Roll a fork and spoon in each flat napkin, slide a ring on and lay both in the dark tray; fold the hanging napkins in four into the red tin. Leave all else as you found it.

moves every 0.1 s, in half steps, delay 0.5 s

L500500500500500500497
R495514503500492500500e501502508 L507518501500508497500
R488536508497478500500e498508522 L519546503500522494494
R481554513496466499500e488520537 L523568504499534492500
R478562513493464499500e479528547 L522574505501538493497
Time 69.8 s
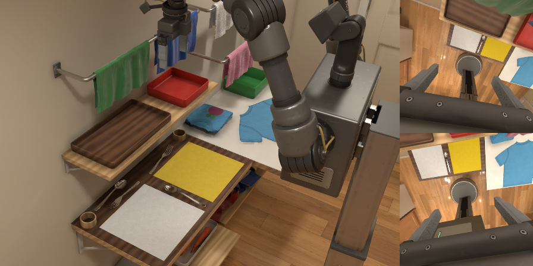C537 R552674620500600500542500591110e608615651 L489672567500600500542500591110e540616523

R478564513492464501500 L518578507504536495500
R480566512490464502500 L518580510510536498497e428536445
R484568510491464505500 L515582513513536500500e423548446
R484568507489466507500 L514584514516534500497e426552451
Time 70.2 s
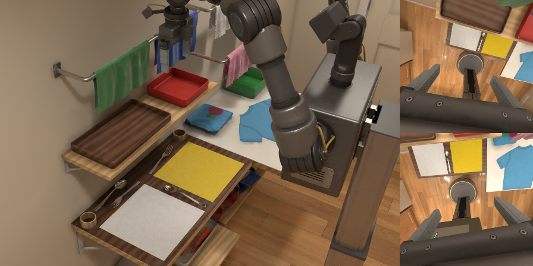C537 R550680622501600499530501595110e607616655 L493680567503600499553499585104e534617517

R485572506488466508500 L511586517520532501500e432552453
R482574506485468508500 L512588523523530501497e436554454
R483578504484470510500 L512590526527526502500e439560457
R485582503483470514500 L514592527530524502497e441566458
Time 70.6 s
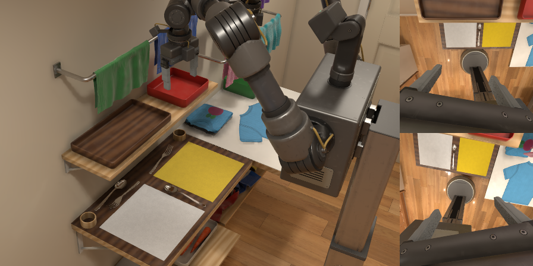C537 R546694624500600492503508600110e601623665 L496698569505600504575494566095e521624507

R485586503482472516500 L512588529533520501500e444570461
R486590501482474519500 L514588527534518503497e444576464
R483592501480480520500 L512588529536514504500e447580466
R483592501481484523500 L512586529536510504497e452584470
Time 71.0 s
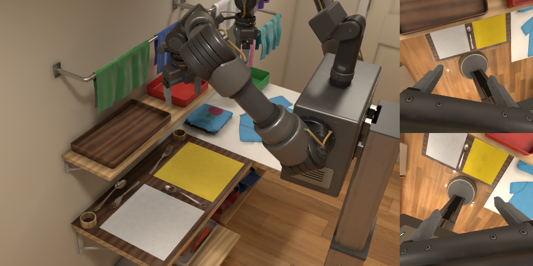C537 R543708625498599483483516597110e597633676 L498713573506598517585487550092e508635499

R482592503482486524500 L512582529536506504500e457586474
R481592505484490526500 L511578527535502505500
R481592505485494527500 L511574525533498507500
R479592506488500527500 L506570524531496510495
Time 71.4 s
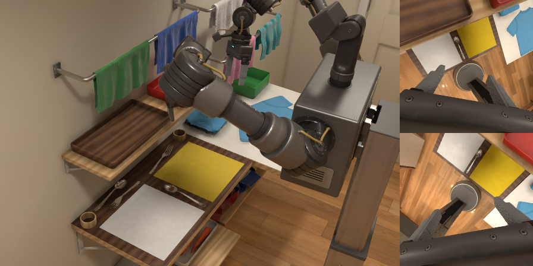C537 R540726625490595470463525590110e594647688 L501731579507592538591479535086e498650492

R478592508492502528500e506590536 L505566519529492512500
R477594509496506530500e505590528 L503566518527490512497
R479590509498508530500 L503564513525488513500
R482586509502512528500 L501560511521486515497
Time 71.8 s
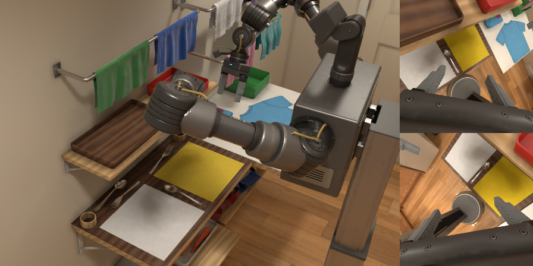C537 R536744626478588458452528583110e594665698 L503747585505581558593475527083e490667487

R485580508505514528500 L504556508518482515500e490598499
R488574508509514526500 L505554504516480516497e499596502
R491568508511516525500 L506552500510478516500e502602504
R492560506512518523500 L505550497507476516497e506608502
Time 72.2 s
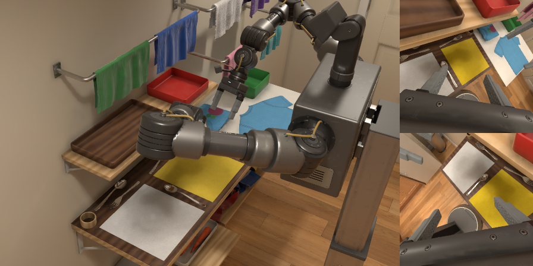C537 R531763627460580455449522584110e595684704 L504760589494569572593478529075e485686485

R493554505515520520500 L501548496501472517500
R496548505516520518500 L501550493497470516497
R498540506517524517500 L497546495493470515500
R501538508518526513500 L495548496487470513497
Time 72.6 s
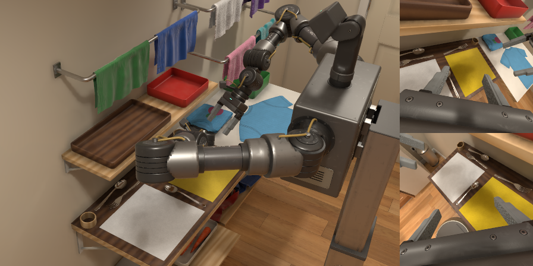C537 R528779629440572465456507590110e596701706 L505772590475559577590485541066e484705485

R501530508515526507500 L499540507487474510500e543616523
R499522507512522505500 L497530510488480505500e572652492
R499518504509520502500 L489530501489482501500e582640477
R499514502507518501500 L484522497489482501497e555586499
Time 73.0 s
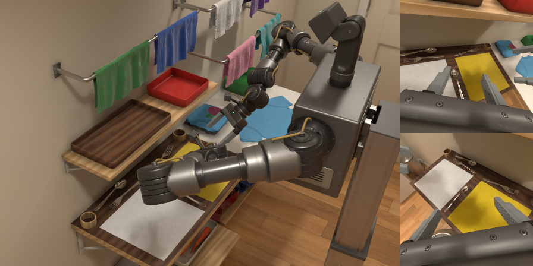C537 R527788630428567483470492595110e596718705 L505782588455558568581496558060e487726488

R498514499506518500500e492542478 L486516504489484501500
R496514502504516498500e491538479 L489518507490486499500
R491510492501514498500e510566472 L492520506490488497500
R488508490501514498500e550612459 L492518504491488495500
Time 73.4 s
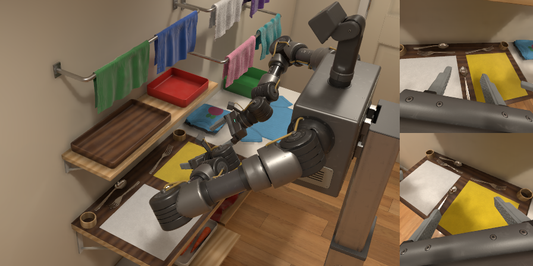C537 R527793631425566498483485597110e596731701 L504789589445562556573503568060e499753489

R493512499504518495500e587652437 L494522500488486493497
R498520512502526491500e586650416 L494526500486482488500
R498522514497532487500e552616413 L496534502481478482497
R497522513494534485500e524582418 L497538503481478476500
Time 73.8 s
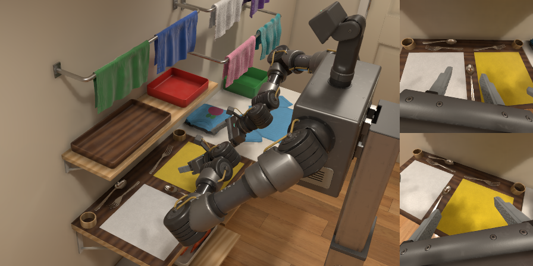C537 R526795631426567508494482598110e595740697 L502792590441566546566508574057e506763492

R499524510491532482500e512564427 L502538501482482472497
R505522509489530483500e511552431 L509532502487486468500
R512522507486530483500e511546434 L518526507491488467497
R518522507486528483500e513540435 L527518515496490465500
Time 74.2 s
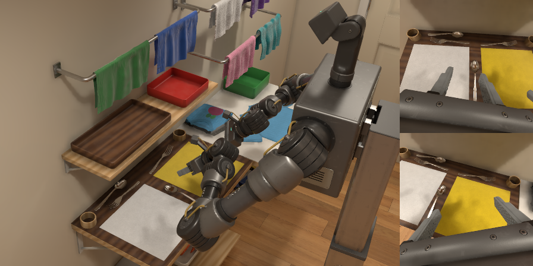C537 R526799632432571520509482598110e611768682 L501798590442575532558510581051e518774498

R520524507484526482500e513536438 L526512516499494470500
R522524505481524482500e513534438 L515506510500496482500
R526524501479522482500e514532436 L503502503500498494500
R526520493476522482500e513528435
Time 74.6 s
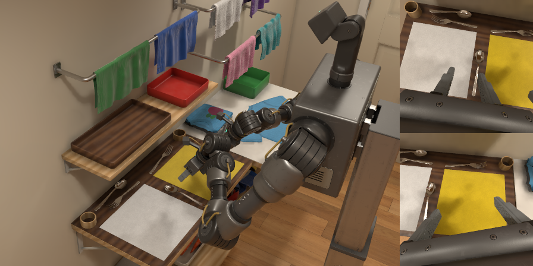C537 R527804634447580527528487595110e614780667 L502805591458589519551506586045e534784509

R522514492478518486500
R514508496
R506504500497504497500
hold
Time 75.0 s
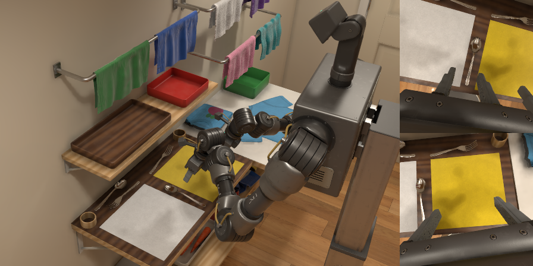C537 R531809635462590523542494591110e617788653 L506806593470594517549500587045e542787517

hold
R495540503 L493532515500500500496
R491582508 L487564531500500500493
R489600509 L486580538
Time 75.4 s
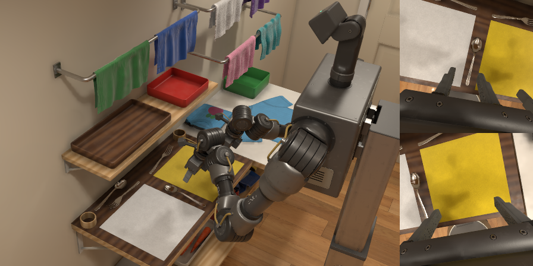C537 R535811634470594517549500587110e619790646 L505806593470594517549500587045e541787516

R489590509 L486574535500500500496
R492574506 L487570531
R495558503 L489562525500500500496
R496540502 L492552519
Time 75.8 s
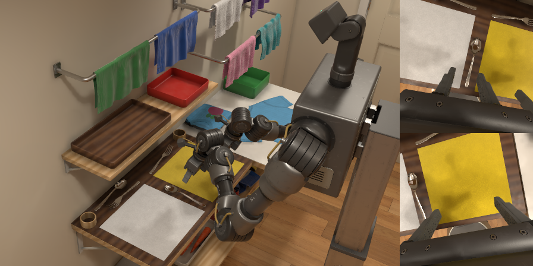C537 R534819635470594517549500587110e621791644 L504812596470594517549500587038e543787518

R499530502 L493546512
R502522501 L496540507
R501518498 L497534503
R501514498 L499528502
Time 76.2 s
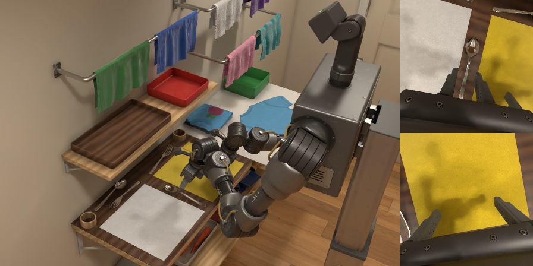C537 R532835636470594517549500587110e624793639 L501827603470594516549500587030e547788523

R500508500 L498526499
L500522500
R500502500 L500516500
hold
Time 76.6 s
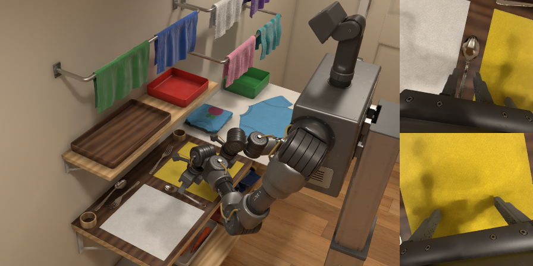C537 R532840636470594517549500587110e625793637 L500835604470594516549500587030e549788525

L500504500
hold
L500500500
hold
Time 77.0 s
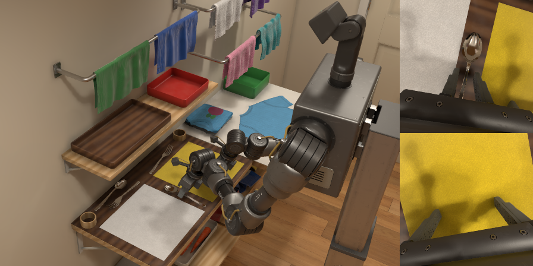C537 R532840636470594517549500587110e625793636 L500839604470594517549500587030e550788525

hold
R504502498 L500500500500500500493
R509502495 L500500500500500500485
R512502492
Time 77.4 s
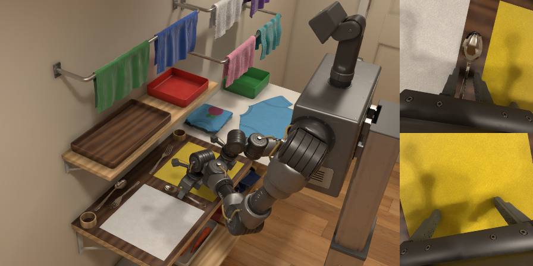C537 R532840636470594517549500587110e625793636 L500839604470594517549500587030e551788525

R514502493 L500500500500500500493
R514502493
R512502495 L500500500500500500495
R514502493
R514502493
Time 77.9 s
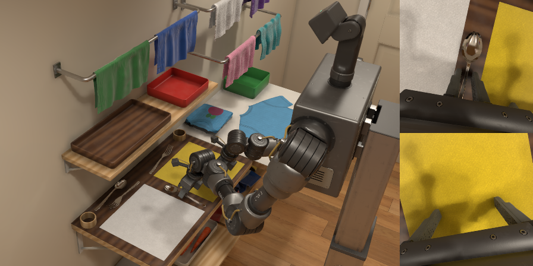C537 R533840635470594517549500587110e626793637 L500839604470594517549500587015e550788525

R514502493
R514502493
R514502493
R514502493
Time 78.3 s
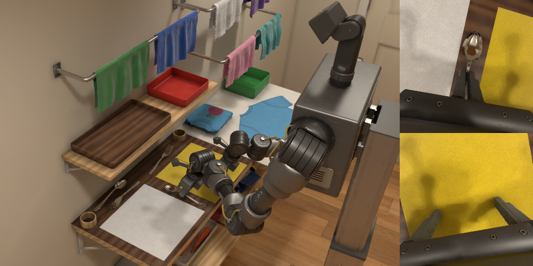C537 R535840634470594517549500587110e628793639 L500839604470594517549500587006e550788525

R514502493
R512502492
R512502495
R512502495
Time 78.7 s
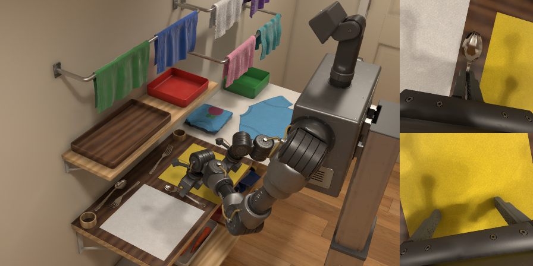C537 R538840633470594517549500587110e630793640 L500839604470594517549500587006e550788525

R514502493
R512502492
R514502493
R512502495
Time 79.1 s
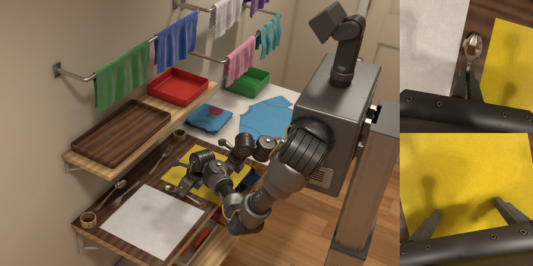C537 R540840631470594517549500587110e631793642 L500839604470594517549500587006e550788525

R508502496
hold
hold
hold
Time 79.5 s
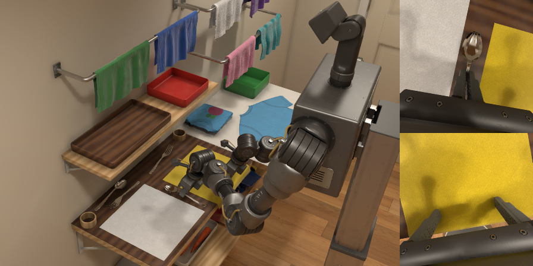C537 R542840630470594517549500587110e633792644 L500839604470594517549500587006e550788525

hold
hold
hold
hold
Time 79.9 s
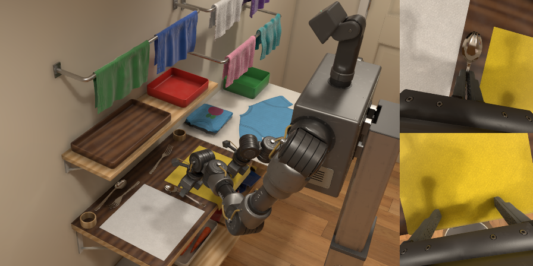C537 R544840629470594517549500587110e633792645 L500839604470594517549500587006e550788525

R502486501 L500494500
R502470501 L500490500
R500460506 L500484500
R502464510500500500490 L500484500
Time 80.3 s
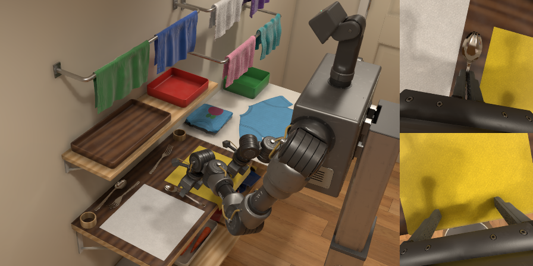C537 R544840629470594517549500587110e633792645 L500839604470594517549500587006e550788525

R505468522499504502500 L502478501
R505468538499508504480 L503476503
R501468561499512507500 L506472502
R497468581501512508490 L506472505
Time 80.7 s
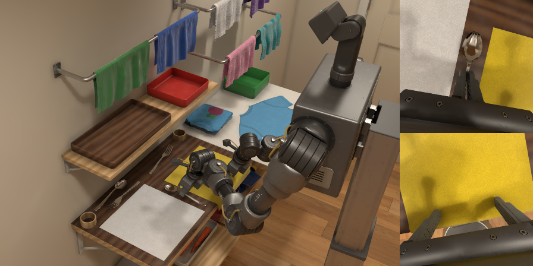C537 R544837630470594517549500587110e632791647 L500838604470594517549500587006e550788525

R493470593498512509500 L508476506
R490474596499512507490 L512482507
R485482592499512507500 L518490510
R479488584501512508490 L526496516
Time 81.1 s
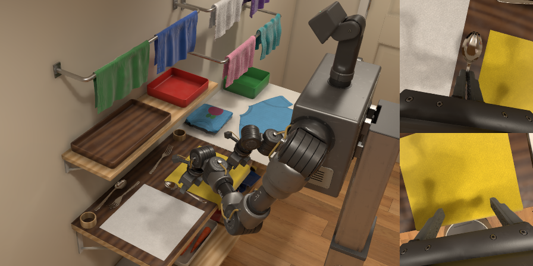C537 R545830635469593517552502585090e635791647 L500834604470594517549500587006e549788525

R473496569496516507500 L538500527
R468498560495520506490 L548500533500502500500
R468500551493524505500 L556502539
R469500547493522505500 L557500540
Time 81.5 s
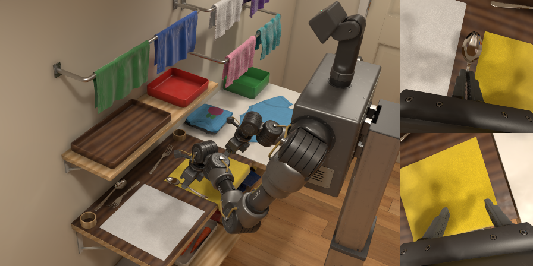C537 R543824653465592519559506581070e635794634 L503829606470594517549500587006e548787526

R477500530495514503500 L541500529
R491500511499506502500
R497500500502502501490 L504500501
R488500511499508502500 L519500511e500500503
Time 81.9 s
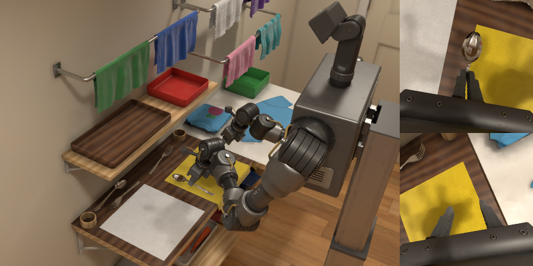C537 R538824667463591520567511573050e625795628 L510829611470594517549500587006e548786529

R473502527495514503500 L542500528
R473502527495514503500 L539500528
R486502514 L520500517e499496507
R499500504499502502500 Le493498496
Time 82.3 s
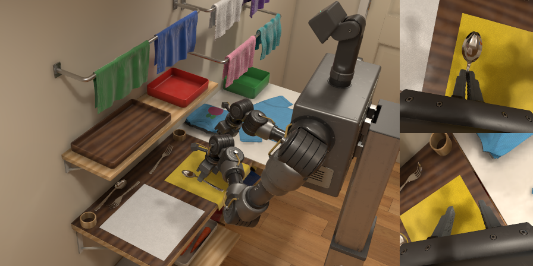C537 R534824672463591521573514566040e620794628 L517829616470594517550500587006e549786532

hold
R500498497500500500500 Le493496499
hold
Le486492507
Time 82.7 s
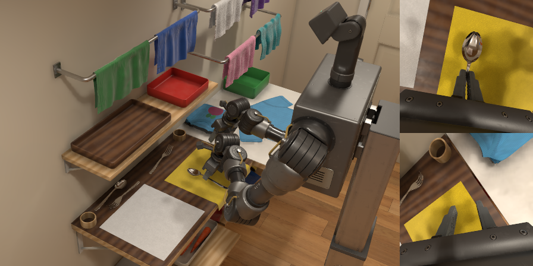C537 R530824676463591521578518560040e614793628 L523829620470594517550501587006e549785534

Le485492511
Le483488514
Le487488515
Le485486518
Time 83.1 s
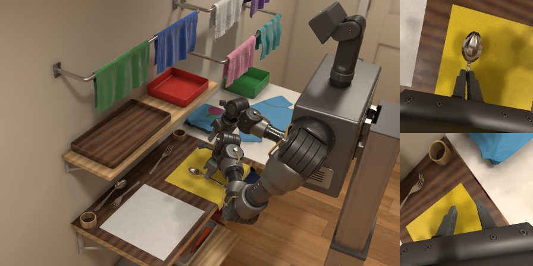C537 R530824676463591521578518560040e614793628 L523829620470594517550500587006e547784534

Le480484520
Le476480522
R496500505499502502490 L506500502e479480525
R479504516496510502500 L523500516e492484528
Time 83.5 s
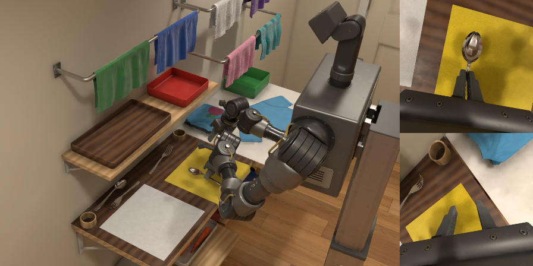C537 R530824676463591521578518560040e614793628 L523829620470594517550500587006e544782536

R465504523495516503500 L538502527e507488529
R473502519496512502500 L540502531e510488529
R491502508 L529504524500502500500e502488523
L519508518e498490514
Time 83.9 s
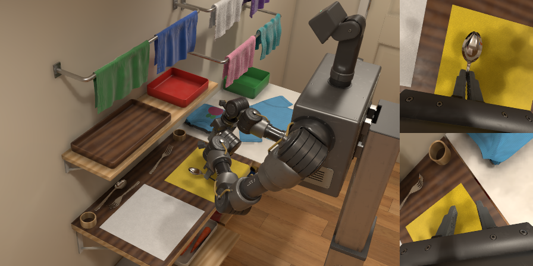C537 R530824676463591521578518560040e614793627 L523829620470594517550500587006e540778540

L509512511e496494507
L505520507
L504524508
L502526507
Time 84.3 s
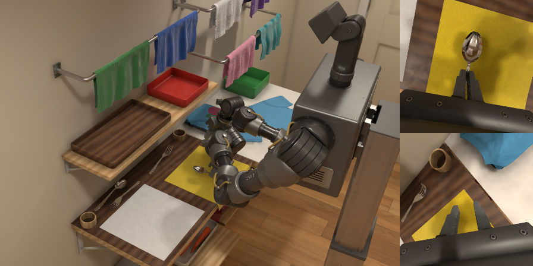C537 R525825680463591521582521553030e608792628 L529830625470594517550500587006e541776546

L502522504
L502518501
L500512500
L498510499
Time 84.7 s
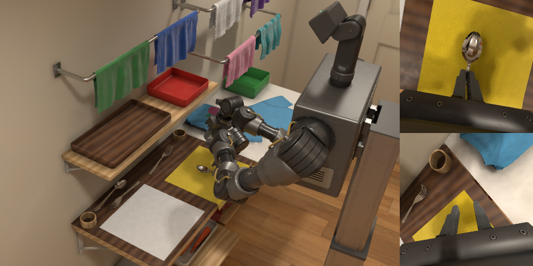C537 R525825679463591521582521553030e608792628 L532834628470594517550500586006e540774547

L498508499
hold
hold
hold
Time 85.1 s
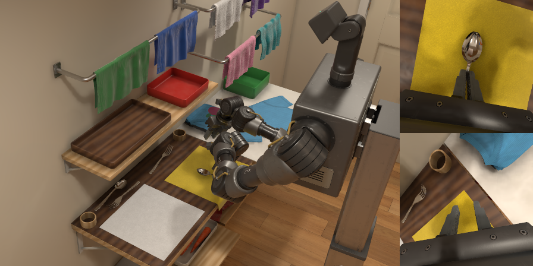C537 R525825679463591521582521553030e608792628 L532837628470594517550500586006e539773548

L501500498500500500510
L501500498500500500503
L500500500500500500509
hold
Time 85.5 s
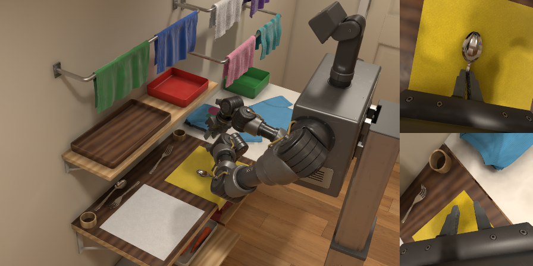C537 R525825679463591521582521553030e608792628 L532839628470594517550500586006e538773548

hold
hold
hold
hold
hold
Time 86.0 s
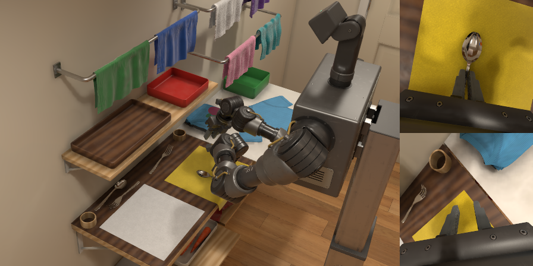C537 R525825679463591521582521553030e608792628 L532839628470594517550500586007e538773548

hold
L500500500500500500507
hold
L501496498
L503490497
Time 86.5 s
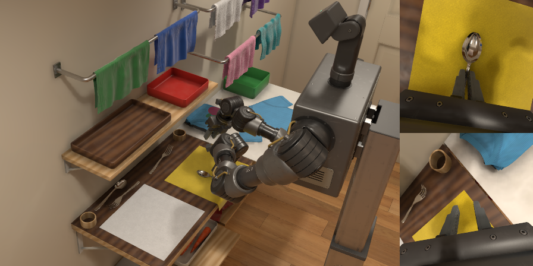C537 R525825679463591521582521553030e608792628 L532839628470594517550500586015e538773548

L503482497500500500503
L504474495
L507470495
L505480497e499496507
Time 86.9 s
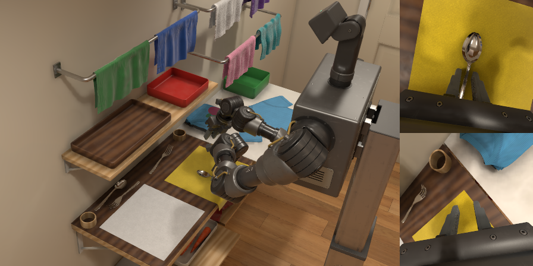C537 R525825679463591521582521553030e608792628 L532839628470594517550500586022e538773548

Le483480517
Le475472523
L500496500e482478519
L501484496e497492510
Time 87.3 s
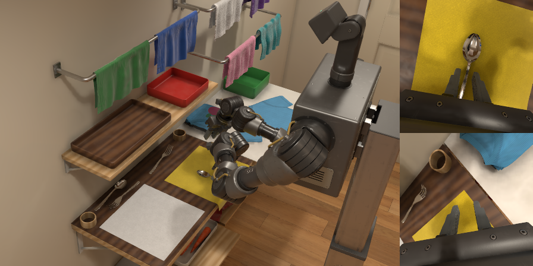C537 R525825679463591521582521553030e608792628 L532835627470594517550500586025e540775547

L502474491500500500500
L497474482503500503500e515520482
L489480473503498505500e518534463
L476484457504498508500e522544446
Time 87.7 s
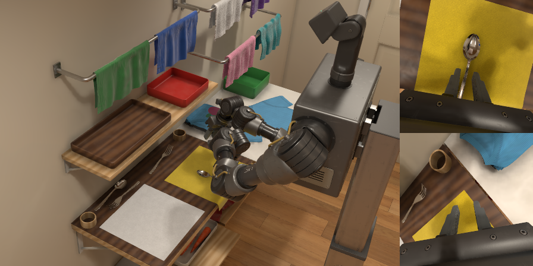C537 R525825679463591521582521553030e608792628 L533833627470594517550500586025e537771550

L469484443504500508500e524550431
L461486428504500508500e523552417
L456486419504500508500e519546412
L452488410504498508500e515540408
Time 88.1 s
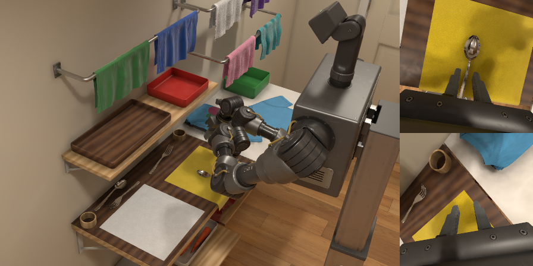C537 R525825680463591521582521553030e608792628 L532829625469593519550500586025e539774547

L449488408505498509500e512532405
L448488407504498508500e507526407
L448488409504500508500e505518413
L451488415504500508500e497510414
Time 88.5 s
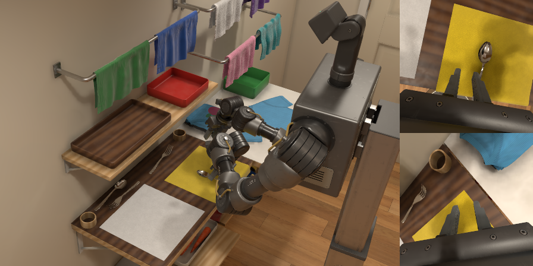C537 R525825679463591521582521553030e608792628 L526825613465591521550500587025e544784532

L455490420504500508500e487504413
L461490431505498507500e479496420
L471492447505498507500e475492437
L485496472e481494466
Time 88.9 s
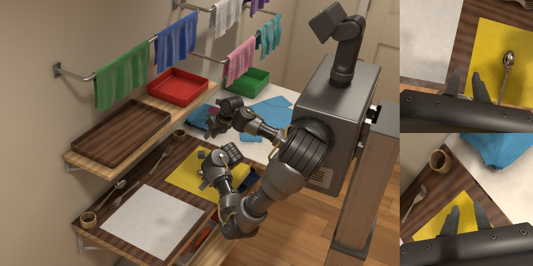C537 R525825679463591521582521553030e608792628 L515823593459588523549500587025e547789514

hold
hold
hold
hold
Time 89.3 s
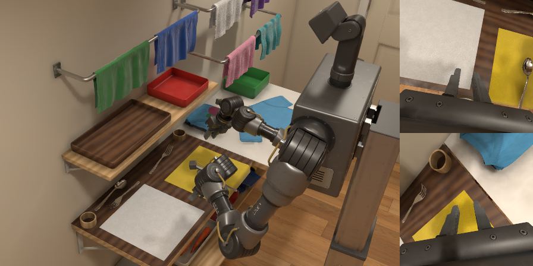C537 R525825679463591521582521553030e608792628 L508821580455586526549500587025e543789498

R500498500 L498498499
Re499506502 Le524516509
Re501514508 L502498501e546532520
Re503524518 Le565548531
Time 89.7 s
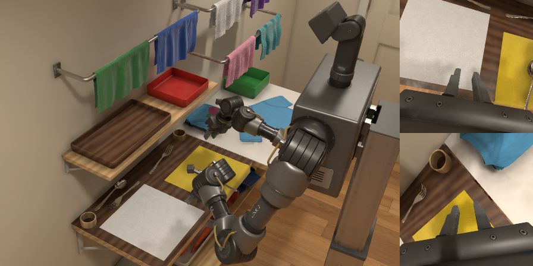C537 R525825679463591521582521553030e608792628 L507821578454585526549500587025e543789497

Re505530525 L502498501e576554543
Re502536528 L500498500e578556550
Re501536533 Le574552555
Re500536531 Le563548553
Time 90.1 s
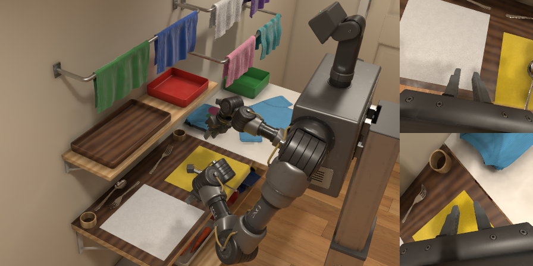C537 R525825679463591521582521553030e608793629 L507820578454585526549500587025e547792499

Re498534530 Le550540550
Re498530524 L498500499e538534542
Re498524522 Le525526532
Le515518520
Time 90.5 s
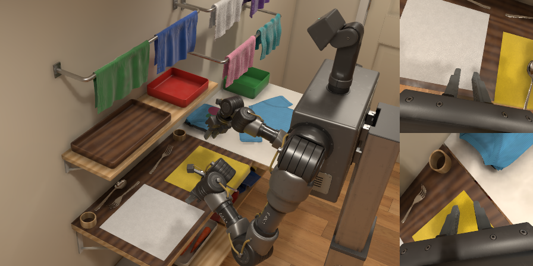C537 R525825680463591521582521553030e609800635 L507820578454585526549499587025e562802508

R500500500
L500500500
hold
hold
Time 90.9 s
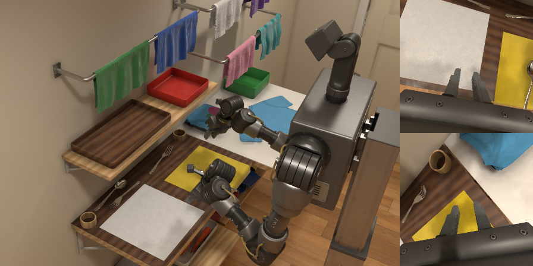C537 R525825680463591521582521553030e609806640 L507820578454585526549500587025e571809517

hold
R485506490496512502500
R473510480492522504500
R462512471491528505500
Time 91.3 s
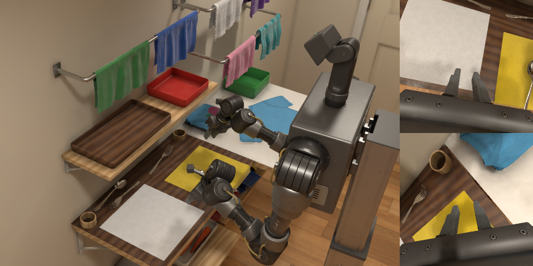C537 R525824680463591521582521554030e608806641 L507820578454585526549500587025e571810518

R459512468491528505497
R455512467492528504500
R454512464492528504500
R450514463491526505500
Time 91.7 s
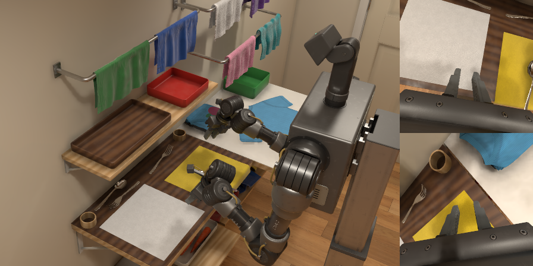C537 R523825678464591521584522549030e607806642 L507820578454585526549500587025e571810518

R448514462491526505500
R450514460489526504500
R449512465491528505500
R447512466491528505500
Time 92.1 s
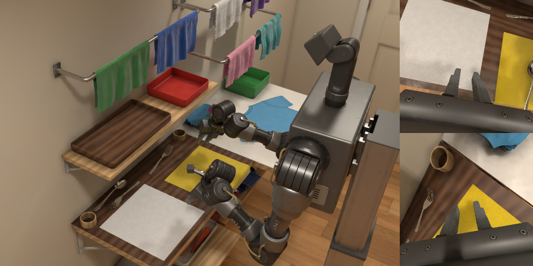C537 R515828672466591522591527530027e602803644 L507820578454585526549500587025e571810518

R449512468492528504500
R451510472492528504500
R450508476491526505500
R447506482495526503500
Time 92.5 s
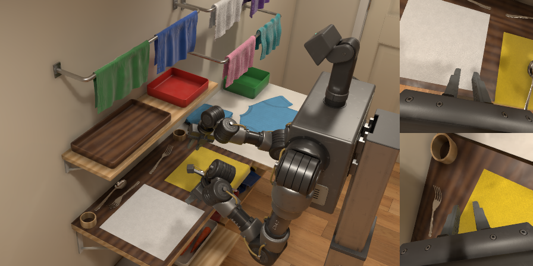C537 R505831665467592522594531511027e592801641 L507820578454585526549500587025e571810518

R445506488497526500500
R443504494500526500500
R443504496500524500500
R447504498502524501500
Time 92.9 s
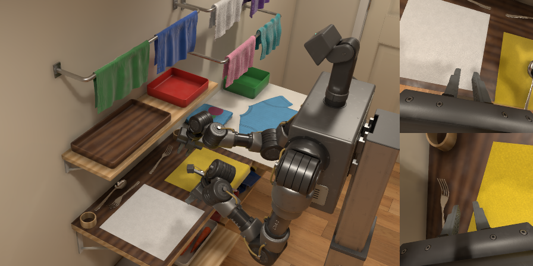C537 R495833659469592523594534491027e582796634 L507820578454585526549500587025e571810518

R454502498502522501500
R473500498500516500500
hold
R500500500
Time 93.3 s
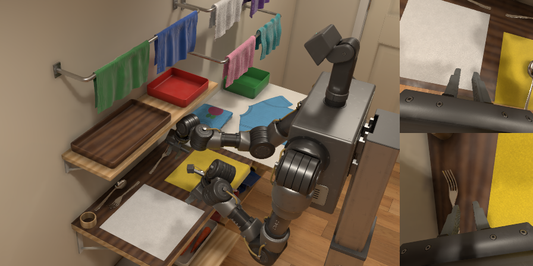C537 R482835656474593527590534471027e569787628 L507820578454585526549500587025e571810518

hold
hold
R497506503499498502495
R496510505499498502492
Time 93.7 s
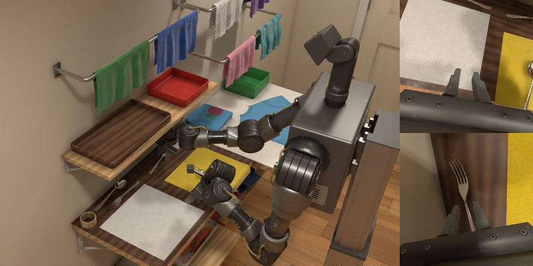C537 R476835656477593530586534462027e560779625 L507821578454585526549500587025e571810518

R496514507
R495514506
R496514505
R496512505
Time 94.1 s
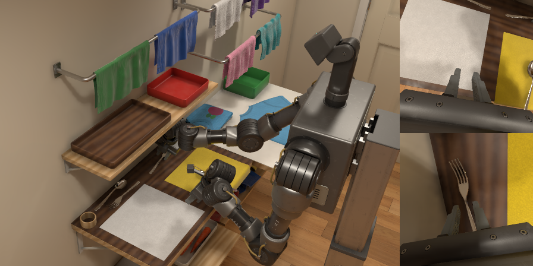C537 R476835656477593530586534462027e561779625 L507820578454585526549500587025e571810518

R499510504
R497506503
R500504500
hold
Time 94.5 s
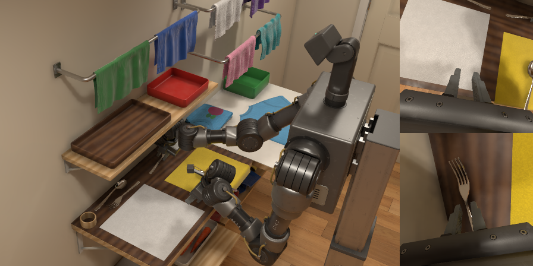C537 R475838657476593529586534462019e560778625 L507820578454585526549500587025e571810518

hold
R500500500501498498495
hold
R500500500500500500500
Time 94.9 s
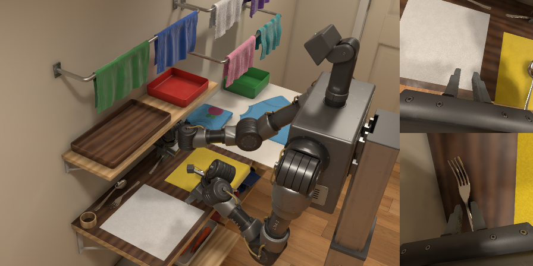C537 R474840658476593529586534462019e559778625 L507820578454585526549500587025e571810518

hold
hold
hold
R500500500500500500496
hold
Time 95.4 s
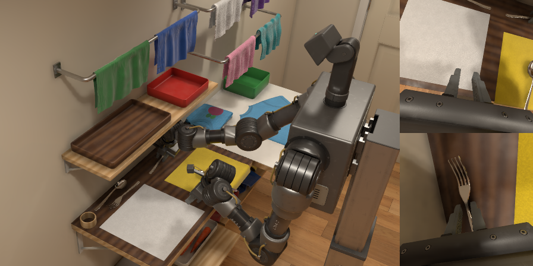C537 R475840658476593529587534463014e559778625 L507820578454585526549500587025e571810518

R500500500500500500497
hold
hold
hold
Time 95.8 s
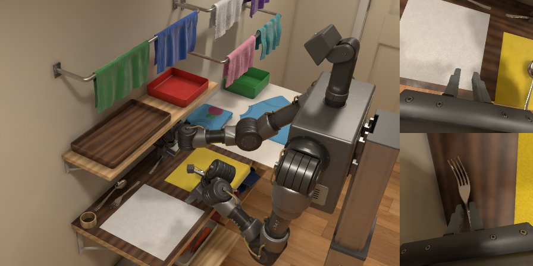C537 R475840658476593529586534463010e559778625 L507820578454585526549500587025e571810518

hold
hold
hold
hold
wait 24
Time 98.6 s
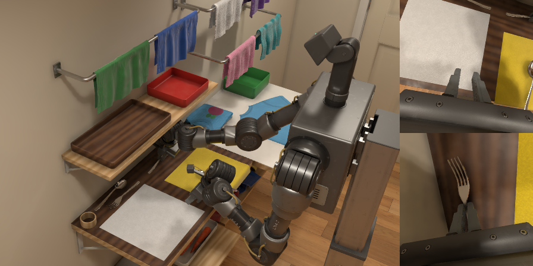C537 R474840658476593529586534463007e559778625 L507820578454585526549500587025e571810518

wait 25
Re510512513
Re516516524
Re518518528
R502496501
R503492500e513510516
R503486497
R505484497
R513484490500494500500
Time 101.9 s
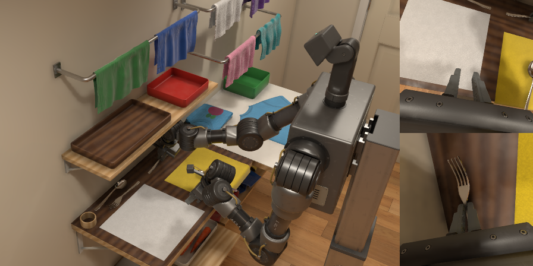C537 R474840658476593529586534463007e562780629 L507820578454585526549500587025e571810518

R523484485500486500500
R541484477500482500500
R553482471500480500500
R561484465500480500500
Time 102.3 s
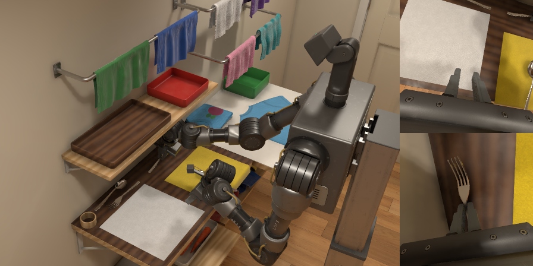C537 R475837657476593529586534463007e564782631 L507821578454585526549500587025e571810518

R560488466500480500500
R551490470500478500500
R542494475500476500500
R534494481500474500500
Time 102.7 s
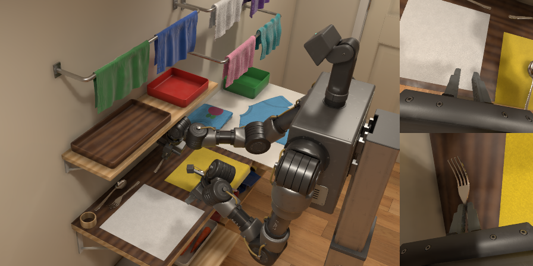C537 R484834652472593526590534474007e572790633 L507821578454585526549500587025e571810518

R531496484498474499500
R530494486498474499500
R528496485500474500500
R528496485501474498500
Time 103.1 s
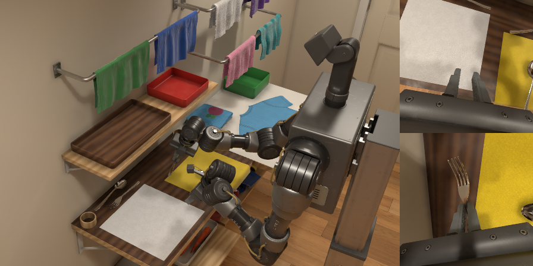C537 R493832647469592522593535486007e584797636 L507820578454585526549500587025e571810519

R527496486501474498500
R526496488500476500500
R526498488500476500500
R526498488500474500500
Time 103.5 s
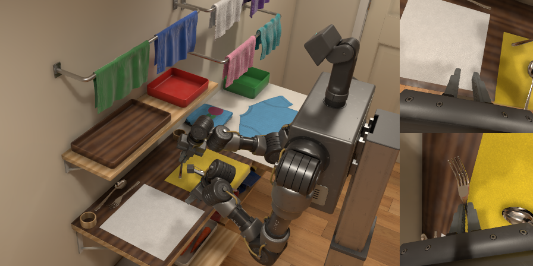C537 R499831644465592515594535505007e591801634 L507821578454585526549500587025e571810518

R526498488500474500500
R527498486500474500500
R528498485500474500500
R530500483501474498500
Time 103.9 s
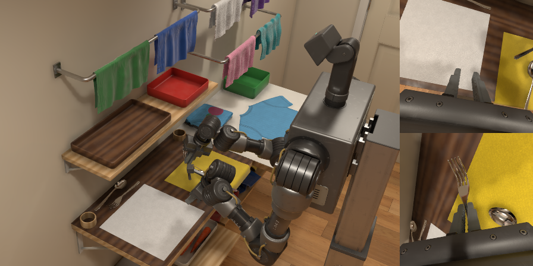C537 R504830642463592510592534519007e597805631 L507821578454585526549500587025e571810518

R531502482503472497500
R533502483504472495500
R535504483505472494500
R535504480505472494500
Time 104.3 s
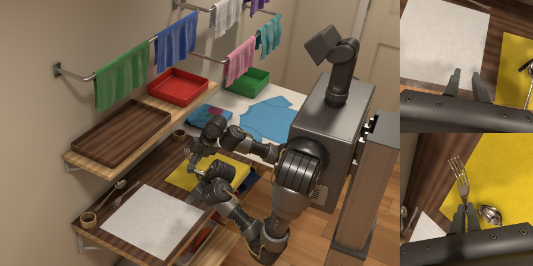C537 R510830639462592503587534536007e601807624 L507821578454585526549500587025e571810518

R537504481505470494500
R535504480502470494500
R534506481502472494500
R533506483504472495500
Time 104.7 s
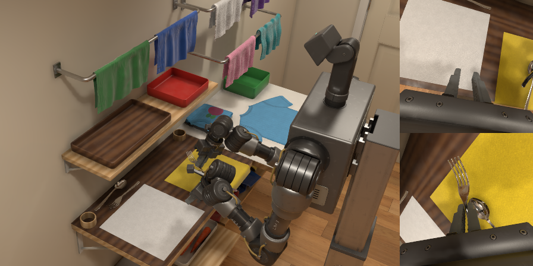C537 R517830635465594498578530555007e605808619 L507821578454585526549500587025e571810518

R531506484505472494500
R528504485505472494500
R526502485505472494500
R518502491503478497500
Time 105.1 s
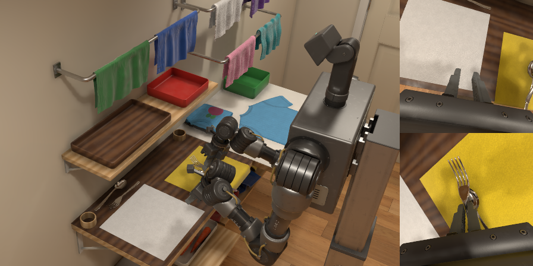C537 R523831632469595494568527569007e609809615 L507820578454585526549500587025e571810518

R508500496
hold
R500500500
hold
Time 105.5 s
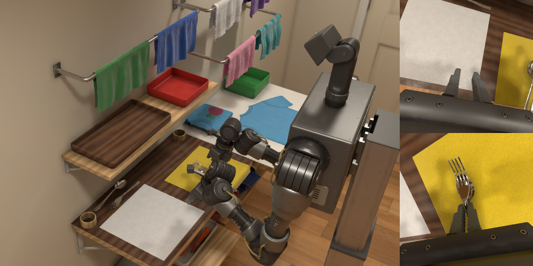C537 R529832629474596492554522581007e612810613 L507820578454585526549500587025e571810518

hold
R500504500502500501500
R500508500502502504500
R500512500
R500512500500502506500
R499512502
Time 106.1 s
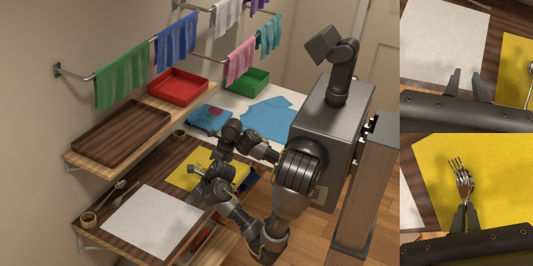C537 R530832629474596491550521584007e612810611 L507820578454585526549500587025e571810518

R499510502502500504500
R499508502500500503500
R502506501
R501504498
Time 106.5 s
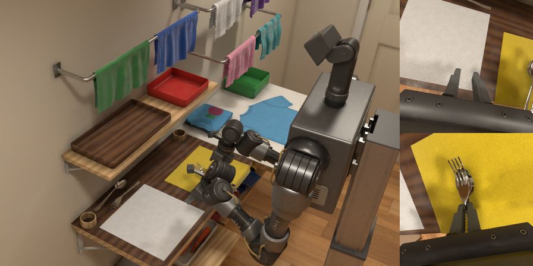C537 R530834629472596492550521584007e614810611 L507820578454585526549500587025e571810518

R501504498
hold
R500500500500500500504
hold
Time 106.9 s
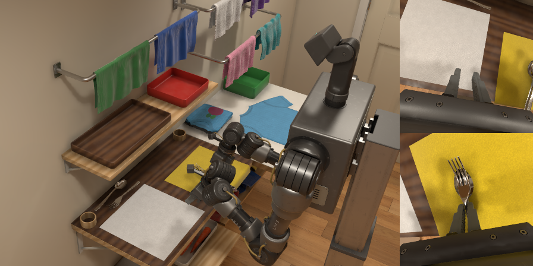C537 R530836629470595492550523584007e615810610 L507820578454585526549500587025e571810518

R500498500500500500509
hold
hold
hold
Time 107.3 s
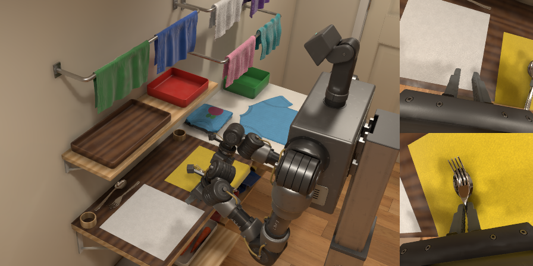C537 R530837629470595492550523584007e616810609 L507820578454585526549500587025e571810518

hold
R502492501 L490504512498500499500
R504482501 L477508525
R504476501 L466512534497500497500
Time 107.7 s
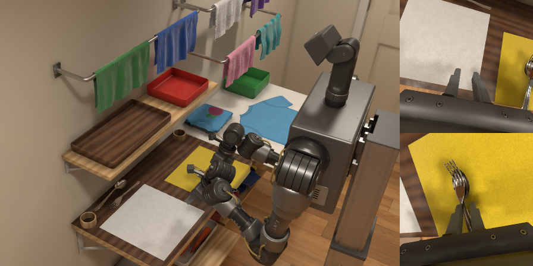C537 R530837629470595492550523584016e616810609 L507820578454585526549500587025e571810518

R504476501 L463514534498500496500
R507478501 L462514539498500496500
R508484499501500498503 L462514539498500496500
R507490495507500501500 L461514543498502496500
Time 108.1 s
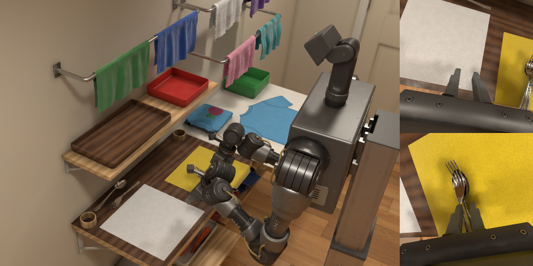C537 R530836629470595492550523584016e615810610 L506821579454585526549500587025e568810519

R505498488513500503500 L461516543498502496500
R505500478516500503500 L464516543498500496500
R507500470516500503500 L465514541
R505500463517498504500 L471514541500500497500
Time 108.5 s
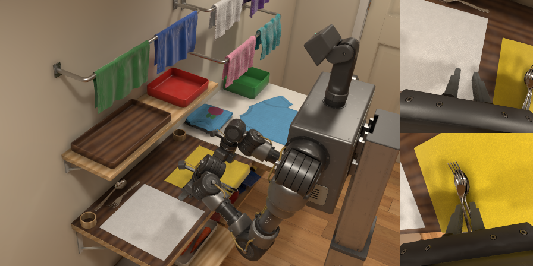C537 R532831629470595493550522584016e615810611 L497824588457587524549500587025e556807522

R505500457517498504504 L475514539498500496500
R503500453516500503500 L482514540498502496500
R502500454516500503500 L487512541498502496500
R501502459516500503500 L491514542
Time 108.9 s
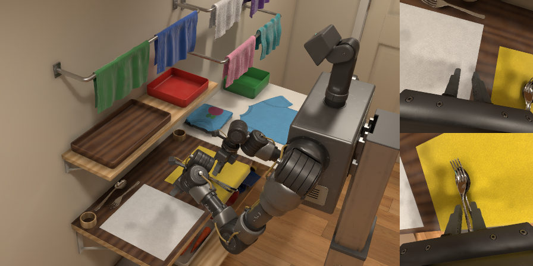C537 R532830626469595501550516585019e620812621 L491827595459588523549500587025e543803524

R498502462515500504500 L494514547498500496500e464468527
R497504466509500502500 L497516547498500496500e467466533
R494506469 L500514550498500496500
R493512471 L501514548498500496500
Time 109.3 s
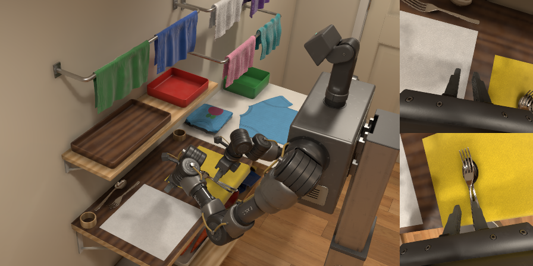C537 R534830618467593512550506587023e618810635 L486830603461589522549500587025e534797527

R492516469 L503512549
R493520471 L503512547500500497500
R493520474 L502512544498500496500
R494520476 L502510538498500496500
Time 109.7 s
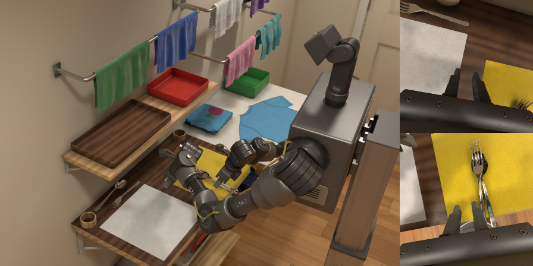C537 R533831610465591521550500587023e612807641 L484833612463591520549501587025e527791534

R495516481 L503508534498500496500
R497510487 L502506520
L501502508
hold
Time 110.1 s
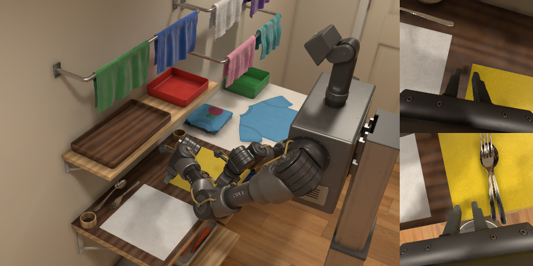C537 R532835605465591520550500587023e609807640 L485836622465592519549500587025e525785542

hold
hold
R502504501500500500503 L502504501
R502510501500500500505 L503510503500500500503
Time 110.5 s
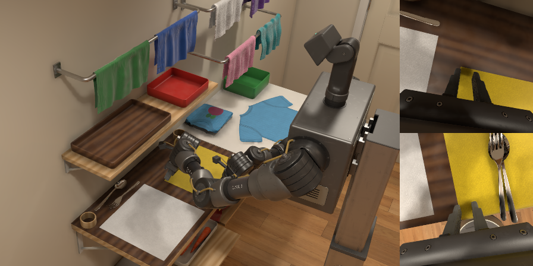C537 R531837601465591520549500587023e607806640 L485838627467593518549500587025e524782546

R502512501 L505512504
R500512500 L505510504
R500508500 L503508503
R502506501 L502506501
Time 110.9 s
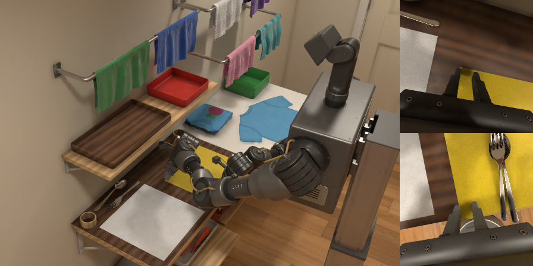C537 R531837601465591520549500587023e607806640 L485837627467593518549500587025e524782546

L500504500
R500504500500500500493 L500502500500500500496
R502502501 L502502501
R502502504500500500494 L502502504500500500490
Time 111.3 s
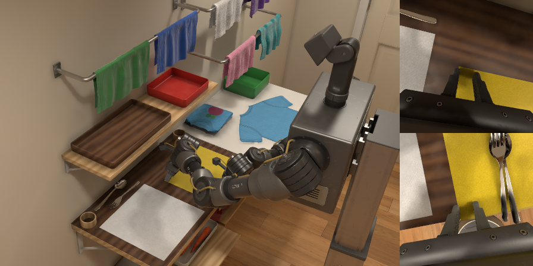C537 R531840601465591520549500587028e607806641 L486840628467593518549500587028e525782547

R502502507 L503500505
R502502507500500500496 L503500505500500500494
R503502505 L503502505
R503502505500500500496 L502500504500500500497
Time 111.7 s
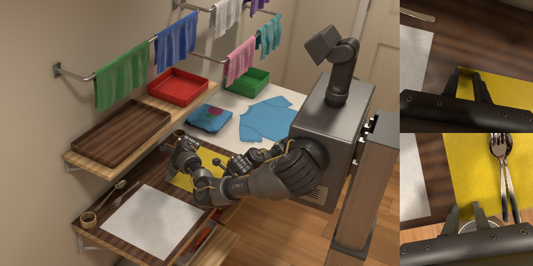C537 R531840601465591520549500587021e608806641 L486840628467593518549500587026e525781547

R503502505 L503500505
R503502505501500498497 L502502504500500500497
L503502505
R503502503 L502500504
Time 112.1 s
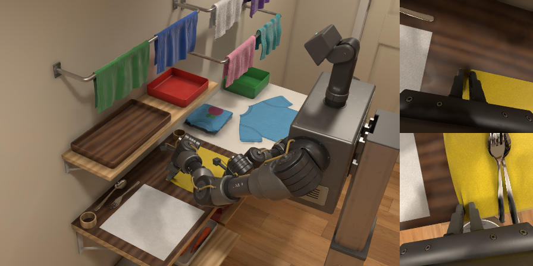C537 R532840603464591520549500587013e608806642 L486840629467593518549500587012e525781548

R503502505 L503500505
hold
R503502503 L502500504
hold
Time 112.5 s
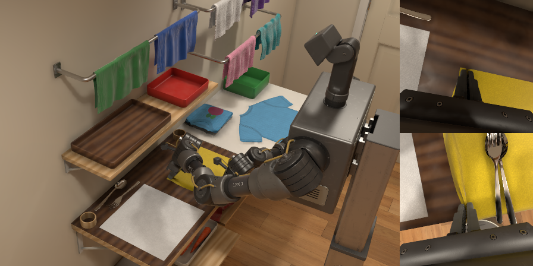C537 R532840604465591520549500587005e609806642 L487840630467593518549500587002e525781549

R502502501
hold
hold
hold
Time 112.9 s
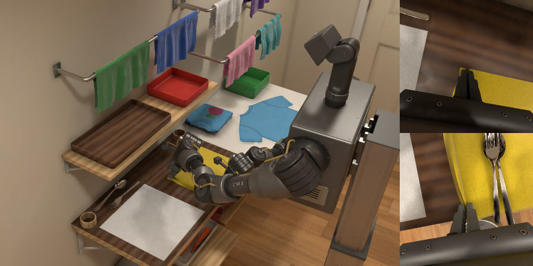C537 R533840604465591520549500587005e610806642 L487840631467593518549500587002e525780549

hold
R502496501 L500494500502500501500
R503490503 L502488501505500504500
R502482504500500500490 L503482503505500507500
R502480504 L503480503503500505500
R502478504 L503478505503500505500
R503480505 L502480507503500505500
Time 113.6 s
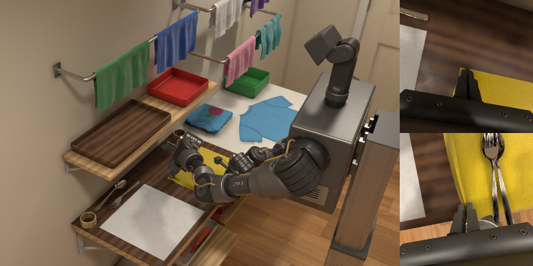C537 R533840604465591520549500587005e610807642 L487840631467593518549500587002e525780549

R504480508 L504480508506500505500
R507480511 L505480509510500506500
R508480512 L508480512512500505500
R511480515 L510482513512500505500
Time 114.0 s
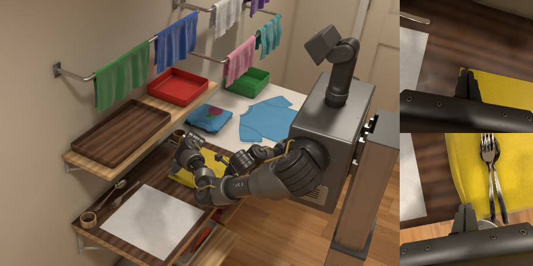C537 R533836605465591520549500587002e611807642 L488836632464591521549500587002e525782547

R511484517 L510482516512500505500
R513486519499500502500 L509486518512500505500
R512488520496500505500 L510488519
R515492520494500508500 L510490519504500501500
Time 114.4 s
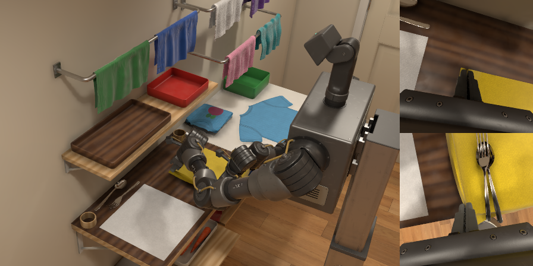C537 R534832607465591520549500587002e612807641 L489832633460588526549497587002e525783545

R515492523491500508500 L513490522
R515494523489500509500 L513492522
R513494522489500509500 L513494522
R511496517491500511500 L509496518
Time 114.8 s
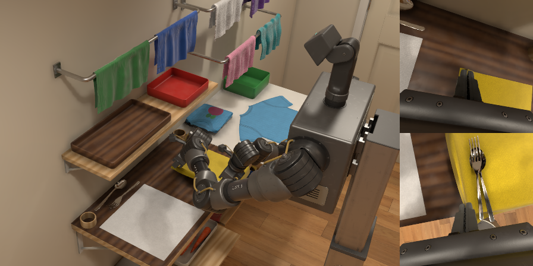C537 R537829611464591519549501587002e616808642 L491829637458585532549492587002e525783544

R508498512 L505496512
L502498504
hold
R498500499
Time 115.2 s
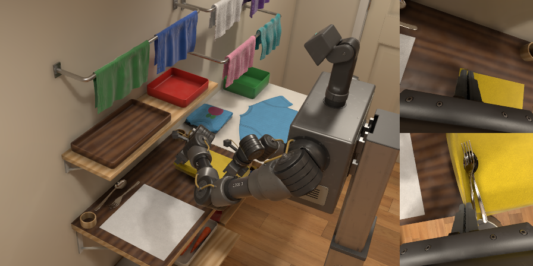C537 R540828615458590513549510587002e625809644 L493828641458584533549491587002e526782548

hold
Le492490504
Le486484504
Le482482506
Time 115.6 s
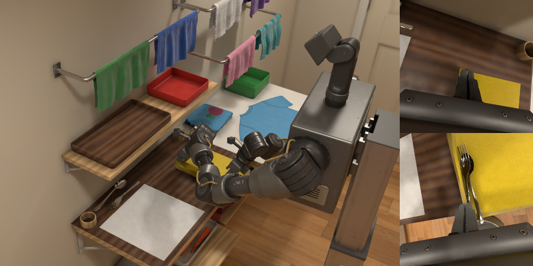C537 R541828617456589511548514586002e629809644 L494827643458584533549491587002e526781549

R502500501497500500500 L500500503
R505502507496500502500 L505502507
R510504513495500503500 L510502513
R513506519495500503500 L510504516
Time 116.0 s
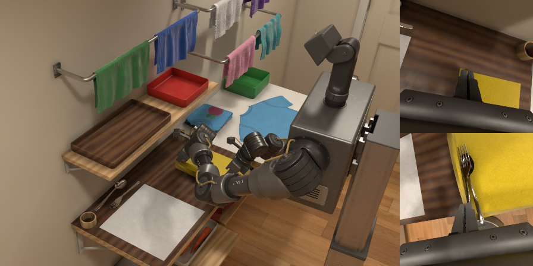C537 R540828617456589511548514586002e629809644 L494827643458584533549491587002e525780549

R511506517495500503500 L510504519
R511506517495500503500 L509506518
R511506517495500503500 L510506516
R511508517495502503500 L508506515
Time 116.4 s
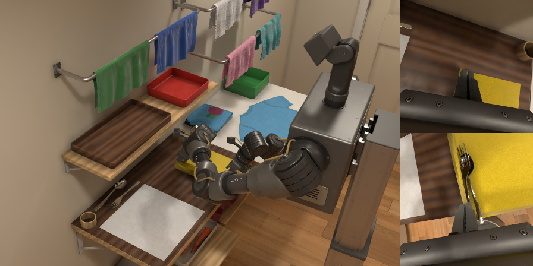C537 R542828619455589508548517586002e632810642 L495828644458584533549491587002e524778551

R511510517 L510506516
R510512519499500502500 L510510516
R510516519 L510514516
R510516516 L508516515
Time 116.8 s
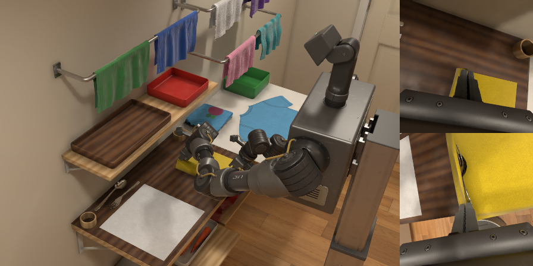C537 R543830622453588505548521585002e640811634 L496829647458585533549491587002e526776554

R510516516 L508516515
R510518516 L507516514
R508518515 L505516512
R510516513 L505514509
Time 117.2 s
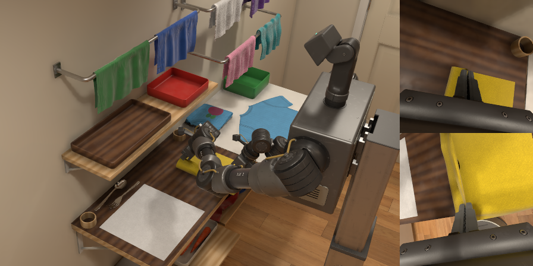C537 R546832626452587503548523585002e645811624 L499831651458585533549491587002e527775557

R507512511 L504510508
hold
hold
hold
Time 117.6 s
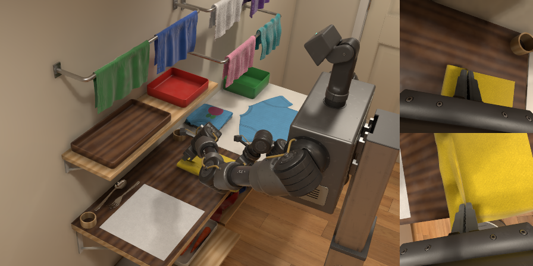C537 R547835629452587504548523585002e646811614 L500834653458584533549491587002e530774561

hold
hold
hold
R501500498500500500510 L500500500500500500507
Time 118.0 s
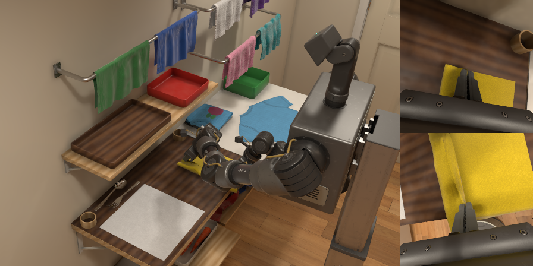C537 R548837630452587504548522585002e646811608 L500836654458584533549491587002e531773562

R501500498500500500507
hold
hold
hold
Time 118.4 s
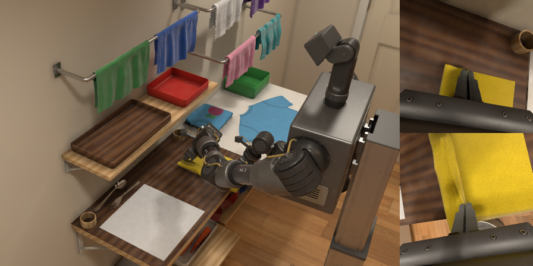C537 R548837630452587504548522585002e646811608 L500836654458584533549491587002e531773562

hold
R500500500500500500507 L500500500500500500506
hold
hold
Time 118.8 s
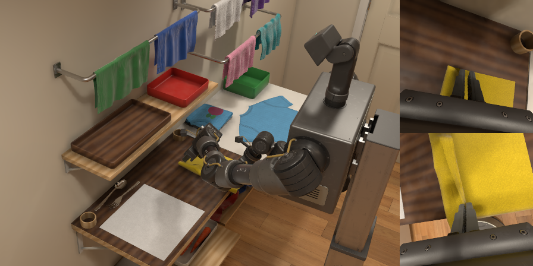C537 R548837630452587504548522585007e647811609 L500836654458585533549491587008e531773562

hold
hold
Le496492505
Le492484506
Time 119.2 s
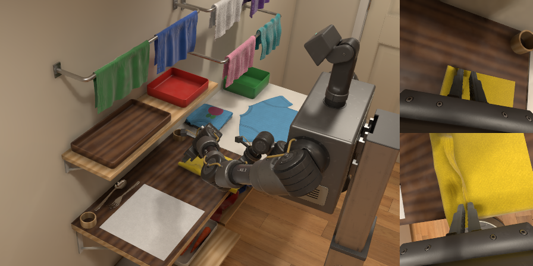C537 R548837630452587504548522585014e646811609 L500836654458585533549491587014e531773562

R500500500500500500503 L502498501500500500504
R502498504502502504500 L503498503
R502496507503502505500 L505496504
R503496505 Le496490507
R502498501502500501500 Le491484508
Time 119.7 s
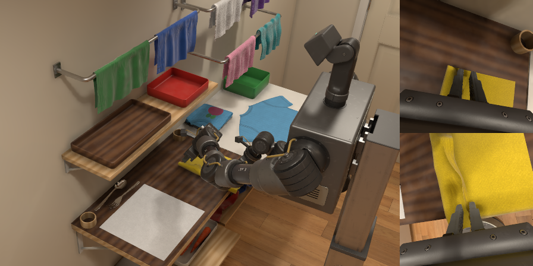C537 R548837630452587504548522585014e646810608 L500836654458584533549491587014e530772563

R500500500502500501503 L500500500500500500503e489480509
R503496505502500504500 L503494503e494482510
R508492509502502507504 L508488506500500500503e500484513
R510490506504504508500e515492466 L510484506e501486511
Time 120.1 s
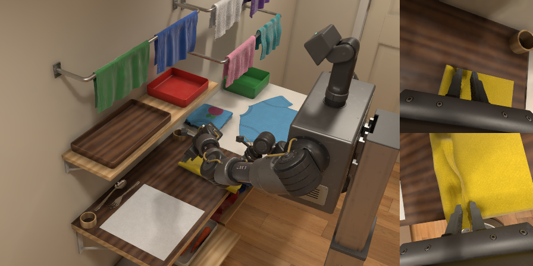C537 R549836631450586506548522585017e648810608 L501835655458584533549491587018e530770564

R509488505508502509504e531496516 L509484502e499490507
R506490505511498512500e538500558 L505486494497500500500
R507492501514498512500e531500550 L502486486496500502500
R509494495518496513504e533496523 L494486469495500503500
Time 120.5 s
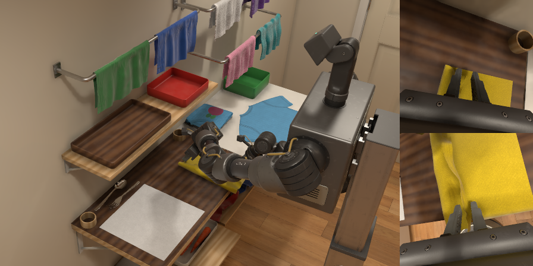C537 R549836632448585506548523585024e648809602 L502834656458584533549491587024e528767566

R513490487520496514500 L493482450493500505500
R514488486523496516504 L491480433492500504500
R516486484524496518500 L491480427492500504500
R516488484524494518504 L494486427494500500507
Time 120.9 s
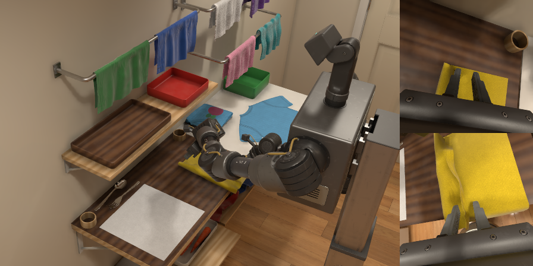C537 R551834633441580512546521586028e654809610 L503831655457585532549493587024e527766565

R514490486524494518500 L499492429500500494500e490546440
R512494486524492515500 L506496427505500488513e499552436
R512496486526492509500 L511498425507500485500e514560436
R512498486527492505504 L515500423509500484507e543576439
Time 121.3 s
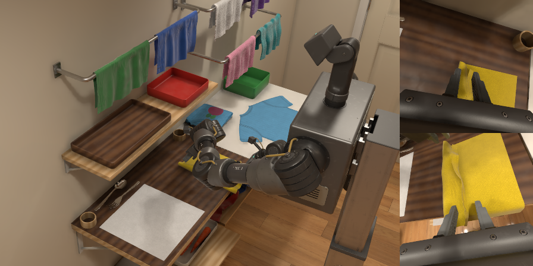C537 R553832630433571521542512590036e663806605 L502827643455585528549498587024e523771556

R512500486528492500500 L516498425509500484500e577584452
R509500489526492501500 L514500436507500488500e595576470
L508502462e579554483
Le553532487
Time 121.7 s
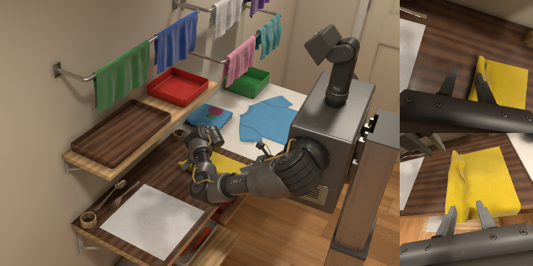C537 R556830628425560529536501593040e672802603 L503826629460587530550493586037e523782544

L500500500e534520487
Le527518483
Le523516482
Le518514481
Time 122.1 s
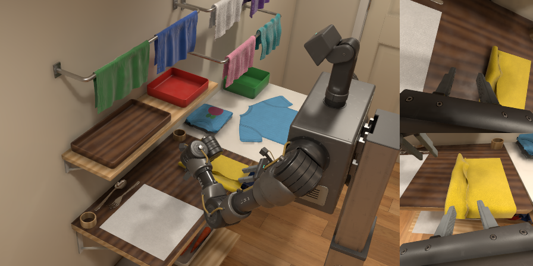C537 R558830625423554534532486594044e674800599 L505826617468588535549484586044e538796537

hold
L500502500500500500500e513510482
L500500500e513510482
Le511510483
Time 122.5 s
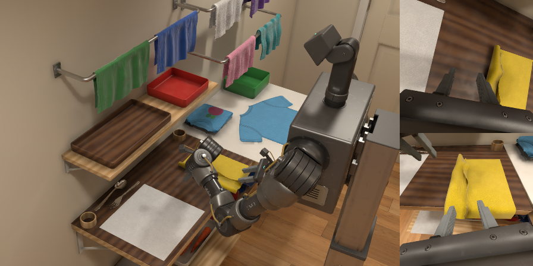C537 R558830625423554534532486594044e674800599 L505826617468588534549485586044e544800534

hold
R500500500500500500503 L500500500500500500506e505504488
R503502497508498499500 L502498486503500497500
R506502492518494500504 L508498465506500490500
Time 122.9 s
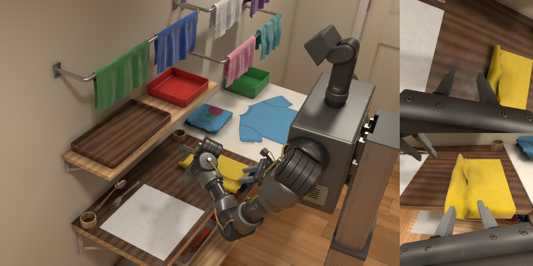C537 R558830626423554534532486594044e674800599 L505826617468588534549484586044e547802531

R510502485526492501500 L510498464
R511504483528492500503 L507500480504500495500
R509506486531492500500
R507506488530492499500
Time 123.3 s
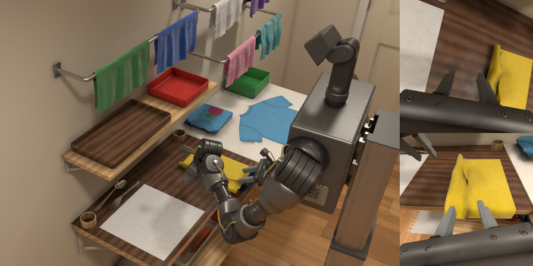C537 R558830625423553535531484594047e675800599 L505826616469588535549484586050e549803529

R507506488528492500500
R506506487528492500504
R505506488530490502500
R505506488528490500500
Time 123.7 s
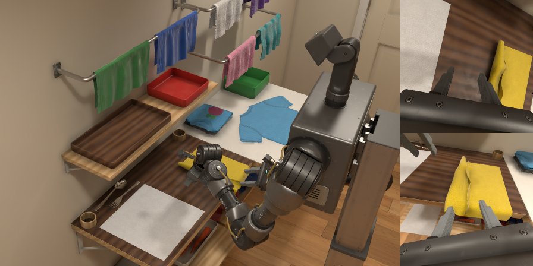C537 R560831623421546540526467591051e677798596 L507826611473589538548479585050e557806528

R503506490528492500500
R502506491528492500505
R499506492528492500500
R499506492530492499500
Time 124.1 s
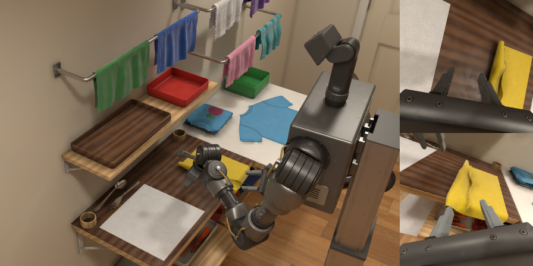C537 R561832620418537544521449583055e679796596 L507826611472589537548479585050e557806528

R498506493530492499500
R497508495529494496500
R497508495531496494500
R497508495529498493500
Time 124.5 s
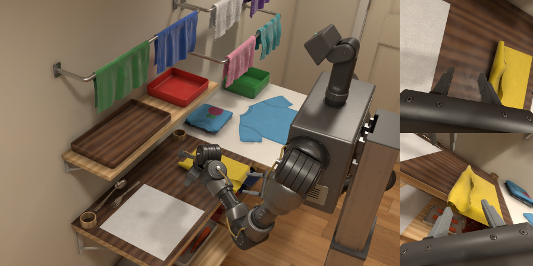C537 R561833618416528545517434573060e679797597 L506826611472589537548479585050e557806528

R497510495529498493500
R497510495531498494500
R498510496531498494500
R498510496531498494500
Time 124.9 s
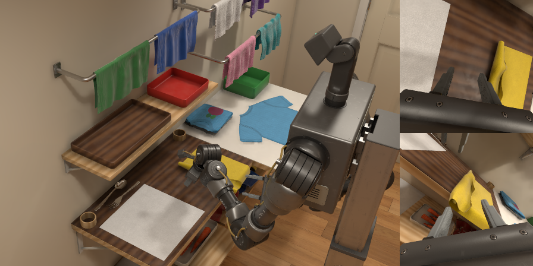C537 R561835617414520547512418556060e678798598 L506826611472589537548479585050e557806528

R497510495529498493500
R497508495531498494500
R497508495529496493500
R497508495531496494500
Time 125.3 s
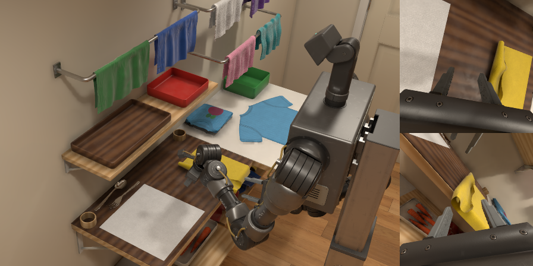C537 R560837616414514549508409540060e675799597 L506826611472589537548479585050e557806528

R497508497531498494500
R497506497531498494500
R500504497521498497500
R501502498510498498500
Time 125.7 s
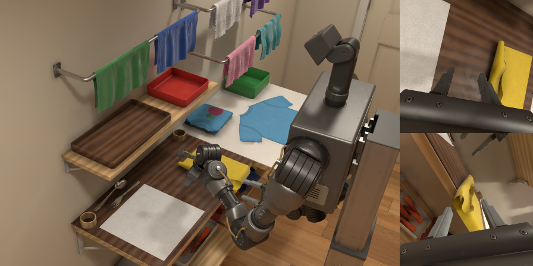C537 R560839615414507550504402520060e672801598 L506826611472589537548479585050e557806528

R500500500
hold
hold
R485502503
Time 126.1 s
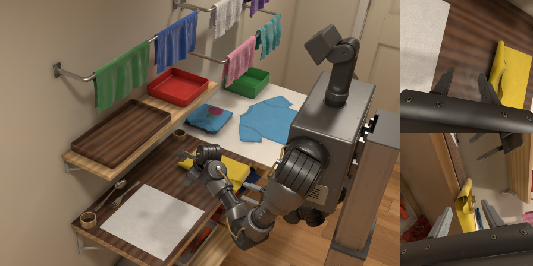C537 R559840614413500549500400500060e669802599 L506826611473589537548479585050e557806528

R471504507
R461504512
R464504512
R468502513
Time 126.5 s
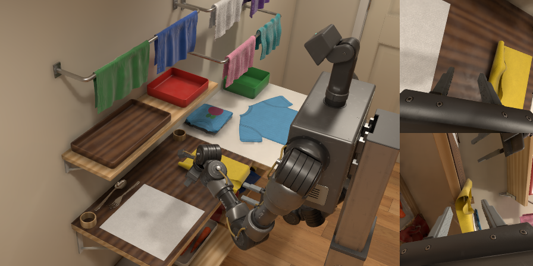C537 R559840614413500549500400500060e669802599 L506826611472589537548479585050e557806528

R474500512
R480498512
R485500508
hold
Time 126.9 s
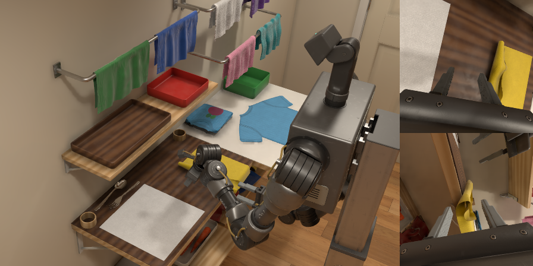C537 R552841616413500549500400500060e664805600 L506826611473589537548479585050e557806528

hold
hold
R500498500500500500491
hold
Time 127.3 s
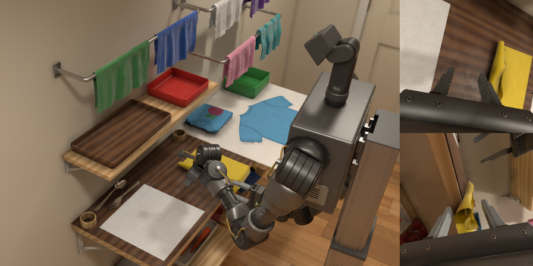C537 R548841618413500549500400500060e660806601 L506826611472589537548479585050e557806528

hold
hold
R500500500500500500492
hold
hold
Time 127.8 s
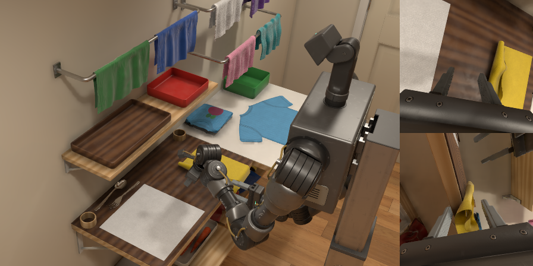C537 R548841618413500549500400500052e660806601 L506826611472589537548479585050e557806528

hold
R500498500500500500491
hold
hold
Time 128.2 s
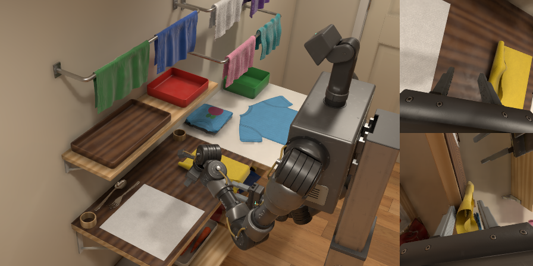C537 R548841618413500549500400500043e660806601 L506826611472589537548479585050e557806528

hold
R500500500500500500492
R500498500
hold
hold
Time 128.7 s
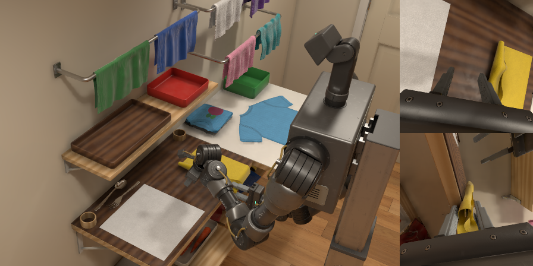C537 R548841618413500549500400500034e660806601 L506826611472589537548479585050e557806528

hold
R500500500500500500492
hold
hold
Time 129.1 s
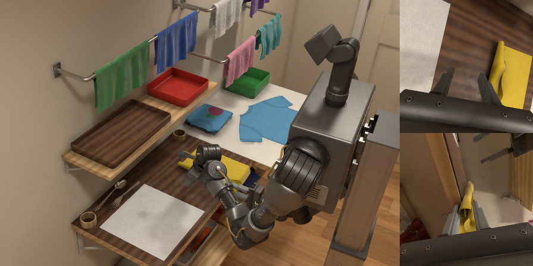C537 R548840618413500549500400500026e660806601 L506826611472589537548479585050e557806528

hold
hold
hold
hold
hold
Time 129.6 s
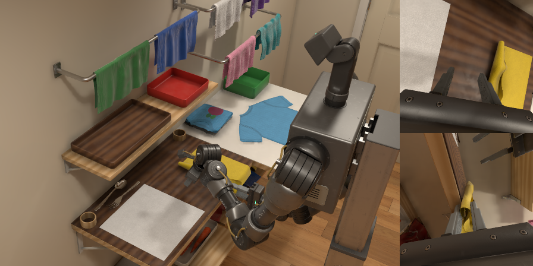C537 R548840618413500549500400500018e661806601 L506826611472589537548479585050e557806528

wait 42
R500500500500500500491
R500498500500500500491
hold
R500500500500500500503
hold
R500500500500500500494
R500498500500500500494
R500498500500500500494
hold
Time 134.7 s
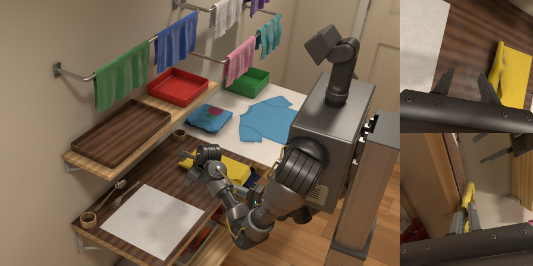C537 R548840618413500549500400500012e661806601 L506826611472589537548479585050e557806528

hold
hold
hold
hold
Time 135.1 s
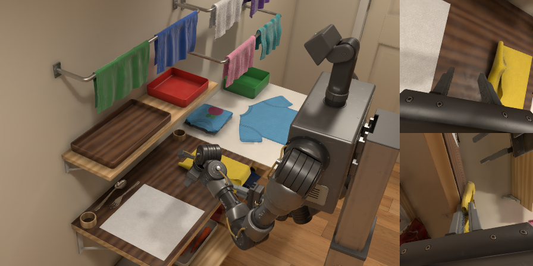C537 R548840618413500549500400500007e661806601 L506826611472589537548479585050e557806528

R502498501486500507500
R502496501474498512500
R503494503466498516500
R502492504465498517500
R503492505466498519500
R502492504467498517500
R502494504467498517500
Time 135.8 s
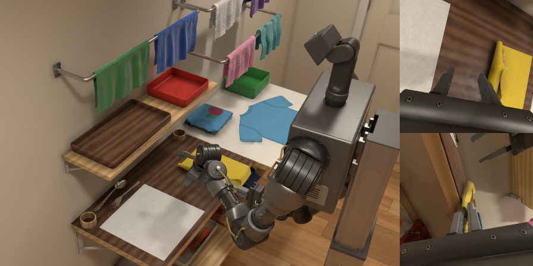C537 R548840619413501548504400508007e661806601 L506826611472589537548479585050e557806528

R502496504466498516500
R505496504466498516500
R503496503466498516500
R502494504467500517500
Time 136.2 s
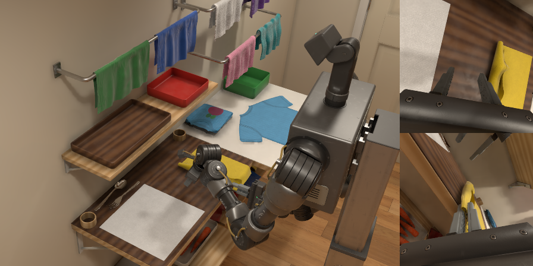C537 R549838620412502547516407534007e664805601 L506826611472589537548479585050e557806528

R502496504467500517500
R503496503466498519500
R503498503466498519500
R502498504467498517500
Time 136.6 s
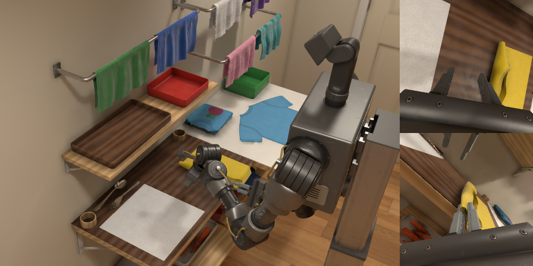C537 R549837620411503545524418553007e666804600 L507826611472589537548479585050e557806528

R502498504467498517500
R502498504467500517500
R502498504466500519500
R502498504466500519500
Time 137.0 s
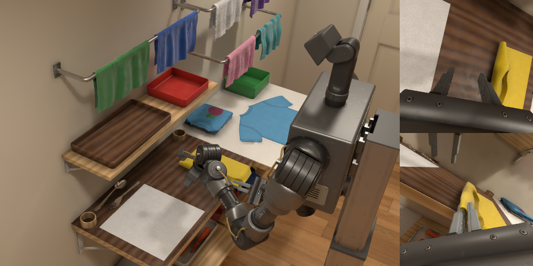C537 R550837621410502544533436570007e667803600 L506826611472589537548479585050e557806528

R502500504466498519500
R503500503467498517500
R503500503467498517500
R503498505469500518500
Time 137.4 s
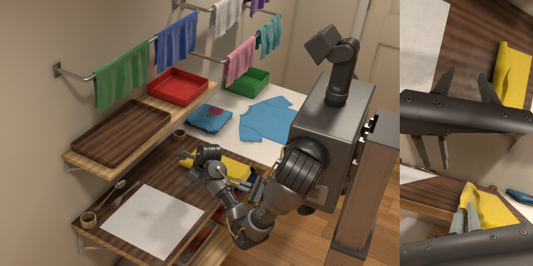C537 R550836622410501543539458582007e668803599 L507826611472589537548479585050e557806528

R502498504468500520500
R502500504466500519500
R502500504466498519500
R502500504468498520500
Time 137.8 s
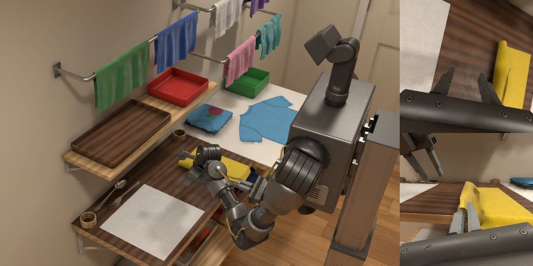C537 R551836623410500543542483589007e669802598 L506826611472589537548479585050e557806528

R502500504469500518500
R502500504469500518500
R503500503466500519500
R505500504466498519500
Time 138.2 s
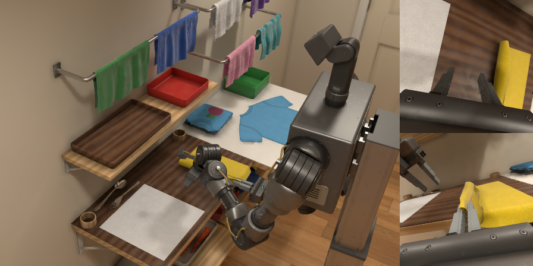C537 R551836624410498543542510590007e669802596 L506826611472589537548479585050e557806528

R503500505466498519500
R503498505469500518500
R502498504469500518500
R503500503468500520500e498500496
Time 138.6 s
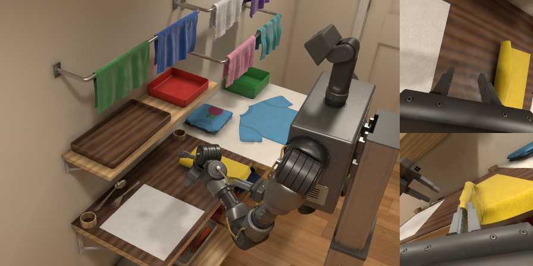C537 R552836624410496543539538584007e668801594 L506826611472589537548479585050e557806528

R502500504469498518500
R500500503480498512500
hold
hold
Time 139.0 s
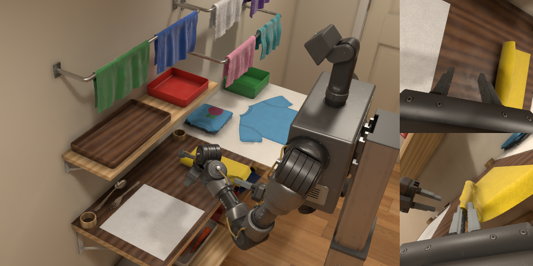C537 R552836625410494544533558575007e668801592 L507826611472589537548479585050e557806528

hold
hold
hold
hold
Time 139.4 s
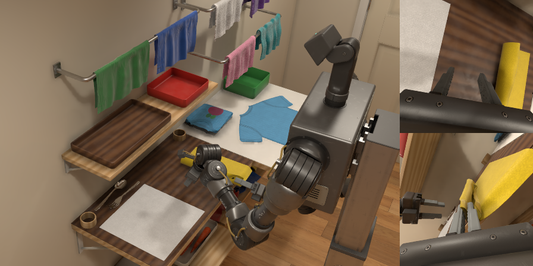C537 R552836626411493544527570566007e668801592 L507826611472589537548479585050e557806528

R502498501488500508500
R502498501474500515500
R503500503467500517500
R503500503467500517500
R502500504468500520500
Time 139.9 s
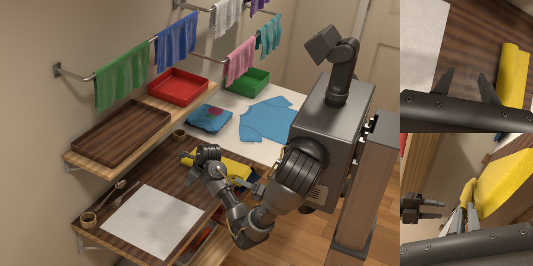C537 R552836626410493544527570566007e668801592 L507826611472589537548479585050e557806528

R502500504468498520500
R502500504469498518500
R502500501469500518500e497500495
R502500504468500520500
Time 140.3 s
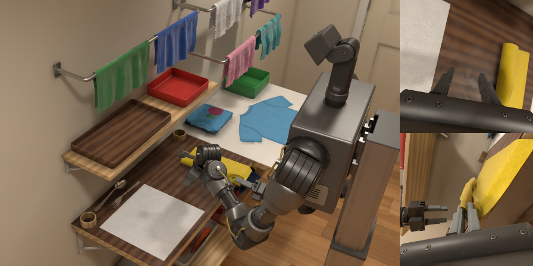C537 R553836626411492546519584551007e667800589 L506826611472589537548479585050e557806528

R502500504468500520500e499502502
R502500504469500518500e502500504
R502498501469498518500e502502507
R503498503469498518500
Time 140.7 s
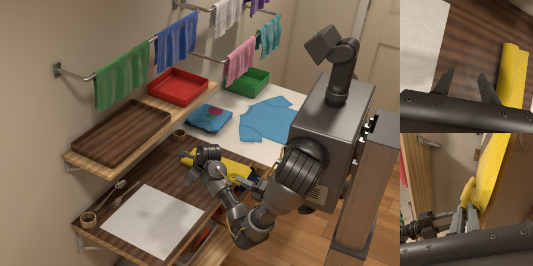C537 R553836627412491547505596528007e666800587 L506826611472589537548479585050e557806528

R503498503466500519500e502500501
R502498504466500519500
R502500504469500518500e499500502
R502500504469500518500
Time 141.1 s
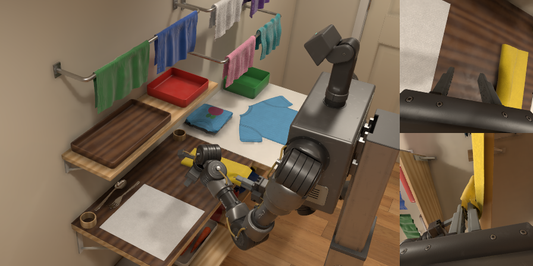C537 R554836628413491549494599509007e666801588 L506826611472589537548479585050e557806528

R502500501469500518500e498500499
R502500504468500520500
R502500504468498520500e500502503
R502500504468500520500e502502504
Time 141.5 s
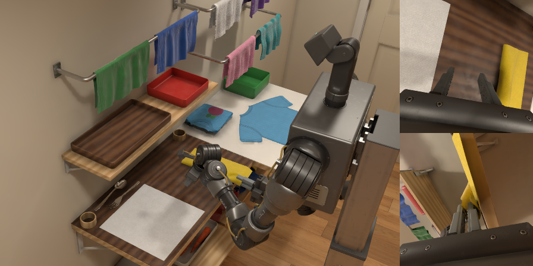C537 R554836629414491550482597486007e666800588 L506826611472589537548479585050e557806528

R503500503469500518500e504502508
R503500503469500518500
R502500501469498518500
R500500503469500518500e501498498
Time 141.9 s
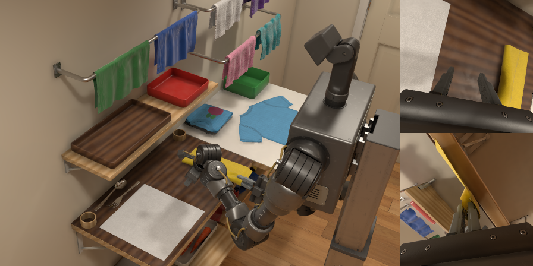C537 R554836629415492552470589465007e666800587 L506826611472589537548479585050e557806528

R502498504469500518500
R502498504468500520500e503500503
R503500503466498519500
R503500503467498517500e504498501
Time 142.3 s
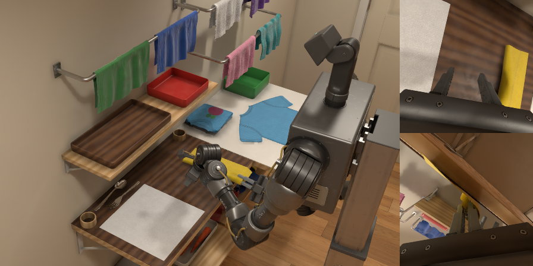C537 R555836630416492553460574447007e666800587 L507826611472589537548479585050e557806528

R503500503469500518500
R502500504469500518500e500500503
R502500504468500520500
R502500504469500518500e505502507
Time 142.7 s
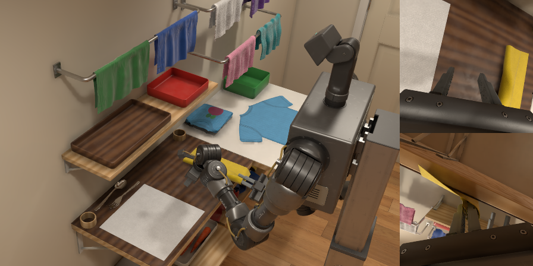C537 R555836631416494554452555432007e666800588 L506826611472589537548479585050e557806528

R502500501467500517500
R500500503467498517500
R502500504469498518500e504498501
R502500501480500512500
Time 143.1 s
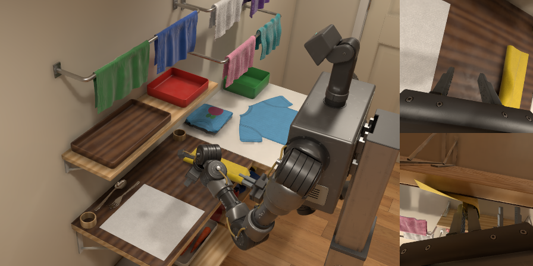C537 R556836631417496555447532422007e666800587 L506826611472589537548479585050e557806528

hold
hold
hold
hold
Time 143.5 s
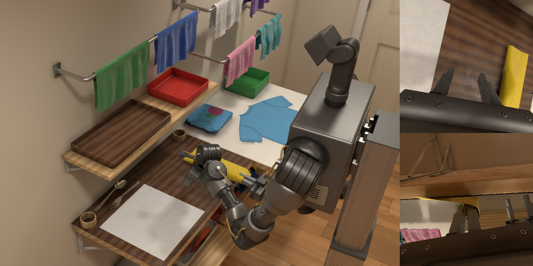C537 R556836632417498555445505417007e667800587 L506826611472589537548479585050e557806528

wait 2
R498500499 L507498504500500503500
R497500495 L516498509498500506503
R495498493 L524496512498498509500
R495498491 L525496513499498507500
R495500491e498504506 L527498515499500507500
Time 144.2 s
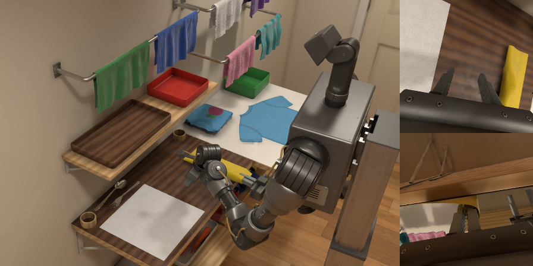C537 R556836632417498556444503417007e667800587 L506826611472589537548479585050e557806528

R493500489e498504512 L528498516499500507500
R493500489e495506512 L530496517499500507500
R492500485e495504506 L530496517498500506500
R491500482 L530496517498500506503
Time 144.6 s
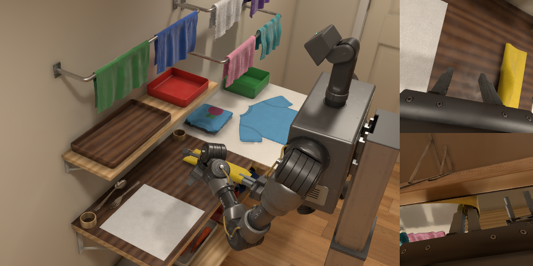C537 R555836631417498556444504417007e667800586 L510825613468587536548482586053e551805525

R491500482 L527498518499498507500
R490500484 L527498518499498507500
R490500484e493504502 L524500518499500507500
R492498485e494506508 L525500521499500504500
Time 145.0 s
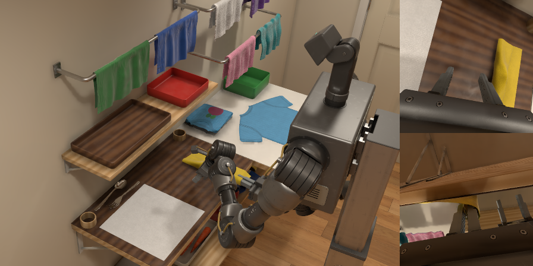C537 R554836628417498556444503417007e666801588 L516825617463586535549486586053e545803525

R493500486e494504508 L523502519
R492500488e492502504 L525504521
R493500489e493502502 L523506522
R496500492 L523510522
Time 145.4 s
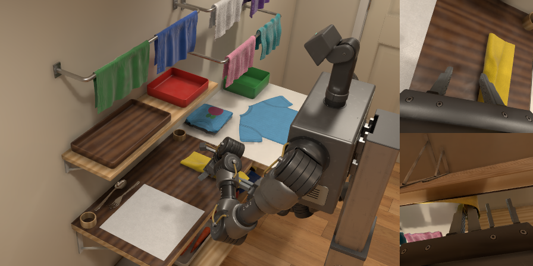C537 R552836625417498556444503417007e664801587 L521824620459584534549489587056e538800527

L522512521
L520510522
R500498500 L519510521
L517508517
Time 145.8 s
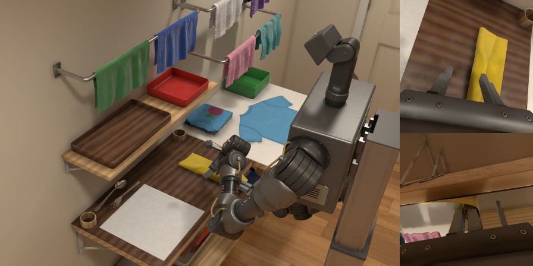C537 R551836623417498556444504417007e663801588 L526825625458584534549490587056e538798532

L515508513
L511504509
L505502504
hold
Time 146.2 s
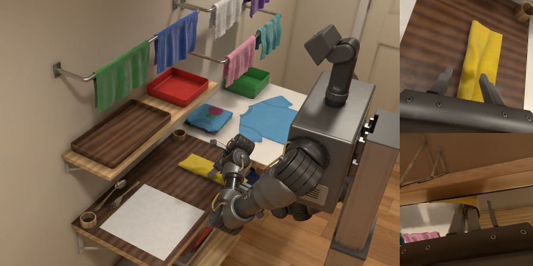C537 R550836622417498556444503417007e663801588 L530827629458584534549490587056e538796536

hold
L500510500
L500520500
L500528500
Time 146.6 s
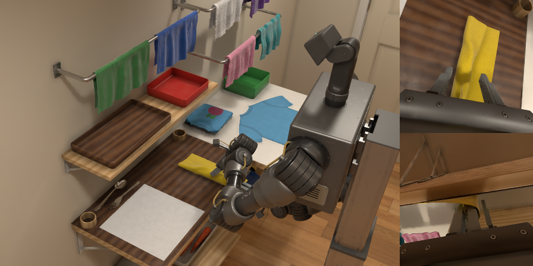C537 R550836622417498556444503417007e663801588 L532828631458584534549490587056e539796538

L498530499
L498530499
L500528500
L500522500
L502516501
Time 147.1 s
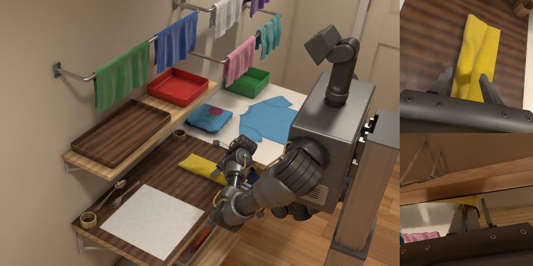C537 R550836622417498556444503417007e663801588 L532831631458584534549489587056e538796537

R500500500
hold
hold
L500500500500500500497
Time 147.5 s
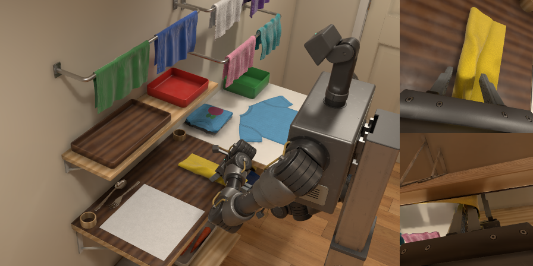C537 R550836622417498556444504417007e663801588 L532837631458584534549489587056e538796537

L500500500500500500497
hold
L500498500500500500497
hold
L501500498500500500497
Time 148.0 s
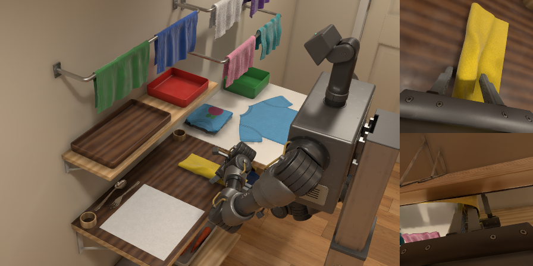C537 R550836622417498556444503417007e663801588 L532838631458584534549489587056e538796537

hold
hold
hold
L500500500500500500497
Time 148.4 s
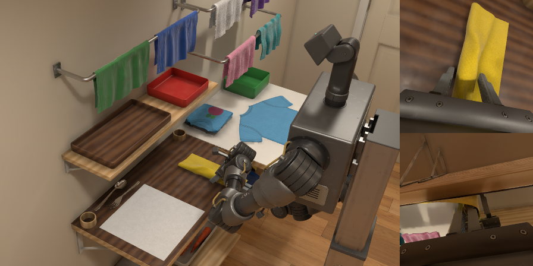C537 R550836622417498556444503417007e663801588 L532838631458584534549490587050e538796537

L500500500500500500497
L500500500500500500497
hold
L500498500500500500497
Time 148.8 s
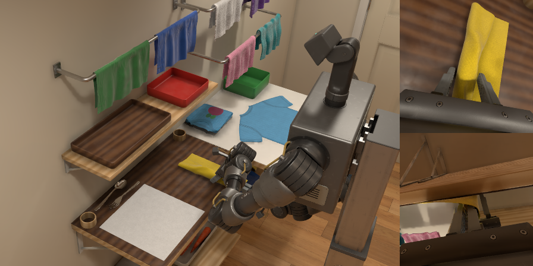C537 R550836622417498556444503417007e663801588 L532838631458584534549490587047e538796537

hold
L500500500500500500497
hold
L500500500500500500497
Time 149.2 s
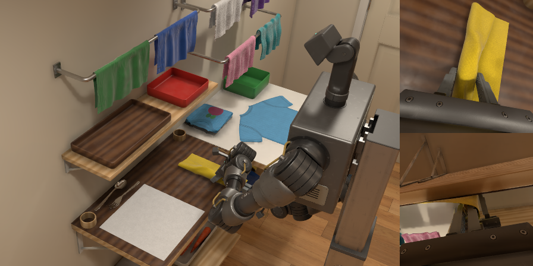C537 R550836622417498556444503417007e663801588 L532838631458584534549490587038e538796537

hold
hold
hold
L500500500500500500497
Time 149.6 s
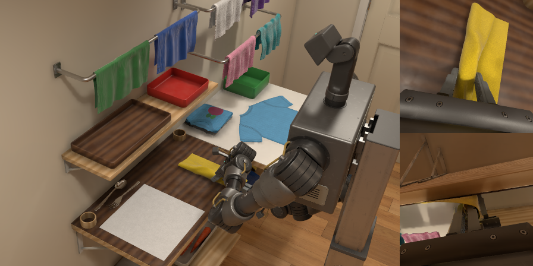C537 R550836622417498556444503417007e663801588 L532838631458584534549490587032e538796537

hold
L500500500500500500497
hold
L500500500500500500497
hold
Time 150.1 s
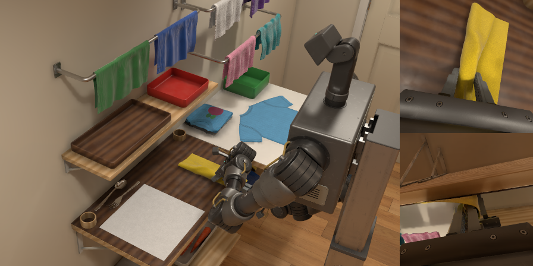C537 R550836622417498556444503417007e663801588 L532838631458584534549490587029e538796537

hold
hold
hold
hold
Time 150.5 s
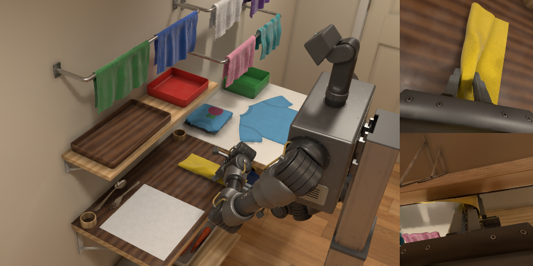C537 R550836622417498556444503417007e663801588 L532838631458584534549490587023e538796537

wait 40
L500500500500500500497
hold
L500500500500500500497
L500500500500500500497
L500498500500500500497
L500498500500500500497
L500500500500500500497
L500500500500500500497
L500500500500500500497
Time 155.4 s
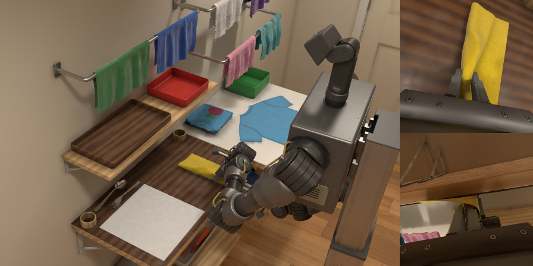C537 R550836622417498556444503417007e663801588 L532838631458584534549490587019e538796537

hold
hold
hold
L500500500500500500497
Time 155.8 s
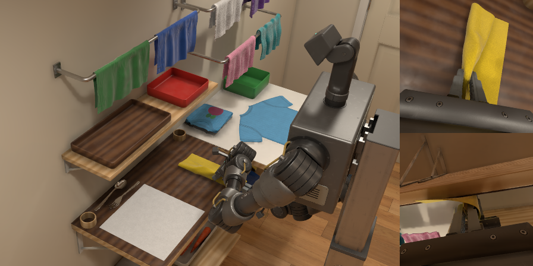C537 R550836622417498556444503417007e663801588 L532838631458584534549490587013e538796537

L500500500500500500506
L500500500500502500506
hold
hold
L501500498500500500506
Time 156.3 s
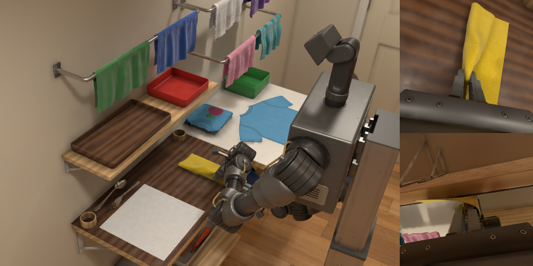C537 R550836622417498556444503417007e663801588 L532838631458584534549490587008e538796537

hold
L500502497500500500506
R499500502499498502490 L498504499
hold
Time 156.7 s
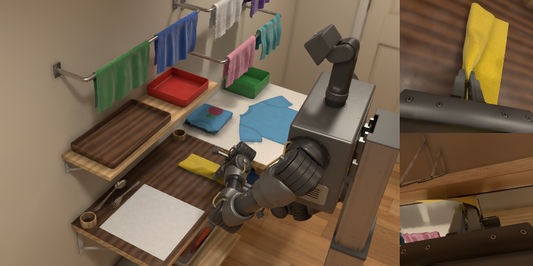C537 R550836622417498556444504417006e663801588 L532838631458584534549490587007e538796537

hold
hold
R498498499
hold
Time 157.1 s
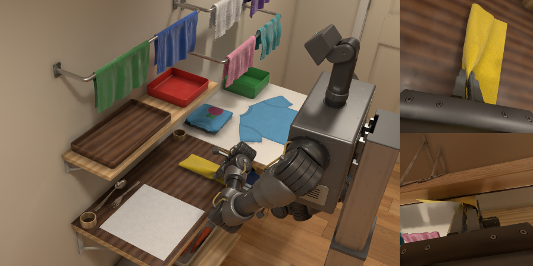C537 R550836622417498556444503417005e663801588 L532838631458584534549489587006e538796537

hold
R500498500500500500510
R500500500500500500503
R500500500500500500506
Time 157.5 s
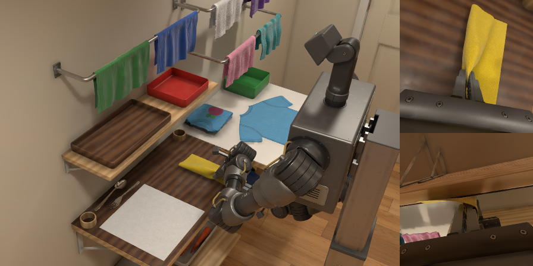C537 R550836622417498556444503417005e663802588 L532838631458584534549489587006e538796537

hold
hold
hold
hold
hold
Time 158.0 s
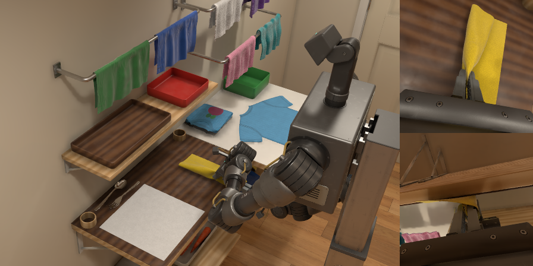C537 R550836622417498556444504417007e663801588 L532838631458584534549489587006e538796537

R503500500
R505500497
R509500495
R511500493
R511500493
R514500493
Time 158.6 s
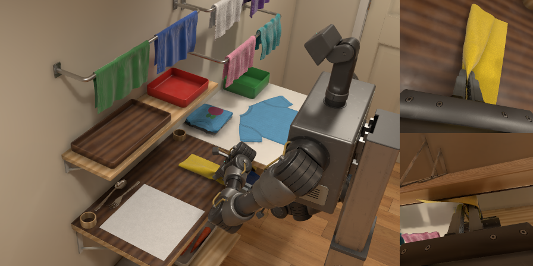C537 R550836622417498556444504417011e663801588 L532838631458584534549489587006e538796536

R515500492
R518500491
R519500490
R515500492
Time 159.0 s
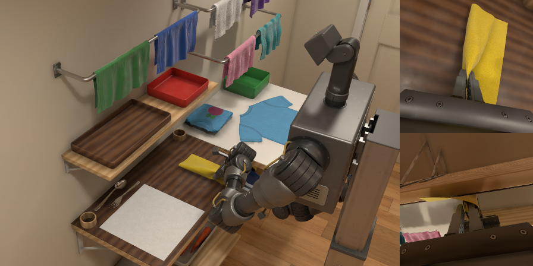C537 R552836621417498556444504417011e664801587 L532838631458584534549489587006e538796536

hold
hold
hold
R507500498504494498500
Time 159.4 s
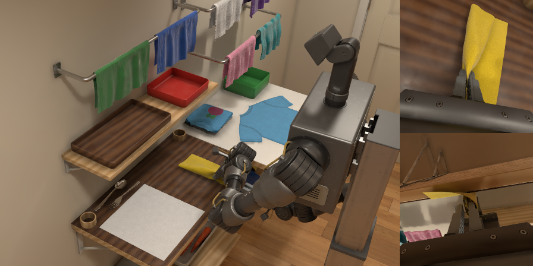C537 R556836619417499556444504417011e667799586 L532838631458584534549489587006e538796536

R514500493509490495500
R519500493511490493500
R517500496509492495500e522494508
R513500497508494496500e519494503
R508500496505494497500e513494500
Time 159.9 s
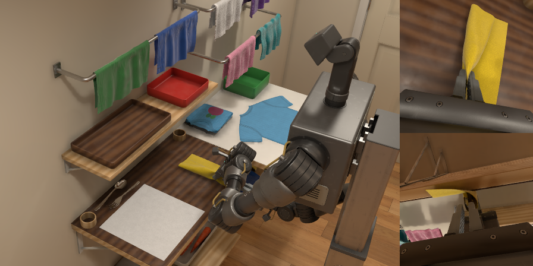C537 R556836619417498556444504417011e668799586 L532838631458584534549489587006e538796536

hold
R503500500501498498500
hold
hold
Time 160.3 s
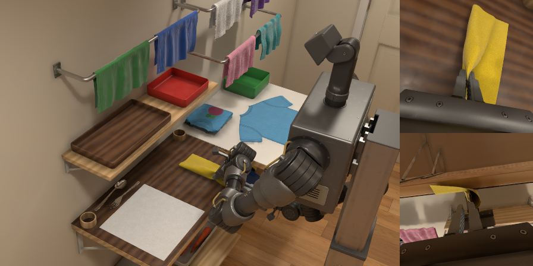C537 R560836618413498550450511414011e673798589 L532838631458584534549489587005e538796536

hold
R500500500541502479500
R500500500581502456500
R500500500604502441500
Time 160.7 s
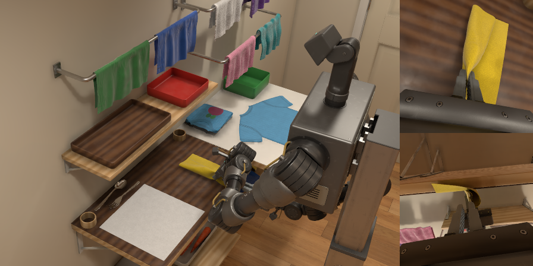C537 R561836617412498548452514413011e674797589 L532838631458584534549489587005e538796536

R500500500607502438500e499512536
R500498500607502441500
R500500500606502443500
R500500500606502443500
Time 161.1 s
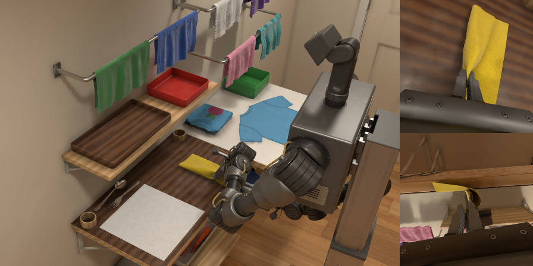C537 R561836617412498548454532417011e674798591 L532838631458584534549489587005e538796536

R500500500607502441500e490512534
R500500500607502441500
R500500500607504441500
R500500500605504440500
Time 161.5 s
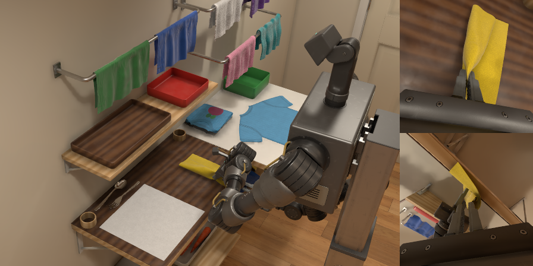C537 R561836617412498548480592466011e673800598 L532838631458584534549489587005e538796536

R500500500605502440500 L500500500
R499498502607502441500e487512534
R499500502607502441500
R499500502607502441500
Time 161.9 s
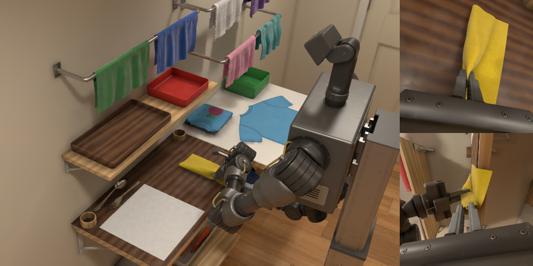C537 R561836617412498548518591538011e671802604 L532838631458584534549489587005e538796536

R500500500608502439500
R500500500607504441500
R500500500606504443500e481508523
R500500500606502443500
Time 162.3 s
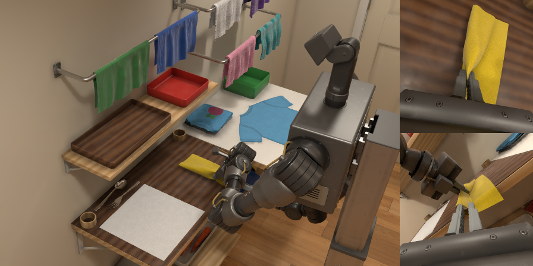C537 R561836617412498548545530584011e669804609 L532838631458584534549489587005e538796536

R500500500608502439500
R500500500607504441500e495502506
R498500499605504440500
R498500499605502440500e500500500
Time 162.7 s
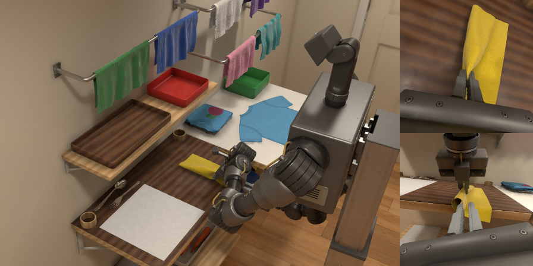C537 R561836617412498548542449575011e666806614 L532838631458584534549489587005e538796536

R500498500607502441500
R500500500607502441500e503498497
R500500500607502441500
R500500500606502443500
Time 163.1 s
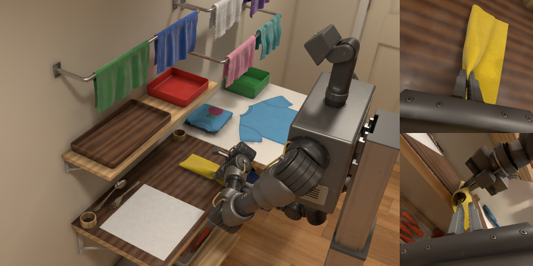C537 R561836617412498548511402516011e664807616 L532838631458584534549489587005e538796537

R500498500600502446500e496502505
R500500500565502463500
R501500498527502483500
hold
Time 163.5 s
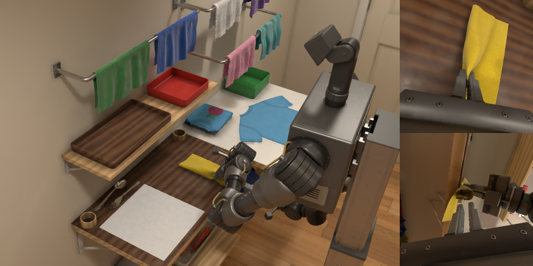C537 R561836617412498548472420447011e664807617 L532838631458584534549489587005e538796536

hold
hold
hold
R498500499504500498512
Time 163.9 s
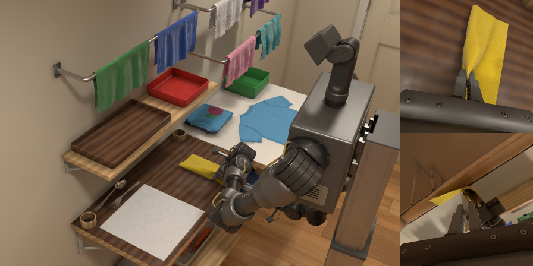C537 R561836617412498548454471416011e663807617 L532838631458584534549489587005e538796536

R495500496508502496523
R494498495511504493500
R494498495511504493517
R494498495511504493500
R493500496511504493511
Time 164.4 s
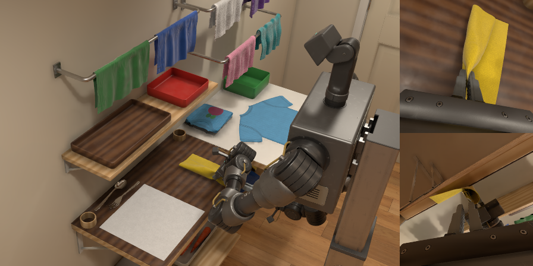C537 R561836617413498548454472416011e663807617 L532838631458584534549489587005e538796536

R493500496511504493500
R493500499509504495500e499500483
R496500499507502498500
hold
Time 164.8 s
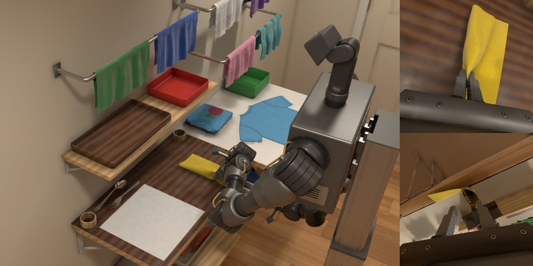C537 R560836616414498550451481415045e661808615 L532838631458584534549489587005e538796536

R500500500
hold
hold
R490504502503502497497
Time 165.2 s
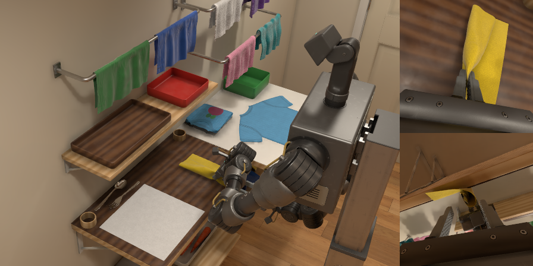C537 R558836616415498552448489415056e660808612 L532838631458584534549489587005e538796536

R479508506504502495495
R471508510507502495500
R471508512505502497500
R474506512505502497500
R478504513505502497500
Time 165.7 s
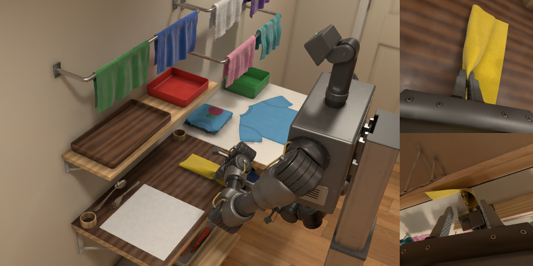C537 R558836616415497553448490415056e660808612 L532838631458584534549489587005e538796536

R483500511505504497500
R487500510503504497491
R493500505501502498500
R499500504501500498491
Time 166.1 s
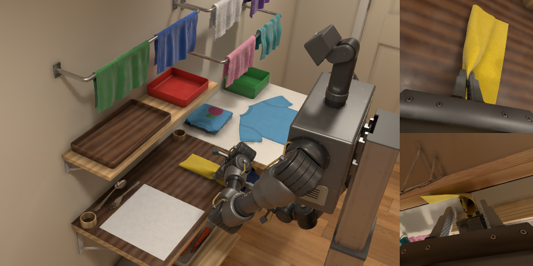C537 R553837618416498554446494416056e655809611 L532838631458584534549489587005e538796537

hold
R502500504500500500492
hold
R503502503
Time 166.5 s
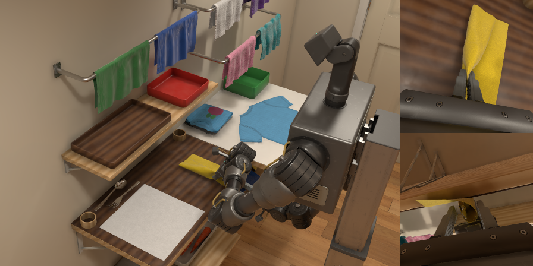C537 R549838620417498555445498417042e652810611 L532838631458584534549489587005e538796536

hold
R502500501500500500491
hold
hold
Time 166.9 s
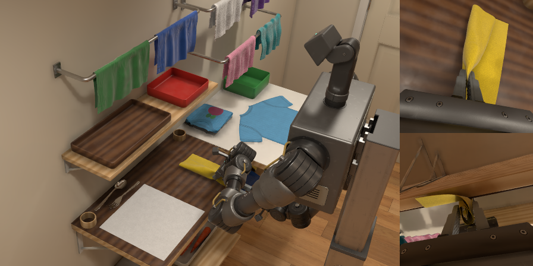C537 R550838621417498555445498417025e652810612 L532838631458584534549489587005e538796536

hold
R500500500500500500494
hold
hold
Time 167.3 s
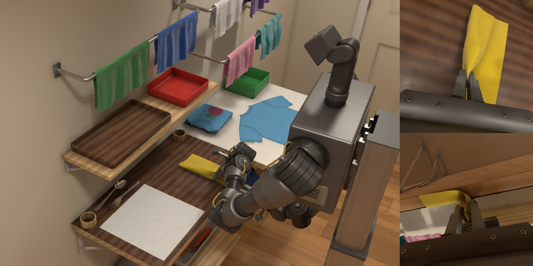C537 R550838621417498555445498417016e653810612 L532838631458584534549489587005e538796536

R500500500
R500500500500500500497
hold
hold
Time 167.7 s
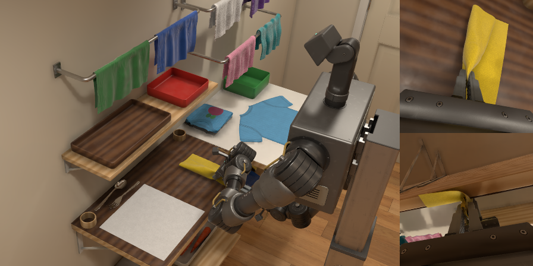C537 R550838621417498555445498417010e653810612 L532838631458584534549489587005e538796536

hold
hold
hold
hold
hold
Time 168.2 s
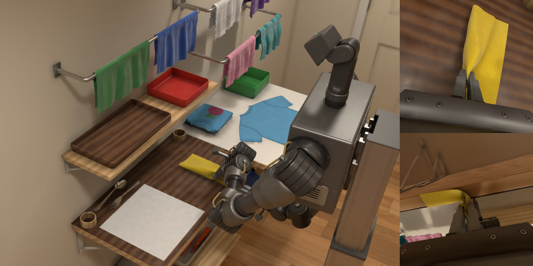C537 R550838621417498556444498417007e652810612 L532838631458584534549490587005e538796537

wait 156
L500502500500500500510
L500502500500500500506
hold
hold
hold
hold
hold
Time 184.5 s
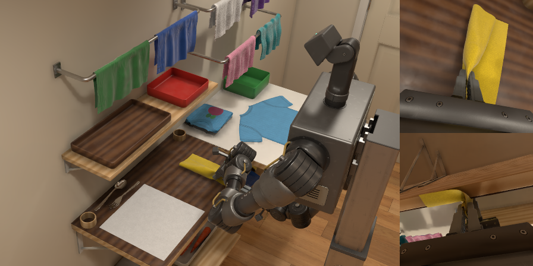C537 R550838621417498556444498417006e652810612 L532838631458584534549490587012e538796537

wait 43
L500500500500500500511
hold
hold
hold
L500500500500500500511
hold
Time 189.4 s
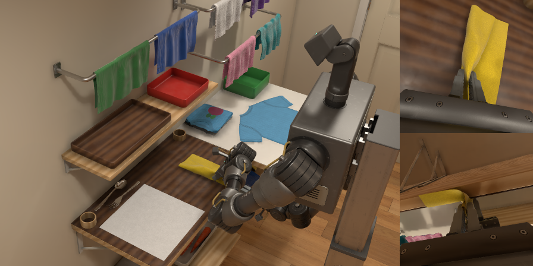C537 R550838621417498556444498417006e653810612 L532838631458584534549490587012e538796537

L500498500500500500504
L499494502
L497486500500500500504
L496476499
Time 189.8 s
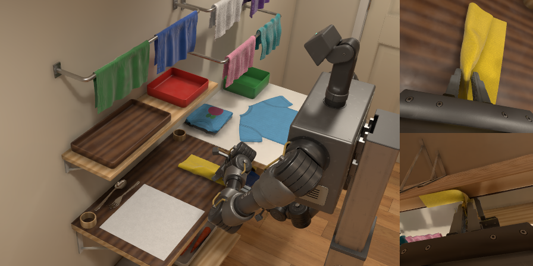C537 R550838621417498555445498417006e653810612 L532838631458584534549490587034e538796537

L496468499500500500503
L493464499
L490464499500500500503
L485468496
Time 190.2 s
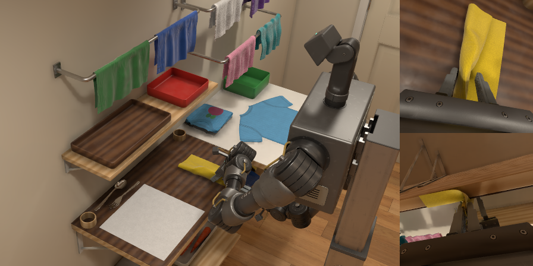C537 R550838621417498555445498417006e653810612 L532837631458584534549490587042e538796537

R500500500499500502500 L480470493500500500503
R500498500486498507500 L468474489
R502496501474498512500 L460474485500500500503
R502494501467498517500 L454476483
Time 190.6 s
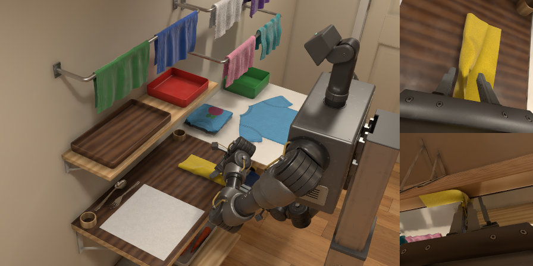C537 R550838621417498555445498417006e653810612 L530829631458584534549490587048e538796537

R502494501465498520500 L453476481
R502494501463498519500 L454478483
R500496503463500519500 L462480486
R500496503463500519500 L476488491
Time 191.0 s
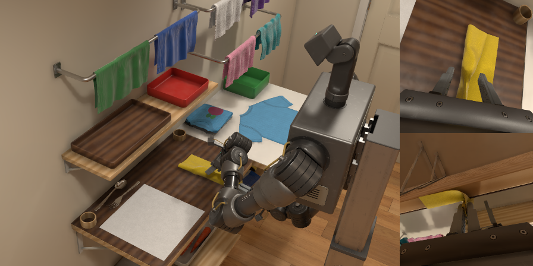C537 R550837621416500555446486417006e654810612 L524824628458584534549489586054e538797535

R502496501465500520500 L490494497500500500503
R502496501466498519500
R502498501466498519500
R502498501465498520500
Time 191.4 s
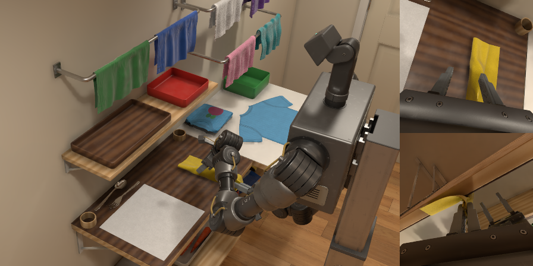C537 R550837622416502554450459424006e656809612 L515820625458584534549489586054e538798533

R502498501466500521500
R502498501466500521500
R502500501466500521500
R502500501465500520500
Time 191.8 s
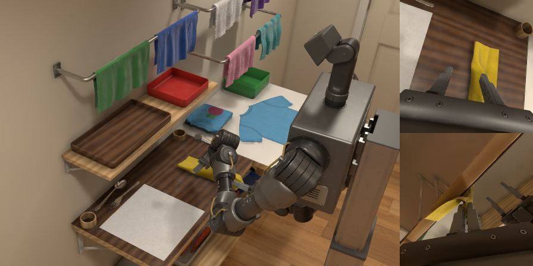C537 R550836622415505553457436437006e659808613 L515819625458584534549489586057e539798533

R499498502466500521500
R500498503466500521500
R502500501466498521500
R502500501466498521500
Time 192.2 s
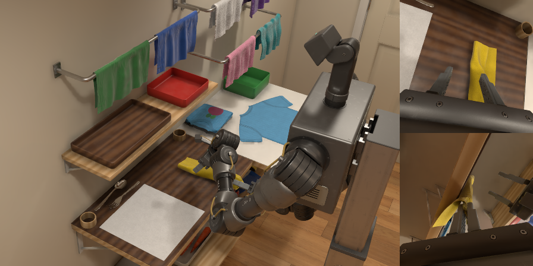C537 R551836622415505552466419452006e661808612 L515820625458584534549489586057e539798533

R502500501466500521500
R502498501466500521500
R500498500466500521500
R502498501466498521500
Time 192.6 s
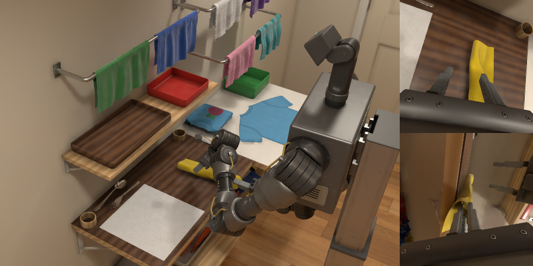C537 R551836623414505550479406473006e662807612 L515820625458584534549489586057e539798533

R502500501466498521500
R500500500465500520500e503498503
R500500500465500520500
R498498499466500521500
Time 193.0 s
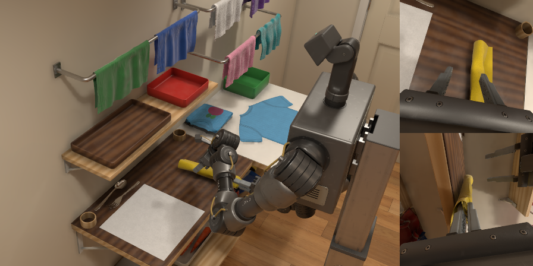C537 R551836623413504549493400496006e664807611 L515820625458584534549489586057e539798533

R500500500466500521500
R500498500466500521500
R500500500466500521500
R500498500466498521500
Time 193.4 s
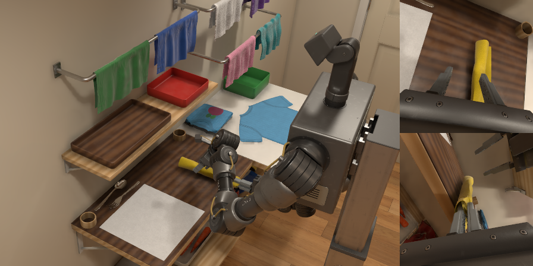C537 R551836623412504548507402521006e664806611 L515819625458584534549489586057e539798533

R500500500466498521500
R501500498466500521500
R501500498465500520500
R500498500465500520500 L501500498
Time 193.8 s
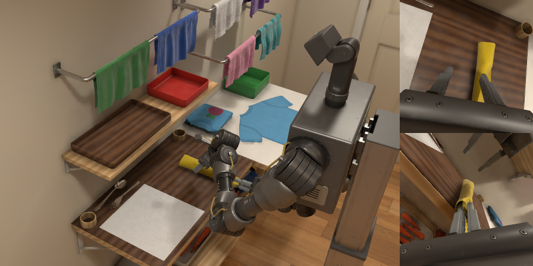C537 R551836623412503547520412543006e665806610 L515820625458584534549489586057e538798533

R500498500465498520500
R500500500466500521500
R500500500466500521500
R498500499465500520500
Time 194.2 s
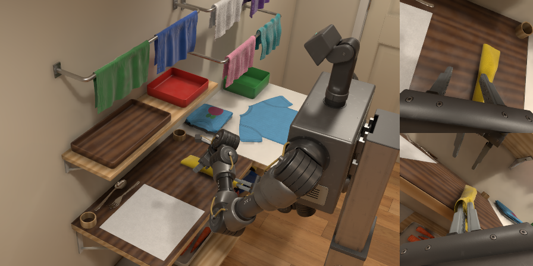C537 R551836623411501546531428562006e666805608 L515820625458584534549489586057e538798533

R498500499465498520500
R500500500466498519500
R501500498465498520500
R500500500465500520500
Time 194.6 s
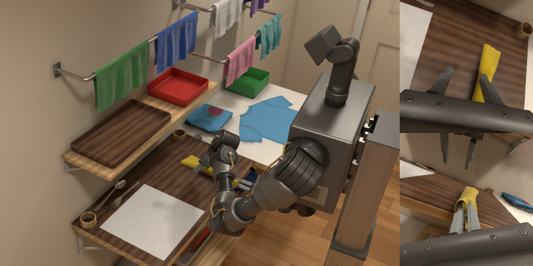C537 R551836623411499546540450577006e666805606 L515820625458584534549489586057e539798533

R500500500468500520500
R500500500478500513500
hold
hold
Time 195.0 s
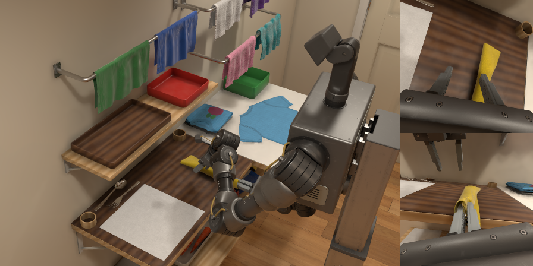C537 R551836623411498545544476586006e667804604 L515820625458584534549489586057e539798533

hold
hold
hold
hold
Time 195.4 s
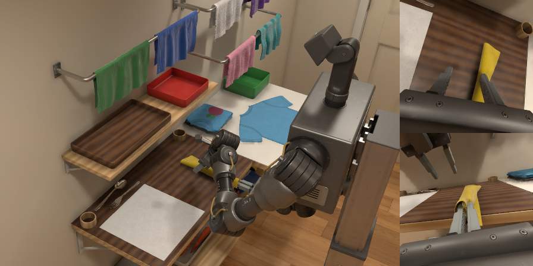C537 R551836623411497546546494589006e667804602 L515820625458584534549489586057e539798533

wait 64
R500500500485500508500
R500500500472498515500
R498500499465498520500
R500498500465500520500
R501500498465500520500
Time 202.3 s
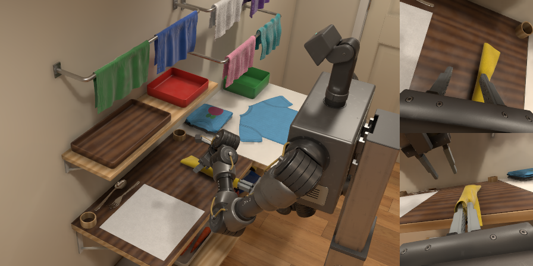C537 R551836623411497546546494589006e667804602 L515820625458584534549489586057e539798533

R501500498465500520500
R500500500466500521500
R500500500465500523500
R500500500466500521500
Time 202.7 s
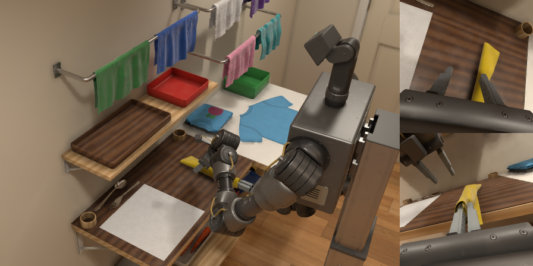C537 R551836623411496546545515588006e667804600 L515820625458584534549489586057e539798533

R500500500465498520500e498498493
R500498500465498520500
R500500500465498520500
R500500500466500521500
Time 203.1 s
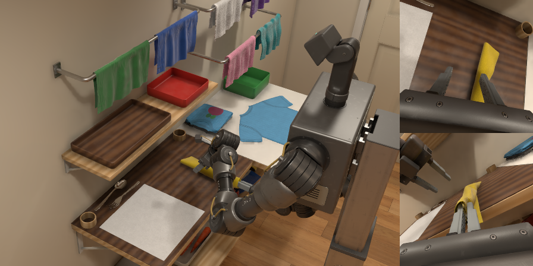C537 R551836623412494548540545580006e666803597 L515820625458584534549489586057e539798533

R500500500466500521500
R500498500466500521500
R500500500465500520500
R500500500465500520500
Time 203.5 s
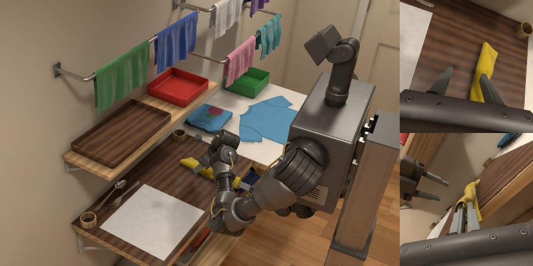C537 R551836623413494548533565569006e666803594 L515820625458584534549489586057e538798533

R500500500465498520500
R500498500466498521500
R500500500468500520500e497500497
R500500500466500521500e497502503
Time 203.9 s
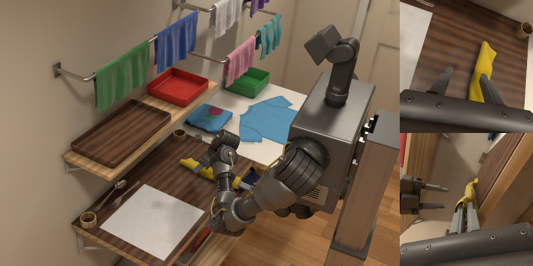C537 R551835623414493550522583551006e665802591 L515820625458584534549489586057e538798533

R500500500465500520500
R500500500465500520500e500502500
R501498498466500521500e499502504
R500498500466500521500 L500500500
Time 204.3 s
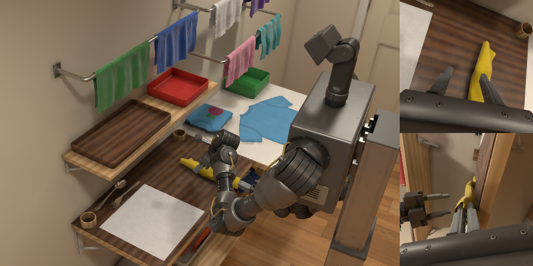C537 R551836623414493551509595529006e664801588 L515820625458584534549489586057e538798533

R500500500466500521500e498500499
R500500500465500520500e499502504
R500500500466498521500
R500500500466500521500
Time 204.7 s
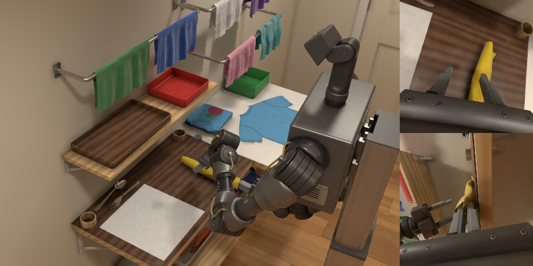C537 R551836623415494553496600505006e664802589 L515820625458584534549489586057e539798533

R500500500466500521490e500498494 L502500501
R500500500465500520500e502500501 L505502507
R500500500465498520500 L508504512499500502500
R500500500465500520500e502500501 L511506517
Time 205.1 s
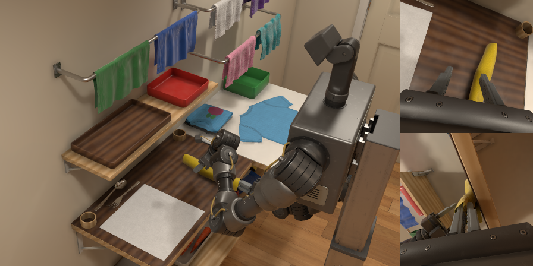C537 R551835623416494554480596479006e663802589 L515820625458584534549489586057e538798533

R500500500465500520500e502502507 L513506519500500503500
R500500500465498520500 L513506519
R500500500465498520500 L511504517
R500500500465500520500e501498496 L513506516
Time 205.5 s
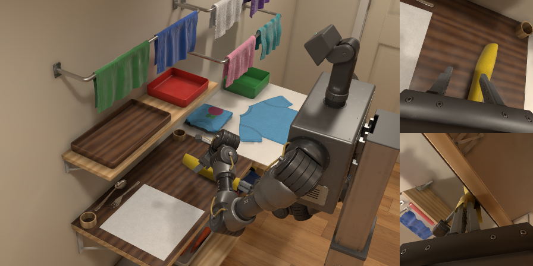C537 R551836623417495555468586460006e663802588 L515820626458584534549489587057e538797534

R501500498465500520500 L514504517500500503500
R500500500465500520500e502500504 L513506519
R500500500465500520500 L513504519
R500500500466500521500e502500504 L511506517
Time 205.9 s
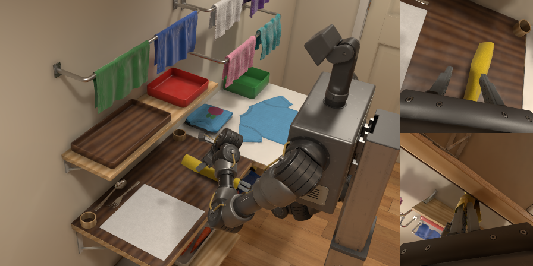C537 R551836623417497555457566438005e664801588 L518821630457584534549490587057e537796536

R501500498466498521500 L511506517
R500500500468498520500 L511506517502500501500
R500500500468500520500e501500498 L513504516500500503500
R498500499478500513500 L508502509
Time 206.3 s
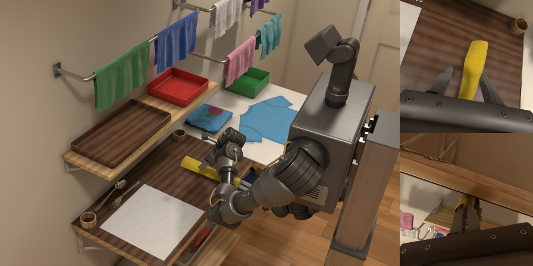C537 R551836623417499556450546427005e664801588 L520822633456583534549491587057e536794540

R498498499
hold
L500500500
hold
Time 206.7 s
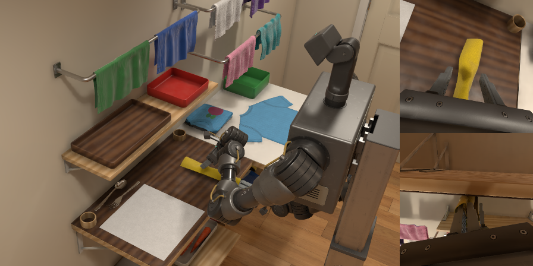C537 R551836623417500556446520418005e664801587 L523823637455583534549491587057e536792543

hold
L498510506500500500508
L495522509499500502517
L492530509
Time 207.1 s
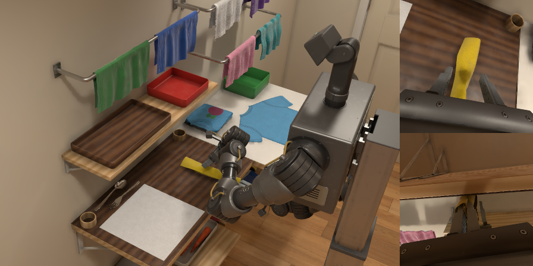C537 R551836623417501555445512417005e664801588 L523824637455582534549491587057e536792543

L491532508497500500500
R500500500 L491532508
L492532506
L493532505
L493530502
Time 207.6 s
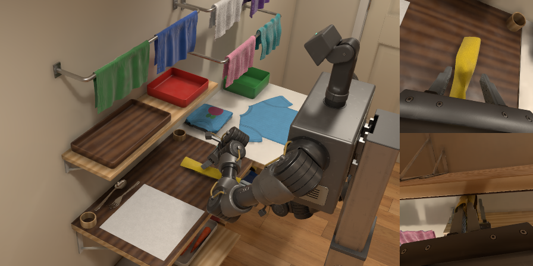C537 R551836623417501555445512417005e664801588 L522827639454582533549492587073e536791544

L494528500
L496524502
L499514502
hold
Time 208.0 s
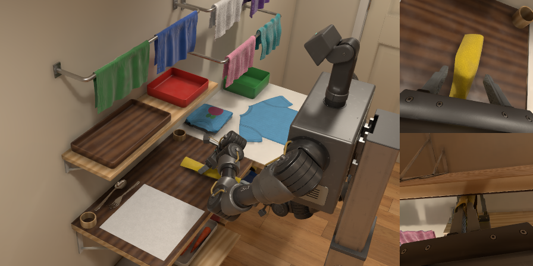C537 R551836623417501555445512417005e664801588 L521834640454583532549493587074e537791545

L500500500
L498500499500500500492
hold
hold
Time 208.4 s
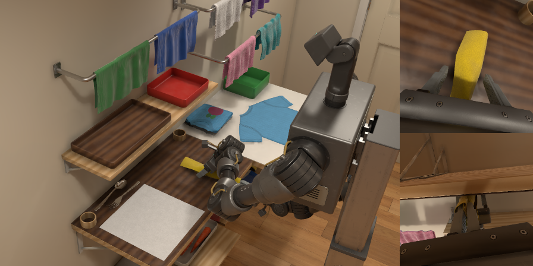C537 R551836623417501555445512417005e664801588 L520838641454583533549493587074e537791545

hold
L500500500500500500492
hold
L500500500500500500492
hold
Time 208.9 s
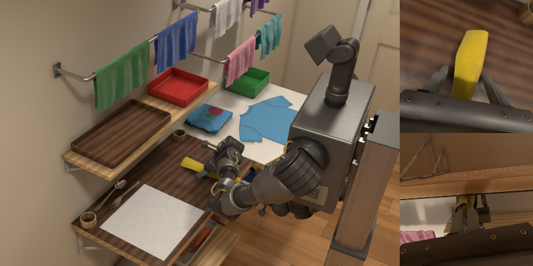C537 R551836623417501555445513417005e664801588 L520839640454583533549493587066e537791545

L503500500500500500492
hold
L500500500500500500492
hold
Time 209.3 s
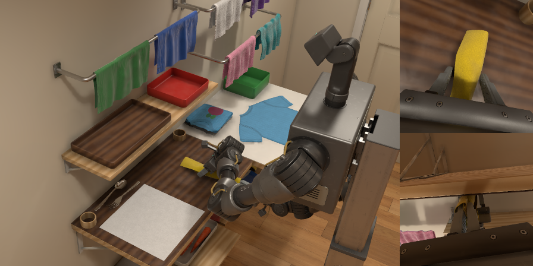C537 R551836623417501555445512417005e664801588 L520839640454583533549493587050e537791545

L498500499500500500494
hold
L498500499500500500492
L500500500
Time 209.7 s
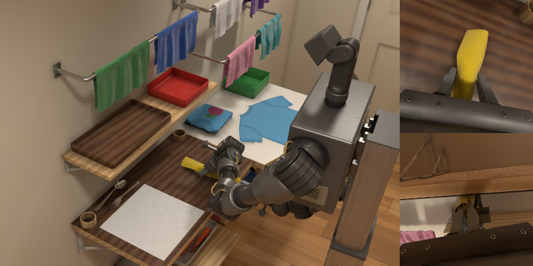C537 R551836623417501555445512417006e664801588 L520839640454583533549493587034e537791545

L498500499500500500492
hold
hold
hold
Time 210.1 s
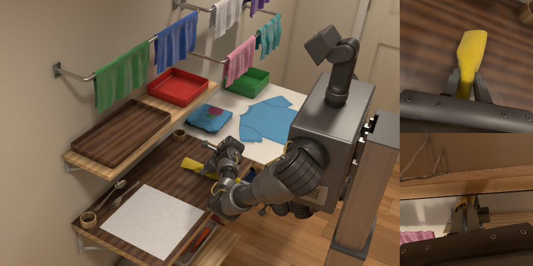C537 R551836623416501554446512417006e665801589 L520838641455583533549493587021e537791545

L498500499499500502492
hold
hold
hold
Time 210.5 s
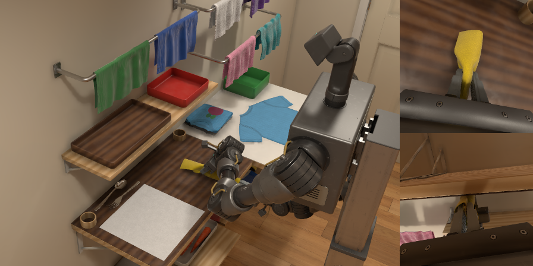C537 R551836623416500554446512417006e665801589 L520838641455583533549492587018e537791545

hold
hold
hold
hold
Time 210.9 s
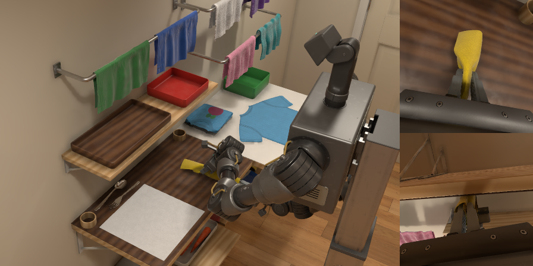C537 R551836623416501554446512417005e665801589 L520839641455583533549492587017e537791545

R502500501500502500510
R502500501500502500505
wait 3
L501500498
R503500500
R512500495504500498500
R520500488507498495500
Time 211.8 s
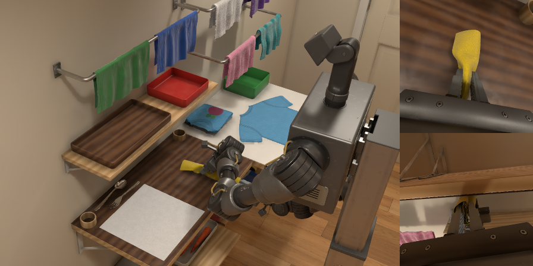C537 R551836623416501555446512417011e665801588 L520839641454583533549493587017e537791545

R526498485509496495500
R527498486509496495500
R527500486509496495500
R526500488508496494500
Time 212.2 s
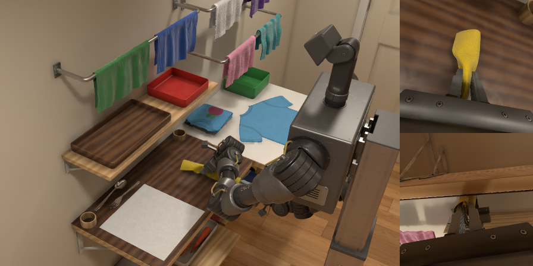C537 R552836622417501555446514417011e665801588 L520839640454583533549493587017e537791545

R526500488508496494500
R523500488508496496500
R515500492
hold
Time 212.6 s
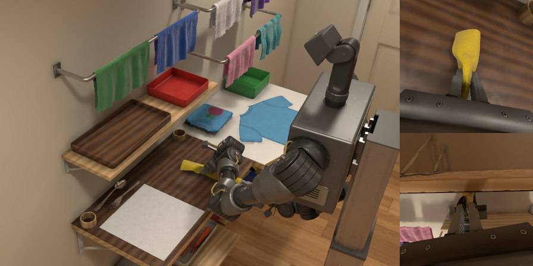C537 R558836620415501553449521417011e670799589 L520839640454583533549493587017e537791545

hold
hold
R502498504511498491503
R504494508521496484505
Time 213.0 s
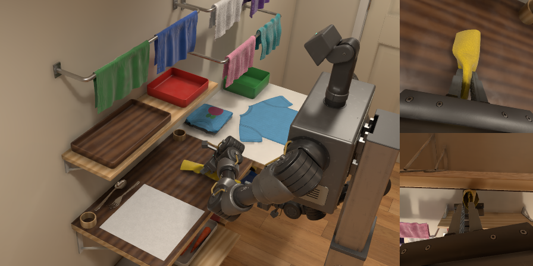C537 R561836618414500551451526417010e674797590 L520839640454583533549493587017e537791545

R507492511528494479500e517500533
R507492514528494479500e519500534
R508492515526494478500e518500531
R507490514526496478505e518498528
R508488512528496479500
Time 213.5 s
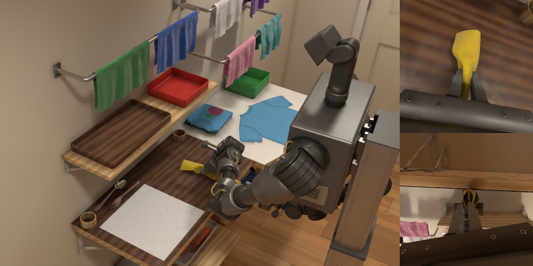C537 R562835618414501550453531418015e675797591 L520839640454583533549493587017e537791545

R508490515528494479500
R510490516528494479500
R510490516528494479505
R510490516528494479500
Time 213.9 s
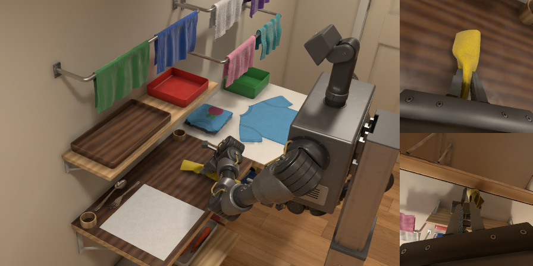C537 R563834621412505547462553424020e679797598 L520839640454583533549493587017e537791545

R510488516526494478500
R511488517526494478500
R511488517528494479505
R510490519528494479500
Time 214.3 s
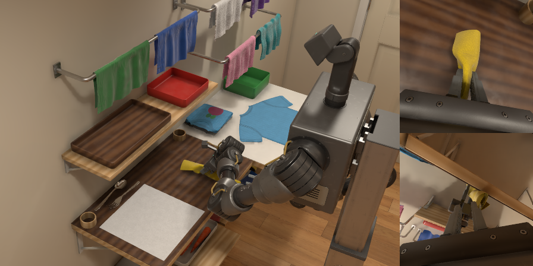C537 R565832624411509545474571435025e682796603 L520839640454583533549493587017e537791545

R510488519528494479500
R510488519526494478500
R512488520526494478505
R510488522525492477500
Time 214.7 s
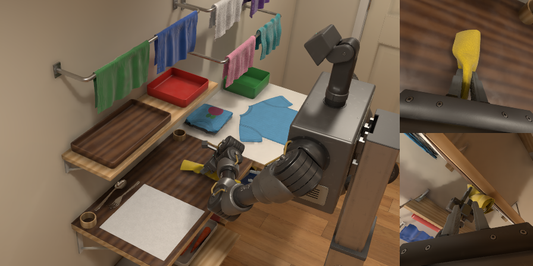C537 R567830627411514544488585449030e686795608 L520839640454583533549493587017e537791545

R510490522525492477500
R509488523524492478500
R511488525525492477505
R509486526525492477500
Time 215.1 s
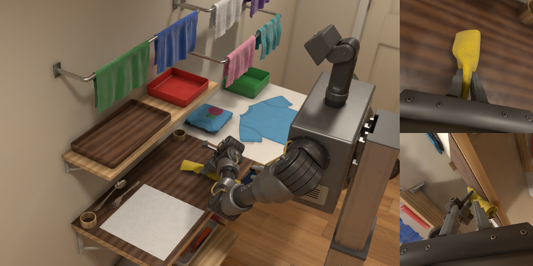C537 R569827632412519543505595468035e689793612 L520839640454583533549493587017e537791545

R508486528525492477500
R507486529524490478500
R507488529525490477505e504496529
R505488528525492477500e501498524
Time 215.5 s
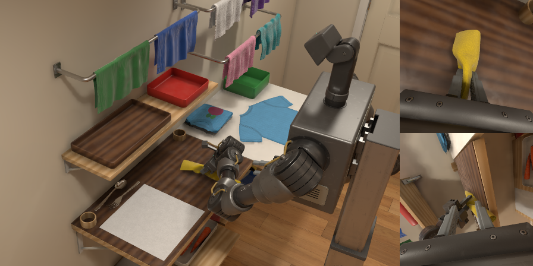C537 R571825636413525542520597483040e691791617 L520839640454583533549493587017e537791545

R504488527525492477500
R504488527525492477500
R504488527525492477505
R502488525524492478500
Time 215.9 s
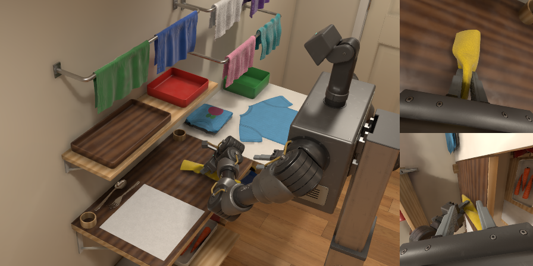C537 R573822641415532541536593502045e693790623 L520839640454583533549493587017e537791545

R499490526524490478503
R497490526525488477500
R492492525523486475503
R487490528521484475500
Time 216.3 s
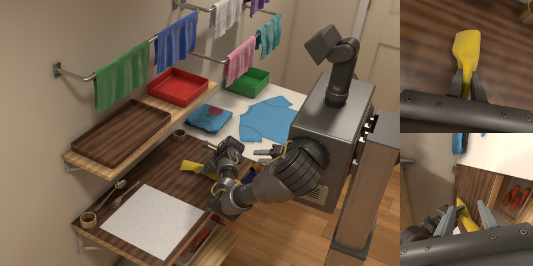C537 R573820647418538543550584520050e692790625 L520839640454583533549493587017e537791545

R481490531521484475504
R476492535521482475500
R472492537521482475503
R468492538521482475500
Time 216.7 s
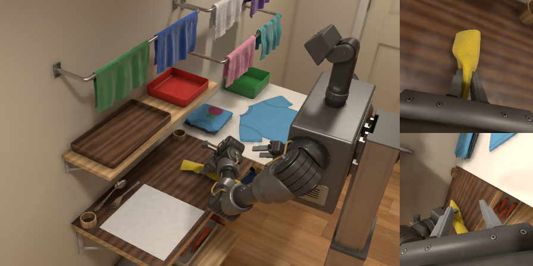C537 R573818652421544543560571538056e690792628 L520839640454583533549493587017e537791545

R464492537521484475503
R461494538522484474500
R456494536521484475504
R454496537521482475500
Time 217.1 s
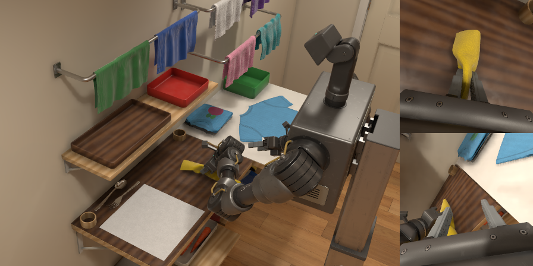C537 R569816658424550541565554554063e684794636 L520839640454583533549493587017e537791545

R450498534521482475500
R445500535517486480500
R436502533512490486505
R428502533508492491500
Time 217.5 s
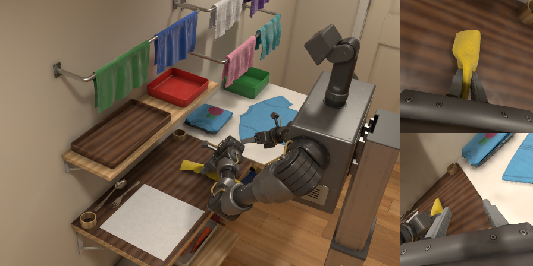C537 R562815666429557541565533568070e673799643 L520839640454583533549493587017e537791545

R422504537506494490500
R417506540506494490500e423480573
R415508536506494490505e416498534
R418510533506492490500e414508506
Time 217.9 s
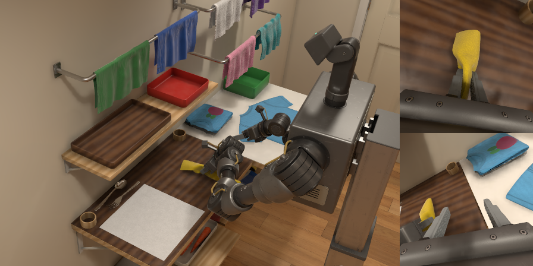C537 R549815674433562541560513579075e659801654 L520839640454583533549493587017e537791545

R419510528505492491500e413512492
R419514528502496494500
R421520525500500497500
R423528524498502499500
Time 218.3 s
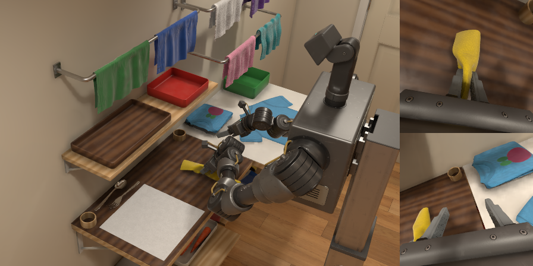C537 R533816682436565542558505581080e644798668 L520839640454583533549493587017e537791545

R425530521498504499500
R432530519
R443526515500502500500
R467516509500502500500
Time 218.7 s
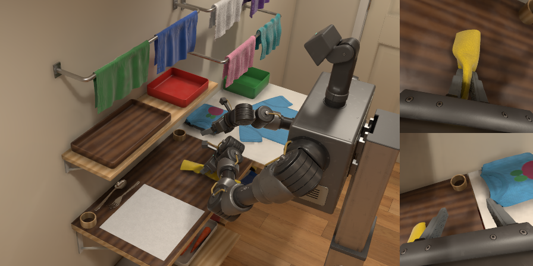C537 R519819687438567541555500583080e627799667 L520839640454583533549493587017e537791545

R487506503
hold
hold
hold
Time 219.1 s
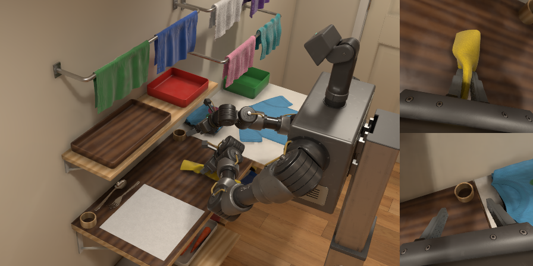C537 R504825691440568542557500582080e614797667 L520839640454583533549493587017e537791545

hold
hold
hold
hold
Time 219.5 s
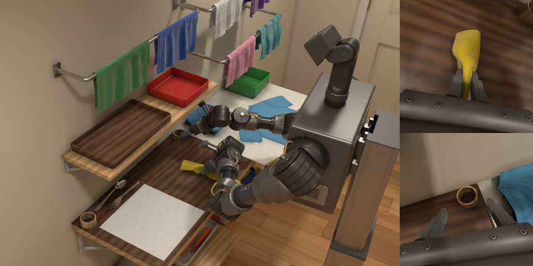C537 R501826692440568543558500582080e612797667 L520839640454583533549493587017e537791545

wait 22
R492508506500500500497
R484516513
R479524516
R476526516500500500497
R475526518
R475524518
R476526519
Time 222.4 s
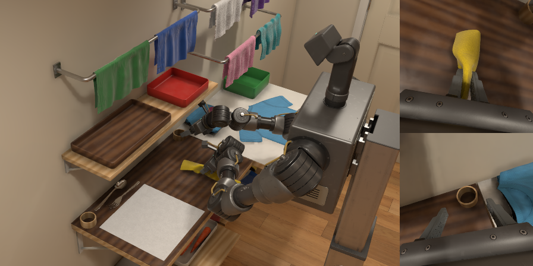C537 R501827693440568542558500582077e611796667 L520839640454583533549493587017e537791545

R477526518
R479526516
R480522515
R488514508
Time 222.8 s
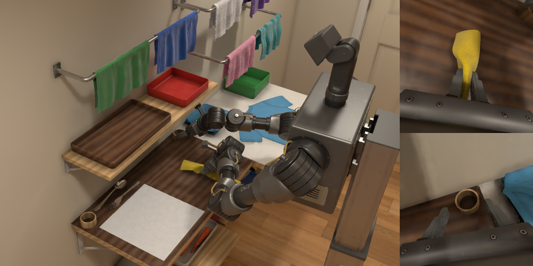C537 R495833696440568542558500582074e606795666 L520839640454583533549493587017e537791545

hold
hold
R501498498500500500492
hold
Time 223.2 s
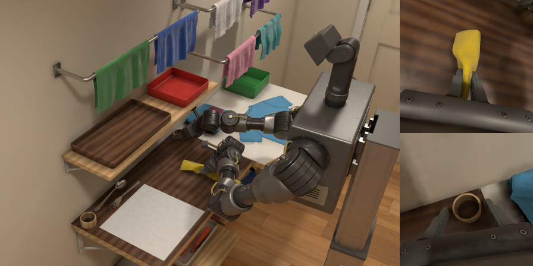C537 R491837700440568542558500582074e600794666 L520839640454583533549493587017e537791545

hold
R500500500500500500492
hold
R500500500500500500492
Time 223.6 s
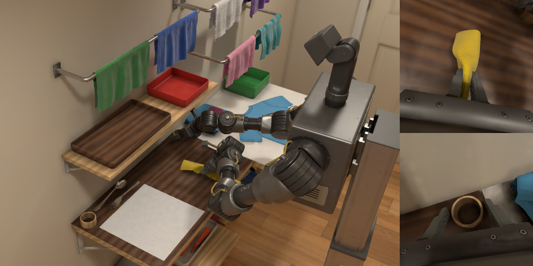C537 R490839700440568542558500582074e600793665 L520839640454583533549493587017e537791545

hold
R500500500500500500492
hold
hold
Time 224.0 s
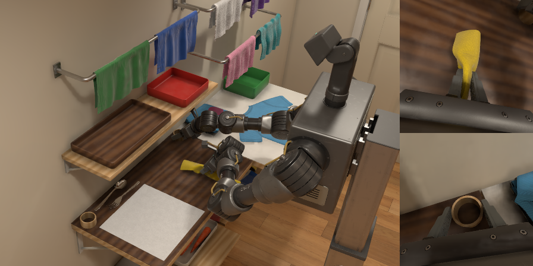C537 R490839700440568542558500582061e600793665 L520839640454583533549493587017e537791545

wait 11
R506478492
R512456486
R518442484e522500514
R524444484
R534452481502498501500
R542460478503496503500
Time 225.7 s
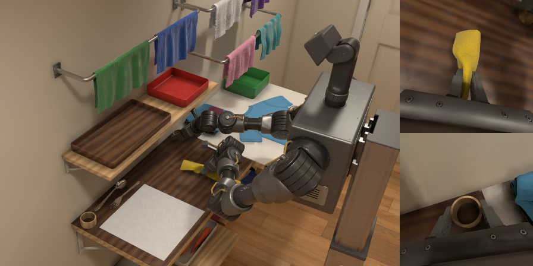C537 R490838700440568542558500582056e600794665 L520839640454583533549493587017e537791545

R558468478503496505500
R567470476503496505500
R576474475503496505500
R580476473503496505500
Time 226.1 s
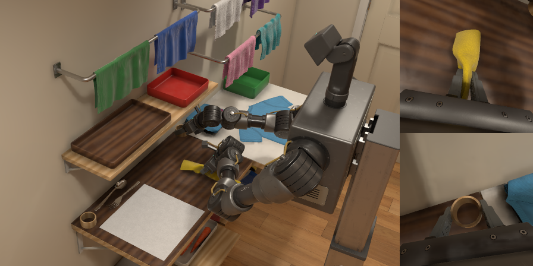C537 R494828697440568542558500582056e606794668 L520839640454583533549493587017e537791545

R584480471503498505500e591496519
R583482470503498505500
R581486469506496508500
R579488468508496512500
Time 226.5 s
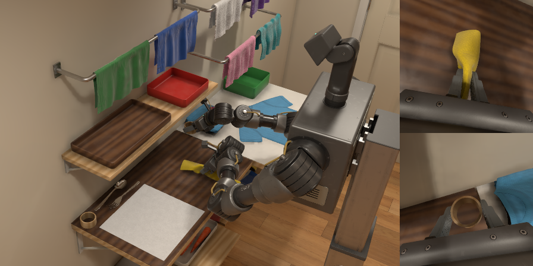C537 R508820692436564542555500583056e620797669 L520839640454583533549493587016e537791545

R579486468508496515500
R579486468510496516500
R581488466510496516500
R581490466511498515500
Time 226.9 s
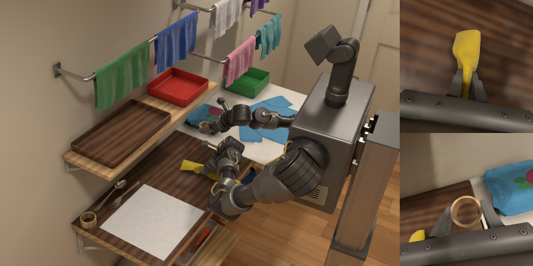C537 R523817687433561542554500584056e638795673 L520839640454583533549493587016e537791545

R578492466511498515500
R574492465511498517500
R569494461515496520500
R564496457518496523500
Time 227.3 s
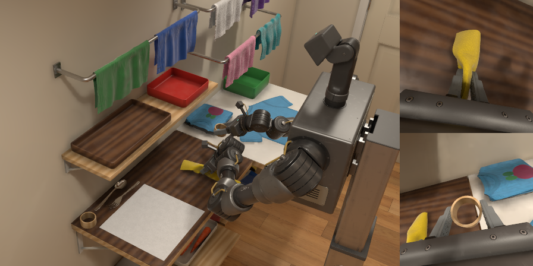C537 R541814679425550543550501586056e655794671 L520839640454583533549493587016e537791545

R561496449519496524500
R558496447519496524500
R553498443522494524500
R546500445522494524500
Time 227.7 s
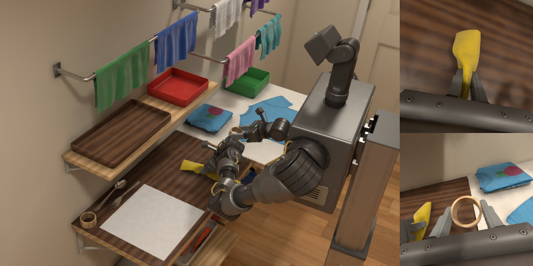C537 R554812673420540545549500587056e672793661 L520839640454583533549493587016e537791545

R537500447521494525500
R528500451519496524500
R521504453523496522500
R516508450527496520500
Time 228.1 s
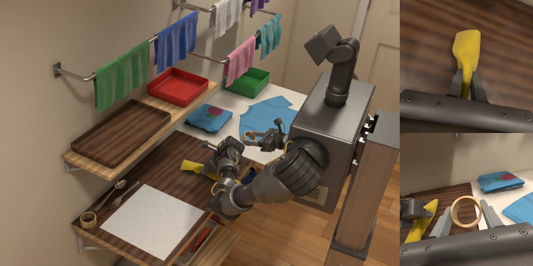C537 R568811662413519546546495589056e686789650 L520839640454583533549493587016e537791545

R509516445529494519500e484520466
R505522441529494519500e477526462
R500526440529496519500e469530456
R499530439529496519500
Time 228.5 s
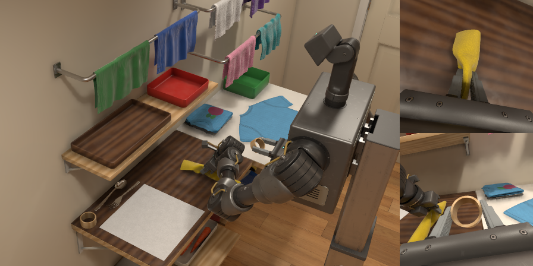C537 R574812653411500545544491589056e690789641 L520839640454583533549493587016e537791545

R493532440530496517500
R492532444528496516500
R489530451527496518500
R488528456527496518500
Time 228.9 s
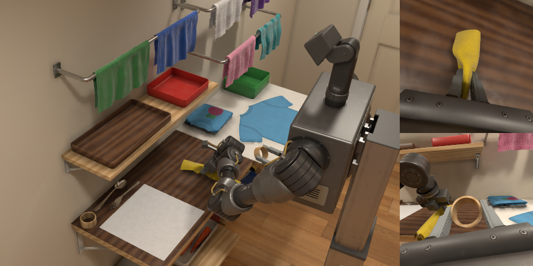C537 R576815642410480540543479588056e686794633 L520839640454583533549493587016e537791545

R484524463528494516500
R483524467528494513500
R480524470527494512500
R478522474525494511500
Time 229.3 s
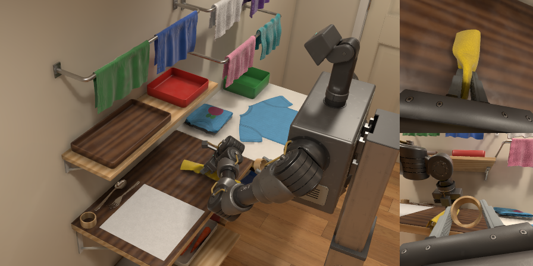C537 R575821631413462532545468584056e677800623 L520839640454583533549493587016e537791545

R477522478525494511500
R478522479528494510500
R478522479528494510500
R477520481527494512500
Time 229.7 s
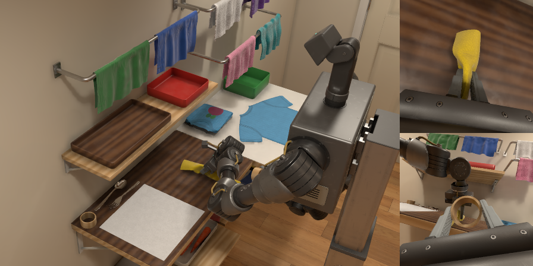C537 R572827623417448520546457578056e666806616 L520839640454583533549493587016e537791545

R477520484527494512500
R480518483527494512500
R482516485528494510500
R484514484525494511500
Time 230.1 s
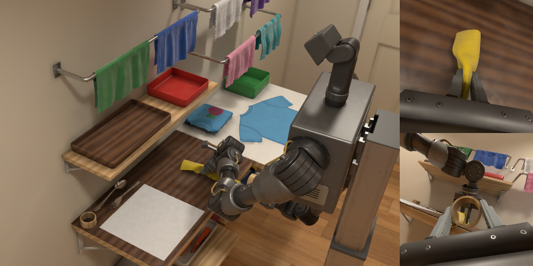C537 R568831619421439506546447571056e654809613 L520839640454583533549493587016e537791545

R489510491518496507500
hold
hold
hold
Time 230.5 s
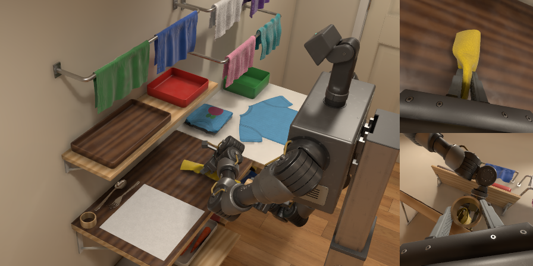C537 R563836615427432490549438561056e641812613 L520839640454583533549493587016e537791545

hold
hold
hold
R493500502
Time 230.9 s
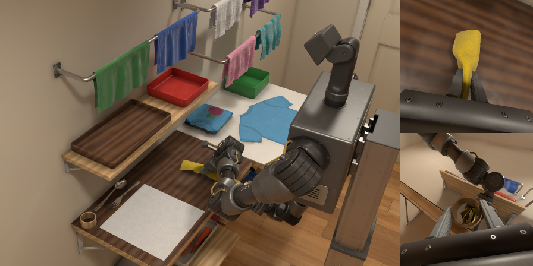C537 R562837613429431483550435557056e636812614 L520839640454583533549493587016e537791545

R485500506
R481498507
R482496509
R485494508500500497500
R486490507498500496500
R489492507496500492500
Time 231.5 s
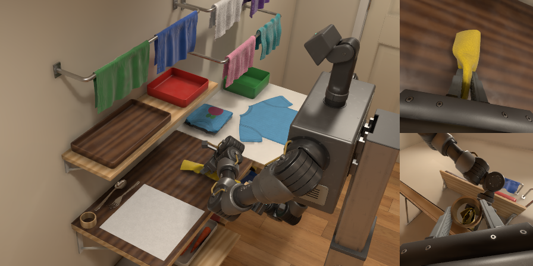C537 R561837614429431483550435557056e635812614 L520839640454583533549493587016e537791545

R489494507493500489500
R489494507492500488500
R488494508492500488500
R488496508492500488500
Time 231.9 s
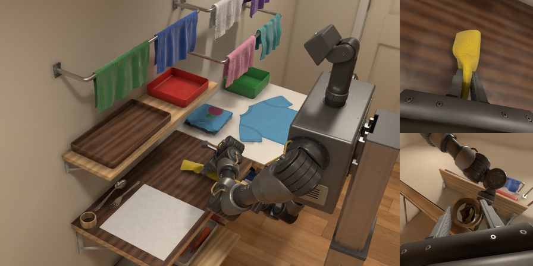C537 R558836615429432483549434557056e634812616 L520839640454583533549493587016e537791545

R489498509495502491500
R489498507495502493500
R489498507497500495500
hold
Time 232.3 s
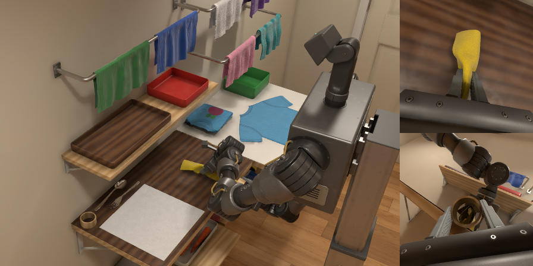C537 R555835617424436486544434560056e638812619 L520839640454583533549493587016e537791545

hold
hold
hold
hold
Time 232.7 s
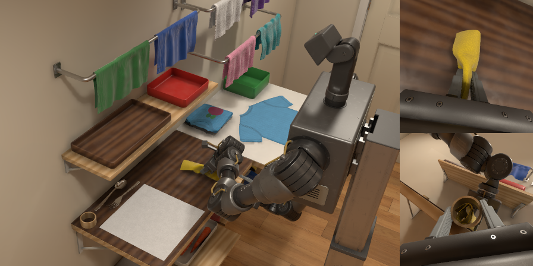C537 R553834618420441489540433563056e640812623 L520839640454583533549493587016e537791545

hold
hold
hold
hold
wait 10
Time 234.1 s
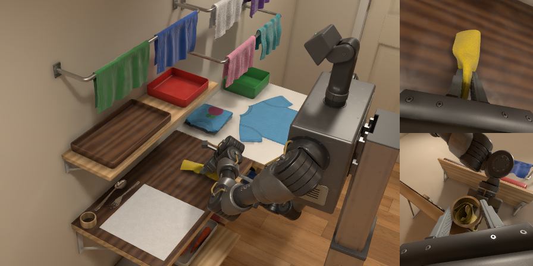C537 R552834619420442489540433563056e640812623 L520839640454583533549493587016e537791545

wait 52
R500498500497500503500 L505498497
R500498500493500505500 L512498492
R500496500491500505500 L516498490
R500496500491500505500 L517498489498500499500
R502496501493500505500 L518496491
R502496501493498505500 L518498491
R502496501491498505500 L518498491
R502496501491500505500 L519496490
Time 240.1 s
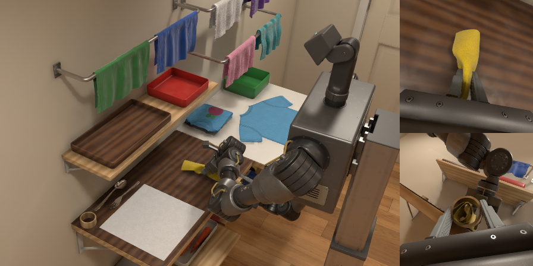C537 R552834619421439491541437566056e639812620 L522838639454583533549493587016e537791544

R500496500 L517498489498500499500
R499496502499500502500 L516498490
L516500490500500497500
L516500490
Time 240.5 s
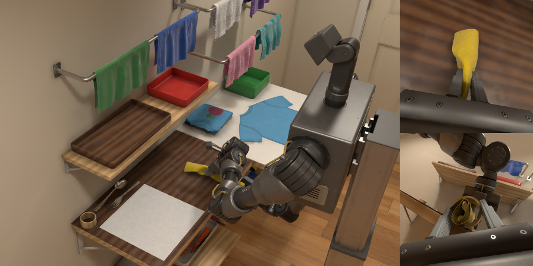C537 R553833619423436494543442569056e638812617 L525838637455583532549493587016e538792543

R500498500 L516500490
R500496500 L516500490498500499500
R502496501 L518500491
L518500491
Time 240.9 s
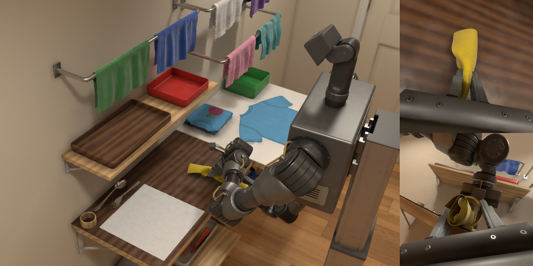C537 R553832619424435496544444571056e638812616 L529838636456584532549493587016e538794542

L511500493
hold
hold
hold
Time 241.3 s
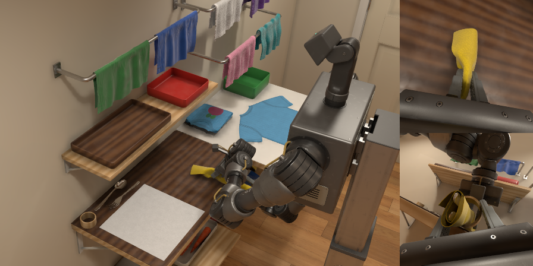C537 R553832619424435495544444571056e638812616 L532838634457584531549493587016e539795540

hold
hold
R500498500502500501500
hold
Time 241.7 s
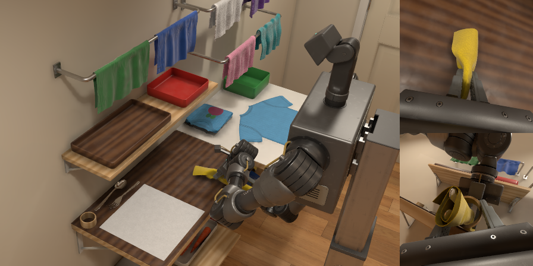C537 R553832620424435495544444571056e639812617 L533838633457584531549493587016e539795540

hold
hold
hold
hold
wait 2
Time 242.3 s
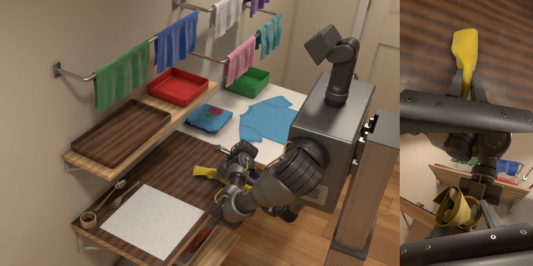C537 R553832619425434495544444570056e638812617 L533838633457584531549493587016e539795540

hold
R501500498
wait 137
R500500500502500504500 L507498495
R501500498502500507500 L514498493
R501500498504500508500 L516500490498500499500
R501500498505500507500 L515500492
R502500501505500507500 L516500490
R503498500505500507500 L516500490498500499500
L516500490
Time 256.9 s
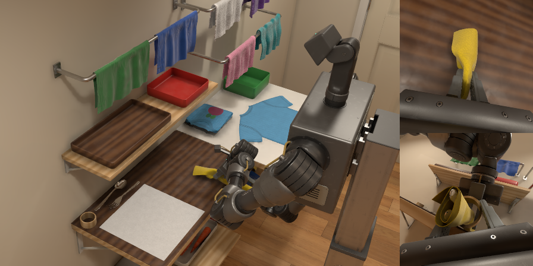C537 R553832619426433495545444570056e637812615 L534838632457584531549493587016e539795540

R500498500 L516500490
L516500490
L515500492
L511500493498500499500
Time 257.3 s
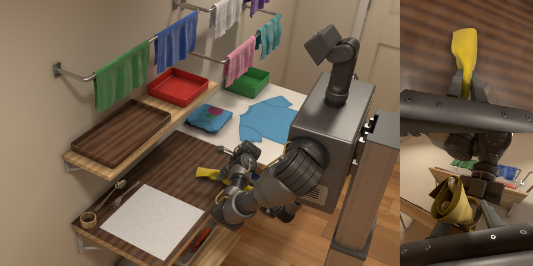C537 R553832619429430493548445568056e634812614 L537838631457585531549493587016e540796539

hold
hold
hold
hold
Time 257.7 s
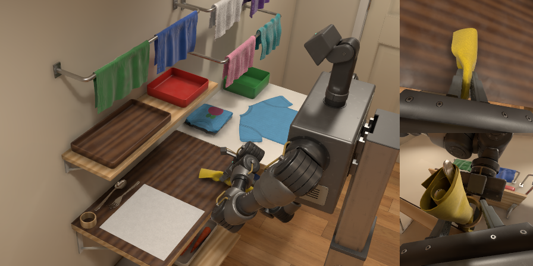C537 R553832619430429492548445568056e634812614 L541838629458585531549493587016e540796538

hold
hold
hold
hold
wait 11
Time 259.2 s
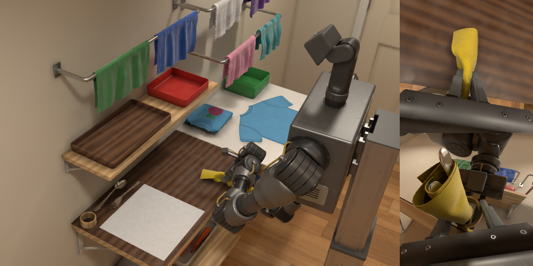C537 R553832619430429492548445568056e634812614 L541838628458586530549493587016e541797538

hold
hold
hold
hold
hold
hold
R500500500500500500528
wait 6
R506504500
R510510501 L498494499
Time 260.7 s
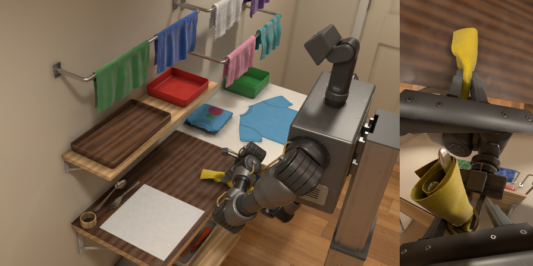C537 R553832620430429492548445568084e633812614 L541838628458586530549493587016e541797538

R512512502 L495486493
R510510501 L492476491498500499500
R510510501 L489472488
R508510499 L486472488498500499500
L482474490497504500500
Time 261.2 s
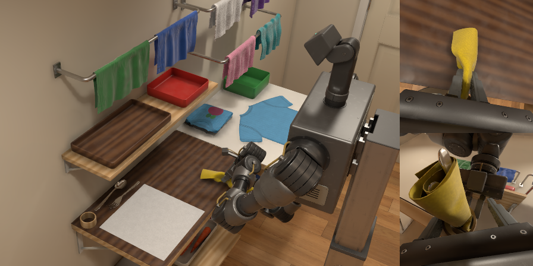C537 R554832619430429492548445568084e633812614 L541838628458586530549493587016e541797538

R502500501 L477476496497506500500
L472476500497508500500
L469478503499508502500
L471480504499508502500
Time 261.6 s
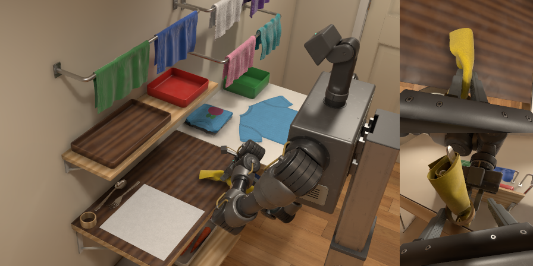C537 R556835620430429492548445568084e633812614 L540833626459586530549493587016e541797536

L476484504499506502500
L489492501
hold
hold
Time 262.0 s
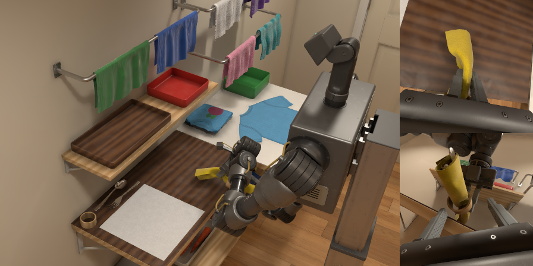C537 R556835620430429492548445568084e633812614 L535829626461587531553494585016e541798535

hold
hold
hold
hold
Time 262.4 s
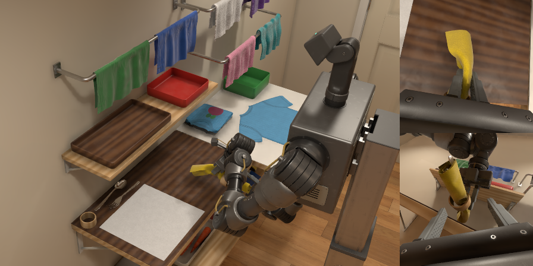C537 R556835620430429492548445568084e633812614 L531826626461587532556495583016e541798534

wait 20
L498498499
hold
hold
hold
hold
L500500500
hold
hold
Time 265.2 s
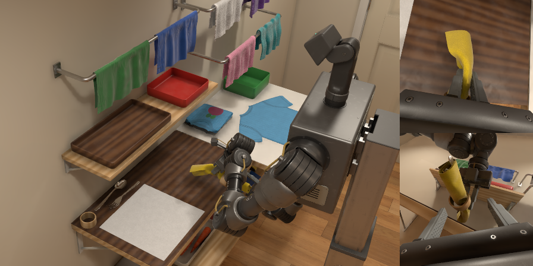C537 R557835620430429492548445568084e633812614 L531826626461586532556495583016e541798534

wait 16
L492496501498512506500
L482494503497524510500
L473492504495532512500
L471494504495532512500
L471494504496530515500
L471492504496530515500
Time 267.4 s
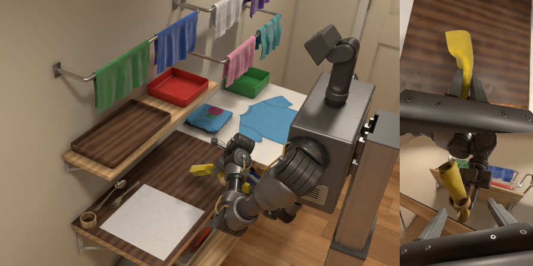C537 R557835620430429492548445568084e633812614 L530826626461586532558496582016e541798534

L469492503496530515500
L469492503495530512500
L472492500494532513500
L474490499496532515500
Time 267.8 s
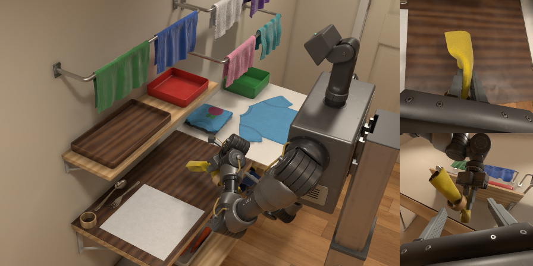C537 R556835620430429492548445568084e633812614 L525825627461584538574504567016e539799532

L475490495496528517500
L474490494497526519500
L474492491497526519500
L475492492497526519500
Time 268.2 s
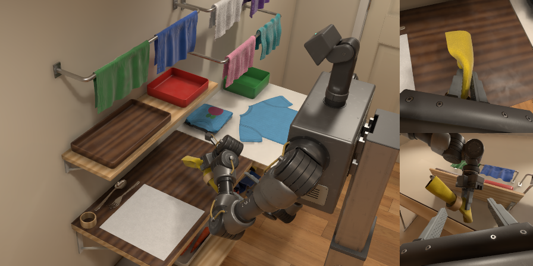C537 R556835620430429492548445568084e633812614 L519823628462582543586513550016e538799530

L475492489496526520500e452480473
L475490489498526522500e446476471
Re491500495 L472490487498526522500e449476468
L475492487497528519500e455478467
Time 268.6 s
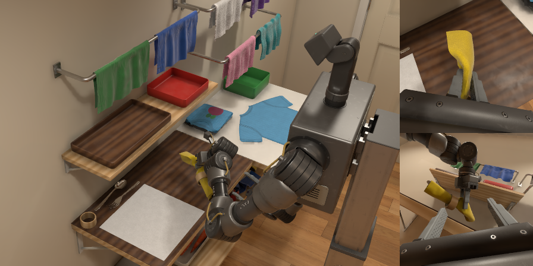C537 R556835620430429492548445568084e633812614 L514822627461578549591525533016e534798526

L474488484497526519500e455474467
L476488482497526519500e456472466
L479488482498526522500e458472462
L479486482498526522500e458470462
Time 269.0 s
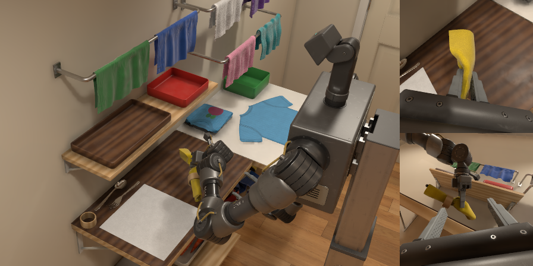C537 R557835620430429492548445568084e633812613 L509820624459573555591539515016e524793520

L483486480499526520500
L482482477497526519500
L485474474499520517500
L488464471501512514500
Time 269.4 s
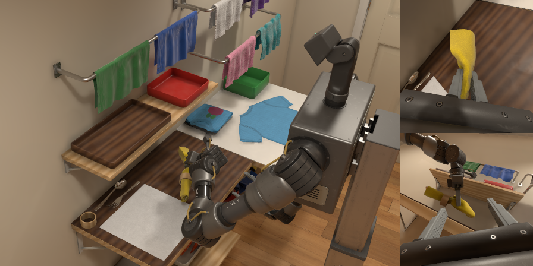C537 R556835620430429492548445568084e632812613 L503818621460568562585553496016e515788513

L489450470503508513500
L490438468503508513500
L490424465503508513500e471464473
L491418464503508513500e464454478
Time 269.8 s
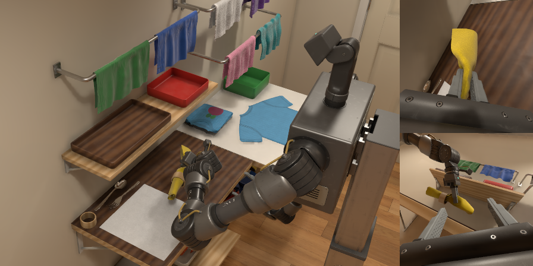C537 R556835620430429492548445568084e632812613 L500814617462564566577562484016e508782505

L490412465504508511500e459444484
L490412465502508510500
L487412466501508511500
L486414467501508511500
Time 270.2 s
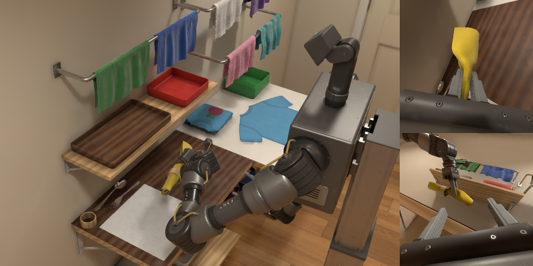C537 R557835620430429492548445568084e632812613 L498803610461560570570569481016e504778499

L482418469499506507500
L479418469
L476418469497502500500e460388492
L475416471496502499500e463376482
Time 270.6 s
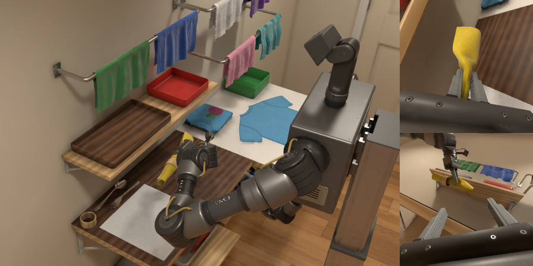C537 R556835620430429492548445568084e632812613 L496785603460555574563574479016e496765496

L472414471e470370470
L473416470497500497500e481378463
L473420473497502497500e494402464
L475424474
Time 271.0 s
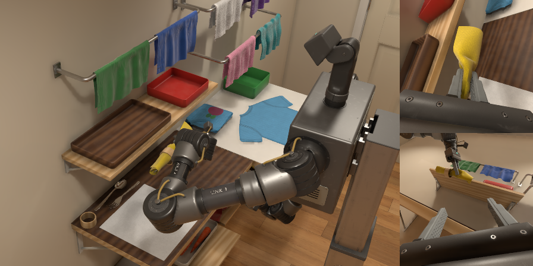C537 R556835620430429492548445568084e632812613 L492767596461554575560576476016e487747494

L477432478497502500500
L481444482
L489464488498500499500
hold
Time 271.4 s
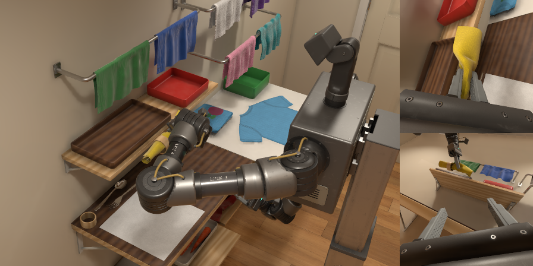C537 R557835620430429492548445568084e632812613 L486751590462556574561575474016e484724487

hold
hold
hold
hold
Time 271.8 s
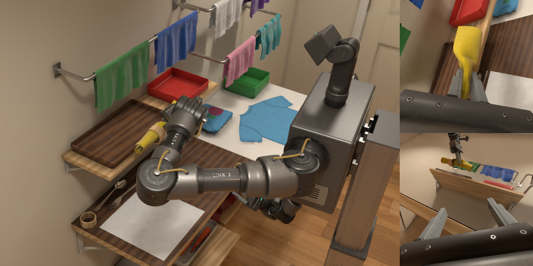C537 R556835620430429492548445568084e632812613 L483741587463557573561574473016e484715483

hold
hold
hold
hold
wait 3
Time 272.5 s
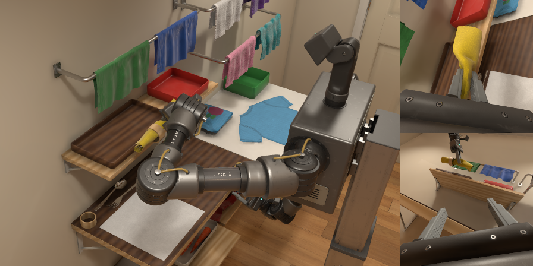C537 R556835620430429492548445568084e632812613 L483741587463557573561574473016e484715483

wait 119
L477502509499502502500
L452502520498504499500
L434504526497506497500
L430506527497506495500
L432506529497506497500
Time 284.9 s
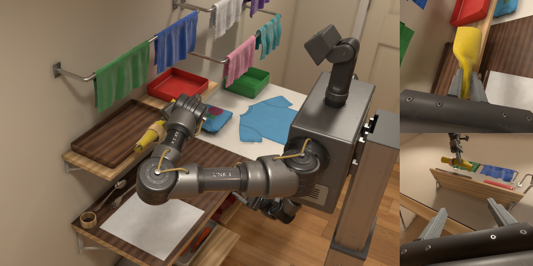C537 R556835620430429492548445568084e632812613 L483741587463557573562574473016e484715483

L434506528497506497500
L440508525497504497500
L444512523497504495500
L449518523497504495500
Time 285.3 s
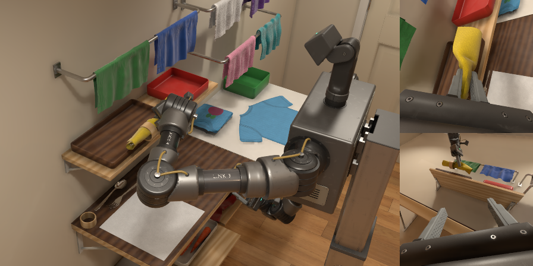C537 R556835620430429492548445568084e632812613 L474742591466559573562573470016e484718484

L451520521497504495500
L456522521498504496500
L462520518498504496500e498498524
L469520516e498496522
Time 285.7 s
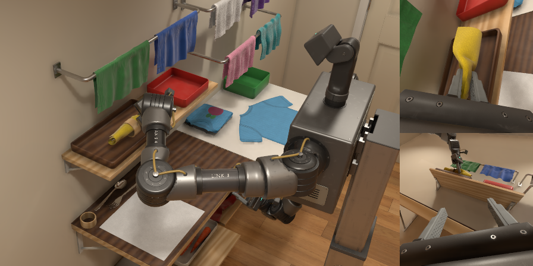C537 R556835620430429492548445568084e632812613 L461744596471562573563570466016e483720489

L470516514
L474516512
L477514512
L479512509
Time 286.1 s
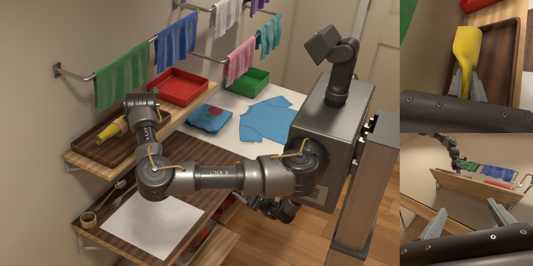C537 R556835620430429492548445568084e632812613 L452748601476564573564566462016e483721494

L484510507
L491506505
hold
hold
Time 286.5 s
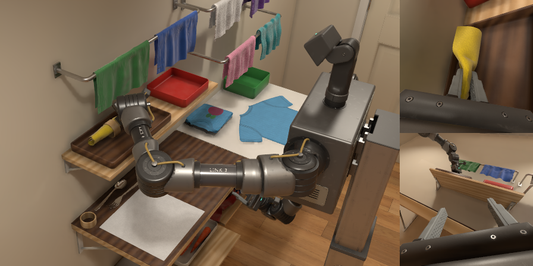C537 R556835620430429492548445568084e632812613 L445752603477565573565566461016e483721498

hold
hold
hold
hold
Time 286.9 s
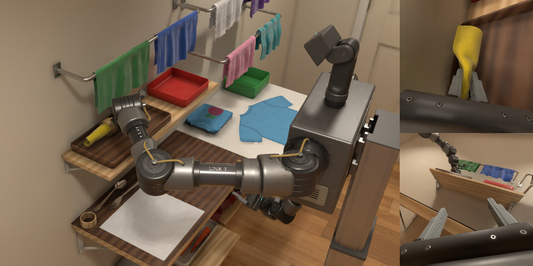C537 R556835620430429492548445568084e632812613 L443754605477565573565566461016e483722500

hold
hold
hold
hold
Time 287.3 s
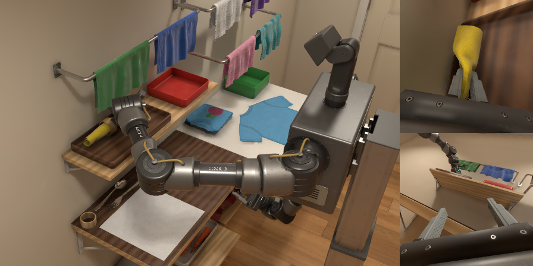C537 R556835620430429492548445568084e632812613 L443753605477565573565566461016e483722500

hold
hold
hold
hold
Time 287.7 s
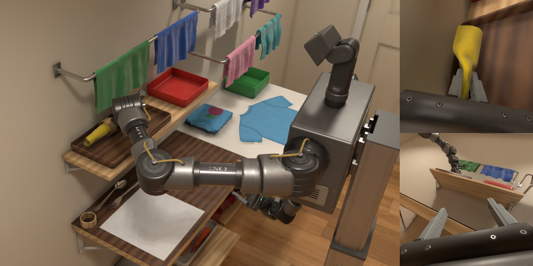C537 R556835620430429492548445568084e632812613 L443753605477565573565566461016e483722500

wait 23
L500500500500500500518
hold
hold
hold
hold
hold
R500498500497498500500 L500498497
R504492501488496493500 L502492491
R509484502480492486500 L506486484
R514478502477492484500 L508482481500500500503
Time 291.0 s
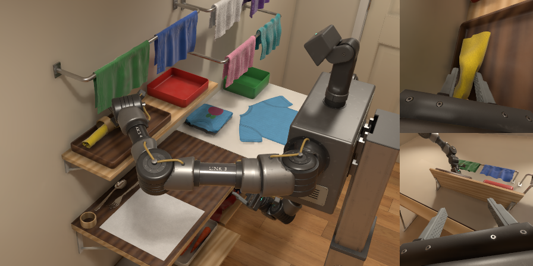C537 R557835620430429492548445568084e632812613 L443753605477565573565566461034e483722500

R514474502474492484500 L511478478
R516474500474492484500 L508478475
R517474501474490484500 L506476474
R516476500474490484500 L509476471
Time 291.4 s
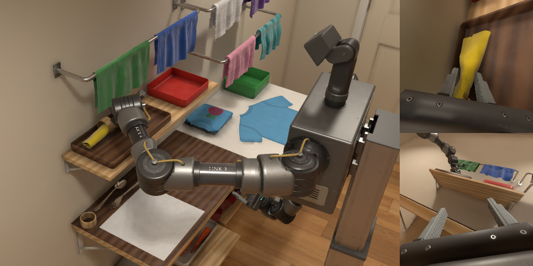C537 R557834620428431494545446571084e638812614 L443753604477565573565566462034e483721498

R514474502474492484500 L513476469
R513474500474492484500 L517482470
R513476500474490484500 L524488468499500502497
R507480501474490484500 L535494467500498503500
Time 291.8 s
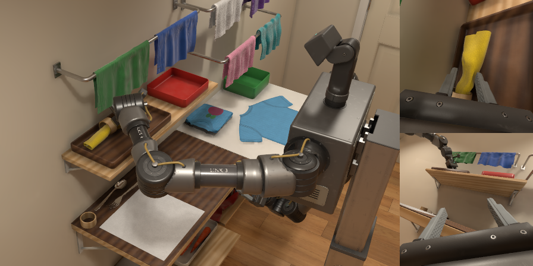C537 R559829620421439500535455582084e652810623 L444749599477565573565566462037e483719494

R502482501479492482500 L551500462502496507500
R494482500484492479500 L564504455504494508500
R487484500488492474503 L575506448504494508497
R476484501490494471500 L579508449502494507500
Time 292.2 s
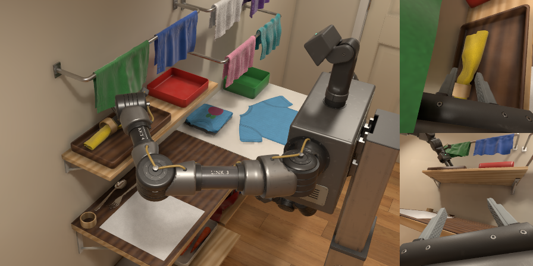C537 R562824620414449505525467591084e663806634 L447744593477565572565566462037e483718488

R467484501490494471500 L577512452501494508500
R459486502490494471500 L562512461502494510500
R455488501490492471500 L545518468502494507497
R449488502492492469500 L529528475500494503500e509504476
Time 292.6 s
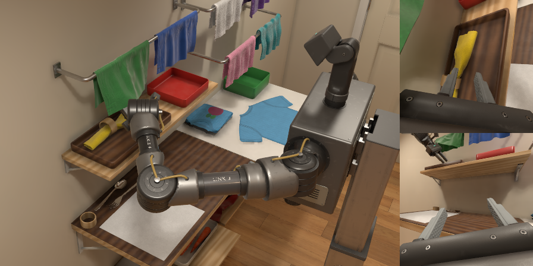C537 R562820621407463506516477596084e668802644 L458744585471563573563569465031e486721476

R445488501493492471500 L518542481499494502500
R443492499493494471500 L512558486497492500500
R444496498490494471503 L509572486497492500500
R444498495489492470500 L506582487497492500500
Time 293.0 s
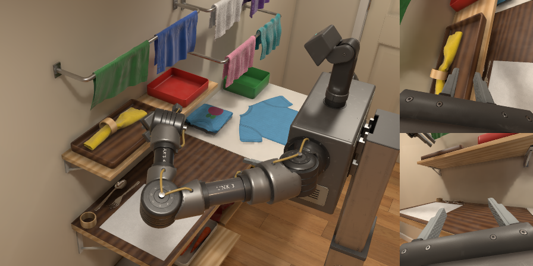C537 R555817621402482504507481598087e667799653 L472746576464559572560574469028e489722468

R445502493492494469500 L503586487499492502496
R445506491494496469500 L502586488499492502500
R442510485496498468500 L499584489497492500495
R436514480497498466500e414520496 L495582491496494499500
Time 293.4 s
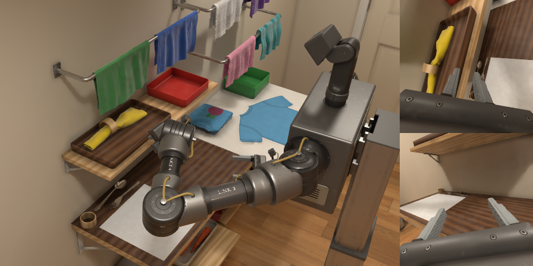C537 R544815620400502499499486599087e661799658 L476756572460560570560574471028e490727465

R431516473499500467500e404520490 L492580494494494498500
R428516471499500467500e398516485 L488580495494492495500
R428516468497500466500 L485574496494492495500
R430516468497498466500 L488570495494492495500
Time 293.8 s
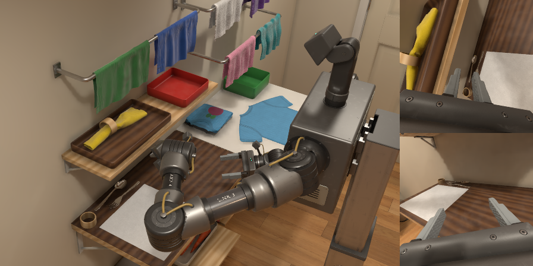C537 R533816619403523495493492599090e650801660 L476773570456560566561574473023e493740463

R436516467497498466500 L490556497495494496500
R445516472497498466500 L496532499
R457512480498500472500
R476506491500500482500
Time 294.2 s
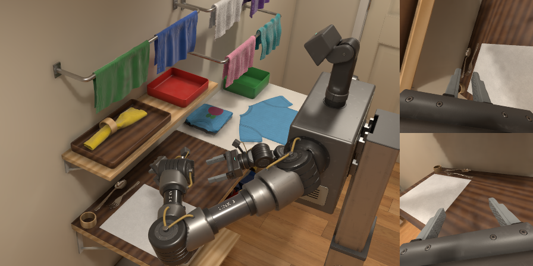C537 R519819613410544495492495600090e630804657 L474789569454564562565572474023e497749462

hold
hold
hold
hold
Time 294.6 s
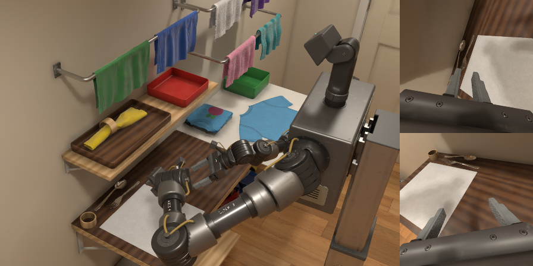C537 R507822607422563493490499599090e612804653 L473798568454567559567570474023e498753463

hold
R491510477501500493500
R480520452502500486500 L500500500
R471526432500500482500
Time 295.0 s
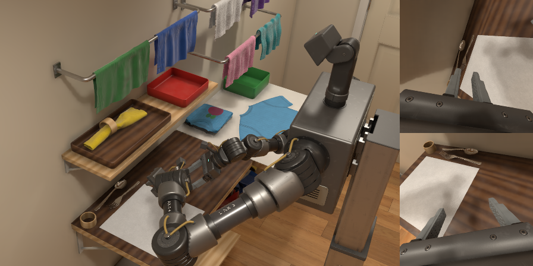C537 R505823607426567493490499599090e610804651 L473798568454566559567570474023e498753463

R468528426501500480500
R468528426501500480500
R471528432503500481500
R475528443503500481500
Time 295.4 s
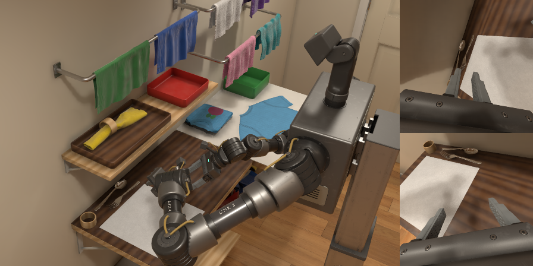C537 R504824604428569493490499599090e606804646 L473798568454567559567570474023e498753463

R482528456501500483500
R488526471
R491524482501500496500
R494522492
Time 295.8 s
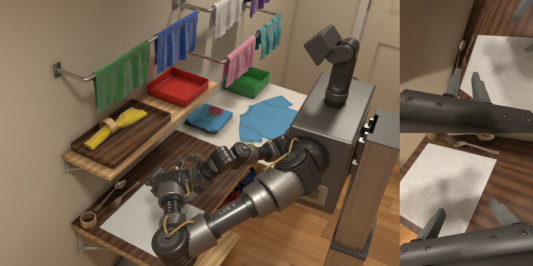C537 R497830588439579494490500599090e595804632 L473798568454567559567570474023e498753463

R494520495
R494520495
R494516495
R497510497
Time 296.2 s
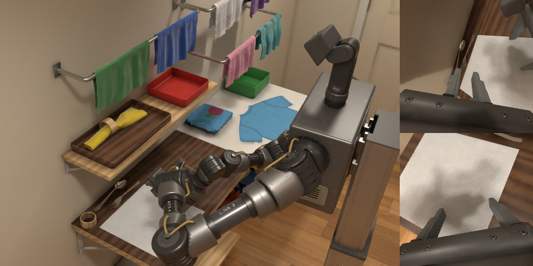C537 R494836581445584495490499599090e589802625 L473798568454567559567570474023e498753463

hold
R507504504
R513502506
R519502508
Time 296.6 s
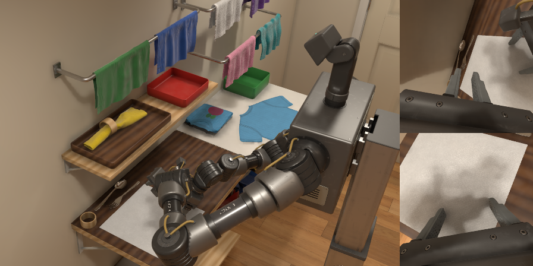C537 R493840580446584495490499599090e588801625 L473798568454567559567570474023e498753463

R519502508
R519502508
R519504508
R519504508
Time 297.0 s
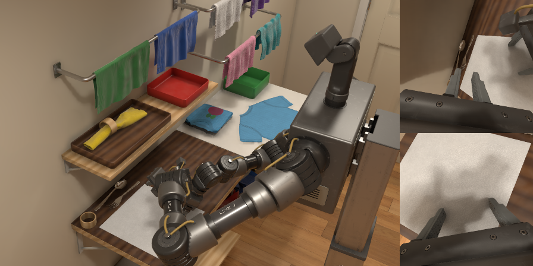C537 R493840580445583495490500599090e589801625 L473798568454567559567570474023e498753463

R519502508
R518502510
R518504510
R518504510
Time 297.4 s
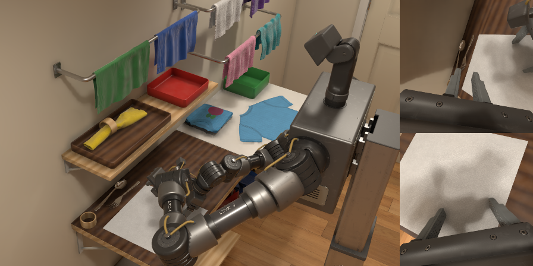C537 R497840582445583495490500599090e592803627 L473798568454567559567570474023e498753463

R519502508
R519502508
R519502508
R519504508
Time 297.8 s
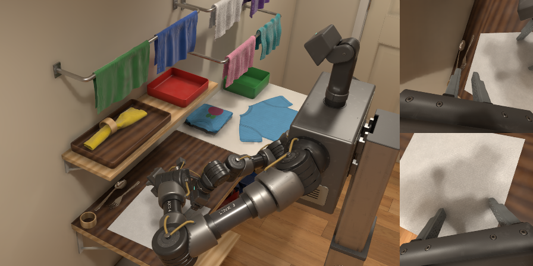C537 R501840583445583495490500600090e595804629 L473798568454567559567570474023e498753463

R519504508
R519502508
R518502510
R518504510
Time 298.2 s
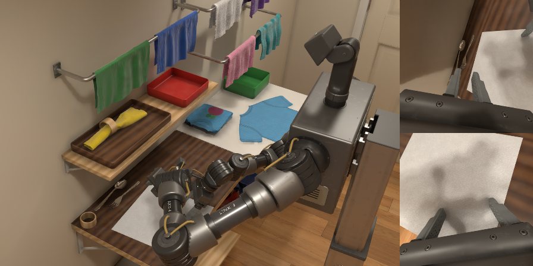C537 R504840585445583495490500600090e598805631 L473798568454567559567570474023e498753463

R516504509
R519504508
R519502508
R519502508
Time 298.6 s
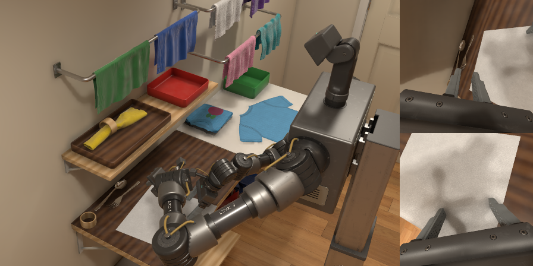C537 R508840586445583495490500600090e601806633 L473798568454566559567570474023e498753463

R516502509
R510504506
hold
hold
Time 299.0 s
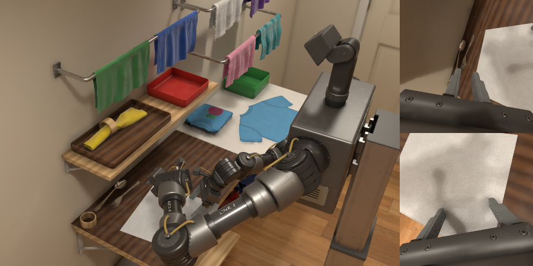C537 R511840588445583495490500600090e604807635 L473798568454566559567570474023e498753463

hold
hold
hold
R502504501498500499500
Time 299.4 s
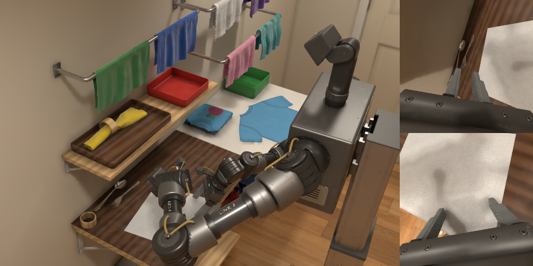C537 R513840588445583495490500600090e606807636 L473798568454567559567570474023e498753463

hold
R503506503
R503506503501502498500
R503506503500506500500
R503506503498506499500
R503506503498508499500
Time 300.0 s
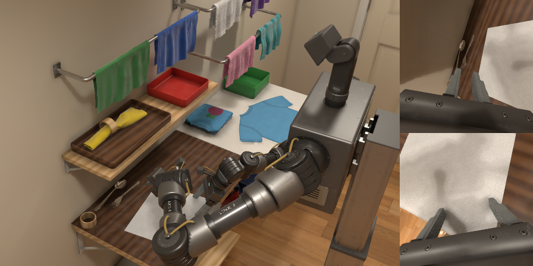C537 R513840588445583494490501600090e607807635 L473798568454566559567570474023e498753463

R504506501500508497500
R503506503501508498500
R504506501498508499500
R504506501498506499500
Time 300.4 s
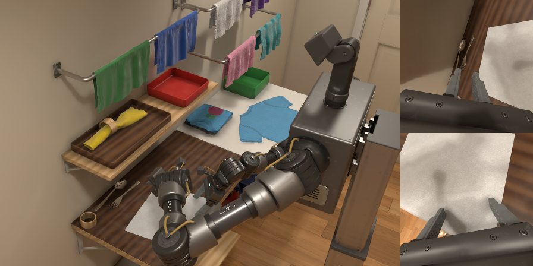C537 R514840589445583495493501600090e606807637 L473798568454566559567570474023e498753463

R503506503498506499500
R503506503500508500500
R504506501498508499500
R504506501500508497500
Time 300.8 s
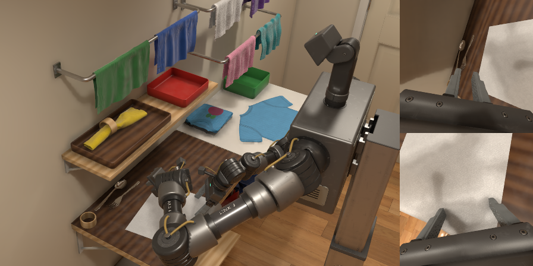C537 R514840589445583498498501600090e603805639 L473798568454566559567570474023e498753463

R504506501500508497500
R503506500498508499500
hold
R502506501
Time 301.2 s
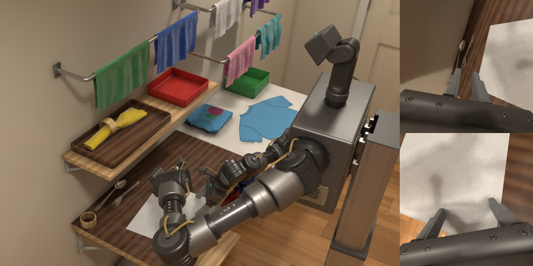C537 R514840589444583501502501600090e601804642 L473798568454566559567570474023e498753463

hold
hold
hold
hold
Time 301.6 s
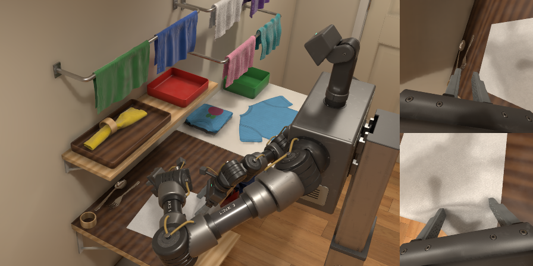C537 R515840589445583503506501600090e599803642 L473798568454566559567570474023e498753463

hold
L499504502505490491500
L497508500511480483500
L497510500514476480500
L497510497514476480500e501502498
L497510497515476479500
L497512497515476479500
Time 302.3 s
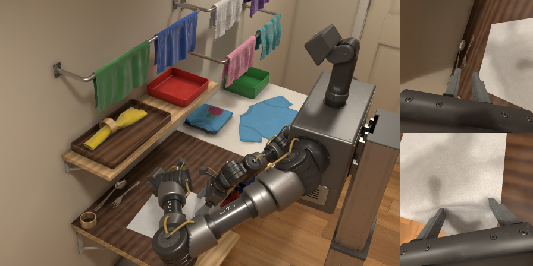C537 R515840589445583503506501600090e599803642 L473798568454567558569569476023e498753463

L498512499515476479500
L497510500514476480500
L497512500514474480500
L497512500515474479500
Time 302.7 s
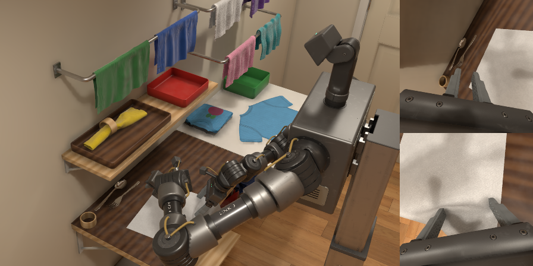C537 R515840589445583503506501600089e599803642 L472800567454567557581558497023e499754463

L498512499515476479500
L498512499515476479500
L498514499514476480500
L496514499514476480500
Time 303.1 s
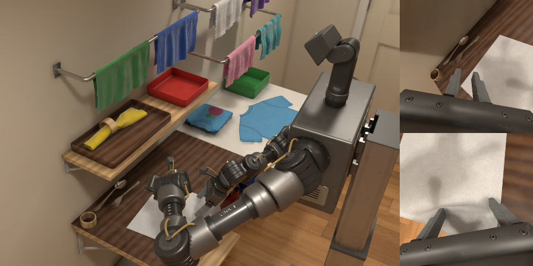C537 R515840589445583503506501600089e599803642 L472803567453568556587547515023e500756463

L496516499515476479500
L498516499515476479500
L498516499514476478500
L496516499514476480500
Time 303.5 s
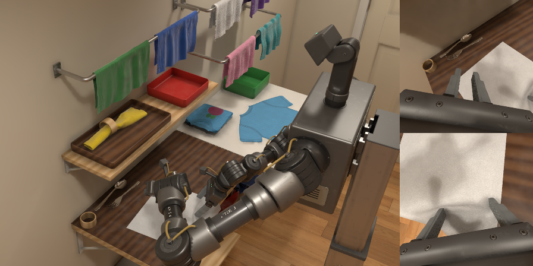C537 R515840589445583503506501600090e599803642 L471805567454569556588532534023e501759463

L496518499514476480500
L497520497514476480500
L496518499515476479500
L496520499515476479500e506508500
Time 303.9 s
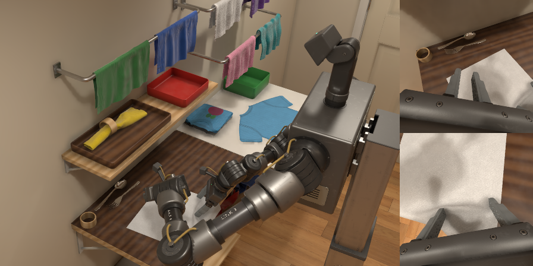C537 R515840589445583503506501600090e599803642 L471808566454570555585515551023e502761463

L496522499515476479500
L497522497514476480500
L496524499514476480500
L496526499511478481500
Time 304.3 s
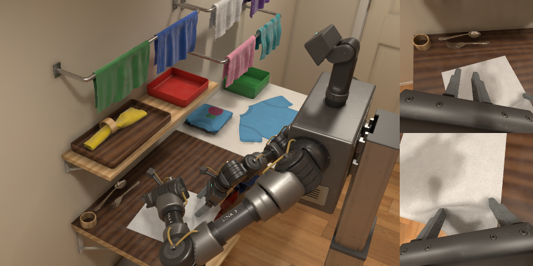C537 R515840589445583503506501600090e599803642 L470812566455571555576498565023e504764463

L493534499499488492500
L490542497486500504500
L487552497477506509500
L484558497475508511500
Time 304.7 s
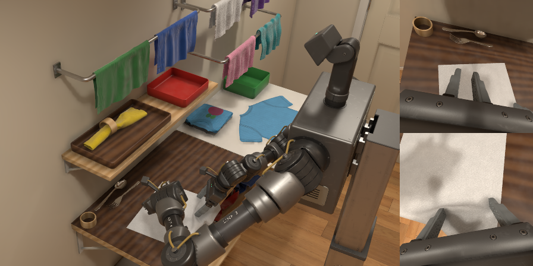C537 R515840589445583503506501600090e599803642 L469816566456571554562481576023e505766463

L483556499475508511500
L487550497477508509500
L491528498485504506500
hold
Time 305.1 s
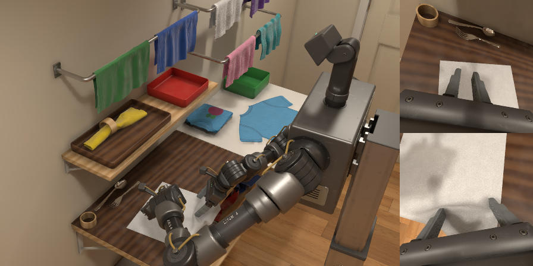C537 R515840589445583503506501600090e599803642 L467824565455575548559484579023e506769466

L500500500499500502500
L500500500
hold
hold
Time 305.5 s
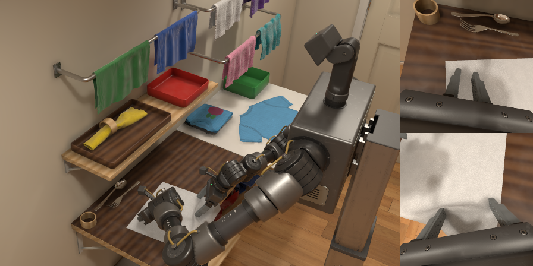C537 R515840589445583503506501600089e599803642 L465834565453579539563500577023e505772472

Le506508500
Le523530501
L500500503e541552503
Le552560507
Le555562512
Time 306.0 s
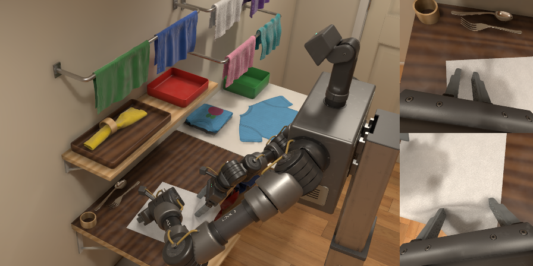C537 R515840589445583503506501600089e599803642 L465834565452579539564500577023e505772472

Le558562518
Le559560523
Le562556529
L500500500e563554534
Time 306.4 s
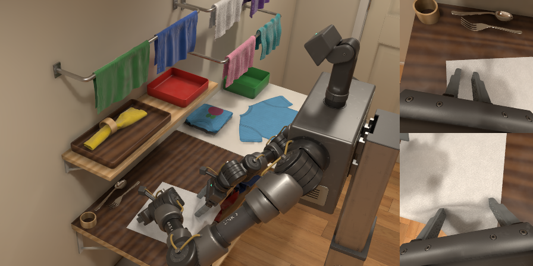C537 R515840589445583503506501600089e599803642 L465834565453579539564500577023e512780473

Le565552541
Le564550548
Le563544553
Le563540558
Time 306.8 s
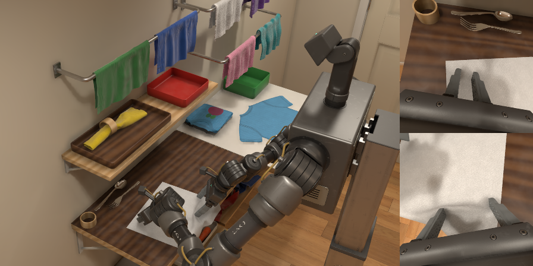C537 R515840589445583503506501600090e599803642 L465834565453579539564500577023e523792478

Le562534563
L500500500e552526554
Le528514532
hold
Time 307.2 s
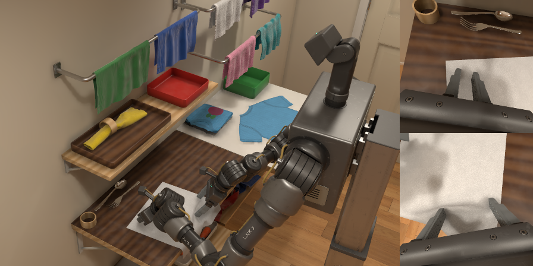C537 R515840589445583503506501600090e599803642 L465834565453579539564500577023e536801487

hold
hold
hold
L499510502
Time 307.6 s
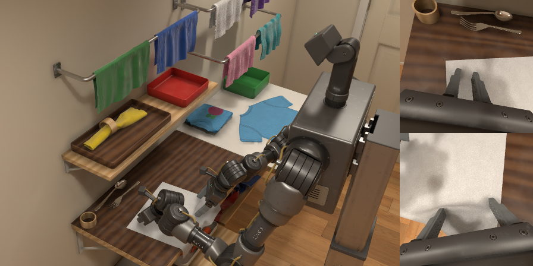C537 R515840589445583503506501600089e599803642 L465834565453579539564500577023e546807497

L499522502
L500530500
L500526500
L500518500
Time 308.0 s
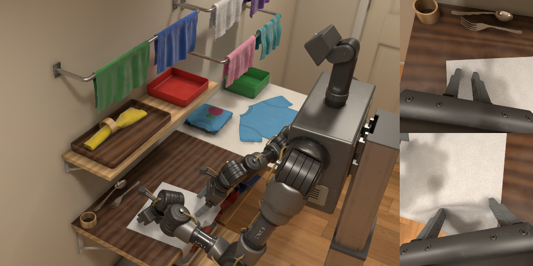C537 R515840589445583503507501600090e599803642 L465834565452579539564500577023e546807497

L500510500
L500506500
L500506500
L499504504500502500500
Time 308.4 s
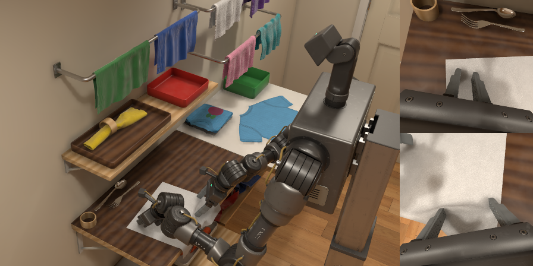C537 R515840589445583503507501600090e599803642 L465838565452579539564500577023e546807494

L496504507500504500497
L494504510500504500500
L491504511500504500500
L493504512500504500500
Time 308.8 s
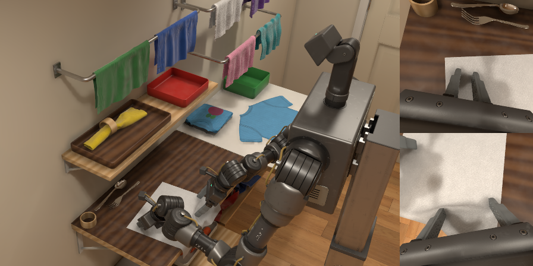C537 R515840589445583503507501600090e599803642 L464840565452579539564500577023e546807494

L493504512500506500500
L494504510498506499500
L492504509
L492504509500504497503
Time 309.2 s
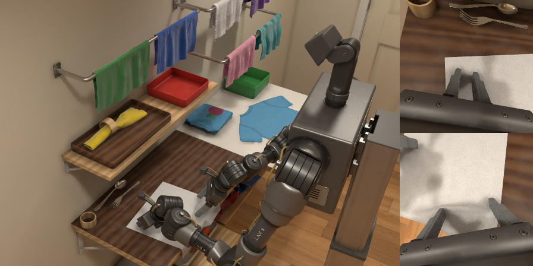C537 R515840589445583503507501600090e599803642 L464840566453578540565500576020e545806494

L491504511500506500500
L491504511500506500500
L494504510500504500500
L494504510500504500497
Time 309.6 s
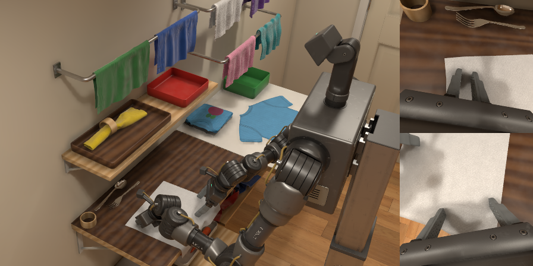C537 R515840589445583503507501600090e599803642 L463840568454579542568500574020e543806496

L494504510500504500500
hold
hold
hold
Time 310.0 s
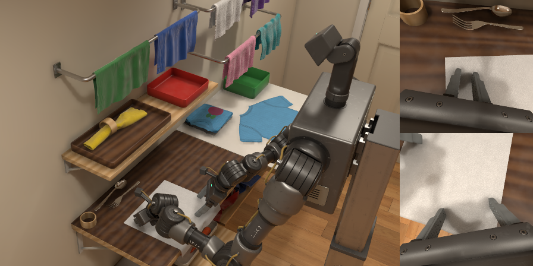C537 R515840589445583503507501600090e599803642 L461840569456579543570500571023e541805497

hold
hold
L499504502498502499503
R500500500 L497498500
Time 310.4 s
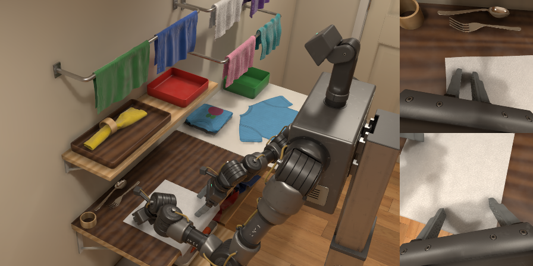C537 R515840589445583503507501600090e599803642 L460840571456578544571500570020e540804498

R500492500 L497490500
R500480500 L499480502500498500497
R501470498 L502472501
R502466504500502500493 L500468500500502500500
R500462513501506498500 L497466500497504500500
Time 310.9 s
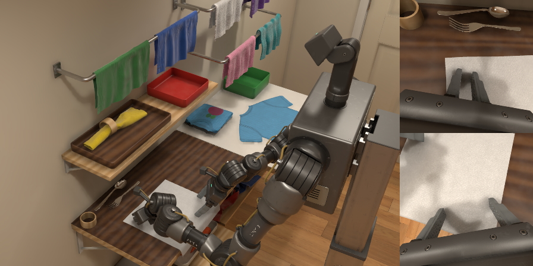C537 R515840589445583503507501600090e600803642 L460840571457579544572500569023e539804498

R497460529501508498492 L493464505497506500500
R497454541500510497500 L491464508497506500500
R498454556500510497492 L491464508496506499500
R496456564500510497500 L491462511494506500503
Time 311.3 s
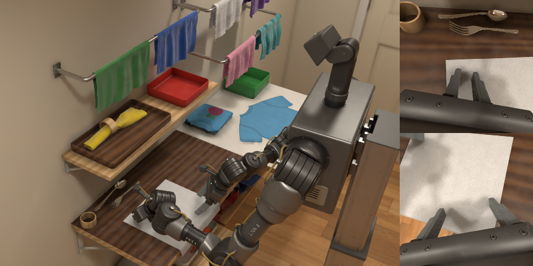C537 R515836589445584503507501600090e600804641 L460836571457579544571500570020e538804500

R495464569501510498492 L489466509494506500500
R491472570501510498500 L491470508496506502500
R489484572503510497492 L493478505497504500500
R487492575500510497500
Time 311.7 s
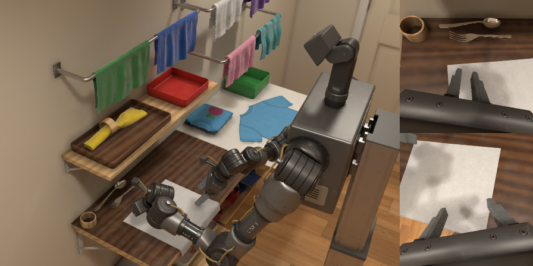C537 R515827595447585506512501599075e601804641 L459829572458579544574502567020e534802506

R483498577501510498492
R480500580500510500500
R477500580501510498492
R480500574500510497500
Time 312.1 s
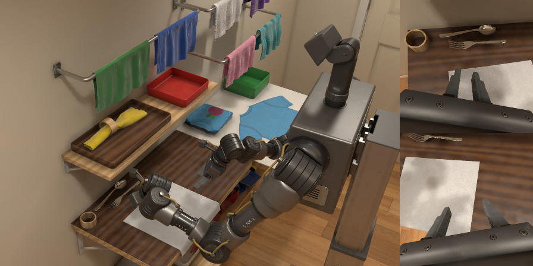C537 R513820611449585510519500598058e603805640 L457822574460581543577504564023e529799511

R483500554501508498492
R491500526500506500500
R499500507502502501494
hold
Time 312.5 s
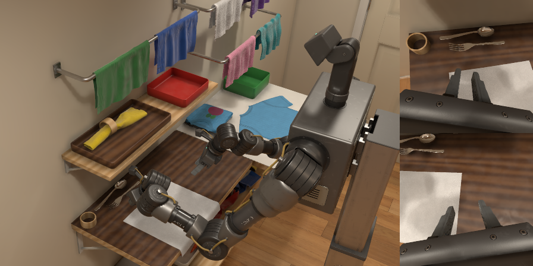C537 R509820626451586513526500597042e604806637 L457821574460581543577504564023e529798512

hold
hold
R498510499e501510493 L500510500e500510500
R500524500e501526493 L500526500e500524500
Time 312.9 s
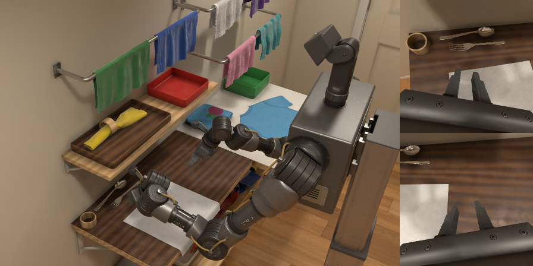C537 R507820634452587515530500595028e603806637 L457821574460581543577504564023e529798512

R500538500e500538494 L500538500e499538502
R500534500e498536499 L500534500e499536502
R500522500e498522499 L499520502e499522502
Re499508502
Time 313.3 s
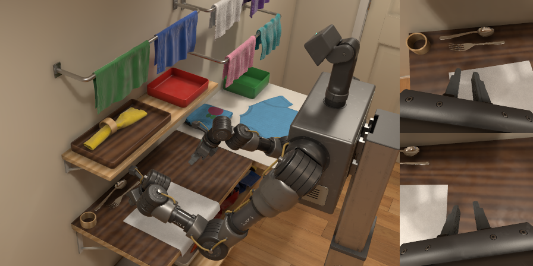C537 R507820634452586515530500596028e603806637 L457821574460581543577504564023e529799511

hold
hold
R500500500
hold
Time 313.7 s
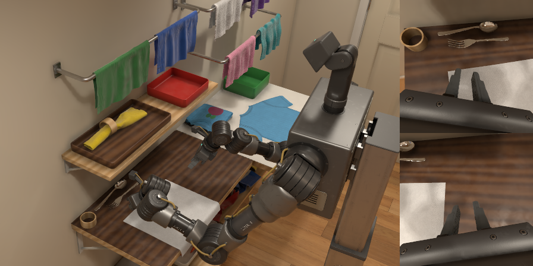C537 R507827633452586515530500596028e603813636 L457828574460581543577504564023e529805512

L500500500500502500500
hold
L495498503497504503500e500498503
L489498507496508505500e501498508
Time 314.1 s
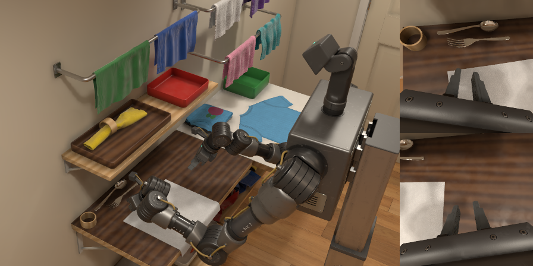C537 R507827633452586515530500596028e603813637 L457828574460581543577504564023e529805512

L485496511495512506500e497496513
L483496514494516508500e496496515
L479496516491520511500e496496517
L475496518490522512500e498494522
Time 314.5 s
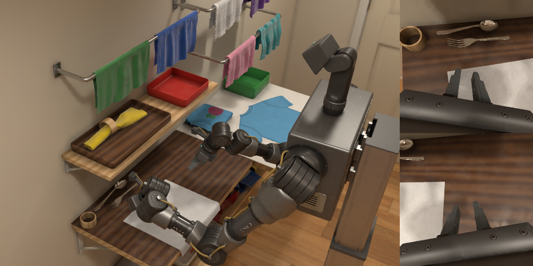C537 R507827633452586515530500596028e603813637 L457828574460581543578504563023e528805512

L470496520488526514500e495492525
L471496522487528515500e495492527
L471498522486532517500e495492527
L471500522483534517500e494490529
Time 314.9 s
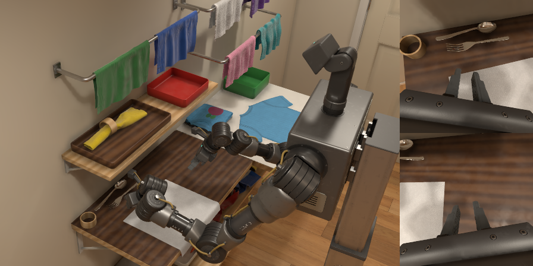C537 R507827633452586515530500596028e603813637 L453828576460581544583511555023e528804515

L472500524483536517500e493486530
L476504522483536517500e496488530
L476504522483536517500e496486530
L480508520482536516500e496486530
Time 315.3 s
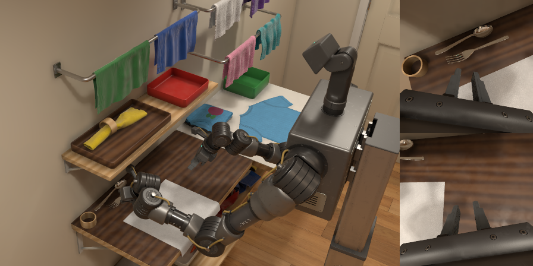C537 R507827633452586515530500596028e603813637 L448827580461581544590523538023e526802520

L485508521483538514500e496484530
L489510519484536513500e497486529
L492510519485534511500e497486526
L495510519485532511500e498488524
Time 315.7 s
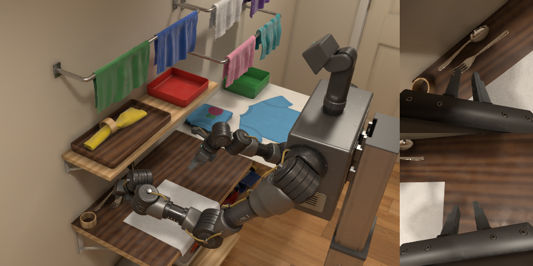C537 R507827633452586515530500596028e603813637 L442828585463581545593536512023e525799527

L496508517487530510500e498488522
L498510514491526508500e497490519
L500506513492522506500e498492514
L501506508493518505500e498494512
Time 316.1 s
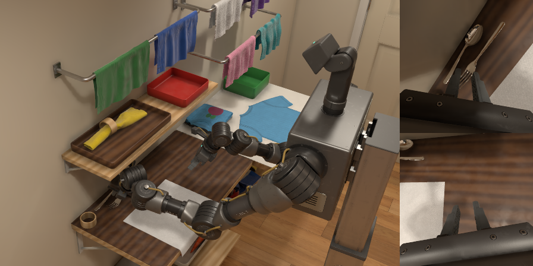C537 R507827633452586515530500596028e603813637 L439830589467584544588544482023e524796533

L502504507495512503500
L500502503499506502500
L502500501
hold
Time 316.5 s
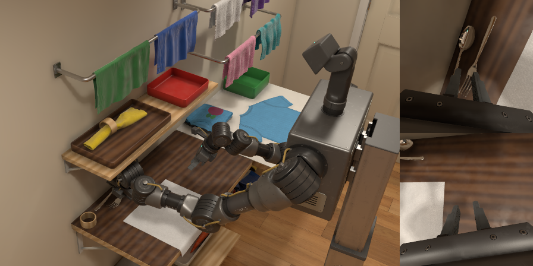C537 R507827634452586515530500596028e603813637 L438832592471585544581546464023e523794536

hold
hold
L492502506500500500497
L483506511499500502496
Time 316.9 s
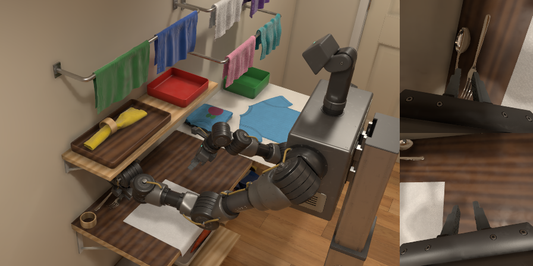C537 R507827634452586515530500596028e603813637 L438832593472586544577547457023e523793537

L476508516
L475510518
L476510516
L480510515
L487510513
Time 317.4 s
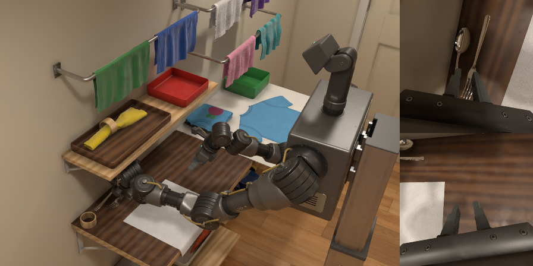C537 R507827633452586515530500596028e603813637 L438833594472586544577547457019e521792537

L492512509500500500497
L495512506500500500497
L495514506
L498510506
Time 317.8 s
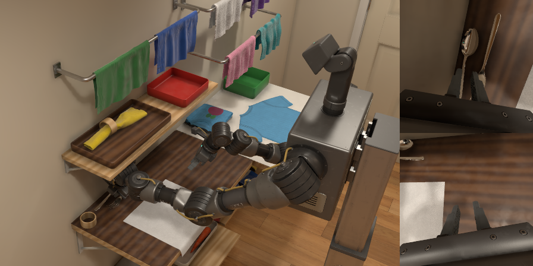C537 R507827634452586515530500596028e603813637 L432835598472586543577547457019e516787538

L499508504
L499504502
hold
hold
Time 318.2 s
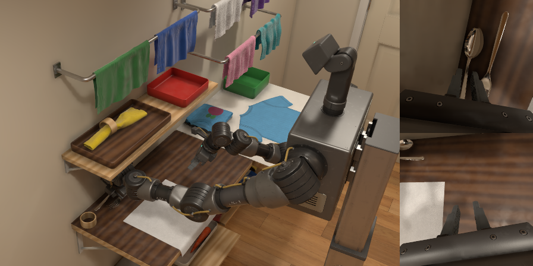C537 R507827634452586515530500596028e603813637 L431837599472586543577547457016e513784538

L500500500500500500497
hold
hold
L500500500500500500496
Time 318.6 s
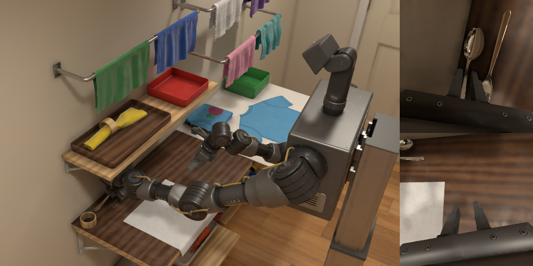C537 R507827634452586515530500596028e603813637 L431839600472586543577547457016e513783538

hold
hold
hold
hold
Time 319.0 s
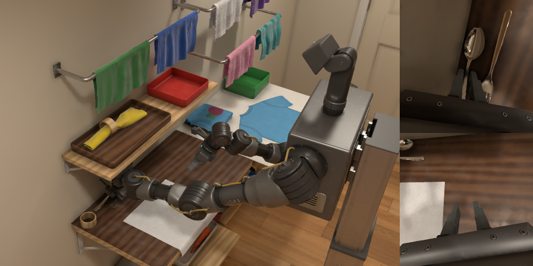C537 R507827633452586515530500596028e603813637 L431839600472586543577547457013e513783538

L501498498500500500492
hold
hold
hold
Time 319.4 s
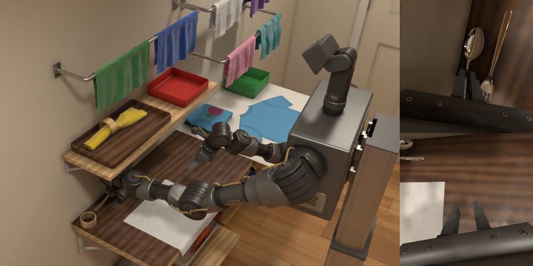C537 R507827633452586515530500596028e603813637 L431839600472586543577547457008e513783538

hold
hold
hold
Le491494492
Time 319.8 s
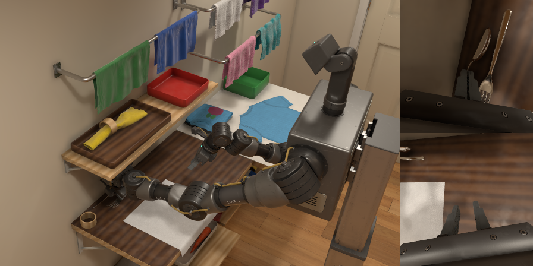C537 R507827633452586515530500596028e603813637 L431839600472586543577547457001e513783538

Le480490483
L500500500e477486481
L503498500e484494484
L504490498502500501500e496504486
L504484498
L505480497503500503500
L508482496
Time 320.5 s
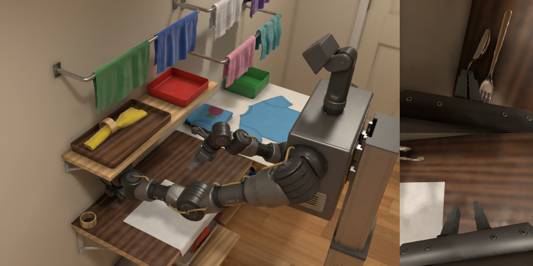C537 R507827633452586515530500596028e603813637 L431839600472586543577547457001e510782536

L511484493503500503500
L516484490502494504500
L528488482503486503500
L545488478503478503500
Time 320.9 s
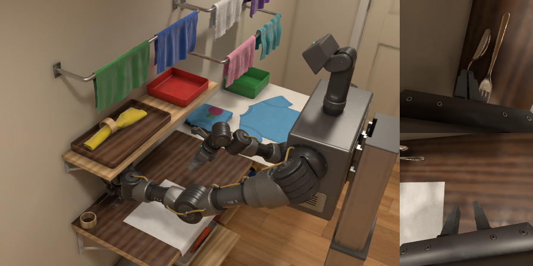C537 R507827634452586515530500596028e603813637 L431836599471585544576548457001e510783533

L560488469504476501500
L568490468504474501500
L567492467504474501500
L559494474504474501500
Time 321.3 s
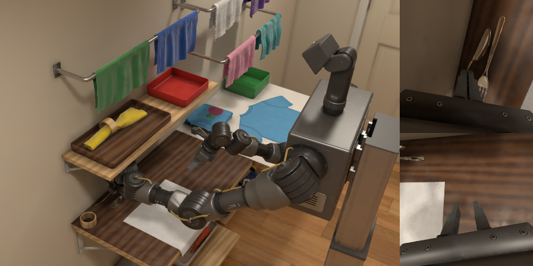C537 R507827634452586515530500596028e603813637 L435833597467584544577551461001e516790531

L551498480503474497500
L544498485504474493500
L542498488504474493500
L540498489504474493500
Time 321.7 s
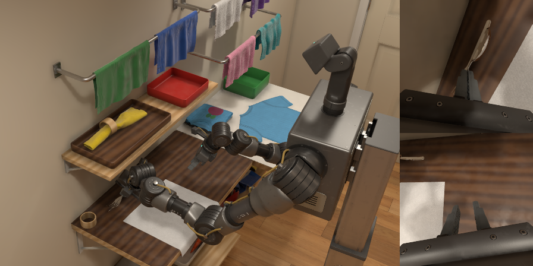C537 R507827633452586515530500596028e603813637 L447831591459582540582552477001e530803527

L539500491504474493500
L536498491504474493500
L536500494504474493500
L535498496502474494500
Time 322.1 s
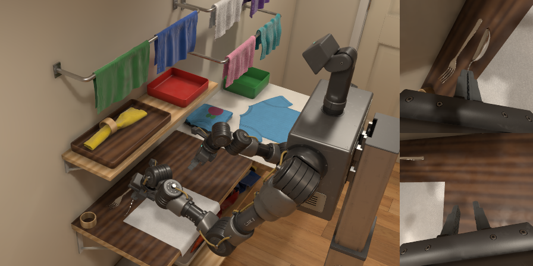C537 R507827633452586515530500596028e603813637 L457830588455582534586550493001e538808522

L537498497502474494500
L536498494502474491500
L538500495504474493500
L538500495504472493500
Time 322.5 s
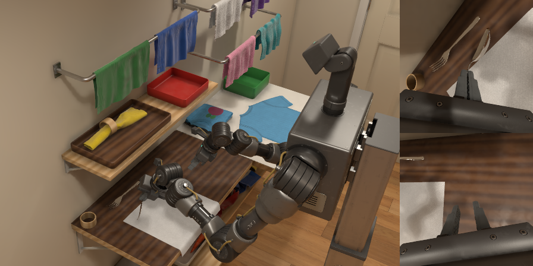C537 R507827633452586515530500596028e603813637 L464830586453584528588546510001e540810517

L538500495504474493500
L538500492504474493500
L542500491504472493500
L545502490502470494500
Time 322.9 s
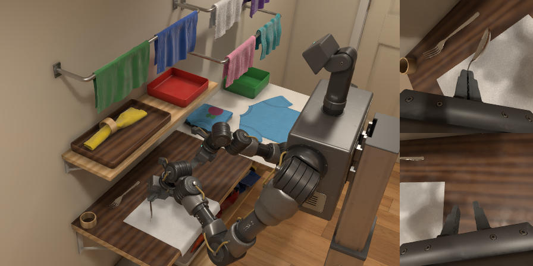C537 R507827633452586515530500596028e603813637 L472830585453586521587541527001e538810513

L546502492504470495500
L546502492505470494500
L549504491505472494500
L546504492504472493500
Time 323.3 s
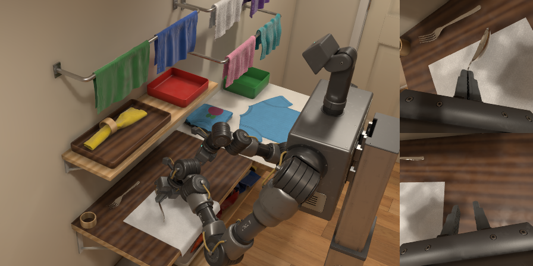C537 R507827634452586515530500596028e603813637 L479830584453587514582536545001e535809509

L546504492502472494500
L543504492504470493500
L543504492505470494500
L540504492505470494500
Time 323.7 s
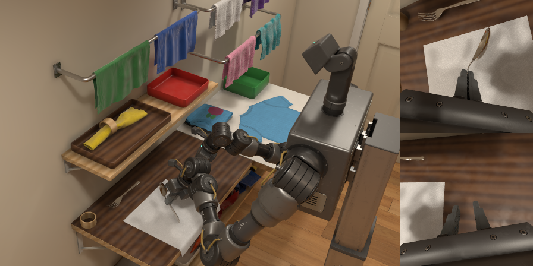C537 R507827633452586515530500596028e603813637 L489831582454589507572532562001e532807507

L535502493502472494500
L525502495501478496500
hold
hold
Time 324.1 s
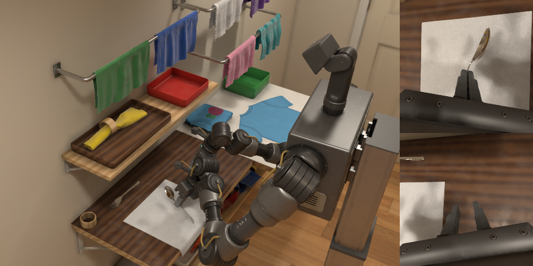C537 R507827634452586515530500596028e603813637 L498832581457591501559527576001e531807507

L500498500501500498500
hold
hold
L498506499500492500500
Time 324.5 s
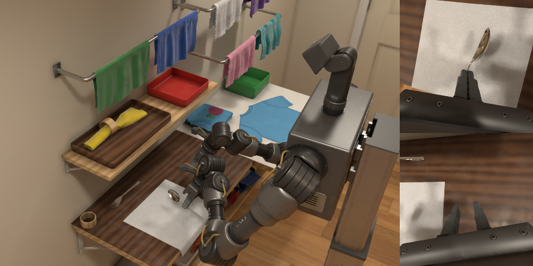C537 R507827634452586515530500596028e603813637 L503832580460592496548525584001e531807509

L498512496503484500500
L498516496503480500500
L500518494503480500500
L500516494504480498500
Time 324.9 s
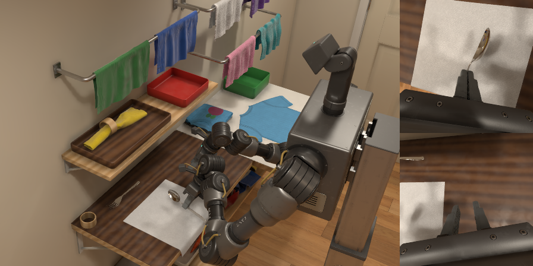C537 R507827633452586515530500596028e603813637 L503832579461592496548524585001e531807509

L498514496504482498500
L498512496501488498500
L500510497
L500508500
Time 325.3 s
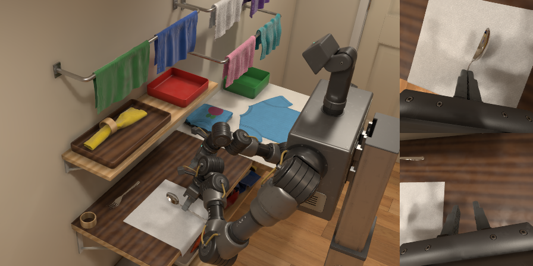C537 R507827633452586515530500596028e603813637 L503835579462592493537523590001e531807509

L500508500
L500508500
L500506500502500501510
L502504501502500501506
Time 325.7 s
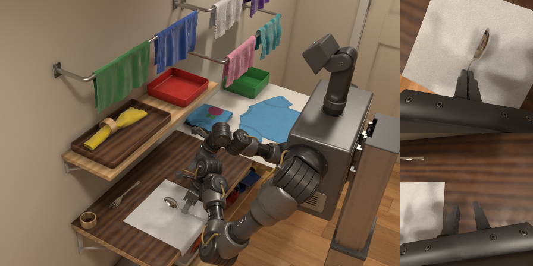C537 R507827633452586515530500596028e603813637 L502837578463593491529521593001e531807509

L502502501502500501510
L502500504
L502500504500500500503
L503498505
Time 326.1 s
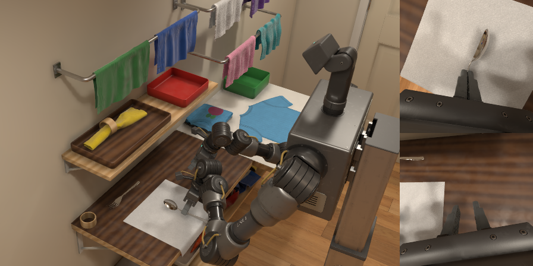C537 R507827633452586515530500596028e603813637 L502839578463593491529521593004e532807509

L503498505500500500503
L504498508
L504500508
L505500507
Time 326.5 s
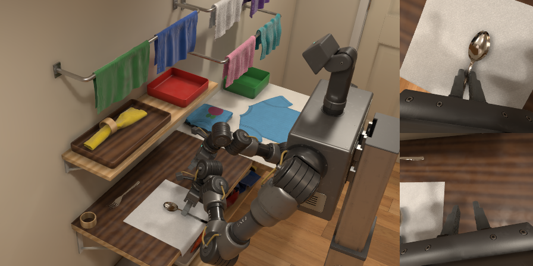C537 R507827633452586515530500596028e603813637 L503839579463593491529521593014e532807509

L503500505500500500505
L503498505
L503498505
hold
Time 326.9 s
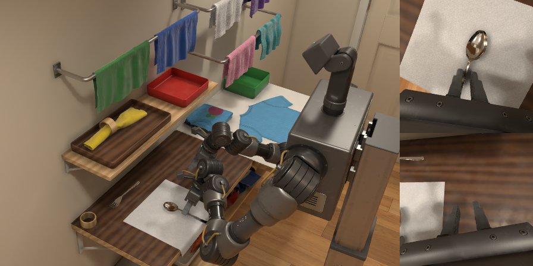C537 R507827633452586515530500596028e603813637 L503839580463593491529521593017e532807510

L502500501
hold
hold
hold
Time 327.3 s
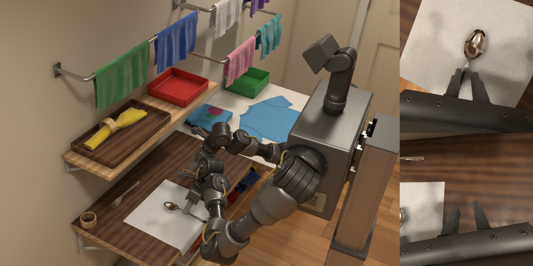C537 R507827633452586515530500596028e603813637 L504839581463593491529521593022e532807511

L502494501503500500503
L503488503508500499504
L503484503510500501500
L502480501511500499500
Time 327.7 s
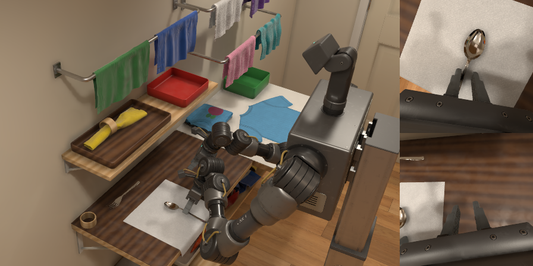C537 R507827633452586515530500596028e603813637 L504839581463593491529521593022e532807512

L495476503514498502500
L491472505519498503500e496500483
L484474507522496505500e494500482
L477478509523494504500e500502484
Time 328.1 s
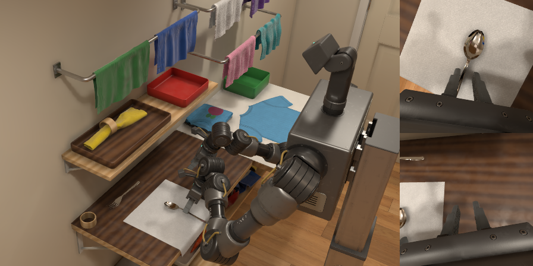C537 R507827634452586515530500596028e603813637 L505836582463593496529516594026e532807511

L472488508519488503500
L469494508516482500500
L463500510513478500500
L457500511513476500500
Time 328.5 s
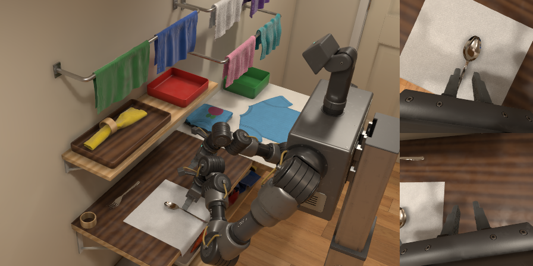C537 R507827634452586515530500596028e603813637 L503832583462592506528506596026e532808508

L453500513513476500500
L450500513514476499500
L450502513516478500500
L448502512514478502500
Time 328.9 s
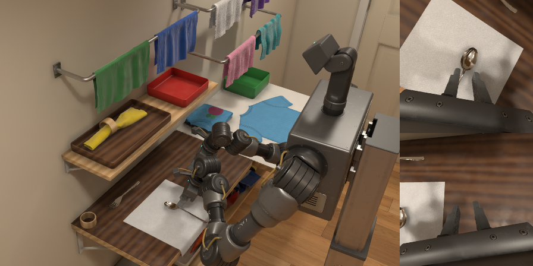C537 R507827633452586515530500596028e603813637 L497830584460591512517495598026e532808507

L447502513513478500500
L447500516513476500500
L450500516513476500500
L454500514513476500500
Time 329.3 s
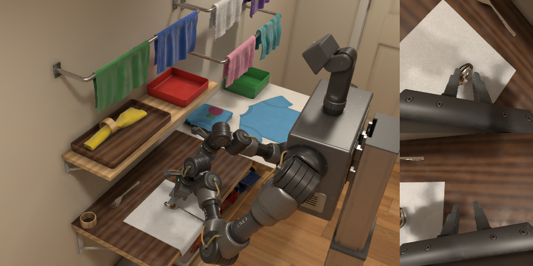C537 R507827633452586515530500596028e603813637 L487830587458590514501485599026e532807511

L457500511511476499500
L460502511510474498500
L460502511505472497500
L460502511505472497500
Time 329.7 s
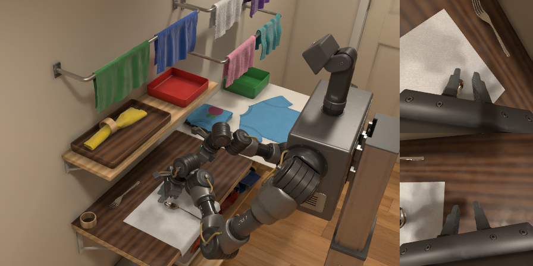C537 R507827634452586515530500596028e603813637 L475831590456588515483475595026e532806516

L461504512505472497500
L463506510505472497500
L463504510505472497500
L461504509507470495500
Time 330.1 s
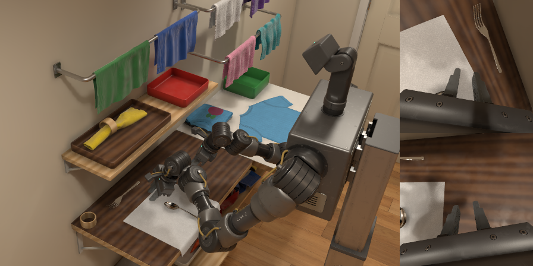C537 R507827633452586515530500596028e603813637 L468831592455588513468471590026e530804522

L464504512507472495500
L465506510505472497500
L468504510505472497500
L468504507505472497500
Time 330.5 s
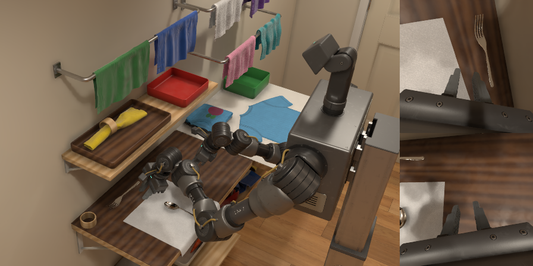C537 R507827633452586515530500596028e603813637 L460832594455589507450469581026e527799530

L469504508505472497500
L472504508505472497500
L475504508507472495500
L479502506505474497500
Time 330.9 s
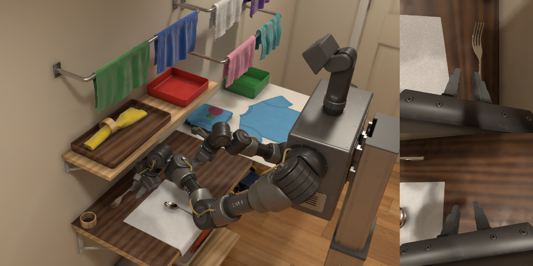C537 R507827634452586515530500596028e603813637 L453833596457590502434467568026e525794538

L488500505503482497500
hold
L500500500
hold
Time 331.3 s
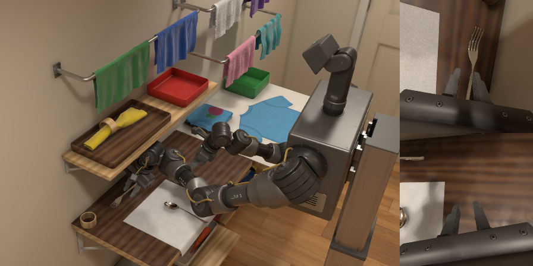C537 R507827634452586515530500596028e603813637 L447834597460592497421467553026e523787547

hold
L494504500498500499496
L490510502500500497493
L489512504498500496500
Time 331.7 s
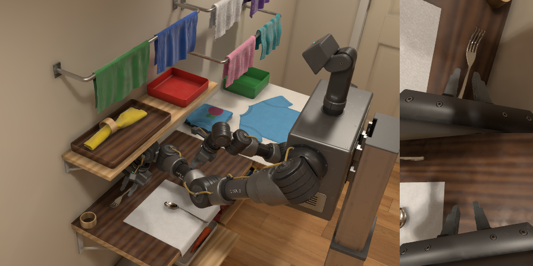C537 R507827634452586515530500596028e603813637 L446835598462592495417468546026e522783550

L490514502498500496500
L492514501
L494514500
L497512500
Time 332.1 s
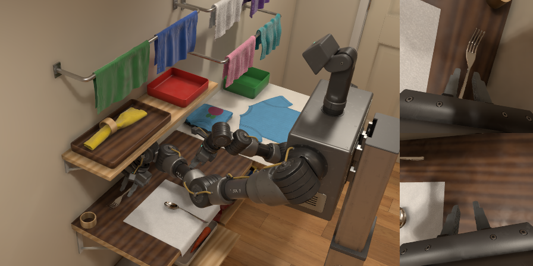C537 R507827633452586515530500596028e603813637 L444836598463593495417469546019e521782551

L497508500
hold
hold
hold
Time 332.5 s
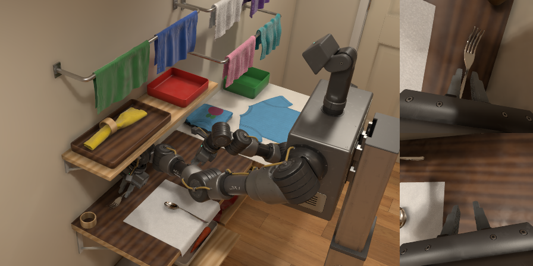C537 R507827634452586515530500596028e603813637 L443838598464593494416471546019e520779553

L501500498500500500495
hold
hold
hold
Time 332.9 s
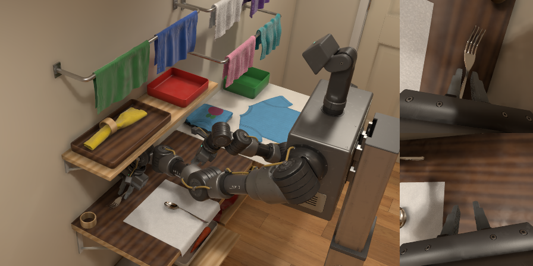C537 R507827634452586515530500596028e603813637 L443839598464593494416471546019e520778554

L500500500500500500496
hold
hold
hold
hold
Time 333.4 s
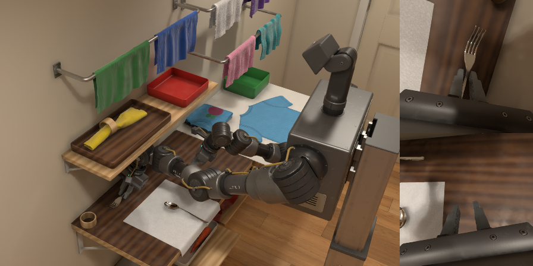C537 R507827634452586515530500596028e603813637 L443840598464593494416471546010e520779553

hold
L500498500500500500503
L500498500500500500503
L500500500500500500503
L500500500500500500495
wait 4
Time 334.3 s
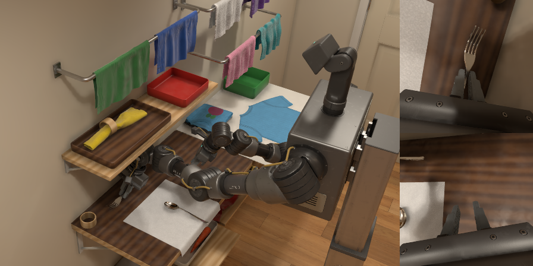C537 R507827634452586515530500596028e603813637 L443839598464593494416471546012e520779554

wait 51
Le495504491
Le493508484
L501498498
L503492497
L505488497502500501500
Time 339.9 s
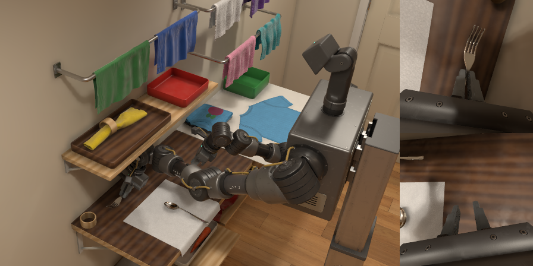C537 R507827634452586515530500596028e603813637 L443839598464593494416471546007e520778554

L505484497
L512484495500506503500
L522484490500514506500
L538488482500520506500
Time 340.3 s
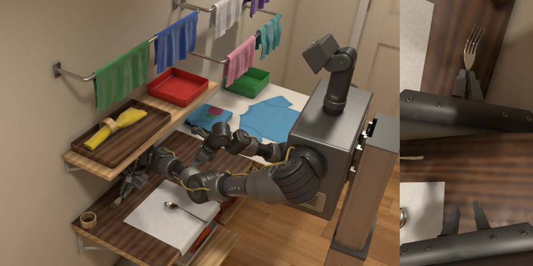C537 R507827633452586515530500596028e603813637 L443839598464593494416471546007e519780551

L549486479499524504500
L556486477499524504500
L558488478499524504500
L554492480497524503500
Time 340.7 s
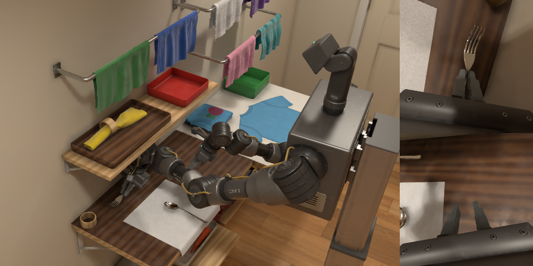C537 R507827634452586515530500596028e603813637 L445836597462592496419469549007e521785547

L548492483497526500500
L543494486497528500500
L540494489497528500500
L540494489497528500500
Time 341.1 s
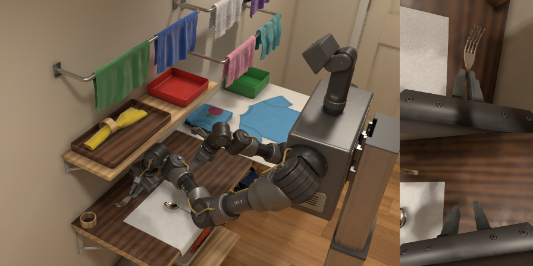C537 R507827633452586515530500596028e603813637 L457833593458591503430466563007e525796534

L539494491497528500500
L537496490497528500500
L536496491496528499500
L535496493496528499500
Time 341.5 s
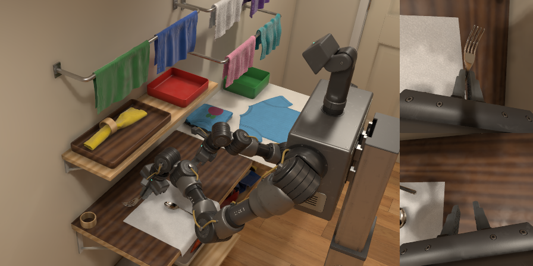C537 R507827633452586515530500596028e603813637 L465832590459591509442467575007e529802525

L536496494497528500500
L535498493497526500500
L535498493497526500500
L536500491497528500500
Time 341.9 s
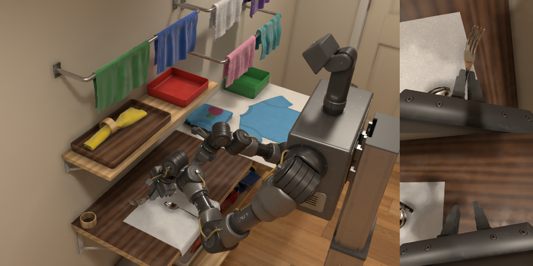C537 R507827633452586515530500596028e603813637 L473831588462591515460469586007e534806520

L535502490497528500500
L533502491496528499500
L535502493496528499500
L535502493496528499500
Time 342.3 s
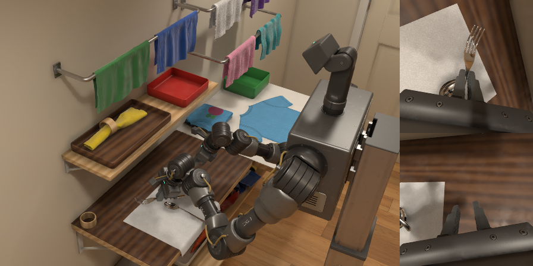C537 R507827633452586515530500596028e603813637 L480830587465591520477470593007e539810518

L536504491496528499500e543514505
L533504491496528499500
L533504491496528499500
L532502493497528500500
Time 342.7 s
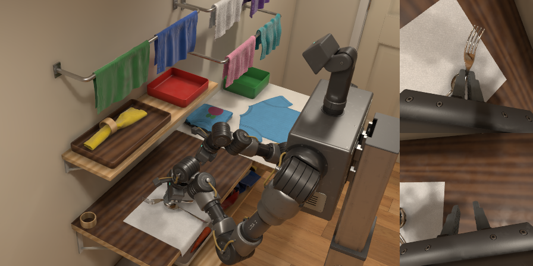C537 R507827633452586515530500596028e603813637 L487831585470592525496473596007e547813517

L532504493497528500500
L531504492496528499500
L528504492496528499500
L525504492496528499500
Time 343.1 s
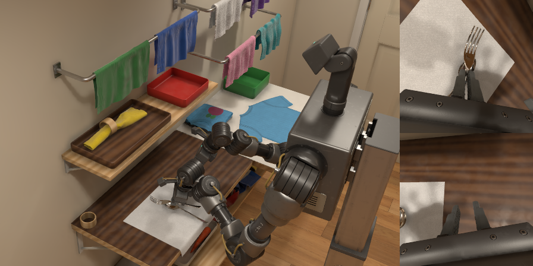C537 R507827634452586515530500596028e603813637 L494831583475593527514476596007e555815519

L525504495496528499500e520502507
L517502496496520499500
L507500498497510500500
hold
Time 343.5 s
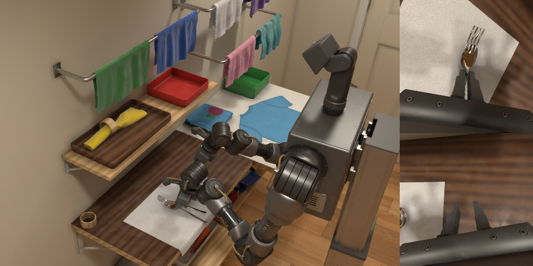C537 R507827633452586515530500596028e603813637 L499832582480594529530477593007e562816520

hold
L501504498502500501500
L501508498502502501500
L501510498502502501500
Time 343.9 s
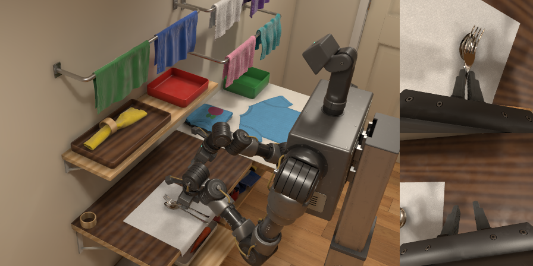C537 R507827633452586515530500596028e603813637 L503833581485594529543479588007e565816521

L498510499502502501500
L498510499
L498510499502502501500
L498508499
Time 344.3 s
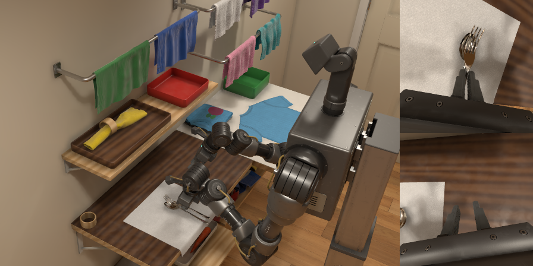C537 R507827634452586515530500596028e603813637 L503833581485594530544479587007e565816521

L500506500
L500506500
L501506498
hold
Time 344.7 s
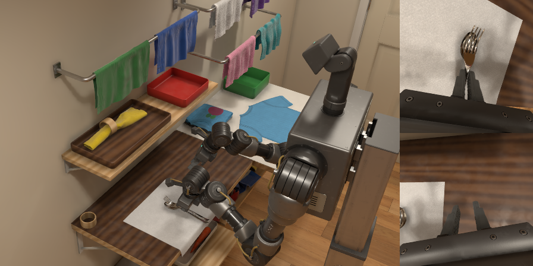C537 R507827634452586515530500596028e603813637 L503835581484594531545479587007e567817521

L500500500500500500504
hold
hold
hold
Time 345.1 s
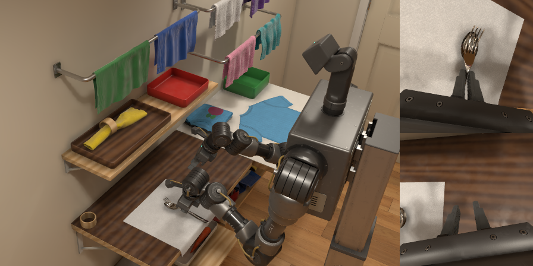C537 R507827634452586515530500596028e603813637 L503837581484594531546479586007e568817521

hold
L500502500
L500504500
L500506500
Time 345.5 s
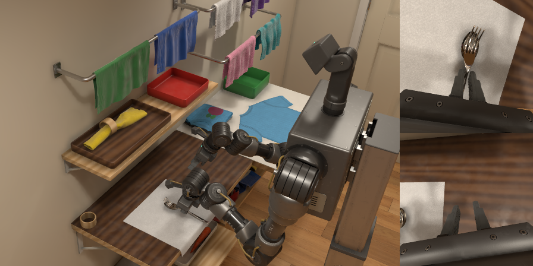C537 R507827634452586515530500596028e603813637 L502837581484594531546479586011e568817521

L500504500500500500504
hold
L503500500500500500503
hold
L500500500
hold
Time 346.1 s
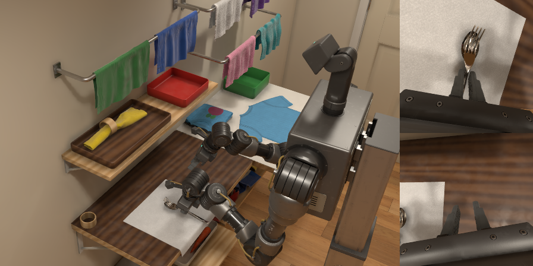C537 R507827634452586515530500596028e603813637 L502838581484594531546479586011e569817521

hold
hold
L498494499499500504500
L497486497499500507500
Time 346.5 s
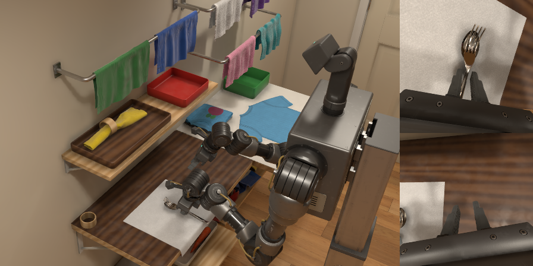C537 R507827633452586515530500596028e603813637 L503838581484594531546479586018e569817521

L496482499499500510500
L496480499501498511500
L496482499501498511500
L498484499499500510500
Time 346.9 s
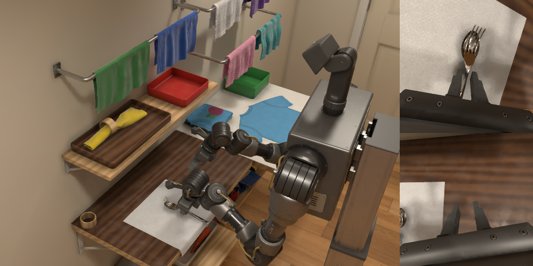C537 R507827634452586515530500596028e603813637 L502838581484594531546479586018e568817521

L502488501498504509500
R498500499498500499500 L509490505497508510503
R485504496498500496500 L519492508495510509500
R472508490498500493500 L526494509495512509504
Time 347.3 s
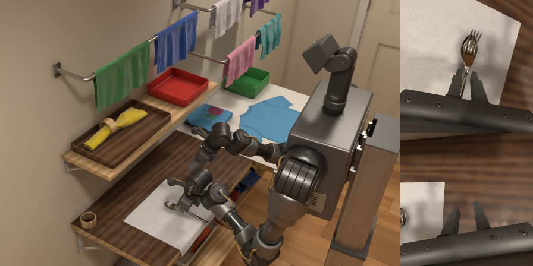C537 R507827634452586515530500596028e603813637 L502834580476592531546483587018e565817516

R459510487496500492500 L532494514496512507500
R456510484496500492497 L537496518496512507500
R453510484496502492500 L541496519494510508500
R456512484496502492500 L541496519494510508500
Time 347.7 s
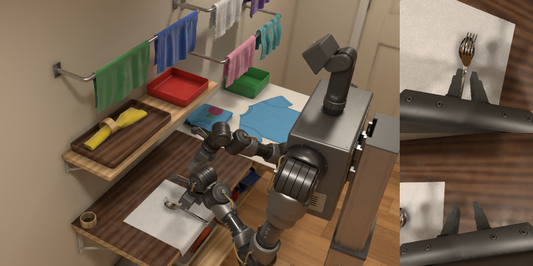C537 R505828633453587515530500596028e602813636 L504832582471591529552489585022e562817511

R457512482496500492500 L539496519495510509500
R462512483498500493500 L537500518496512507503
R467512483500500494500 L533504517
R472514484 L533508520
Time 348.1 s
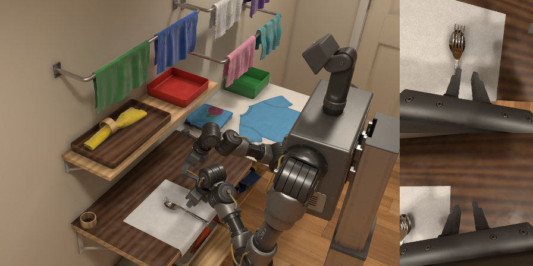C537 R497830630459590513530500595025e592810632 L511831585468591528559496581022e557817506

R475514487 L532512521
R476514485 L530516523
R477514484 L529520522
R479514485 L527522520
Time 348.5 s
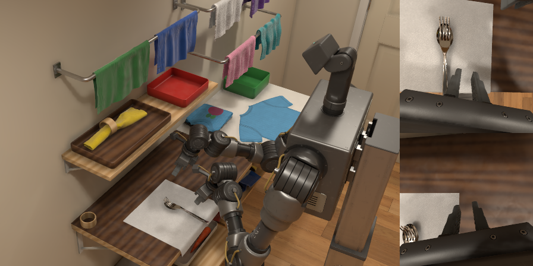C537 R490832627463592512530500595025e584806628 L518831588466590528563500577022e552816504

R483514489 L524520518
R486510488 L521516515
R491506492 L514510509
hold
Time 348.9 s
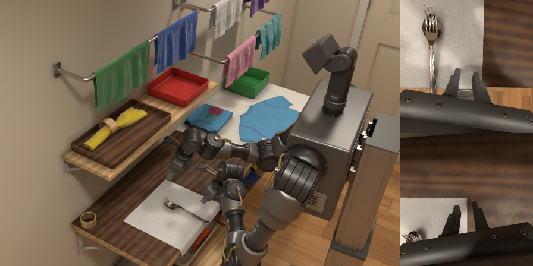C537 R485835624463592512530500595025e580803627 L524834593466590528563500577025e549815506

hold
hold
R501504498 L502504501
R503508497500500500503 L502508501500500500504
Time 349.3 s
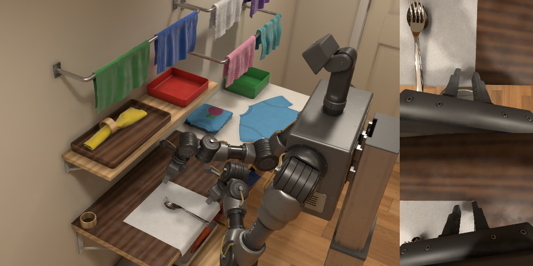C537 R482838622463592512530500595025e578802625 L528837595466590528563500577025e547814507

R503512497 L502512501
R503512497 L502512501
R503510497
R501506498 L501504498
R500504500 L501504498
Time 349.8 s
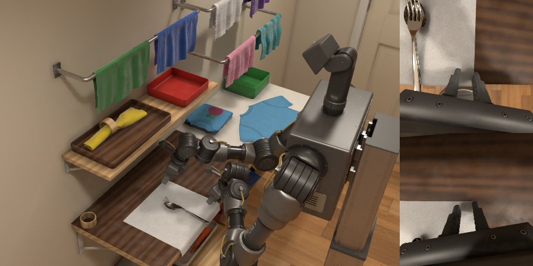C537 R482838621463592512530500595026e578802625 L528838596466590528564500577025e547814507

R500504500500500500496 L500504500500500500495
R498502499500500500493 L498502499500500500492
R498502496 L497502497500500500490
R497502495500500500492 L495502496500500500497
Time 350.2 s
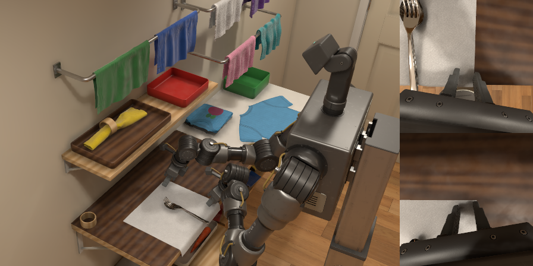C537 R482840621463592512530500595028e578802625 L528840596466590528564500577029e547814506

R498502493 L495502496500500500497
R498502493 L497502495
L497502495498500499491
R498502496500500500492 L495502496
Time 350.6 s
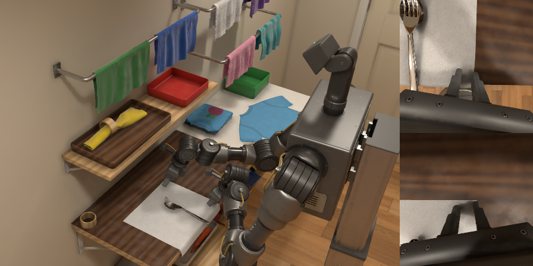C537 R482840620463592512530500595028e578802625 L528840595466590528564500577015e547814506

R498502496 L495502496500500500497
R497502495500500500495 L495502496
R497502495 L497502495
R498502493498500499497 L497502495
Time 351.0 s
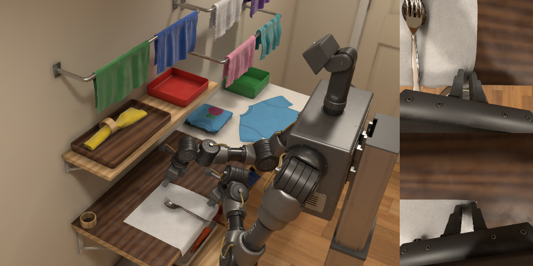C537 R482840619463592512530500595013e578802625 L527840594466590528564500577007e548814505

L497502495
R500502497
R498502499
hold
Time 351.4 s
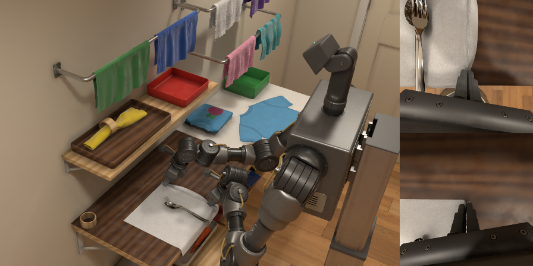C537 R481840618463592512530500595002e578802624 L527840594466590528564500577002e548815504

hold
hold
Re499498510
hold
Re496496520
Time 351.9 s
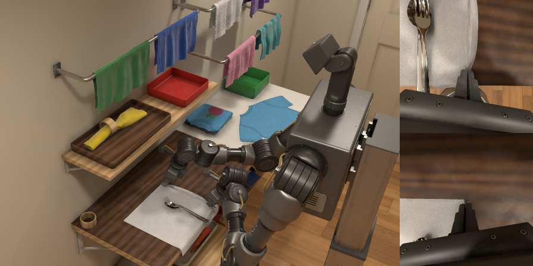C537 R481840618463592511530500595002e577802624 L526840593466590528564499577002e548815504

hold
Re492492522
R498502499499500502500 L498500499
R498496499 L498494499501500498500
R498488496499500504500 L497488497504498498500
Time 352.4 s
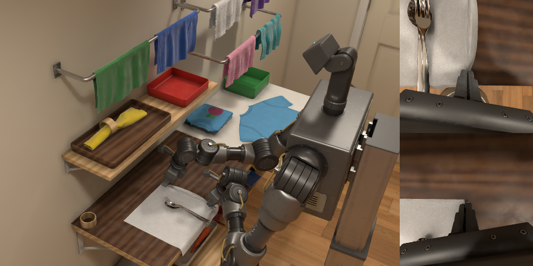C537 R481840617463592511530500595002e577801626 L526840593466590528564500577002e548815504

R497482495498500506500 L498482496507498498500
R497480495498500506500 L497478495507498498500
R497478495498500506500 L497478495505498497500
R495478493499500507500 L497480495505498497500
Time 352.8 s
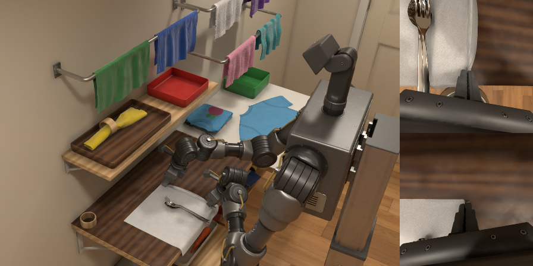C537 R481840617463592511530501595002e576800629 L526840593466590528564499577002e549815504

R495478491499500507500 L496480492505498497500
R493480489499500507500e498496509 L495480488507498498500
R492478485499500510500 L492478485507496498500
R490478484499502510500 L489480483507496498500
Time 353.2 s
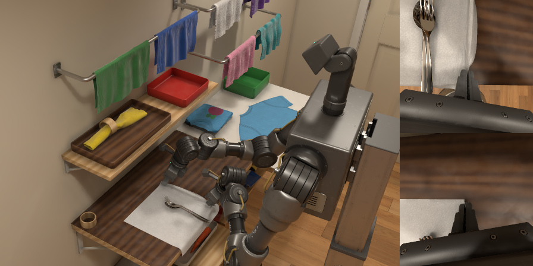C537 R481836616459591510530503595002e577801628 L525836592468589532562495578002e552816503

R488480480498502509500 L489482483505496497500
R487482481499500507500 L488484480505496497500
R485484480 L490486478
R487488478500500503500 L489490475
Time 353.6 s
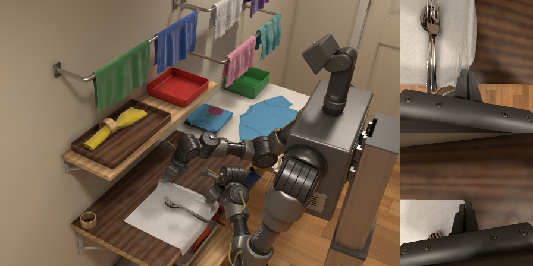C537 R480833615455589510530505595002e576800630 L525833590469588535561491578002e557817502

R485490474 L487492476
R484492476 L485492474
R484492476 L485494474
R485494477 L486496473
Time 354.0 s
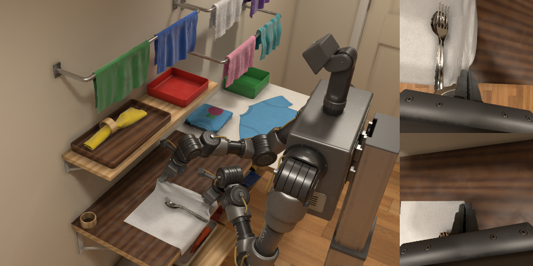C537 R477829611450586510530507595002e575799630 L522829587470588538559486580002e562818501

R485498477500500503500 L488500474
R487500478500498506500 L489502475500498500500
R487504478500498506500 L490504478
R487506478500498506500 L490506478500496500500
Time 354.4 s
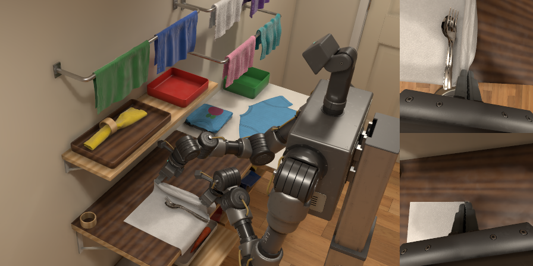C537 R474827606450586510530507595002e572797627 L519827581470587538559486580002e566818500

R487508478500500506500 L488508480501496498500
R487508481499500507500 L487510478
R489508483 L490510478501498498500
R490510484500498506500 L491510479
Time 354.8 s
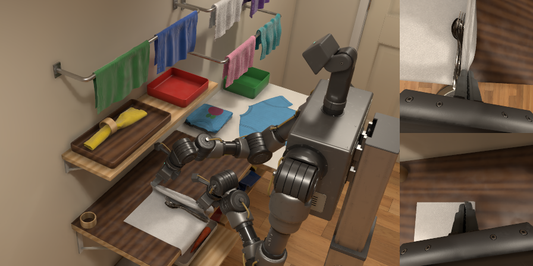C537 R472827601448585510530508595002e569795627 L517827577470587538558486580002e569819499

R489512483 L490512481
R489514483 L490514481
R489514483 L490516481
R490516484 L491520479
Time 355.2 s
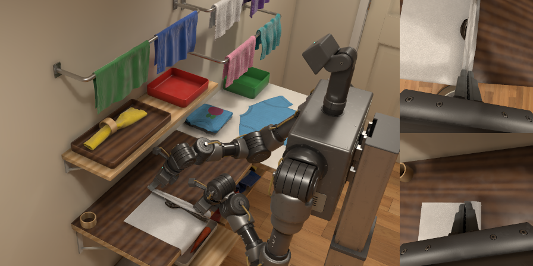C537 R469828597445583509529509595002e568794626 L515829572469587538557485581002e574819498

R490518487 L491520482
R492518488 L491520482
R492516488 L493518484
R493514489 L493514486
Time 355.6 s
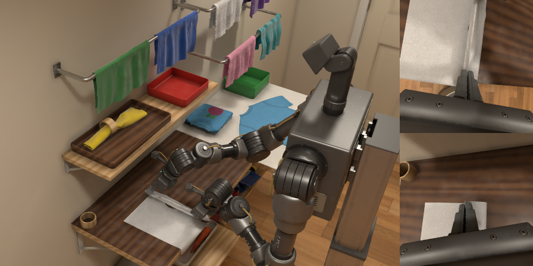C537 R467831593443582509528509596002e566792625 L512832568469587538556484581002e579819500

Re493492499 L496508492
hold
R499500502
hold
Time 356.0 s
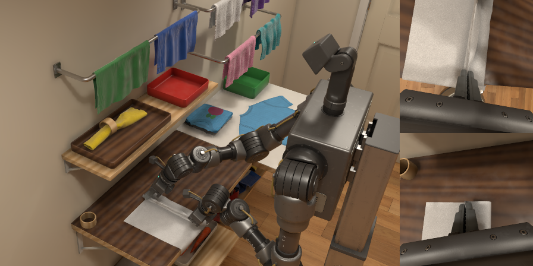C537 R465834591443582509528509596002e565791622 L511835565469587538556484581002e585819504

hold
R500500500500500500510 L501500498500500500507
R500500500500500500507
L502500501
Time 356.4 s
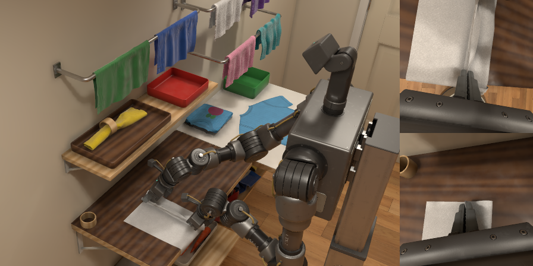C537 R465836590443582509528509596002e564790622 L510837564469587538556484581002e587818505

hold
R500498500500500500506 L500500500500500500506
L500500500
hold
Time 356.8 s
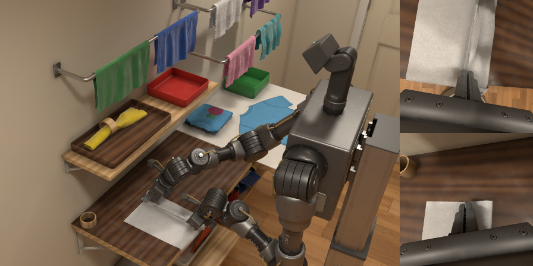C537 R465836590443582509528509596010e564790622 L510837563469587538556485581002e587818505

hold
R500500500500500500504 L500500500500500500504
R498500499 L498498499
R498498496500500500503 L497496495500498500504
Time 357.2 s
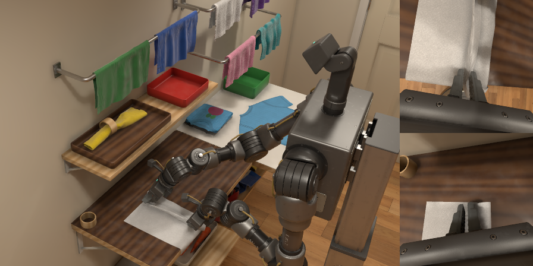C537 R465836590443582509528509596013e564790622 L510837564469587538556484581014e587818505

R499492492 L495492491499498502500
R499488489500500500503 L495490488499498502504
R497486487 L495488488
R496484489 L495486491497498500507
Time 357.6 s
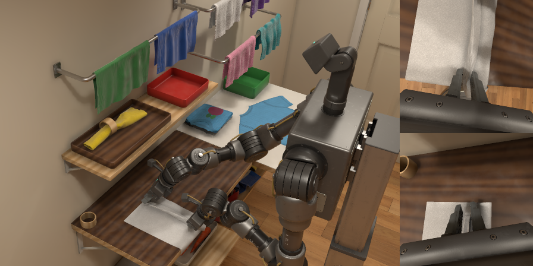C537 R464836590443582509528509596018e564790622 L510837564469587538556484581018e587818505

R500484497 L496482499496496502500
R506484505501500498500 L502482504493494505507
R511484515503498497500 L508484512491494505500
R515482523503498497500 L516482518489492507506
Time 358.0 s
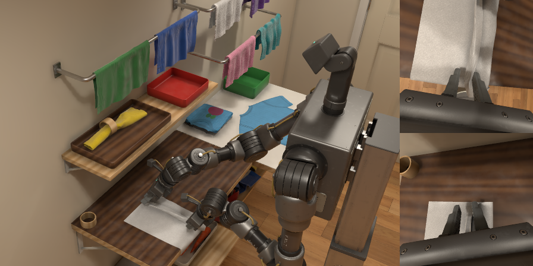C537 R464834588443582509528509596024e563789621 L509835562468587537555485582026e585819503

R518484531503498497500 L519484524489492507500
R522486536503498497509 L521486525489492507500
R528488544 L519494524491494505500
R537490552501500498518 L518500523496498502504
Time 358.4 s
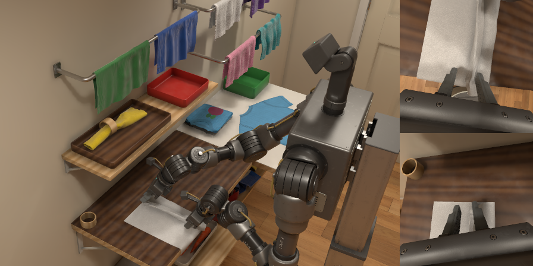C537 R465831588444582509528508596024e563789621 L509832562465588533553489584040e573818491

R547494563 L516508521
R555494572500500497511 L513512522
R555496575 L512514520500500500500
R550498571 L510512516
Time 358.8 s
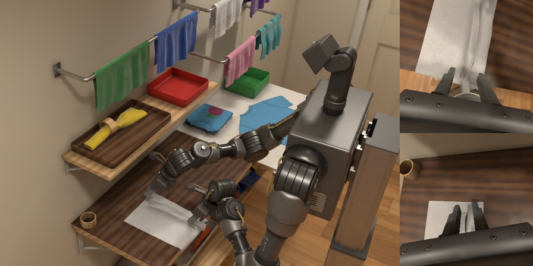C537 R468828594445583510527506596024e567793626 L512829566459588524548499588046e554815486

R536500551 L508508512
R519500524 L503504505500500500503
hold
hold
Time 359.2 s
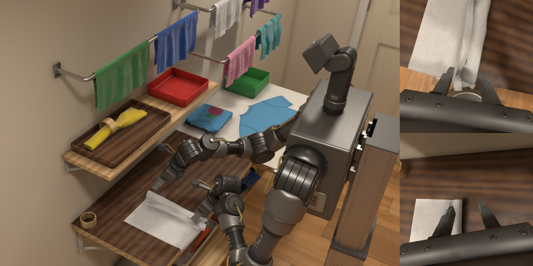C537 R478826607446584510527506596050e577801631 L515831570459588522548500588050e552815488

hold
hold
hold
L495506503
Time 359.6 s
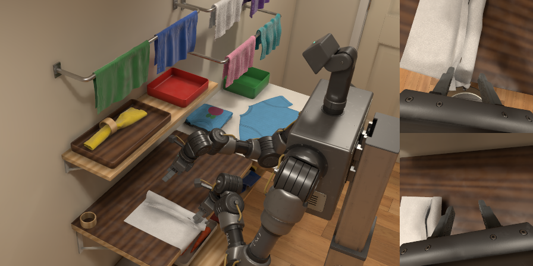C537 R484826615446584510527506596050e583804633 L516832572458588522548500588053e550814489

L489512507500500500497
L485516508
L487518510
L487518510
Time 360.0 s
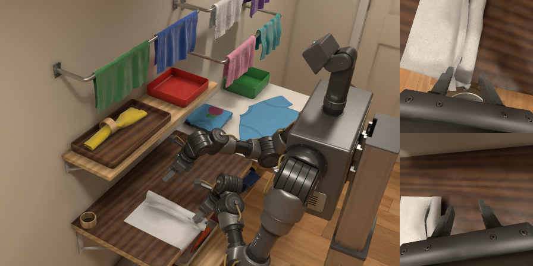C537 R484826615446584510527506596050e582804633 L516832572459588522548500588053e550814489

L488516508
L491512505
L495510503
L499508502
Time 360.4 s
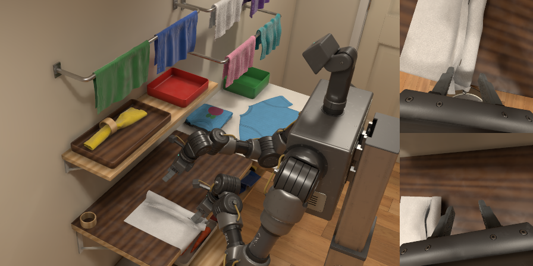C537 R484826615446584510527506596050e582804633 L514835573459588522548500588050e550814490

L499508502
hold
hold
hold
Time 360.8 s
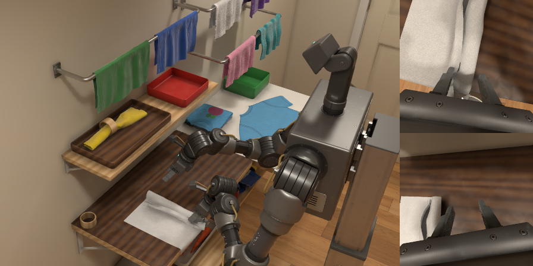C537 R484826615446584510527506596050e582804633 L512838574459588522548500588050e549814490

L500500500500500500495
hold
hold
hold
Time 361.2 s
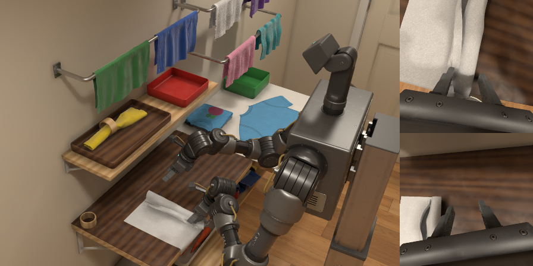C537 R484826615446584510527506596050e582804633 L511839575459588522548500588050e549814490

L500500500500500500495
hold
L502500501500500500496
hold
L500500500500500500492
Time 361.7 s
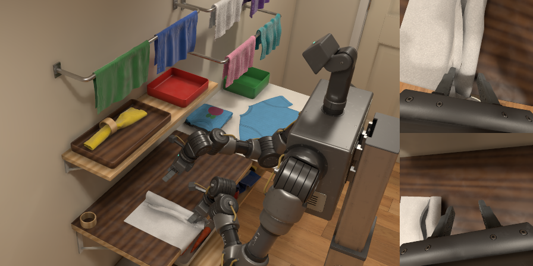C537 R484826615446584510527506596050e582804633 L511839575459588522548500588045e549814490

hold
L500500500500500500503
hold
L500500500500500500497
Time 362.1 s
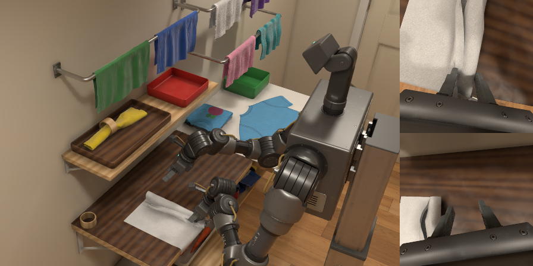C537 R484826615446584510527506596050e582804633 L511839575459588522548500588036e549814490

hold
hold
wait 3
L502500501500500500494
hold
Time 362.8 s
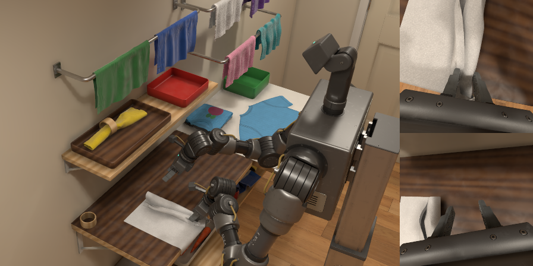C537 R484826615446584510527506596050e582804633 L511839575459588522548500588028e549814490

hold
hold
hold
hold
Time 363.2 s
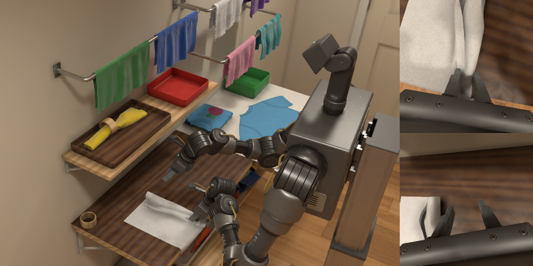C537 R484826615446584510527506596050e582804633 L511839575459588522548500588019e549814490

L500500500500500500509
hold
hold
hold
L500500500500500500508
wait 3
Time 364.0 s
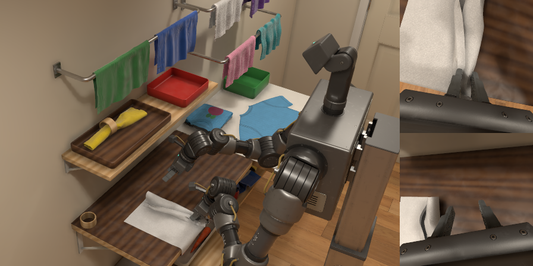C537 R484826615446584510527506596050e582804633 L512839575459588522548500588028e548814490

L502496501503502500500
L502490501508506499500
L502482501514508499504
L500476500516508500500
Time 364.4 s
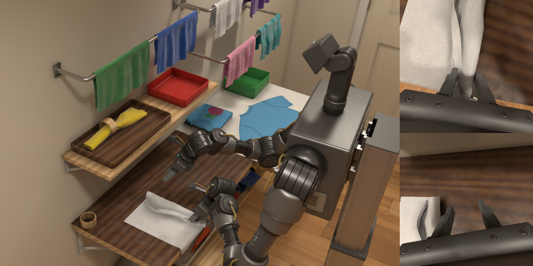C537 R484826615446584510527506596050e582804633 L511839575459588522548500588036e549814490

L500472500516510500506
L500474497514510499500
L501480493513510506500
L498482490511510517500
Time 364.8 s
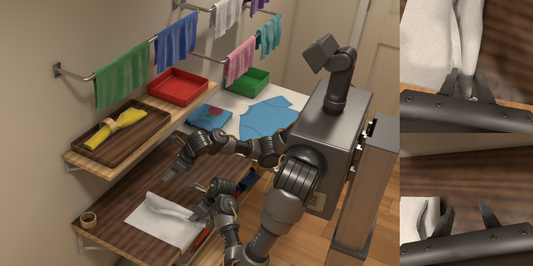C537 R484826615446584510527506596050e582804633 L512838575460587528551496586036e554815489

L496488489509510521500e440486413
R497500497 L496494492e435484435
L500498500503502503503e452488467
Le460490485
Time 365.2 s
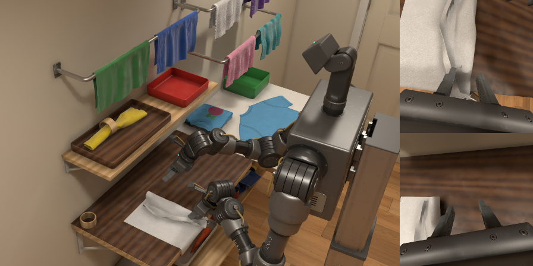C537 R484826615446584510527506596050e582804633 L512833575463585538555487582042e573819495

L503500503e461488488
Le450486492
Le444486495
Le453488503
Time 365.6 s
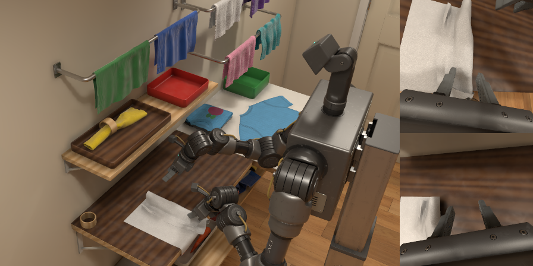C537 R483826615446584510527505596050e582804633 L511831573457578544561489579042e562816482

Le451486503
Le451484506
Le450484510
L498500499e448482512
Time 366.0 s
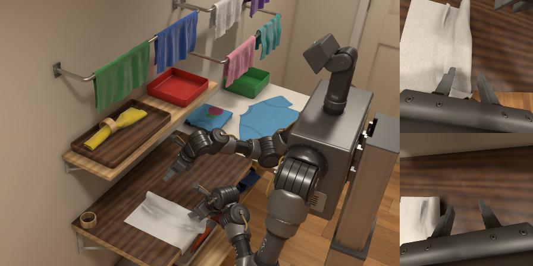C537 R484826615446584510527506596050e582804633 L512831574457578545561489579045e554814480

L501496496502504507500e460480492
L505492488506510518503e494488466
L510488482511512525500e523496451
L514488480512514526505
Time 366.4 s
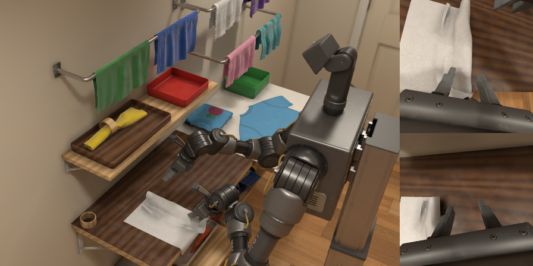C537 R484826615446584510527506596050e582804633 L512831573456578545561489579045e544811481

L513488485511514527500
L513492487511514527500
L516494490505512528500
L516496490495510527500
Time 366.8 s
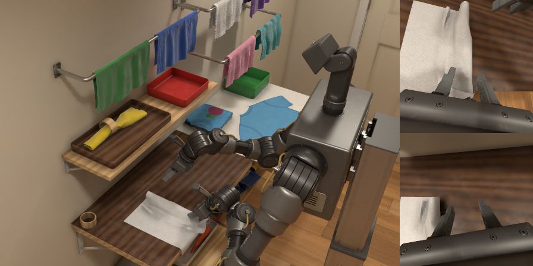C537 R483826616446584510527506596050e582804633 L512830572453574548565492576046e542809476

L516498493490508528500
L513500490487508528503
L513504490487506528500
L515506489487506528504
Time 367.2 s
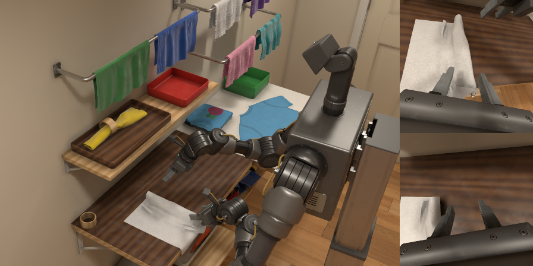C537 R484826615446584510527506596050e582804633 L515828569445560558572499569050e546807467

R500500500 L518506491487508528500
L518506491487508528500
L516506493487508528500
L516508493488508527500
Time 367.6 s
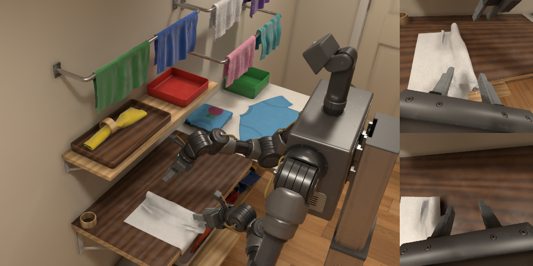C537 R484826615446584510527506596050e582804633 L518828567437552557575521563053e557811467

L516508493488508527500e513498490
L516508493487508528504
L515508494487508528500
L515510494487508528505
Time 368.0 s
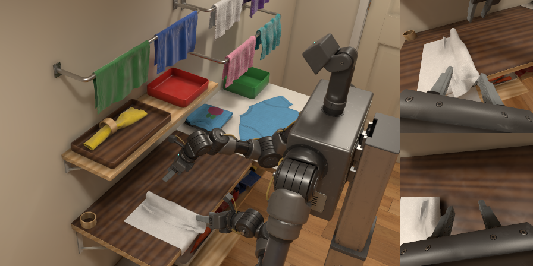C537 R484826615446584510527506596050e582804633 L521829565431545557572540556054e565812466

L514510496488508529500
L513510497487508528500
L511510499488508527500
L508508499488508527500
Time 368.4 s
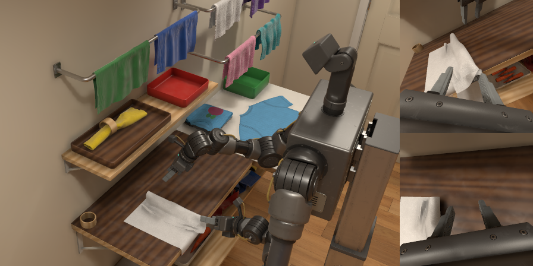C537 R484826615446584510527506596050e582804633 L525831564426536557566558548058e568811465

L506510500485504527500
L506510500482500527500
L506512502482498524500
L506512502482498524500e534508518
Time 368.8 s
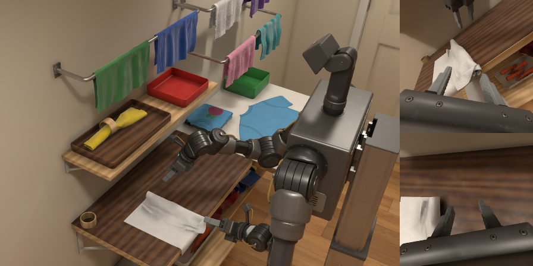C537 R484826615446584510527506596050e582804633 L527833563424528558557572540059e570811463

L505512504482496524500e537508518
L506514502482496524500
L505514504481496526500e528508523
L506514505481496526500e536508520
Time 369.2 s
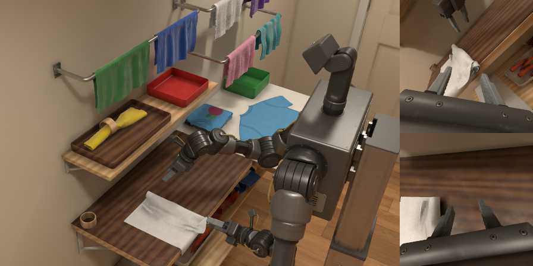C537 R484826615446584510527506596050e582804633 L528835563420519557541587529059e573812465

L506512505482496524500e534506521
L506512505482498524500
L505510504482498524500e522504521
L503510503482496524500e529504519
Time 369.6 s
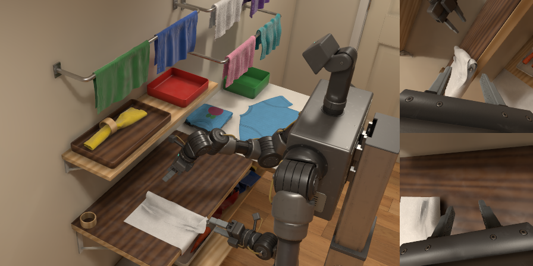C537 R484826615446584510527506596050e582804633 L529837564416513554527594520059e579814469

L504506501486496517500e525502513
hold
hold
hold
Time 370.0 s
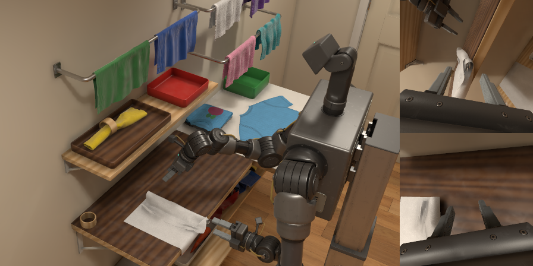C537 R484826615446584510527506596050e582804633 L530840565414503551507600506059e584815474

L488500508
L477500515
L470500520
L472500518
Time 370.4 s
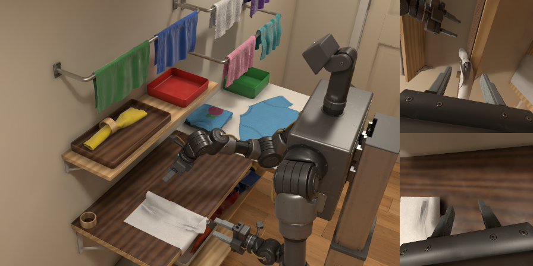C537 R484826615446584510527506596050e582804633 L531841565413500549500600500059e588815476

L473500517
L474500515
L478500513
L484500510
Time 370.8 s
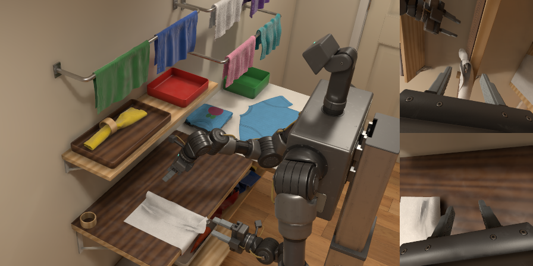C537 R484826615446584510527506596050e582804633 L528841567413500549500600500059e585816478

L491500505
L496498502
hold
L500500500500500500492
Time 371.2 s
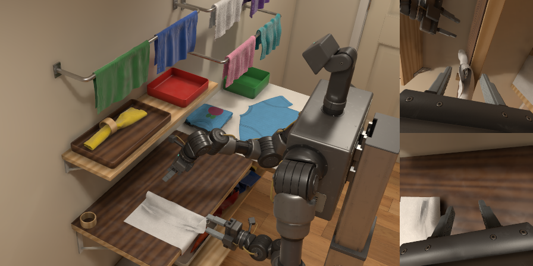C537 R484826615446584510527506596050e582804633 L523841570413500549500600500059e582817480

L500500500
hold
hold
L500500500500500500492
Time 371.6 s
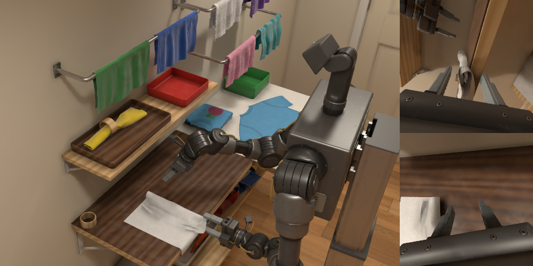C537 R484826615446584510527506596050e582804633 L521841571413500549500600500059e582817481

hold
L500498500500500500492
hold
hold
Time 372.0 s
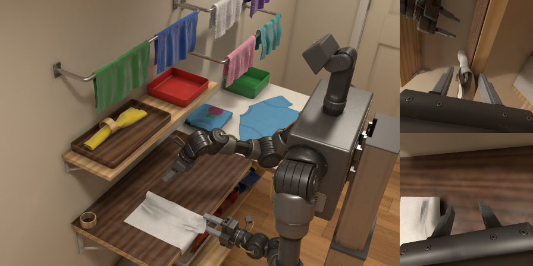C537 R484826615446584510527506596050e582804633 L521841571413500549500600500051e582817481

hold
L500498500500500500491
hold
hold
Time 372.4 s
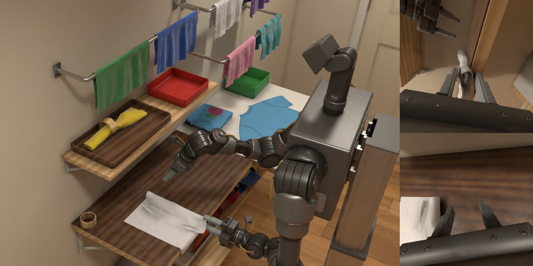C537 R484826615446584510527506596050e582804633 L521841571413500549500600500035e582817481

hold
L500500500500500500490
L500498500500500500490
hold
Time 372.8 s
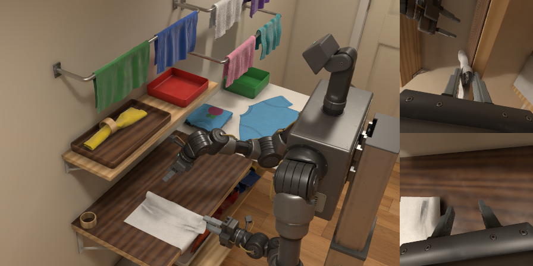C537 R484826615446584510527506596050e582804633 L521840571413500549500600500026e582817481

hold
hold
L500500500500500500494
hold
hold
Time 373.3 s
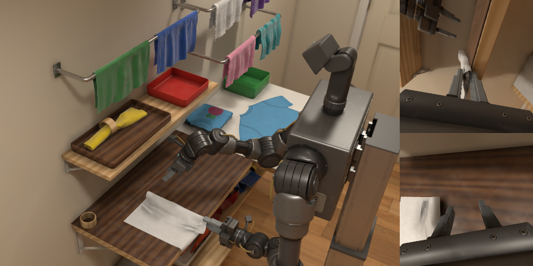C537 R484826615446584510527506596050e582804633 L521840571413500549500600500016e581817481

hold
L500500500500500500497
L500500500500500500497
hold
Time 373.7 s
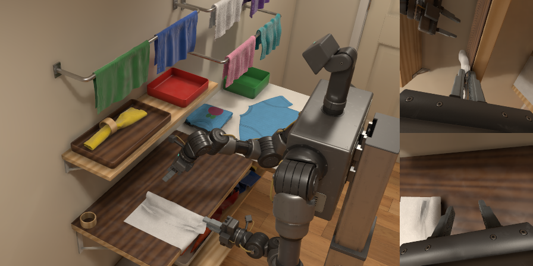C537 R484826615446584510527506596050e582804633 L521840571413500549500600500010e581817481

hold
hold
hold
hold
hold
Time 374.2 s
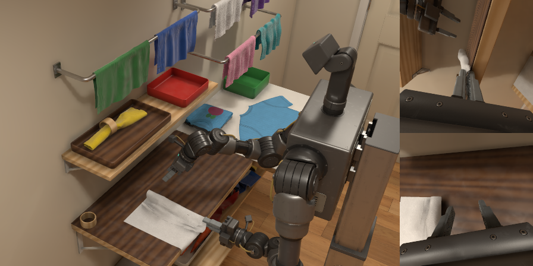C537 R484826615446584510527506596050e582804633 L521840571413500549500600500006e581817481

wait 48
L500496497514502493500
L501494496526504485500
L501492496532504480500
L501494496531504479500
L500494494531502479500
L498494496531502482500
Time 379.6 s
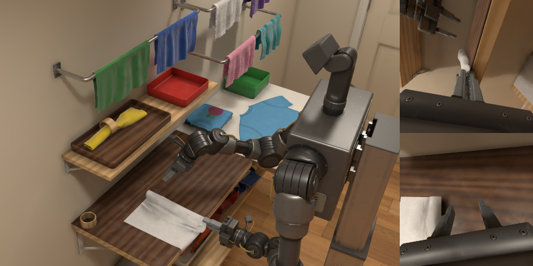C537 R484826615446584510527506596050e582804633 L521840571413500549501600500006e581817480

L500494497532502480500
L500494497532504480500
L500494497532504480500
L498494496531502482500e495498491
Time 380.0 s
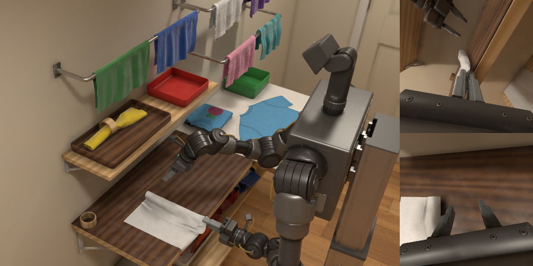C537 R484826615446584510527506596050e582804633 L521839570414501551514597521006e582816477

L498496496531502482500
L498496496531502482500
L497496497532502480500
L498496496532502480500
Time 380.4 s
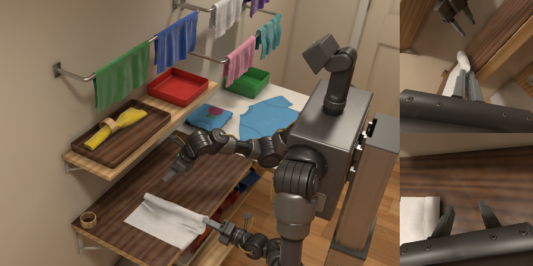C537 R484826615446584510527506596050e582804633 L520838569415501553529585544006e582815475

L500496497532502480500
L498498496531502482500
L497498497531500482500
L497498497531502482500
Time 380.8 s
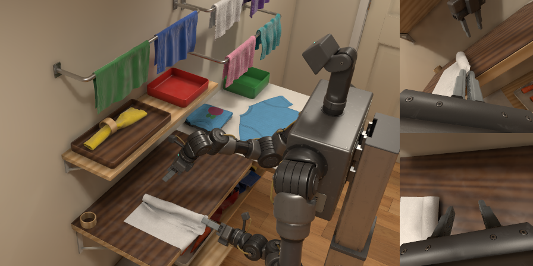C537 R484826615446584510527506596050e582804633 L520837569416500555540569560006e582815473

L500498497532502480500
L498500496532502480500
L500500497534500481500
L498498496533500483500
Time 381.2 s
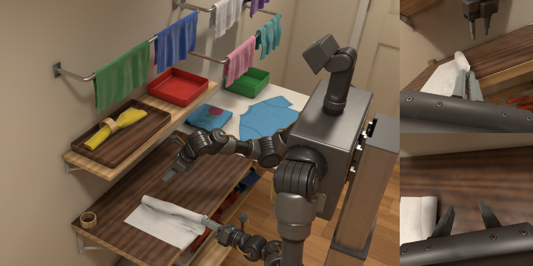C537 R484826615446584510527506596050e582804633 L520836568417499555548549573006e583815472

L498500496531502482500e500500500
L497500497531502482500
L497500497533502483500
L498500496534500481500
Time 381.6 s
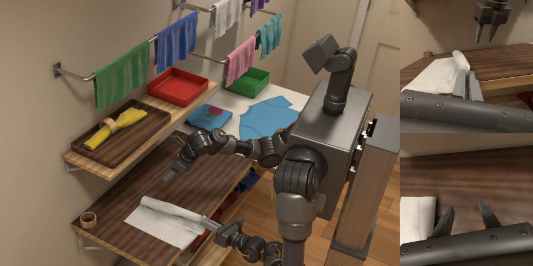C537 R484826615446584510527506596050e582804633 L519836567417498556553527580006e585814472

L498500496532500480500
L500498497532502480500
L498498496531502482500
L498500496533500483500
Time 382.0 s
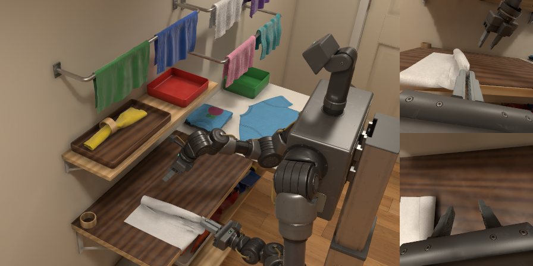C537 R484826615446584510527506596050e582804633 L519836567417495555555502583006e586814472

L498500496533500483500
L498498496534500481500
L498500496531502482500
L498500496531502482500
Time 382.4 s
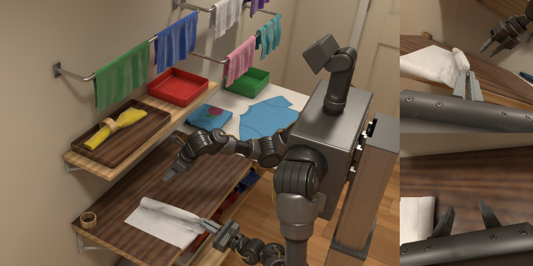C537 R484826615446584510527506596050e582804633 L519836566417494555555476580006e588814472

L498500496531502482500e505500504
L498500499531500482500
L498500499520500488500
hold
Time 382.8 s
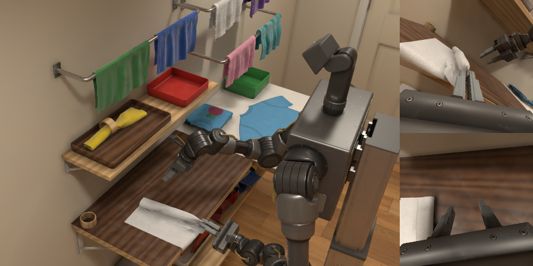C537 R484826615446584510527506596050e582804633 L518836565416492553549449571006e591814473

hold
hold
R502498491500502500500 L500498500514500493500
R504496483498502499500 L498498499526500485500
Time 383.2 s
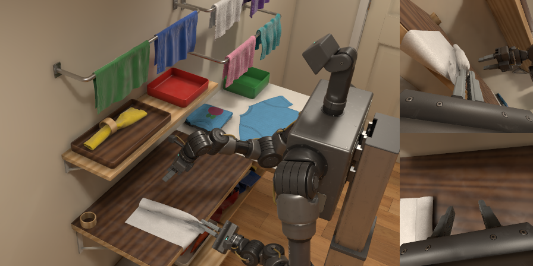C537 R484826615446584510527506596050e582804633 L518836565415491552543432559006e592814474

R505494475498504499500 L500500497534502481500
R505496475498504499503 L498500496533502483500
R506496474 L498500496531502482500
R506494474499502502500 L498500499531500482500
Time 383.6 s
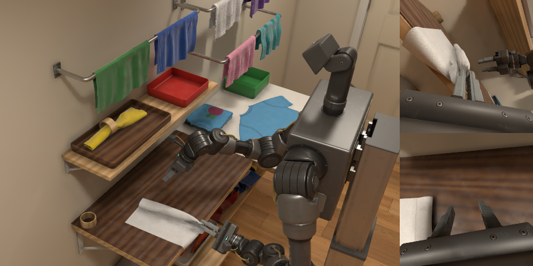C537 R484826615446584510527506596050e582804633 L518836564415491552543431558006e593814474

R508494472499504502500 L498500499532500480500
R506494471 L500500497534500481500e506500505
R507494470498504499500 L500498497534502481500
R506494468 L498500496533502483500
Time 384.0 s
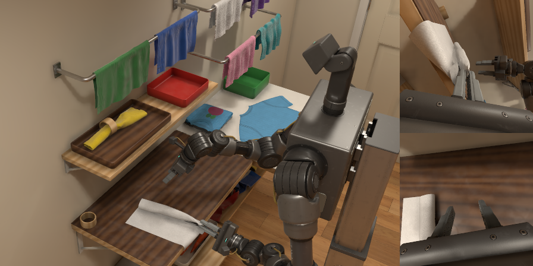C537 R485825611447584511529506595053e581804631 L517836564414490550534415541006e595814475

R506494468498502499500 L498500496531502482500
R507494470498504499500 L500500497531500482500
R507494470 L500498500532500480500
R507494470499504502503 L498498499534500481500
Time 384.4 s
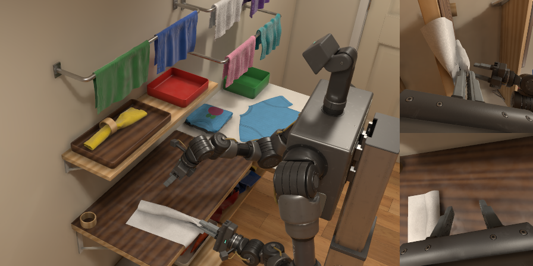C537 R486824605447584511532507595053e581803630 L517836563413490548521404517006e597814476

R509496471 L498500496534502481500
R509498471498502499500 L500500497531502482500
R508498472498504499500 L498500496531500482500
R508498472 L498500499532500480500
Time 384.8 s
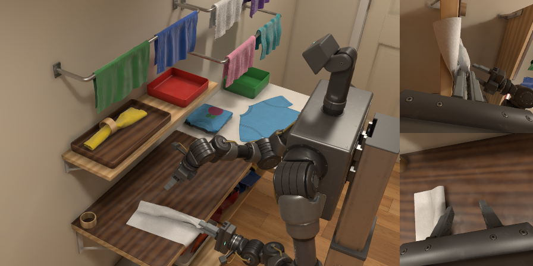C537 R487823599448585512534508594053e579803628 L517836563412491547510400498006e600813478

R508500475500504500500 L498500499532502480500
R509502474 L498500499532502480500
R506502474497504500500 L500500497533500483500
R508502472499504502500 L498500496531500482500
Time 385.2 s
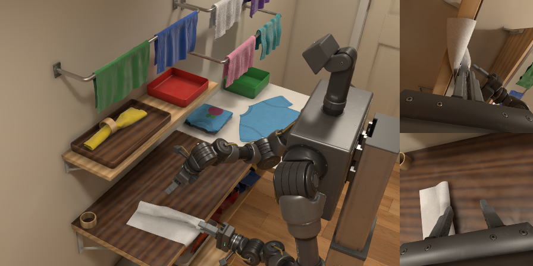C537 R489822593448585512535509593056e578802626 L516836562411492546497403476006e603813479

R509502474499504502500 L500500497532502480500e506498500
R509504474500504500500 L498500499532502480500
R509504474 L500500497532502480500
R509504474500504500500 L498500496531500482500
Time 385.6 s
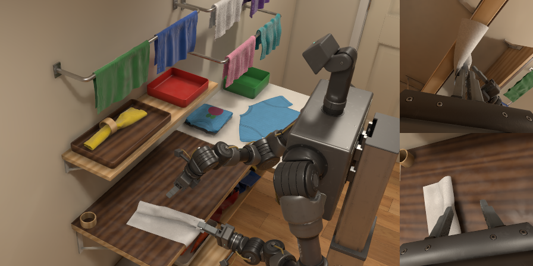C537 R491822587448585513538509592056e577801625 L516836562411493544483414452006e605813480

R511506475500504500500 L498500496531500482500
R509506476500504500500 L500500500532502480500
R506506477498504499500 L498500499532502480500
R508506475497504500500 L498502499532502480500
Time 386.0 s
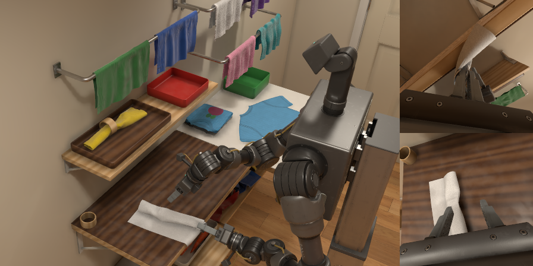C537 R492823583448584514540510591056e575800624 L516836561410495544473427437006e607812480

R509506476499504502500 L498500499531500482500
R508504478 L500500497531500482500
R507504480500504500500 L500500497532502480500e504498498
R507504482 L500500497532502480500
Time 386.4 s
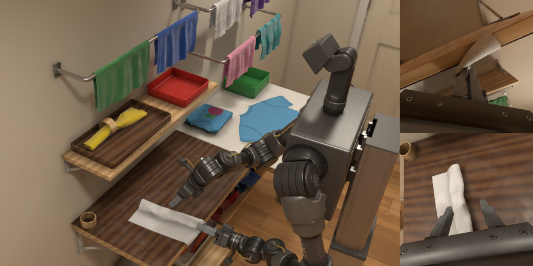C537 R494824578449584516543509590056e574799622 L516836561410497543465447423006e609811481

R507504482500504500500 L497500497532502480500
R506504484500504500500 L498500499530500483500e529492519
L500500500519500490500
Le520494514
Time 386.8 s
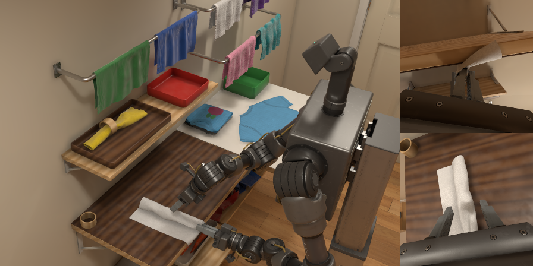C537 R496825573449584516545510589056e573799620 L515836560410499543459470414006e611811482

L500500500501502498500
hold
L500500500500500500500
hold
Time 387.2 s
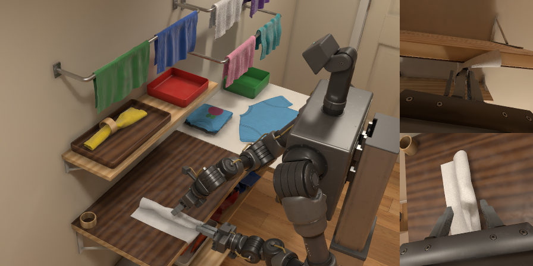C537 R497826570449584518547510587056e572798619 L515836560410501544456495410006e615810484

R502506501
R502518501
R503530500
R503536500
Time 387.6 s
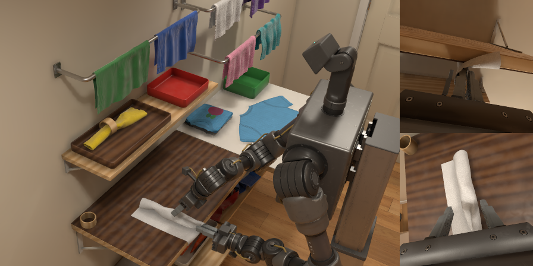C537 R497826570449584518548510587056e572798619 L515836560410501544456497410006e615810484

R503538500
R503536503
R503530503
R502522501
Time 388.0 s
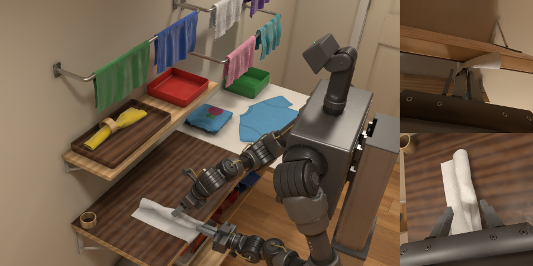C537 R497828570449584518548510587056e573798619 L515836560410501544456496410006e616810485

R500514500
R500506500
hold
hold
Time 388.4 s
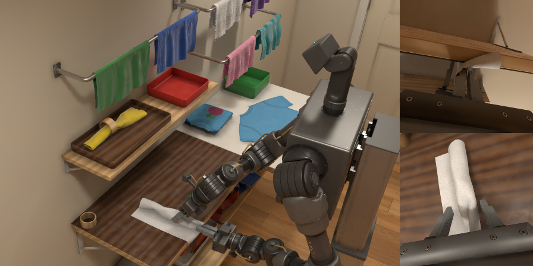C537 R497835570449584518548510587056e574799621 L515836560410501544456496410006e616810485

R500500500500500500497
R500500500500500500497
hold
R500498500500500500497
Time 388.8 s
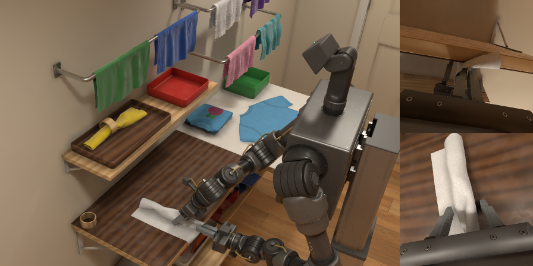C537 R498838570449584518548510587056e574799621 L515836560410501544456496410006e616810485

hold
R500500500500500500497
hold
hold
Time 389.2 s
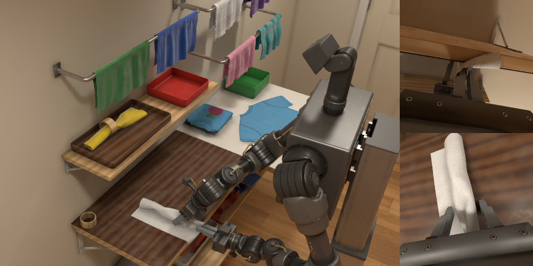C537 R498838570449584518548510587053e574799621 L515836560410501544456496410006e615810485

R500500500500500500497
R500500500500500500497
R500500500500500500497
hold
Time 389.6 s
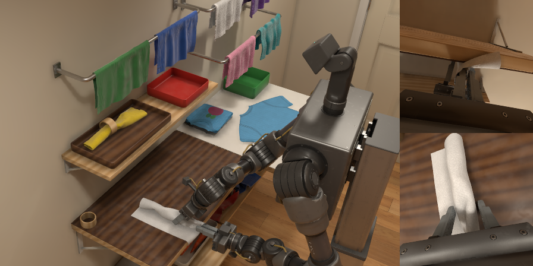C537 R498838570449584518548510587047e574799621 L515836560410501544456496410006e615810485

R500498500500500500497
hold
R500500500500500500497
hold
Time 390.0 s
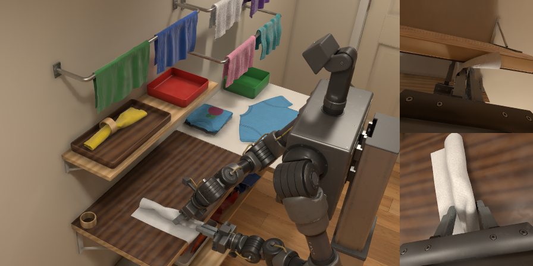C537 R498838570450585518548510587041e574799621 L515836560410501544456496410006e616810485

R502500501500500500497
hold
hold
hold
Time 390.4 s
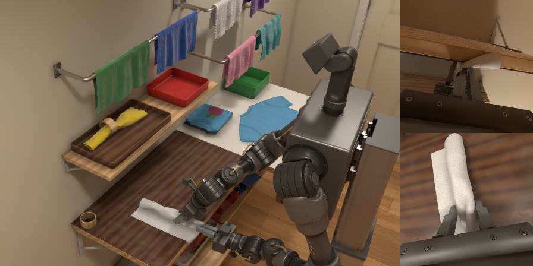C537 R497838570450585518548510587035e574799621 L515836560410501544456496410006e616810485

R500500500500500500497
R500500500500500500497
R500500500500500500497
hold
R500500500499500502497
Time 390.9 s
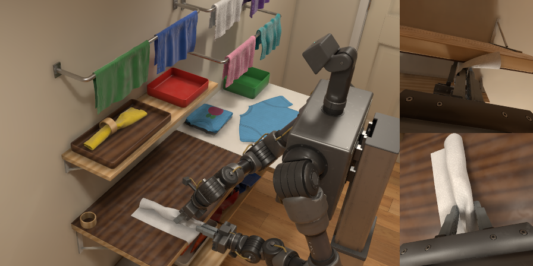C537 R498838570450585518548510587032e574799621 L515836560410501544456496410006e616810485

hold
R500500500500500500497
hold
hold
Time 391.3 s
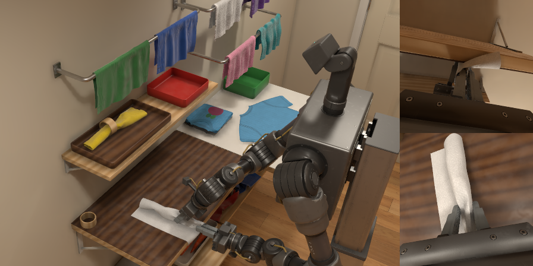C537 R498838570450585518548510587026e574799621 L515836560410501544456496410006e616810485

hold
R500500500500500500497
hold
R500500500500500500497
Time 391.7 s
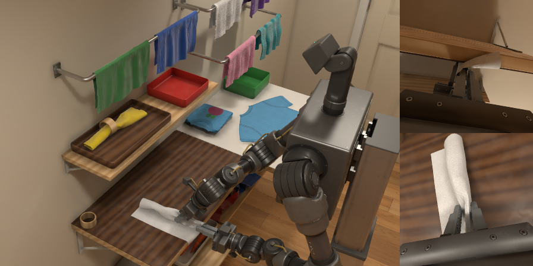C537 R498838570449584517548511587020e574799621 L515836560410501544456496410006e616810485

hold
R500498500500500500497
hold
hold
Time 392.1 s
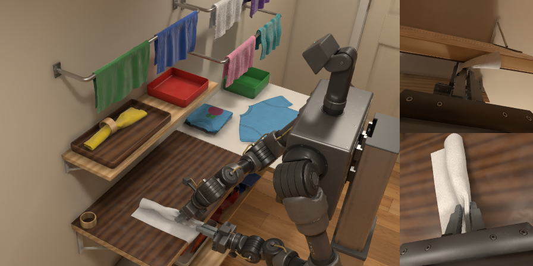C537 R498838570449584517548510587017e574799621 L515836560410501544456496410006e616810485

hold
R500500500500500500497
R500500500500500500506
R500500500500500500506
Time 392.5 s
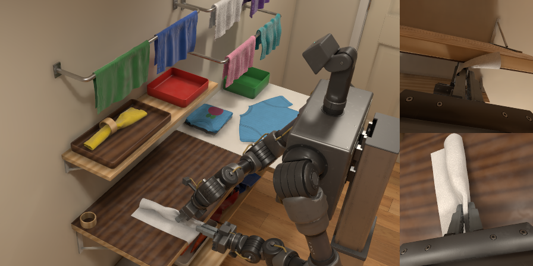C537 R498838570449584517548510587011e574799621 L515836560410501544456496410006e616810485

hold
hold
hold
hold
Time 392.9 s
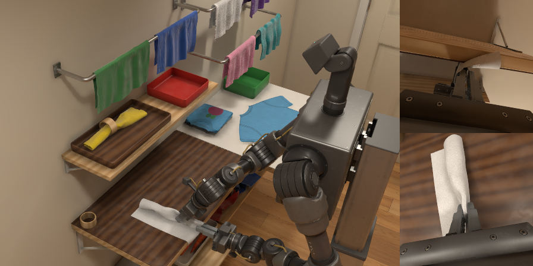C537 R498838570449584518548510587008e574799621 L515836560410501544456496410006e616810485

hold
hold
hold
hold
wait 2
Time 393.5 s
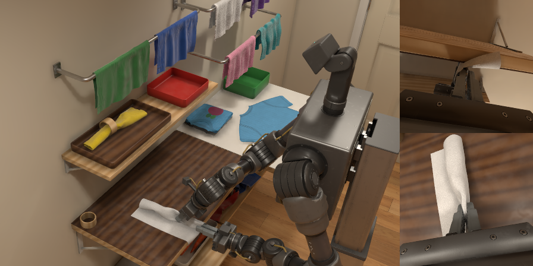C537 R497838570449584518548510587007e574799621 L515836560410501544456496410006e616810485

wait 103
L500500500500500500505
hold
hold
hold
hold
hold
hold
hold
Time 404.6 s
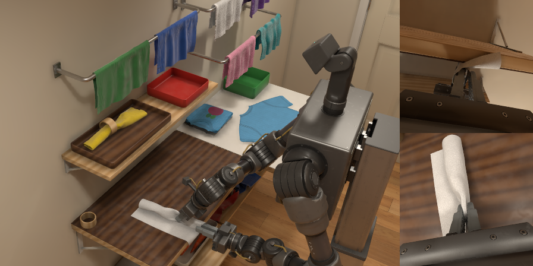C537 R497838570449584518548510587007e574799621 L515836560410501544456496410011e616810485

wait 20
L505498497499500502500
L516498490495502503500
L524500484492502504500
L528500482491502505500
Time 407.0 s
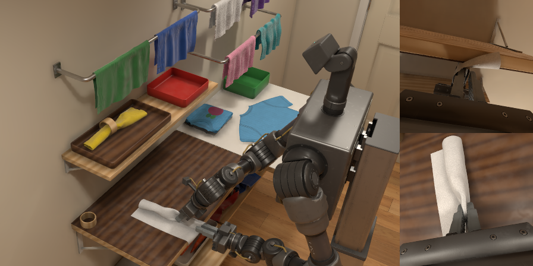C537 R497838570449584518548510587007e574799621 L515836560410501544456496410011e615810485

L528500482491502505497
L528500482489504507503
L527500483489504507500
L527500483491502505504
L522500487492502504500
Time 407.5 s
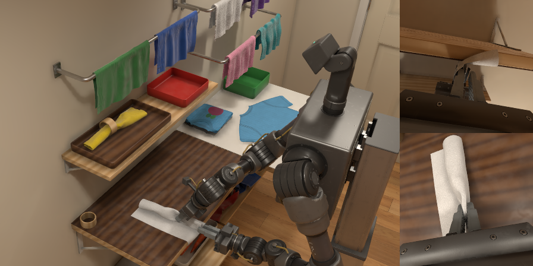C537 R498838570449584518548510587007e574799621 L518836558411501545455492411011e618808481

L514500493
hold
L500500500
hold
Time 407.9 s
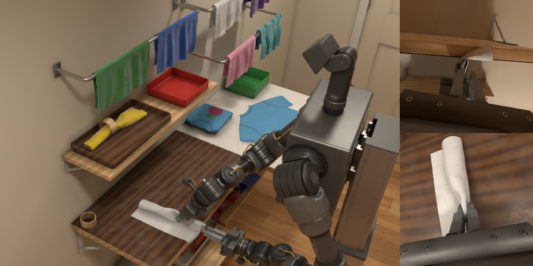C537 R498838570449584518548510587007e574799621 L524836554412501547454484413014e621805476

hold
hold
hold
hold
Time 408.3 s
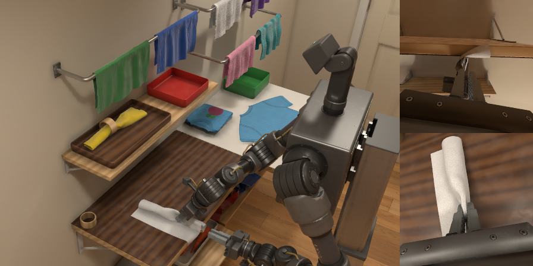C537 R498838570449584518548510587007e574799621 L526836553412501547453481414010e622804475

L500500500459500523500
L500500500419500544500
L500500500396500556500e474508481
L500500500391502558500
L500500500393502559500
L500500500393502559500
L502500501394502557500
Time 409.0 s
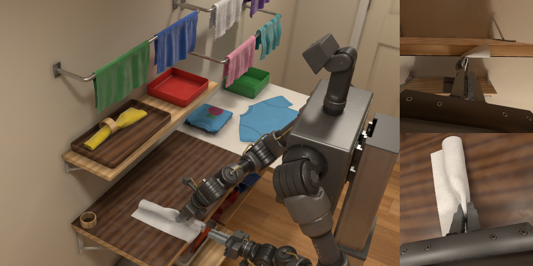C537 R498838570449584518548510587007e574799621 L526836553412501547458454422010e620805474

L500500500393500556500
L500498500391500558500e472506487
L500498500393502559500
L500500500393502559500
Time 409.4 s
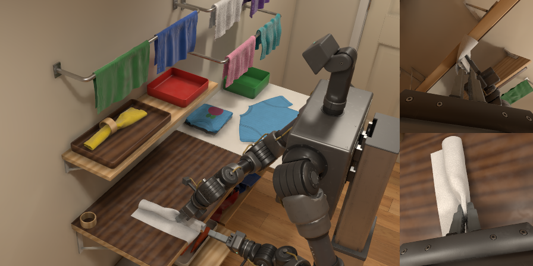C537 R497838570449584518548510587007e574799621 L526836553412501547483406470010e615806470

L500500500393502559500
L500500500391500558500
L500500500391500558500
L499500502393500559500
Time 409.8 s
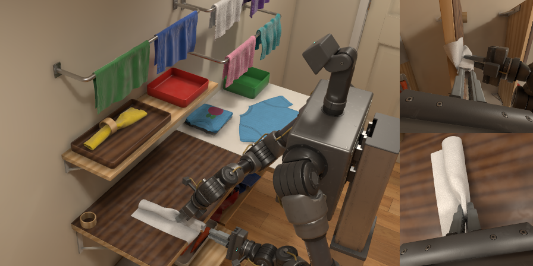C537 R498838570449584517548510587007e574799621 L526836553412501547525417549010e610807468

L499500502393502559500e468506491
L500500500391502558500
L500500500391500558500
L500500500393500559500
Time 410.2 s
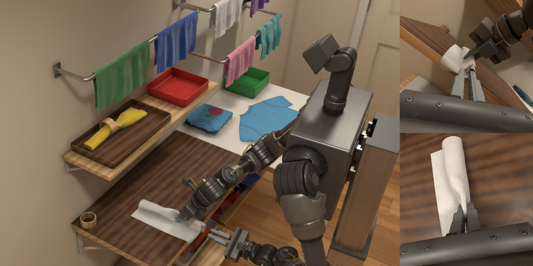C537 R498838570449584518548510587007e574799621 L526836553412501547545475586010e606808466

L502500501393502559500
L500500500391502558500
L500500500391500558500e473506495
L500500500393500559500
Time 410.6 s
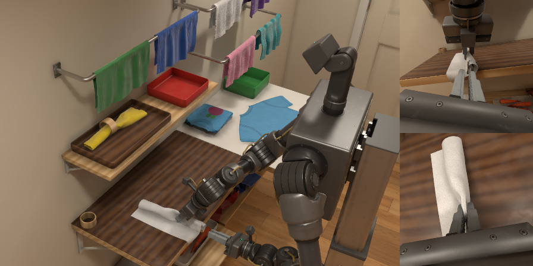C537 R497838570449584518548510587007e574799621 L526836553412501547540556573010e600809465

L500500500394502557500
L500500500393502559500
L500498500393502559500
L500500500393500559500
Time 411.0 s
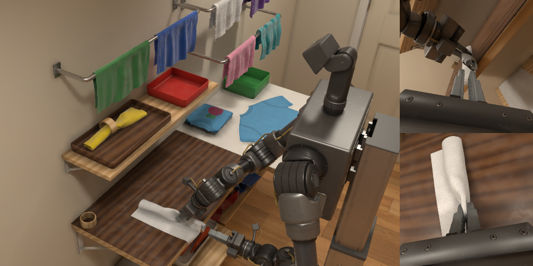C537 R497838570449584518548510587007e574799621 L526836553412501547508599512010e595810464

L500500500400500554500
L502500501432500537500
L500498500
L500498500495500503500
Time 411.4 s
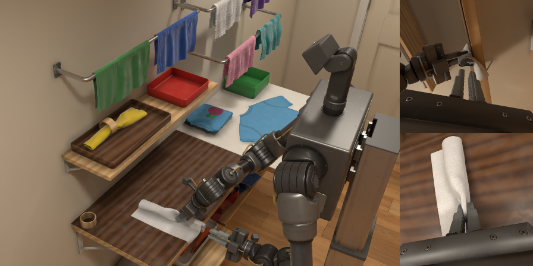C537 R498838570449584518548510587007e574799621 L526836553412501547467570437010e591811464

hold
hold
L500500503497500500512
L498502506495500503523
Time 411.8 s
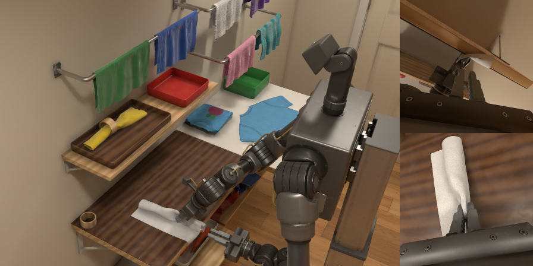C537 R497838570449584518548510587007e574799621 L526836553412501547455523414010e589811464

L496500507493500505500
L496500507492498504522
L496500507492498504500e492504509
L496502507492498504511
L494502508492500504500
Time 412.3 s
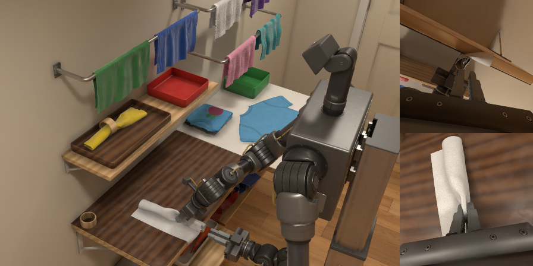C537 R498838570449584518548510587007e574799621 L526836553412501547454521414015e589811464

L495502506492500504500
L495500503
hold
hold
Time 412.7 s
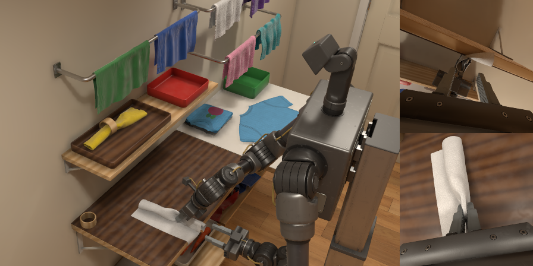C537 R498838570449584518548510587007e574799621 L525836555411501546455515412052e588812466

hold
L494500508499498502500
L484500516497498503500
L476502522496498502500
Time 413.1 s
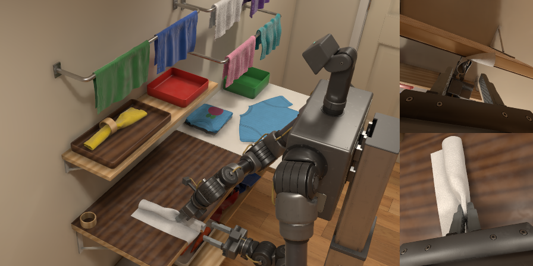C537 R498838570449584518548510587007e574799621 L524837556411501546454510412056e587813467

L475502521496500502500
L472502518496500502500
L472502518495498503500
L476502516
L481500513496500502500
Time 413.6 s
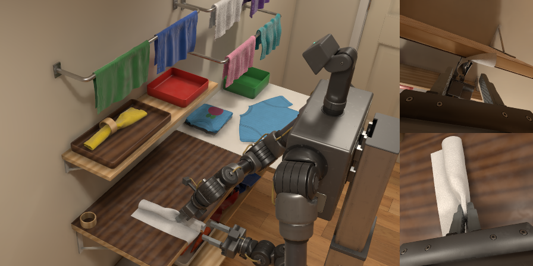C537 R498838570449584518548510587007e574799621 L522836557411501545455509411056e586814470

L489500507
L496500502497500500500
hold
L500500500500500500489
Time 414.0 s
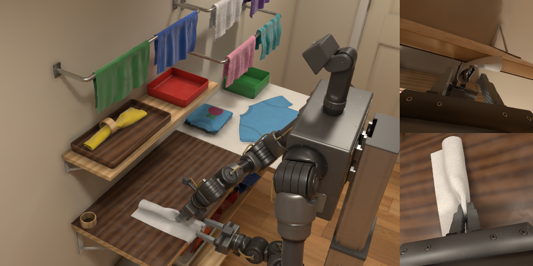C537 R497838570449584518548510587007e574799621 L517837561410501544456505410056e583815474

hold
L498500499
hold
L498500499500500500490
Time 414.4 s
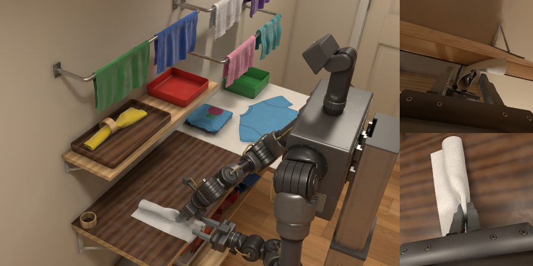C537 R497838570449584518548510587007e574799621 L515837562410501544456503410056e582815475

hold
L498500499500500500491
L500500497
L498500496500500500490
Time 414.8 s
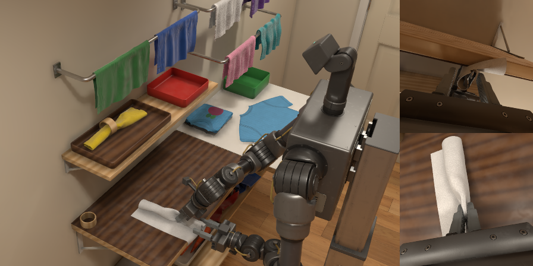C537 R497838570449584518548510587007e574799621 L514837562410501544456503410045e582815474

hold
hold
hold
L500500500500500500493
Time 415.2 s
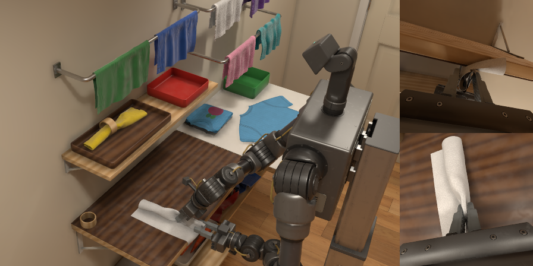C537 R498838570449584518548510587007e574799621 L514837562410501544456503410026e581815474

hold
hold
L500500500500500500497
hold
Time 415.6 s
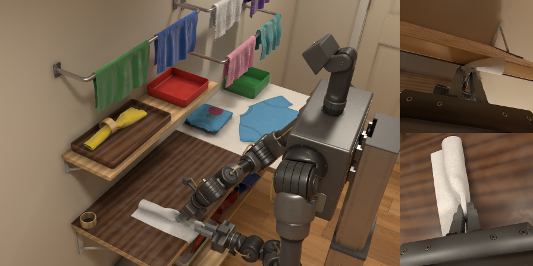C537 R498838570449584518548510587007e574799621 L514837562410501544456503410016e581815474

hold
hold
hold
hold
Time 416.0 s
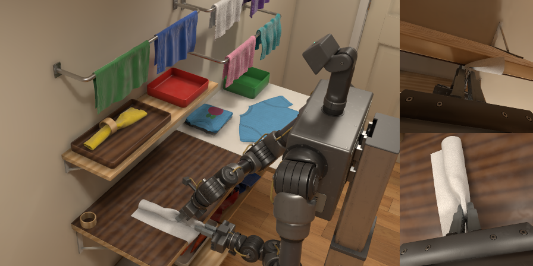C537 R498838570449584518548510587007e574799621 L514837561410501544456503410007e581815474

hold
hold
R501500498500500500510
R501500498500500500504
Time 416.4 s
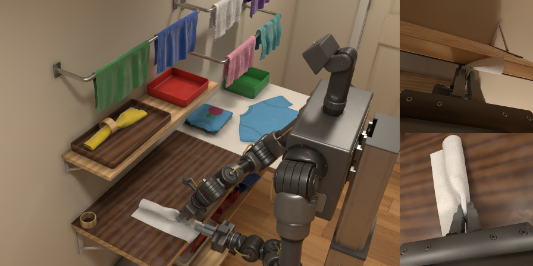C537 R498838570450584518548510587007e574799621 L514837561410501544456503410007e582815474

hold
hold
hold
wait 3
R500500500499500502511
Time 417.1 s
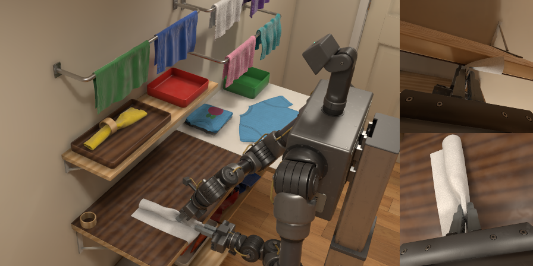C537 R498838570450584518548510587007e574799621 L514837561410501544457503410007e582815474

hold
hold
hold
hold
hold
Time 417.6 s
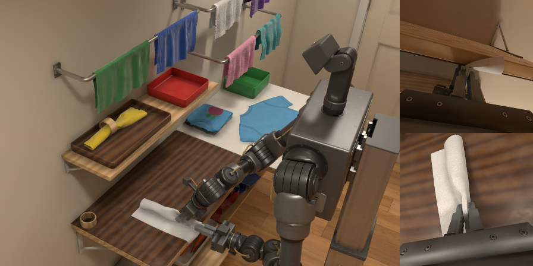C537 R498838570449584518548510587011e574799621 L514837561410501544456503410006e582815474

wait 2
L500500500500500500500
hold
R499500502500500500512
hold
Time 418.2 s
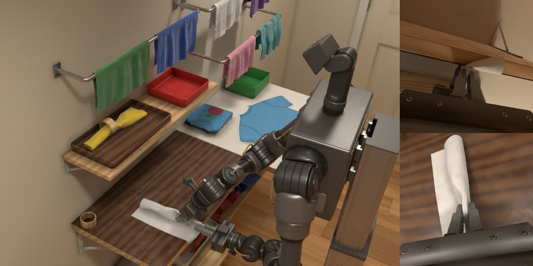C537 R498838570449584518548511587023e574799621 L514837562410501544456504410006e582815474

R500500500
hold
R500496500500500500503
R499490502
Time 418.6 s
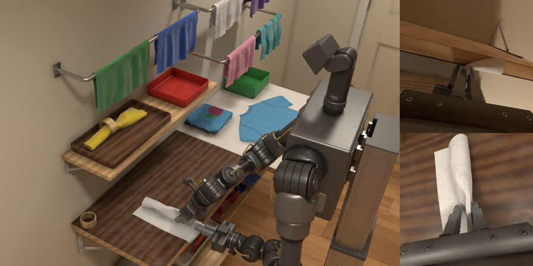C537 R498838570449584517548511587035e574799621 L514837562410501544456504410006e582815474

R497480503498500499504
R496472505
R495466506500500500504
R494464508
R494466513
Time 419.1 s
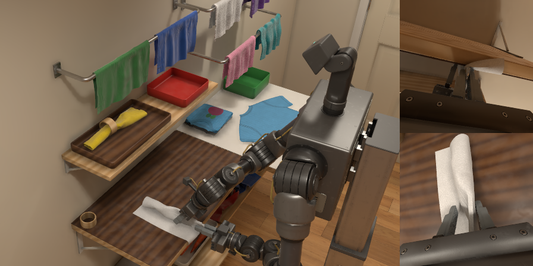C537 R498837570449584517548511587038e574799621 L514837562410501544456504410006e582815474

R493470518
R488474527501500498505 L500500500507500495500
R486474532 L500498500520502488500
R485474540500500500503 L501496498531502482500
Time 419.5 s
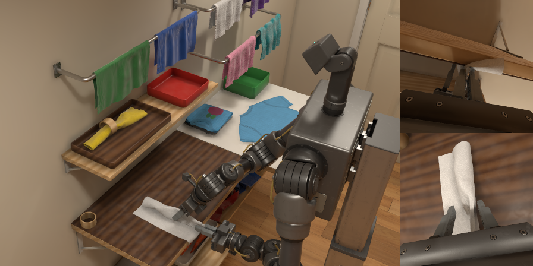C537 R497832571449584517548511587046e573799620 L514837562410501544456504410006e582815474

R485476542 L501496498535502480500
R487478541 L503496500535500480500
R488482537 L500496500535500480500
R491488526 L500496500535502480500
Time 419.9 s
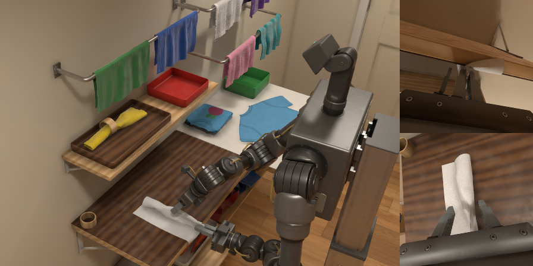C537 R495826575450585517548511587051e573799621 L514837562410501544456507410006e582815474

R494492513 L500496497535502480500
R499496504500500500503 L500496497535502480500
L501498498535500480500
L501498498534500481500e498498496
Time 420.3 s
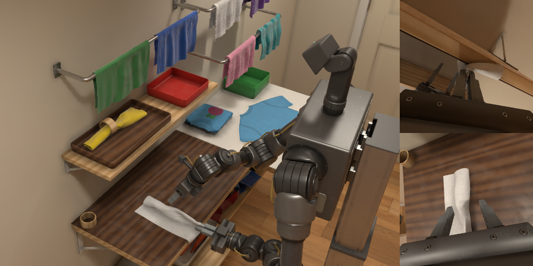C537 R492821583450585517548511587054e574799624 L514836561411503545458534416006e583815472

L500500500534500481500
L498500499535502483500
L498500499537502481500
L501498498537502481500
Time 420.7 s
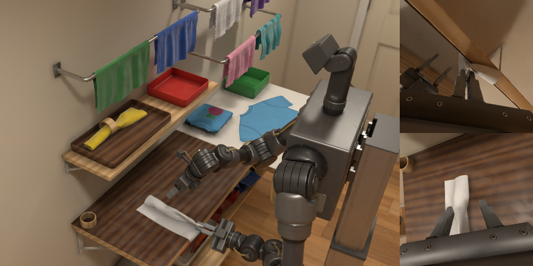C537 R491820585450585517548511587054e574799624 L514836561412504547464559427006e584814471

L501498498534500481500
R500500500 L500498500534500481500
L498498499535500480500
L498500499537500481500
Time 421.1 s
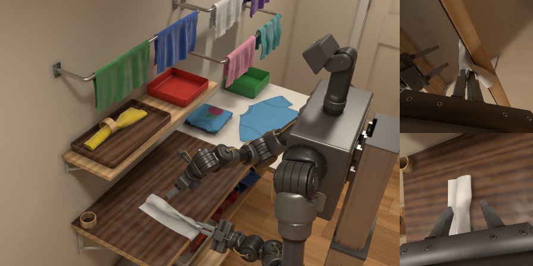C537 R491820585450585517548511587057e574799624 L514836561412504548473578444006e584814469

L501500498537500481500
L500500500535500483500
L500498500535502483500
L498498499534502481500
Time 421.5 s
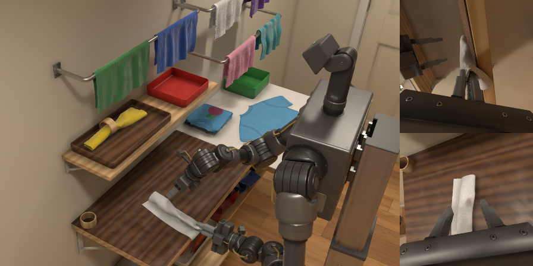C537 R491820585450585517548511587057e574799624 L514836561413504549486594468006e585813469

L500498497535500480500
L500500500535500480500
L502500501535500483500
L500500500535500483500
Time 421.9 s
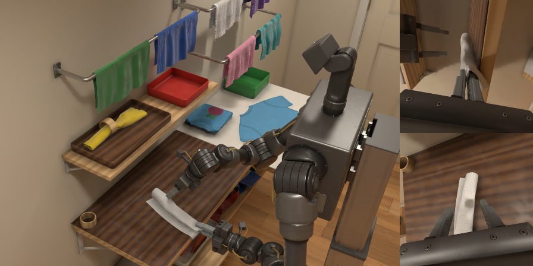C537 R491820585450585517548511587057e574799624 L514836560414503550497599489006e586813468

L500498500537500481500
L500498500535502480500
L500498500534500481500e500500497
L501500498534500481500
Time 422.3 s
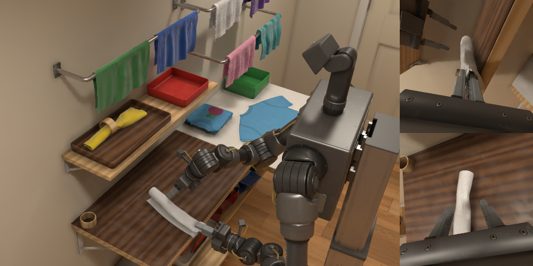C537 R491820585450585517548511587057e574799624 L514836560414502551511599513006e588813468

L500500500537500481500
L498500499537500481500
L500498500534500481490
L502500501534500481500
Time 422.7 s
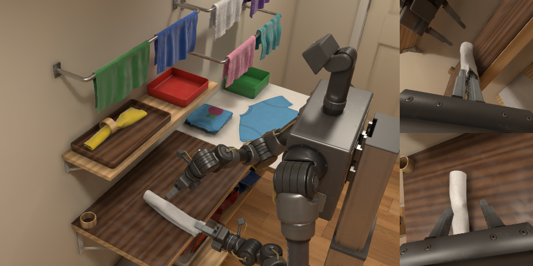C537 R491820585450585517548511587057e574799624 L514836560415501552523590536006e589813468

L500500500535502480500
L500500500535502480500
L501500498535502480500
L500500500535500480500
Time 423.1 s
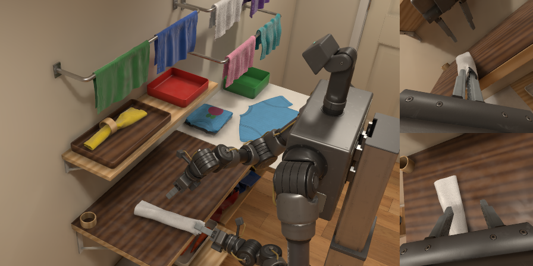C537 R491820585450585517548511587057e574799624 L514836560415500552534575557006e590813468

L500500500535500480500
L502500501534500479500
L500500500534500479500
L500500500535500480500
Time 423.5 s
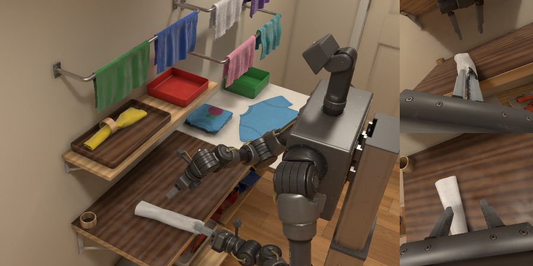C537 R491820585450585517548511587057e574799624 L514836560415498552543554572006e592813469

L500500500535500480500
L500502500527502483500
L502500501515502492500
hold
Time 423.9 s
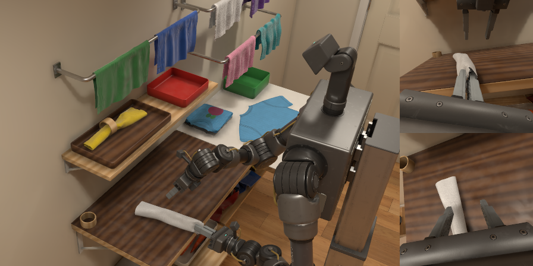C537 R491820585450585517548511587057e574799624 L514836560414498552549528583006e595812470

hold
hold
hold
L500500500512500492500
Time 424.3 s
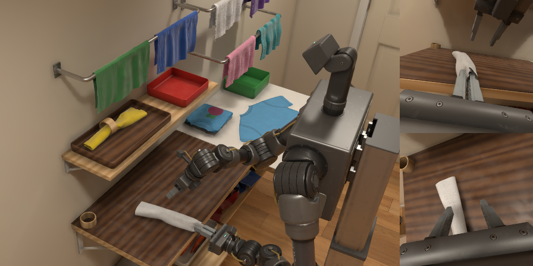C537 R491820585450585517548511587057e574799624 L514836560414497551551504586006e596812471

L500500500526500485500
L500500500535500480500
L500502500535500480500
L500502500535500480500
L500500500535500480500e505500507
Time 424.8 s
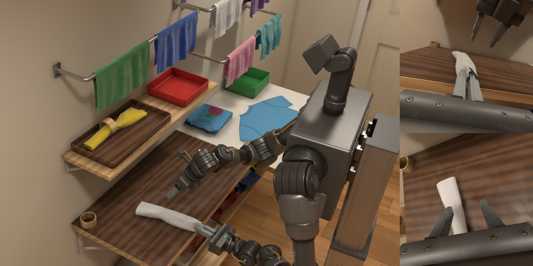C537 R491820585450585517548511587057e574799624 L514836560414497551551500586006e597812471

L500500500535500480500
L500500503534502481500
L500500500535500480500
L500500500535500480500
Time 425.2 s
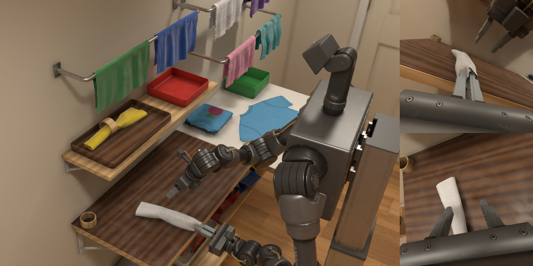C537 R491820585450585517548511587057e574799624 L514836560414496550550477583006e599812473

L500500500535500480500
L500500500535500480500
L502500501535500480500
L500500500534500481500
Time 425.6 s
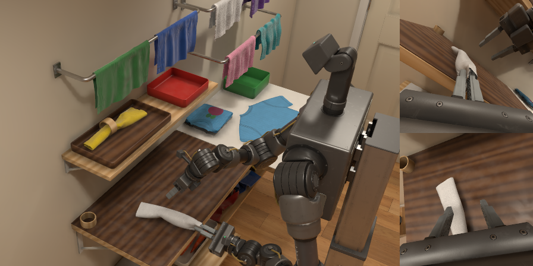C537 R491820585450585517548511587057e574799624 L514836560413496550545451574006e601812474

L500500500534502481500
L500498500535502480500
L500498500535500480500
L502500501535500480500
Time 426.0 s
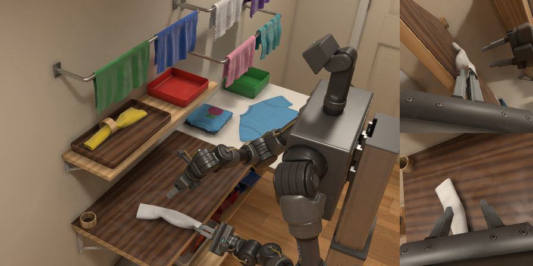C537 R491820585450585517548511587057e574799624 L514836560413496548536428560006e603812476

L502500501535500480500
L500500500535500480500
L500500500535500480500
L500500500532500480500e506500505
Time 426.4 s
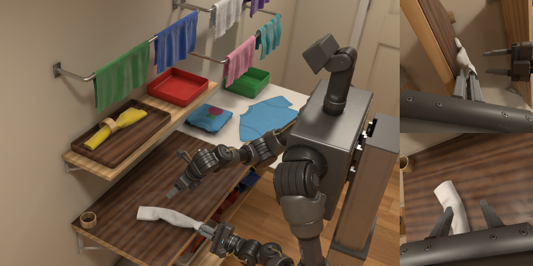C537 R491820585450585517548511587057e574799624 L514836560412496548524411538006e606812478

L500500500522500487500
hold
hold
hold
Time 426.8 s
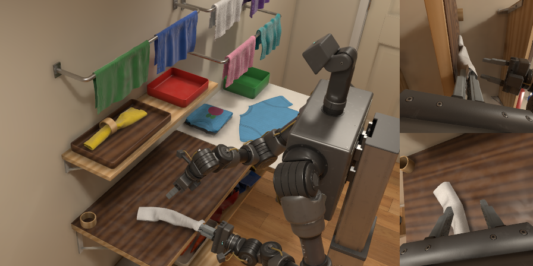C537 R491820585450585517548511587057e574799624 L514836560412496547511402514006e608811480

hold
hold
hold
R498502496 L500500497512500492500
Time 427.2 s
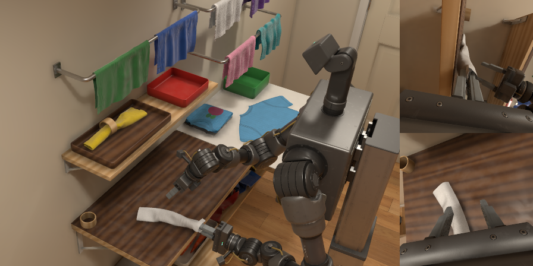C537 R491820585450585517548511587057e574799624 L514836560411497546506400505006e609811480

R498502490502500501503 L500500497527500483500
R495502488 L498500499535500480500
R495502488 L500500500535500480500
R495504488 L500500497534498479500
R496502489 L500500497535500477500
R496502489502498501500 L498502499534500479500
R495502488502498501503 L498502499535500480500
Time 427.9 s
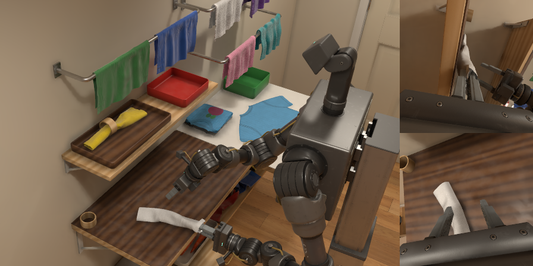C537 R491820584449584518548511587060e573798624 L514836560411497546499400493006e610811481

R495502488 L500502500535500480500
R495502488 L500502497535500477500
R496502489 L498500499534500479500
R496502489502500501500 L498500499534500479500
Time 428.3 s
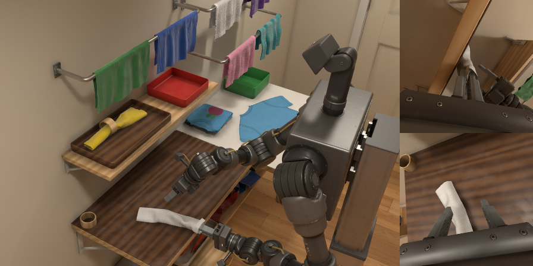C537 R490821582449584518548510587060e572798623 L513836559411498545486406469006e612811482

R496502489 L498500499535500480500e504498501
R495502488502500501504 L500500497535500480500
R495502488 L500500497535500480500
R495502488500500500504 L500500497535500480500
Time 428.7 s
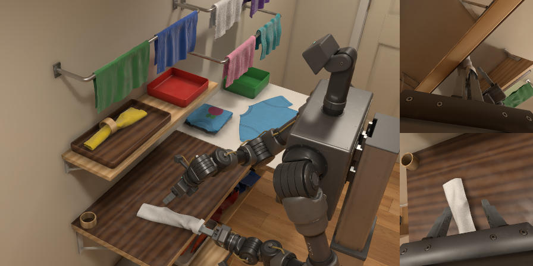C537 R489821579448584518547510588063e571797621 L513836559410499544475419447006e615810484

R495502491 L498498499534500481500
R495502491 L500498500534500481500
R496502489502498501500 L498500499535500480500
R495502488 L498500499535500480500
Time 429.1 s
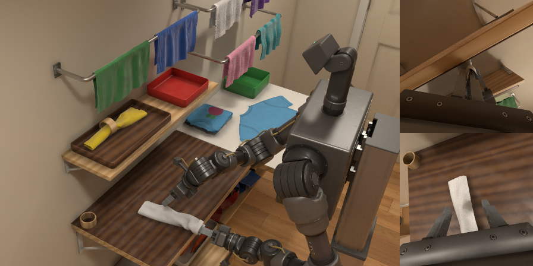C537 R488822577448583519547510588066e569795620 L513836558410501544465438430006e616810485

R495502488502500501503 L498498499537500481500
R496502489 L498498499533500483500
R498502493 L500500497522500490500
R500500497
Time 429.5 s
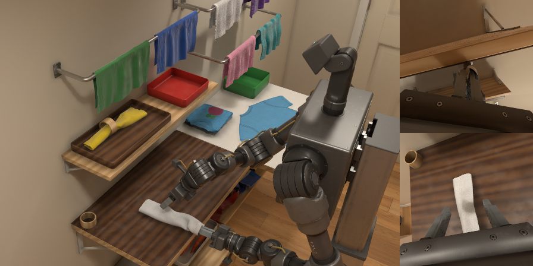C537 R487822575448583519547510588067e568794619 L513836558410502544458462417006e618809487

L502500501501500498500
hold
hold
hold
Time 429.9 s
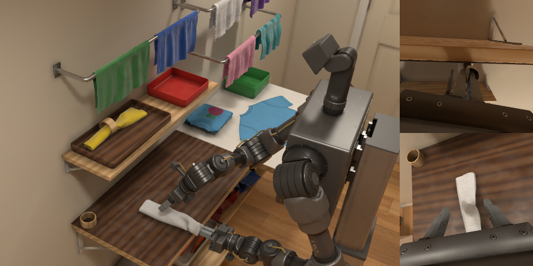C537 R486823573447583519547509588070e567793618 L512836558411503545455487411006e619809488

R496514502499500502500
R493528502496500502504
R492536504496500502500
R493536502496502502500
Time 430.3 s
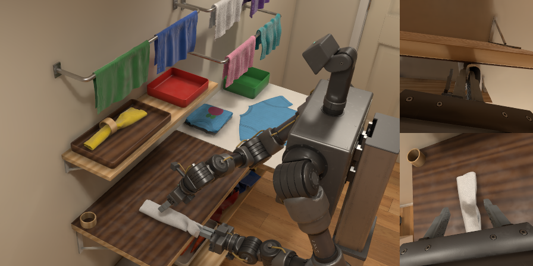C537 R486823572447583519546509588070e567793617 L512836558411503545455490411006e619809488

R493536502
R493534502
R493532505e498498506
R495530503e498496506
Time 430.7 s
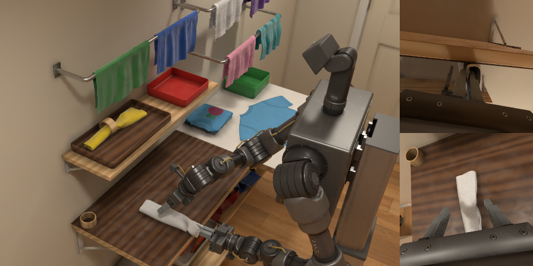C537 R484828573447583518547511588074e567794618 L512836558411503545455489411006e619809488

R496524505
R497516500
hold
hold
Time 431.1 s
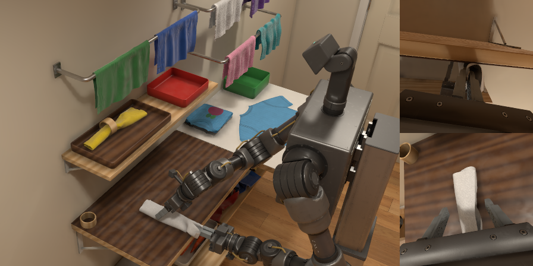C537 R483834573446583518547512587074e568794619 L512836558411503545455489411006e619809488

hold
R500500500500500500492
hold
hold
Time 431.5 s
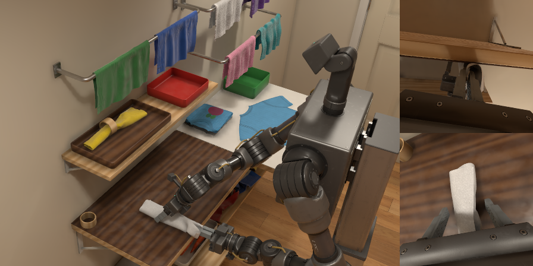C537 R483838574446583518547512587074e567794619 L512836558411503545455489411006e619808488

R500500500500500500495
R500500500500500500492
R500500500500500500492
R500500500500500500494
hold
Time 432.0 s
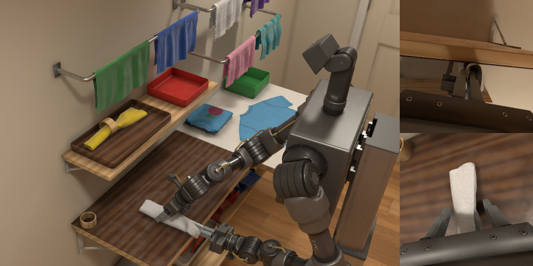C537 R483838574446583518547512587066e567794619 L512836558411503545455489411006e619808488

R500500500500498500492
hold
R502502501500500500495
R502502501500500500497
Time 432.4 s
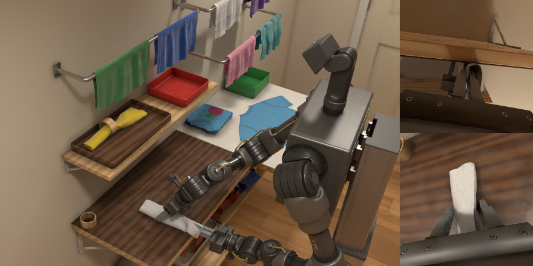C537 R483838574446583518547512587052e567794619 L512836558411503545455489411006e619808488

R500500500500500500492
R500500500
hold
R500500500500500500497
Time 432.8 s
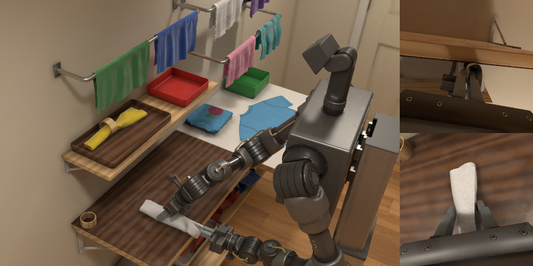C537 R483838574446583517547512588039e567794619 L512836558411503545455489411006e619808488

hold
hold
R500500500500500500492
hold
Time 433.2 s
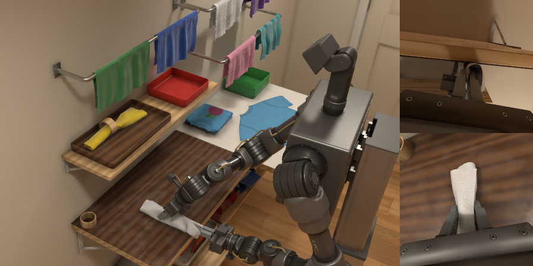C537 R483838574446583517547512588031e567794619 L512836558411503545455489411006e619808488

R502500501500500500492
hold
hold
hold
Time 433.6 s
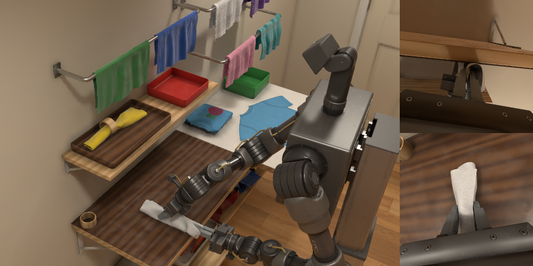C537 R482838574446583517547512588021e567794619 L512836558411503545455489411006e619808488

R500502500500502500492 L500500500502498501500
hold
L500500500500498500500
hold
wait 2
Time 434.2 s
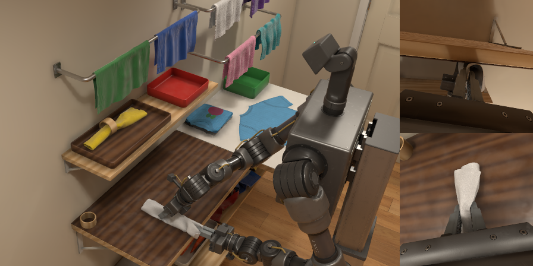C537 R483838574446583517546512588018e567794619 L513836558411503545455489411006e619808488

hold
hold
hold
L500500500500500500510
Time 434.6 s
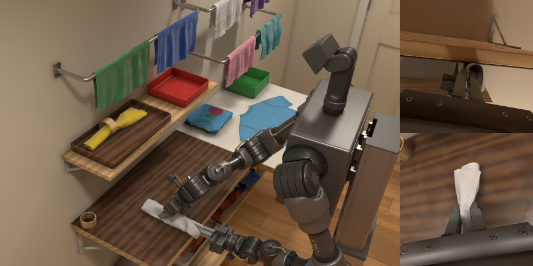C537 R483838574446582517547512588018e567794619 L513836558410503545455489411006e619808488

L500500500500500500505
hold
L500498500500498500493
L500500500500500500495
L500500500500500500503
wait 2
R499500502495500503500 L499500502496500502500
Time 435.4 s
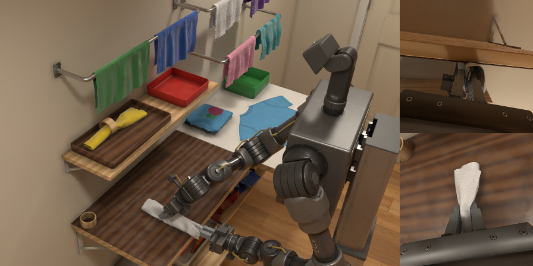C537 R483838574446582517547512588018e567794619 L513836558410503545455489411008e619808488

R499500502486500507500 L500498503486500507500
R500500500477500512500 L500498503478500513500
R500500500470500517500 L502498501470500517500
R498498499466500519500 L502498501466500519500e491504489
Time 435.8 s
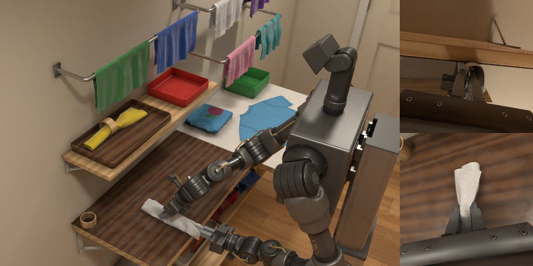C537 R483838574446582517547512587018e567794619 L513836558410503544456489411011e619808488

R498498499465500520500 L500496503465500520500
R498496499466500519500 L500496503469500518500
R500498500472500515500e532518530 L500498503473500514500
R500498500480500512500 L506498500481500510500
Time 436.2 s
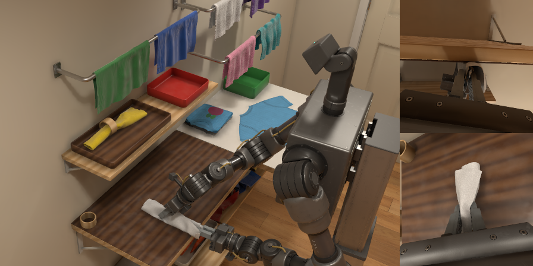C537 R483838574442581509546524586018e572797624 L513835558410502544457478413011e619809488

L509498495488500508500
L517500489493500505500
L526500485493500502500
R498500499500498500492 L531500482493500502500
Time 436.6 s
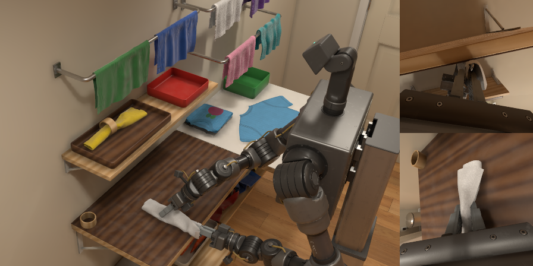C537 R482837574431572490541550576017e579802630 L513835559410501544461451422011e617809486

L534500481493500505500
L535500480493500505500
L535500480492500504500
L528500485493500502500
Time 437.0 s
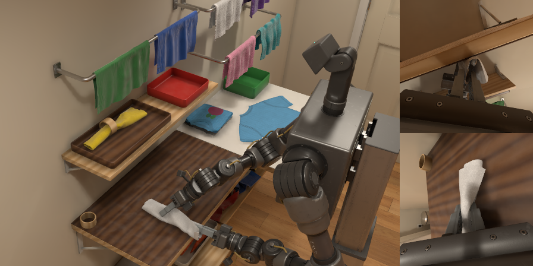C537 R483837573429570487540555574016e580803631 L515835557410501544463445425011e619808484

L515500492
R500498500 L504500498
hold
hold
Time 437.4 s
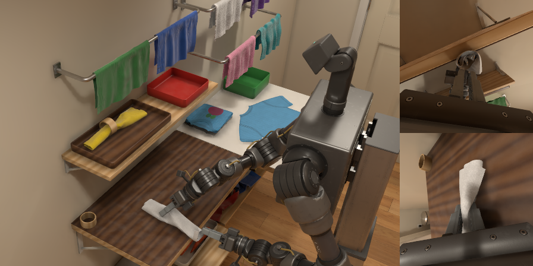C537 R482837574430570486540555573016e581803631 L522835554410501544465440428011e624804480

hold
hold
hold
hold
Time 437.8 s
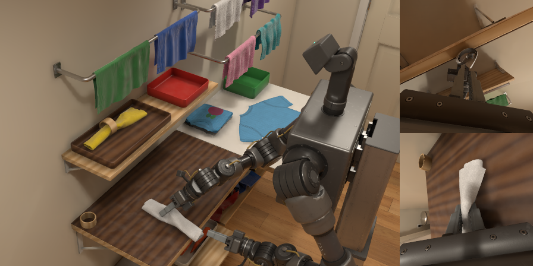C537 R482837574430570486540555574016e580803631 L525835552410501544465438429011e625803479

hold
hold
hold
hold
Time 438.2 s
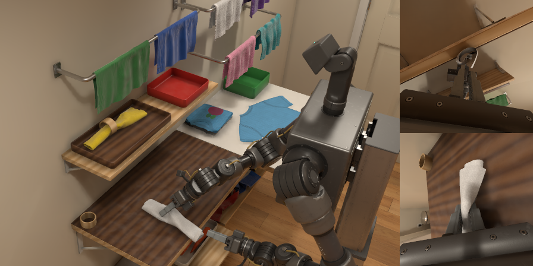C537 R482837573429569486539555574016e581803631 L525835552410501544465438429011e625803479

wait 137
L497496495489502504503
L493492486476506506506
L488490480469508508500
L487490478469508508504
L487490478468508510500
L487488478469508508503
L487486476469508508500
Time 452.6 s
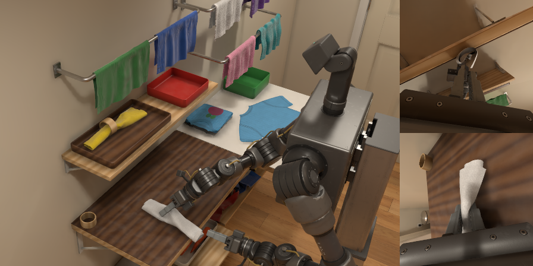C537 R482837574429569486539555574016e581803631 L524834551410502544465435433017e624803477

L485488474469508508503e475492453
L485488474469510508500e472492453
L485488474469510508503e475492458
L485486474469508508500e481490463
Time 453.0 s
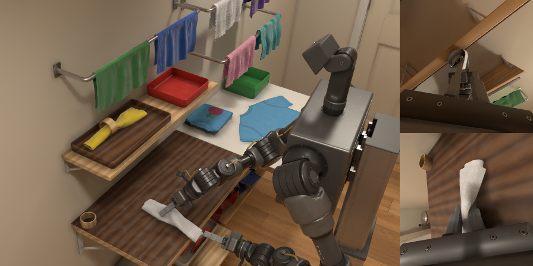C537 R482837573429569486539555574016e581803631 L521832547413508549466418453024e621802469

L485486474469508508503
L485488477468508510500
L485488477468508510503
L484486476465508510500
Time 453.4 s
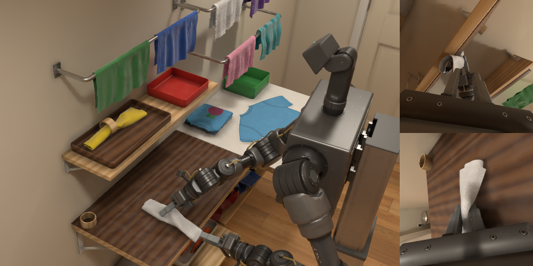C537 R482837573429569486539555574016e581803631 L519830542416514552469409473030e616801460

L481486476465508510503
L480484478465508510500
L480484478467510509503
L478484476467510509500
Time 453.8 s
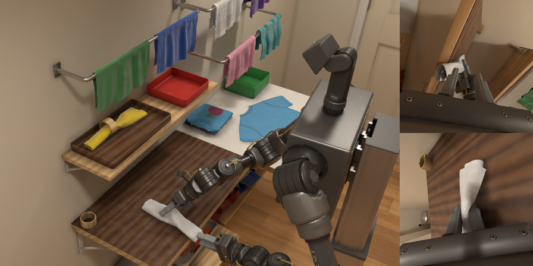C537 R482837573429569486539555574016e581803631 L516827537418519553473404493036e613798453

L478486476467508509503
L477486478465508510500
L478486479464508509500
L477486481464508509500
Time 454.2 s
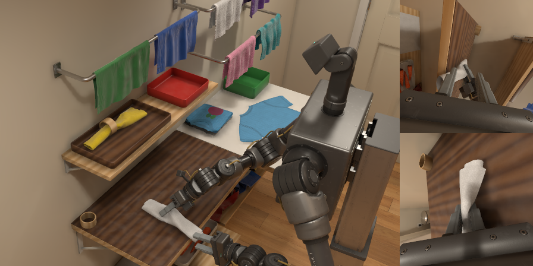C537 R482837573429569486539555574016e581803631 L512824533419526552480404518042e608797447

L476486482467508509505
L473486482465510510500
L474490484467510509504
L473490485467512509500
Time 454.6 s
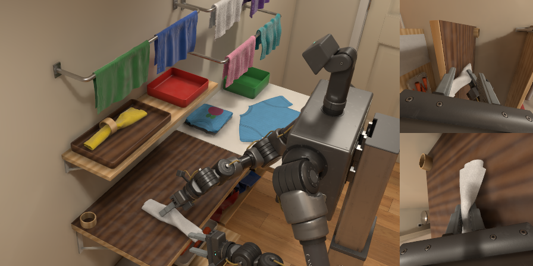C537 R482837573429569486539555574016e581803631 L507821527421535550489411544045e602795443

L472490490468514507503
L467492493466516506500
L461492496468518504503
L454492498469518506500
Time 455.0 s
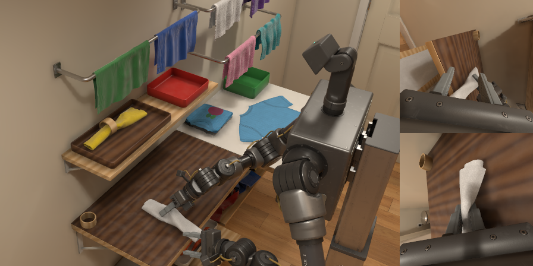C537 R482837573429569486539555574016e581803631 L503819524421541546496422562054e596795440

L450492500469518506504
L449494504469516506500
L448492506468516504503
L447494510468518504500
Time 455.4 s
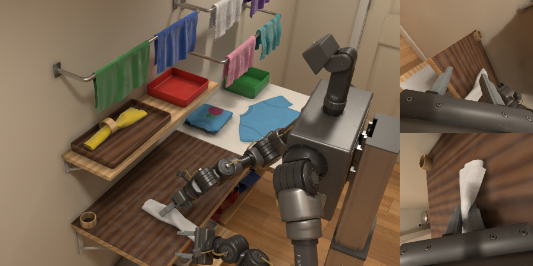C537 R482837573429569486539555574016e581803631 L496817522424548544508440580060e584793436

L444494513466518506503
L445498519469518506500
L444500523469516506503
L443500528476514504500
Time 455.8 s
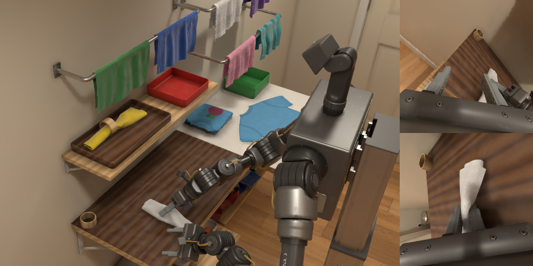C537 R482837573429569486539555574016e581803631 L487816523427554542518456588067e564788432

L439502535483510501500
L433504543487508500500
L429506550487508500505
L425506552487508500500
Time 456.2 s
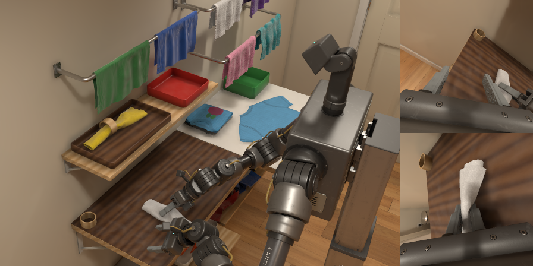C537 R482837573429569486539555574016e581803631 L476815525429560538531477592073e542782434

L424508554487508500500
L427510553487508500500
L429510553489506501500
L432514550492502501500
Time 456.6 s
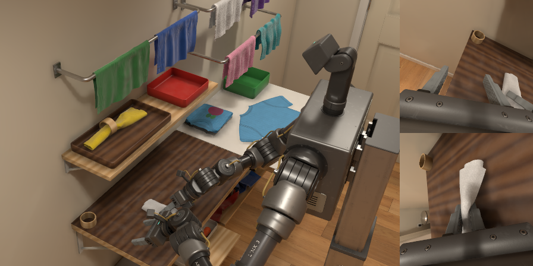C537 R482837573429569486539555574016e581803631 L463816532431563535537489592078e527783445

L436520548496500499503e466502565
L440526546498498499500e470500561
L440530546500496500500
L447530542500496500500
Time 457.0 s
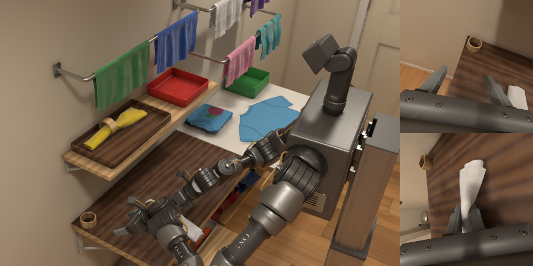C537 R482837573429569486539555574016e581803631 L446818544433567533542498591078e517785460

L455526535501496498500
L475516521
L489508509500498500500
hold
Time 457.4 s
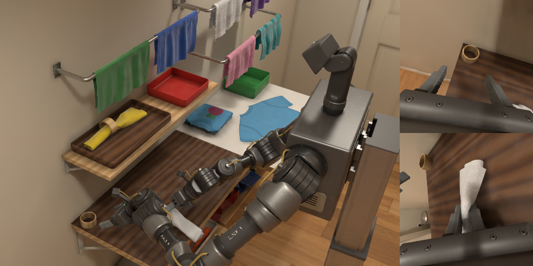C537 R482837573429569486539555574016e581803631 L434822553433568531542500591081e510786473

hold
hold
hold
hold
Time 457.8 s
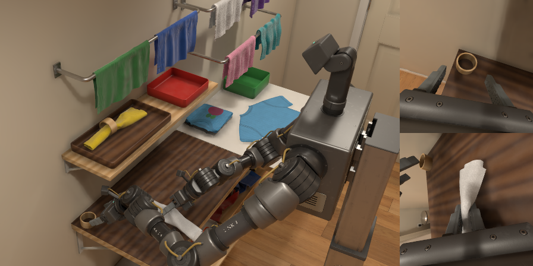C537 R482837574429569486539555574016e581803631 L427826559433568529540500592081e508786481

hold
hold
hold
hold
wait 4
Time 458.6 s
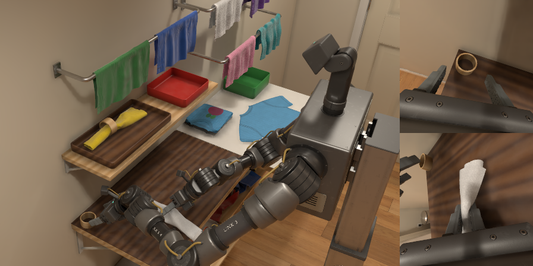C537 R482837573429569486539555574016e581803631 L427826559433568529540500592081e508786481

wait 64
L492508504500500500497
L484516507
L475522511500500500497
L474524512500500500496
L474526512
L474526512
L474526512
L473528511
L474524512
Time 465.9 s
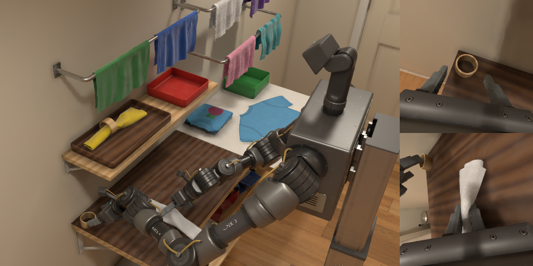C537 R482837573429569486539555574016e581803631 L423830560433568529540500592074e507786485

L477522509
L489514507
L496504502
hold
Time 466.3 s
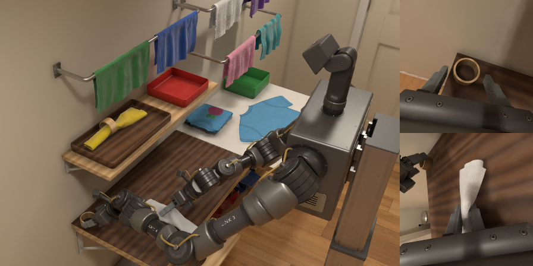C537 R482837573429569486539555574016e581803631 L417836563433568529540500592074e505785491

L500498500500500500492
L500500500
hold
L500500500500500500492
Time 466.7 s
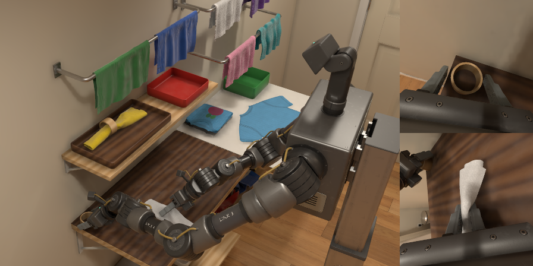C537 R482837574429569486539555574016e581803631 L414839564433568529540500592074e504785495

hold
L503500500500500500492
hold
hold
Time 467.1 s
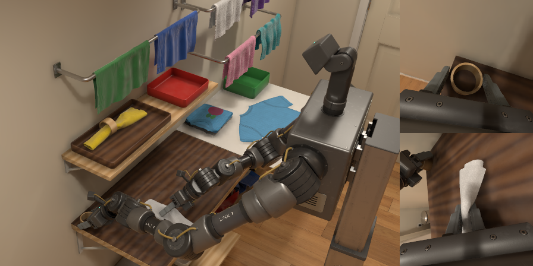C537 R482837573429569486539555574016e581803631 L414839564433568529540500592066e504785495

L500500500
L500500500500500500492
hold
hold
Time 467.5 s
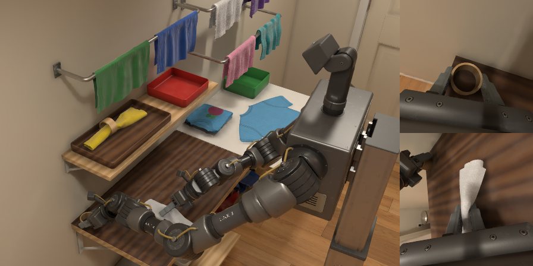C537 R482837573429569486539555574016e581803631 L414839564433568529540500592056e504785495

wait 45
L500496500
L507478498
L517456496
L525444492e497492463
L527442489
L533452483500502503500
L539462475502504504500
L546468463503504505500
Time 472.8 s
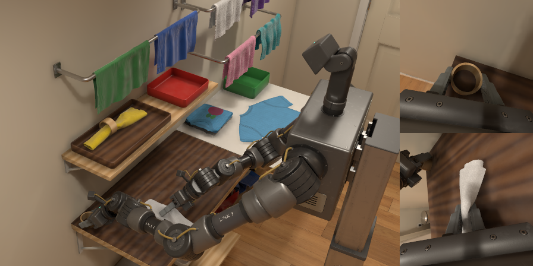C537 R482837574429569486539555574016e581803631 L415837564433568529540500592056e504785493

L556470455503504505500
L564472449503504505500
L568476447503504505500
L568480447503504505500e535492417
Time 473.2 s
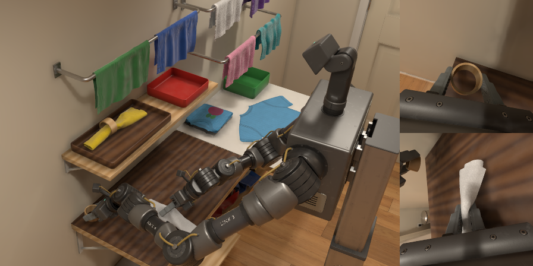C537 R482837574429569486539555574016e581803631 L421826561432567529540500592056e506784484

L568484447503504505500e537486416
L567484449505504509500e544484414
L568484450507504514500
L571484450508504515500
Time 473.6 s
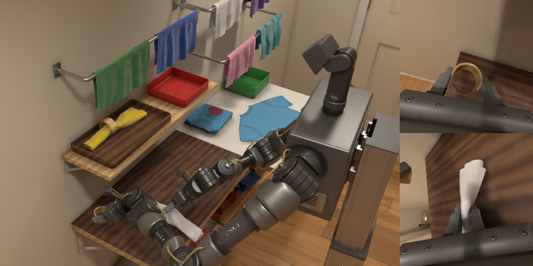C537 R482837573429569486539555574016e581803631 L432820552431564533543500590056e512785468

L571486450510504516500
L572486448509504518500
L571488450509502518500
L570490451509502518500
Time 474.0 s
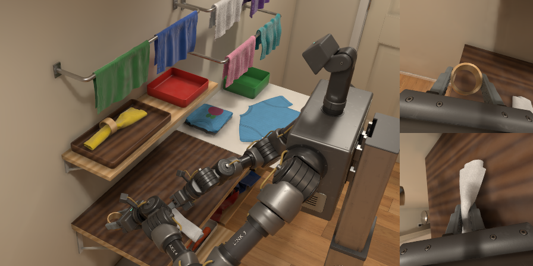C537 R482837573429569486539555574016e581803631 L446817542428560536545500589056e521783451

L569492456509504518500
L567494460508504522500
L569496464511504527500
L573498470511504530500e591518482
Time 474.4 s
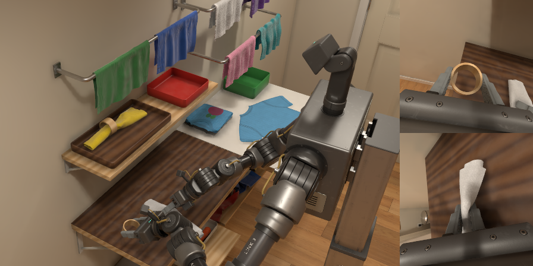C537 R482837573429569486539555574016e581803631 L462814531423548542548499588056e535780437

L574500474510502532500e587516487
L574502481510502532500
L573504485511504530500
L565504492511504530500
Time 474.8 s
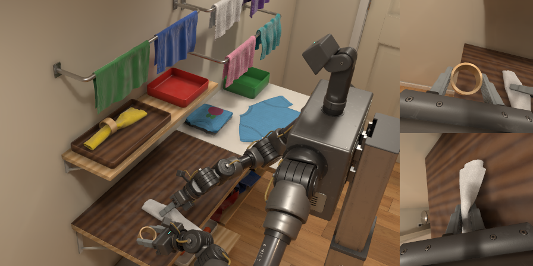C537 R482837573429569486539555574016e581803631 L474812524420537547551501586056e551780429

L557504498511504530500
L550508506507506529500
L545510509504506529500
L542512512502506528500
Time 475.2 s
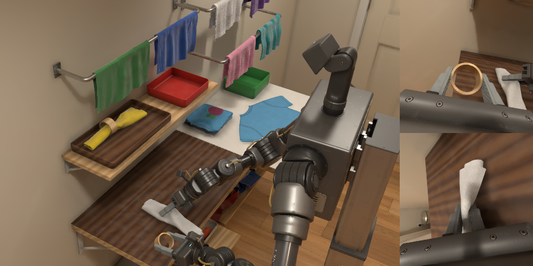C537 R482837573429569486539555574016e581803631 L489812519416517551552505585056e567783427

L542516515502506528500
L543518518502508528500
L540520521502508528500
L540522523504506527500
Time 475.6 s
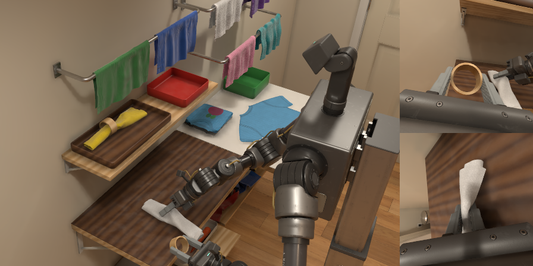C537 R482837573429569486539555574016e581803631 L501813519417494555554512583056e577787430

L538522524504506527500
L536524525502506528500
L533524525502508528500
L529522527502508528500
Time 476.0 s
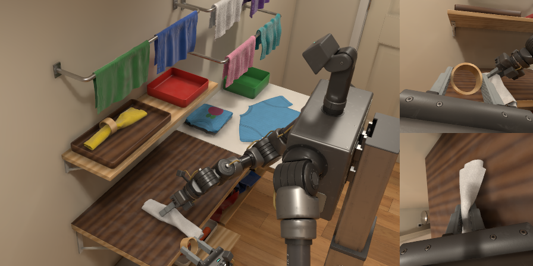C537 R482837573429569486539555574016e581803631 L508816522421479558555520581056e582793435

L524520528501506527500
L519520527501506527500
L517520527500508528500
L512520529498510530500
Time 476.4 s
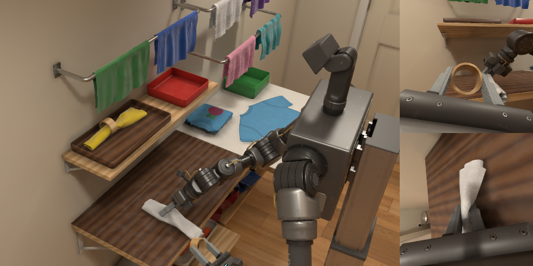C537 R482837573429569486539555574016e581803631 L516821527429464561553529579056e585800444

L511522530498510530500
L510522532498508530500
L510522532498508527500
L507522532498508527500
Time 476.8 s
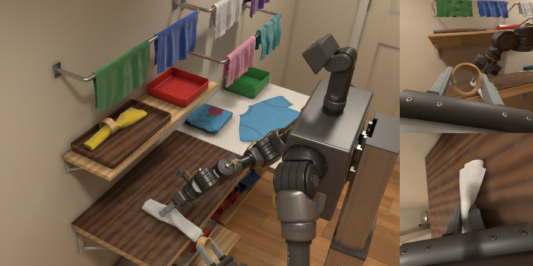C537 R482837573429569486539555574016e581803631 L521826533442449564550540577056e585806454

L506522531498510530500
L504520529498510530500
L505518528498510530500
L506516524498508530500
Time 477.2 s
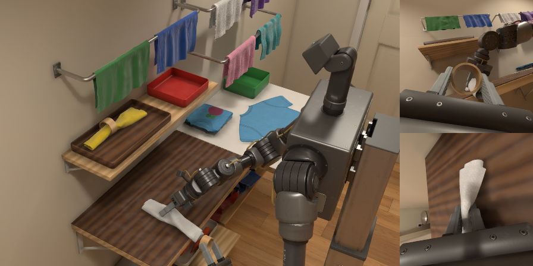C537 R482837573429569486539555574016e581803631 L523830539458440568545550573056e581812465

L507514519498508527500
L505510512499506517500
L502504504499502507500
hold
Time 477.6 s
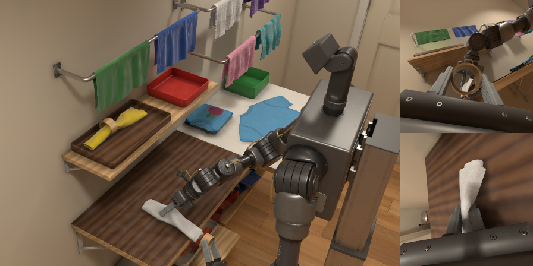C537 R482837573429569486539555574016e581803631 L524834544473434570540559570056e576816477

hold
hold
hold
hold
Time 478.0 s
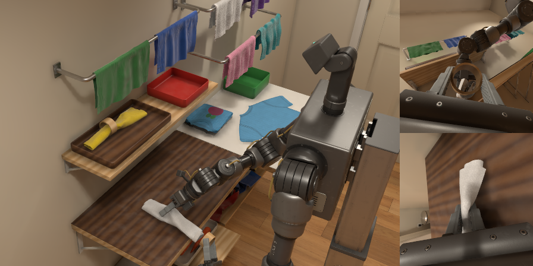C537 R482837573429569486539555574016e581803631 L525837548487432572533565568056e571817483

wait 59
L497506503498502514500
L494514508495504527500
L489518509495506535500
L489518509494504532500e445498532
L489512509498502522500e458496519
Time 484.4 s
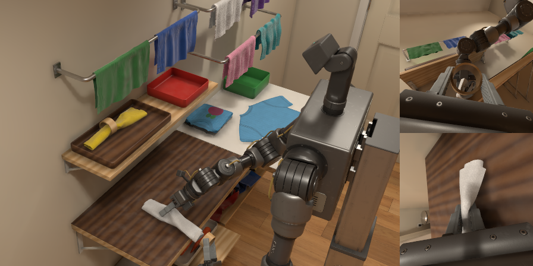C537 R482837573429569486539555574016e581803631 L525837547486432572533565568056e571817483

L491506511e475496508
L491500511
L492500509
L496500505497500500500
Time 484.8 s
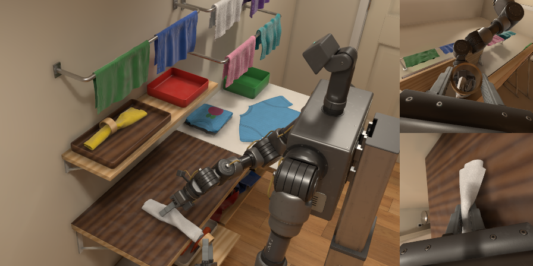C537 R482837573429569486539555574016e581803631 L524839549500433574523572566056e562817490

L499500502
L500498500500500500500
hold
L500500500
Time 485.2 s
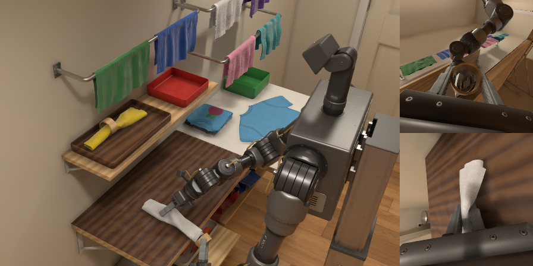C537 R482837573429569486539555574016e581803631 L522840551505433574519574565056e558817491

hold
hold
hold
hold
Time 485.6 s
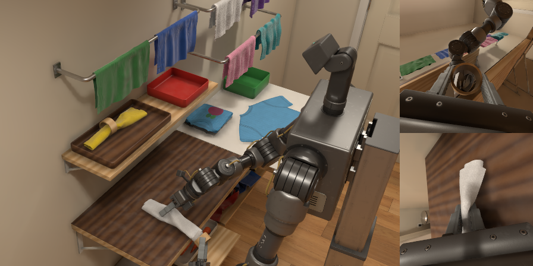C537 R482837573429569486539555574016e581803631 L521840551505434575519574565056e558817491

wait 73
L502494504498498499500
L504490508495496496500
L499488510493492486500
L492490509491490477500
L488490511494490476500
L487490510495492481500
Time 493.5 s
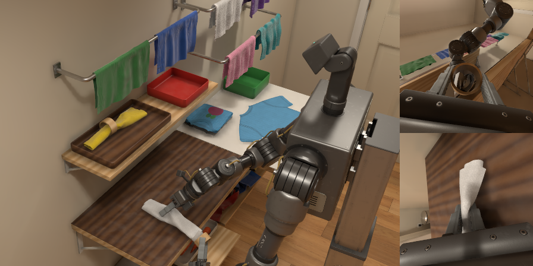C537 R482837573429569486539555574016e581803631 L521840551505434575519574565056e558817491

L491492508499494489500
hold
hold
hold
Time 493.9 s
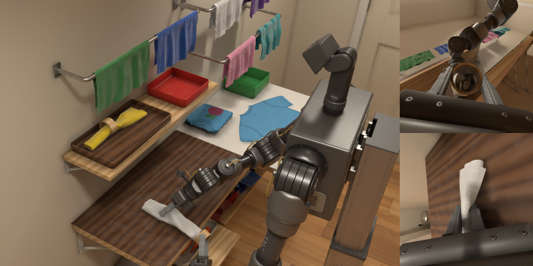C537 R482837573429569486539555574016e581803631 L520838553492438578524575562056e562816483

hold
hold
hold
hold
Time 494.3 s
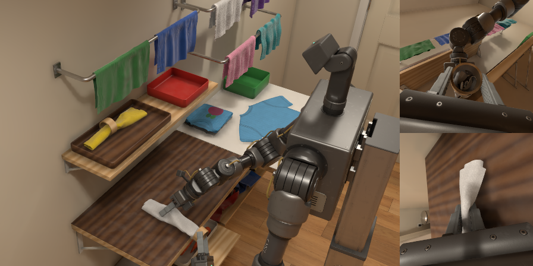C537 R482837573429569486539555574016e581803631 L519837554487439578526574562056e563816481

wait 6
L507502495501500498500
L511502491503502497500
L517502486505502497500
L520502483507502495500
L524504481506502492500
L521502481506502490500
L518500484506502490500
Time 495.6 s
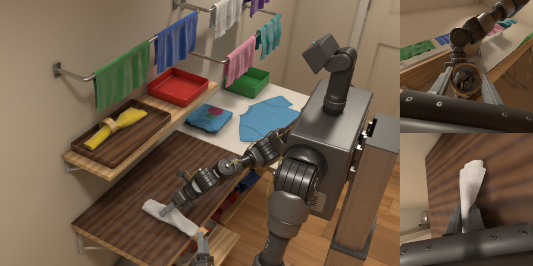C537 R482837573429569486539555574016e581803631 L520837553487438577527573563056e564816481

L515498489505502491500
hold
L503498497501500498500
hold
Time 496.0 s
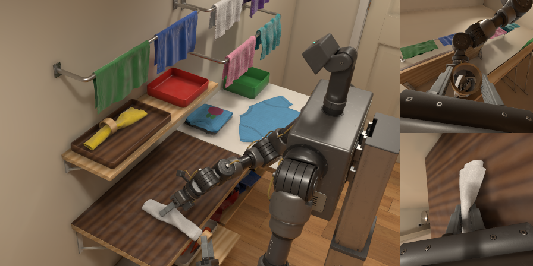C537 R482837573429569486539555574016e581803631 L524838550485436575531569565056e569817481

L500500500
hold
hold
hold
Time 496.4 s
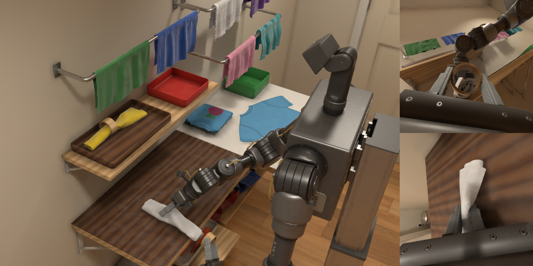C537 R482837573429569486539555574016e581803631 L526838548483435574535566567056e572817480

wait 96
L502504501498498509500
L502506501495498519500
L500508503495496527500
L499510502494494532500
L500510503494492532500
L502510501494492532500
L500510503494492532500
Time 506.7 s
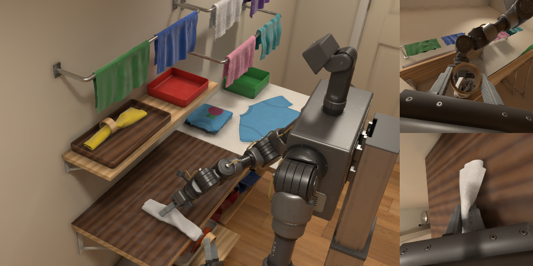C537 R482837573429569486539555574016e581803631 L526838548484435574532568566056e571817481

L500510503494490532500e477500509
L499510504494488532500e479498500
L499510502496488530500e480496496
L499510502495490527500e481496497
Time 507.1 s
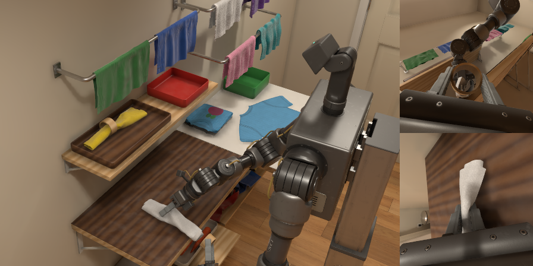C537 R482837573429569486539555574016e581803631 L526840549495436577514575564056e566817485

L499508502495490525500e485496496
Le491498495
hold
L500500500500500500500
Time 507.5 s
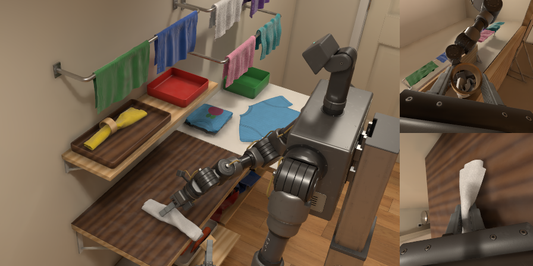C537 R482837573429569486539555574016e581803631 L526842549503438579492578562056e562817486

hold
hold
hold
hold
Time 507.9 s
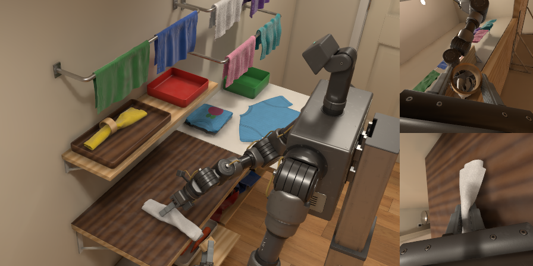C537 R482837573429569486539555574016e581803631 L526843549507441581478578559056e560816485

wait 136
L494506498498504506500
L490512497493510512500e462490499
L483514499490512518500e450486497
L483514499490512521500e449486499
L485510503492510519500e455488504
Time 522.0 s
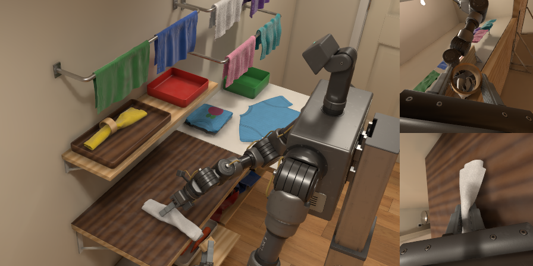C537 R482837573429569486539555574016e581803631 L526844549507441581478578559056e559816486

L488504505494508516500e463488500
L486500507494506510500e470490498
L486498507495504506500e478492498
L489498507e487496500
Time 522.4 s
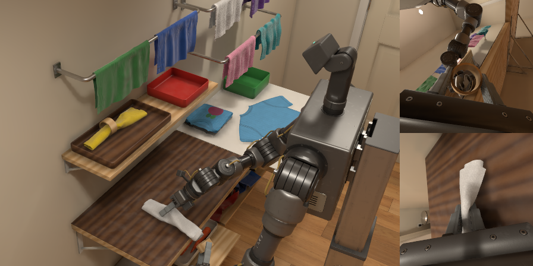C537 R482837573429569486539555574016e581803631 L523846549518447583474578556056e551814486

L492496506e493498499
hold
hold
hold
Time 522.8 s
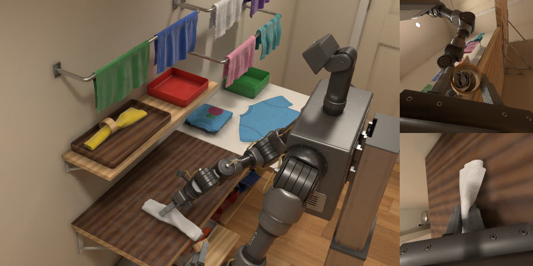C537 R482837573429569486539555574016e581803631 L520846550526452584470578554056e545812486

hold
hold
hold
hold
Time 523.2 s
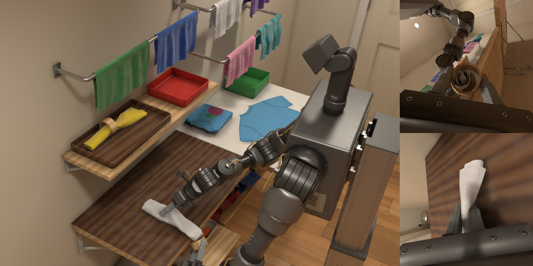C537 R482837573429569486539555574016e581803631 L519846551526452584470579554056e544812486

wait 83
L500494506503498500500
L504486511503498497500
L505482512502496494500
L504482511501492493500
L502482510500490484500
L502482510498492477500
L499484507496494473500
L498488506496494471500
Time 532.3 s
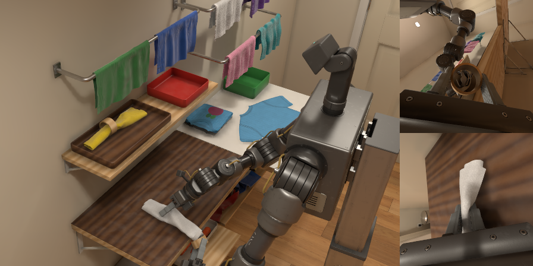C537 R482837573429569486539555574016e581803631 L520844553524451584471578555056e545812484

L495490503497496466500
L495492503497498466500
L496494502498500477500
hold
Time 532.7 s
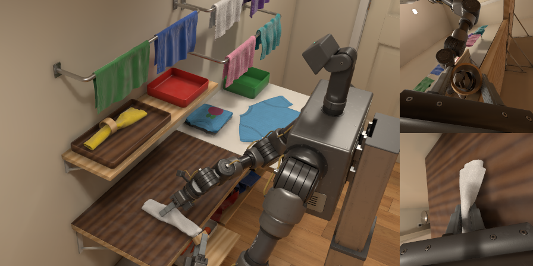C537 R482837573429569486539555574016e581803631 L520840555511449585481583552056e549812478

hold
hold
hold
hold
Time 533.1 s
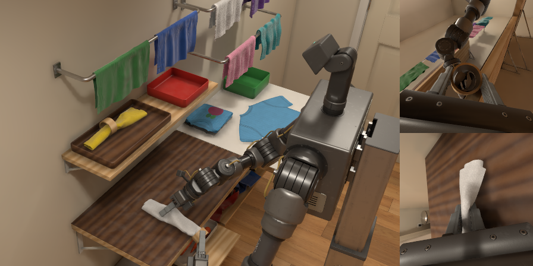C537 R482837573429569486539555574016e581803631 L519839555501449586495586551056e551811472

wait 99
L499496502502500486500
L496492505502498470500
L495490503501498462500
L493490502501500462500
R503500500 L493490499504500464500
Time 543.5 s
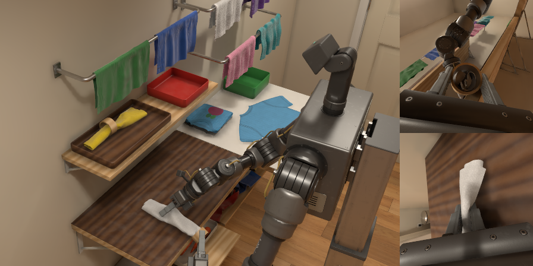C537 R482837573429569486539555574016e581803631 L519839555501449586496586551056e551811472

R504500498501500498500 L494490500506500468500
R509500495503500497500 L497490503508498478500
R512498492503500497500 L497490503507498485500
R515496492503500497500 L499492502508500491500
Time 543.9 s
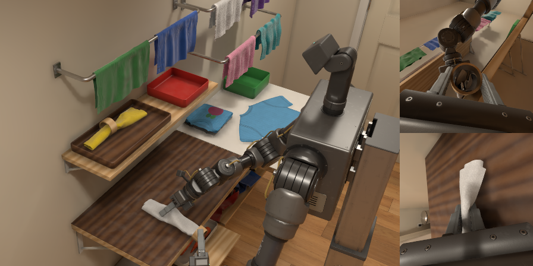C537 R482837573429569486539555574016e581803631 L518837556487450585518584552056e555811469

R516496490504498495500 L500494500509500492500
R517496489504498495500 L500496500511500496500
R519496490504498495500 L500496500511500496500
R519496490502500494500 L498494499509500495500
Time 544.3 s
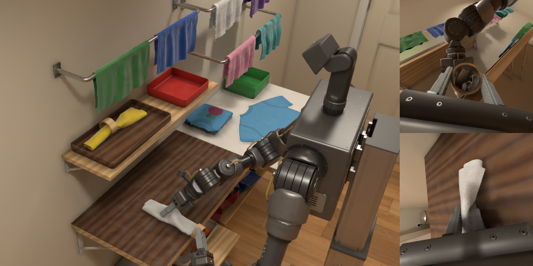C537 R484837572430571487540553574016e581803631 L517835556479448583529577556056e560811468

R518496491502500494500 L500494497509500495500
R511498493504500495500
hold
hold
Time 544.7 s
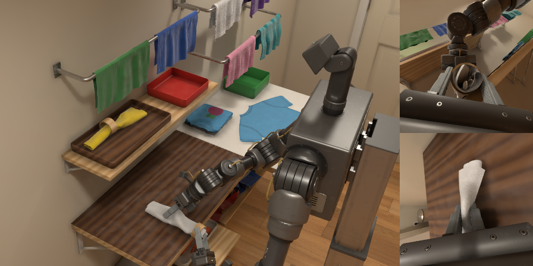C537 R487836571432572487540551576016e582804630 L517834556478444579532573561056e563813471

hold
hold
hold
hold
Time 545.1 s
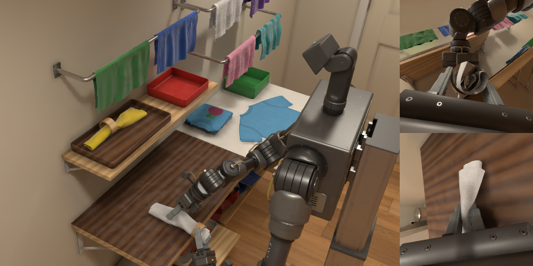C537 R489836569434575488541548577016e582804629 L517833556476441577533570564056e565814473

R508500496501500498500 L500498500504500498500
R515500492503498497500 L500496500507500495500
R519500490502498494500 L500496500509500495500
R519498490502498494500 L500496500509500495500
R517500489504500495500 L500496500
R517500489504498495500 L500496500503498500500
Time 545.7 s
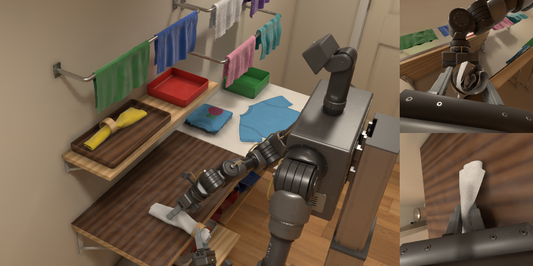C537 R490836569434575489542548577016e582804629 L517833556476440577533569564056e565814473

R517498489505498494500 L500496500
R519500490 L500496500502498501500
R519498490504500495500 L500496500
R518500491502498494500 L500496500
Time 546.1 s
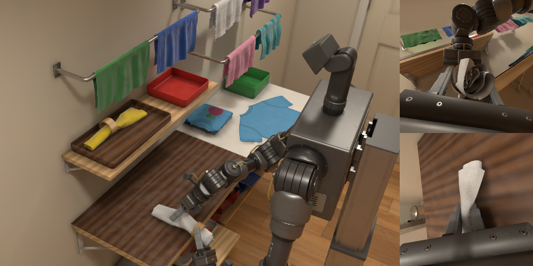C537 R493836567437577489542546578016e583805627 L517833556474437573536564568056e568815476

R517500489504498493500 L500496500502498501500
R517500489505498494500
R519500490
R519498490504498495500
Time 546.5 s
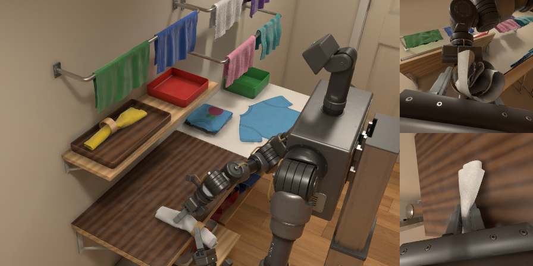C537 R497836565439579490543542580016e583806626 L516832556474436572534564569056e568816476

R519500490504498495500 L502500501502498501500
R517500489504498495500
R511500493
hold
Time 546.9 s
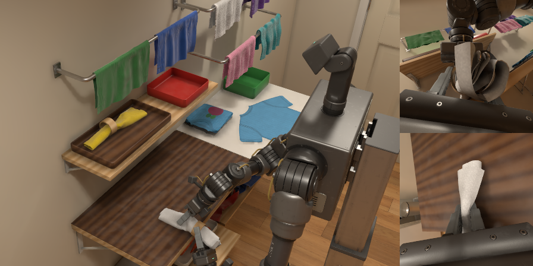C537 R500836563442581492543539581016e584806623 L516832556474435572533564570056e568816477

hold
hold
R502500501
hold
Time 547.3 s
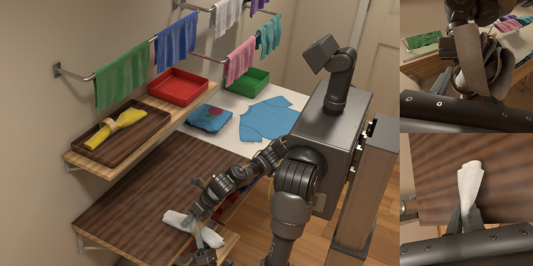C537 R504836561444583493543536583016e585807622 L517832556473435571532563570056e569816477

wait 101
L500500500499500502530
hold
hold
hold
hold
hold
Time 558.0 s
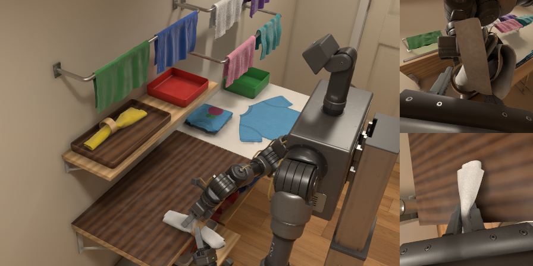C537 R504836561444583493543536583016e585807622 L517832556474435571532564570062e569816477

hold
L502504494
L505510488
Re493496502 L505510488
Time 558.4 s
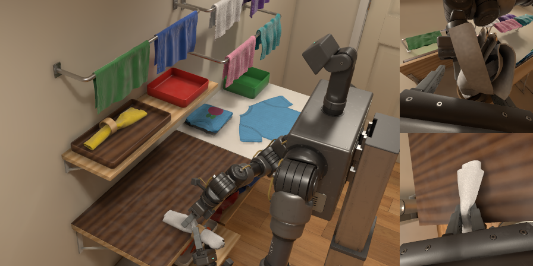C537 R504836561444583493543536583016e585807622 L517832556474435571532564570086e569816477

Re484490507
Re478486508
Re478484505
Re475482505
Re471480504
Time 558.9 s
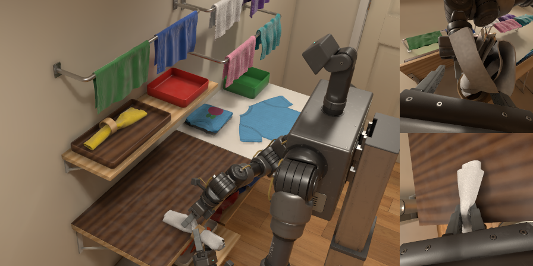C537 R504836561444583493543536583016e584806622 L517833554474435571532564570086e569816477

Re469478503
Re466476503
R500494503500500497500e476482501 L501502498
R502482510500498497500e499500489 L504508493
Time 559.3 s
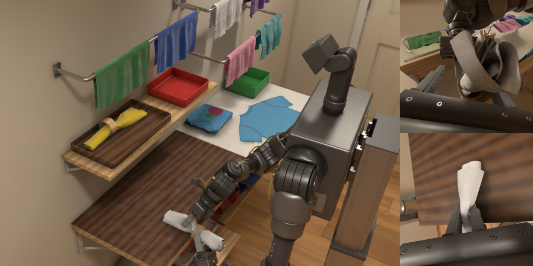C537 R504836561444583493543536583016e579803625 L517833554474435571532564570086e569816477

R506470515500496497500 L506512487
R506466518500496497500 L507514482
R500468521501496498500 L507512485
R492474522503494500500
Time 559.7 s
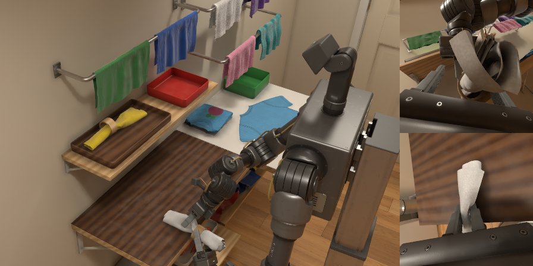C537 R504836561444583493543536583016e573798626 L517833554474435571532564570086e569816477

R481478523503492500500
R474482525503490500500
R470484527503490500500
R472484524504490501500
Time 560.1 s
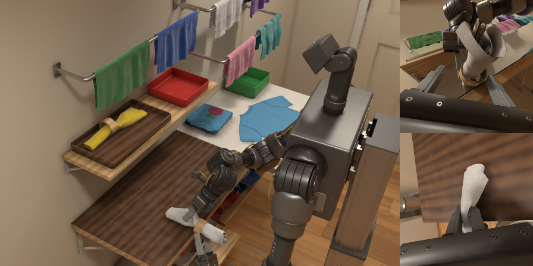C537 R504830565446583490541536584016e578802620 L518836551474435571532564570086e571816478

R477488518503492500500
hold
hold
hold
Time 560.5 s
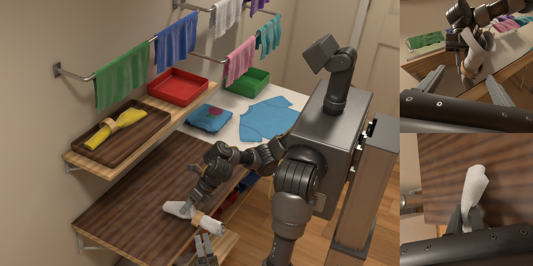C537 R500826570446583488535535587016e577802618 L518836551474435571532564570086e571816478

hold
hold
hold
hold
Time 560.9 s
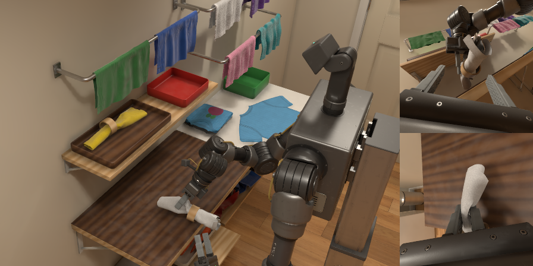C537 R497824572447584487532534588016e576800618 L518836551474435571532564570086e571816478

hold
hold
hold
hold
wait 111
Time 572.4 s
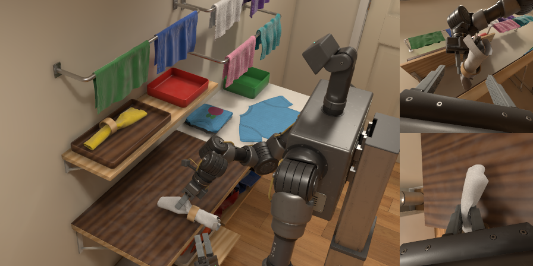C537 R497824572447584487532534588016e576800618 L518836551474435571532564570086e571816478

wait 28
R492494506502486501500
R481488513502474501500e486490514
R472484518500468503500e478482520
R470482517499466502500e470476527
R473482514499466502500e464468540
R477482512502466501500e460460547
R484486510512472502500e460456545
R487486513520478504500e459452536
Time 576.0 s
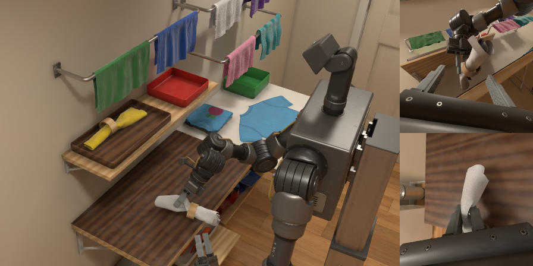C537 R494823574448583480519534592016e573799621 L519836551474435571532564570086e571816478

R489488509527482505500e460452526
R491490511527482505500e461452522
R492490509527482505500e462450518
R491490511529482506500e464450514
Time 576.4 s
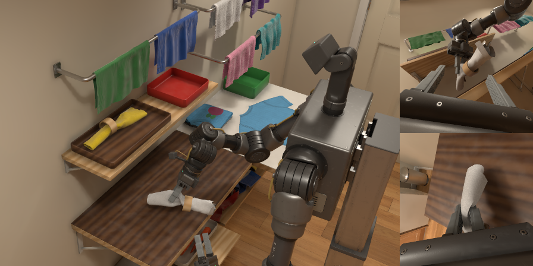C537 R489820576452583472498531595016e566791629 L518836551474435571532564570086e571816478

R491490508529482506500e465448510
R492490506529484506500e466448506
R494490508527484505500e468448504
R494490508527482505500e470448501
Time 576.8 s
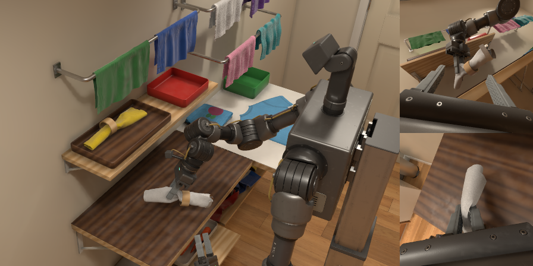C537 R487818578451586482486513598016e558782634 L518836551474435571532564570086e571816478

R494488508527482505500e471448497
R495486506529482506500e471444491
R496486505530484504500e469438490
R496484505529484503500e469430487
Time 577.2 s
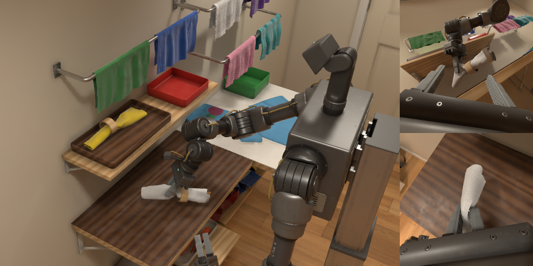C537 R485816580448586495474490596016e551772635 L518836551474435571532564570086e571816478

R496482505527484505500e472428484
R499480504527482505500e476432482
R500472500525482508500e479436485
R501462498521482510500e483438489
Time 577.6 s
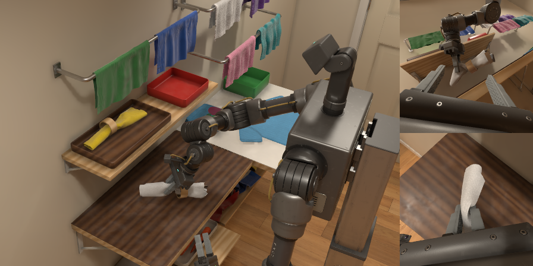C537 R484814581445584504465473589016e546761634 L518836551474435571532564570086e571816478

R504450495518482510500e482424493
R505438494518480510500e485410487
R506428492518480510500e489402483
R508422491518480510500e491394479
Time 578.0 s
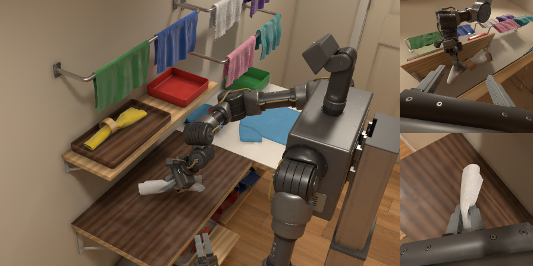C537 R483810582440579513457455578016e541748631 L518836551474435571532564570086e571816478

R508418491517482511500e496388471
R508416491518482513500e504384470
R504414493519482511500e512386471
R501418493518482510500e519386471
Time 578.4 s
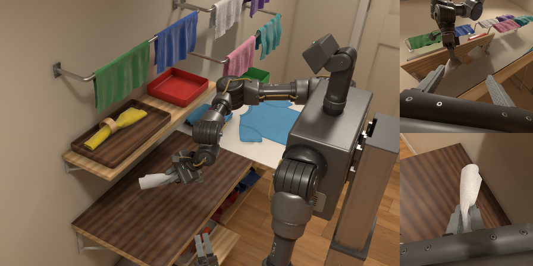C537 R484798581432572514452442566016e538731629 L518836551474435571532564570086e571816478

R497422495512486505500e527388481 L500500500
R492422494504488501500e528406495
R488422493501490498500e524432512
R482418493501492498500e522446521
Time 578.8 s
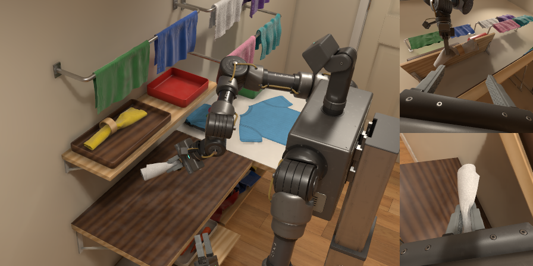C537 R485782579425565513450431552016e539709623 L518836551474435571532564570086e571816478

R478418492500492497500e520454520
R478418489500492497500
R478420489501492498500
R478426492503492497500
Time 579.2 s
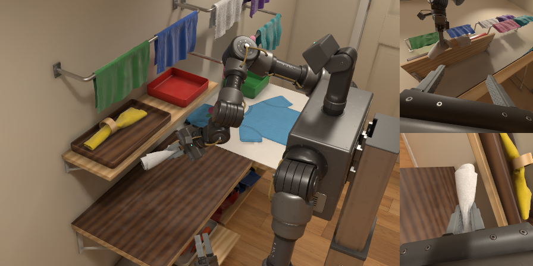C537 R484767578422562510447427544016e544690622 L518836551474435571532564570086e571816478

R480434493501490498500
R482442493501492498500
R491466495501494498500
R497486497
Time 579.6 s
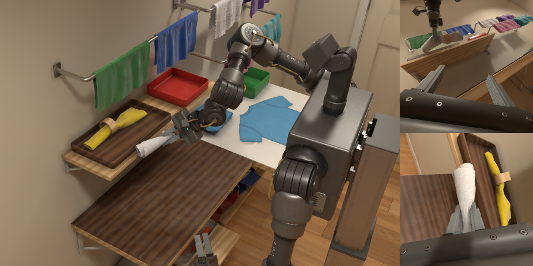C537 R480751576423564506444428541016e548682625 L518836551474435571532564570086e571816478

hold
hold
hold
hold
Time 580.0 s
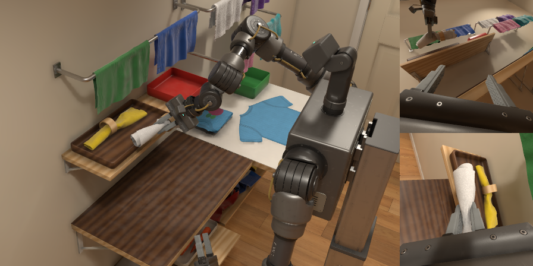C537 R476740575424565503441429537016e550677627 L518836551474435571532564570086e571816478

hold
hold
hold
hold
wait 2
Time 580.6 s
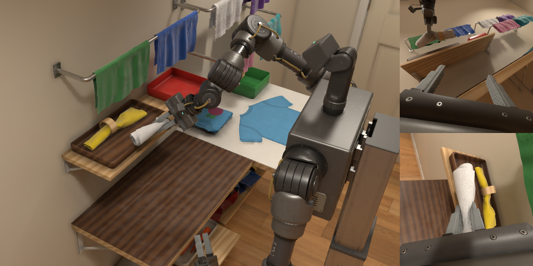C537 R476740574424565502441428537016e550677627 L518836551474435571532564570086e571816478

hold
hold
hold
hold
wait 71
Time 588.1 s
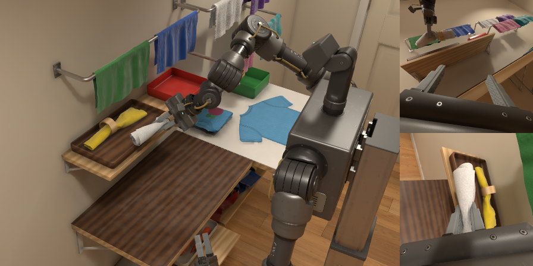C537 R476740574424565502441428537016e550677627 L518836551474435571532564570086e571816478

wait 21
R481498505504498501500
R458496509506498502500
R443496512509496502500
R440496512509496502500e495510488
R443494512507496504500e494510485
R447494513509496505500e495510488
R453498515508498506500e492514491
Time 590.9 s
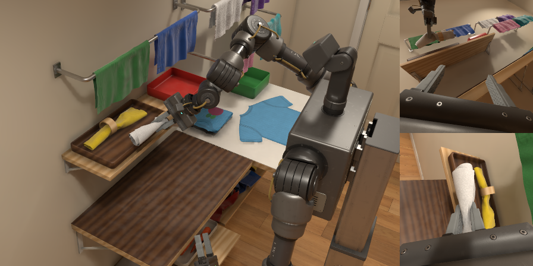C537 R472739575423564503441427535016e549678626 L519836551474435571532564570086e571816478

R456502518508498509500e491514492
R462506518507500511500
R466508516507500511500
R473516514502500504500
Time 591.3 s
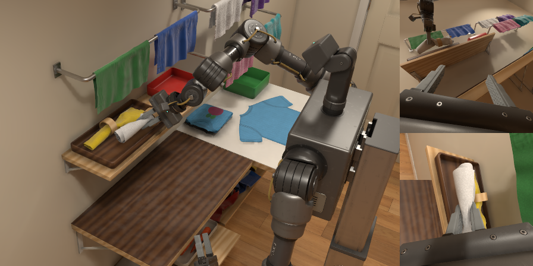C537 R461739578422562505441424529016e548681624 L518836551474435571532564570086e571816478

R477522512497500500500
R483526511495500496500
R489528509494500495500
R496526505492500491500
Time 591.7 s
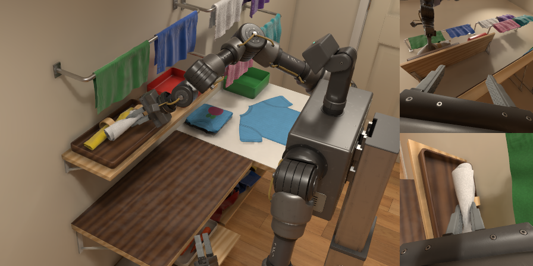C537 R453740581418557507446420525016e546684623 L518836551474435571532564570086e571816478

R501526498491500489500
R504522498490500487500
R505522497490500487500
R507520498490500487500
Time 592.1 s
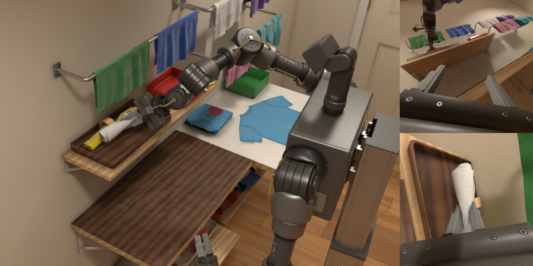C537 R449745583419559506445421527016e544688624 L518836551474435571532564570086e571816478

R505516497490500487500
R504508498495500491500
hold
hold
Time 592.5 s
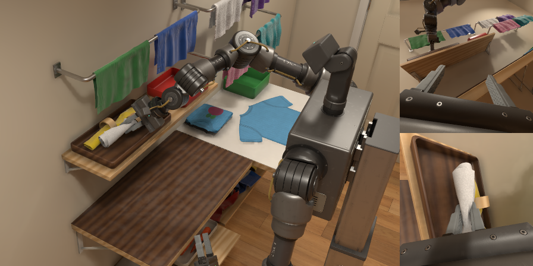C537 R449750583424565502439428533016e543691625 L518836551474435571532564570086e571816478

hold
hold
hold
hold
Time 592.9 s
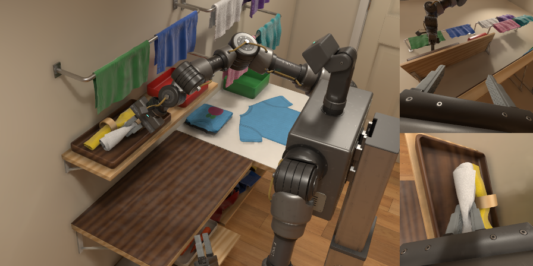C537 R450752582429570499434434536016e543693625 L518836551474435571532564570086e571816478

hold
hold
hold
hold
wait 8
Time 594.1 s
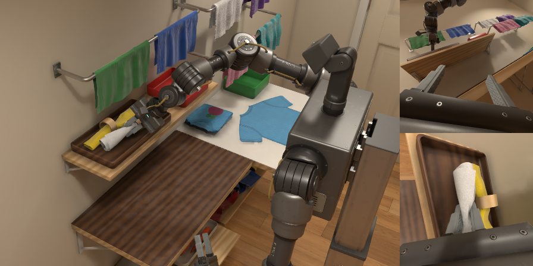C537 R450752582429570499434434536016e543693625 L518836551474435571532564570086e571816478

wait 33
R503502500498500499500
R503504500497500497500
R503506500495500496500
R501504498494500495510
R501502498495500496506
hold
hold
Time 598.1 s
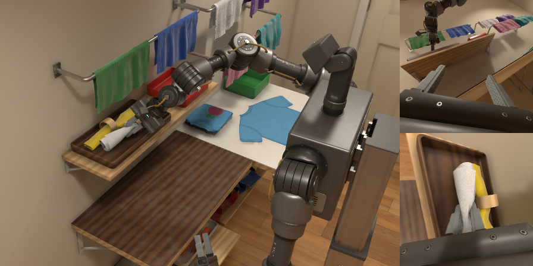C537 R450753582430571498433435537016e543693626 L518836551474435571532564570086e571816478

hold
hold
R500500500500500500511
hold
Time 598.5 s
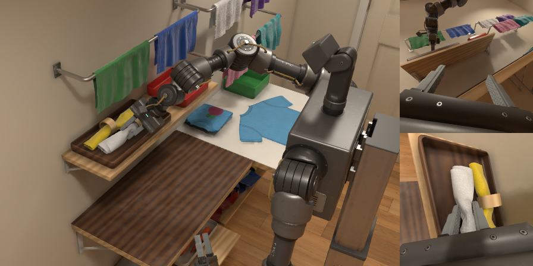C537 R450753582431573496432438538022e543694626 L518836551474435571532564570086e571816478

hold
hold
R502500501
R504498501
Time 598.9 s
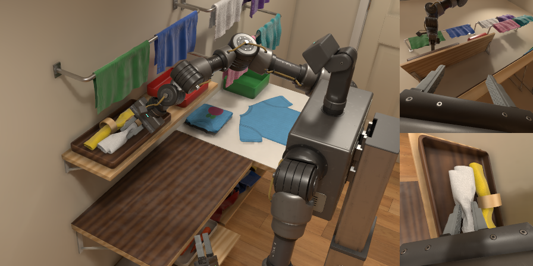C537 R450753582431572496432438538022e543694626 L518836551474435571532564570086e571816478

R506494502
R510488501
R513484500
R516480500
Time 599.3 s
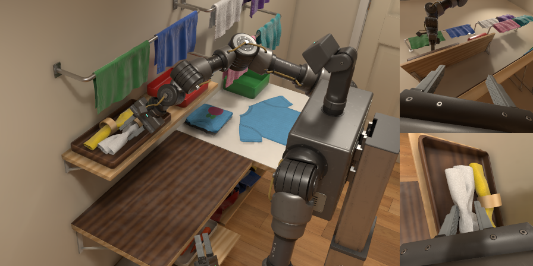C537 R450753582431573496432438538033e543694626 L518836551474435571532564570086e571816478

R519476503e510474506
R524472502
R527470502502500501503
R534470500503500503500
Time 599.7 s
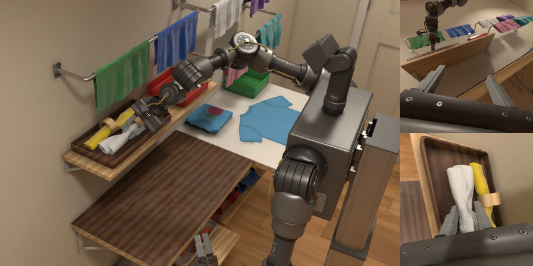C537 R452751582431572496432438538033e543692627 L518836551474435571532564570086e571816478

R540470499505500507505
R545470499505500509500
R548472496507500511500
R547476497508500509500
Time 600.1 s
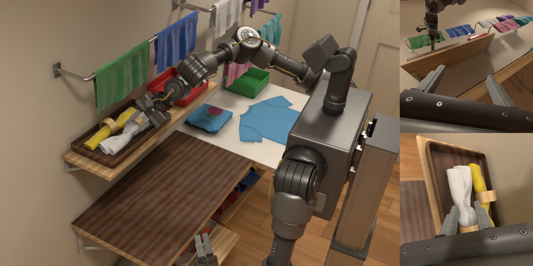C537 R456746582431572496432437538033e546687629 L518836551474435571532564570086e571816478

R539480497506500508500
R524488499503500505500
R508494499502500501503
hold
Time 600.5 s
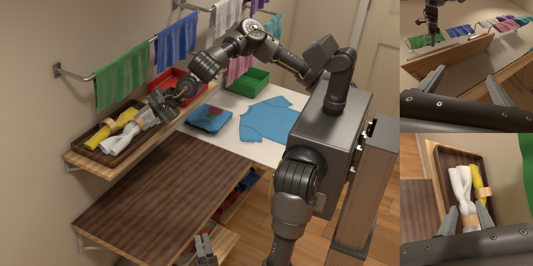C537 R465740582427568499436432536038e549681633 L518836551474435571532564570086e571816478

hold
hold
hold
hold
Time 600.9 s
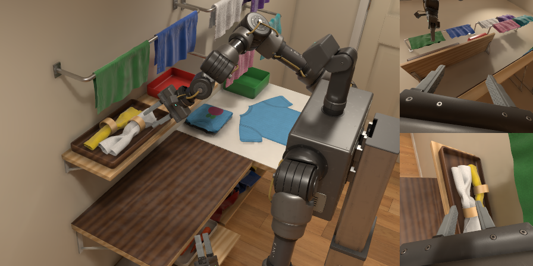C537 R470737582424565501439428534038e551678634 L519836551474435571532564570086e571816478

hold
B496500500
B484500500
B468500500
R511494496 B454500500
B449500500
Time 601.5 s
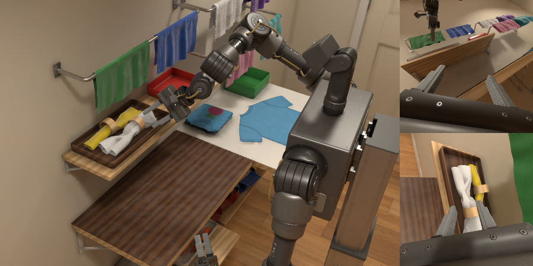C537 R470737582424565501439429534041e551678633 L518836551474435571532564570086e571816478

B450500500
B458500500
B472500500
hold
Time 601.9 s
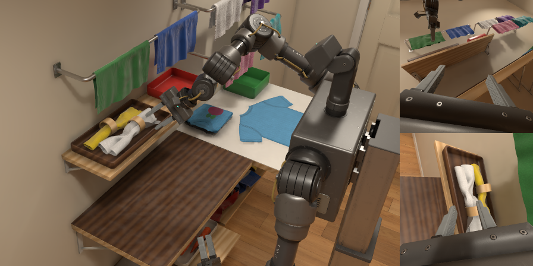C537 R480738577425566501438429534041e561678629 L528836546474435571532564570086e581816473

hold
hold
hold
hold
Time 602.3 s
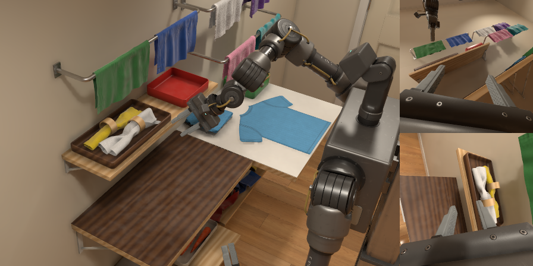C537 R498737569424565501439428534041e577678621 L546836538474435571532564570086e597816466

hold
hold
hold
hold
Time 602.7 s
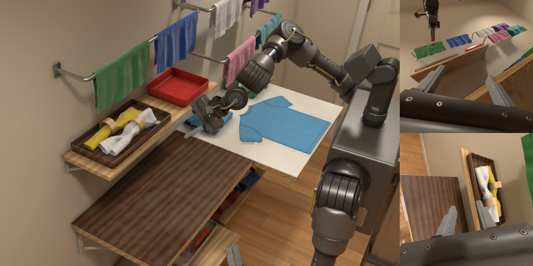C537 R496738570425566501438429534041e577678621 L544836539474435571532564570086e598816466

hold
hold
R508496515492502504500 L495480503494496510497
R514492533486504507500 L486460507489490519494
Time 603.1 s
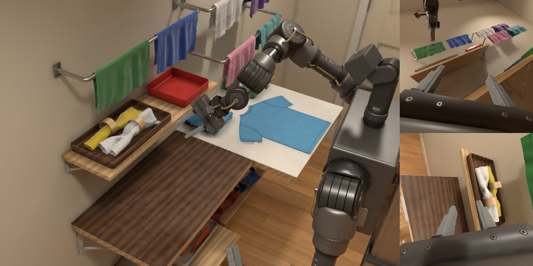C537 R497737569424565501439429534041e577678621 L545836538474435571532564570086e598816466

R518490547482506509500 L482446509487488525500
R520490548479506509500 L484442510485488524497
R523490548479504509500 L484440507484488526500
R524488549479504509500 L481436505485488527496
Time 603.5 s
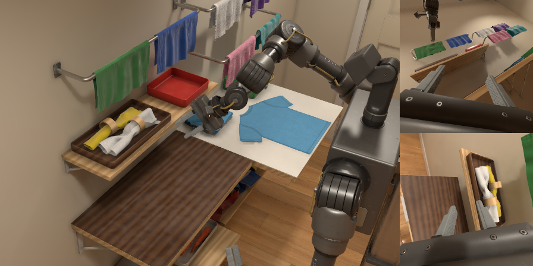C537 R497737570424565501439429534041e578678623 L545836538474435571532564570086e597816465

R523488553482506509500e532506574 L479434506487488525500
R523488556482506509500e535508574 L478432510487488525497
R525486557481506510500e538514576 L478430510485488524500
R526486559479504509500e541520579 L477430509484488526497
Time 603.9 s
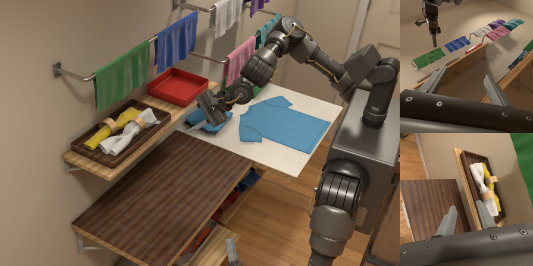C537 R501735580420560495445431547041e581680637 L541824540479439577512576564077e587811452

R526488559479504509500 L477428509485488527500
R525488560481504507500 L474428512485488527497
R525486560482506509500 L474428515487490525500
R525486560481506510500 L473428514485490524496
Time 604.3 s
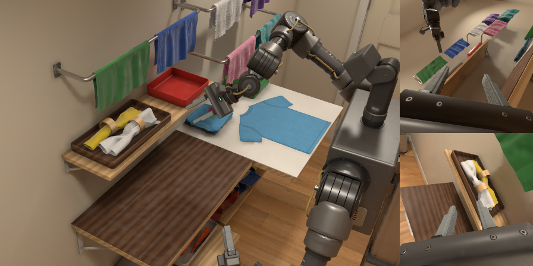C537 R505733589417554491451433556041e588682653 L537812542482443580496582557070e573801442

R525488560481506510500 L473428514485488524500
R525488560479506509500 L470428517485488527500
R522486561481504507500e562534560 L469428521485488527500
R522488561482504509500e565536557 L468426525484486528500
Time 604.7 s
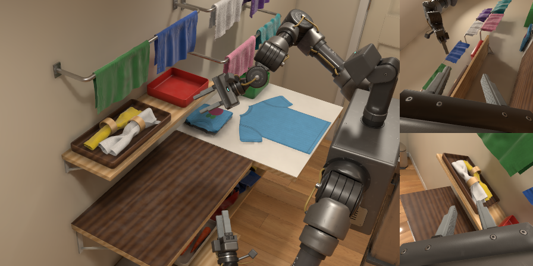C537 R510730601413548487456439566041e597687668 L532798544485449585476585547064e562791435

R521488562481506510500e564544554 L466422531484486528500
R522490561478506510500e565546550 L466418537483486530496
R520488566478506510500 L462416542483486530500
R520488569478506510500 L463416547483486530495
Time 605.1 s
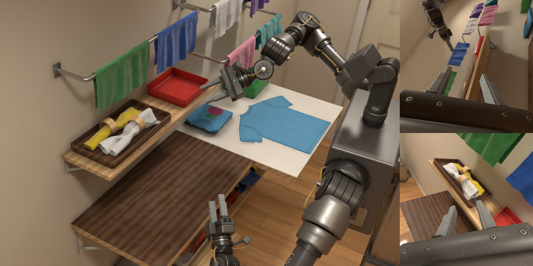C537 R515728613410540485463446576041e608694681 L527783547486455588458583536060e554781431

R520488572481506510500 L461418553482486527500
R519488574481504510500 L461416556484486528500
R516488574478504510500 L461420559484486528500
R515488573478506510500 L461424559484486528497
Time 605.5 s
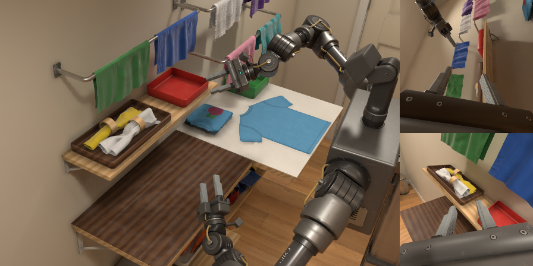C537 R520725627406531483470456585041e621702691 L519766555485464592437575520056e545772432

R515490570478506510500 L460428560482486527500e443458552
R512490567481506510500 L460436560481486529500
R507492563481506510500e548524509 L461444559483486530500
R502492559480506512500e537516505 L461450559484486528497
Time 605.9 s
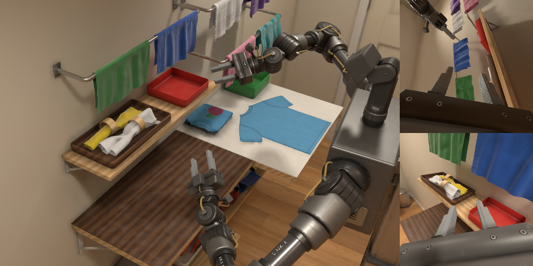C537 R523723641404522483476467591041e636712698 L511749566483471594422562505055e535767438

R498492553478506510500e526516503 L463458560486488522500
R494494545479504509500 L462464564487490518500
R488498539486504507500 L462468570489492517500
R480500536491502505500 L462470573490492518500
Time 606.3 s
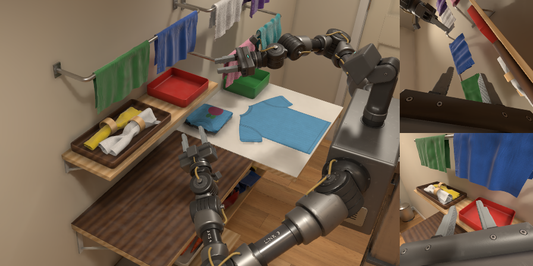C537 R525721653402515484481477596041e646718700 L504737577479478595412548492052e525759449

R476500535495502503500 L464472577491492516500
R473498535495502503500 L464476580490492515496
R472500534495502503500 L466476578489492517500
R469502534493502502500 L467476577490492518495
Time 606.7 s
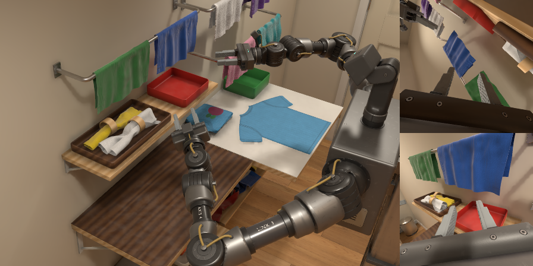C537 R525720663401506486485490598041e650721701 L496729589475484595407532481049e517753463

R469500531495502503500 L470480574491490516500
R470500530495502503500 L471482569490490515500
R475502526495502503500 L473482561489492517500
R478500523 L476482550491492516500
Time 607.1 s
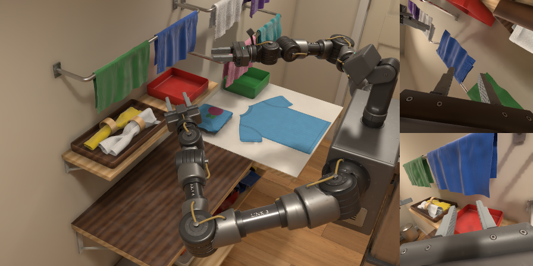C537 R519720671401503487487495599041e648723701 L488723607471487595405518474046e512748479

R488498514497502500500 L487492531494494510500
hold
R500498497
hold
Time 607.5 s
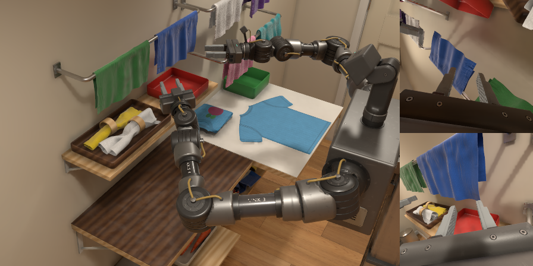C537 R513720677401501488488498599041e643725700 L482720619467490594406507468044e511742494

hold
hold
R490502499 L496500507
R481504497 L493498515
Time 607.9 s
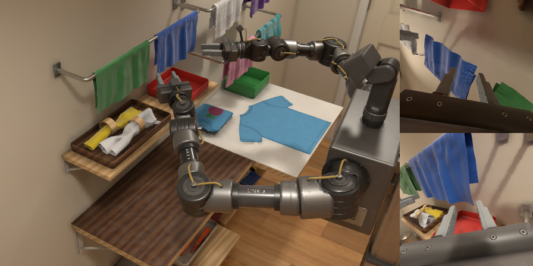C537 R511720679401500489489500599041e642725700 L480718625465492593406499465044e511740499

R474504497 L488498521
R472504500 L486500522
R470502498 L488500524
R473500498e475494495 L491500524
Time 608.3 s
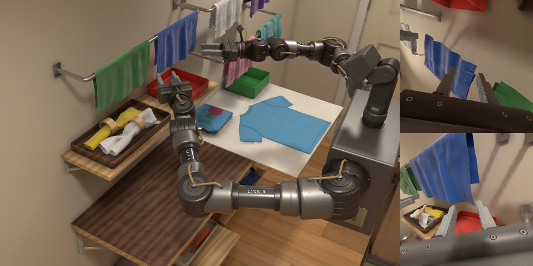C537 R510720679401500489489500599041e641725700 L480718625465491593406500465044e511740499

R474500497 L492498525
R474498497 L492500525
R475500495 L492500522
R480500496 L493500520
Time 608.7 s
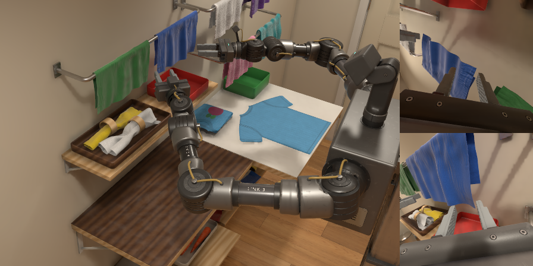C537 R506721679401500489489500599041e636726699 L477718629465491593406500465044e511739504

R488500498
hold
L501500498
hold
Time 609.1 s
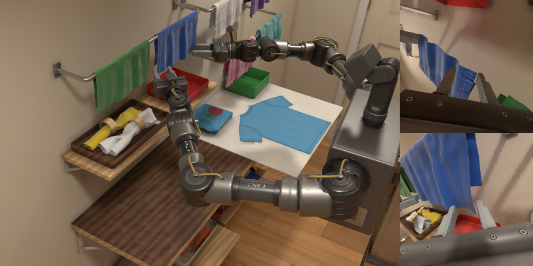C537 R500721678401500489489500599041e631725697 L476718634465491593406500465044e512738509

R500500500
R500500500500500500495 L498500499500500500496
R503500500
L501500496
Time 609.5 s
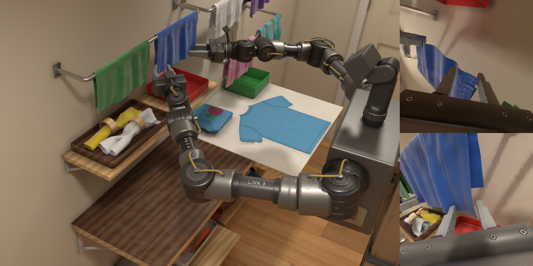C537 R498721678401500489489500599041e629725697 L475718636465491593406500465044e513738511

R506500500500500500496
R506500500500500500496 L503498497
R504500501500500500496 L503498497
R504500501499500502496 L503498497500500500496
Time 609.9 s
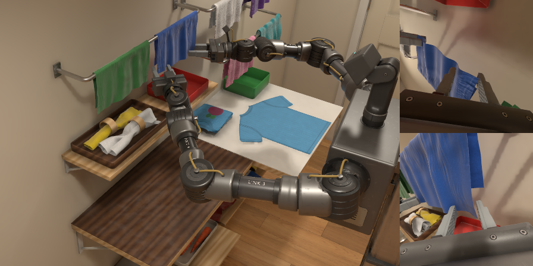C537 R498721678401500489489500599038e630725697 L475718636465491593406500465044e513738511

R504500501500500500496 L503500497
R504500498500500500496 L503500497500500500496
R504498498500500500496 L504500495
R506500500500500500496 L501500496500500500496
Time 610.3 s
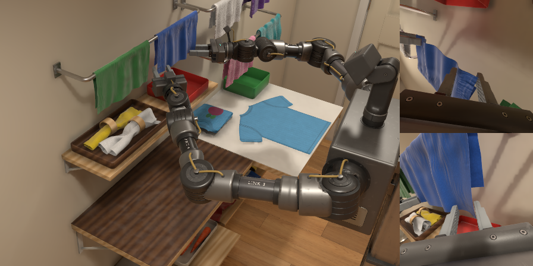C537 R499721678401500489489500599030e630725697 L475718635465491593406500465040e512738510

R504498501500500500496 L501500496
R504500501500500500496 L503500497500500500496
R503500500500500500496 L503500497
R503500500500500500496 L503500497500500500496
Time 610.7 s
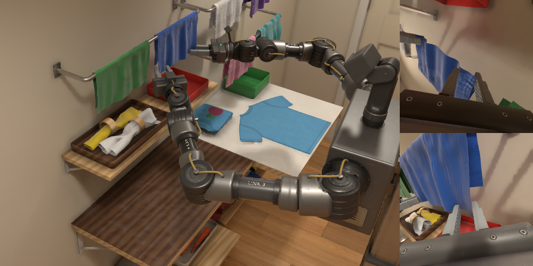C537 R500721678401500489489500599022e631725697 L476718635465491593406500465032e512738509

R503498500500500500496
R501498498500500500497 L500500500500500500496
hold
R500500500500500500497 L500500500500500500496
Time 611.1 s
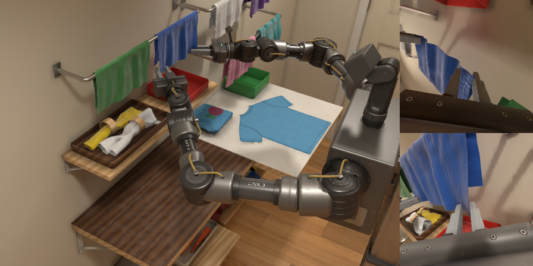C537 R501721678401500489489500599014e632725698 L476718634465491593406500465024e512738508

R500500500
L501498498500500500497
hold
R501500498500500500497 L500498500500500500497
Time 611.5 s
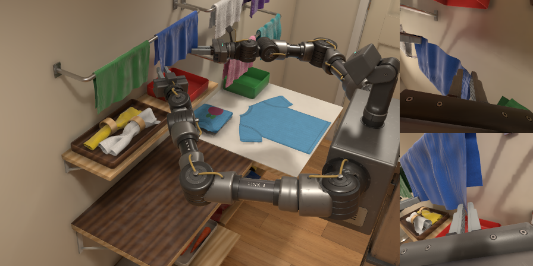C537 R501721678401500489489500599007e632725698 L476718634465491593406500465016e512738508

hold
R500500500 L500500500
R500500500500500500505
L501500498500500500497
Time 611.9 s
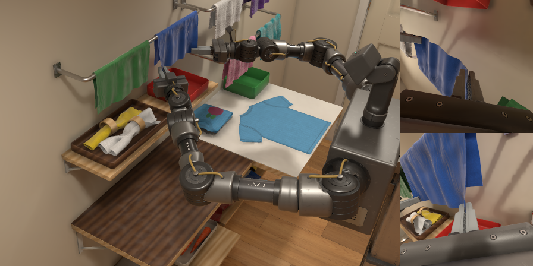C537 R501721678401500489489500599002e632725698 L476718634465491593406500465002e512738508

hold
hold
R504496498497498497500 L503498497500502497505
R509494495494496495500 L509496495498502493500
R519490490494494492500 L517492489496502489500
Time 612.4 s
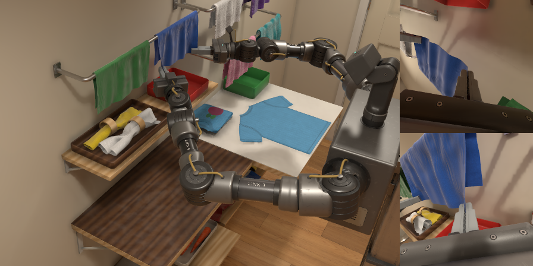C537 R501721678401500489489500599002e632725698 L476718634465492593406500465002e512738508

R526486485494494492500 L526490485496502489500
R531482482494494492500 L531486482496502489500
R531482482492496491500 L531486482496502489500
R531482482489496491500e520476504 L531484482495502488500
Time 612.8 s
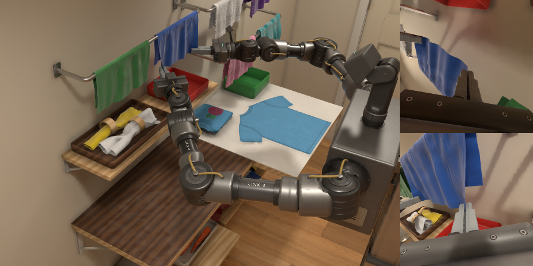C537 R502721678401502488488502599002e633725698 L477718634466493594406502466002e512738508

R532482480489496491500 L532486480493502484500
R536482478488496490500 L535484477491502482500
R539480475488496490500 L537482474491502482500
R539476478486496491500 L537480474491502482500
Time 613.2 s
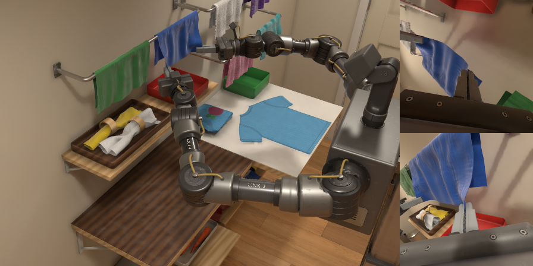C537 R507718674401507484485508599002e637722699 L482715630466498594406508466002e511735504

R538478477486496491500 L539482475491502482500
R534482479488496490500 L534482479491502482500
R528484482489496491500 L528486482492502485500
R517490489 L517492489493502489500
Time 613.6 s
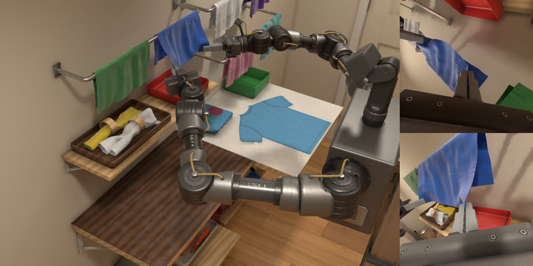C537 R515714670403512481483518597002e642718700 L490712625468507594407518467002e510730501

R507496495497498497500
hold
hold
hold
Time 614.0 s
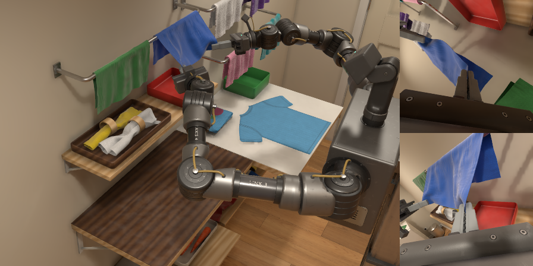C537 R521710666404516478482526595002e646715700 L496709622470515594409526467002e510724499

hold
hold
hold
hold
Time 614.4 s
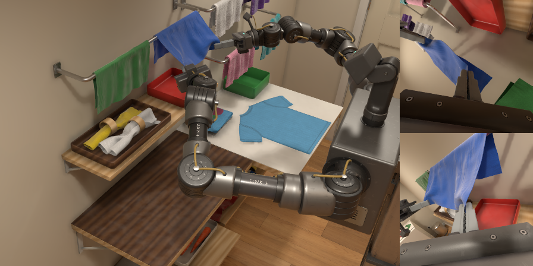C537 R522710666404517477482528594002e647714700 L497709621471517594410527467002e510723499

hold
R512488492495500496500 L511488491500502494500
R524474487492498494500 L523476482498502490500
R535462480492498491500 L532464477497502487500
R538458477491498489500e518466497 L536462476496502486500
R536458476491496489500 L536462476496502486500e504450493
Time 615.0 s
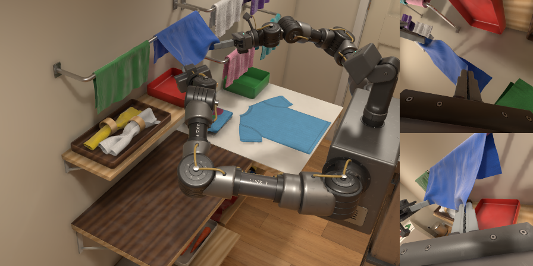C537 R522710666404517477482528594002e647714700 L497709621471517594410527467002e510723499

R535460477491496489500 L536462476496502486500
R536464476491496489500 L535466474496504486500
R539468475491498489500 L536468473495504488500
R537472474491498492500 L536472473496502489500
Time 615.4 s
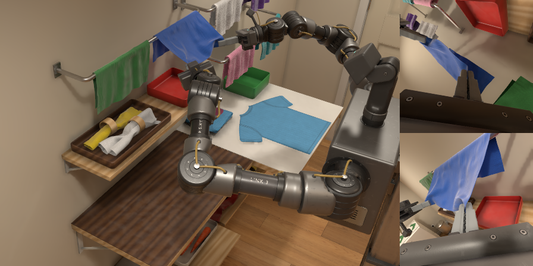C537 R528704662405521475483534593002e649710700 L502703617473521594412534468002e510717497

R537474474492498494500 L537474471496502492500
R537476474495498493500 L537478471498502493500
R539478472495498493500 L537478471498502493500
R537480471495498493500 L536480470498502493500
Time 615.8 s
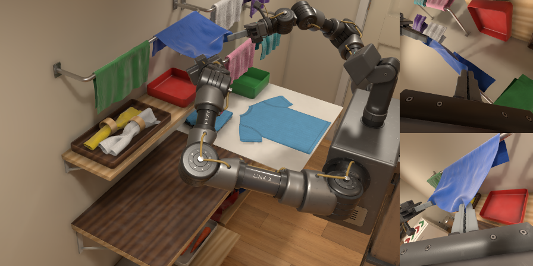C537 R536696657408526471484542589002e652705699 L510695612478526594415542468002e511708495

R534482471494498495500 L533482470496502492500
R527486473494498495500 L526486472496502492500
R519494477495498493500 L521494475496502492500
R512506479497498495500 L511506478498502493500
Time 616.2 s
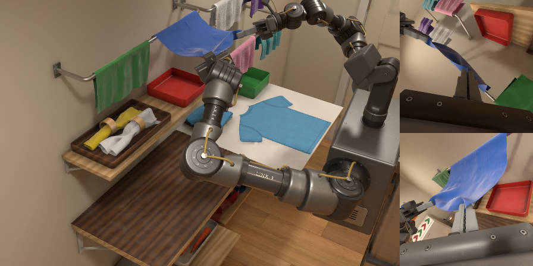C537 R543692653409528469484545588002e655702699 L516692607480528594416545469002e512703492

R505520478497498495500 L505518478498502493500
R500538479495500493500 L499536476495500493500
R496550476496500492500e496506502 L498552475495500493500
R496564473496500492500e497510503 L495566475495500493500
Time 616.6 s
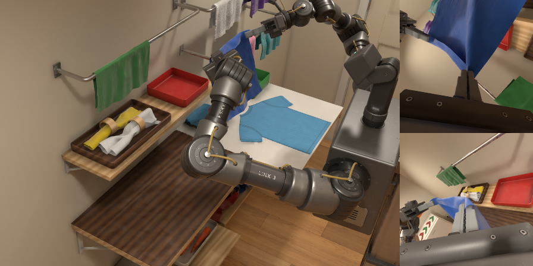C537 R549689648411531467485549586002e656700698 L522689601483531593419549469002e512699489

R495570472497498495500 L493570474498500493500
R492574472495500493500 L493572474497500495500
R492574472495500493500 L493574474495500493500
R493574474495500493500 L494576476494500492500
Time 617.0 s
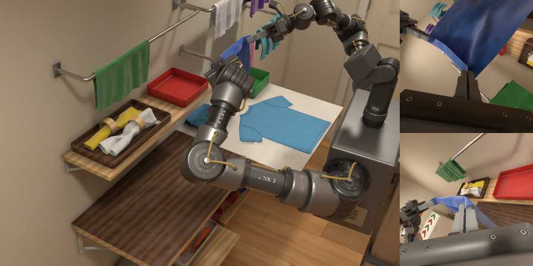C537 R549696644412534466487552584002e656700698 L523695597484534593421552468002e512702485

R495576475496500492500 L495578475495500491500
R493582474495500491500 L493582474495500491500
R493584471495500491500 L493584471495502491500
R492588472495500491500e479526503 L492586472495502491500
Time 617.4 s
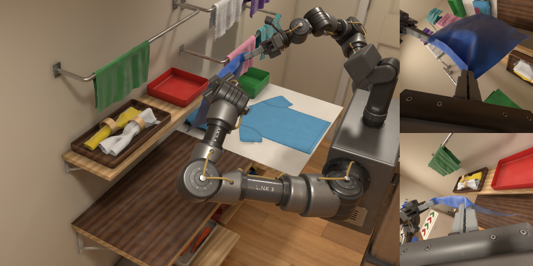C537 R548710638414537465490555583002e653704699 L521709591486537592423554466002e510713478

R492586475496500492500 L493586474495500491500
R492580478495500491500 L494582476496500492500
R494576479494500492500 L494576479495500493500e513544466
R494570482495500493500 L491570482495500493500
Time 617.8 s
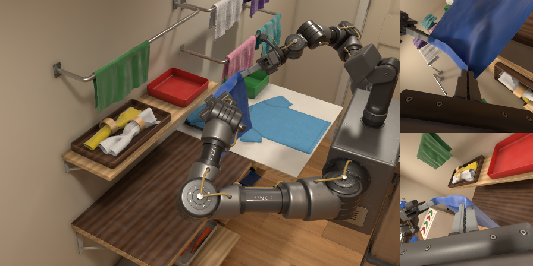C537 R546728632417541463493558581002e649710700 L520728586489541590427558465002e511724471

R493566486495500493500 L492564485495500493500
R495562488496500492500 L493564486496500492500
R493560489498500493500 L493558489496500492500
R493554489497500495500 L493556489495500493500
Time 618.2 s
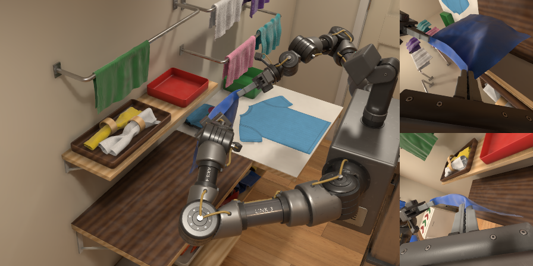C537 R545742628419544462496561579002e644716700 L519742581491544589430561463002e513735464

R493552489495500493500 L493552489495500493500
R495546491495500493500 L495546491497500495500
R496540492497500495500 L496538492497500495500
R498524496498500496500 L497524495
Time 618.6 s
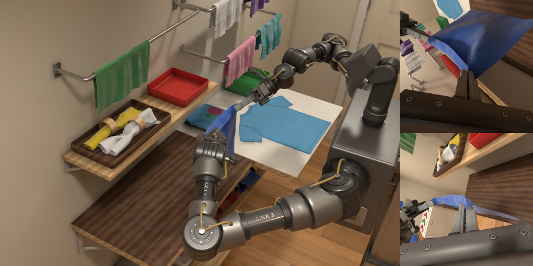C537 R544755625421547461499563578002e640723700 L517755579494547588433563461002e515743460

hold
hold
hold
R500500500
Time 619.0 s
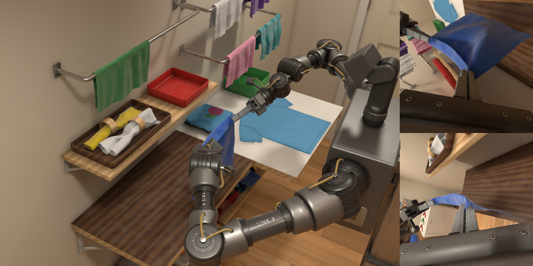C537 R542765623423549459502565576002e638728699 L516764577496550587436565460002e517748458

hold
hold
hold
hold
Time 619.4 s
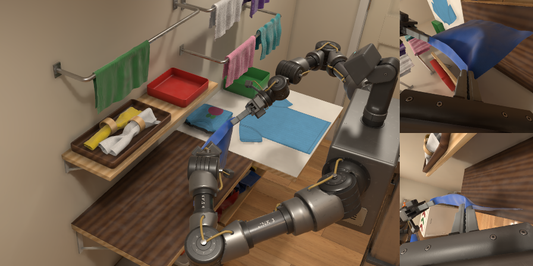C537 R542766623424550459503566576002e637729699 L516765577496550586436565459002e517748457

hold
hold
hold
hold
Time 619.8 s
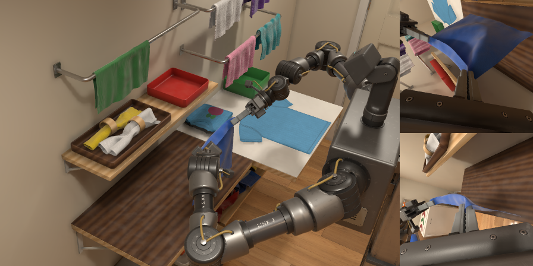C537 R542766623424550459503566576002e637729699 L516765577496550586436565459002e517748457

hold
hold
hold
hold
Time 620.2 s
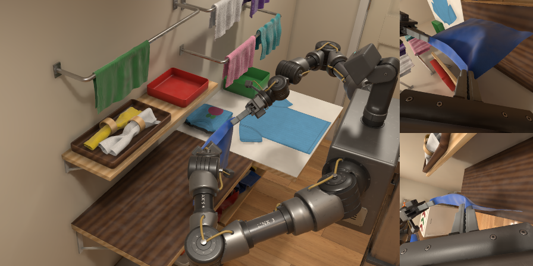C537 R542766623424550459503566576002e637729699 L516765577496550586436565459002e517748457

hold
hold
R504512498 L504514495500498497500
R508526496498500499500 L506526492
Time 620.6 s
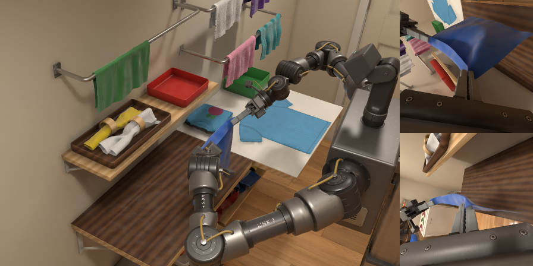C537 R542766623424550459503566576002e637729699 L516765577496550586436565459002e517748457

R513536497e508514499 L509536492500500497500
R513538497498500499500e510516501 L509538492
R513540497500500497500e507524498 L511542491497500497500
R511542496e507528501 L509542489
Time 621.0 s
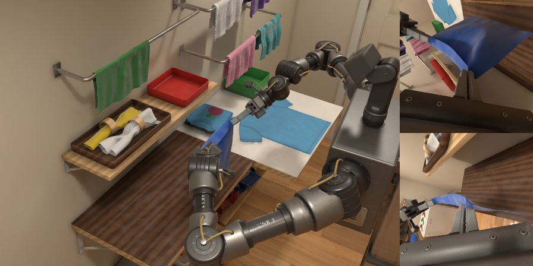C537 R542766623424550459503566575002e637729699 L516766576496550586436565459002e518749457

R510538498498500499500 L506540492
R504536498497500497500 L503538497500500497500
R493534505 L492532504
R480530512500500497500 L480530512500500497500
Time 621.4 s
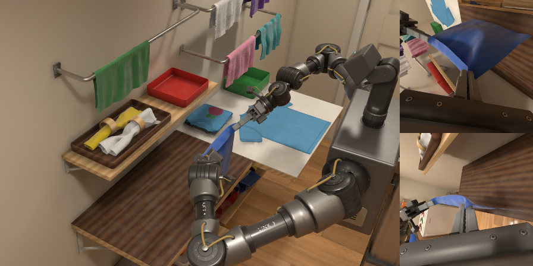C537 R545774622424551459503566575002e639733699 L518774575497551586437566459002e520753455

R469528518500500497500 L467528517498500499500
R462526523 L461528522497500497500
R462528523 L461526522
R464528522500502497500 L465526520
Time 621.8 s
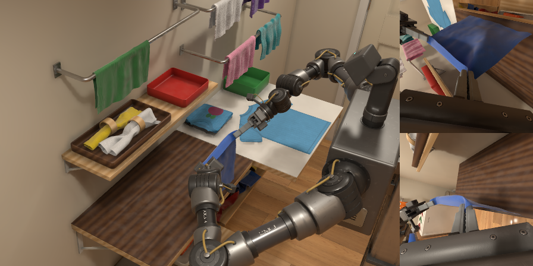C537 R545781622425551458504567574002e640738699 L518781574497551586439567458002e522758454

R468528520 L466528519498498499500
R468528520 L467528517
R469530518501500498500 L469528518497498500500
R468528520e478504492 L469530518497498500500
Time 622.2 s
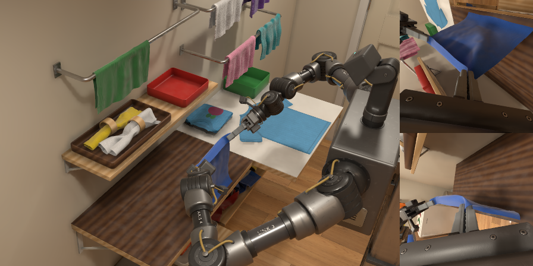C537 R538787626426552458505567574002e637741697 L511787578499553585439567457002e521760458

R469530518500502497500 L469530518
R469530518500502497500 L467530517497500500500
R472532518 L467532517
R469532518501500498500 L469532518498498499500
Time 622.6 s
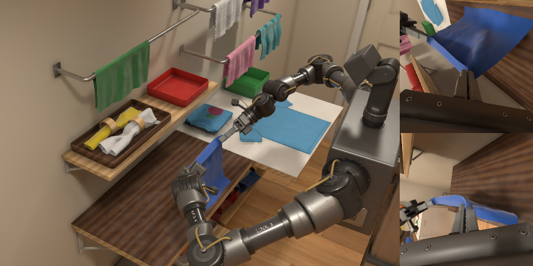C537 R532793630427553458507567574002e633744696 L505792582498553584440567456002e520762463

R470534520501502498500 L470534517498498499500
R469534518501502498500 L469534518
R469532518 L469532516497498500500
R470532517500500497500 L470532517
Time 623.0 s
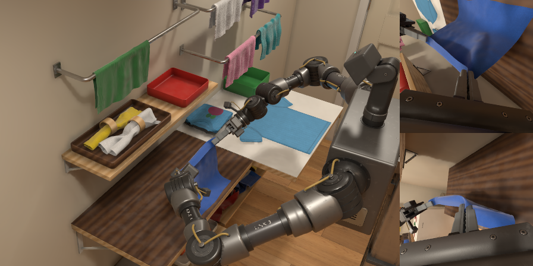C537 R525800634427555459508567574002e629745694 L497800586498555584440566455002e520763469

R473532517 L472530515
R473532517501502498500 L473532517498500499500
R473530517501502498500 L473530514
R476526516 L476528513497498500500
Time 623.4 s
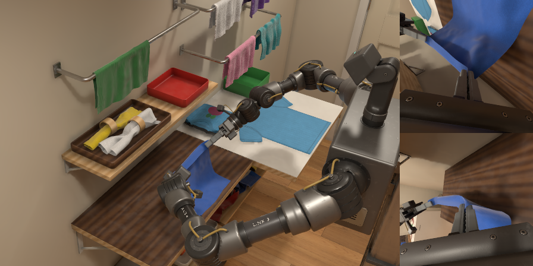C537 R519806637427556459509566574002e624749691 L492806589498556583441566454002e519765475

R478524513500500497500 L477524512497498500500
R483520511 L481520510
R489512507501502498500 L488512505
hold
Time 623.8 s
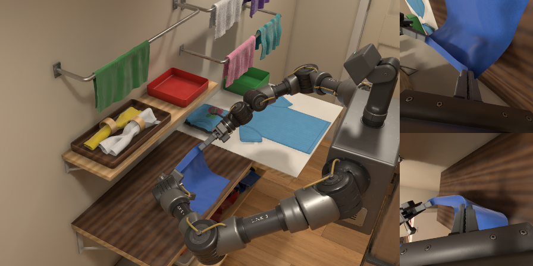C537 R513812640428557460510566574002e620752689 L486812592498557582441566453002e519766481

hold
hold
hold
R508506496500500497500 L508504496497500497500
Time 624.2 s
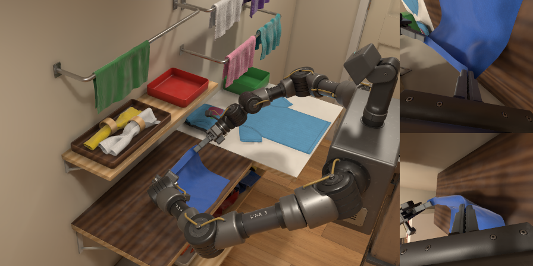C537 R510816643429558460511566574002e616754686 L483816594498558582442566452002e519766486

R518510494500498494500e502492504 L516510493495500496500
R526512488499498492500 L525512489493500496500
R529510488499500492500 L527512486493500496500
R531514484499500492500 L530512483494502495500
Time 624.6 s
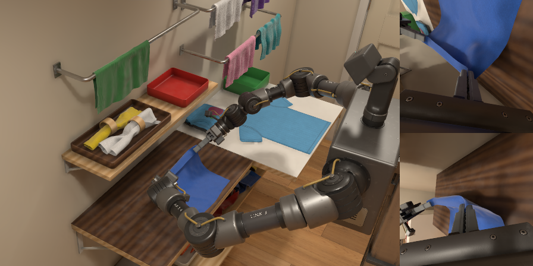C537 R510816643429558460512566575002e616754686 L483816594498558582442566452002e519766486

R534514481498500493500 L534514481495502493500
R535514480496500492500 L536514478495500493500
R539514478496500492500 L538514477494500495500
R539514478499498492500 L538514477494500495500
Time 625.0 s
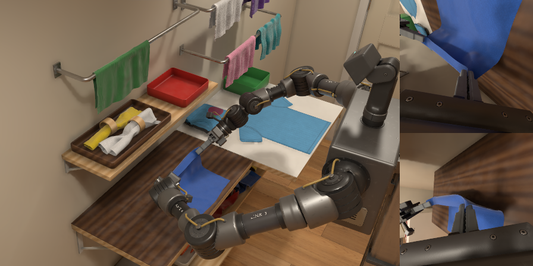C537 R514818641432561460514565574002e617753687 L487818593499561579443565449002e519767485

R538514480499498492500 L536514478492502494500
R534516481498500493500 L534518479494502492500
R531520482496500492500e506500502 L531518482495502493500
R530522483496498492500 L530520483494502495500
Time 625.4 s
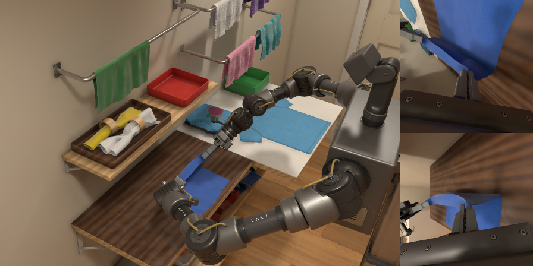C537 R522821636435564458518566573002e620754688 L495821588502564577446565447002e520768480

R527520483499498492500 L530520483494502495500
R528522485499498492500 L527522483494502495500
R526520485498498493500 L526522485494502495500
R520520488498498493500 L520520488497500495500
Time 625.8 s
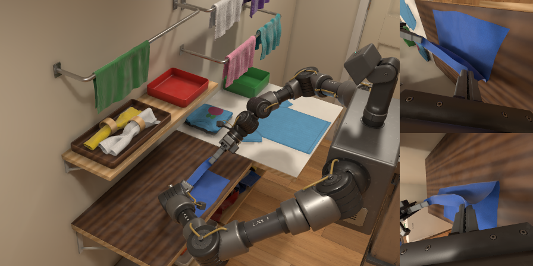C537 R528824633439566457521566573002e623754689 L501824585506567574448566445002e521770477

R519520490498498493500 L517520489497500495500
R516520490497500495500 L516520490497502495500
R516520490497500495500 L516520490497502495500
R514518493497500495500 L515518492497502495500
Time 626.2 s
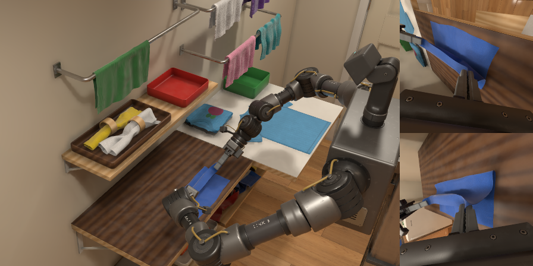C537 R533829630443569456523565572002e623755689 L506828582509569571450565443002e523771475

R509514495497498495500 L511516493497500495500
R507508495 L505508497
L501504498498500499500
hold
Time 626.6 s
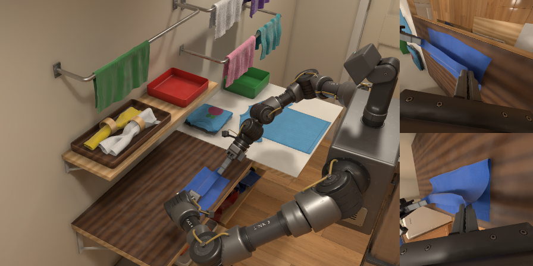C537 R537833628446571454525566571002e624757688 L510833580512570570452566442002e524773474

R502500501
L500498500
hold
hold
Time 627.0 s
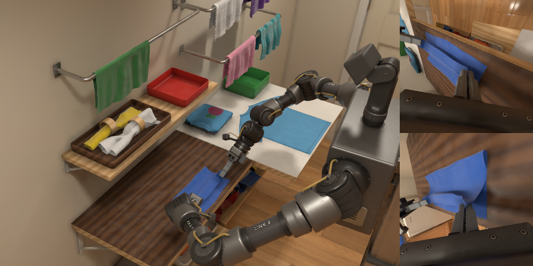C537 R538835627448571452526566570002e624758688 L511835579514571569453566441002e524773475

hold
L500498500
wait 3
R505504497500500497500 L504504495498500499500
R509508495 L508508494
R514512493500500497500 L511512493498500496500
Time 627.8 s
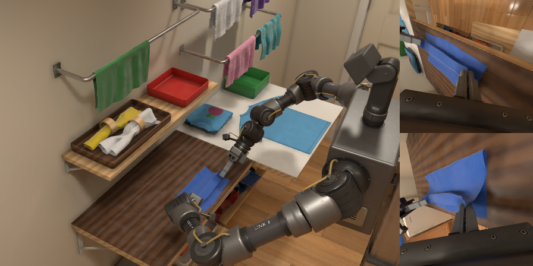C537 R538835627448571452526566570002e624758688 L511834579514571569453566441002e524773475

R515512494498500499500 L512512495
R514510493497500497500 L511510496497500497500
R509508495498500496500 L508508496497500497500
hold
R503502500 L501502498
L501500498
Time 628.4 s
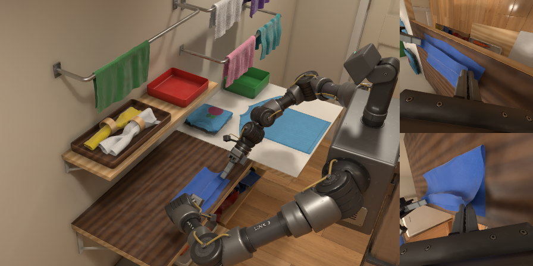C537 R540836626449572452527566570002e625759688 L512836578515572568454566441002e524774474

hold
hold
hold
hold
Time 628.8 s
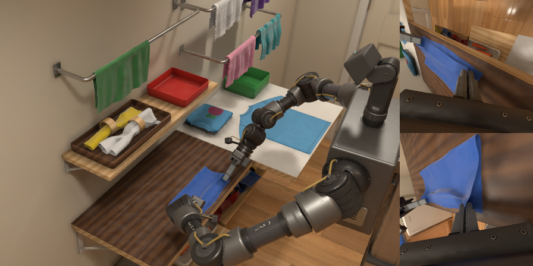C537 R542838625451572451528566570002e625760688 L514837577516572567455566440002e525774475

L498502499
hold
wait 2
R500498500500500500510 L503498500500500500510
R498498499 L504498501
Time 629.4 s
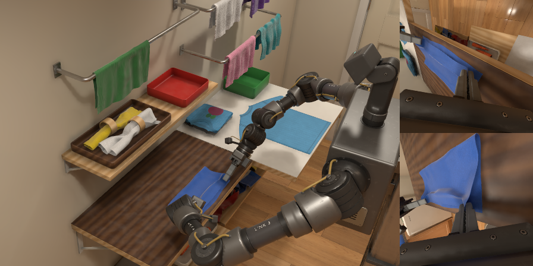C537 R542838625451572451528566570002e625760688 L514837577516572567455566440002e525774474

R498496496 L503496503
R498494493500500500512 L502496504500500500506
L502494504
R498496496
R498498499 L502498501
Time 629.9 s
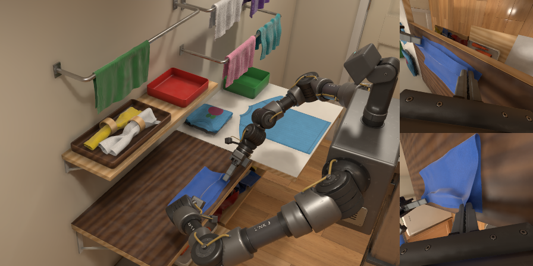C537 R542838625451572451528566570006e625760688 L514838577517572567455566440012e525775474

R500498500 L500498500
R503496505 L497496495
R508494512500500500504 L493494486500500500504
R513490519e515486513 L492492478
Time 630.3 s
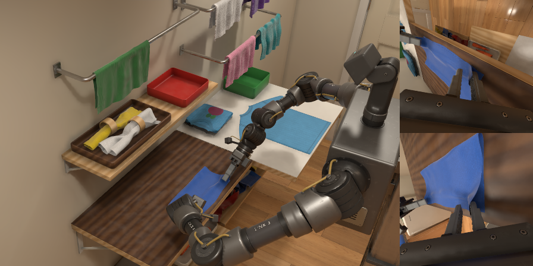C537 R542837624451572451528566570018e624759688 L514837578517572567455566440018e524774475

R518488523500500500506e520482517 L491488474500500500505e495484475
R519486524e521482515 L489484473
R518484523 L488482474
R518482523 L491484474
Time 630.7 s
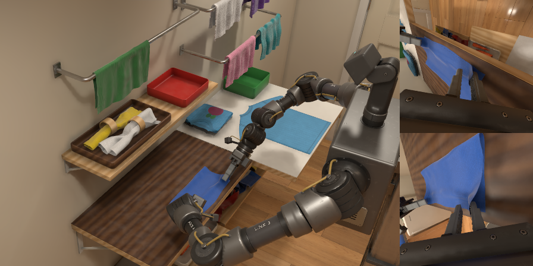C537 R542836625451572451528566570018e625759688 L514836577517572567455566440018e524774474

R516482521 L491482474500500500503
R517484520 L491482477
R514486517500500500503 L491484479
R509490511
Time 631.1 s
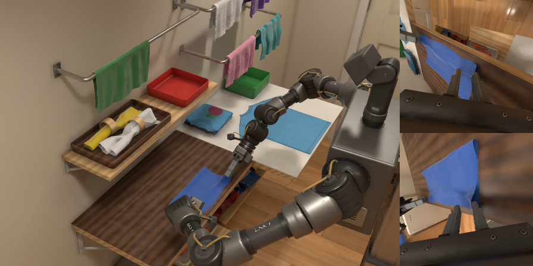C537 R545834630451572451528566570024e629756691 L512833572516572567455566440023e523771469

L498496496
hold
hold
hold
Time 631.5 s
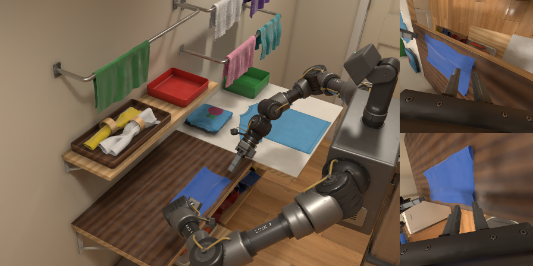C537 R549830634451572452528566570024e634753693 L510830567516572567455566440026e523768465

hold
hold
R500502500
Re497494497 L500502500e503494503
Re497490495 Le505490504
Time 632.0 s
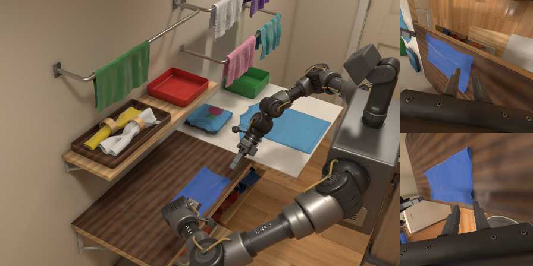C537 R549830634451572451528566570027e634752694 L510830566516572567455566440026e523768464

Re497486495 Le506486505
Re495488493 Le506486505
Re496486492 Le508482506
Re495484491 Le508478509
Re493482489 Le508476509
Re493482489 Le509476511
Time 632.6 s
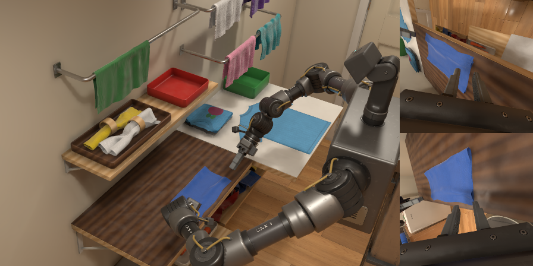C537 R549830634451572451528566570027e634751693 L510830566516572567455566440026e524766465

Re493482486 Le508476512
Re493482486 Le510474513
Re493480486 Le510474513
Re493482486 Le508474515
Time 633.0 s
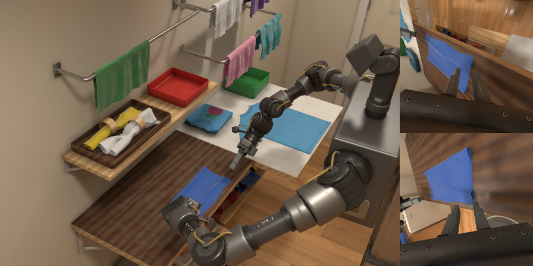C537 R549830634451572451528566569027e632748691 L510830567516572567455566440026e525762467

Re493482486 Le508474515
Re494482485 Le510474516
Re491480482 Le510474519
Re493482484 Le509474518
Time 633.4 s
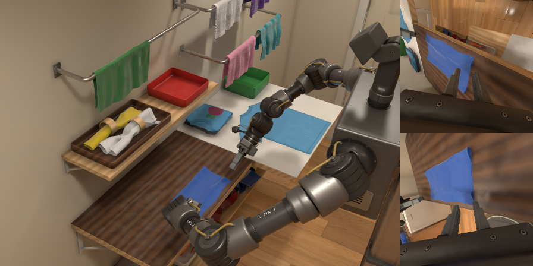C537 R549830634451572451528566569027e631744689 L510830567517572567455566440026e527757469

Re493484486 Le507478514
Re495488491 L500498500e505484512
R500498500e498490493 Le505488509
Re500494494
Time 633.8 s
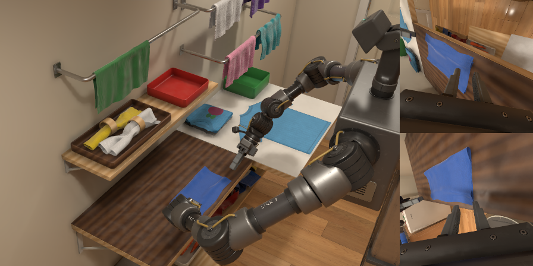C537 R549830634451572451528566569027e630740685 L510830567517572567455566440026e529752473

hold
hold
hold
hold
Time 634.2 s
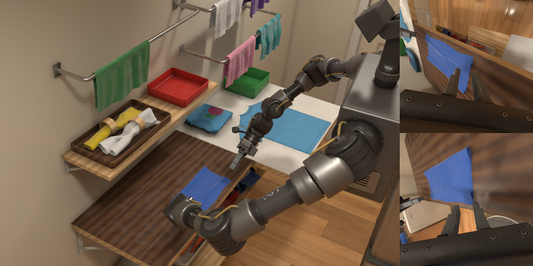C537 R549830634451572451528566569027e628738683 L510830567516572567455566440026e530748476

R486500491513506500500 L495490496502500501503
R473500480527510502503 L491480489504500501504
R461498465534512503500 L486474486506500502500
R458496462534514503505 L487476484506502502500
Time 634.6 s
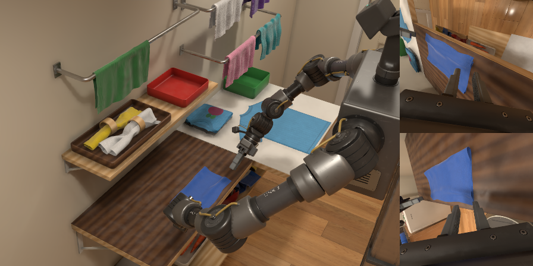C537 R549830634451572451528566569027e628737683 L510830566516572567455566440026e530748476

R455496460534514503500e447510466 L487476487504502501500
R456496463534514503500e441510458 L487476487504500501503
R454496464534512503500e437512450 L489476488504500501500
R456498463534512503504e438516443 L489476485506500502500
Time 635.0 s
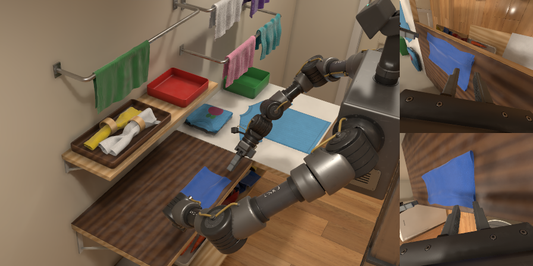C537 R545830631448578465531556577030e625738681 L508827565516571569454567441030e530747473

R459498465534514503500e439518439 L487476487506502502500
R460498469533514501500e442518436 L487476487504502501504
R462500473527512502500e449518436 L486476486504500501500
R464506475522508502500e456516437 L487476487504500501500
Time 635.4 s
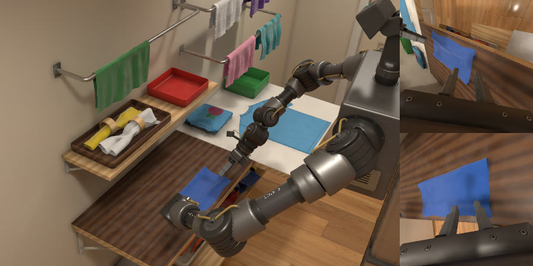C537 R536830623444582488538538584032e614741673 L506822562515569571453568444033e529744469

R465514476520508501500 L489476488506500502500
R465520476520508501500 L487476487506502502503
R466524479519506503500 L489478485
R467524480517506501500 L487476487504500501500
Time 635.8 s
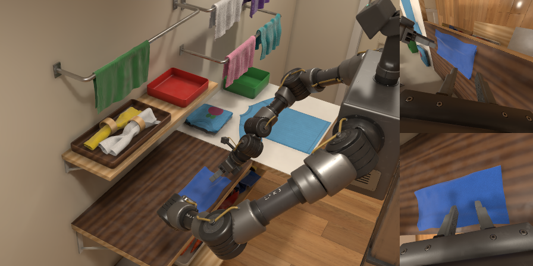C537 R527829617442581511545520587036e603744660 L503818559515567573452569446037e528742465

R472522484517506501500 L487476487506500502500
R478518486517506501500 L489478488
R486510491512504502500 L494484492
L497494497500500500503
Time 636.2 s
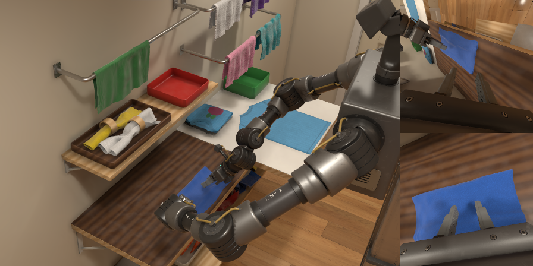C537 R520833612442578524549509587036e595748646 L501813557515564575451571449040e528740462

L500500500
R502500501500500500500
hold
hold
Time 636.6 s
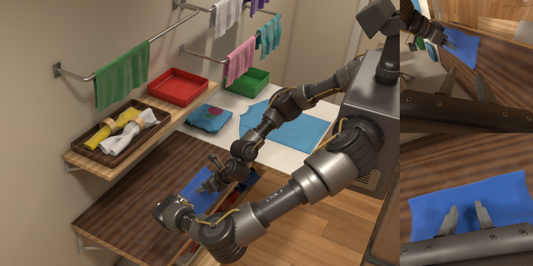C537 R515837609443574535552500585036e591750634 L499809554514562577450571451040e528738459

hold
R500504500
R500508500
R500512500
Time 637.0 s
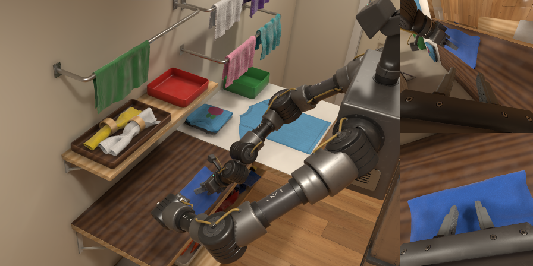C537 R516837610443574535552500585036e591750634 L499809555514563577450571451043e528738459

R500510500
R500508500
R501504498
R500504500
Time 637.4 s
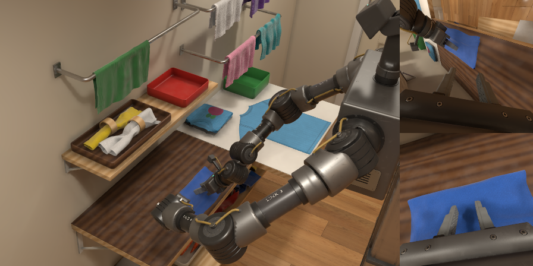C537 R515838609443574535552500585036e591751633 L499809554514563577450571451043e528738459

R500504500
hold
hold
R502500501500500500496
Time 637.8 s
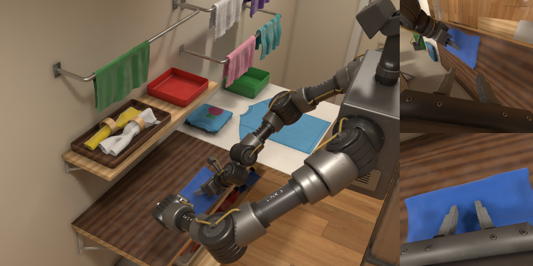C537 R515839609443574535552500585036e591751632 L499809554514563577450571451043e528738459

hold
hold
R500500500
R500500500500500500495
hold
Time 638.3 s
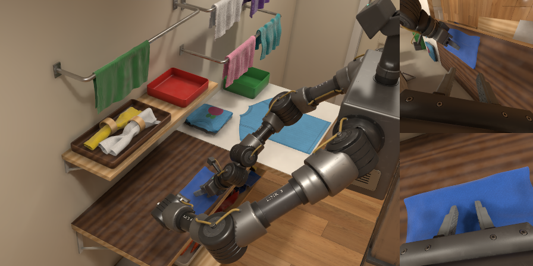C537 R515840609443574535552500585036e591751632 L499809554514563577450571451043e528738459

hold
hold
R500502500500500500495
hold
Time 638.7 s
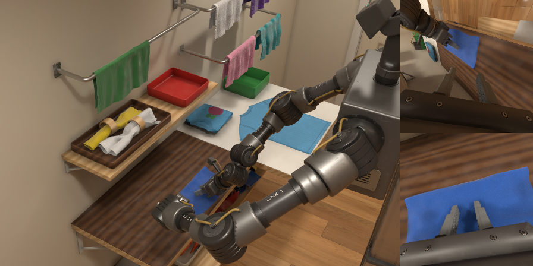C537 R515840609443574535552500585027e591751632 L499809554514563577450571451043e528738459

hold
hold
R500500500500500500495
hold
hold
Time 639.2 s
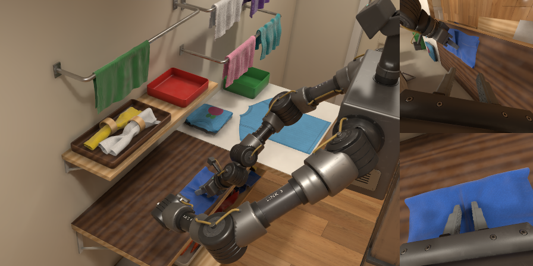C537 R515840609443574535552500585022e591751632 L499809554514563577450571451043e528738459

R500500500500500500495
hold
hold
hold
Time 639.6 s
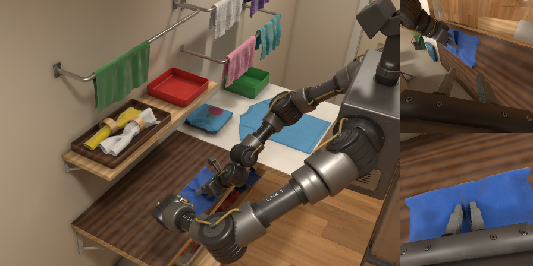C537 R515840609443574535552500585017e591751632 L499809554514563577450571451043e528738459

R500502500498500499497
R500502500500500500497
R502500501500500500500
R502500501500500500497
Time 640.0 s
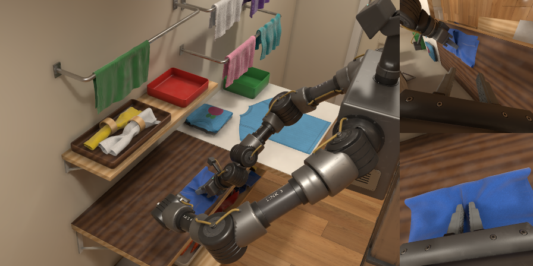C537 R515840609443574535552500585012e591751632 L499809554514563577450571451043e528738459

hold
R500500500500500500505
R500500500500500500497
hold
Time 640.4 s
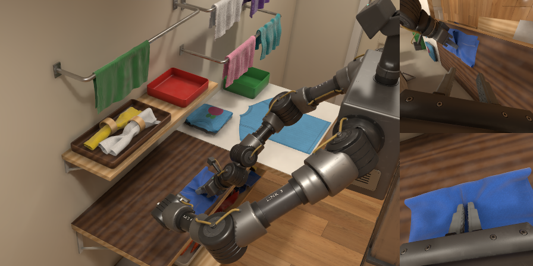C537 R515840609443574535552500585009e591751632 L499809554514563577450571451043e528738459

hold
R500502500500500500504
hold
hold
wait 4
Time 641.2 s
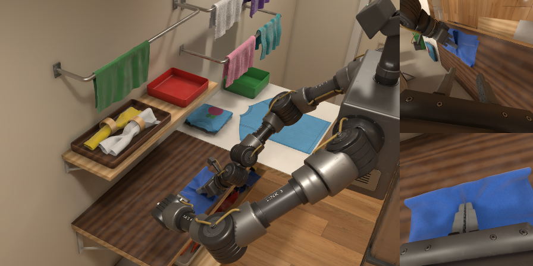C537 R515840609443574535552500585002e592751632 L499809554514563577450571451043e528738459

hold
hold
hold
hold
R500500500500500500510
R500500500500500500506
R499500502500500500510
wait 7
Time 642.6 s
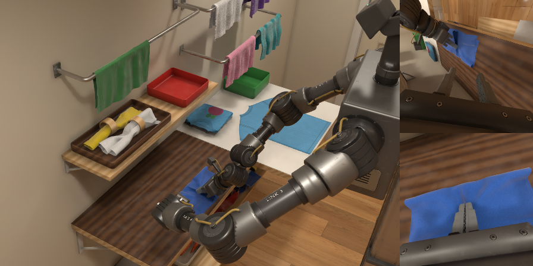C537 R515840609443574535552500585009e592751632 L499809554514563577450571451043e528738459

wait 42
R500502500500500500505
hold
hold
hold
R501500498498500499506
hold
hold
hold
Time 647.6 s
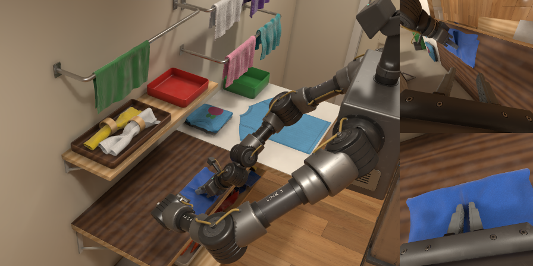C537 R515840609442574535552500585017e591751632 L499809554514563577450571451043e528738459

R502500501500500500506
hold
hold
hold
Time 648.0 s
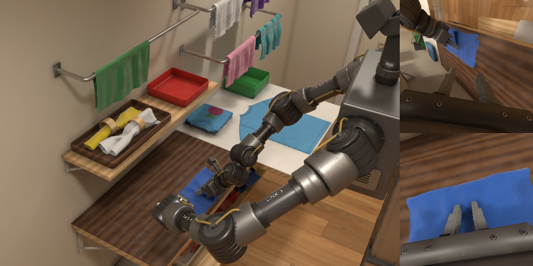C537 R515840609443574535552500585023e592751632 L499809555514563577450571451043e528738459

R500500500500500500506
hold
hold
hold
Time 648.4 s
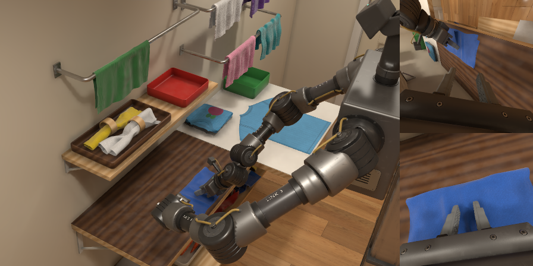C537 R516840609443574535552500585028e592751632 L499809554514563577450571451043e528738459

R500502500500500500506
hold
hold
hold
hold
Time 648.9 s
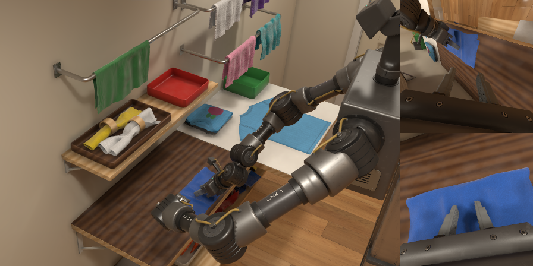C537 R516840609443574535552500585040e592751632 L499809554514563577450571451043e528738459

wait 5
R500504500
R500506500
hold
hold
R499506502500500500494
hold
hold
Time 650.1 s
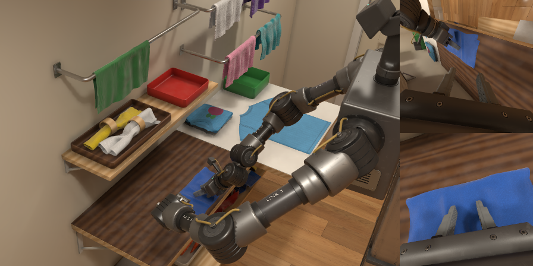C537 R515840609443574535553500585040e592752632 L499809554514563577450571451043e528738459

hold
R502506501500500497497
hold
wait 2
R502506501500500500496
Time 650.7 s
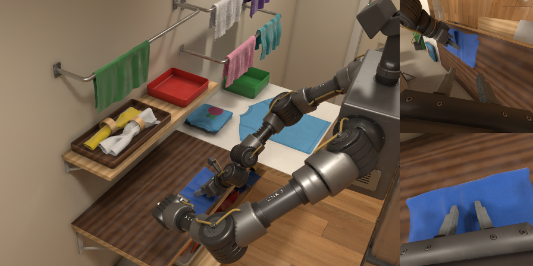C537 R515840609442574535553500585034e592752631 L499809554514563577450571451043e528738459

hold
hold
hold
R502506501498498499496
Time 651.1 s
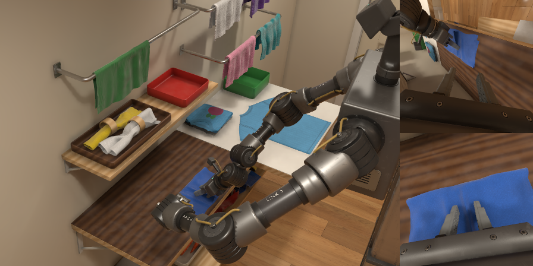C537 R515840609443574535553500585032e592752631 L499809554514563577450571451043e528738459

hold
hold
hold
R502506501500500497496
hold
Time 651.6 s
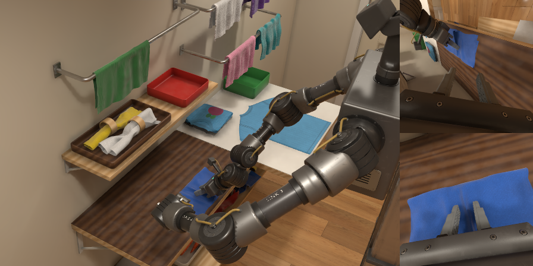C537 R515840609442574536553500585025e592752631 L499809554514563577450571451043e528738459

hold
hold
R500506500500500500496
Re494496495
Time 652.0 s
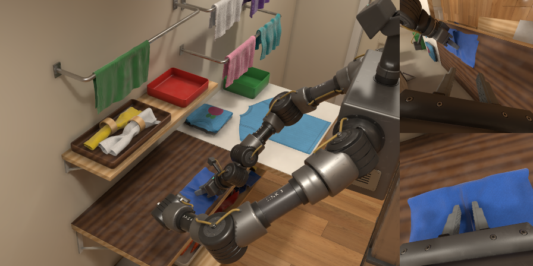C537 R515840609442574535552500585021e592752632 L499809554514563577450571451043e528738459

hold
hold
hold
hold
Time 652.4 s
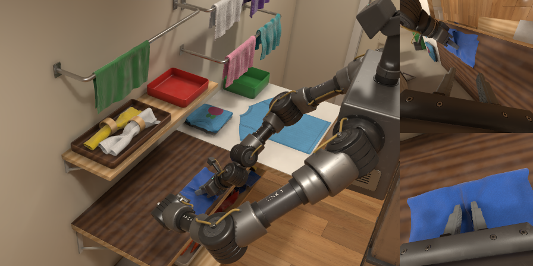C537 R515840609442574535552500585017e592752632 L499809554514563577450571451043e528738459

hold
hold
R502506501498500499496
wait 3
R500506500501500498496
hold
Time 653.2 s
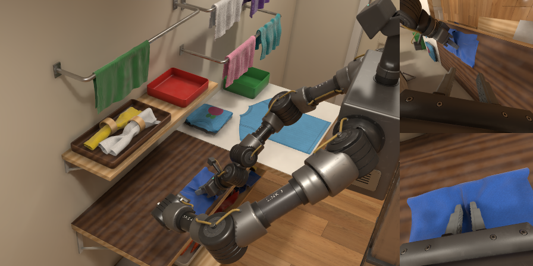C537 R515840609442574535552500585017e591751631 L499809554514563577450571451043e528738459

hold
R502506501498500499500
R500506503498500499497
hold
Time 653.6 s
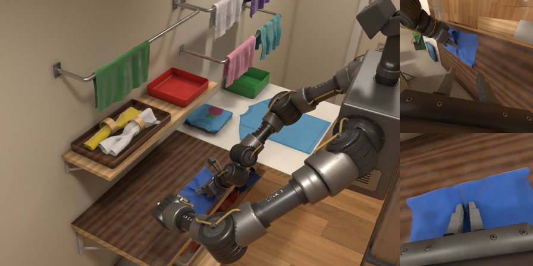C537 R515840609442574535552500585010e591751631 L499809554514563577450571451043e528738459

R502506501500500500504
hold
hold
R502506501498500499497
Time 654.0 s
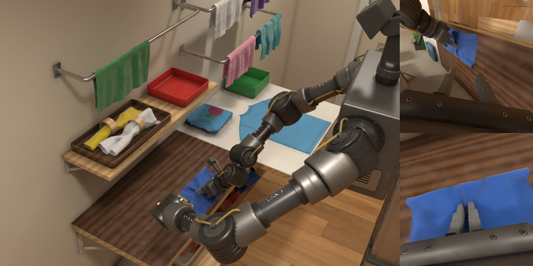C537 R515840609443574535552500585004e591751631 L499809554514563577450571451043e528738459

hold
R500506500500500497505
hold
R500506500498500499497
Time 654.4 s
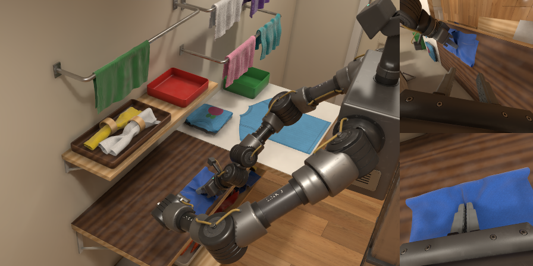C537 R515840609442574536553500585006e591751631 L499809554514563577450571451043e528738459

hold
hold
hold
hold
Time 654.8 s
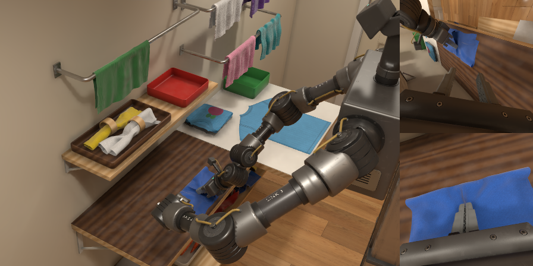C537 R515840609443574536553500585003e591751631 L499809554514563577450571451043e528738459

hold
R502506501500498500504
hold
hold
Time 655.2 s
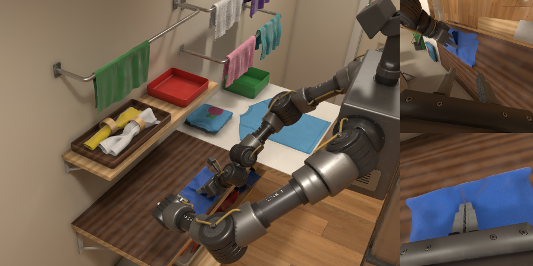C537 R515840609443574535553500585002e591751631 L499809554514563577450571451043e528738459

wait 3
R502502501
R502498501
R500494503
R499488502
R500486500
R500484500
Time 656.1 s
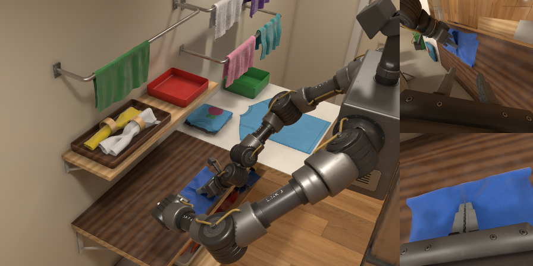C537 R516840609442574535552500585002e591751632 L499809554514563577450571451043e528738459

R500484500
R500482500
R500480500
R499476502
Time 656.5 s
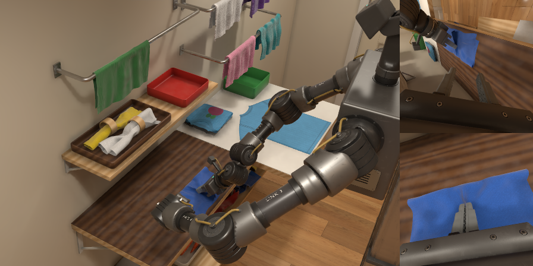C537 R515838609442574535552500585002e591750633 L499809555514563577450571451043e528738459

R500476500
R500478500
R500480500
R500482500
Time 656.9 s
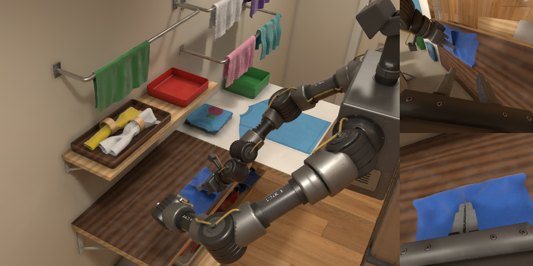C537 R516834609442574535552500585002e591749636 L499809554514563577450571451043e528738459

hold
hold
hold
R501500498
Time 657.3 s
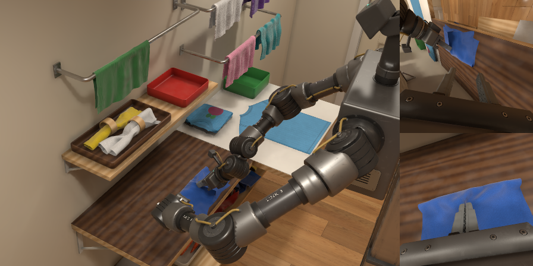C537 R515829609442574535552500586002e591748638 L499809554514563577450571451043e528738459

R501502498
R500510500
R499520502
R499526502e493502481
R497528503
R496524502
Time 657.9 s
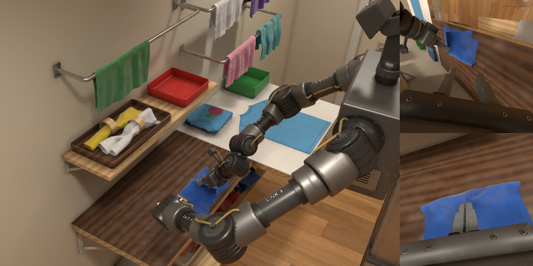C537 R515829609442574535552500585002e592748639 L499809554514563577450571451043e528738459

R500518500500500500510
R500510500500500500509
hold
R500500500
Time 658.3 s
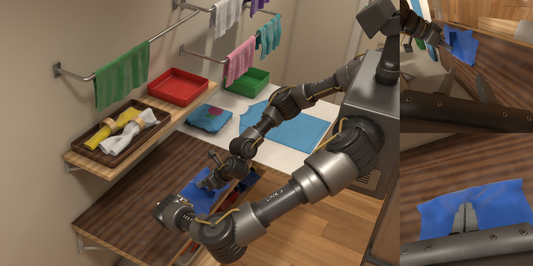C537 R515833610442574535552500585002e591749636 L499809555514563577450571451043e528738459

R500498500500500500511
hold
hold
R502500501
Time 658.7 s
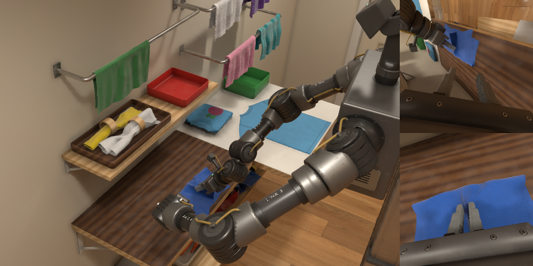C537 R515836610443574535552500585011e591749634 L499809555514563577450571451043e528738459

hold
hold
R501498498
R504488498500500500503
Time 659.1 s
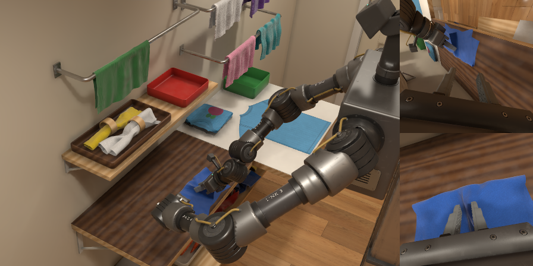C537 R515836610443574535552500585022e591749634 L499809554514563577450571451043e528738459

R510474498500500500504
R517464499
R521464497
R524472502494498500500
R528482508487494500500
R531488519484492500500e523482566
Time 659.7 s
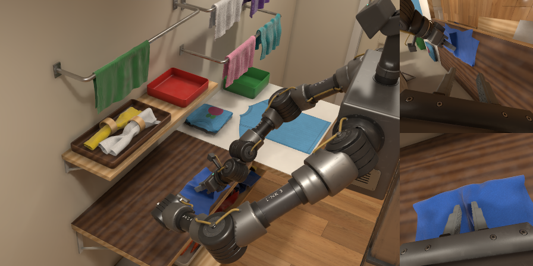C537 R516832609442574535552500585026e591749636 L499809554514563577450571451043e528738459

R538492527483490501497
R544492534485490503500
R549494538483490501500
R550494540483490501500
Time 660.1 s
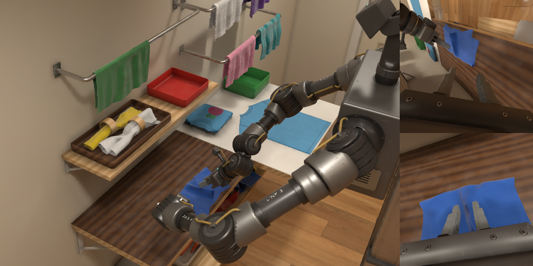C537 R520828610442575531551504586026e595748644 L499809554514563577450571451043e528738459

R548494543483490501500e545468571
R548494543485492503500e547468565
R546494541485490503497e549472560
R540494533483490501500
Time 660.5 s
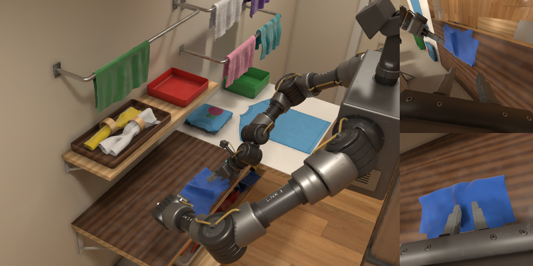C537 R529826616439577519545514588023e601744659 L499809555514563577450571451043e528738459

R534496528484490500500
R520496517
R508500506496498502500
R500500500499500502500
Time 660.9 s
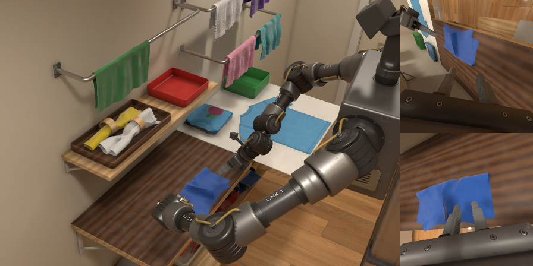C537 R538825624438578506539524589020e611738672 L499809555514563577450571451043e528738459

hold
hold
R500500500 B504500500
B515500500
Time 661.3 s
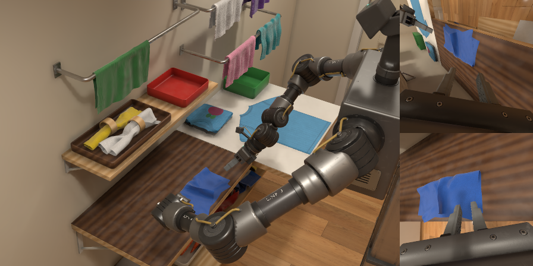C537 R542824628437578497535531588020e617735678 L499809555514563577450571451043e528738459

B527500500
L492504504501500498500 B531500500
L492506504 B522500500
hold
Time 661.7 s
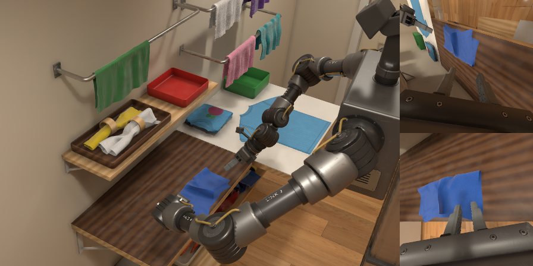C537 R542824628437578498535531588020e617736678 L498809555514563577450571451043e527738459

hold
hold
hold
hold
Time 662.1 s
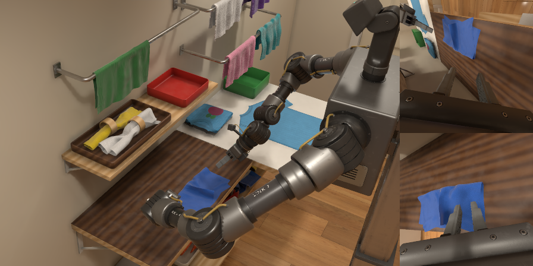C537 R531825633438578497535531588020e607736683 L487810560514562577451572451043e518738464

hold
hold
hold
hold
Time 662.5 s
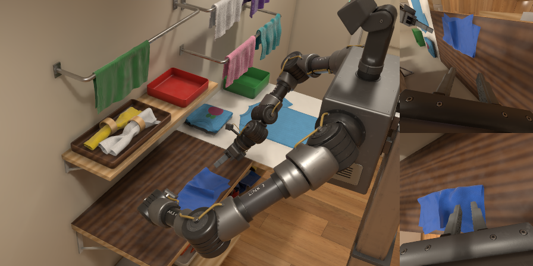C537 R534823632437577498535531589020e607736683 L490808558514562577450572452043e518738463

hold
hold
L499506504498500499500
L511512515495500496500
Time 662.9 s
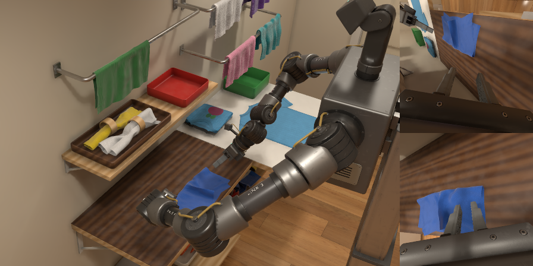C537 R532825633437578498535531588020e607736683 L488809560514562577451572451043e518738464

L535526530486500491500
L565542550476500488500e489510553
L588558566465500486500e484508578
L604568572455500488500e484508596
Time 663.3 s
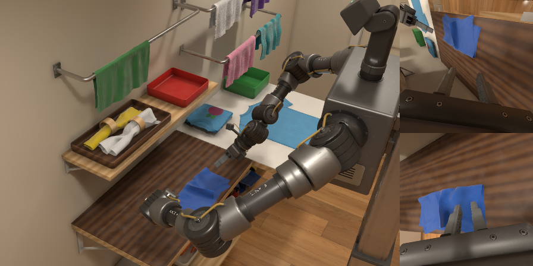C537 R532824633437578498535531588020e607736683 L489809559514562577450572451043e518738464

L615570571449498496500e486508616
L616564564444496508500e490500630
L605552552447494523500e497492641
L589538543452494535500e504484647
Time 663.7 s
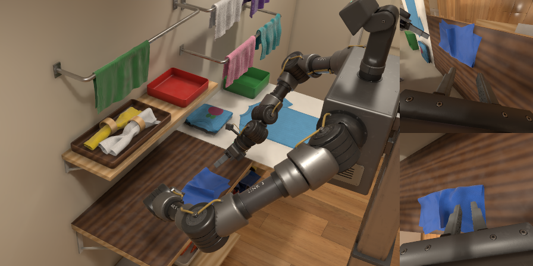C537 R533824633437578498535531588020e607736683 L502818570520574565457566438043e516740473

L564522538463494547500e513478647
L539502538476494556500e519470642
L519484540490496559500e526466631
L507470542501498558500e530464617
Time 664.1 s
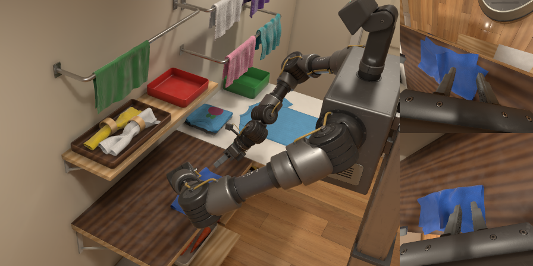C537 R532824633437578498535531588020e607736683 L524831582512593534455536418043e514741498

L502462541509500552500e533468598
L501460540514504543500e529472577
L499466533516504531500e522478555
L498476522512504520500e516486534
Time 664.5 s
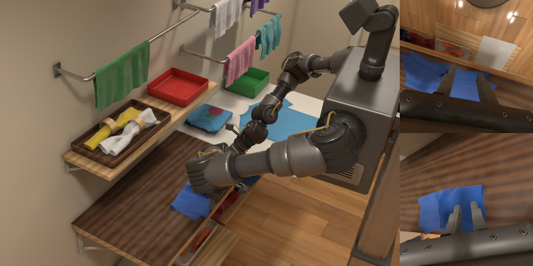C537 R532824633437578498535531588020e607736683 L531831590476595521451506413043e517735525

L499488510e509492518
hold
hold
R505508491505502497500 L489510488500500500496
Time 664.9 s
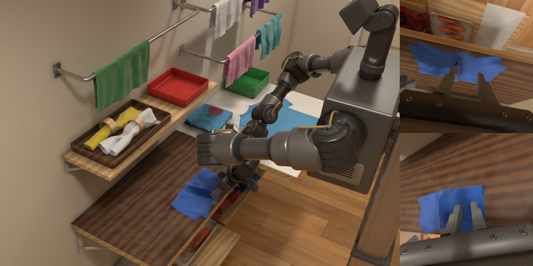C537 R533824633437578498535531588020e607736683 L531824596453584529448500414043e523730542

R510516485512502495497 L477520478
R512522479516504493500 L469526471
R511522481518504491500 L471524473e483506470
R512522479518504491500 L472524474500500500496e484514460
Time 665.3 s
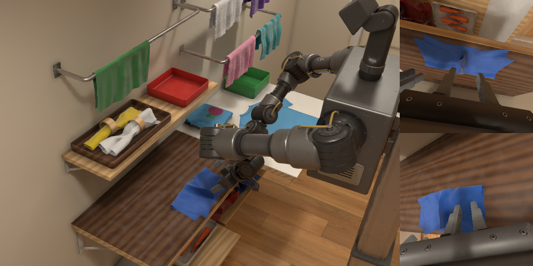C537 R532824633437578498535531588020e607736683 L531822598450581531448500415043e524729544

R514522480516504493497 L472526474e483518455
R514522480516504493500 L472526474500500500496e486520454
R512522479516504493500 L472526471e486518454
R512520479518504491500 L472524474500500500496e488516456
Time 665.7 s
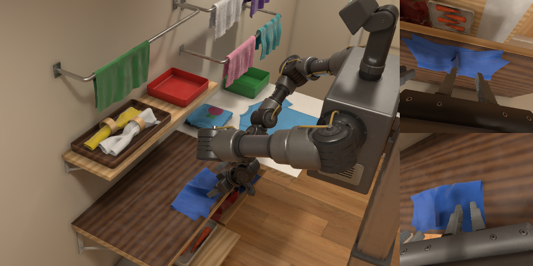C537 R535828629441580506538521590017e603739678 L526827593450581531448500415039e521729539

R514522480516504493500 L471524476e489516460
R509520489509504495500 L484524484500500500496e498518472
R504520495504502498497 L492520494e503518481
R500520503501502498497 L502518501502500501496e508516491
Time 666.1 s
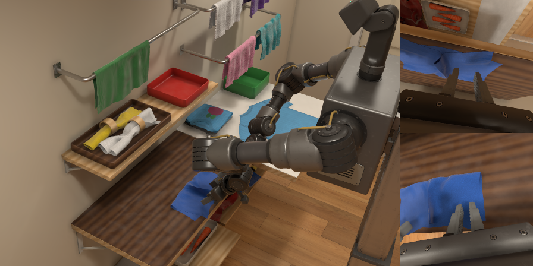C537 R537833625445582519541507591014e600744671 L520833587450581530448500415027e518733531

R502520501500500500500 L502520501e506516492
R500514500 L500514500500500500496
R500508497 L498508499
R500504497 L501504498501500498497
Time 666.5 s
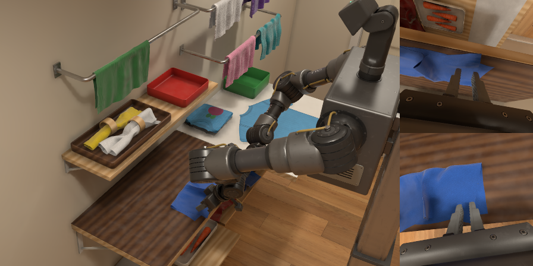C537 R539836623448582525543500590011e599749666 L517837585450581530448500415023e517736525

R502504501 L501504498
R501502508 L495504496500500500500
R501502514 L488504493
R501502517 L482504490
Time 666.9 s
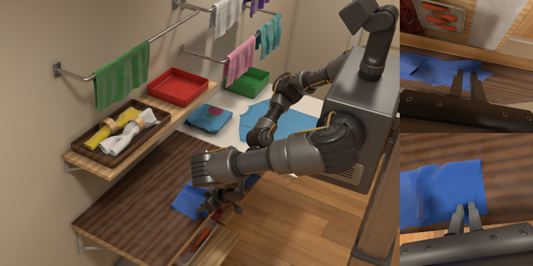C537 R539839623448582525543500590011e598749664 L517839585450581530448500415015e519739524

R500502518 L478504489e493500481
R499502517 L478504489e494504476
R499502517 L478504489e494504476
R499502517e498490509 L479504488e494500482
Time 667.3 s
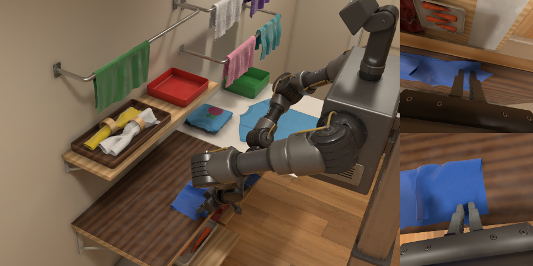C537 R539840624448582525543500590011e598749665 L516840584450581531448500415012e518738523

R500502518 L479504488
R500502518 L479504490
R501502517 L479504490e496500483
L484504491e497504485
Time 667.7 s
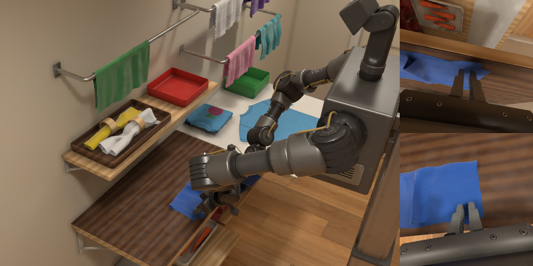C537 R539840628448582524543500590011e599748667 L512840582450581531448500415012e517738520

R499502504
hold
hold
R499502502 L497502497
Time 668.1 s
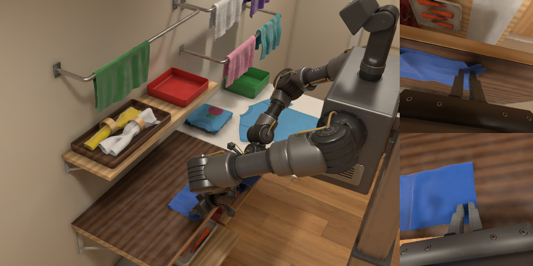C537 R539840631448582525543500590011e599746669 L509840581450581531448500415012e516738517

hold
R497500503 L496502499
R495500503 L494502500
R493502505 L493502502
R493502505 L493502502
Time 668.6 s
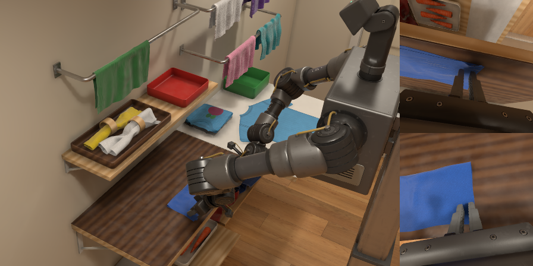C537 R539840631448582525543500590011e599746669 L508840580450581531448500415012e516738516

R495500503 L493502502
R495500503 L493502502
hold
R499502502
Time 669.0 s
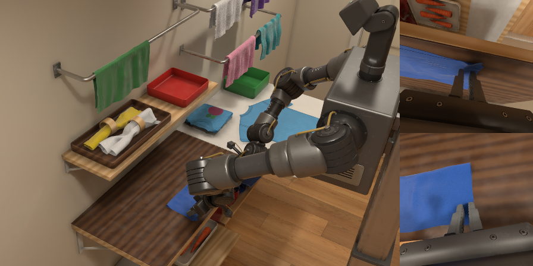C537 R539840632448582525543500590011e599746669 L507840580450581531448500415012e516738516

hold
hold
R499496502 L499496502
R499490502 L499490502
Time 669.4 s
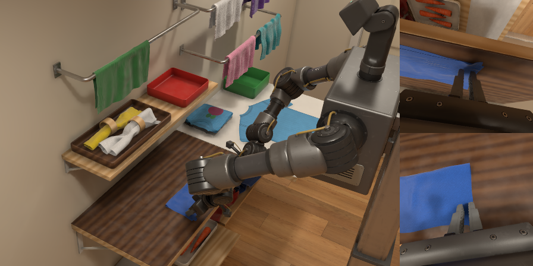C537 R538840632448582525543500590011e599746669 L507840581450581531448500415012e515738516

R499484502 L499486502
R500484500501498498503 L500484500
R496486499507486495500 L501486498
R491488498511474491500e477476502 L503488500500500500503
R487488500513466487500 L504490501
R487488500513464487500 L504490501500500500504
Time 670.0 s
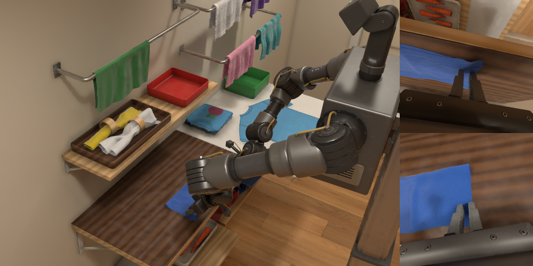C537 R538838632448582525543500590011e599745670 L506838581450581531448500415012e515737516

R487488500513464487500 L510490501
R487486500515464489500 L514490502
R486486501516464487503e470468498 L516490503
R486486501516464487500e469466497 L513490503500500500503
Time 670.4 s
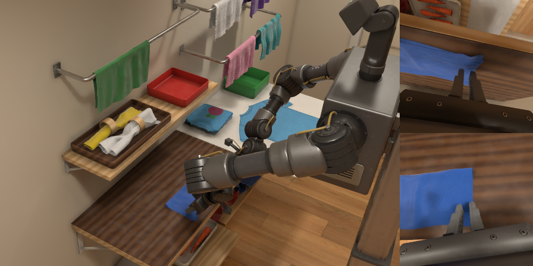C537 R537836632449583523532494594014e596741671 L507836581450581531448500415013e514736515

R483484501513466487500e470466496 L515492504
R484484500513466487504e474466497 L516492503
R484484500515464489500e474468494 L519492505
R486484498513464490500e474468494 L517492504
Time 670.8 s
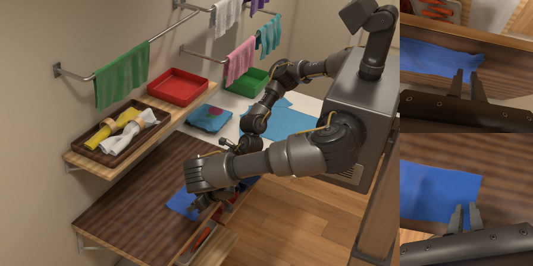C537 R534833632451585518507483598014e591736671 L509834581450581531448500415016e514736515

R484484500513464490500 L518494507
R483484499515464489500 L516494506500500500504
R483486499515464489500 L515494507
R483486499513464490503 L515496507500500500505
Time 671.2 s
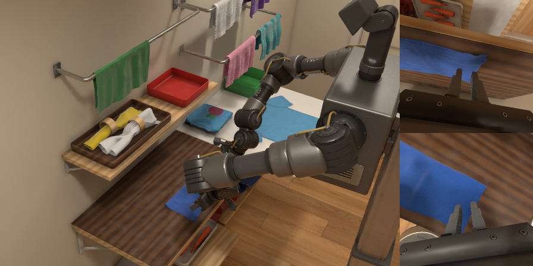C537 R531830633454587515481474595019e586729670 L512832582450581531448500415019e514736515

R484488500513464490500 L515496507
R486490498513464490504 L516496509
R484492497513464490500 L514498509
R483492496513464490500e486488488 L509500511
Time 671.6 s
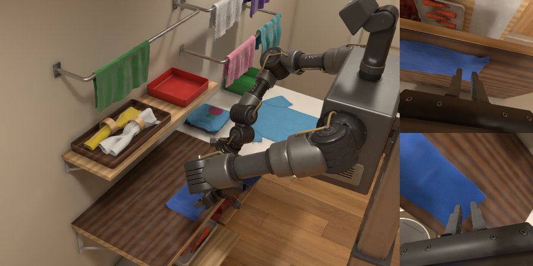C537 R527827632457589512454466582019e581723668 L515831583450581531448500415022e515737516

R484494494513464490500 L507500511
R485496496513464490500 L507500511500500500503
R484498497513462490500e486494483 L508500512
R484502494513462490503e492502485 L507502514
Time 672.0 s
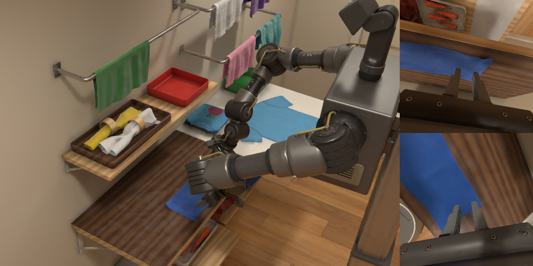C537 R525825632459591510435464567023e577719666 L518830585450581531448500415024e516739517

R485504493513464490500 L507504514
R485506490512464492504 L508504515
R481506489512464492500e484498476 L510504513
R482508487512464492500e488508477 L510506513
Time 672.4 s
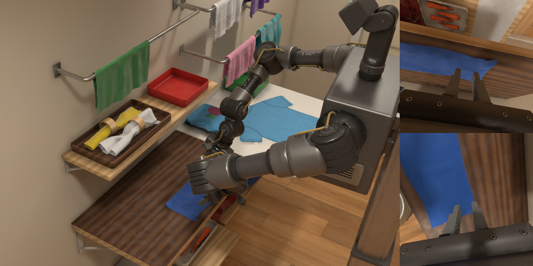C537 R521824631463593509418463544023e574717663 L520830587450581531448500415024e517739519

R482508487513464490500e486510470 L508506515500500500503
R482510487513462490500e486508467 L510506516
R480512486512462492500e482510462 L510506516
R482512485512464492504e486512464 L510508513
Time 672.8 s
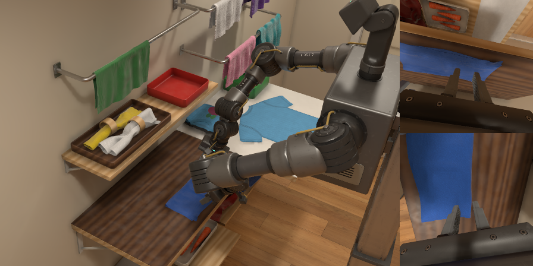C537 R518825630467594508408466519027e571717658 L521831590450581531448500415027e519741522

R480512483512464492500e488514464 L508508515
R480514483512462492500e490518463 L508508515
R482514485512462492500e489514460 L508508515
R482512485511462493500e486514457 L510508516500500500503
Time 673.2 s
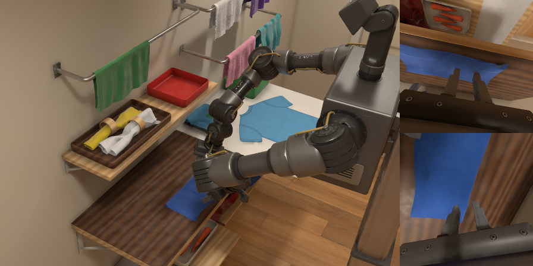C537 R515827627471595508405472491027e568719652 L523832593450581531448500415030e521742524

R482512485511462493500e489516460 L508508515
R482514485512462492503e493522455 L510506513
R483514486511464491500e495524454 L508506512
R483512486509464492500e495520454 L508506512
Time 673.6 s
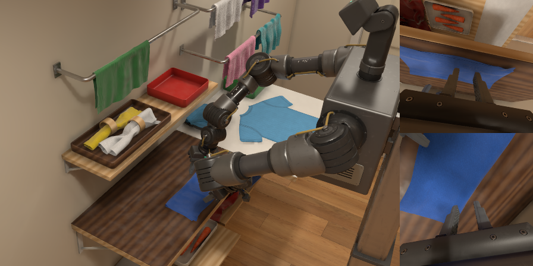C537 R510830624475596509410480462031e566722644 L525834596450581531448500415030e524743527

R486512486509462492500e497520453 L507508511
R486510488511460493500e497518453 L507506511
R488508490511462493500e497518453 L507504511
R488506490511464493503e499518455 L507504511
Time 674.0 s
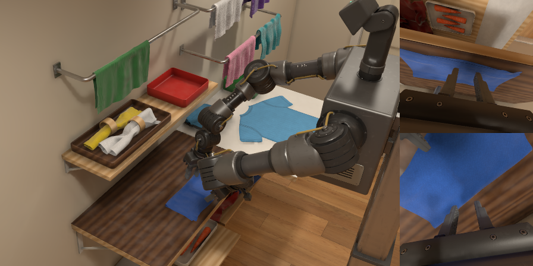C537 R507832621477597510420487441034e564725636 L526835599450581531448500415033e526745530

R492504494507476495500e500512469
hold
hold
hold
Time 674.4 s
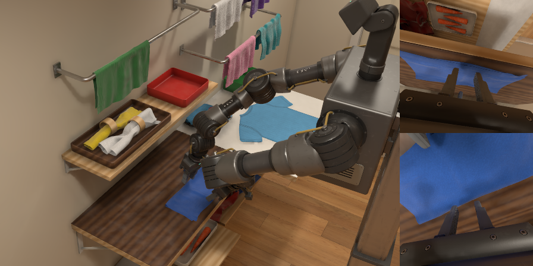C537 R504835618480597510438495422034e564729626 L527837601450581531448500415033e528745532

hold
hold
R498504499 L500502500500498500500
R500510500 L500504500500496500500
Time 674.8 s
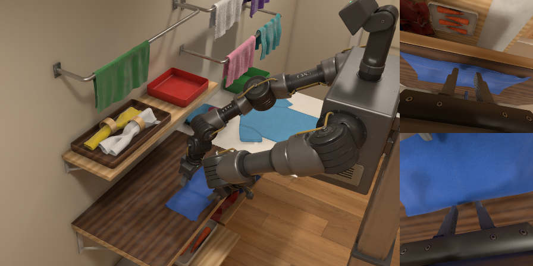C537 R503835617481598511450500414037e564731622 L528837602450581531448500415033e529746533

R501514498 L500506500500494500500
R501514498 L499506502
R501514498 L499508502500496500500
R500512500 L500508500500496500500
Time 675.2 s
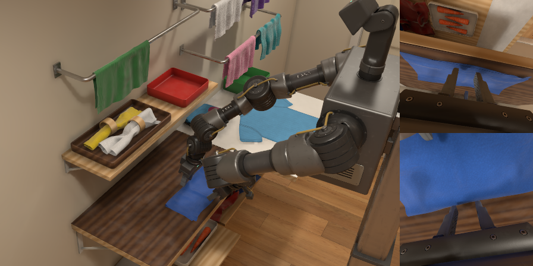C537 R503836618481597511449500414037e564731622 L528837602450581530448500415033e529746533

R501510498 L500506500500496500500
R501508498 L502504501
R500508500 L500504500
R500508500 L500504500
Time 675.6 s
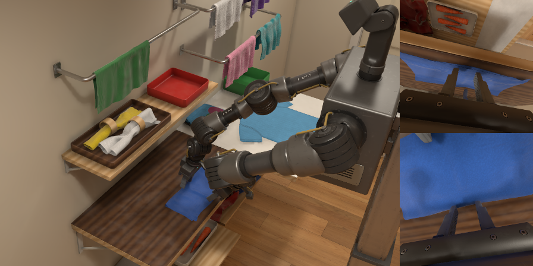C537 R503838617481598511449500414037e565734618 L528839602449581529451500413033e530747534

R500504500500500500497
hold
hold
R500502500500500500496 L500502500500500500495
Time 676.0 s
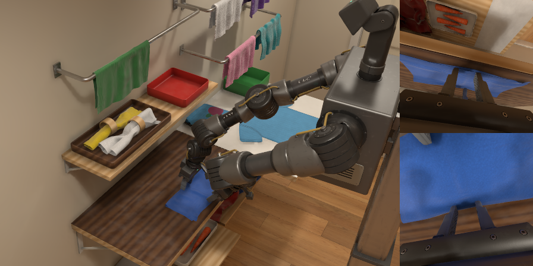C537 R503841617481598511449500414037e566736615 L528840602448581528452500412033e531748534

hold
hold
hold
R500502500500500500495 L500502500500500500496
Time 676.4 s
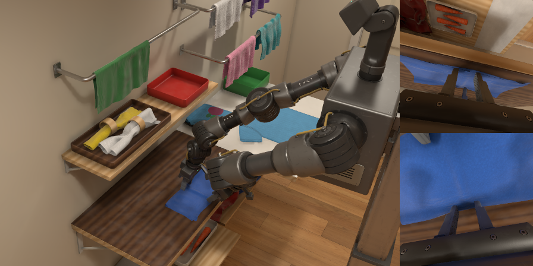C537 R503841617481598511449500414034e566737613 L528840602448581528452500412033e531748534

hold
R502502501500500500496 L500502500500500500496
hold
hold
hold
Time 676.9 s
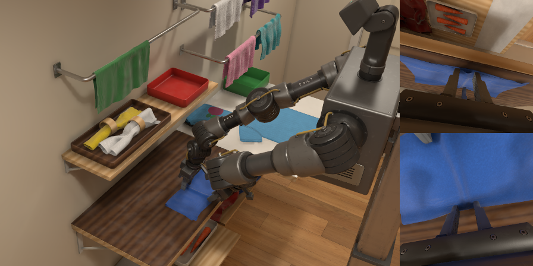C537 R503841617481598511449500414025e567737613 L528840602448581528452500412024e531748534

R500502500500500500495 L498502499498500499495
hold
hold
hold
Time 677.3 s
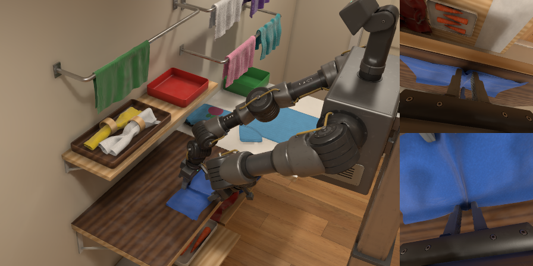C537 R503841617481597511449500414021e566737614 L528840602448581528452500412020e531748534

R500502500500500500496 L500502500500500500496
hold
R500502500500500500496 L500502500500500500497
hold
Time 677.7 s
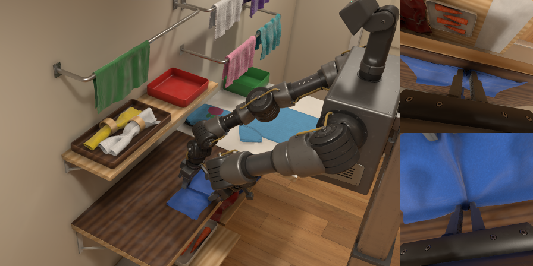C537 R503841617481597511449500414016e566737614 L528840602448581528452500412015e531748534

R501502498500500500497 L500502500500500500497
hold
R500502500 L500502500500500500505
hold
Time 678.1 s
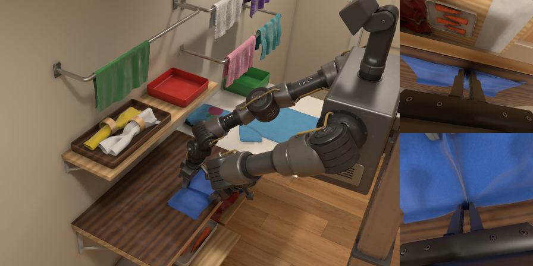C537 R503841617481597511449500414008e566737613 L528840602448581528452500412007e531748534

R500502500500500500497 L500502500501500498497
L500502500501500498497
hold
hold
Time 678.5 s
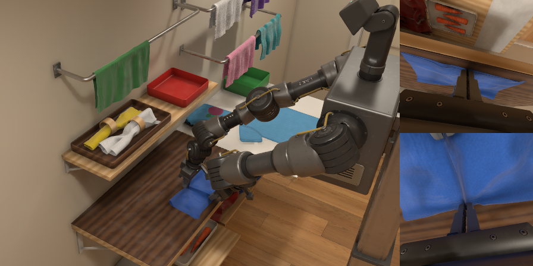C537 R503841617481597511449500414005e566737614 L528840602448581528452500412005e531748534

hold
R501504498500500500504
L500502500498500499504
hold
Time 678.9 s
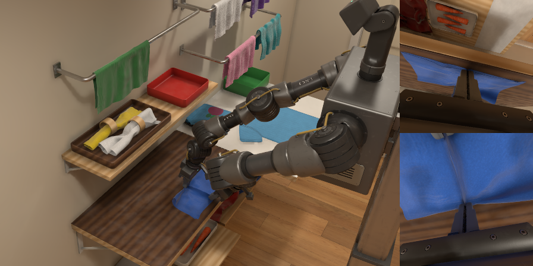C537 R503841617481597512449500414003e566737614 L528840602448581528453501412002e531748534

hold
hold
hold
hold
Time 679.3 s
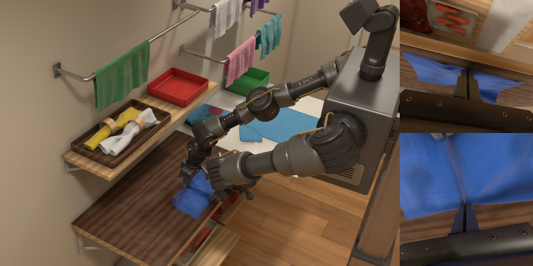C537 R503841617480597512449500414004e566736614 L528840602448581528453500412002e531748534

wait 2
R500500500e503504500 L500500500500502500500
R502496501e501504508 L500496500500504500500
R502494501498502499500e500496518 L500494500500504500500
R503492500498502499504e497490526 L502492501500504500500
R500488500e495486527 L502490501500504500500
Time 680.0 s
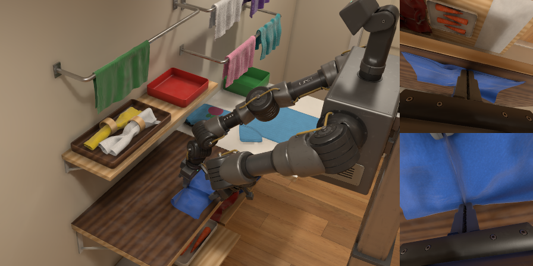C537 R503841617480597512449500414004e566736614 L528840602448581528453500412002e531748534

R500484500e497486529 L503486500500504500500
R503480500500502500500e496484533 L501482498500504500500
R504474498e496480539 L503478497500504500500
R507470498500502500500 L504472495500504500500
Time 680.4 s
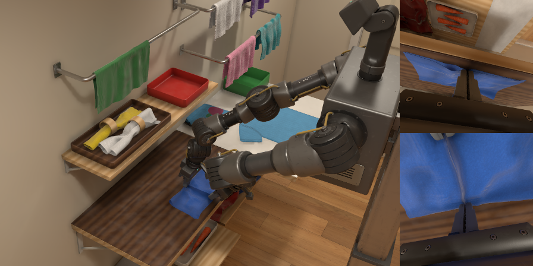C537 R503839617481598511449500414002e566736617 L528839602449581529450500413002e530747534

R508466496500504500500 L507468495
R510466498 L507466495500504500500
R511466499500504500500 L507466495
R510468498 L507468495
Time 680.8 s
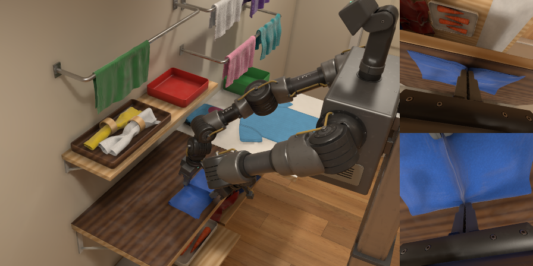C537 R503836617481597512448500415002e565733624 L528836602450581531448500414002e528745533

R508474499500502500500 L507472495500502500500
R504484498 L505484497
hold
hold
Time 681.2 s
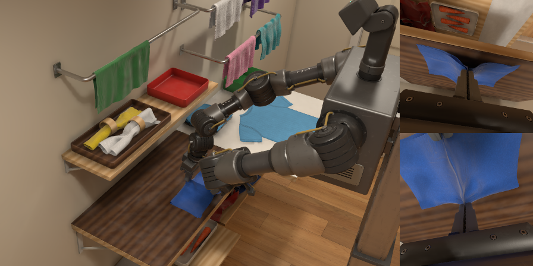C537 R505829617481597512446500416002e564728632 L529829601451581532446500416002e525744530

hold
R500500500
R501498498500502500500 L503498500500502500500
R510484498500506500500 L508484494500506500500
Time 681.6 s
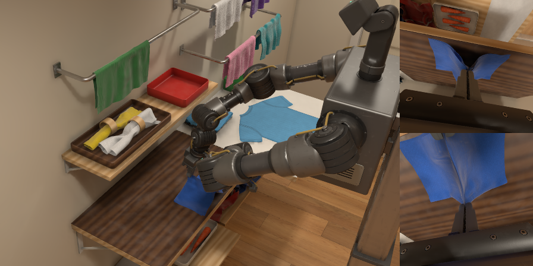C537 R506825617481597512445500416002e564726635 L530825600451581533445500417002e525744528

R518470494498510499500 L513468487502510501500
R526458493498512499500 L520456483502512501500
R529452490498512499500 L525454482500512503500
R531448492500512497500 L524450481500512503500e498508480
R531448494500514497500 L523450482500512503500e503512481
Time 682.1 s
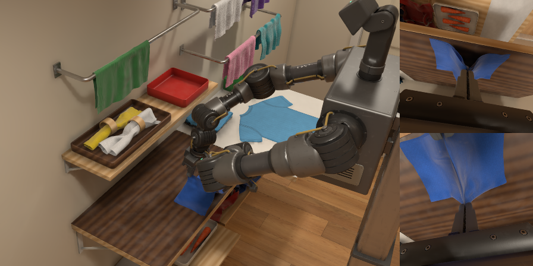C537 R507823616481597513443500418002e564725636 L531823600452581534443500418002e524744528

R527448496500514497500 L517448486502512501500e504512483
R524450496498514499500e498466522 L512450489500512503500e503516490
R518452500495518503500e498458527 L502452494499518507500e498502499
R517454504491522508500e503454537 L498454499495524512500e487478513
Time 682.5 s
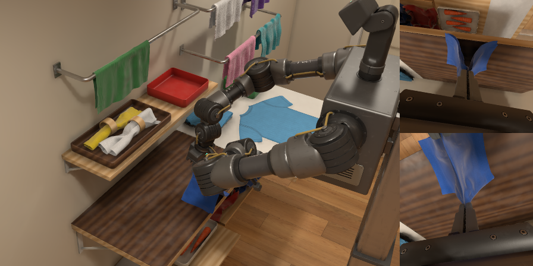C537 R512815615483598513437500422002e565721642 L535815597453580538437500422002e522744523

R516454509489526509500e508456543 L494454500496526515500e474454522
R516454509489526509500e509456542 L496456502494526513500e470438527
R518456510488526508500e512458542 L493458502494526513500e467430524
R518456513487526510500e518464544 L493456502494528513500e465424520
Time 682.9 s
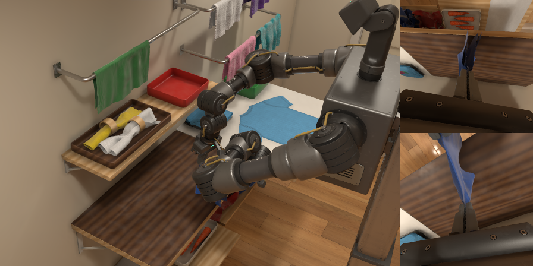C537 R517805614484598514430498429002e564715647 L538805594456579543429499429002e523746521

R520458514488526511500e522472545 L492456501494528513500e467424514
R517456517488526511500e522468542 L490454502494528513500e468422507
R517456517489526509500e520460538 L492456504494526513500e472422508
R517454520489526509500e523462538 L492456504494528513500e476422501
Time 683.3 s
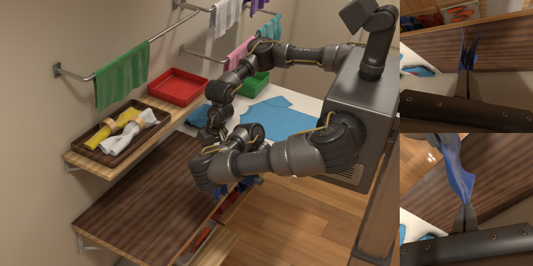C537 R521795616479597509417487445002e566706655 L536795594457576549417488445002e517735525

R517456520489526509500e525472539 L491454505494528513500e476434491
R515454520488526511500e528476539 L488452505494528513500e477448478
R512452520488526511500 L489452507494528513500e481458473
R510448522490526512500 L489450507496526515500e481462473
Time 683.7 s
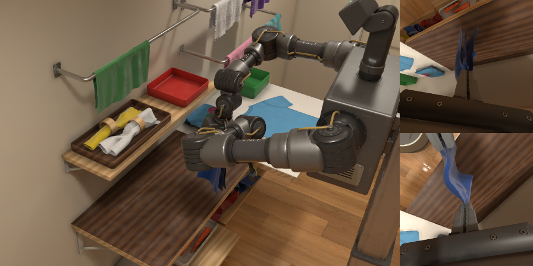C537 R524787619474596506411478460002e570699664 L535787595459574553411479460002e511719527

R512446523494524513500e521458525 L491446511498526514500e485462474
R511446525498522514500e517442517 L488444514500524516500
R509440526501522517500e512436510 L487440518501524517500
R507436526501522517500e512428505 L485436521503522518500
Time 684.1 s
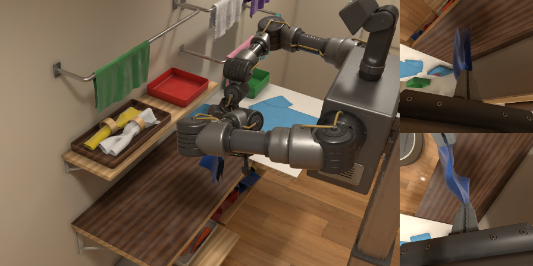C537 R527778623467594504407469479002e576693672 L533778596463573558407469479002e506708525

R508436528503522518500e511420499 L485434527503522518500
R508436531503524518500e511414491 L484434531502522520500
R508432531501524517500e512412486 L483430536502522520500
R507432529501522517500e514412483 L485432537501522517500
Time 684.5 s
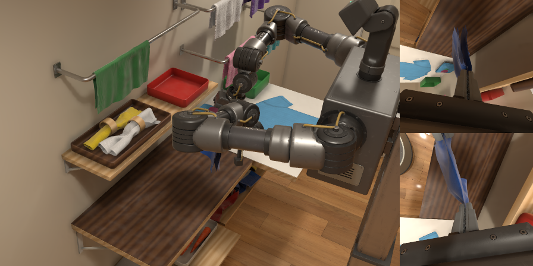C537 R529767628459591507409459495002e579683676 L530767599466569563409459495002e504700520

R507432529501522517500e517422486 L483432538501522517500
R507436532503522518500e515426479 L482434540503524518500
R507438532503524518500e515424473 L482438540503524518500
R506440531502524520500e515432473 L481440541503522518500
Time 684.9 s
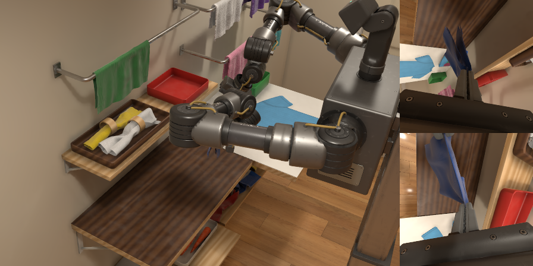C537 R530754634449585516415448508002e582667675 L527754605467564569415447508002e502693517

R504446529500524518500e512448476 L482446540502522520500
R504450532501522517500e512448473 L482450540502522520500
R501456533504516514500e515450479 L482456540503516515500
R497458534504510511500e525460489 L479458540504508511500
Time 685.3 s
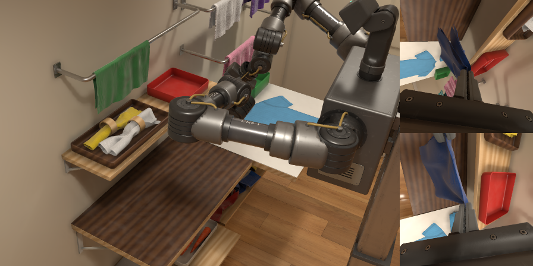C537 R532741640442578525424437520002e585652671 L524741613471560575425438520002e501687514

R492462538505506509500 L481462541504504508500
R488464542505504509500 L481464544504504508500
R484466544505504509500 L480466546502504510500
R478466544505506509500 L477466546504502511500
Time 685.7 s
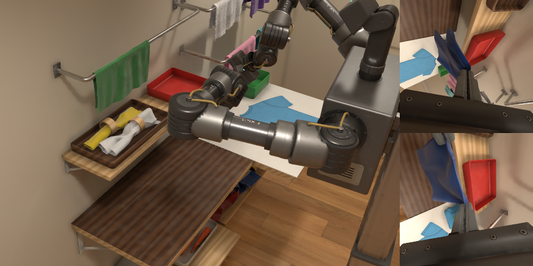C537 R532731647438570534436429529002e588641666 L520731621474555579436429529002e501684514

R478468542505506509500 L480468543505502509500
R478470539505506509500 L479472537505504509500
R482474534505504509500 L482474534505504509500
R486478530505504509500 L486478530504504508500
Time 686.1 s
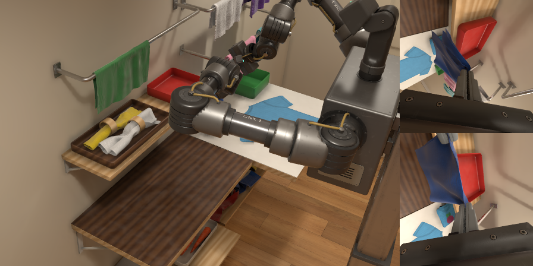C537 R529723656434564539442424529002e594638669 L515722630473552581442424530002e503681518

R492486519 L492486519502502507500
hold
hold
hold
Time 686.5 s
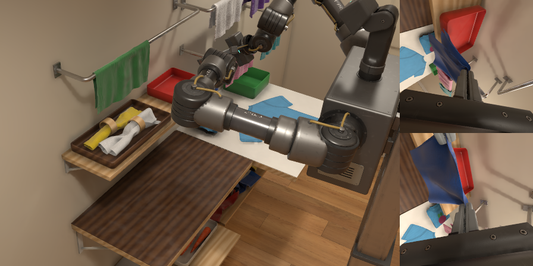C537 R525717662432560543448420529002e598639673 L512717637472548583448420529002e504680522

hold
hold
hold
hold
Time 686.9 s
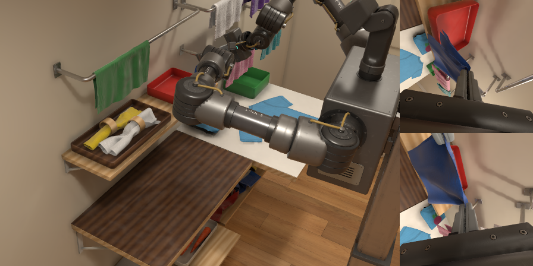C537 R524716665431557545450418528002e599639674 L511716640471546584450418528002e505679523

hold
hold
hold
hold
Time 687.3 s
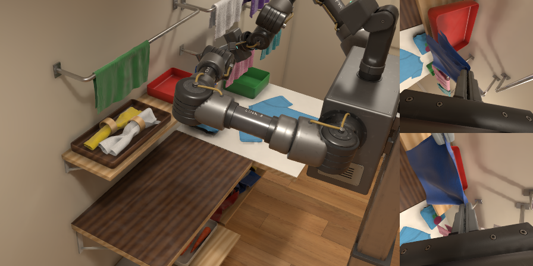C537 R524716665431557545450418528002e599639674 L510716640471546584450418528002e505679523

hold
hold
hold
hold
hold
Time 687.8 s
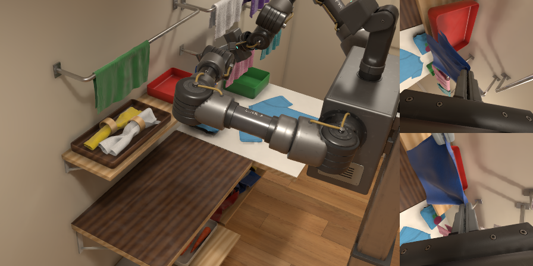C537 R524716665431557545450418528002e599639674 L510716640471546584450418528002e505679523

hold
R499500502503504497500 L499500502500502497500
R496498502502508494500 L496498502500502494500
R496498502504510493500 L494498500500504494500
R494498500504510493500 L494498500501504496500
R496498502505510491500 L496498502502504494500
R496498502505510491500 L496498502501504493500
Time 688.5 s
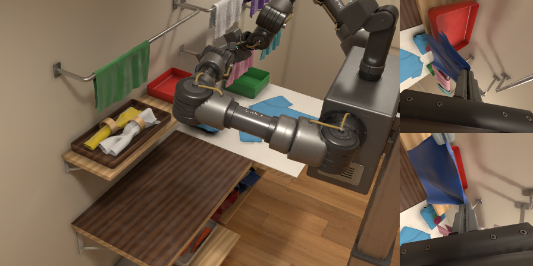C537 R524716665431557545450418528002e599639674 L510716640471546584450418528002e504679523

R497498503504510493500e480484465 L496500502500504494500
R497498503504510493500 L496498502500504494500
R497498503504510493500e484480460 L497498500500504494500
R496500502504510493500 L496498499500504494500
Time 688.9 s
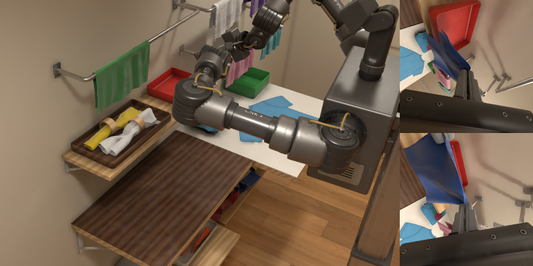C537 R523716665437559550448420529002e594637668 L509716640475547585448420530002e504680522

R497498500502506494500 L497500500
Re496494489 L499500502501502498500
R502500501
hold
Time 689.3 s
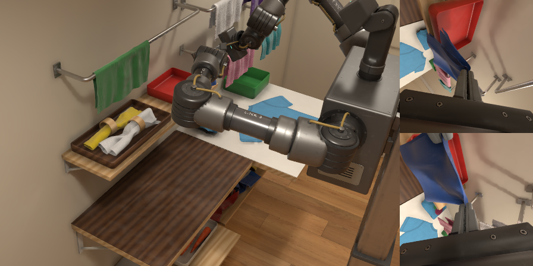C537 R523715666445561556445422531002e591634661 L509715641480548585445422531002e504680521

hold
hold
hold
hold
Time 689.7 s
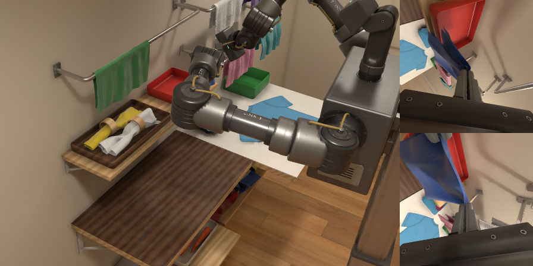C537 R522715666449562559444424532002e589632658 L508715641482548586444423532002e503681521

hold
R488500511503498505500 L488500508500498506500
R475500521504496511500 L476502519502498510500
R466502529504496514500 L464502527505496512500
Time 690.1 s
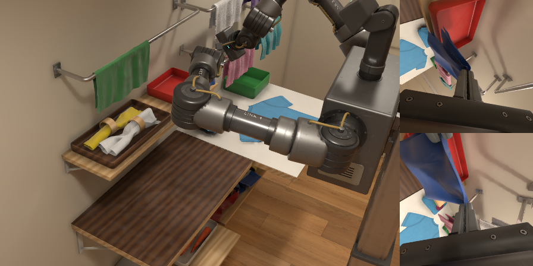C537 R522715666449562559444424532002e589632658 L508715641482548586444423532002e503681521

R460504532504496514500 L460504532505498512500
R457504532504496514500 L459504531505498512500
R457504529504496514500 L458506528505498512500
R457510526504496511500 L455510525505496512500
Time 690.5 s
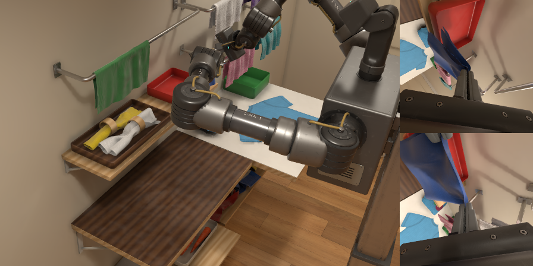C537 R520715668446560559446421530002e589634659 L506715642480547586446421531002e504681522

R458518525504496508500e491550532 L455516525
R455526525502496507500e492566543 L455524525503498505500
R453530528501498508500e493578549 L454532527503498505500
R453528531502498510500e495572540 L453530528504498508500
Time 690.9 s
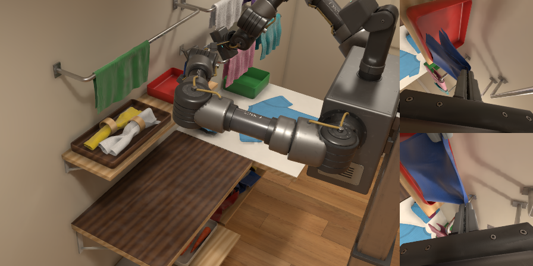C537 R513716673440554559452417527002e588639664 L499716648476543587452417528002e505684525

R456524528502498507500e495556527 L456524528504498508500
R457516524503496505500e494536513 L457518524
R458508522e492522504 L459508521
R459506521e490516497 L458506519502500501500
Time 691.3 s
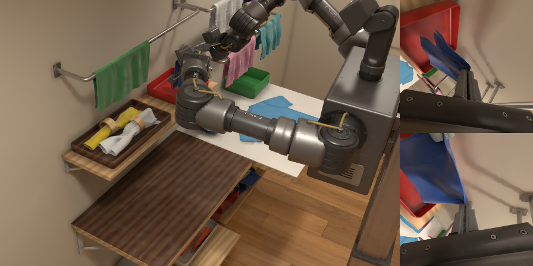C537 R503721679435549558456414525002e586651671 L489721653472539587456413525002e506688529

R458504522 L458506522e519500540
R459506523500500503500 L458506525e524494543
R461504522e488524498 L459502523e526496543
R465504520e490532502 L465502520500500503500e526504540
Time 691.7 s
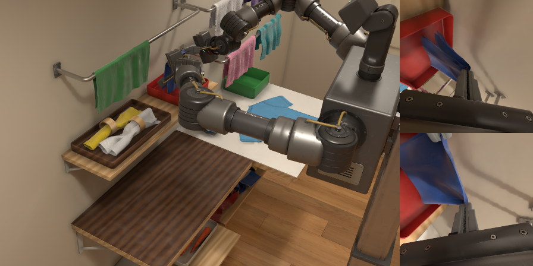C537 R495725684433546558459412523002e585659675 L481725658470537588459412523002e509692535

R470502517e493528502 L470502517e526506537
R483500511 L484500510e517500527
R493498502
L500498497
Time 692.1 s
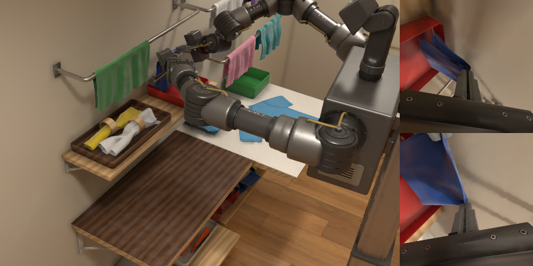C537 R486726688433545558460411523002e582663673 L472726663470536588459411523002e513692543

hold
hold
hold
L499500502
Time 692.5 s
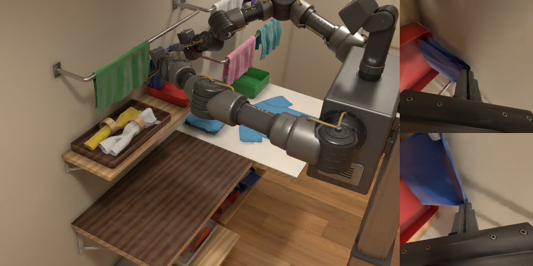C537 R481727692432545558460411523002e581666674 L467726666469536588461411523002e517692548

L499500502
L500500503
hold
hold
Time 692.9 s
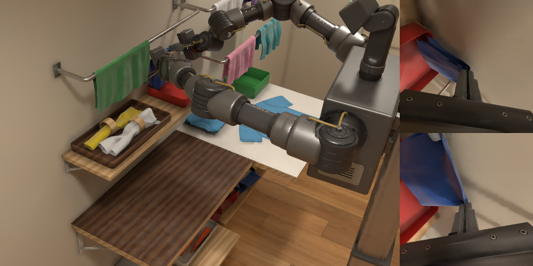C537 R481726691432545558460411523002e581666673 L467726665469536588461411523002e517692548

hold
hold
hold
R511510493498500496500 L511508493498498496500
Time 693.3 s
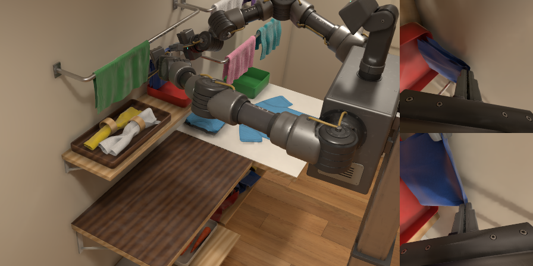C537 R481726691432545558460411523002e581666673 L467726666469536588461411523002e517692549

R520518488496500492500 L522518487495498493500
R527524483493500489500 L528524482493498489500
R528524482493500489500 L528524482492498488500
R528528482493500489500 L527526483492498488500
R528528485492500488500 L526528485491500489500
R527530486490500487500 L527530486491500489500
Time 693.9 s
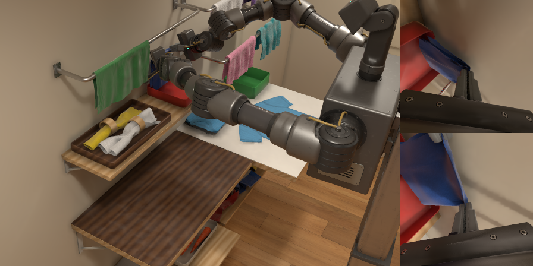C537 R483728690433547558458412524002e581666674 L469728665469538587458412523002e516692547

R526528485490500487500 L527528486490498487500
R526530485493498486500 L526528485490498487500
R526528485493498486500 L524528484490498487500
R526528485490498487500 L524528484492498488500
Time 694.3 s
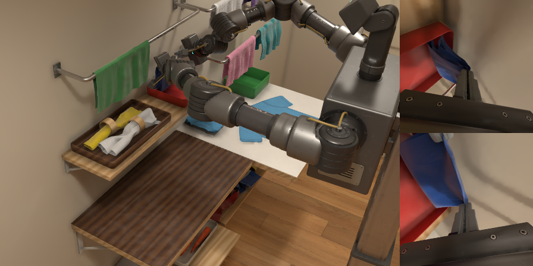C537 R489734687438556555450418528002e582667675 L475734661472546584451418528002e514691544

R523526485490500487500 L524528487492498488500
R522526487490500487500e497500497 L524526487490498487500
R524528487492500485500e498496496 L526526488489498485500
R524526487492500485500 L524526487489498485500
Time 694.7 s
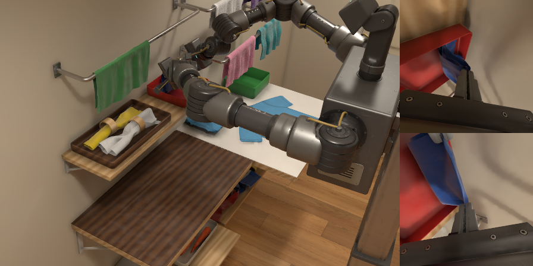C537 R494740684443565551443424532002e583668676 L480740659475553581443425532002e513691543

R524526487492498485500 L524526487489500485500
R524524487489498485500 L524524487489500485500
R523524488490500484500 L523524488489498485500
R520522488490500484500 L520522488489498485500
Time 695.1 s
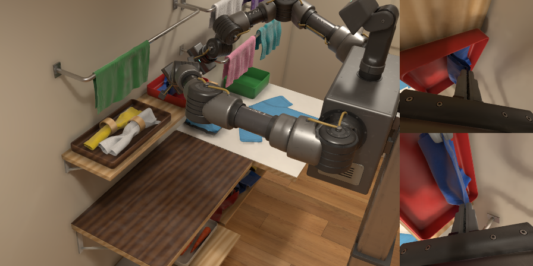C537 R498745682449572547437431536002e583668676 L484745656479560577437431535002e513692542

R517520489490500487500 L519522490489498485500
R516518490490500487500 L515518489489498488500
R515518492492500488500 L515518492491500489500
R514516493493500486500 L514514493492500491500
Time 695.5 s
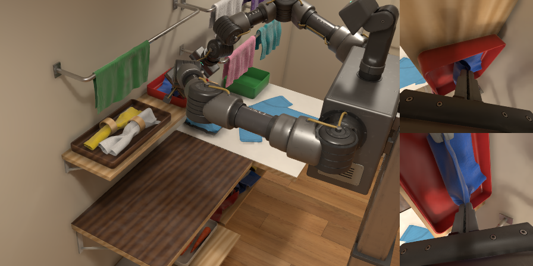C537 R503750679456580542430441540002e583669676 L489750654484567573430441540002e513692543

R511516493495500488500 L514516493492500488500
R509512495493500489500 L511512493492498488500
R509512495493500489500 L508512494493498489500
L505506497495500493500
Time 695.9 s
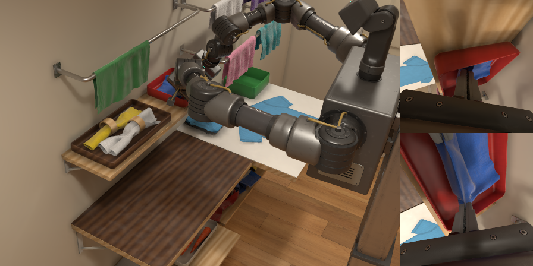C537 R507754677465586536424451543002e582670676 L492754652491573567424451543002e515692545

hold
hold
hold
hold
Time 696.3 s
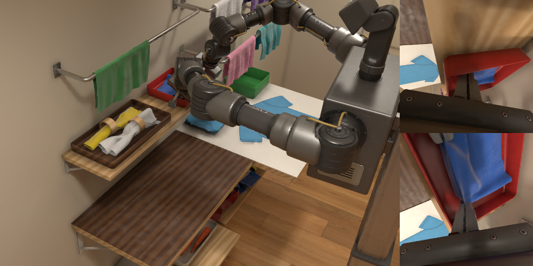C537 R509756676471590533421458545002e581671675 L494756651495577564421458544002e516692548

hold
R503500500497500495500 L501500498495500496500
R505502497493500489500 L504502498492500491500
R507502498493500486500 L507502498491498489500
R507502498493500486500 L507502498491498489500
R507500498493500486500 L505502497489498488500
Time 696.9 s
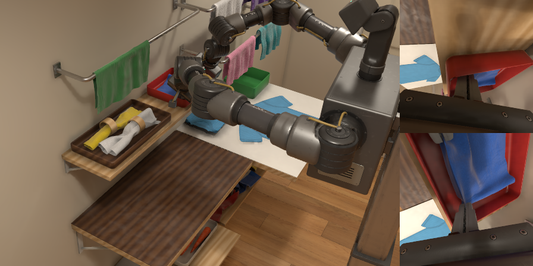C537 R509757676472590532421459545002e581671675 L495757651497578563420460545002e517692548

R505500497493500486500 L508500496490500487500
R505500497493500486500 L508502496489500488500
R505500497492500488500 L505500497491500489500
R506500500 L504498498
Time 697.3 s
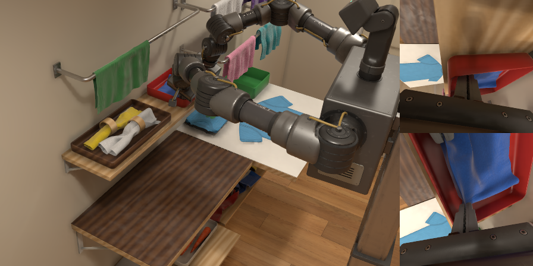C537 R510757676479594528418468547002e579671673 L495757650501581559418467547002e520691553

R503500500498500496500 L503498500497498497500
L501500498
L498500499500500500500
hold
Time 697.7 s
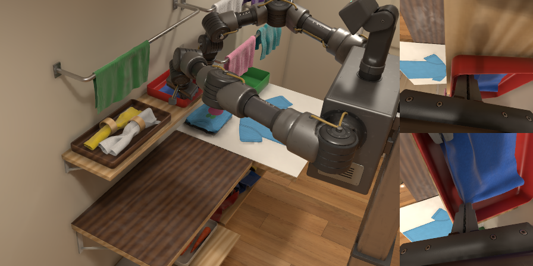C537 R511757675488596523415478548002e576672670 L497757650508584553415478548002e527690561

L500500500
R500500500500500500510 L500500500500500500510
R499500502500500500505 L499500502500500500505
R496498502500500500507 L497498500500500500507e502498501
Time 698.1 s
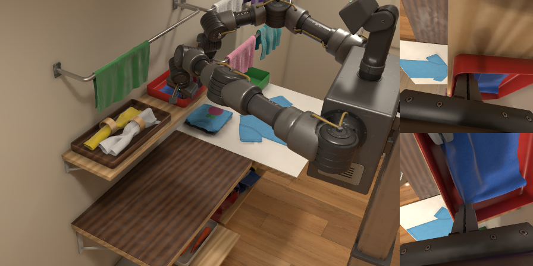C537 R511757675490597522415480548002e576672669 L497757650509585552415479548002e529690562

R496498502 L496498502e500496500
R496498502 Le498496499
R497500500500500500505 L499500502500500500504
R499500502 L499498502
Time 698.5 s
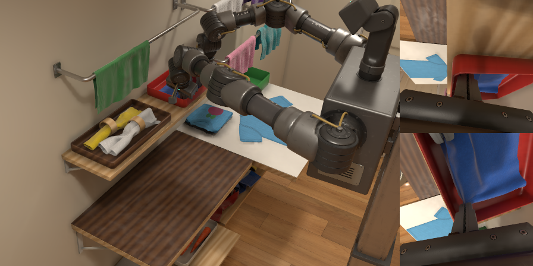C537 R511757675490597522415480548012e576672669 L497757650509585552415479548009e529690562

Le500498500
R500496500 L498498499
R500490497 L500492494
R501482496 L499486492e483486483
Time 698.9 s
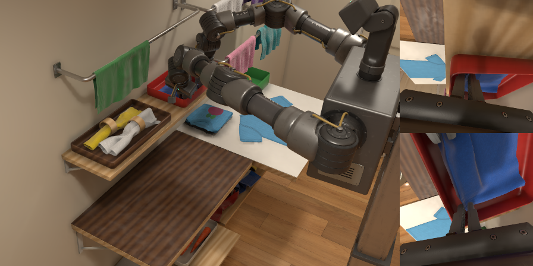C537 R510757675490597522415480548012e575672668 L496757650509585552415479548012e529690563

R502476494 L496478489e478478479
R502468494e504474495 L496472486
R501462496e503462490 L496464489
R501458496e506458490 L498462490
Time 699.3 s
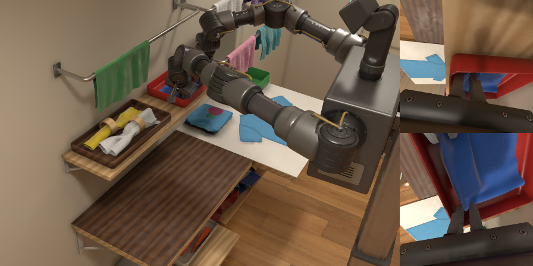C537 R510756676490597522415480548012e575672668 L496756650509585552415479548012e529689562

R501456496e508462491 L499458492
R501466496 L499468492
L500482497
R500496500 L500496500
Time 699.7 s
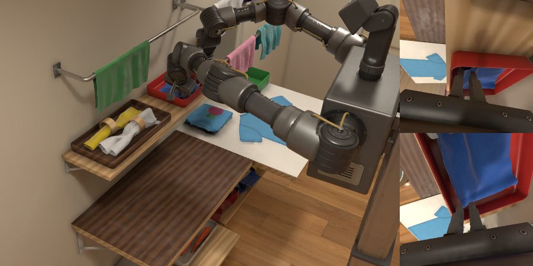C537 R510751675489597522415480548012e576667667 L495751648509585552415479548012e525684558

hold
hold
R502494488500494513503 L503492469507496495504
R502488476497490526505 L504480436516490490506
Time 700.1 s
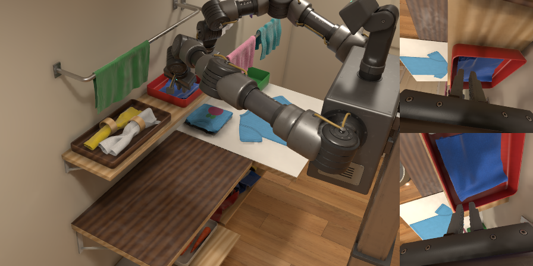C537 R511744674489597522415479548012e576661666 L495745646509585552415479548012e523680556

R504480467495488535500 L500464406523486488500e390520327
R502478460492490535500 L505460397525488489500e414532331
R504476461490492534500 L506458393525488489500e434532333
R507478464487492534504 L509460393523486488504
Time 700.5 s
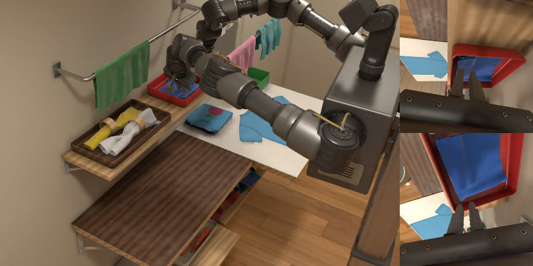C537 R511744674487597522415478547012e578661667 L495745646509584553414479548012e521680553

R507480467487492534500 L506462393523486488500
R507480464486494532500 L505462392523486488500
R505478460483496533500 L498462394523486488500
R502476457481496531503 L491466396525486489505
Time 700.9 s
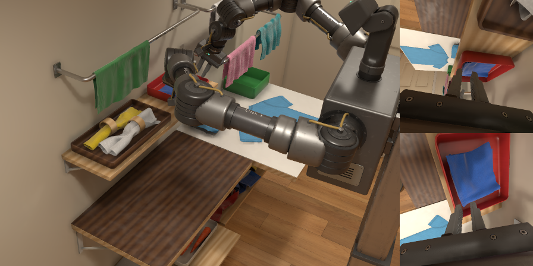C537 R511740667464592516419460543017e590660680 L496738626509574567409479536018e503684520

R501476459480496530500 L480470402525484489500
R499478460478498529500 L472474412523484491500
R497480461477498528500 L462478424523484491500
R494480461474500528504 L451480430525484492504
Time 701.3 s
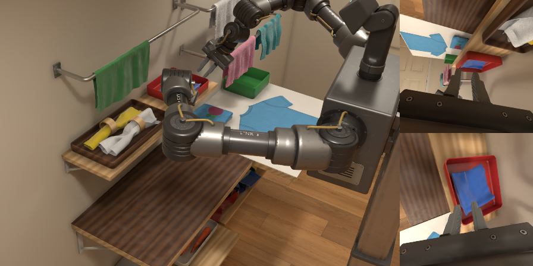C537 R513736660443582506428447544021e601663689 L497730606507562578405481523022e499690489

R490480463474500528500 L439482436525484492500
R484482463474500525500e521538515 L428484437524484494500
R478484464472502524500 L421484442525482495500
R472484461472502524503 L416486445525482495504
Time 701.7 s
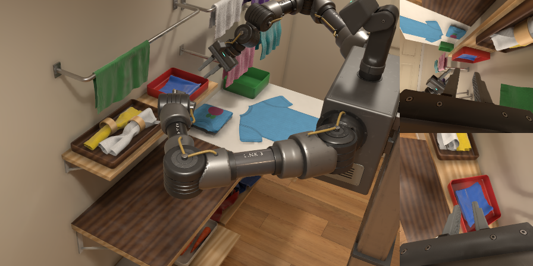C537 R512731651428569494438440552024e609670695 L492725587501548588402484509027e503696466

R467484459471502522500 L412486449525482495500
R461484459471504522500 L409486453525482495500e514518480
R455486460469504521500 L408488454525482498500e512518486
R453486460469504518504 L411490457525482498505
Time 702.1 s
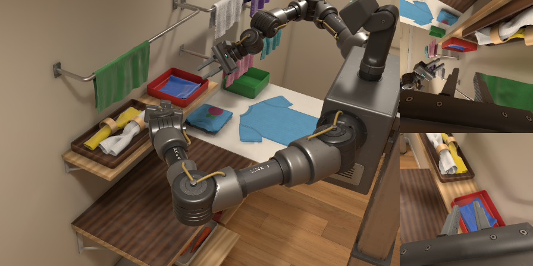C537 R509727644417553483449441563028e613678698 L478722575492533594401488496031e509702452

R448486456467504517500 L416490461524482499500
R446484455467506517500 L422488463524482499500
R444486455467506517500e450548469 L429490466524482499500
R445486459469506516503 L444494471523484498500
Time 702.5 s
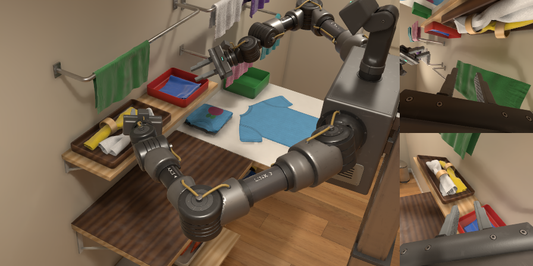C537 R502724636410536476459449576031e609688697 L460719565481517597402493482035e513706447

R447488458467506514500 L464494480516488500500
R448488459467506514500
R451488462466506513500
R455488467467506511504
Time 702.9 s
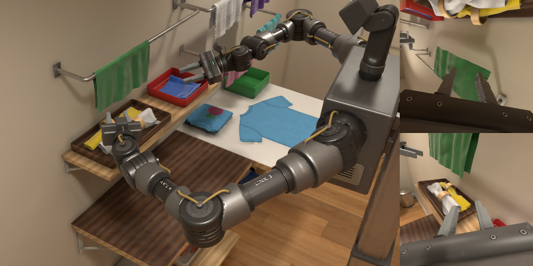C537 R490721626405518473468465588038e601698693 L443717556468499595405499468040e514712447

R460490469465508510500 L502500501
R466490472468508510500e466542456
R479496482479504506500e479524472
R492496494492502504500
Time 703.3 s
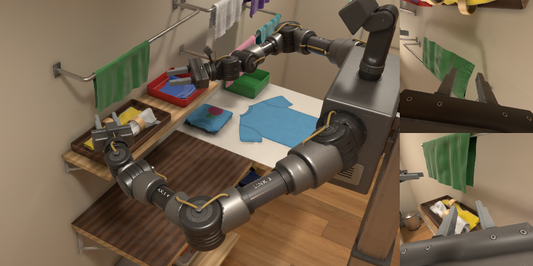C537 R480719619404506474473481595038e591708684 L440716554465495593406500465040e514714448

hold
hold
hold
hold
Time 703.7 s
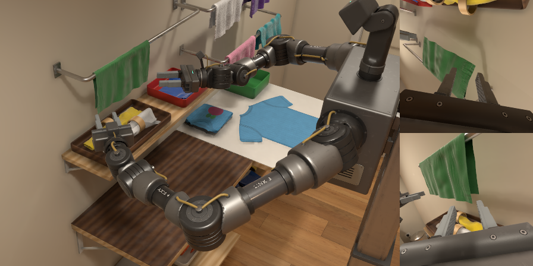C537 R473718613403495478478500598042e585716676 L440716554465495593406500465040e514714448

hold
R498500499 L500500497
hold
hold
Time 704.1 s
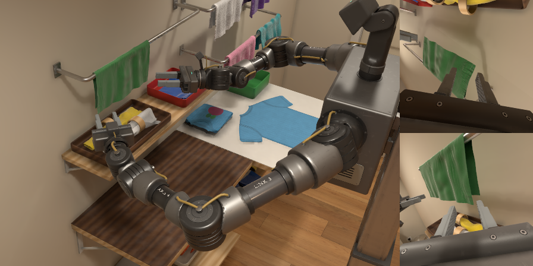C537 R474717614402495479479500598042e585716676 L440716555465495593406500465040e514714448

hold
R490502497 L498500509
R480504493 L494502516
R472504490 L491502524
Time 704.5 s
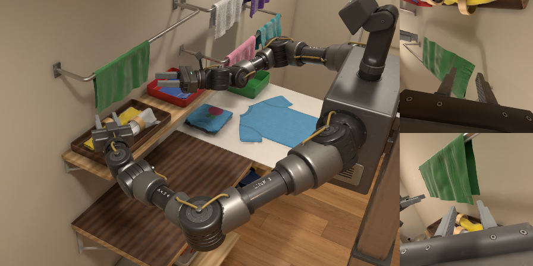C537 R473717613402495479479500598042e585716676 L440716554465495593406500465040e514714448

R472504490 L489502525
R474502491 L491500526
R475500492 L492500525
R474498494 L492500525
R474498494 L494500526
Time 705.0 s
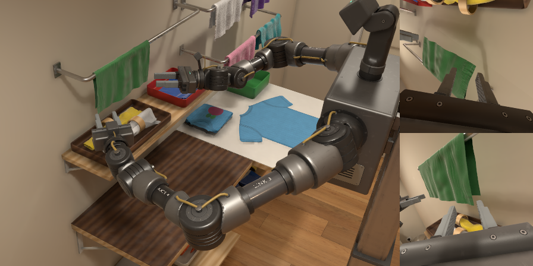C537 R471718612402495479479500598042e583716674 L439716556465495593406500465040e513715450

R475500495 L491500524
R481500497 L492498519
R488498498 L495498512
hold
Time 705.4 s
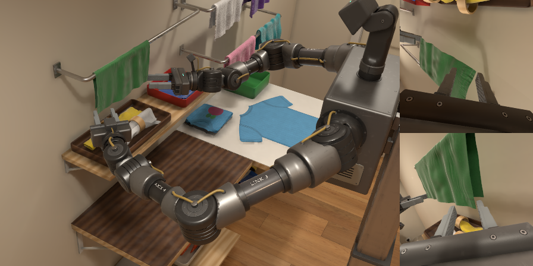C537 R465718611402495479479500598042e579717670 L437716561465495593406500465040e511715455

hold
hold
hold
hold
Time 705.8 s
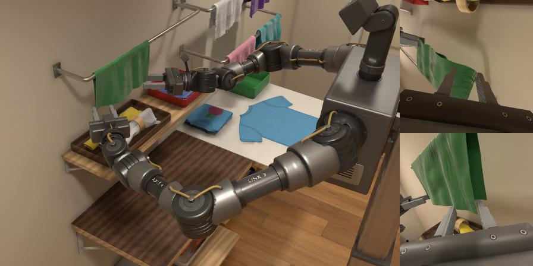C537 R461718610402495478478500598042e577716667 L436717566465495594406500465040e509716459

hold
R502500501
hold
R502500501
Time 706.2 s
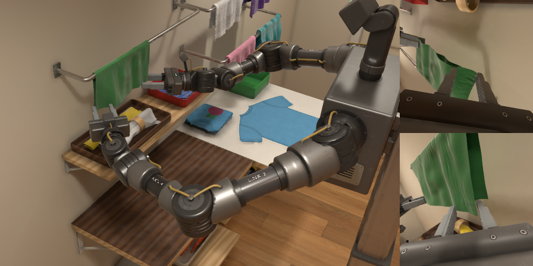C537 R461718610402495478478500598042e577716667 L436716566465495593406500465040e509716459

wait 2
L501500498500510500500
L501500498500518500500
L501500496500524500500
L503502497500524500500
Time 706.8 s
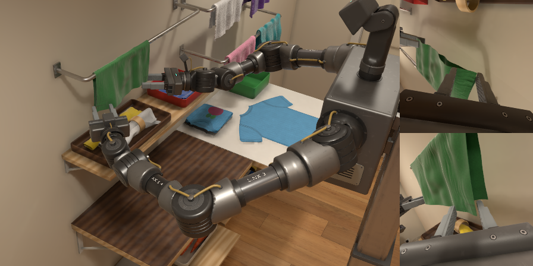C537 R461718610402495479478500598042e577716667 L436716566465495593406500465040e509716459

L501500496500524500500
L501502498500524500500
L500498497500524500500
L501500496500524500500
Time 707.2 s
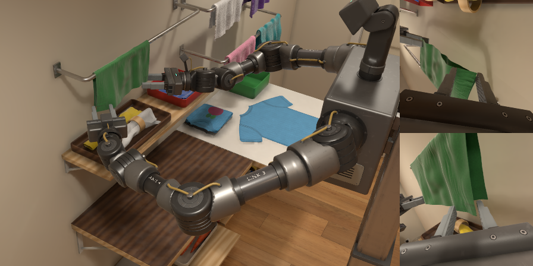C537 R461718610402495479479500598042e577716667 L436717566474495596403500474040e508714461

hold
hold
hold
hold
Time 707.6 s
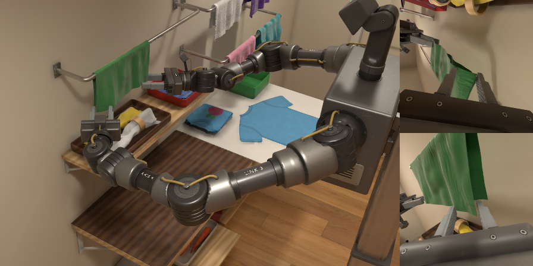C537 R461718610402495479479500598042e577716667 L436717565493494600400500493040e505712467

hold
hold
hold
hold
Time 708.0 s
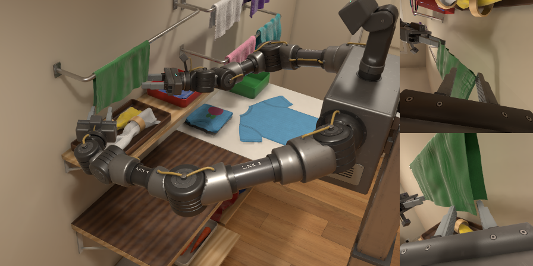C537 R461718610402495479479500598042e577716667 L436717564497494600400500497040e504710471

hold
L503498500
R500500500500500500496 L503498500500502500496
R502500501e500494503 L500498500500500500500
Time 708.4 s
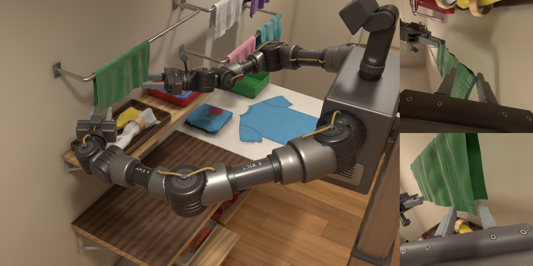C537 R461718610402495479479500598042e577716667 L436717564497494600400500497040e504710470

R503500500500500500496e500494503 L500500500
R504498501500500500496e500496503 L502500501500498500496
R504500498500500500496e502500501 L503500500
R504500498500500500496 L501498498500498500496
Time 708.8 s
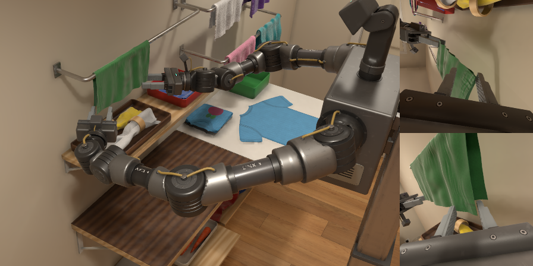C537 R461718610402495479479500598040e577716667 L436717564497494600400500497040e504710470

R504500498500500500496
R506500500500500500496 L501500498500498500496
R504500501500500500496 L503500500
R504500501500500500496 L503500500500500500496
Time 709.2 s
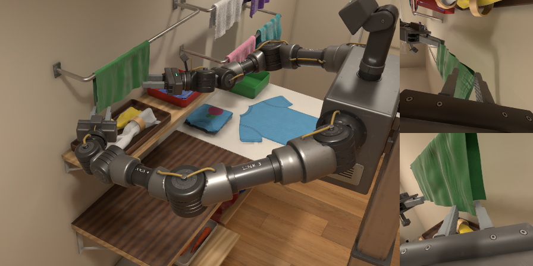C537 R461718610402495479479500598032e577716667 L436717564497494600400500497032e504710470

R504500498500500500496 L503498500500500500500
R504500498500500500496 L501500498500498500496
R503500500500500500496
R502498501500500500496 L500500500500498500496
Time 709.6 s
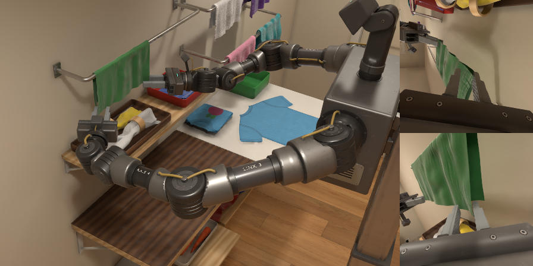C537 R462718610402495479479500598024e577716668 L436717564495494600400500495024e505711469

R500500500500500500496
R500500500500500500496 L502500501499500502497
R501500498500500500497
R501498498500500500497 L501498498500500500497
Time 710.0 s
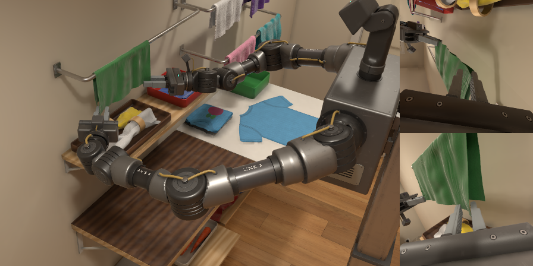C537 R463718610402495479479500598015e578716668 L437717564494494600400500494012e505711468

hold
R502500501500500500497 L500500500500500500497
hold
hold
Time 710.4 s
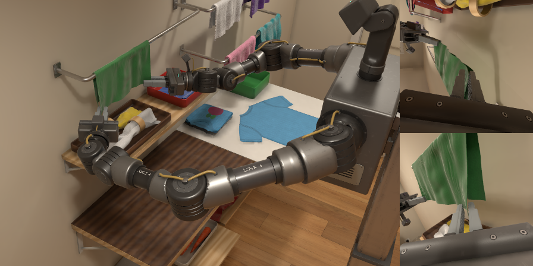C537 R463718610402495479479500598008e578716668 L437717564494495600400500494009e505711468

L500498500500500500505
hold
R500498500500500500505
hold
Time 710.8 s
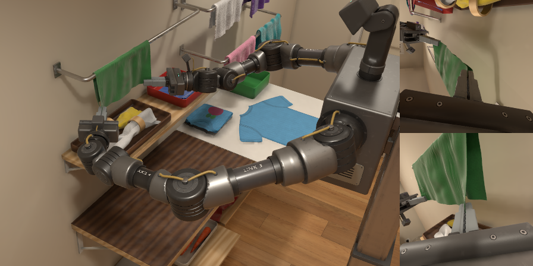C537 R463718610402495479479500598002e578716668 L437717564494495600400500494002e505711468

hold
L502500501
hold
R501500498
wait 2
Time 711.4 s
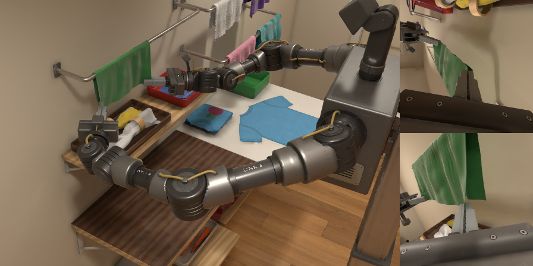C537 R463718610402495479479500598002e578716668 L437716564494495600400500494002e505711468

hold
R512496495497498497500 L514498493497496495500
R523492488494498492500 L524498487496494489500
R534488481491498489500 L536496478495492488500
R539484478491498489500e510482519 L541492477495492488500
R542484478491496489500 L543488476495492488500
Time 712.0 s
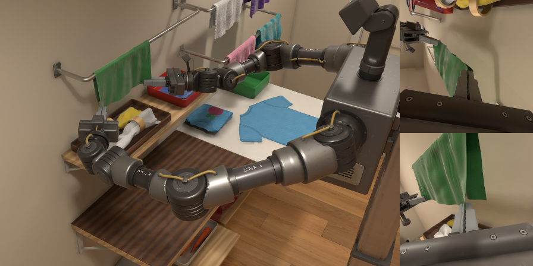C537 R463718610402495479479500598002e578716668 L437716564494495600400500494002e505711468

R542480478491496489500 L545486478494494485500
R546480479489496488500 L546482476494494485500
R549476476488494490500 L549476476494494485500
R552472476488494490500 L550472474496494486500
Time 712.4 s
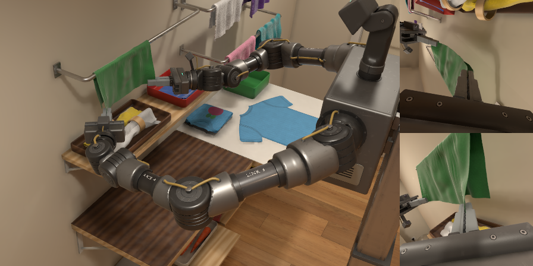C537 R468716607403500478478507597002e580715671 L443716561489499599401507489002e509711457

R552470476489496491500e509472518 L553468474496494486500
R552466476491496492500 L552466476495494488500
R552464478491496492500 L552460476496494489500
R551458480491496495500 L552458478498496490500
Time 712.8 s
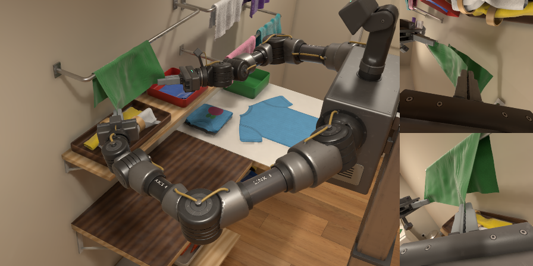C537 R477712602403505475476515596002e582712675 L452712556484504599403517484002e514708446

R551456480491496495500 L551456480499496492500
R551458480491496495500 L551458480498496493500
R551462483491496495500e504450511 L551462480498496493500
R548468483494498495500 L549466481498498493500
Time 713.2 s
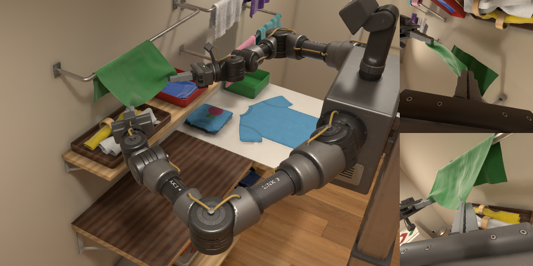C537 R488706598405509471474523594002e584706678 L462706551480508598405524478002e520704436

R548470483495498496500 L547472485
R547474485 L546476486498502496500
R547478485498498496500 L546476486
R544480488498498496500 L546478486498500496500
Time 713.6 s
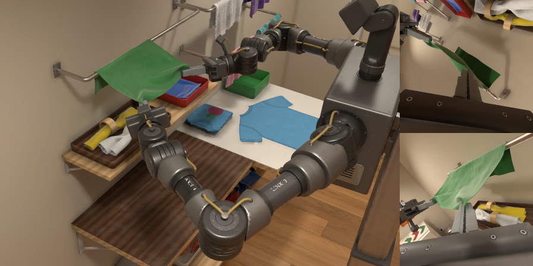C537 R499697594406510468472531591002e584699680 L473697546477511597408530475002e525699428

R543480486498498496500 L544480488497500497500
R537482490497500497500 L539484488497500497500
R533484491497500497500 L532486490498502496500
R519492495 L518492494
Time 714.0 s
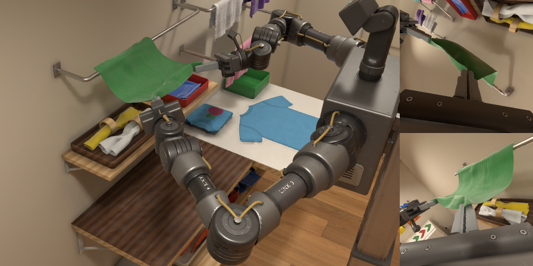C537 R508693591406511467472532590002e584688681 L481692544478512597409532475002e530696424

hold
L500500503500500500500
hold
hold
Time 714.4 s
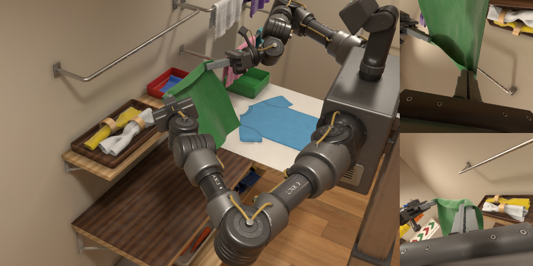C537 R516689589407513466472535590002e584676679 L489689541478514596409533474002e534693420

hold
hold
hold
hold
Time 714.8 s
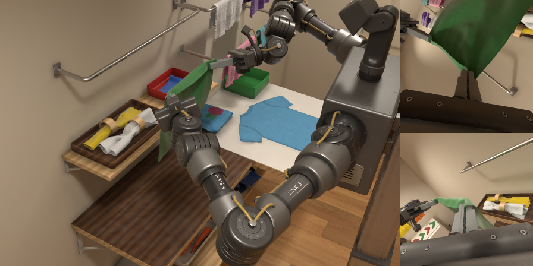C537 R516689589407513466472535590002e584673679 L490689541478514597409534475002e534693420

hold
hold
hold
hold
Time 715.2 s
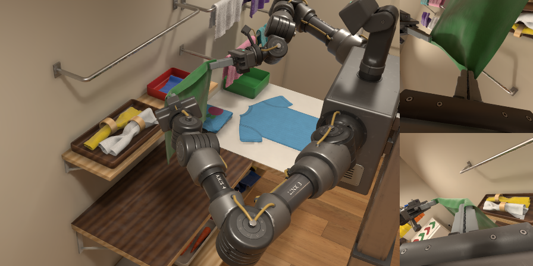C537 R516689589407513466472535590002e584673679 L490688541478514597409534475002e534693420

hold
hold
hold
hold
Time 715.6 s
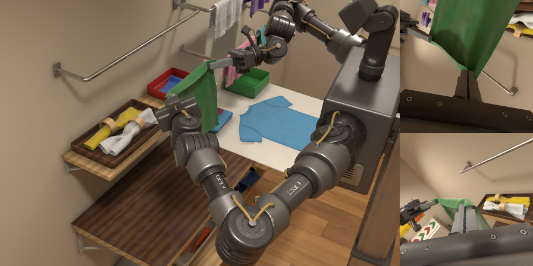C537 R516689589407513466472535590002e584673679 L490688541478514597409534475002e534693420

hold
hold
hold
hold
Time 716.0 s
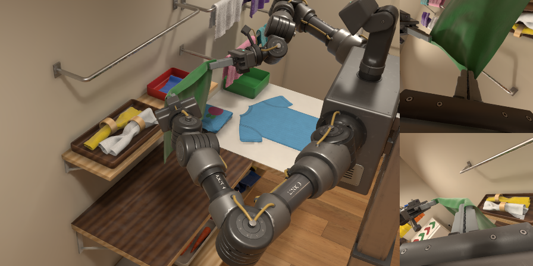C537 R516689589407513466472535590002e584673679 L490689541478514597409534475002e534693420

hold
hold
hold
hold
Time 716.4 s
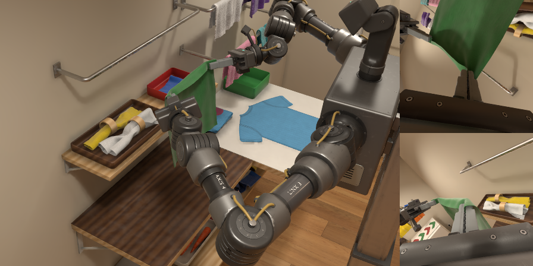C537 R516689589407513466472535590002e584673679 L490688541478514597409534475002e534693420

hold
hold
hold
hold
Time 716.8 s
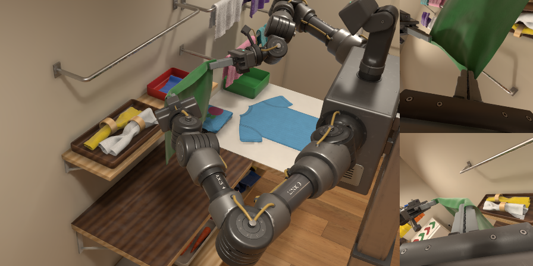C537 R516689589407513466472535590002e584673679 L490688541478514597409534475002e534693420

hold
hold
hold
hold
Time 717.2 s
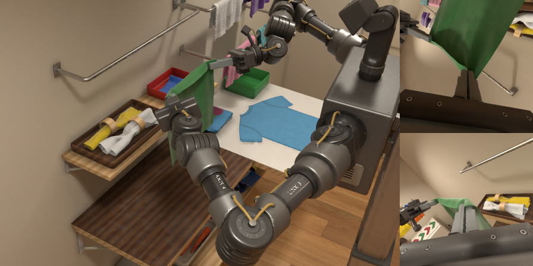C537 R516689589407513466472535590002e584673679 L490688541478514597409534475002e534693420

hold
hold
hold
hold
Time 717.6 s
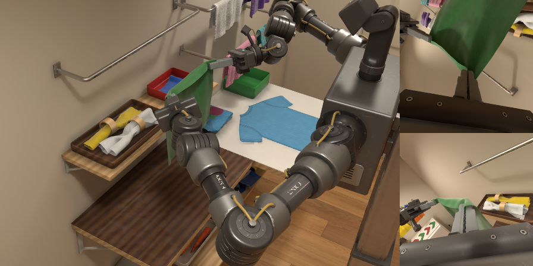C537 R516689589407513466472535590002e584673679 L490688541478514597409534475002e534693420

hold
R504518508498500493500 L504518508497500495500
R506536518495500488500 L506536518495500491500e491502508
R509550526493500486500e524536528 L508550525493500486500
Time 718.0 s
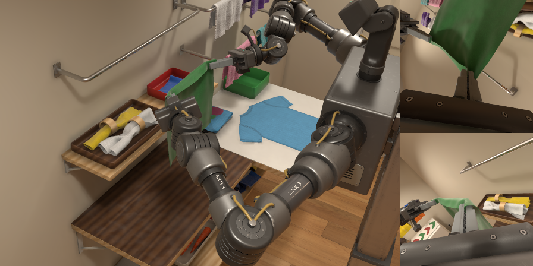C537 R516689589407513466472535590002e584673679 L490688541478514597409534475002e534693420

R510556532493500486500 L508554531493502486500
R511560533493502486500 L510560532492502485500
R510560532493502486500 L511560530493500486500
R512564529493502486500 L511564527493500486500
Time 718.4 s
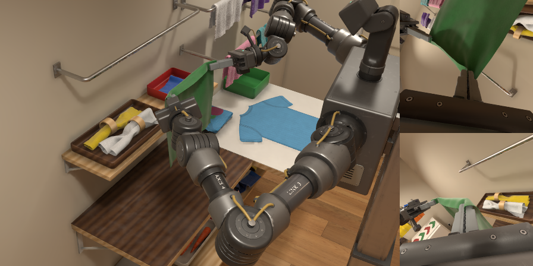C537 R517693591408517466474538589002e586675680 L491693543479517596411537474002e533693421

R514566530492500488500 L514566527493500486500
R520568532493500486500 L517568530490500487500
R523572535493500486500 L523570532490500487500
R527574533492502485500 L527576533490500487500e480524527
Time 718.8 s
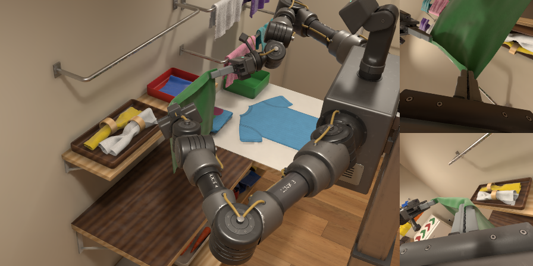C537 R519703596409523466478543587002e591684686 L492703549482523596414543473002e529696424

R527578533492502485500 L528578532490498487500e480524527
R528578532492500485500 L528578532490498487500
R530580533493500486500 L530578530490500487500
R530576533493500486500 L530576530492500485500
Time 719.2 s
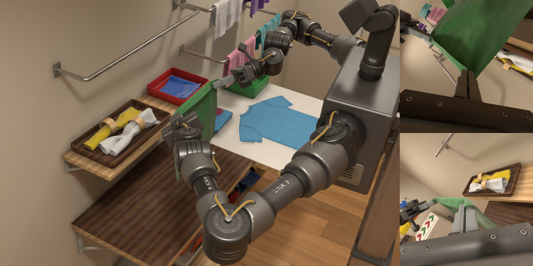C537 R522717602411530465483549585002e599698692 L495717555484530594418550470002e525701429

R531570531493502486500 L528570529492500485500
R528564529493502486500 L527564527492498488500
R527560527495500488500e550520508 L525558526494498492500
R525558526495500491500e550516508 L526558525495500491500
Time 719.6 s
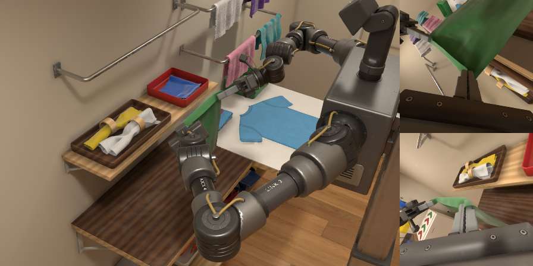C537 R528732609414537464489555583002e612710696 L501732561487537592424555467002e521707435

R526556525495500491500 L526556525495500491500
R526552522495500493500 L525552523495500491500
R525550523496500492500 L526548522495500493500
R523546522495500491500 L525546521495500493500
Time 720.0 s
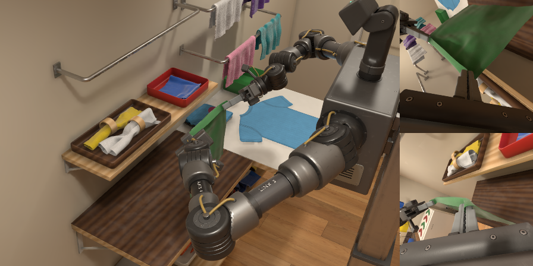C537 R533745615418543463495560580002e623717698 L506745567489543590429559463002e518714442

R522542521495500491500 L521542518495500491500
R520538517495500491500 L518538515495500491500
R518534515495500493500 L517534514495500491500
R512522510497500495500 L511522509
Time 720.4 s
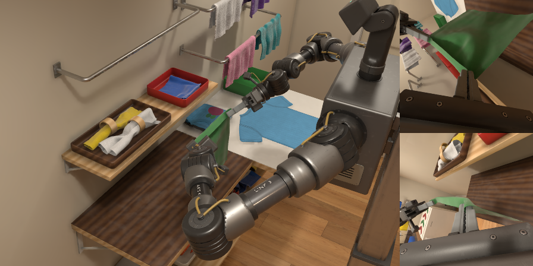C537 R538756620420546461498562578002e632720699 L511756572493546588432563461002e517720447

hold
hold
hold
hold
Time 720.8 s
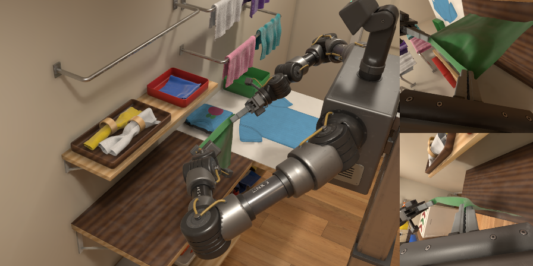C537 R542764623423550459502565576002e638721700 L515764575495550587436565459002e516725452

hold
hold
hold
hold
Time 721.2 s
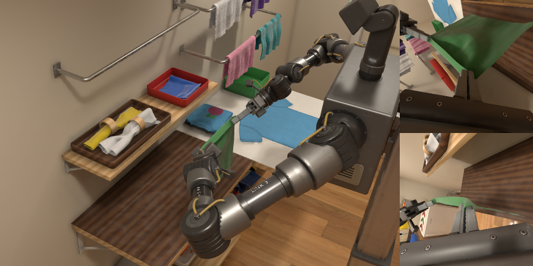C537 R543765624424550459503566575002e638721700 L516765576496550586437566459002e516726453

hold
R501514498 L501514498
R503530497498500499500 L504530498498500499500
R504542498 L504542498e507516501
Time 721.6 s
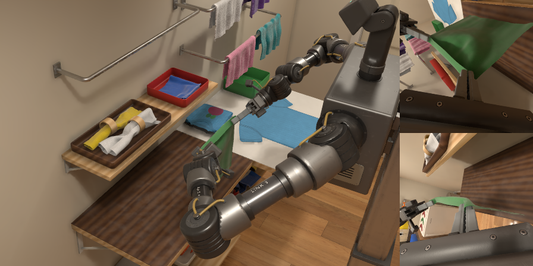C537 R543765624424550459503566575002e638721700 L516765576496550586437566459002e516726453

R504544498500500497500 L504544498500500497500e507516501
R504546498500500497500 L504546498500500497500
R505546497 L504546498
R504544498497500497500 L503544497498500499500
R503540500 L501540498497498497500
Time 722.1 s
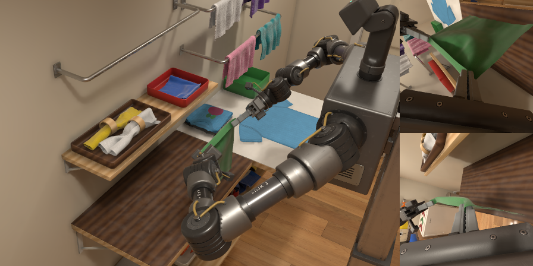C537 R543771624424550459503566575002e639724699 L516771575496551586437566459002e517728453

R492536506 L493536505
R483532511500502497500 L481530510498500499500
R469528518e475502495 L470528517500500497500
R462526520500500497500 L462526520
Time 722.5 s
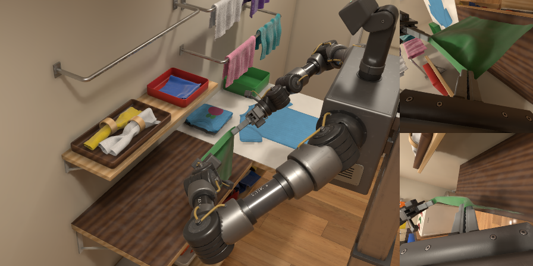C537 R544780623425551458504567574002e640729697 L517780575497551586438567458002e519732453

R461526522500500497500 L462526520497500497500
R466526521 L465526520
R468526520500502497500 L468528520
R469528518 L469530518497498500500
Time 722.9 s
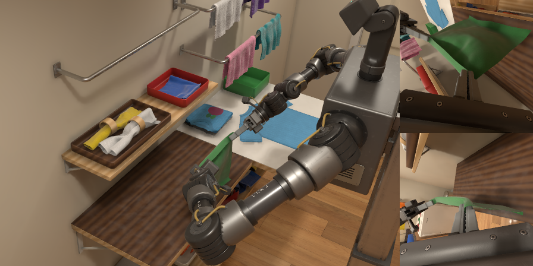C537 R541786625426552458505567574002e638731696 L514786577498552585439567458002e519735456

R469530518 L467530517
R469530518501500498500 L467530517497498500500
R468532520501500496500 L466532519
R465534520 L465532520498498499500
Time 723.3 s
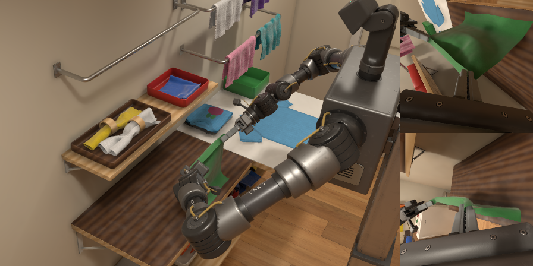C537 R533792630426553458507567574002e633733694 L506792581499553585440567457002e518737462

R466536521500502497500 L465536520498498499500
R465538520501502498500 L465538520496498499500
R465538523 L465538520
R464540522501502498500 L462538520
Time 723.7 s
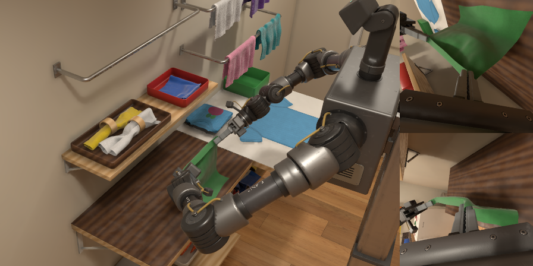C537 R527797633427554458508567574002e628735692 L500797585498554584440567455002e517739469

R465540520500502497500e461510481 L463540519497500500500
R466538519 L465540520
R468536520503500497500 L469536518497498500500
R469534518 L470534517498498499500
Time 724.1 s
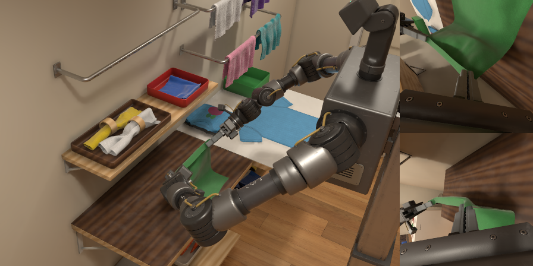C537 R520805637428556459509566574002e622738688 L493805589498556583441566454002e516741477

R473530517501502498500 L473530514498498499500
R478526513500502497500 L477526512497498500500
R488516508 L485516508
hold
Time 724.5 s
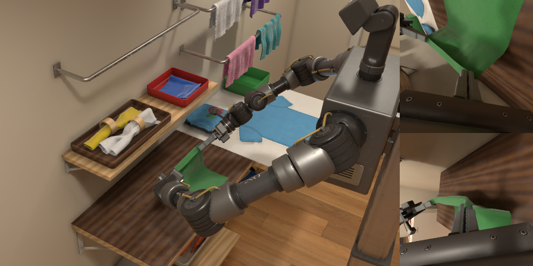C537 R513813641428557459510566574002e615740684 L486812593498557582441566453002e516743487

hold
hold
hold
hold
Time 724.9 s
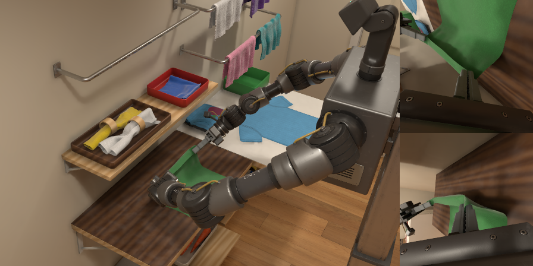C537 R508818643429558460512566574002e610742680 L481818595497558582442565452002e516744495

hold
R508502496500500497500 L508504496500500497500
R518506494498500496500 L518506491498500496500
R525510489498500496500 L526510488497500495500
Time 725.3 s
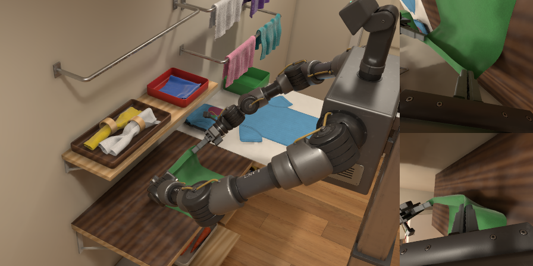C537 R508818643429558460512566574002e610742680 L481818595497558581442565451002e516744495

R529510488498500496500 L529510488497500495500
R532510487498500496500 L533512486497500495500
R534512487497500495500 L536512486495502496500
R537512484498500493500 L540512484495502496500
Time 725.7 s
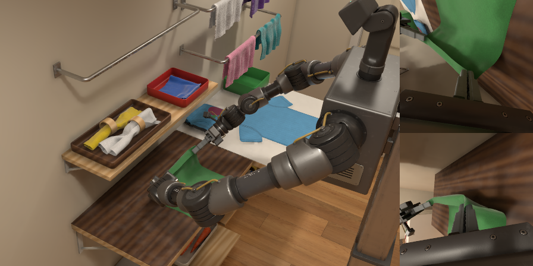C537 R511819643430559460513566574002e611742680 L483818594498559581443566451002e517745494

R540512484498500493500 L541512482495500496500
R540512484500500494500 L541514482495500496500
R540514484498498493500e515498507 L540514484494502495500
R534516484498498493500 L534514484495502493500
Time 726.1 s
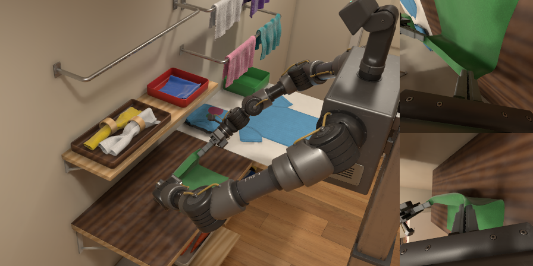C537 R516821640432560459515566573002e615743681 L489821592500560580445567450002e518746490

R533516486498498490500 L534516484494502492500
R532520487498498490500 L533518486494502492500
R529518488498498490500 L532518487492502494500
R529518488496498492500 L529518488494502495500
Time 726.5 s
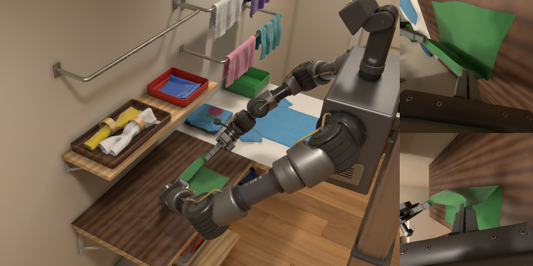C537 R524823637435563458518566573002e619744683 L497823589502563578446566448002e519747486

R526518488496498492500 L526518488494502495500
R525520489498498490500 L523520488494502492500
R520520488499498492500 L520520488494502492500
R518520491499498492500 L519520490494502495500
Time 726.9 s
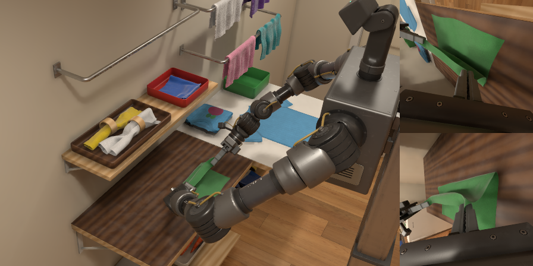C537 R531827634440567456521566572002e621744683 L504827586507567574449566445002e520748484

R516520493498498493500 L518520491494502495500
R516518493498498493500 L516518493494502495500
R514514493498500493500 L514514493494500495500
R507508495500500494500 L508508494497500497500
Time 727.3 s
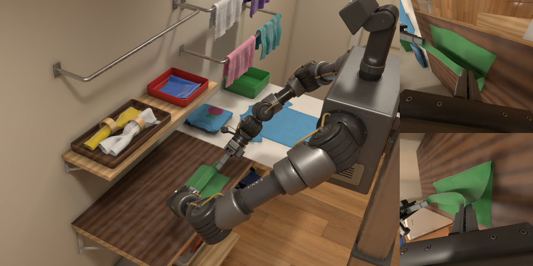C537 R535831632444569454524566571002e621745683 L509831583511569571452566443002e521749484

hold
R500500500
hold
hold
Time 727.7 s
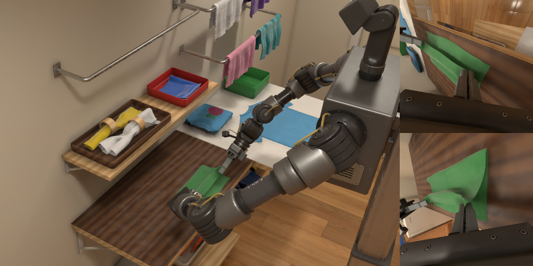C537 R538834631448571453526566570002e621746682 L511834582514571569453566441002e521750485

R507504498498500499500 L504504498498500499500
R511508493 L507508495
R516512490497500497500 L509512492498500496500
R516512490 L509512492
R515510492498500496500 L509510492498500496500
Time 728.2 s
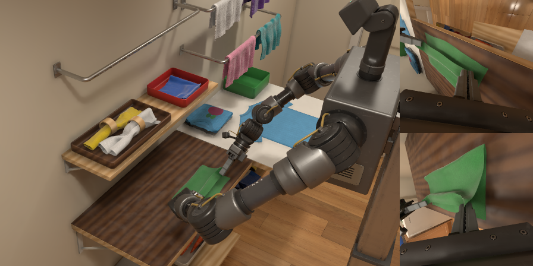C537 R538835631449572453527566571002e621746682 L512835582514571569453566441002e522750485

R512506495e497498503 L507506495
L503502497498500499500
R503502500
L498500499
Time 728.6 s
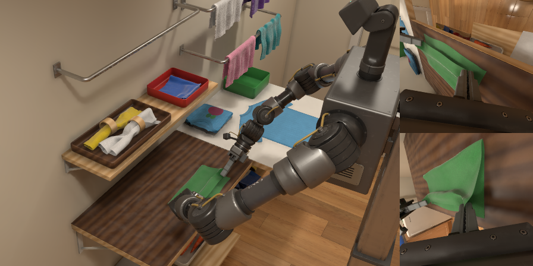C537 R540836629450572452527566570002e622748681 L513836581515572568454566441002e522751485

hold
hold
hold
R500498500500500500510 L500498500500500500510
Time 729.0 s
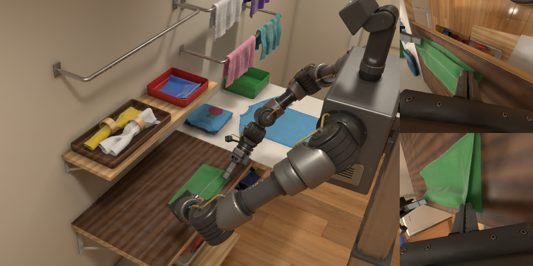C537 R542838628451572451528566569002e622747681 L514837580516572567455566440002e522751485

R500496497 L502498501
R498496496 L503496503
R498496496500500500506 L505494504500500500506
R498496496 L503494505
R498496496
hold
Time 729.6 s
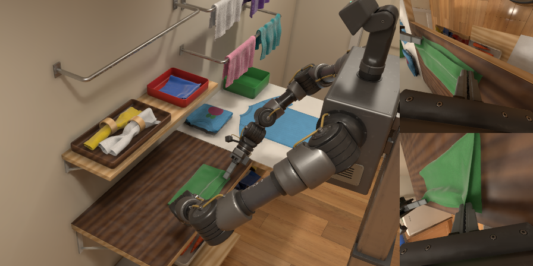C537 R542838628451572451528566569011e622747681 L514837580517572567455566440009e522751485

R501498498
R505496504 L498496493
R508494512500500500504 L494494485500500500504
R515490520 L490490478
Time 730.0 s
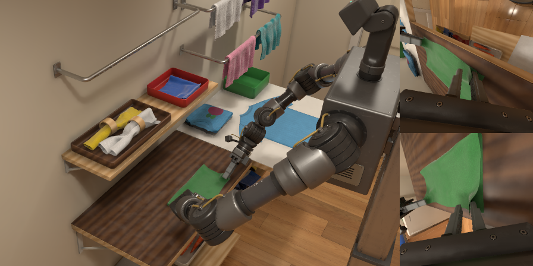C537 R542837627451572451528566569018e621747681 L515837581516572567455566440018e522751485

R518488523500500500506 L489488475500500500506
R518486523 L489484473
R518484523 L489484473
R518482523 L491482474
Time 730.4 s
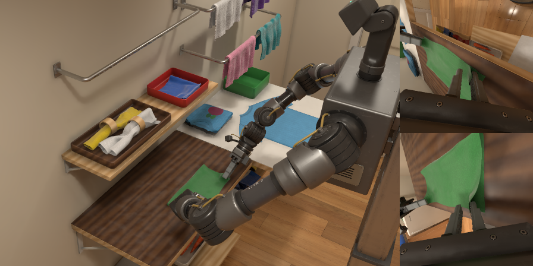C537 R542836628451572451528566569018e622747682 L515836580517572567455566440018e522751484

R516482521 L491484474
R515482520 L491484477
R511484517500500500503 L493486481500500500503
R508490509 L496490489e493486489
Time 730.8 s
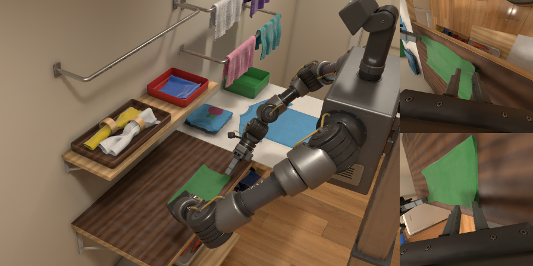C537 R546833633451572451528566569024e626744686 L512833574516572567455566440024e521748479

hold
hold
hold
hold
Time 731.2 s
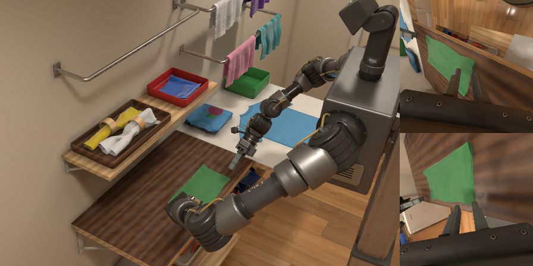C537 R549830637451572451528566569024e630741689 L510830570516572567455566440024e520746474

hold
hold
R493498499507488504500 L502500504496500499500
R487498497516474506500 L505498507492498501500
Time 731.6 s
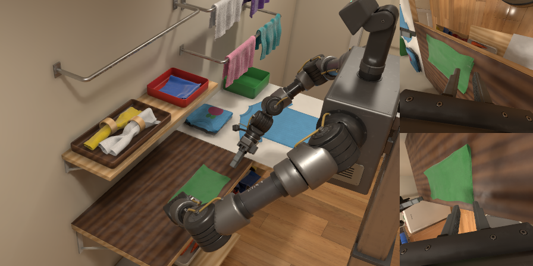C537 R549830637451572451528566569027e630740689 L510829569516572567455566440027e519745474

R483496496519466508500 L507498511489498501500
R483498496519464508500 L508498509487498500500
R483498496519466508500e454480498 L508498512487498500500
R481496497519466508500 L508496512489498501500
R483496496519466508500 L511498512489498501500
R483496496519466508500 L508498512487498503500
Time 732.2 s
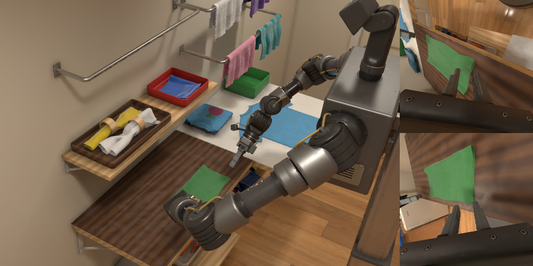C537 R548829637454574451518562576027e626739689 L511829570516575565456564437027e518744476

R481496495519466508500 L510498513487498503500
R478496495519466508500 L510496513487498503500
R478496495516464509500 L511498512487498503500
R478496495516464509500 L511498515487498503500
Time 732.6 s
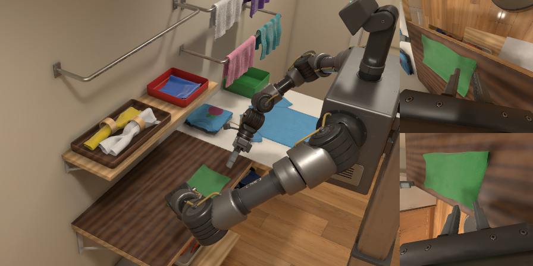C537 R544829636461578450495552585027e617735688 L512829572515580559457559432027e517743479

R478496495516466509500 L511498515488498505500
R480498493518466510503 L511498515489498507503
R478496495518466510500 L513498513489498507500
R478496495516464509500e453476479 L511498515489498507500
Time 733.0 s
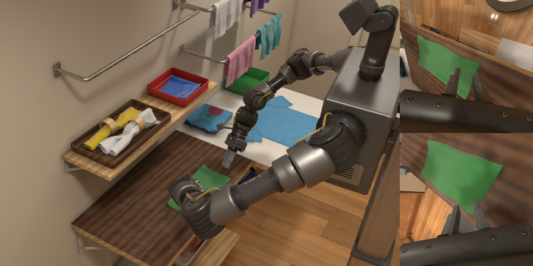C537 R540828635468582452472540587027e608732686 L514829575513585552457552426027e516743484

R478496495516464509500 L510498516489498507500
R477496494516464509500 L508498515491498508500
R478498492516464509500 L510498513489498509500
R478498492516466509500 L510498513491498511500
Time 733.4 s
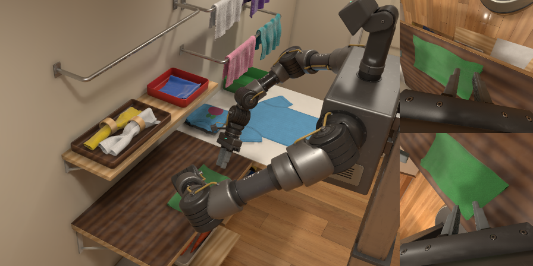C537 R535827634474586455446526580030e600729682 L517828578508589544456543421030e515742490

R480498493516466509500 L511498515492498509500
R480498493516466509500 L511500515492498509500
R480498493516464509500 L510500516492498509500
R478498492516464509500 L510500516493498512500
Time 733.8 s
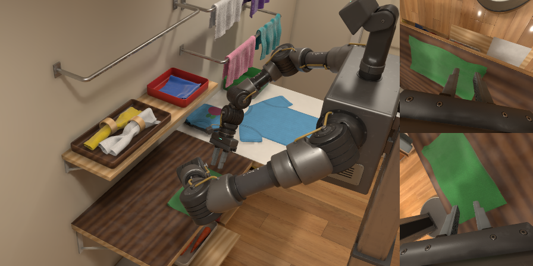C537 R531827633479588458428515568030e591725678 L518828581504592539455536418030e515742496

R481500492518464507500 L509500518493498512500
R481500492518464507503 L510502516494498513500
R479502490515464507500 L509502518495498512500
R478504489515464507500e467484462 L510504516495498512500
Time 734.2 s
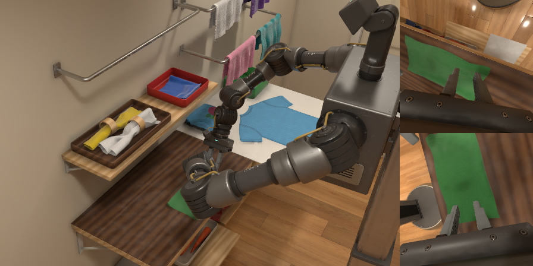C537 R527827631483592464414504550030e584722672 L520828584497594533454528416030e516742503

R476504488515464507500 L509504518495498512500
R478506489518464507500 L509504518497498513500
R478506489518464507500 L507504519497498513500
R479508488518464507500e479508459 L510506519497498513500
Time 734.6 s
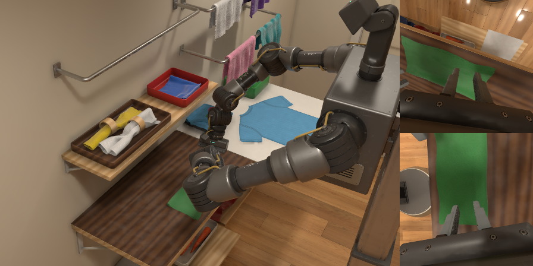C537 R523827630487595471403494524033e577720666 L522828587488595529453520414030e517743509

R476510488516464506500e484514457 L510508519497498513500
R479512488516464506500e485518459 L510508519500500513503
R476510488516464506500e486514457 L509508521500500513500
R479510488518464507500e485514459 L509508518500500513500
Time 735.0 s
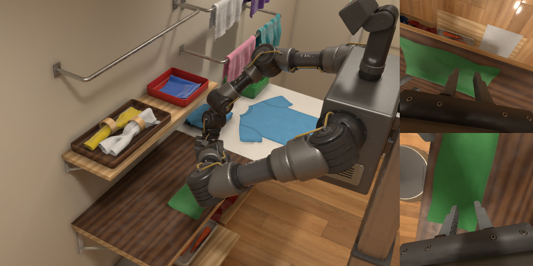C537 R519828628488597477401488501033e571718657 L524829591481595526453515413030e519744515

R479510488516466506500e483510455 L509508518501498514500
R479510488519464505503e486512452 L509506518501498514500
R479510488517464504500e489514451 L509506518501500514500
R480512486517464504500e492518454 L509506518503500513500
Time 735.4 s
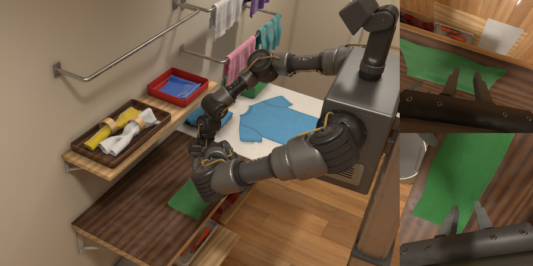C537 R514830625488598485404485475033e567721649 L525830595472593525453509412030e523746521

R481512489517466504500e493516455 L507508516503500513500
R481510489519466505500e495516456 L507506516503500513500
R482508490519464505500e496516458 L507506514503500513500
R485508490520464504500e499518460 L507506514503500513500
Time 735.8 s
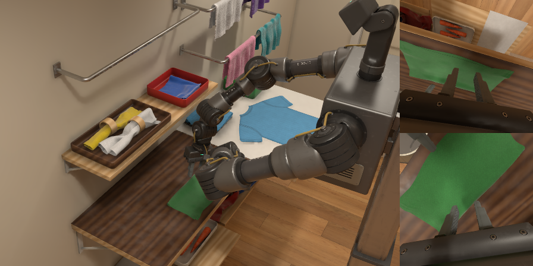C537 R510832623487599494414486450036e565723639 L527832598464590525453505412033e526747526

R486506491520466504500e498516462 L507506514504500514500
R488506493519468503500e500514466 L507504511503500513500
R493504496512478502500 L504502508504500508500
R497502500
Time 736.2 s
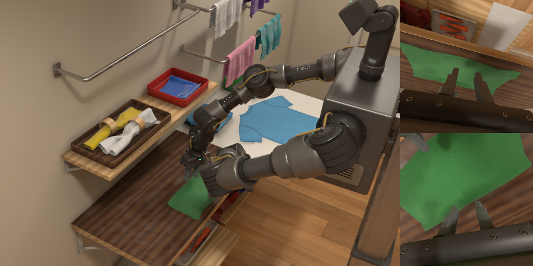C537 R506834621485599502429491430036e564726631 L528833601456586526452502412033e529748529

hold
hold
hold
R500508500 L501508498
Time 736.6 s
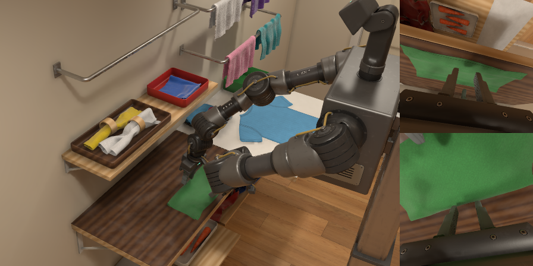C537 R503835619481598511448499415036e564729624 L530834604449581528452500412033e531749533

R501516498 L500516497
R503522500 L501522498
R502520501 L500520500
R502516501 L502516501
R501512498 L500512497
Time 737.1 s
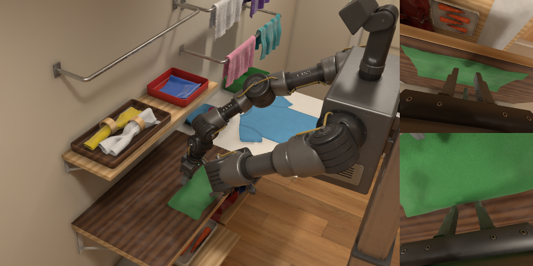C537 R503836619481597511449500414036e564729624 L530835604448581528452500412033e531749533

R500506500 L501506498
R500504500 L500504500
L500502500
hold
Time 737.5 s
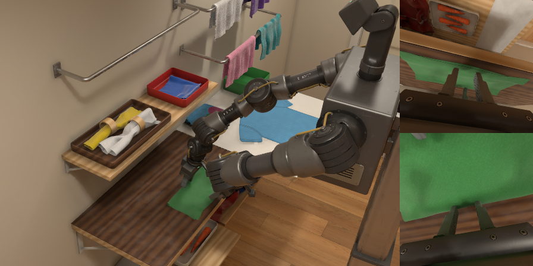C537 R504840619481597511449500414036e565734620 L530839604448581528452500412033e533749534

R500502500500500500494 L500502500498500499495
hold
R500502500500500500490
hold
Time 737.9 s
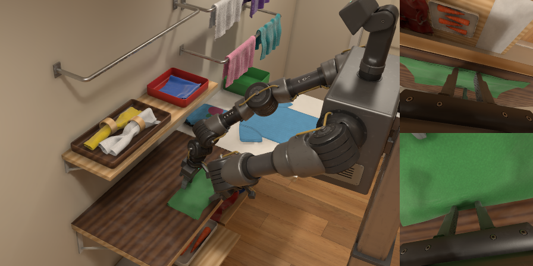C537 R504841619481597511449500414036e566735618 L530840604448581528452500412033e533749534

R500502500500500500509
hold
hold
hold
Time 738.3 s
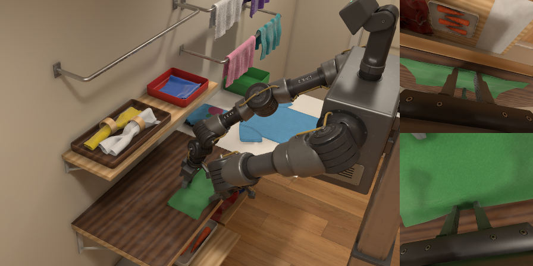C537 R504841619481597511449500414024e566735618 L530840604449581528452500412028e533750534

R502502501500500500494 L498502499500500500497
hold
hold
R500502500
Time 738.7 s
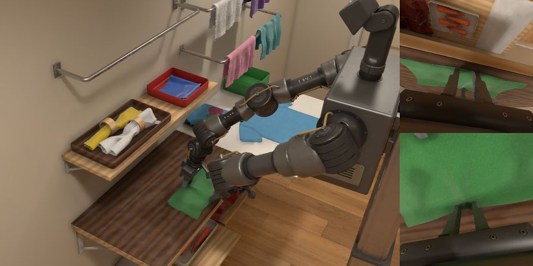C537 R504841619480597511449500414031e566735618 L530840604449581528452500412028e533750534

R500502500500500500496 L498502499499500502494
hold
hold
hold
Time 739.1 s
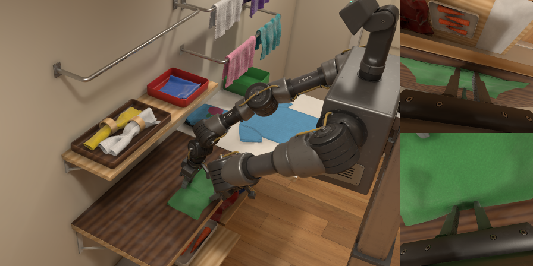C537 R504841619480597511449500414025e566735619 L530840604449581528452501412025e533749534

R500502500500500500495 L500502500500500500497
hold
hold
hold
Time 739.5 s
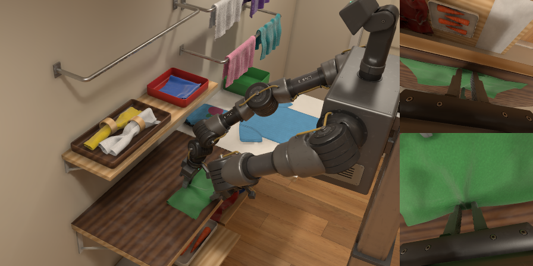C537 R504841619480597511449500414021e566735619 L530840604448581528452500412019e533750534

R500502500500500500495 L498502499498500499495
hold
hold
hold
R502502501500500500497 L500502500500500500497
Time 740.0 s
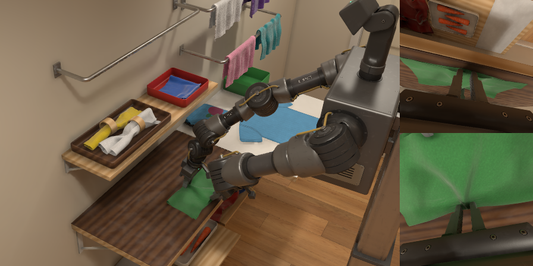C537 R504841619480597511449500414017e566735619 L530840604448581528452500412016e533750534

hold
hold
R500502500
R500502500500500500497 L498502499500500500497
hold
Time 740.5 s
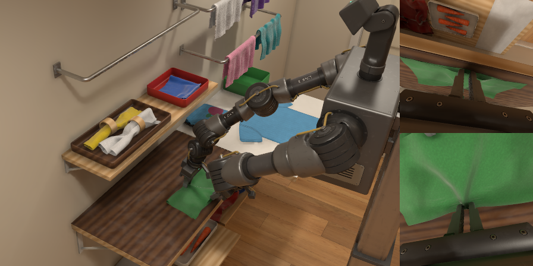C537 R504841619480597511449500414009e566735619 L530840604448581528452500412007e533750534

R502502501500500500505 L500502500500500500507
hold
hold
hold
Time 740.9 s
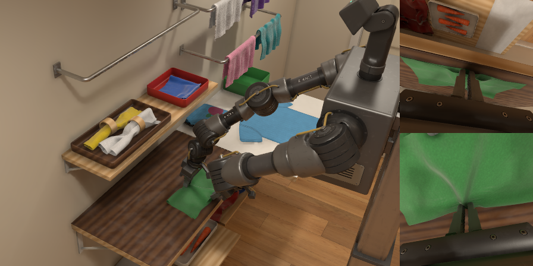C537 R504841619480597511449500414003e566735619 L530840604448581528452500412000e533750534

hold
R499502502
hold
hold
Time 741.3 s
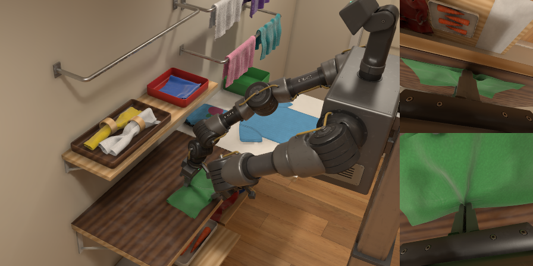C537 R504841619480597511449500414005e566734619 L530840604448581528452500412003e533750534

hold
hold
hold
hold
hold
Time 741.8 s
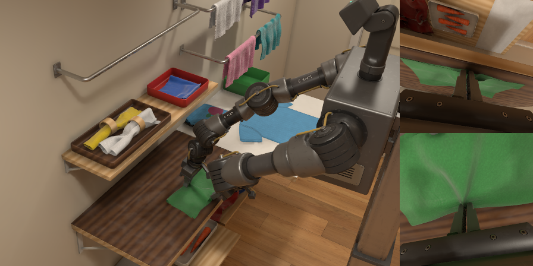C537 R504841619480597511449500414005e566735619 L530840604448581528452500412004e533750534

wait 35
R500502500500500500497 L500502500498500499497
hold
hold
L500502500500500500504
L499500502500500500490
hold
R502502501500500500504
hold
hold
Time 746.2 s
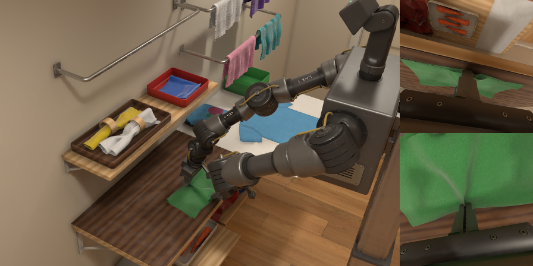C537 R504841619480597511449500414002e566735619 L530840604448581528453500412000e533750534

hold
hold
hold
hold
hold
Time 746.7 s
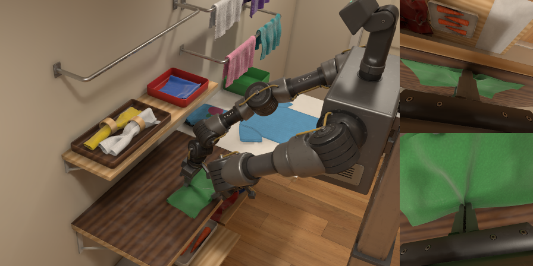C537 R504841619480597511449500414002e566734619 L530840604448581528452500412000e533750534

L500496500500500500510
L500492500500500500509
L500490500
L501492498500500500508
L500494500
L497496500500500500518
L496496502
L496498502500500500509
L496498505
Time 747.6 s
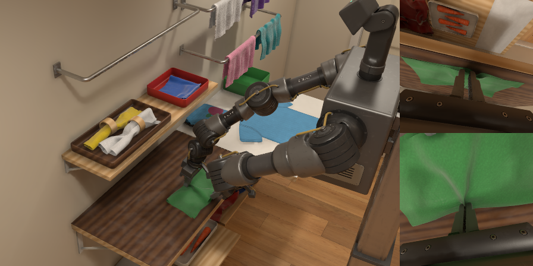C537 R504841619480597511449500414002e566734619 L530838604448581528452500412008e533749534

hold
L497502503
L496506502
L496510502
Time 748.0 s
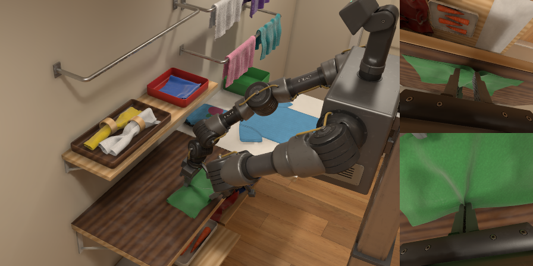C537 R504841619480597511449500414002e566734619 L529838604448581528452500412034e532749534

L497510500
L500510500
L500508500
hold
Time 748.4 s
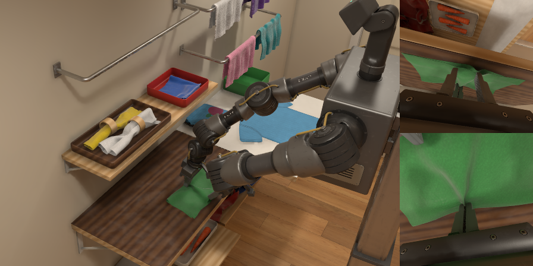C537 R504841619480597511449500414002e566734619 L529838605448581528452500412036e532749534

L500502500
hold
hold
L500502500500500500494
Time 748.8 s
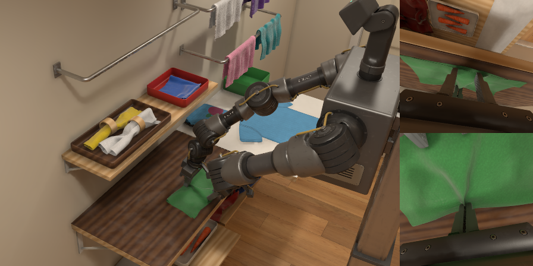C537 R504841619480597511449500414002e566734619 L528840605448581528452500412036e533749535

hold
hold
hold
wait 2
L500502500500500500495
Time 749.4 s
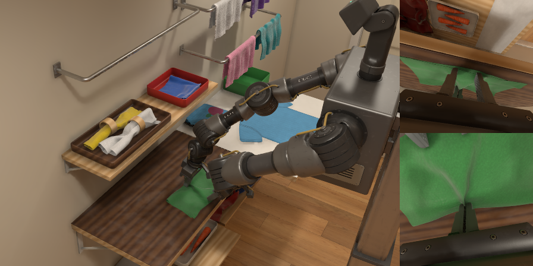C537 R504841619480597511449500414002e566734619 L528840605448581528452500412030e533749535

hold
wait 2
L500502500500500500496
hold
hold
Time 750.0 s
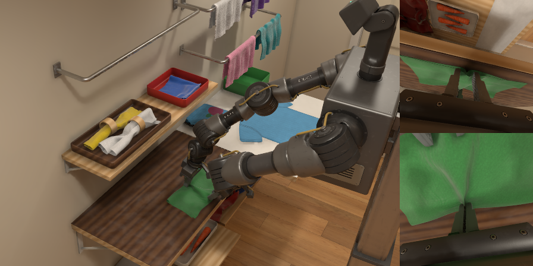C537 R504841619480597511449500414002e566734619 L528840605448581528452500412025e533749535

hold
L499502502498500499495
hold
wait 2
L500502500500500500496
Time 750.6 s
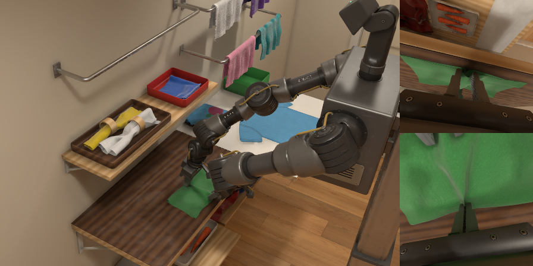C537 R504841619480597511449500414002e566734619 L528840605448581528452500412021e533749535

hold
hold
hold
L500502500500500500496
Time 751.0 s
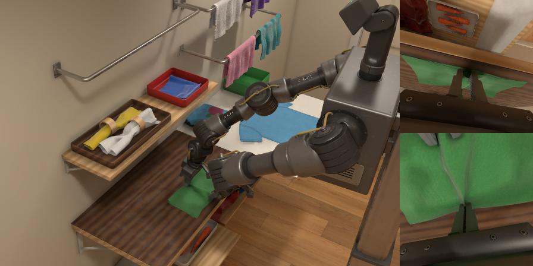C537 R504841619480597511449500414002e566734619 L528840605448581528452500412016e533749535

hold
hold
hold
L497502500500500500497
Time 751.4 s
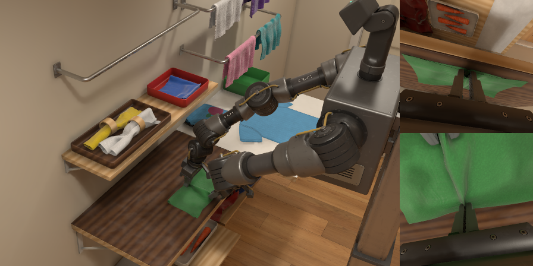C537 R504841619480597511449500414002e566734619 L528840605448581528453500412012e533749535

hold
L499502502500500500504
L500502500
L500502500500500500497
hold
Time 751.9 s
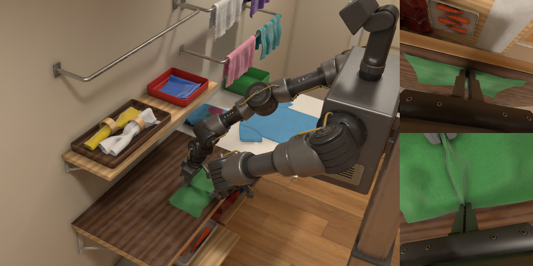C537 R504841619480597511449500414002e566734619 L528840605448581528453500412003e533749535

hold
hold
hold
hold
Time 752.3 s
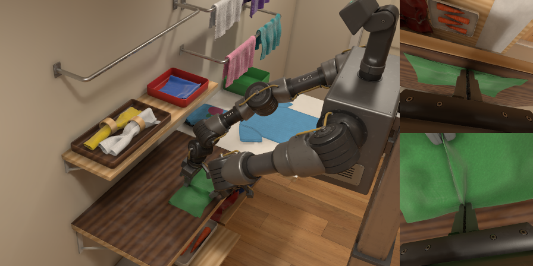C537 R504841619480597511449500414002e566734619 L528840605448581528453500412003e533749535

L500502500498500499504
hold
hold
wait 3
R500498500 L500498500500502500500
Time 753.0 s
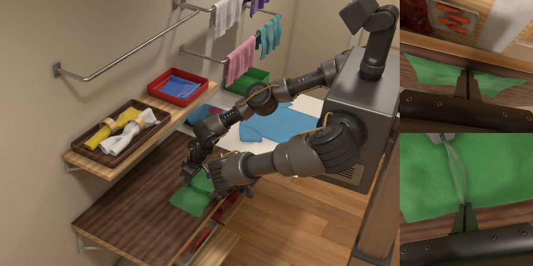C537 R504841619480597511449500414002e566734619 L528840605448581528452500412003e533749535

R500492500e500504506 L500494500
R499488502e498500514 L500492500500504500500
R500486503 L501490498
R500484500500500500500 L501488498500504500500
R500482500 L501484498
R501480498 L503482500502504501500
R503476500500502500500 L504478498502504501500
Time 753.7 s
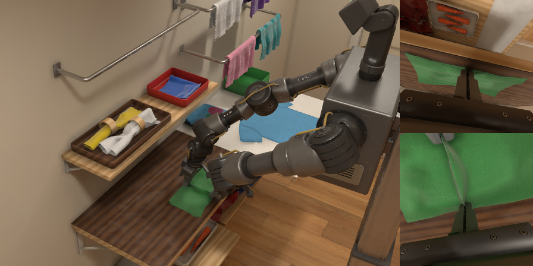C537 R504840619481597511449500414002e566734621 L528839605449581528451500413003e532748535

R506474500500504500500 L504474495500504500500
R506470500500504500500 L505472494500504500500
R508468496500504500500 L505470494
R508466496500504500500 L507466495502504501500
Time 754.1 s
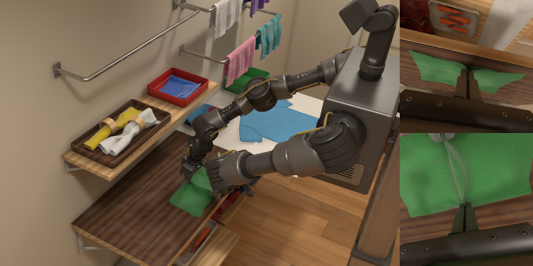C537 R504836619480597512449500414002e565731625 L528836605449581530449500414003e530747533

R511466496498504499500 L508464494502504501500
R510466498498504499500 L506464492502504501500
R513464497500506500500 L509464492500506500500
R514464496501508498500 L511462491499508502500
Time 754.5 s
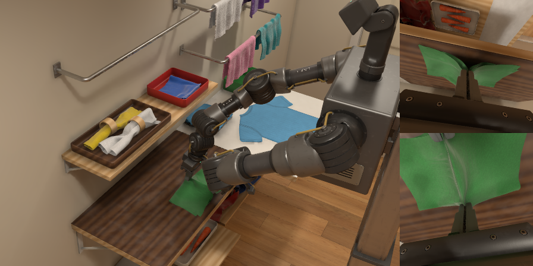C537 R505831619481597512447500415002e564727631 L529831604450580532447500415003e528746531

R518460494498510499500 L512460489500510503500
R521458494498510499500 L514458486502510501500
R524456496498510499500 L516458484500510500500
R525458495500510497500 L517458486500510500500
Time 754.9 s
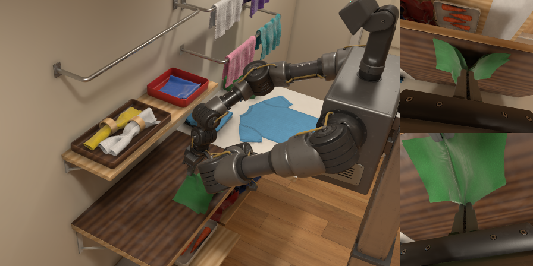C537 R507824618481597512444500417002e563722637 L531823602450580534444500417003e525745528

R524458494500512497500e497468516 L517460486500510500500
R522460492500510500500e495470512 L514462486502510501500
R521466494500510500500e497474510 L513466487500510503500
R518472497498510499500e501482514 L511470491500510503500
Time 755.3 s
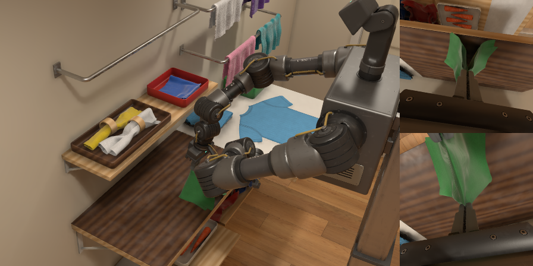C537 R511815617483598513439500421002e563717642 L533815600452579537439500421003e524746523

R511482499 L507482495
hold
L502498501
hold
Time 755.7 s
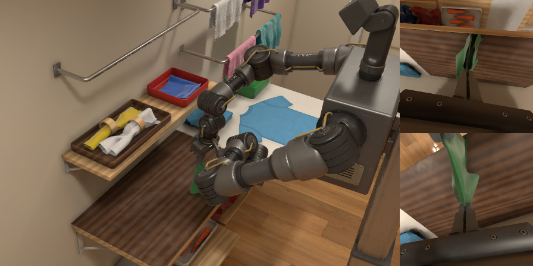C537 R516807616484598514433500426002e563711646 L537807597455579542432500426003e525749520

hold
hold
hold
hold
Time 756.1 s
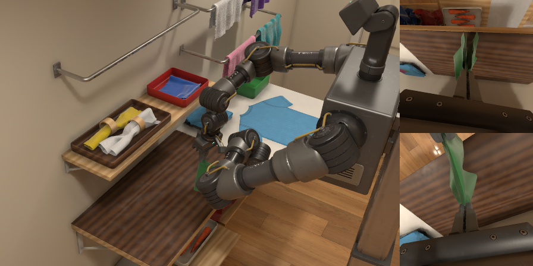C537 R517805616485598514431500427002e563710647 L537805596455579542431500428003e526751519

L503502500
hold
hold
hold
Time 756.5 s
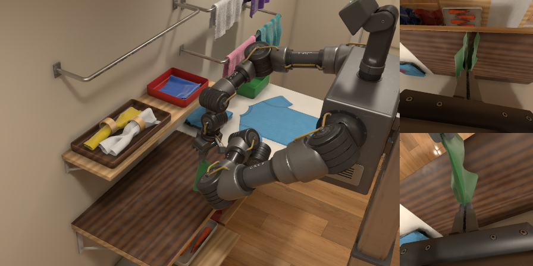C537 R517805616485598514431500427002e563710647 L537805596455579542431500427003e527751519

hold
hold
hold
hold
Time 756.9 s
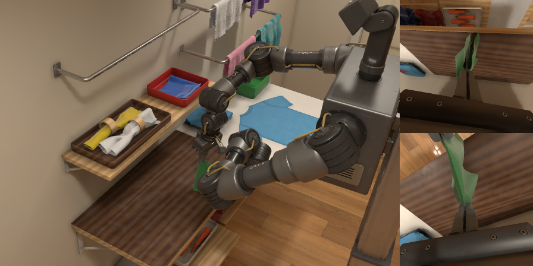C537 R517805616485598514431500427002e563710647 L538805596455579542431500427003e527751520

hold
hold
hold
hold
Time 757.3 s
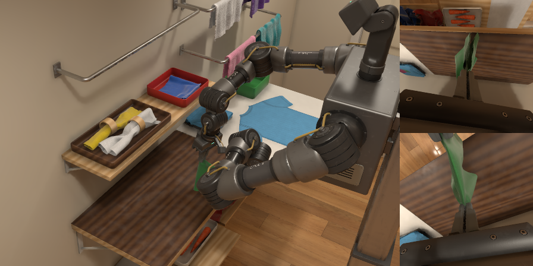C537 R517805616485598514431500427002e563710647 L538805596455579542431500427003e527751520

R500498500500502500500 L500498500500502500500
R505486504496510505500 L497486500499510504500
R510474506494520508500 L494474500495520509500e479472503
R515464510491526511500 L494464500494526513500e474464507
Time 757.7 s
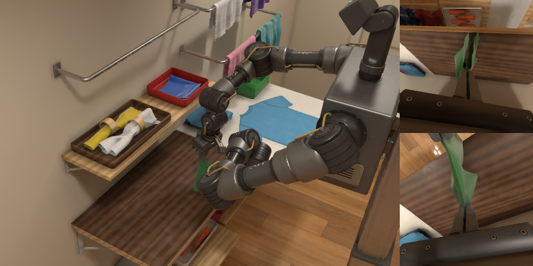C537 R517805616485598514431500427002e563710647 L538805596455579542431500427003e527751520

R517462511491526511500 L494460500494528513500e468454510
R517460511490526512500 L493460499494528513500e463444513
R517458511490528512500e516474540 L490458499494528513500e460430516
R518456513491528511500e514462536 L492456501494528513500e460426516
R518454513491526511500e514460533 L492454501494526513500e463422516
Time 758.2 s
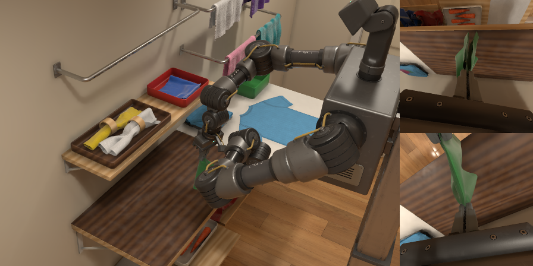C537 R518801617482598512424494436002e565708652 L537801596456577546424494436003e523747520

R518452513491526511500e516458531 L492452501494526513500e464420514
R518450515491526511500e514454530 L492450501496528515500e468416507
R518452515491526511500e517458530 L493450502494528513500e471420504
R516450516490526512500e520462530 L492448504494528513500e474432494
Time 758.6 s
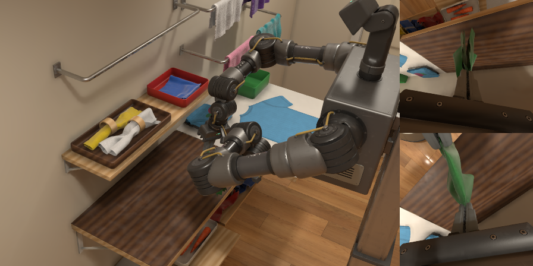C537 R521794619476597510415484450002e569703660 L536794596458575550415486450003e516734523

R513450516491526511500e518458525 L491448505494528513500e479446485
R513448519493526512500e516448521 L491450505497526513500e482458477
R510446522497526513500e511444512 L489448509498526514500
R508444522500526516500e506440502 L490444512501524517500
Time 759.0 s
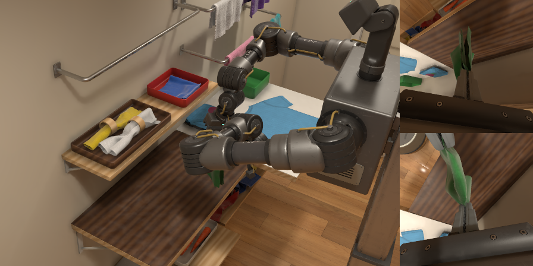C537 R525784622471595509409475467002e572695666 L534784597460573555409475467002e509718524

R506442524504524517500e501424490 L487440518503524518500
R509440526504524517500e501410483 L486438522504524517500
R508436528504524517500e502410476 L485434527504524517500
R508432528504526517500e505410473 L483432530504524517500
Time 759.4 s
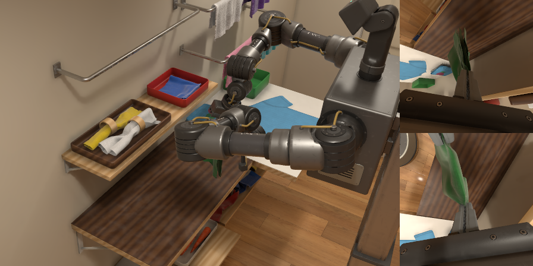C537 R527774626464593509407466485002e575685671 L532774598464572560407466485002e505709521

R507432529506526515500e504422470 L483432533503524518500
R507434529506524515500e509422468 L483432536504524517500
R506434531504524517500e511420462 L483432538504524517500
R506434531504524517500e513426466 L482434540504524517500
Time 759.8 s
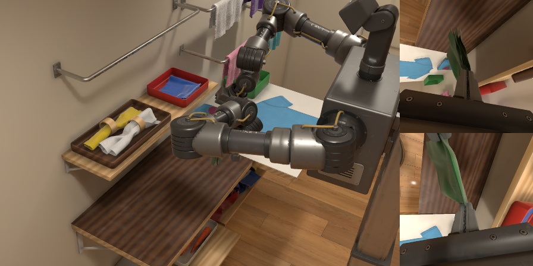C537 R529762631456588518411455500002e576669668 L529762602467567567411455500002e503703516

R506436531504526517500e512432463 L482438540503524518500
R506440531504526517500e512436458 L482440540503524518500
R506446531504526517500e512444458 L482444540504524517500
R506450531506524515500e510456466 L483450538504522517500
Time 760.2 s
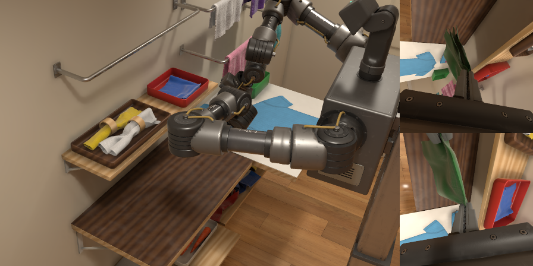C537 R530749637450582528417445513002e578653662 L526749608471561573418445513002e501697512

R501454533506518515500e515458473 L482454540506516515500
R498456537507510514500e521458478 L482456540507510514500
R494460542508506512500e523466491 L481460544507506514500
R490460543508506512500 L481460547507506514500
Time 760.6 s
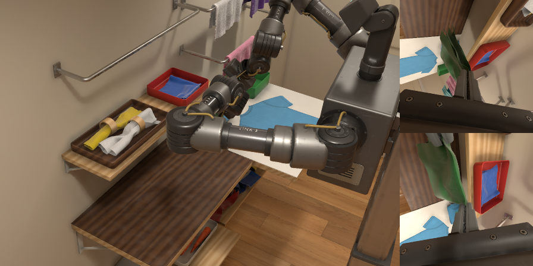C537 R531735644446574541429434527002e580640655 L522735617477556579429434526002e501693510

R485462545508506512500 L481462547505506512500
R483464546507506514500 L480462546507504511500
R481466544507506514500 L481466544508504512500
R481468541508506512500 L482468543507504514500
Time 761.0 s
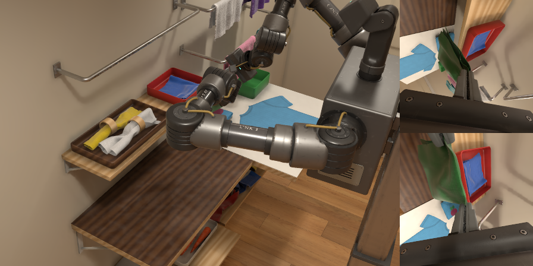C537 R531727649444567548438427530002e584633651 L518728624479552583438427529002e501690512

R483470538508506512500 L483472538507506514500
R487474531507504511500 L489474532505504512500
R493484518504502508500 L492484519505502507500
R496492507502502504500
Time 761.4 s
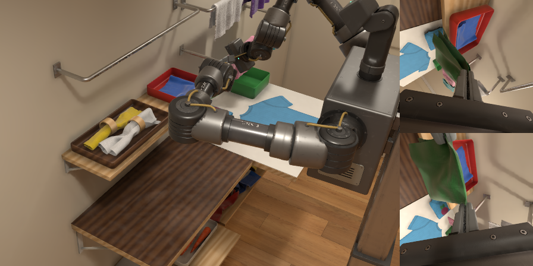C537 R528719660440559554447420528002e588631654 L514719635477545586446420528002e502688517

R500498500
hold
hold
hold
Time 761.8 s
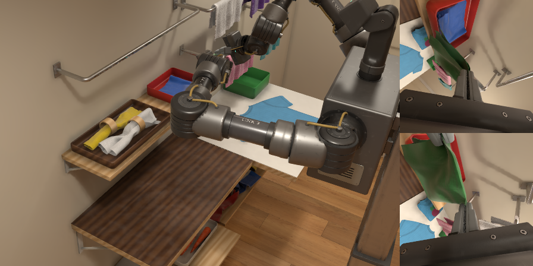C537 R525715666438553558453416526002e589631656 L511715641477541588453416527002e503687521

hold
hold
hold
hold
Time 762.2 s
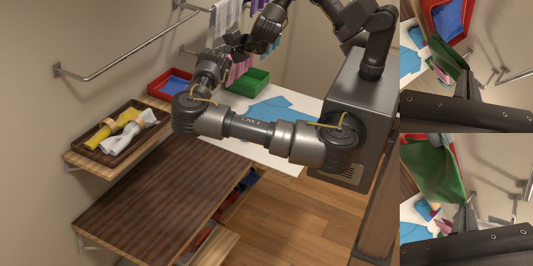C537 R525714666438552559454415526002e589631656 L511714641477540589453415526002e503688521

hold
hold
hold
hold
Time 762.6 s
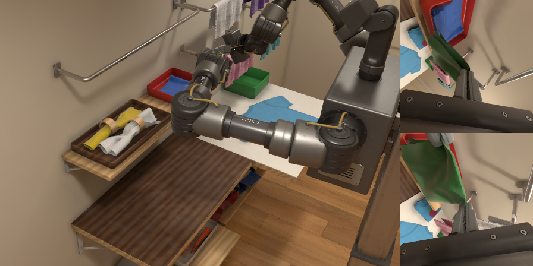C537 R525714666438552559454415526002e589631656 L511714641477540589453415526002e503688521

hold
hold
hold
hold
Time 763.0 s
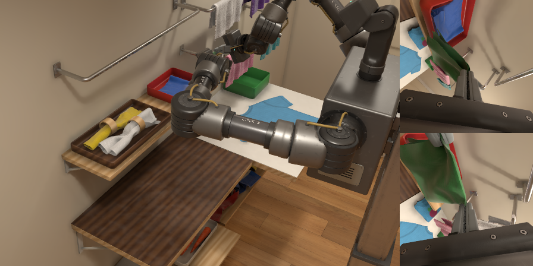C537 R525714666438552559454415526002e589631656 L511714641477540589453415526002e503688521

R485500511503498505500 L485500511502500507500
R469500521507498511500 L469500521505500512500
R457502532508498515500 L456502531508498515500
R452502535507500516500e484526510 L450502534510498516500
R449502536507498516500 L449502533510498516500
R449500533508498515500 L450500531508498515500
R453502531508498512500e491540532 L451502530505498512500e507498519
R451504530505498509500e498548543 L453506531504498508500e508484525
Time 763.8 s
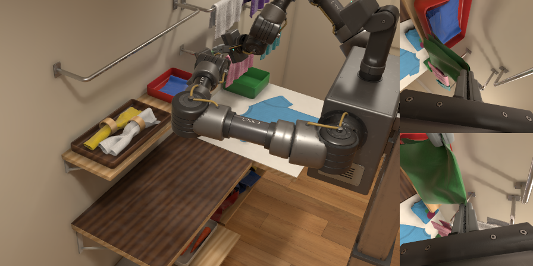C537 R521714668436548560457413524002e587634658 L508714644474537589458413524002e503690522

R452508533502498507500e503554549 L450508531505498507500e511478527
R452512533502498507500e505556546 L452512533503500505500e511482530
R453510531502498507500e505556544 L451510530502498507500e514484533
R455510525502498507500e505552538 L455510525502498507500e514490533
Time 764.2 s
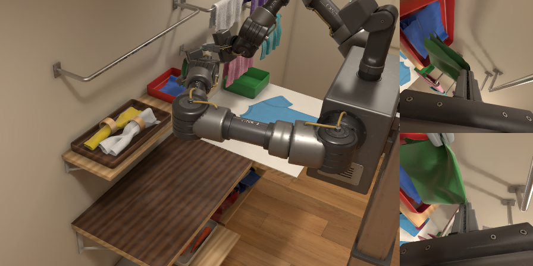C537 R511715675431538561466408519002e585641661 L497715650470529591467408519002e505692525

R458508522503498505500e504548532 L458506522e514496530
R462508520e504540524 L462508520e514498530
R463508519e503540521 L465510520e517498533
R465508520e501536517 L465508520e517502530
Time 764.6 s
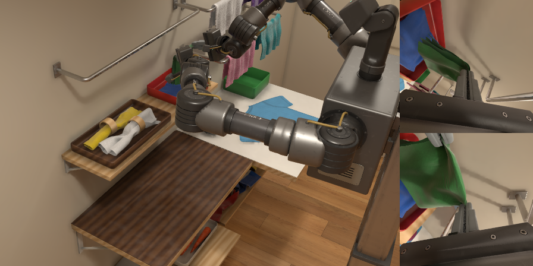C537 R500717682428533562471406516002e585652670 L486717658468526591471406516002e507688531

R468508520 L466508519e516510531
R469506518 L467508517
R473506514 L473508514
R477506509 L477506512
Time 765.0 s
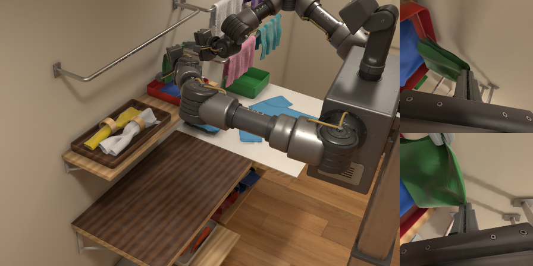C537 R492718686427530562473405515002e585660675 L479718662467524591473405515002e510688537

R485502506 L486502507
hold
hold
hold
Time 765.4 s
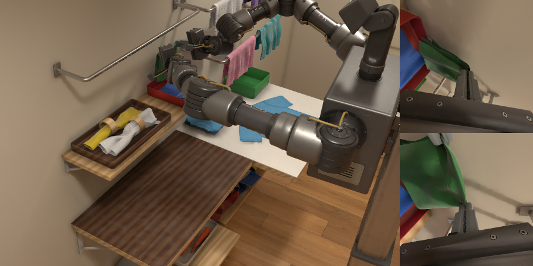C537 R485720691427530562473405515002e584664676 L472720666467524591473405516002e513690543

hold
hold
hold
L498500499
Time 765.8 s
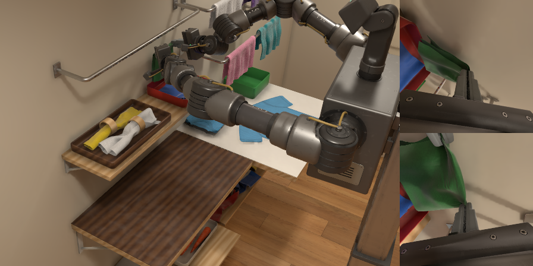C537 R483721691427530561473405515002e583665675 L470721667467524591473405515002e515691545

hold
hold
hold
hold
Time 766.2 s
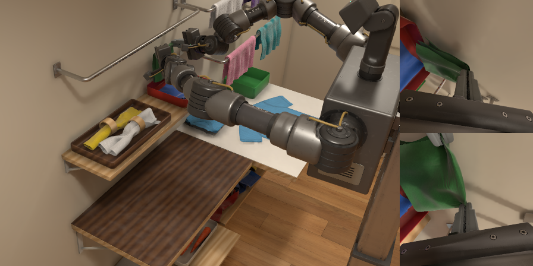C537 R483721691427530561473405515002e583665675 L470721667467524591473405515002e514691545

hold
hold
hold
hold
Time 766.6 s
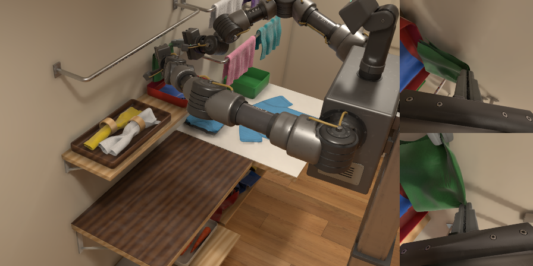C537 R483721691427530561473405515002e583665675 L470721666467524591473405515002e514691545

hold
hold
hold
hold
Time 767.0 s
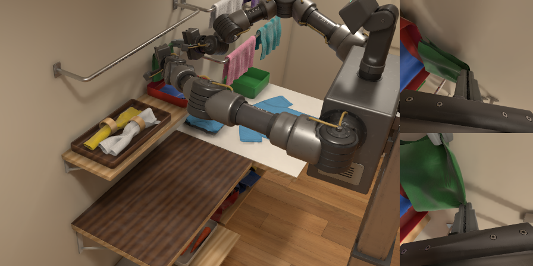C537 R483721691427530561473405515002e583665675 L470721667467524591473405515002e514691545

R507506495497500497500 L505504497498500496500
R514512493495500493500 L511512493497498495500
R518516491495500491500 L516516490495498493500
R517518489495500491500 L519518490494498492500
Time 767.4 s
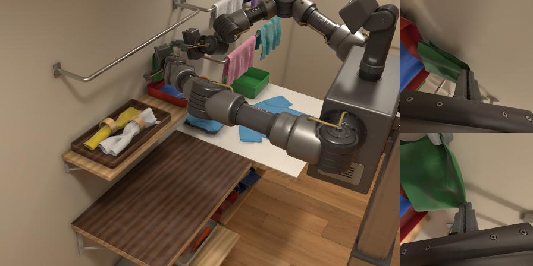C537 R483721691427530561473405515002e583665675 L470721666467524591473405515002e514691545

R519522487493500489500 L519518487493498489500
R520524488492500488500 L519522487492498488500
R520526488492500485500 L519526487490498487500
R522528487492500485500 L522528490490498487500
R522530487492498485500 L523528488490498487500
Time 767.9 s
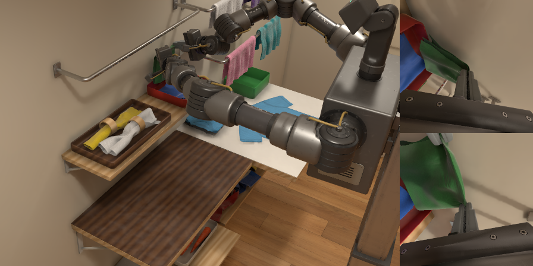C537 R486723690429535560469407518002e584665676 L472723665467528590469406517002e513690543

R523530488490498487500 L524528487490498487500
R522528490490500487500 L522526487490498487500
R520526488492500488500e500496497 L520526488492498485500
R519524487493500486500 L517524489492498485500
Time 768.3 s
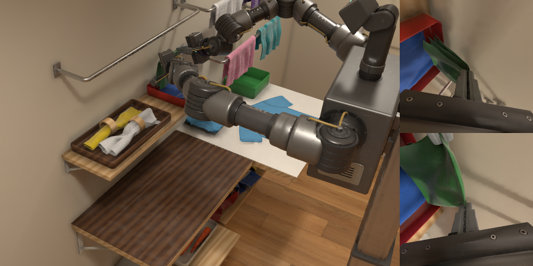C537 R490729687432546558460411523002e584665677 L476729663468537588460411523002e512689542

R516518490493500486500 L515520489490498487500
R511510493495500491500 L509512492
R504504498
hold
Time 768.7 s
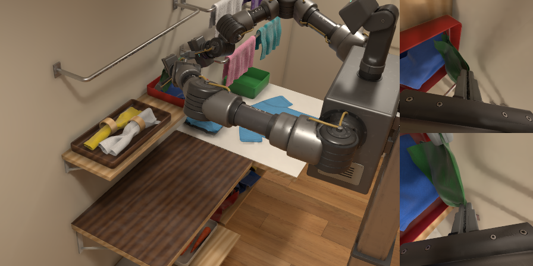C537 R494734685436554555452416527002e585666677 L480734661471544585453416527002e512689541

hold
hold
R496488502503500505500 L496488502505502507500
R492476504507500514500 L493476505508502512500
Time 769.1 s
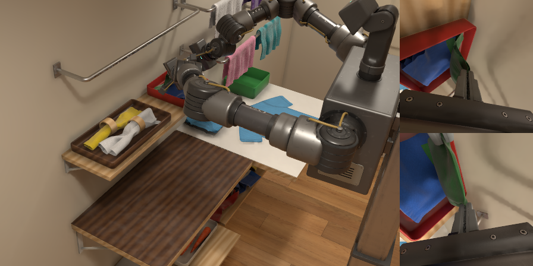C537 R497737684440561552446421530002e585665677 L483737659473550582446421530002e512689541

R491468505511502517500 L491466505513504516500
R491466505511502517500 L491464505513504516500
R489464504511502517500 L488466505513504516500
R488464505511500517500 L486466507511502517500
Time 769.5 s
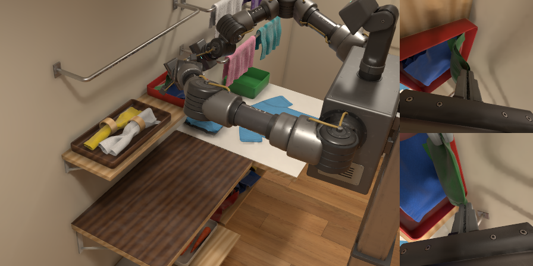C537 R497737684440561552446421530002e585665677 L483737659473550582447421530002e512689541

R485466508510500516500 L486468507510502516500
R485468511507500514500 L487468510510502513500
R485468511507500514500 L484470510508502512500
R484470510508500512500e497492495 L483470511507502511500
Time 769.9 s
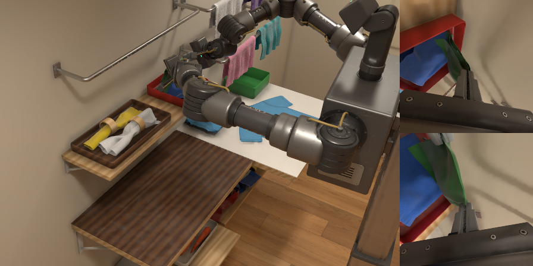C537 R495731685435550557456414525002e585665677 L481731660470540587456414525002e511688539

R481476510508500512500e495494493 L481474510507502511500
R479482509507500511500 L481482510507500511500
R480492512 L481492510506500508500
R480498512502500504500 L480498512
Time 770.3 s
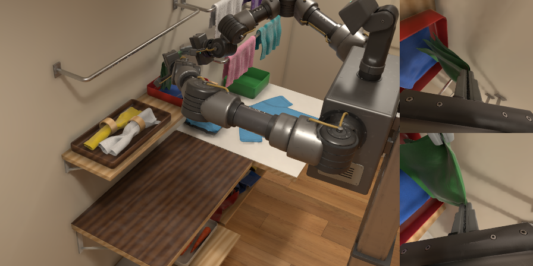C537 R492725686430540559465408520002e586664677 L478724662468531590466408520002e511688539

R480502512 L478502513
R480504512 L480504512
R482504509 L484506510
R486506507e496514502 L488506505
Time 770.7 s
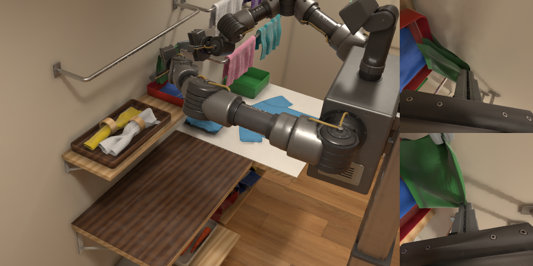C537 R488720688427531561472405515002e585663676 L474720664467525591473405516002e512689541

R492508504500500497500e500516506 L493508505500500497500
R497512503497500495500e499518507 L494512500497500495500
R499516502497500495500 L497518500497500495500
R500520500497500495500 L500520500497500495500
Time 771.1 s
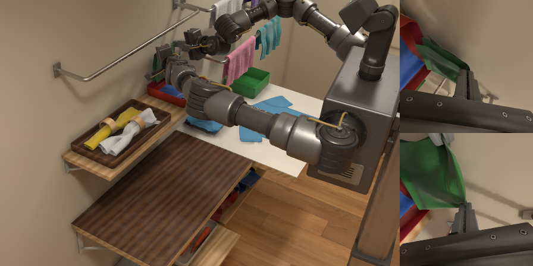C537 R484721691427530561473405515002e583665675 L470721666467524591473405515002e514691545

R498520499497500495500 L500520500497500495500
R500518497497500495500 L500516500497500495500
R500510500 L500510500
R502504501498500499500
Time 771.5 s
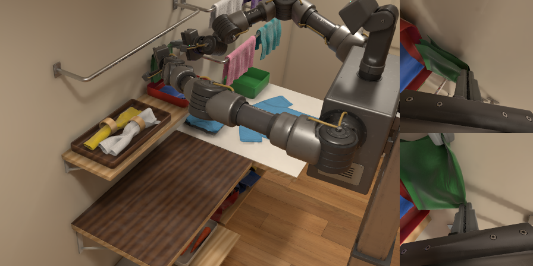C537 R482723692428533561471406516002e583668676 L469723667467526591471406516002e516693547

hold
R501498498
hold
hold
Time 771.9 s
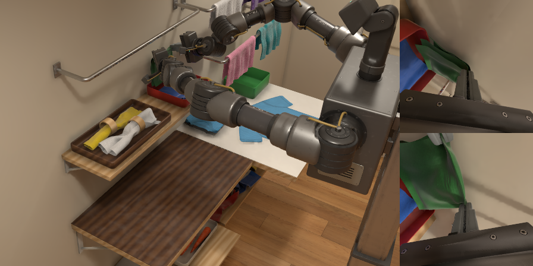C537 R482727692429536560468407518002e582670676 L469727667468529590468407518002e517694548

hold
hold
R504500498500500497500 L504500498497500497500
R508502496498500496500 L507502495497498495500
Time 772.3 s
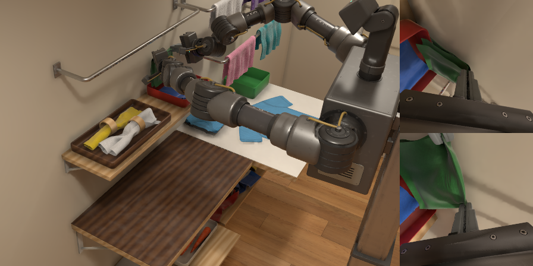C537 R482727692429537560467407519002e583670676 L469727667468529590468407518002e517694548

R511502493497500495500 L511502493497498495500
R511502493495500493500 L511502493497498495500
R508502494495500493500 L511500493497500495500
R508502494497500495500 L509500495497500495500
L505500497
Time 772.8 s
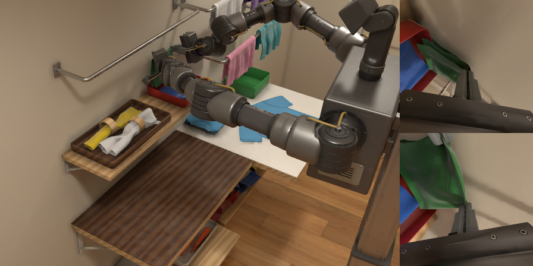C537 R483727692430538560466408519002e583669676 L469727667468531590466408519002e516693548

hold
R502500501
hold
hold
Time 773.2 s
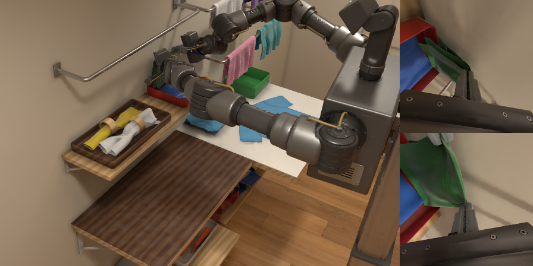C537 R485728691431543559462410521002e583669677 L471727666469534589463410521002e515692546

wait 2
R501492498502500504500 L501492498502500504500
R501484498506500508500 L501484498504500508500
R501478498507500511500 L503478497507500511500
R500476500508500512500 L504478498508502512500
R500476500508500512500 L503476500509502511500
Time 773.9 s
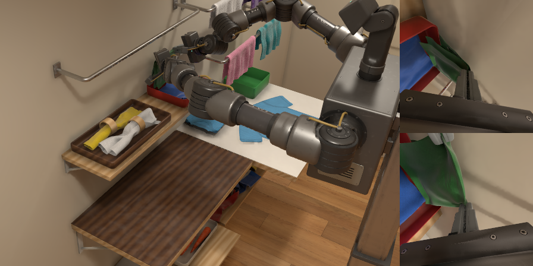C537 R485728690432543559462410522002e583668677 L471727666469534589462410521002e515691546

R500478500508500512500 L500476500509502511500
R499478502507498511500 L498478499507500511500
R496478502507498511500e503490500 L498478499507498511500
R495478503507498511500 L499478502507498511500e500490500
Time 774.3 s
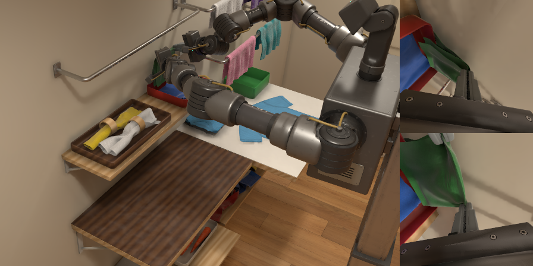C537 R485724690429536560468407518002e584668677 L472724665467529590468407518002e514691544

R493482502507498511500 L499484502507498511500e503488503
R492490504504496508500 L497490503505496509500
R491498505502496504500 L497498503503494505500
R489502507502496501500 L495500503502494501500
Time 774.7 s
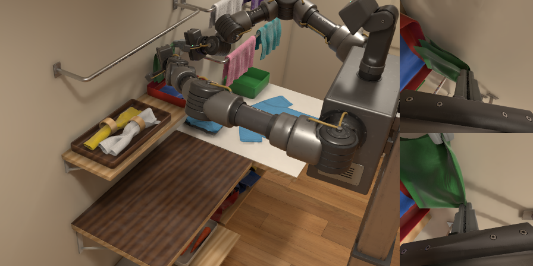C537 R485720691426528561475404513002e585667678 L471719665466522591475404513002e513690543

R489504507502496501500e502506504 L495504503500496500500
R491502505502496501500e505512509 L493504502502496501500
R492502504e505514509 L495502503502496501500
R496502502502498501500
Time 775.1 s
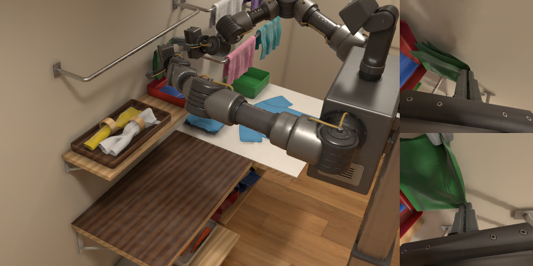C537 R483717691423522561480403510002e586666678 L471717666462516591481402509002e514689544

R499500502 L499498502500498500500
hold
hold
hold
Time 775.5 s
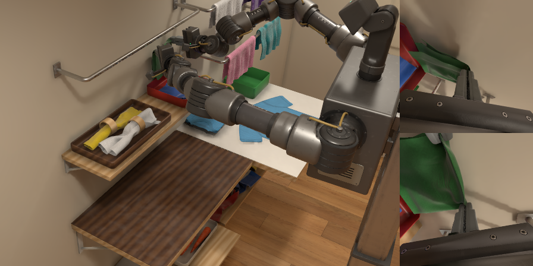C537 R481718693422521559480402509002e586668679 L470718667459516590481402508002e514690545

L501500498
hold
hold
hold
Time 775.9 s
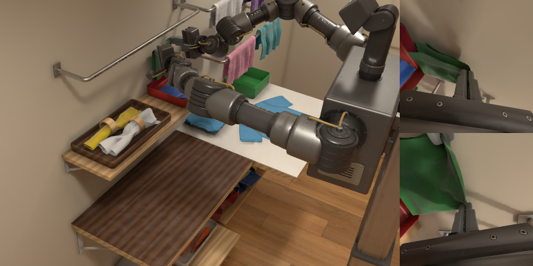C537 R481718693422520559481402508002e586668679 L470718667459516590481402508002e515690546

hold
R513500490497502497500 L512498492497502497500
R530500480495502493500 L524498484497504495500
R543498474495504491500 L536496476496506492500
R546496470495504491500 L540498474495506491500
R546498470495504491500e506500505 L542496475495506491500
R544500472495504491500e503496500 L539500475495504491500
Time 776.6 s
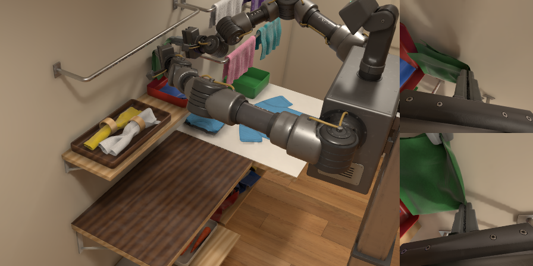C537 R481718693422520559481402508002e587668680 L470718667459516590480402508002e514690545

R543504474493504489500 L539504475493504489500
R540508474492504488500 L536506476492504488500
R540512474492504485500 L536510476492504485500
R539514472493504484500e485478480 L538514477492504485500
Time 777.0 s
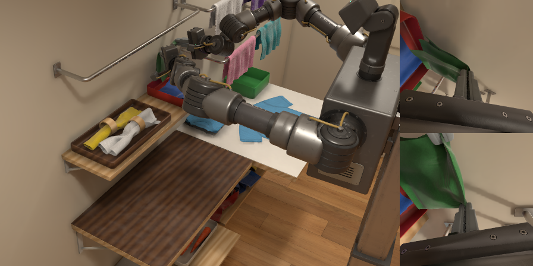C537 R490718687425528559474404513002e589668682 L478717662463521591475404512002e510685538

R540516474493504484500e485464474 L538514477492504485500
R540516474492504485500e486458473 L538516477492504485500
R542518475492504485500e492458475 L542518475492502485500
R541518477492502485500e497460479 L542520475490502487500
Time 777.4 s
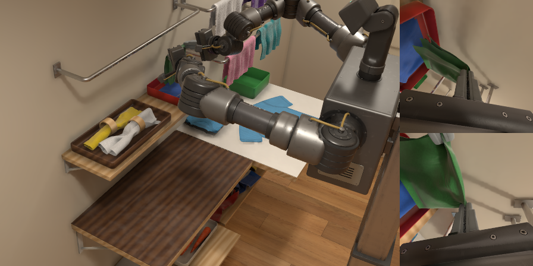C537 R498719682428537559467407518002e589668682 L485719657468529590467407518002e508681533

R541518477492502485500e498460477 L541520477492500488500
R539516478492500488500e501460480 L539516478493500486500
R536514478493500489500e501460477 L537514481493500489500
R532510480495500491500e499460476 L531508482496500492500
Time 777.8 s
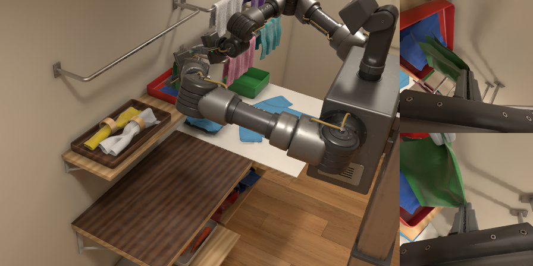C537 R505722677433545559460411523002e587660677 L492722653473536589459412523002e507679529

R528506482496500492500e498466477 L528506482497500495500
R527506483497500495500e500472482 L527504483497500495500
R526506485497500495500e503476484 L527504486495500493500
R527504486497500495500e503476484 L527504486495500493500
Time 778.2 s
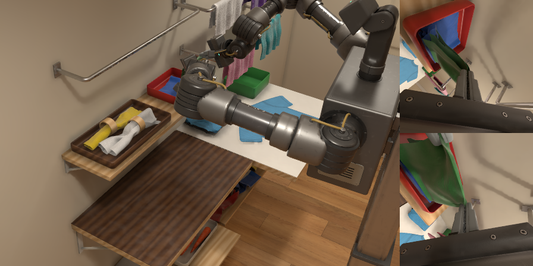C537 R513725673438554557452417527002e587652673 L500725648476542587452417527002e506678527

R528502485497500495500e502472478 L528502485
R530500483e501474480 L530500483498502496500
R530500480498500496500 L531502482
R530500480498500496500 L528500482498500496500
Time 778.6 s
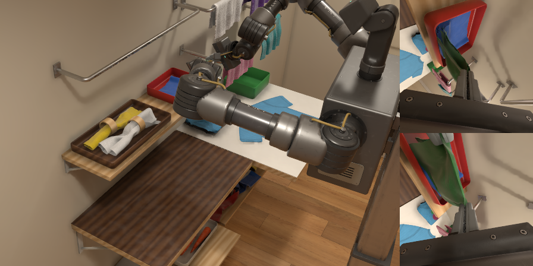C537 R520727669441559555448420529002e587646669 L506727645478546586448420529002e506677526

R527500483498500496500e500482484 L527502483
R523500488e500480482 L523500488497500497500
R515500494498500499500e500484487 L515500492
Re500494494
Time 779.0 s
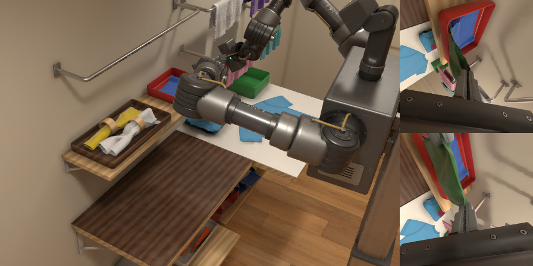C537 R525727667442561554446422531002e587642665 L511727642480548585446422531002e505676524

R501500498
hold
hold
hold
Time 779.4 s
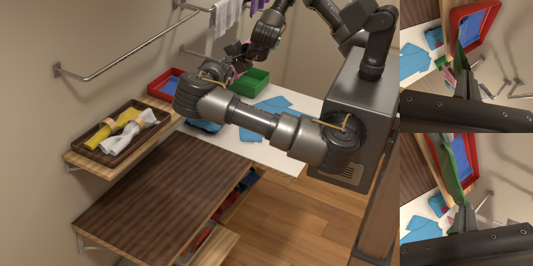C537 R530727664443563554444423531002e587638662 L516727639481549585444423532002e505674524

hold
R501498498
hold
hold
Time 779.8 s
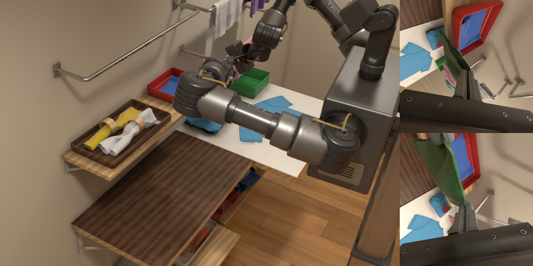C537 R530727664444563553444423531002e587638662 L516727639481550585444424532002e505674524

R498500499
hold
hold
hold
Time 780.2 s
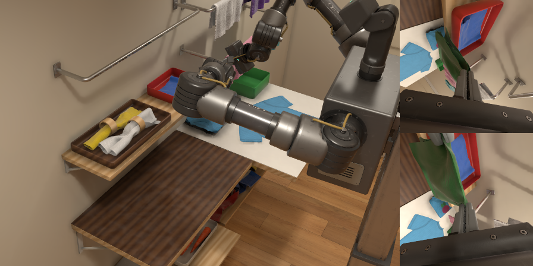C537 R530727664444563553444423532002e587638662 L516727639481550585444423532002e505674524

hold
hold
hold
hold
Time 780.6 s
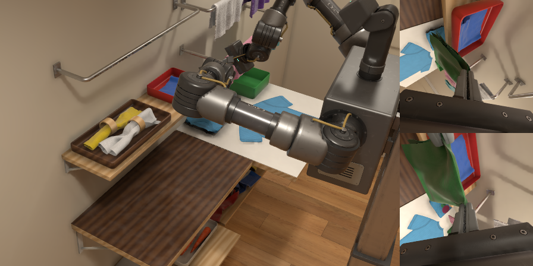C537 R530727663444563553444423531002e587638662 L516727639481550585444424532002e505674524

hold
hold
hold
hold
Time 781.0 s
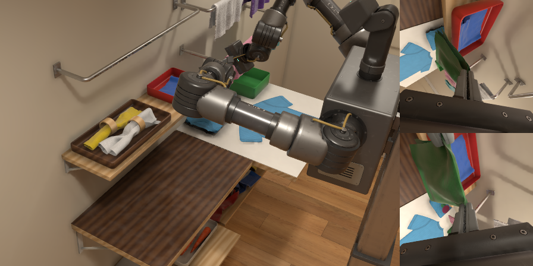C537 R530727663444563553444423531002e587638662 L516727639481550585444423532002e505674524

hold
hold
hold
hold
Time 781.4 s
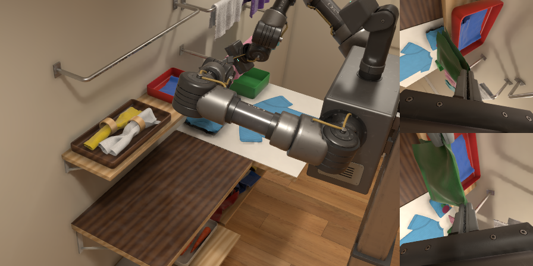C537 R530727663444563553444423531002e587638662 L516727639481550585444423532002e505674524

hold
hold
hold
hold
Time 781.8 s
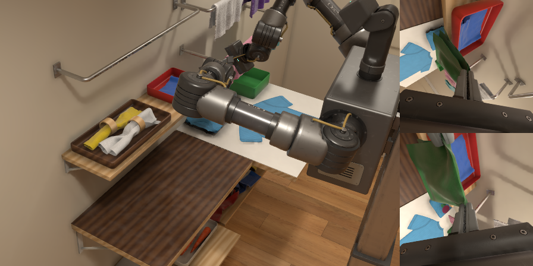C537 R530727663444563553444423532002e587638662 L516727639481550585444423532002e505674524

hold
hold
hold
hold
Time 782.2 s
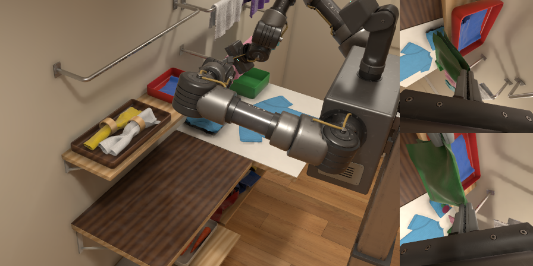C537 R530727663444563553444423532002e587638662 L516727639481550585444423532002e505674524

hold
hold
hold
hold
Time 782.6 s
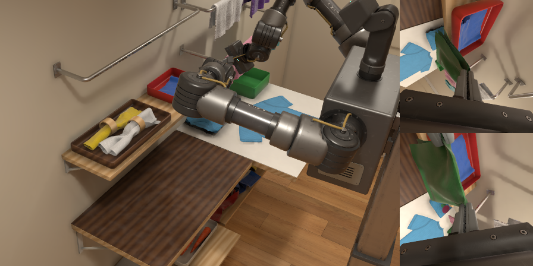C537 R530727663444563553444423531002e587638662 L516727639481550585444423532002e505674524

hold
hold
hold
hold
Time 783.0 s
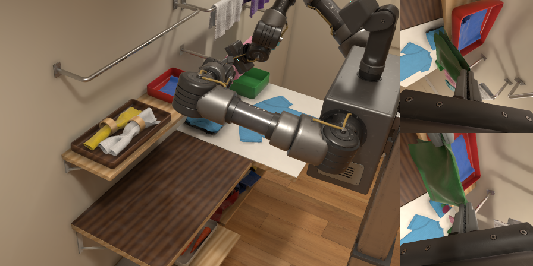C537 R530727663444563553444423531002e587638662 L516727639481550585444423532002e505674524

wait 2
R504484498503502503500 L503484500505500504500
R505470497505502507500e502472470 L504470498506502508500
R505460497508502509500e502458454 L505460497508502509500
R504460495508502509500e503462456 L507460495508502509500
R498464499506502508500 L501466498508500509500
R491472505505502509500 L491472505505500509500
R483478514504500508500 L481476513504500508500
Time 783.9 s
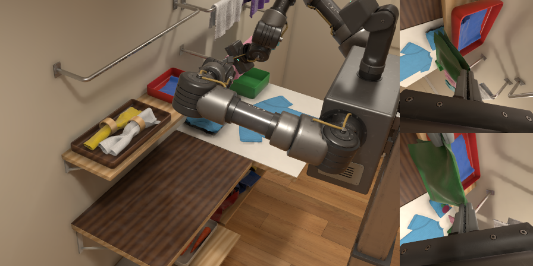C537 R530725663443561555446422531002e587636659 L517725639480547586446421531002e505673523

R476480519505500507500 L475478518505500507500
R473484519505500507500 L473484519505500507500
R470488517505500509500 L470488517505500507500
R466492519507498511500 L466494519505500509500
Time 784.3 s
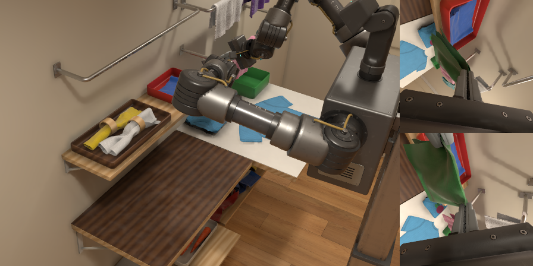C537 R531718663440555558451418528002e588630654 L517718638478542588451417527002e505671522

R462496520507498511500 L462498520505500512500
R457498526507498514500 L458500525507498514500
R451500530507498514500 L454500530508498512500
R450502531507498514500 L451500530510498513500
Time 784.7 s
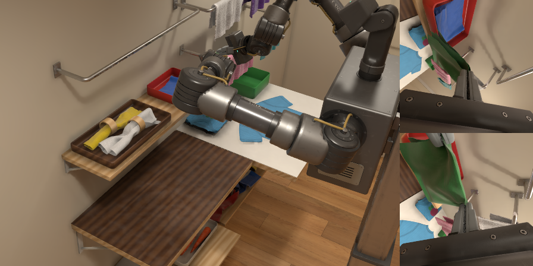C537 R526715666438551560455414525002e588631655 L512715642476539589455414525002e505671522

R450502531507498514500e488540527 L450500529508498515500
R447502532508498512500e495552543 L450504529505496512500
R447506532505496509500e504562558 L451508530505496509500
R448510534504496508500e510570563 L450508531505494507500
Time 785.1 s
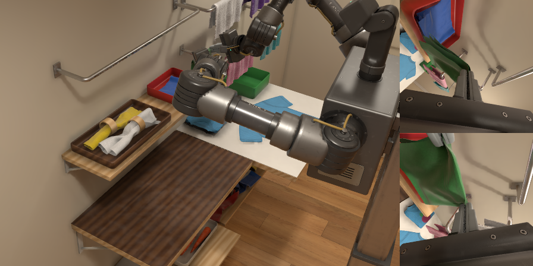C537 R518714671433542561462410521002e586636658 L504714646472533590462410521002e505674524

R448512534504496508500e513572563 L452510533505494507500
R449512533506496508500e512566552 L454512530504494508500
R453508528506496508500e512552539 L457510526504496508500
R457504524503494505500e514536530 L461506522503496505500
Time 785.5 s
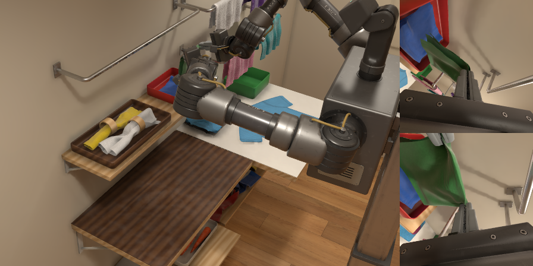C537 R507714677429534562469406516002e585646666 L494715652468526591469406517002e506679528

R460502519502494504500e510522519 L466504519503496503500
R463500519502494504500e508518515 L467502517503496503500
R466502516e505522512 L470504517500496503500
R467502517500496503500e502520510 L470502517500496503500
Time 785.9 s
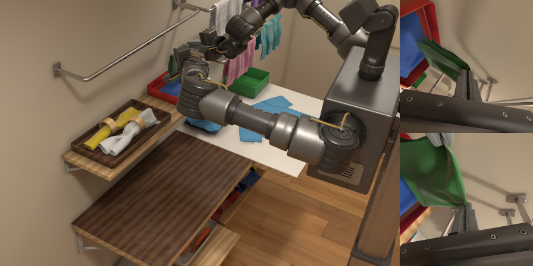C537 R496717685426528561474404512002e586658675 L484717659463522590475404513002e509683534

R469502516500496503500e502516507 L474500515500496503500
R473504514500494503500e504516508 L477502512503496503500
R478500510e502516507 L479502509503496503500
R486498507500498503500 L488502505
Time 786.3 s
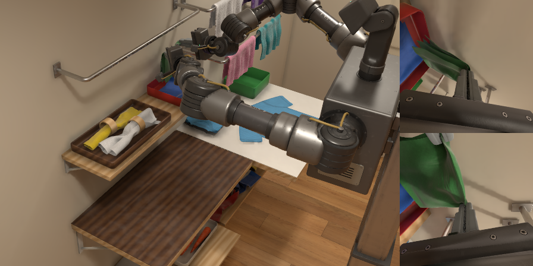C537 R489718688424526560476404510002e587663679 L478718662461520590476404511002e511687539

hold
L500498500
hold
R501500498
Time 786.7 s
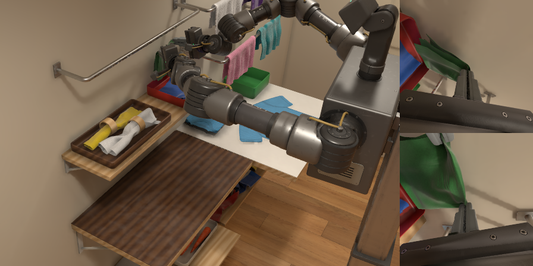C537 R483718691422524558477403510002e588667680 L472718665459518589477403509002e513689543

hold
hold
hold
L500498500
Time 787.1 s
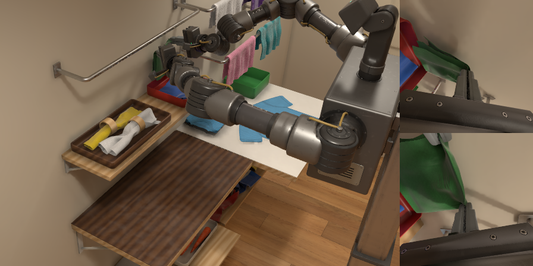C537 R482718692422524557478403510002e587667680 L471718666458518589478403509002e514690544

R501500498
hold
hold
hold
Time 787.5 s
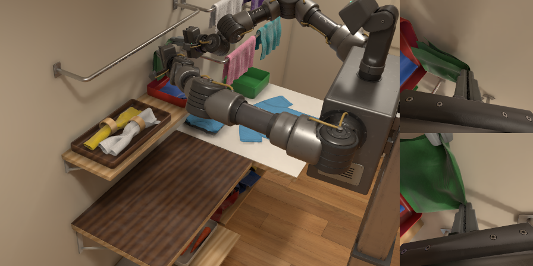C537 R482718692422524557478403510002e587667680 L471718666458518589478403509002e514690544

hold
R514498493500500497500 L514498493498502499500
R528496485498502496500 L526496485497504497500
R539494478498504496500 L534494479498504496500
R543494474498504496500 L539494475498504496500
R546494473498504496500e508498506 L542494475498504496500
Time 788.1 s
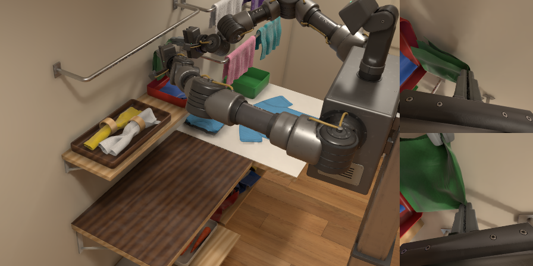C537 R482718692422524557478403510002e588667680 L471718666458518589478403509002e514690544

R546494473497504495500e505498504 L542494475497506495500
R549492470495504493500e497496497 L543494474496506492500
R551492467495506491500e489492488 L546490470495508491500
R555490463495508491500e478470471 L550488469495508491500
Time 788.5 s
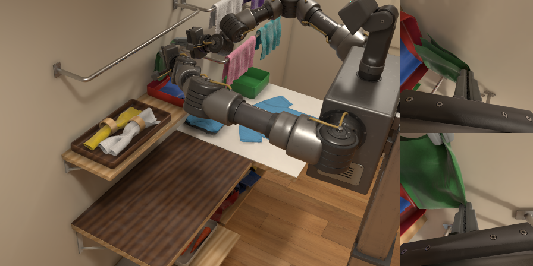C537 R487718689423526558475404511002e590667682 L476718663460520590476404511002e511686539

R556488461495508491500e473442454 L550488466495508491500
R556490461496508489500e475426445 L552490466495506491500
R556492464495508488500e482418441 L552492466493506489500
R555496468493506486500e493422447 L554498470493504486500
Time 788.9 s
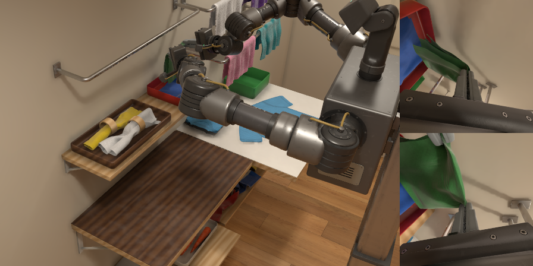C537 R498717683426532559471405515002e590666682 L486716658465524591471405514002e508682533

R556500471492504485500e503432459 L551500470492502485500
R557502472491502482500e511440468 L553504471490502484500
R556502471490502481500e516442469 L553502471490500484500
R550502471489502483500e520444470 L550502471490500484500
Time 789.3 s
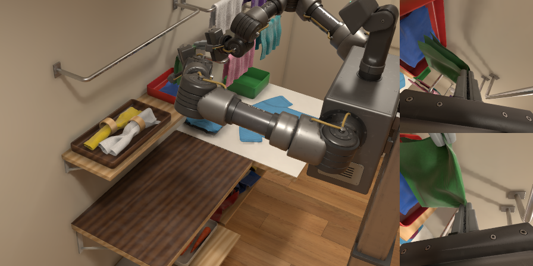C537 R509715675431538561465408519002e586654673 L496714651471530591466408519002e506677527

R547504472490500484500e522448471 L549504473490500484500
R544510472490498484500e520454473 L546510473490500484500
R542518475490498484500e516462477 L543516476489498485500
R535526480489498485500e512482492 L534524481489498485500
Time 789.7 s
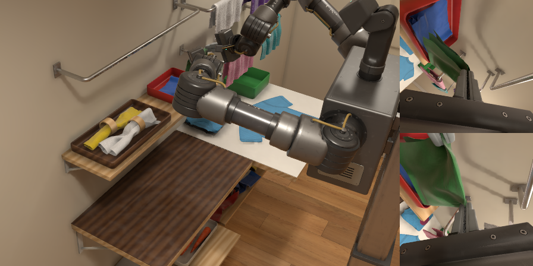C537 R519714670436547560458413523002e588641666 L505715646475537590458413524002e505673523

R526530485489498485500 L526530488489498485500
R514530493492500488500 L514532493492498488500
R503528500495500491500 L504530498495500493500
R495528503497500495500 L496528502495500496500
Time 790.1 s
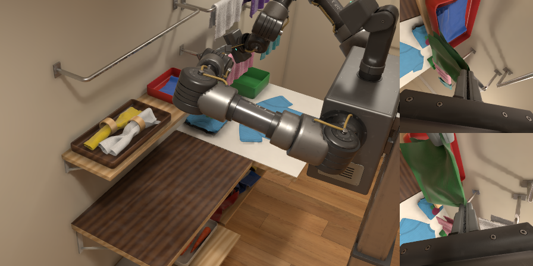C537 R528716665441558556448419529002e592632660 L515716640479545587448419529002e506669522

R492526504498500496500 L492526504495500496500
R492524504498500496500 L491522505495498496500
R489520507497500497500 L489520507497498497500
R484514510497500497500 L484516510497498497500
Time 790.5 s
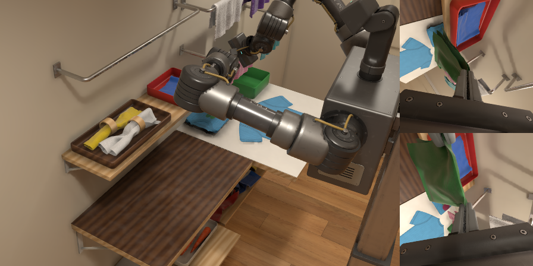C537 R533722663447567552441427533002e592633662 L519722638482552584441427533002e506671524

R474510515 L476512513
R465508520498498499500e499528526 L465508520
R457508524 L457506524498498499500
R454508527497498500500 L454506527
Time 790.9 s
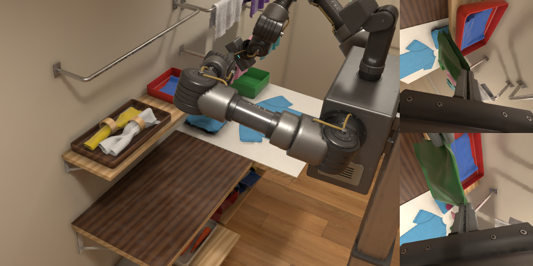C537 R531727663449569551439429535002e590637664 L517727639483555582439429535002e506673525

R454508527 L454508527
R458510525e496530517 L458510525498500499500
R459510523498500499500e492538519 L458512522
R459512523e490538515 L458512522498498499500
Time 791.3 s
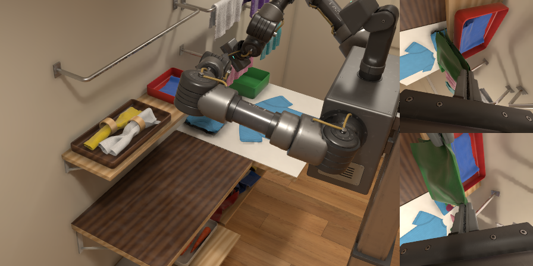C537 R525729667449570550438430535002e590641668 L511729642483556581438430535002e506675527

R459514523 L458514522
R464514522 L464514522497498500500
R469512518500498500500 L469512518
R481506510 L483506511
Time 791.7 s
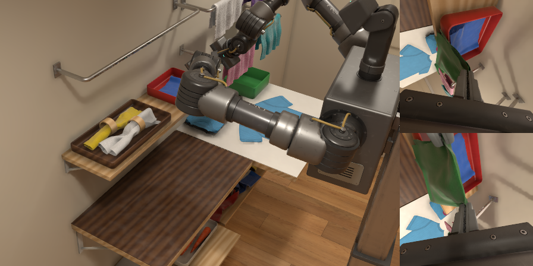C537 R517731672449571549437431536002e589648672 L503731647483557580437431536002e508678531

hold
R501498498500500500500
hold
hold
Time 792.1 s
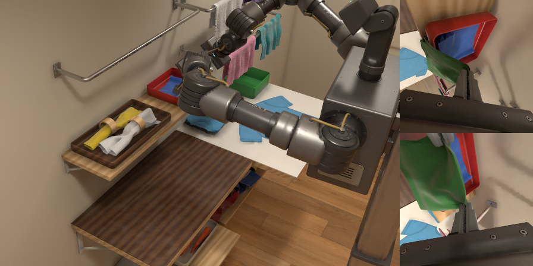C537 R509734676450572548437431536002e587653673 L495733651483558579436432536002e509680535

hold
hold
R497498500
hold
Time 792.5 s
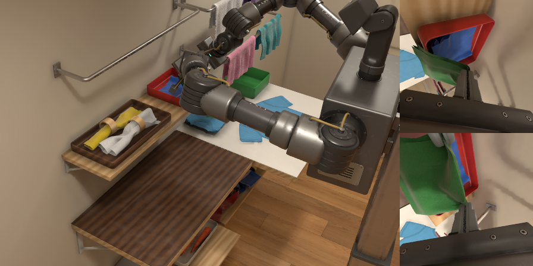C537 R508734677450572548436432536002e586653673 L494734652482558579437432536002e510681536

hold
hold
hold
R489508507e495514503 L488508505498500499500
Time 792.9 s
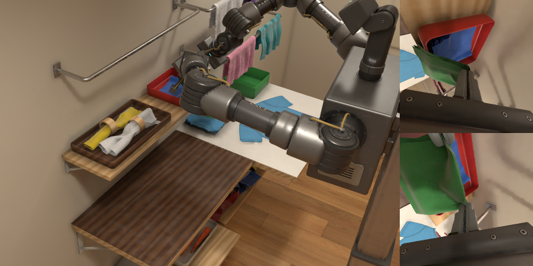C537 R507734677450572548436432536002e586653673 L494734652482558579437432536002e510681536

R476518513498500499500e491534511 L476516513
R468526520e487542510 L466524519498498499500
R465528523498500499500 L465528523
R466526521498498499500 L465528520498498499500
R470524517 L469526518
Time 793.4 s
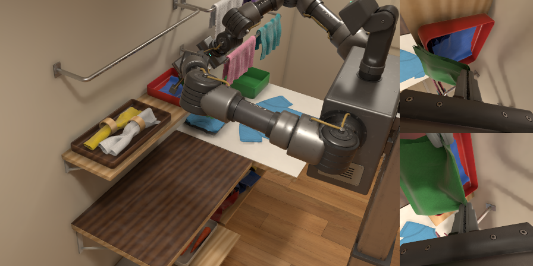C537 R507734677450572548436432536002e586654673 L494734652482558579437432536002e510681536

R474522512497498500500 L473524514497498500500
R478524510 L477522512
R480522512 L480522512497498500500
R481524513498498499500 L483524511
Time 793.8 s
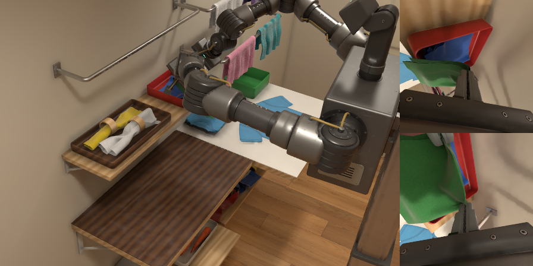C537 R501739681451573547436433537002e583661674 L487739656482559579436433536002e513685542

R483522511 L484522510498498499500
R484520510 L482520509498498499500
R486518507498500499500 L485520508
R488518505 L488520508497498500500
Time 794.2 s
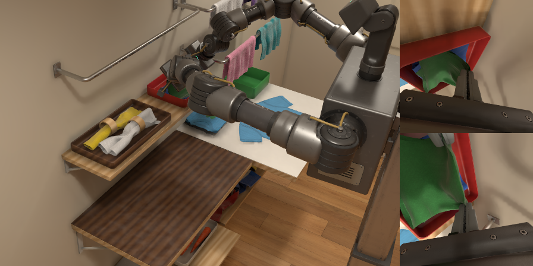C537 R495744684450574545435434537002e581666673 L481744659482561577435434537002e516689548

R488518505498500499500 L488518505496498499500
R491516505498500499500 L491516505
R493508505
R497502500
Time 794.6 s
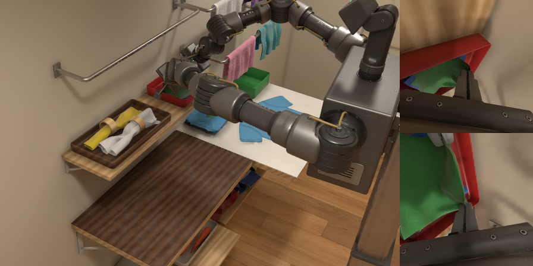C537 R492748686451575545434434537002e579670672 L478748661482562576434435537002e521693554

hold
hold
hold
hold
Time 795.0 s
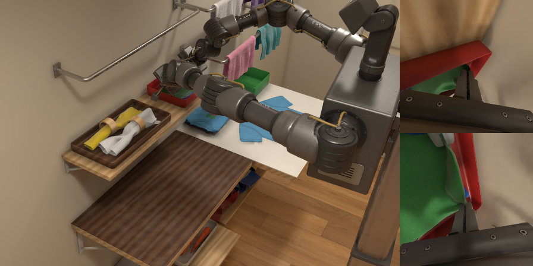C537 R489752687452576544433436538002e577673671 L476752663482563575433436538002e526696559

R497500503 L497500503
R495498506500498503500 L493498505500498503500
R495498506500498506500 L492498506500498506500
R495498506502498507500 L493498505502498507500
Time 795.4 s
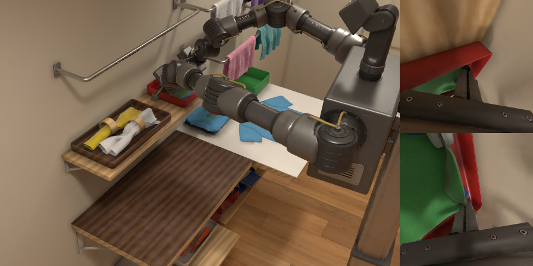C537 R489752687452576544433436538002e577673671 L476752662481563575434436538002e526696559

R495500506 L495500506
R493498505502500504500 L493498505502498504500
hold
hold
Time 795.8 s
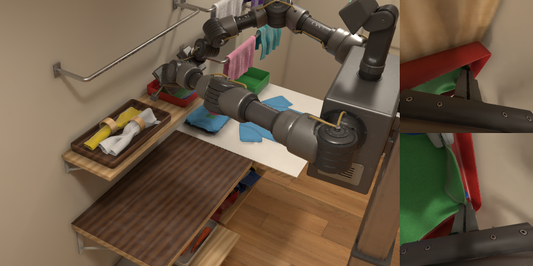C537 R489752688450575543434435537002e578673672 L475751663480563575434435537002e528697561

R500500500
hold
L500500500
hold
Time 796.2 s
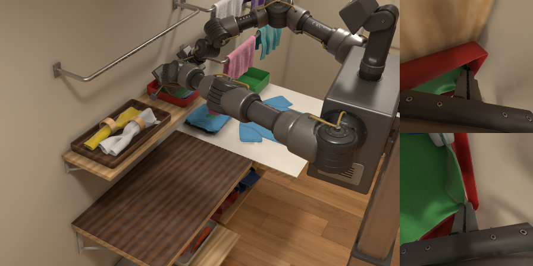C537 R487751689448573544436432536002e578674672 L474751664477562575436432536002e529698562

L500500500
hold
R498498499500500500510 L500498500500500500510
R497496500500500500505 L499498502500500500505
R497496500500500500505 L499496502500500500507
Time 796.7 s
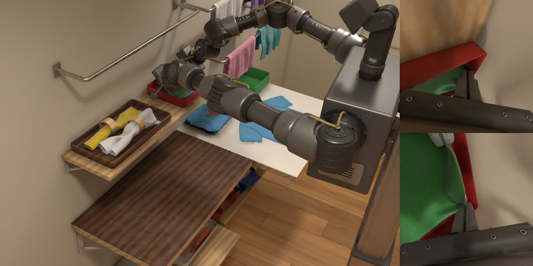C537 R487751689448573544436432536002e578674672 L474751664477562575436432536002e529698562

R497496503 L496496502
R497496503500500500510 L494496500e508504506
R497496500 L499498502500500500505
L499496502
R498498499
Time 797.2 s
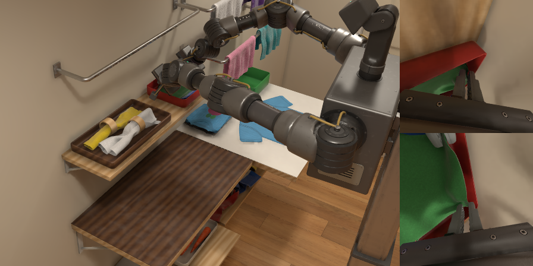C537 R487751689448573544436432536004e578674672 L474751665477562575436432536012e531699564

R500496500e498492496 L498496499
R503492500 L500494497
R503486497 L500488494
R503482497 L499482492
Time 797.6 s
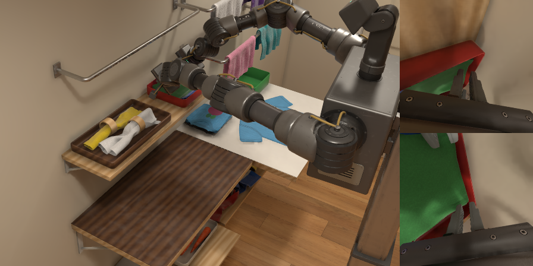C537 R486751689448573544436432536014e577673672 L473750665477562575436432536014e533700565

R501476496 L499478492
R503474497 L501474493
R503472497500500500503 L501474496500502500503
R503474500 L501474498
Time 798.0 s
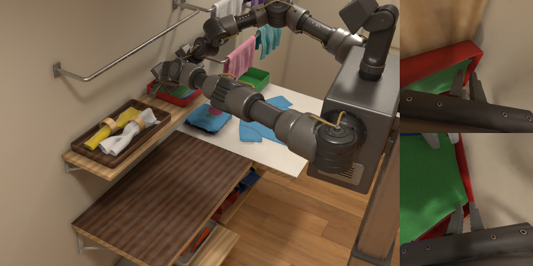C537 R487750689448573544436432536014e578672671 L473750665477562575436432536014e531698564

R501480498 L500480497
R500490500
hold
hold
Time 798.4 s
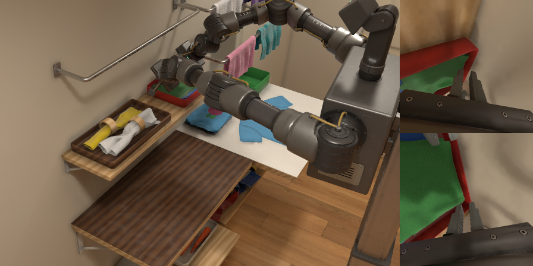C537 R487745688448573544436432536014e578669672 L473745663477561575436432536014e526693560

hold
hold
hold
R501498498
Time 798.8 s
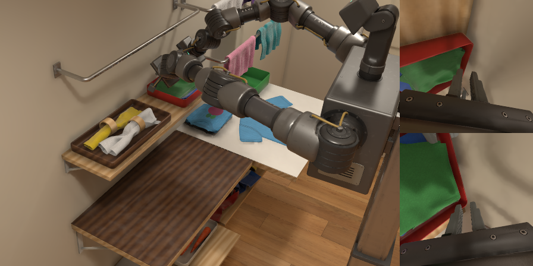C537 R487742689448573544436432536017e579667672 L473742663477561576436432536017e525691559

R503498497502500501504 L501498498500500500504
R512492492 L511492491502500501500
R524484487503500503508 L521484481503500503509e456460447
R534476481502500504500 L529476472503500505500e449456436
R539474478503502505505 L534474466503502505504e456460440
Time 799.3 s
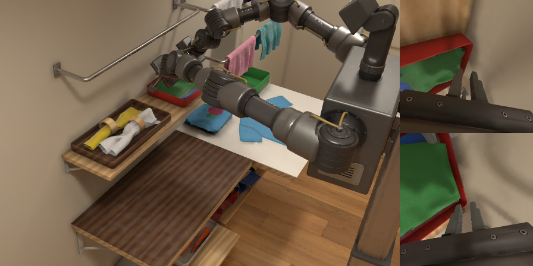C537 R487742689448573544436432536017e579667671 L473742663478561576436432536017e525691559

R542478478505502504500 L538474464505502504500e461466441
R542478478503502503510 L536474463503502503510
R546482476502500501500e522470508 L536478454502498501500
R550484471500498500510 L535478446500496500510
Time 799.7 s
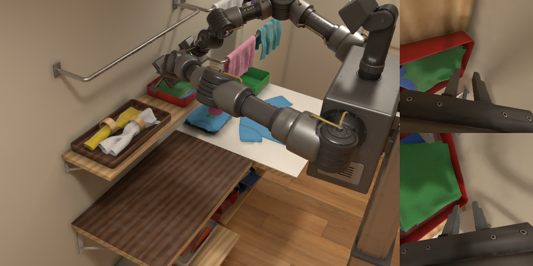C537 R491739686446571545437430535025e582664674 L476740660476560576438430535026e518685551

R557486467 L534476435499494502500
R559486464500498497510 L532476425497494500510
R562486463500498497500 L528476417497494500500
R561488465498498499510 L525480414497494500510
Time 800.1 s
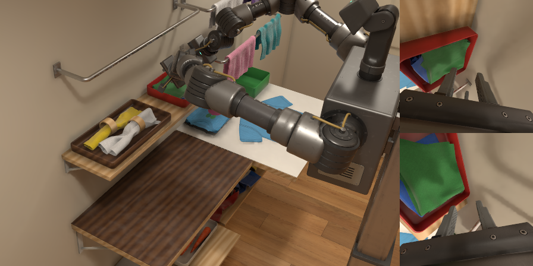C537 R499735682445569547440428534040e586660676 L483735653475558578439428534040e512678539

R557492467498498499500e517476501 L525486414497494500500
R553496468500496497507e513476497 L522492414497492500507
R551502470497494495500e516478500 L520496417497492497500
R549506470495492491507e519488508 L517500418495490496507
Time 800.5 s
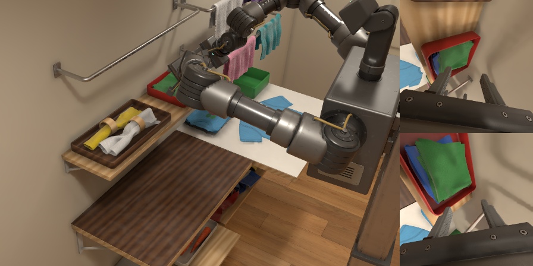C537 R513732674445569546438429533067e591655678 L490729636471558576438428531067e507670525

R547510472493490489500e519494511 L515504416494488495500
R545514475495488491506e520498514 L514504415493488496506
R545516478495488491500 L511504415494488498500
R545520478495490491507 L510504414494488498507
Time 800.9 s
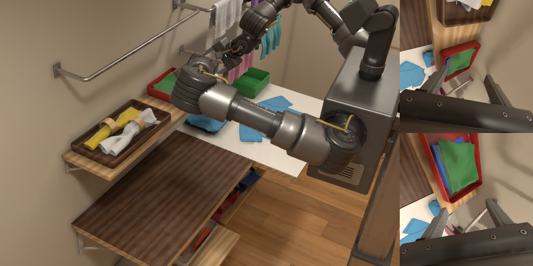C537 R522731669444570544436430532077e594650678 L494727621467559574437428529077e504665512

R542518475493490489500 L510504414494488495500e506474450
R542520475493488489506 L508502416494488495507e509470452
R539520478495488491500 L507504420493488496500
R537520481495490491507 L506504427493488496506
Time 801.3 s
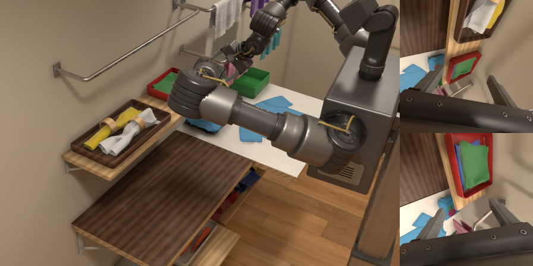C537 R533734663446576536429436529096e598649681 L497728602462562568433431526096e504660501

R533518483495490491500 L506502434494488498500
R527514486495490491500 L505502444495488496500
R518508491496492492500 L504500464
hold
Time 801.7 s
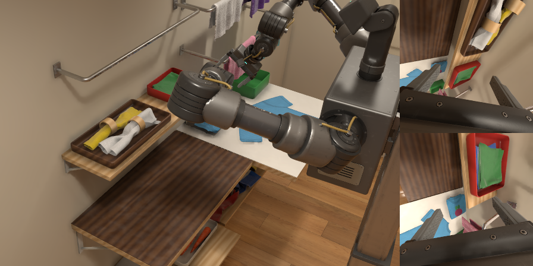C537 R540737659449580530423441526103e601650684 L499728587459566563429433524104e505656491

hold
L499502502
hold
hold
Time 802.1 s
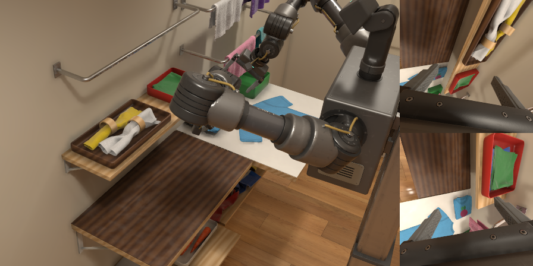C537 R545740656452584524418447523110e604652686 L500729576456568558426436520110e507653485

hold
hold
hold
hold
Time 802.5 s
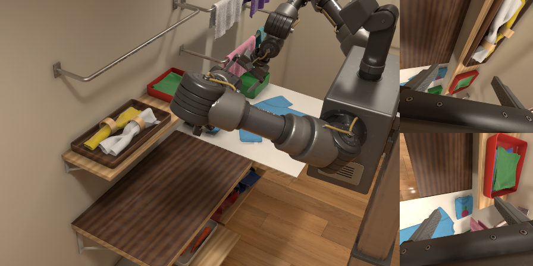C537 R545740657452585524418448522110e604652686 L500729576456569558426436520110e507653485

hold
hold
hold
hold
hold
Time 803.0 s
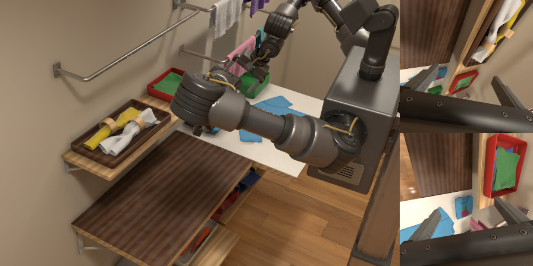C537 R545740656452585524418447523110e604652686 L500729576456569558426436520110e507653485

hold
hold
hold
hold
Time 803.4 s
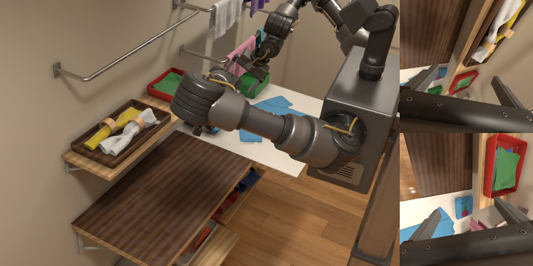C537 R545740656452585524418447523110e604652686 L500729576456569558426436520110e507653485

hold
hold
hold
hold
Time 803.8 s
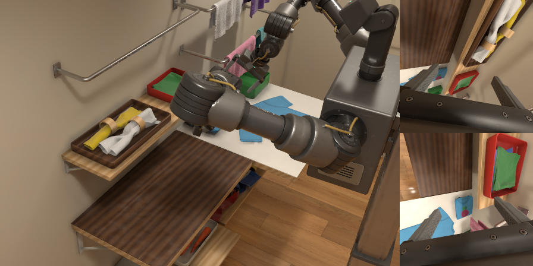C537 R545740656452585524418447522110e604652686 L500729576456569558426436520110e507653485

done
